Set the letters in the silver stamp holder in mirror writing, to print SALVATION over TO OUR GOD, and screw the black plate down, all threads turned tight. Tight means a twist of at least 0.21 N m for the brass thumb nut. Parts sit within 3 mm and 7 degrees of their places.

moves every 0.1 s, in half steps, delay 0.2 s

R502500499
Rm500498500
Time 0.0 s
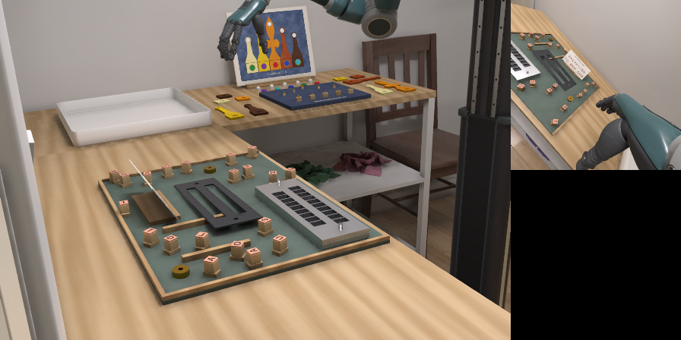C520 R493553629499600500422499438096t515488623i521606624m504606625r487607622l472604602e585538656

Ri498500500m500481499r500489501l500498501
Ri496500500m500456485r500458494l502476507
Ri495500500m502445462r502437467l506446496
Rm502460457r503451448l507440468
Ri498500500m502484470l505463455
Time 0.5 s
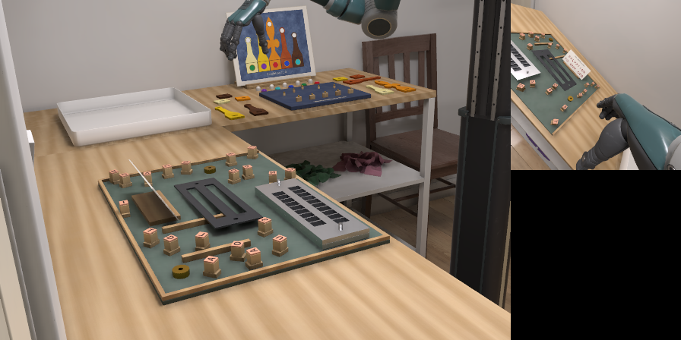C520 R493553629499600500422499438080t515488623i517606624m504560608r488561613l474575609e585538656

Rm501496488l501490465
Rm500499494l500500486
Rm500500495r500500495l500501494
B503498505
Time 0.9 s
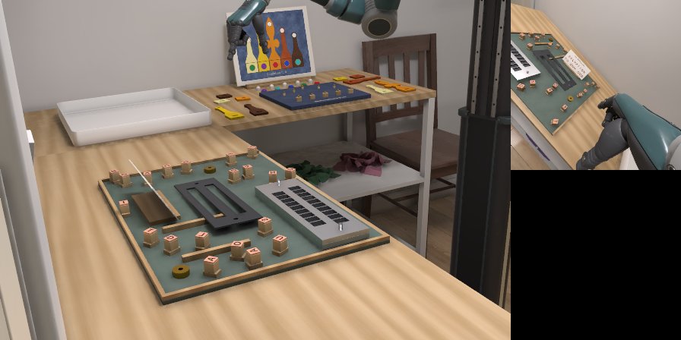C520 R493553629499600500422499438072t515488623i515605624m506543578r490540571l478538563e585538656

Rr500500498 B512494519
Rr500500499 B524488538
R494502495 B534483555
B540480564
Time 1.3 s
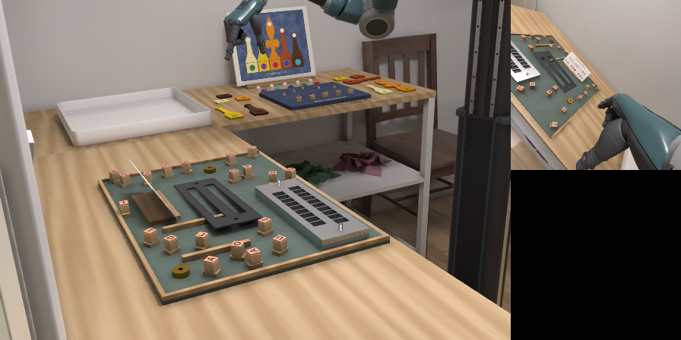C520 R488553622499600499425499434072t515488623i515605624m506544574r490540567l479539560e577538653

B541480565
B536482557
B527487544
B515493526
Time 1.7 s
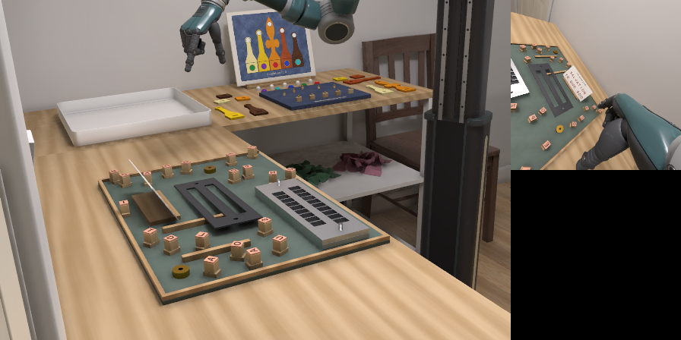C520 R463554591500600500438500422072t515488623i515606624m506544574r490540566l479539560e547538638

hold
hold
hold
hold
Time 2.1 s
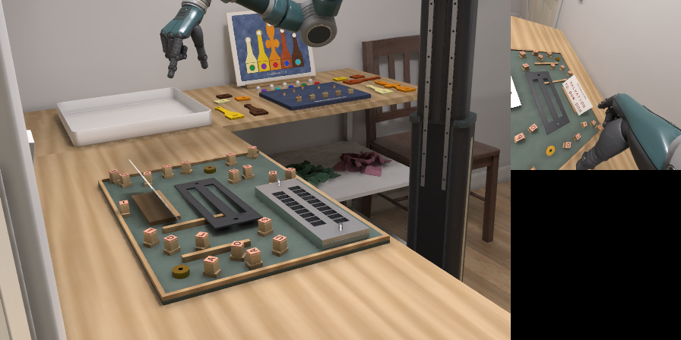C520 R460553583499600500442499419072t515488623i515606624m506544574r490540566l479539560e541538634

hold
hold
hold
hold
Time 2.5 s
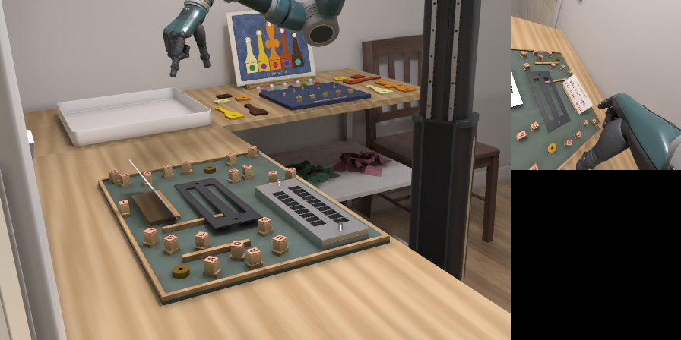C520 R459553584500600500441499419072t515488623i515606624m506544574r490540566l479539560e541538634

hold
hold
hold
R502498499
Re494504502
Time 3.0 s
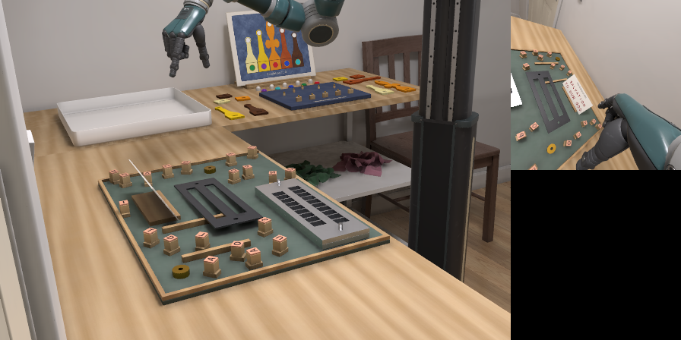C520 R459553583500600500442499419072t515488623i515606624m506544574r490540566l479539560e541538634

Re490510503
R502498499e488516504
Re485518503
Re484522504
Re481524504
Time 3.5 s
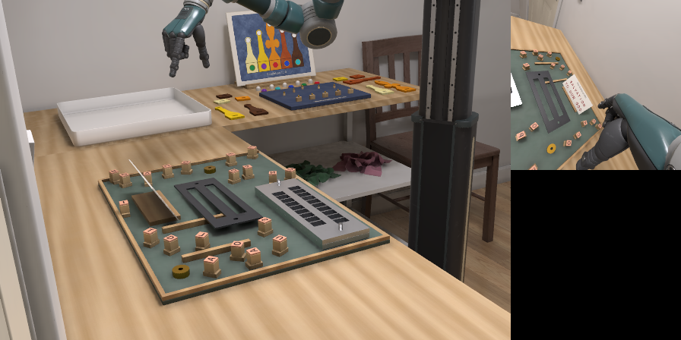C520 R459553583500600500441499419072t515488623i515606624m506544574r490540566l479539560e539540635

Re478528504
Re476528505
Re475528506
Re474528504
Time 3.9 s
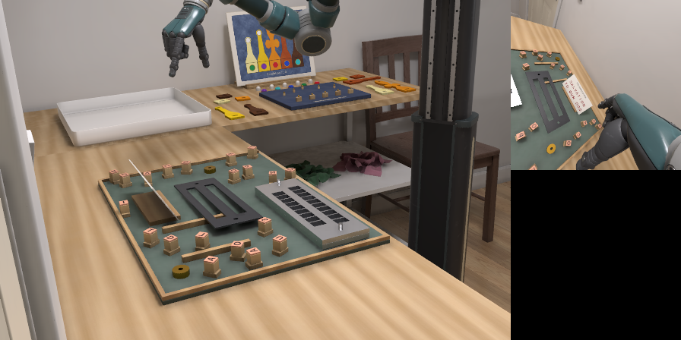C520 R459553583499600500442499419072t515488623i515606624m506544574r490540566l479539560e535546635

Re474528504
R502498499e472528503
Re471526504
Re471526504
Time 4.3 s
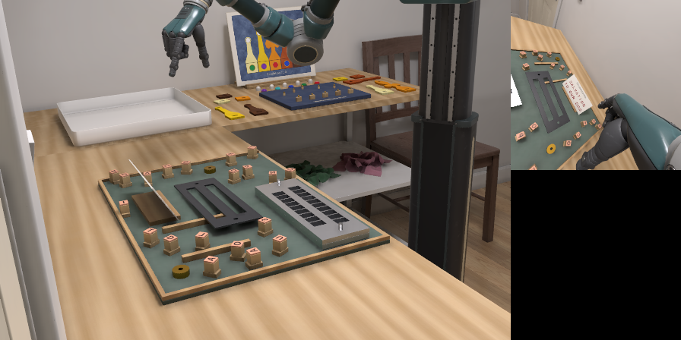C520 R459553583499600500442499419072t515488623i515606624m506544574r490540566l479539560e530552636

Re471526504
Re471526501
Re472524503
R500500497e477520502
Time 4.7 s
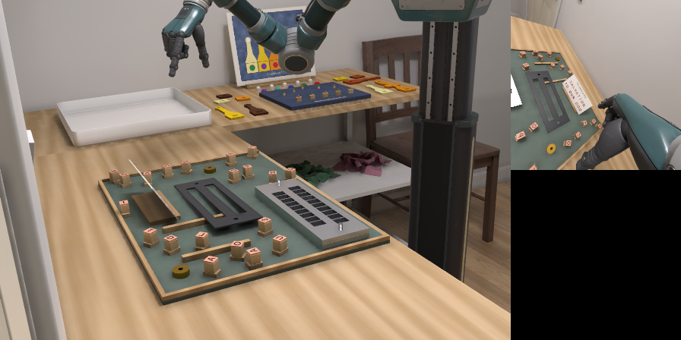C520 R460553583499600500442499419072t515488623i515606624m506544574r490540566l479539560e525558637

Re481516501
Re486512501
hold
Re496506501
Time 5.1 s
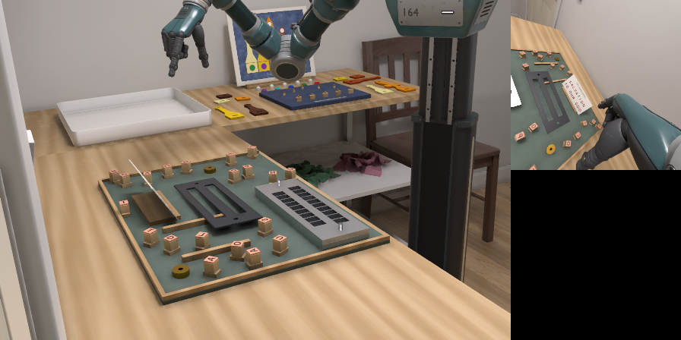C520 R459553583499600500442499419072t515488623i515606624m506544574r490540566l479539560e520561637

hold
hold
hold
hold
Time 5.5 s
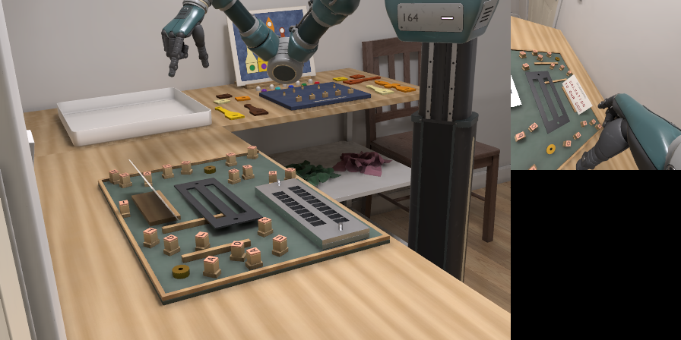C520 R459553583500600500442499419072t515488623i515606624m506544574r490540566l479539560e520562637

R502502499
R496504495500494500500
R487510485500484497500
R477518475500474497500e471492487
R467524467502464496500e462490481
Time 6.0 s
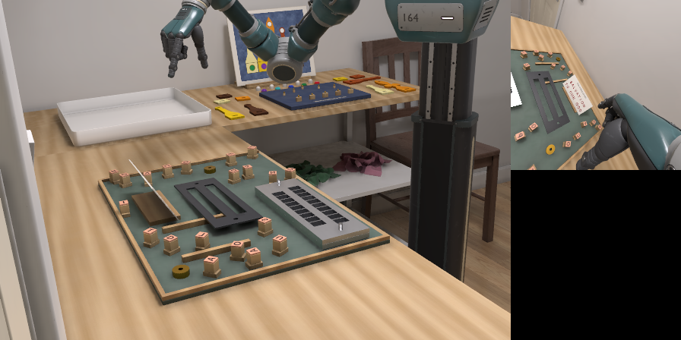C520 R458554582500600500446500416072t515488623i515606624m506544574r490540566l479539560e518561637

R459530460500458497500e454484477
R452534458499454496500e449474477
R451536459499452498500e446470477
R448536466500452500500e446466477
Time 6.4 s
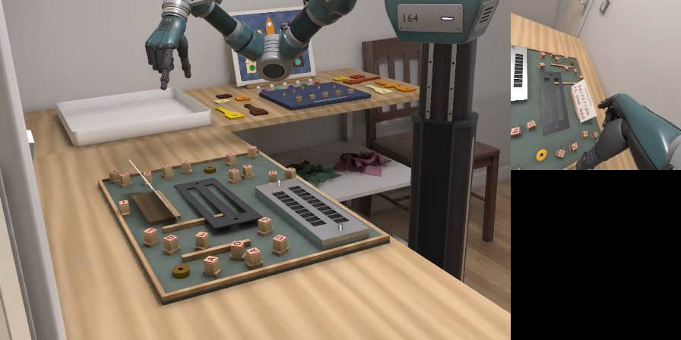C520 R450560575503600501472502404072t515488623i515606624m506544574r490540566l479539560e509558633

R450536475498456501500e450464479
R452532485497462502500e456462480
R456528494495468504500e464466484
R460524502496474505500e469468488
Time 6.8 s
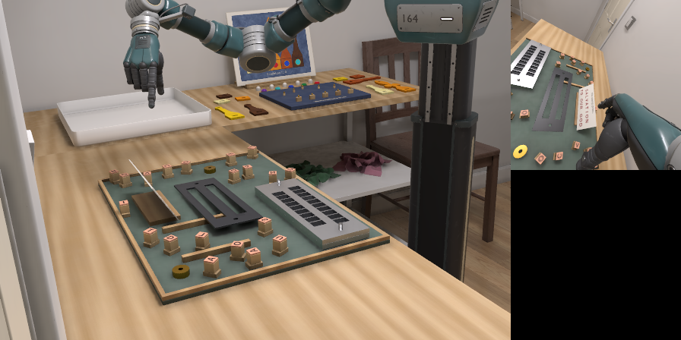C520 R440567569504600502500502400072t515488623i515606624m506544574r490540566l479539560e501552629

R467518506498482504500e474472492
R479512508498488504500e483480493
R489506505500494503500e490486497
hold
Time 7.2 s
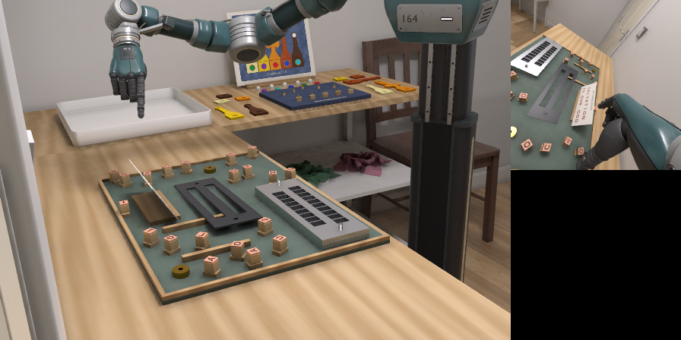C520 R431572570501600500518500402072t515488623i515606624m506544574r490540566l479539560e493544627

hold
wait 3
R506498501
R507498503
hold
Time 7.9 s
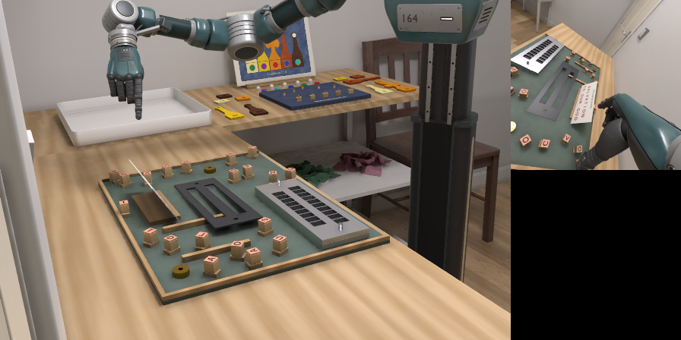C520 R430572570500600500519500402072t515488623i515606624m506544574r490540566l479539560e493544627

hold
hold
R503506500t500505501i500495501
R503516500t500511502i500490502
R503526500500498500500t500511501i500488501
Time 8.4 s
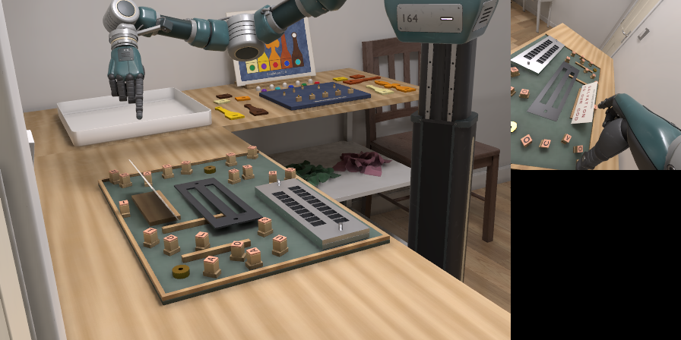C520 R430572570500600500519500402072t515488623i515605624m506544574r490540566l479539560e493544627

R503528500t500512500i500487500
R503528500t500510500i500489500
R503528500t500511500i500488500
R504530502t500512500i500488500
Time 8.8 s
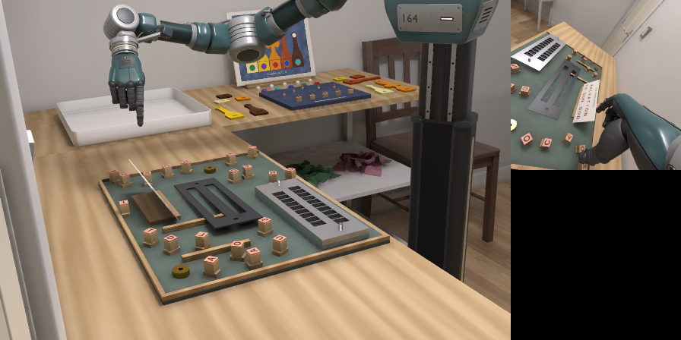C520 R430578570501600500519500402049t515503625i515589625m506544574r490540566l479539560e494546626

R504530502t500510500i500488500
R503530500t500510500i500489500
R503528500t500509500i500495500
R503528500t500505500
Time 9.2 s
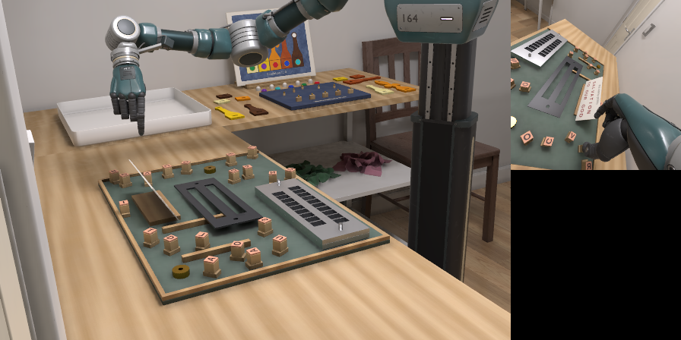C520 R430584570501600500519500402028t515516625i515574626m506544574r490540566l479539560e495548625

R503528500t500506498i500490498m500500499r500500499l500500499
R503530500t500501500i500498500m500500501r500501500l501500500
R501528502t500505499i500496499m500500501
R501528502500500503500t501515497i502488497m500500498r500500498l500500498
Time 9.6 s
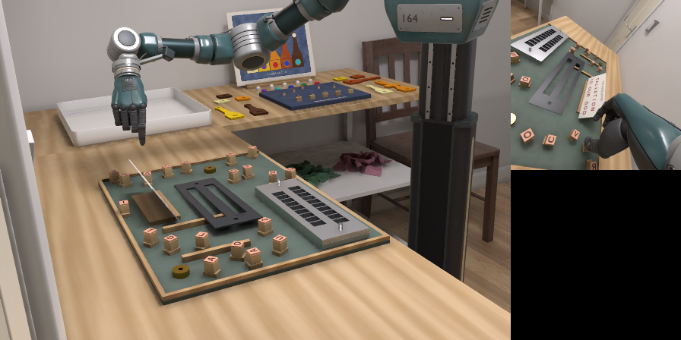C520 R430590570501600500519500402015t515524624i516566625m506544574r490540566l479539559e496550624

R503528500t500501500i499500500m500500499r500499500l499500500
R506530501i499505501m500500501l500500501
R503530500r500500501
R503528500m500500501
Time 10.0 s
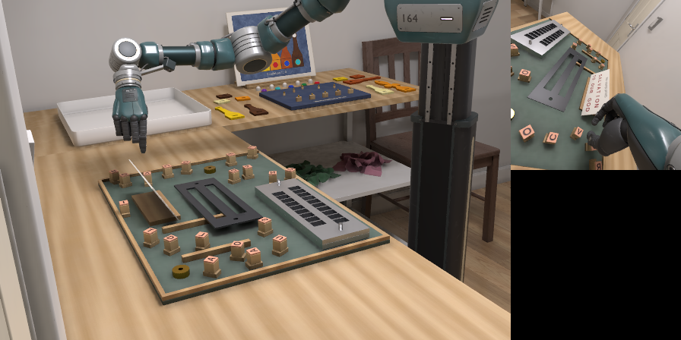C520 R429597570500600500519500402007t516531623i516562624m506544573r490540565l478539559e497553623

R503528500
R504526502
R503522500
hold
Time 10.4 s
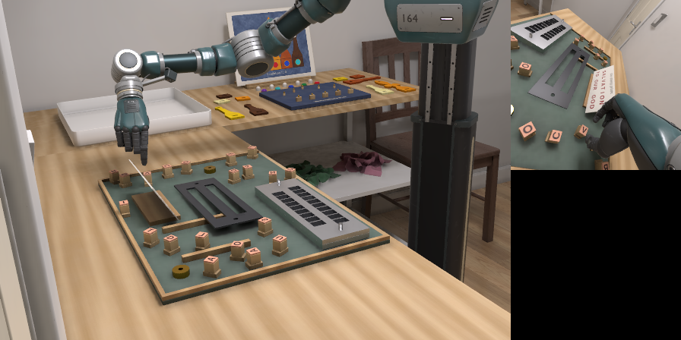C520 R429603570500600500519500402015t515526624i515567625m506544575r490540566l479539560e498554622

R503502500
hold
hold
R507508500t500501500
R509516499502502499500t501507499i501494499m500500498r500500499l500500499
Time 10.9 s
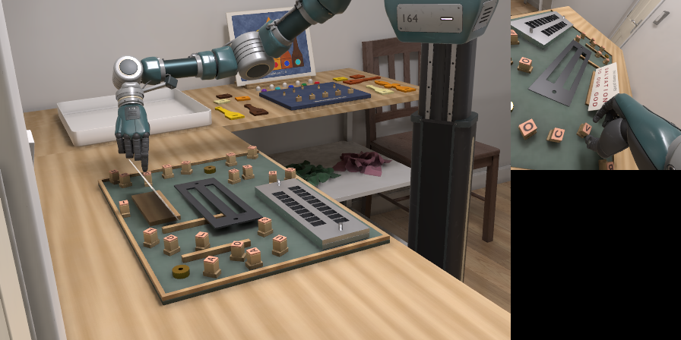C520 R429606570500600500519500402015t515526624i515567625m506544575r490540566l479539560e498555621

R509524499t500501500i500499500m500500499r499500500l500500499
R506522498500500500500t500505499i500496499
R504520499t500512497i501489497m500500498r500501498l500500498
R503514500t500501500i500499500m500500501r500501500l500500501
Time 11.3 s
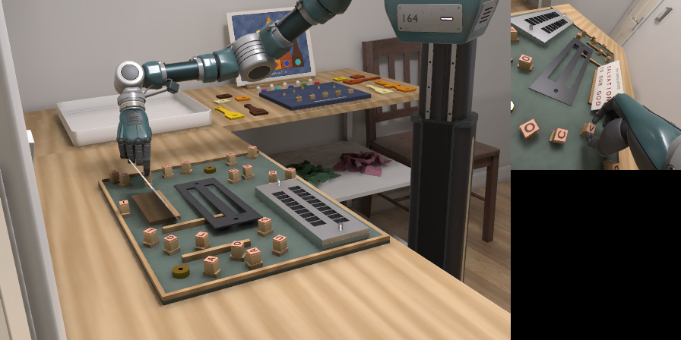C520 R430610570500600500519500402010t515529624i516564625m506544573r490540566l479539559e499556620

R503508500t500504499i500496499m500500498r500501498l500500499
Rm500500497r500500497l501501497
Rt500504499i500497499r500500497l501501497
Rt500502500i500499500m500500497r500500497l501501498
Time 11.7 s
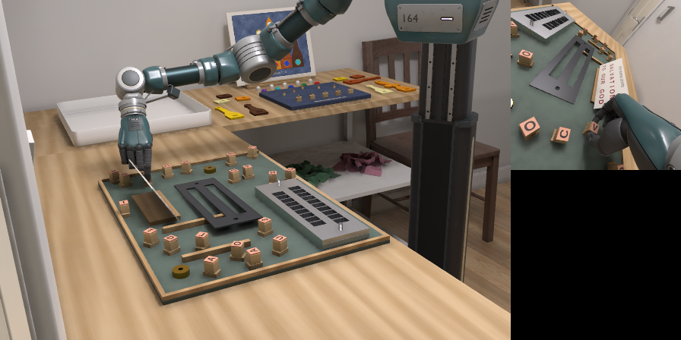C520 R430612570500600500519500402006t515532623i515562624m506544571r490541564l479540557e499557620

Ri500498500m500500497r500501497l500500498
Rt501507499i501494499m500500497l500500498
R504494499t501508498i501492498m500500497r500501497l500500498
R512470496500504500500t501509498i502491498m500500497l500501498
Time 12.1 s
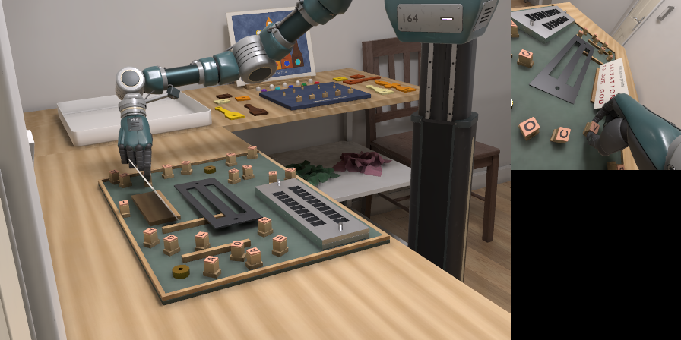C520 R430612570500600500519500402006t515532624i515562624m507544567r490541560l479540554e499557620

R523444488501510502500i501491498r500501497l500501498
R549430472500522503500t500510498m500501498l500501498
R574434456502534503500t501510497i501491497m500501498
R595458447502542503500i502490497r500501499
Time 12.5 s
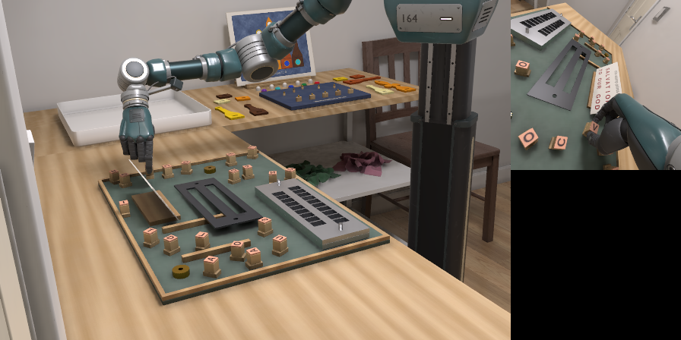C520 R433605568499600501514501401006t515532624i516562625m507544565r490542557l478541552e500557623

R602482439502546503500
R605496437502546503500
R606498436502546503500e566546499
R606498436504548502500e564552483
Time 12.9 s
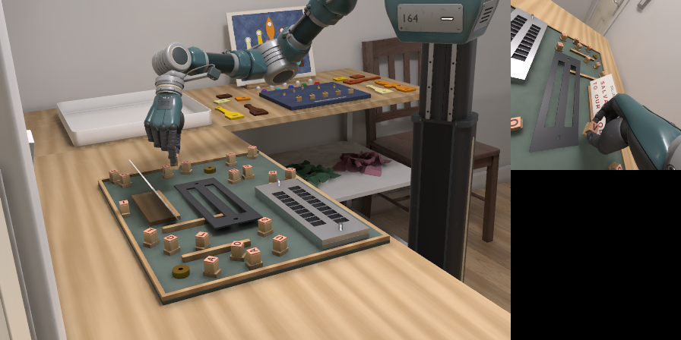C520 R454598556497600504480503402006t515532624i516562625m507545563r490543556l478542551e516564633

R606498436504548502500
R604498435504548502500
R603500438504548502500
R602498436506548501500
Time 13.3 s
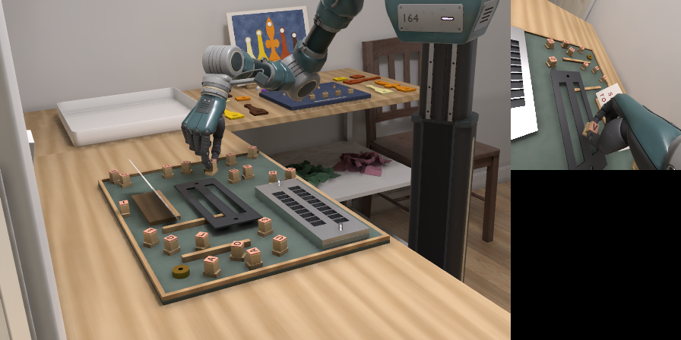C520 R476598543497600507449505414006t515532624i516562625m507545563r490543556l478542551e529574627

R602498436506548501500
R602498436506548501500
R602498439504546499500
R591498445504542499500e540526415
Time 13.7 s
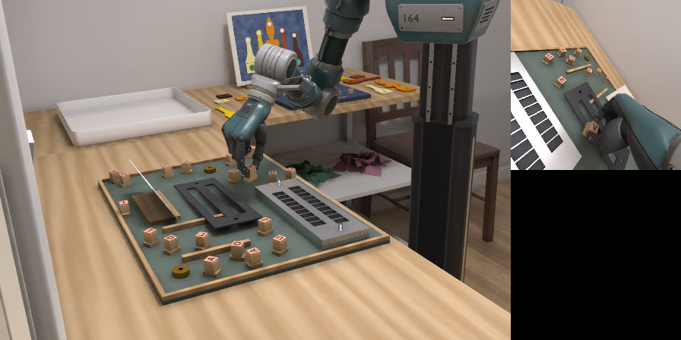C520 R497598530500599511423507437006t515532624i516562625m507545563r490543556l478542551e540585610

R576500455504536499500e521516430
R546504472503522500500e512508459
R523508488501510502500
hold
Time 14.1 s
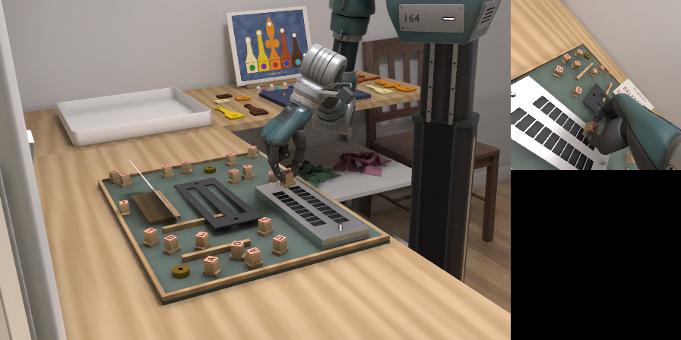C520 R513598520504599513410509458006t515532624i516562625m507545563r490543556l478542551e547589596

hold
R502500499
R502500499
hold
hold
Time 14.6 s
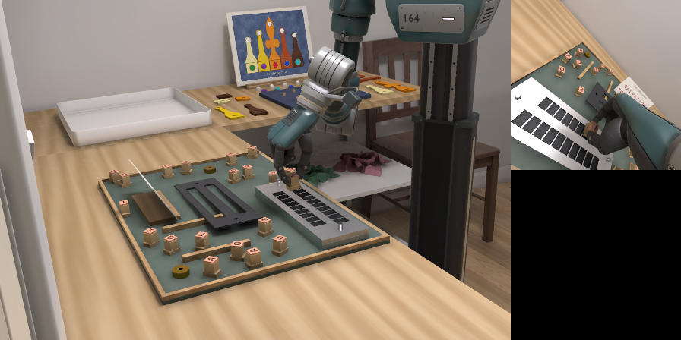C520 R513599520503599513409508459006t515532624i516562625m507545563r490543556l478542551e547589595

R500518500498504501500
R497534500498506504500
R500536500498504504500e502498523
R503526500e489496523
R503518500e491496514
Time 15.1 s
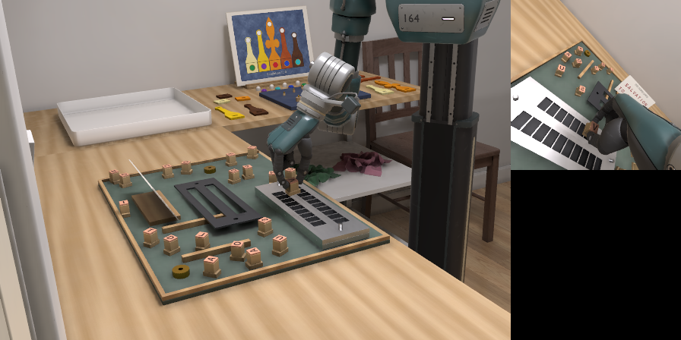C520 R513603520503599512408507461006t515532624i516562625m507545563r490543556l478542551e549589597

R502512499e497498507
R501506494e499500498
R500502493
R500502497496502501500
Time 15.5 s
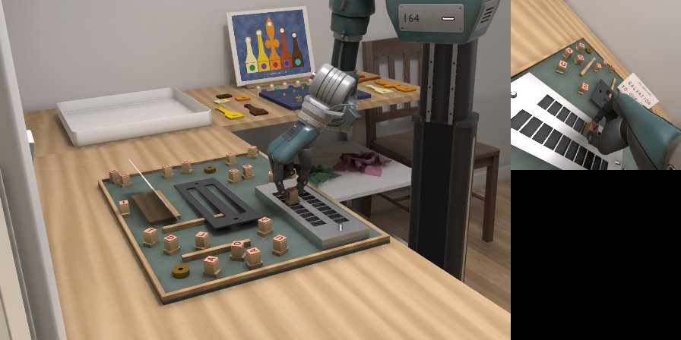C520 R512607519502599512408506462006t515532624i516562625m507545563r490543556l478542551e547589600

R504504505490502503500
R504510509484500504500
R505512511484500504500
R506508508488500504500
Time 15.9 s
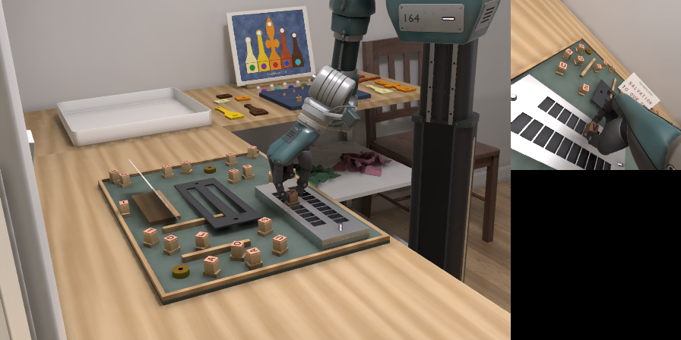C520 R512608519501600508407504462006t515532624i516561625m507545563r490543556l478542551e548589601

hold
hold
hold
hold
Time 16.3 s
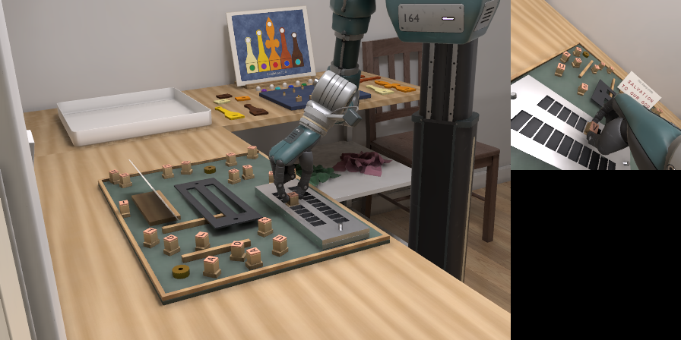C520 R513610520499600500407499462006t515532624i516561625m507545563r490543556l478542551e551587608

hold
R500502500
hold
hold
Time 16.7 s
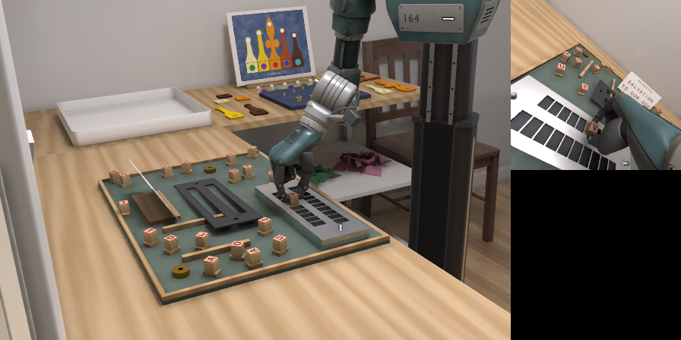C520 R513610520499600500407499462006t515532624i516561625m507545563r490543556l478542551e551587608

hold
Rt501505499i500495499
Rt501500500i500499500
Rt500499500i500501500
Rt500498500i500502500
Rt500498500i500502500
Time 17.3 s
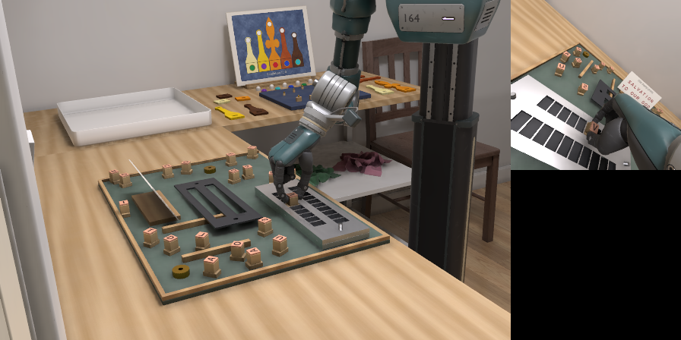C520 R513610520499600500407499462007t515531624i516562625m507545563r490543556l478542551e550587608

Rt500497500i500503500
Rm500499502r500499502l500499501
Rt500497500i500503500m500499506r500497503l501498503
Rm500498507r500498506l501498506
Ri499501500m500499507r500499505l500500504
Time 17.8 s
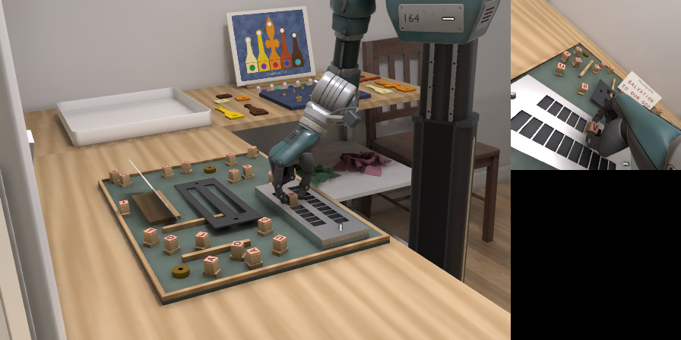C520 R512610520499600500407499462012t515528624i516566625m507544564r490542557l478541552e550587608

R503496500i499501500m499500505r500499504l500500502
R503490500r500499503l500500502
R498474497500498500500r500500502
R490450493m500501502r500500502
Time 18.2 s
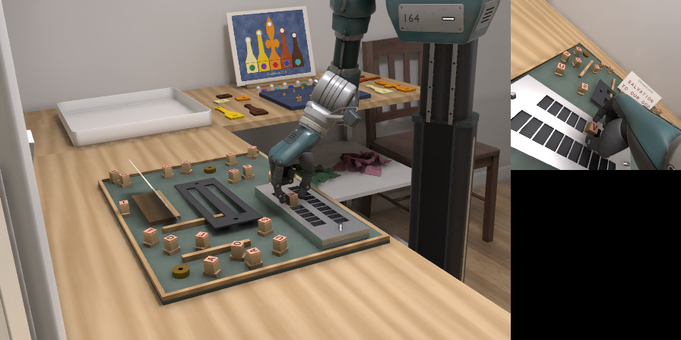C520 R513609520499600500407499462014t515526624i515568625m506543573r490540564l478540557e550587608

R466444477500492500500l500500501
R437464457500484500500e433500452
R410486439500478500500l501500501e417492449
R394496431500476500500e414484449
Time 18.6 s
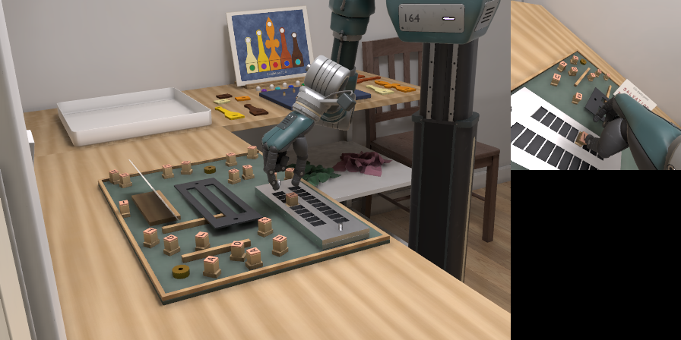C520 R506600516499600500410499456015t515526624i515569625m506544574r490540565l478539559e543588601

R390498429500474500500
R390500429500474500500
R390500429500474500500
R390500429498474501500
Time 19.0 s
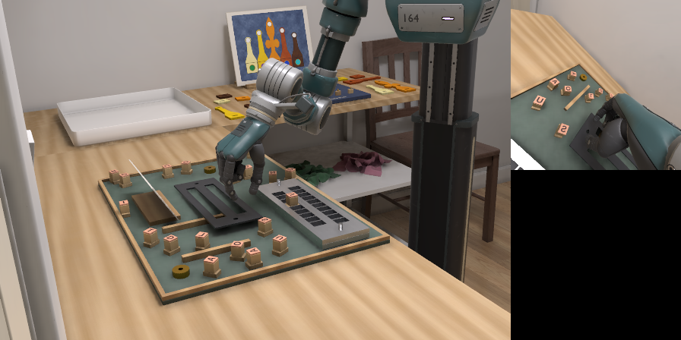C520 R483600501500600501419500441015t515526624i515569625m506544574r490540566l479539559e525584589

R396498432498476501500
R410498439498478501500
R435510458498484501500
R468534479498490501500
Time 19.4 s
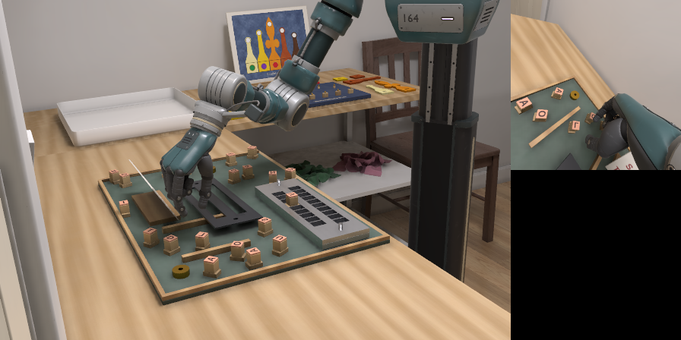C520 R463600489500600501429501429015t515526624i515569625m506544574r490540566l479539559e514578580

R493540493
R502524499
R503506500
hold
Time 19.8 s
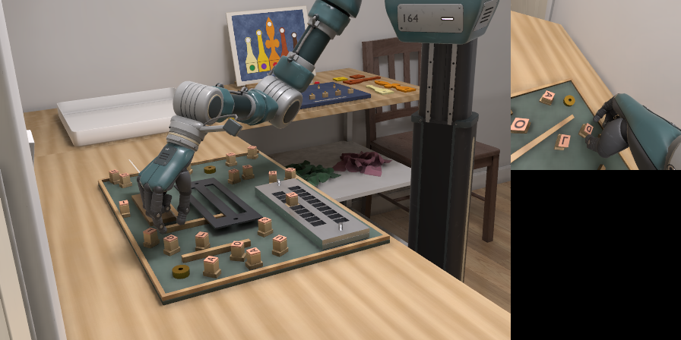C520 R456605484500600500434500425015t515526624i515569625m506544574r490540566l479539559e510574575

hold
R497510500500502500500i500499500
R493520497500504500500t500505499i501494499m500500499r500501499l500500499
R495526496t500500501i500499500m500499500r500501500l500500501
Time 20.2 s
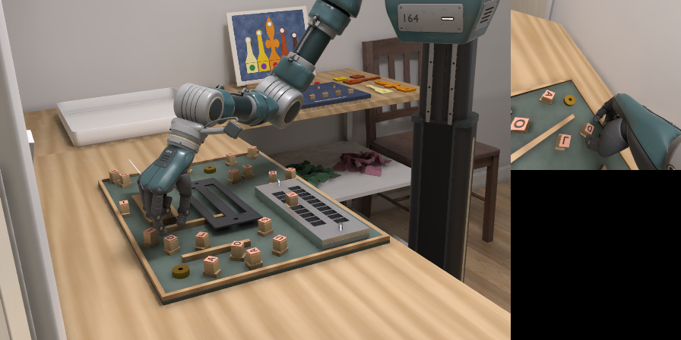C520 R456606484500600500433500425015t515526624i515569625m506544574r490540566l479539559e510575575

R499524498t500504499i500496499m500500499l500499500
R504520502t500499501i500500501m500500501l500500501
R504514502t500502500i500498500m500501500
R503508500t500499501i500501501m500500501
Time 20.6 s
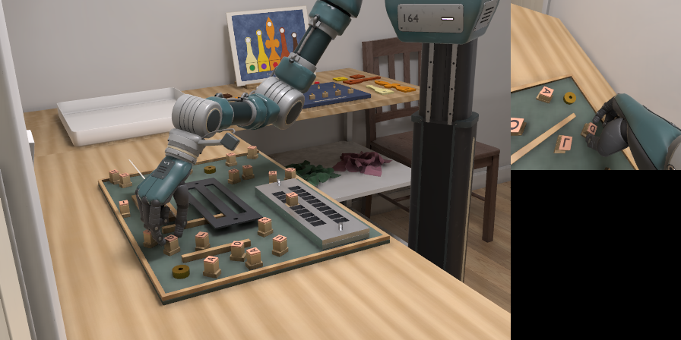C520 R455612484500600500432500426010t515529624i515565625m506543574r490541566l479539559e511575574

Rt500499500
hold
hold
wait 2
R503496500
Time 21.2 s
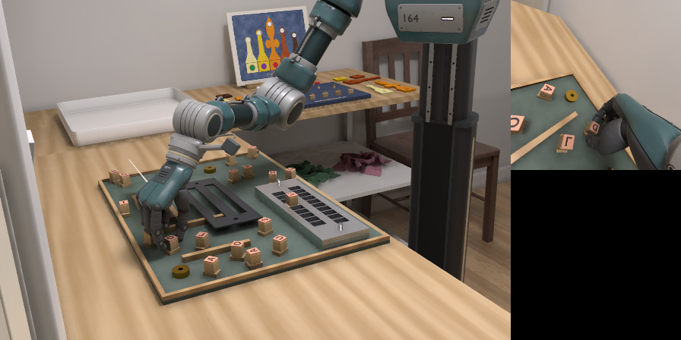C520 R455613484500600500432500426012t515527624i516566626m506543574r490541566l479539560e511575574

hold
R503496500
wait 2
Rt500503500i500495499
Rt500505500i500493499
Rt500505500i500494500
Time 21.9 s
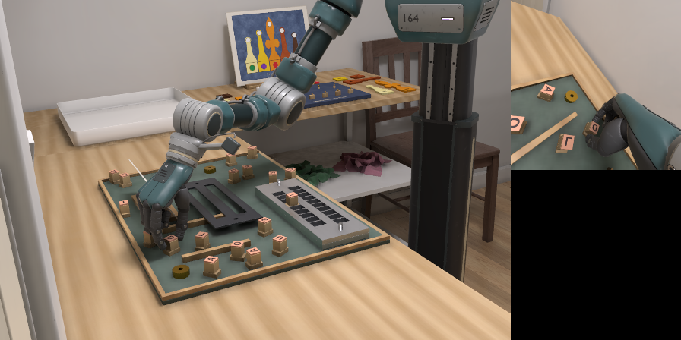C520 R455612484500600500432500426012t515527624i516566626m506543574r490541566l479539560e511575574

Rt500502500i500498500
Rt500504499i500496499m500500499l500500499
Rt501508498i501492497m500500497r500500498l500500498
R506494501t501511496i502489496r500500497l500500497
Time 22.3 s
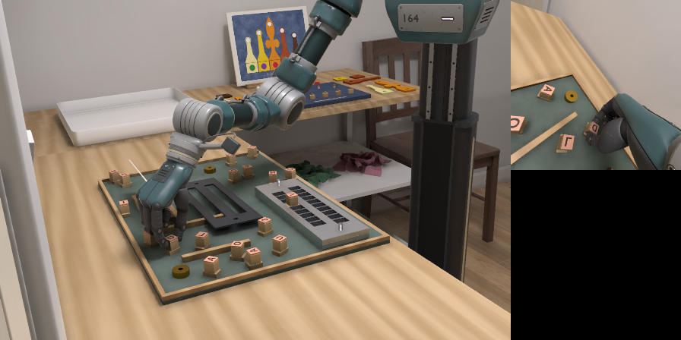C520 R455612484500600500432500426007t515531625i515561626m506543574r490541566l479539559e511575574

R514468502500502500500m500500497l501500497
R529440506498504501500t501512497i502489497m500500497r499500497
R564432510500510503500m500500497r499500497l501501498
R602444518501514504500m500500497l500500498
R627466522502518506500m500500497r500501497l500500498
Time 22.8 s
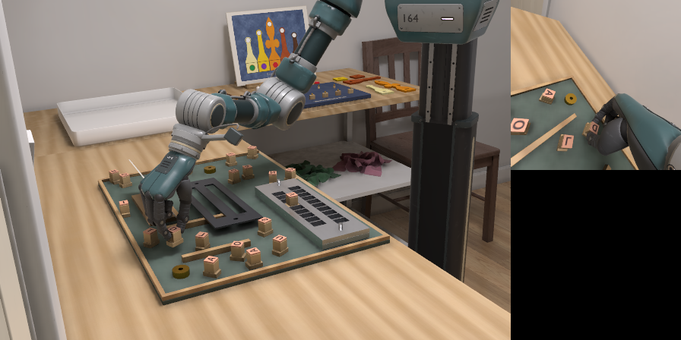C520 R457606484500600500431499427006t515531624i516560625m506544570r490541562l479540556e511576575

R634486525502518506500
R637500522502520506500m500500497r500501497l500501498
R635502523502520506500
R637500522502520506500m500500497r500501498l500501498e550520511
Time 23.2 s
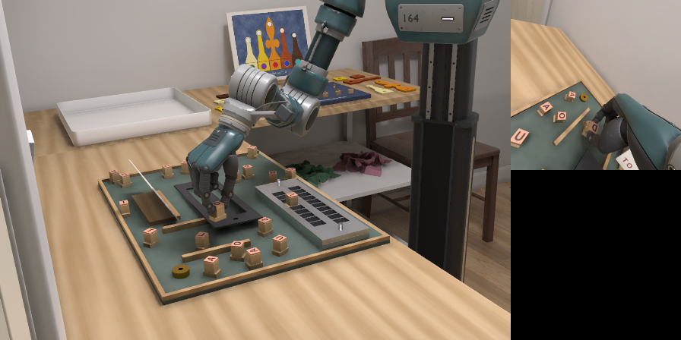C520 R483599489495600500423496437006t515532624i516561626m506544567r490541559l479540554e526584580

R637500522504518505500e539514506
R635500523505518506500e553514499
R634500522504520505500m500501499r500501499l500501499e573514492
R623500520504518505500e576512489
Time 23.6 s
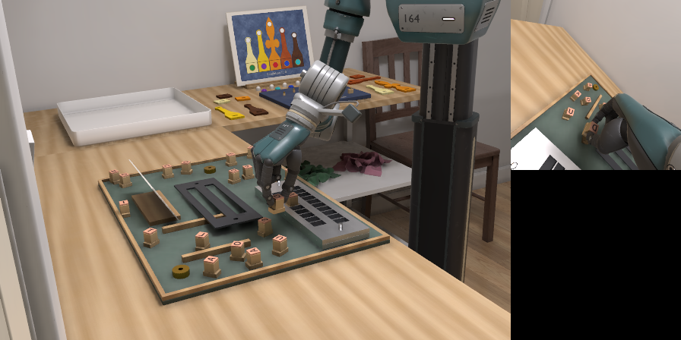C520 R510599494491600502415493448006t515532624i516561626m507544563r490542557l478541551e538588581

R603502517504514505500e577510491
R565504512502508503500
R531508505
R508508501502502499500
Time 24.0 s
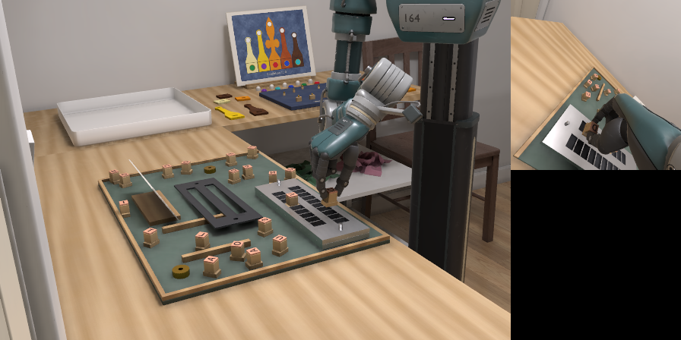C520 R531599497488599505410491457006t515532624i516561626m507545563r490543556l478542551e550590580

hold
hold
hold
R502514499500502503500
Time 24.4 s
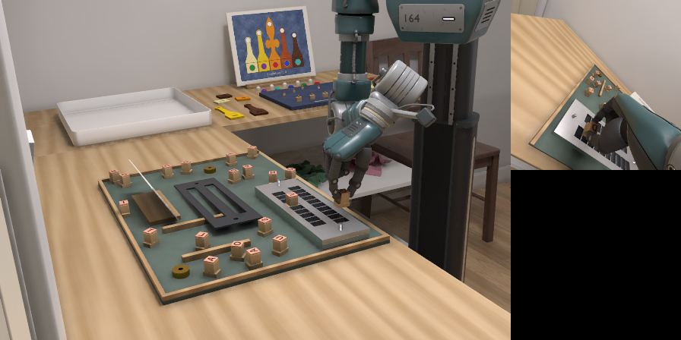C520 R535600498488599506409491459006t515532624i516561626m507545563r490543556l478542551e553590580

R500530497498506504500
R500534500498504504500
R501526502
R503516500
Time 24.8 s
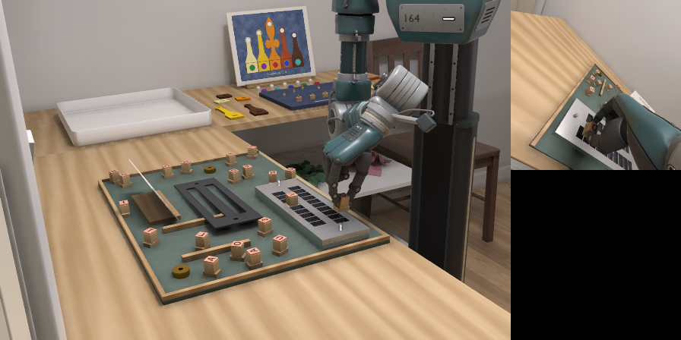C520 R535604498486599506408490462006t515532624i516561626m507545563r490543556l478542551e554590582

R504510499
R509506499
R510502497
R506502498498500497500
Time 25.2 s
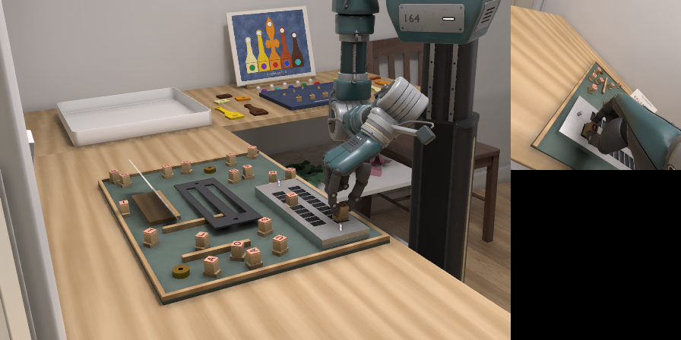C520 R535608498486599506408489462006t515532624i516561626m507545563r490543556l478542551e554590583

R500506503496500491500
R496510505492500486500
R495512506492500486500
R498508504495500489500
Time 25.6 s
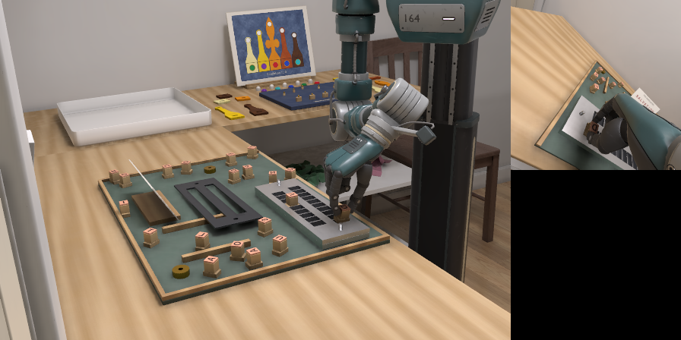C520 R535609498490599504408492462006t515532624i516561626m507545563r490543556l478542551e554590584

R498504501
R502500499
hold
R503500500t502508498i501491497
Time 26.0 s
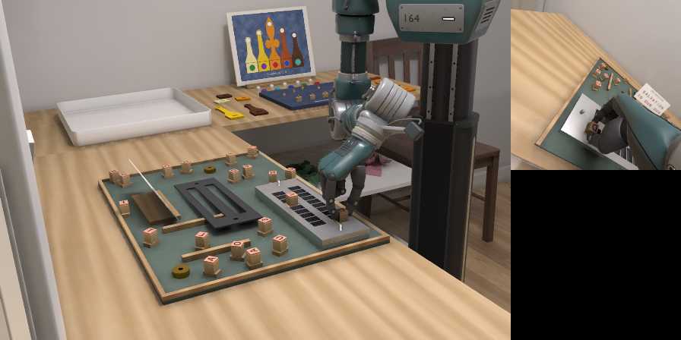C520 R534610498496600500408497462006t515532624i516561626m507545563r490543556l478542551e554590586

Rt500503499i500497499
Rt500499500i500501500
Rt500499500i500501500
Rt500498500i500502500
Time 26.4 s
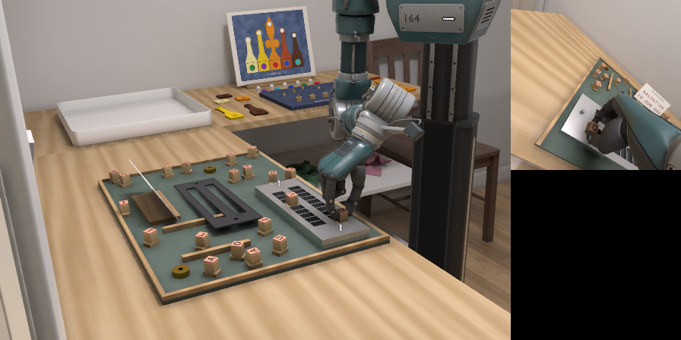C520 R534610498496600500408497462007t515531624i516562626m507545563r490543556l478542551e554590586

Rt500498500i500502500
Rt500495500i500506500m500500502r500499501l500499501
Ri499505500r500499502
Ri499503500m500498507r500498506l501498505
Rm500498508r500499504l501499503
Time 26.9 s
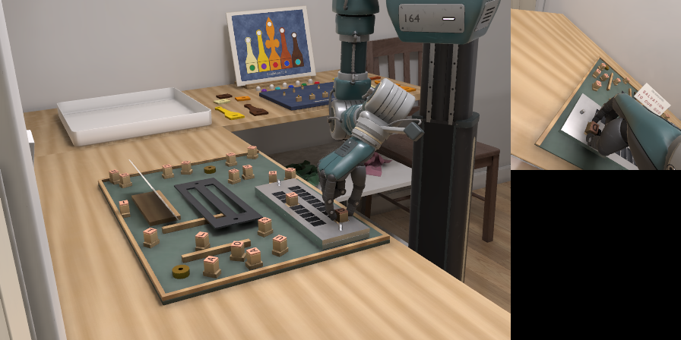C520 R534610498496600500408497462014t515527624i516567626m507545564r490542556l478541551e554590586

R503498500m500498505r500498504l501499506
R503494500m500500502r500498503
R502484499m500500502r500499503l500499504
R495462494m500501503r500500502
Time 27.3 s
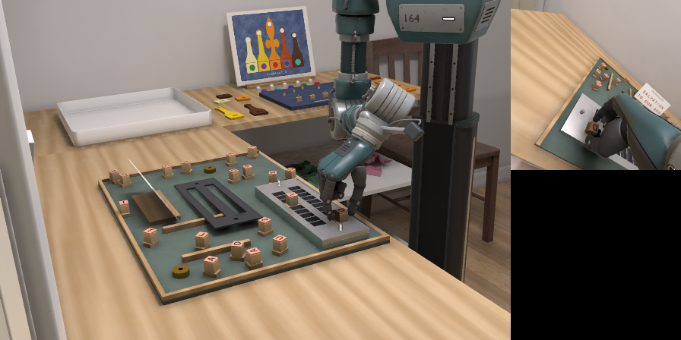C520 R534610498496600500408497462015t515525624i515569626m507542571r490540562l479540557e554590586

R485444486m500501502e483498463
R457452467500498500500r500501501
R430472447502496499500m499501501r500501501
R409488432500494497500r500501501
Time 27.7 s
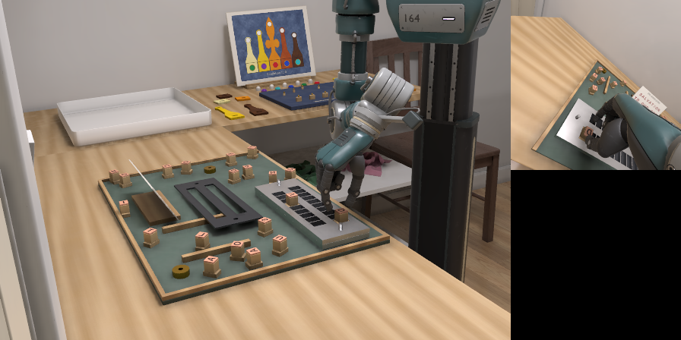C520 R532602496496600500408497462016t515525624i515569626m507543573r490539564l478539559e551590580

R403496427500494497500r500500501
R400500426499494498500e416470445
R404500429499494498500e383456454
R410500437499496498500e380450463
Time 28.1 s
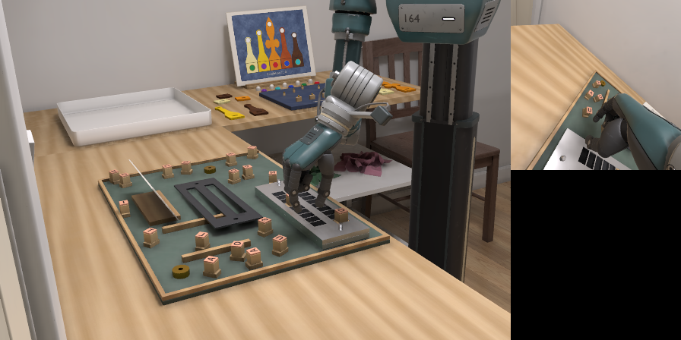C520 R513600482499600501409499458016t515525624i515569626m506544574r490540566l478539559e539586566

R425504448499496498500e406452472
R457522467e439468490
R483538487e474488504
R500532500
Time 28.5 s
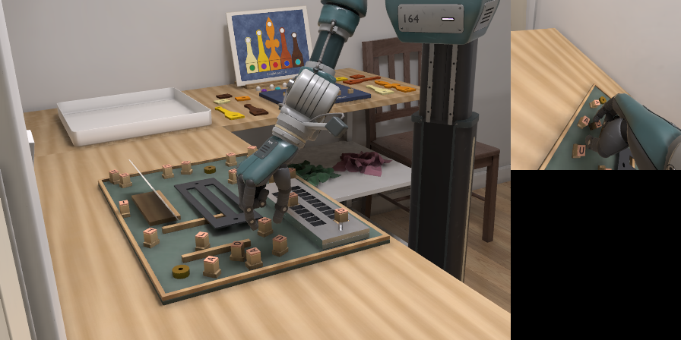C520 R495600469500600501410500455016t515525624i515569626m506544574r490540566l478539559e519577560

hold
R503500500
hold
hold
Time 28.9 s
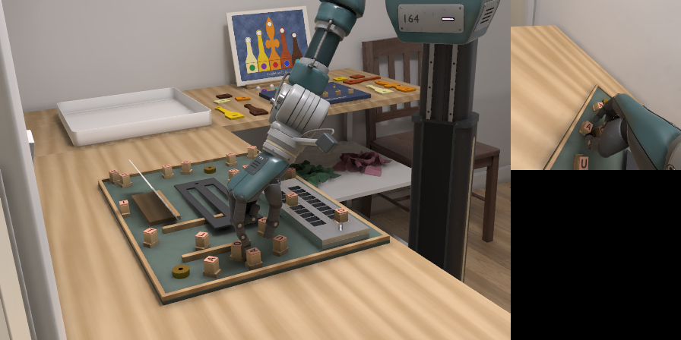C520 R494605469500600500411500455016t515525624i515569626m506544574r490540566l478539559e519577561

hold
R495508496500502500500t500502500i500496499
R488516494t501507499i501491498m500500499r500500499l501500499
R489516495500502500500t500502500i500497500m501500500r499500500l501500500
R498510497t501505499i501495499m500500499r500500499l500500499
R503514500t500498501i500503501m500500501r500500501l500500501
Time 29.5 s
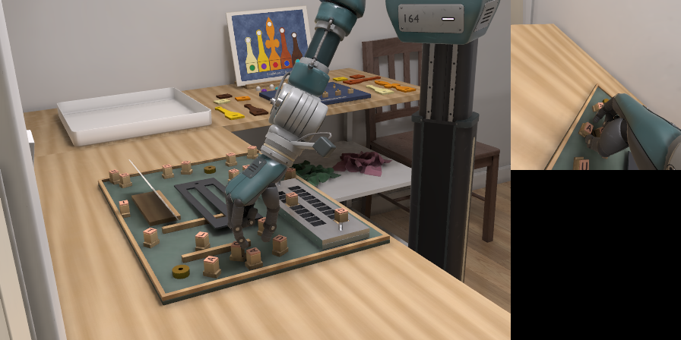C520 R492608468500600500410500456009t515529624i516563625m506544574r490540565l479539559e519577561

R503518500498500501500
R503520500
R503516500t500499500i499501500
R503510500
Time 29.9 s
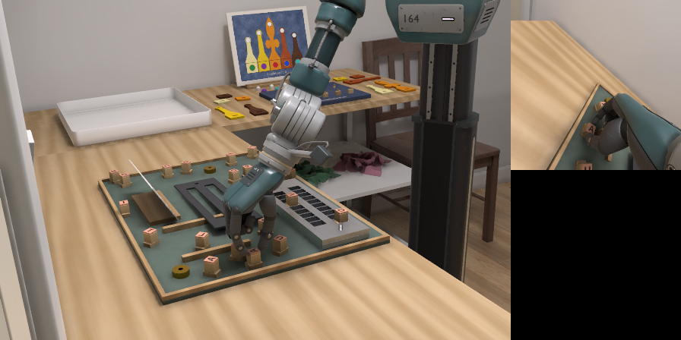C520 R492610468500600500410500457011t515528625i516565626m506544574r490540566l479539560e519577561

hold
hold
hold
Rt500506500i501494500
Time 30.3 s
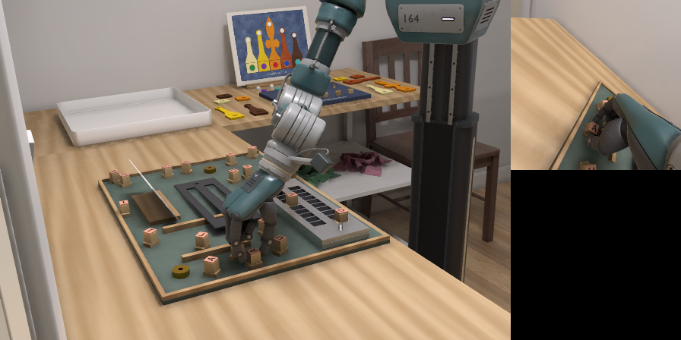C520 R492613468500600500410500457012t515527625i515566626m506544574r490540566l479539560e520578562

hold
Rt500506500i501494500
Rt500503499i500497499
Rt501507498i501493498m500500498r500500498l500500499
Rt501511496i501489496m500500497r500500497l501500497
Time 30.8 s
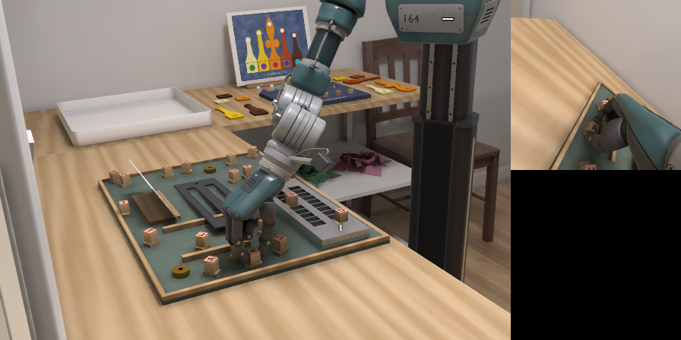C520 R492613468500600500410500457007t515531625i516562626m506544574r490540566l479539560e520578562

R506482505t501512496i502488496m500500497r500500497
R511454515502500499500t501513496i502487496m500500497r500500497l501501497
R521436539503500498500m500500497r500500497l501500497
R535436573506502498500m500500497r500500497l500500498e488506541
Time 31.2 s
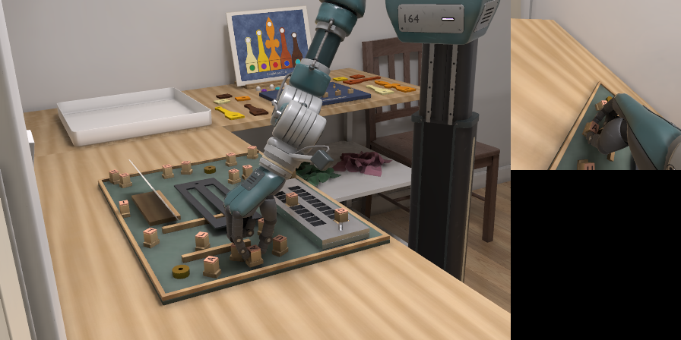C520 R493609469500600500410500457005t515532624i516561626m506544571r490540563l479539557e520578562

R548454601509502499500t501512497m500500497r500500497l500500498
R553476612509502499500
R557494617510502497500m500500497r500501497l500501498
R557500617510502497500
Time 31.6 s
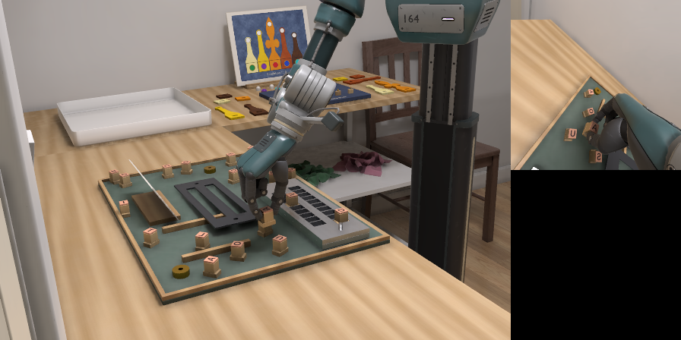C520 R501599487501600504410503458006t515532624i516561626m506544567r491540559l479539554e519580574

R554502609510502497500t501513496m500500497l500501498e510508582
R549502598510502497500m500500497r499501499e507502574
R537504572
R521508539504500499500
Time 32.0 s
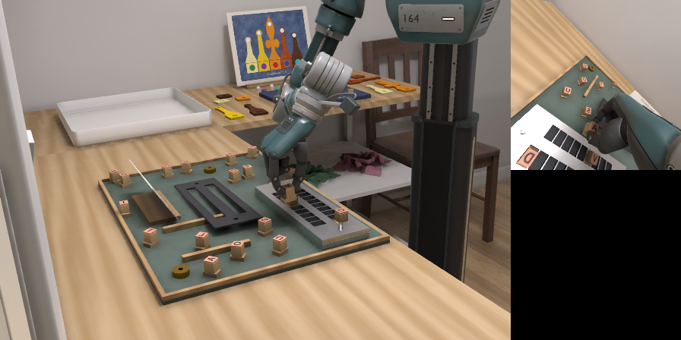C520 R512599510503599510409507459005t515532624i516561626m507544564r490541557l479541552e521582591

R508508514m500501499r500501499l500501499
R504506502
hold
hold
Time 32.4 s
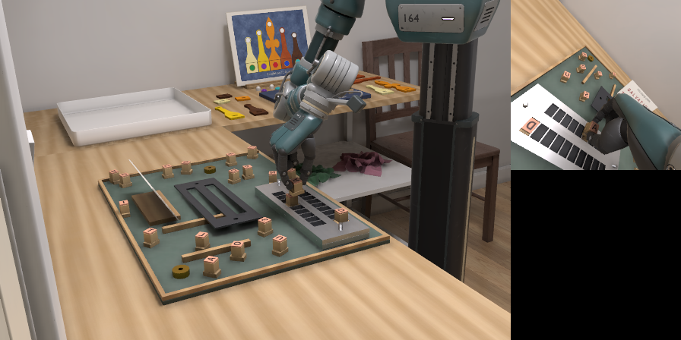C520 R514601515503599512409508459006t515532624i516561626m507545562r490542556l478542551e522582595

hold
R504512502500504503500
R506526501499508506500
R504530499
R503524500
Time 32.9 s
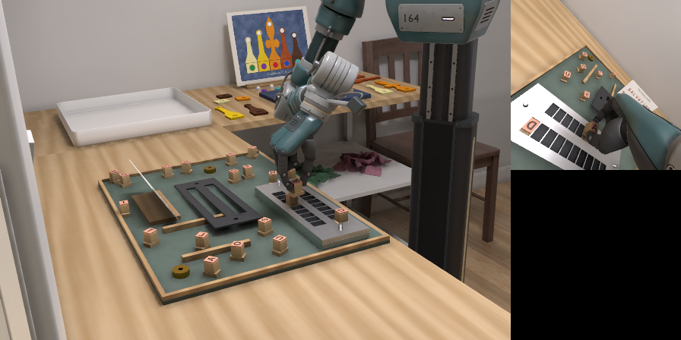C520 R514603515502599512408507461006t515532624i516561626m507545562r490542556l478542551e524583596

R501516502
R503510500
R501506494
R500504493
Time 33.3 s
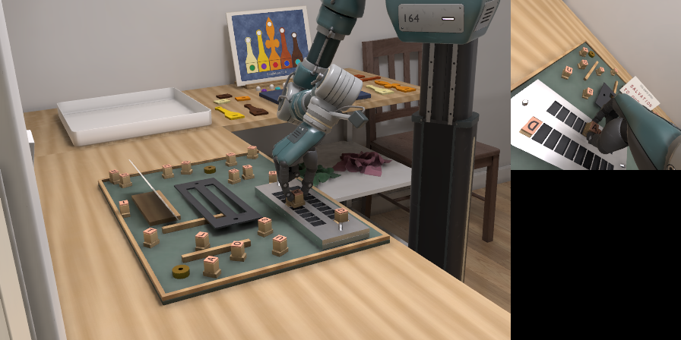C520 R514607515501599512408506462006t515532624i516561626m507545562r490542556l478542551e525583597

R499502496496500501500
R502504503490500503500
R504508509485500506500
R505512511484500504500
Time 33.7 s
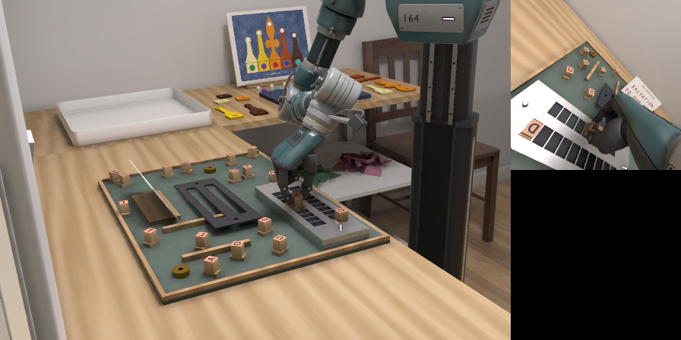C520 R514608514501599511408505462006t515532624i516561626m507545562r490542556l478542551e525583597

R506510508488500504500
hold
hold
hold
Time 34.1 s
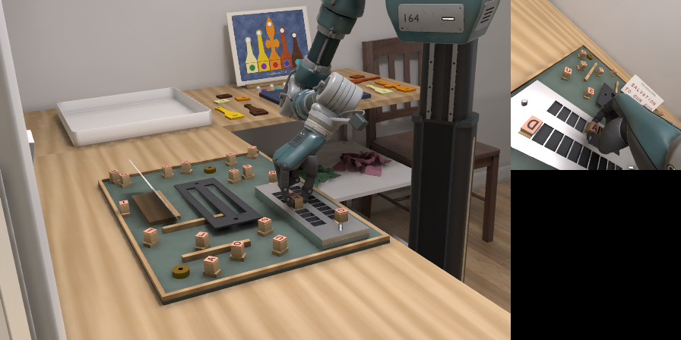C520 R515610515498600501407498462006t515532624i516561626m507545562r490542556l478542551e526582605

hold
hold
R503502500t502512497r500501500
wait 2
Rt502509497i501491497
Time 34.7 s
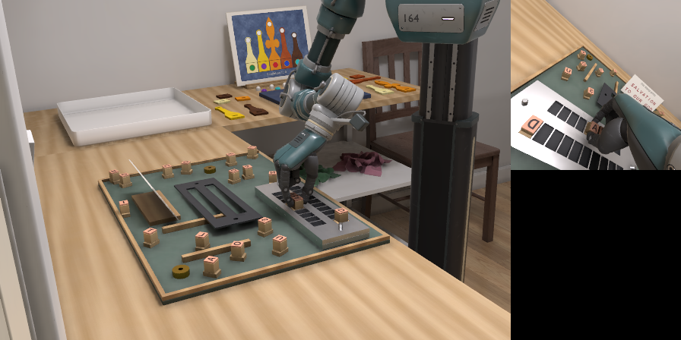C520 R515610515498600500407498462006t515532624i516561626m507545562r490543556l478542551e526582605

Rt500503499i500497499
Rt500499500i500501500
Rt500499500i500501500
Rt500498500i500502500
Rt500498500i500502500
Rt500495500i500506500m500500502r500499501l500499501
Rt500496500i500505500r500500503
Rm500499506r500499504l501498505
Rm500500506r500498507l501499504
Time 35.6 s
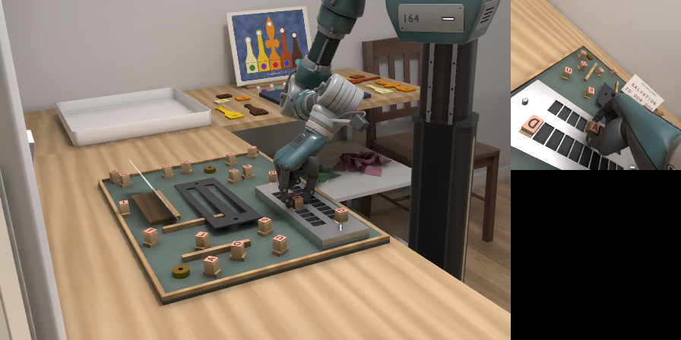C520 R515611515498600501407498462012t515528624i516565626m507545563r490542556l478541551e526582605

Rm500500506
R503492500m500501504r500499505l500500502
R502484499i499499500m500500502r500500502
R499464498m500500502r500500502l500500502
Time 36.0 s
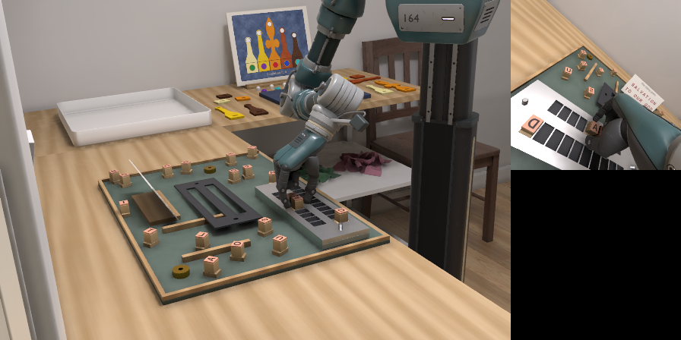C520 R515610515498600501407498462016t515525624i516569626m507545570r490540564l479540556e526582605

R494448495500496500500l500500502e477494482
R474452482500484500500
R447468464500472500500m499499501l500500502
R422486450502462499500
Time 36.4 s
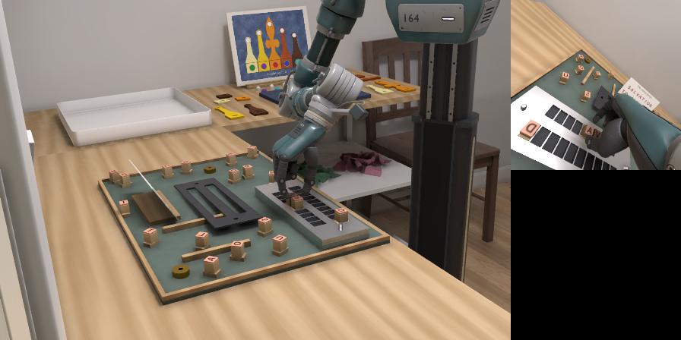C520 R514602514498600500408498460016t515525624i515568626m507545572r490540566l478540558e522581602

R411496441502454499500m500499501
R406500437499450498500m500500501
R406500437499450498500
R406498437499450498500
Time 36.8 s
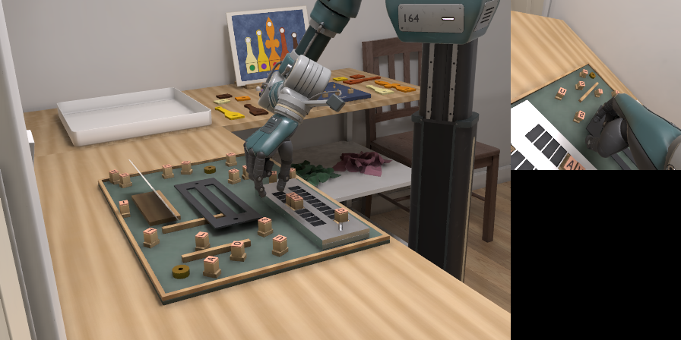C520 R497600504499600501423500436015t515525624i515568626m506543574r490540566l478540560e509574599

R407498439497452500500
R417500446497458500500
R434504456497464500500
R461522474497478500500
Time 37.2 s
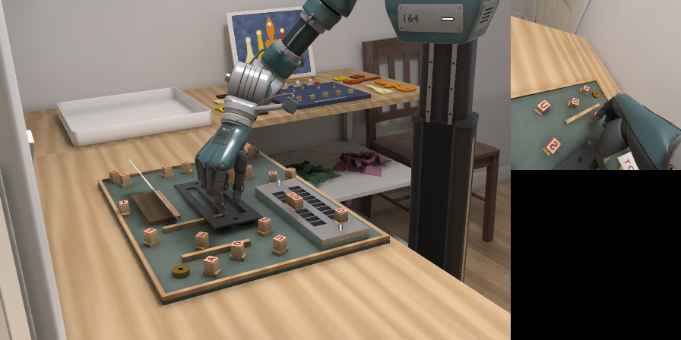C520 R477600491500600501450500413015t515525624i515568626m506544574r490540566l478540560e498565592

R486540491498490501500
R502534499
hold
hold
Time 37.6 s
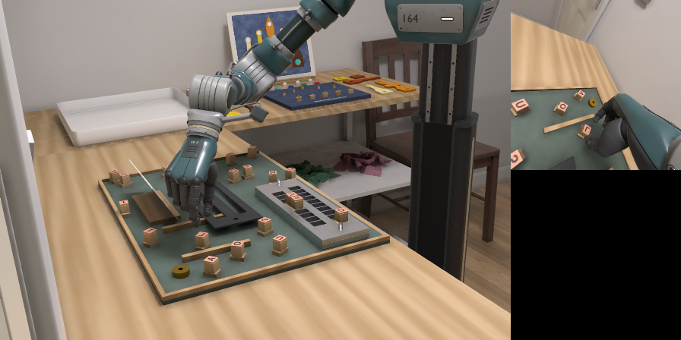C520 R470604486500600500462500407015t515525624i515568626m506544574r490540566l478540560e496564589

hold
R499510498500502500500t500502499i500496499
R495520496502502499500t501507499i501492498m500500499r500500498l501500499
R498526497t500501500i500497500m500500501r499500500l501499500
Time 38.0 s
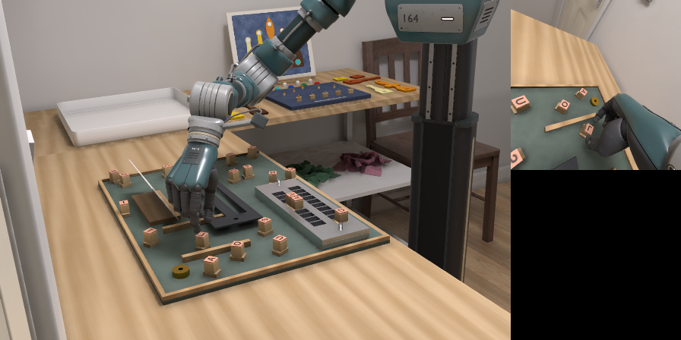C520 R470606486500600500462500407015t515525624i515568626m506544574r490540566l478540560e497565589

R500522497t500504499i500496499m500500499r500500499l500500499
R503520500t500498501i500503501m500500501r500500501l500500501
R503514500
R503508500t500498501
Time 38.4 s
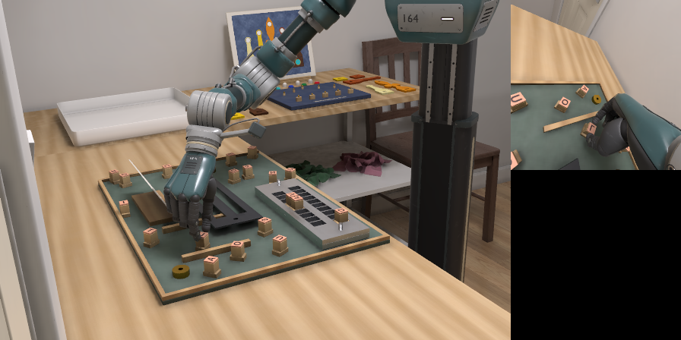C520 R469611485500600500461501408008t515530624i515562625m506544574r490540565l479539559e498566588

R503502500
hold
hold
hold
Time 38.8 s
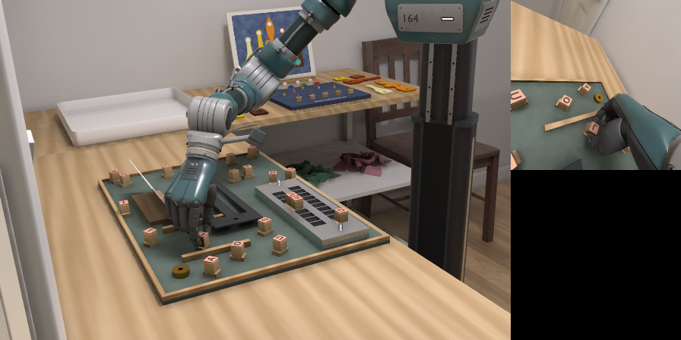C520 R469613485500600501461501408012t515527625i516565626m506544575r490540566l479539560e498566588

hold
Rt500506500i500494500
hold
Rt500506500i500494500
Rt500503499i500496499
Rt500507497i501492497m500500498r500500498l500500498
Rt501512496i502488496m500500497r500500497
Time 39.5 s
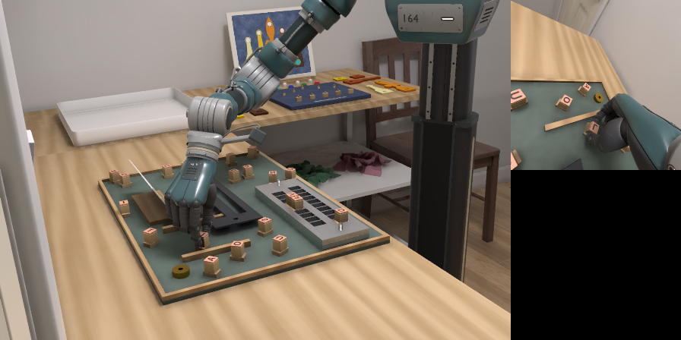C520 R469613486500600500461501408007t515531625i515562626m506544575r490540566l479539560e498566588

R504484502500498500500t501513496i502488496m500500497r500500497l501500497
R506456505500494500500m500500497r500500497
R514434512498480501500m500500497r500500497l501501497
R525428521498462501500m500500497r500500497
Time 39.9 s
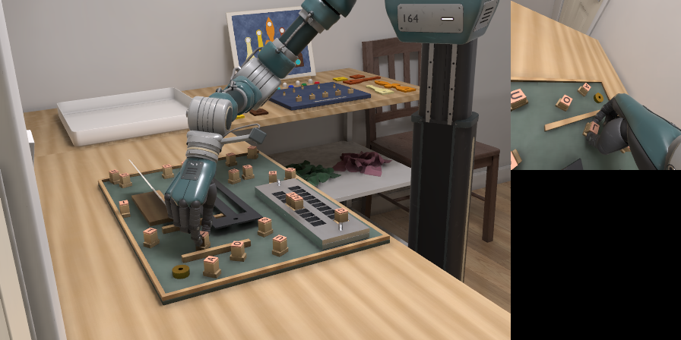C520 R469612486500600501462501408006t515531624i516560626m506544572r490540564l479539558e498566588

R532446531500448503500
R537472535498442504500m500500497r500500497l500500498
R540494535498440501500
R540500535497438500500
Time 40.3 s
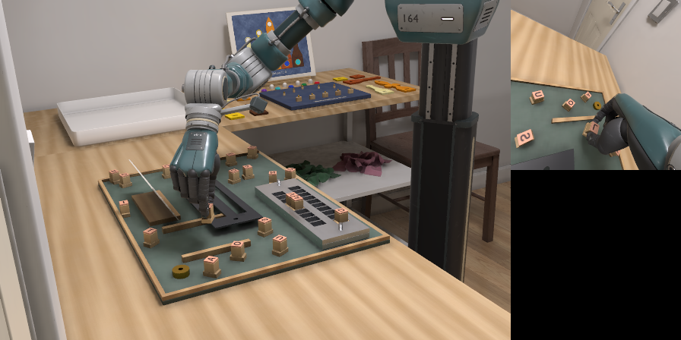C520 R474599491498600500490500401006t515531624i516560626m506544568r490540560l479540555e492558596

R539498536497438500500m500500497r500501498l500501498
R540500538497440502500
R540500538498440501500
R539500536497438500500m500501498r499501499l500501499
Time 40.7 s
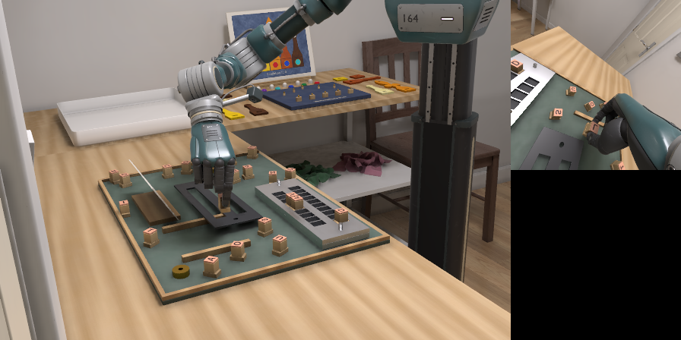C520 R480598497498600497528498404006t515531624i516560626m506544566r490540558l479541553e490555600

R537498535497438500500
R539500536497438500500
R539498536497438500500r500502499
R539498536497440500500
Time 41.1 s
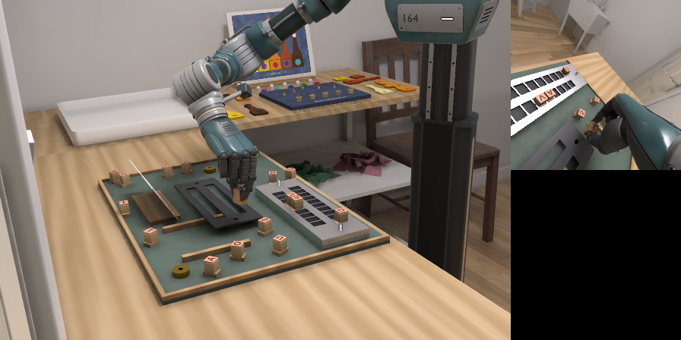C520 R488598504499600494566496425006t515531624i516560626m507545563r490541556l478542551e489553602

R537498535497440500500
R539500536497438500500
R539500536496438498500
R537498535498440497500
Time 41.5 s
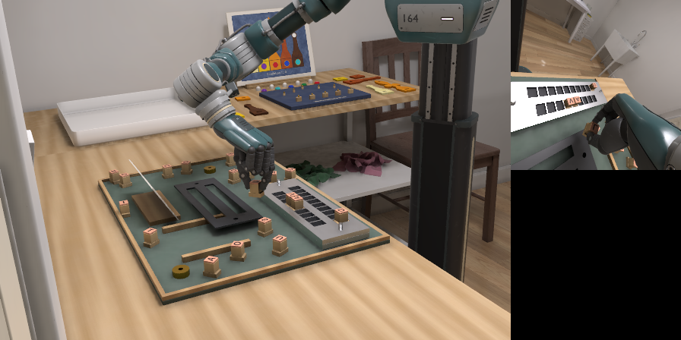C520 R497598513502600492594495465006t515531624i516560626m507545563r490543556l478542551e488553600

R537500535499440498500
R537500535499440498500
R536498533498442497500
R531498529500450497500
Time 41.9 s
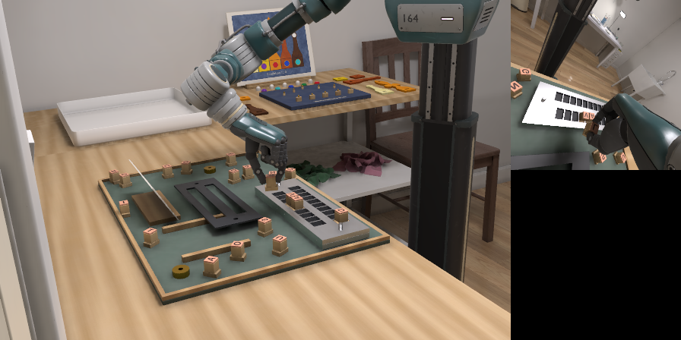C520 R504599520507599491599494509006t515531624i516560626m507545563r490543556l478542551e488553597

R524502522500464497500
R515506511500480500500
R508508504
hold
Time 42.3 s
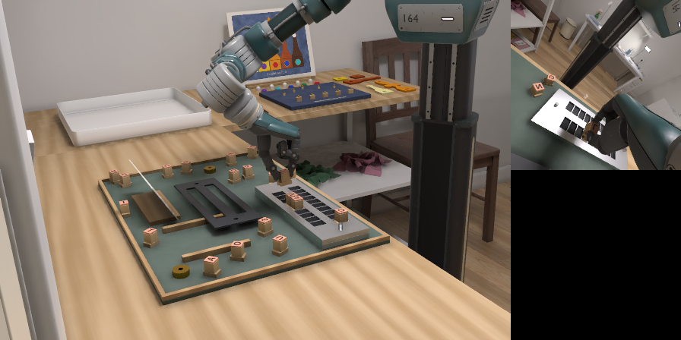C520 R509599525511599493592492538006t515531624i516560626m507545563r490543556l478542551e488553595

hold
hold
R503504498500502497500
R504512495502504496500
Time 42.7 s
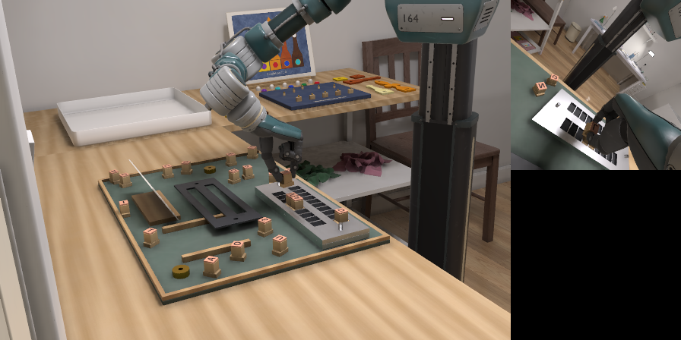C520 R510600526511599494591492541006t515531624i516560626m507545563r490543556l478542551e488554595

R504520495502504496500
R503524498
R503524500
R503522500
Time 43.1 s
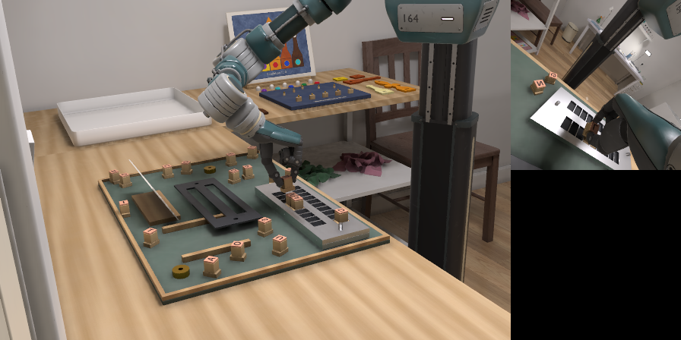C520 R510603525513599495592490538006t515531624i516560626m507545563r490543556l478542551e489555594

R503516500
R501510502
R498506504
R495504504
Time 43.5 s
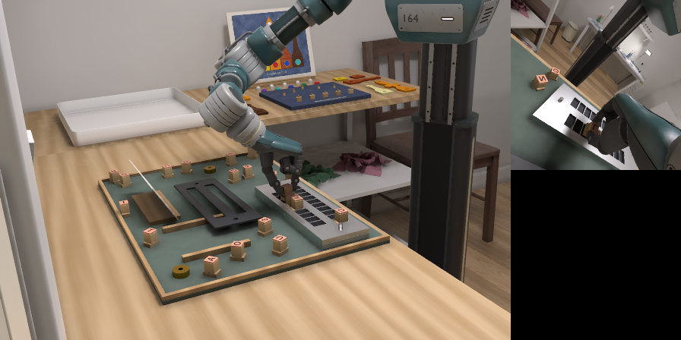C520 R510607525514599495592490538006t515531624i516560626m507545563r490543556l478542551e490556593

R498504501501500504500
R504504499504500509500
R509508496508500514500t502511497
R511512495507500517500
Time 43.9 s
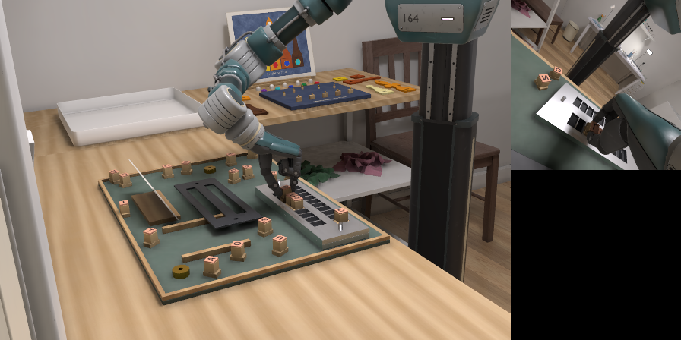C520 R510608525511599496592492538006t515532624i515561626m507545563r490543556l478542551e490557593

R509508496505500511500
hold
R503500500
hold
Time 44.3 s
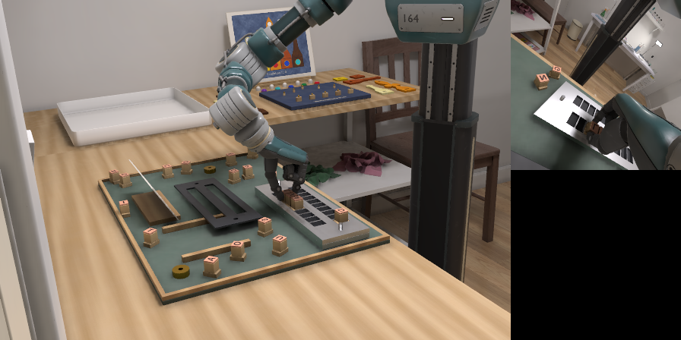C520 R511610524503600500592497538006t515532624i515561626m507545563r490543556l478542551e490557591

Rt501509498i501491497
Rt500503499i500497499
Rt500499500i500501500
Rt500499500i500501500
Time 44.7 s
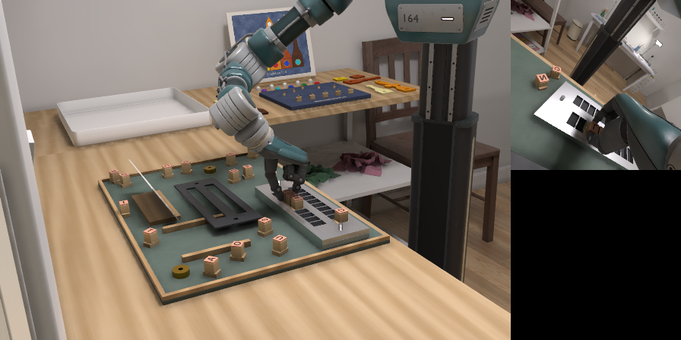C520 R511610525503600500592497538007t515531624i515561626m507545563r490543556l478542551e490557591

Rt500498500i500502500
Rt500498500i500502500
Rt500495500i499506500m500500502r500499501l500499501
Rt500496500i500505500r500499502l500500503
Ri500503500m500499507r500499505l500499504
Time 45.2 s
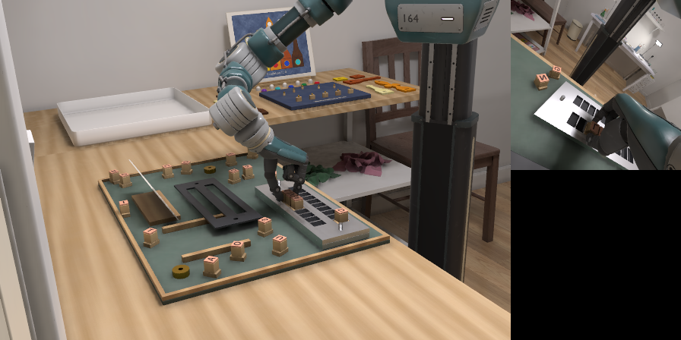C520 R511610525504600500592497538012t515528624i515565626m507545563r490543556l478542551e490557591

Rm500497506r500499504l501498506
R503498500m500499507r500499507
R503492500m500500505l500500502
R503484500r500499504l500500502
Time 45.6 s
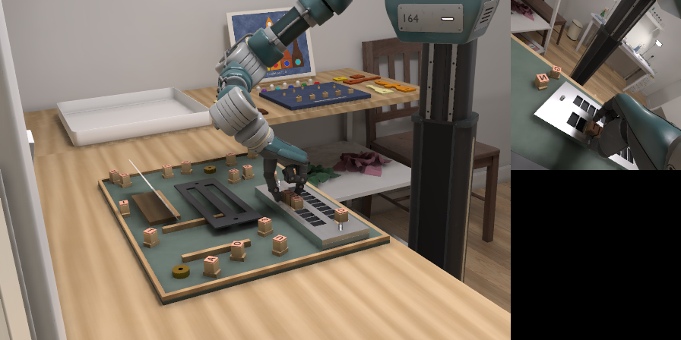C520 R511610525504600500592497538015t515525624i515568626m507543570r490541562l478540557e490557591

R499466496498498501500e485480493
R494452485500492503500r500500501e475466479
R485454459501482502500l501499501e472460444
R475470432501472502500e476458409
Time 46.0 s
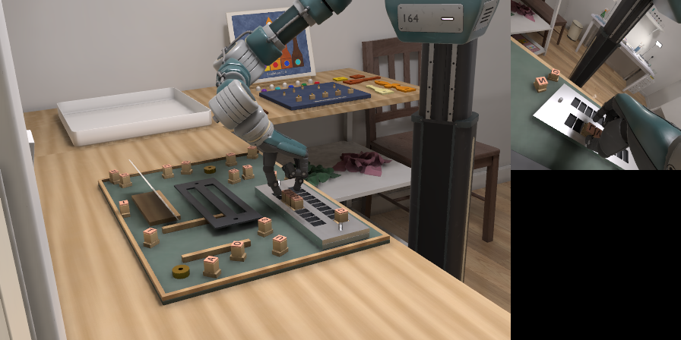C520 R510604523503600499592498540016t515525624i515568626m507543574r490540566l478540559e488554590

R467484410500464503500e483450384
R464494405501462504500e493444377
R468498417501466504500e502446390
R473504435500472503500e508456413
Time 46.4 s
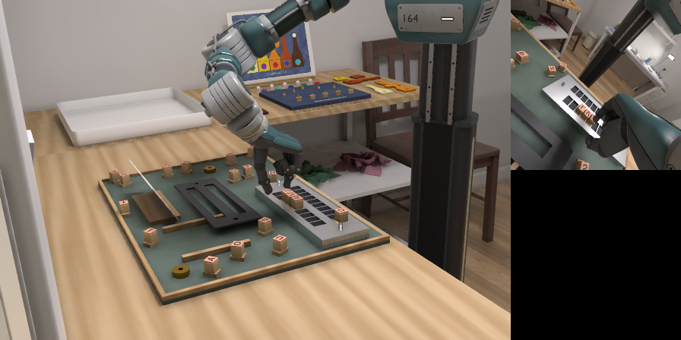C520 R504600509502600500582499558016t515525624i515568626m507543574r490540566l479539560e484547574

R483522463497482502500e510480446
R495536486
R502530499
R503512500
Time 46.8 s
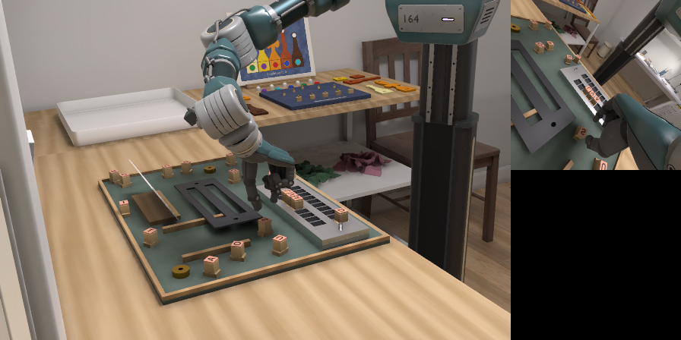C520 R499604497500600500571500571016t515525624i515568626m507543574r490540566l479539560e486539555

hold
hold
hold
R501516502501502502500t500502500i500498500
R500534503t500504500i500495499
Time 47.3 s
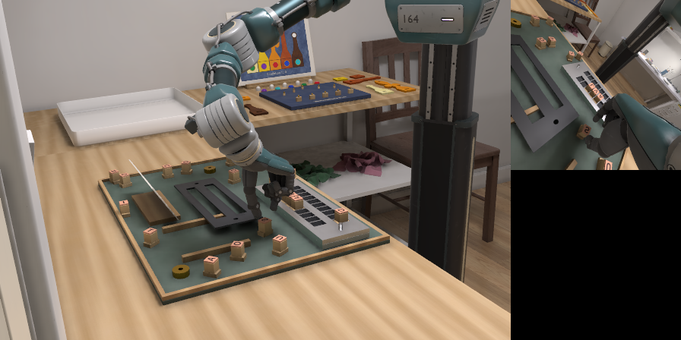C520 R499606497500600500571500570016t515525624i515568626m507543574r490540566l479539560e487540555

R501536502t500502500i500498500
R501524502500502500500
R501512502
R504504502500500500500
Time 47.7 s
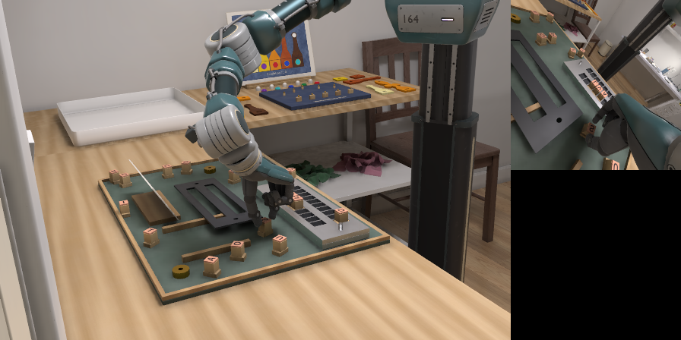C520 R499612497500600500572500570011t515528624i515566626m507543574r490540566l479539560e488542554

hold
R503498500
Rt500502500i500496500
Rt500504500i500494500
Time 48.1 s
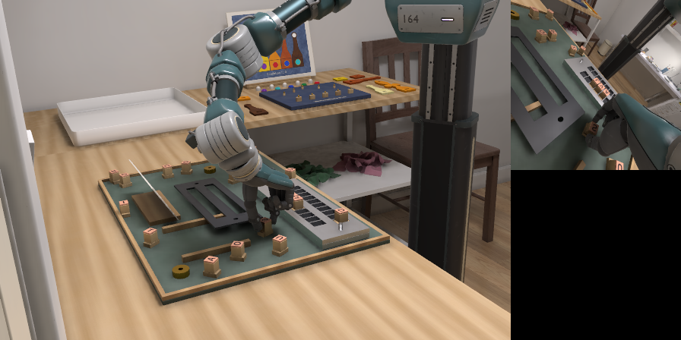C520 R499613498500600500572500569012t515528624i515566626m507543574r490540566l479539560e488543554

Rt500504500i500493500
Rt500504500i501493500
Rt500502499i501495498
Rt500507498i501492497m500500499r500500498l500500498
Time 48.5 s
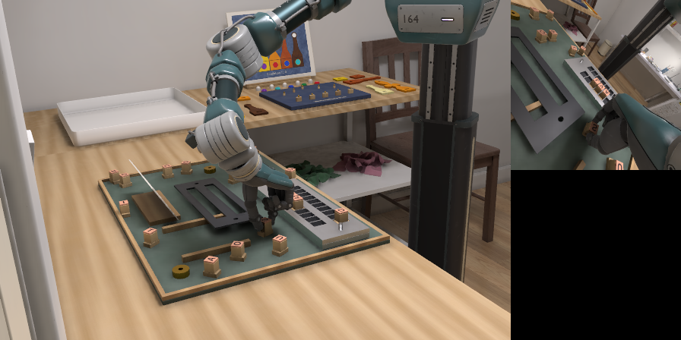C520 R499613498500600500572500570007t515530625i515561627m507543574r490540566l479539560e488543554

Rt501512496i502489495m500500497r500500497
Rr500500497l501500497
R504494502t502513497i502489497m500500497r500500497
R505470511500502500500t501512497m500500497r500500497l501501497
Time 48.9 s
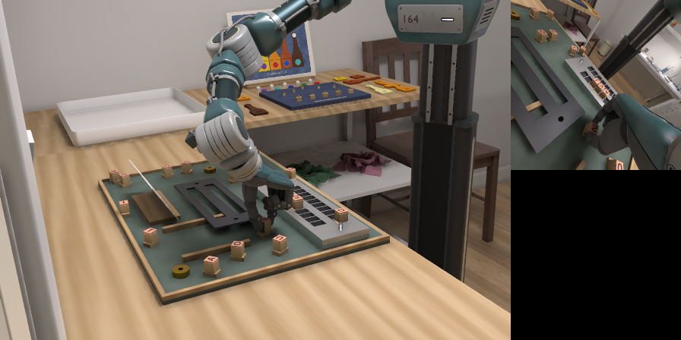C520 R498613498500600500572500569006t515531624i516560625m507544572r490540564l479539558e488543554

R507442527499508498500m500500497r500500497
R512434561498518494500t501511497m500500497r500500497l500500498
R519442595497526490500m500500497r500500497l500500498e457478615
R525466617498530487500
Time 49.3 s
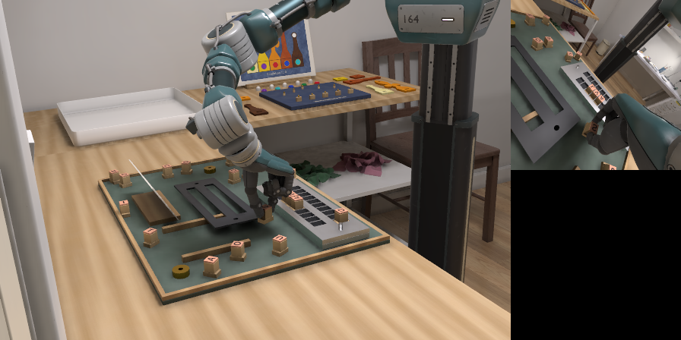C520 R500603503501600500576499565006t515531624i516560626m507544568r490540560l479540554e484540563

R527486623496532488500m500500497r500501498l500501498
R526500612496530488500
R521500594497526490500
R515504558500516493500t502511497m500501498r499501499l500501499
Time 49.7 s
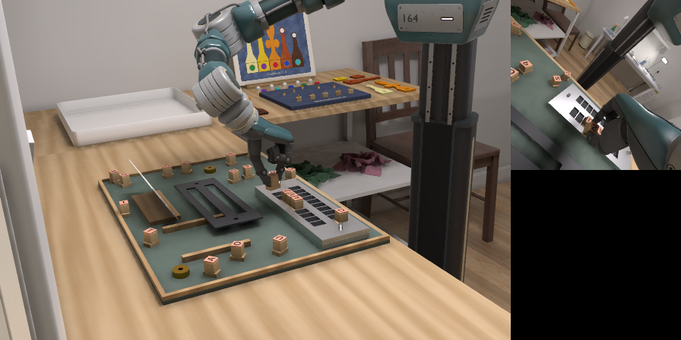C520 R505599527509600495588495548006t515531624i516560626m507544564r491541557l479540552e478536592

R509508526499508496500
R504508505
Rr500502499
hold
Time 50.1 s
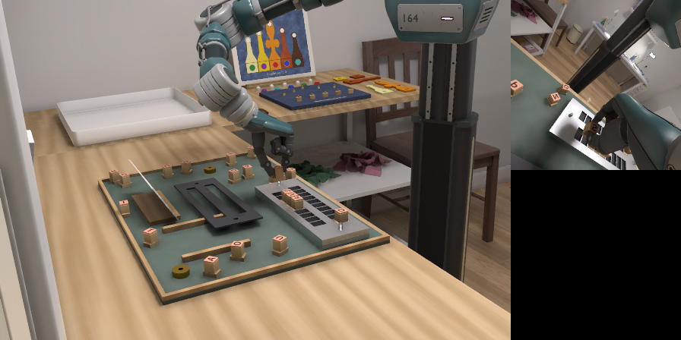C520 R507600535512599494591492541006t516531624i516560626m507545563r490541557l478541551e479534601

hold
R504514499502502499500
R503526498
R503530498502502499500
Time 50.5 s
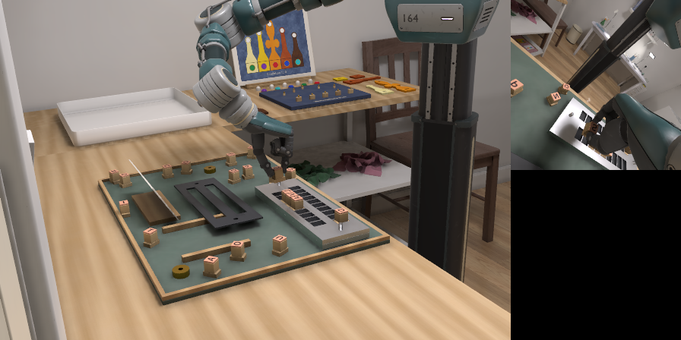C520 R506601535512599494591491540006t516531624i516560626m507545562r490543556l478541551e479535601

R503524500
R504518502
R501510502
R498504501
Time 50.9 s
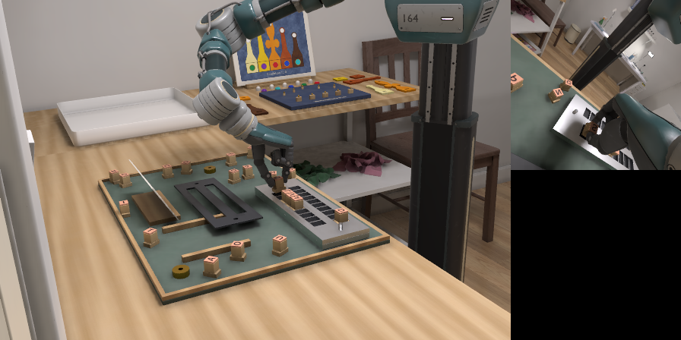C520 R507607535513599495591490539006t516531624i516560626m507545562r490543556l478541551e480537600

R494502502
R498504501502500503500
R504506499504500509500
R510510497506500515500
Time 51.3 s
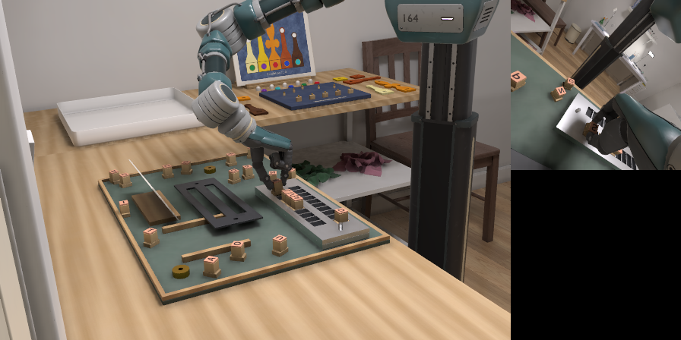C520 R506608535512599495591490539006t516531624i516560626m507545562r490543556l478541551e480537599

R512512496507500517500e497498485
hold
R506502498
R503500500
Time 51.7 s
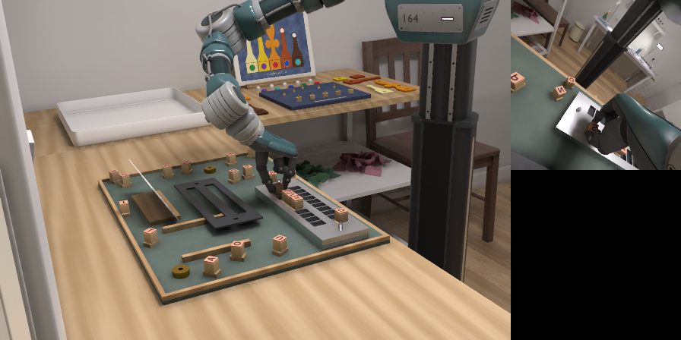C520 R507610534503600499592497539006t516531624i516560626m507545562r490543556l478541551e479537597

hold
Rt501508498i501491497
Rt500503499i500497499
Rt500499500i500501500
Rt500499500i500501500
Rt500498500i500502500
Rt500498500i500502500
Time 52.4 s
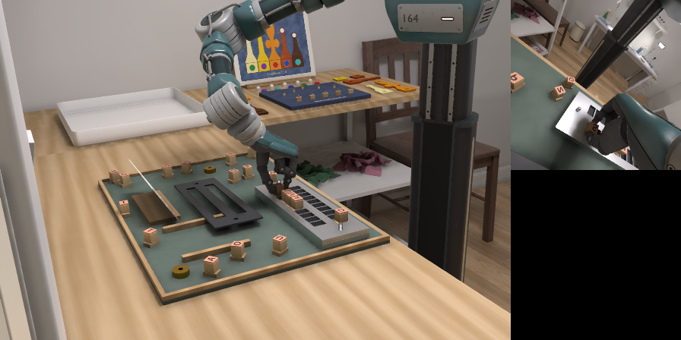C520 R507610534503600499592497539008t515530624i516562626m507545562r490543556l478541551e479537597

Rt500495500i499507500m500500502r500499501l500499501
Rr500499502l501498503
Rt500498500i500504499m500499507r500498506l500498505
Ri500500499m499498508r500499504
R503498500m499499507r500497504l500500502
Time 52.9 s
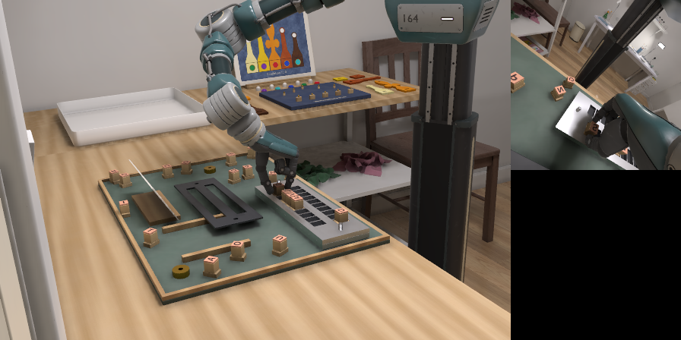C520 R507610534503600499592497539017t515525624i515569626m507545564r490542558l479540553e479537597

R503494500m500500502r500498503l501500502
R503486500m500500502r500499503
R504472505501504502500m500500502
R504464512501512502500r500501501l500500502
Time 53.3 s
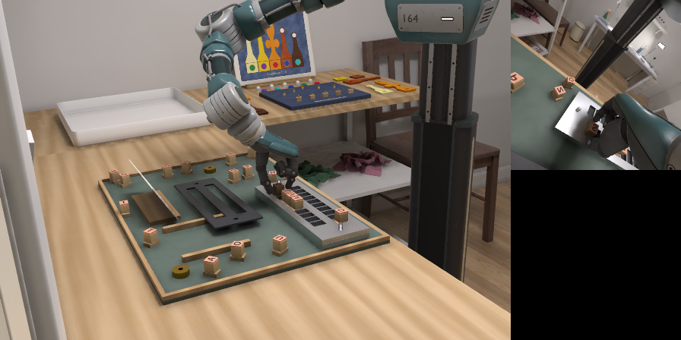C520 R507609534503600499592497539015t515525624i515568625m506543572r490539563l479539557e479537597

R508472529501528502500r500501501
R513488545500542500500m500501501r500501501
R515498558498554501500r500500501
R517500564501558502500
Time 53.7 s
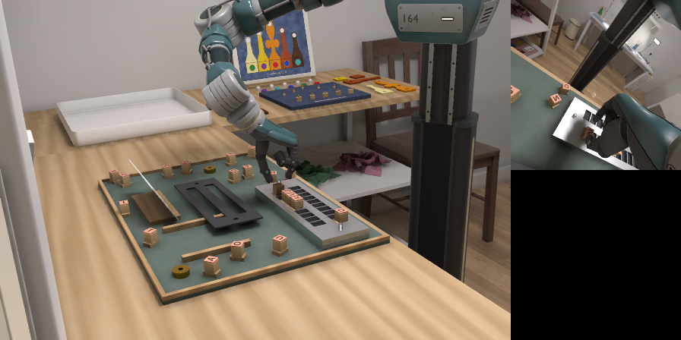C520 R508604538502600500596498526015t515525624i515568625m506543573r490540565l479539559e479532607

R517500564501560502500
R517498562501560502500
R516498563501560502500
R516498563501560502500
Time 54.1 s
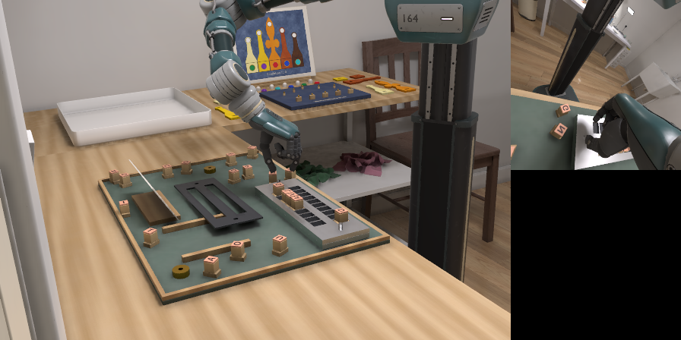C520 R511604551501600499599499485016t515525624i515568625m506544574r490540566l479539559e483519625

R515500556500554500500
R513500545500544500500
R507506527500526500500
R505512511500512500500
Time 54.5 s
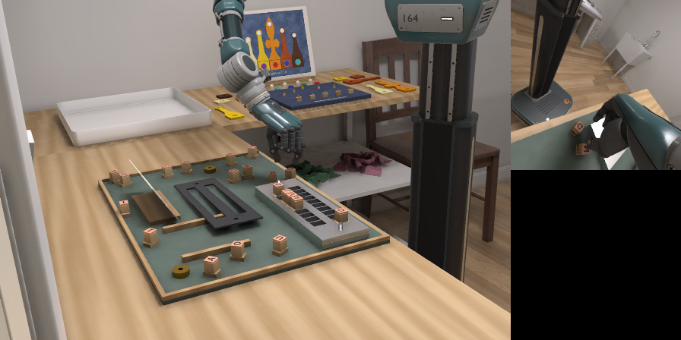C520 R513604563500600500585500447016t515525624i515568625m506544574r490540566l479539559e488504636

R504512502
hold
hold
hold
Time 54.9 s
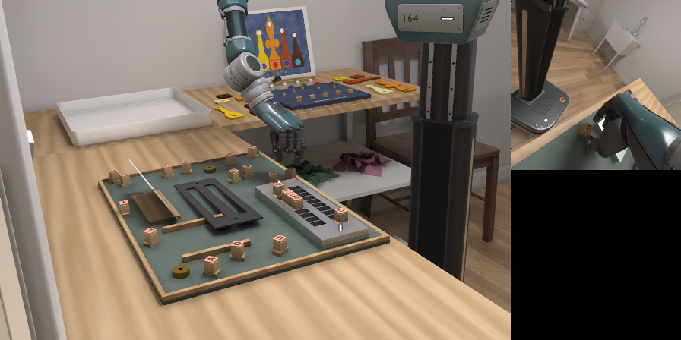C520 R514606566500600500580500440016t515525624i515568625m506544574r490540566l479539559e489503637

hold
hold
R502498496
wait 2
R503500500
hold
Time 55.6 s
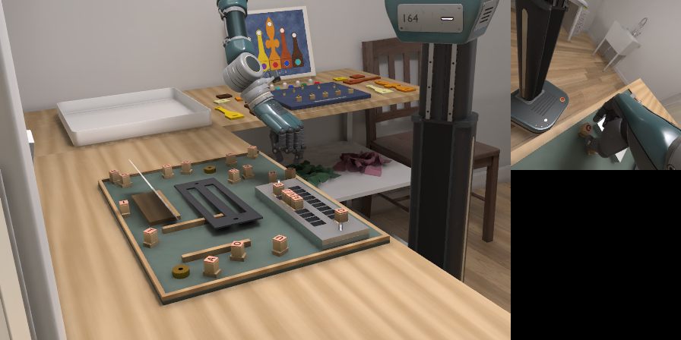C520 R514606565500600500580500440016t515525624i515568625m506544574r490540566l479539559e489503637

R503502500t500502500i500498500
R506512495501502502500t500503500
R510522493500504503500t501508499i501493499m500500498r500501498l500500499
R510526493t500501500i500499500m499500500r499500500l500500501
R506526498t500504499i500496499m500500499l501500500
R504522499t499497501i499502501m500500501r500500501l501500501
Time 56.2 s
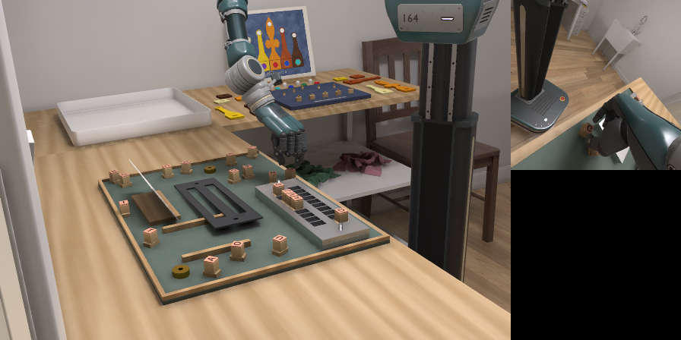C520 R515609565499600500579501439009t516530624i516564625m506544573r490540565l478539559e488506635

R503516500
hold
Rt500499500
hold
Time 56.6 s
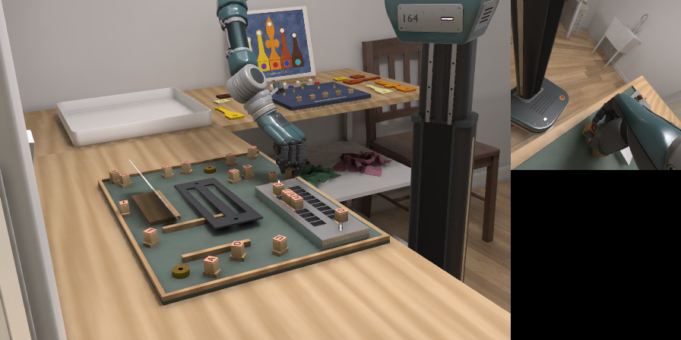C520 R515613564499600500579500439011t515528625i515566626m506543574r490540566l479539560e487508634

R503500498
Rt500504500i500496500
Rt500506500i500494500
Ri501493500
hold
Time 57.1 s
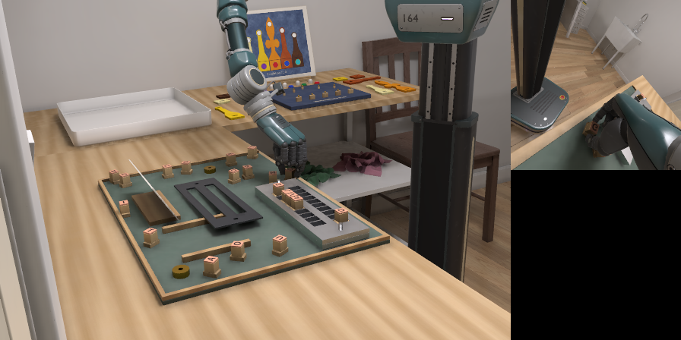C520 R515613564499600500579501439011t515528625i515565626m506543574r490540566l479539560e487509634

Rt500505498i501494498l500500499
Rt501509497i501490496m500500498r500500498l500500498
R504494499t501513496i502488496m500500497r500500497l500500497
R506470491500494500500m500500497r500500497l501500497
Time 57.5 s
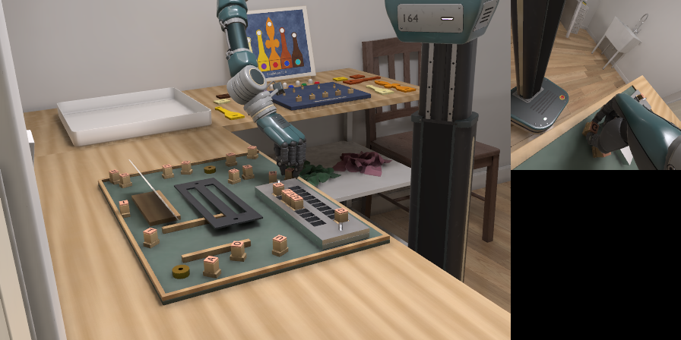C520 R515613564499600500579501439006t515531625i516561626m506544574r490540566l479539559e487509634

R510444476500488500500m500500497r500500497
R517432446498472504500m500500497r500500497l501501498
R528438416497454507500m500500497r500500497l500500498
R533462395497444507500
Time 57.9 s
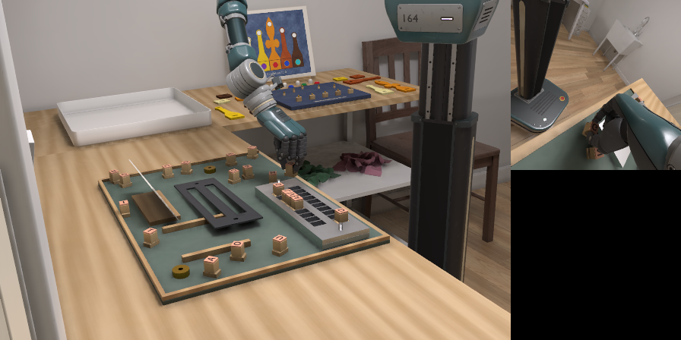C520 R516605561499600500583501444005t515532624i516561626m506544570r490540562l479539556e487508634

R534486389497440507500m500500497r500501497l500500498e464608395
R535500388495440506500e471602371
R535500388495440506500
R538500391495440506500t502512496m500500497r499501498l500501499
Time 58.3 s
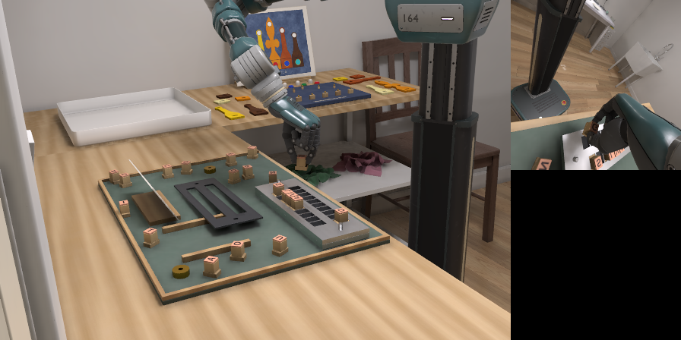C520 R522599540495600496598504481005t515532624i516561626m506544567r490541559l479539553e480528614

R536498395494440505500
R533500405492446503500
R527500421494454502500t502511497i501488496m500501499r500501499l500501499
R517504451497472502500
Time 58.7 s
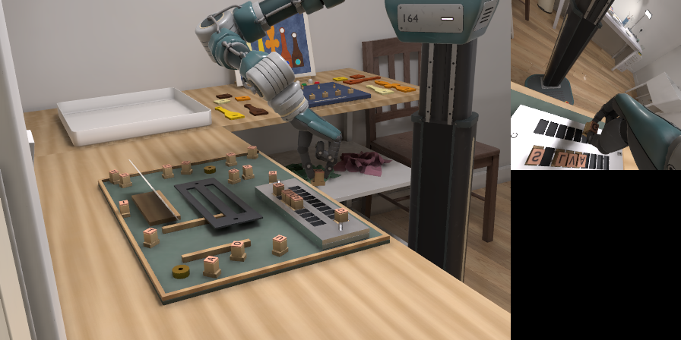C520 R528599517495599489597508523005t515532624i516561626m506544563r490542557l478540552e481542585

R509508479497488502500
hold
hold
R503500500500500500500
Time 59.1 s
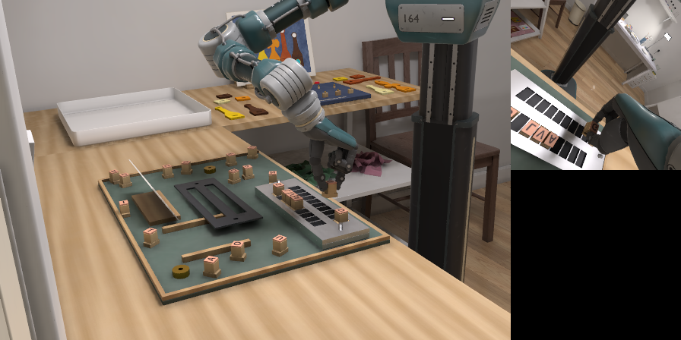C520 R531600508496599486591510539006t516532624i515561626m507545563r490542556l478541551e483544576

hold
R503502500
R499516498502498499500
R498530497505496496500
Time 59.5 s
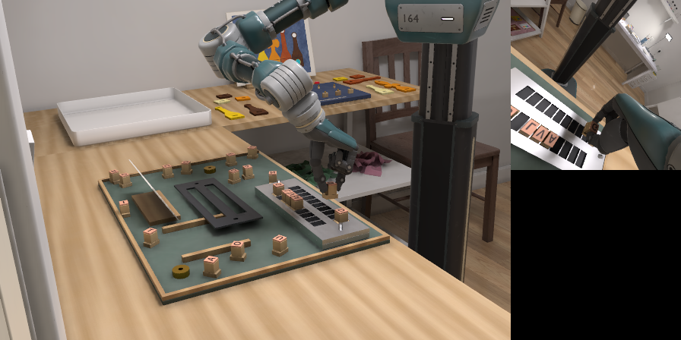C520 R531600508496599486591510540006t516532624i515561626m507545563r490542556l478541551e483544576

R500532497
R502526499
R503516500
R503510500
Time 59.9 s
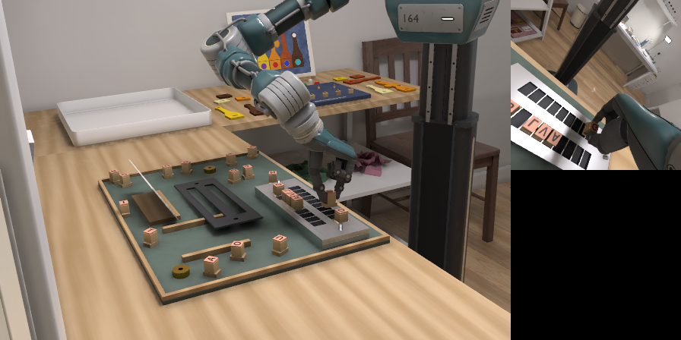C520 R530606508498599488591507541006t516532624i515561626m507545563r490542556l478541551e484546574

R504506505
R506504508500500500500
R504502505503500498500
R503504498508500497500
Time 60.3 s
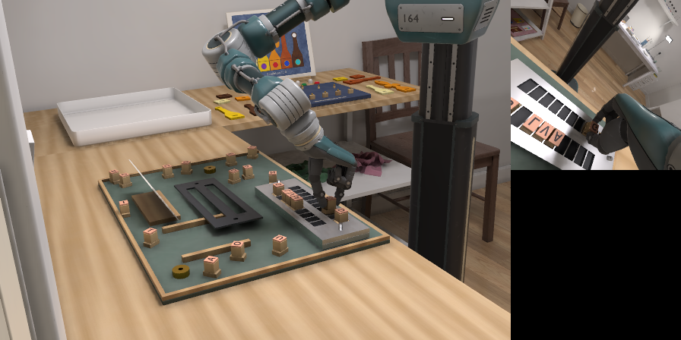C520 R531608508498599488591507541006t516532624i515561626m507545563r490542556l478541551e484547574

R501510492515500497500
R500514490519500496500
hold
hold
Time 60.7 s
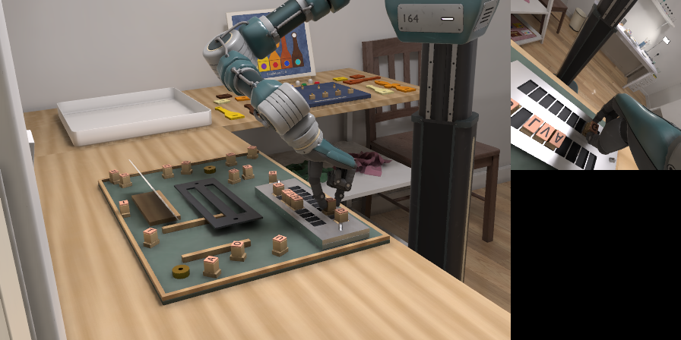C520 R531609508500600493591503541006t516532624i515561626m507545563r490542556l478541551e485548572

R501502502500500500500
hold
hold
Rt500509498i501492498r500501500
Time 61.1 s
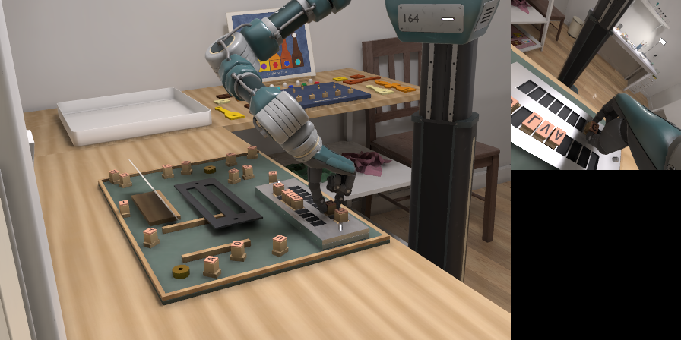C520 R531610507501600499591499542006t516532624i515561626m507545563r490542556l478541551e486549569

Rt500503499i500497499r500501500
Rt500499500i500501500r500499500
Rt500499500i500501500r500499500
R503500500t501498500i500502500
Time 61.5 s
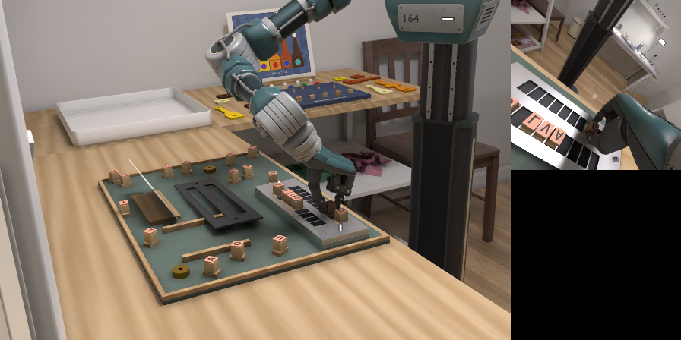C520 R530610507502600499591499542008t516531624i515562626m507545563r490543556l478541551e487549569

Rt501498500i500502500
Rt500495500i500506500m500500502r500500501l500499501
Rt499496500m500500504r500498503l501498503
Rt499498500i500503500m500499504r500499506l501498505
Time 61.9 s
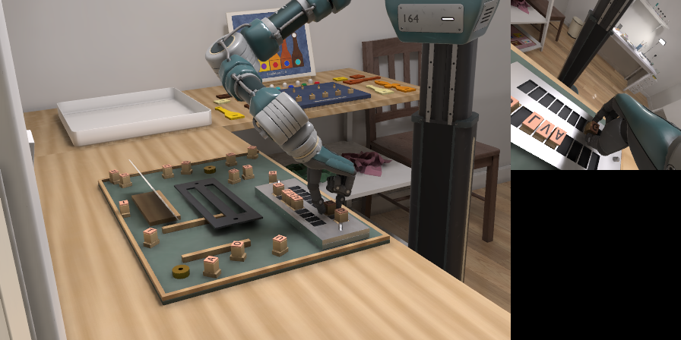C520 R531611507502600499591499542012t516528624i515565626m507545563r490542556l478541551e487549569

Rm500498508
Rm500498505r500500503
R503494500m500500502r500500502l500500502
R503484500m500500502r500500502
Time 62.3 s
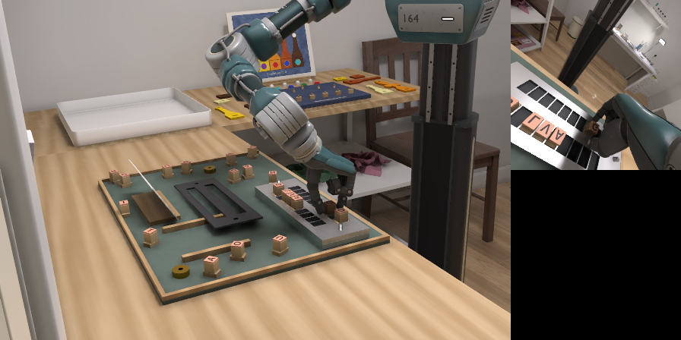C520 R531610507501600499591499542015t515526624i515568626m507543570r490541562l479539556e487549569

R500466497r500500502l500500502e489480498
R495450494500498500500r500500502
R482452476500490500500m500501502r500500502l501500502
R464466454501480502500
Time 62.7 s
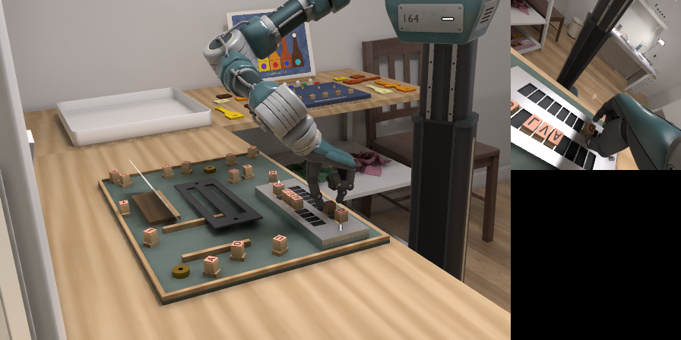C520 R530604507501600499591499542015t515526624i515568626m507543573r490541564l478539558e485545569

R448484431501472502500
R438494421501466502500
R433500418501464502500
R433500420501464504500
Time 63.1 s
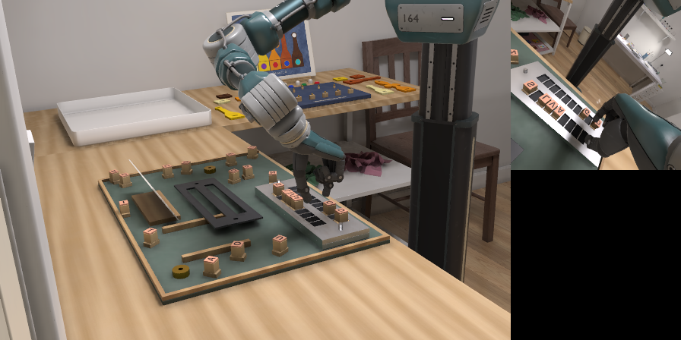C520 R521600496501600499584499555015t515526624i515568626m507544574r490541566l479539560e486543560

R443500430501468504500
R455504444500474503500
R472522468
R489538488500494503500
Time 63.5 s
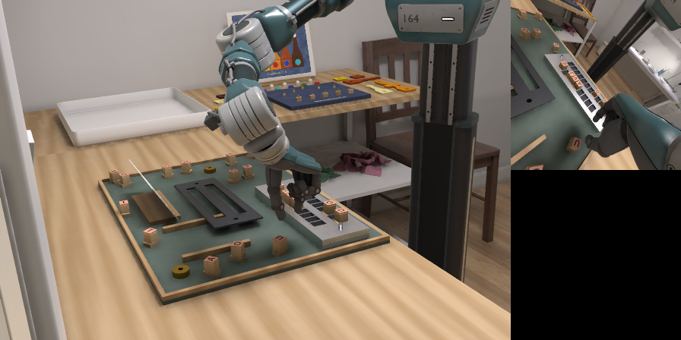C520 R508600481501600500568499573015t515526624i515568626m507544574r490541566l479539560e494538540

R498532501
R503512500
hold
hold
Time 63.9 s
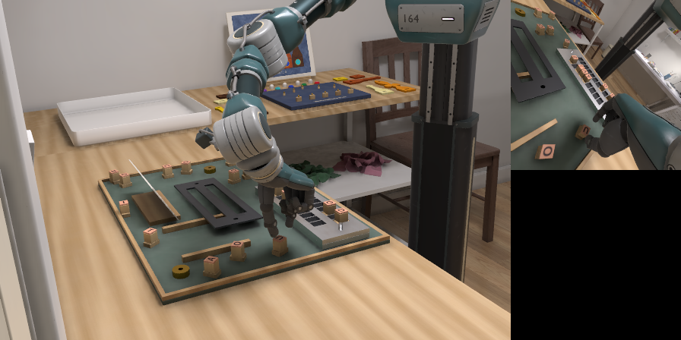C520 R505606478500600500565500576015t515526624i515568626m507544574r490541566l479539560e500538533

hold
hold
hold
R504498502
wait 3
R498510504t500502499i500496499
R496522505499502498500t500507499i500492498m500500499r500500499l500500499
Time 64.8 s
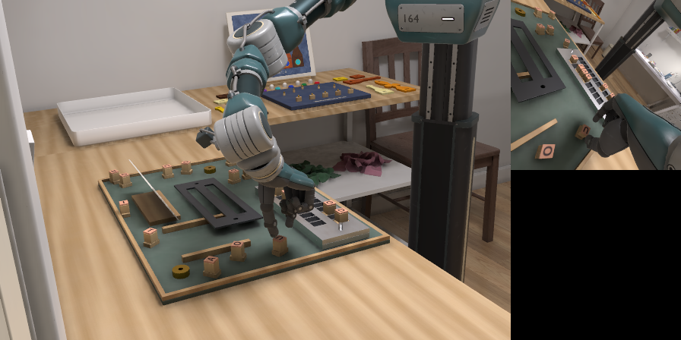C520 R506606478500600500565500576015t515526624i515568626m507544574r490541566l479539560e500538533

R498528504t500501500i500498500m499500500r500499500
R501524502500502500500t500504499i500496499m500500499r500500499
R503520500t500498501i500503501m500500501r500500501l500500501
R503516500
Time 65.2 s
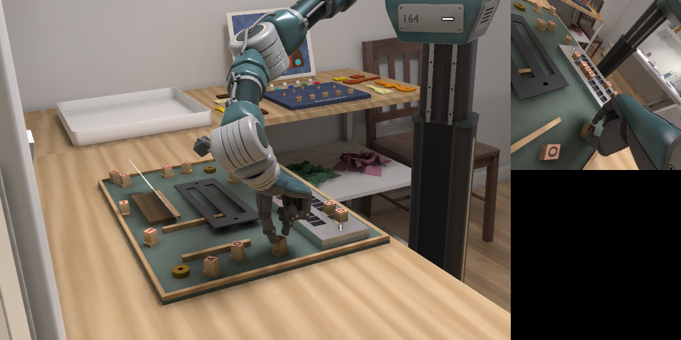C520 R504610478501600500566500575009t515529624i516564625m506543574r490540566l479539559e501540533

Rt499498501
hold
hold
Rt500504500i500497500
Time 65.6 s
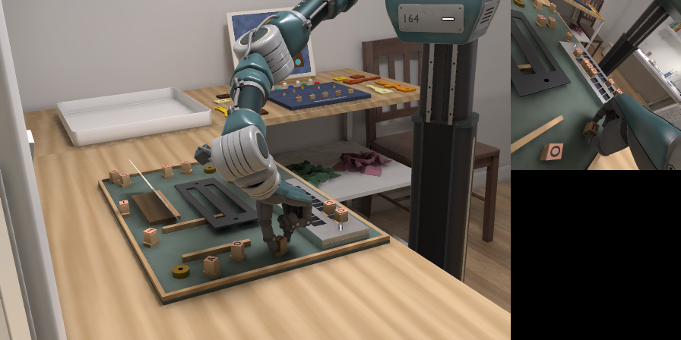C520 R504613478500600500566500575012t515528625i516566626m506543574r490540566l479539560e503541532

Rt500506500i500495500
Rt500506500i500494500
Rt500503500i500494500
Rt501504498i501495498m500500499r500500499l500500499
R504500502t501509497i501491497m500500497r500500497l500500498
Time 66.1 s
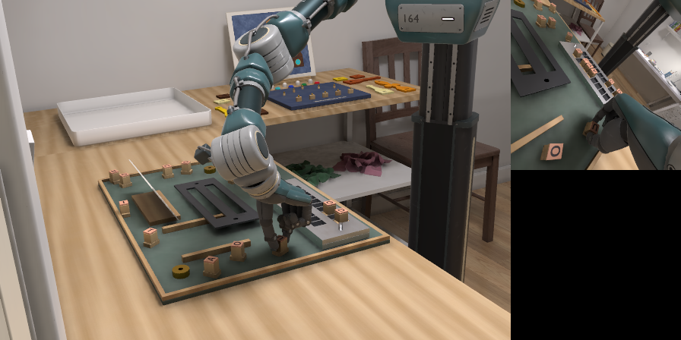C520 R504613478500600500566500575007t515531625i515563626m506543575r490540566l479539560e503541532

R504496502t501513496i502489496l501500497e497490500
R507470510500502500500m500500497r500500497
R512444523497506500500t501513496m500500497r500500497l501501497
R523438550494514499500m500500497r500500497
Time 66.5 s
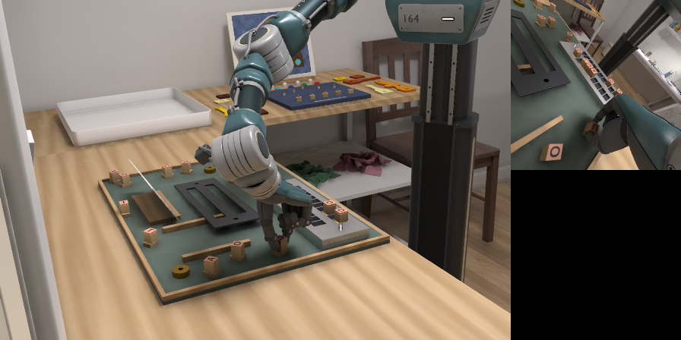C520 R505613478500600500566500575006t515532624i515561626m507544572r490540564l479539558e503541532

R533444573494520499500i501489496m500500497r500500497l500500498
R543462590493524497500t501512497m500500497r500500497l500500498
R549482603492528499500
R553496612492532499500m500500497r500501497l500501498e457506635
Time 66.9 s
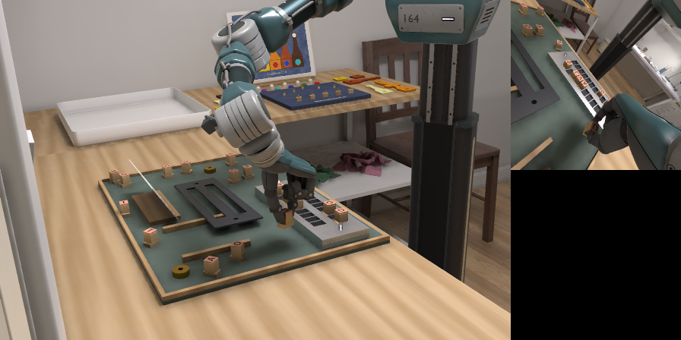C520 R509600489500600496573503568005t515533624i515562625m507544568r490540560l479539555e487539553

R553500615490532500500
R549500605491530501500m500500497l500501498
R544500592493526500500m500501498r499501499
R533502563496518498500
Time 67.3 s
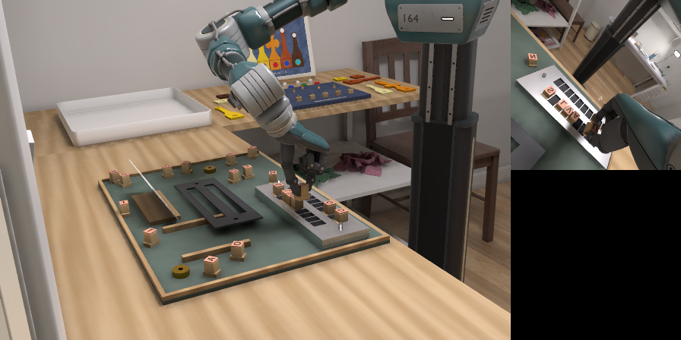C520 R519599512498599489586508550005t515533624i515562625m507544565r491541557l479540552e480540580

R518508532499510498500
R507510510m500500499r500502499l500501500
hold
hold
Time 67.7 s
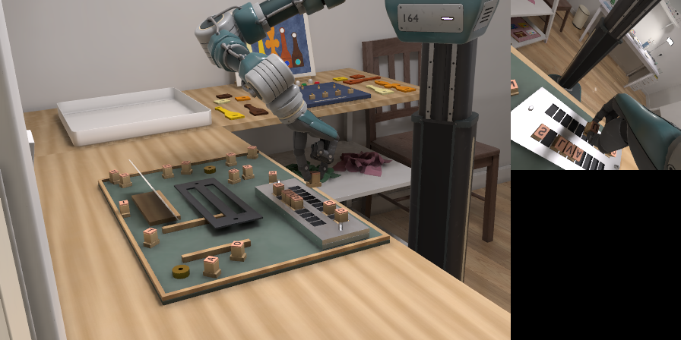C520 R524600523496599487591509540006t515533624i515562625m507545563r490542556l478541551e480539590

R503498500
hold
R502508499
R500522497500502500500
R499530498500504500500
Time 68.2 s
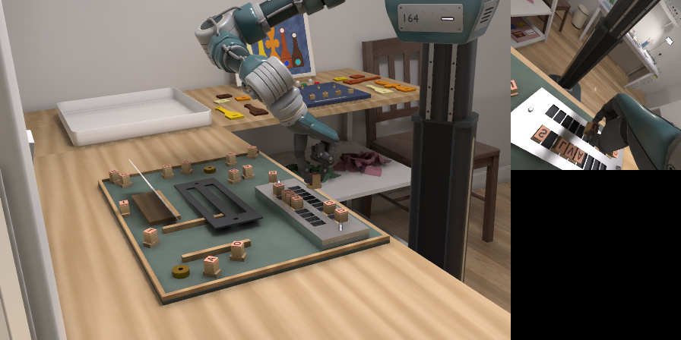C520 R524601523497599487591508540005t515533624i515562625m507545562r490543556l478542551e480539590

R500526500
R503520500
R506514501
R505508504
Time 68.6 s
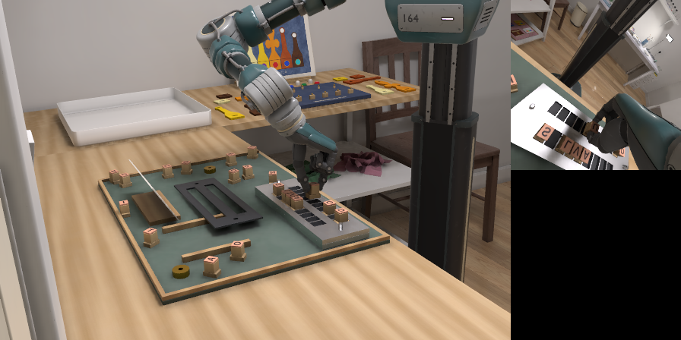C520 R524607522496599487592508538005t515533624i515562625m507545562r490543556l478542551e481542590

R506502508
R505502506503500500500
R503504500507500500500
R501510494512500496500
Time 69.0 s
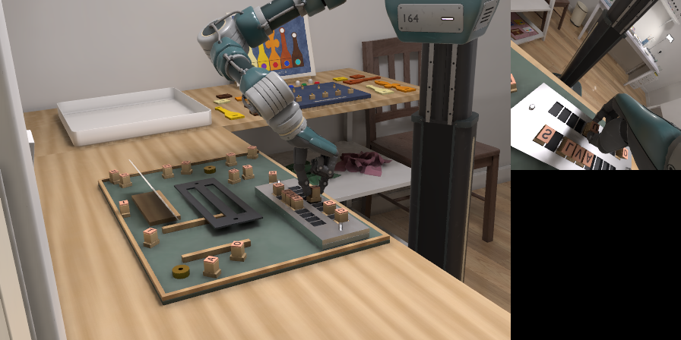C520 R524608523496599487592508538006t514532624i515561625m507545562r490543556l478542551e481542591

R500514490518500494500
R500514493516500496500
hold
hold
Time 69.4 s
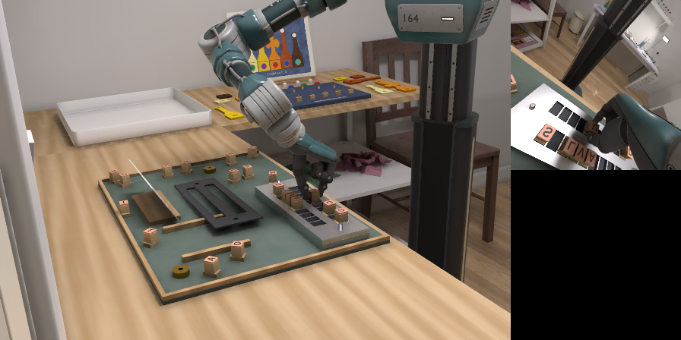C520 R524610522500600498592501539006t514532625i515561625m507545562r490543556l478542551e482544585

hold
hold
hold
hold
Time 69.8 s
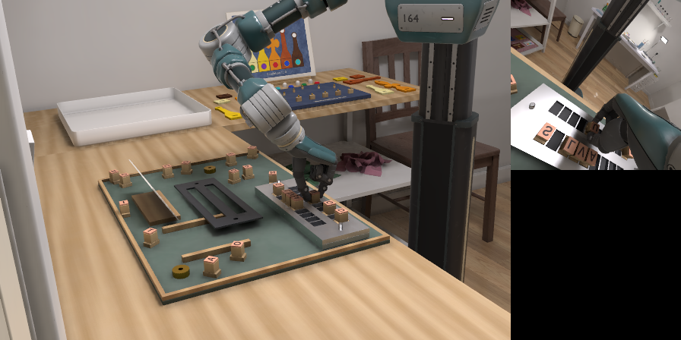C520 R524610522500600498592501539006t514532625i515561625m507545562r490543556l478542551e482544585

R503502500
hold
hold
Rt503512496i502490497
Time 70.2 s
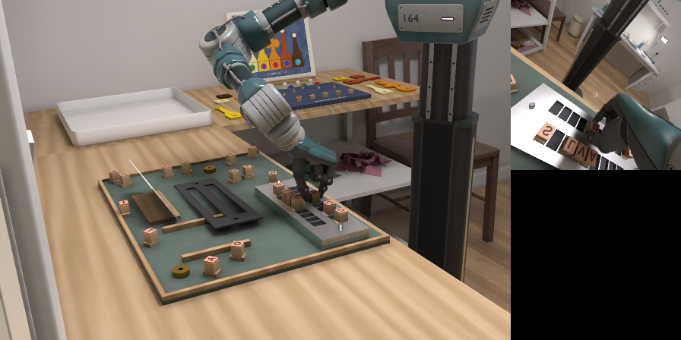C520 R524610522499600498592501539006t514532624i516561625m507545562r490543556l478542551e482544585

Rt501506499i501495499
Rt500499500i499500500
Ri500501500
Rt500498500i500501500
Rt500498500i500502500
Rt500497500i500503500
Rt501495500i500505500m500500502r500499502l500500502
Rt501496500i500503500m500498507r500498506l501498505
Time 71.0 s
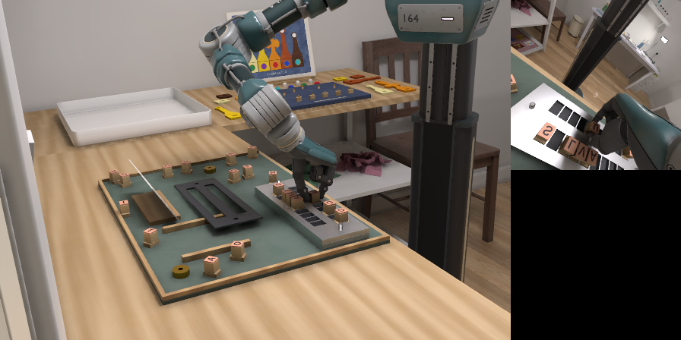C520 R524611522500600498592501539010t514529625i515564625m507545562r490543556l478542551e482545585

Rt501498500m499499509r500498504l500499503
Rm499499507r500498506l501498505
R500496500m500500502r500499505
R500490500m500500502
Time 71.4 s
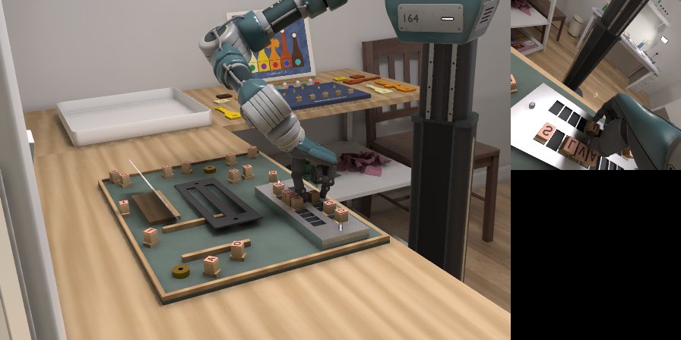C520 R524611522500600498592501539015t515525625i515568625m506543570r490541561l478540555e482545585

R501476504m500500502r500500502l500500502
R498462511500502500500
R486466532500510500500m500501502r500500501
R472482560500522500500e486460577
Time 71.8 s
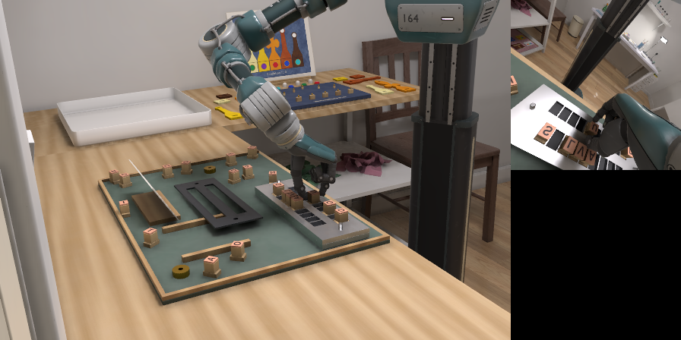C520 R524607522500600498592501539015t515525625i515568625m506543573r490540565l479539559e481543586

R458496585502528499500
R451500597502532499500
R449500601503534500500
R450498602503534500500
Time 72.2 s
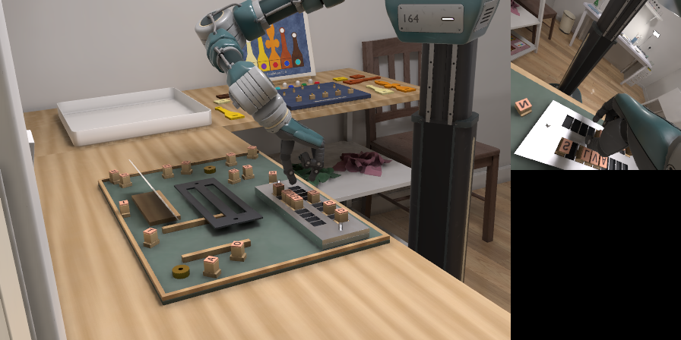C520 R517604536500600499597501524015t515525625i515568625m506544574r490540566l478539560e479533605

R455498592502530499500
R461500580500526500500
R474506553500518500500
R487512527
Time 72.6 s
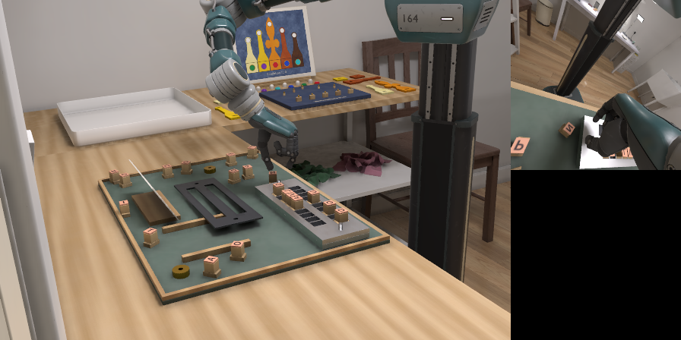C520 R507604556500600500600500501015t515525625i515568625m506544574r490540566l478539560e483519625

R497512507500502500500
hold
hold
hold
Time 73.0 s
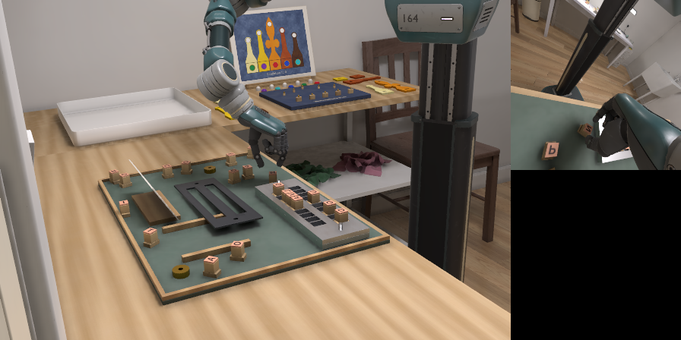C520 R503606561500600500600500495015t515525625i515568625m506544574r490540566l478539560e484517627

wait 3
R503498500
hold
hold
R504500499t500502500
R507510500501502502500t500504499i500498499
R510520497501504502500t500508498i500493498m500500498r500500498l501500499
R509526499t500502500i500499500m499500500r499500500l501500500
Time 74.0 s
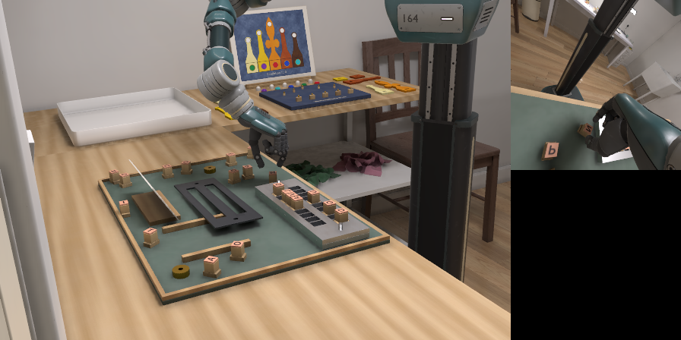C520 R504606561500600500600500495014t515526625i515568625m506544574r490540566l478539560e484517627

R504526499500502500500t500504499i500497500m500500499r500500499l500500499
R503520500t501507499i501494499m500500497r500500497l500500497
R503514500t500497501i499501501m500500501r500500501l500500501
R503508500t500495501i499503501
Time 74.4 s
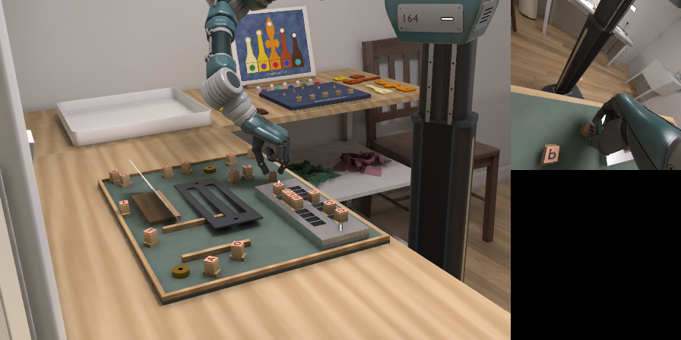C520 R505611561500600500600500493007t515532624i516564625m506544573r490540565l479539559e483520626

Rt500494501i499504501r500500502l500500502
Rt500497500i500501500
Rt500499500
Rt500505500i500496500
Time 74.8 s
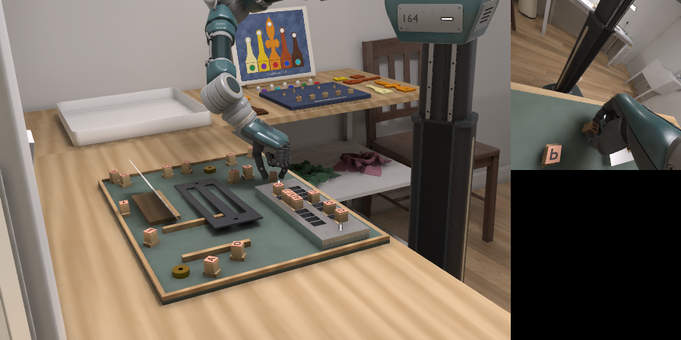C520 R505613561500600500600500493013t515527625i515566626m506543574r490540566l478539560e483521625

Rt500506500i500494500
Rt500506500i500494500
Rt500505500i501494500
Rt500503499i501496499
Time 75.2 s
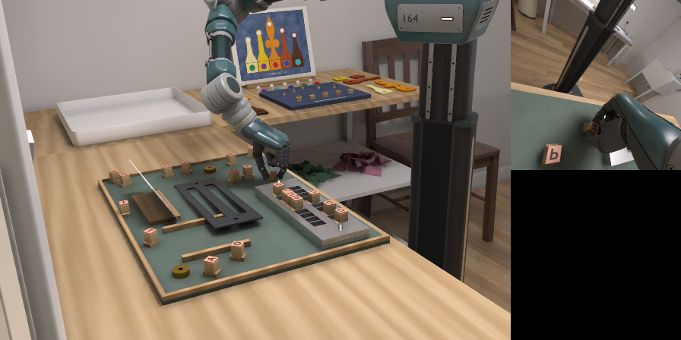C520 R505613561500600500600500493006t515531625i515562626m506543574r490540566l478539560e483521625

Rt500507497i501492497m500500498r500500498l501500498
Rt501511496i502488495m500500497r500500497
Rt501512496m500500497r500500497l501500497
R503494498m500500497r500500497
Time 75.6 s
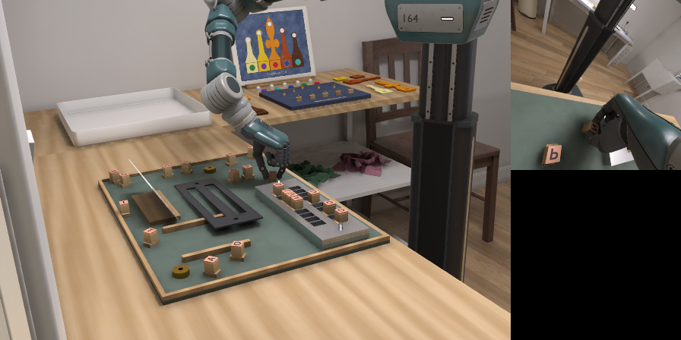C520 R505613561500600500600500493005t515532624i516560626m506544573r490540565l479539559e483521625

R506468488500506500500t501512497i501490497m500500497r500500497l501500497
R510440473502514499500i501489497m500500497r500500497
R520428439502530496500m500500497r500500497l500500498
R530436405502544496500m500500497r500501497l500500498
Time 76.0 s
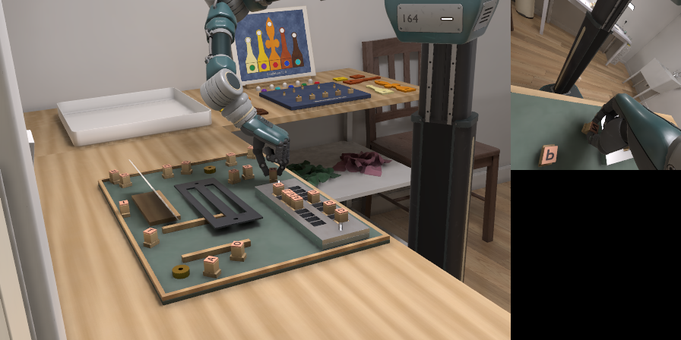C520 R505607558500600501599500488005t515532624i515560625m506544569r490540561l479539555e483519626

R536460383503556493500
R539484376503560493500m500500497r500501498l500501498e485538449
R539498376500562493500e486538443
R539502373500562493500e490544441
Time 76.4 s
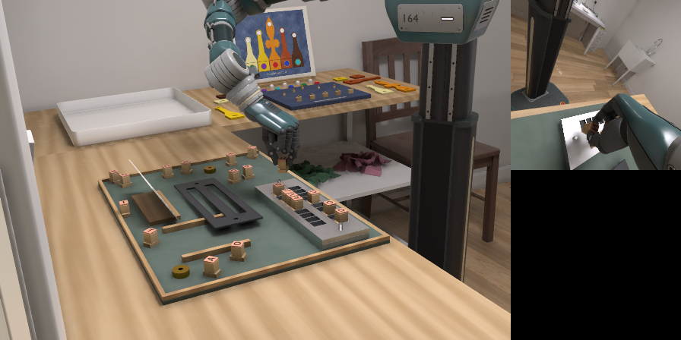C520 R512598536505600502589497454005t515532624i515560626m506544566r490541558l479540553e481524619

R540502375500562493500m500501498r499501499l500501499
R540500378498562494500
R536500390496556495500
R532502408495548496500r500502499l500501500
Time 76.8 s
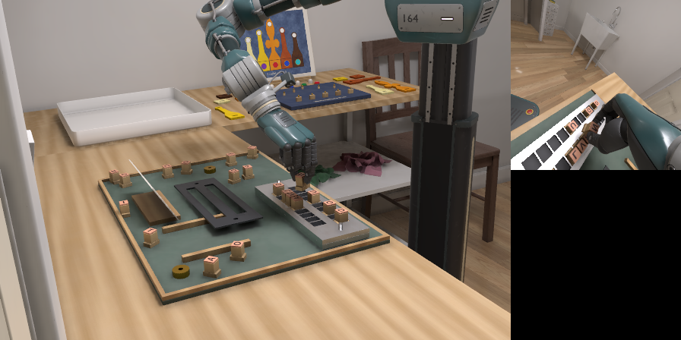C520 R518598513510600500565493424005t515532624i515560626m506545563r490541557l478541551e480531608

R520506442496530498500
R511510475497514500500
R504508495
hold
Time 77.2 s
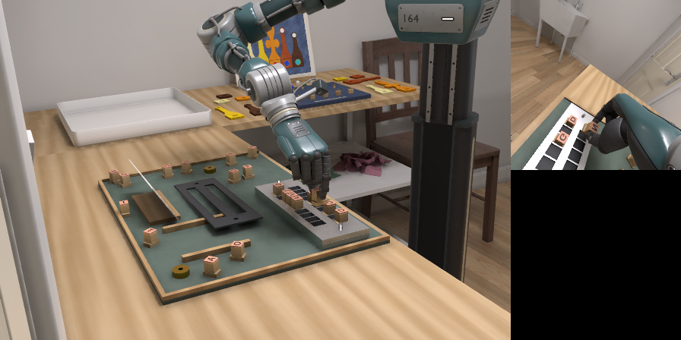C520 R523598497512599495541490409005t515532624i515560626m506545563r490543556l478542551e480539597

hold
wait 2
R500518500499504498500
R496536498498508497500
R497538500
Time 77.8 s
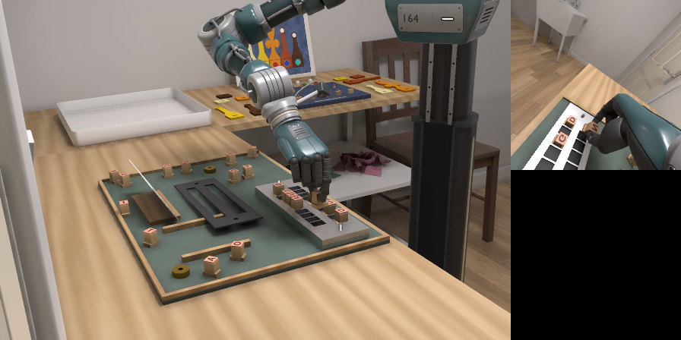C520 R523599496512599494540490409005t515532624i515560626m506545563r490543556l478542551e481540596

R502528499
R503518500
R503510500
R497504502
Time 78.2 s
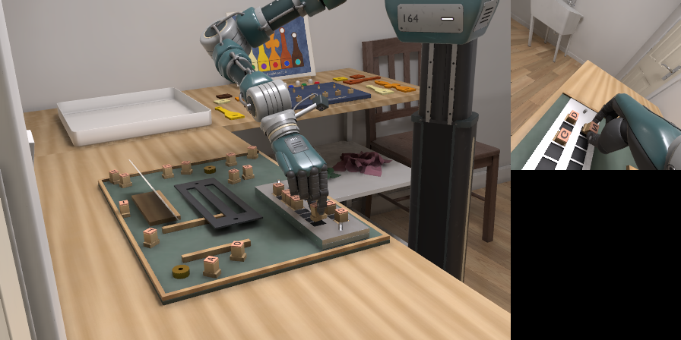C520 R522606496513599493536488408005t515532624i515560626m506545563r490543556l478542551e482543597

R495502504501500502500
R500504503504500505500
R507506500504500509500
R510512497507500513500
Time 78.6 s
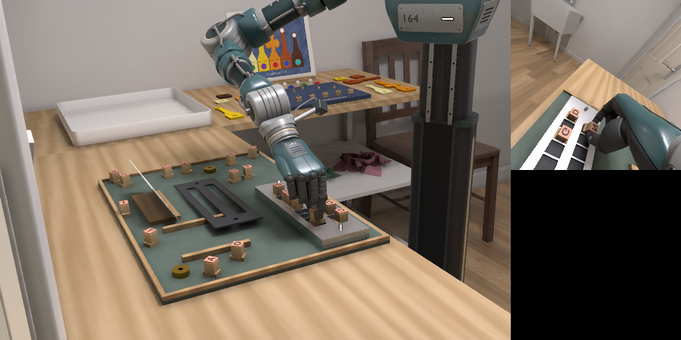C520 R522608496513599493537489408005t515533624i515561626m506545563r490543556l478542551e482544597

R510512497509500516500
R509508499
R506502498502500506500
Rt502511497
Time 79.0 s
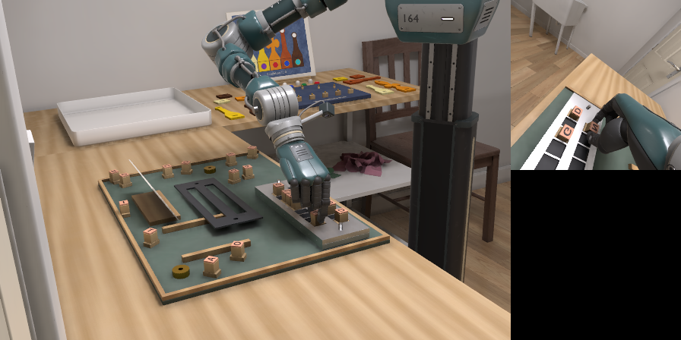C520 R523610496504600498537497407005t515533624i515561626m506545563r490543556l478542551e483546593

hold
R503500500t502508498i502491497
Rt500503499i500497499
Rt500499500i500501500
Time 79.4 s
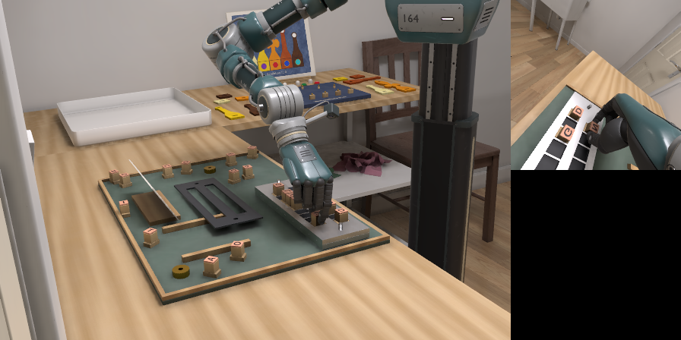C520 R523610496503600498537498407006t515532624i515561626m506545563r490543556l478542551e483546593

Rt500499500
Rt500498500i500502500
Rt500498500i500502500
Rt500495500i499506500m500500502r500499501l500499501
Rm500501504r500499502l500500503
Rm500500505r500498506l500499504
Rm500498507r500499504l501498506
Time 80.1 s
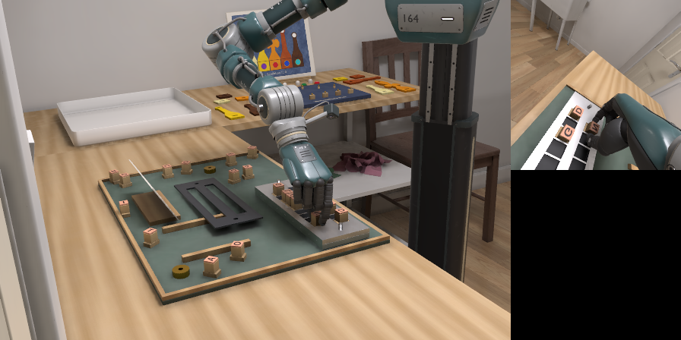C520 R523610496503600498537497407015t515527624i515567626m506545565r490542557l478541552e483546593

Rm500498506r500497504
Rm500500502r500498504l500500502
R503498500m500500502l500500502
R503494500m500500502
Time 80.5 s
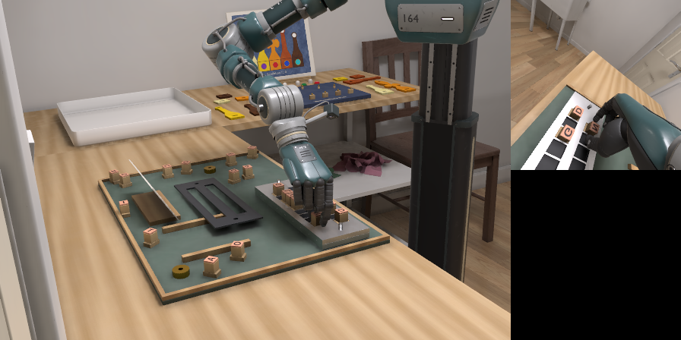C520 R523610496503600498537497407015t515526624i515569626m506543571r490539563l478540558e483546593

R502486499m500500502r500501501
R494472499500504500500m500500502r500501501l501499501
R480464500500508500500r500501501
R444472498500520500500
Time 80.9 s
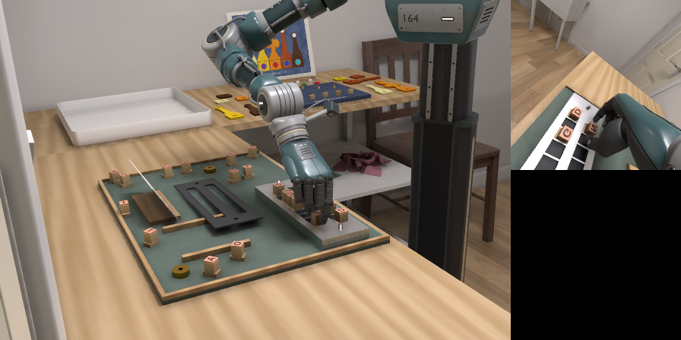C520 R522607496503600498537497407015t515526624i515569626m506543573r490540565l478539560e483545594

R410488495501532502500e489474523
R386500496501542502500e492476523
R376502496501546502500
R373500495501546502500
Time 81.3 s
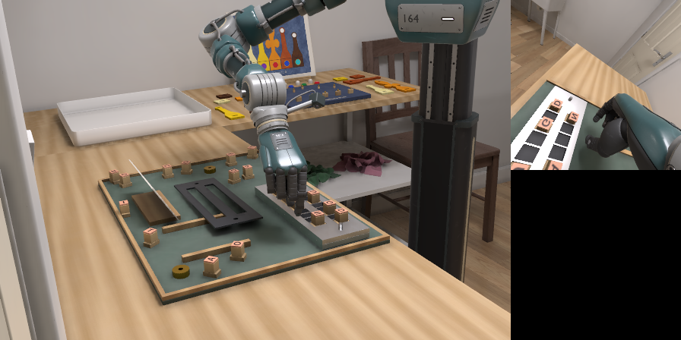C520 R506604495502600498517498401015t515526624i515569626m506543574r490540566l479539560e481540597

R375498494501546502500
R375498494502546503500
R373500495502548503500
R375498494502548503500
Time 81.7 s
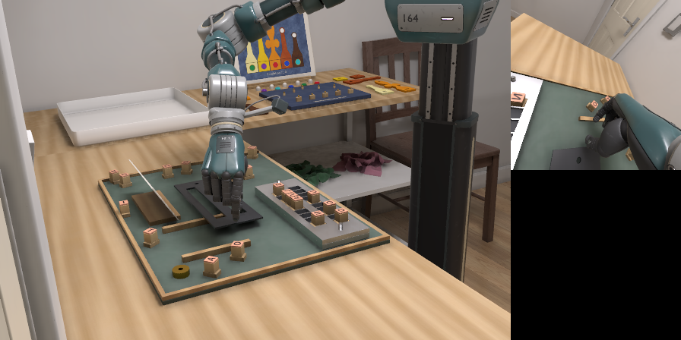C520 R479604494501600499484499401015t515526624i515569626m506543574r490540566l479539560e480539599

R378498494501546502500
R390498495501540502500
R409500497501534502500
R446506497500520503500
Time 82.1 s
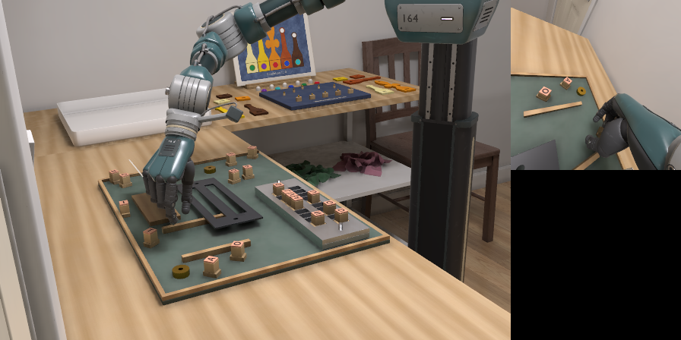C520 R456604493501600500456500410015t515526624i515569626m506543574r490540566l479539560e480539596

R478510501500510503500
R498510501
hold
hold
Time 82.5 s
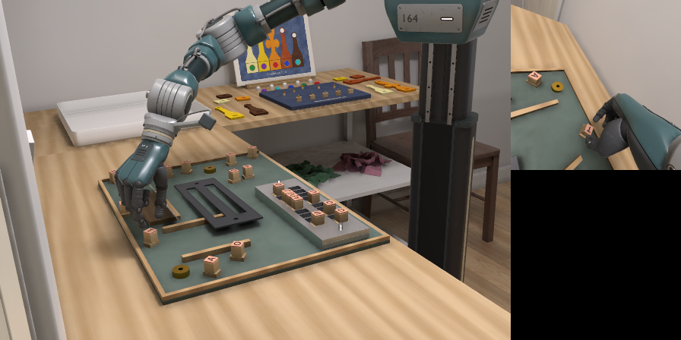C520 R445605493500600500444500417015t515526624i515569626m506543574r490540566l479539560e480541592

hold
R500508500501500502500t500502500i500495499e499498491
R496518498501502502500t500507499i501491498m500500499r500500499l500501498
R498522497t500502500i500497500m500501500r500500501l500500499
R502524499i500502500r500500501
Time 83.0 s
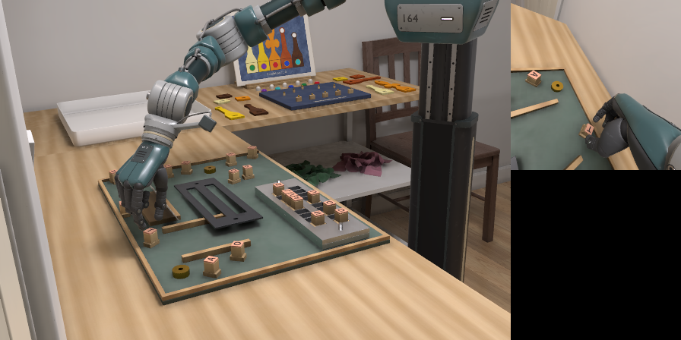C520 R445607493500600500444500417013t515527624i515566625m506543574r490540566l479539560e481541590

R504520502m500500501l500500501
R504514502
R503506500t500499500
hold
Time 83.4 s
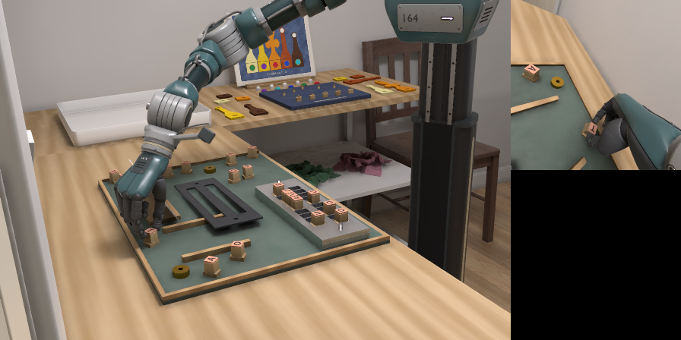C520 R444612492500600500444500417011t515528624i515566625m507544574r490540566l479539559e481543589

hold
R503498500
Rt500503500i500499500
Rt500505500i500497500
Rt500505500
Rt500504500i500497500
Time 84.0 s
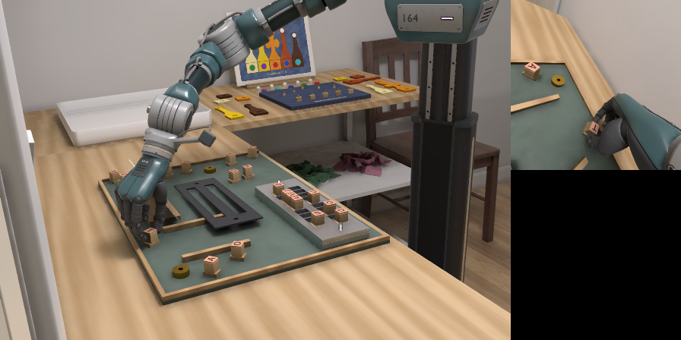C520 R444612492500600500444500417012t515528624i515566625m507543575r490540566l478539560e481543589

Rt500499500i500496500
Rt500503499i500498499r500500499
Rt501508498i501494498m500500498r500500497l500500498
Rt501513496i501491497m500500497l501500497
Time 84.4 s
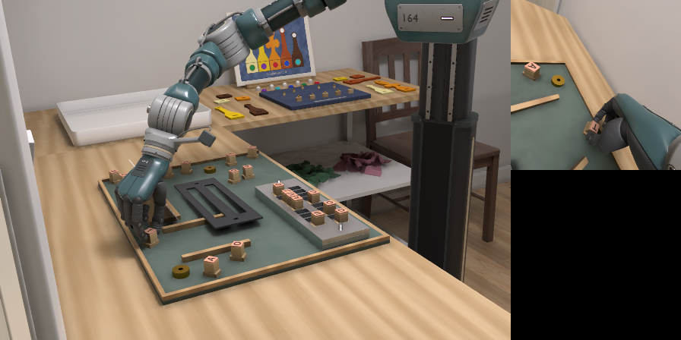C520 R444612492500600500444500417007t515531625i515563625m507543574r490540566l478539560e481543589

R503494500t501511497m500500497r500500497
R508470501500496500500m500500497r500500497l501501497
R515442504500488500500i502490497m500500497r500500497
R530432508499472498500m500500497r500500497l500500498
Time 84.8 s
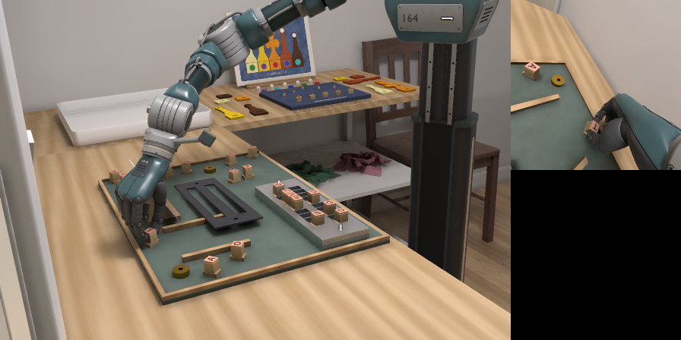C520 R444612492500600500444500417005t515533624i515563625m507544571r490540563l479539557e481542590

R545442512499454498500m500500497r500500497l500500498
R557466513496444498500
R561486516496440498500m500500497r500501497l500501498
R563498516498440497500
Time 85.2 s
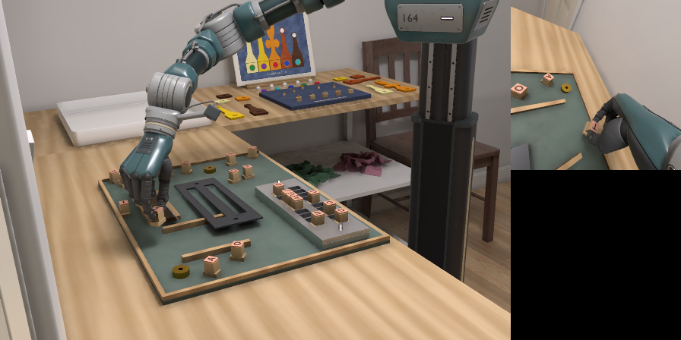C520 R451600494500600500465500406005t515533624i516563625m507544568r490540559l479540554e479536596

R562498514498440497500m500500497l500501498
R562500514498438497500r499501499
R562500514499438496500
R562500514499438496500m500501499r500501499
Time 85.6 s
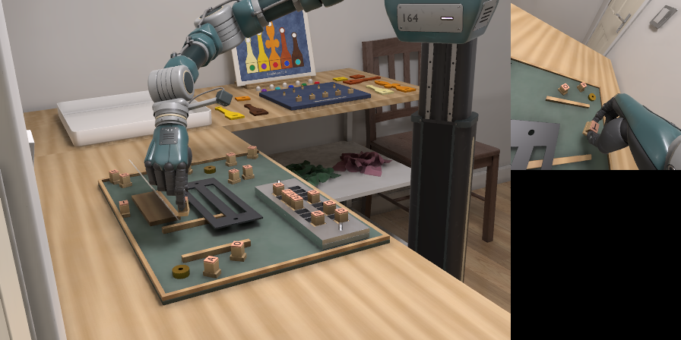C520 R462599497502600498502498400005t515533624i516563625m507544565r490541557l478541552e479535599

R561498513499438496500
R561498516500438497500
R562498514500440497500e498506474
R561498513500440497500
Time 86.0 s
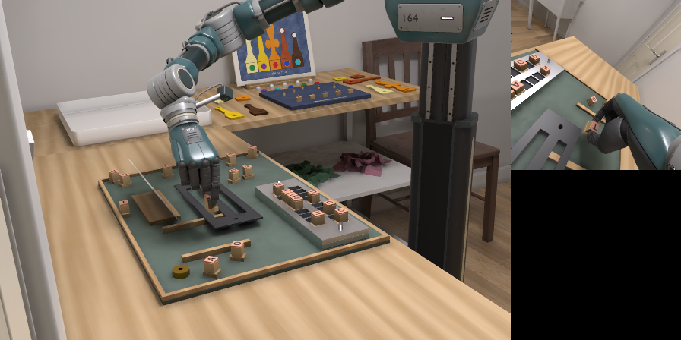C520 R476599500505600499549497413005t515533624i516563625m507545563r490542556l478541551e480538596

R559500514500440497500
R562500514500438497500
R562498514502438496500
R562498514502440496500
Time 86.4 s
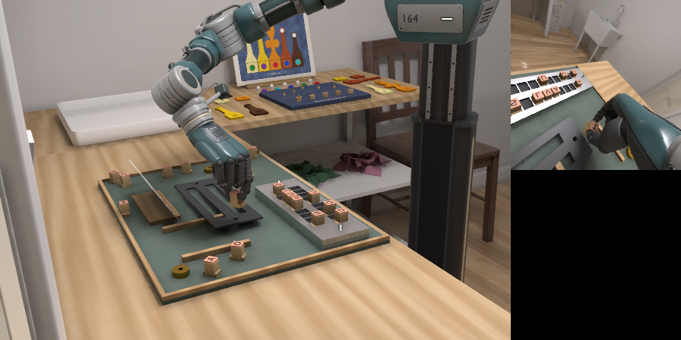C520 R488599503507600502581496442005t515533624i516563625m507545563r490542556l478541551e480540590

R561498513502440496500
R562498514503440498500
R562500514503440498500e507504451
R562500514503440498500
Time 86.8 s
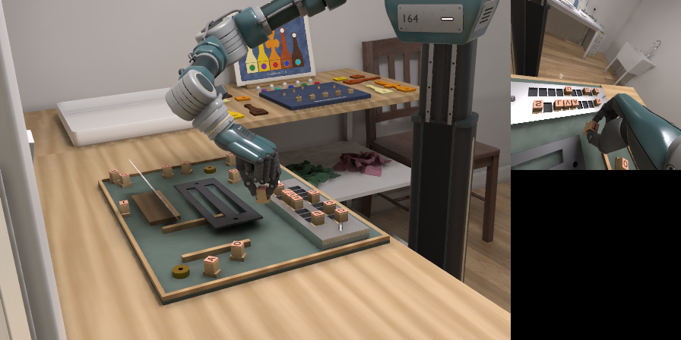C520 R499599505508600505597494477005t515533624i516563625m507545563r490542556l478541551e481542584

R561498513503440498500
R555498512504446499500
R547500510503456500500
R529504506502474499500
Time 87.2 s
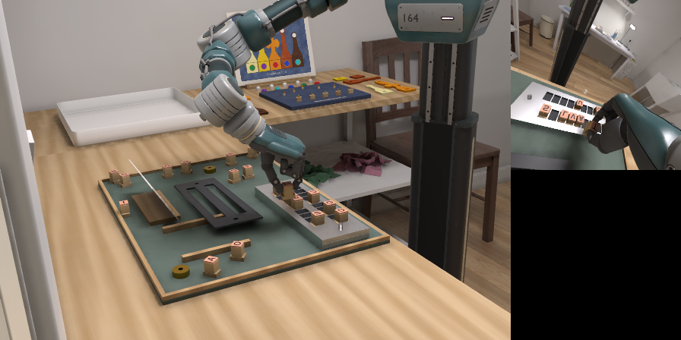C520 R513599509505599511597492525005t515533624i516563625m507545563r490542556l478541551e483543572

R515508504502488499500
hold
Rt502510497r499501500
R503500500
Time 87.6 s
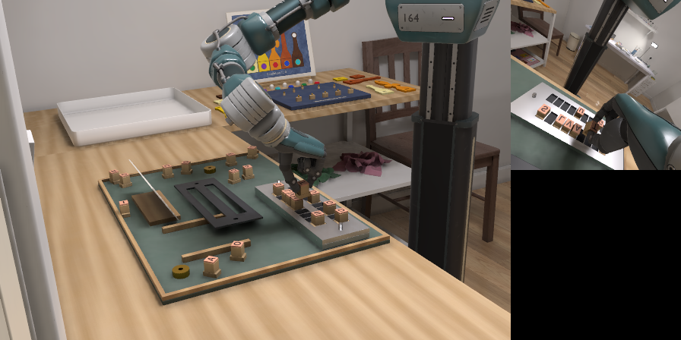C520 R517600510503599513591492541005t515533624i516563625m507545563r490542556l478541551e484545569

hold
hold
R500504497499504498500
R498508497499506498500
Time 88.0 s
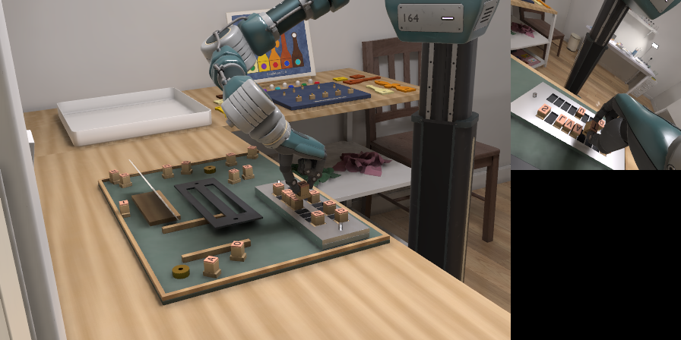C520 R517600510504599513591492540005t516533624i516563625m507545563r490543556l478541551e484545569

R499516498
R502522499500502500500
R503524500
R503522500
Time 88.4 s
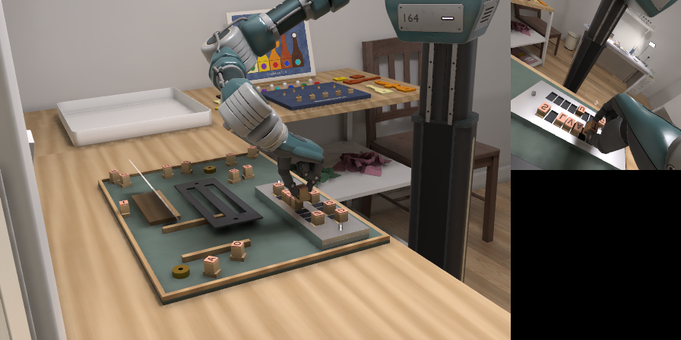C520 R517603509505599512592491538005t516533624i516563625m507545563r490543556l478541551e485546569

R503518500
R502512499
R499504496
R500502493
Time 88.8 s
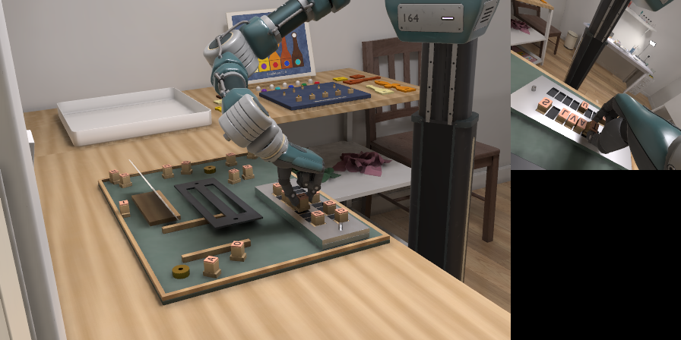C520 R517607509505599512592491538005t516533624i516563625m507545563r490543556l478541551e486547569

R502502496496500501500
R502506503490500503500
R504510509484500504500
R505512511482500506500
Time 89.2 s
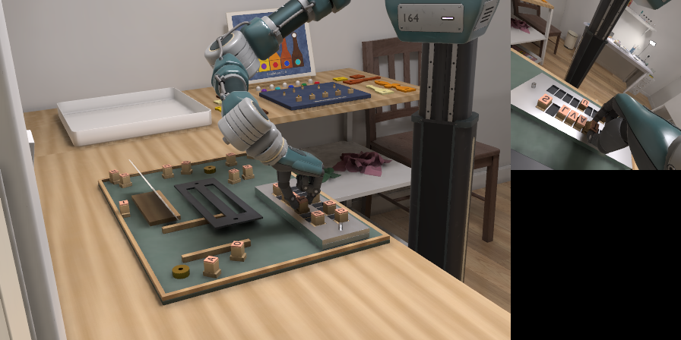C520 R517608508505599511592492538005t516534624i516563625m507545563r490543556l478541551e486548569

hold
R504502502496500501500
hold
hold
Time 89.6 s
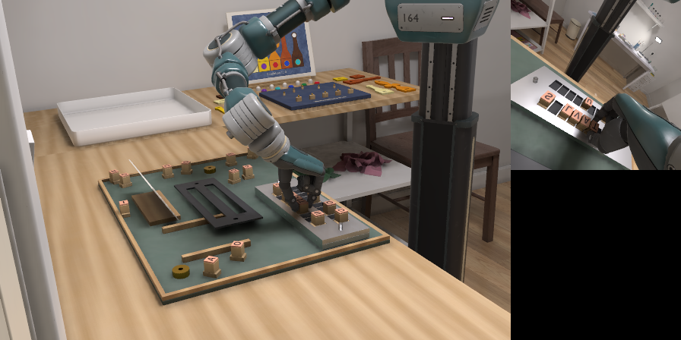C520 R517610510502600501592498538005t516534624i516563625m507545563r490543556l478541551e485548574

Rt500507498i500493498
Rt500502499i500498499
Rt500499500i500501500
Rt500499500
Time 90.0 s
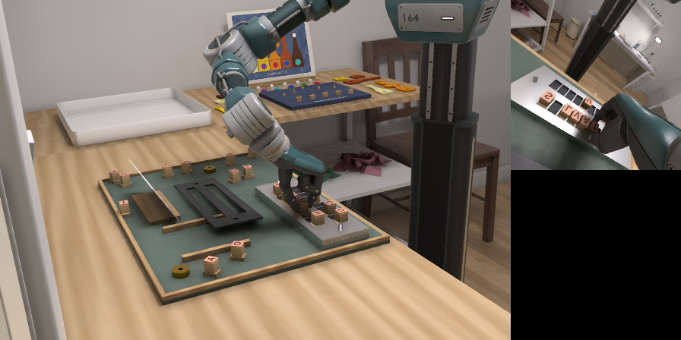C520 R517610510502600501592498538005t516533624i515563625m507545563r490543556l478541551e485548574

Rt500498500i500502500
Rt500498500i500502500
Rt500497500i500503500
Rt500496500m500499504r500498502l500499502
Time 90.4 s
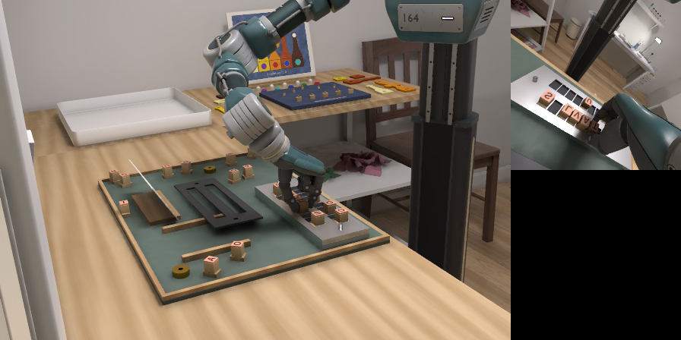C520 R517610509502600501592498538009t516531624i516565625m507545563r490543556l478541551e485548574

Rt500496500m500500506r500499504l501498505
R501494502m499500506l500499504
R501484502m499500506r500499506
R494462502500504500500m500500502l500500502e486478505
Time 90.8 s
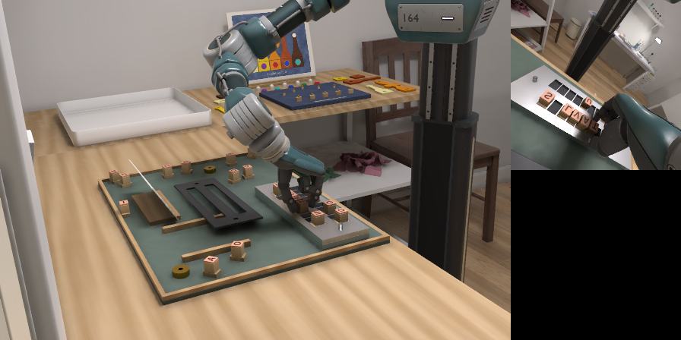C520 R517610509502600501592497538013t516527624i516567625m507544567r490541558l478540553e485548574

R482440503500510500500i499500500m500500502r500499505
R450422509501526502500m500500502r500500502l501500502
R418414517501542502500r500500502
R395426522498552501500m500500502l501500502
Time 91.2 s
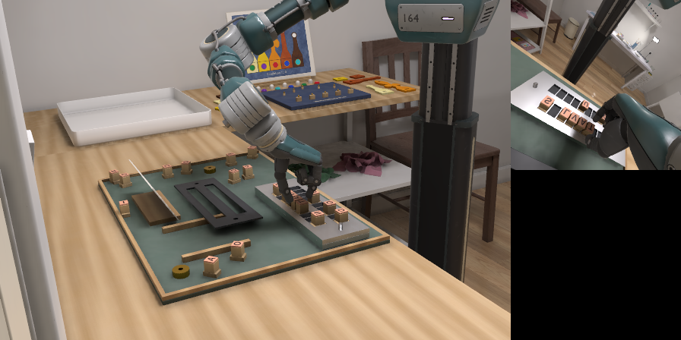C520 R515603510502600501593497536015t516526624i516568625m506544571r490540564l478540557e483544575

R388448522498556501500t499499500
R385474521501560502500
R384492520501560502500l500499501
R385500521501558502500e496476542
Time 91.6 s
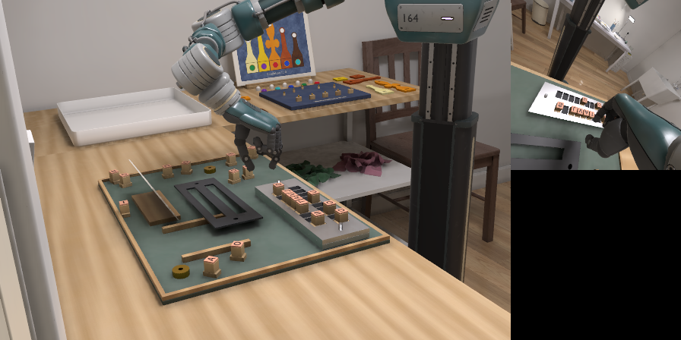C520 R492588514502600500600498497015t515526624i515568625m506544574r490540566l479540559e478534592

R385500521500558503500
R383498523500560503500
R384498524501560502500
R386500523501558502500
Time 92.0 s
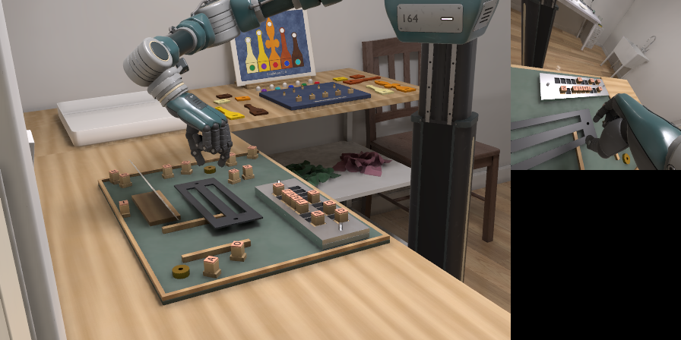C520 R470587518501600500592499460015t515525624i515568625m506544574r490540567l478539560e477530598

R385500521500558503500
R386504520501558504500
R392516521502556503500
R414544518501546502500e499512468
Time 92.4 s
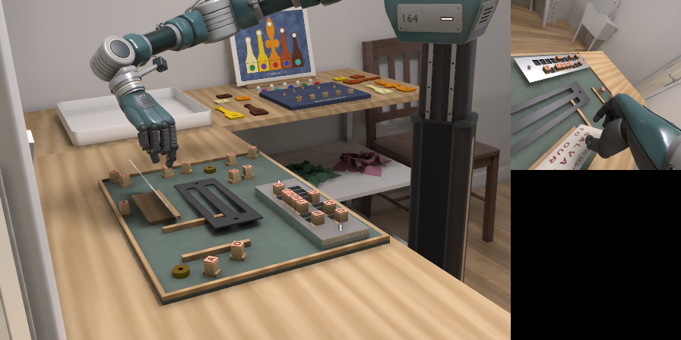C520 R442587523501600499563499422016t515525624i515568625m506544574r490540567l478539560e477529600

R441572510500532503500e502524459
R472582505500516503500e506532456
R496572501
R504542499
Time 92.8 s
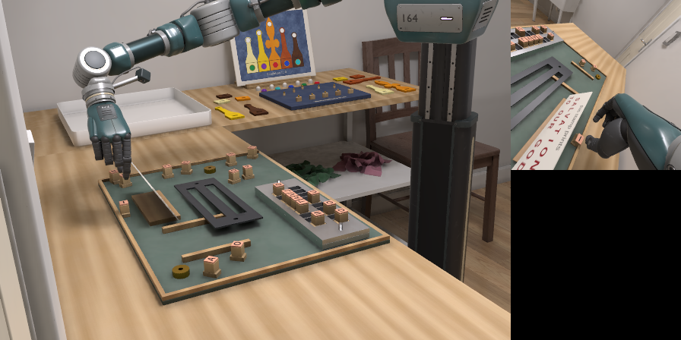C520 R425598527501600500537499407016t515525624i515568625m506544574r490540567l478539560e478533593

R507514500
hold
hold
hold
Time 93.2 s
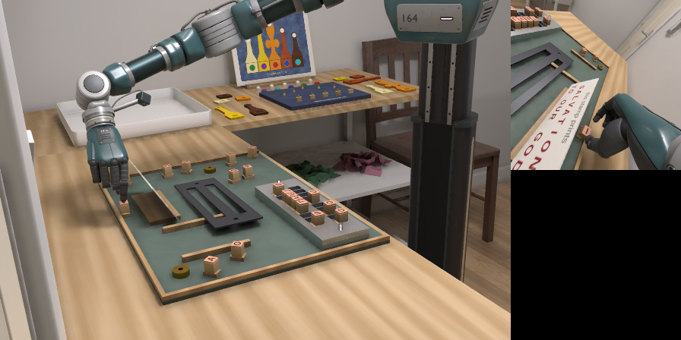C520 R425606526500600500537499407016t515525624i515568625m506544574r490540567l478539560e478536591

hold
hold
R504496499
hold
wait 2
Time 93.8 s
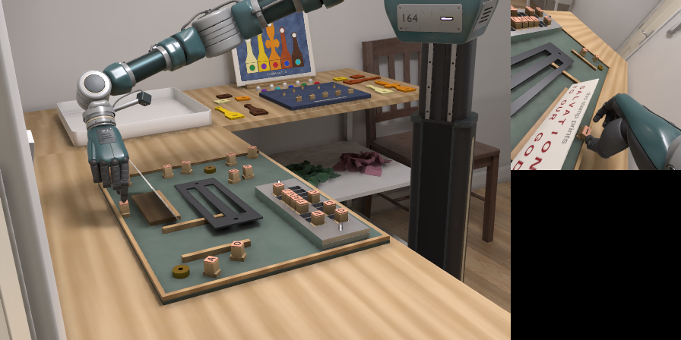C520 R425606526500600500537500407016t515525624i515568625m506544574r490540567l478539560e478536591

R505508504501504502500i500501500
R505518506501508502500t501504500i501496500m500500499r500500499l501500499
R503524508501508502500t500501500i500499500m500500501l501500500
R502524503t500502500i500499500m500500501
R503520500t500506499i500495499m500500499r500500499l500501499
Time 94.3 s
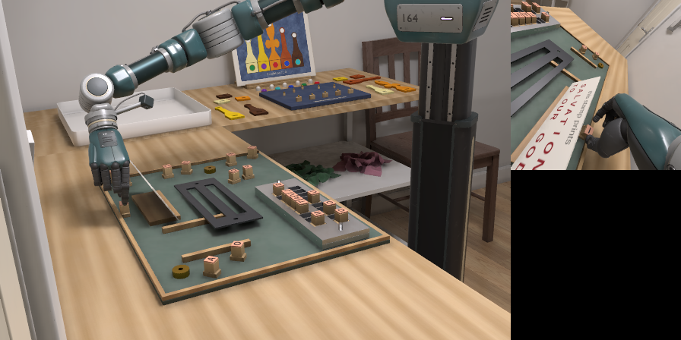C520 R425608527500600500534500406013t515527624i516567625m506544573r490540566l479539559e479536592

R504514499t501500500i500499500m499500500r500501500l500501500
R506506501500500500500t500503499i500496499m500500499r500500499l500500499
Rt500497501i500502501m500500501r500500501l500500501
hold
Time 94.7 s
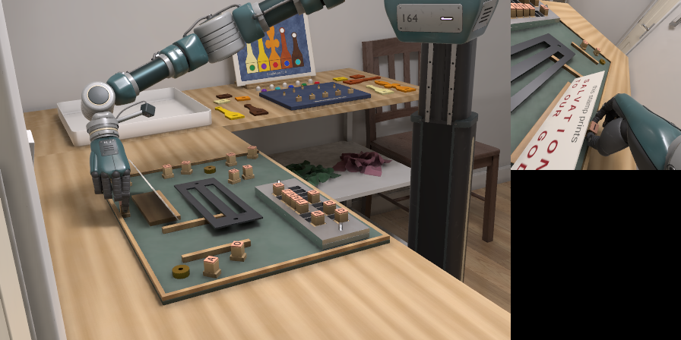C520 R425612527500600500533501406009t515530624i516564625m506543573r490540566l479540559e479538590

Rt500499501
R503498500t500502500i500498500
Rt500506500i500495500
Ri500495500
Rt500505500i500495500
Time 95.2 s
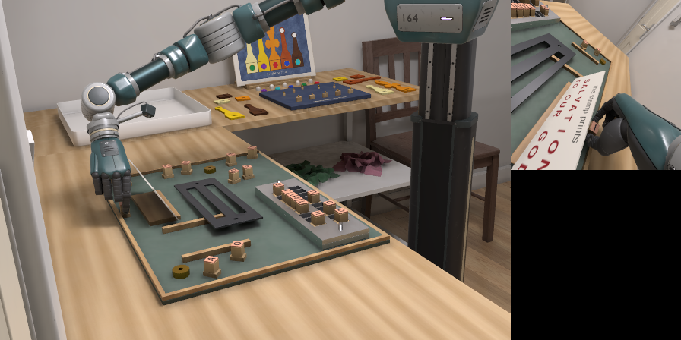C520 R425613527500600500533501406010t515529624i516565626m506543574r490540566l478539560e479539590

Rt500502499i500496499r500500499
Rt501507497i501492497m500500498r500500498l501500498
Rt501511496i502489496m500500497r500500497
Rt501512496m500500497r500500497l501500497
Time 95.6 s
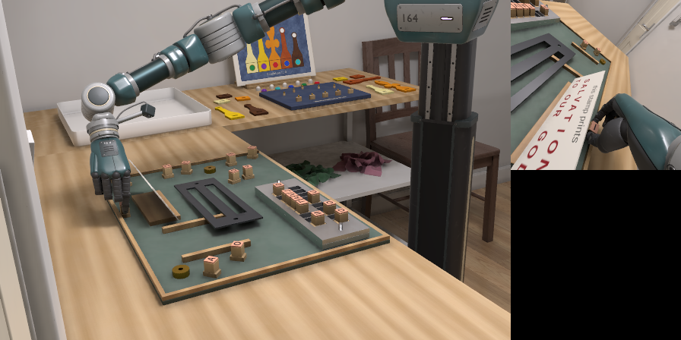C520 R425613527500600500533501406007t515531625i515562626m506543574r490540566l478539560e479539590

R504492502m500500497r500500497
R504470502t501511497i501490497m500500497r500500497l500500498
R504442502m500500497r500500497l500500498
R504420499m500500497r500500497l500500498
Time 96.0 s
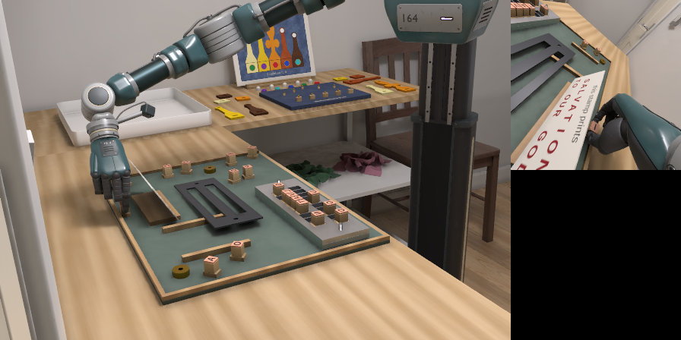C520 R425612527500600501533501406005t515532624i516561625m506544570r490540562l479540556e479538591

R504410499
R513408498500504500500m500500497r500501497l500501498
R525410494500510500500e495456548
R551426488501522502500m500500497l500501498
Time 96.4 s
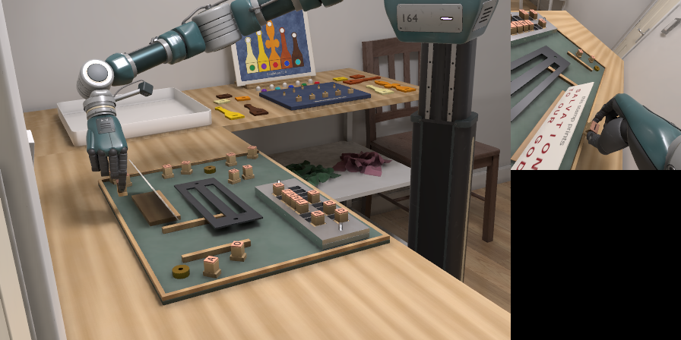C520 R425596527499600501533501405005t515532624i515561625m506544567r490540559l479540554e477531599

R577446484501534502500
R598470479502542503500m500501498r500501499l500501499
R610486475502548503500
R616496473502548503500
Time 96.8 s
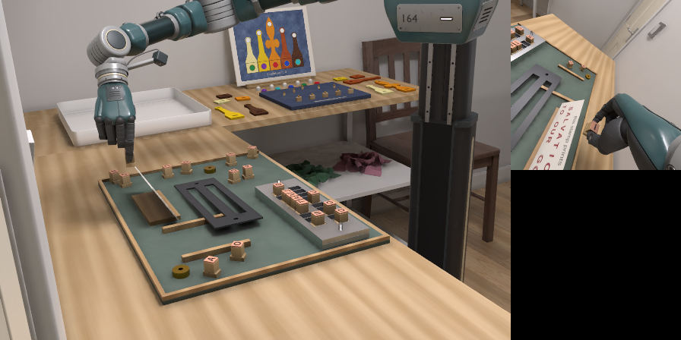C520 R436582525498600502515502401005t515532624i515561625m507544564r490541557l478541552e479521614

R615500474501548502500r499501499l500500499
R612500474501548502500
R613498473501550502500
R615498471504550502500
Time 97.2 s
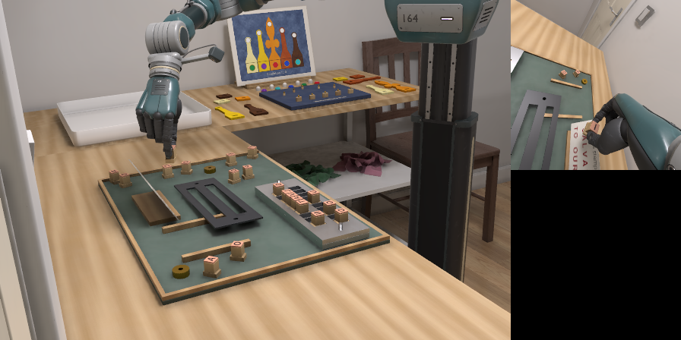C520 R459582520497600505481504402006t515532624i515561625m507545563r490542556l478542551e480518620

R617498470504552502500
R617498470504554502500
R615498471504554502500e493566401
R615502471506554501500e501572381
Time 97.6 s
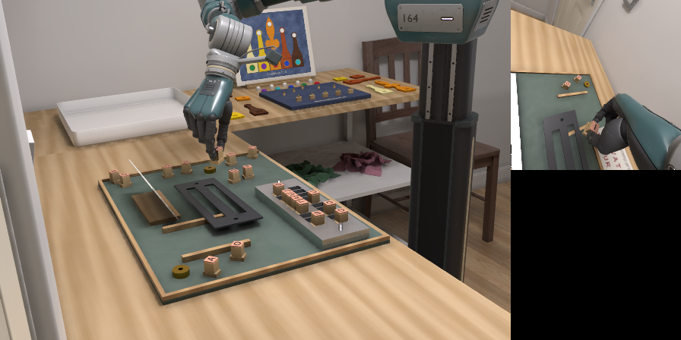C520 R483582514497600508448506415006t515532624i515561625m507545563r490542556l478542551e479528609

R617508470506554501500e516580365
R613528473504550499500e537586370
R601558479504544499500e549582393
R577578487504534499500
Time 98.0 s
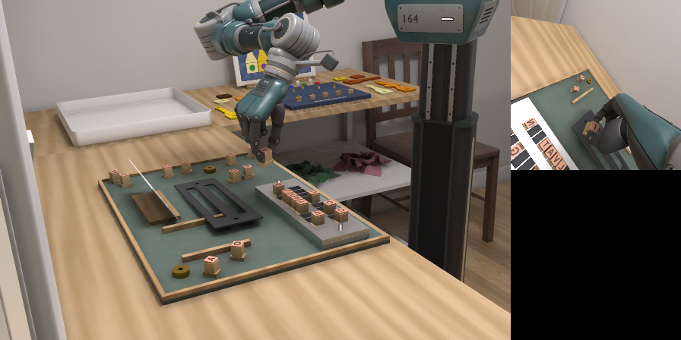C520 R506583508501599511420507441006t515532624i515561625m507545563r490542556l478542551e482544584

R544578493504520499500
R518562497503508500500
R506534501
hold
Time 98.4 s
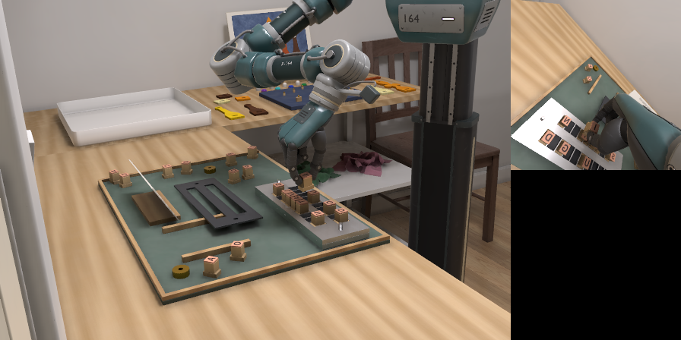C520 R519596505504599513410509458006t515532624i515561625m507545563r490542556l478542551e489554575

hold
hold
R502502499498502501500
R500508500497502502500
R500518500
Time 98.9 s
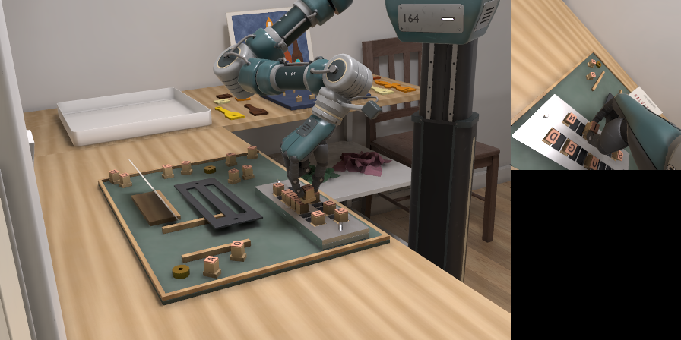C520 R519601505504599513409509459006t515532624i515561625m507545563r490542556l478542551e490556575

R501524502
R503524500
R503522500
R503516500
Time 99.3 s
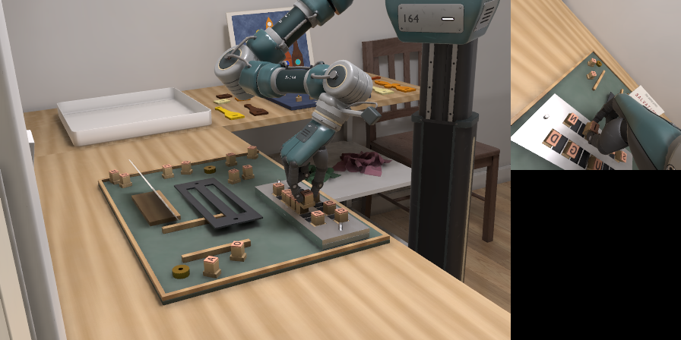C520 R519605505503599512409508459006t515532624i515561625m507545563r490542556l478542551e491557576

R502510499
R501506494
R500504493498500501500
R500502497495500504500
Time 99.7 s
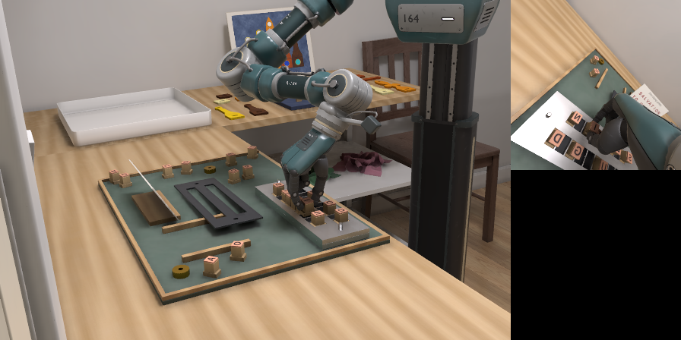C520 R519608505503599512409508459006t515532624i515561625m507545563r490542556l478542551e492558576

R502506503491500504500
R504512509485500503500e495498524
R504514509484500504500
R503512508488500504500
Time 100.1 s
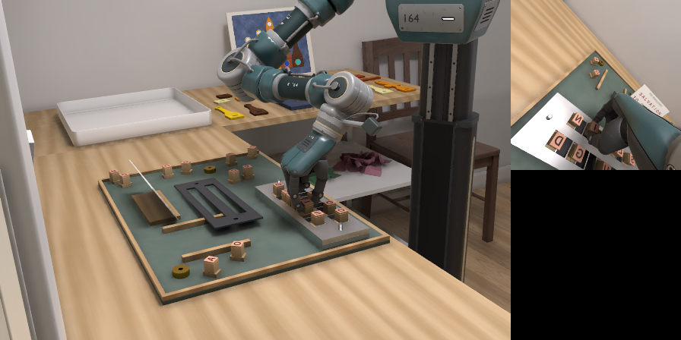C520 R519608505501600508409504459006t514532624i515561625m507545563r490542556l478542551e491558578

hold
hold
hold
hold
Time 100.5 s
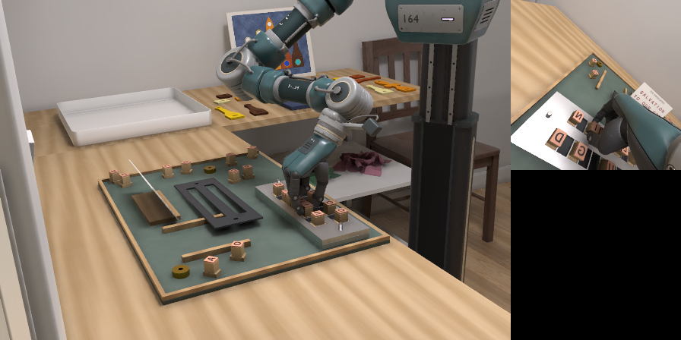C520 R519610505499600501409500459006t515532624i515561625m507545563r490542556l478542551e491559581

hold
hold
R501500502
hold
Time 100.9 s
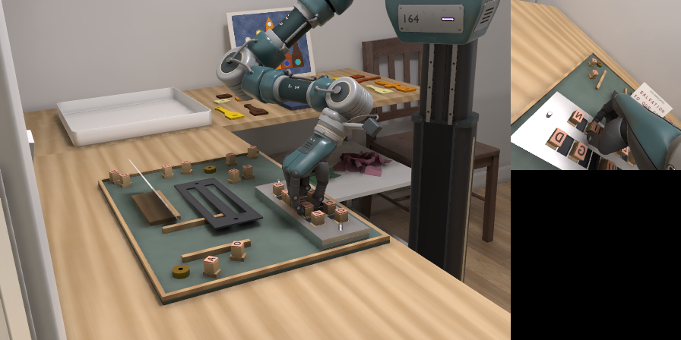C520 R519610506499600501409500459006t515532624i515561625m507545563r490542556l478542551e491559581

hold
hold
Rt500506499i501495499
Rt500499500i500499500
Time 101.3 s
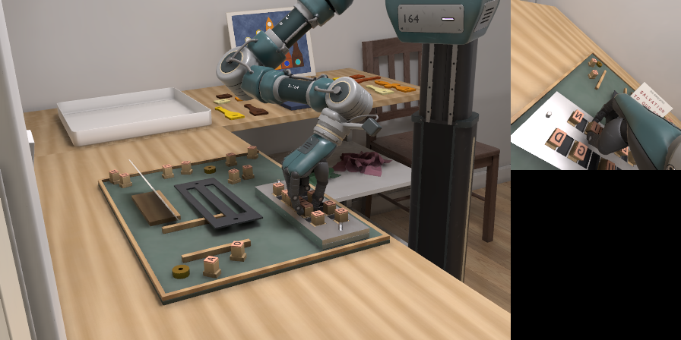C520 R519610506499600501409500459006t515532624i515561625m507545563r490542556l478542551e491558581

Ri500501500
Rt500498500i500501500
Rt500498500i500502500
Rt500498500i500503500
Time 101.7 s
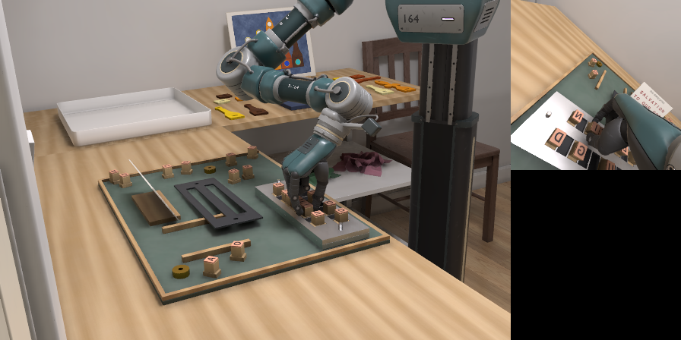C520 R519610506499600501409500459009t515530624i515562626m507545563r490542556l478542551e491558581

Rt500497500i499504500m500500501r500500501l500500501
Rm500499505r500500503l501499504
R502500499t500498500i500502500m500499504r500499504l501497504
Rm500499507r500498507l500499504
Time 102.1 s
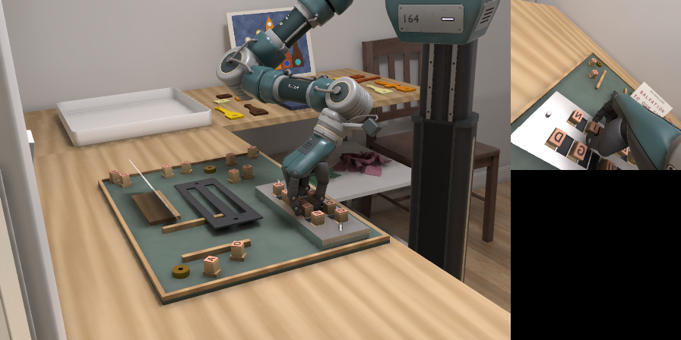C520 R519610506499600501409500459014t515527624i515567626m507544564r490542557l478541552e491558581

Rm500500504r500500504l500500503
Rm500501504r500500503l501500503
R503496500m500500502r500500502l501500502
R503490500m500500502r500500502l501500502
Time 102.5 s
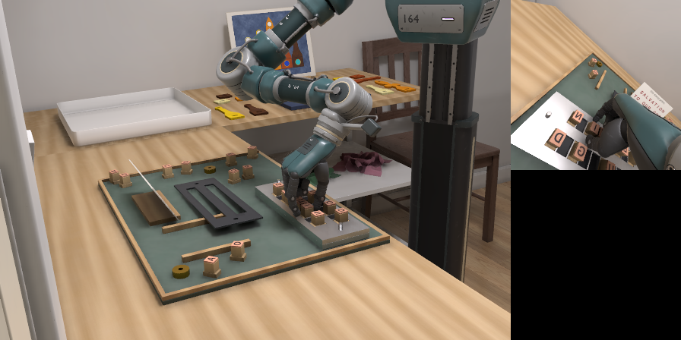C520 R518611506499600501409500459015t515526624i515568626m507544571r490541563l478540557e491558581

R500474497500502500500m499500502r500500502
R494452492500506500500m499500502
R477446475500514500500r500499501l500499501
R454460450500528500500m500500501e500490456
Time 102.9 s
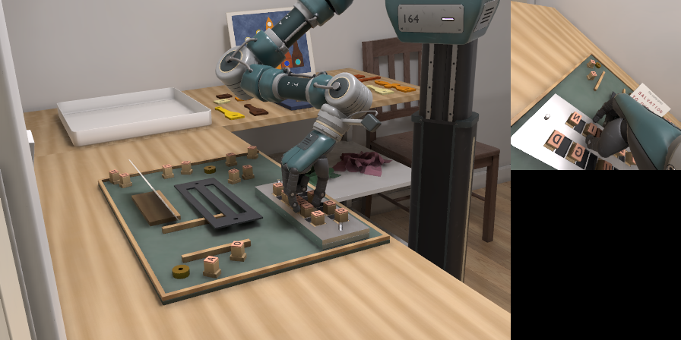C520 R518605505499600501408500461015t515526624i515568626m506544573r490541566l479540559e491557580

R434480429500540500500e507494438
R423492417500548500500e515496428
R421498414501550502500e521498423
R418498414500550503500e526492417
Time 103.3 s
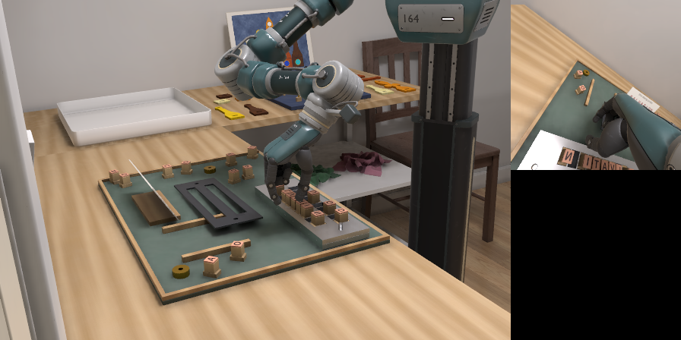C520 R505600492500600501401500485015t515526624i515568626m506543574r490540566l478539560e492556568

R418500414498550501500e530486412
R417498412498550501500e534478404
R423498417500546503500e540472402
R434498429498540504500e541464406
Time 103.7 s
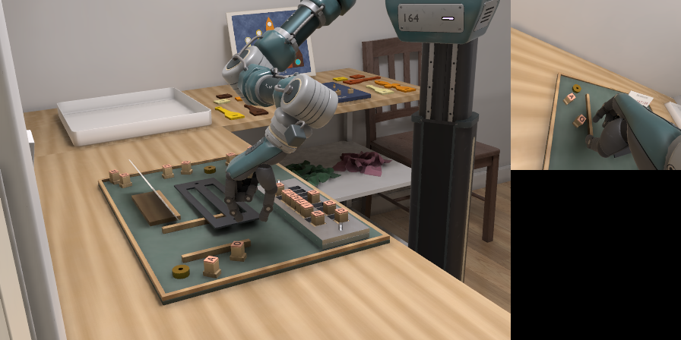C520 R488600474501600501402501521015t515526624i515568626m506543574r490540566l478539560e498553550

R453512452498530504500
R475532476
R493536493498504501500
R500520500
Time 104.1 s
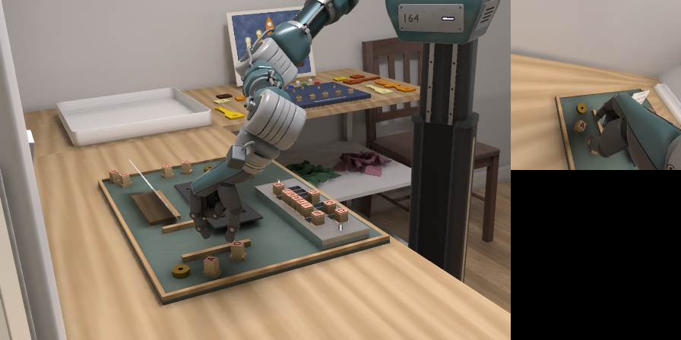C520 R477603462500600501409500542015t515526624i515568626m506543574r490540566l478539560e506548535

R503504500
hold
hold
R494506502501502502500t501502499i500497499
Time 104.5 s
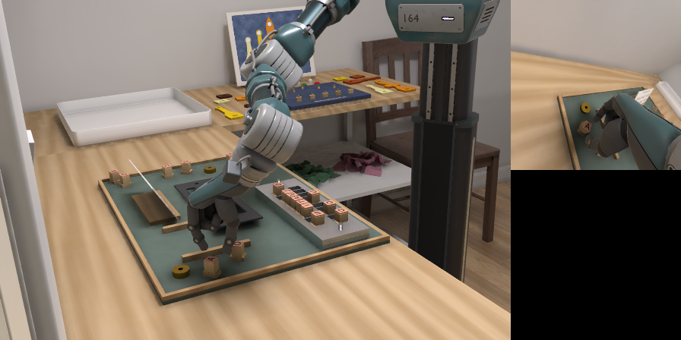C520 R477606462500600500409500542015t515526624i515568626m506543574r490540566l478539560e507549535

R488512501501504502500t501507499i501492498m500500499r500500498l501501499
R490512500t501501500i500498500m500500501r501500500l501500500
R497510500498502501500t500504499i500496499m500500499r500500499l500500499
R501512502t499497501i499503501m500500501r500500501l500500501
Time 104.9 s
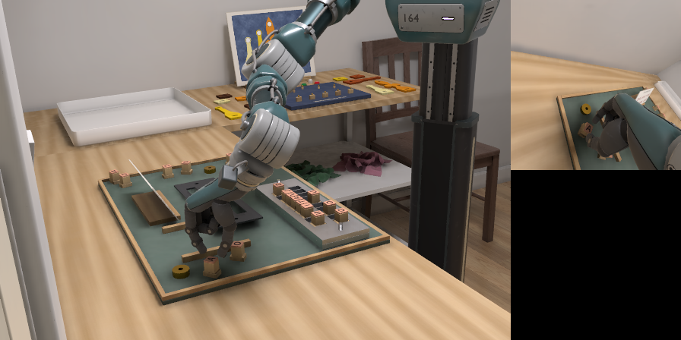C520 R475608462500600501410500544008t516530624i516563625m506543574r490540565l479539559e508549534

R504518502
R503520500
R503516500
R504508502
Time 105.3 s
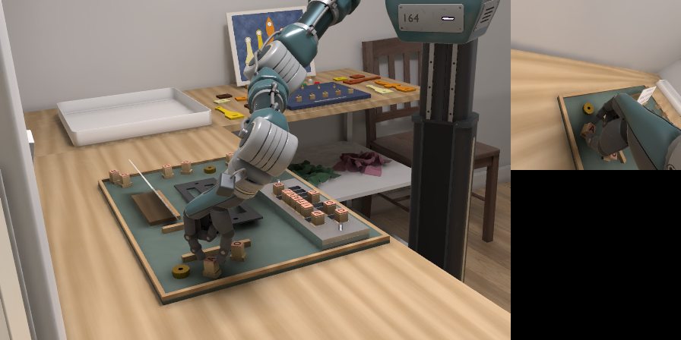C520 R475612462500600500410500544012t515527624i515566625m506543574r490540566l479539560e509550533

R504502502
hold
hold
Rt500506500i500495500
hold
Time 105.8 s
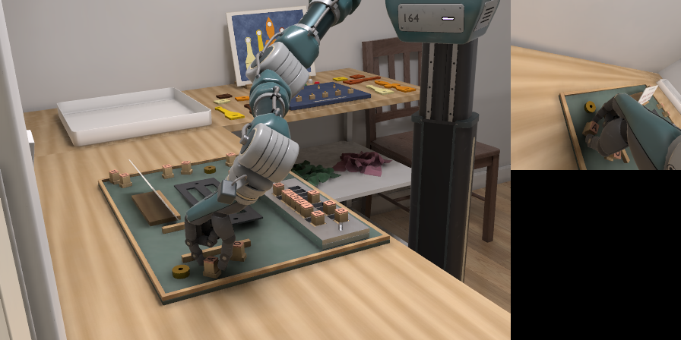C520 R475613462499600500410500544012t515527625i515566626m506543574r490540566l479539560e509550533

Rt500506500i500494500
Rt500502499i500497499
Rt501506498i501493498m500500499r500500499l500500499
Rt501510497i502490497m500500497r500500497l501500497
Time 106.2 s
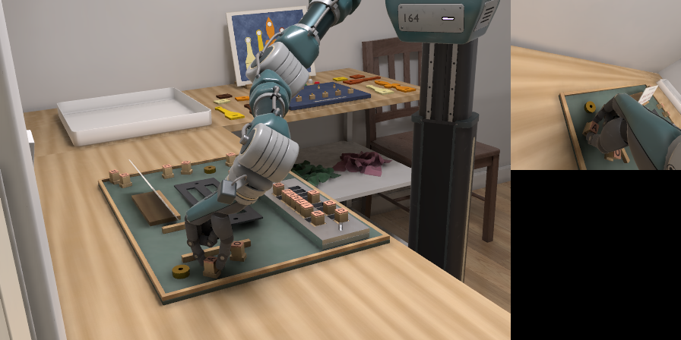C520 R475613462499600500410500544007t515531625i515562626m506543574r490540566l479539560e509550533

Rt501513496i502489496
Rm500500497r500500497l501501497
R505482506500498500500i501489496m500500497r500500497l501500497
R508456514500494500500m500500497r500500497l500500498
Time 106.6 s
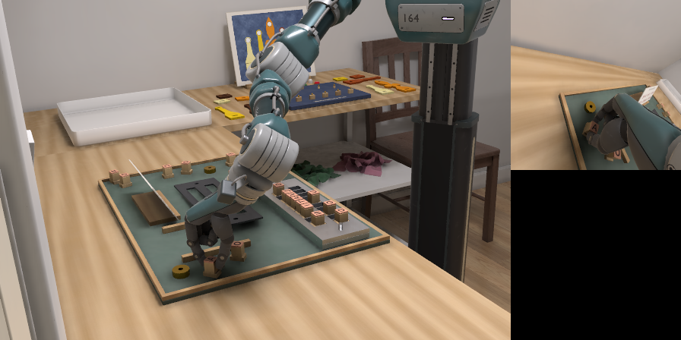C520 R475613462499600500410500544005t515532624i516561625m506544571r490540563l479539557e509550533

R517440534502488499500m500500497r500500497l500500498
R532440561502478496500e442510577
R542452583504470495500m500500497r500501497l500501498e439514596
R550472600504464495500e445516609
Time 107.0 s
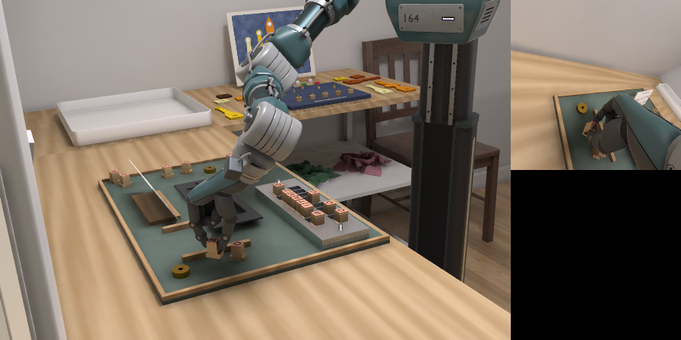C520 R477604467500600500408500538005t515532624i515561625m506544568r490540560l479540554e504551539

R556490608505460494500m500500497l500501498e456514613
R558500611505458494500m500500497r500501499e461506614
R558502611506458495500e467498612
R558502611506458495500e472492609
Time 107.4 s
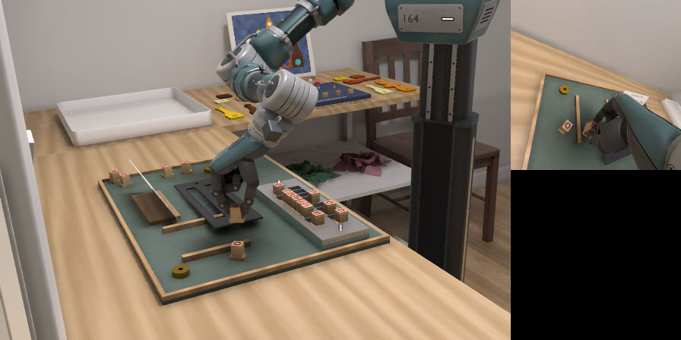C520 R488599490503600503400503509005t515532624i515561625m506544564r490541557l478541552e491554567

R560500610506458495500m500501499r499501499l500501499e476484606
R560500610506460495500e479474604
R557500607506460495500
R549500595506464495500
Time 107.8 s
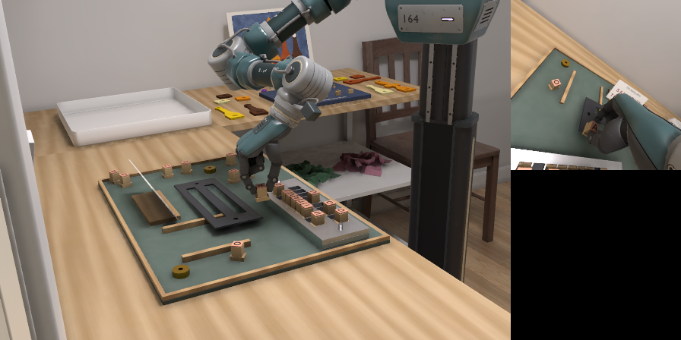C520 R500599513503600508402505480006t515532624i515561625m507545563r490542556l478542551e486551588

R539500575505472496500
R523506542504484499500
R512508516
R505506504
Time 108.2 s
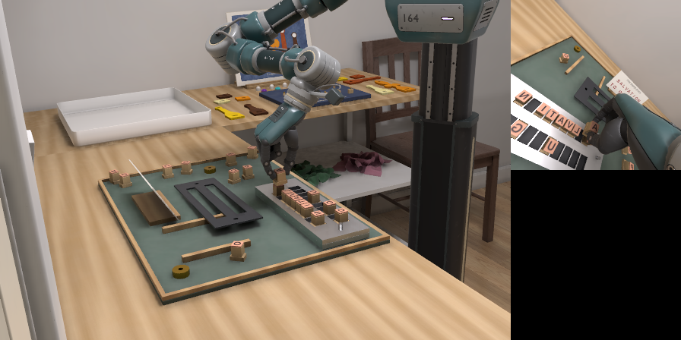C520 R508600529503599512408508461006t515532624i515561625m507545563r490542556l478542551e485546603

R503502500500500500500
R503500500
hold
R503504500
R504518499498502501500
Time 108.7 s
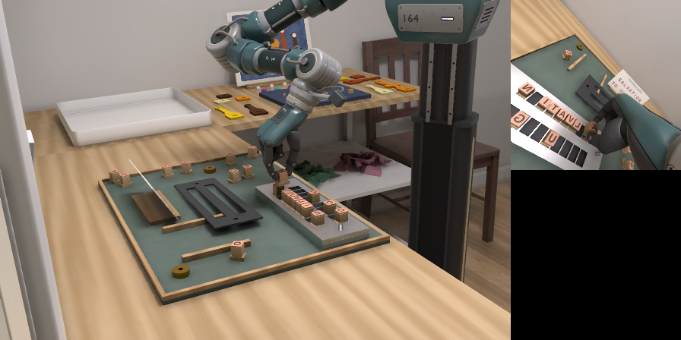C520 R508601529503599513409508460006t515532624i515561625m507545563r490542556l478542551e485546603

R504528499498504501500
R504528499
R503522500
R503516500
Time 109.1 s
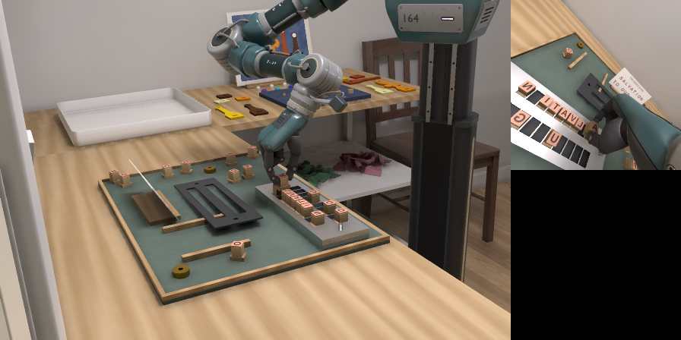C520 R508604529503599512408507462006t515532624i515561625m507545563r490542556l478542551e486548603

R502510499
R501504494
R500502493498500501500
R502504499495500504500
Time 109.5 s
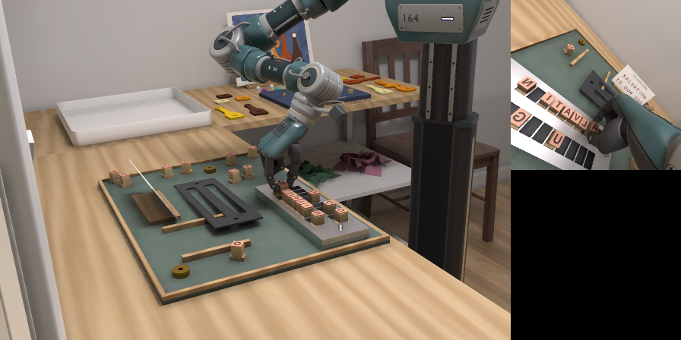C520 R508608529503599512408507462006t515532624i515561625m507545563r490542556l478542551e487549603

R504506505491500504500
R504510509484500504500
R505512511484500504500
R505508506490500503500
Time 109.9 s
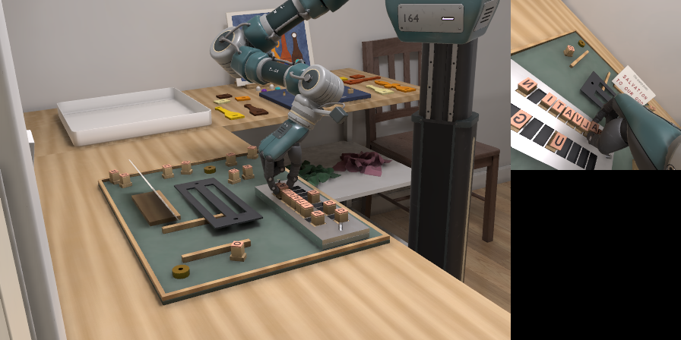C520 R508609529501600508408504462006t514532624i515561625m507545563r490542556l478542551e487549605

R504502502
hold
hold
Rt501508498i501492498r500501500
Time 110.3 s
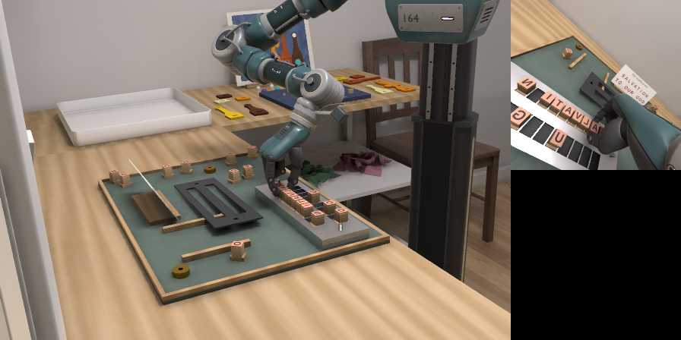C520 R508610530499600501408500462006t515532624i515561625m507545563r490542556l478542551e488549608

Rt500502500i500498500r500501500
Rt500499500i500501500r500499500
Rt500499500i500501500r500499500
Rt500498500i500502500
Rt500498500i500502500
Rt500496500i500504500
Rm500500502r500499502l500499501
Rt501497500m500499507r500499506l501498505
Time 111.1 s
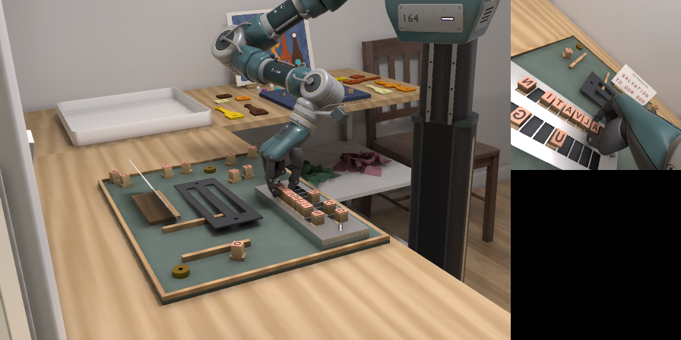C520 R508610530499600501408500462010t514530624i515564626m507545563r490542556l478542551e488549608

Rm500498508l500499504
R503496500m500498505l501498504e494492499
R503492500m500499504r500500502l501498503
R500480500m500500502r500500502l501499503
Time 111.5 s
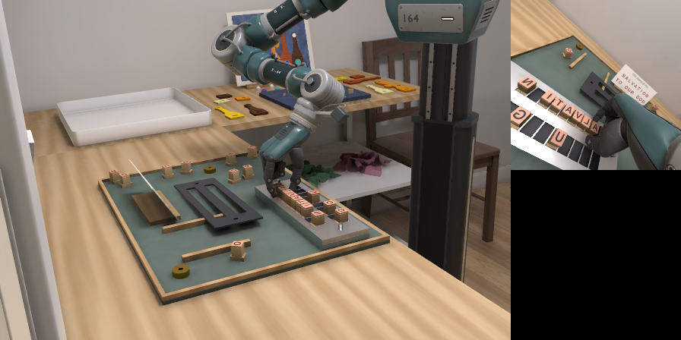C520 R509610530499600501408500462014t515526624i515568626m507543570r490541562l478540555e487549607

R497456502m500500502r500500502
R485442506m500501502r500500502
R458456520500496500500r500500502l500500501
R427478533500494500500l500500501
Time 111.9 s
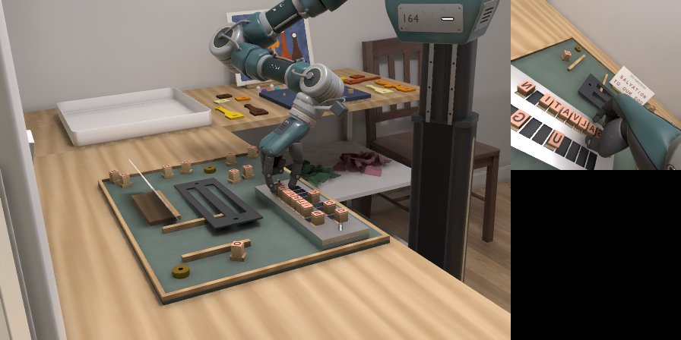C520 R508604530499600501408500462014t515526624i515568626m507542572r490541564l479539558e486545609

R402492546500492500500
R390498550498490501500
R384498551498488501500
R384498551500488500500
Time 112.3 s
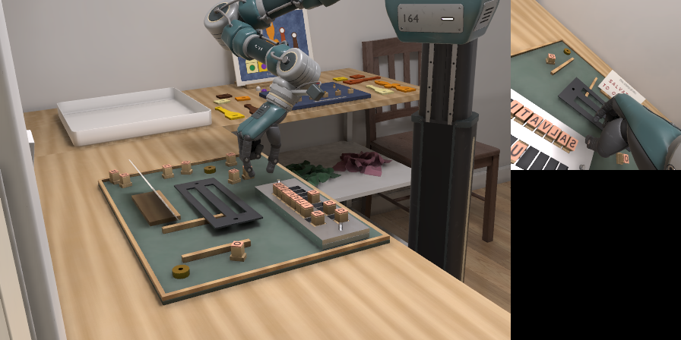C520 R491600537499600501410500457015t515526624i515568626m507543574r490541566l479539559e484526623

R384498551500490500500
R387498552500490500500
R387498552498490501500
R387498552498490501500
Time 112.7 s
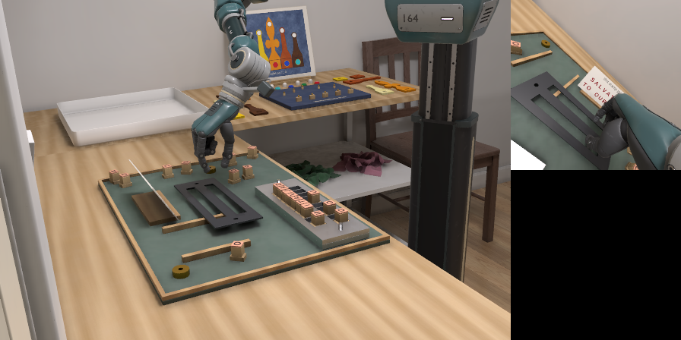C520 R470600547499600501413500451015t515526624i515568626m507543574r490541566l479539559e486512631

R384498551500490500500
R386498550500490500500
R386498550498490501500
R390498550498490501500
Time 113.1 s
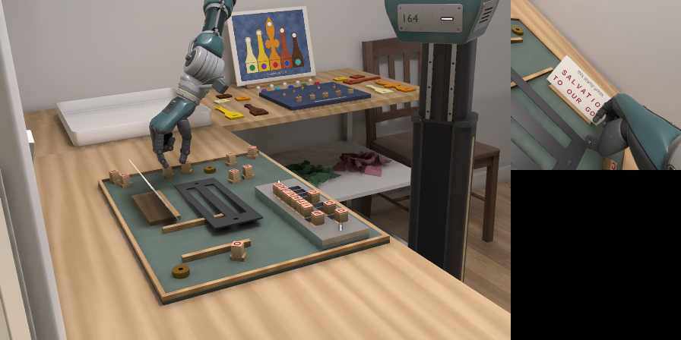C520 R443600559500600501417500444015t515526624i515568626m507543574r490541566l479539559e488504635

R402500546500490500500
R424506535500492500500
R458526520
R487538507
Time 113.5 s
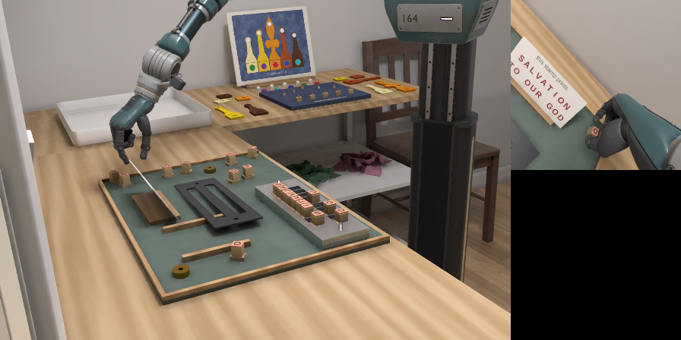C520 R420600569500600500421500438015t515526624i515568626m507543574r490541566l479539559e487507634

R503528500
hold
hold
hold
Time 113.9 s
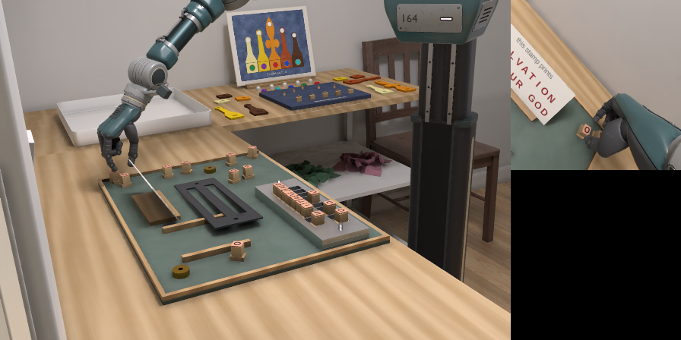C520 R416606570500600500422500438015t515526624i515568626m507543574r490541566l479539559e486512632

hold
hold
R506496498
hold
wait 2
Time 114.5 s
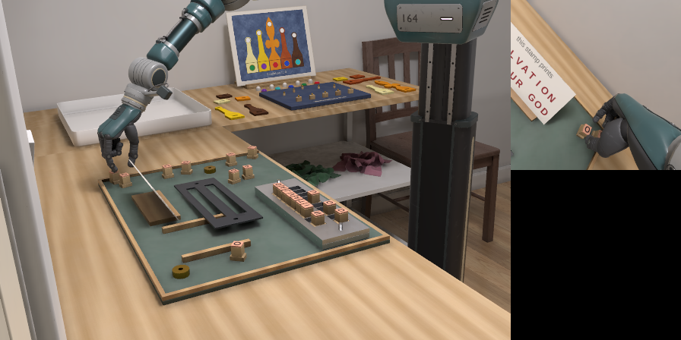C520 R416606570500600500422500438015t515526624i515568626m507543574r490541566l479539559e486511632

R506518498t500501500i500499500
R506534495t500505499i500494499r500500499
R506538495t500502500i500498500r500499500
R503524498t500503499i500496499
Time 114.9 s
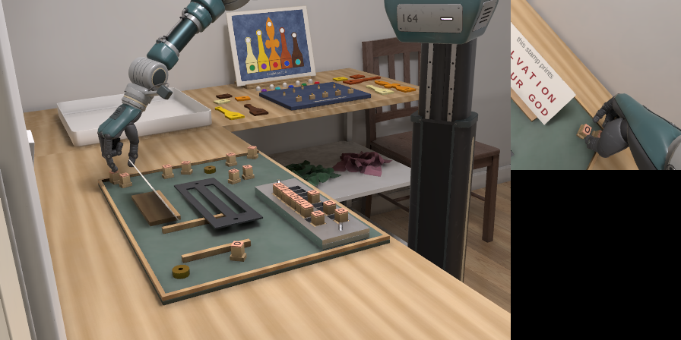C520 R417608570500600500422500438014t515526624i515567626m507543574r490541566l479539559e485514631

R504512502t500499500i500502500r500500501
hold
hold
hold
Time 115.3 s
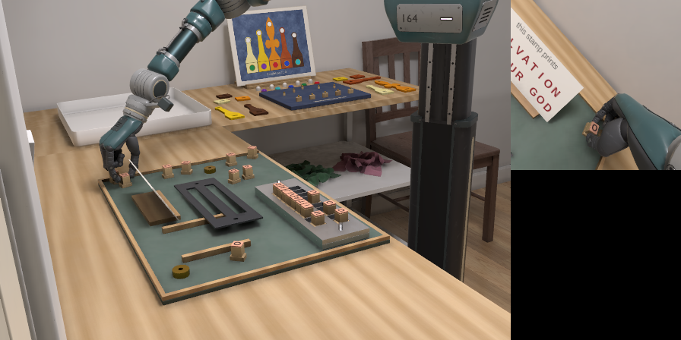C520 R416613570500600500422500438010t515529624i516565625m507543574r490540566l479539559e485516630

Rt500503500i500496500
hold
Rt500503500i500496500
Rt500503500i500496500
Rt500501500i500498499
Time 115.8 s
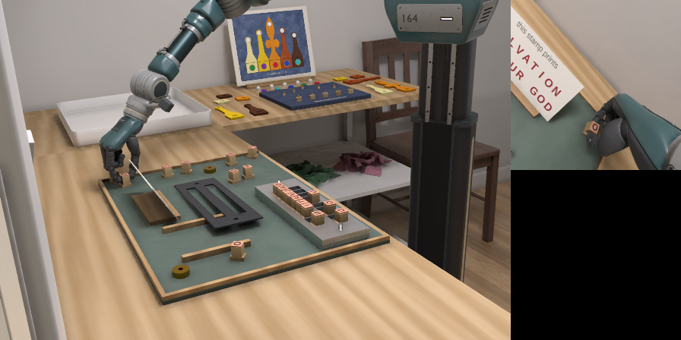C520 R416613570500600500422500438008t515530624i515563625m507543574r490540566l479539559e485516630

Rt501505499i501494498m500500499r500500498l500501499
Rt501509498i502491497m500500497r500500497l501500497
Rt501510497i502491497r500500497l501501497
R509482496t500511497i501490497m500500497r500500497
R517456490m500500497r500500497l501500498
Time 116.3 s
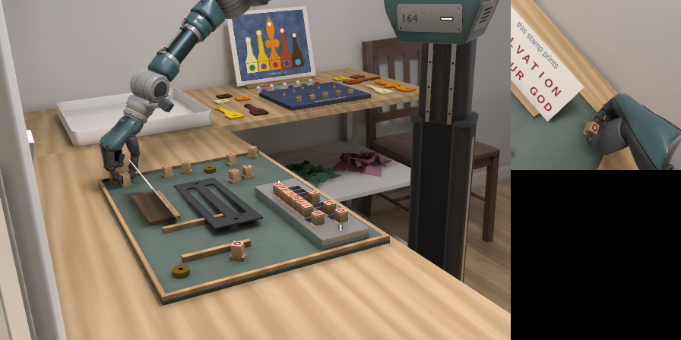C520 R416613570500600500422500438006t515531624i516561625m507543572r490540564l479539557e485516630

R538430475501504502500t501510497m500500497r500500497l500500498
R567418456503506500500m500500497r500500497l500500498
R593430441503506500500
R602462434503506500500m500500497r500501497l500501498
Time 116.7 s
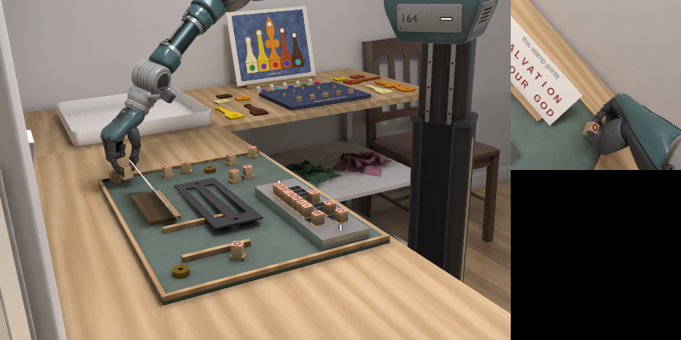C520 R420605568500600500421500438006t515532624i516561625m507544569r490540561l479540555e486510632

R606490431503508498500
R604500432503508498500m500500497l500501498
R604500432504506499500m500501498r500501499
R606498431504506499500
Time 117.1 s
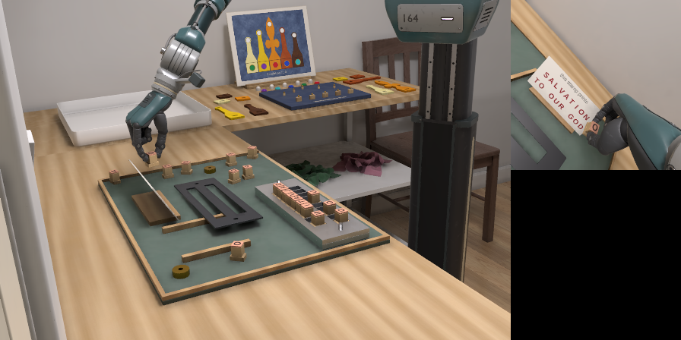C520 R442596553500600503418502443006t515532624i515561625m507544565r490541558l479541552e486507633

R606498431503508498500e483552463
R604500432504508499500m500501499r499501499l500501499e482558454
R603498431503506500500e485570444
R607502433504506499500e489582434
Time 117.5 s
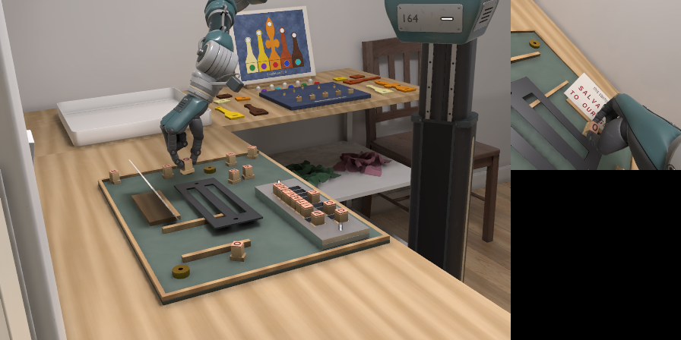C520 R463596539501600506415504447006t515532624i515561625m507545563r490542557l478541551e483519626

R605500434504508499500
R604498432504508499500
R604500432504506499500
R604500432504506499500
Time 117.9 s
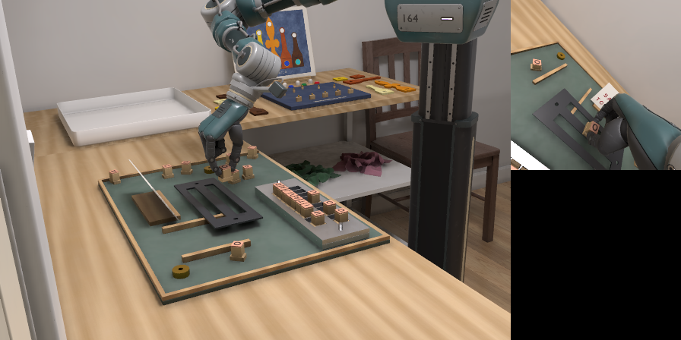C520 R481596527501600508413505451006t515532624i515561625m507545563r490542556l478542551e482532614

R605500434504508499500e523572385
R605500434504508499500e531562379
R598498437504506499500
R588498444504504499500
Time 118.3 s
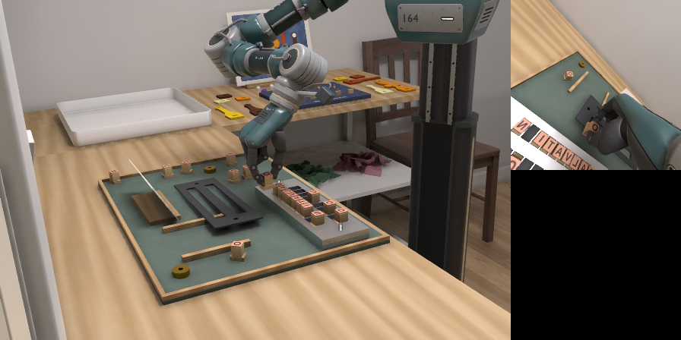C520 R503596513503599511411507456006t515532624i515561625m507545563r490542556l478542551e485549592

R564508462502504499500
R533526481
R512530496
R503518500500500500500
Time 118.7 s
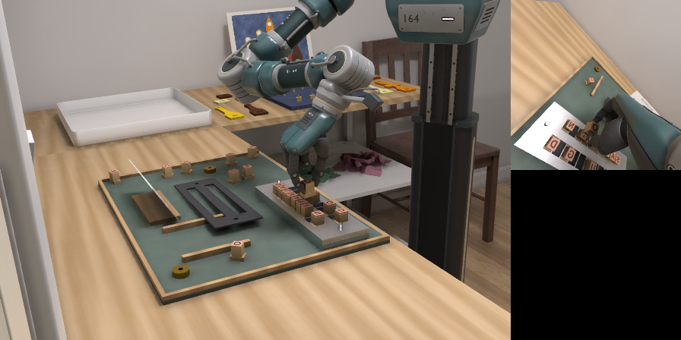C520 R521597501504599513409509460006t515532624i515561625m507545563r490542556l478542551e494560571

hold
hold
hold
R502502499500502500500
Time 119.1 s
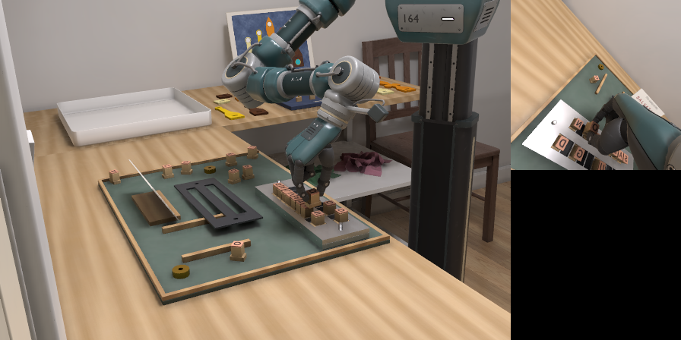C520 R521601501504599513409509460006t515532624i515561625m507545563r490542556l478542551e495561571

R500506497499504498500
R502514499
R503522500500502500500
R501526502
R503522500
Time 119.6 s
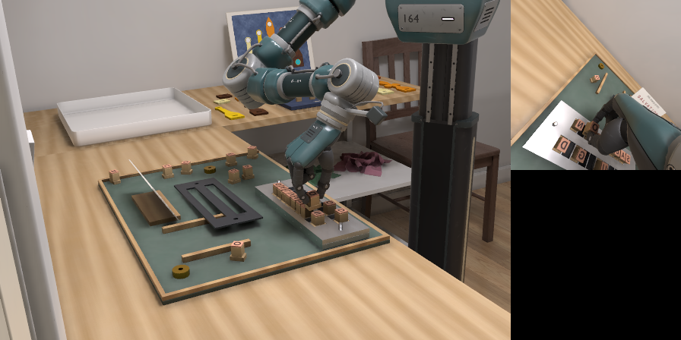C520 R521603500505599513408510462006t515532624i515561625m507545563r490542556l478542551e496562572

R503516500e497498502
R503510500
R499506496
R500502493
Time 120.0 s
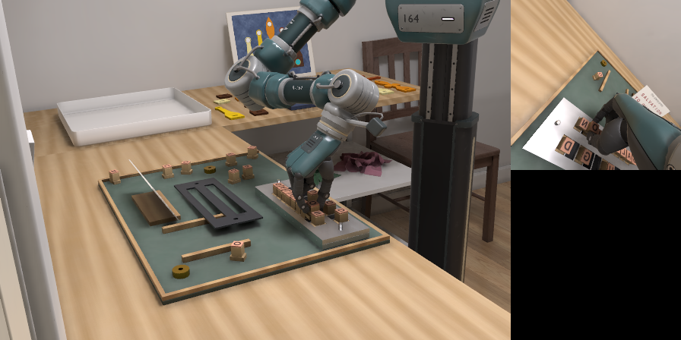C520 R521607500505599513408509462006t515532624i515561625m507545563r490542556l478542551e496562572

R502502496496500501500
R504504502490500503500
R504510509485500503500
R505512511484500504500
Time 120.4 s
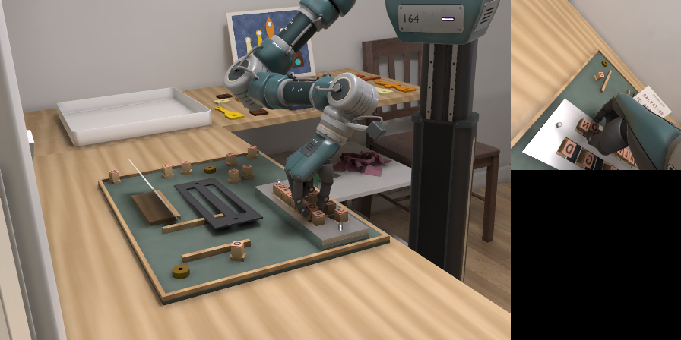C520 R521608499504599511408508462006t515532624i516561625m507545563r490542556l478542551e496562573

R504508509488500504500
hold
hold
hold
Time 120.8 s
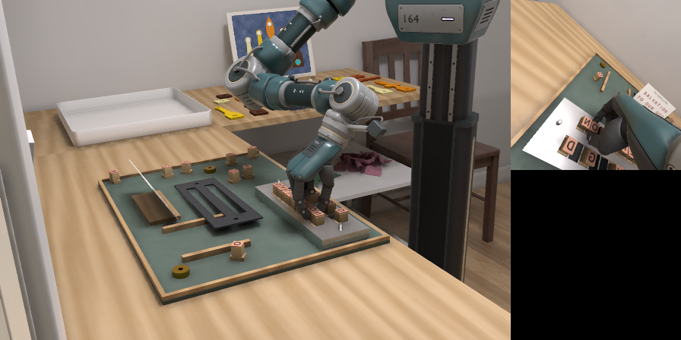C520 R521610501502600502408503461006t515532624i515561625m507545563r490542556l478542551e496563577

hold
R503500500
R501502502
hold
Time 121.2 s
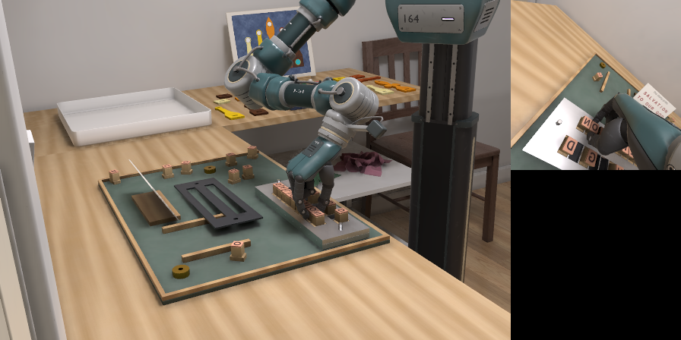C520 R521610501502600502408502461006t515532624i515561625m507545563r490542556l478542551e496563578

hold
hold
Rt501505499i501495499
Rt500501500i500499500
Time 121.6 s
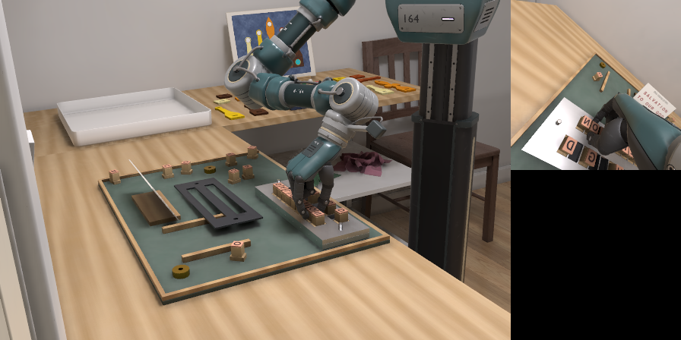C520 R521610501502600502408502461006t515532624i516561625m507545563r490542556l478542551e496563578

Rt500499500i500501500
Rt500498500i500502500
Rt500498500i500502500
Rt500497500i500503500
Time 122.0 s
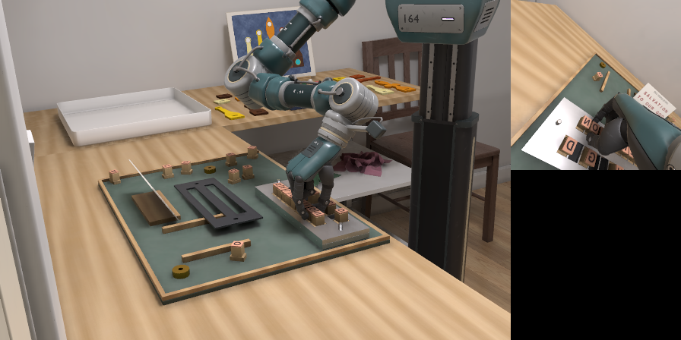C520 R521610501502600502408502461009t515530624i515563625m507545563r490542556l478542551e496563578

Ri500503500m500500502r500499502l500499501
Rt500498500i500503500m500498506r500499504l500499503
Rm499498507l501497504
Rt500499500i499502500m499499507r500499506l501498505
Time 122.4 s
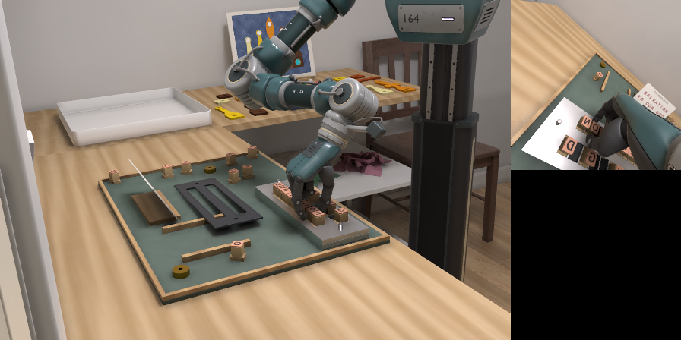C520 R521611501502600502408502461013t515527624i515566625m507545564r490542557l478541551e496563578

R503496500m500500505l500499502
R501490502m500500503r500499505l500500502
R498474504m500500502r500500502l501500502
R492452506500504500500m500500502r500500502l501500502
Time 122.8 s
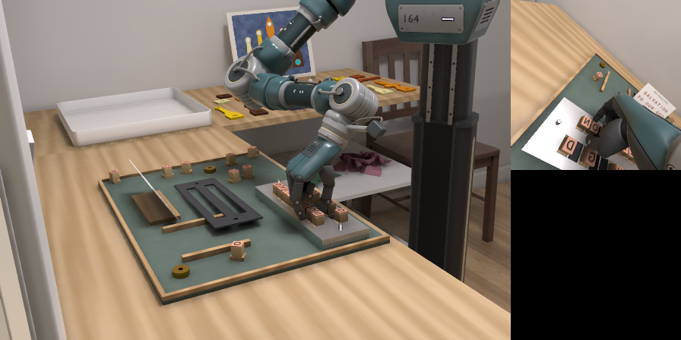C520 R521610501502600502408503461015t515526624i515569625m507543572r490540564l478539556e496563578

R474446519501510502500l501500502
R446460539501520502500l500500502e472470537
R421480555500528500500e468464562
R407492562498532501500e471462575
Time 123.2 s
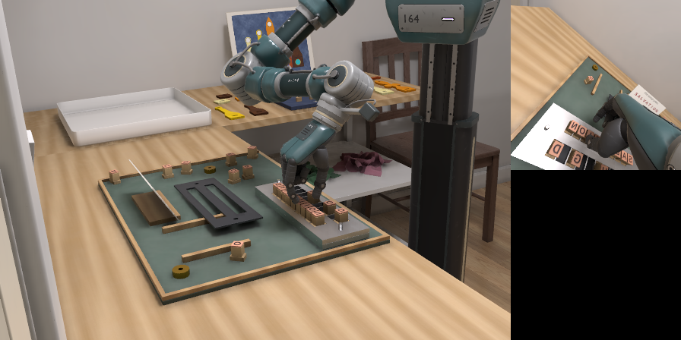C520 R515601505502600502405502468015t515526624i515569625m507543574r490540566l479539559e492559581

R403498567498534501500e475462578
R403500567501534502500e478458575
R403500567501534502500e483456572
R403500567501534502500e485452568
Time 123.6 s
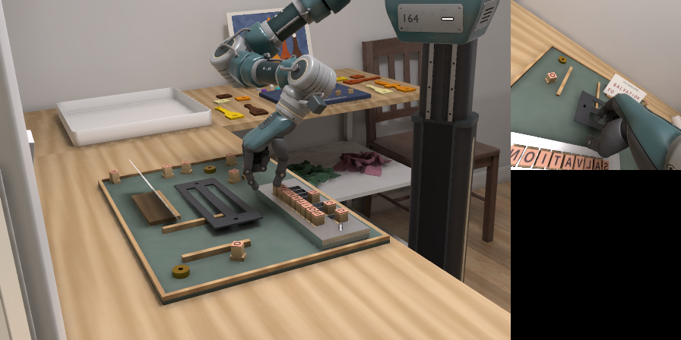C520 R497600517502600500401502488015t515526624i515569625m507543574r490540566l478539559e488553593

R403498567500534500500
R403498567500534500500
R401498569500534503500
R403500567500534503500
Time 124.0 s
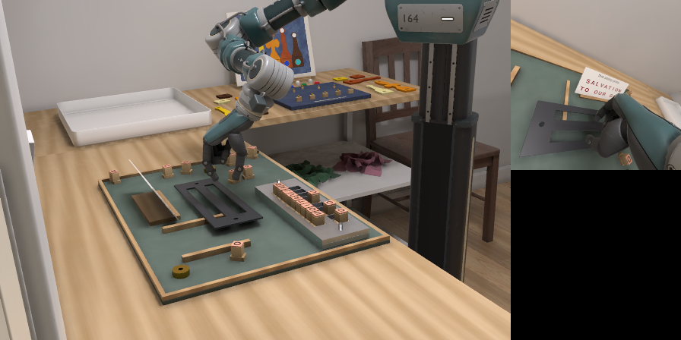C520 R477600531502600500401502512015t515526624i515569625m507543574r490540566l478539559e484544607

R403498567501534502500
R403498567501534502500
R403498567501534502500e496466522
R403498567501534502500e496470515
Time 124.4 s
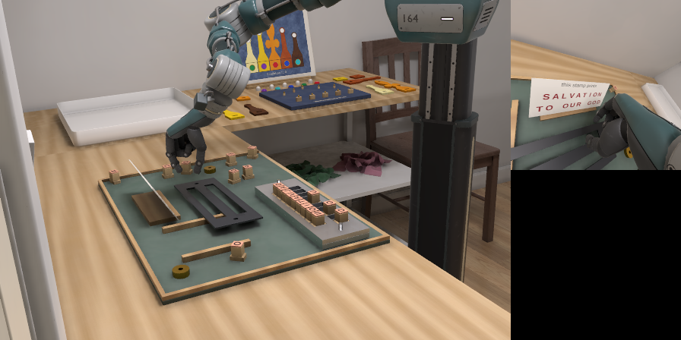C520 R453600546501600500408501539015t515526624i515569625m507543574r490540566l478539559e484534617

R403498567501534502500
R403498567500534503500
R403498567500534503500
R403498567501534502500
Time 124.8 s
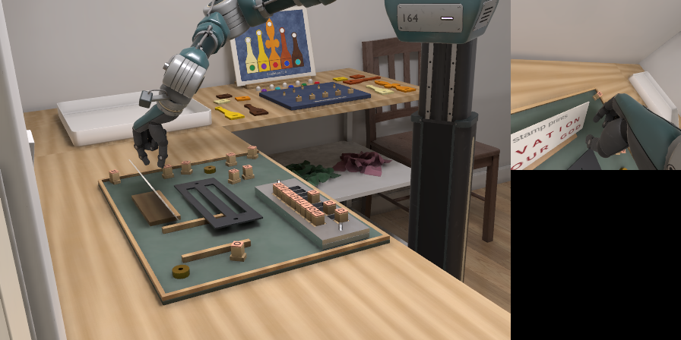C520 R435600559501600500418501558015t515526624i515569625m507543574r490540566l478539559e483530619

R411498562501532502500
R425498554501528502500
R448510537501520502500
R474532519501510502500
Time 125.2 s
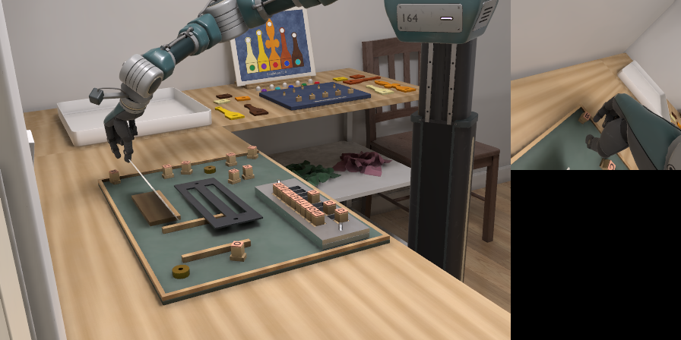C520 R413600573501600500436501577015t515526624i515569625m507543574r490540566l478539559e482531616

R495536506
R502520503
hold
hold
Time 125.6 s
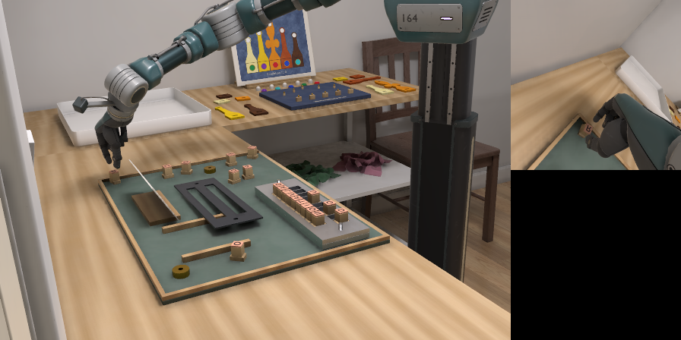C520 R409606576500600500440500580015t515526624i515569625m507543574r490540566l478539559e482535613

hold
hold
hold
R503496498
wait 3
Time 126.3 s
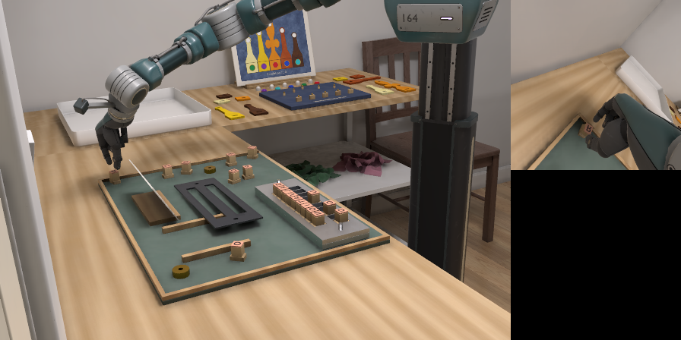C520 R409605576500600500440500580015t515526624i515569625m507543574r490540566l478539559e482535613

R502510506498502501500t500501500i500498500
R501520509498504501500t501505499i501494499m500500499r500500499l501500499
R503526508t500501500i500499500m500501500r501500500l501500500
R502522503t501504499i501496499m500500499r500500499l500500499
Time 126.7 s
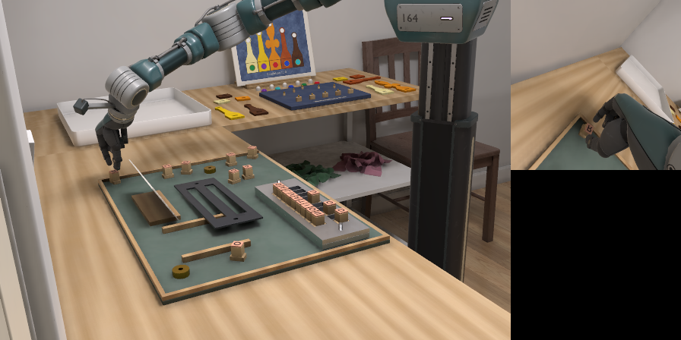C520 R409608577500600500441500581012t515528624i515566625m507543574r490540566l479539559e483536613

R503518500t500499501i500501501m500500501r500500501l500500501
R503514500t500501500i500497500m499500500r499500500l500500501
R503508500t500506499i500493498m500500498r500500498l500500498
Rt500499500i500501500m500500501r500501500l501500500
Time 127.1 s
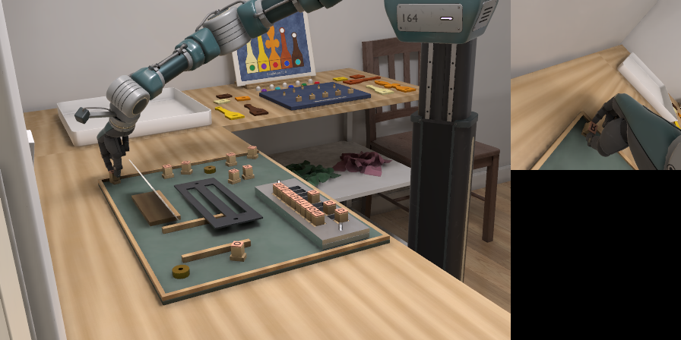C520 R409612577500600500441500581010t515529624i515565625m506543574r490540566l479539560e483538611

Rt500497501m500500501r500500501l500500501
Rt500496501i500504501r500500501
Rt500501500i500499500
Rt500506500i500495500
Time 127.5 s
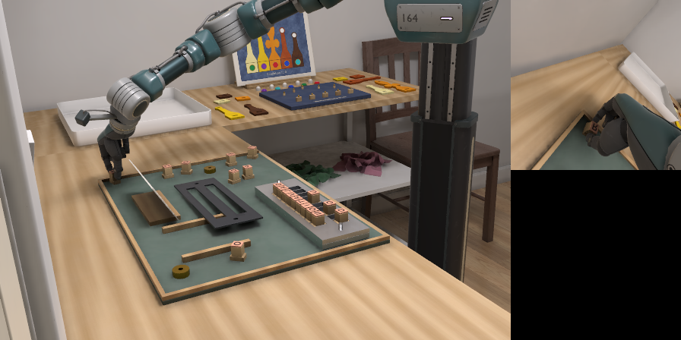C520 R409613577500600500441500581012t515528624i516566625m506543574r490540566l478539560e483538611

hold
Rt500505500i500495500
Rt500502499i500497499
Rt501507498i501493498m500500498r500500498l501500498
Rt501511496i502489496m500500497r500500497
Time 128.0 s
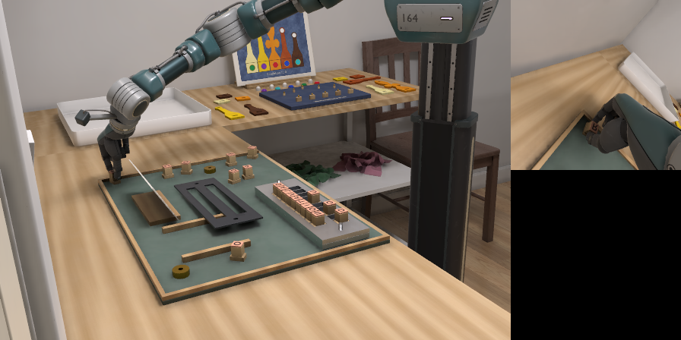C520 R409613577500600500441500581007t515531625i515563626m506543574r490540566l478539560e483538611

Rm500500497r500500497l501501497
R504492499t501512497i502489497m500500497r500500497
R508470497500494500500m500500497r500500497l501500497
R514444495500488500500m500500497r500500497l500500498e493460527
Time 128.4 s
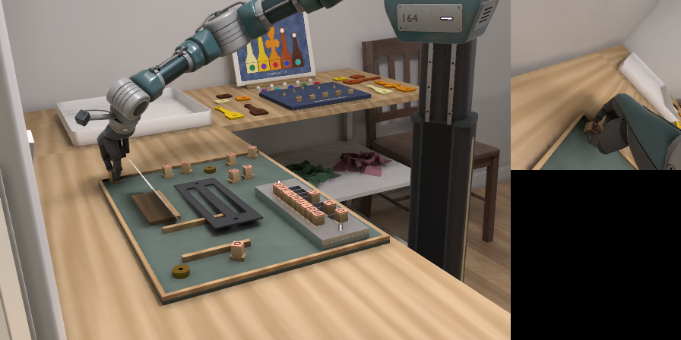C520 R409613577500600500441500581005t515532624i516561625m506543571r490540564l479539558e483538611

R527432490498472501500i501488496m500500497r500500497l500500498e496442550
R543438481498456501500m500500497r500501497l500500498
R554462476499446498500
R557486473499442498500m500500497r500501498l500501498
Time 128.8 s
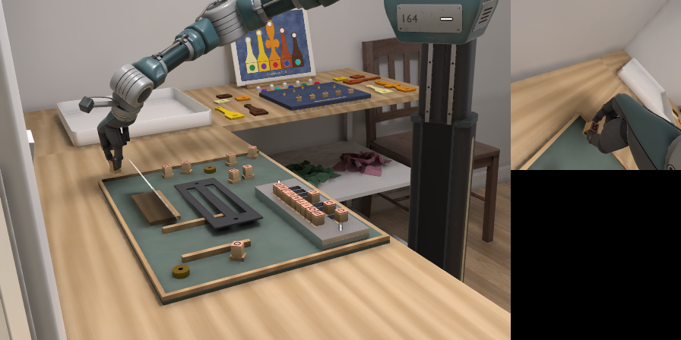C520 R413602575499600499430500572005t515532624i516561626m506544567r490540560l479540554e483527621

R557500473496440498500
R557500473496440498500
R556498472499440498500m500501498r499501499l500501499
R556498472499440498500
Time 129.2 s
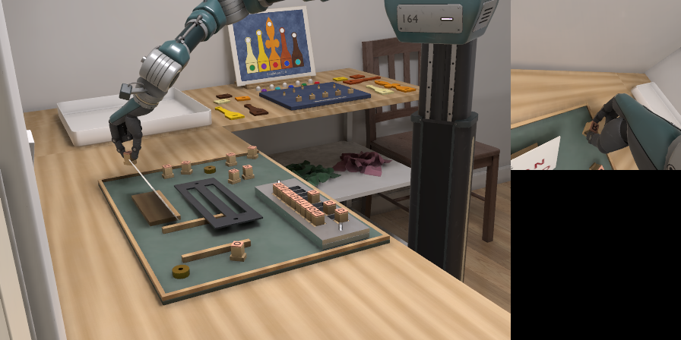C520 R424599569500600498407501537005t515532624i515561625m507544564r490541557l478541552e485516629

R557498473498440497500
R556498475496442498500r500501499
R557498473496442498500
R557498473499440498500
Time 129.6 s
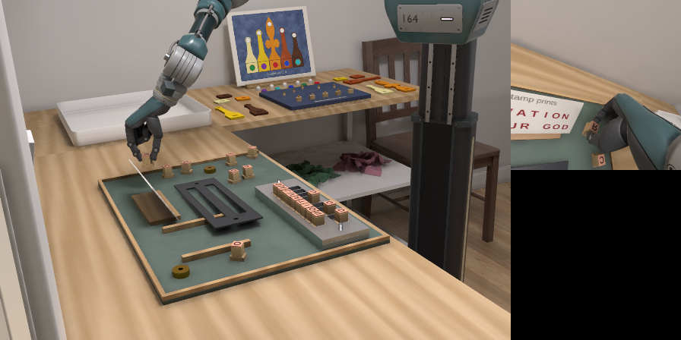C520 R434599564502600498400502500006t515532624i515561625m507545563r490542557l478542551e486510633

R556498472499440498500
R555500473499440498500
R556500472498440497500
R556498475499440498500
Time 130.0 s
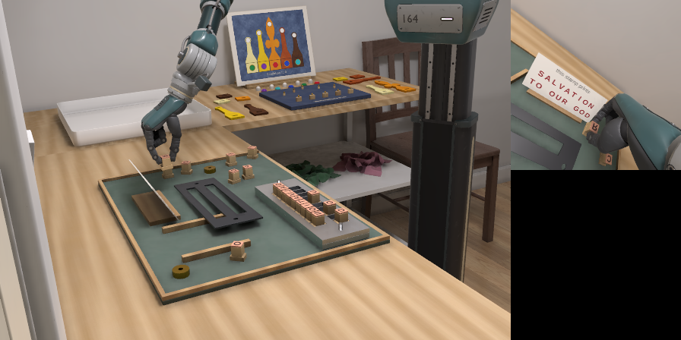C520 R447599558504600499411503454006t515532624i515561625m507545562r490543556l478542551e488502635

R557498473499442498500
R557498473500442497500
R556498472500440497500
R556498472500440497500
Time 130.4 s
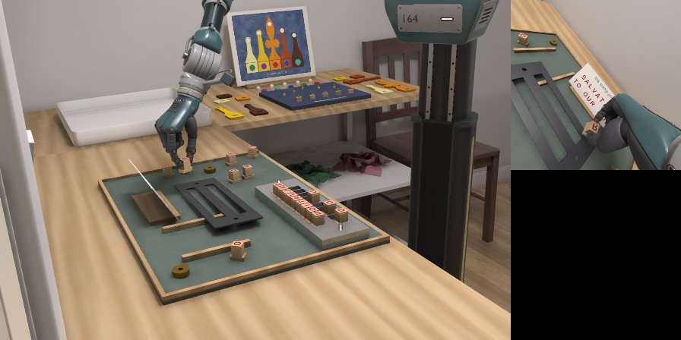C520 R456599553505600500435504424006t515532624i515561625m507545562r490543556l478542551e488500635

R556500472499440498500
R559500472500440500500
R559500472502438499500
R561498471500438497500
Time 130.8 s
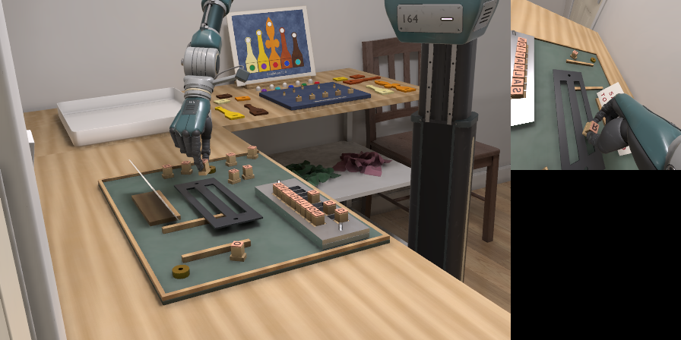C520 R469599546506600503477505403006t515532624i515561625m507545562r490543556l478542551e487504634

R559498470500438497500
R559500470502440499500
R559500470502440499500
R558500471502440499500
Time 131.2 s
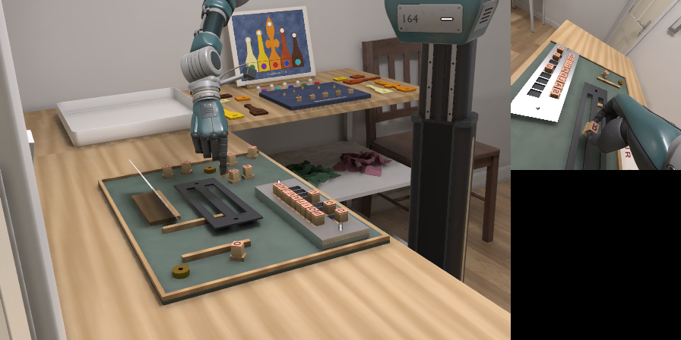C520 R480599541505600507520506402006t515532624i515561625m507545562r490543556l478542551e486516631

R558498471502440499500
R556498472503440500500e494562455
R559500472503440500500
R559500472502440499500
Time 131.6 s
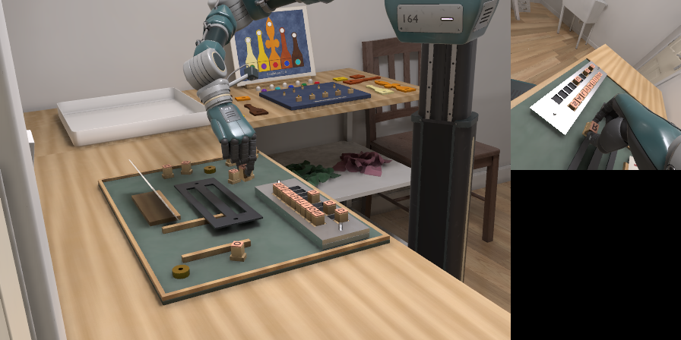C520 R492599535502600510559507420006t515532624i515561625m507545562r490543556l478542551e485531624

R559498472502440499500
R557498473503440500500
R557498473501442502500
R559500472501442502500
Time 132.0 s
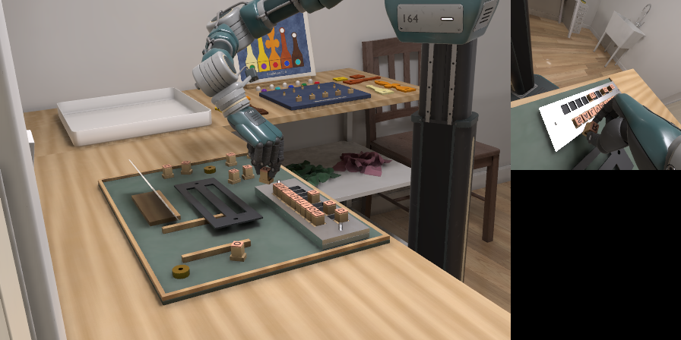C520 R503599529497599511588508452006t515532624i515561625m507545562r490543556l478542551e485542610

R559500472503440500500
R559500472503440500500
R557498473501440502500
R558498475501442502500
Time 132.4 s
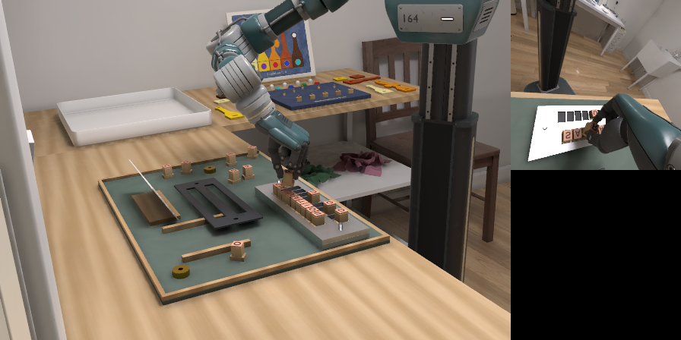C520 R514599523492599510599509493006t515532624i515561625m507545562r490543556l478542551e486550594

R551498478501448502500
R543500481501458502500
R526504488500474500500
R514508495500488500500
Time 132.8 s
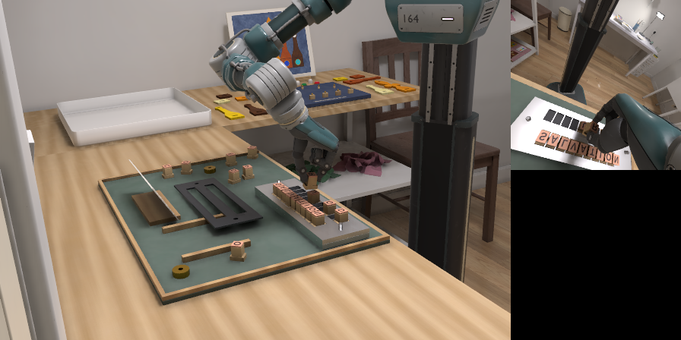C520 R525599518488599507594510532006t515532624i515561625m507545562r490543556l478542551e489555579

R506506501
hold
hold
hold
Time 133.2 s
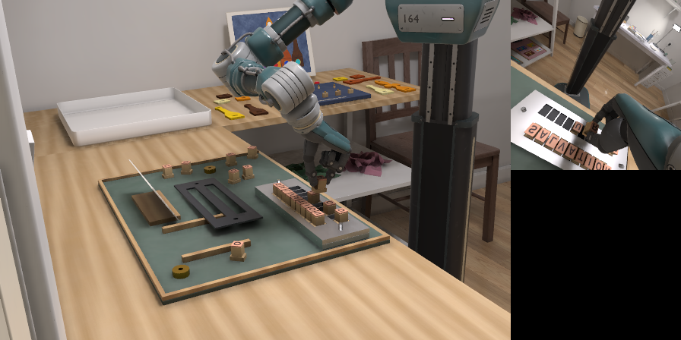C520 R527600517487599505591510540006t515532624i515561625m507545562r490543556l478542551e489555577

R500504500502502499500t500512496
R497508500503502498500
R499516498
R502522499
R503526500
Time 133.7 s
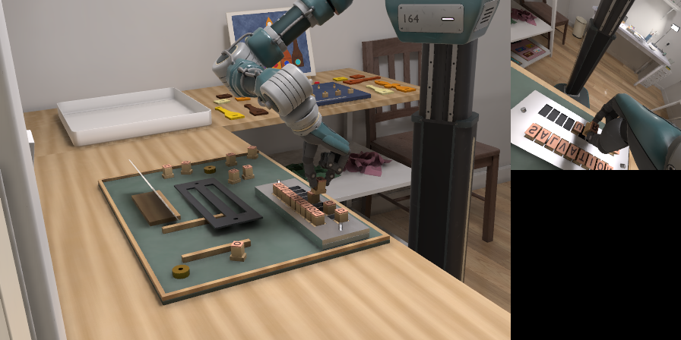C520 R526602517488599507592508539006t515532624i515561625m507545562r490543556l478542551e490556577

R503522500
R503516500
R504510499
R506506498
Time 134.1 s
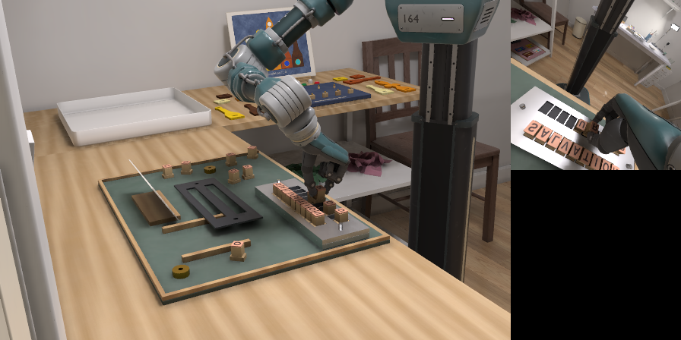C520 R526607517488599507592508540006t514532624i515561625m507545562r490543556l478542551e491557577

R510504497499500498500
R507504500496500495500
R500506503496500491500
R494510505493500487500
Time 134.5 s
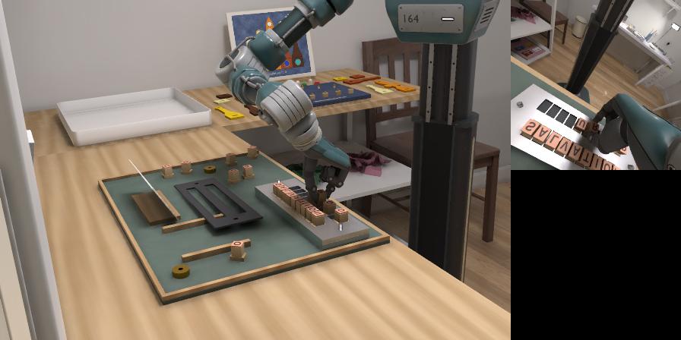C520 R527608516489599507592508540006t515532624i515561625m507545562r490543556l478542551e491558577

R494512505492500486500
R495508504495500489500
hold
hold
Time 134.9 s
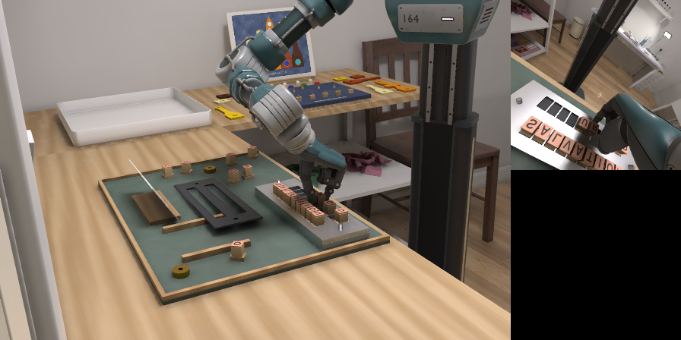C520 R526610517498600502592501539006t515532624i515561625m507545562r490543556l478542551e491558581

hold
R503500500t501506499i501495499
Rt499500500i500499500
Rt500499500i500501500
Rt500499500i500501500
Rt500498500i500502500
Rt500497500i500503500
Rt500495500i499505500m500499504r500500503l500499501
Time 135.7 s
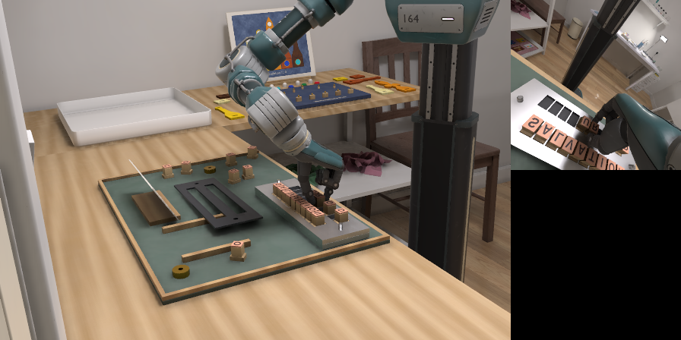C520 R526610517499600502592500539009t514530625i515563626m507545562r490543556l478542551e491558581

Rt501497500r500499504l501498505
Ri500502500m500498506r500498507l500499504
Rm500500507
Rr500501503l500500502
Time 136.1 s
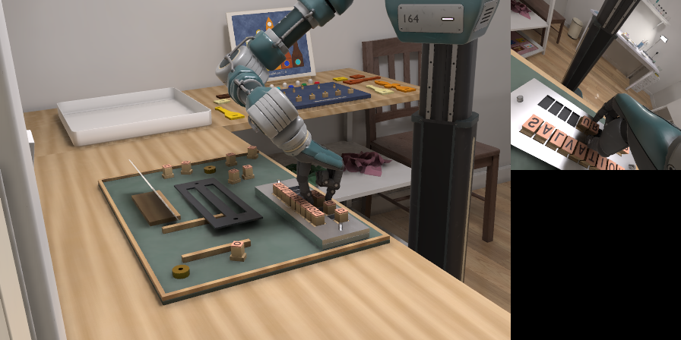C520 R526610517499600502592500539015t515526625i515568626m507544566r490542559l478540554e491558581

Rr500500502
R503496500m500500502r500500502
R503490500m500500502r500499502l500500502
R501474502
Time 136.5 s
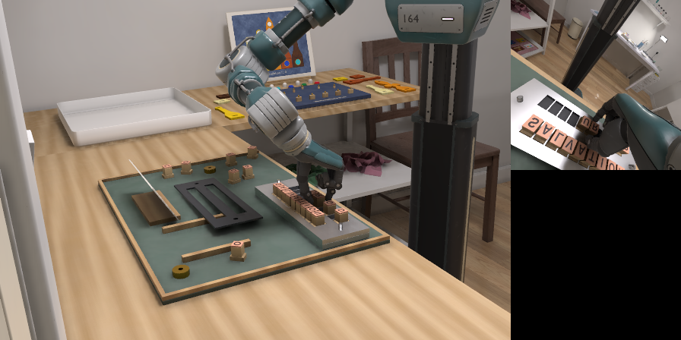C520 R526610517499600502592500539015t515526624i515568626m507543572r490541564l478540557e491558581

R500450503500502500500
R486444518500512500500l501500501
R466462542500530500500
R444484565500546500500
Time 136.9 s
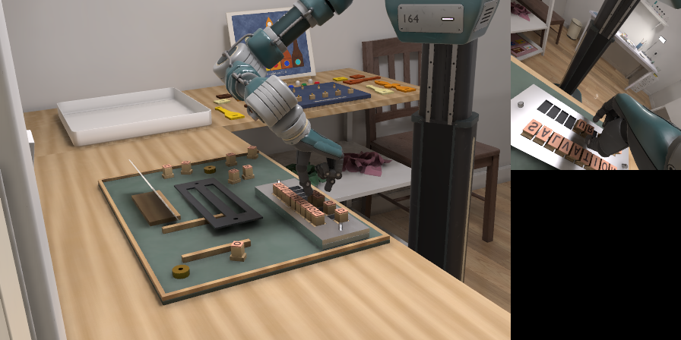C520 R525602518499600502593500537015t515526624i515568626m507543574r490540566l478540559e489555583

R431496582500558500500l500499501
R424498587500562500500e487420643
R424500589500564500500e494400635
R424500587498564501500
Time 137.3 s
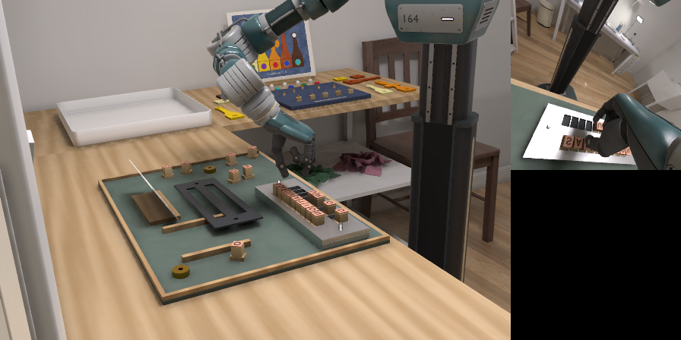C520 R511600534500600502600500499015t515526624i515568626m507543574r490540566l478539560e485544609

R426500588498564501500
R424498589498562501500
R423498588498562501500
R426498583498560501500
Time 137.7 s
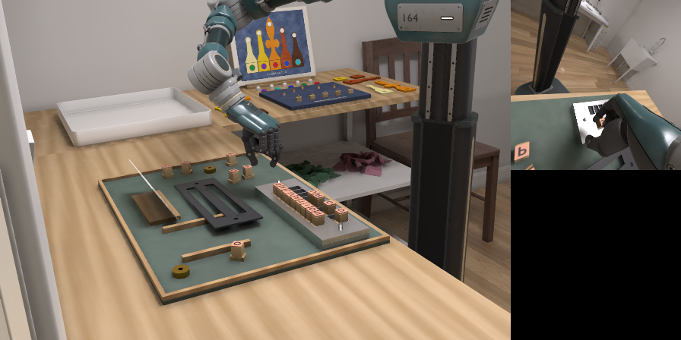C520 R496600552501600501589500455015t515526624i515568626m507543574r490540566l478539560e486518631

R434500572500554503500
R453512554501540502500
R477534529500520500500
R495538511500508500500
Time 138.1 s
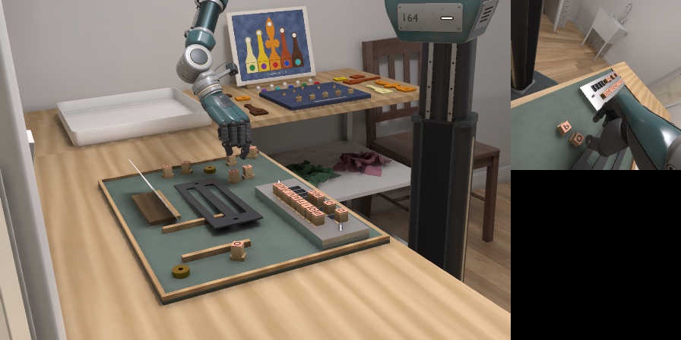C520 R482600567500600500567500425015t515526624i515568626m507543574r490540566l478539560e488495634

R503522500
hold
hold
hold
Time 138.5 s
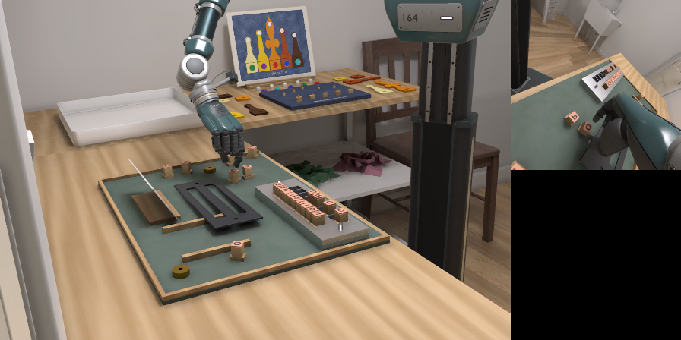C520 R480606568500600500564500423015t515526624i515568626m507543574r490540566l478539560e487499634

R508510497t500504499i500496499l501500499
R510522493t501508498i501492498m500500498r500500498l501501498
R511528495t500502499i500497499m499500500r500500501l501500500
R505526496t500504499i500496499m500500499r500500499l500500499
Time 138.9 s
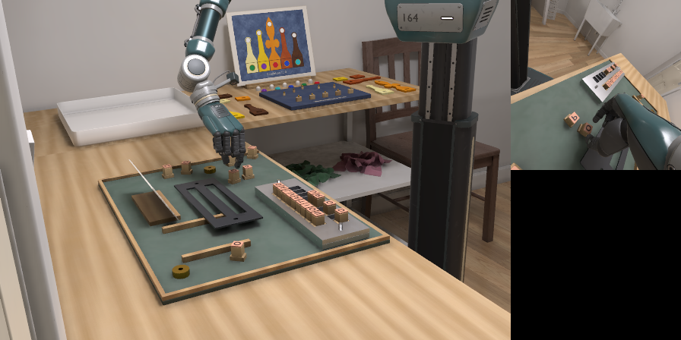C520 R481608567500600500564500423009t515529624i516564625m507543573r490540565l479539559e487501634

R503522500t499496501i499504501m500500501r500500501l500500501
R502516499m500500501
Rt500500501i500500501
Rt500499500i500501500
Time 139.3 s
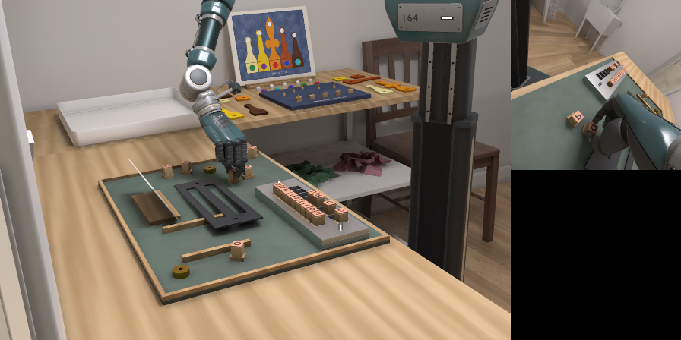C520 R482613567500600500564500423011t515529624i515565625m506543574r490540566l479539559e487506634

R503498500t500499500
hold
Rt500502500i500498500
Rt500504500i500497500
Ri500496500
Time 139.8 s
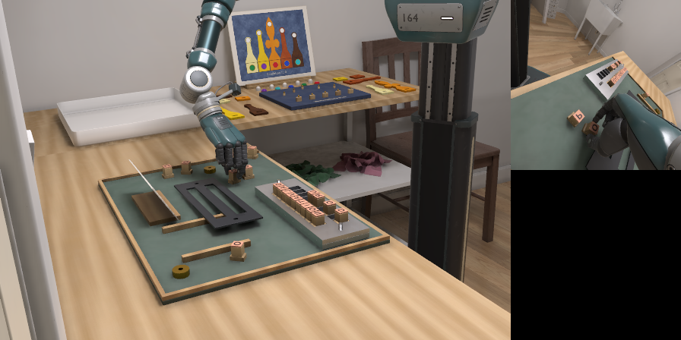C520 R482613567500600500564500423011t515528624i515565625m506543574r490540566l479539560e487506634

Rt500504500i500496500
Ri500496500
Rt500501500i500499500
Rt501505498i501495498m500500499r500500499l500500499
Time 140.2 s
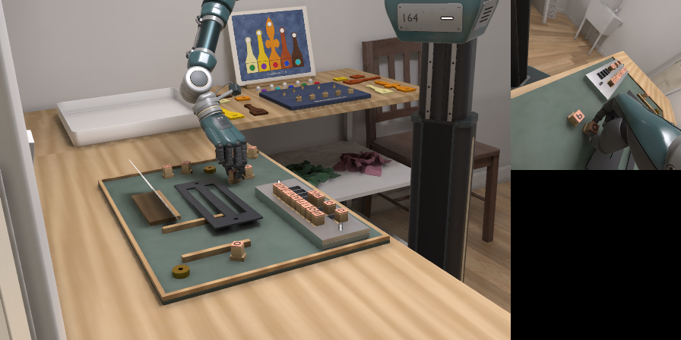C520 R482613567500600500564500423006t515531624i515562626m506543574r490540566l479539560e487506634

Rt501509497i501491497m500500497r500500497l500500497
R503494498t501510497i501490497l501500497
R510472493497502500500t501510497m500500497r500500497
R520446483497506500500m500500497r500500497l501501498
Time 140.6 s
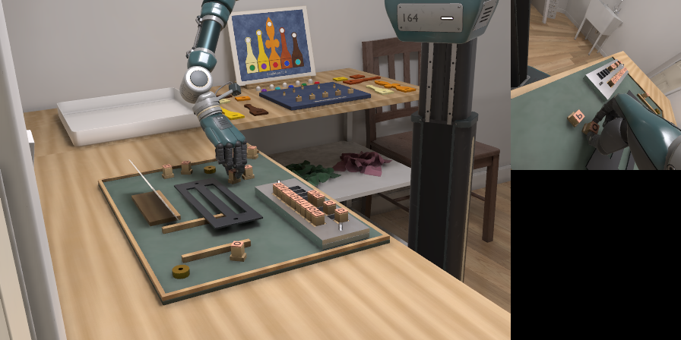C520 R482613567500600500564500423005t515532624i516561625m506544572r490540564l479539558e487506634

R544434466496510501500t501510497m500500497l500500498
R569438445493514500500m500500497r500500497l500500498
R586462431491518501500i502490497m500500497l500500498
R587486430491518501500m500500497r500501497l500501498
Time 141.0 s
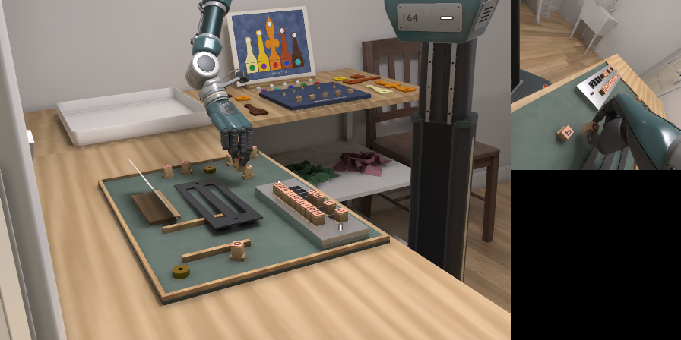C520 R490601560500600497559498419005t515533624i515561625m507544568r490540560l479540555e488496634

R576498441491516501500
R559498452493512500500m500500497r500501498l500501498
R551498458496510501500
R551500458496510501500
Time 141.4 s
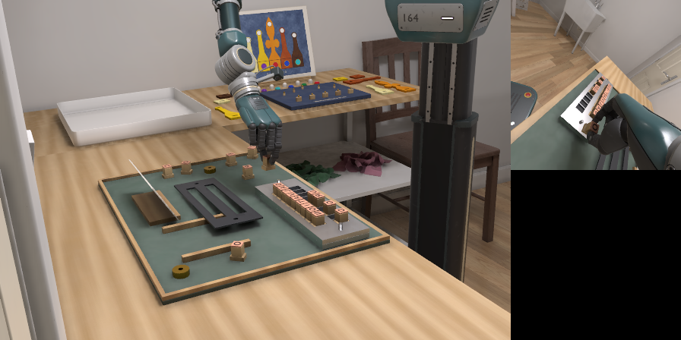C520 R505599548498600492550494414005t515533624i516561625m507544565r490541557l478541552e486499633

R554500459494510502500m500501499r499501499l500501499
R556500457493510500500
R544502466494510502500
R523506481e512546506
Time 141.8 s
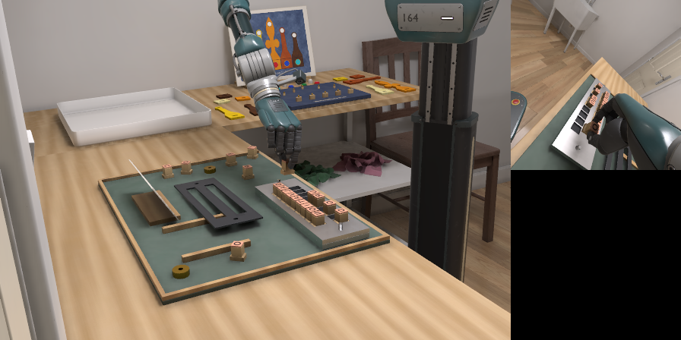C520 R515599539497599488544491411005t515533624i516561625m507545563r490542556l478542551e487513634

R508508494
hold
hold
R504502499
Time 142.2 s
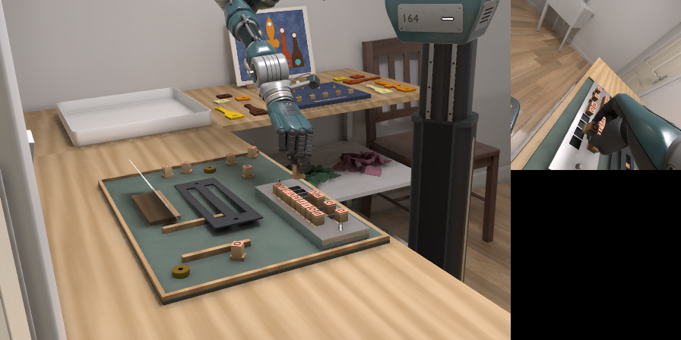C520 R518600537496599487542490410005t515533624i516561625m507545563r490542556l478542551e489520635

R504514499496504498500
R503528500492506496500
R504532502492504496500
R503526500
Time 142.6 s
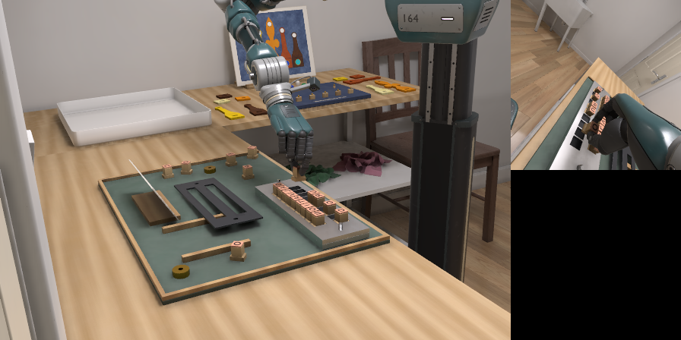C520 R518603537497599485539487409005t515533624i516561625m507545563r490542556l478542551e490522636

R503518500
R503510500
R505504504
R505502506
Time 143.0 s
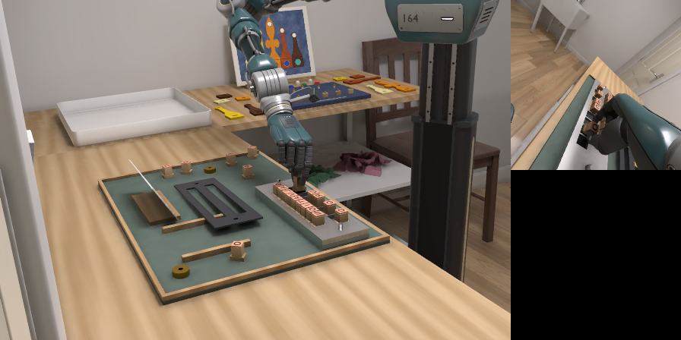C520 R518607537498598483539485409005t515533624i516561625m507545563r490542556l478542551e491525636

R504504505504500499500
R502506499510500497500
R501512492516500496500
R500514490516500496500
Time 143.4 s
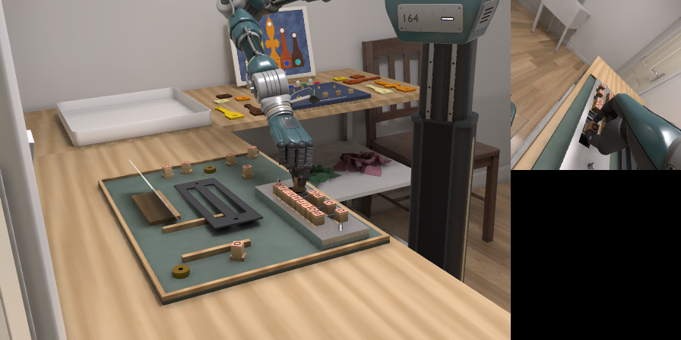C520 R518608537498599484539486409005t515533624i516561625m507545563r490542556l478542551e491525636

R503508493512500496500
hold
R503500500
hold
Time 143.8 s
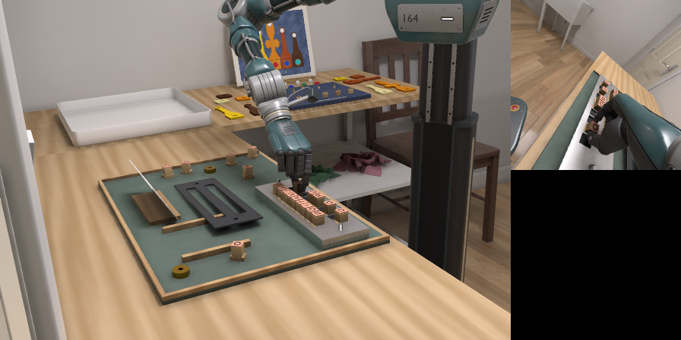C520 R518610536501600494538494408005t515533624i516561625m507545563r490542556l478542551e492531634

Rt502507499i501492498r500501500
Rt500502499i500497499
Rt500499500i500501500r500499500
Rt500499500i500501500r500499500
Rt500498500i500502500
Rt500498500i500502500
Rt500496500i500503500
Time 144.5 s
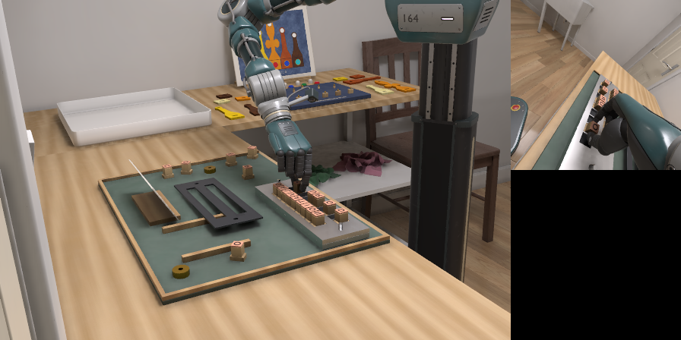C520 R518610536501600494538494408009t515531624i516563625m507545563r490542556l478542551e492531634

Ri500504500m500499504r500499502l500499501
Ri499503500m500498507r500499506l501498505
Rt500498501m500498507r500499505l500499504
Rm500500503l501498504
R502494499m500500502r500500502l501498503
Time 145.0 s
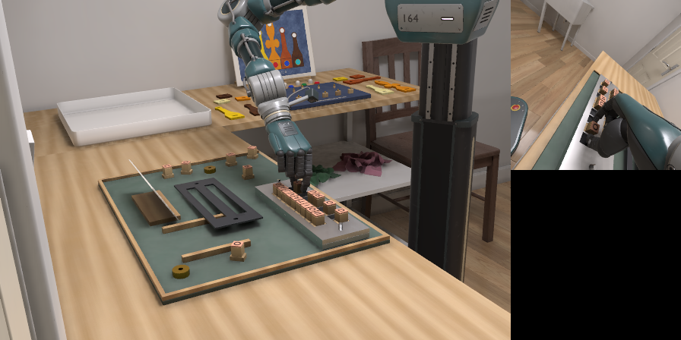C520 R518610536501600494538494408013t515527624i516567625m507543567r490541559l478541553e492531634

R503484500m500500502r500500502l501499503
R500460507501498502500r500500502
R497442520501494502500m500500502r500500502l500500502
R489452540500488500500m500500502r500500502
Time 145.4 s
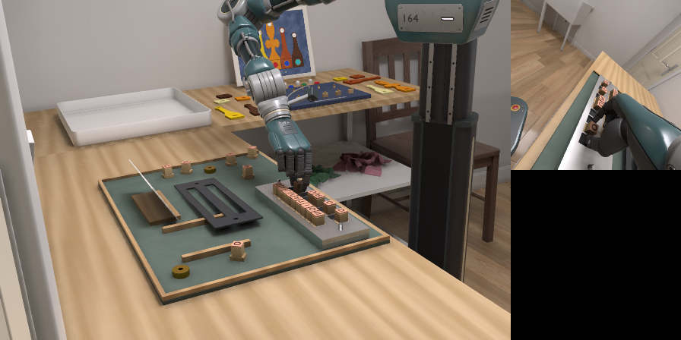C520 R517608536501600494538494408014t514526625i515568625m507543571r490540563l479539558e490527634

R484476556500484500500r500500502l500500501
R480492564503482500500m499501501
R479496567503480500500m499501501
R478498565503480500500e507434503
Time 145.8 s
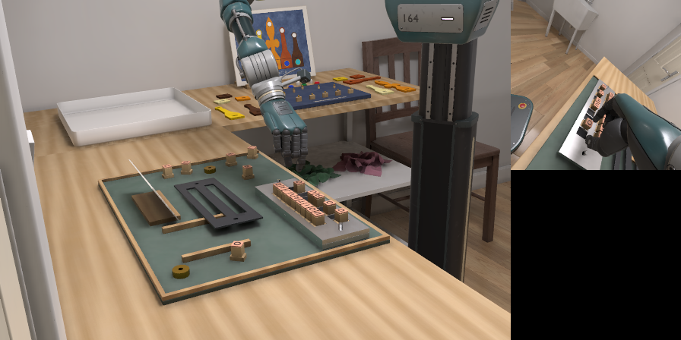C520 R514600545501600495547495412014t514526625i515568625m507542573r490540566l478539559e486504633

R477500564501480502500e516454518
R479500570500478500500e520466520
R472500591503472500500e524458522
R465498609503468500500e528454525
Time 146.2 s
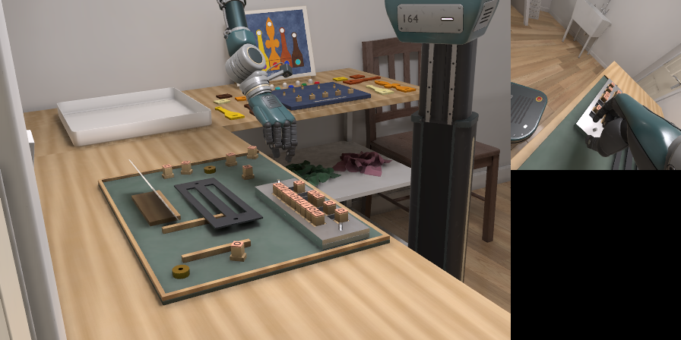C520 R509600559501600496559496419015t514526625i515568625m506543574r490540566l478539559e489492635

R461498620503464500500
R460498622503462500500
R458500624504462502500
R458500619502464503500
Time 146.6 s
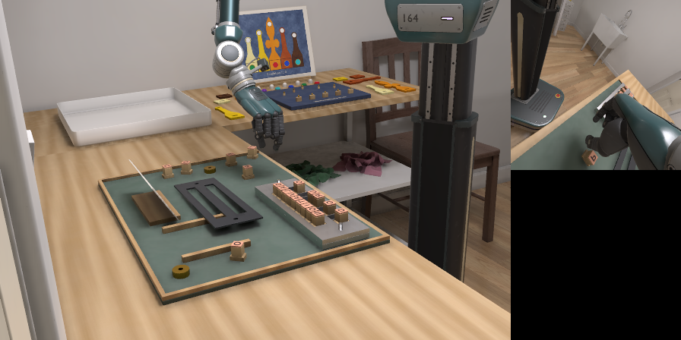C520 R501600582502600498575497434015t514526625i515568625m506543574r490540566l478539559e494484639

R464500607504468502500
R472504587503472500500
R484524553503482500500
R494540522
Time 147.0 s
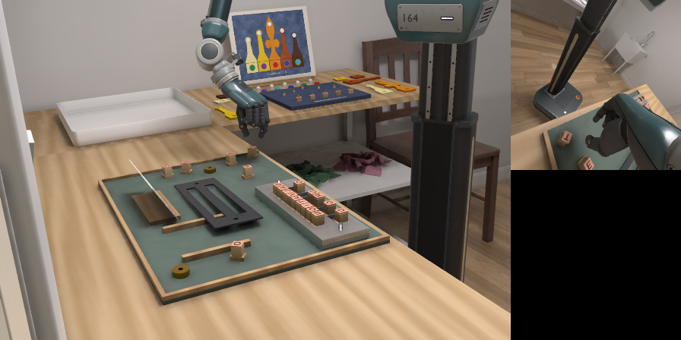C520 R493600606500600499589499453015t514526625i515568625m506543574r490540566l478539559e497481641

R501532504
hold
hold
hold
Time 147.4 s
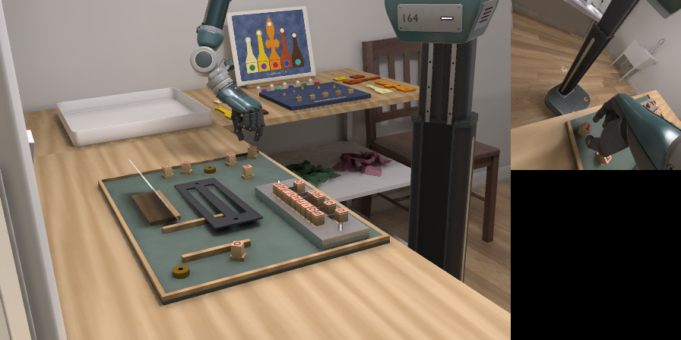C520 R491605611501600500591499458015t514526625i515568625m506543574r490540566l478539559e495485640

hold
hold
R500500497
R500502497
hold
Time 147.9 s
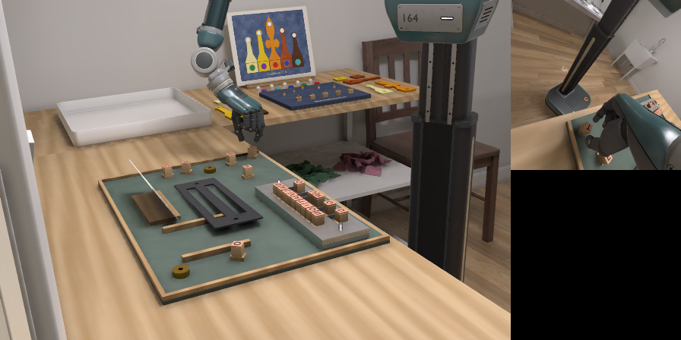C520 R491605610500600500591500458015t514526625i515568625m506543574r490540566l478539559e495485640

hold
Rt501502500i500499500
R508506497t501505499i500497499
R514514495t500501500i500498500
R514514495
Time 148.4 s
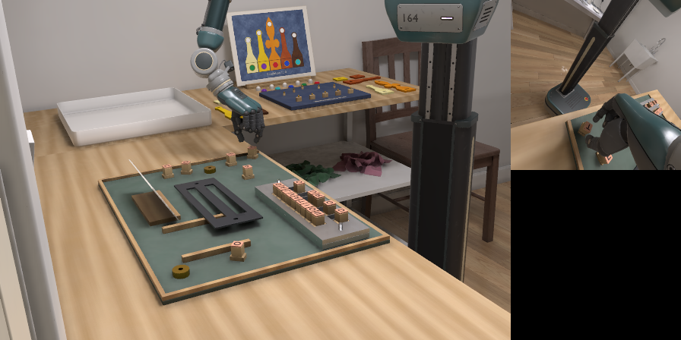C520 R491606610500600500591500458013t515528625i515567625m506543574r490540566l478539559e494486640

R506510498t500499500
R502514499
R502520499
R503520500
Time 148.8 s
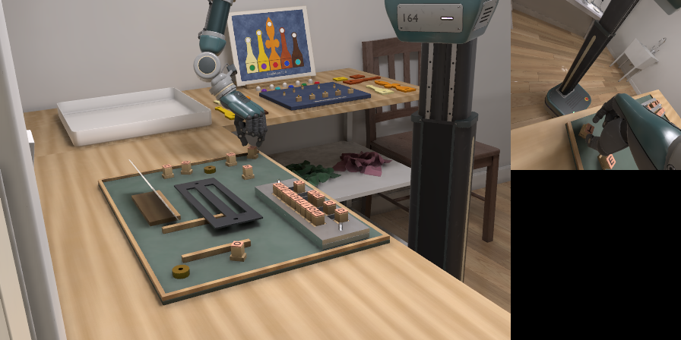C520 R493609610500600500591500458012t515528624i515566626m506543574r490540566l478539559e493488640

R503516500
hold
R502502499
hold
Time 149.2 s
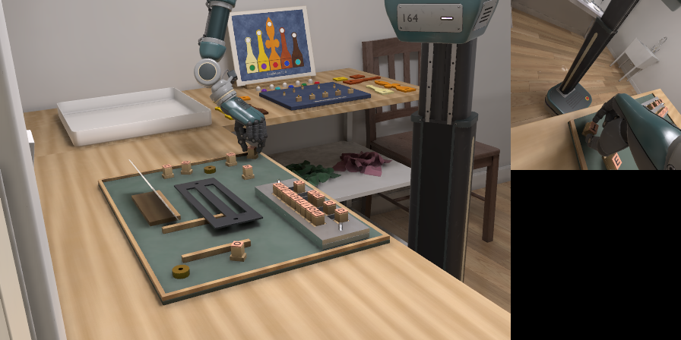C520 R493613610500600500591500458012t515528624i515566626m506543574r490540566l478539559e493491640

hold
Rt500503500i500497500
Rt500505500i500495500
Ri500494500
Rt500504500i500494500
Rt500502499i500496499
Rt500506498i501493497m500500499r500500499l500501499
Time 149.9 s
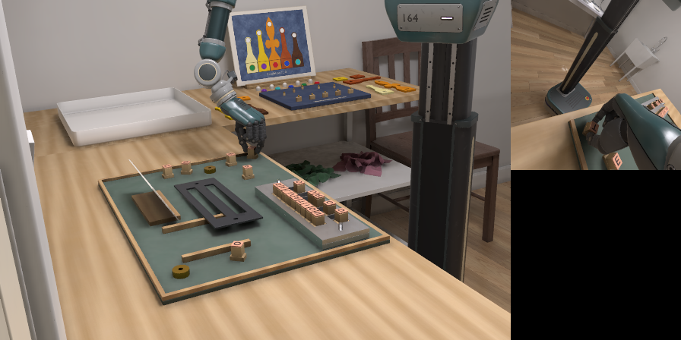C520 R493613610500600500591500458007t515531624i515563626m506543574r490540566l478539559e492491639

Rt501511497i502489496m500500497r500500497l501500497
Rt501512497l501501497
R503496498t501513496m500500497r500500497
R506472491500498503500m500500497r500500497l501501498
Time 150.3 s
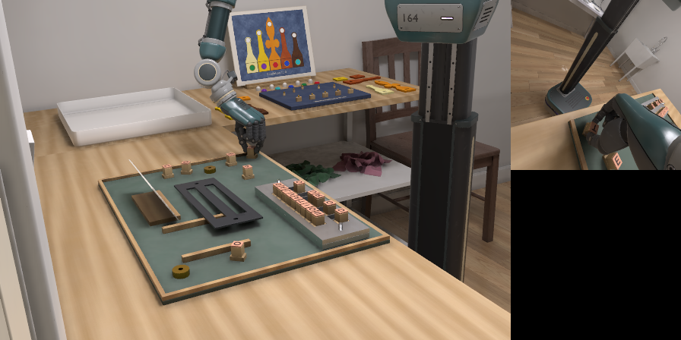C520 R493613610500600500591500458006t515531624i516561625m506544573r490540565l479539558e492491639

R510446476500492503500t501511497m500500497l500500498
R520434446498482504500i501489497m500500497r500500497l500500498e509458496
R531438416498470504500
R538462396498464504500m500500497r500501497l500501498
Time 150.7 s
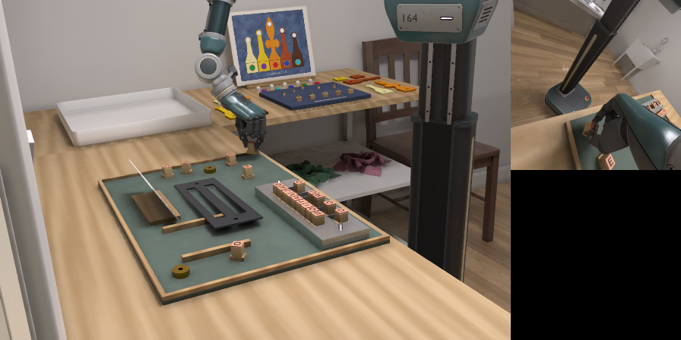C520 R494606607499600500592501462005t515532624i516561625m506544569r490540561l479540555e494484640

R538486389495460504500
R539500386495460504500m500500497r500501498l500501498
R539500386495460504500
R541500386494460505500m500501498r500501499
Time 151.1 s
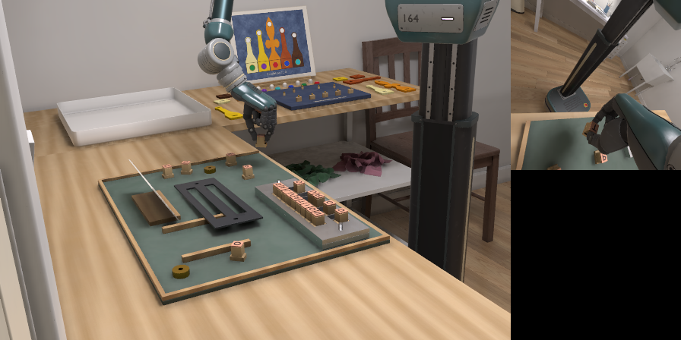C520 R501599585496600497599503488005t515532624i515561626m506544565r490541558l478541553e490492637

R541500386494460505500
R541500386494460505500
R541500389495460504500r499501499l500501499
R536500403494464502500
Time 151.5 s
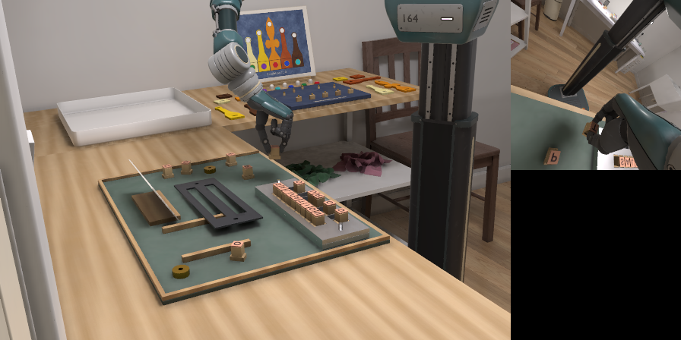C520 R509599562495600492598507516006t515532624i515561626m506545563r490542557l478541552e485520629

R530500419496470501500
R520504453497482502500
R512508479498492501500
hold
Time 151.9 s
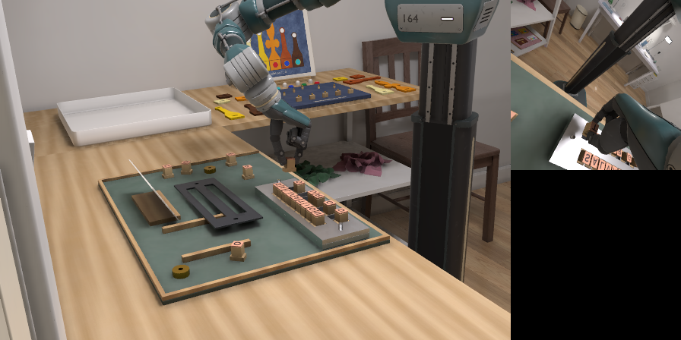C520 R515599543496599487592509539006t515532624i515561626m506545563r490543556l478542551e484539613

hold
hold
R503500500
hold
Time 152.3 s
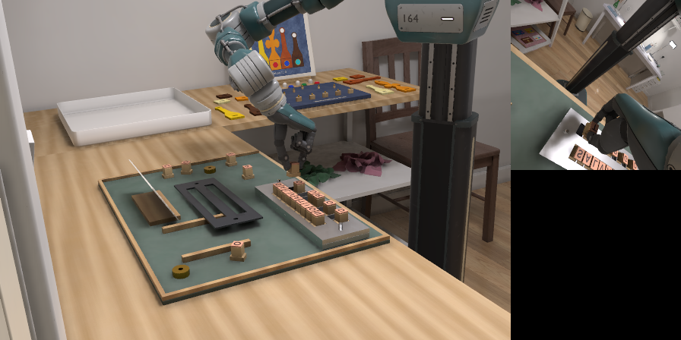C520 R515600542496599487591509540006t515532624i515561626m506545563r490543556l478542551e484540612

hold
R504500502
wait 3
R503500500502502499500
R504504499503504498500
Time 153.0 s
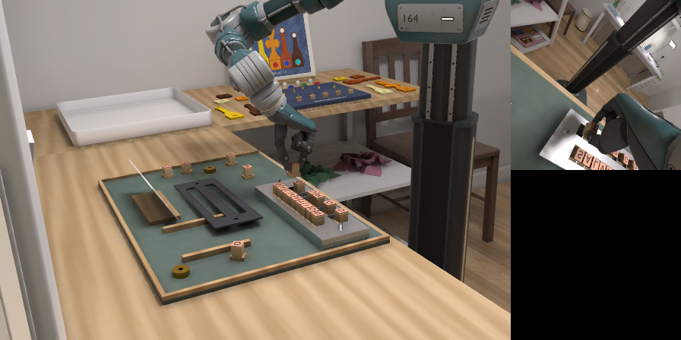C520 R516601542496599487591509540006t515532624i515561626m506545563r490543556l478542551e484540613

R504514499
R504522499
R503524500
R503522500
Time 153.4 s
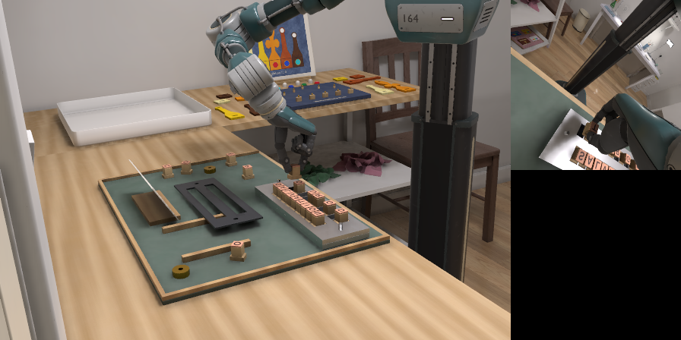C520 R516603542497599488592507539006t515532624i515561626m506545563r490543556l478542551e485541612

R503518500
R503512500
R504506505
R506502508
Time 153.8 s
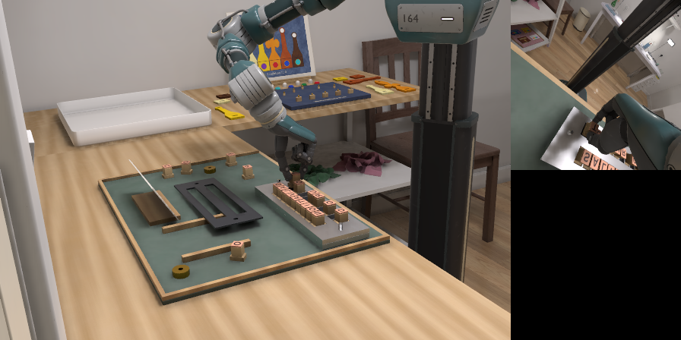C520 R516607542497599488592507539006t515532624i515561626m506545563r490543556l478542551e486543612

R504502505504500499500
R503504498510500497500
R501510492516500496500
R500514490516500496500
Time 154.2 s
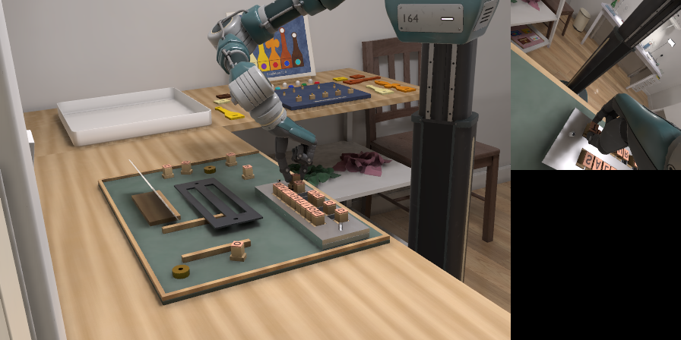C520 R516608542498600491592505539006t515532624i515561626m506545563r490543556l478542551e486544611

R503510493512500496500
hold
hold
hold
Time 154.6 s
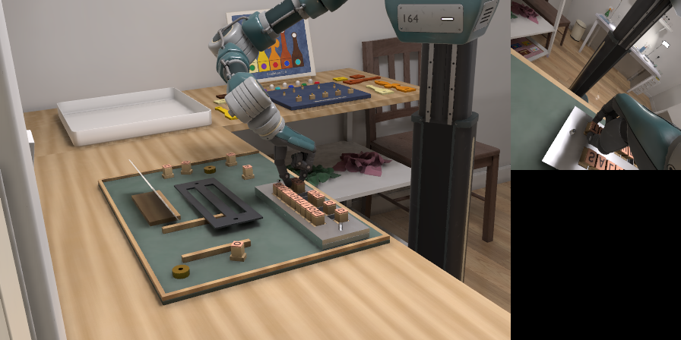C520 R516610541501600500592500539006t515532624i515561626m506545563r490543556l478542551e486547606

Rt501506498i501495498
Rt501500500i500499500
Rt500499500i500501500
Rt500499500i500502500
Rt500498500i500502500
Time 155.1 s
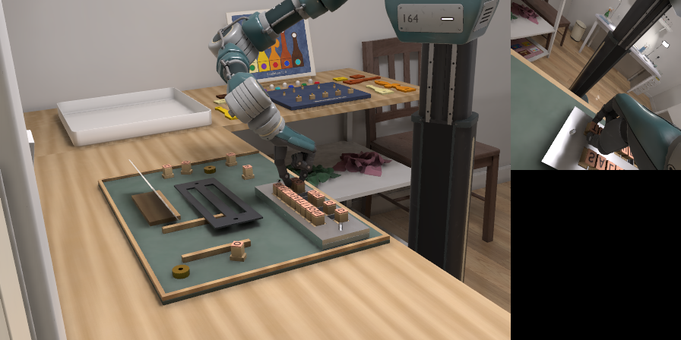C520 R516610541500600500592500539008t515530624i515562626m506545563r490543556l478542551e486547606

Rt500498500i500503500
Rt500495500i499505500m500498503r500500503l500498503
Rt500497500m500498505r500499504l500499503
Ri500503500m500499508r500498507l500499503
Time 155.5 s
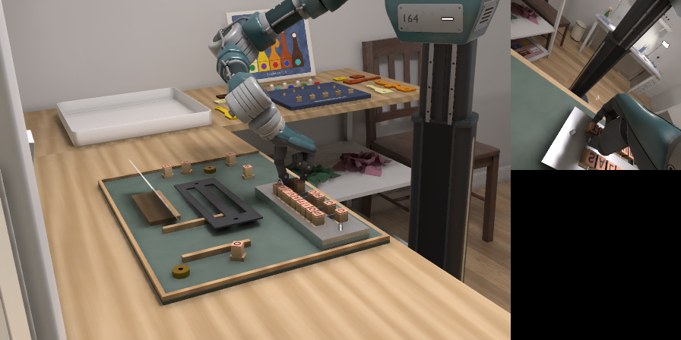C520 R516610541501600500592500539011t515528624i515564626m506545563r490543556l478542551e486547606

Rl501498504
R500496500m500501504r500501503
R500490500m500500502r500500502l501499503
R497480502500502500500m500500502r500500502
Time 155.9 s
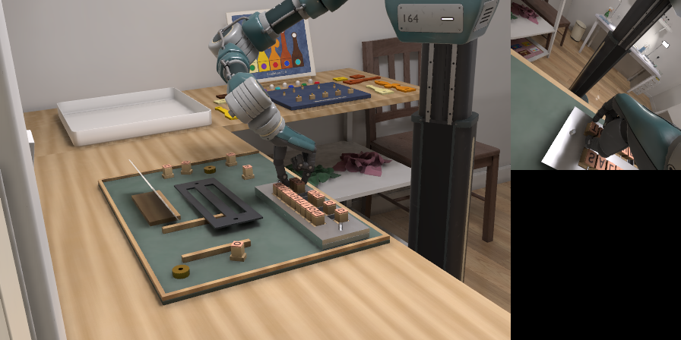C520 R516610541501600500592500539015t515525624i515569626m506543571r490541563l478539556e486547606

R493468507500504500500m500500502l501500502
R470468524501508502500
R438482544501516502500r500499501
R412496563500524500500l500500501
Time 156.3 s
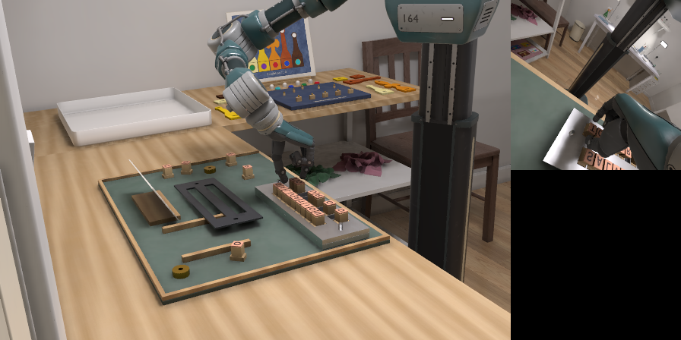C520 R514605542501600500593500538016t515525624i515569626m506543573r490541565l479539558e485543609

R398500571500528500500
R393500574500530500500
R393500574501530502500
R395498576501528502500
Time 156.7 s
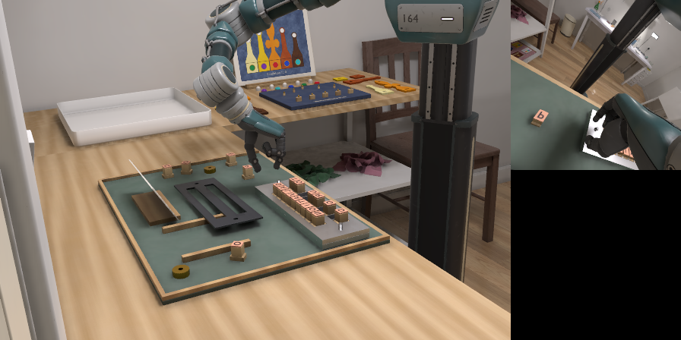C520 R496604555501600500598500521016t515525624i515569626m506543574r490540566l479539559e484530622

R395498576501528502500
R393498574501528502500
R395500576501528502500
R403500570501528502500
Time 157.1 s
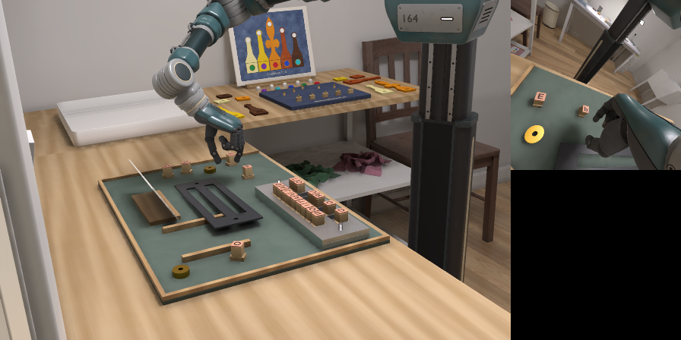C520 R473604571500600500600500500016t515525624i515569626m506543574r490540566l479539560e485520629

R414500562501524502500
R438504544501516502500
R470510524500508500500
R493512507
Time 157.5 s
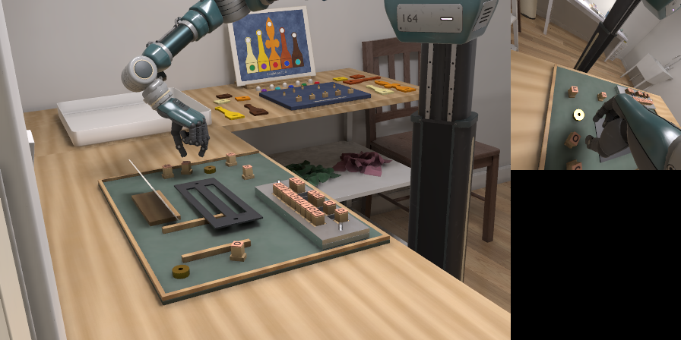C520 R455604583500600500599500483016t515525624i515569626m506543574r490540566l479539560e485520629

hold
R504500499501500502500
hold
hold
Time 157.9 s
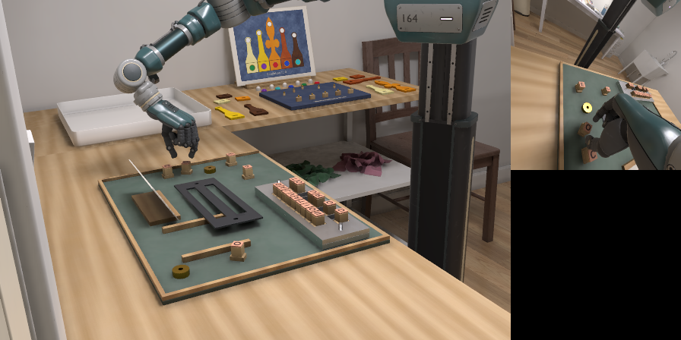C520 R450606586501600500598499480016t515525624i515569626m506543574r490540566l479539560e485522627

R508510501500502503500t500503499i500497499
R512520503500504503500t501507498i501493498m500500499r500500498l500501499
R512524503t500501500i500498500m500501500r500501500l500501500e499506496
R507522500t500503500i500496500m500500499r500500499l500500499
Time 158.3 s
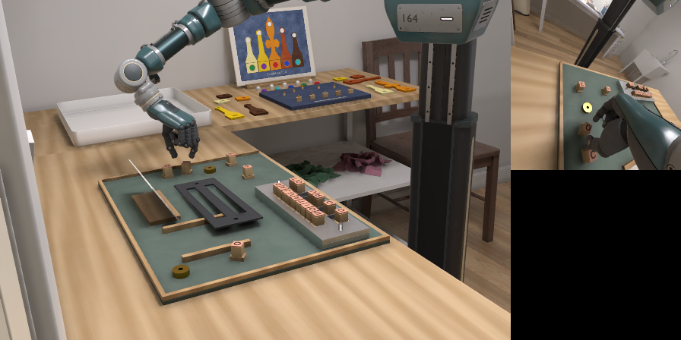C520 R451607586499600500598501479013t515527624i516567625m506543574r490540566l479539560e485522628

R503520498t500506499i500494499m500500497r500500497l501500497
R503516500t500499500i499501500m500500501r500500501l501500501
Rt500497501i499504501
R503502500t500496501i499504501r500500502l500500502
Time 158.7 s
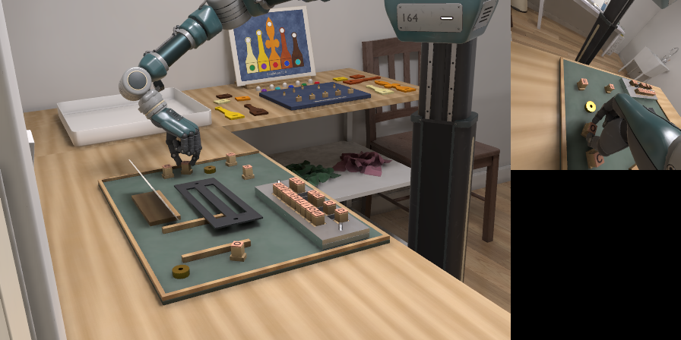C520 R452612586499600500598501478007t515531623i516562625m506543572r490540564l479539557e485524627

Rt500498501
hold
hold
hold
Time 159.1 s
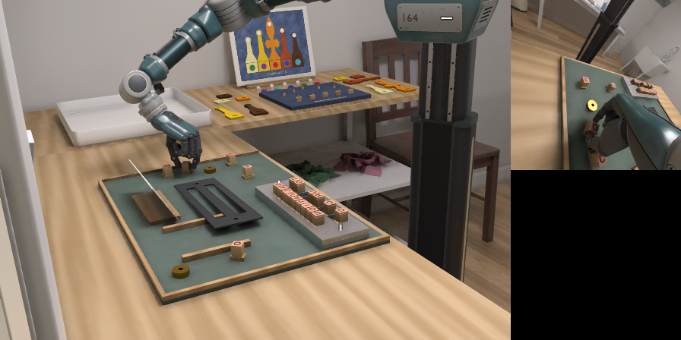C520 R452613586499600500597501478013t515527625i515566626m506543574r490540566l479539560e485524627

R504496499
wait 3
Rt500507500i501494500
hold
Rt500506500i501493500
Rt500503499i500497499
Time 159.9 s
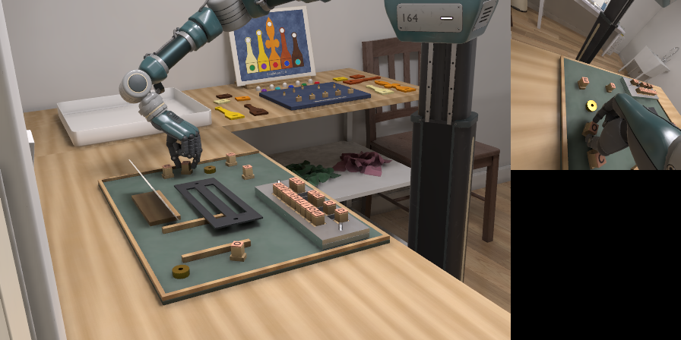C520 R452613586499600500598501478008t515530625i515564626m506543574r490540566l479539560e485524627

Rt501507498i501493498m500500499r500500499l500500499
Rt501511496i502489496m500500497r500500497l500500497
R508482497500498500500t501513496i502488496l501500497
R516452491498496501500i502487496m500500497r500500497
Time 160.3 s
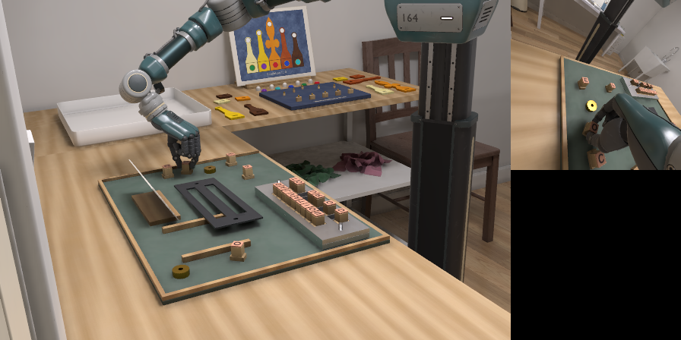C520 R452613586499600500597501478006t515532625i516562626m506544574r490540565l479539559e485524627

R535434473498492501500m500500497r500500497l501501498
R564434449498486504500m500500497l501500498
R587452430497480502500m500500497r500500497l500500498
R599476421495476504500
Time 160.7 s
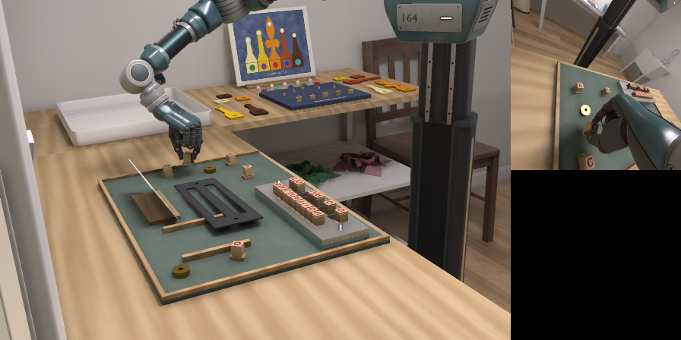C520 R455605584499600500598501481005t515532624i516561626m507544570r490540562l479540556e485518629

R601494417495474504500m500500497r500501497l500500498
R601500417495474504500
R601500417494474502500m500500497r500501498l500501498
R604498418494476502500
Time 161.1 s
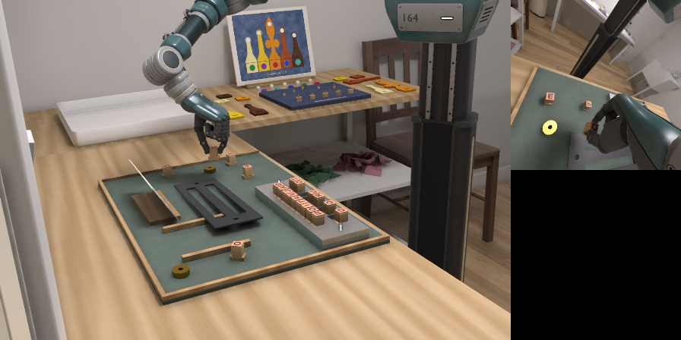C520 R476599566496600497600504499005t515532624i516561626m507544566r490540559l479540553e485518629

R604498418495476504500e493562456
R602500419494474502500m500501498r500501499l500501499e493568443
R601500417494474502500e496572434
R602500419494476502500
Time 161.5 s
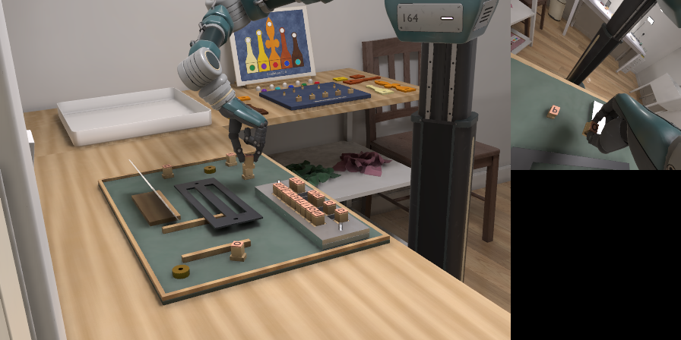C520 R494599551494600493599507515005t515532624i516561626m507544564r490541557l478541552e484528623

R595498424494478502500t502513496i501488496r499501499
R585498434496480501500
R564502452496484501500
R536506474
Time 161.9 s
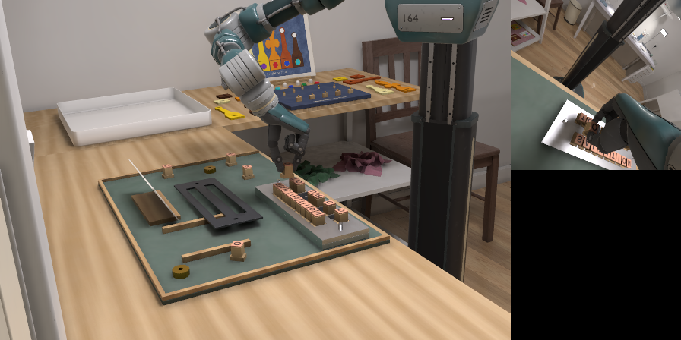C520 R516599532495599488594509533006t515532624i515561626m507545562r490542556l478541551e485546603

R514508492
R503504500500500500500
hold
hold
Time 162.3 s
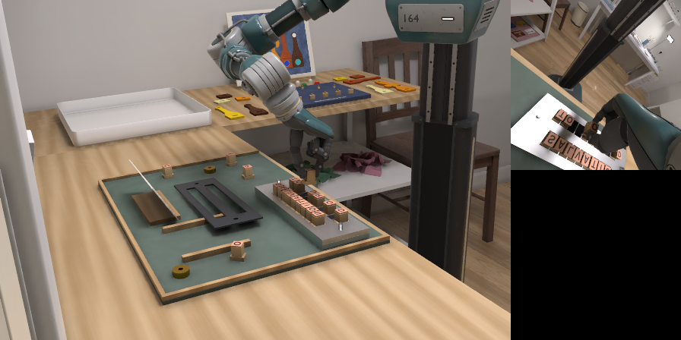C520 R523600527495599486592510538006t515532624i515561626m507545562r489542556l478542551e486549599

hold
R500504497502498499500
R499508496505496496500
R500516497
R502522499
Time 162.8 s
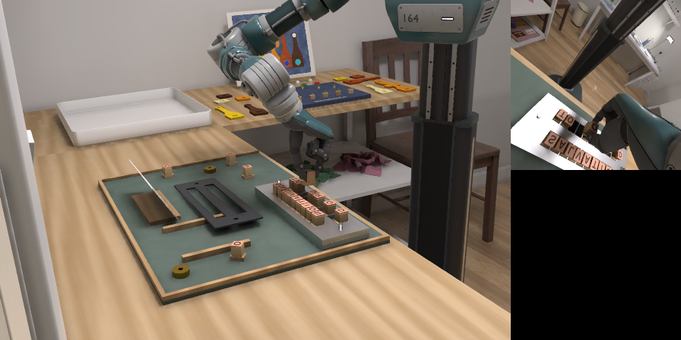C520 R522601527496599486592509539006t515532624i515561626m507545562r489542556l478542551e486549598

R504526502
R501522502
R503516500
R503510500
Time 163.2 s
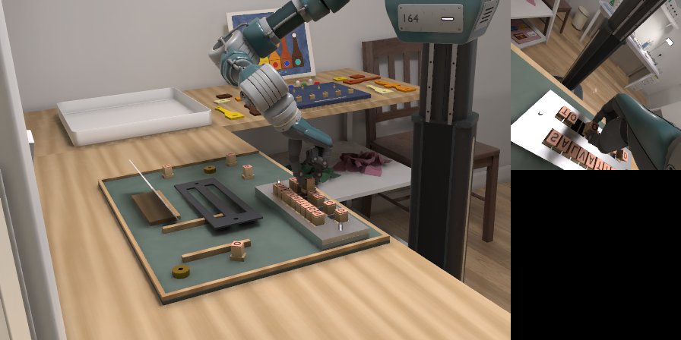C520 R522605527497599488591507540006t515532624i515561626m507545562r489542556l478542551e487551597

R504506505
R506504508
R504504505504500499500
R502506499510500497500
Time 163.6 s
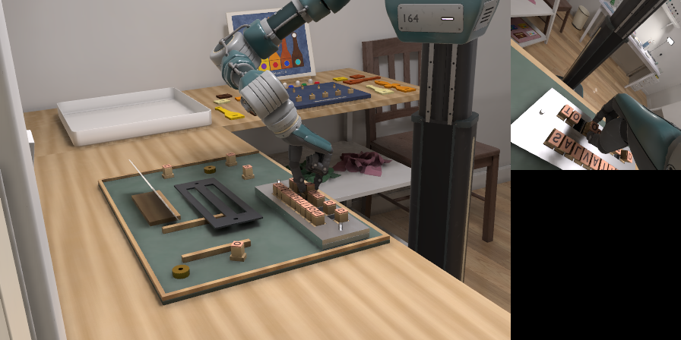C520 R522608527497599488591507540006t515532624i515561626m507545562r489542556l478542551e487552598

R501510492515500497500
R500512490516500496500
R501508494512500496500
hold
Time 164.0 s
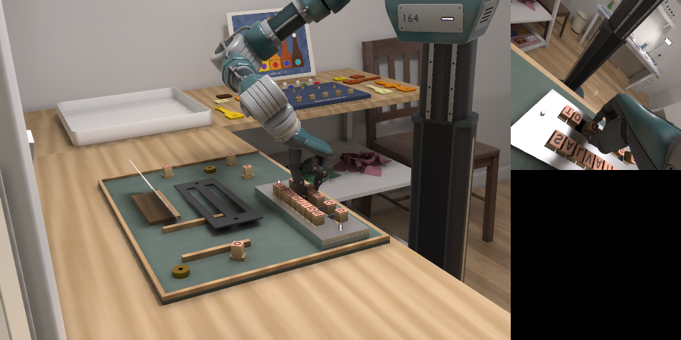C520 R522609527499600494591504540006t515532624i515561625m507545562r489542556l478542551e488553595

hold
R503500500t500512496r500501500
hold
R502502499
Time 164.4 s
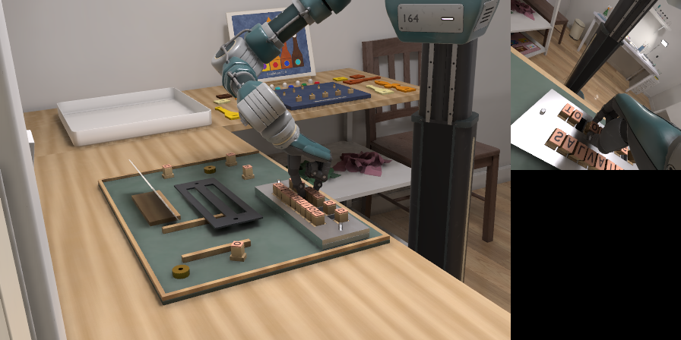C520 R522610527501600499591500540006t515532624i515561625m507545562r489542556l478542551e488554592

hold
hold
Rt501509498i502491498
Rt500503499i500497499
Rt500499500i500501500
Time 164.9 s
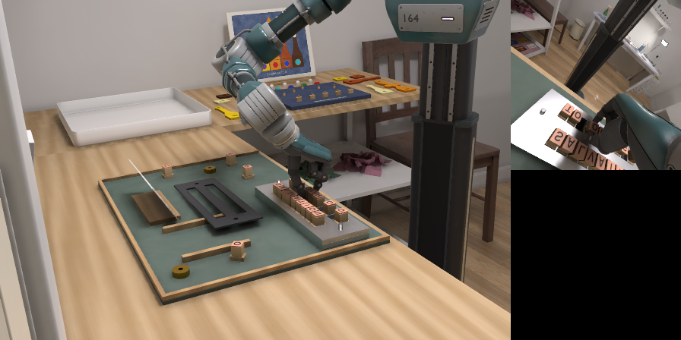C520 R522610526501600499591500540006t515532624i516561626m507545562r490543556l478542551e488554591

Rt500499500
Rt500498500i500501500
Rt500498500i500502500
R503500500t500495500i499505500m500500502r500499501l500499501
Rr500500503
Ri500503500m500500505r500499504l501498505
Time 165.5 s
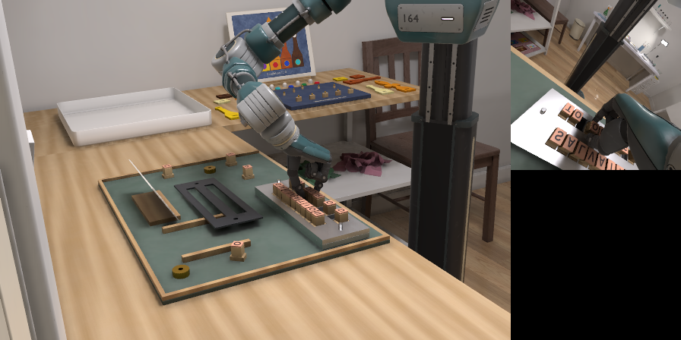C520 R522610526501600499591500540012t515528624i515565626m507545563r490543556l478541551e488555591

Rm500499508r500499503l501499504
Rr500497504l501498504
R503494500m499501504r500498504l501499503
R503484500m499500502r500498503
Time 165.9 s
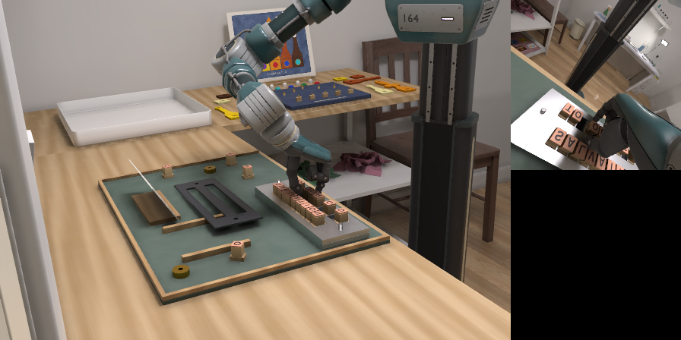C520 R522610526501600499591500540015t515526624i515568626m507544571r490541561l478539556e488555591

R500460497m500500502r500500502
R495442489501504502500r500500502l500500501
R476452463501514502500m500500502
R458474434500526500500l500501501
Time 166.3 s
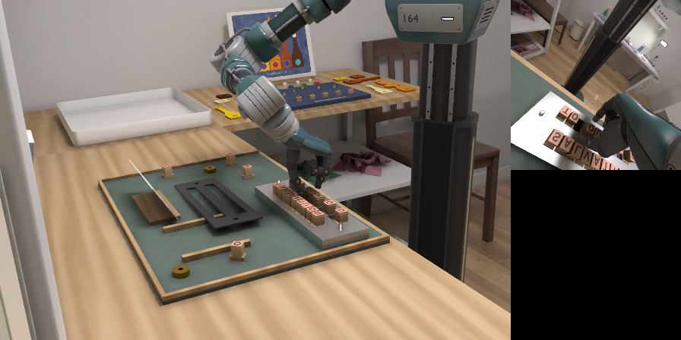C520 R521603525500600499592500540016t515525624i515568626m506544573r490540565l479538558e487553591

R439492408500534500500r500501501
R431498397500540500500
R429498391501542502500
R429498391500542503500
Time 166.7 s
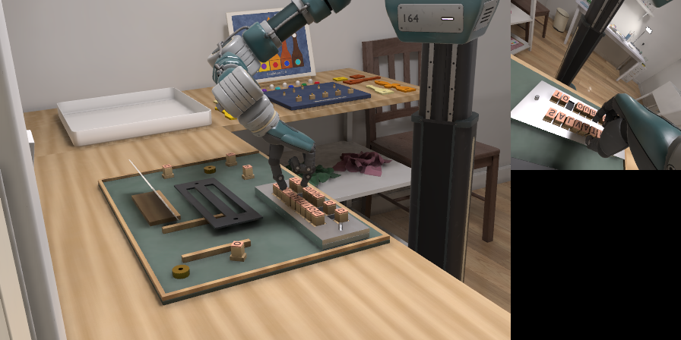C520 R511600511500600500598500522016t515525624i515568626m506544574r490540566l479539559e487552584

R429500391500542503500
R428500394500542503500
R435500404500538503500
R447502420500530503500
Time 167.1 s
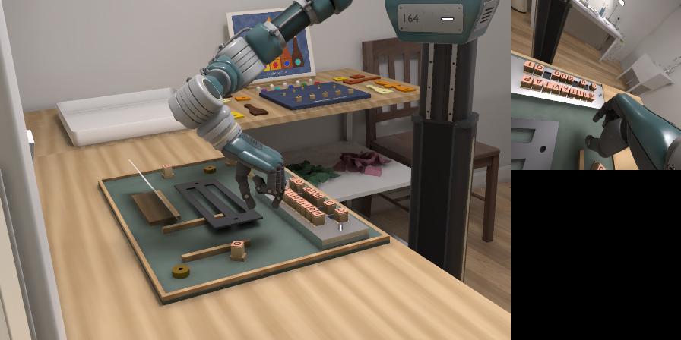C520 R494600486501600501599499488016t515525624i515568626m506544574r490540566l479539559e489550563

R467522450498518501500
R485540479497508502500
R498534497
R501512502500502503500
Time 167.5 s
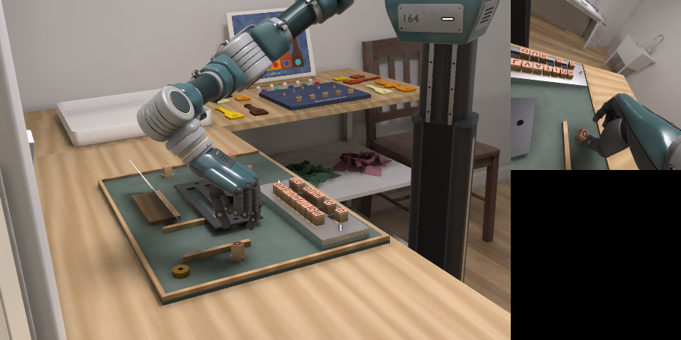C520 R486603474501600501596499474016t515525624i515568626m506544574r490540566l479539559e492547552

hold
hold
hold
hold
R504498502
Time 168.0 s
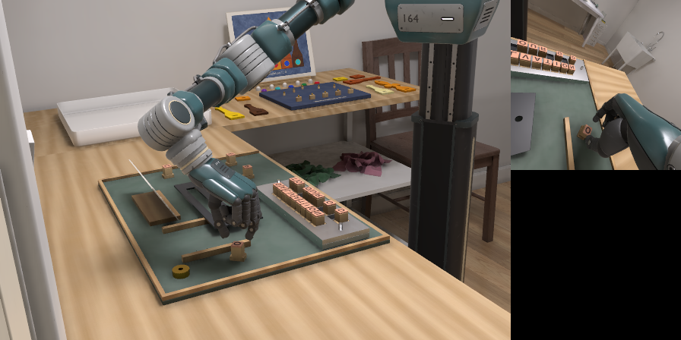C520 R486606474500600500596500472016t515525624i515568626m506544574r490540566l479539559e493548551

R504496502
hold
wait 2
R503516500t501502500i500496499
R503532500500502500500t501506499i501492498m500500498r500500498l500500499
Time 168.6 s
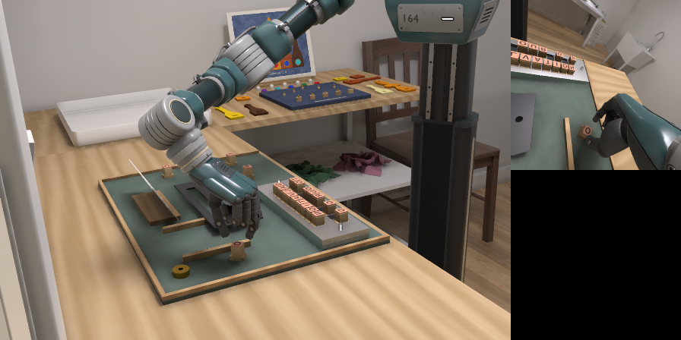C520 R486606474500600500596500472016t515525624i515568626m506544574r490540566l479539559e493548551

R503536500t500501500i500498500m500499500r500499500l501500500
R503526500t500504499i500496499m500500499r500500499
Rt500499501i499503501m500500501r500500501l500500501
hold
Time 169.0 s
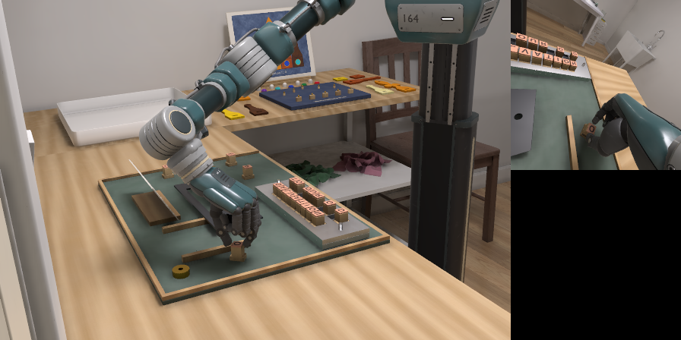C520 R486611474500600500596500472010t515529624i516564625m506543574r490540565l479539559e495549549

hold
Rt500499500
Rt500504500i500496500
Rt500506500i501494500
Rt500506500i501494500
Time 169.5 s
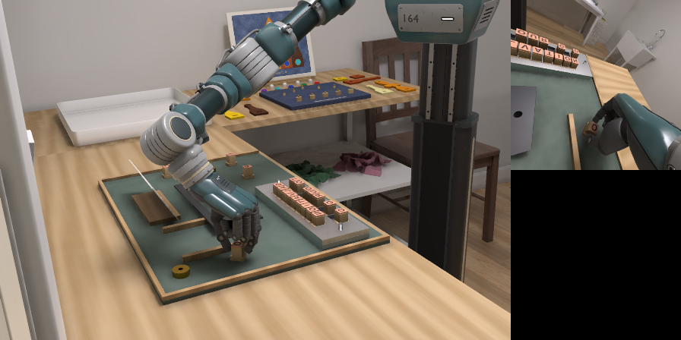C520 R486612474500600500596500472012t515528625i515566626m506543574r490540566l478539560e495550549

Rt500501500i500497500
Rt500505498i500494498r500500499l501500499
Rt501510497i501490497m500500497r500500497l501500497
R504494502t501513496i502488496e494492499
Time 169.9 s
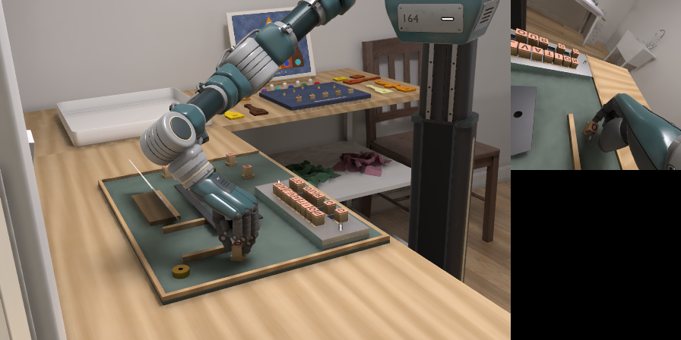C520 R486612474500600500596500472007t515531625i516562626m506543574r490540566l478539560e495550549

R513468508498496501500m500500497r500500497l501500497
R526440516498490501500t501513496i502488496m500500497r500500497
R560432536497476502500m500500497l500500498
R591444555496462505500m500500497r500500497l500500498
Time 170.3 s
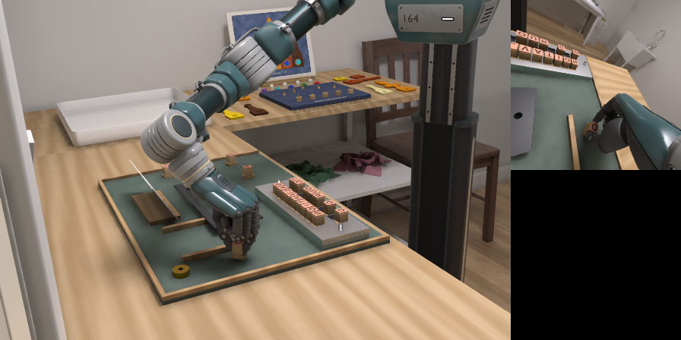C520 R487608475499600500596500473005t515532624i516561626m506544571r490540563l479539556e492549553

R611466568495454506500
R617486571493452507500m500500497r500501497l500501498e493518552
R621500573492450506500e499518543
R619502572494450505500
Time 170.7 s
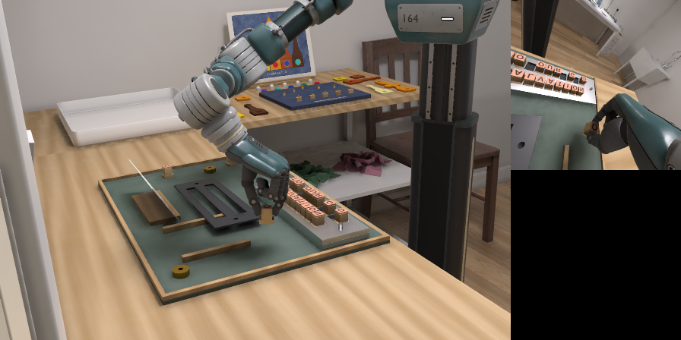C520 R505599486496600495600504500005t515532624i516561626m507544568r490540559l479539554e490552566

R607500566494454502500m500500497r500501498l500501498
R591500555494462502500
R557506535496476501500
R529510516500488500500m500501499r499501499
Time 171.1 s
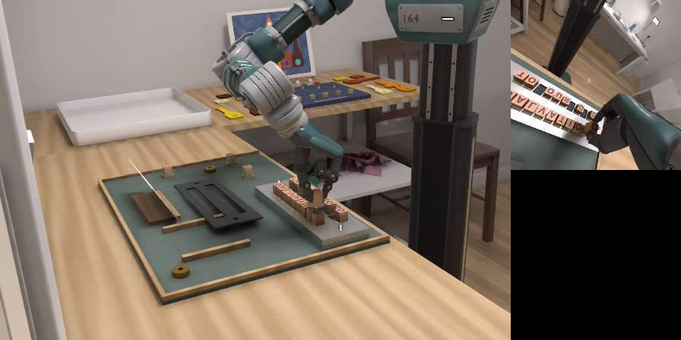C520 R525599499494599489595509529005t515532624i516561626m507544565r490541557l479541552e490555571

R508508504
hold
R503500500
hold
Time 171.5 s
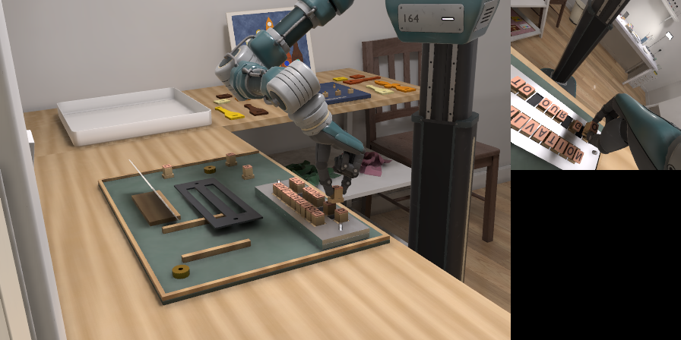C520 R533600503495599487591510540006t515532624i515561626m507545563r490542556l478541551e491557572

hold
R500502497500502497500
R499508496503504493500
R498516497
R500522500
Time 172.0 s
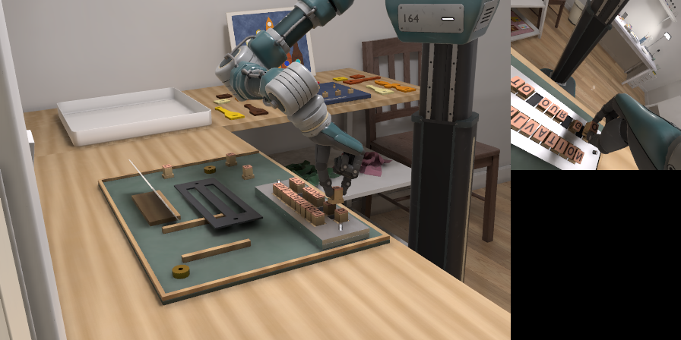C520 R533601503497599488592507539006t515532624i515561626m507545563r490542556l478541551e492557572

R503524500
R504522502
R503518500
R503512500
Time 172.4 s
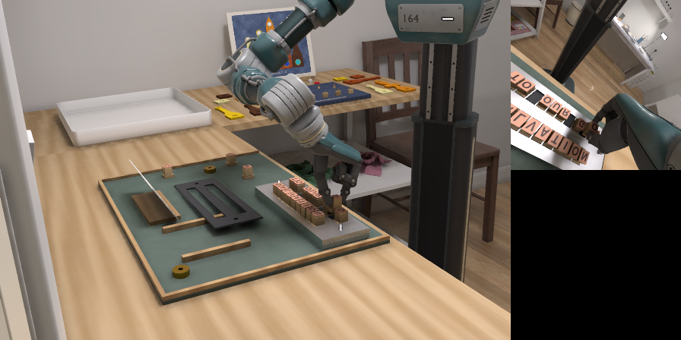C520 R532606503498599488592506538006t515532624i515561626m507545563r490542556l478541551e493558573

R505506504
R506502508
R504502505504500499500
R502504499510500497500
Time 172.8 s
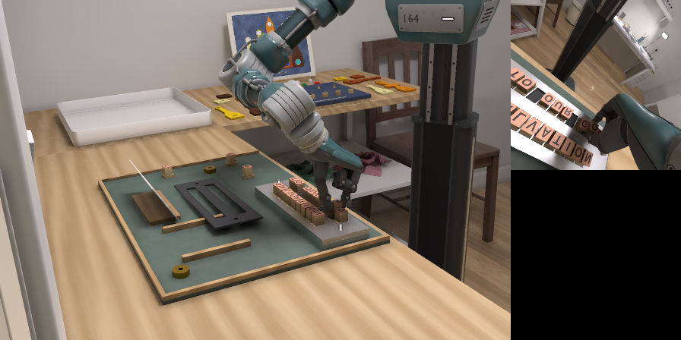C520 R533608503498599488592506538006t515532624i516561626m507545563r490542556l478541551e493559573

R501510492515500497500
R500514490516500496500
R501510494512500496500
hold
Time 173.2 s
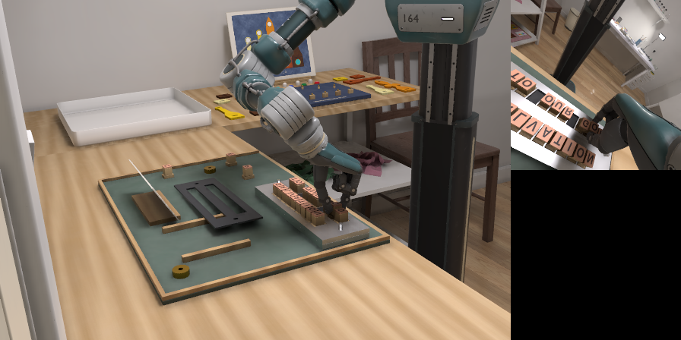C520 R532610503501600497592500539006t515532624i515561626m507545563r490542556l478541551e494560569

hold
R503500500t501509497i501491497r500501500
Rt500503499i500497499
Rt500499500i500501500r500499500
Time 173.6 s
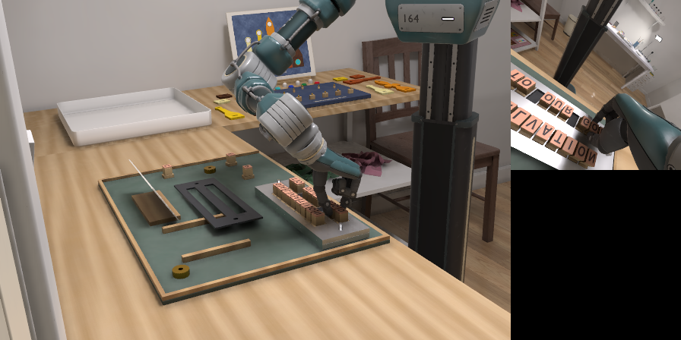C520 R532610502501600500592499539006t515532624i515561626m507545563r490542556l478541551e495560568

Rt500499500i500501500r500499500
Rt500498500i500502500
Rt500498500i500502500
Rt500495500i499506500m500500502r500500501l500499501
Rt500496500r500498503l501498503
Ri500503500m500499507r500499505l501499505
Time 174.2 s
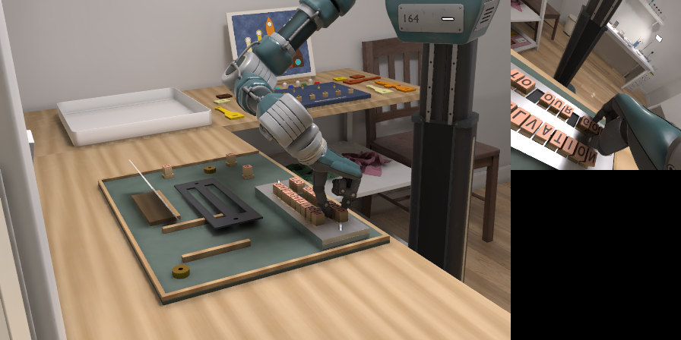C520 R532610502501600500592499539011t515529624i515564626m507545563r490542556l478541551e495560568

Rm500499504
R503498500m500499506r500500502l500500502
R503492500m499500505r500501504l500500502
R503486500m499500505
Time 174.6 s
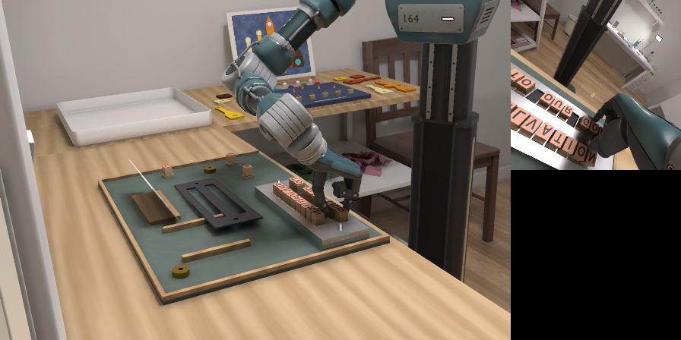C520 R532610502501600500592499539016t515525624i515569626m507543569r490540561l479540556e495560568

R503476500m500500502l500500502
R503470500m500500501r500500502l500500502
R500474500m500500501r500499501
R500482500r500499501
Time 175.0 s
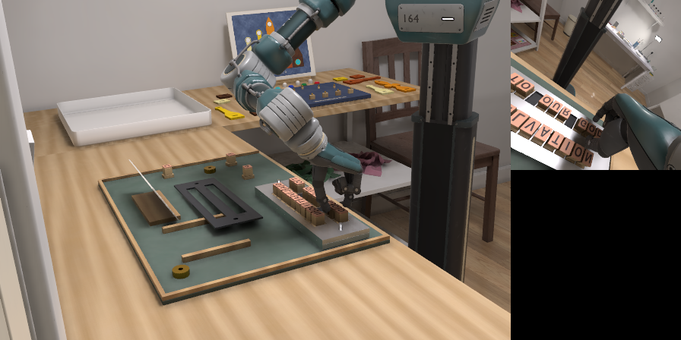C520 R533607502501600499592499539016t515525624i515569626m506543573r490541565l478540558e494559568

hold
hold
Rl501499501
hold
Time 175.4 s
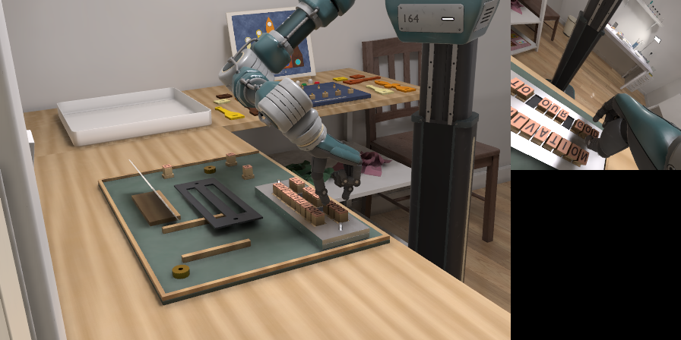C520 R532604502501600500592499539016t515525624i515569626m506543574r490540566l479539560e493558567

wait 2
Rt500499500i499501500
Rt500491502i499511502
Rt500478502i499522501
Rt501470500i500531498
Rt501472497i501524497
Ri501514497
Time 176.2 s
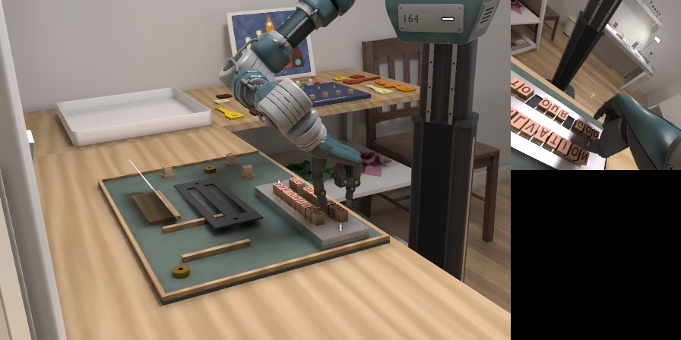C520 R532604502501600500592499539039t514510627i514585627m506543574r490540566l479539560e494558567

hold
hold
hold
hold
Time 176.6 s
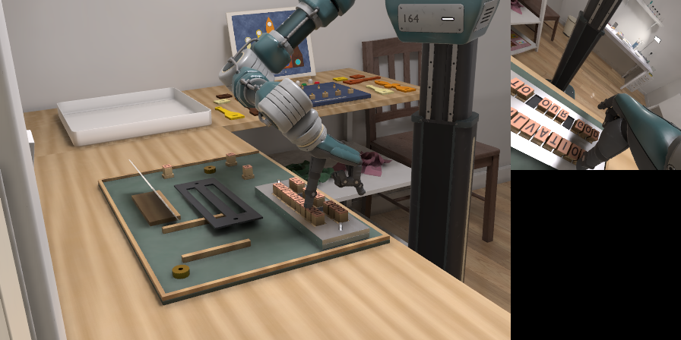C520 R532604502501600500592499539071t515488623i515605624m506543574r490540566l479539560e494558567

R493498507t500510501i500495501
R479498515t500516501i500489501
R460500526498500501500t500515499i500488501
R445500533t500511493i500487494
R436500538t500512485i500487487
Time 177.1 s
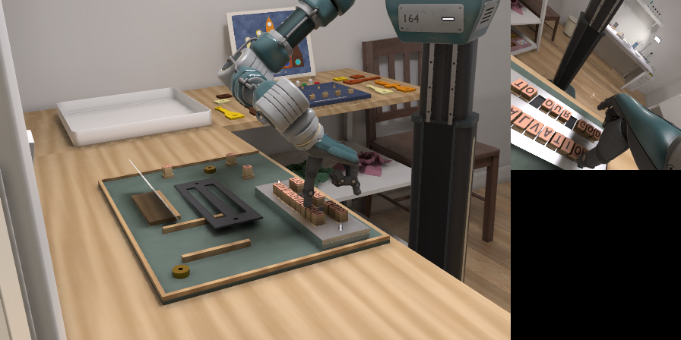C520 R529603504501600499592499539054t515500624i515596625m506543574r490540566l479539560e492557571

R435498540t501510485i501488483
R435500540498500501500t501510489i501490488
R434498538t501510495i501490495
R435500540t500507498
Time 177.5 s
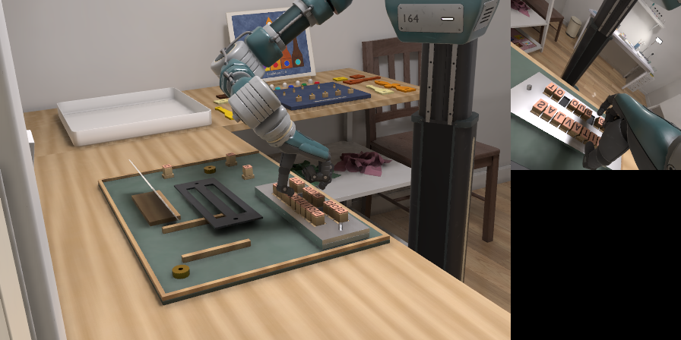C520 R518604511501600499592500539032t516514611i516580613m506543574r490540566l479539560e488554578

R435500540498498501500t500503500i501495500
R436500538i500496500
R436498538
R436498538500500500500t500502500e486472532
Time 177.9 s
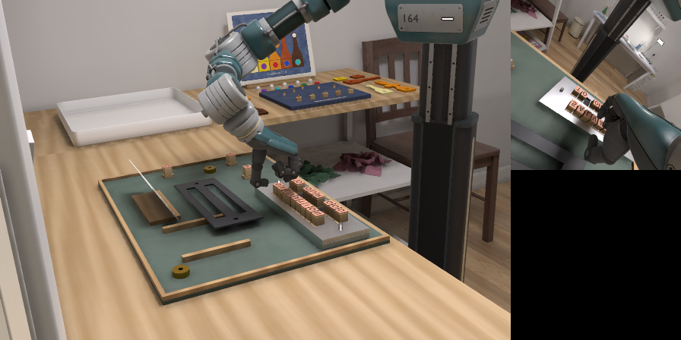C520 R503604519501600497592500539019t517523606i517570607m506543574r490540566l479539560e485550587

R435498540497500500500t500500499i500499500
R435498540t500503499i500497499m500500499r500500499l500501499
R436504541t501500500i500499500m500501500r500500501
R436518538t500502500i500498500m500500499r500500499l500500499
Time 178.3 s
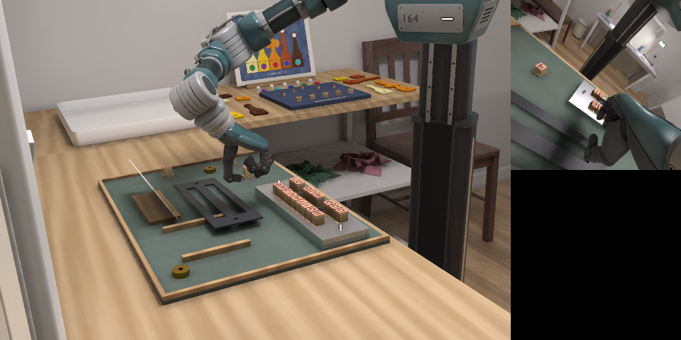C520 R489603527501600496592501539016t517524606i517567608m506543574r490540566l479539560e482544593

R440532536i500501500m500500501r500500501l500500501
R452538529498498501500i500501500
R468536521t500501500
R487522509
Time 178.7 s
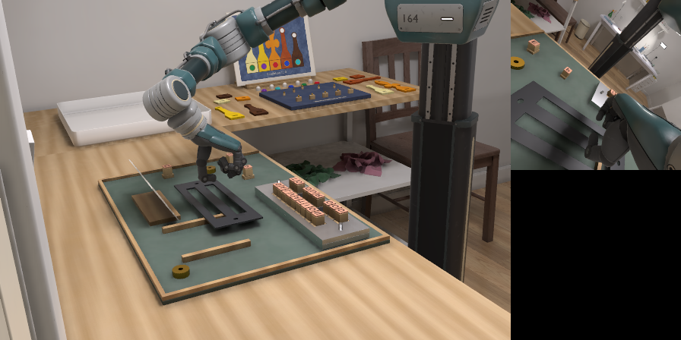C520 R474608536502600495592500539014t517526606i517566607m506543574r490540566l479539559e482543597

R500508503r500500499
hold
hold
R503512500498502501500
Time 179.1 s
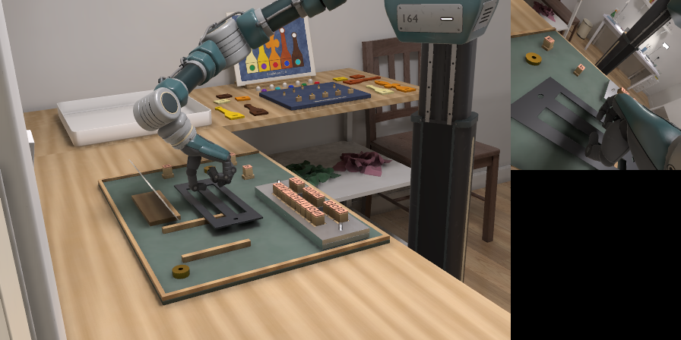C520 R471612538501600495592501540013t517527606i517567607m506543574r490540566l479539560e482543597

R503524500498504501500
R504530499
R504526499
R503520498
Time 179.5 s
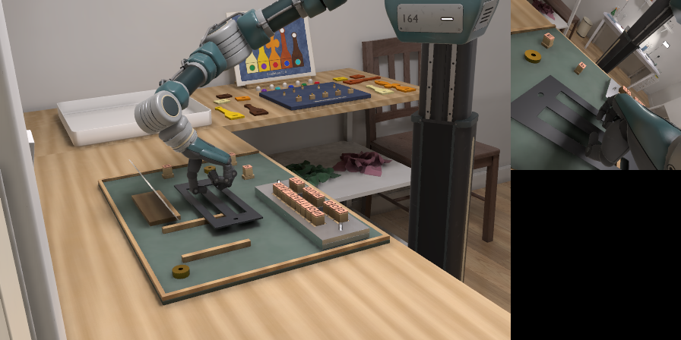C520 R471615538501600494592502539013t517527606i517567607m506543574r490540566l479539560e483544597

R502514499
hold
hold
Rt501502501i500498501
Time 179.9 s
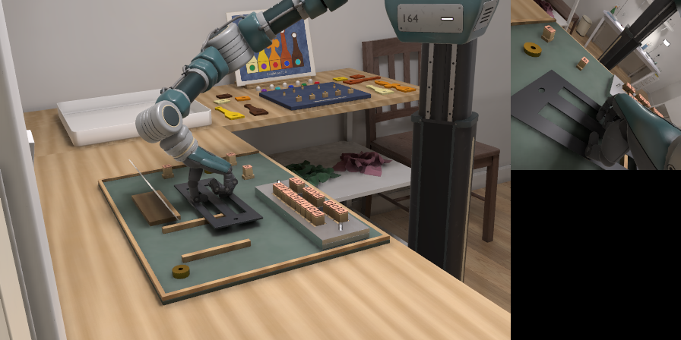C520 R471619537501600494592502538013t517527606i517567607m506543574r490540566l479539560e483546595

R503506500t501504501i500496501
hold
Rt500504500i500495500
Rt500498500i501495500
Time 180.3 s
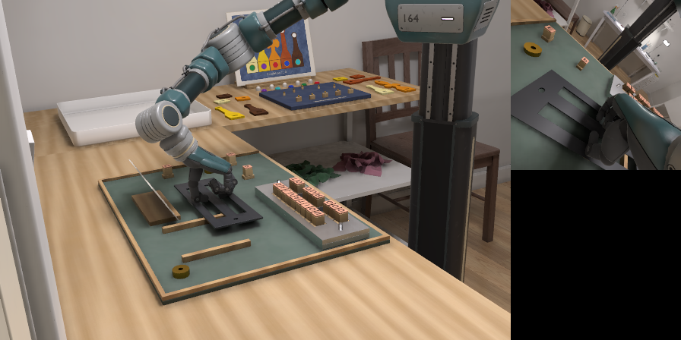C520 R471619537501600494592501539010t517529607i517565608m506543574r490540566l479539560e483546595

R503508500i501495500
Ri501495500
Rt500499500i501495500
Ri501494500
hold
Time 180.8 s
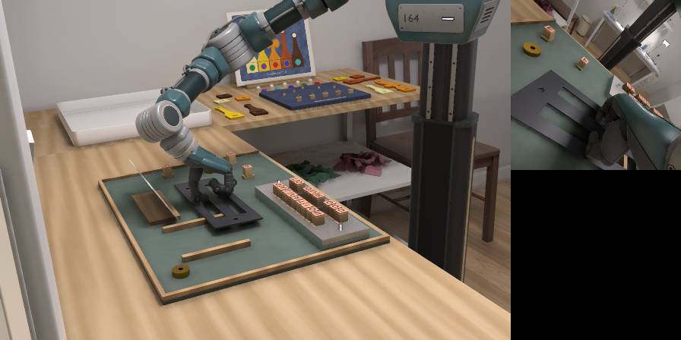C520 R472619537501600494592501538010t518528606i518563609m506543574r490540566l479539560e483546595

Ri500498499
Rt500503499i500497498m500500499l500500499
Rt500505498i500496497m500500497r500500497l500500498
Ri501495498l501500497
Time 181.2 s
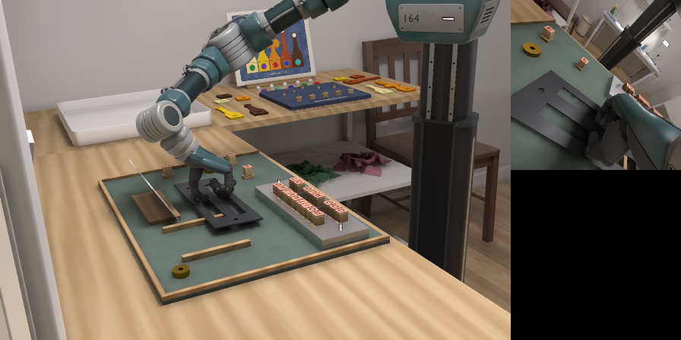C520 R472619537501600494592501539009t517528606i518562608m506543574r490540566l478539560e483546595

Rm500500497r500500497
Ri501492497m500500497r500500497l501501498
Rt500504498m500500497r500500497l500500498
hold
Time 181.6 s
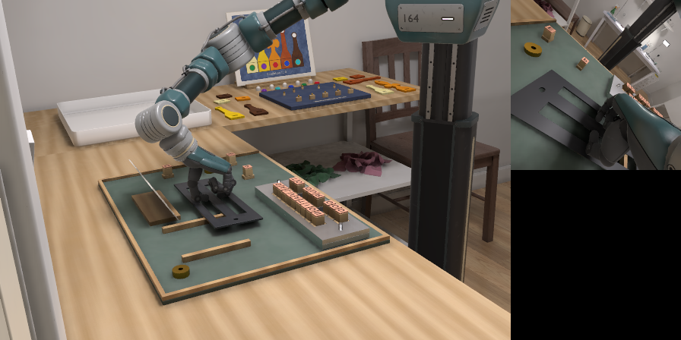C520 R471619537501600494592501539008t517530606i518563608m506543570r490540562l479540557e483546595

Rt501504498m500500497r500500497l500500498
R503506500
R503502500m500500497r500501497l501501498
R503496500
R503490500m500501497l500501498
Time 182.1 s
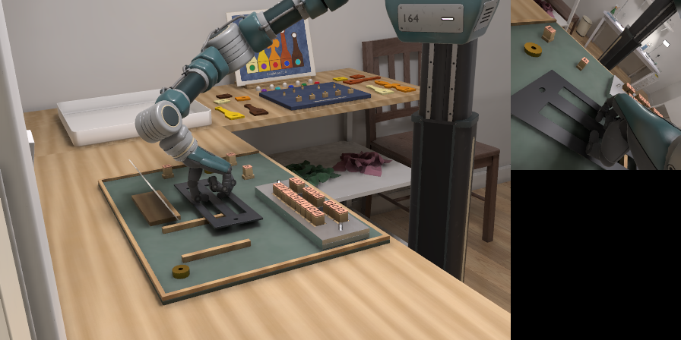C520 R471619537501600494592501539008t517530606i518563608m506543567r490540559l479540554e483546595

R504482499
R504474499t500505497i502491496r499501499
R503472500
R503476500
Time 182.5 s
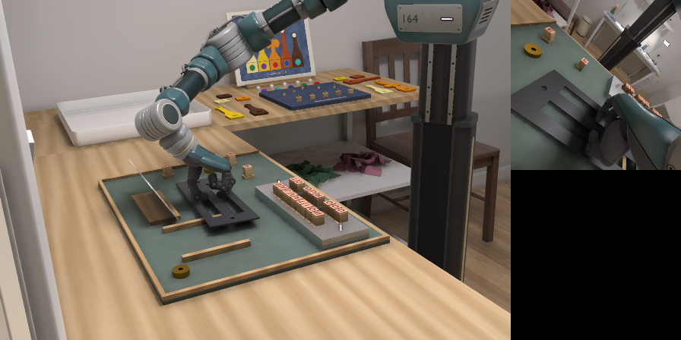C520 R471617537501600494592502539009t518530607i518562609m506544563r490541557l478541552e483545596

R503484500i501492496m500501499r500502499l500501499
hold
hold
hold
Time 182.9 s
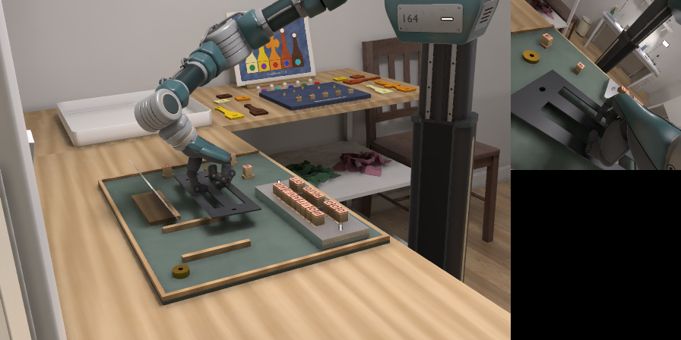C520 R471613537501600494592502539009t518530607i518562609m506545563r490543556l478542551e482544597

R509480499500502500500
R516462496
R530452491
R546458484500502500500
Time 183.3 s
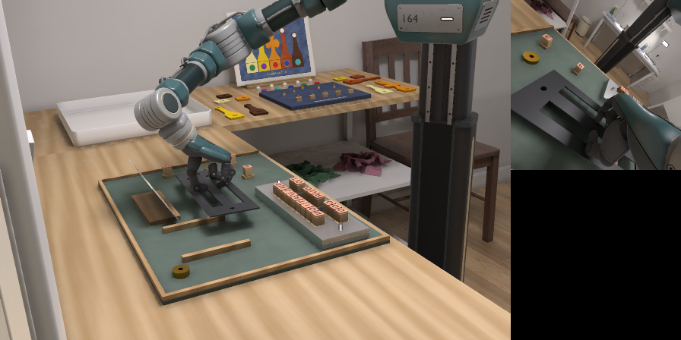C520 R472611537501600494592502538009t518530607i518562609m506545562r490543556l478542551e482544597

R562474477503502500500
R573490472504504499500e502506489
R587500467504504499500
R592498463503504500500
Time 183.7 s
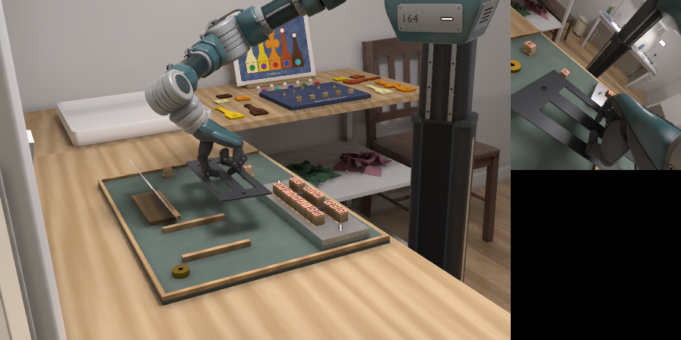C520 R482603533500600495593502537009t518530607i518562609m506545562r490543556l478542551e482543598

R596500465503504500500
R593498465502504499500
R590498467502504499500
R582498470503504500500
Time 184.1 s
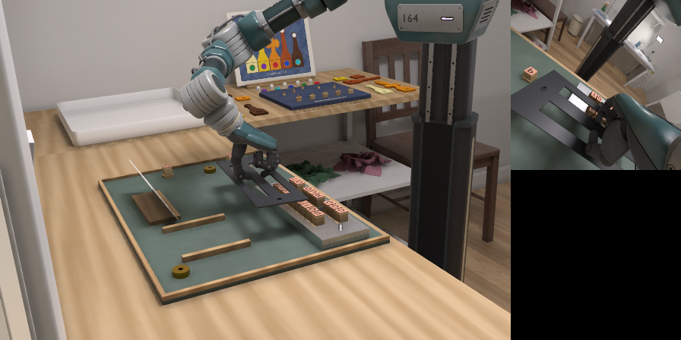C520 R500604526500600498594501534009t518530607i518562609m506545562r490543556l478542551e484547593

R568498475503504500500
R553500481
R535510487
R524518492
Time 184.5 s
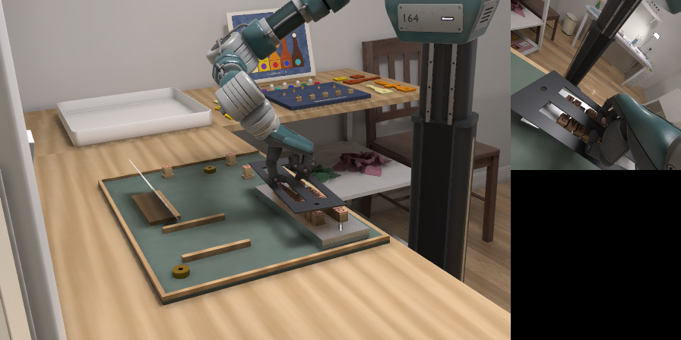C520 R516604520500600500595500531009t518530607i518562609m506545562r490543556l478542551e487552588

R513514498
hold
Rt498505496
hold
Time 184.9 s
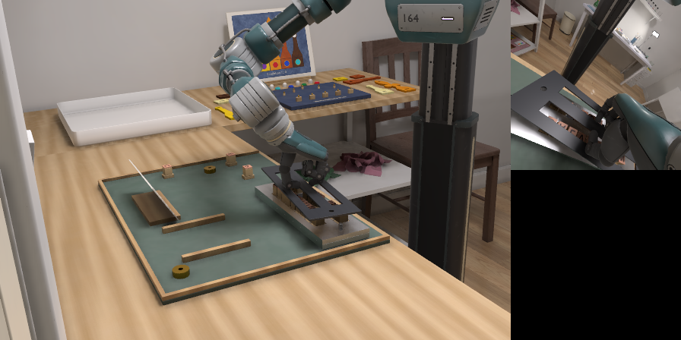C520 R520606519500600500595500531009t518530607i518562609m506545562r490543556l478542551e488554587

R502500499
R502506499502500499500
R502512499503500500500
R503514500
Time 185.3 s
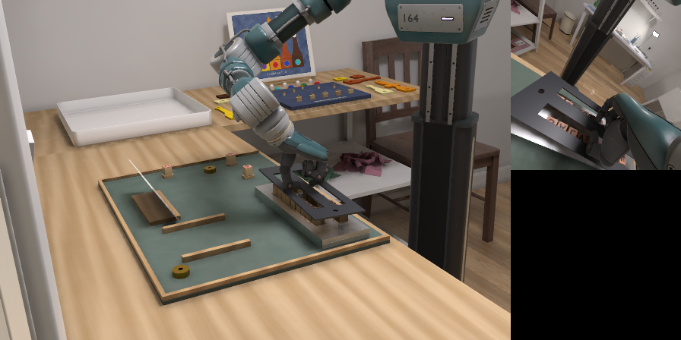C520 R520607519500600500595500531009t517530607i518563609m506545562r490543556l478542551e488554586

R503510500
R503506500
R503504500
hold
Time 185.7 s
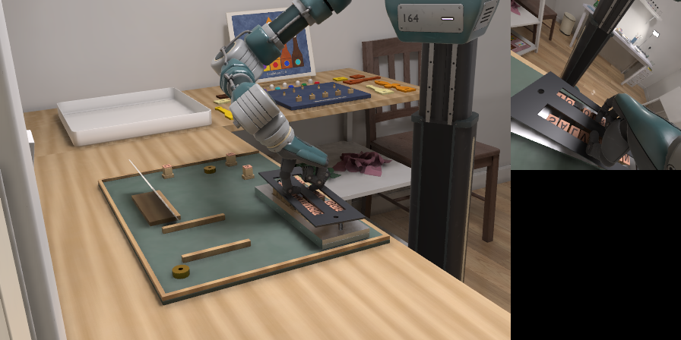C520 R520609519500600501595500531009t517530607i518563609m506545562r490543556l478542551e489555586

hold
hold
R502500499t500502498i501496498
Rt500499500i500499500
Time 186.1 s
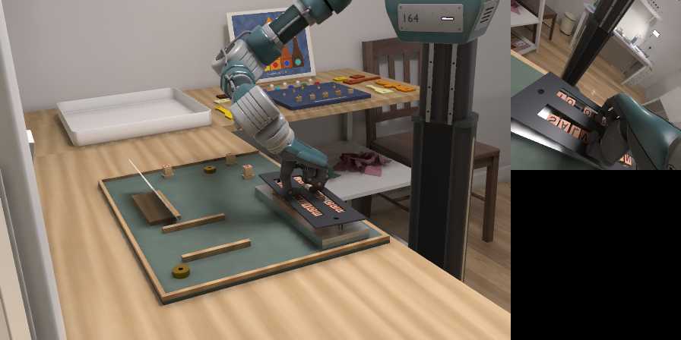C520 R520610519500600501595500531009t517530607i518563609m506545562r490543556l478542551e489555586

R503500500i500501500
Rt500498500i500502500
Rt500497500i500503500
Rt500497500i500504500
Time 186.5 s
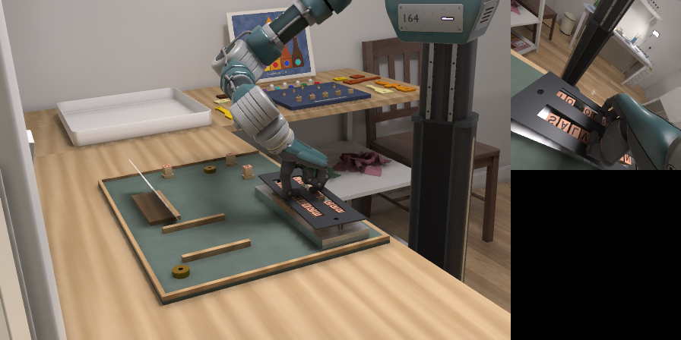C520 R520610519500600501595500531010t517529607i518563609m506545562r490543556l478542551e489555586

Rt500496500i499506500m500499504r500498504l501498502
Rt500498500i499504499m500499506r500499504l500499503
Ri499503499m500500506r500498507l501498506
Rm500500506l500499504
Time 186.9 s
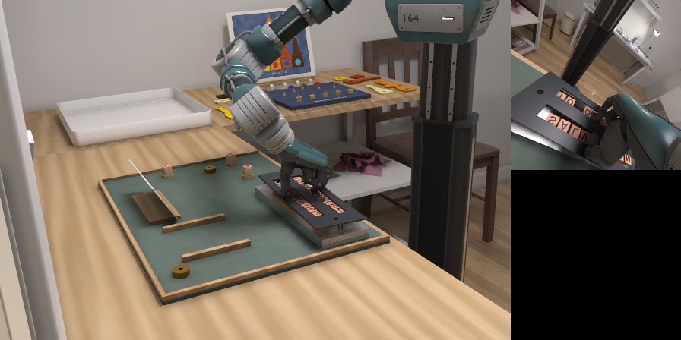C520 R520610519500600501595500531017t517525607i517568609m506545564r490542558l478541552e489555586

Rm500500505r500500503
Ri500499500m500499505r500500502l500500502
R503496500r500500502
R503490500
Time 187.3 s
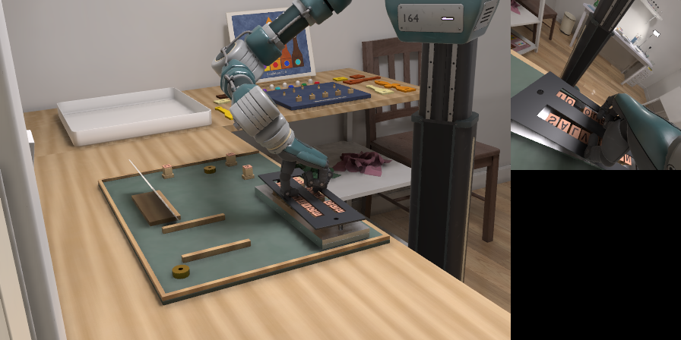C520 R520610519500600501595500531018t517524607i517570608m506544572r490541563l478540557e489555586

R502482499r500500502l501500501
R502472499
R503468500
R501468502l500499501
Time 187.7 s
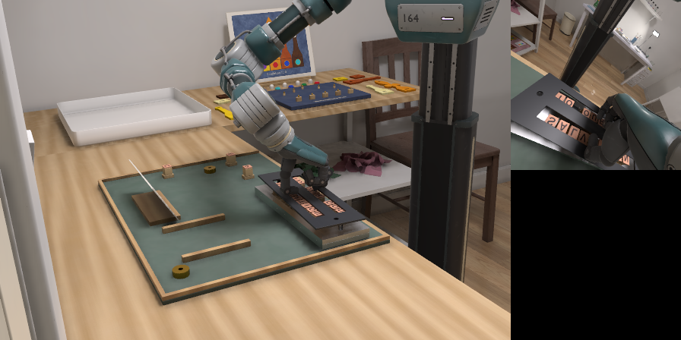C520 R520608518500600501595500531017t517524607i517569608m506544574r490541566l479540559e488554586

R501478502
R503488500
hold
hold
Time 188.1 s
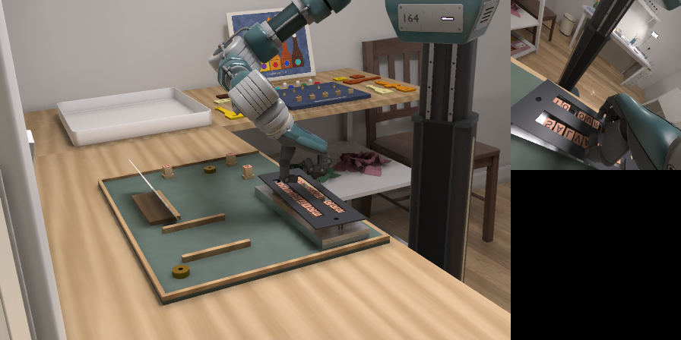C520 R519602519500600501595500531017t517525607i517569608m506544574r490541566l479539560e487553586

hold
Rt500499501i500503501m500500501
Rt500489510i499514505m499504512r500499505l500500501
Rt500470515i500538507m498527535r498509529l501500515
Rt499452505i502548501m498564537r496543547l497521540
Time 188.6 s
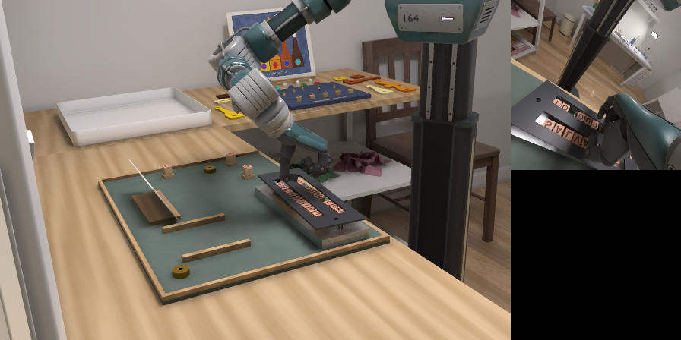C520 R520602519500600501595500531022t517522610i517574610m506544578r490540568l479539560e487553586

Rt498453490i505539494m499577518r494580534l490561539
Rt497470486i504521492m500555499r497573510l490583506
Rt499487491i503511495m500524494r502542493l491562484
Rt501496496m500510496r503515493l499528481
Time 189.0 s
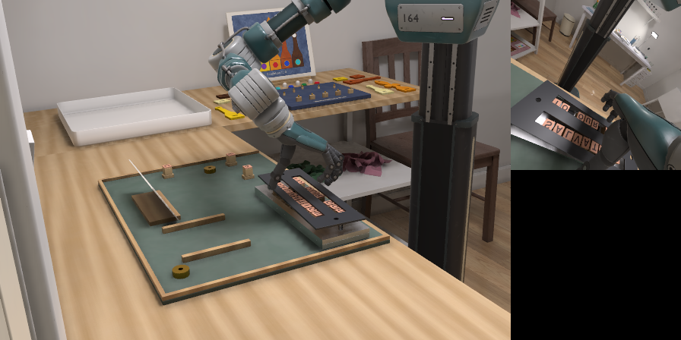C520 R520602519500600501595500531096t516471613i519622611m504614614r485600616l472579606e487553586

Rt501498498r502510494l501508492
R498504501503500493500t500507506i500494505m500497505r501499503l504494506
R490514500503498483500t500512509i500488509m500489509r500492508l503491510
R490522500504496482500t500509508i500494505m500496504r500495505l502497503
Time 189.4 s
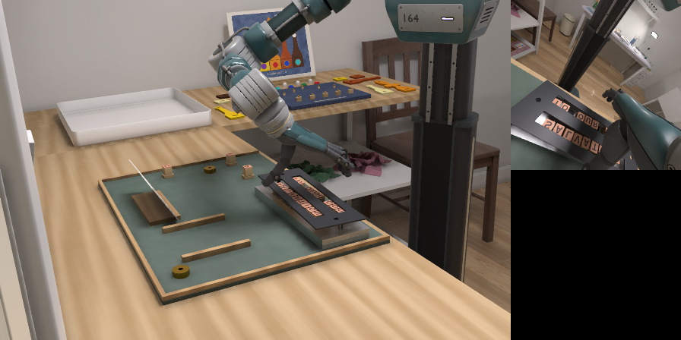C520 R519602519502600501595498531096t515465609i521629608m504629610r487628607l470622587e487553586

R496526501t500502501i500498501m500500499r500496503l501500500
R503526500t500495496i500499501m500497501r500496502l500499501
R503524500500500500500t500499499i500495504m500494504r500496502l500497503
R503518500t500502501m500496504
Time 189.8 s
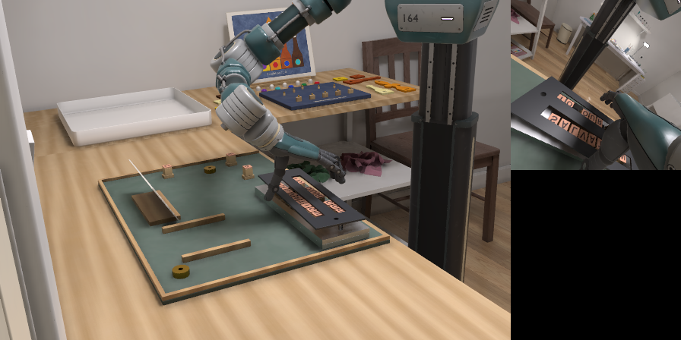C520 R518607519510599503594490533096t515472614i521622614m504623614r488620614l472617593e488555585

Rm500498502
Rt500503502
Rt500501501
Rt500503501i500497501m500498501
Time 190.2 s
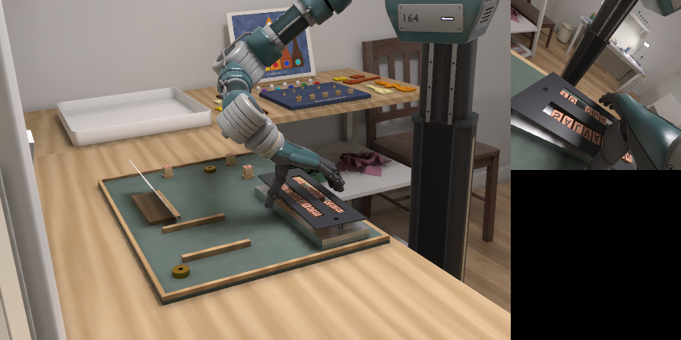C520 R518610519510599503594489533096t515475616i521617618m504618618r488618615l472615595e489556584

Rt500503502i500494504m500494504r500495504l500495504
Rt500510506i500489507m500489507r500489507l500490508
Rt500511506i500489506m500488505r500488506l500489507
Ri500487504m500487503r500487503l500491506
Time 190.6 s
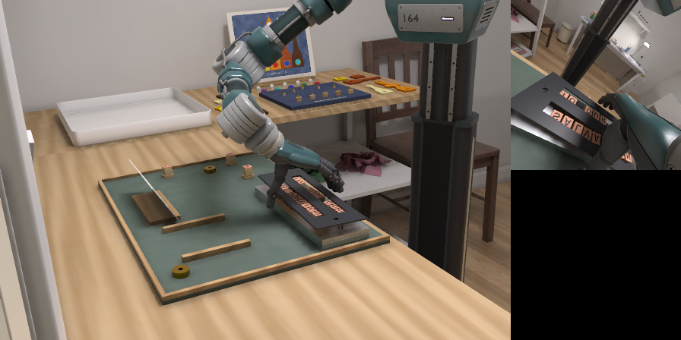C520 R518610519510599503594489533096t515479619i521611621m504612623r488613619l472609599e489556584

Rt500510503i500499500m500488501r500488501l501493504
Rt500508502i500503499m500503500r500500501
Rt500505502i500499501m500499500r500499500
Rt499508502i500494502m500496500r500497501
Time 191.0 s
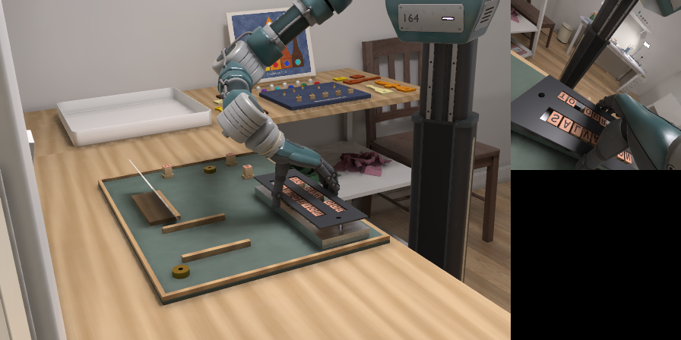C520 R518610519510599503594489533096t516489623i521606624m504603625r487604621l472599605e489556584

Rt499510503i499491503m500491501
Ri500493502m500493501r500495501
Rt499514503i500492502m500491500l500499501
Rm500492500r501496501
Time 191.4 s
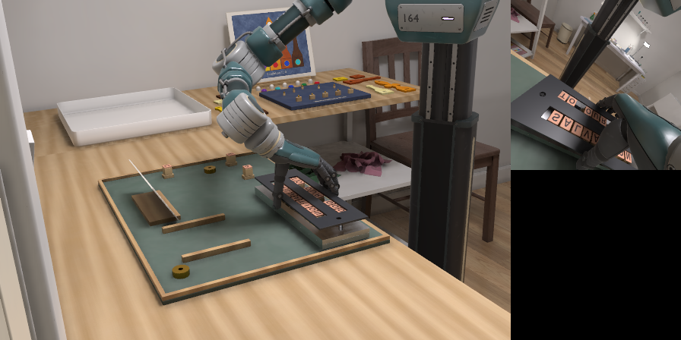C520 R518609519510599503594489533096t515489623i521605624m504603625r487605621l473598606e489556584

hold
hold
hold
hold
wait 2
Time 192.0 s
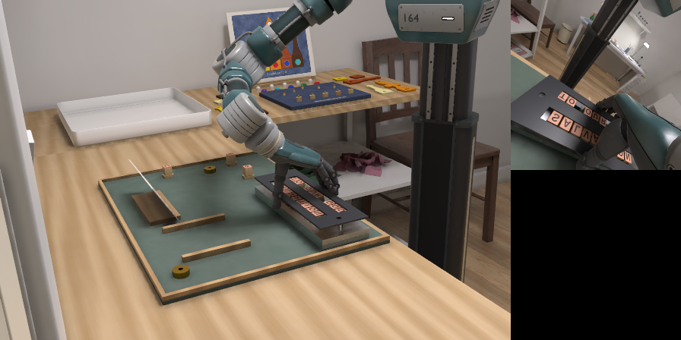C520 R518609519510599504594489533096t515489623i521605624m504602625r488604621l473595607e489556584

hold
hold
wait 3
R503498500
R503496500
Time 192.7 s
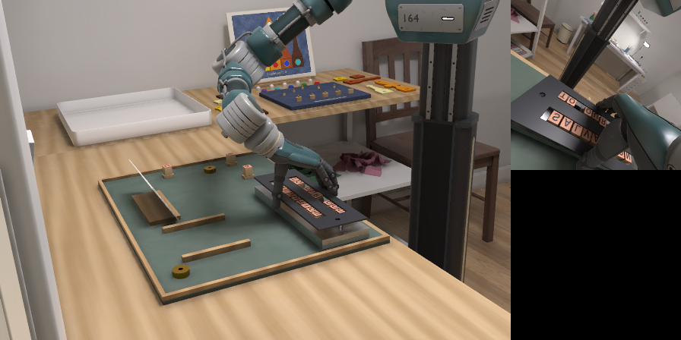C520 R518609519510599504594489533096t515489623i521604625m504602625r488604622l473595607e489556584

R503494500i499495502
R503492500
hold
hold
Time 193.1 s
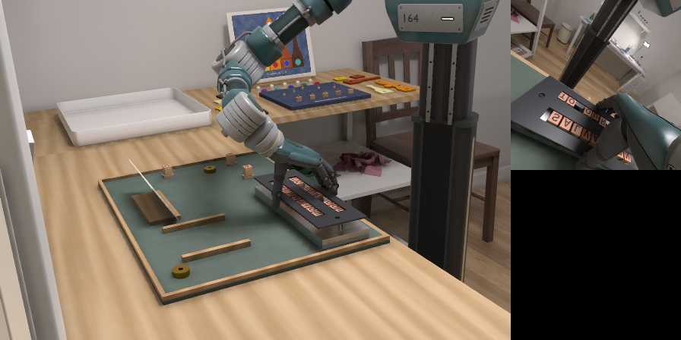C520 R518609519510599503594489533096t515489623i521604625m504602625r488604622l473596607e489555584

hold
R504496502500498500500
R506494505501496502500
R506494508
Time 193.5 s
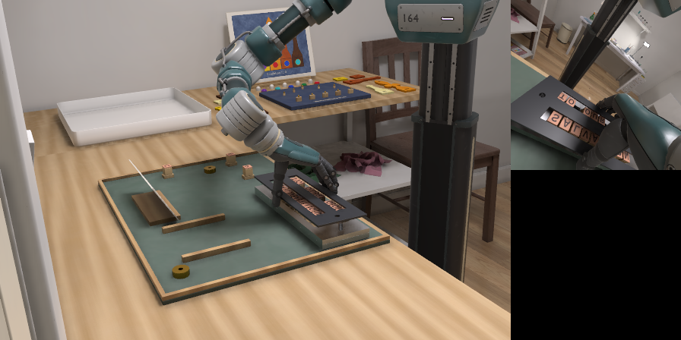C520 R518608519510599503594489533096t515489623i521604625m504602625r488604622l473596607e489555584

R505498506501496502500
hold
Rt498514503i501495501r500497501
hold
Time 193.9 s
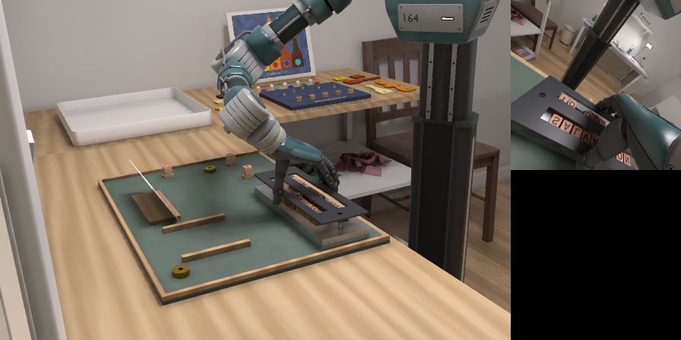C520 R518608520509599504593490536096t515489623i521604625m504602625r488604622l473596607e489555585

hold
R504498502
hold
R503500500
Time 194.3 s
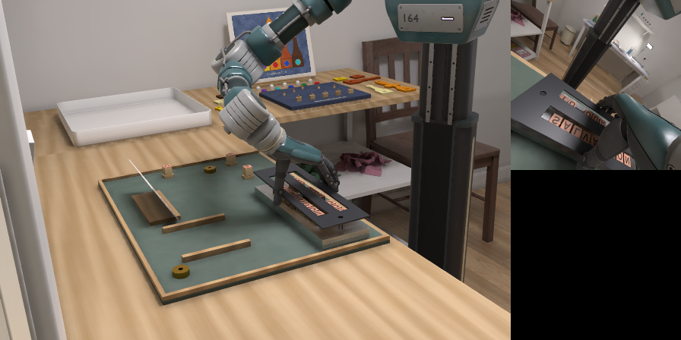C520 R518608520509599504593490536096t514489623i521604624m504602625r487604622l473596607e489555584

R503502500496502501500
R504504502493502500500
R502504503
R503504500497500500500
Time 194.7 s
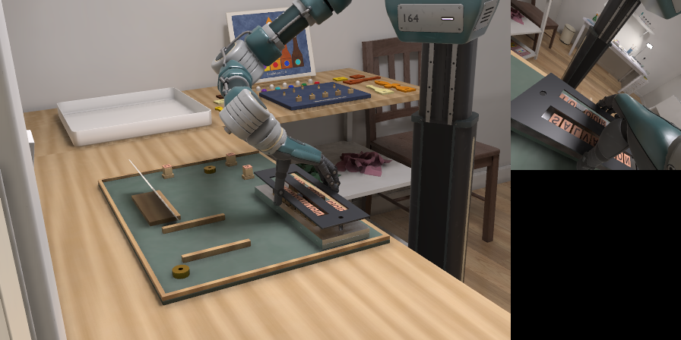C520 R519609520509600502593491535096t514489623i521604624m504602625r487604622l473596607e489555586

R503508500
R503510500
hold
R503502500
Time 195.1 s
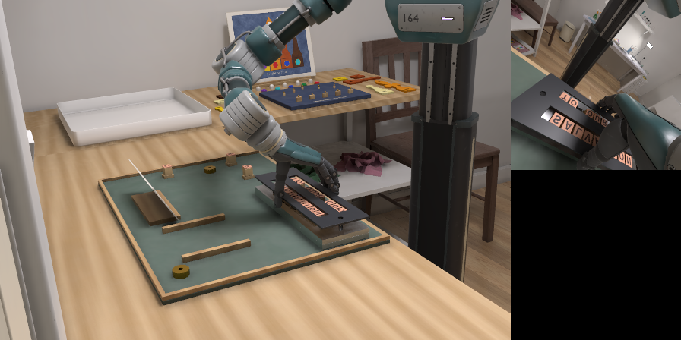C520 R519610520509600501593491535096t514489623i521604624m504602625r487604622l473596607e489555586

hold
hold
R502504499
R502510499499500498500e497498500
R503514500
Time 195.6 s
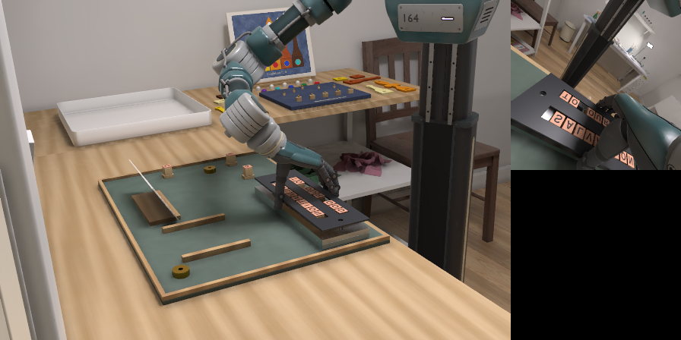C520 R519611520509600501593491535096t514489623i521604624m504602625r487604622l473596607e489556586

R501512502
R503510500
R503510500
Rt500513503i499496502m501492501
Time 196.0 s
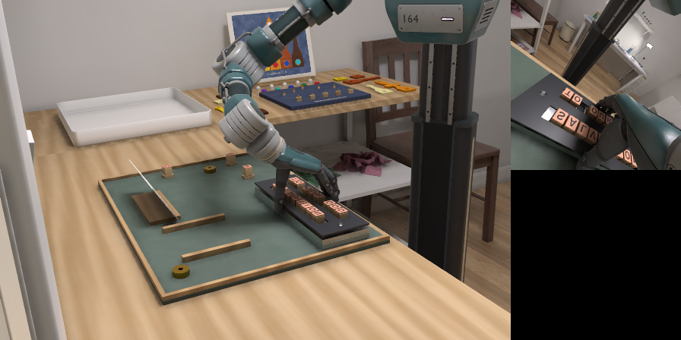C520 R519614520510599500593490535096t514489623i521604624m504602625r487604622l473596607e489556586

hold
hold
hold
Rt500506502i500497501m500496501r500498500l500501500
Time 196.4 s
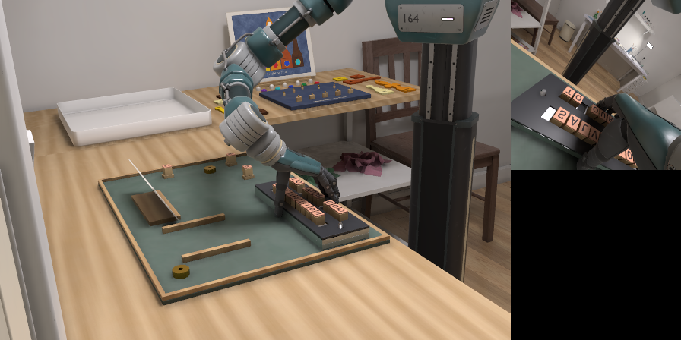C520 R519615520510599500593490535096t514489623i521605625m504603625r487604622l473596607e489556586

Rt499500500i501500500m499500500r500501500l500501500
Rt500499500i500501500m500501500
Ri500502499m500502500r500502500l500501499
Rt500499500i500504498m500502500r500502500l500503499
Rt500499500i500506497m500503500r500503499l500504498
Rt500494496i500509495m500507497r500506497l500507497
Rt501494496i500511493r500504498l499513493
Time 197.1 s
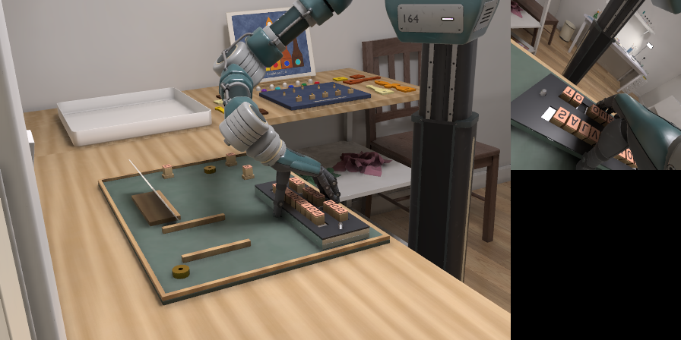C520 R519615520510599500593490535096t514486622i521606624m504605625r487607621l473596607e489556586

Rt501497498i500509495
R503500500t501500500i500501498
Rt500502501i500496502
Ri500495503l499503498
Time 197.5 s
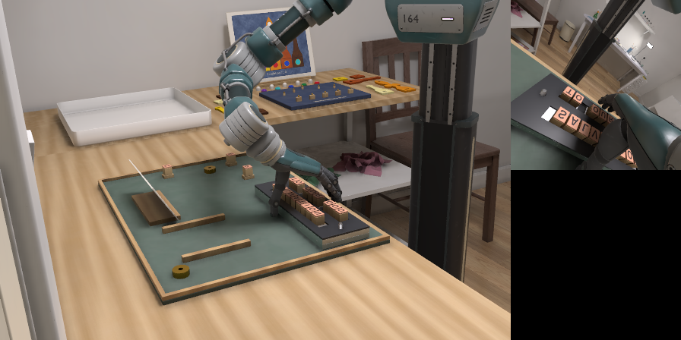C520 R519615520510599500593490535096t515481619i521616619m504612623r487611619l473606601e489556586

R503494500
R503486500
R502476499l500499500
R502466499l500499500
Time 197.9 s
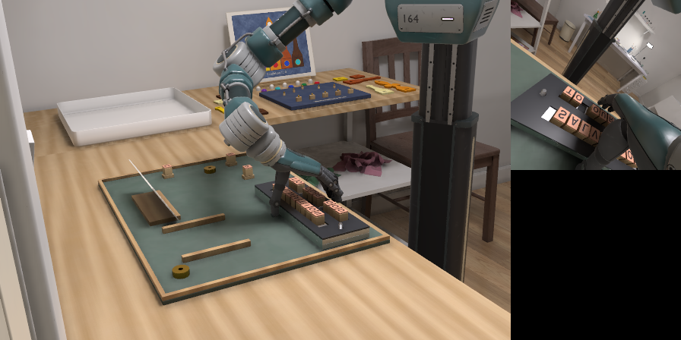C520 R519614520510599500593490535096t515483620i521611621m504612622r487611619l472610599e489556586

R502454499
R503444500
R501452502
R501474502
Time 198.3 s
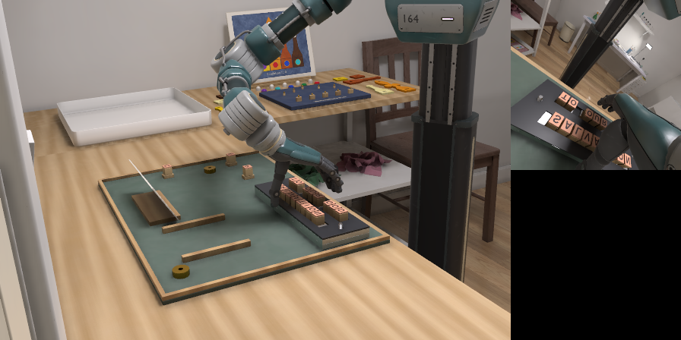C520 R519606520510599500593490535096t515483620i521611622m504612622r487611619l472609599e487553587

Rl500500501
hold
hold
hold
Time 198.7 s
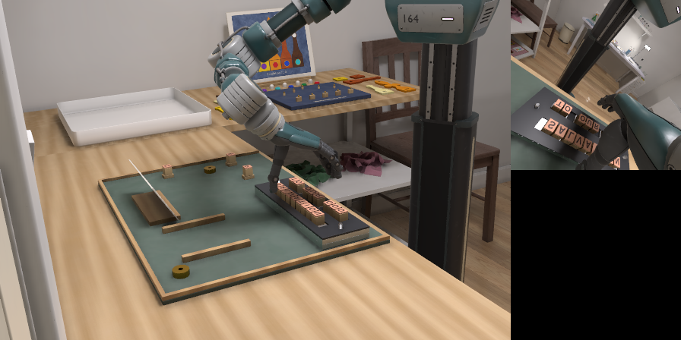C520 R518602520510599500593490535096t515483620i521611622m504612622r487611619l471610599e487552587

hold
Ri501499500m500499500r500499500l500501499
Rt500502501i502498501m501498501r500480502l501492504
Rt500504502i502496502m502496502r501448490l503464507
Rt500505503i502496503m502496503r502434461l506437487
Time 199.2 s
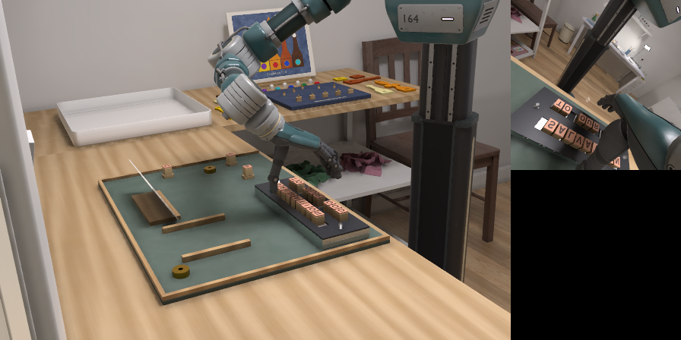C520 R518602520510599500593490535096t515483620i521610622m504611622r487610620l472608600e487552587

Rm501497502r502456450l506443458
Rt500502501r501483461l501472456
Rl502495476
Rr501499495l501500494
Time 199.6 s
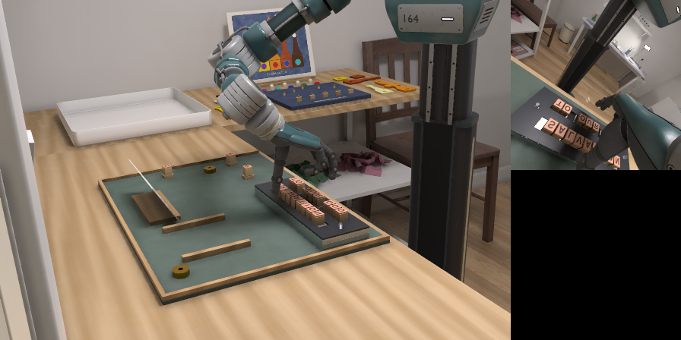C520 R518602520510599500593490535096t515488623i524605625m506607625r489541572l478538569e487552587

R502500499t500507502i500497501m500497500r501500497l501500496
R491500487500510503500t500513502i500492501m500491500
R475500472500522503500t500515501i500489500m500488500
R454498450500538503500t500511500m500488500
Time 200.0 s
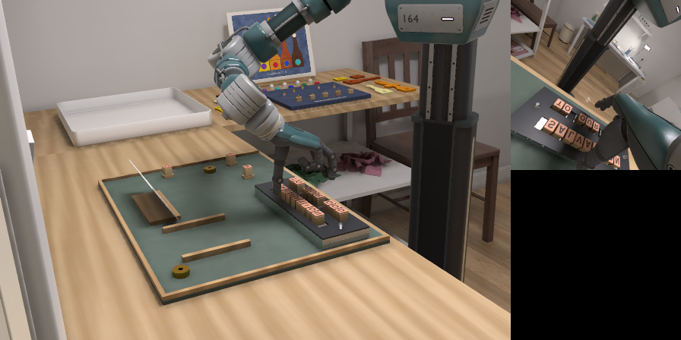C520 R518602519510600500594491533092t515494625i524600626m506603625r490540566l479538560e487552586

R436500432500552503500t500508499i500496498m500488500
R427500422501560504500t500510500i500494499m500488500
R424500422502562506500t500513500i500489500m500488500
R424498419502562506500t500512500i500488500m500488500
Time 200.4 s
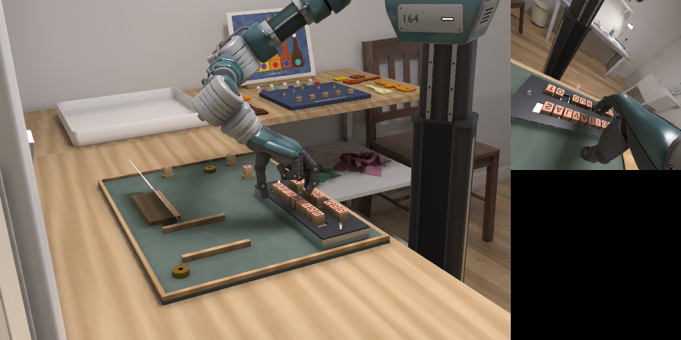C520 R507602508508600498600492506068t515507624i523591625m506589625r490540566l479539560e487552584

R424498419501562504500t500509500i500488500m500489500e498490462
R424498419501562504500t500502500i500495500m500495500
R423500420502564506500t500502500i500495500m500497500
R424500419504564505500i500499500
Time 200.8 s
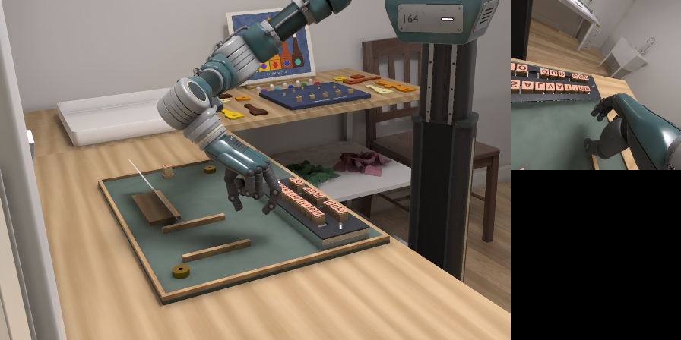C520 R491602491504600497592495462040t515520625i523576625m506574625r490540566l479539560e487551577

R424498419504562505500t500506499i500497500m500496499r500500499l500501498
R424500419502562503500t500501500i500499500m500499500r499500500l500501500
R428508424502558503500i500498500r500500501
R444530439502546503500r500500501l500500501
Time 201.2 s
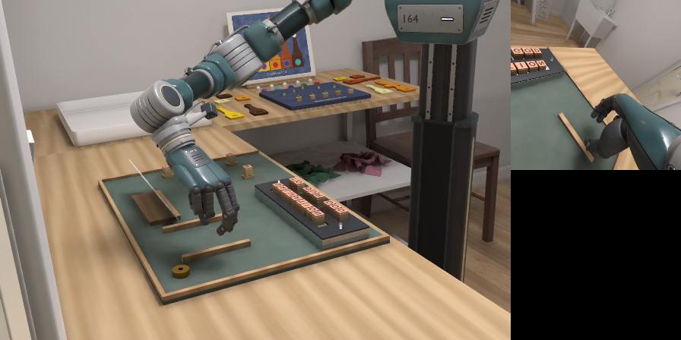C520 R474602475502600499567498426034t515523624i523573625m506571625r490540565l479539559e488549566

R464548460501532504500
R483540480500518503500
hold
hold
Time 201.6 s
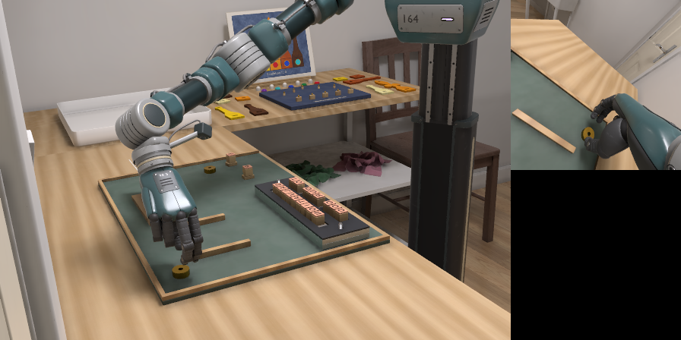C520 R463609463501600500542500409035t515522625i523572625m506572625r490540566l478539560e491547553

hold
hold
hold
R500506500501500502500
R497514502
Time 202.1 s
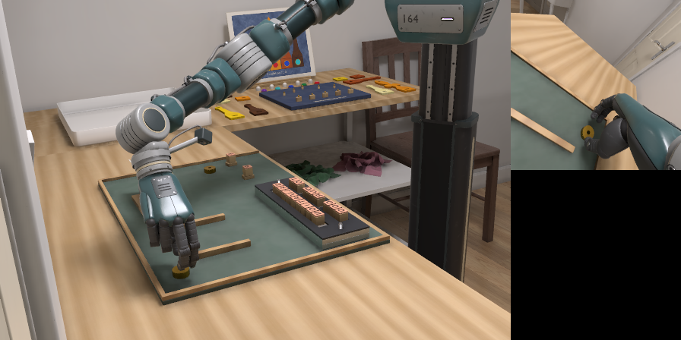C520 R463610463500600500541500409035t515522625i523572625m506572625r490540566l478539560e492548552

R497520502
R500520503
R503518500
R504512502
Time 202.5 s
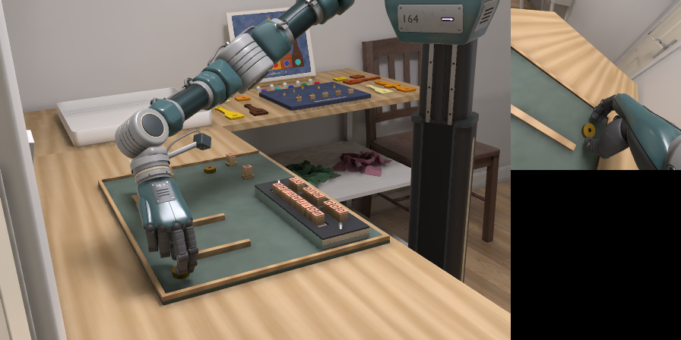C520 R461613463500600500541500409035t515522625i523572625m506572625r490540566l478539560e494548549

R504504502
hold
hold
hold
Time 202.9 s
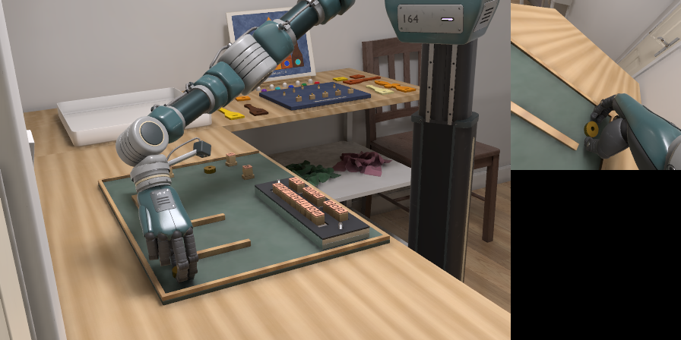C520 R461616463500600500541500409035t515522625i523572625m506572625r490540566l478539560e494548548

hold
Rt500506500i500495500m500495500
hold
Rt500506500i500495500m501495500
Rt500505500i500495500m501495500
Rt500500499i500495500m500495500
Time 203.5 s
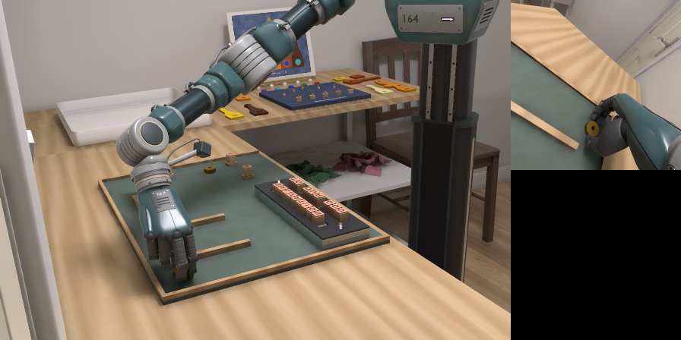C520 R461616463500600500541500409026t515527625i523568625m506567625r490540566l478539560e494548548

Rt500503499i500499499m500499499
Rt501510497i500497498m500498498r500500498l501500498
Rt501516496i499496499m500496498r500500497
R504498502t501516496i499494499m499494498r500500497l501500497
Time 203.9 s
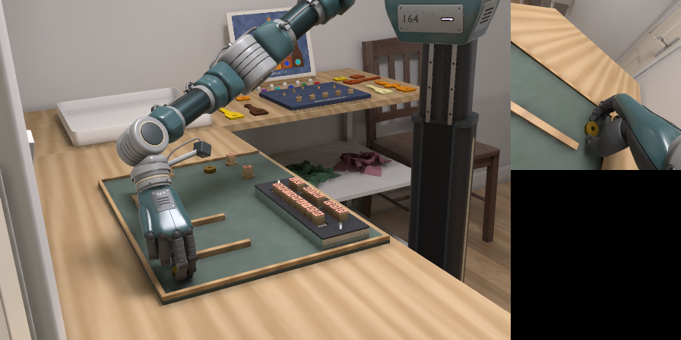C520 R461616463500600500541500409023t515528624i524566625m507565625r490540566l479539559e494548548

Rt501514496i499493498r500500497
R504494502t501513497i499492498m500493498r500500497l500500498
R504486502r500500497l500500498
R503476500m500493497r500500497l500500498
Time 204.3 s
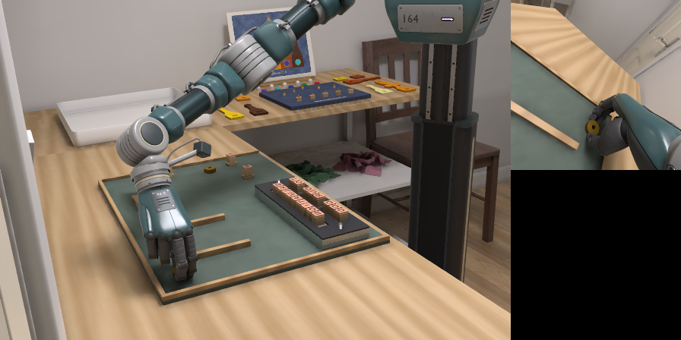C520 R461616463500600500541500409021t515530624i524566625m506566625r490540562l479539556e494548548

R503464500
R504466502t501513496i499493498r500501497l500501498
R504480502
hold
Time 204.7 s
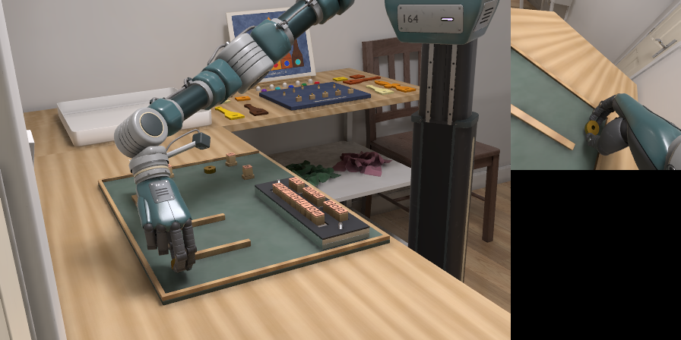C520 R461611463500600500541500409021t515529624i524565625m506565625r490540559l479540554e493547550

Rm500494498r499501499l500501498
hold
R508484501e492492506
R514458502500502500500r500502499l500501499e484490522
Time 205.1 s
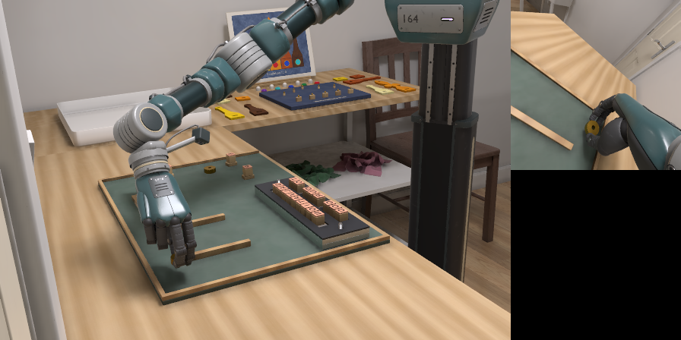C520 R461609463500600500541500409021t515529624i524565625m506565625r490541557l478541551e492547551

R531436505500506500500e478494541
R559426510500512500500
R584426514500516500500
R601430514500518500500
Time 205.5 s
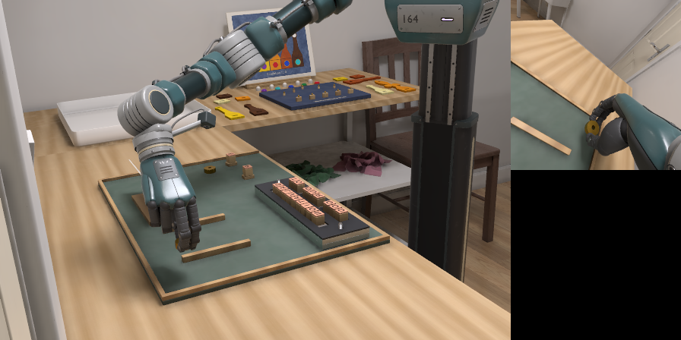C520 R465601464500600501538501408021t515529624i524565625m506565625r490543556l478542551e489546556

R611446514500518500500
R617470515499520498500
R615490516499520498500
R613498517500520497500
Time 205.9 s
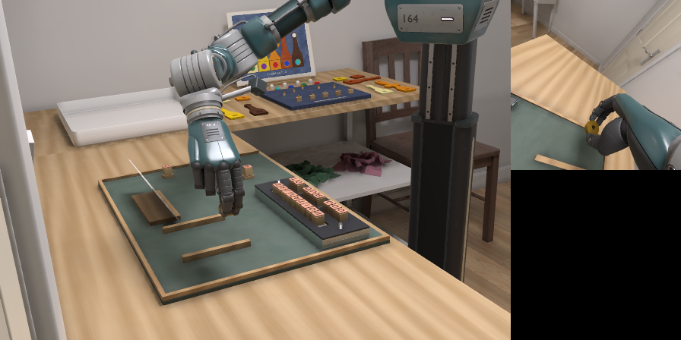C520 R489588467499600500524500403021t515529624i524565625m506565625r490543556l478542551e485548571

R613498517500522497500
R615498516500522500500
R615498516500520500500
R612498515500520500500
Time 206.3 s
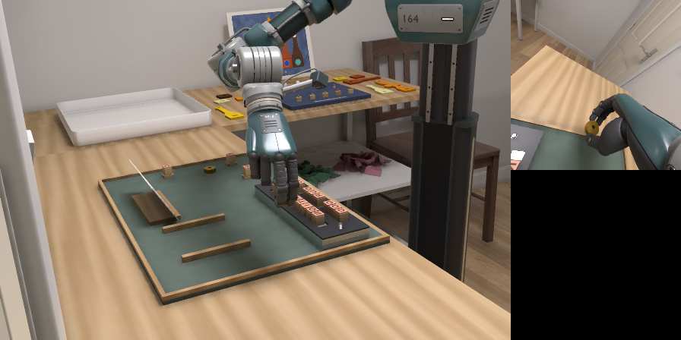C520 R512588470499600500509500400021t515529624i524565625m506565625r490543556l478542551e489553573

R601498514500518500500
R577498511500514500500
R549500507502508499500
R522500504502504499500
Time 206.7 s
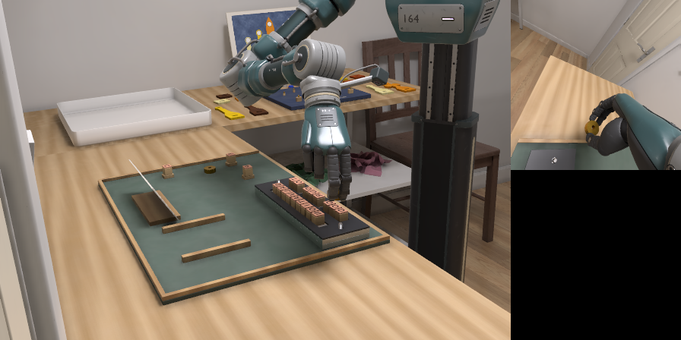C520 R532588473499600500497500400021t515529624i524565625m506565625r490543556l478542551e495560568

hold
hold
hold
B499504494
B497512482
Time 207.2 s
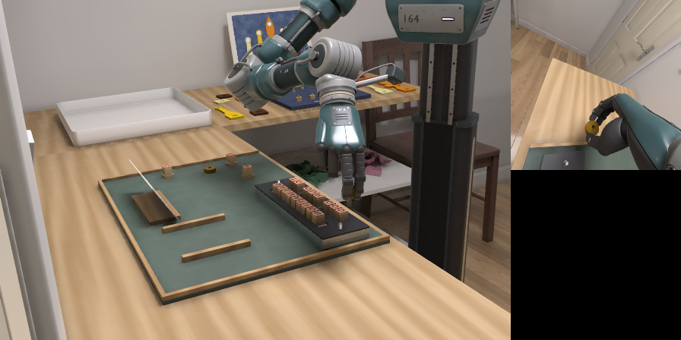C520 R534588473500600500495500400021t515529624i524565625m506565625r490543556l478542551e496561567

B495524466
B493534452
B492543440
B492548431
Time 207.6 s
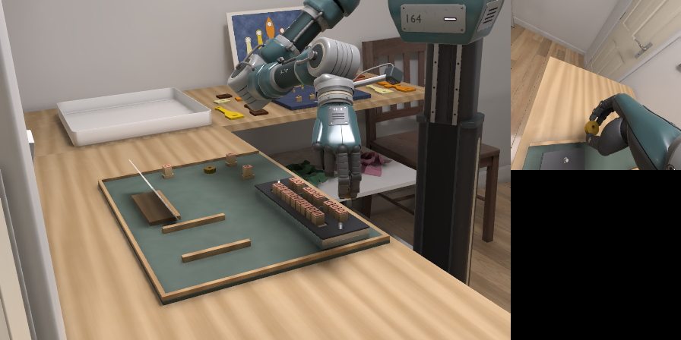C520 R533588476500600501489501401021t515529624i524565625m506565625r490543556l478542551e504561572

B492552426
B491553424
B491552425
B492549429
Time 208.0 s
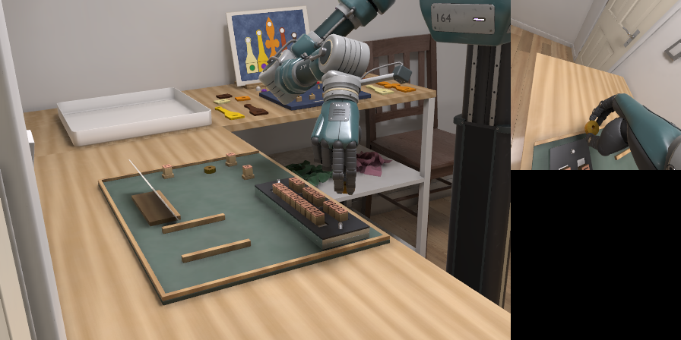C520 R533588480500600500472500404021t515529624i524565625m506565625r490543556l478542551e518561580

B493543438
B494535449
B495526462
B497516477
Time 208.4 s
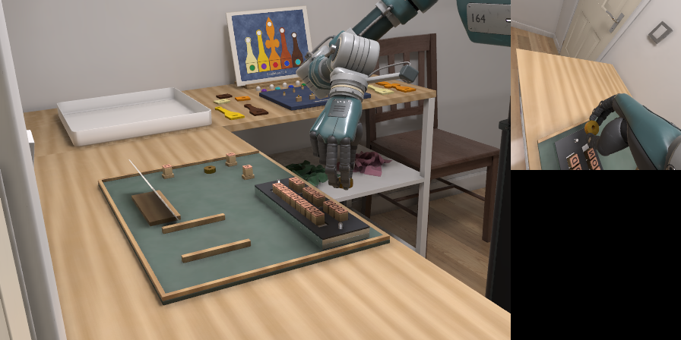C520 R534588486500600500453500412021t515529624i524565625m506565625r490543556l478542551e540561587

B499506491
hold
hold
hold
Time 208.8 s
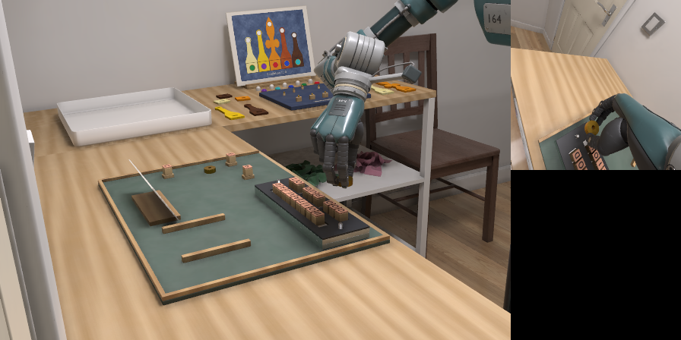C520 R534588487500600501446501416021t515529624i524565625m506565625r490543556l478542551e548561588

hold
hold
Rt502513496i498492498
hold
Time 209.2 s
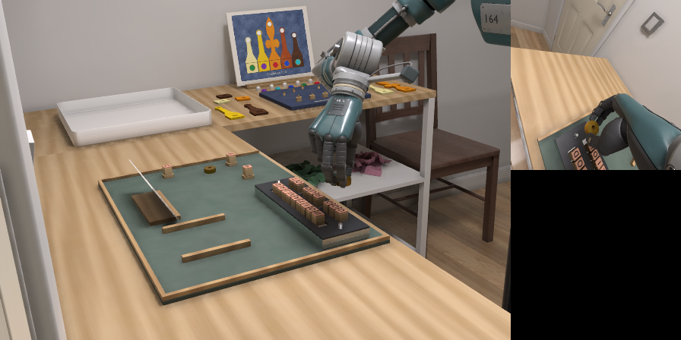C520 R534588488500600500446501416021t515529624i524565625m506565625r490543556l478542551e547561588

hold
R498512501500502500500
R495528504
R495548504498502501500
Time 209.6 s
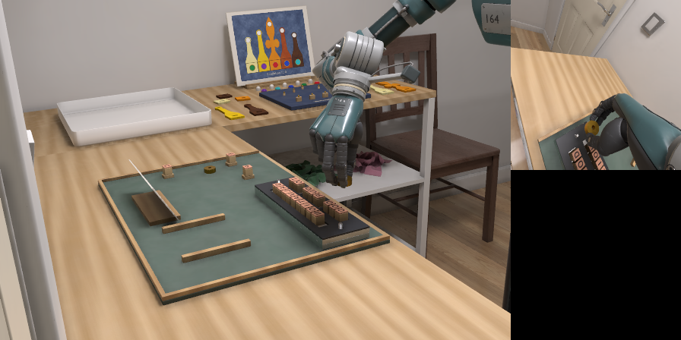C520 R534588488500600500446500416021t516529624i523565625m506565625r490543556l478542551e548561588

R498556501498502501500
R503540500
hold
R502500499
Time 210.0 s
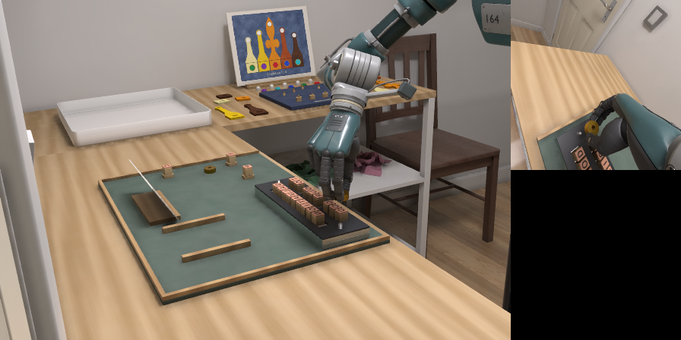C520 R532598488500600500445500417021t516529624i523565625m506565625r490543556l478542551e551564590

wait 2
Rt500513496
R503506500
R503520500499500498500
R506530501
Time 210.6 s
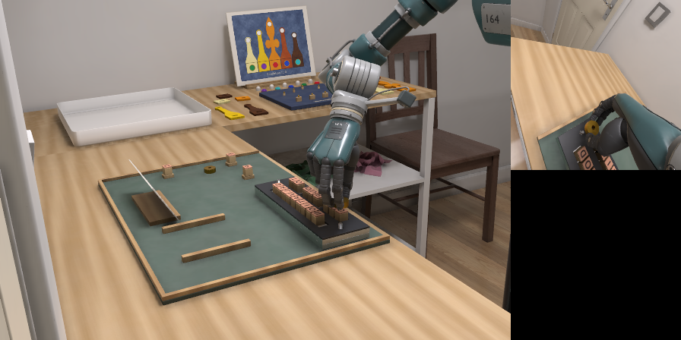C520 R532599488500600500445500417021t516529624i523565625m506565625r490543556l478542551e551565591

R506530501497500500500
R504524499
R504520499
R503514498
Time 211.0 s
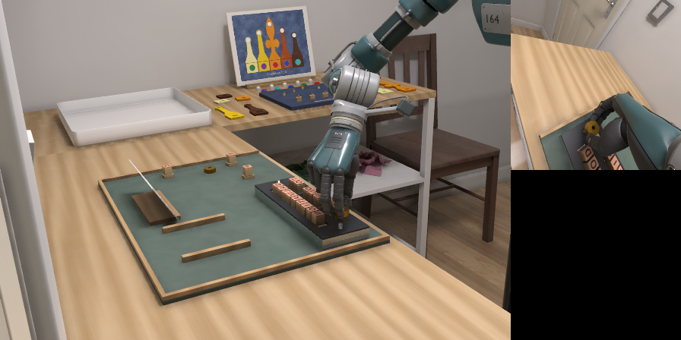C520 R533604489501600499445499417021t515529624i523565625m506565625r490543556l478542551e553566592

R502508499
R500504500
R500502500
R499502498
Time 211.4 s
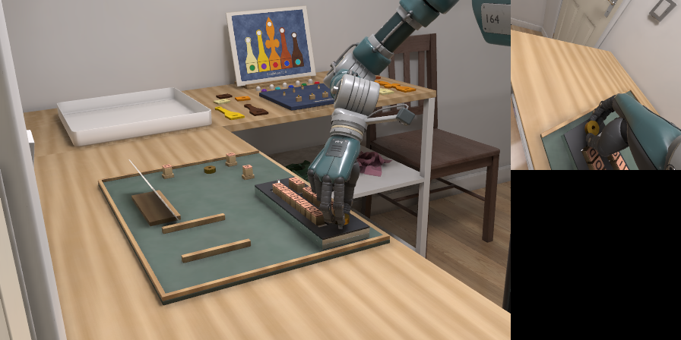C520 R533607489501600498445499417021t515529624i523565625m506565625r490543556l478542551e554567592

R500502497
R502502499
R503504500
R503504500
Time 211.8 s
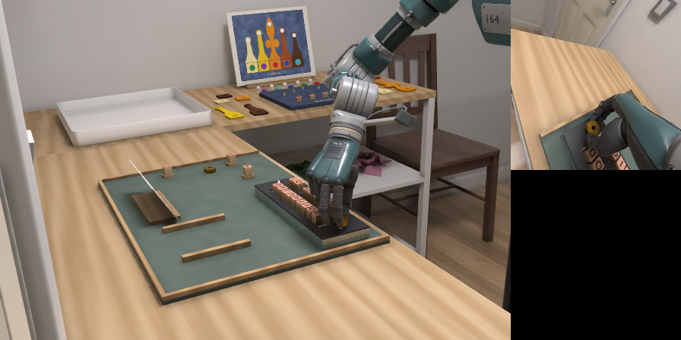C520 R532608488501600498445499417021t515529624i523565625m506565625r490543556l478542551e555567592

hold
R502502499
R502504499
hold
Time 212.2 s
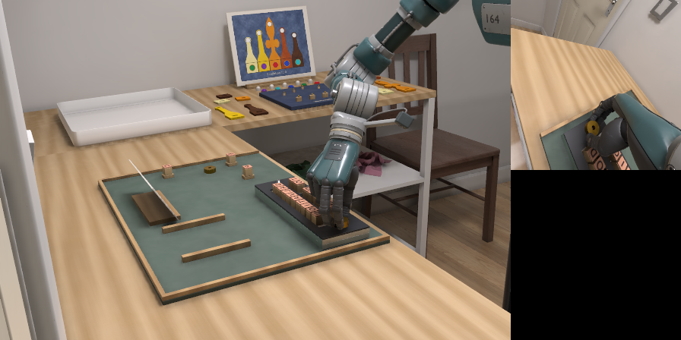C520 R532608489501600498445499417021t515529624i523565625m506565625r490543556l478542551e555567592

hold
R503502500500524500500
R503502500500546500500
R503500498500558500500e531532468
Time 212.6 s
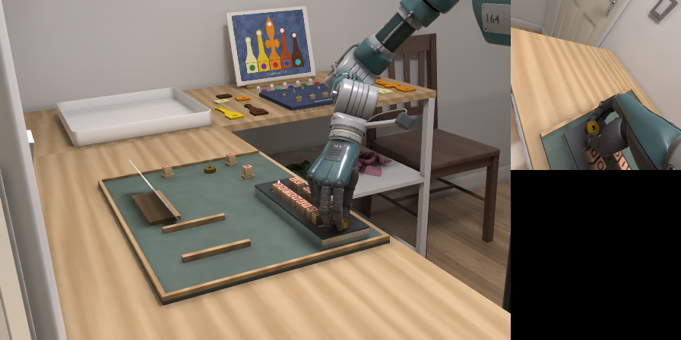C520 R532609489501600498444499417021t515529624i523565625m506564625r490543556l478542551e555568592

R503500498503560500500
R503500498503560500500
R503500498500556500500
R502500499500536500500
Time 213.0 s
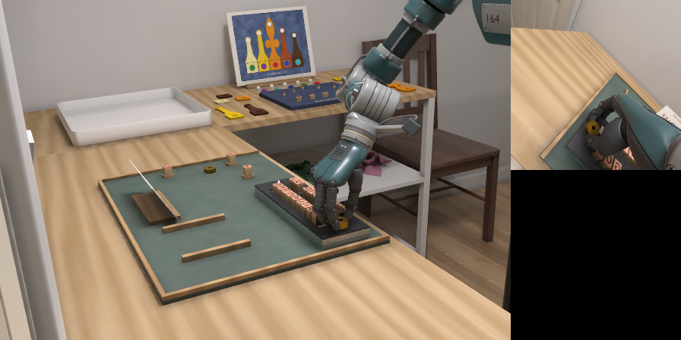C520 R532609488500600498413499451021t514529624i523565625m506565625r490543556l478542551e563575583

hold
R503500500501502502500t504513497m500495498
hold
hold
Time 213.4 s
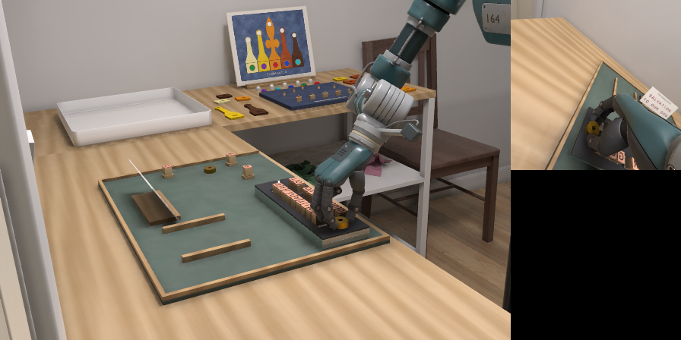C520 R532609488500600498406499465021t513529624i523565625m506565625r490543556l478542551e565577580

Rt502510498i499494498m500496499
Rt501503499i500498499m500499499
Rt500499500i500501500m500501500
Rt500499500i500501500m500501500
Rt500498500i500502500m500502500
Rt500498500m500502500
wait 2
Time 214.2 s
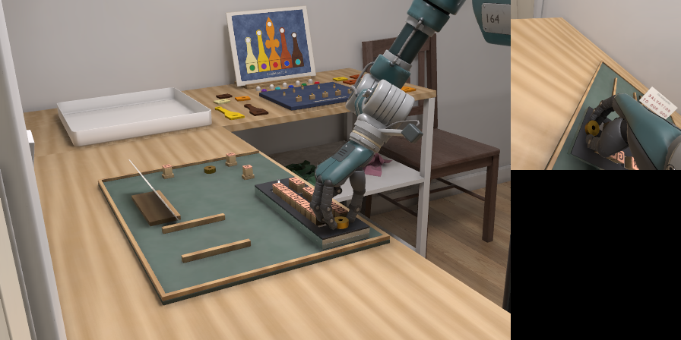C520 R533609489500600498406499465027t514526624i524568625m506568625r490543556l478542551e565577580

R502500496i500501500r500498503l500498503
R503500490503500500500t501499500m500501500r500498506l500499503
R507498485504498499500r500500505l501498506
R516498484r500500503l501499503
R521498492r500500502
R513500511r500500502l500500502
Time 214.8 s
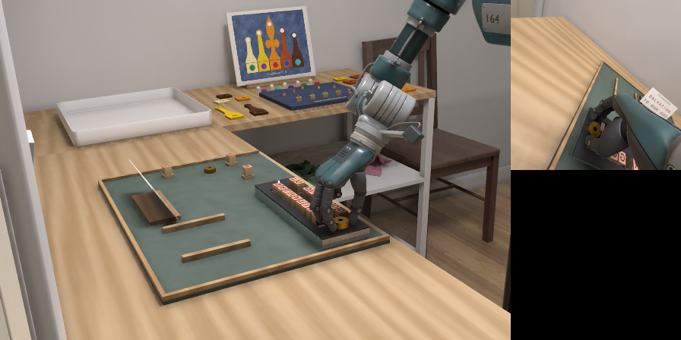C520 R533609487500600500407500464029t515525624i524569625m506569625r490542561l478540555e565578577

R500500524r500500502
R492502533m500495499r500500502
R486500532m500494499l500500501e491492531
R472502515m500495499r500499501e483488514
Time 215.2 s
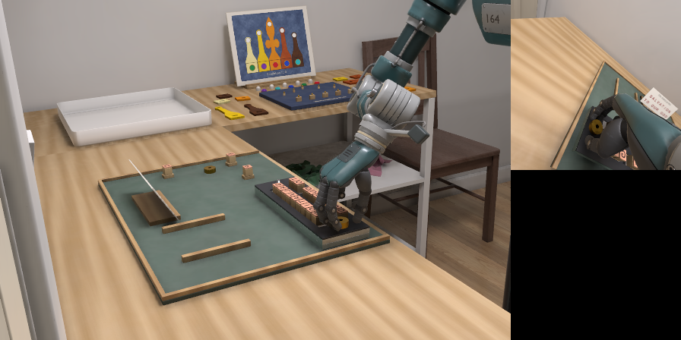C520 R534609488500600500407500464031t515525624i524569625m506573626r490541564l478540557e566578579

R459500495i499495499m500499500r500499501l501500501
R479500478m500501500
R511500470i500499500
R518498463i500501500l500499501
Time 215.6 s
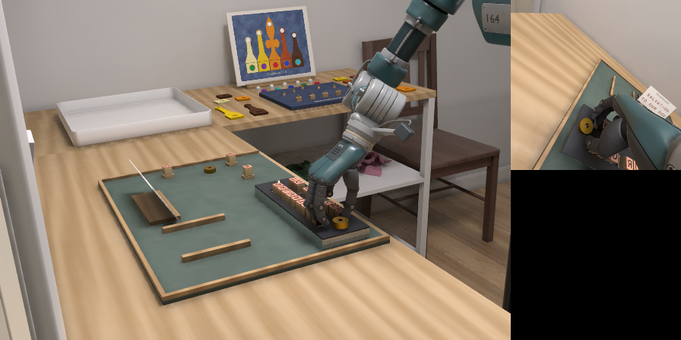C520 R528609491500600500407500464029t514523624i524568625m506567625r490540565l479540559e563576580

R514498458t507503500m500501500
R524498475t509507500
R537498503t508511499
R529500526
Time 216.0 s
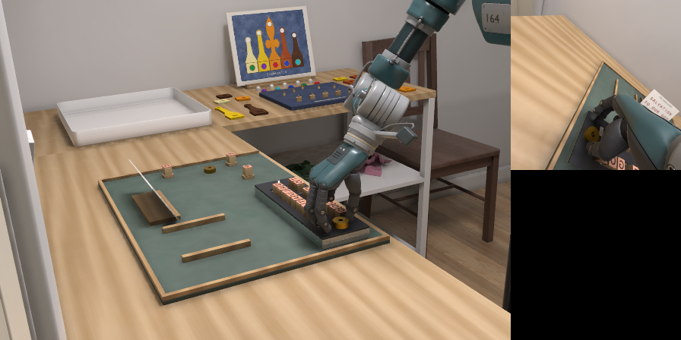C520 R531609485500600500407501464036t513518625i524569625m506569625r490540566l479539560e564577574

R507500534t499501500
R492500537t498498501
R487500534m499495499e491492531
R472502515t499499500i499497500e482488513
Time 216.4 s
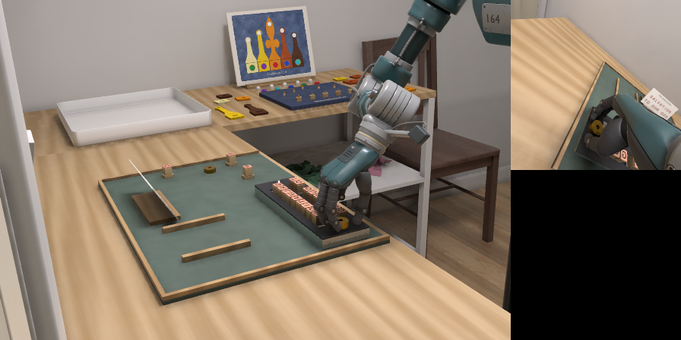C520 R534609489500600500407500464030t517526624i524570625m507573626r490540566l479539560e566578580

R461502494i499495500m500499500
R480500475
R509500469
R518498463i500501500
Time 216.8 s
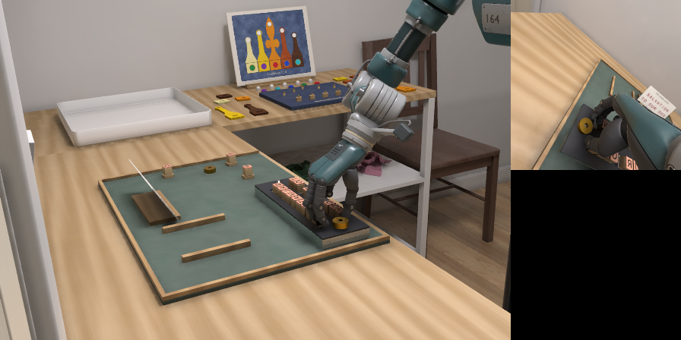C520 R528609491500600500407500464030t515524624i524569625m506568625r490540566l479539560e563576580

R514498458t506503500i500501500
R526498474t509507500
R538498502t508511500
R529500526
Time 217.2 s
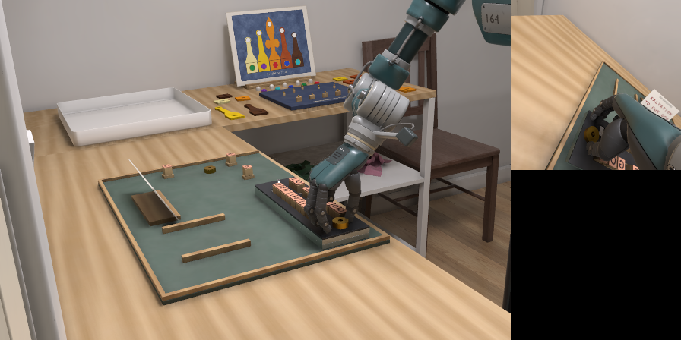C520 R531609485500600500407501464036t512518625i524569626m506569625r490540566l479539560e564577574

R506500535t499501500
R492500537t498498500
R487500534e491492531
R472502515m500496499e482488513
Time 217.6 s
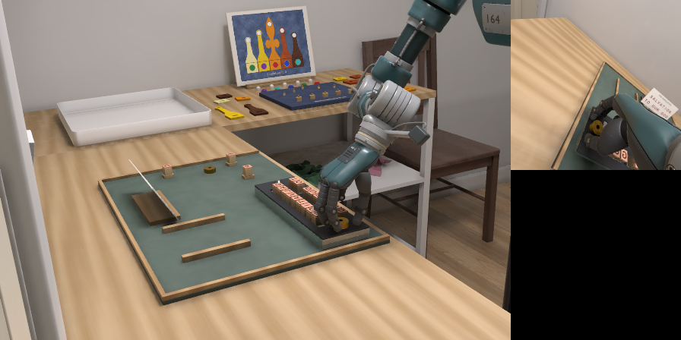C520 R534609489500600500407500464029t517527625i524570626m507572626r490540566l479539560e566578580

R461502494i499495499m500499500
R480500475
R509500469i500499500m500501500
R518498463
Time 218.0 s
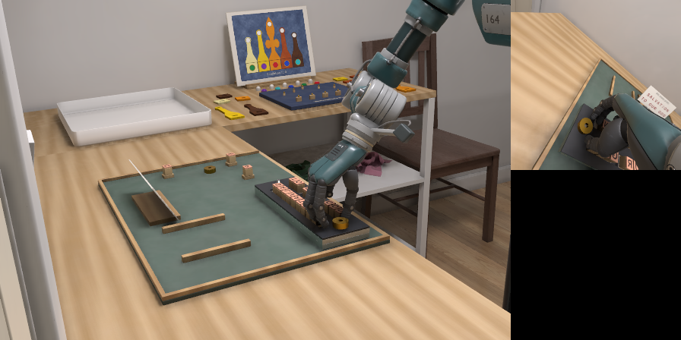C520 R529609492500600500407500464029t516525625i524569625m506568625r490540566l479539560e563576582

R514498458t506503500i500501500
R524498475t509507499
R537498503t508511499
R529500526t504508499
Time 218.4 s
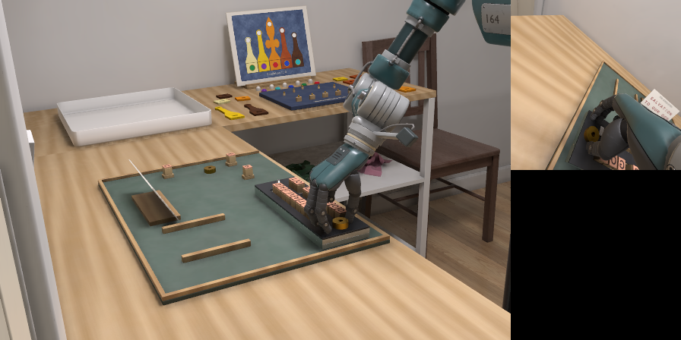C520 R530610486501600500407501464037t510517625i524568625m506569625r490540566l479539560e564577575

R507500534t499501500
R492502537t498498500e493492535
R487500534m499495499
R472500515t499498500m500496499
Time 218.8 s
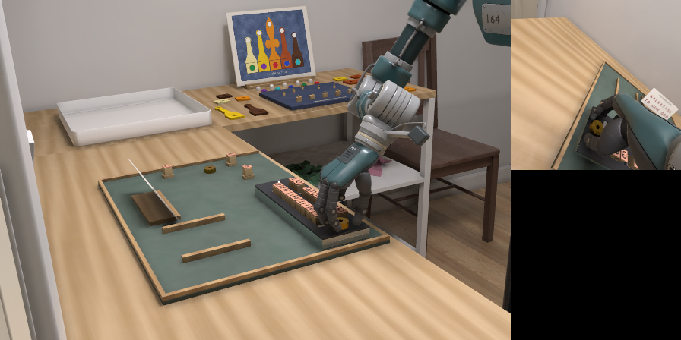C520 R534609489500600500407500464029t517527624i524570625m507573626r490540566l479539560e565578581

R461502494i499495499m500499500
R480500475i500497500
R509500469i500499500m500501500
R518498463
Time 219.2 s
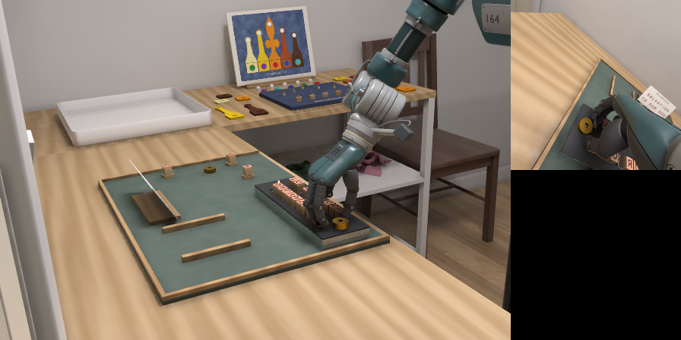C520 R528610491500600500407500464030t515524624i523569625m506568625r490540566l479539560e563576581

R514498458t506504500
R524498475t508507500
R537498503t508511500
R529500526
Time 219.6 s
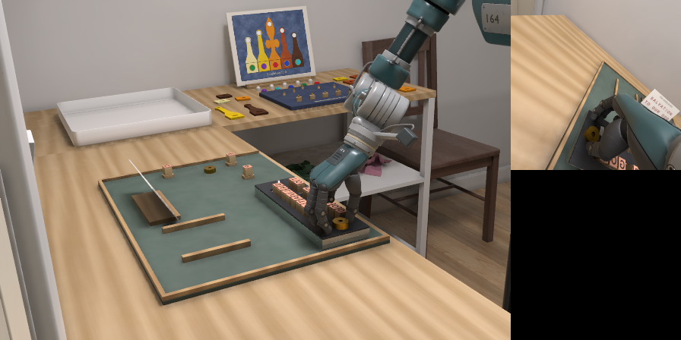C520 R531610485500600500407501464036t512518625i524568625m506569625r490540566l479539560e564577575

R507500534t500501500e499496533
R492500537t498498500e493492535
R492500533t497498500m499495499e493494532
R495502524m500496500
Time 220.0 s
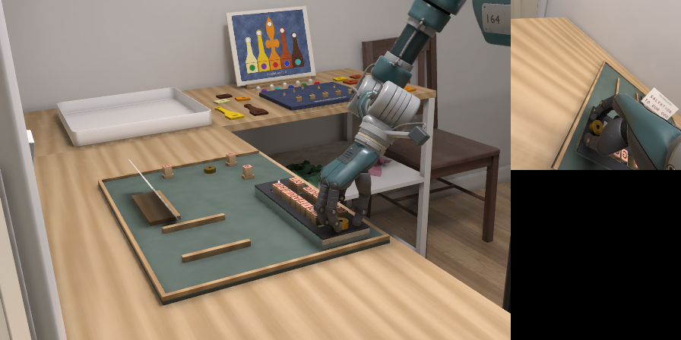C520 R534610489500600500407500464029t517527624i524570625m507573626r490540566l479539560e565577581

Rt499499500i499495499m500499500
Ri499494499
R504500499i499494499m500501500
Ri499493499
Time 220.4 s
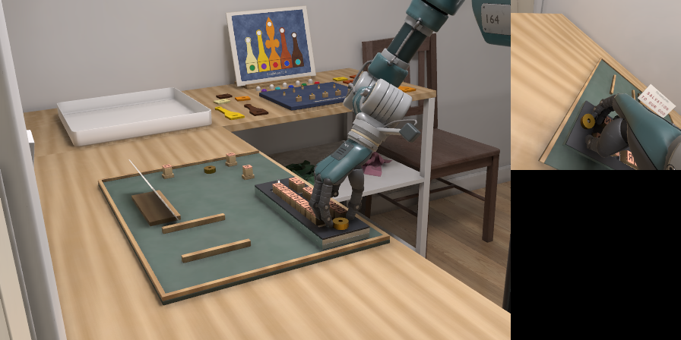C520 R533610493500600500407500464030t515525624i524573626m506568625r490540566l479539560e565577584

R500500497i499492499
R481500491i499492499
R466500483i499492499
R480498475i500497499
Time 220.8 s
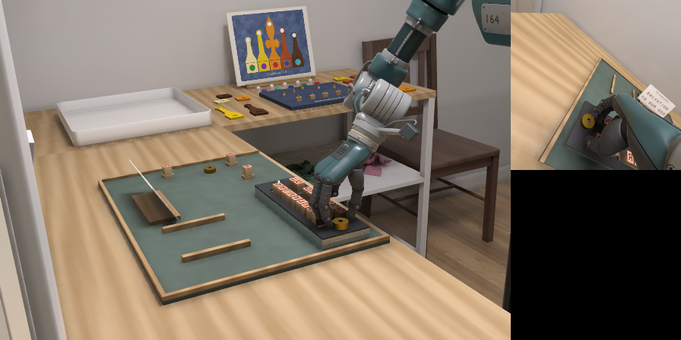C520 R532610493500600500407500464030t515525624i524570626m506569625r490540566l479539560e564577583

R509500471i500503500
R518498463i501504501
R512498459t506505500i500504501
R524498475t508507499
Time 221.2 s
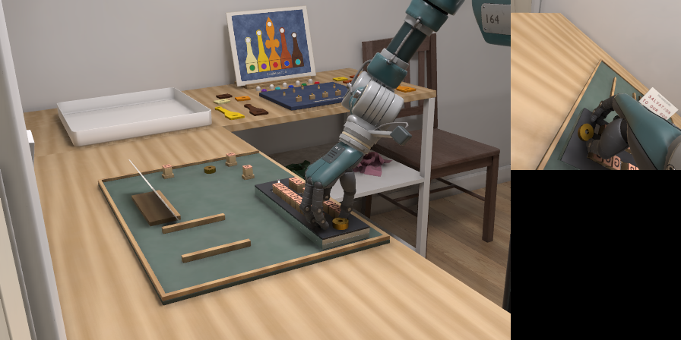C520 R529610489500600500407500464031t510521624i523565625m506569625r490540566l479539560e563576579

R537498503t507511499i500501500
R530498525e507502527
R507498534t499501500
R492502537t498498500
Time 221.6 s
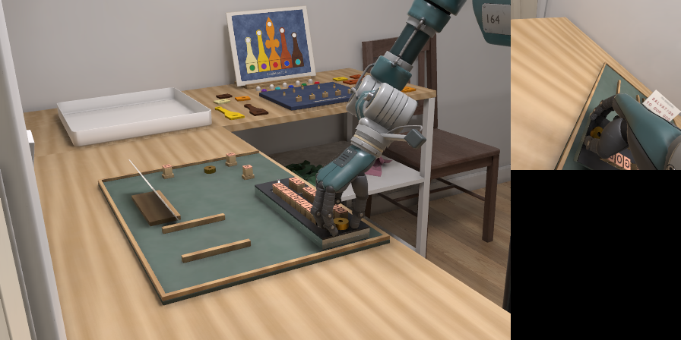C520 R534610485500600500407500464029t516525624i523569626m506569625r490540566l479539560e565578576

R487502534m499495499
R472502515m500496499
R460502492i499495499m500499499
R480500475m500501500
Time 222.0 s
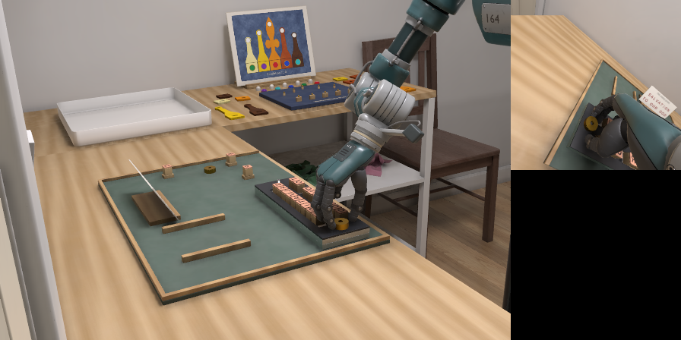C520 R532610492500600500407500464030t515525624i524573626m506569625r490540566l479539560e564577583

R511498470i500499500m500501500
R518498463
R514498458t506503500
R524498475t509507500
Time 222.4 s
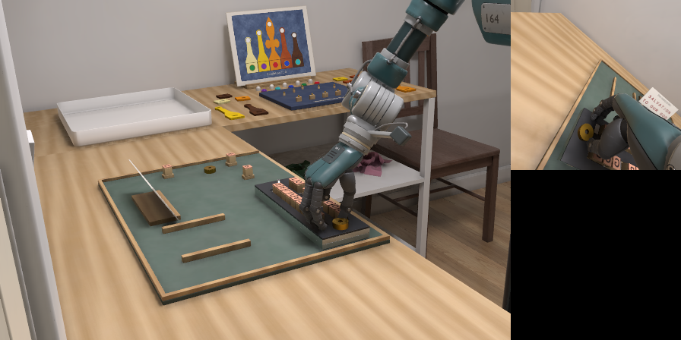C520 R529610489500600500407501464032t509521624i524568625m506569625r490540566l479539560e564577578

R537498503t508511500e509506509
R529498526
R507498534t499501500
R494500536t498498500
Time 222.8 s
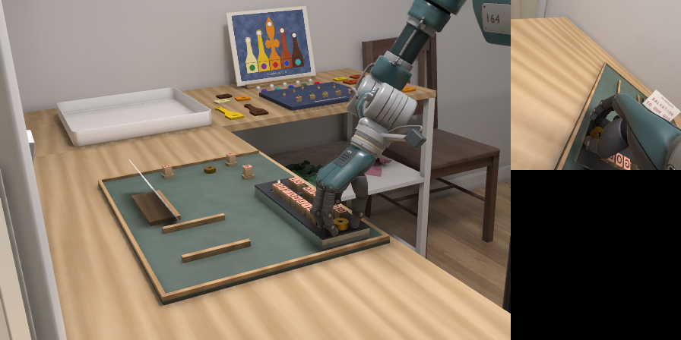C520 R535610485500600500407500464028t517526624i524568625m506570625r490540566l479539560e565578577

R488502531m499495499
R472502515m500496499
R459502495t499499500m500499500
R479498478
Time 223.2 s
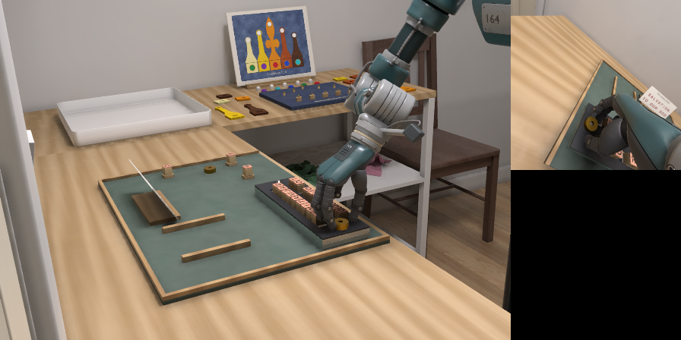C520 R533609491500600500407500464031t516525624i525573626m506569625r490540566l479539560e565577582

R509500469
R519498462t502502500
R514498458t506503500e498500462
R525498477t509507500e502502482
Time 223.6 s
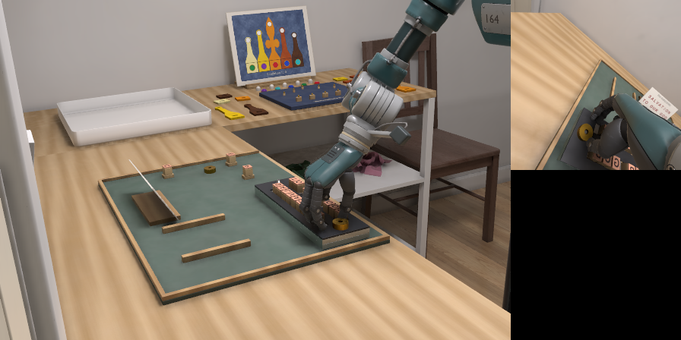C520 R529610489500600500407500464032t508521624i524568625m506568625r490540566l479539560e564577578

R537498503t509511499e510506507
R530500525
R507498534t500501500
R492500537t497498500
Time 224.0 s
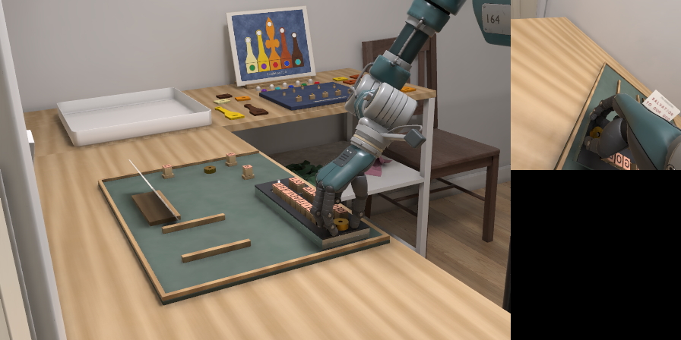C520 R535610486500600500407500464028t517526624i524568625m506570625r490540566l479539560e565577577

R489502533
R472502515m500496499
R461500494m500499500
R480498475
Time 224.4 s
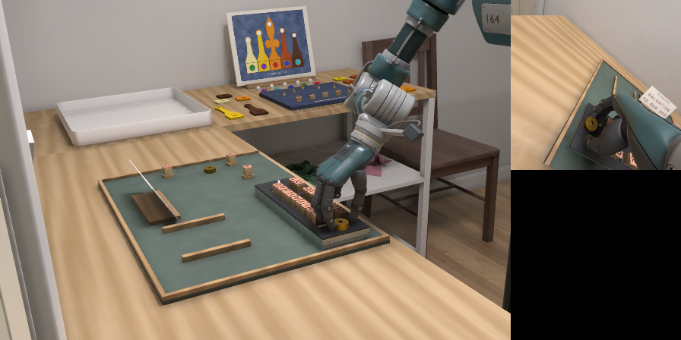C520 R533610492500600500407500464030t515525624i525572626m506569625r490540566l479539560e564577583

R509500469m500501500
R518500463
R514498458t507503500
R524498475t509506500e502502482
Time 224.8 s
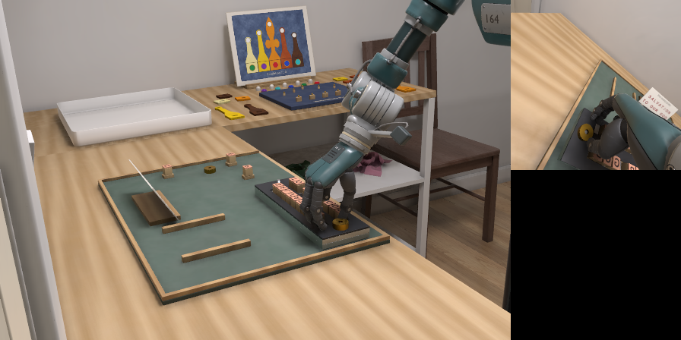C520 R529610489500600500407501464032t508521624i524568625m506568625r490540566l479539560e564577578

R537498503t509510500e509504509
R529500526t504507500e508504529
R507498534t499501500
R492500537
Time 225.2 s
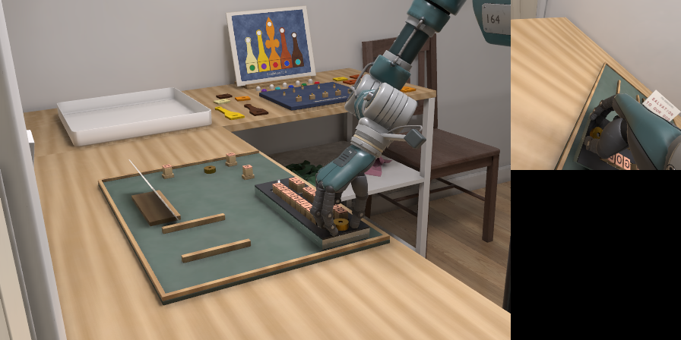C520 R535610485500600500407500464029t517526624i524568625m507570625r490540566l479539560e565577577

R489502533t497498500m499495499
R472502515
R459500495m500499500
R478498476
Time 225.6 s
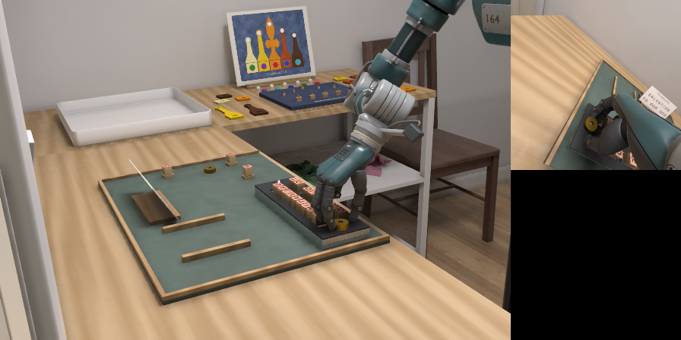C520 R533610492500600500407500464030t515525624i525572626m506569625r490540566l479539560e564576583

R509500469m500501500
R519500462
R514498458t507503500
R526498474t510506500
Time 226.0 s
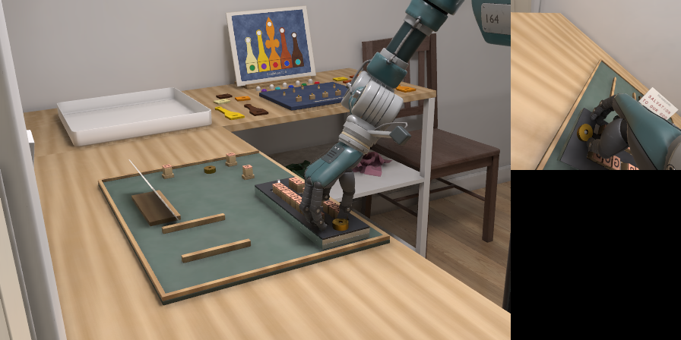C520 R529610489500600500407500464031t509523624i524568625m506568625r490540566l479539560e563576579

R538498502t510510499e509506509
R530500525t505508499
R506498535t499501500
R492500537t497499500
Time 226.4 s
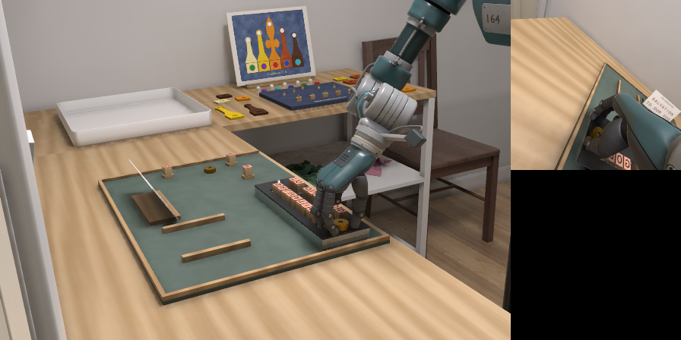C520 R535610485500600500407500464029t518525624i524568625m506570625r490540566l479539560e565577577

R492500533t497498500m500495499
R495502524m500496499
Rm500499500
Ri498494499
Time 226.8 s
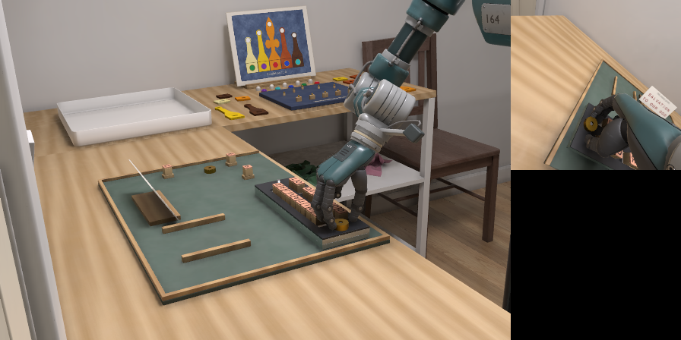C520 R533609492500600500407500464031t515525624i525573626m506569625r490540566l479539560e565577583

R504500499i498493498
hold
Ri499492498
hold
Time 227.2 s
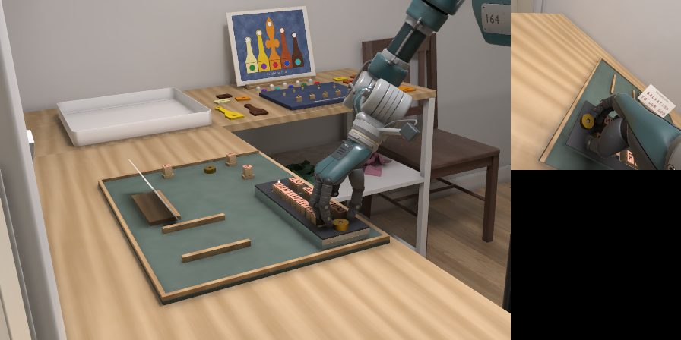C520 R533610493500600500407500464030t515525624i523572626m506568625r490540566l479539560e565577584

Ri500492499
hold
Ri500491499
R493500493
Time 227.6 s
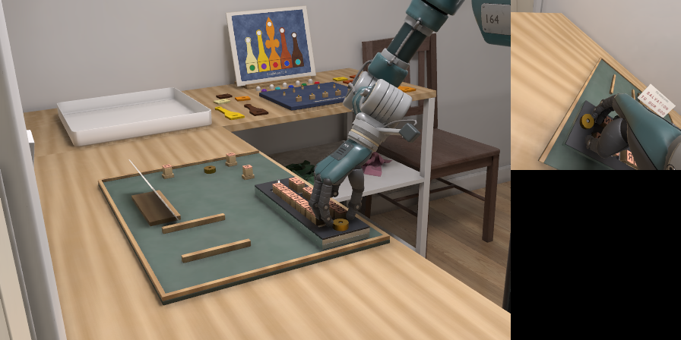C520 R533610493500600500407500465030t515525624i524571626m506568625r490540566l479539560e565577584

R471500487i499491498
R470500479i499493498
R496498474i500501500
R515498467i500505501
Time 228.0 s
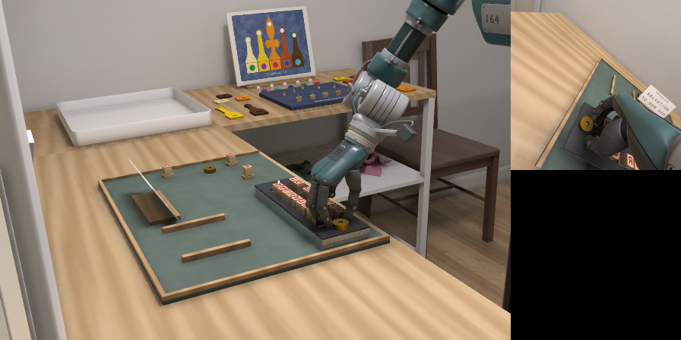C520 R529610491500600500407500464026t515525624i523563624m506568625r490540566l479539560e563576581

R513500456t504504500i501506501
R515498467t506506500
R532498489t508510499e506504495
R536498516t505510499e508504519
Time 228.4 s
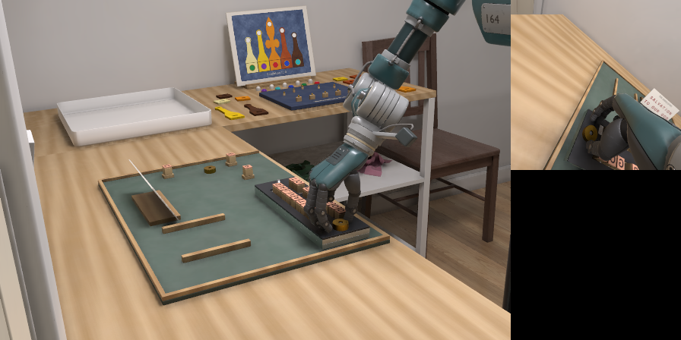C520 R530610486501600500407501464035t510517625i523567625m506568625r490540566l479539560e564577576

R518500532t501503500
R499500536t498499500
R491500536
R480500524t498498500i499499500m500495499
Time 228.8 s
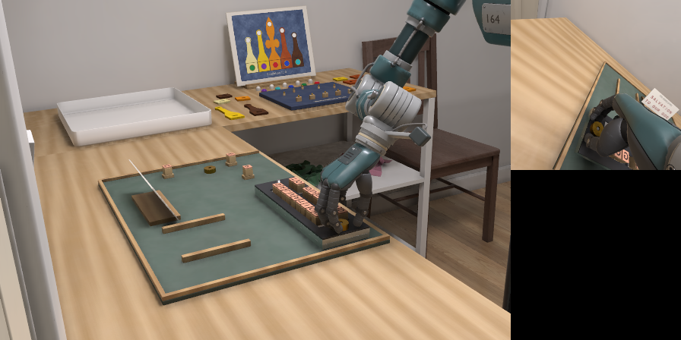C520 R534610488500600500407500464029t517527624i524569625m507573626r490540566l479539560e565577580

R462502505m500498499
R467500485i498495500
R497498472i500499500m500501500
R517498466
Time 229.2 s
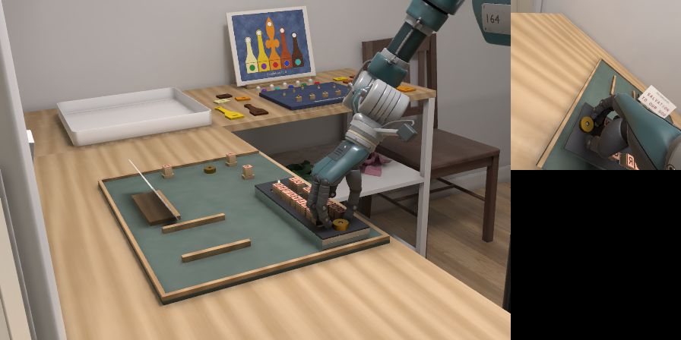C520 R528610492500600500407500464028t515525624i524569625m506568625r490540566l479539560e563576581

R514498458t505502500
R517498466t509504500
R535498487t511509500e506504495
R537498510t512512499
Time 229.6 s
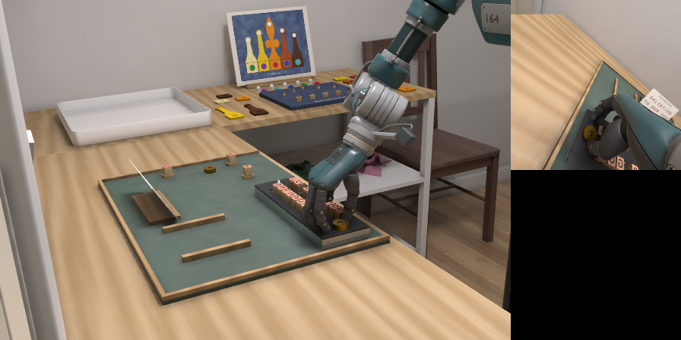C520 R530610486500600501407501464038t506516624i524569625m506569625r490540566l479539560e564577575

R519500530t502504500
R497500537t498500500
R491502539t497498500m499495499
R494500529m499495499
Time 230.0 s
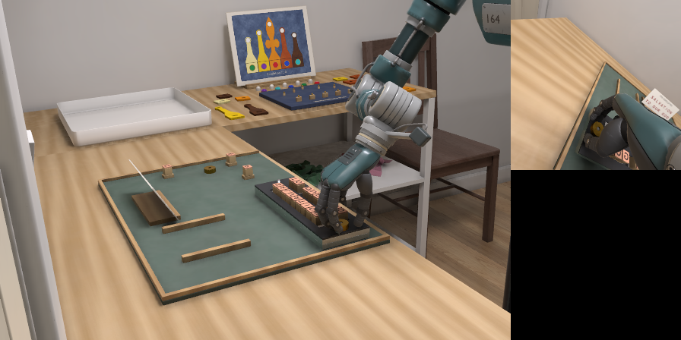C520 R535609488500600500407500464030t518527624i524569625m507574626r490540566l479539560e565577580

R499500516t499499500
Ri498493499m500501500
Rm500501500
Ri499493499
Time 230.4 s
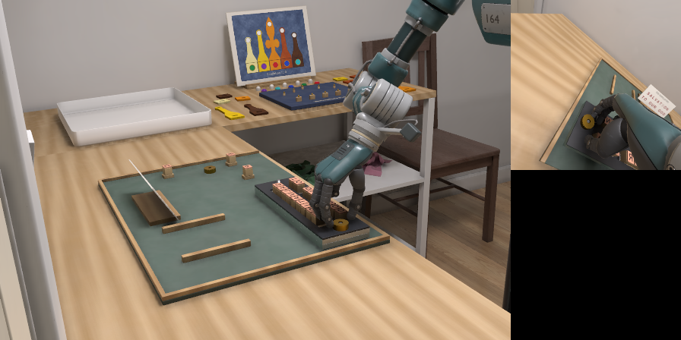C520 R533610493500600500407500464030t516525624i524573626m506568625r490540566l479539560e565577584

R498500497t500498500i499495499m500502500
R491500491
R493500483
R502498476i500498499
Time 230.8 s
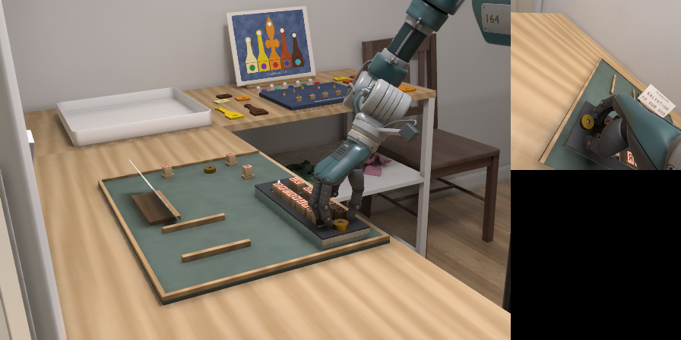C520 R532610492500600500407500464031t515523624i523569625m506570625r490540566l479539560e564577583

R508498480i501502500
R506498488500502500500i501503500
Ri501503501
hold
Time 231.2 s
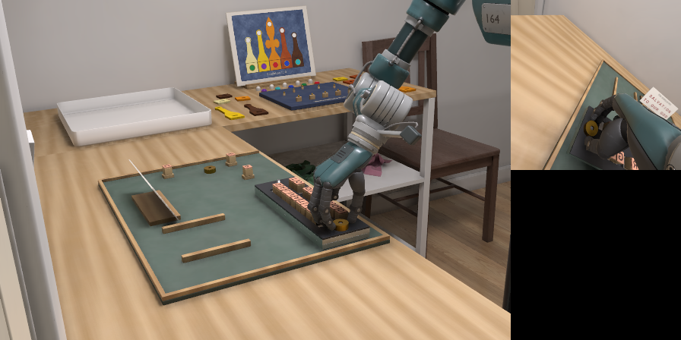C520 R532610489500600500407500464032t515523624i523569625m506571625r490540566l479539560e564577579

R503500500
hold
hold
R502502499
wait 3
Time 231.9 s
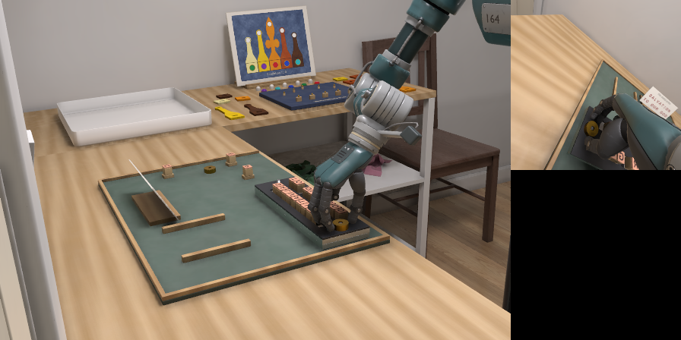C520 R532610489500600500406500465033t515523624i524571626m506571625r490540566l479539560e565577579

Rt500505500i500494500m500495500
R502498496501498502500
Ri500494500m500495500
Rt500499500i500494500m500495500
Ri500494500m500495500
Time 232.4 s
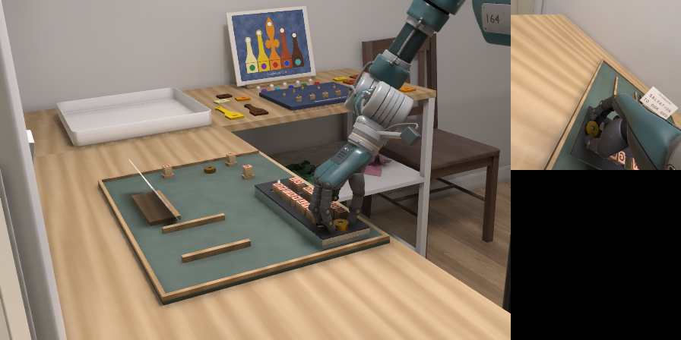C520 R532610488500600500407500464026t515525624i524566626m506566625r490540566l479539560e564577579

Ri500493500m500495500
Rt500502500i499497499m500499500
Rt501515497i498493497m500496498r500500499l500501499
Rt503527492i497488495m500490495r500500497l501500497
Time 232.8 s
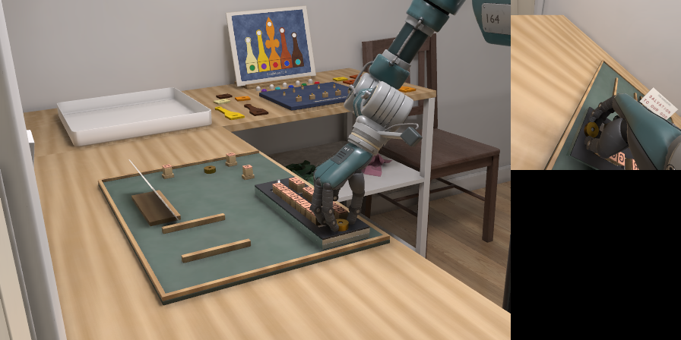C520 R532610488500600500407500464023t515523625i524561626m506562626r490540566l479539560e564577579

R503500500500502500500t504534487i497483493m499486493l501500497
R503500500500508500500r500500497l501501497
R502498499500516500500i497481493m499485493r500500497l501501497
R500498500500520500500
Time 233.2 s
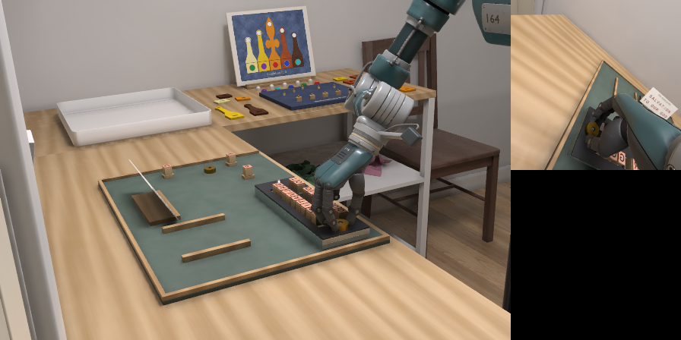C520 R532610488500600500406500465020t515527624i524561626m506561625r490540563l479539557e565577579

R500498500500520500500m500484493r500500497l500500498
R501498502501520502500
R501498502501520502500i496484494r500501497l500500498e503502483
R501500502500520500500
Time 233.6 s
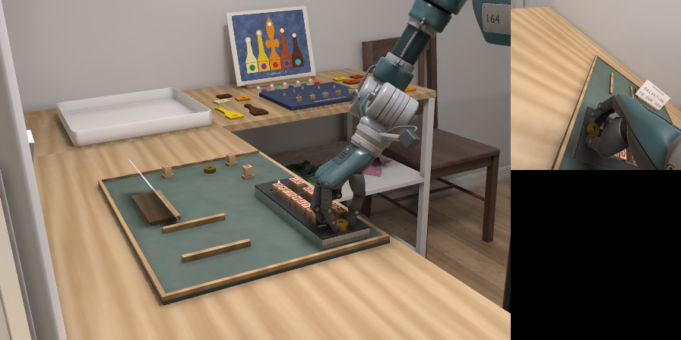C520 R532610488500600500402500480019t513527624i525559626m506562625r490540559l479540554e567579574

R501498502500520500500
R501498502500522500500t507532488i497484493r499501499l500501499
R501500502501522502500
R501498502500520500500
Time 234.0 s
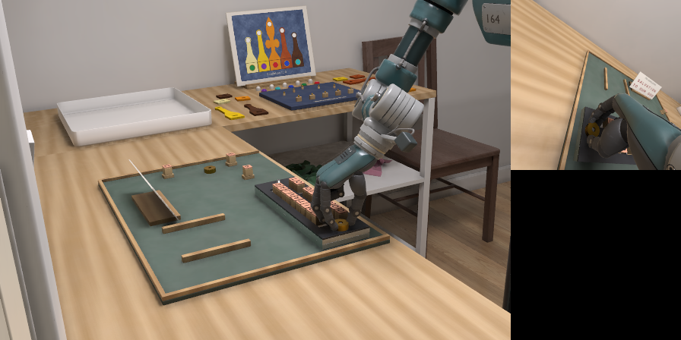C520 R532610488500600500400500494019t512527624i524559626m506562625r490541557l479540552e568579571

R501498502502520499500t507532487m500484492r500501499l500501499
R501498502502520499500
R501498502501520502500
R501498502500520500500
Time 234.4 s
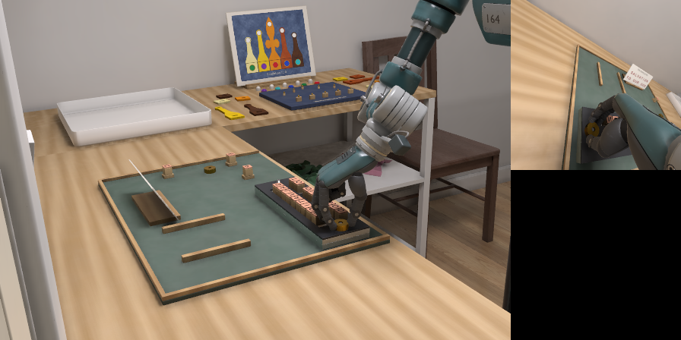C520 R532610488500600500400500507019t513527624i525559625m507562625r490542556l478541551e570580568

R501498502500520500500
R503498500500522500500
R503498500500520500500
R503498500500512500500t508533488r500501500
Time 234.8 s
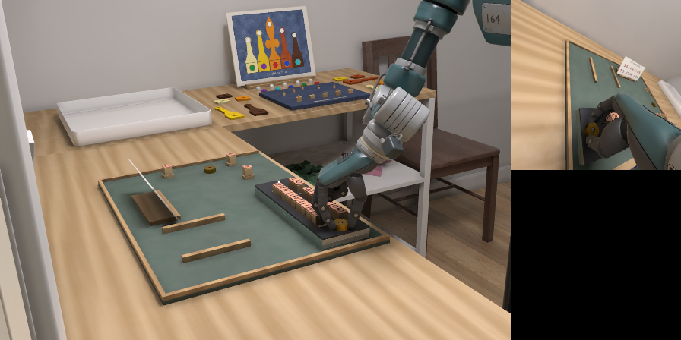C520 R532610488500600500402500521019t513526624i525559625m508562625r490542556l478542551e572581564

hold
hold
Rt504517495i498492497m499491496
Rt499500500i500499500m500499500r500499500
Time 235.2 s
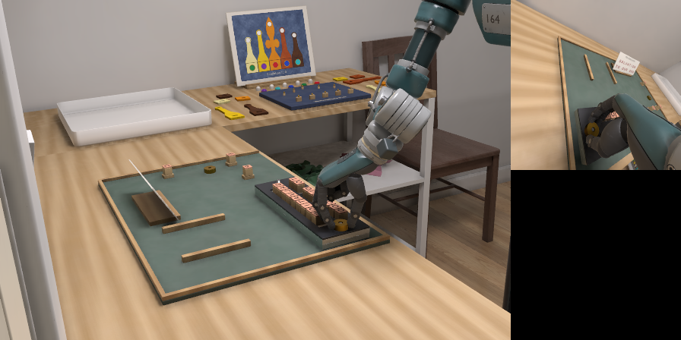C520 R532610488500600500404500528019t514526624i525559625m508562625r490543556l478542551e573581561

Rt499499500i500501500m500501500
Rt499499500i500501500m500501500
R502500499t500499499i500502499m500502499
Rt500498500i500502500m500502500
Rt501494500i500511500m500507500r500500503l500499503
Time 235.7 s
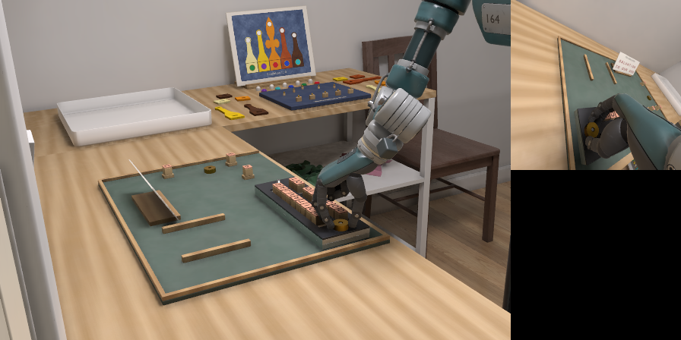C520 R532610488500600500404500528023t513524624i525561626m508564626r490542556l478542551e573581561

Rt501496500i499509500m499506500r500499504
Rt501500500r500497505l501498506
Rt501503500i499501500m499503500r500499506
Rl500500503
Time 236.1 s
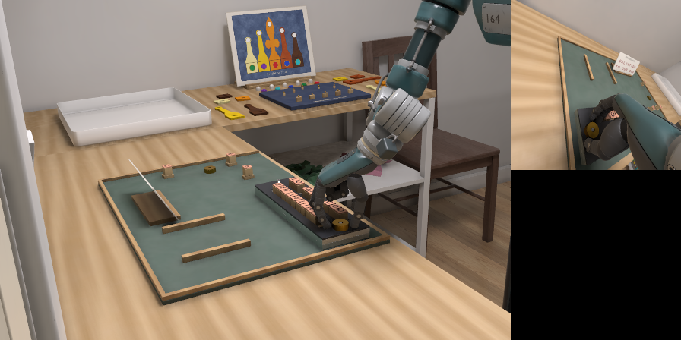C520 R532610488500600500404500528035t514519624i525570626m508568625r490542559l478541553e573581561

Rm499503501r500501503l500500502
R501498502501488502500m499504501r500500502l500500502e488496514
R501498502500466500500
R501500502500448500500
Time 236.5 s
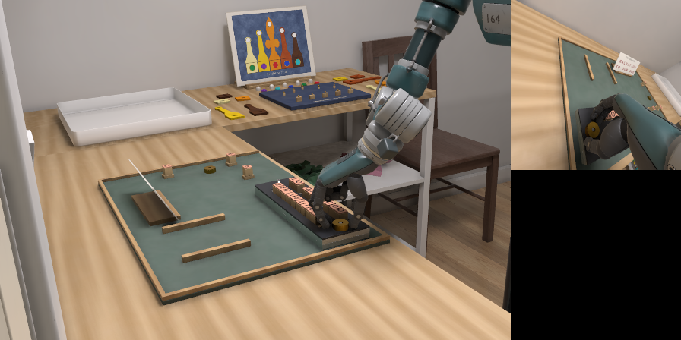C520 R532610488500600500404500527033t515522624i524571625m507570625r490541565l478540558e572581562

R503500500500440500500
R503500500500440500500m500499500
R502498499497440500500e467480561
R502498499498452501500m500498500
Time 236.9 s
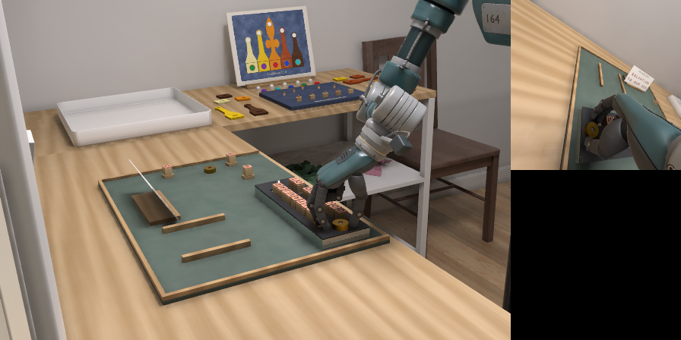C520 R532610489500600501400500491035t515522624i524571625m506573626r490540566l478540559e568579573

R502498499500476500500
hold
hold
R503500500
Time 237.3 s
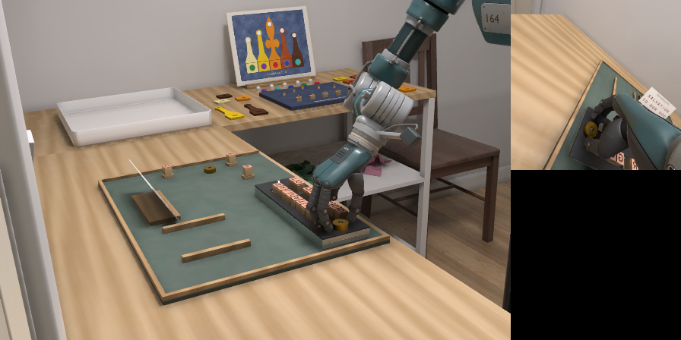C520 R532610489500600501406500465034t515522624i524571625m506571626r490540566l478540559e564577579

R503500500t500505500i500494500m500494500
R504500499497500500500
Ri500494500m500494500
Rt500499500i500494500m500494500
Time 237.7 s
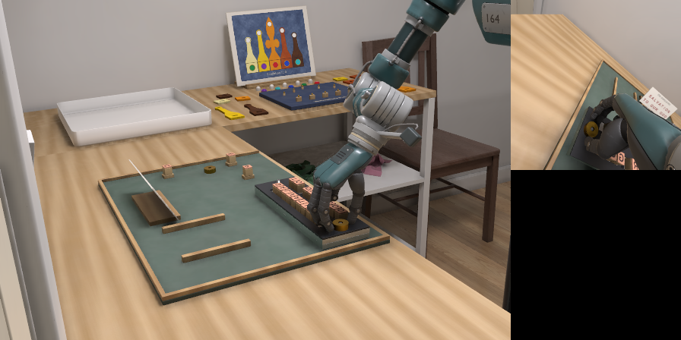C520 R532610488500600500406500465028t515524624i524568626m506568626r490540566l478540559e564577579

Ri500494500m500494500
Rt501507499i499497499m500497499
Rt502521495i498493497m500493496r500500498l501500498
Rt504532489i497488495m500488493r500500497
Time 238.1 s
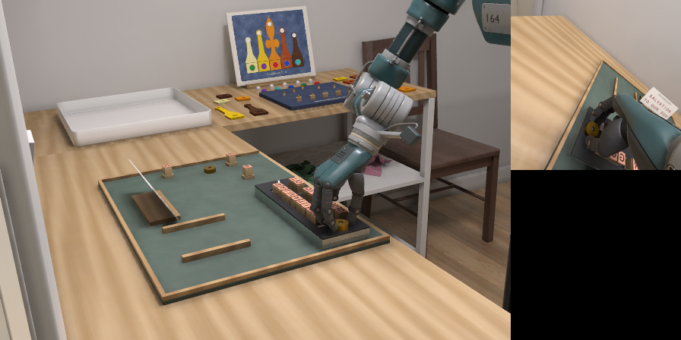C520 R532610488500600499406500465023t514524624i525562626m506562626r490540566l478540559e564577579

Rt504532487i497485494m500486492l501500497
Rt504532487i497483494m499484493r500500497
R500498497500504500500r500500497l500500498
R500498497500510500500r500500497l500500498
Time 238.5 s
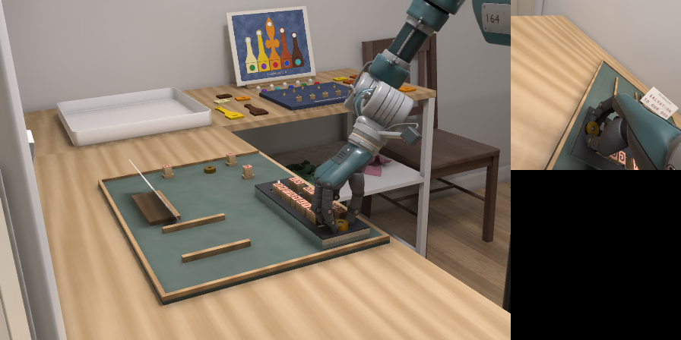C520 R532610488500600499406500465019t515528624i524563625m506562625r490540563l479540557e564577579

R502498499501514502500r500500497l500500498
R502498499501516502500
R500498500500516500500r500501497l500501498
R500498500500516500500
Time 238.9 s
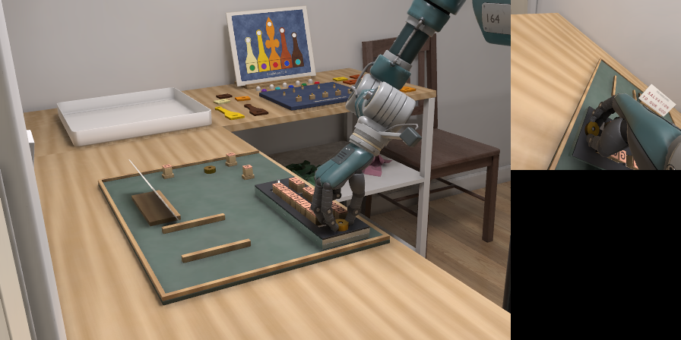C520 R532610488500600500404500471019t513528624i523562625m505562625r490540559l479540554e566578577

R500498500500514500500
R500498500500514500500t507532487r499501499l500501499
R501498502500516500500
R501498502501516502500
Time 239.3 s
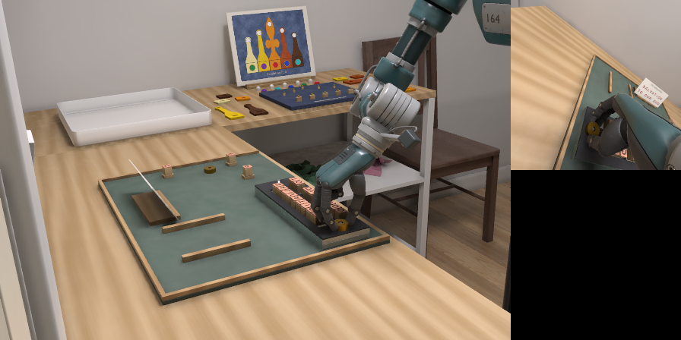C520 R532610488500600499402500480019t512528624i523562625m505562625r491541557l479541552e567579575

R501498502501516502500t508532487r500502499l500501499
R501498502500516500500
R501498502500516500500
R501498502502516499500
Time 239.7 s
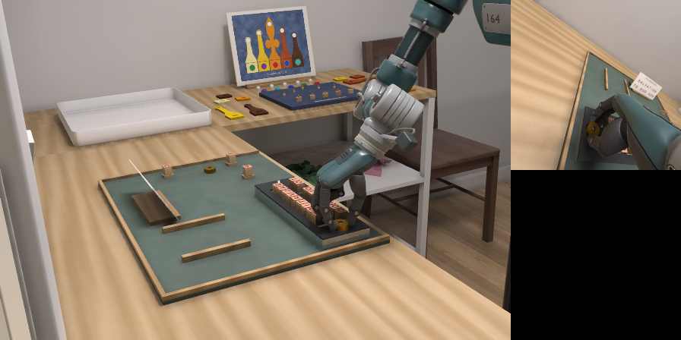C520 R532610488500600499400499491019t511528624i524562625m505562625r490542556l478542551e569579572

R500498500503516500500
R501498502500516500500t510532487
R501498502500516500500e499500486
R501498502500516500500
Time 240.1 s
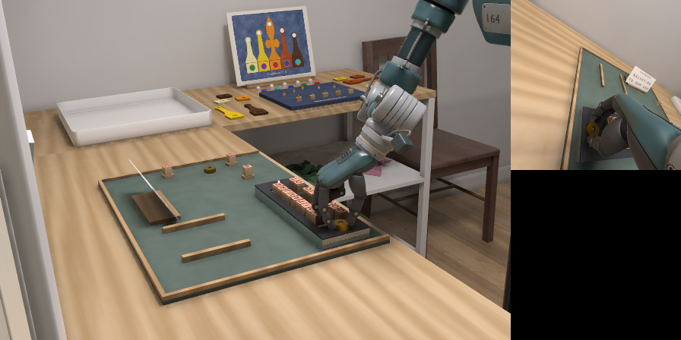C520 R532610488500600500400500503018t510528624i524562625m505561625r490543556l478542551e571580568

R502498499501516502500
R502498499500516500500
R502498499500516500500t512532487i497483494
R502498499500516500500
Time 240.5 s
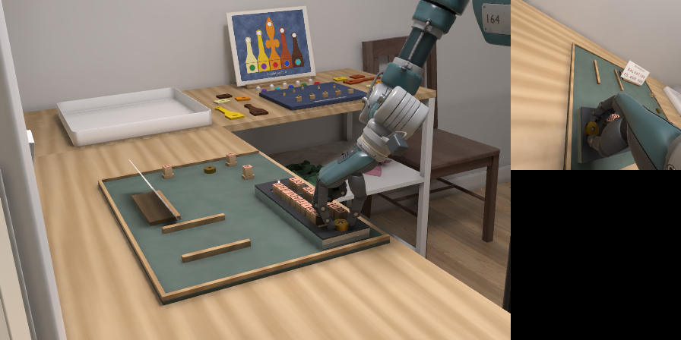C520 R532610488500600500401500514018t510529624i524562625m505561625r490543556l478542551e571581565

R502498499500516500500
R502498499500516500500
R502498499500514500500
Rt514533486
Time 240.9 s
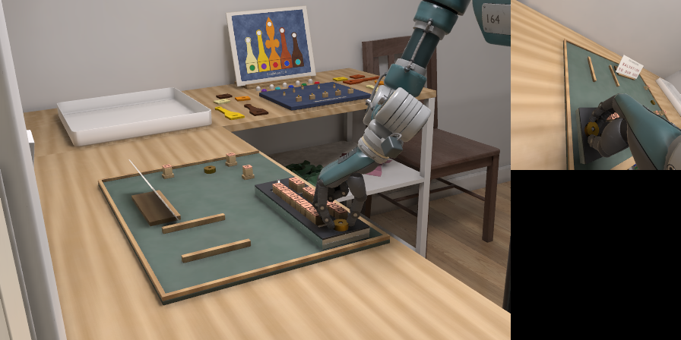C520 R532610488500600499403500524018t510528624i524561626m505561625r490543556l478542551e573581562

hold
hold
Rt508517495i499491497m500493497
Rt500499500i500499500m500499500
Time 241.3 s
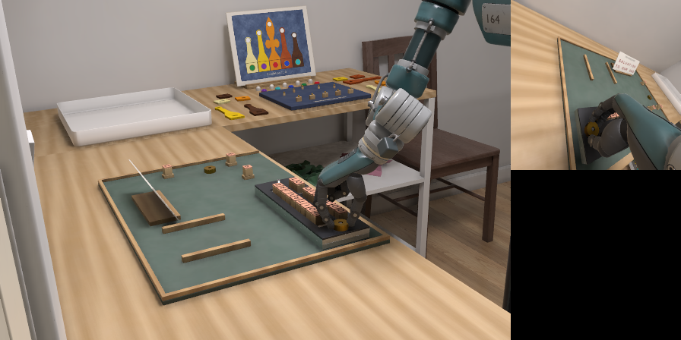C520 R532610488500600499404500528018t510528624i524562626m505561625r490543556l478542551e573581561

Ri500501500m500501500
Rt500499500i499502500m500502500
Rt501499500i499503500m500502500
R503500500t501498500i500503500m500503500
R503500500t503494500i500507500m500508500r500498504l501498502
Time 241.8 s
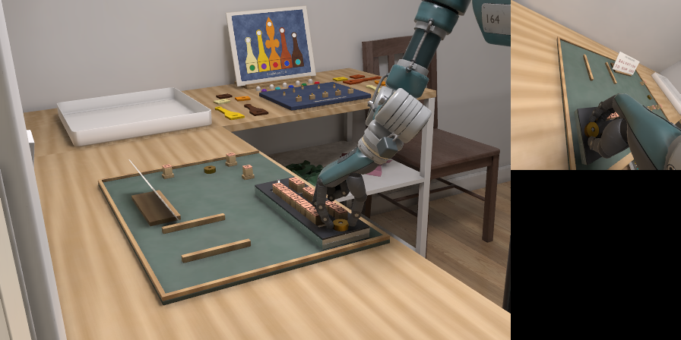C520 R532610488500600499404500528023t509525624i523564626m505563626r490543556l478542551e573581561

Rt504496500m501507500r500499503l500499502
Rt504499500m501508500r500498507l500499504
Rm501506500r500500504l500499503
Rt502501500m501506500r500500504l501498505
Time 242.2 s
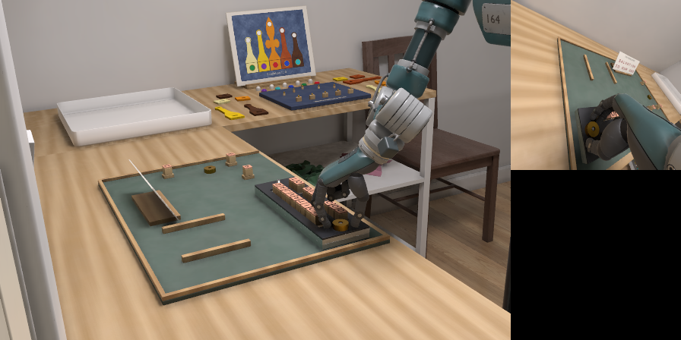C520 R532610488500600499404500528033t513521624i523571626m506568625r490541560l478541553e573581561

Rr500500502
R501500502500486500500m501505501r500500502l501499503
R501500502500464500500
R501502502500446500500m500503501r500499501l500500501e473492554
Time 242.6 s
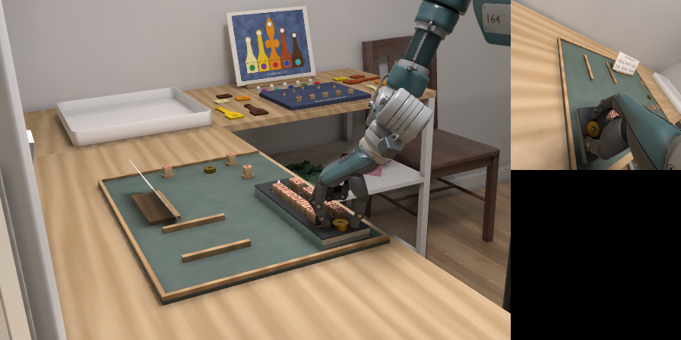C520 R532610488500600499403500525034t515522624i523571626m507572625r490541564l479539558e573581562

R501500502500440500500m499499501r500499501
R502498499500440500500m499497500r500499501
R503498498500440500500
R503500498500454500500
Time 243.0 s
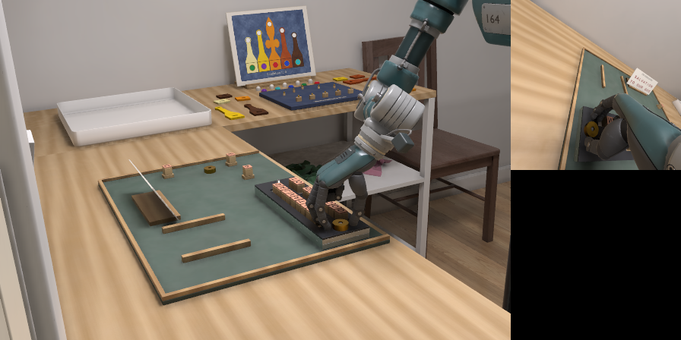C520 R532610489500600500401500485035t515522624i523571626m506573626r490540566l479539559e567579574

R503500500500476500500m500499500
hold
hold
R502498499
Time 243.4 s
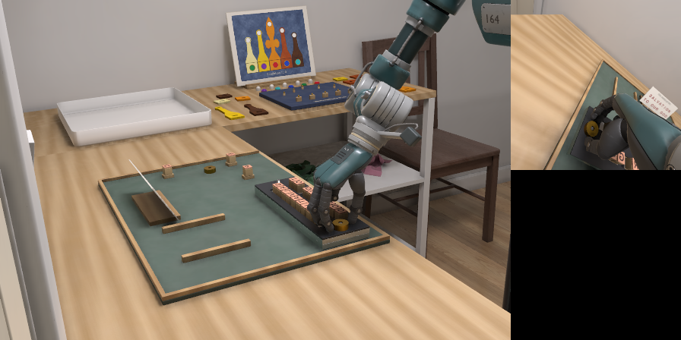C520 R532610489500600500407500464034t515522624i523571626m506571625r490540566l479539559e565577579

hold
hold
R502498499
hold
R502498499
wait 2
R500500497t500504501i500494500m500495500
hold
Rt500504500i500494500m500495500
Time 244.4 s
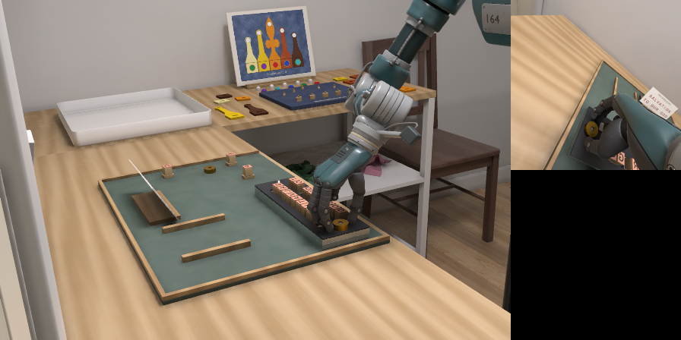C520 R532610488500600500406500465034t515522624i523571626m506571625r490540566l479539559e565577579

Rt500500499i500494500m500495500
Ri500494500m500495500
Ri500493500m500495500
Ri500499499m500495500
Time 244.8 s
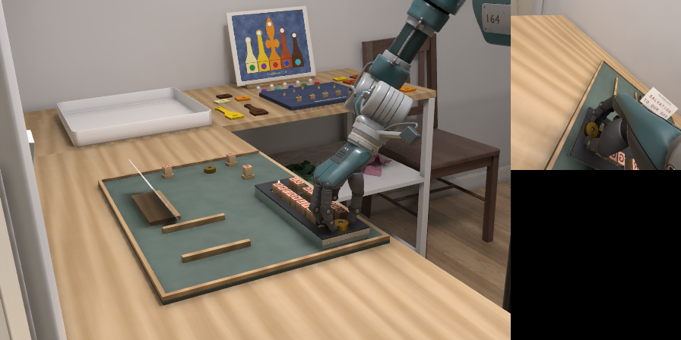C520 R532610488500600500406500465025t515523624i524563626m506564626r490540566l479539559e565577579

Rm500494500
R504500499t501513498i499491497m500495497r500500499
R504500499500502500500t502524494i498485496m499491495r500500497l501500498
R504500499500506500500t503532489i497482494m499486492
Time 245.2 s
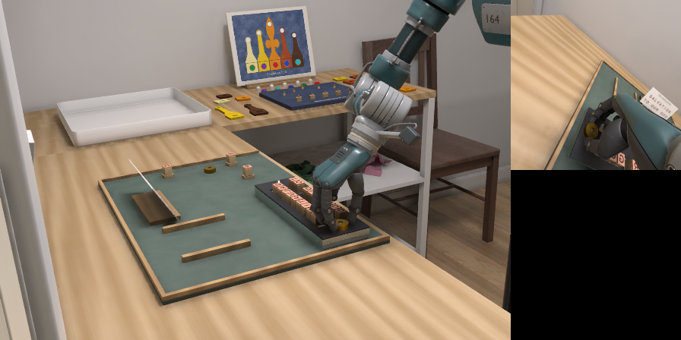C520 R531610488500600500406500465023t515522624i524561625m506560626r490540566l479539559e565577579

R504500499500512500500t502524493i497486495m499489495r500500497l501501497
R503500500500514500500t502522494i497487495r500500497e502502489
R503500500501514502500t502525492i497485494m499488494r500500497l500500498
R503500500501516502500t504528490i497484494m500486493r500500497l500500498
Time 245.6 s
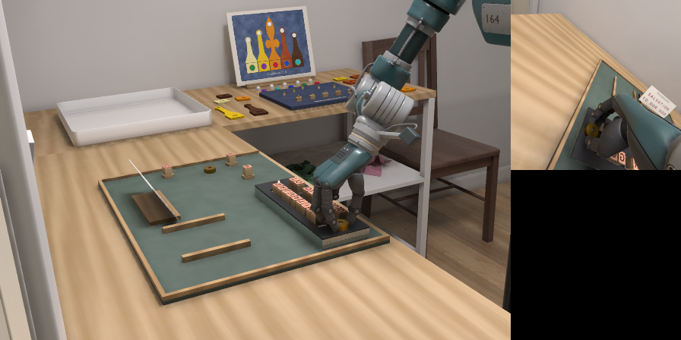C520 R532610488500600499405500470020t514525624i524559626m506560625r490540562l479539556e565578577

R503500500500516500500t505531488i496483493m500485492r500500497l500500498
R503500500500516500500l500501498
R503500500500514500500t506531489m498484492r500501498l500501498
R503498500500514500500l500501498
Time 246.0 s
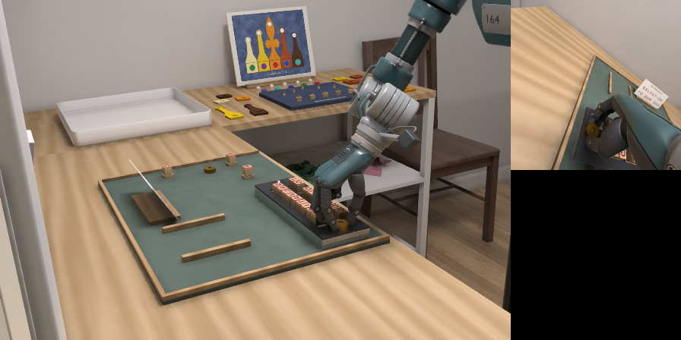C520 R532610488500600499402500481019t513525624i524558626m508561625r490540559l479540554e567579574

R503500500502516499500
R501500502503516500500t509530489r499501499l500501499
R502500503501516502500
R502500503500516500500
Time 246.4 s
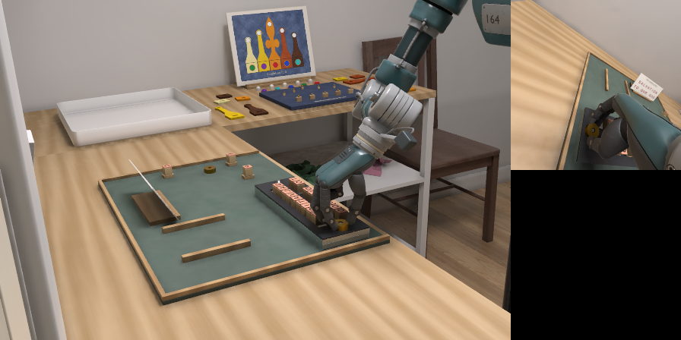C520 R532610488500600499401500489019t511526624i524558626m507561626r491541557l479541552e568579572

R502500503500516500500t511530489m499482491r500501499
R502500503502516499500
R502500503502518499500
R502498503500518500500t512531489r500501500
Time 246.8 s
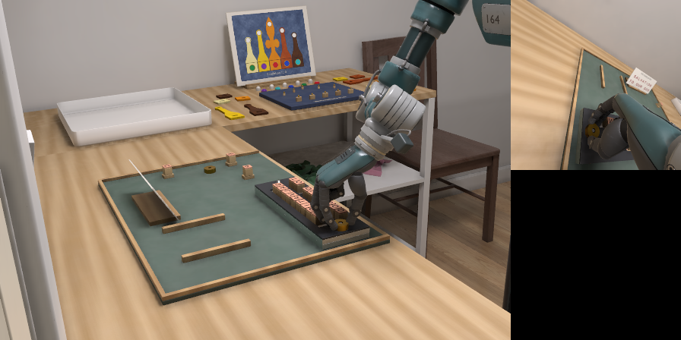C520 R532610488499600499400499501019t511526623i524557625m508562626r490542556l478542551e570580568

R504500502501516502500
R504500502501516502500t513531489m496481490e501498484
R502500503502516499500
R502500503502518499500t514531489
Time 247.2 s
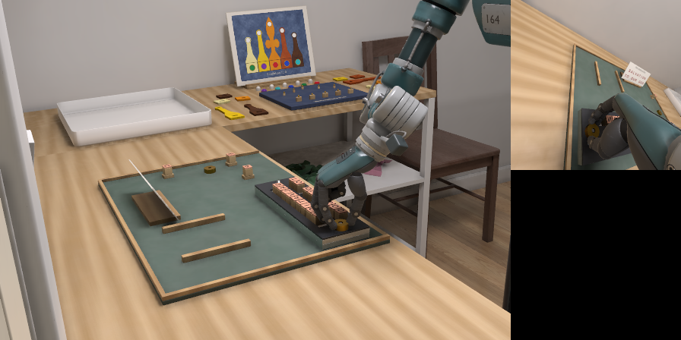C520 R532610488499600500401500512018t510526623i524557625m509562626r490543556l478542551e571581565

R504500505500518500500
R504500505501518502500
R504500505501516502500
Rt514531488
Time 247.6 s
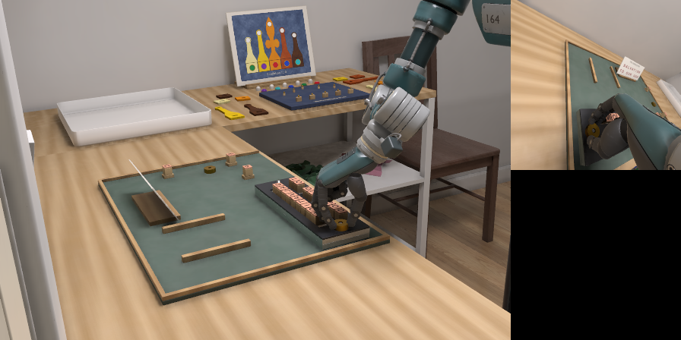C520 R532610488500600499403500522018t512526624i524557625m507562626r490543556l478542551e572581562

R504500505502506499500
hold
hold
Rt511523493i497489495m498484492
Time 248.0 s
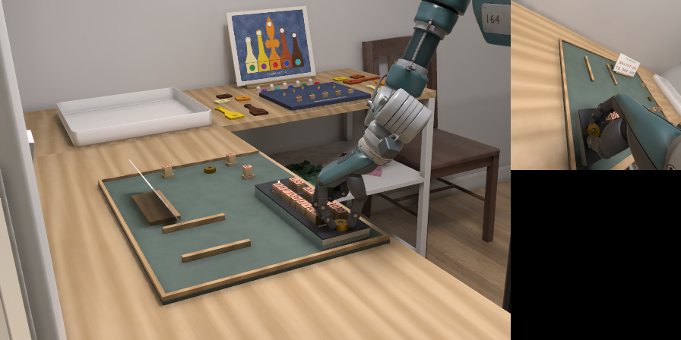C520 R532610488500600500404500527019t512526624i524557625m507563626r490543556l478542551e573581561

Rt504508499i499496499m499494498
Rt500499500i500501500m501500500
Rt500499500i500501500m501501500
R502500503500502500500t500498500i499501500m500501500
Rt500498499i499501499m500502499
Rt501495500i500506499m500506499r500499501l500499501
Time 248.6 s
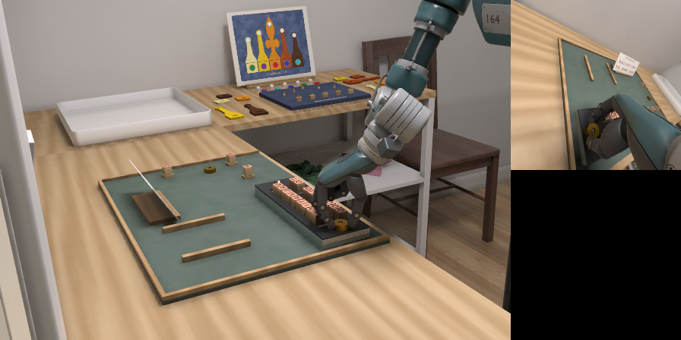C520 R532610488500600500404500528023t512524624i525560626m508565626r490543556l478542551e573581561

Rt502495500i500512499m499507499r500498504l500498504
Rt502499501i500512499m499504500r500499503l500499503
Rt502502500i499506500m499504500r500499506l501499505
Rt501503500i499500500r500499505
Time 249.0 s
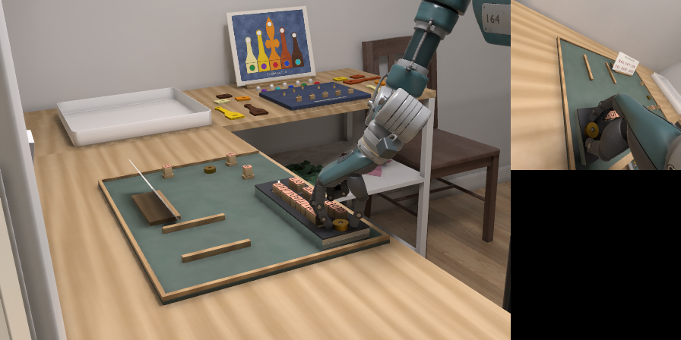C520 R532610488500600500404500528032t513520624i524567625m508568625r490542558l478540553e573581561

Ri500498501m499503501r500499505l501499504
R501500502500496500500r500500502l500500502
R501500502500476500500m499504501r500500502l500500502
R500500503500454500500
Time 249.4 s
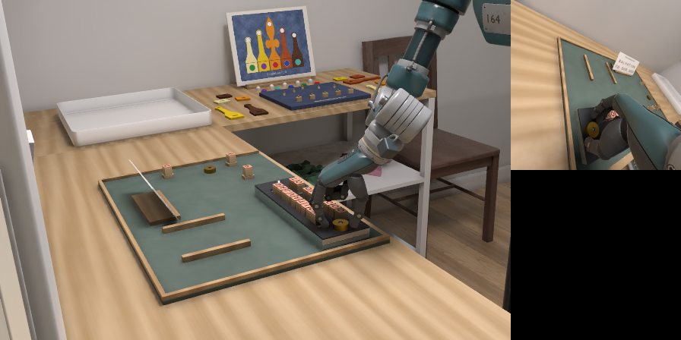C520 R532610488500600500404500528034t515522624i524572625m507569625r490540564l479539558e573581561

R498500501500442500500
R502498499500440500500e467486561
R503498498498440501500m500499500
R502498499498444501500m500498500
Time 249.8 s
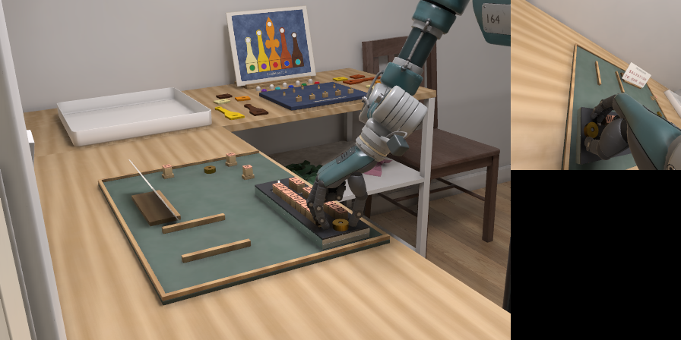C520 R532610489500600500400500497035t515522624i524571626m506573626r490540566l479539560e568579571

R503500500500464500500
hold
R503500498499498498500
hold
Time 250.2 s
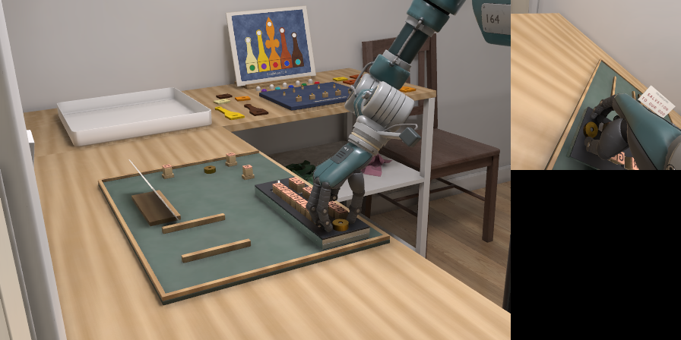C520 R532610489500600500406500465034t515522624i524571626m506571626r490540566l479539560e564577579

hold
hold
hold
R503498498501500502500t500504501i500494500m501495500
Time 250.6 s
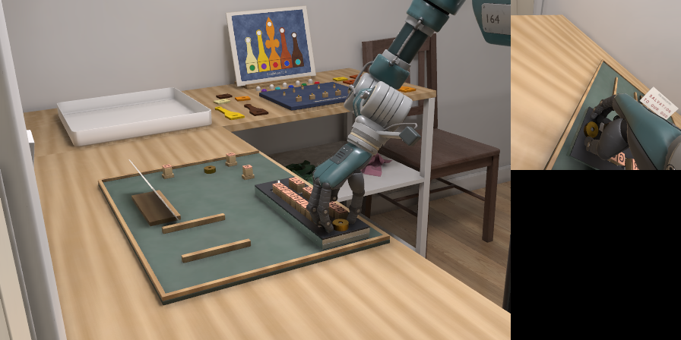C520 R532610488500600500406500465034t515522624i524571626m506571626r490540566l479539560e564577579

hold
Rt500504501i500494500m500494500
Rt501499500i500494500m500494500
Ri500494500m500494500
Ri500493499m500494499
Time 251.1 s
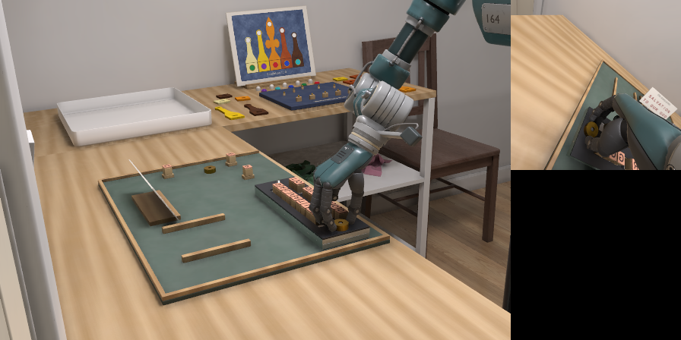C520 R532610488500600500406500465025t514524625i524564626m506564626r490540566l479539560e564577579

R504500499i499499499m500494499
Rt501510498i499496499m500497499
Rt502523494i498490497m499493496r500500497l500500498
R504500499t503533489i497484494m499487493l501500497
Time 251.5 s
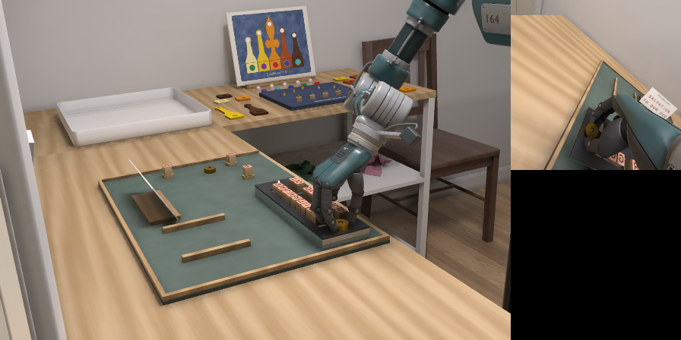C520 R532610488500600500406500465022t515523625i524561626m507560626r490540566l479539560e564577579

R504500499500506500500t503525492i497486495m499488494r500500497
R502500499500512500500t503523493m499489495r500500497l501501497
R502500499500514500500i498486495r500500497
R503498500500516500500t505526491i498485494m500488494r500500497l500500498
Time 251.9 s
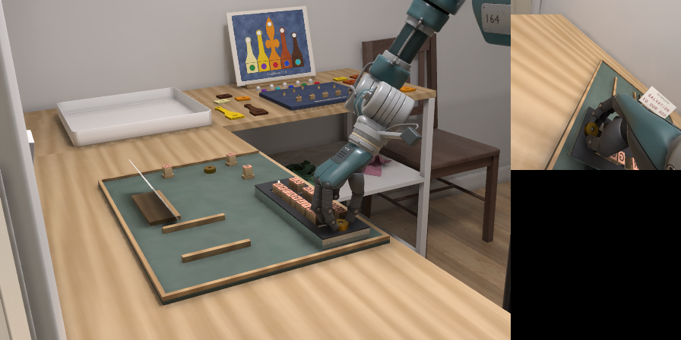C520 R532610488500600500405500469019t513526624i524561626m506560625r490540562l479539556e565577578

R503498500500516500500t506529490i497484494m500486494r500500497l500500498
R502500499501516502500t507532488i496482493m499484492l500500498
R503498500501516502500t508532488m499484492r500501497l500501498
R503498500500516500500i497483493l500501498
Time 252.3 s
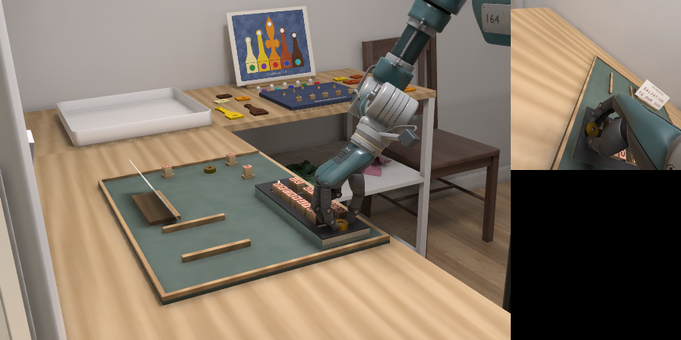C520 R532610488500600500402500479019t511527624i524560626m506561625r490540559l479540553e567579575

R501500502500516500500t510532488
R503498500500516500500t511532488r499501499l500501499
R503498500502516499500e499500486
R503500500502516499500
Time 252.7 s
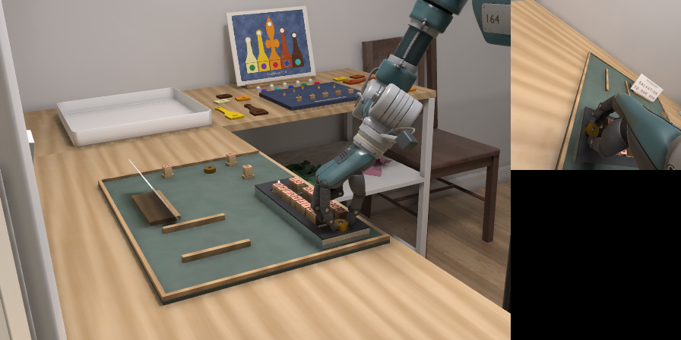C520 R532610488499600500401499488019t509527624i524560625m507561625r490541557l478541552e568579573

R503498500501516502500t514532487m498482491r500502499
R503498500501516502500
R501498502500516500500
R501498502500518500500t516532488
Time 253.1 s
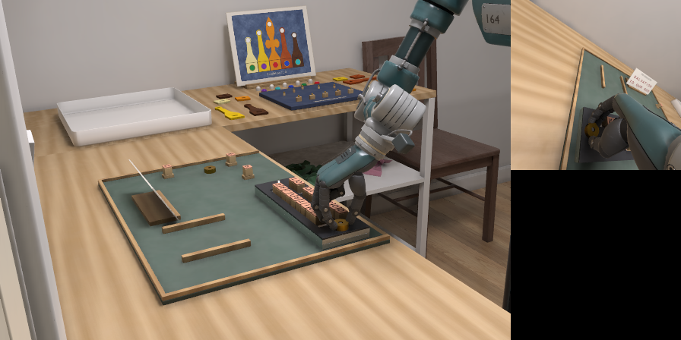C520 R532610488499600500400499499018t508527624i524559625m507562625r490543556l478542551e569580569

R502498503500518500500
R502498503500518500500t517533488
R504500505502516499500t510532488
R502500506503516500500
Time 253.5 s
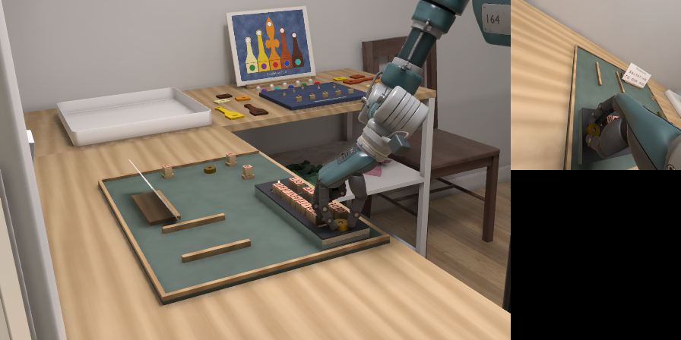C520 R532610488500600500401500510018t515527624i524558625m507563626r490543556l478542551e571580566

R502498506501518502500
R502498506500518500500
R502500506500518500500t509531488i497486494m498479490
R502500506502518499500
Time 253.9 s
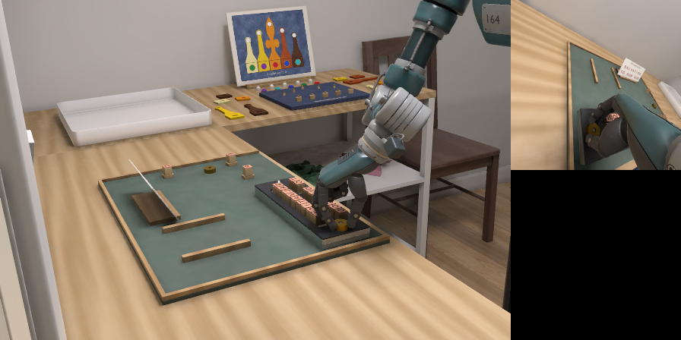C520 R532610488499600500402499519018t515527624i524558625m507563626r490543556l478542551e572581564

hold
R502498506
Rm502482491
hold
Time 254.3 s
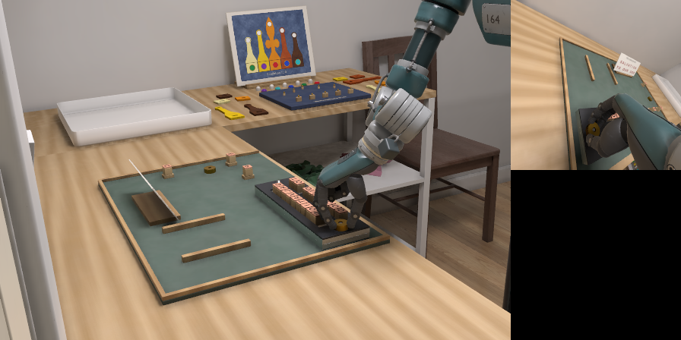C520 R532610488500600500404500527017t514528624i524558625m504562626r490543556l478542551e573581561

Rt508523493i497489496m502486494
Rt502508498i499496499m500495498
Rt499500500i500501500m499500500
Rt500499500m498501500
Rt500499500i499501500m499501500
Rt500498499i499501499m499502499
Rt500496499i500506499m500506499r500499501l500499501
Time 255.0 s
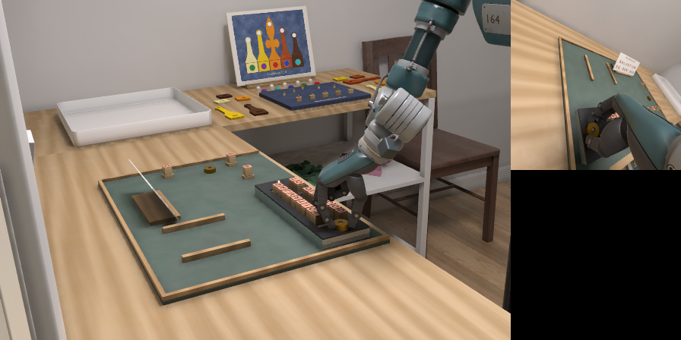C520 R532610488500600500404500528022t514525624i525561626m503563626r490543556l478542551e573581561

Rt501494500i500512499m501511500r500499502l500500503
Rt501497501i500512500m502513501r500498506l500499504
Rt501500501i499506501m503513501r500499504
R498498501i499500501m503511501r500499507l501497504
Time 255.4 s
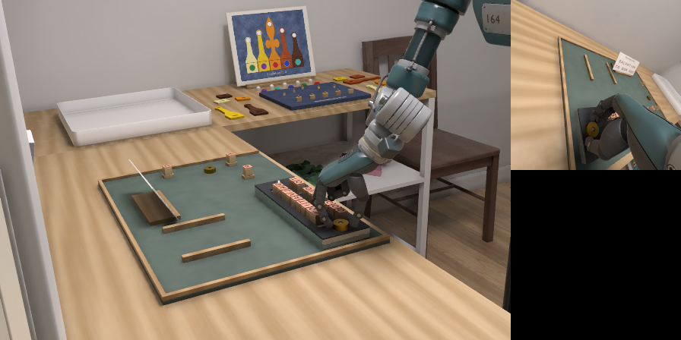C520 R532609488500600500404500528033t515520624i525570625m504566624r490542558l478541553e573581561

R496478505t500501500i499498500m503509501r500499505l501498503
R491460514500496500500m502506501r500499503l501499503
R475464538498486501500m500498500r500500501e470490544
R458482565500476500500m498494500r500500501e466490583
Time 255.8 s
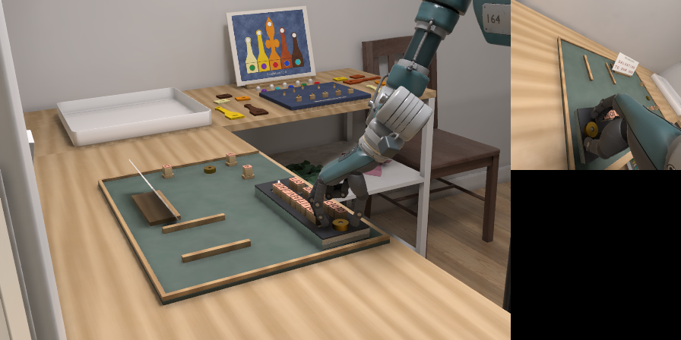C520 R532607489500600501404500528039t515521625i524572625m508578625r490540565l479539558e572580561

R443496588500470500500m498494500l500500501e469486614
R436500600500466500500e474480628
R433500602500464500500e478468634
R433500602500462500500e483458633
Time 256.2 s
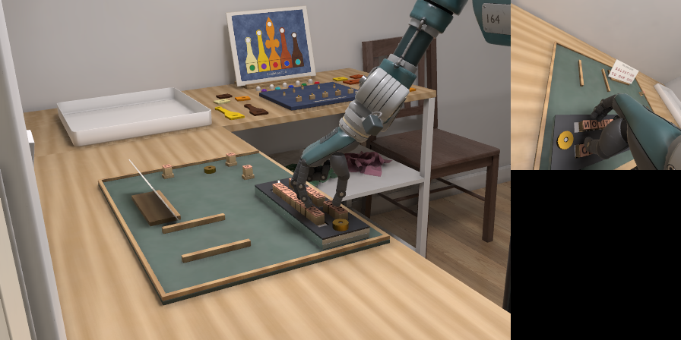C520 R522603503500600500401500511036t515521625i524572625m506573625r490540566l479539559e565577582

R433500602500464500500e488448627
R433500602500464500500e492440622
R433498602500464500500
R432498604498464501500
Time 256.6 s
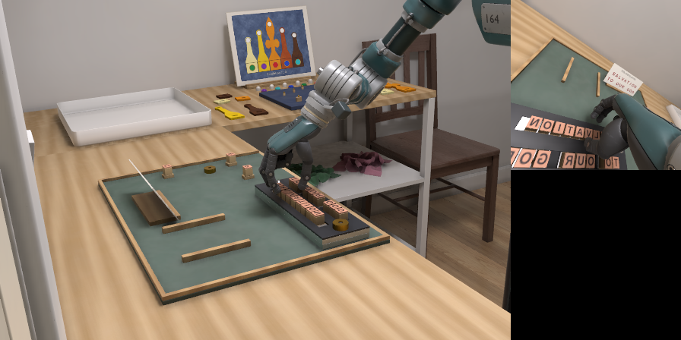C520 R509604522500600501401500487036t515521625i524572625m506572625r490540566l479539559e563570602

R432500604497464500500
R433500602499464498500
R433498602500462500500
R433498602500462500500
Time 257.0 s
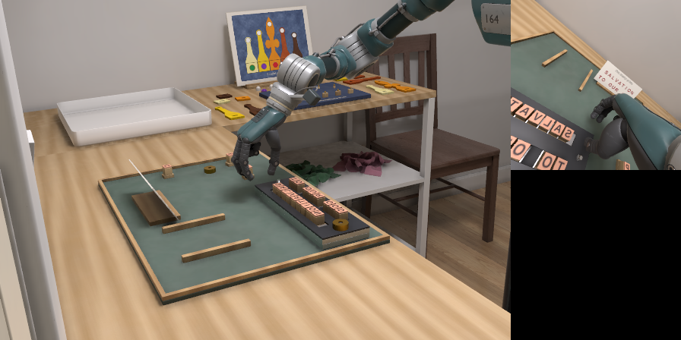C520 R495604544500600500408500462036t515521625i524572625m506572625r490540566l479539559e563556624

R432498604498464501500
R433500602498464501500
R434500600500464500500
R437504594500464500500
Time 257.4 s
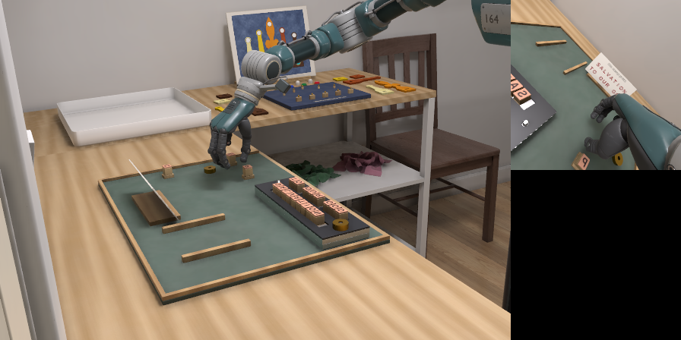C520 R479603568500600500423500436036t515521625i524572625m506572625r490540566l479539559e561541634

R451524572500472500500
R471542548501480502500
R489534523501488502500
R500512507
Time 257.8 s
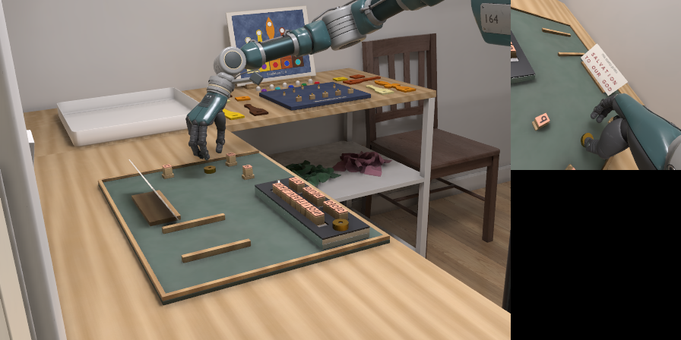C520 R466607586501600500438500421036t515521625i524572625m506572625r490540566l479539559e556544628

hold
hold
hold
hold
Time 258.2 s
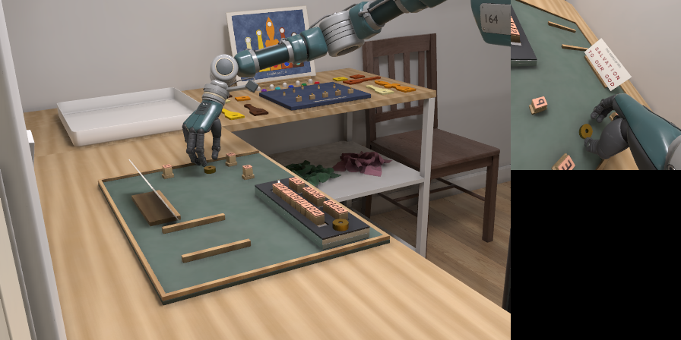C520 R465610588500600500441500419036t515521625i524572625m506572625r490540566l479539559e556544626

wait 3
R504512499
R506526501500502500500
R506528498
R504520499
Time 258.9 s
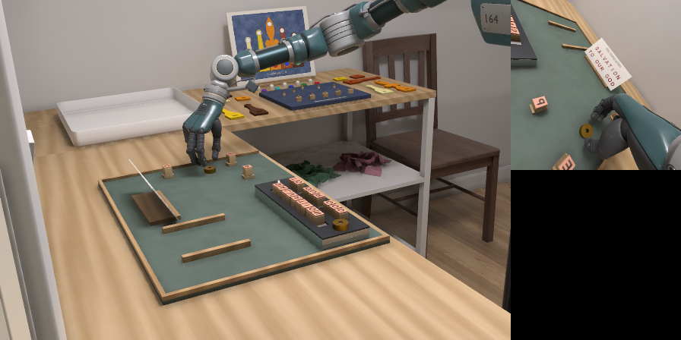C520 R466612588500600500441500419036t515521625i524572625m506572625r490540566l479539559e556546626

hold
hold
hold
hold
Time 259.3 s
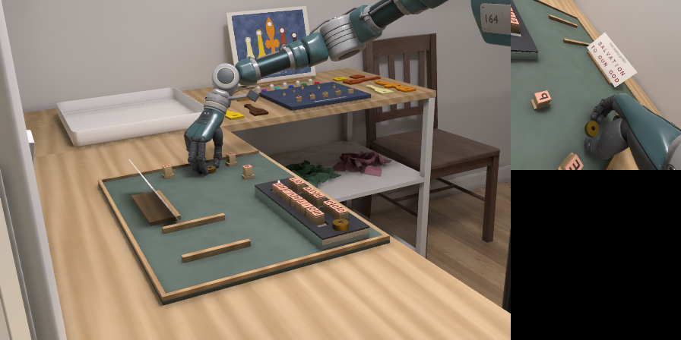C520 R466615588500600500440500420036t515521625i524572625m506572625r490540566l479539559e556547625

hold
Rt500503500i500498500m500497500
Rt500505500i500496500m500495500
Rt500505500i500496500m500495500
Rt500505500i500496500m500495500
Rt500505500i500496500m500495500
Rt500505500i500496500m500495500
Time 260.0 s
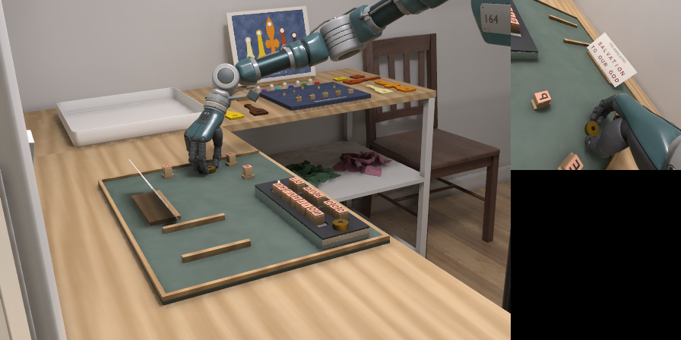C520 R466615588500600500440500420027t515526625i524568625m506567625r490540566l479539559e556547625

Rt500501500i500501500m500499500
Rt500506498i500498499m500497498r500500499
Rt501512496i499495498m500495497r500500497l501501498
Rt501515495i499493498m500493497
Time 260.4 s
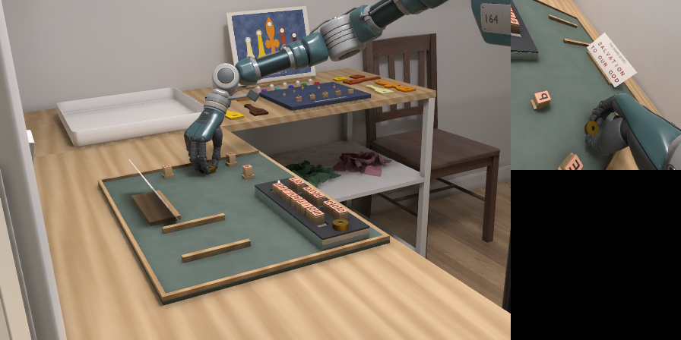C520 R466615588500600500440500420023t515527625i524566626m506565626r490540566l479539559e556547625

Rt501514496r500500497l501501497
R503498498r500500497
R503494498r500500497l500500498
R509472491500498500500r500500497l500500498
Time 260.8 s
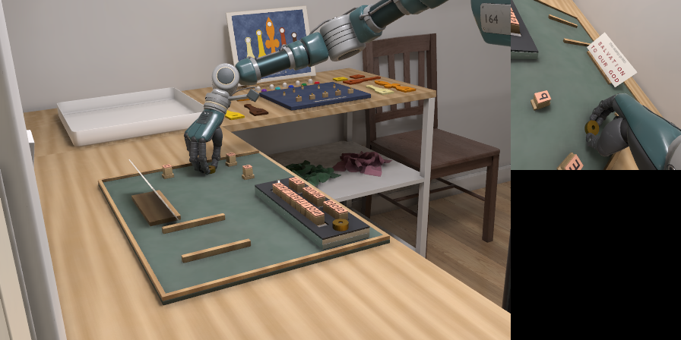C520 R466615588500600500440500420021t515529624i524566625m506564625r490540563l479540557e556547625

R520444483
R542422460500494500500r500501497l500501498
R564418439500492500500
R578438424500490500500r500501498l500501498
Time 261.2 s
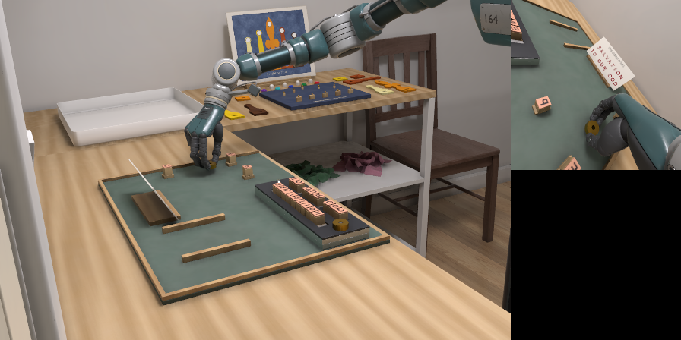C520 R468608586500600500441500419021t515529624i524566625m506564625r490540560l479540554e558543630

R582466419500490500500
R582486416500488500500r499501498l500501498
R582494419499488498500
R582498419497488500500e505500504
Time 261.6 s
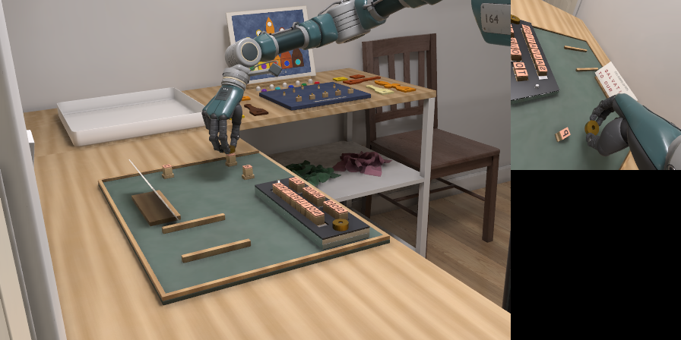C520 R484598570500600501447500415021t515529624i524566625m506564625r490541557l478541552e562537637

R582498419497490500500
R573498427500490500500
R563498440500492500500
R538502463
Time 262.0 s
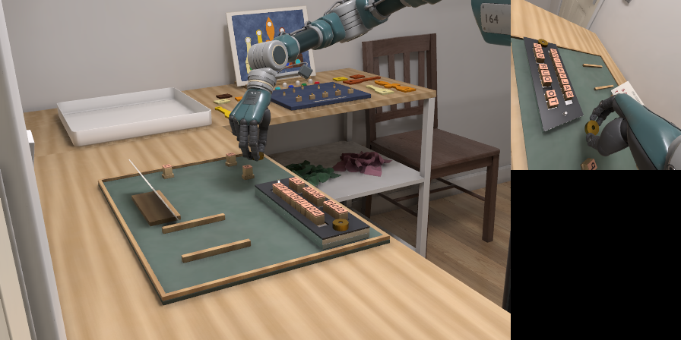C520 R498598556500600500453500411021t515529624i524566625m506564625r490542556l478542551e563538637

R518506484499498498500
R506506495
hold
hold
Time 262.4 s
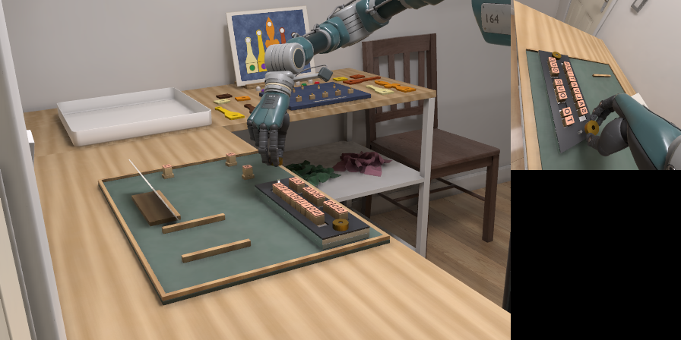C520 R506598547500600500457500410021t515529624i524566625m506564625r490542556l478542551e563540635

hold
R506508501
R508520501
R510528503
R508526501
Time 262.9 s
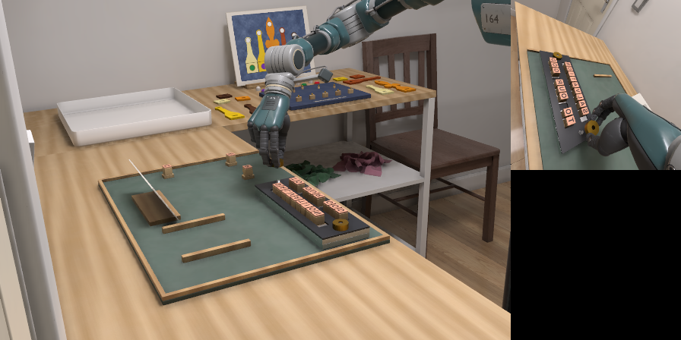C520 R507599547500600500457500410021t515529624i524566625m506564625r490542556l478542551e563541635

R506522501
R503516498
R500508497
R500504497
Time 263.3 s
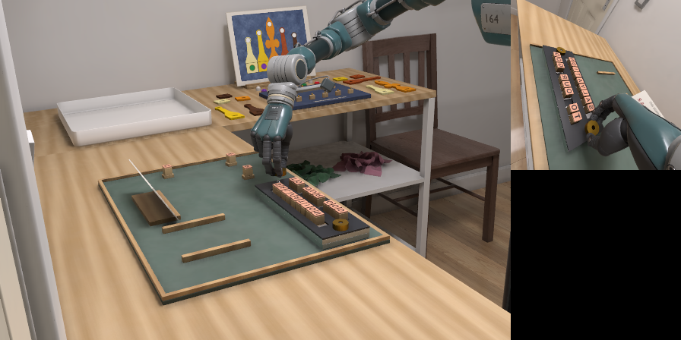C520 R508605548500600500457500410021t515529624i524566625m506564625r490542556l478542551e564543635

R502502499
R502502499
R502502499
R500502497
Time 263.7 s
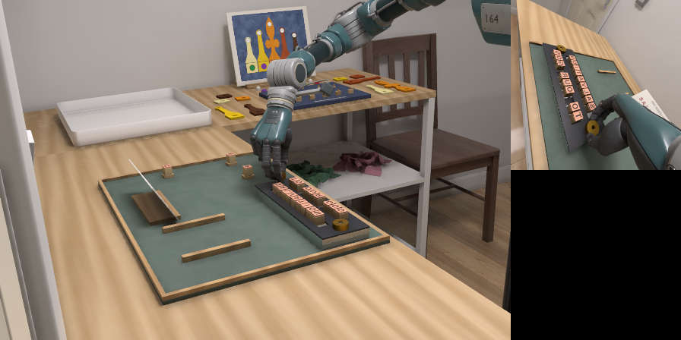C520 R507607547500600500457500410021t515529624i524566625m506564625r490542556l478542551e564544635

R502502499
R502504499
R504504499
hold
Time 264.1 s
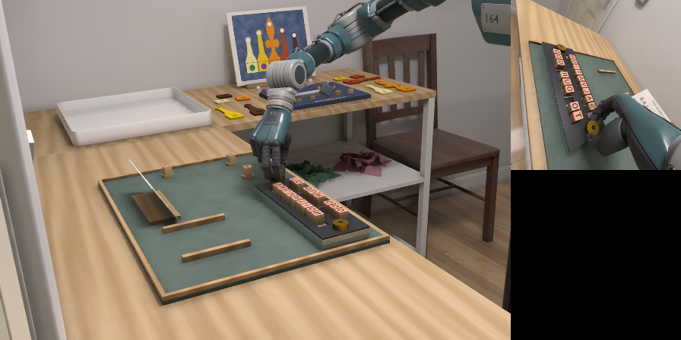C520 R507607547500600500457500410021t515529624i524566625m506564625r490542556l478542551e564544634

R504502499
R503502500
hold
hold
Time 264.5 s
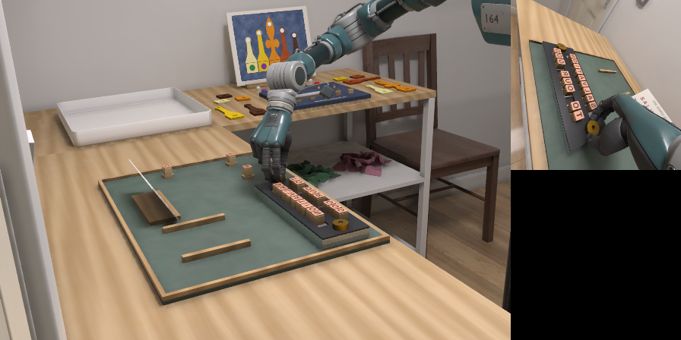C520 R507608547500600500457500410021t515530624i524566625m506565625r490542556l478542551e564544634

R504500499501524502500
R504500499501548502500
R504498499498560501500
R503500498500562500500
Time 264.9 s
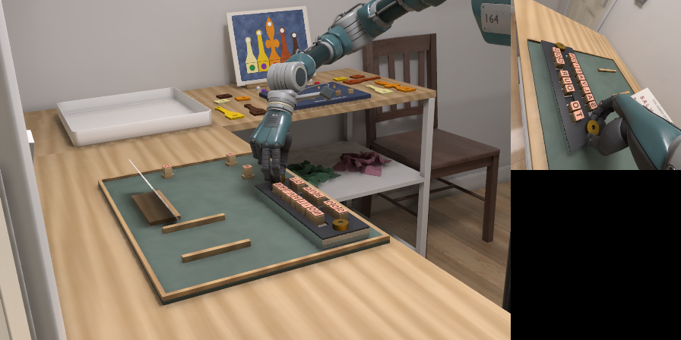C520 R507608547500600500447500415021t514530624i524566625m506565625r490542556l478542551e566545635

R503500498500562500500
R503498498500560500500t503512497i499493498r500501500
R503498498501538502500
R502498499501516502500
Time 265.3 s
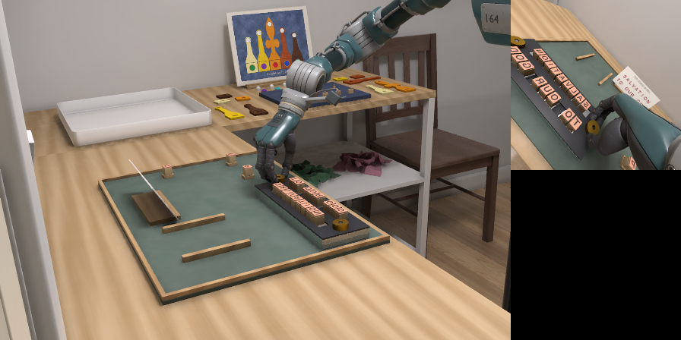C520 R507609547500600499420499440020t514530624i524566625m506565625r490542556l478542551e569551633

hold
hold
Rt502510498i499495499m500495498
Rt501503499i500498499m500498499
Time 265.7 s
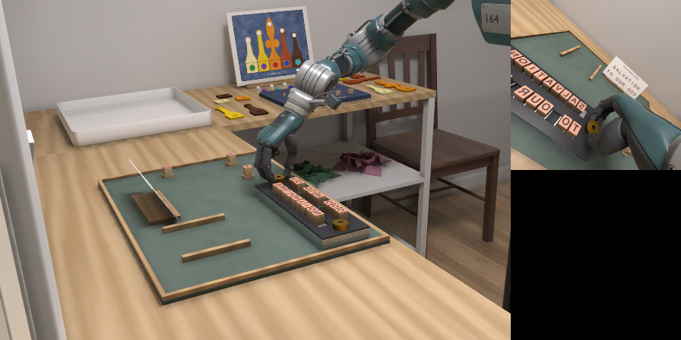C520 R507608547499600499411499455021t515529624i524566625m506565625r490543556l478542551e571556631

Rt500499500i500501500m500501500
Rt500499500i500501500m500501500
Rt500498500i500502500m500502500
Ri500502500m500502500
hold
Rt500499500m500502500r500499502l500499502
R503500498t500499500i500499500r500499504l500499503
R505500489502500499500r500497505l501498506
R510498483t500499500i499500500r500499506l500499504
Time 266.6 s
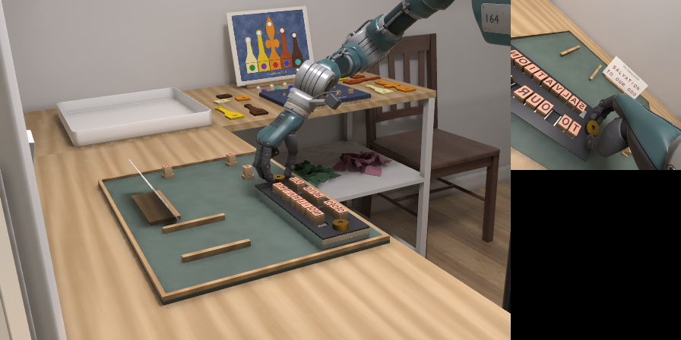C520 R507608547499600499411499455027t515526624i524569625m506568625r490542556l478542551e571556631

R517498486502498499500l500500503
R521498495r500501503l500500502
R511500509r500500502
R498500524r500500502
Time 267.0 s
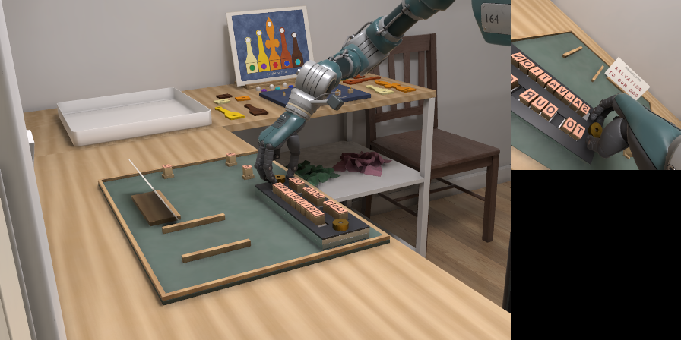C520 R509608545500600500411500455029t514525624i523569625m506570626r490540564l478540557e571557629

R489500533m500495499l501500501
R483500532
R469500512i500497500m499495498l501499501
R461500491m500499500
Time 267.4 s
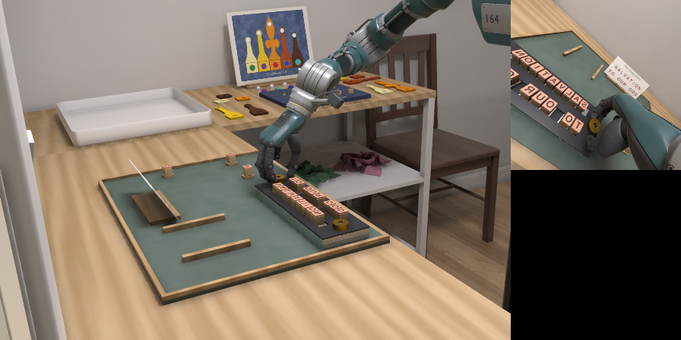C520 R508608549500600500411500454031t514525624i524572625m507570626r490540566l478540559e572554633

R481498474m500501500
R513500471
R521498465t503502500
R518498460t507503500
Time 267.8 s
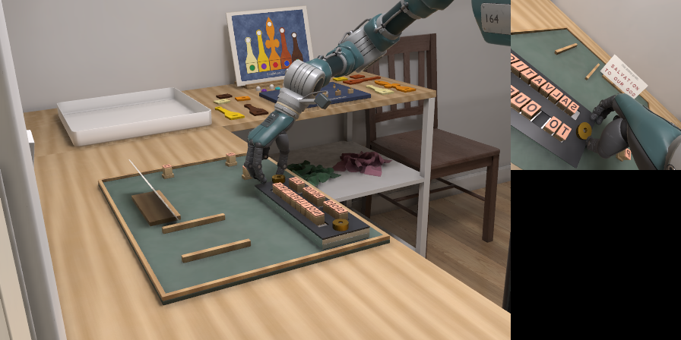C520 R503609548500600501411501455030t513523624i524569625m506568625r490540566l479539559e569556629

R525498477t509506500
R538498505t508510499
R527500530
R504498536t499501500
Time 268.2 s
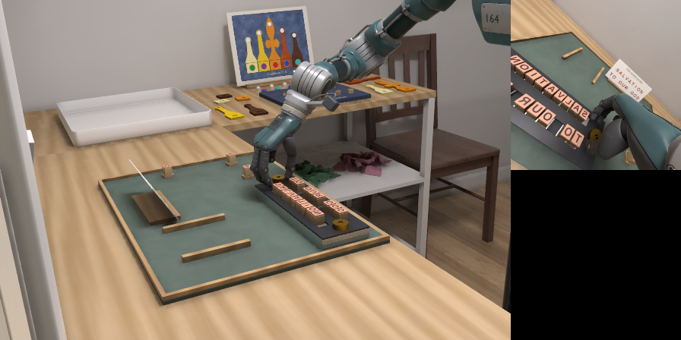C520 R508609543500600501411500454030t516523624i524568625m506569625r490540566l479539559e571559628

R489500535t497498500
R482502530m499495499
R469502512m500496499
R461500491m500499500
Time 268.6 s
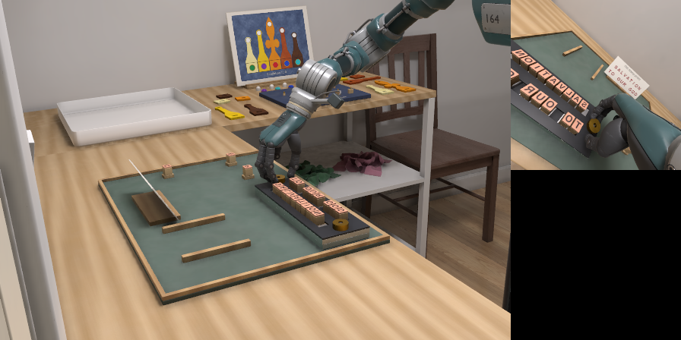C520 R509608548500600500411500454030t516526624i525571626m507572626r490540566l479539559e572555632

R483498473
R512498469
R523498464
R518498460t506504501
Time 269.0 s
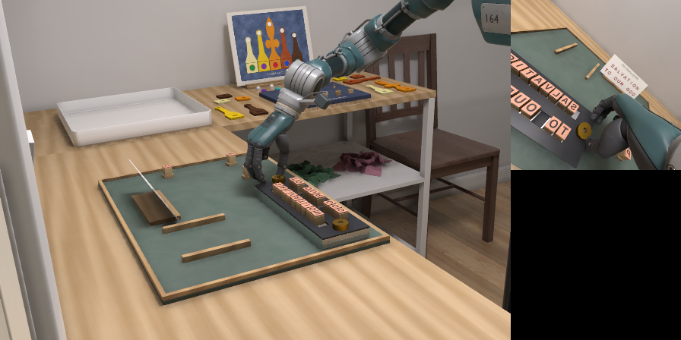C520 R503609548500600501411501455031t511522624i524569625m506568625r490540566l479539559e570557629

R526498478t508507500
R536498506t508510500
R527500527t504507499
R505498534t499501500
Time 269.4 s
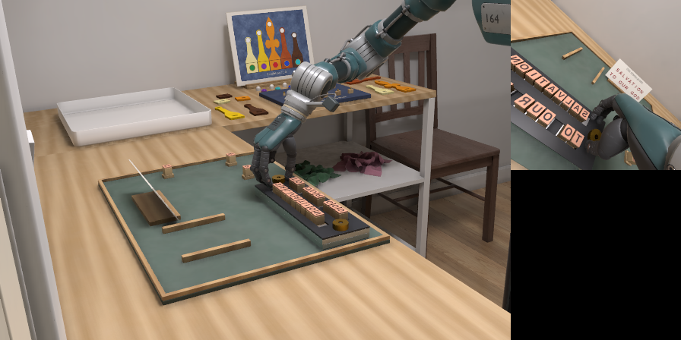C520 R508609543500600501411500454030t515524625i524569625m506568625r490540566l479539559e571559628

R489500535t498498500
R483500532t498498500
R469500512m500496499e484488499
R461500491t499499500m500499500
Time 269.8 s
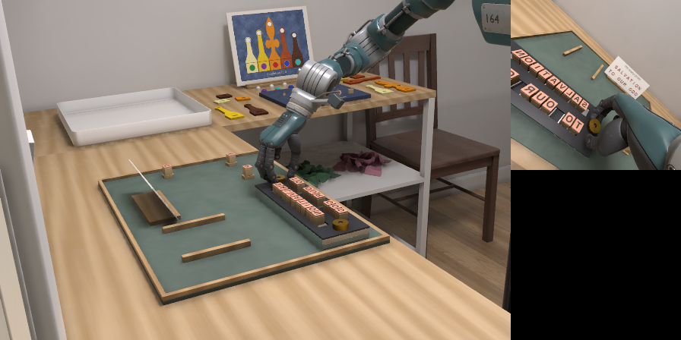C520 R508609549500600500411500454030t516526624i525572626m506570626r490540566l479539559e572555632

R481500474
R513500471
R520498463t502503500
R518498460t506504500
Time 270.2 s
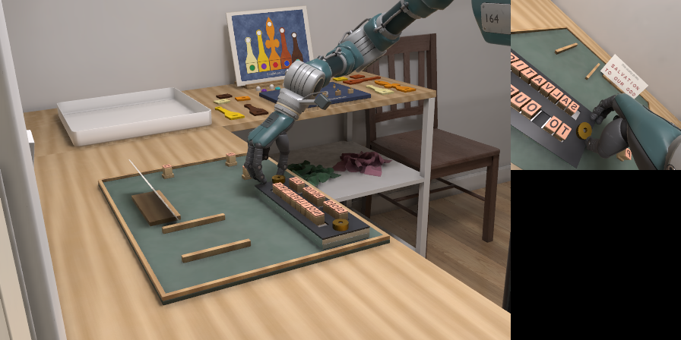C520 R503609548500600501411501455031t511522624i524569625m506568625r490540566l479539559e569556629

R526498478t508507500
R539498506t507511499
R527500527
R505500534t499500500
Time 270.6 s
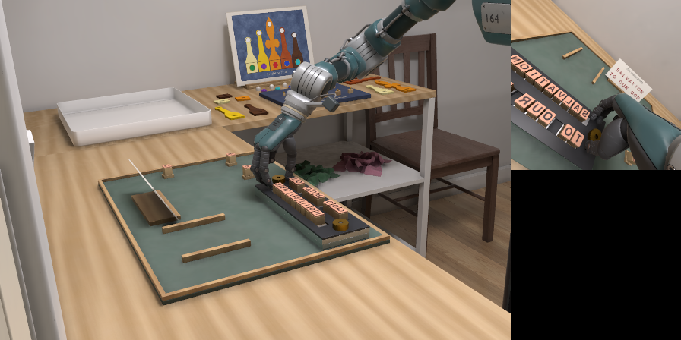C520 R507609543500600501411500454032t514521625i524569625m506568625r490540566l479539559e569559626

R489500535
R483500532
R469502512m499495499
R461502491t499499500m500499499
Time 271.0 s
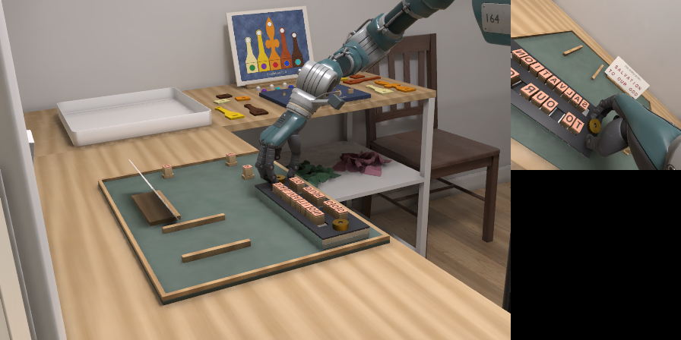C520 R508609549500600500411500454030t516526624i525572626m507570626r490540566l479539559e572554632

R481498474
R512498469m500501500
R522498462
R518498460t506503500
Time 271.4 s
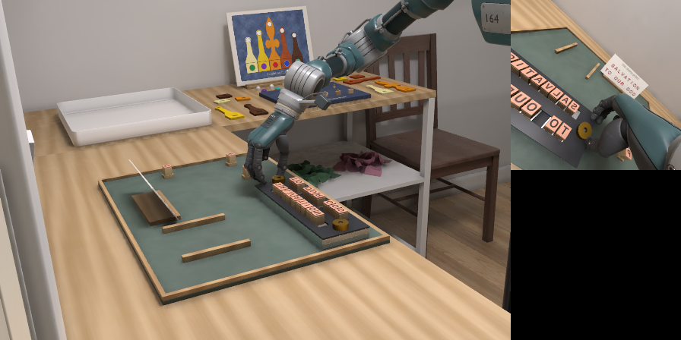C520 R503609549500600501411501455031t513523625i524569625m506568625r490540566l479539559e569556629

R526498478t508507499
R537498508t508510499
R528498529t504507499
R505498534t500501500
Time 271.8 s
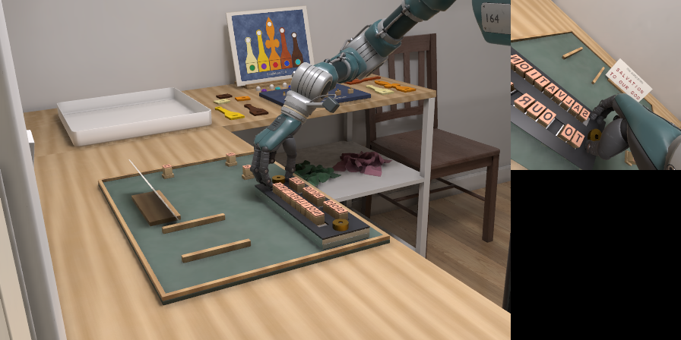C520 R507609543500600501411500454033t514521625i524569625m506569625r490540566l479539559e570559626

R489500535t498498500
R486502532m500494499
R492500523m500495499
R498500511m500499499
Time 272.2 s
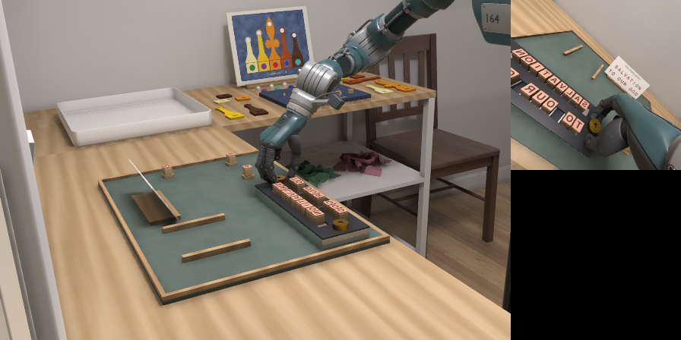C520 R508609549500600500411500454031t516526624i525572626m506571626r490540566l479539559e572554632

Rt499500500i498494499m500501500
Ri498493499
hold
Ri499492498
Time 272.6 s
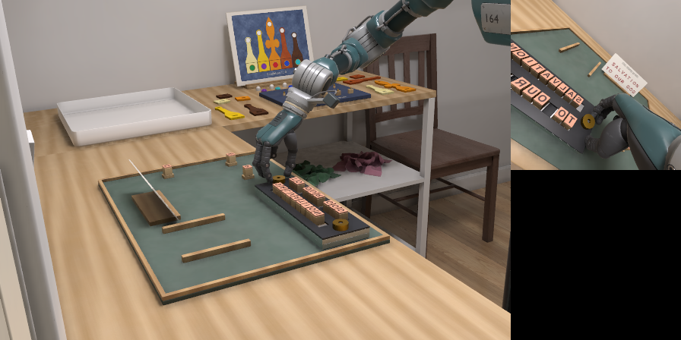C520 R507609551500600500411500454031t516525624i524573626m506568625r490540566l479539559e572553633

Ri499492498
Ri499491498
hold
Ri499491498
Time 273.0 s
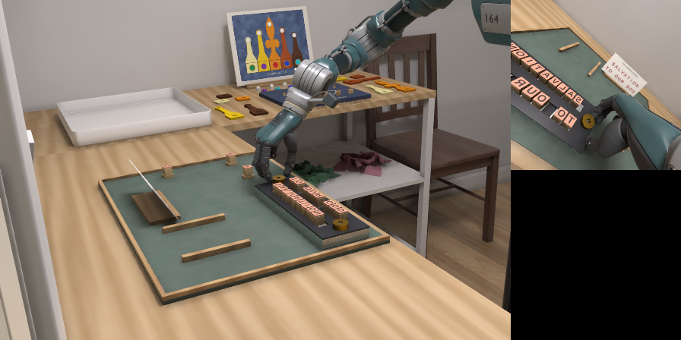C520 R507609551500600500411500455030t515525624i523571626m506569625r490540566l479539559e572553633

R502500499
R486500491i500490498
R468500479
R480498472
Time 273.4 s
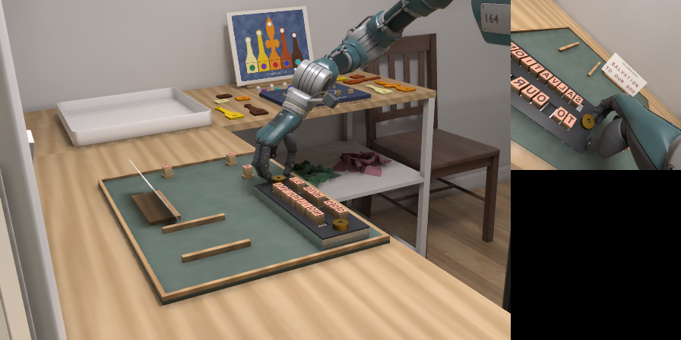C520 R506609551500600500411500455029t515525624i523570625m506569625r490540566l479539559e572554632

R509498471i500503501
R521498465i500506502
R518498457t506504500i500506501
R526498474t508507500e500506497
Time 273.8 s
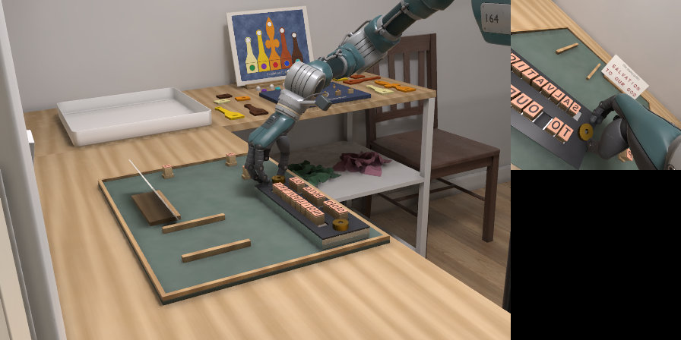C520 R504609547500600501411501455030t509521624i523564624m506569625r490540566l479539559e570558628

R537498503t508510500
R528498529t504508499
R506496535t499501500
R489500535t498498500
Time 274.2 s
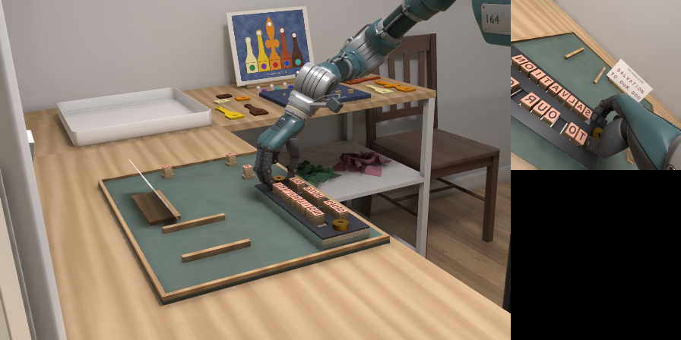C520 R510609544500600501411500454028t517526624i523568625m506569625r490540566l479539559e571557630

R483502532m499495498
R471500514t499498500i500498500m499495499
R461500491i499496500m500499500
R480500475
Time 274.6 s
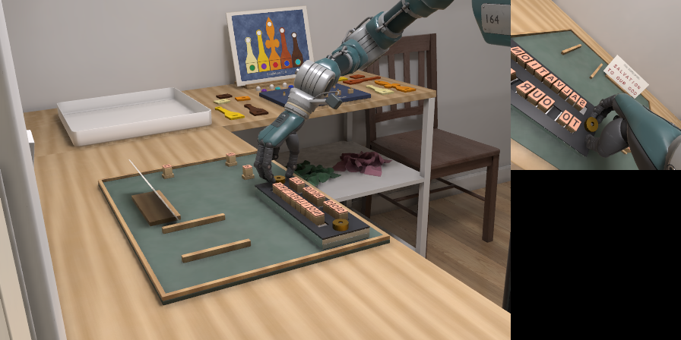C520 R507609550500600500411500454030t516525624i524572626m506569625r490540566l479539559e571554632

R511498470
R521498465
R518498457t505504500
R526498474t507507500
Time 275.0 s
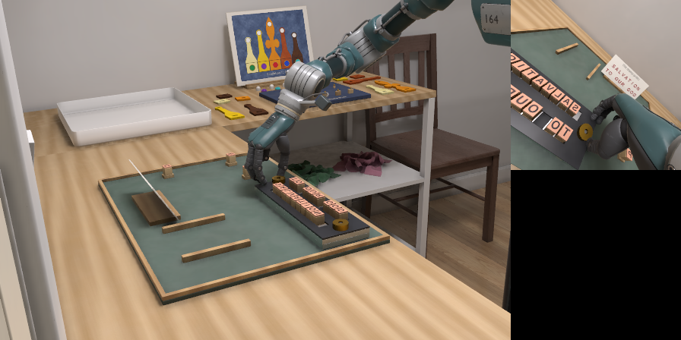C520 R504609547500600501411501455032t510521624i523568626m506568625r490540566l479539559e569557628

R538498502t507510499
R528498529t504508499
R506498535t500501500
R489500535t498498500
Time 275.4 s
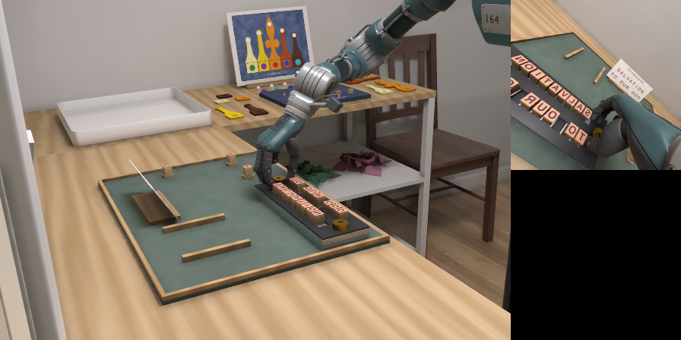C520 R509609543500600501411500455028t516525624i523568626m506568625r490540566l479539559e570559628

R483500532m499495499
R472500515m499495499
R461500491m500499500
R481500474
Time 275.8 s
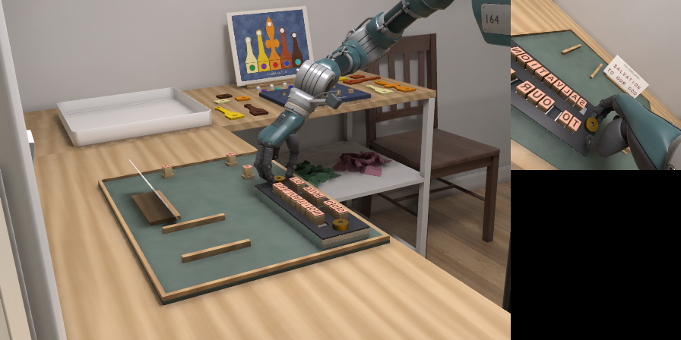C520 R507609550500600500411500454030t515525624i524572626m506569625r490540566l479539559e571554632

R511500470
R521498465t502502500m500501500
R517498458t506503501
R526498474t508506500
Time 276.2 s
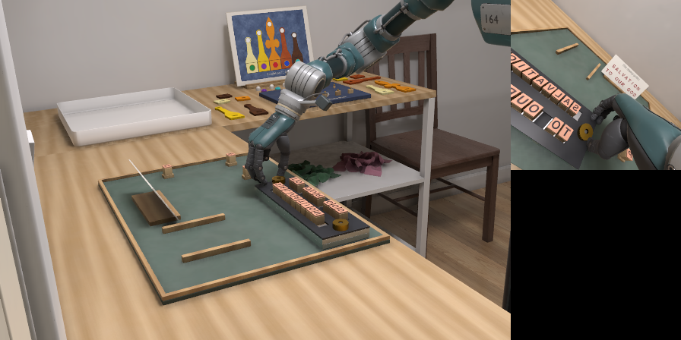C520 R504609547500600501411501455032t509522624i523569626m506568625r490540566l479539559e569558628

R538498502t508510500
R530498528t504508499
R506498535t499501500
R489500535t498498500
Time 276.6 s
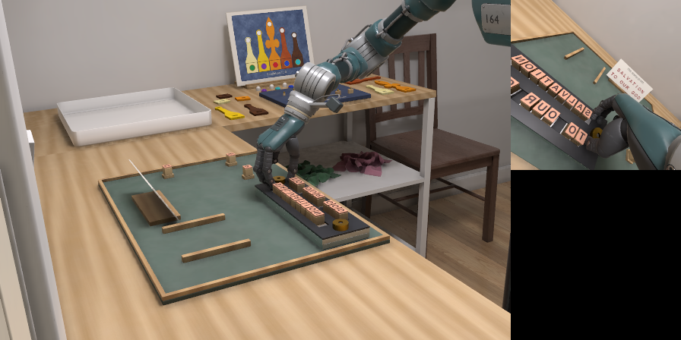C520 R510609544500600501411500454028t517526625i523569626m506569625r490540566l479539559e571558629

R483500532t497498500m499494499
R471500514m500495499
R460502492m500499500
R480500475e481510477
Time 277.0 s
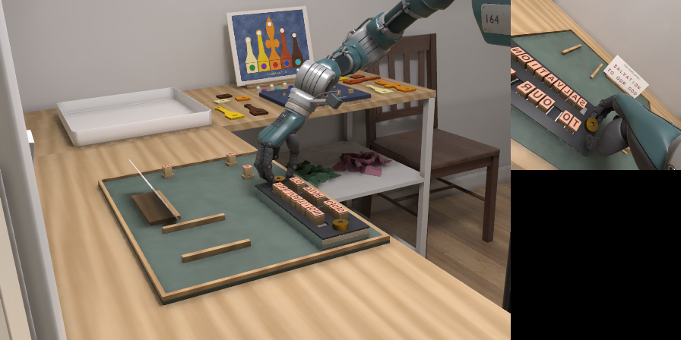C520 R507609550500600500411500454030t515525624i524572626m506569626r490540566l479539559e571554632

R511498470m500501500
R521496465t502502500
R518498457t506502500
R527498476t509506500
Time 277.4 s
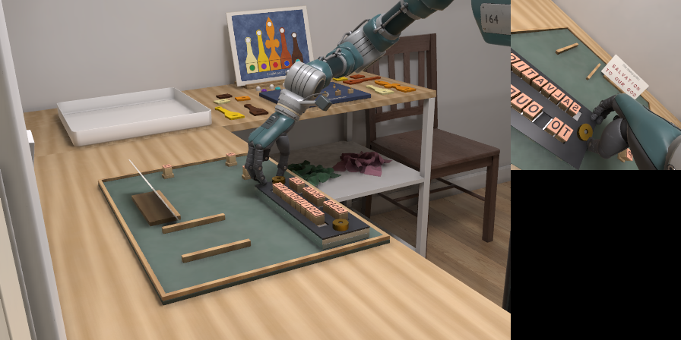C520 R504609547500600501411501455032t509522624i523569626m506569625r490540566l479539559e569557628

R538498502t509510499
R527498527t505508499
R505498534t500501500
R489500535t498498500
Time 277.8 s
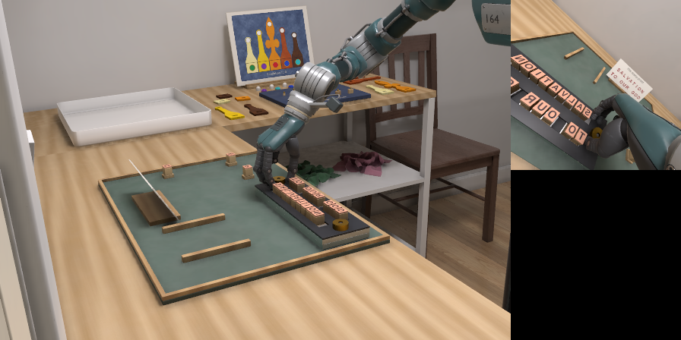C520 R510609544500600501411500454028t517526624i523569626m506569626r490540566l479539559e571557629

R486500532m499495499
R472500515t498499500
R460500492
R480500475m500501500
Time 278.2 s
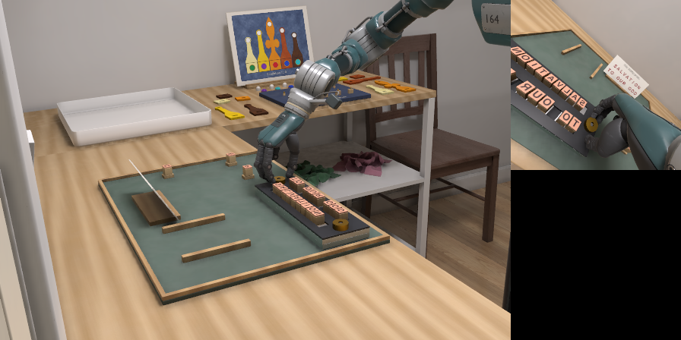C520 R508609550500600500411500454031t516525624i524572626m506569626r490540566l479539559e571554633

R511498470
R523498464
R518498457t506502500
R526498474t508506500
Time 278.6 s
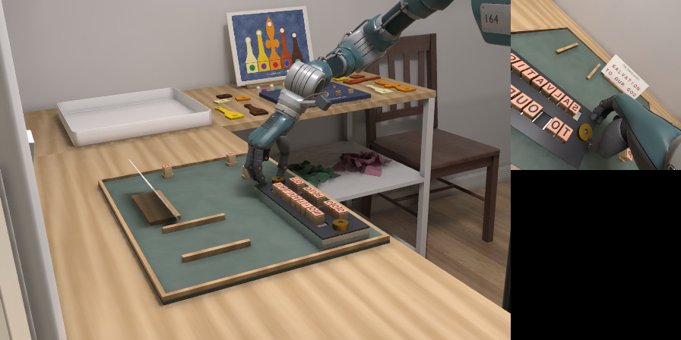C520 R504609547500600501411501455032t509522624i523569626m506569625r490540566l479539559e569557628

R538498502t508510500
R530498528t504508499
R506498535t500501500
R489500535t498498500m500497499
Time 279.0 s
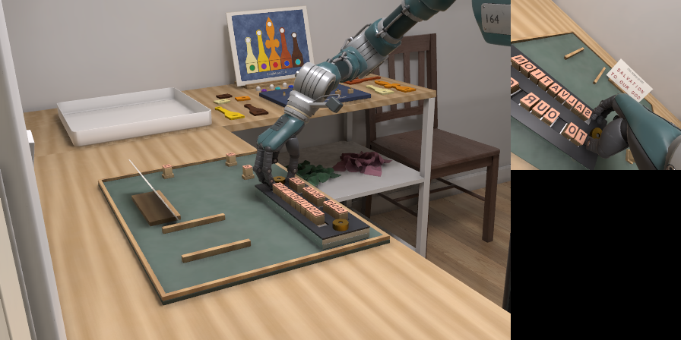C520 R510609544500600501411500454028t517526625i523569626m506570626r490540566l479539559e571557629

R486500532m500494498
R490500524i500498499
Ri499495499m500499500
Ri499494499
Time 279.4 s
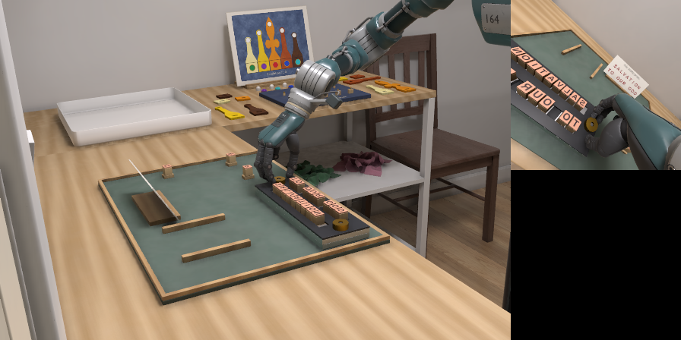C520 R508609550500600500411500454031t516525624i524573626m506569625r490540566l479539559e572554633

hold
Ri499493499
R503500500i499492499
R484500492i499492498
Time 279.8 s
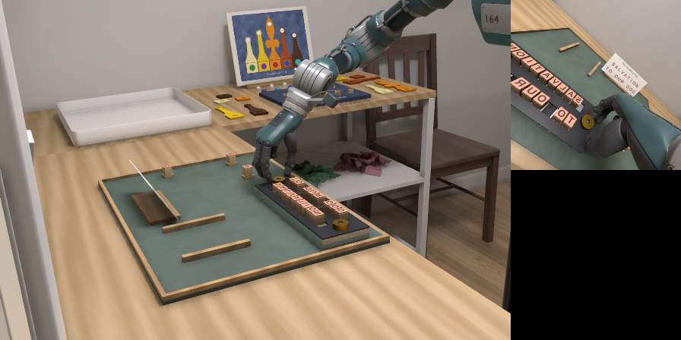C520 R507609551500600500411500455031t516525624i524572626m506569625r490540566l479539559e572553633

R466500480i499492498
R480500472
R511500470i500502501
R521498465i501504501
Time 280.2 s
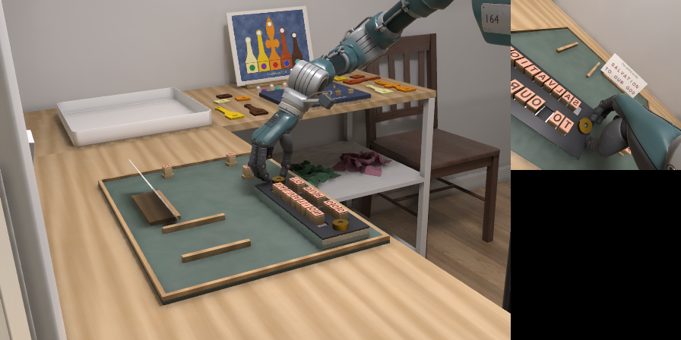C520 R503609549500600501411500455029t515523625i523565624m506569625r490540566l479539559e569556629

R517498458t505505500
R524498475
R537498503t506511499i500501500
R530498528t504509498
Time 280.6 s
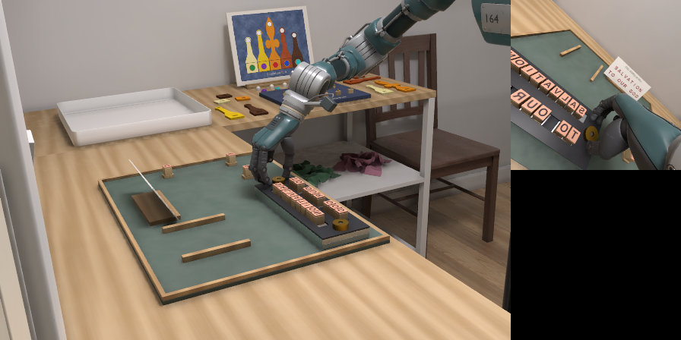C520 R505609544500600501411501455036t511517625i524568625m506569625r490540566l479539559e569559626

R507498534t500501499e506470533
R489500535t498498500
R486500535t498497501
R493500525t499498501m500495499
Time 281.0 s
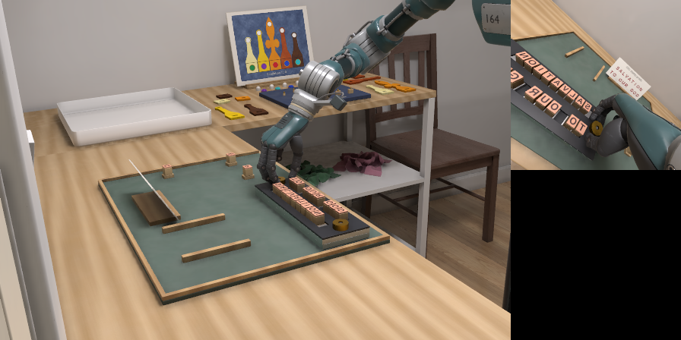C520 R510609546500600500411500454028t517528624i524569625m507573626r490540566l479539559e571556631

R498500511i499495500m500499500
Ri498493499
Ri499493499m500501500
Rt500498500m500503500
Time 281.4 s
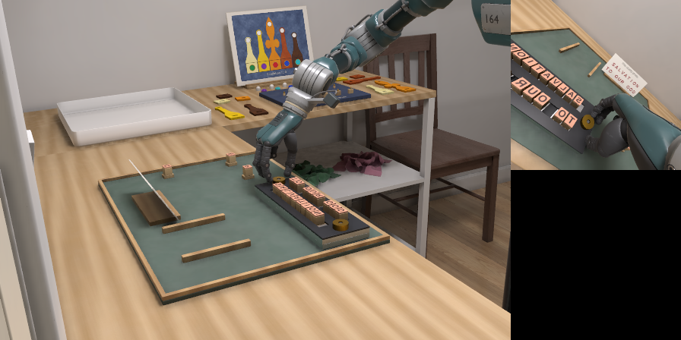C520 R507609551500600500411500455031t515525625i525574626m506568625r490540566l479539559e571552634

R497500492i499495499
R491500484
R498500480500492500500i499496499
R508498477500484500500
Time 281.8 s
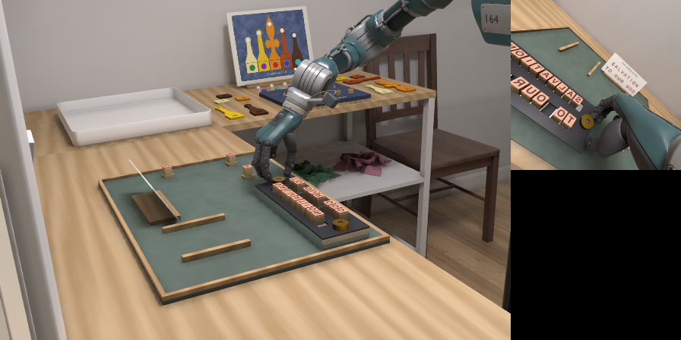C520 R506609551500600500411500455032t515523625i523570625m506571625r490540566l479539559e571554632

R511498485500486500500i501502500
R507500493i501503501
hold
Ri500502500
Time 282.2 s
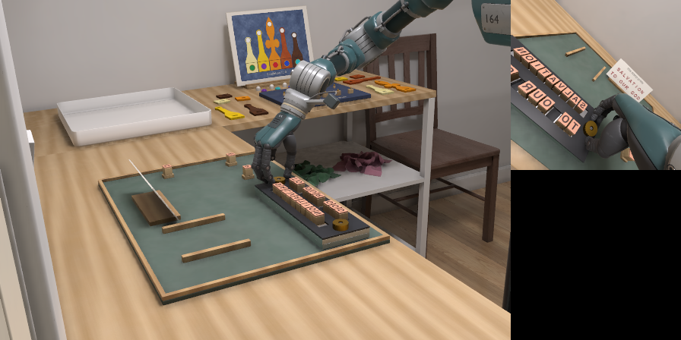C520 R507609547500600501415500448032t515523625i523568625m506571625r490540566l479539559e570554631

Rt500503500i500497500m500498500
R502500496t500506500i500494500m500495500
R501500494498500501500i500495500m500495500
R500500497t500503500i500494500m500495500
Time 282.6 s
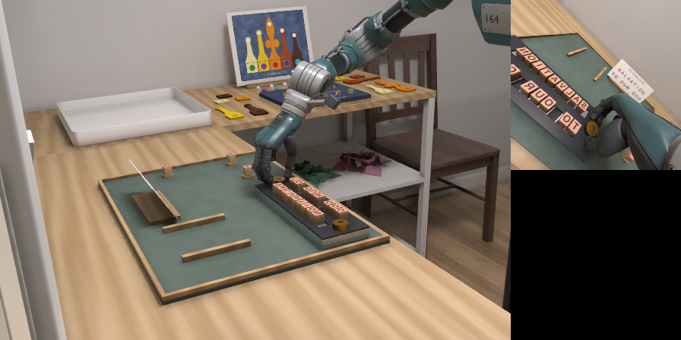C520 R507609547500600500415500448028t515526625i524568626m506569625r490540566l479539559e569554631

Rt500501500i500494500m500495500
Ri500494500m500495500
Ri500500499m500494499
Rt501509498i499496499m500498499
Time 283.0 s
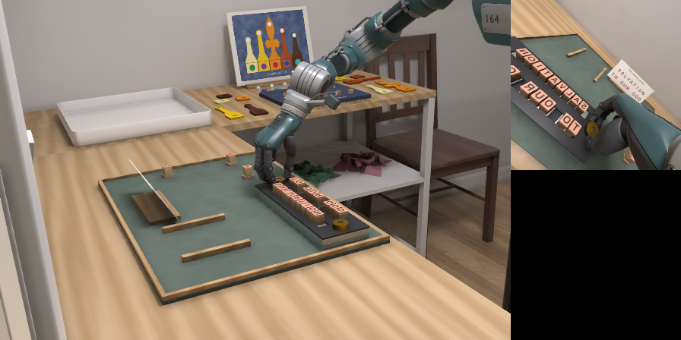C520 R507609547500600500415500448023t515525625i524562626m506563626r490540566l479539559e570554631

Rt502522494i498490497m499493497r500500498l500501498
Rt503528491i498486496m499490495r500500497l500500497
Rr500500497l501500497
R502500499500508500500i498486495r500500497l501500498
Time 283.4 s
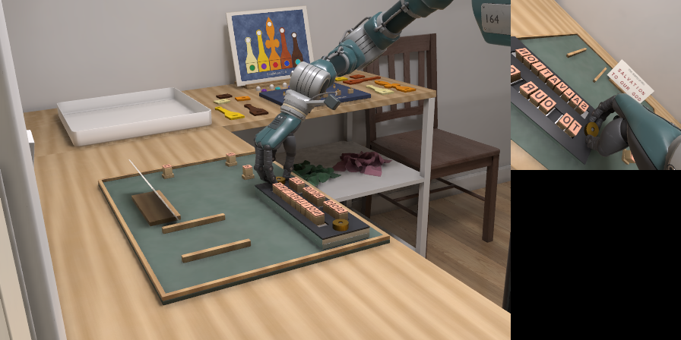C520 R507609547500600500415500448020t514527625i524562626m506562625r490540564l479539558e570554631

R502498499500514500500r500500497l501501498
R502498499500518500500t503527491i497485495m500489496r500500497l500500498
R500498497500520500500t504529490m500489495r500500497l500500498
R502498499500522500500t505529490l500500498
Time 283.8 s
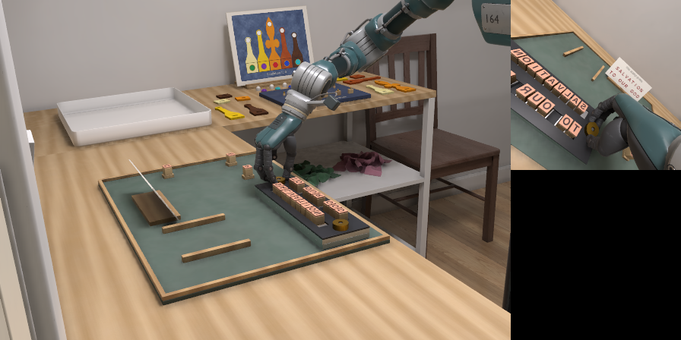C520 R507609547500600499411500455019t513527625i525561626m506561625r490540561l479540555e570556630

R502498499501520502500t506527491i497487495r500501497l500501498
R502500499501520502500m499490495l500501498
R502498499500520500500t508529490i497486495m499489495
R502498499500520500500t508532488i497484494m499487494r500501499l500501499
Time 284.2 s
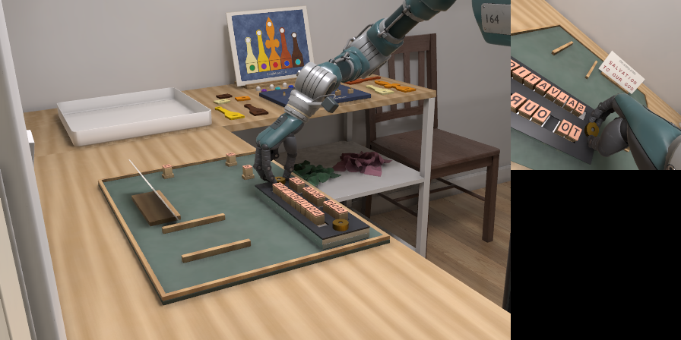C520 R507609547500600500406500466019t512527625i524561626m507561625r490541558l479540552e571559628

R502498499500520500500t509535486i496483493m499486493
R502498499500520500500i496483493r499501499
R500498497501520502500r499501499
R500498500503520500500t510535486m500486494
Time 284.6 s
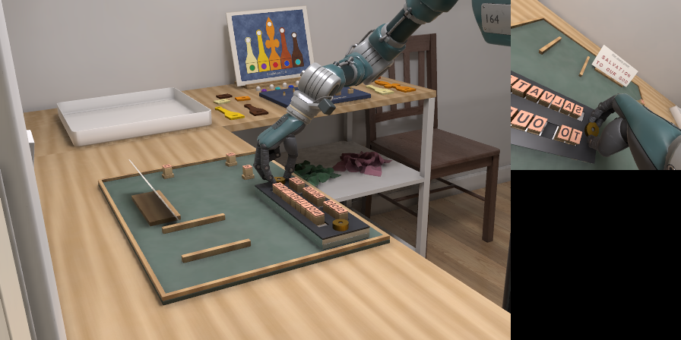C520 R507609547500600499402500482019t512527624i523561626m505561625r490542557l478541551e573564624

R500498500502520499500
R500498500500522500500
R502498499501522502500
R502498499501520502500
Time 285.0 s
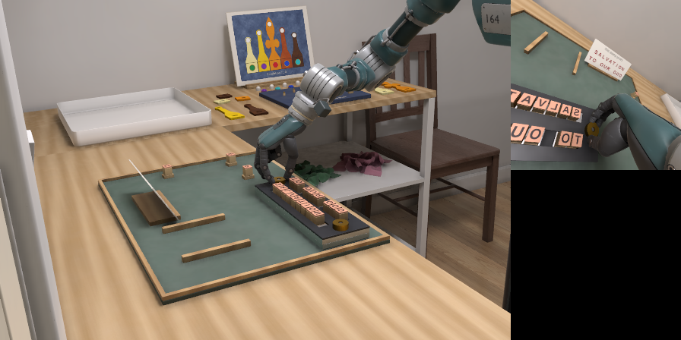C520 R507609547500600500400500494019t511527625i523561626m506561625r490542556l478541551e573566621

R500498497500520500500
R500498500500514500500t512535486r500501500
hold
Rt514535485
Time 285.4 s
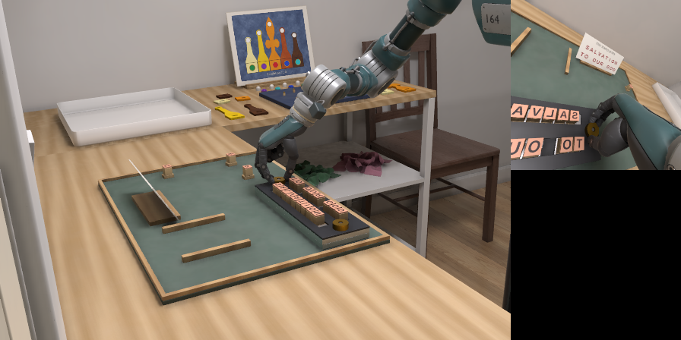C520 R507609547500600500400500509018t510527624i523560625m506562625r490542556l478541551e574570616

hold
Rt512529491i498486495m500488495
Rt504511497i499494498m500495498
Rt499500500i499500500m500501500
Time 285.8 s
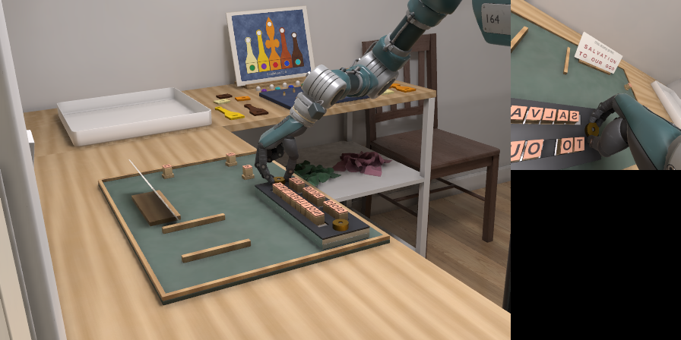C520 R507609547500600500400500509019t511527625i524560625m506562625r490543556l478541551e574570616

Rt499499500i499501500
Rt500499500i500502500m500502500
Rt501499500i500503500m500503500
Rt501497499i500506500m500505500r500499501l500500501
R503500498t504496499i500508500m500507500r500498503
Rt504498500r500499503l501498505
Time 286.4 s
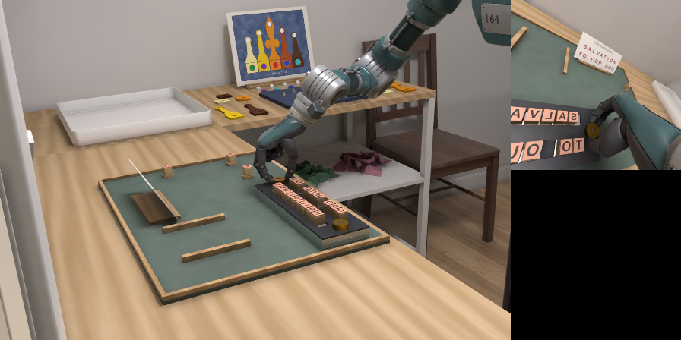C520 R506609547500600500400500509025t510523625i524563626m506564625r490543556l478541551e574570616

Rt503500500r500499506l500499503
Rt502502500r500499505l501497504
Rr500500504l501498503
R502498499500498500500r500500502l501499503e496492508
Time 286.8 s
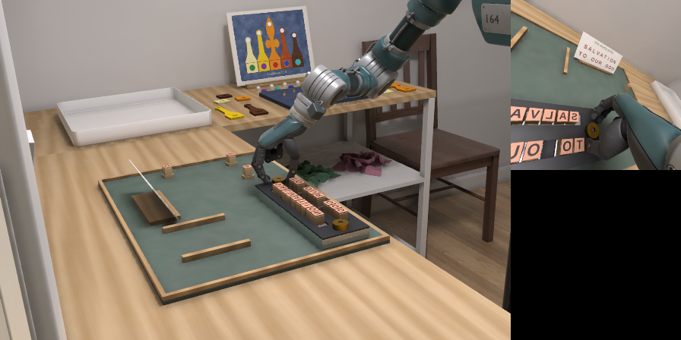C520 R506610547500600500400500509035t514521624i524570626m506571625r490541562l478540555e574570616

R502498499500478500500r500500502
R503498500500456500500
R503500500500442500500l500501501
R503500500500440500500r500500501
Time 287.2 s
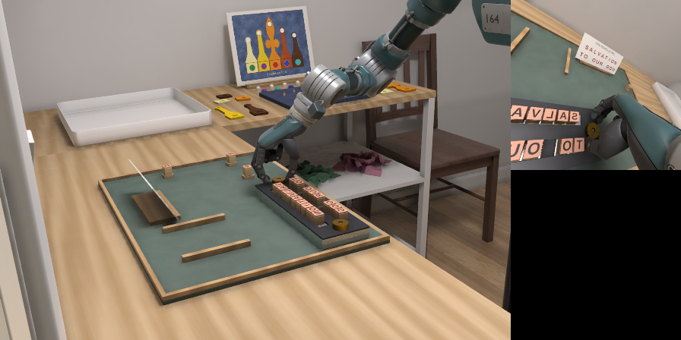C520 R506609547500600500400500499034t515522624i524571626m506571625r490541565l479538558e573566621

R502500499498440501500
R502498499497442500500
R502496499497462500500
hold
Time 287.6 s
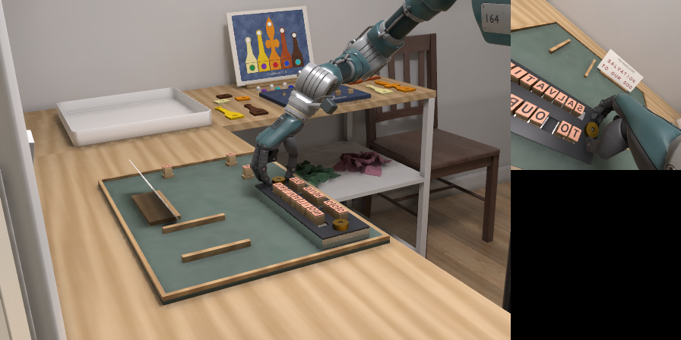C520 R506610547500600500409500458033t515522624i524571626m506571625r490541566l479539559e570556630

R504500499500498500500
hold
Rt500502500i500497500m500498500
R504500499t500504500i500494500m500495500
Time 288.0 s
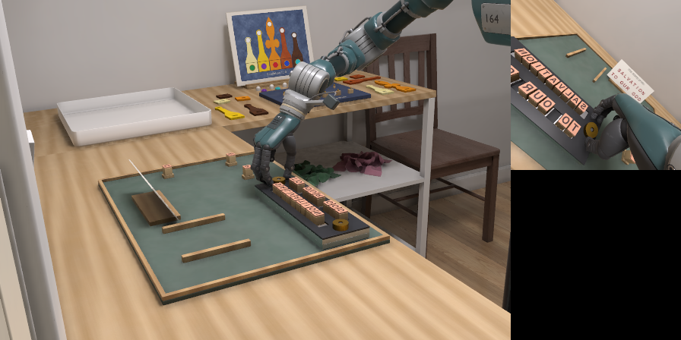C520 R506609547500600500415500448034t515522624i524571626m506571625r490541566l479539559e570554631

R506500498501500502500m500495500
Rt500499500i500494500m500495500
Ri500494500m500495500
Ri500494500m500495500
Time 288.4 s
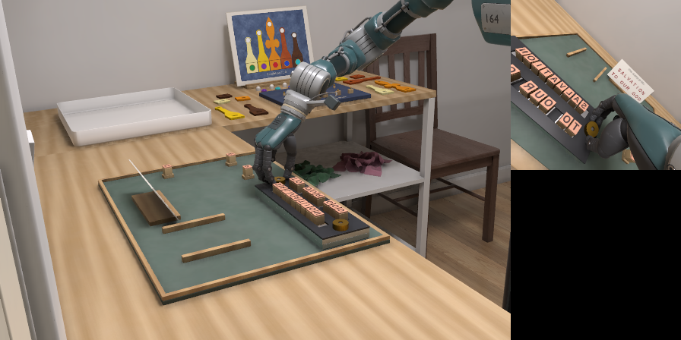C520 R507610547500600500415500448025t515524624i524564626m506565625r490541566l479539559e570554631

Ri500499499m500495500
Rt501511498i499494498m500496498r500500499
Rt502523494i498488496m500491495r500500497l500500497
Rt503532489i497483494m499486492l501500497
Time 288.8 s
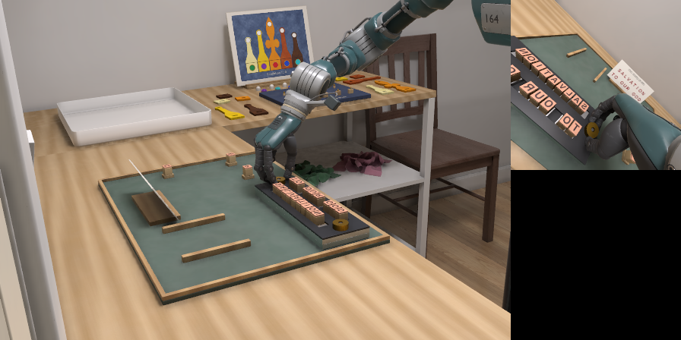C520 R507610547500600500415500448023t515524624i524561625m506562626r490541566l479539559e570555631

Rr500500497
R503498500502504499500t503530489i497482493m499484493r500500497l501501498
R503498500502510499500l501501498
R503498500500514500500r500500497l500500498
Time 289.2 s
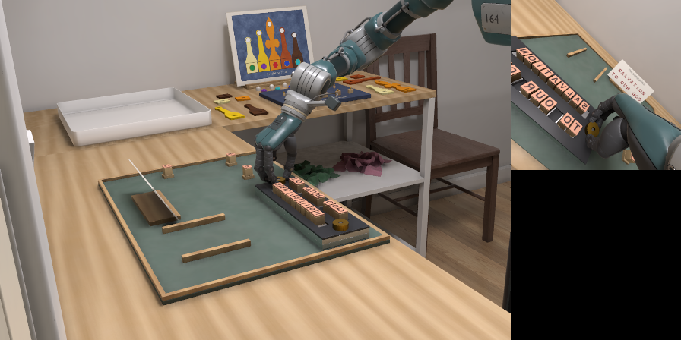C520 R507610547500600500414500448019t515527624i524560626m506562625r490540562l479540556e570555631

R503498500500516500500t503530489l500500498
R503498500500516500500r500501497l500500498
R503498500501516502500
R503498500501516502500r500501498l500501498
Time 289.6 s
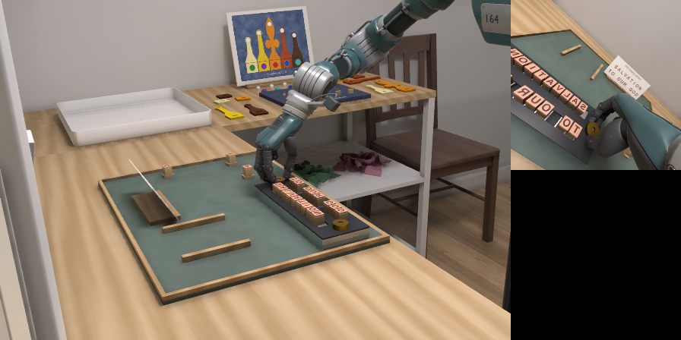C520 R507610547500600500410500456019t514527624i524559625m506562625r490540560l479540554e571557630

R501500502500516500500
R501500502500516500500t507530489m499483492r500501498
R502498503502516499500
R502498503502516499500
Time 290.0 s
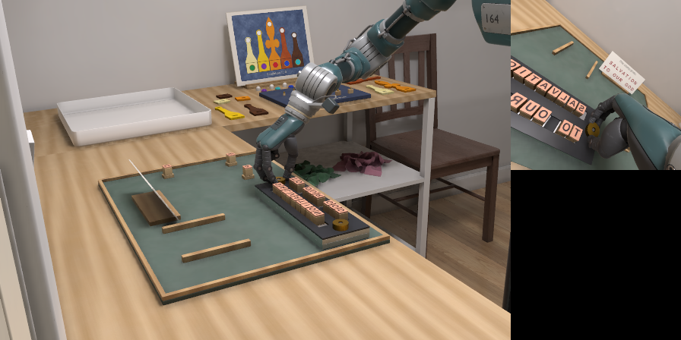C520 R507610546500600500405500467018t512527624i524559625m507562625r490542557l478541551e572560627

R502498503500516500500
R502498503501516502500t510530489i496485494r499501499l500501500
R502498503503518500500
R502498503502518499500e497508490
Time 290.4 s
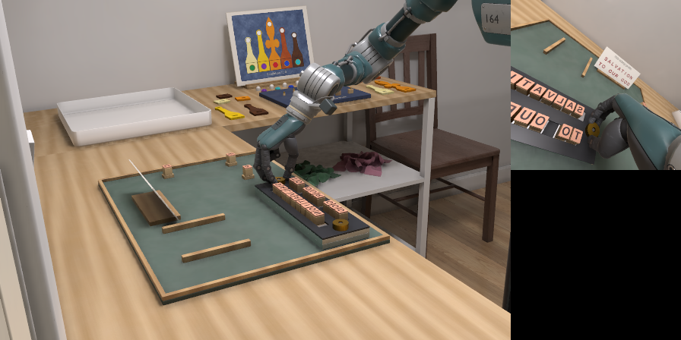C520 R507610546500600500403500476018t510527624i525558625m507563626r490542556l478541551e573562625

R502500503500516500500t512530488i497484493m498482491
R502500503500516500500
R502498503502518499500
R501498502503518500500
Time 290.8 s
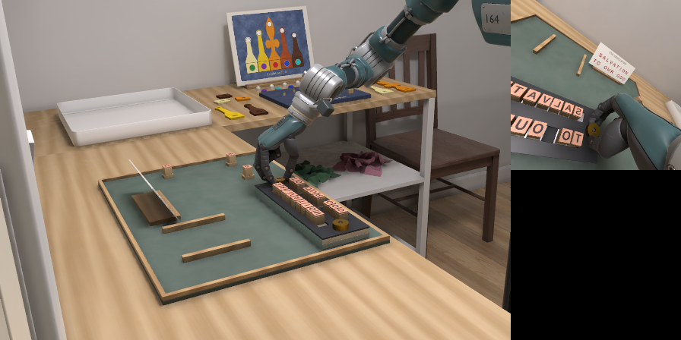C520 R507610547500600500401500488018t511528623i525559625m505562625r489543556l478542551e573565623

R501498502503518500500
R501498502500518500500t513529489i495483493
R501498502500516500500
R501498502500516500500
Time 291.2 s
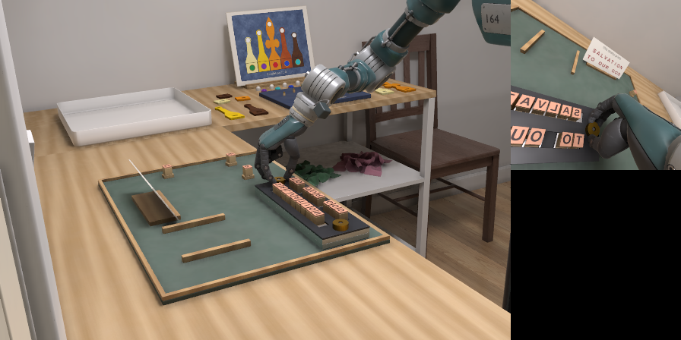C520 R507610547500600500400500497017t511528623i526558625m505562625r489543556l478542551e573567620

R502498503502518499500
Rt514530488m501483492
hold
Rt515530488i495482492
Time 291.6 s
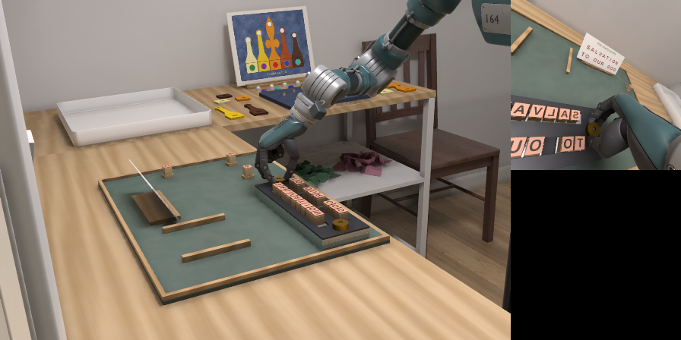C520 R507610547500600500400500508017t511528623i526558625m505562625r489543556l478542551e574569617

hold
Rt512524492i495485493m499486493
Rt504510498i497495498m499494498
Rt499500500i499501500m500501500
Rt500499500i500502500
Rt501498500i500502500m500501500
Rt501498500i500502500m500502500
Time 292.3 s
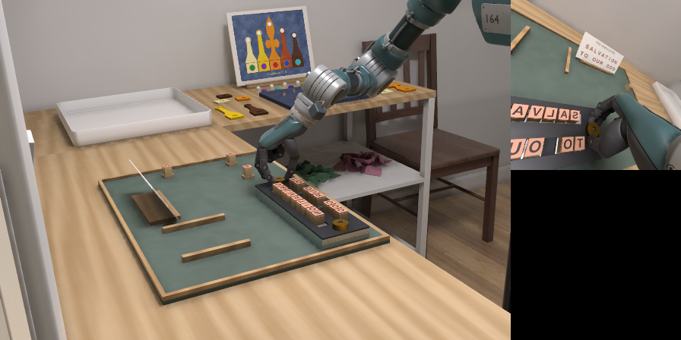C520 R507610547500600500400500508021t511527624i527561625m506565626r489543556l478542551e574569617

Rt501495500i500505500m500505500r500499501l500500501
Rt502495500i499510499m500506499r500498504l501498503
Rt502498500i497511499l501497504
Rt502500501i497505500m500502500r500499506l500499504
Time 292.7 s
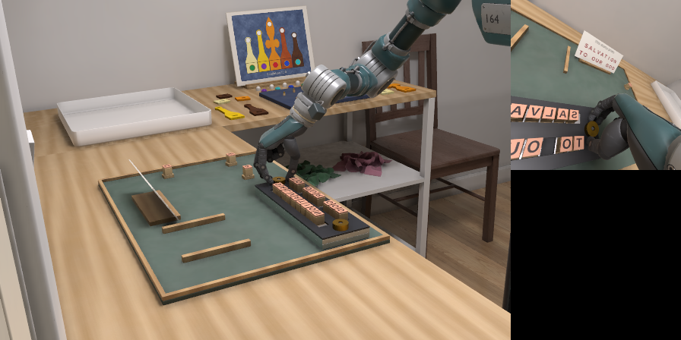C520 R507610547501600501400501509028t512523624i527565625m506568626r490542556l478542551e574569617

Rr500499505l500500502
Ri499498500r500500504l500500502
R502498499500498503500t501501500
R502498499498480501500i500499500r500500502l501500502
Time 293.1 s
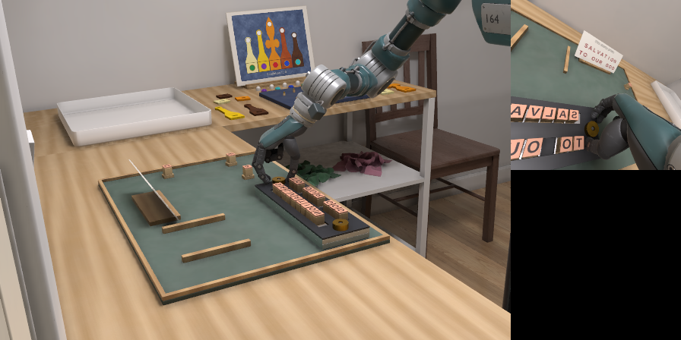C520 R507610547501600501400501509035t514522625i524572625m506571625r490540564l478540556e574569617

R502500499500456500500
R503500500500442500500l501500502
R503500500500440500500r500500501
R503498500500440500500
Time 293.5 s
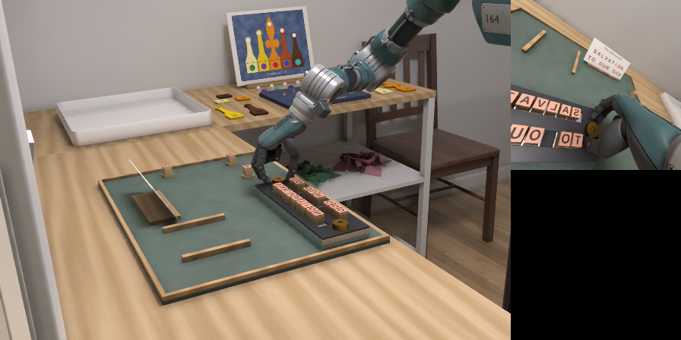C520 R507610547500600501401500483033t515523624i524571625m506571625r490540566l479540558e573564623

R502498499500444500500
R502498499498462501500
R502498499
hold
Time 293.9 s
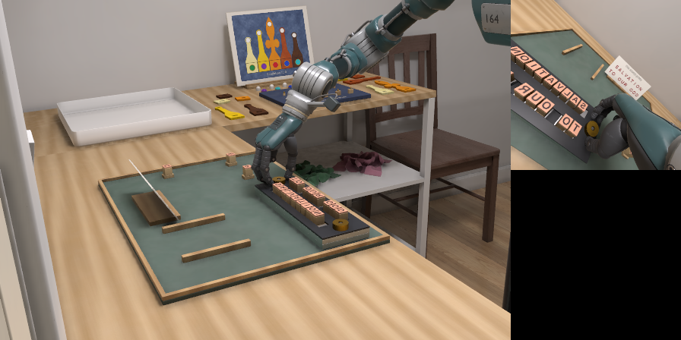C520 R507610547499600501414500449033t515523624i524571625m506571625r490540566l479540559e570555631

hold
R503498498499500498500t500502500i500499500m500497500
Rt500505500i500496500m500495500
Rm500495500
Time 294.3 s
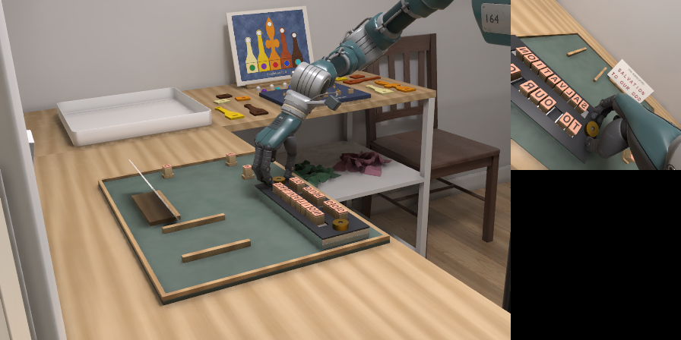C520 R507610547500600500415500448032t515523624i524571625m506571626r490540566l479540559e570555631

Rt500499500i500496500m500495500
Rt500499500i500496500m500495500
Ri500496501m500495500
Ri500496500m500494500
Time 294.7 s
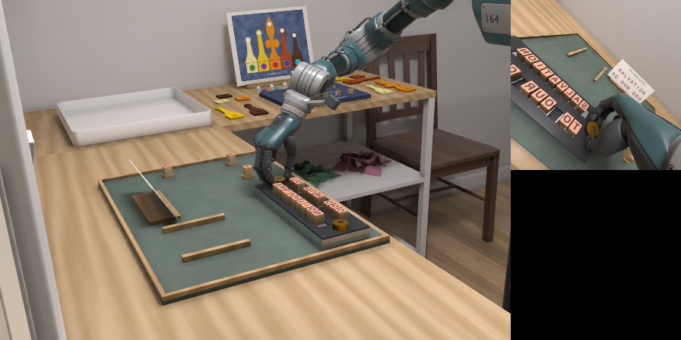C520 R507609547500600500415500448026t515524625i524566625m506564626r490540566l479540559e570554631

Ri500495500m500500499
Ri500494500
Rt501508498i499497499m500495498
R503500498500506500500t502520495i498492497m500488496r500500497l500500498
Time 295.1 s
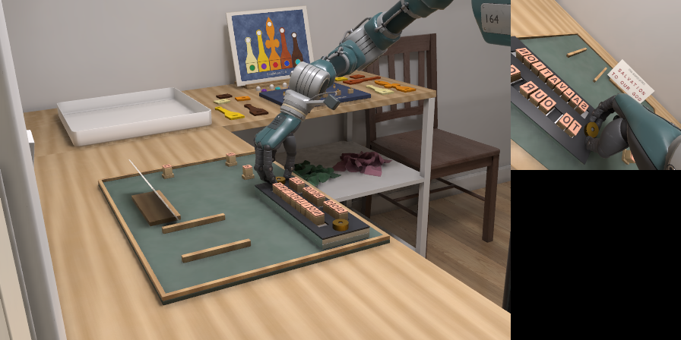C520 R507609547500600500415500448024t515523625i524562626m506563625r490540566l479540559e570555631

R503500498500512500500t502527492i498488495m499486495
R502498499500516500500t502524493i498489496r500500497l501500497e501506494
R503498500500516500500t503527491i498488495m499486494r500500497
R503498500500514500500t504523493i498490496m500487495r500500497l501501498
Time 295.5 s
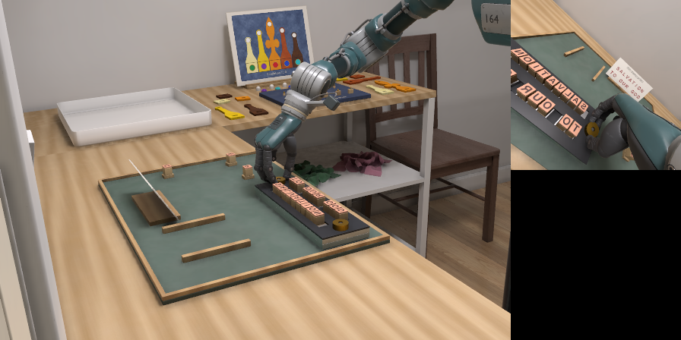C520 R507610547500600500411500454020t514526624i524561625m506561625r490540563l479540557e570556630

R503498500500514500500t504526491i498488495m500485493r500500497l500500498
R503498500501516502500t505529489i498487495m499484492r500500497l500500498
R503498500501516502500t505532488i497486494m498482491l500500498
R502498499500516500500r500501497l500501498
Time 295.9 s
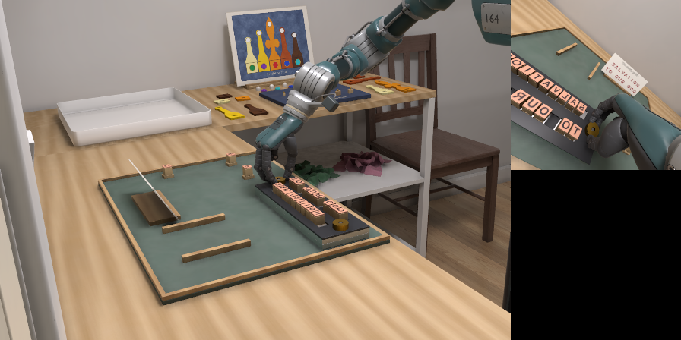C520 R507610547500600499407500463019t513527624i524560625m507562626r490540560l479540554e571558628

R501498502500516500500t507531488l500501498
R500498503502516499500m501481491
R501498504502516499500
R501498504500516500500t509531488i499487495r500501499l500501499
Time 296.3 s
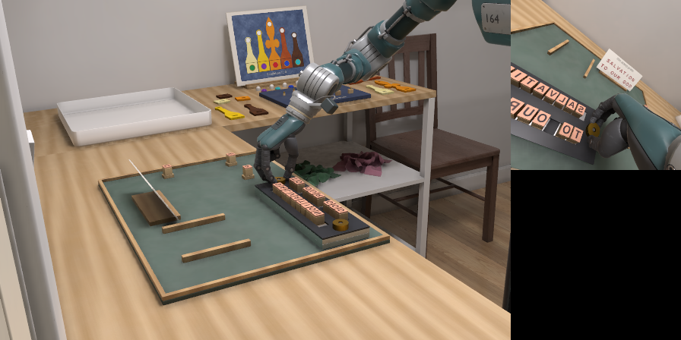C520 R507610546500600499404500472019t511527624i523560624m504562626r490541557l478541552e572560627

R501498502501516502500
R503498500501516502500
R503498500500516500500t510531488m496480490r500502499
R501498502500516500500
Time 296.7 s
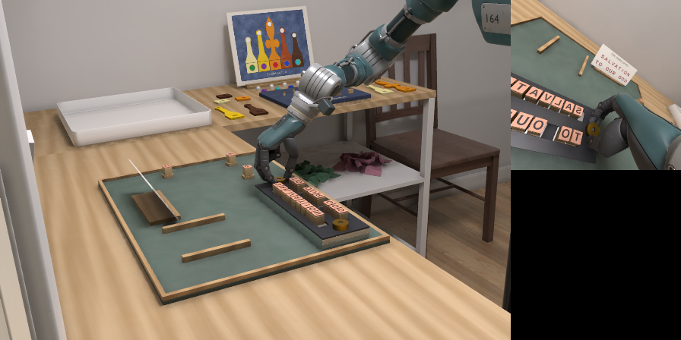C520 R507610547500600500401500483018t511527624i525559624m509563626r490542556l478542551e573564624

R502498503502516499500
R501498502500516500500
R500498500500518500500
R501496502500518500500
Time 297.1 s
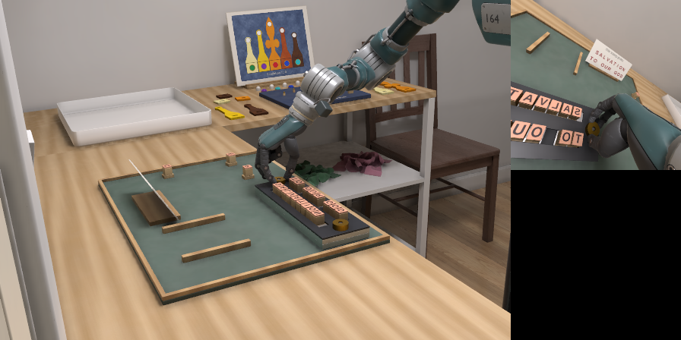C520 R507610547500600500400500492016t512529623i525559625m502561625r490543556l478542551e573566622

R501498502500516500500t512530489i496486495
R501498502501516502500
R501496502503516500500
R501498502502512499500
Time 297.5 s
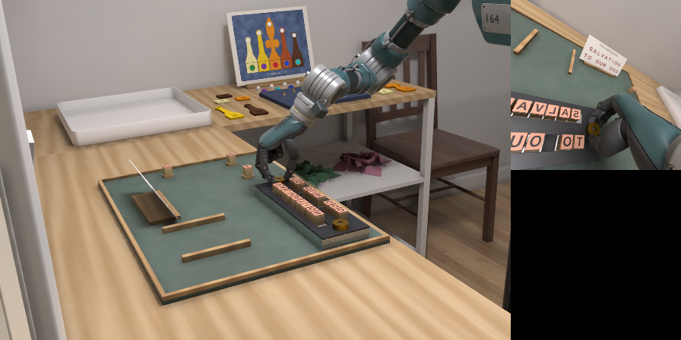C520 R507610547500600499400500504016t511529623i526559625m502561625r490543556l478542551e574569618

Rt514530488i495486494
hold
hold
Rt508516496i498493498m502490496
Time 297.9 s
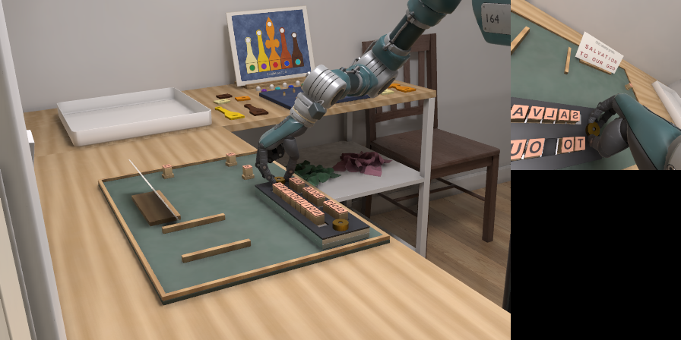C520 R507610547501600499400501508016t511529624i525559625m502561625r490543556l478542551e574570617

Rt499500500i501500500m500499500
Rt500499500i501501500m500501500
R501498502t500499500i500502500m499501500
Rt501499500i499502500m500502500
Rt500498500i499502500m500502500
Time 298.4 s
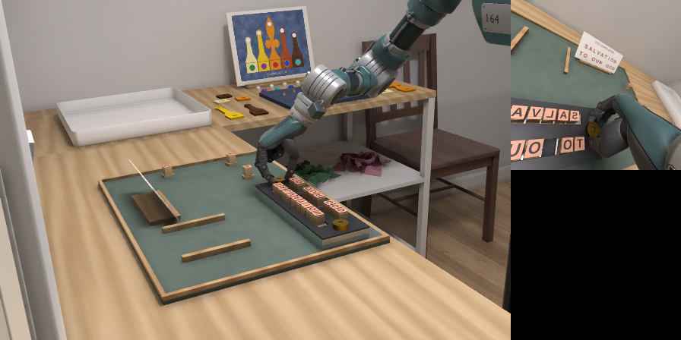C520 R507610547501600499400501509020t510526624i526561625m502562626r490543556l478542551e574570617

Rt502493500i499510500m501508500r500498504l500499503
Rt503490500i499515499m502511500
Rt504494500i498512499m503509499r500498507l501498506
Rt503499500i499504500r500500504l500499503
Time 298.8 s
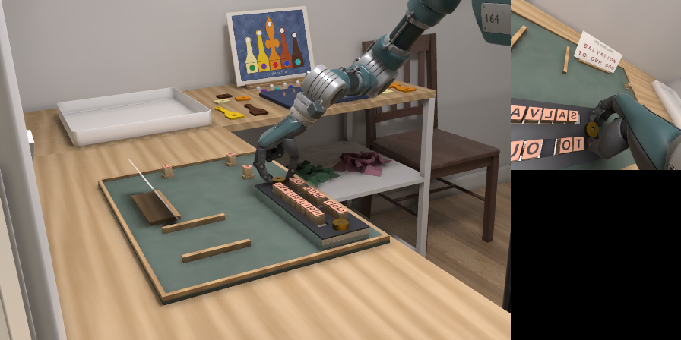C520 R507609547501600500400501510031t511522624i525568625m503568626r490542558l478541552e574570617

Rm502502500r500500504l500500503
Rl500500502
R502484499r500500502
R502460499r500499502l501499502
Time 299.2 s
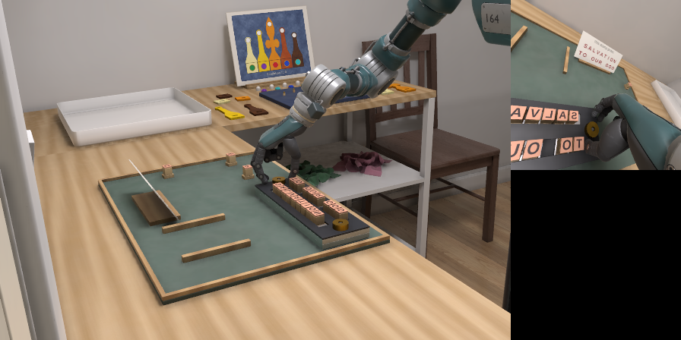C520 R507609547501600500400501509042t515518624i524575625m506575625r490541564l478540557e574570617

R502436499e477482506
R502420499
R502418499
R502426499
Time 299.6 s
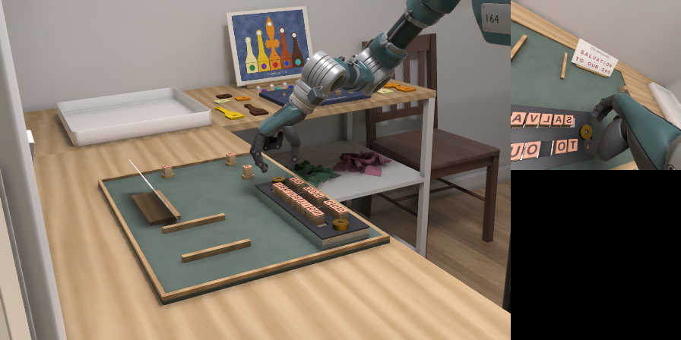C520 R507600547501600500400501509042t515518624i524575625m506575625r490540566l479539559e572568617

R503446500
R503472500
hold
hold
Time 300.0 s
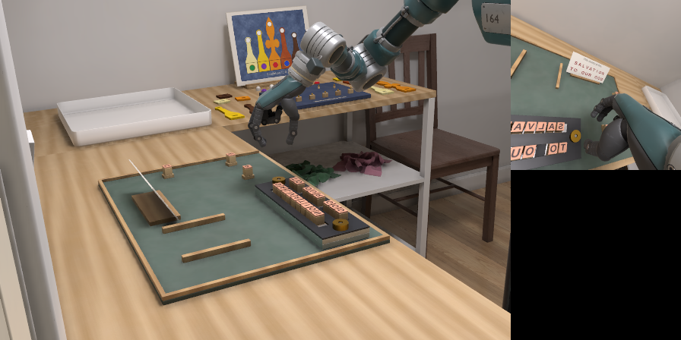C520 R507587547501600500400501509042t515518624i524575625m506575625r490540566l479539559e566565616

hold
hold
hold
hold
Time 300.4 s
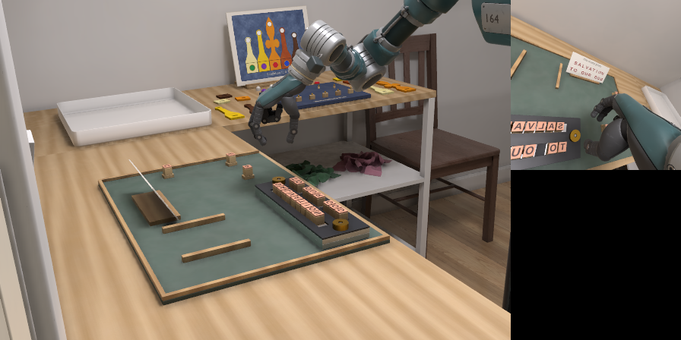C520 R507587547501600500400501509042t515518624i524575625m506575625r490540566l479539559e566565616

hold
hold
hold
hold
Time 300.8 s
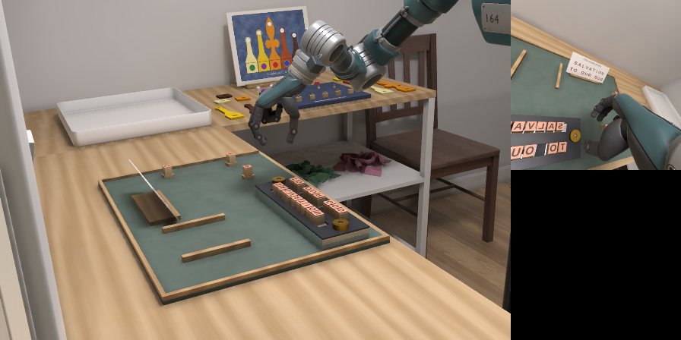C520 R507587547501600500400501509042t515518624i524575625m506575625r490540566l479539559e566565616

done
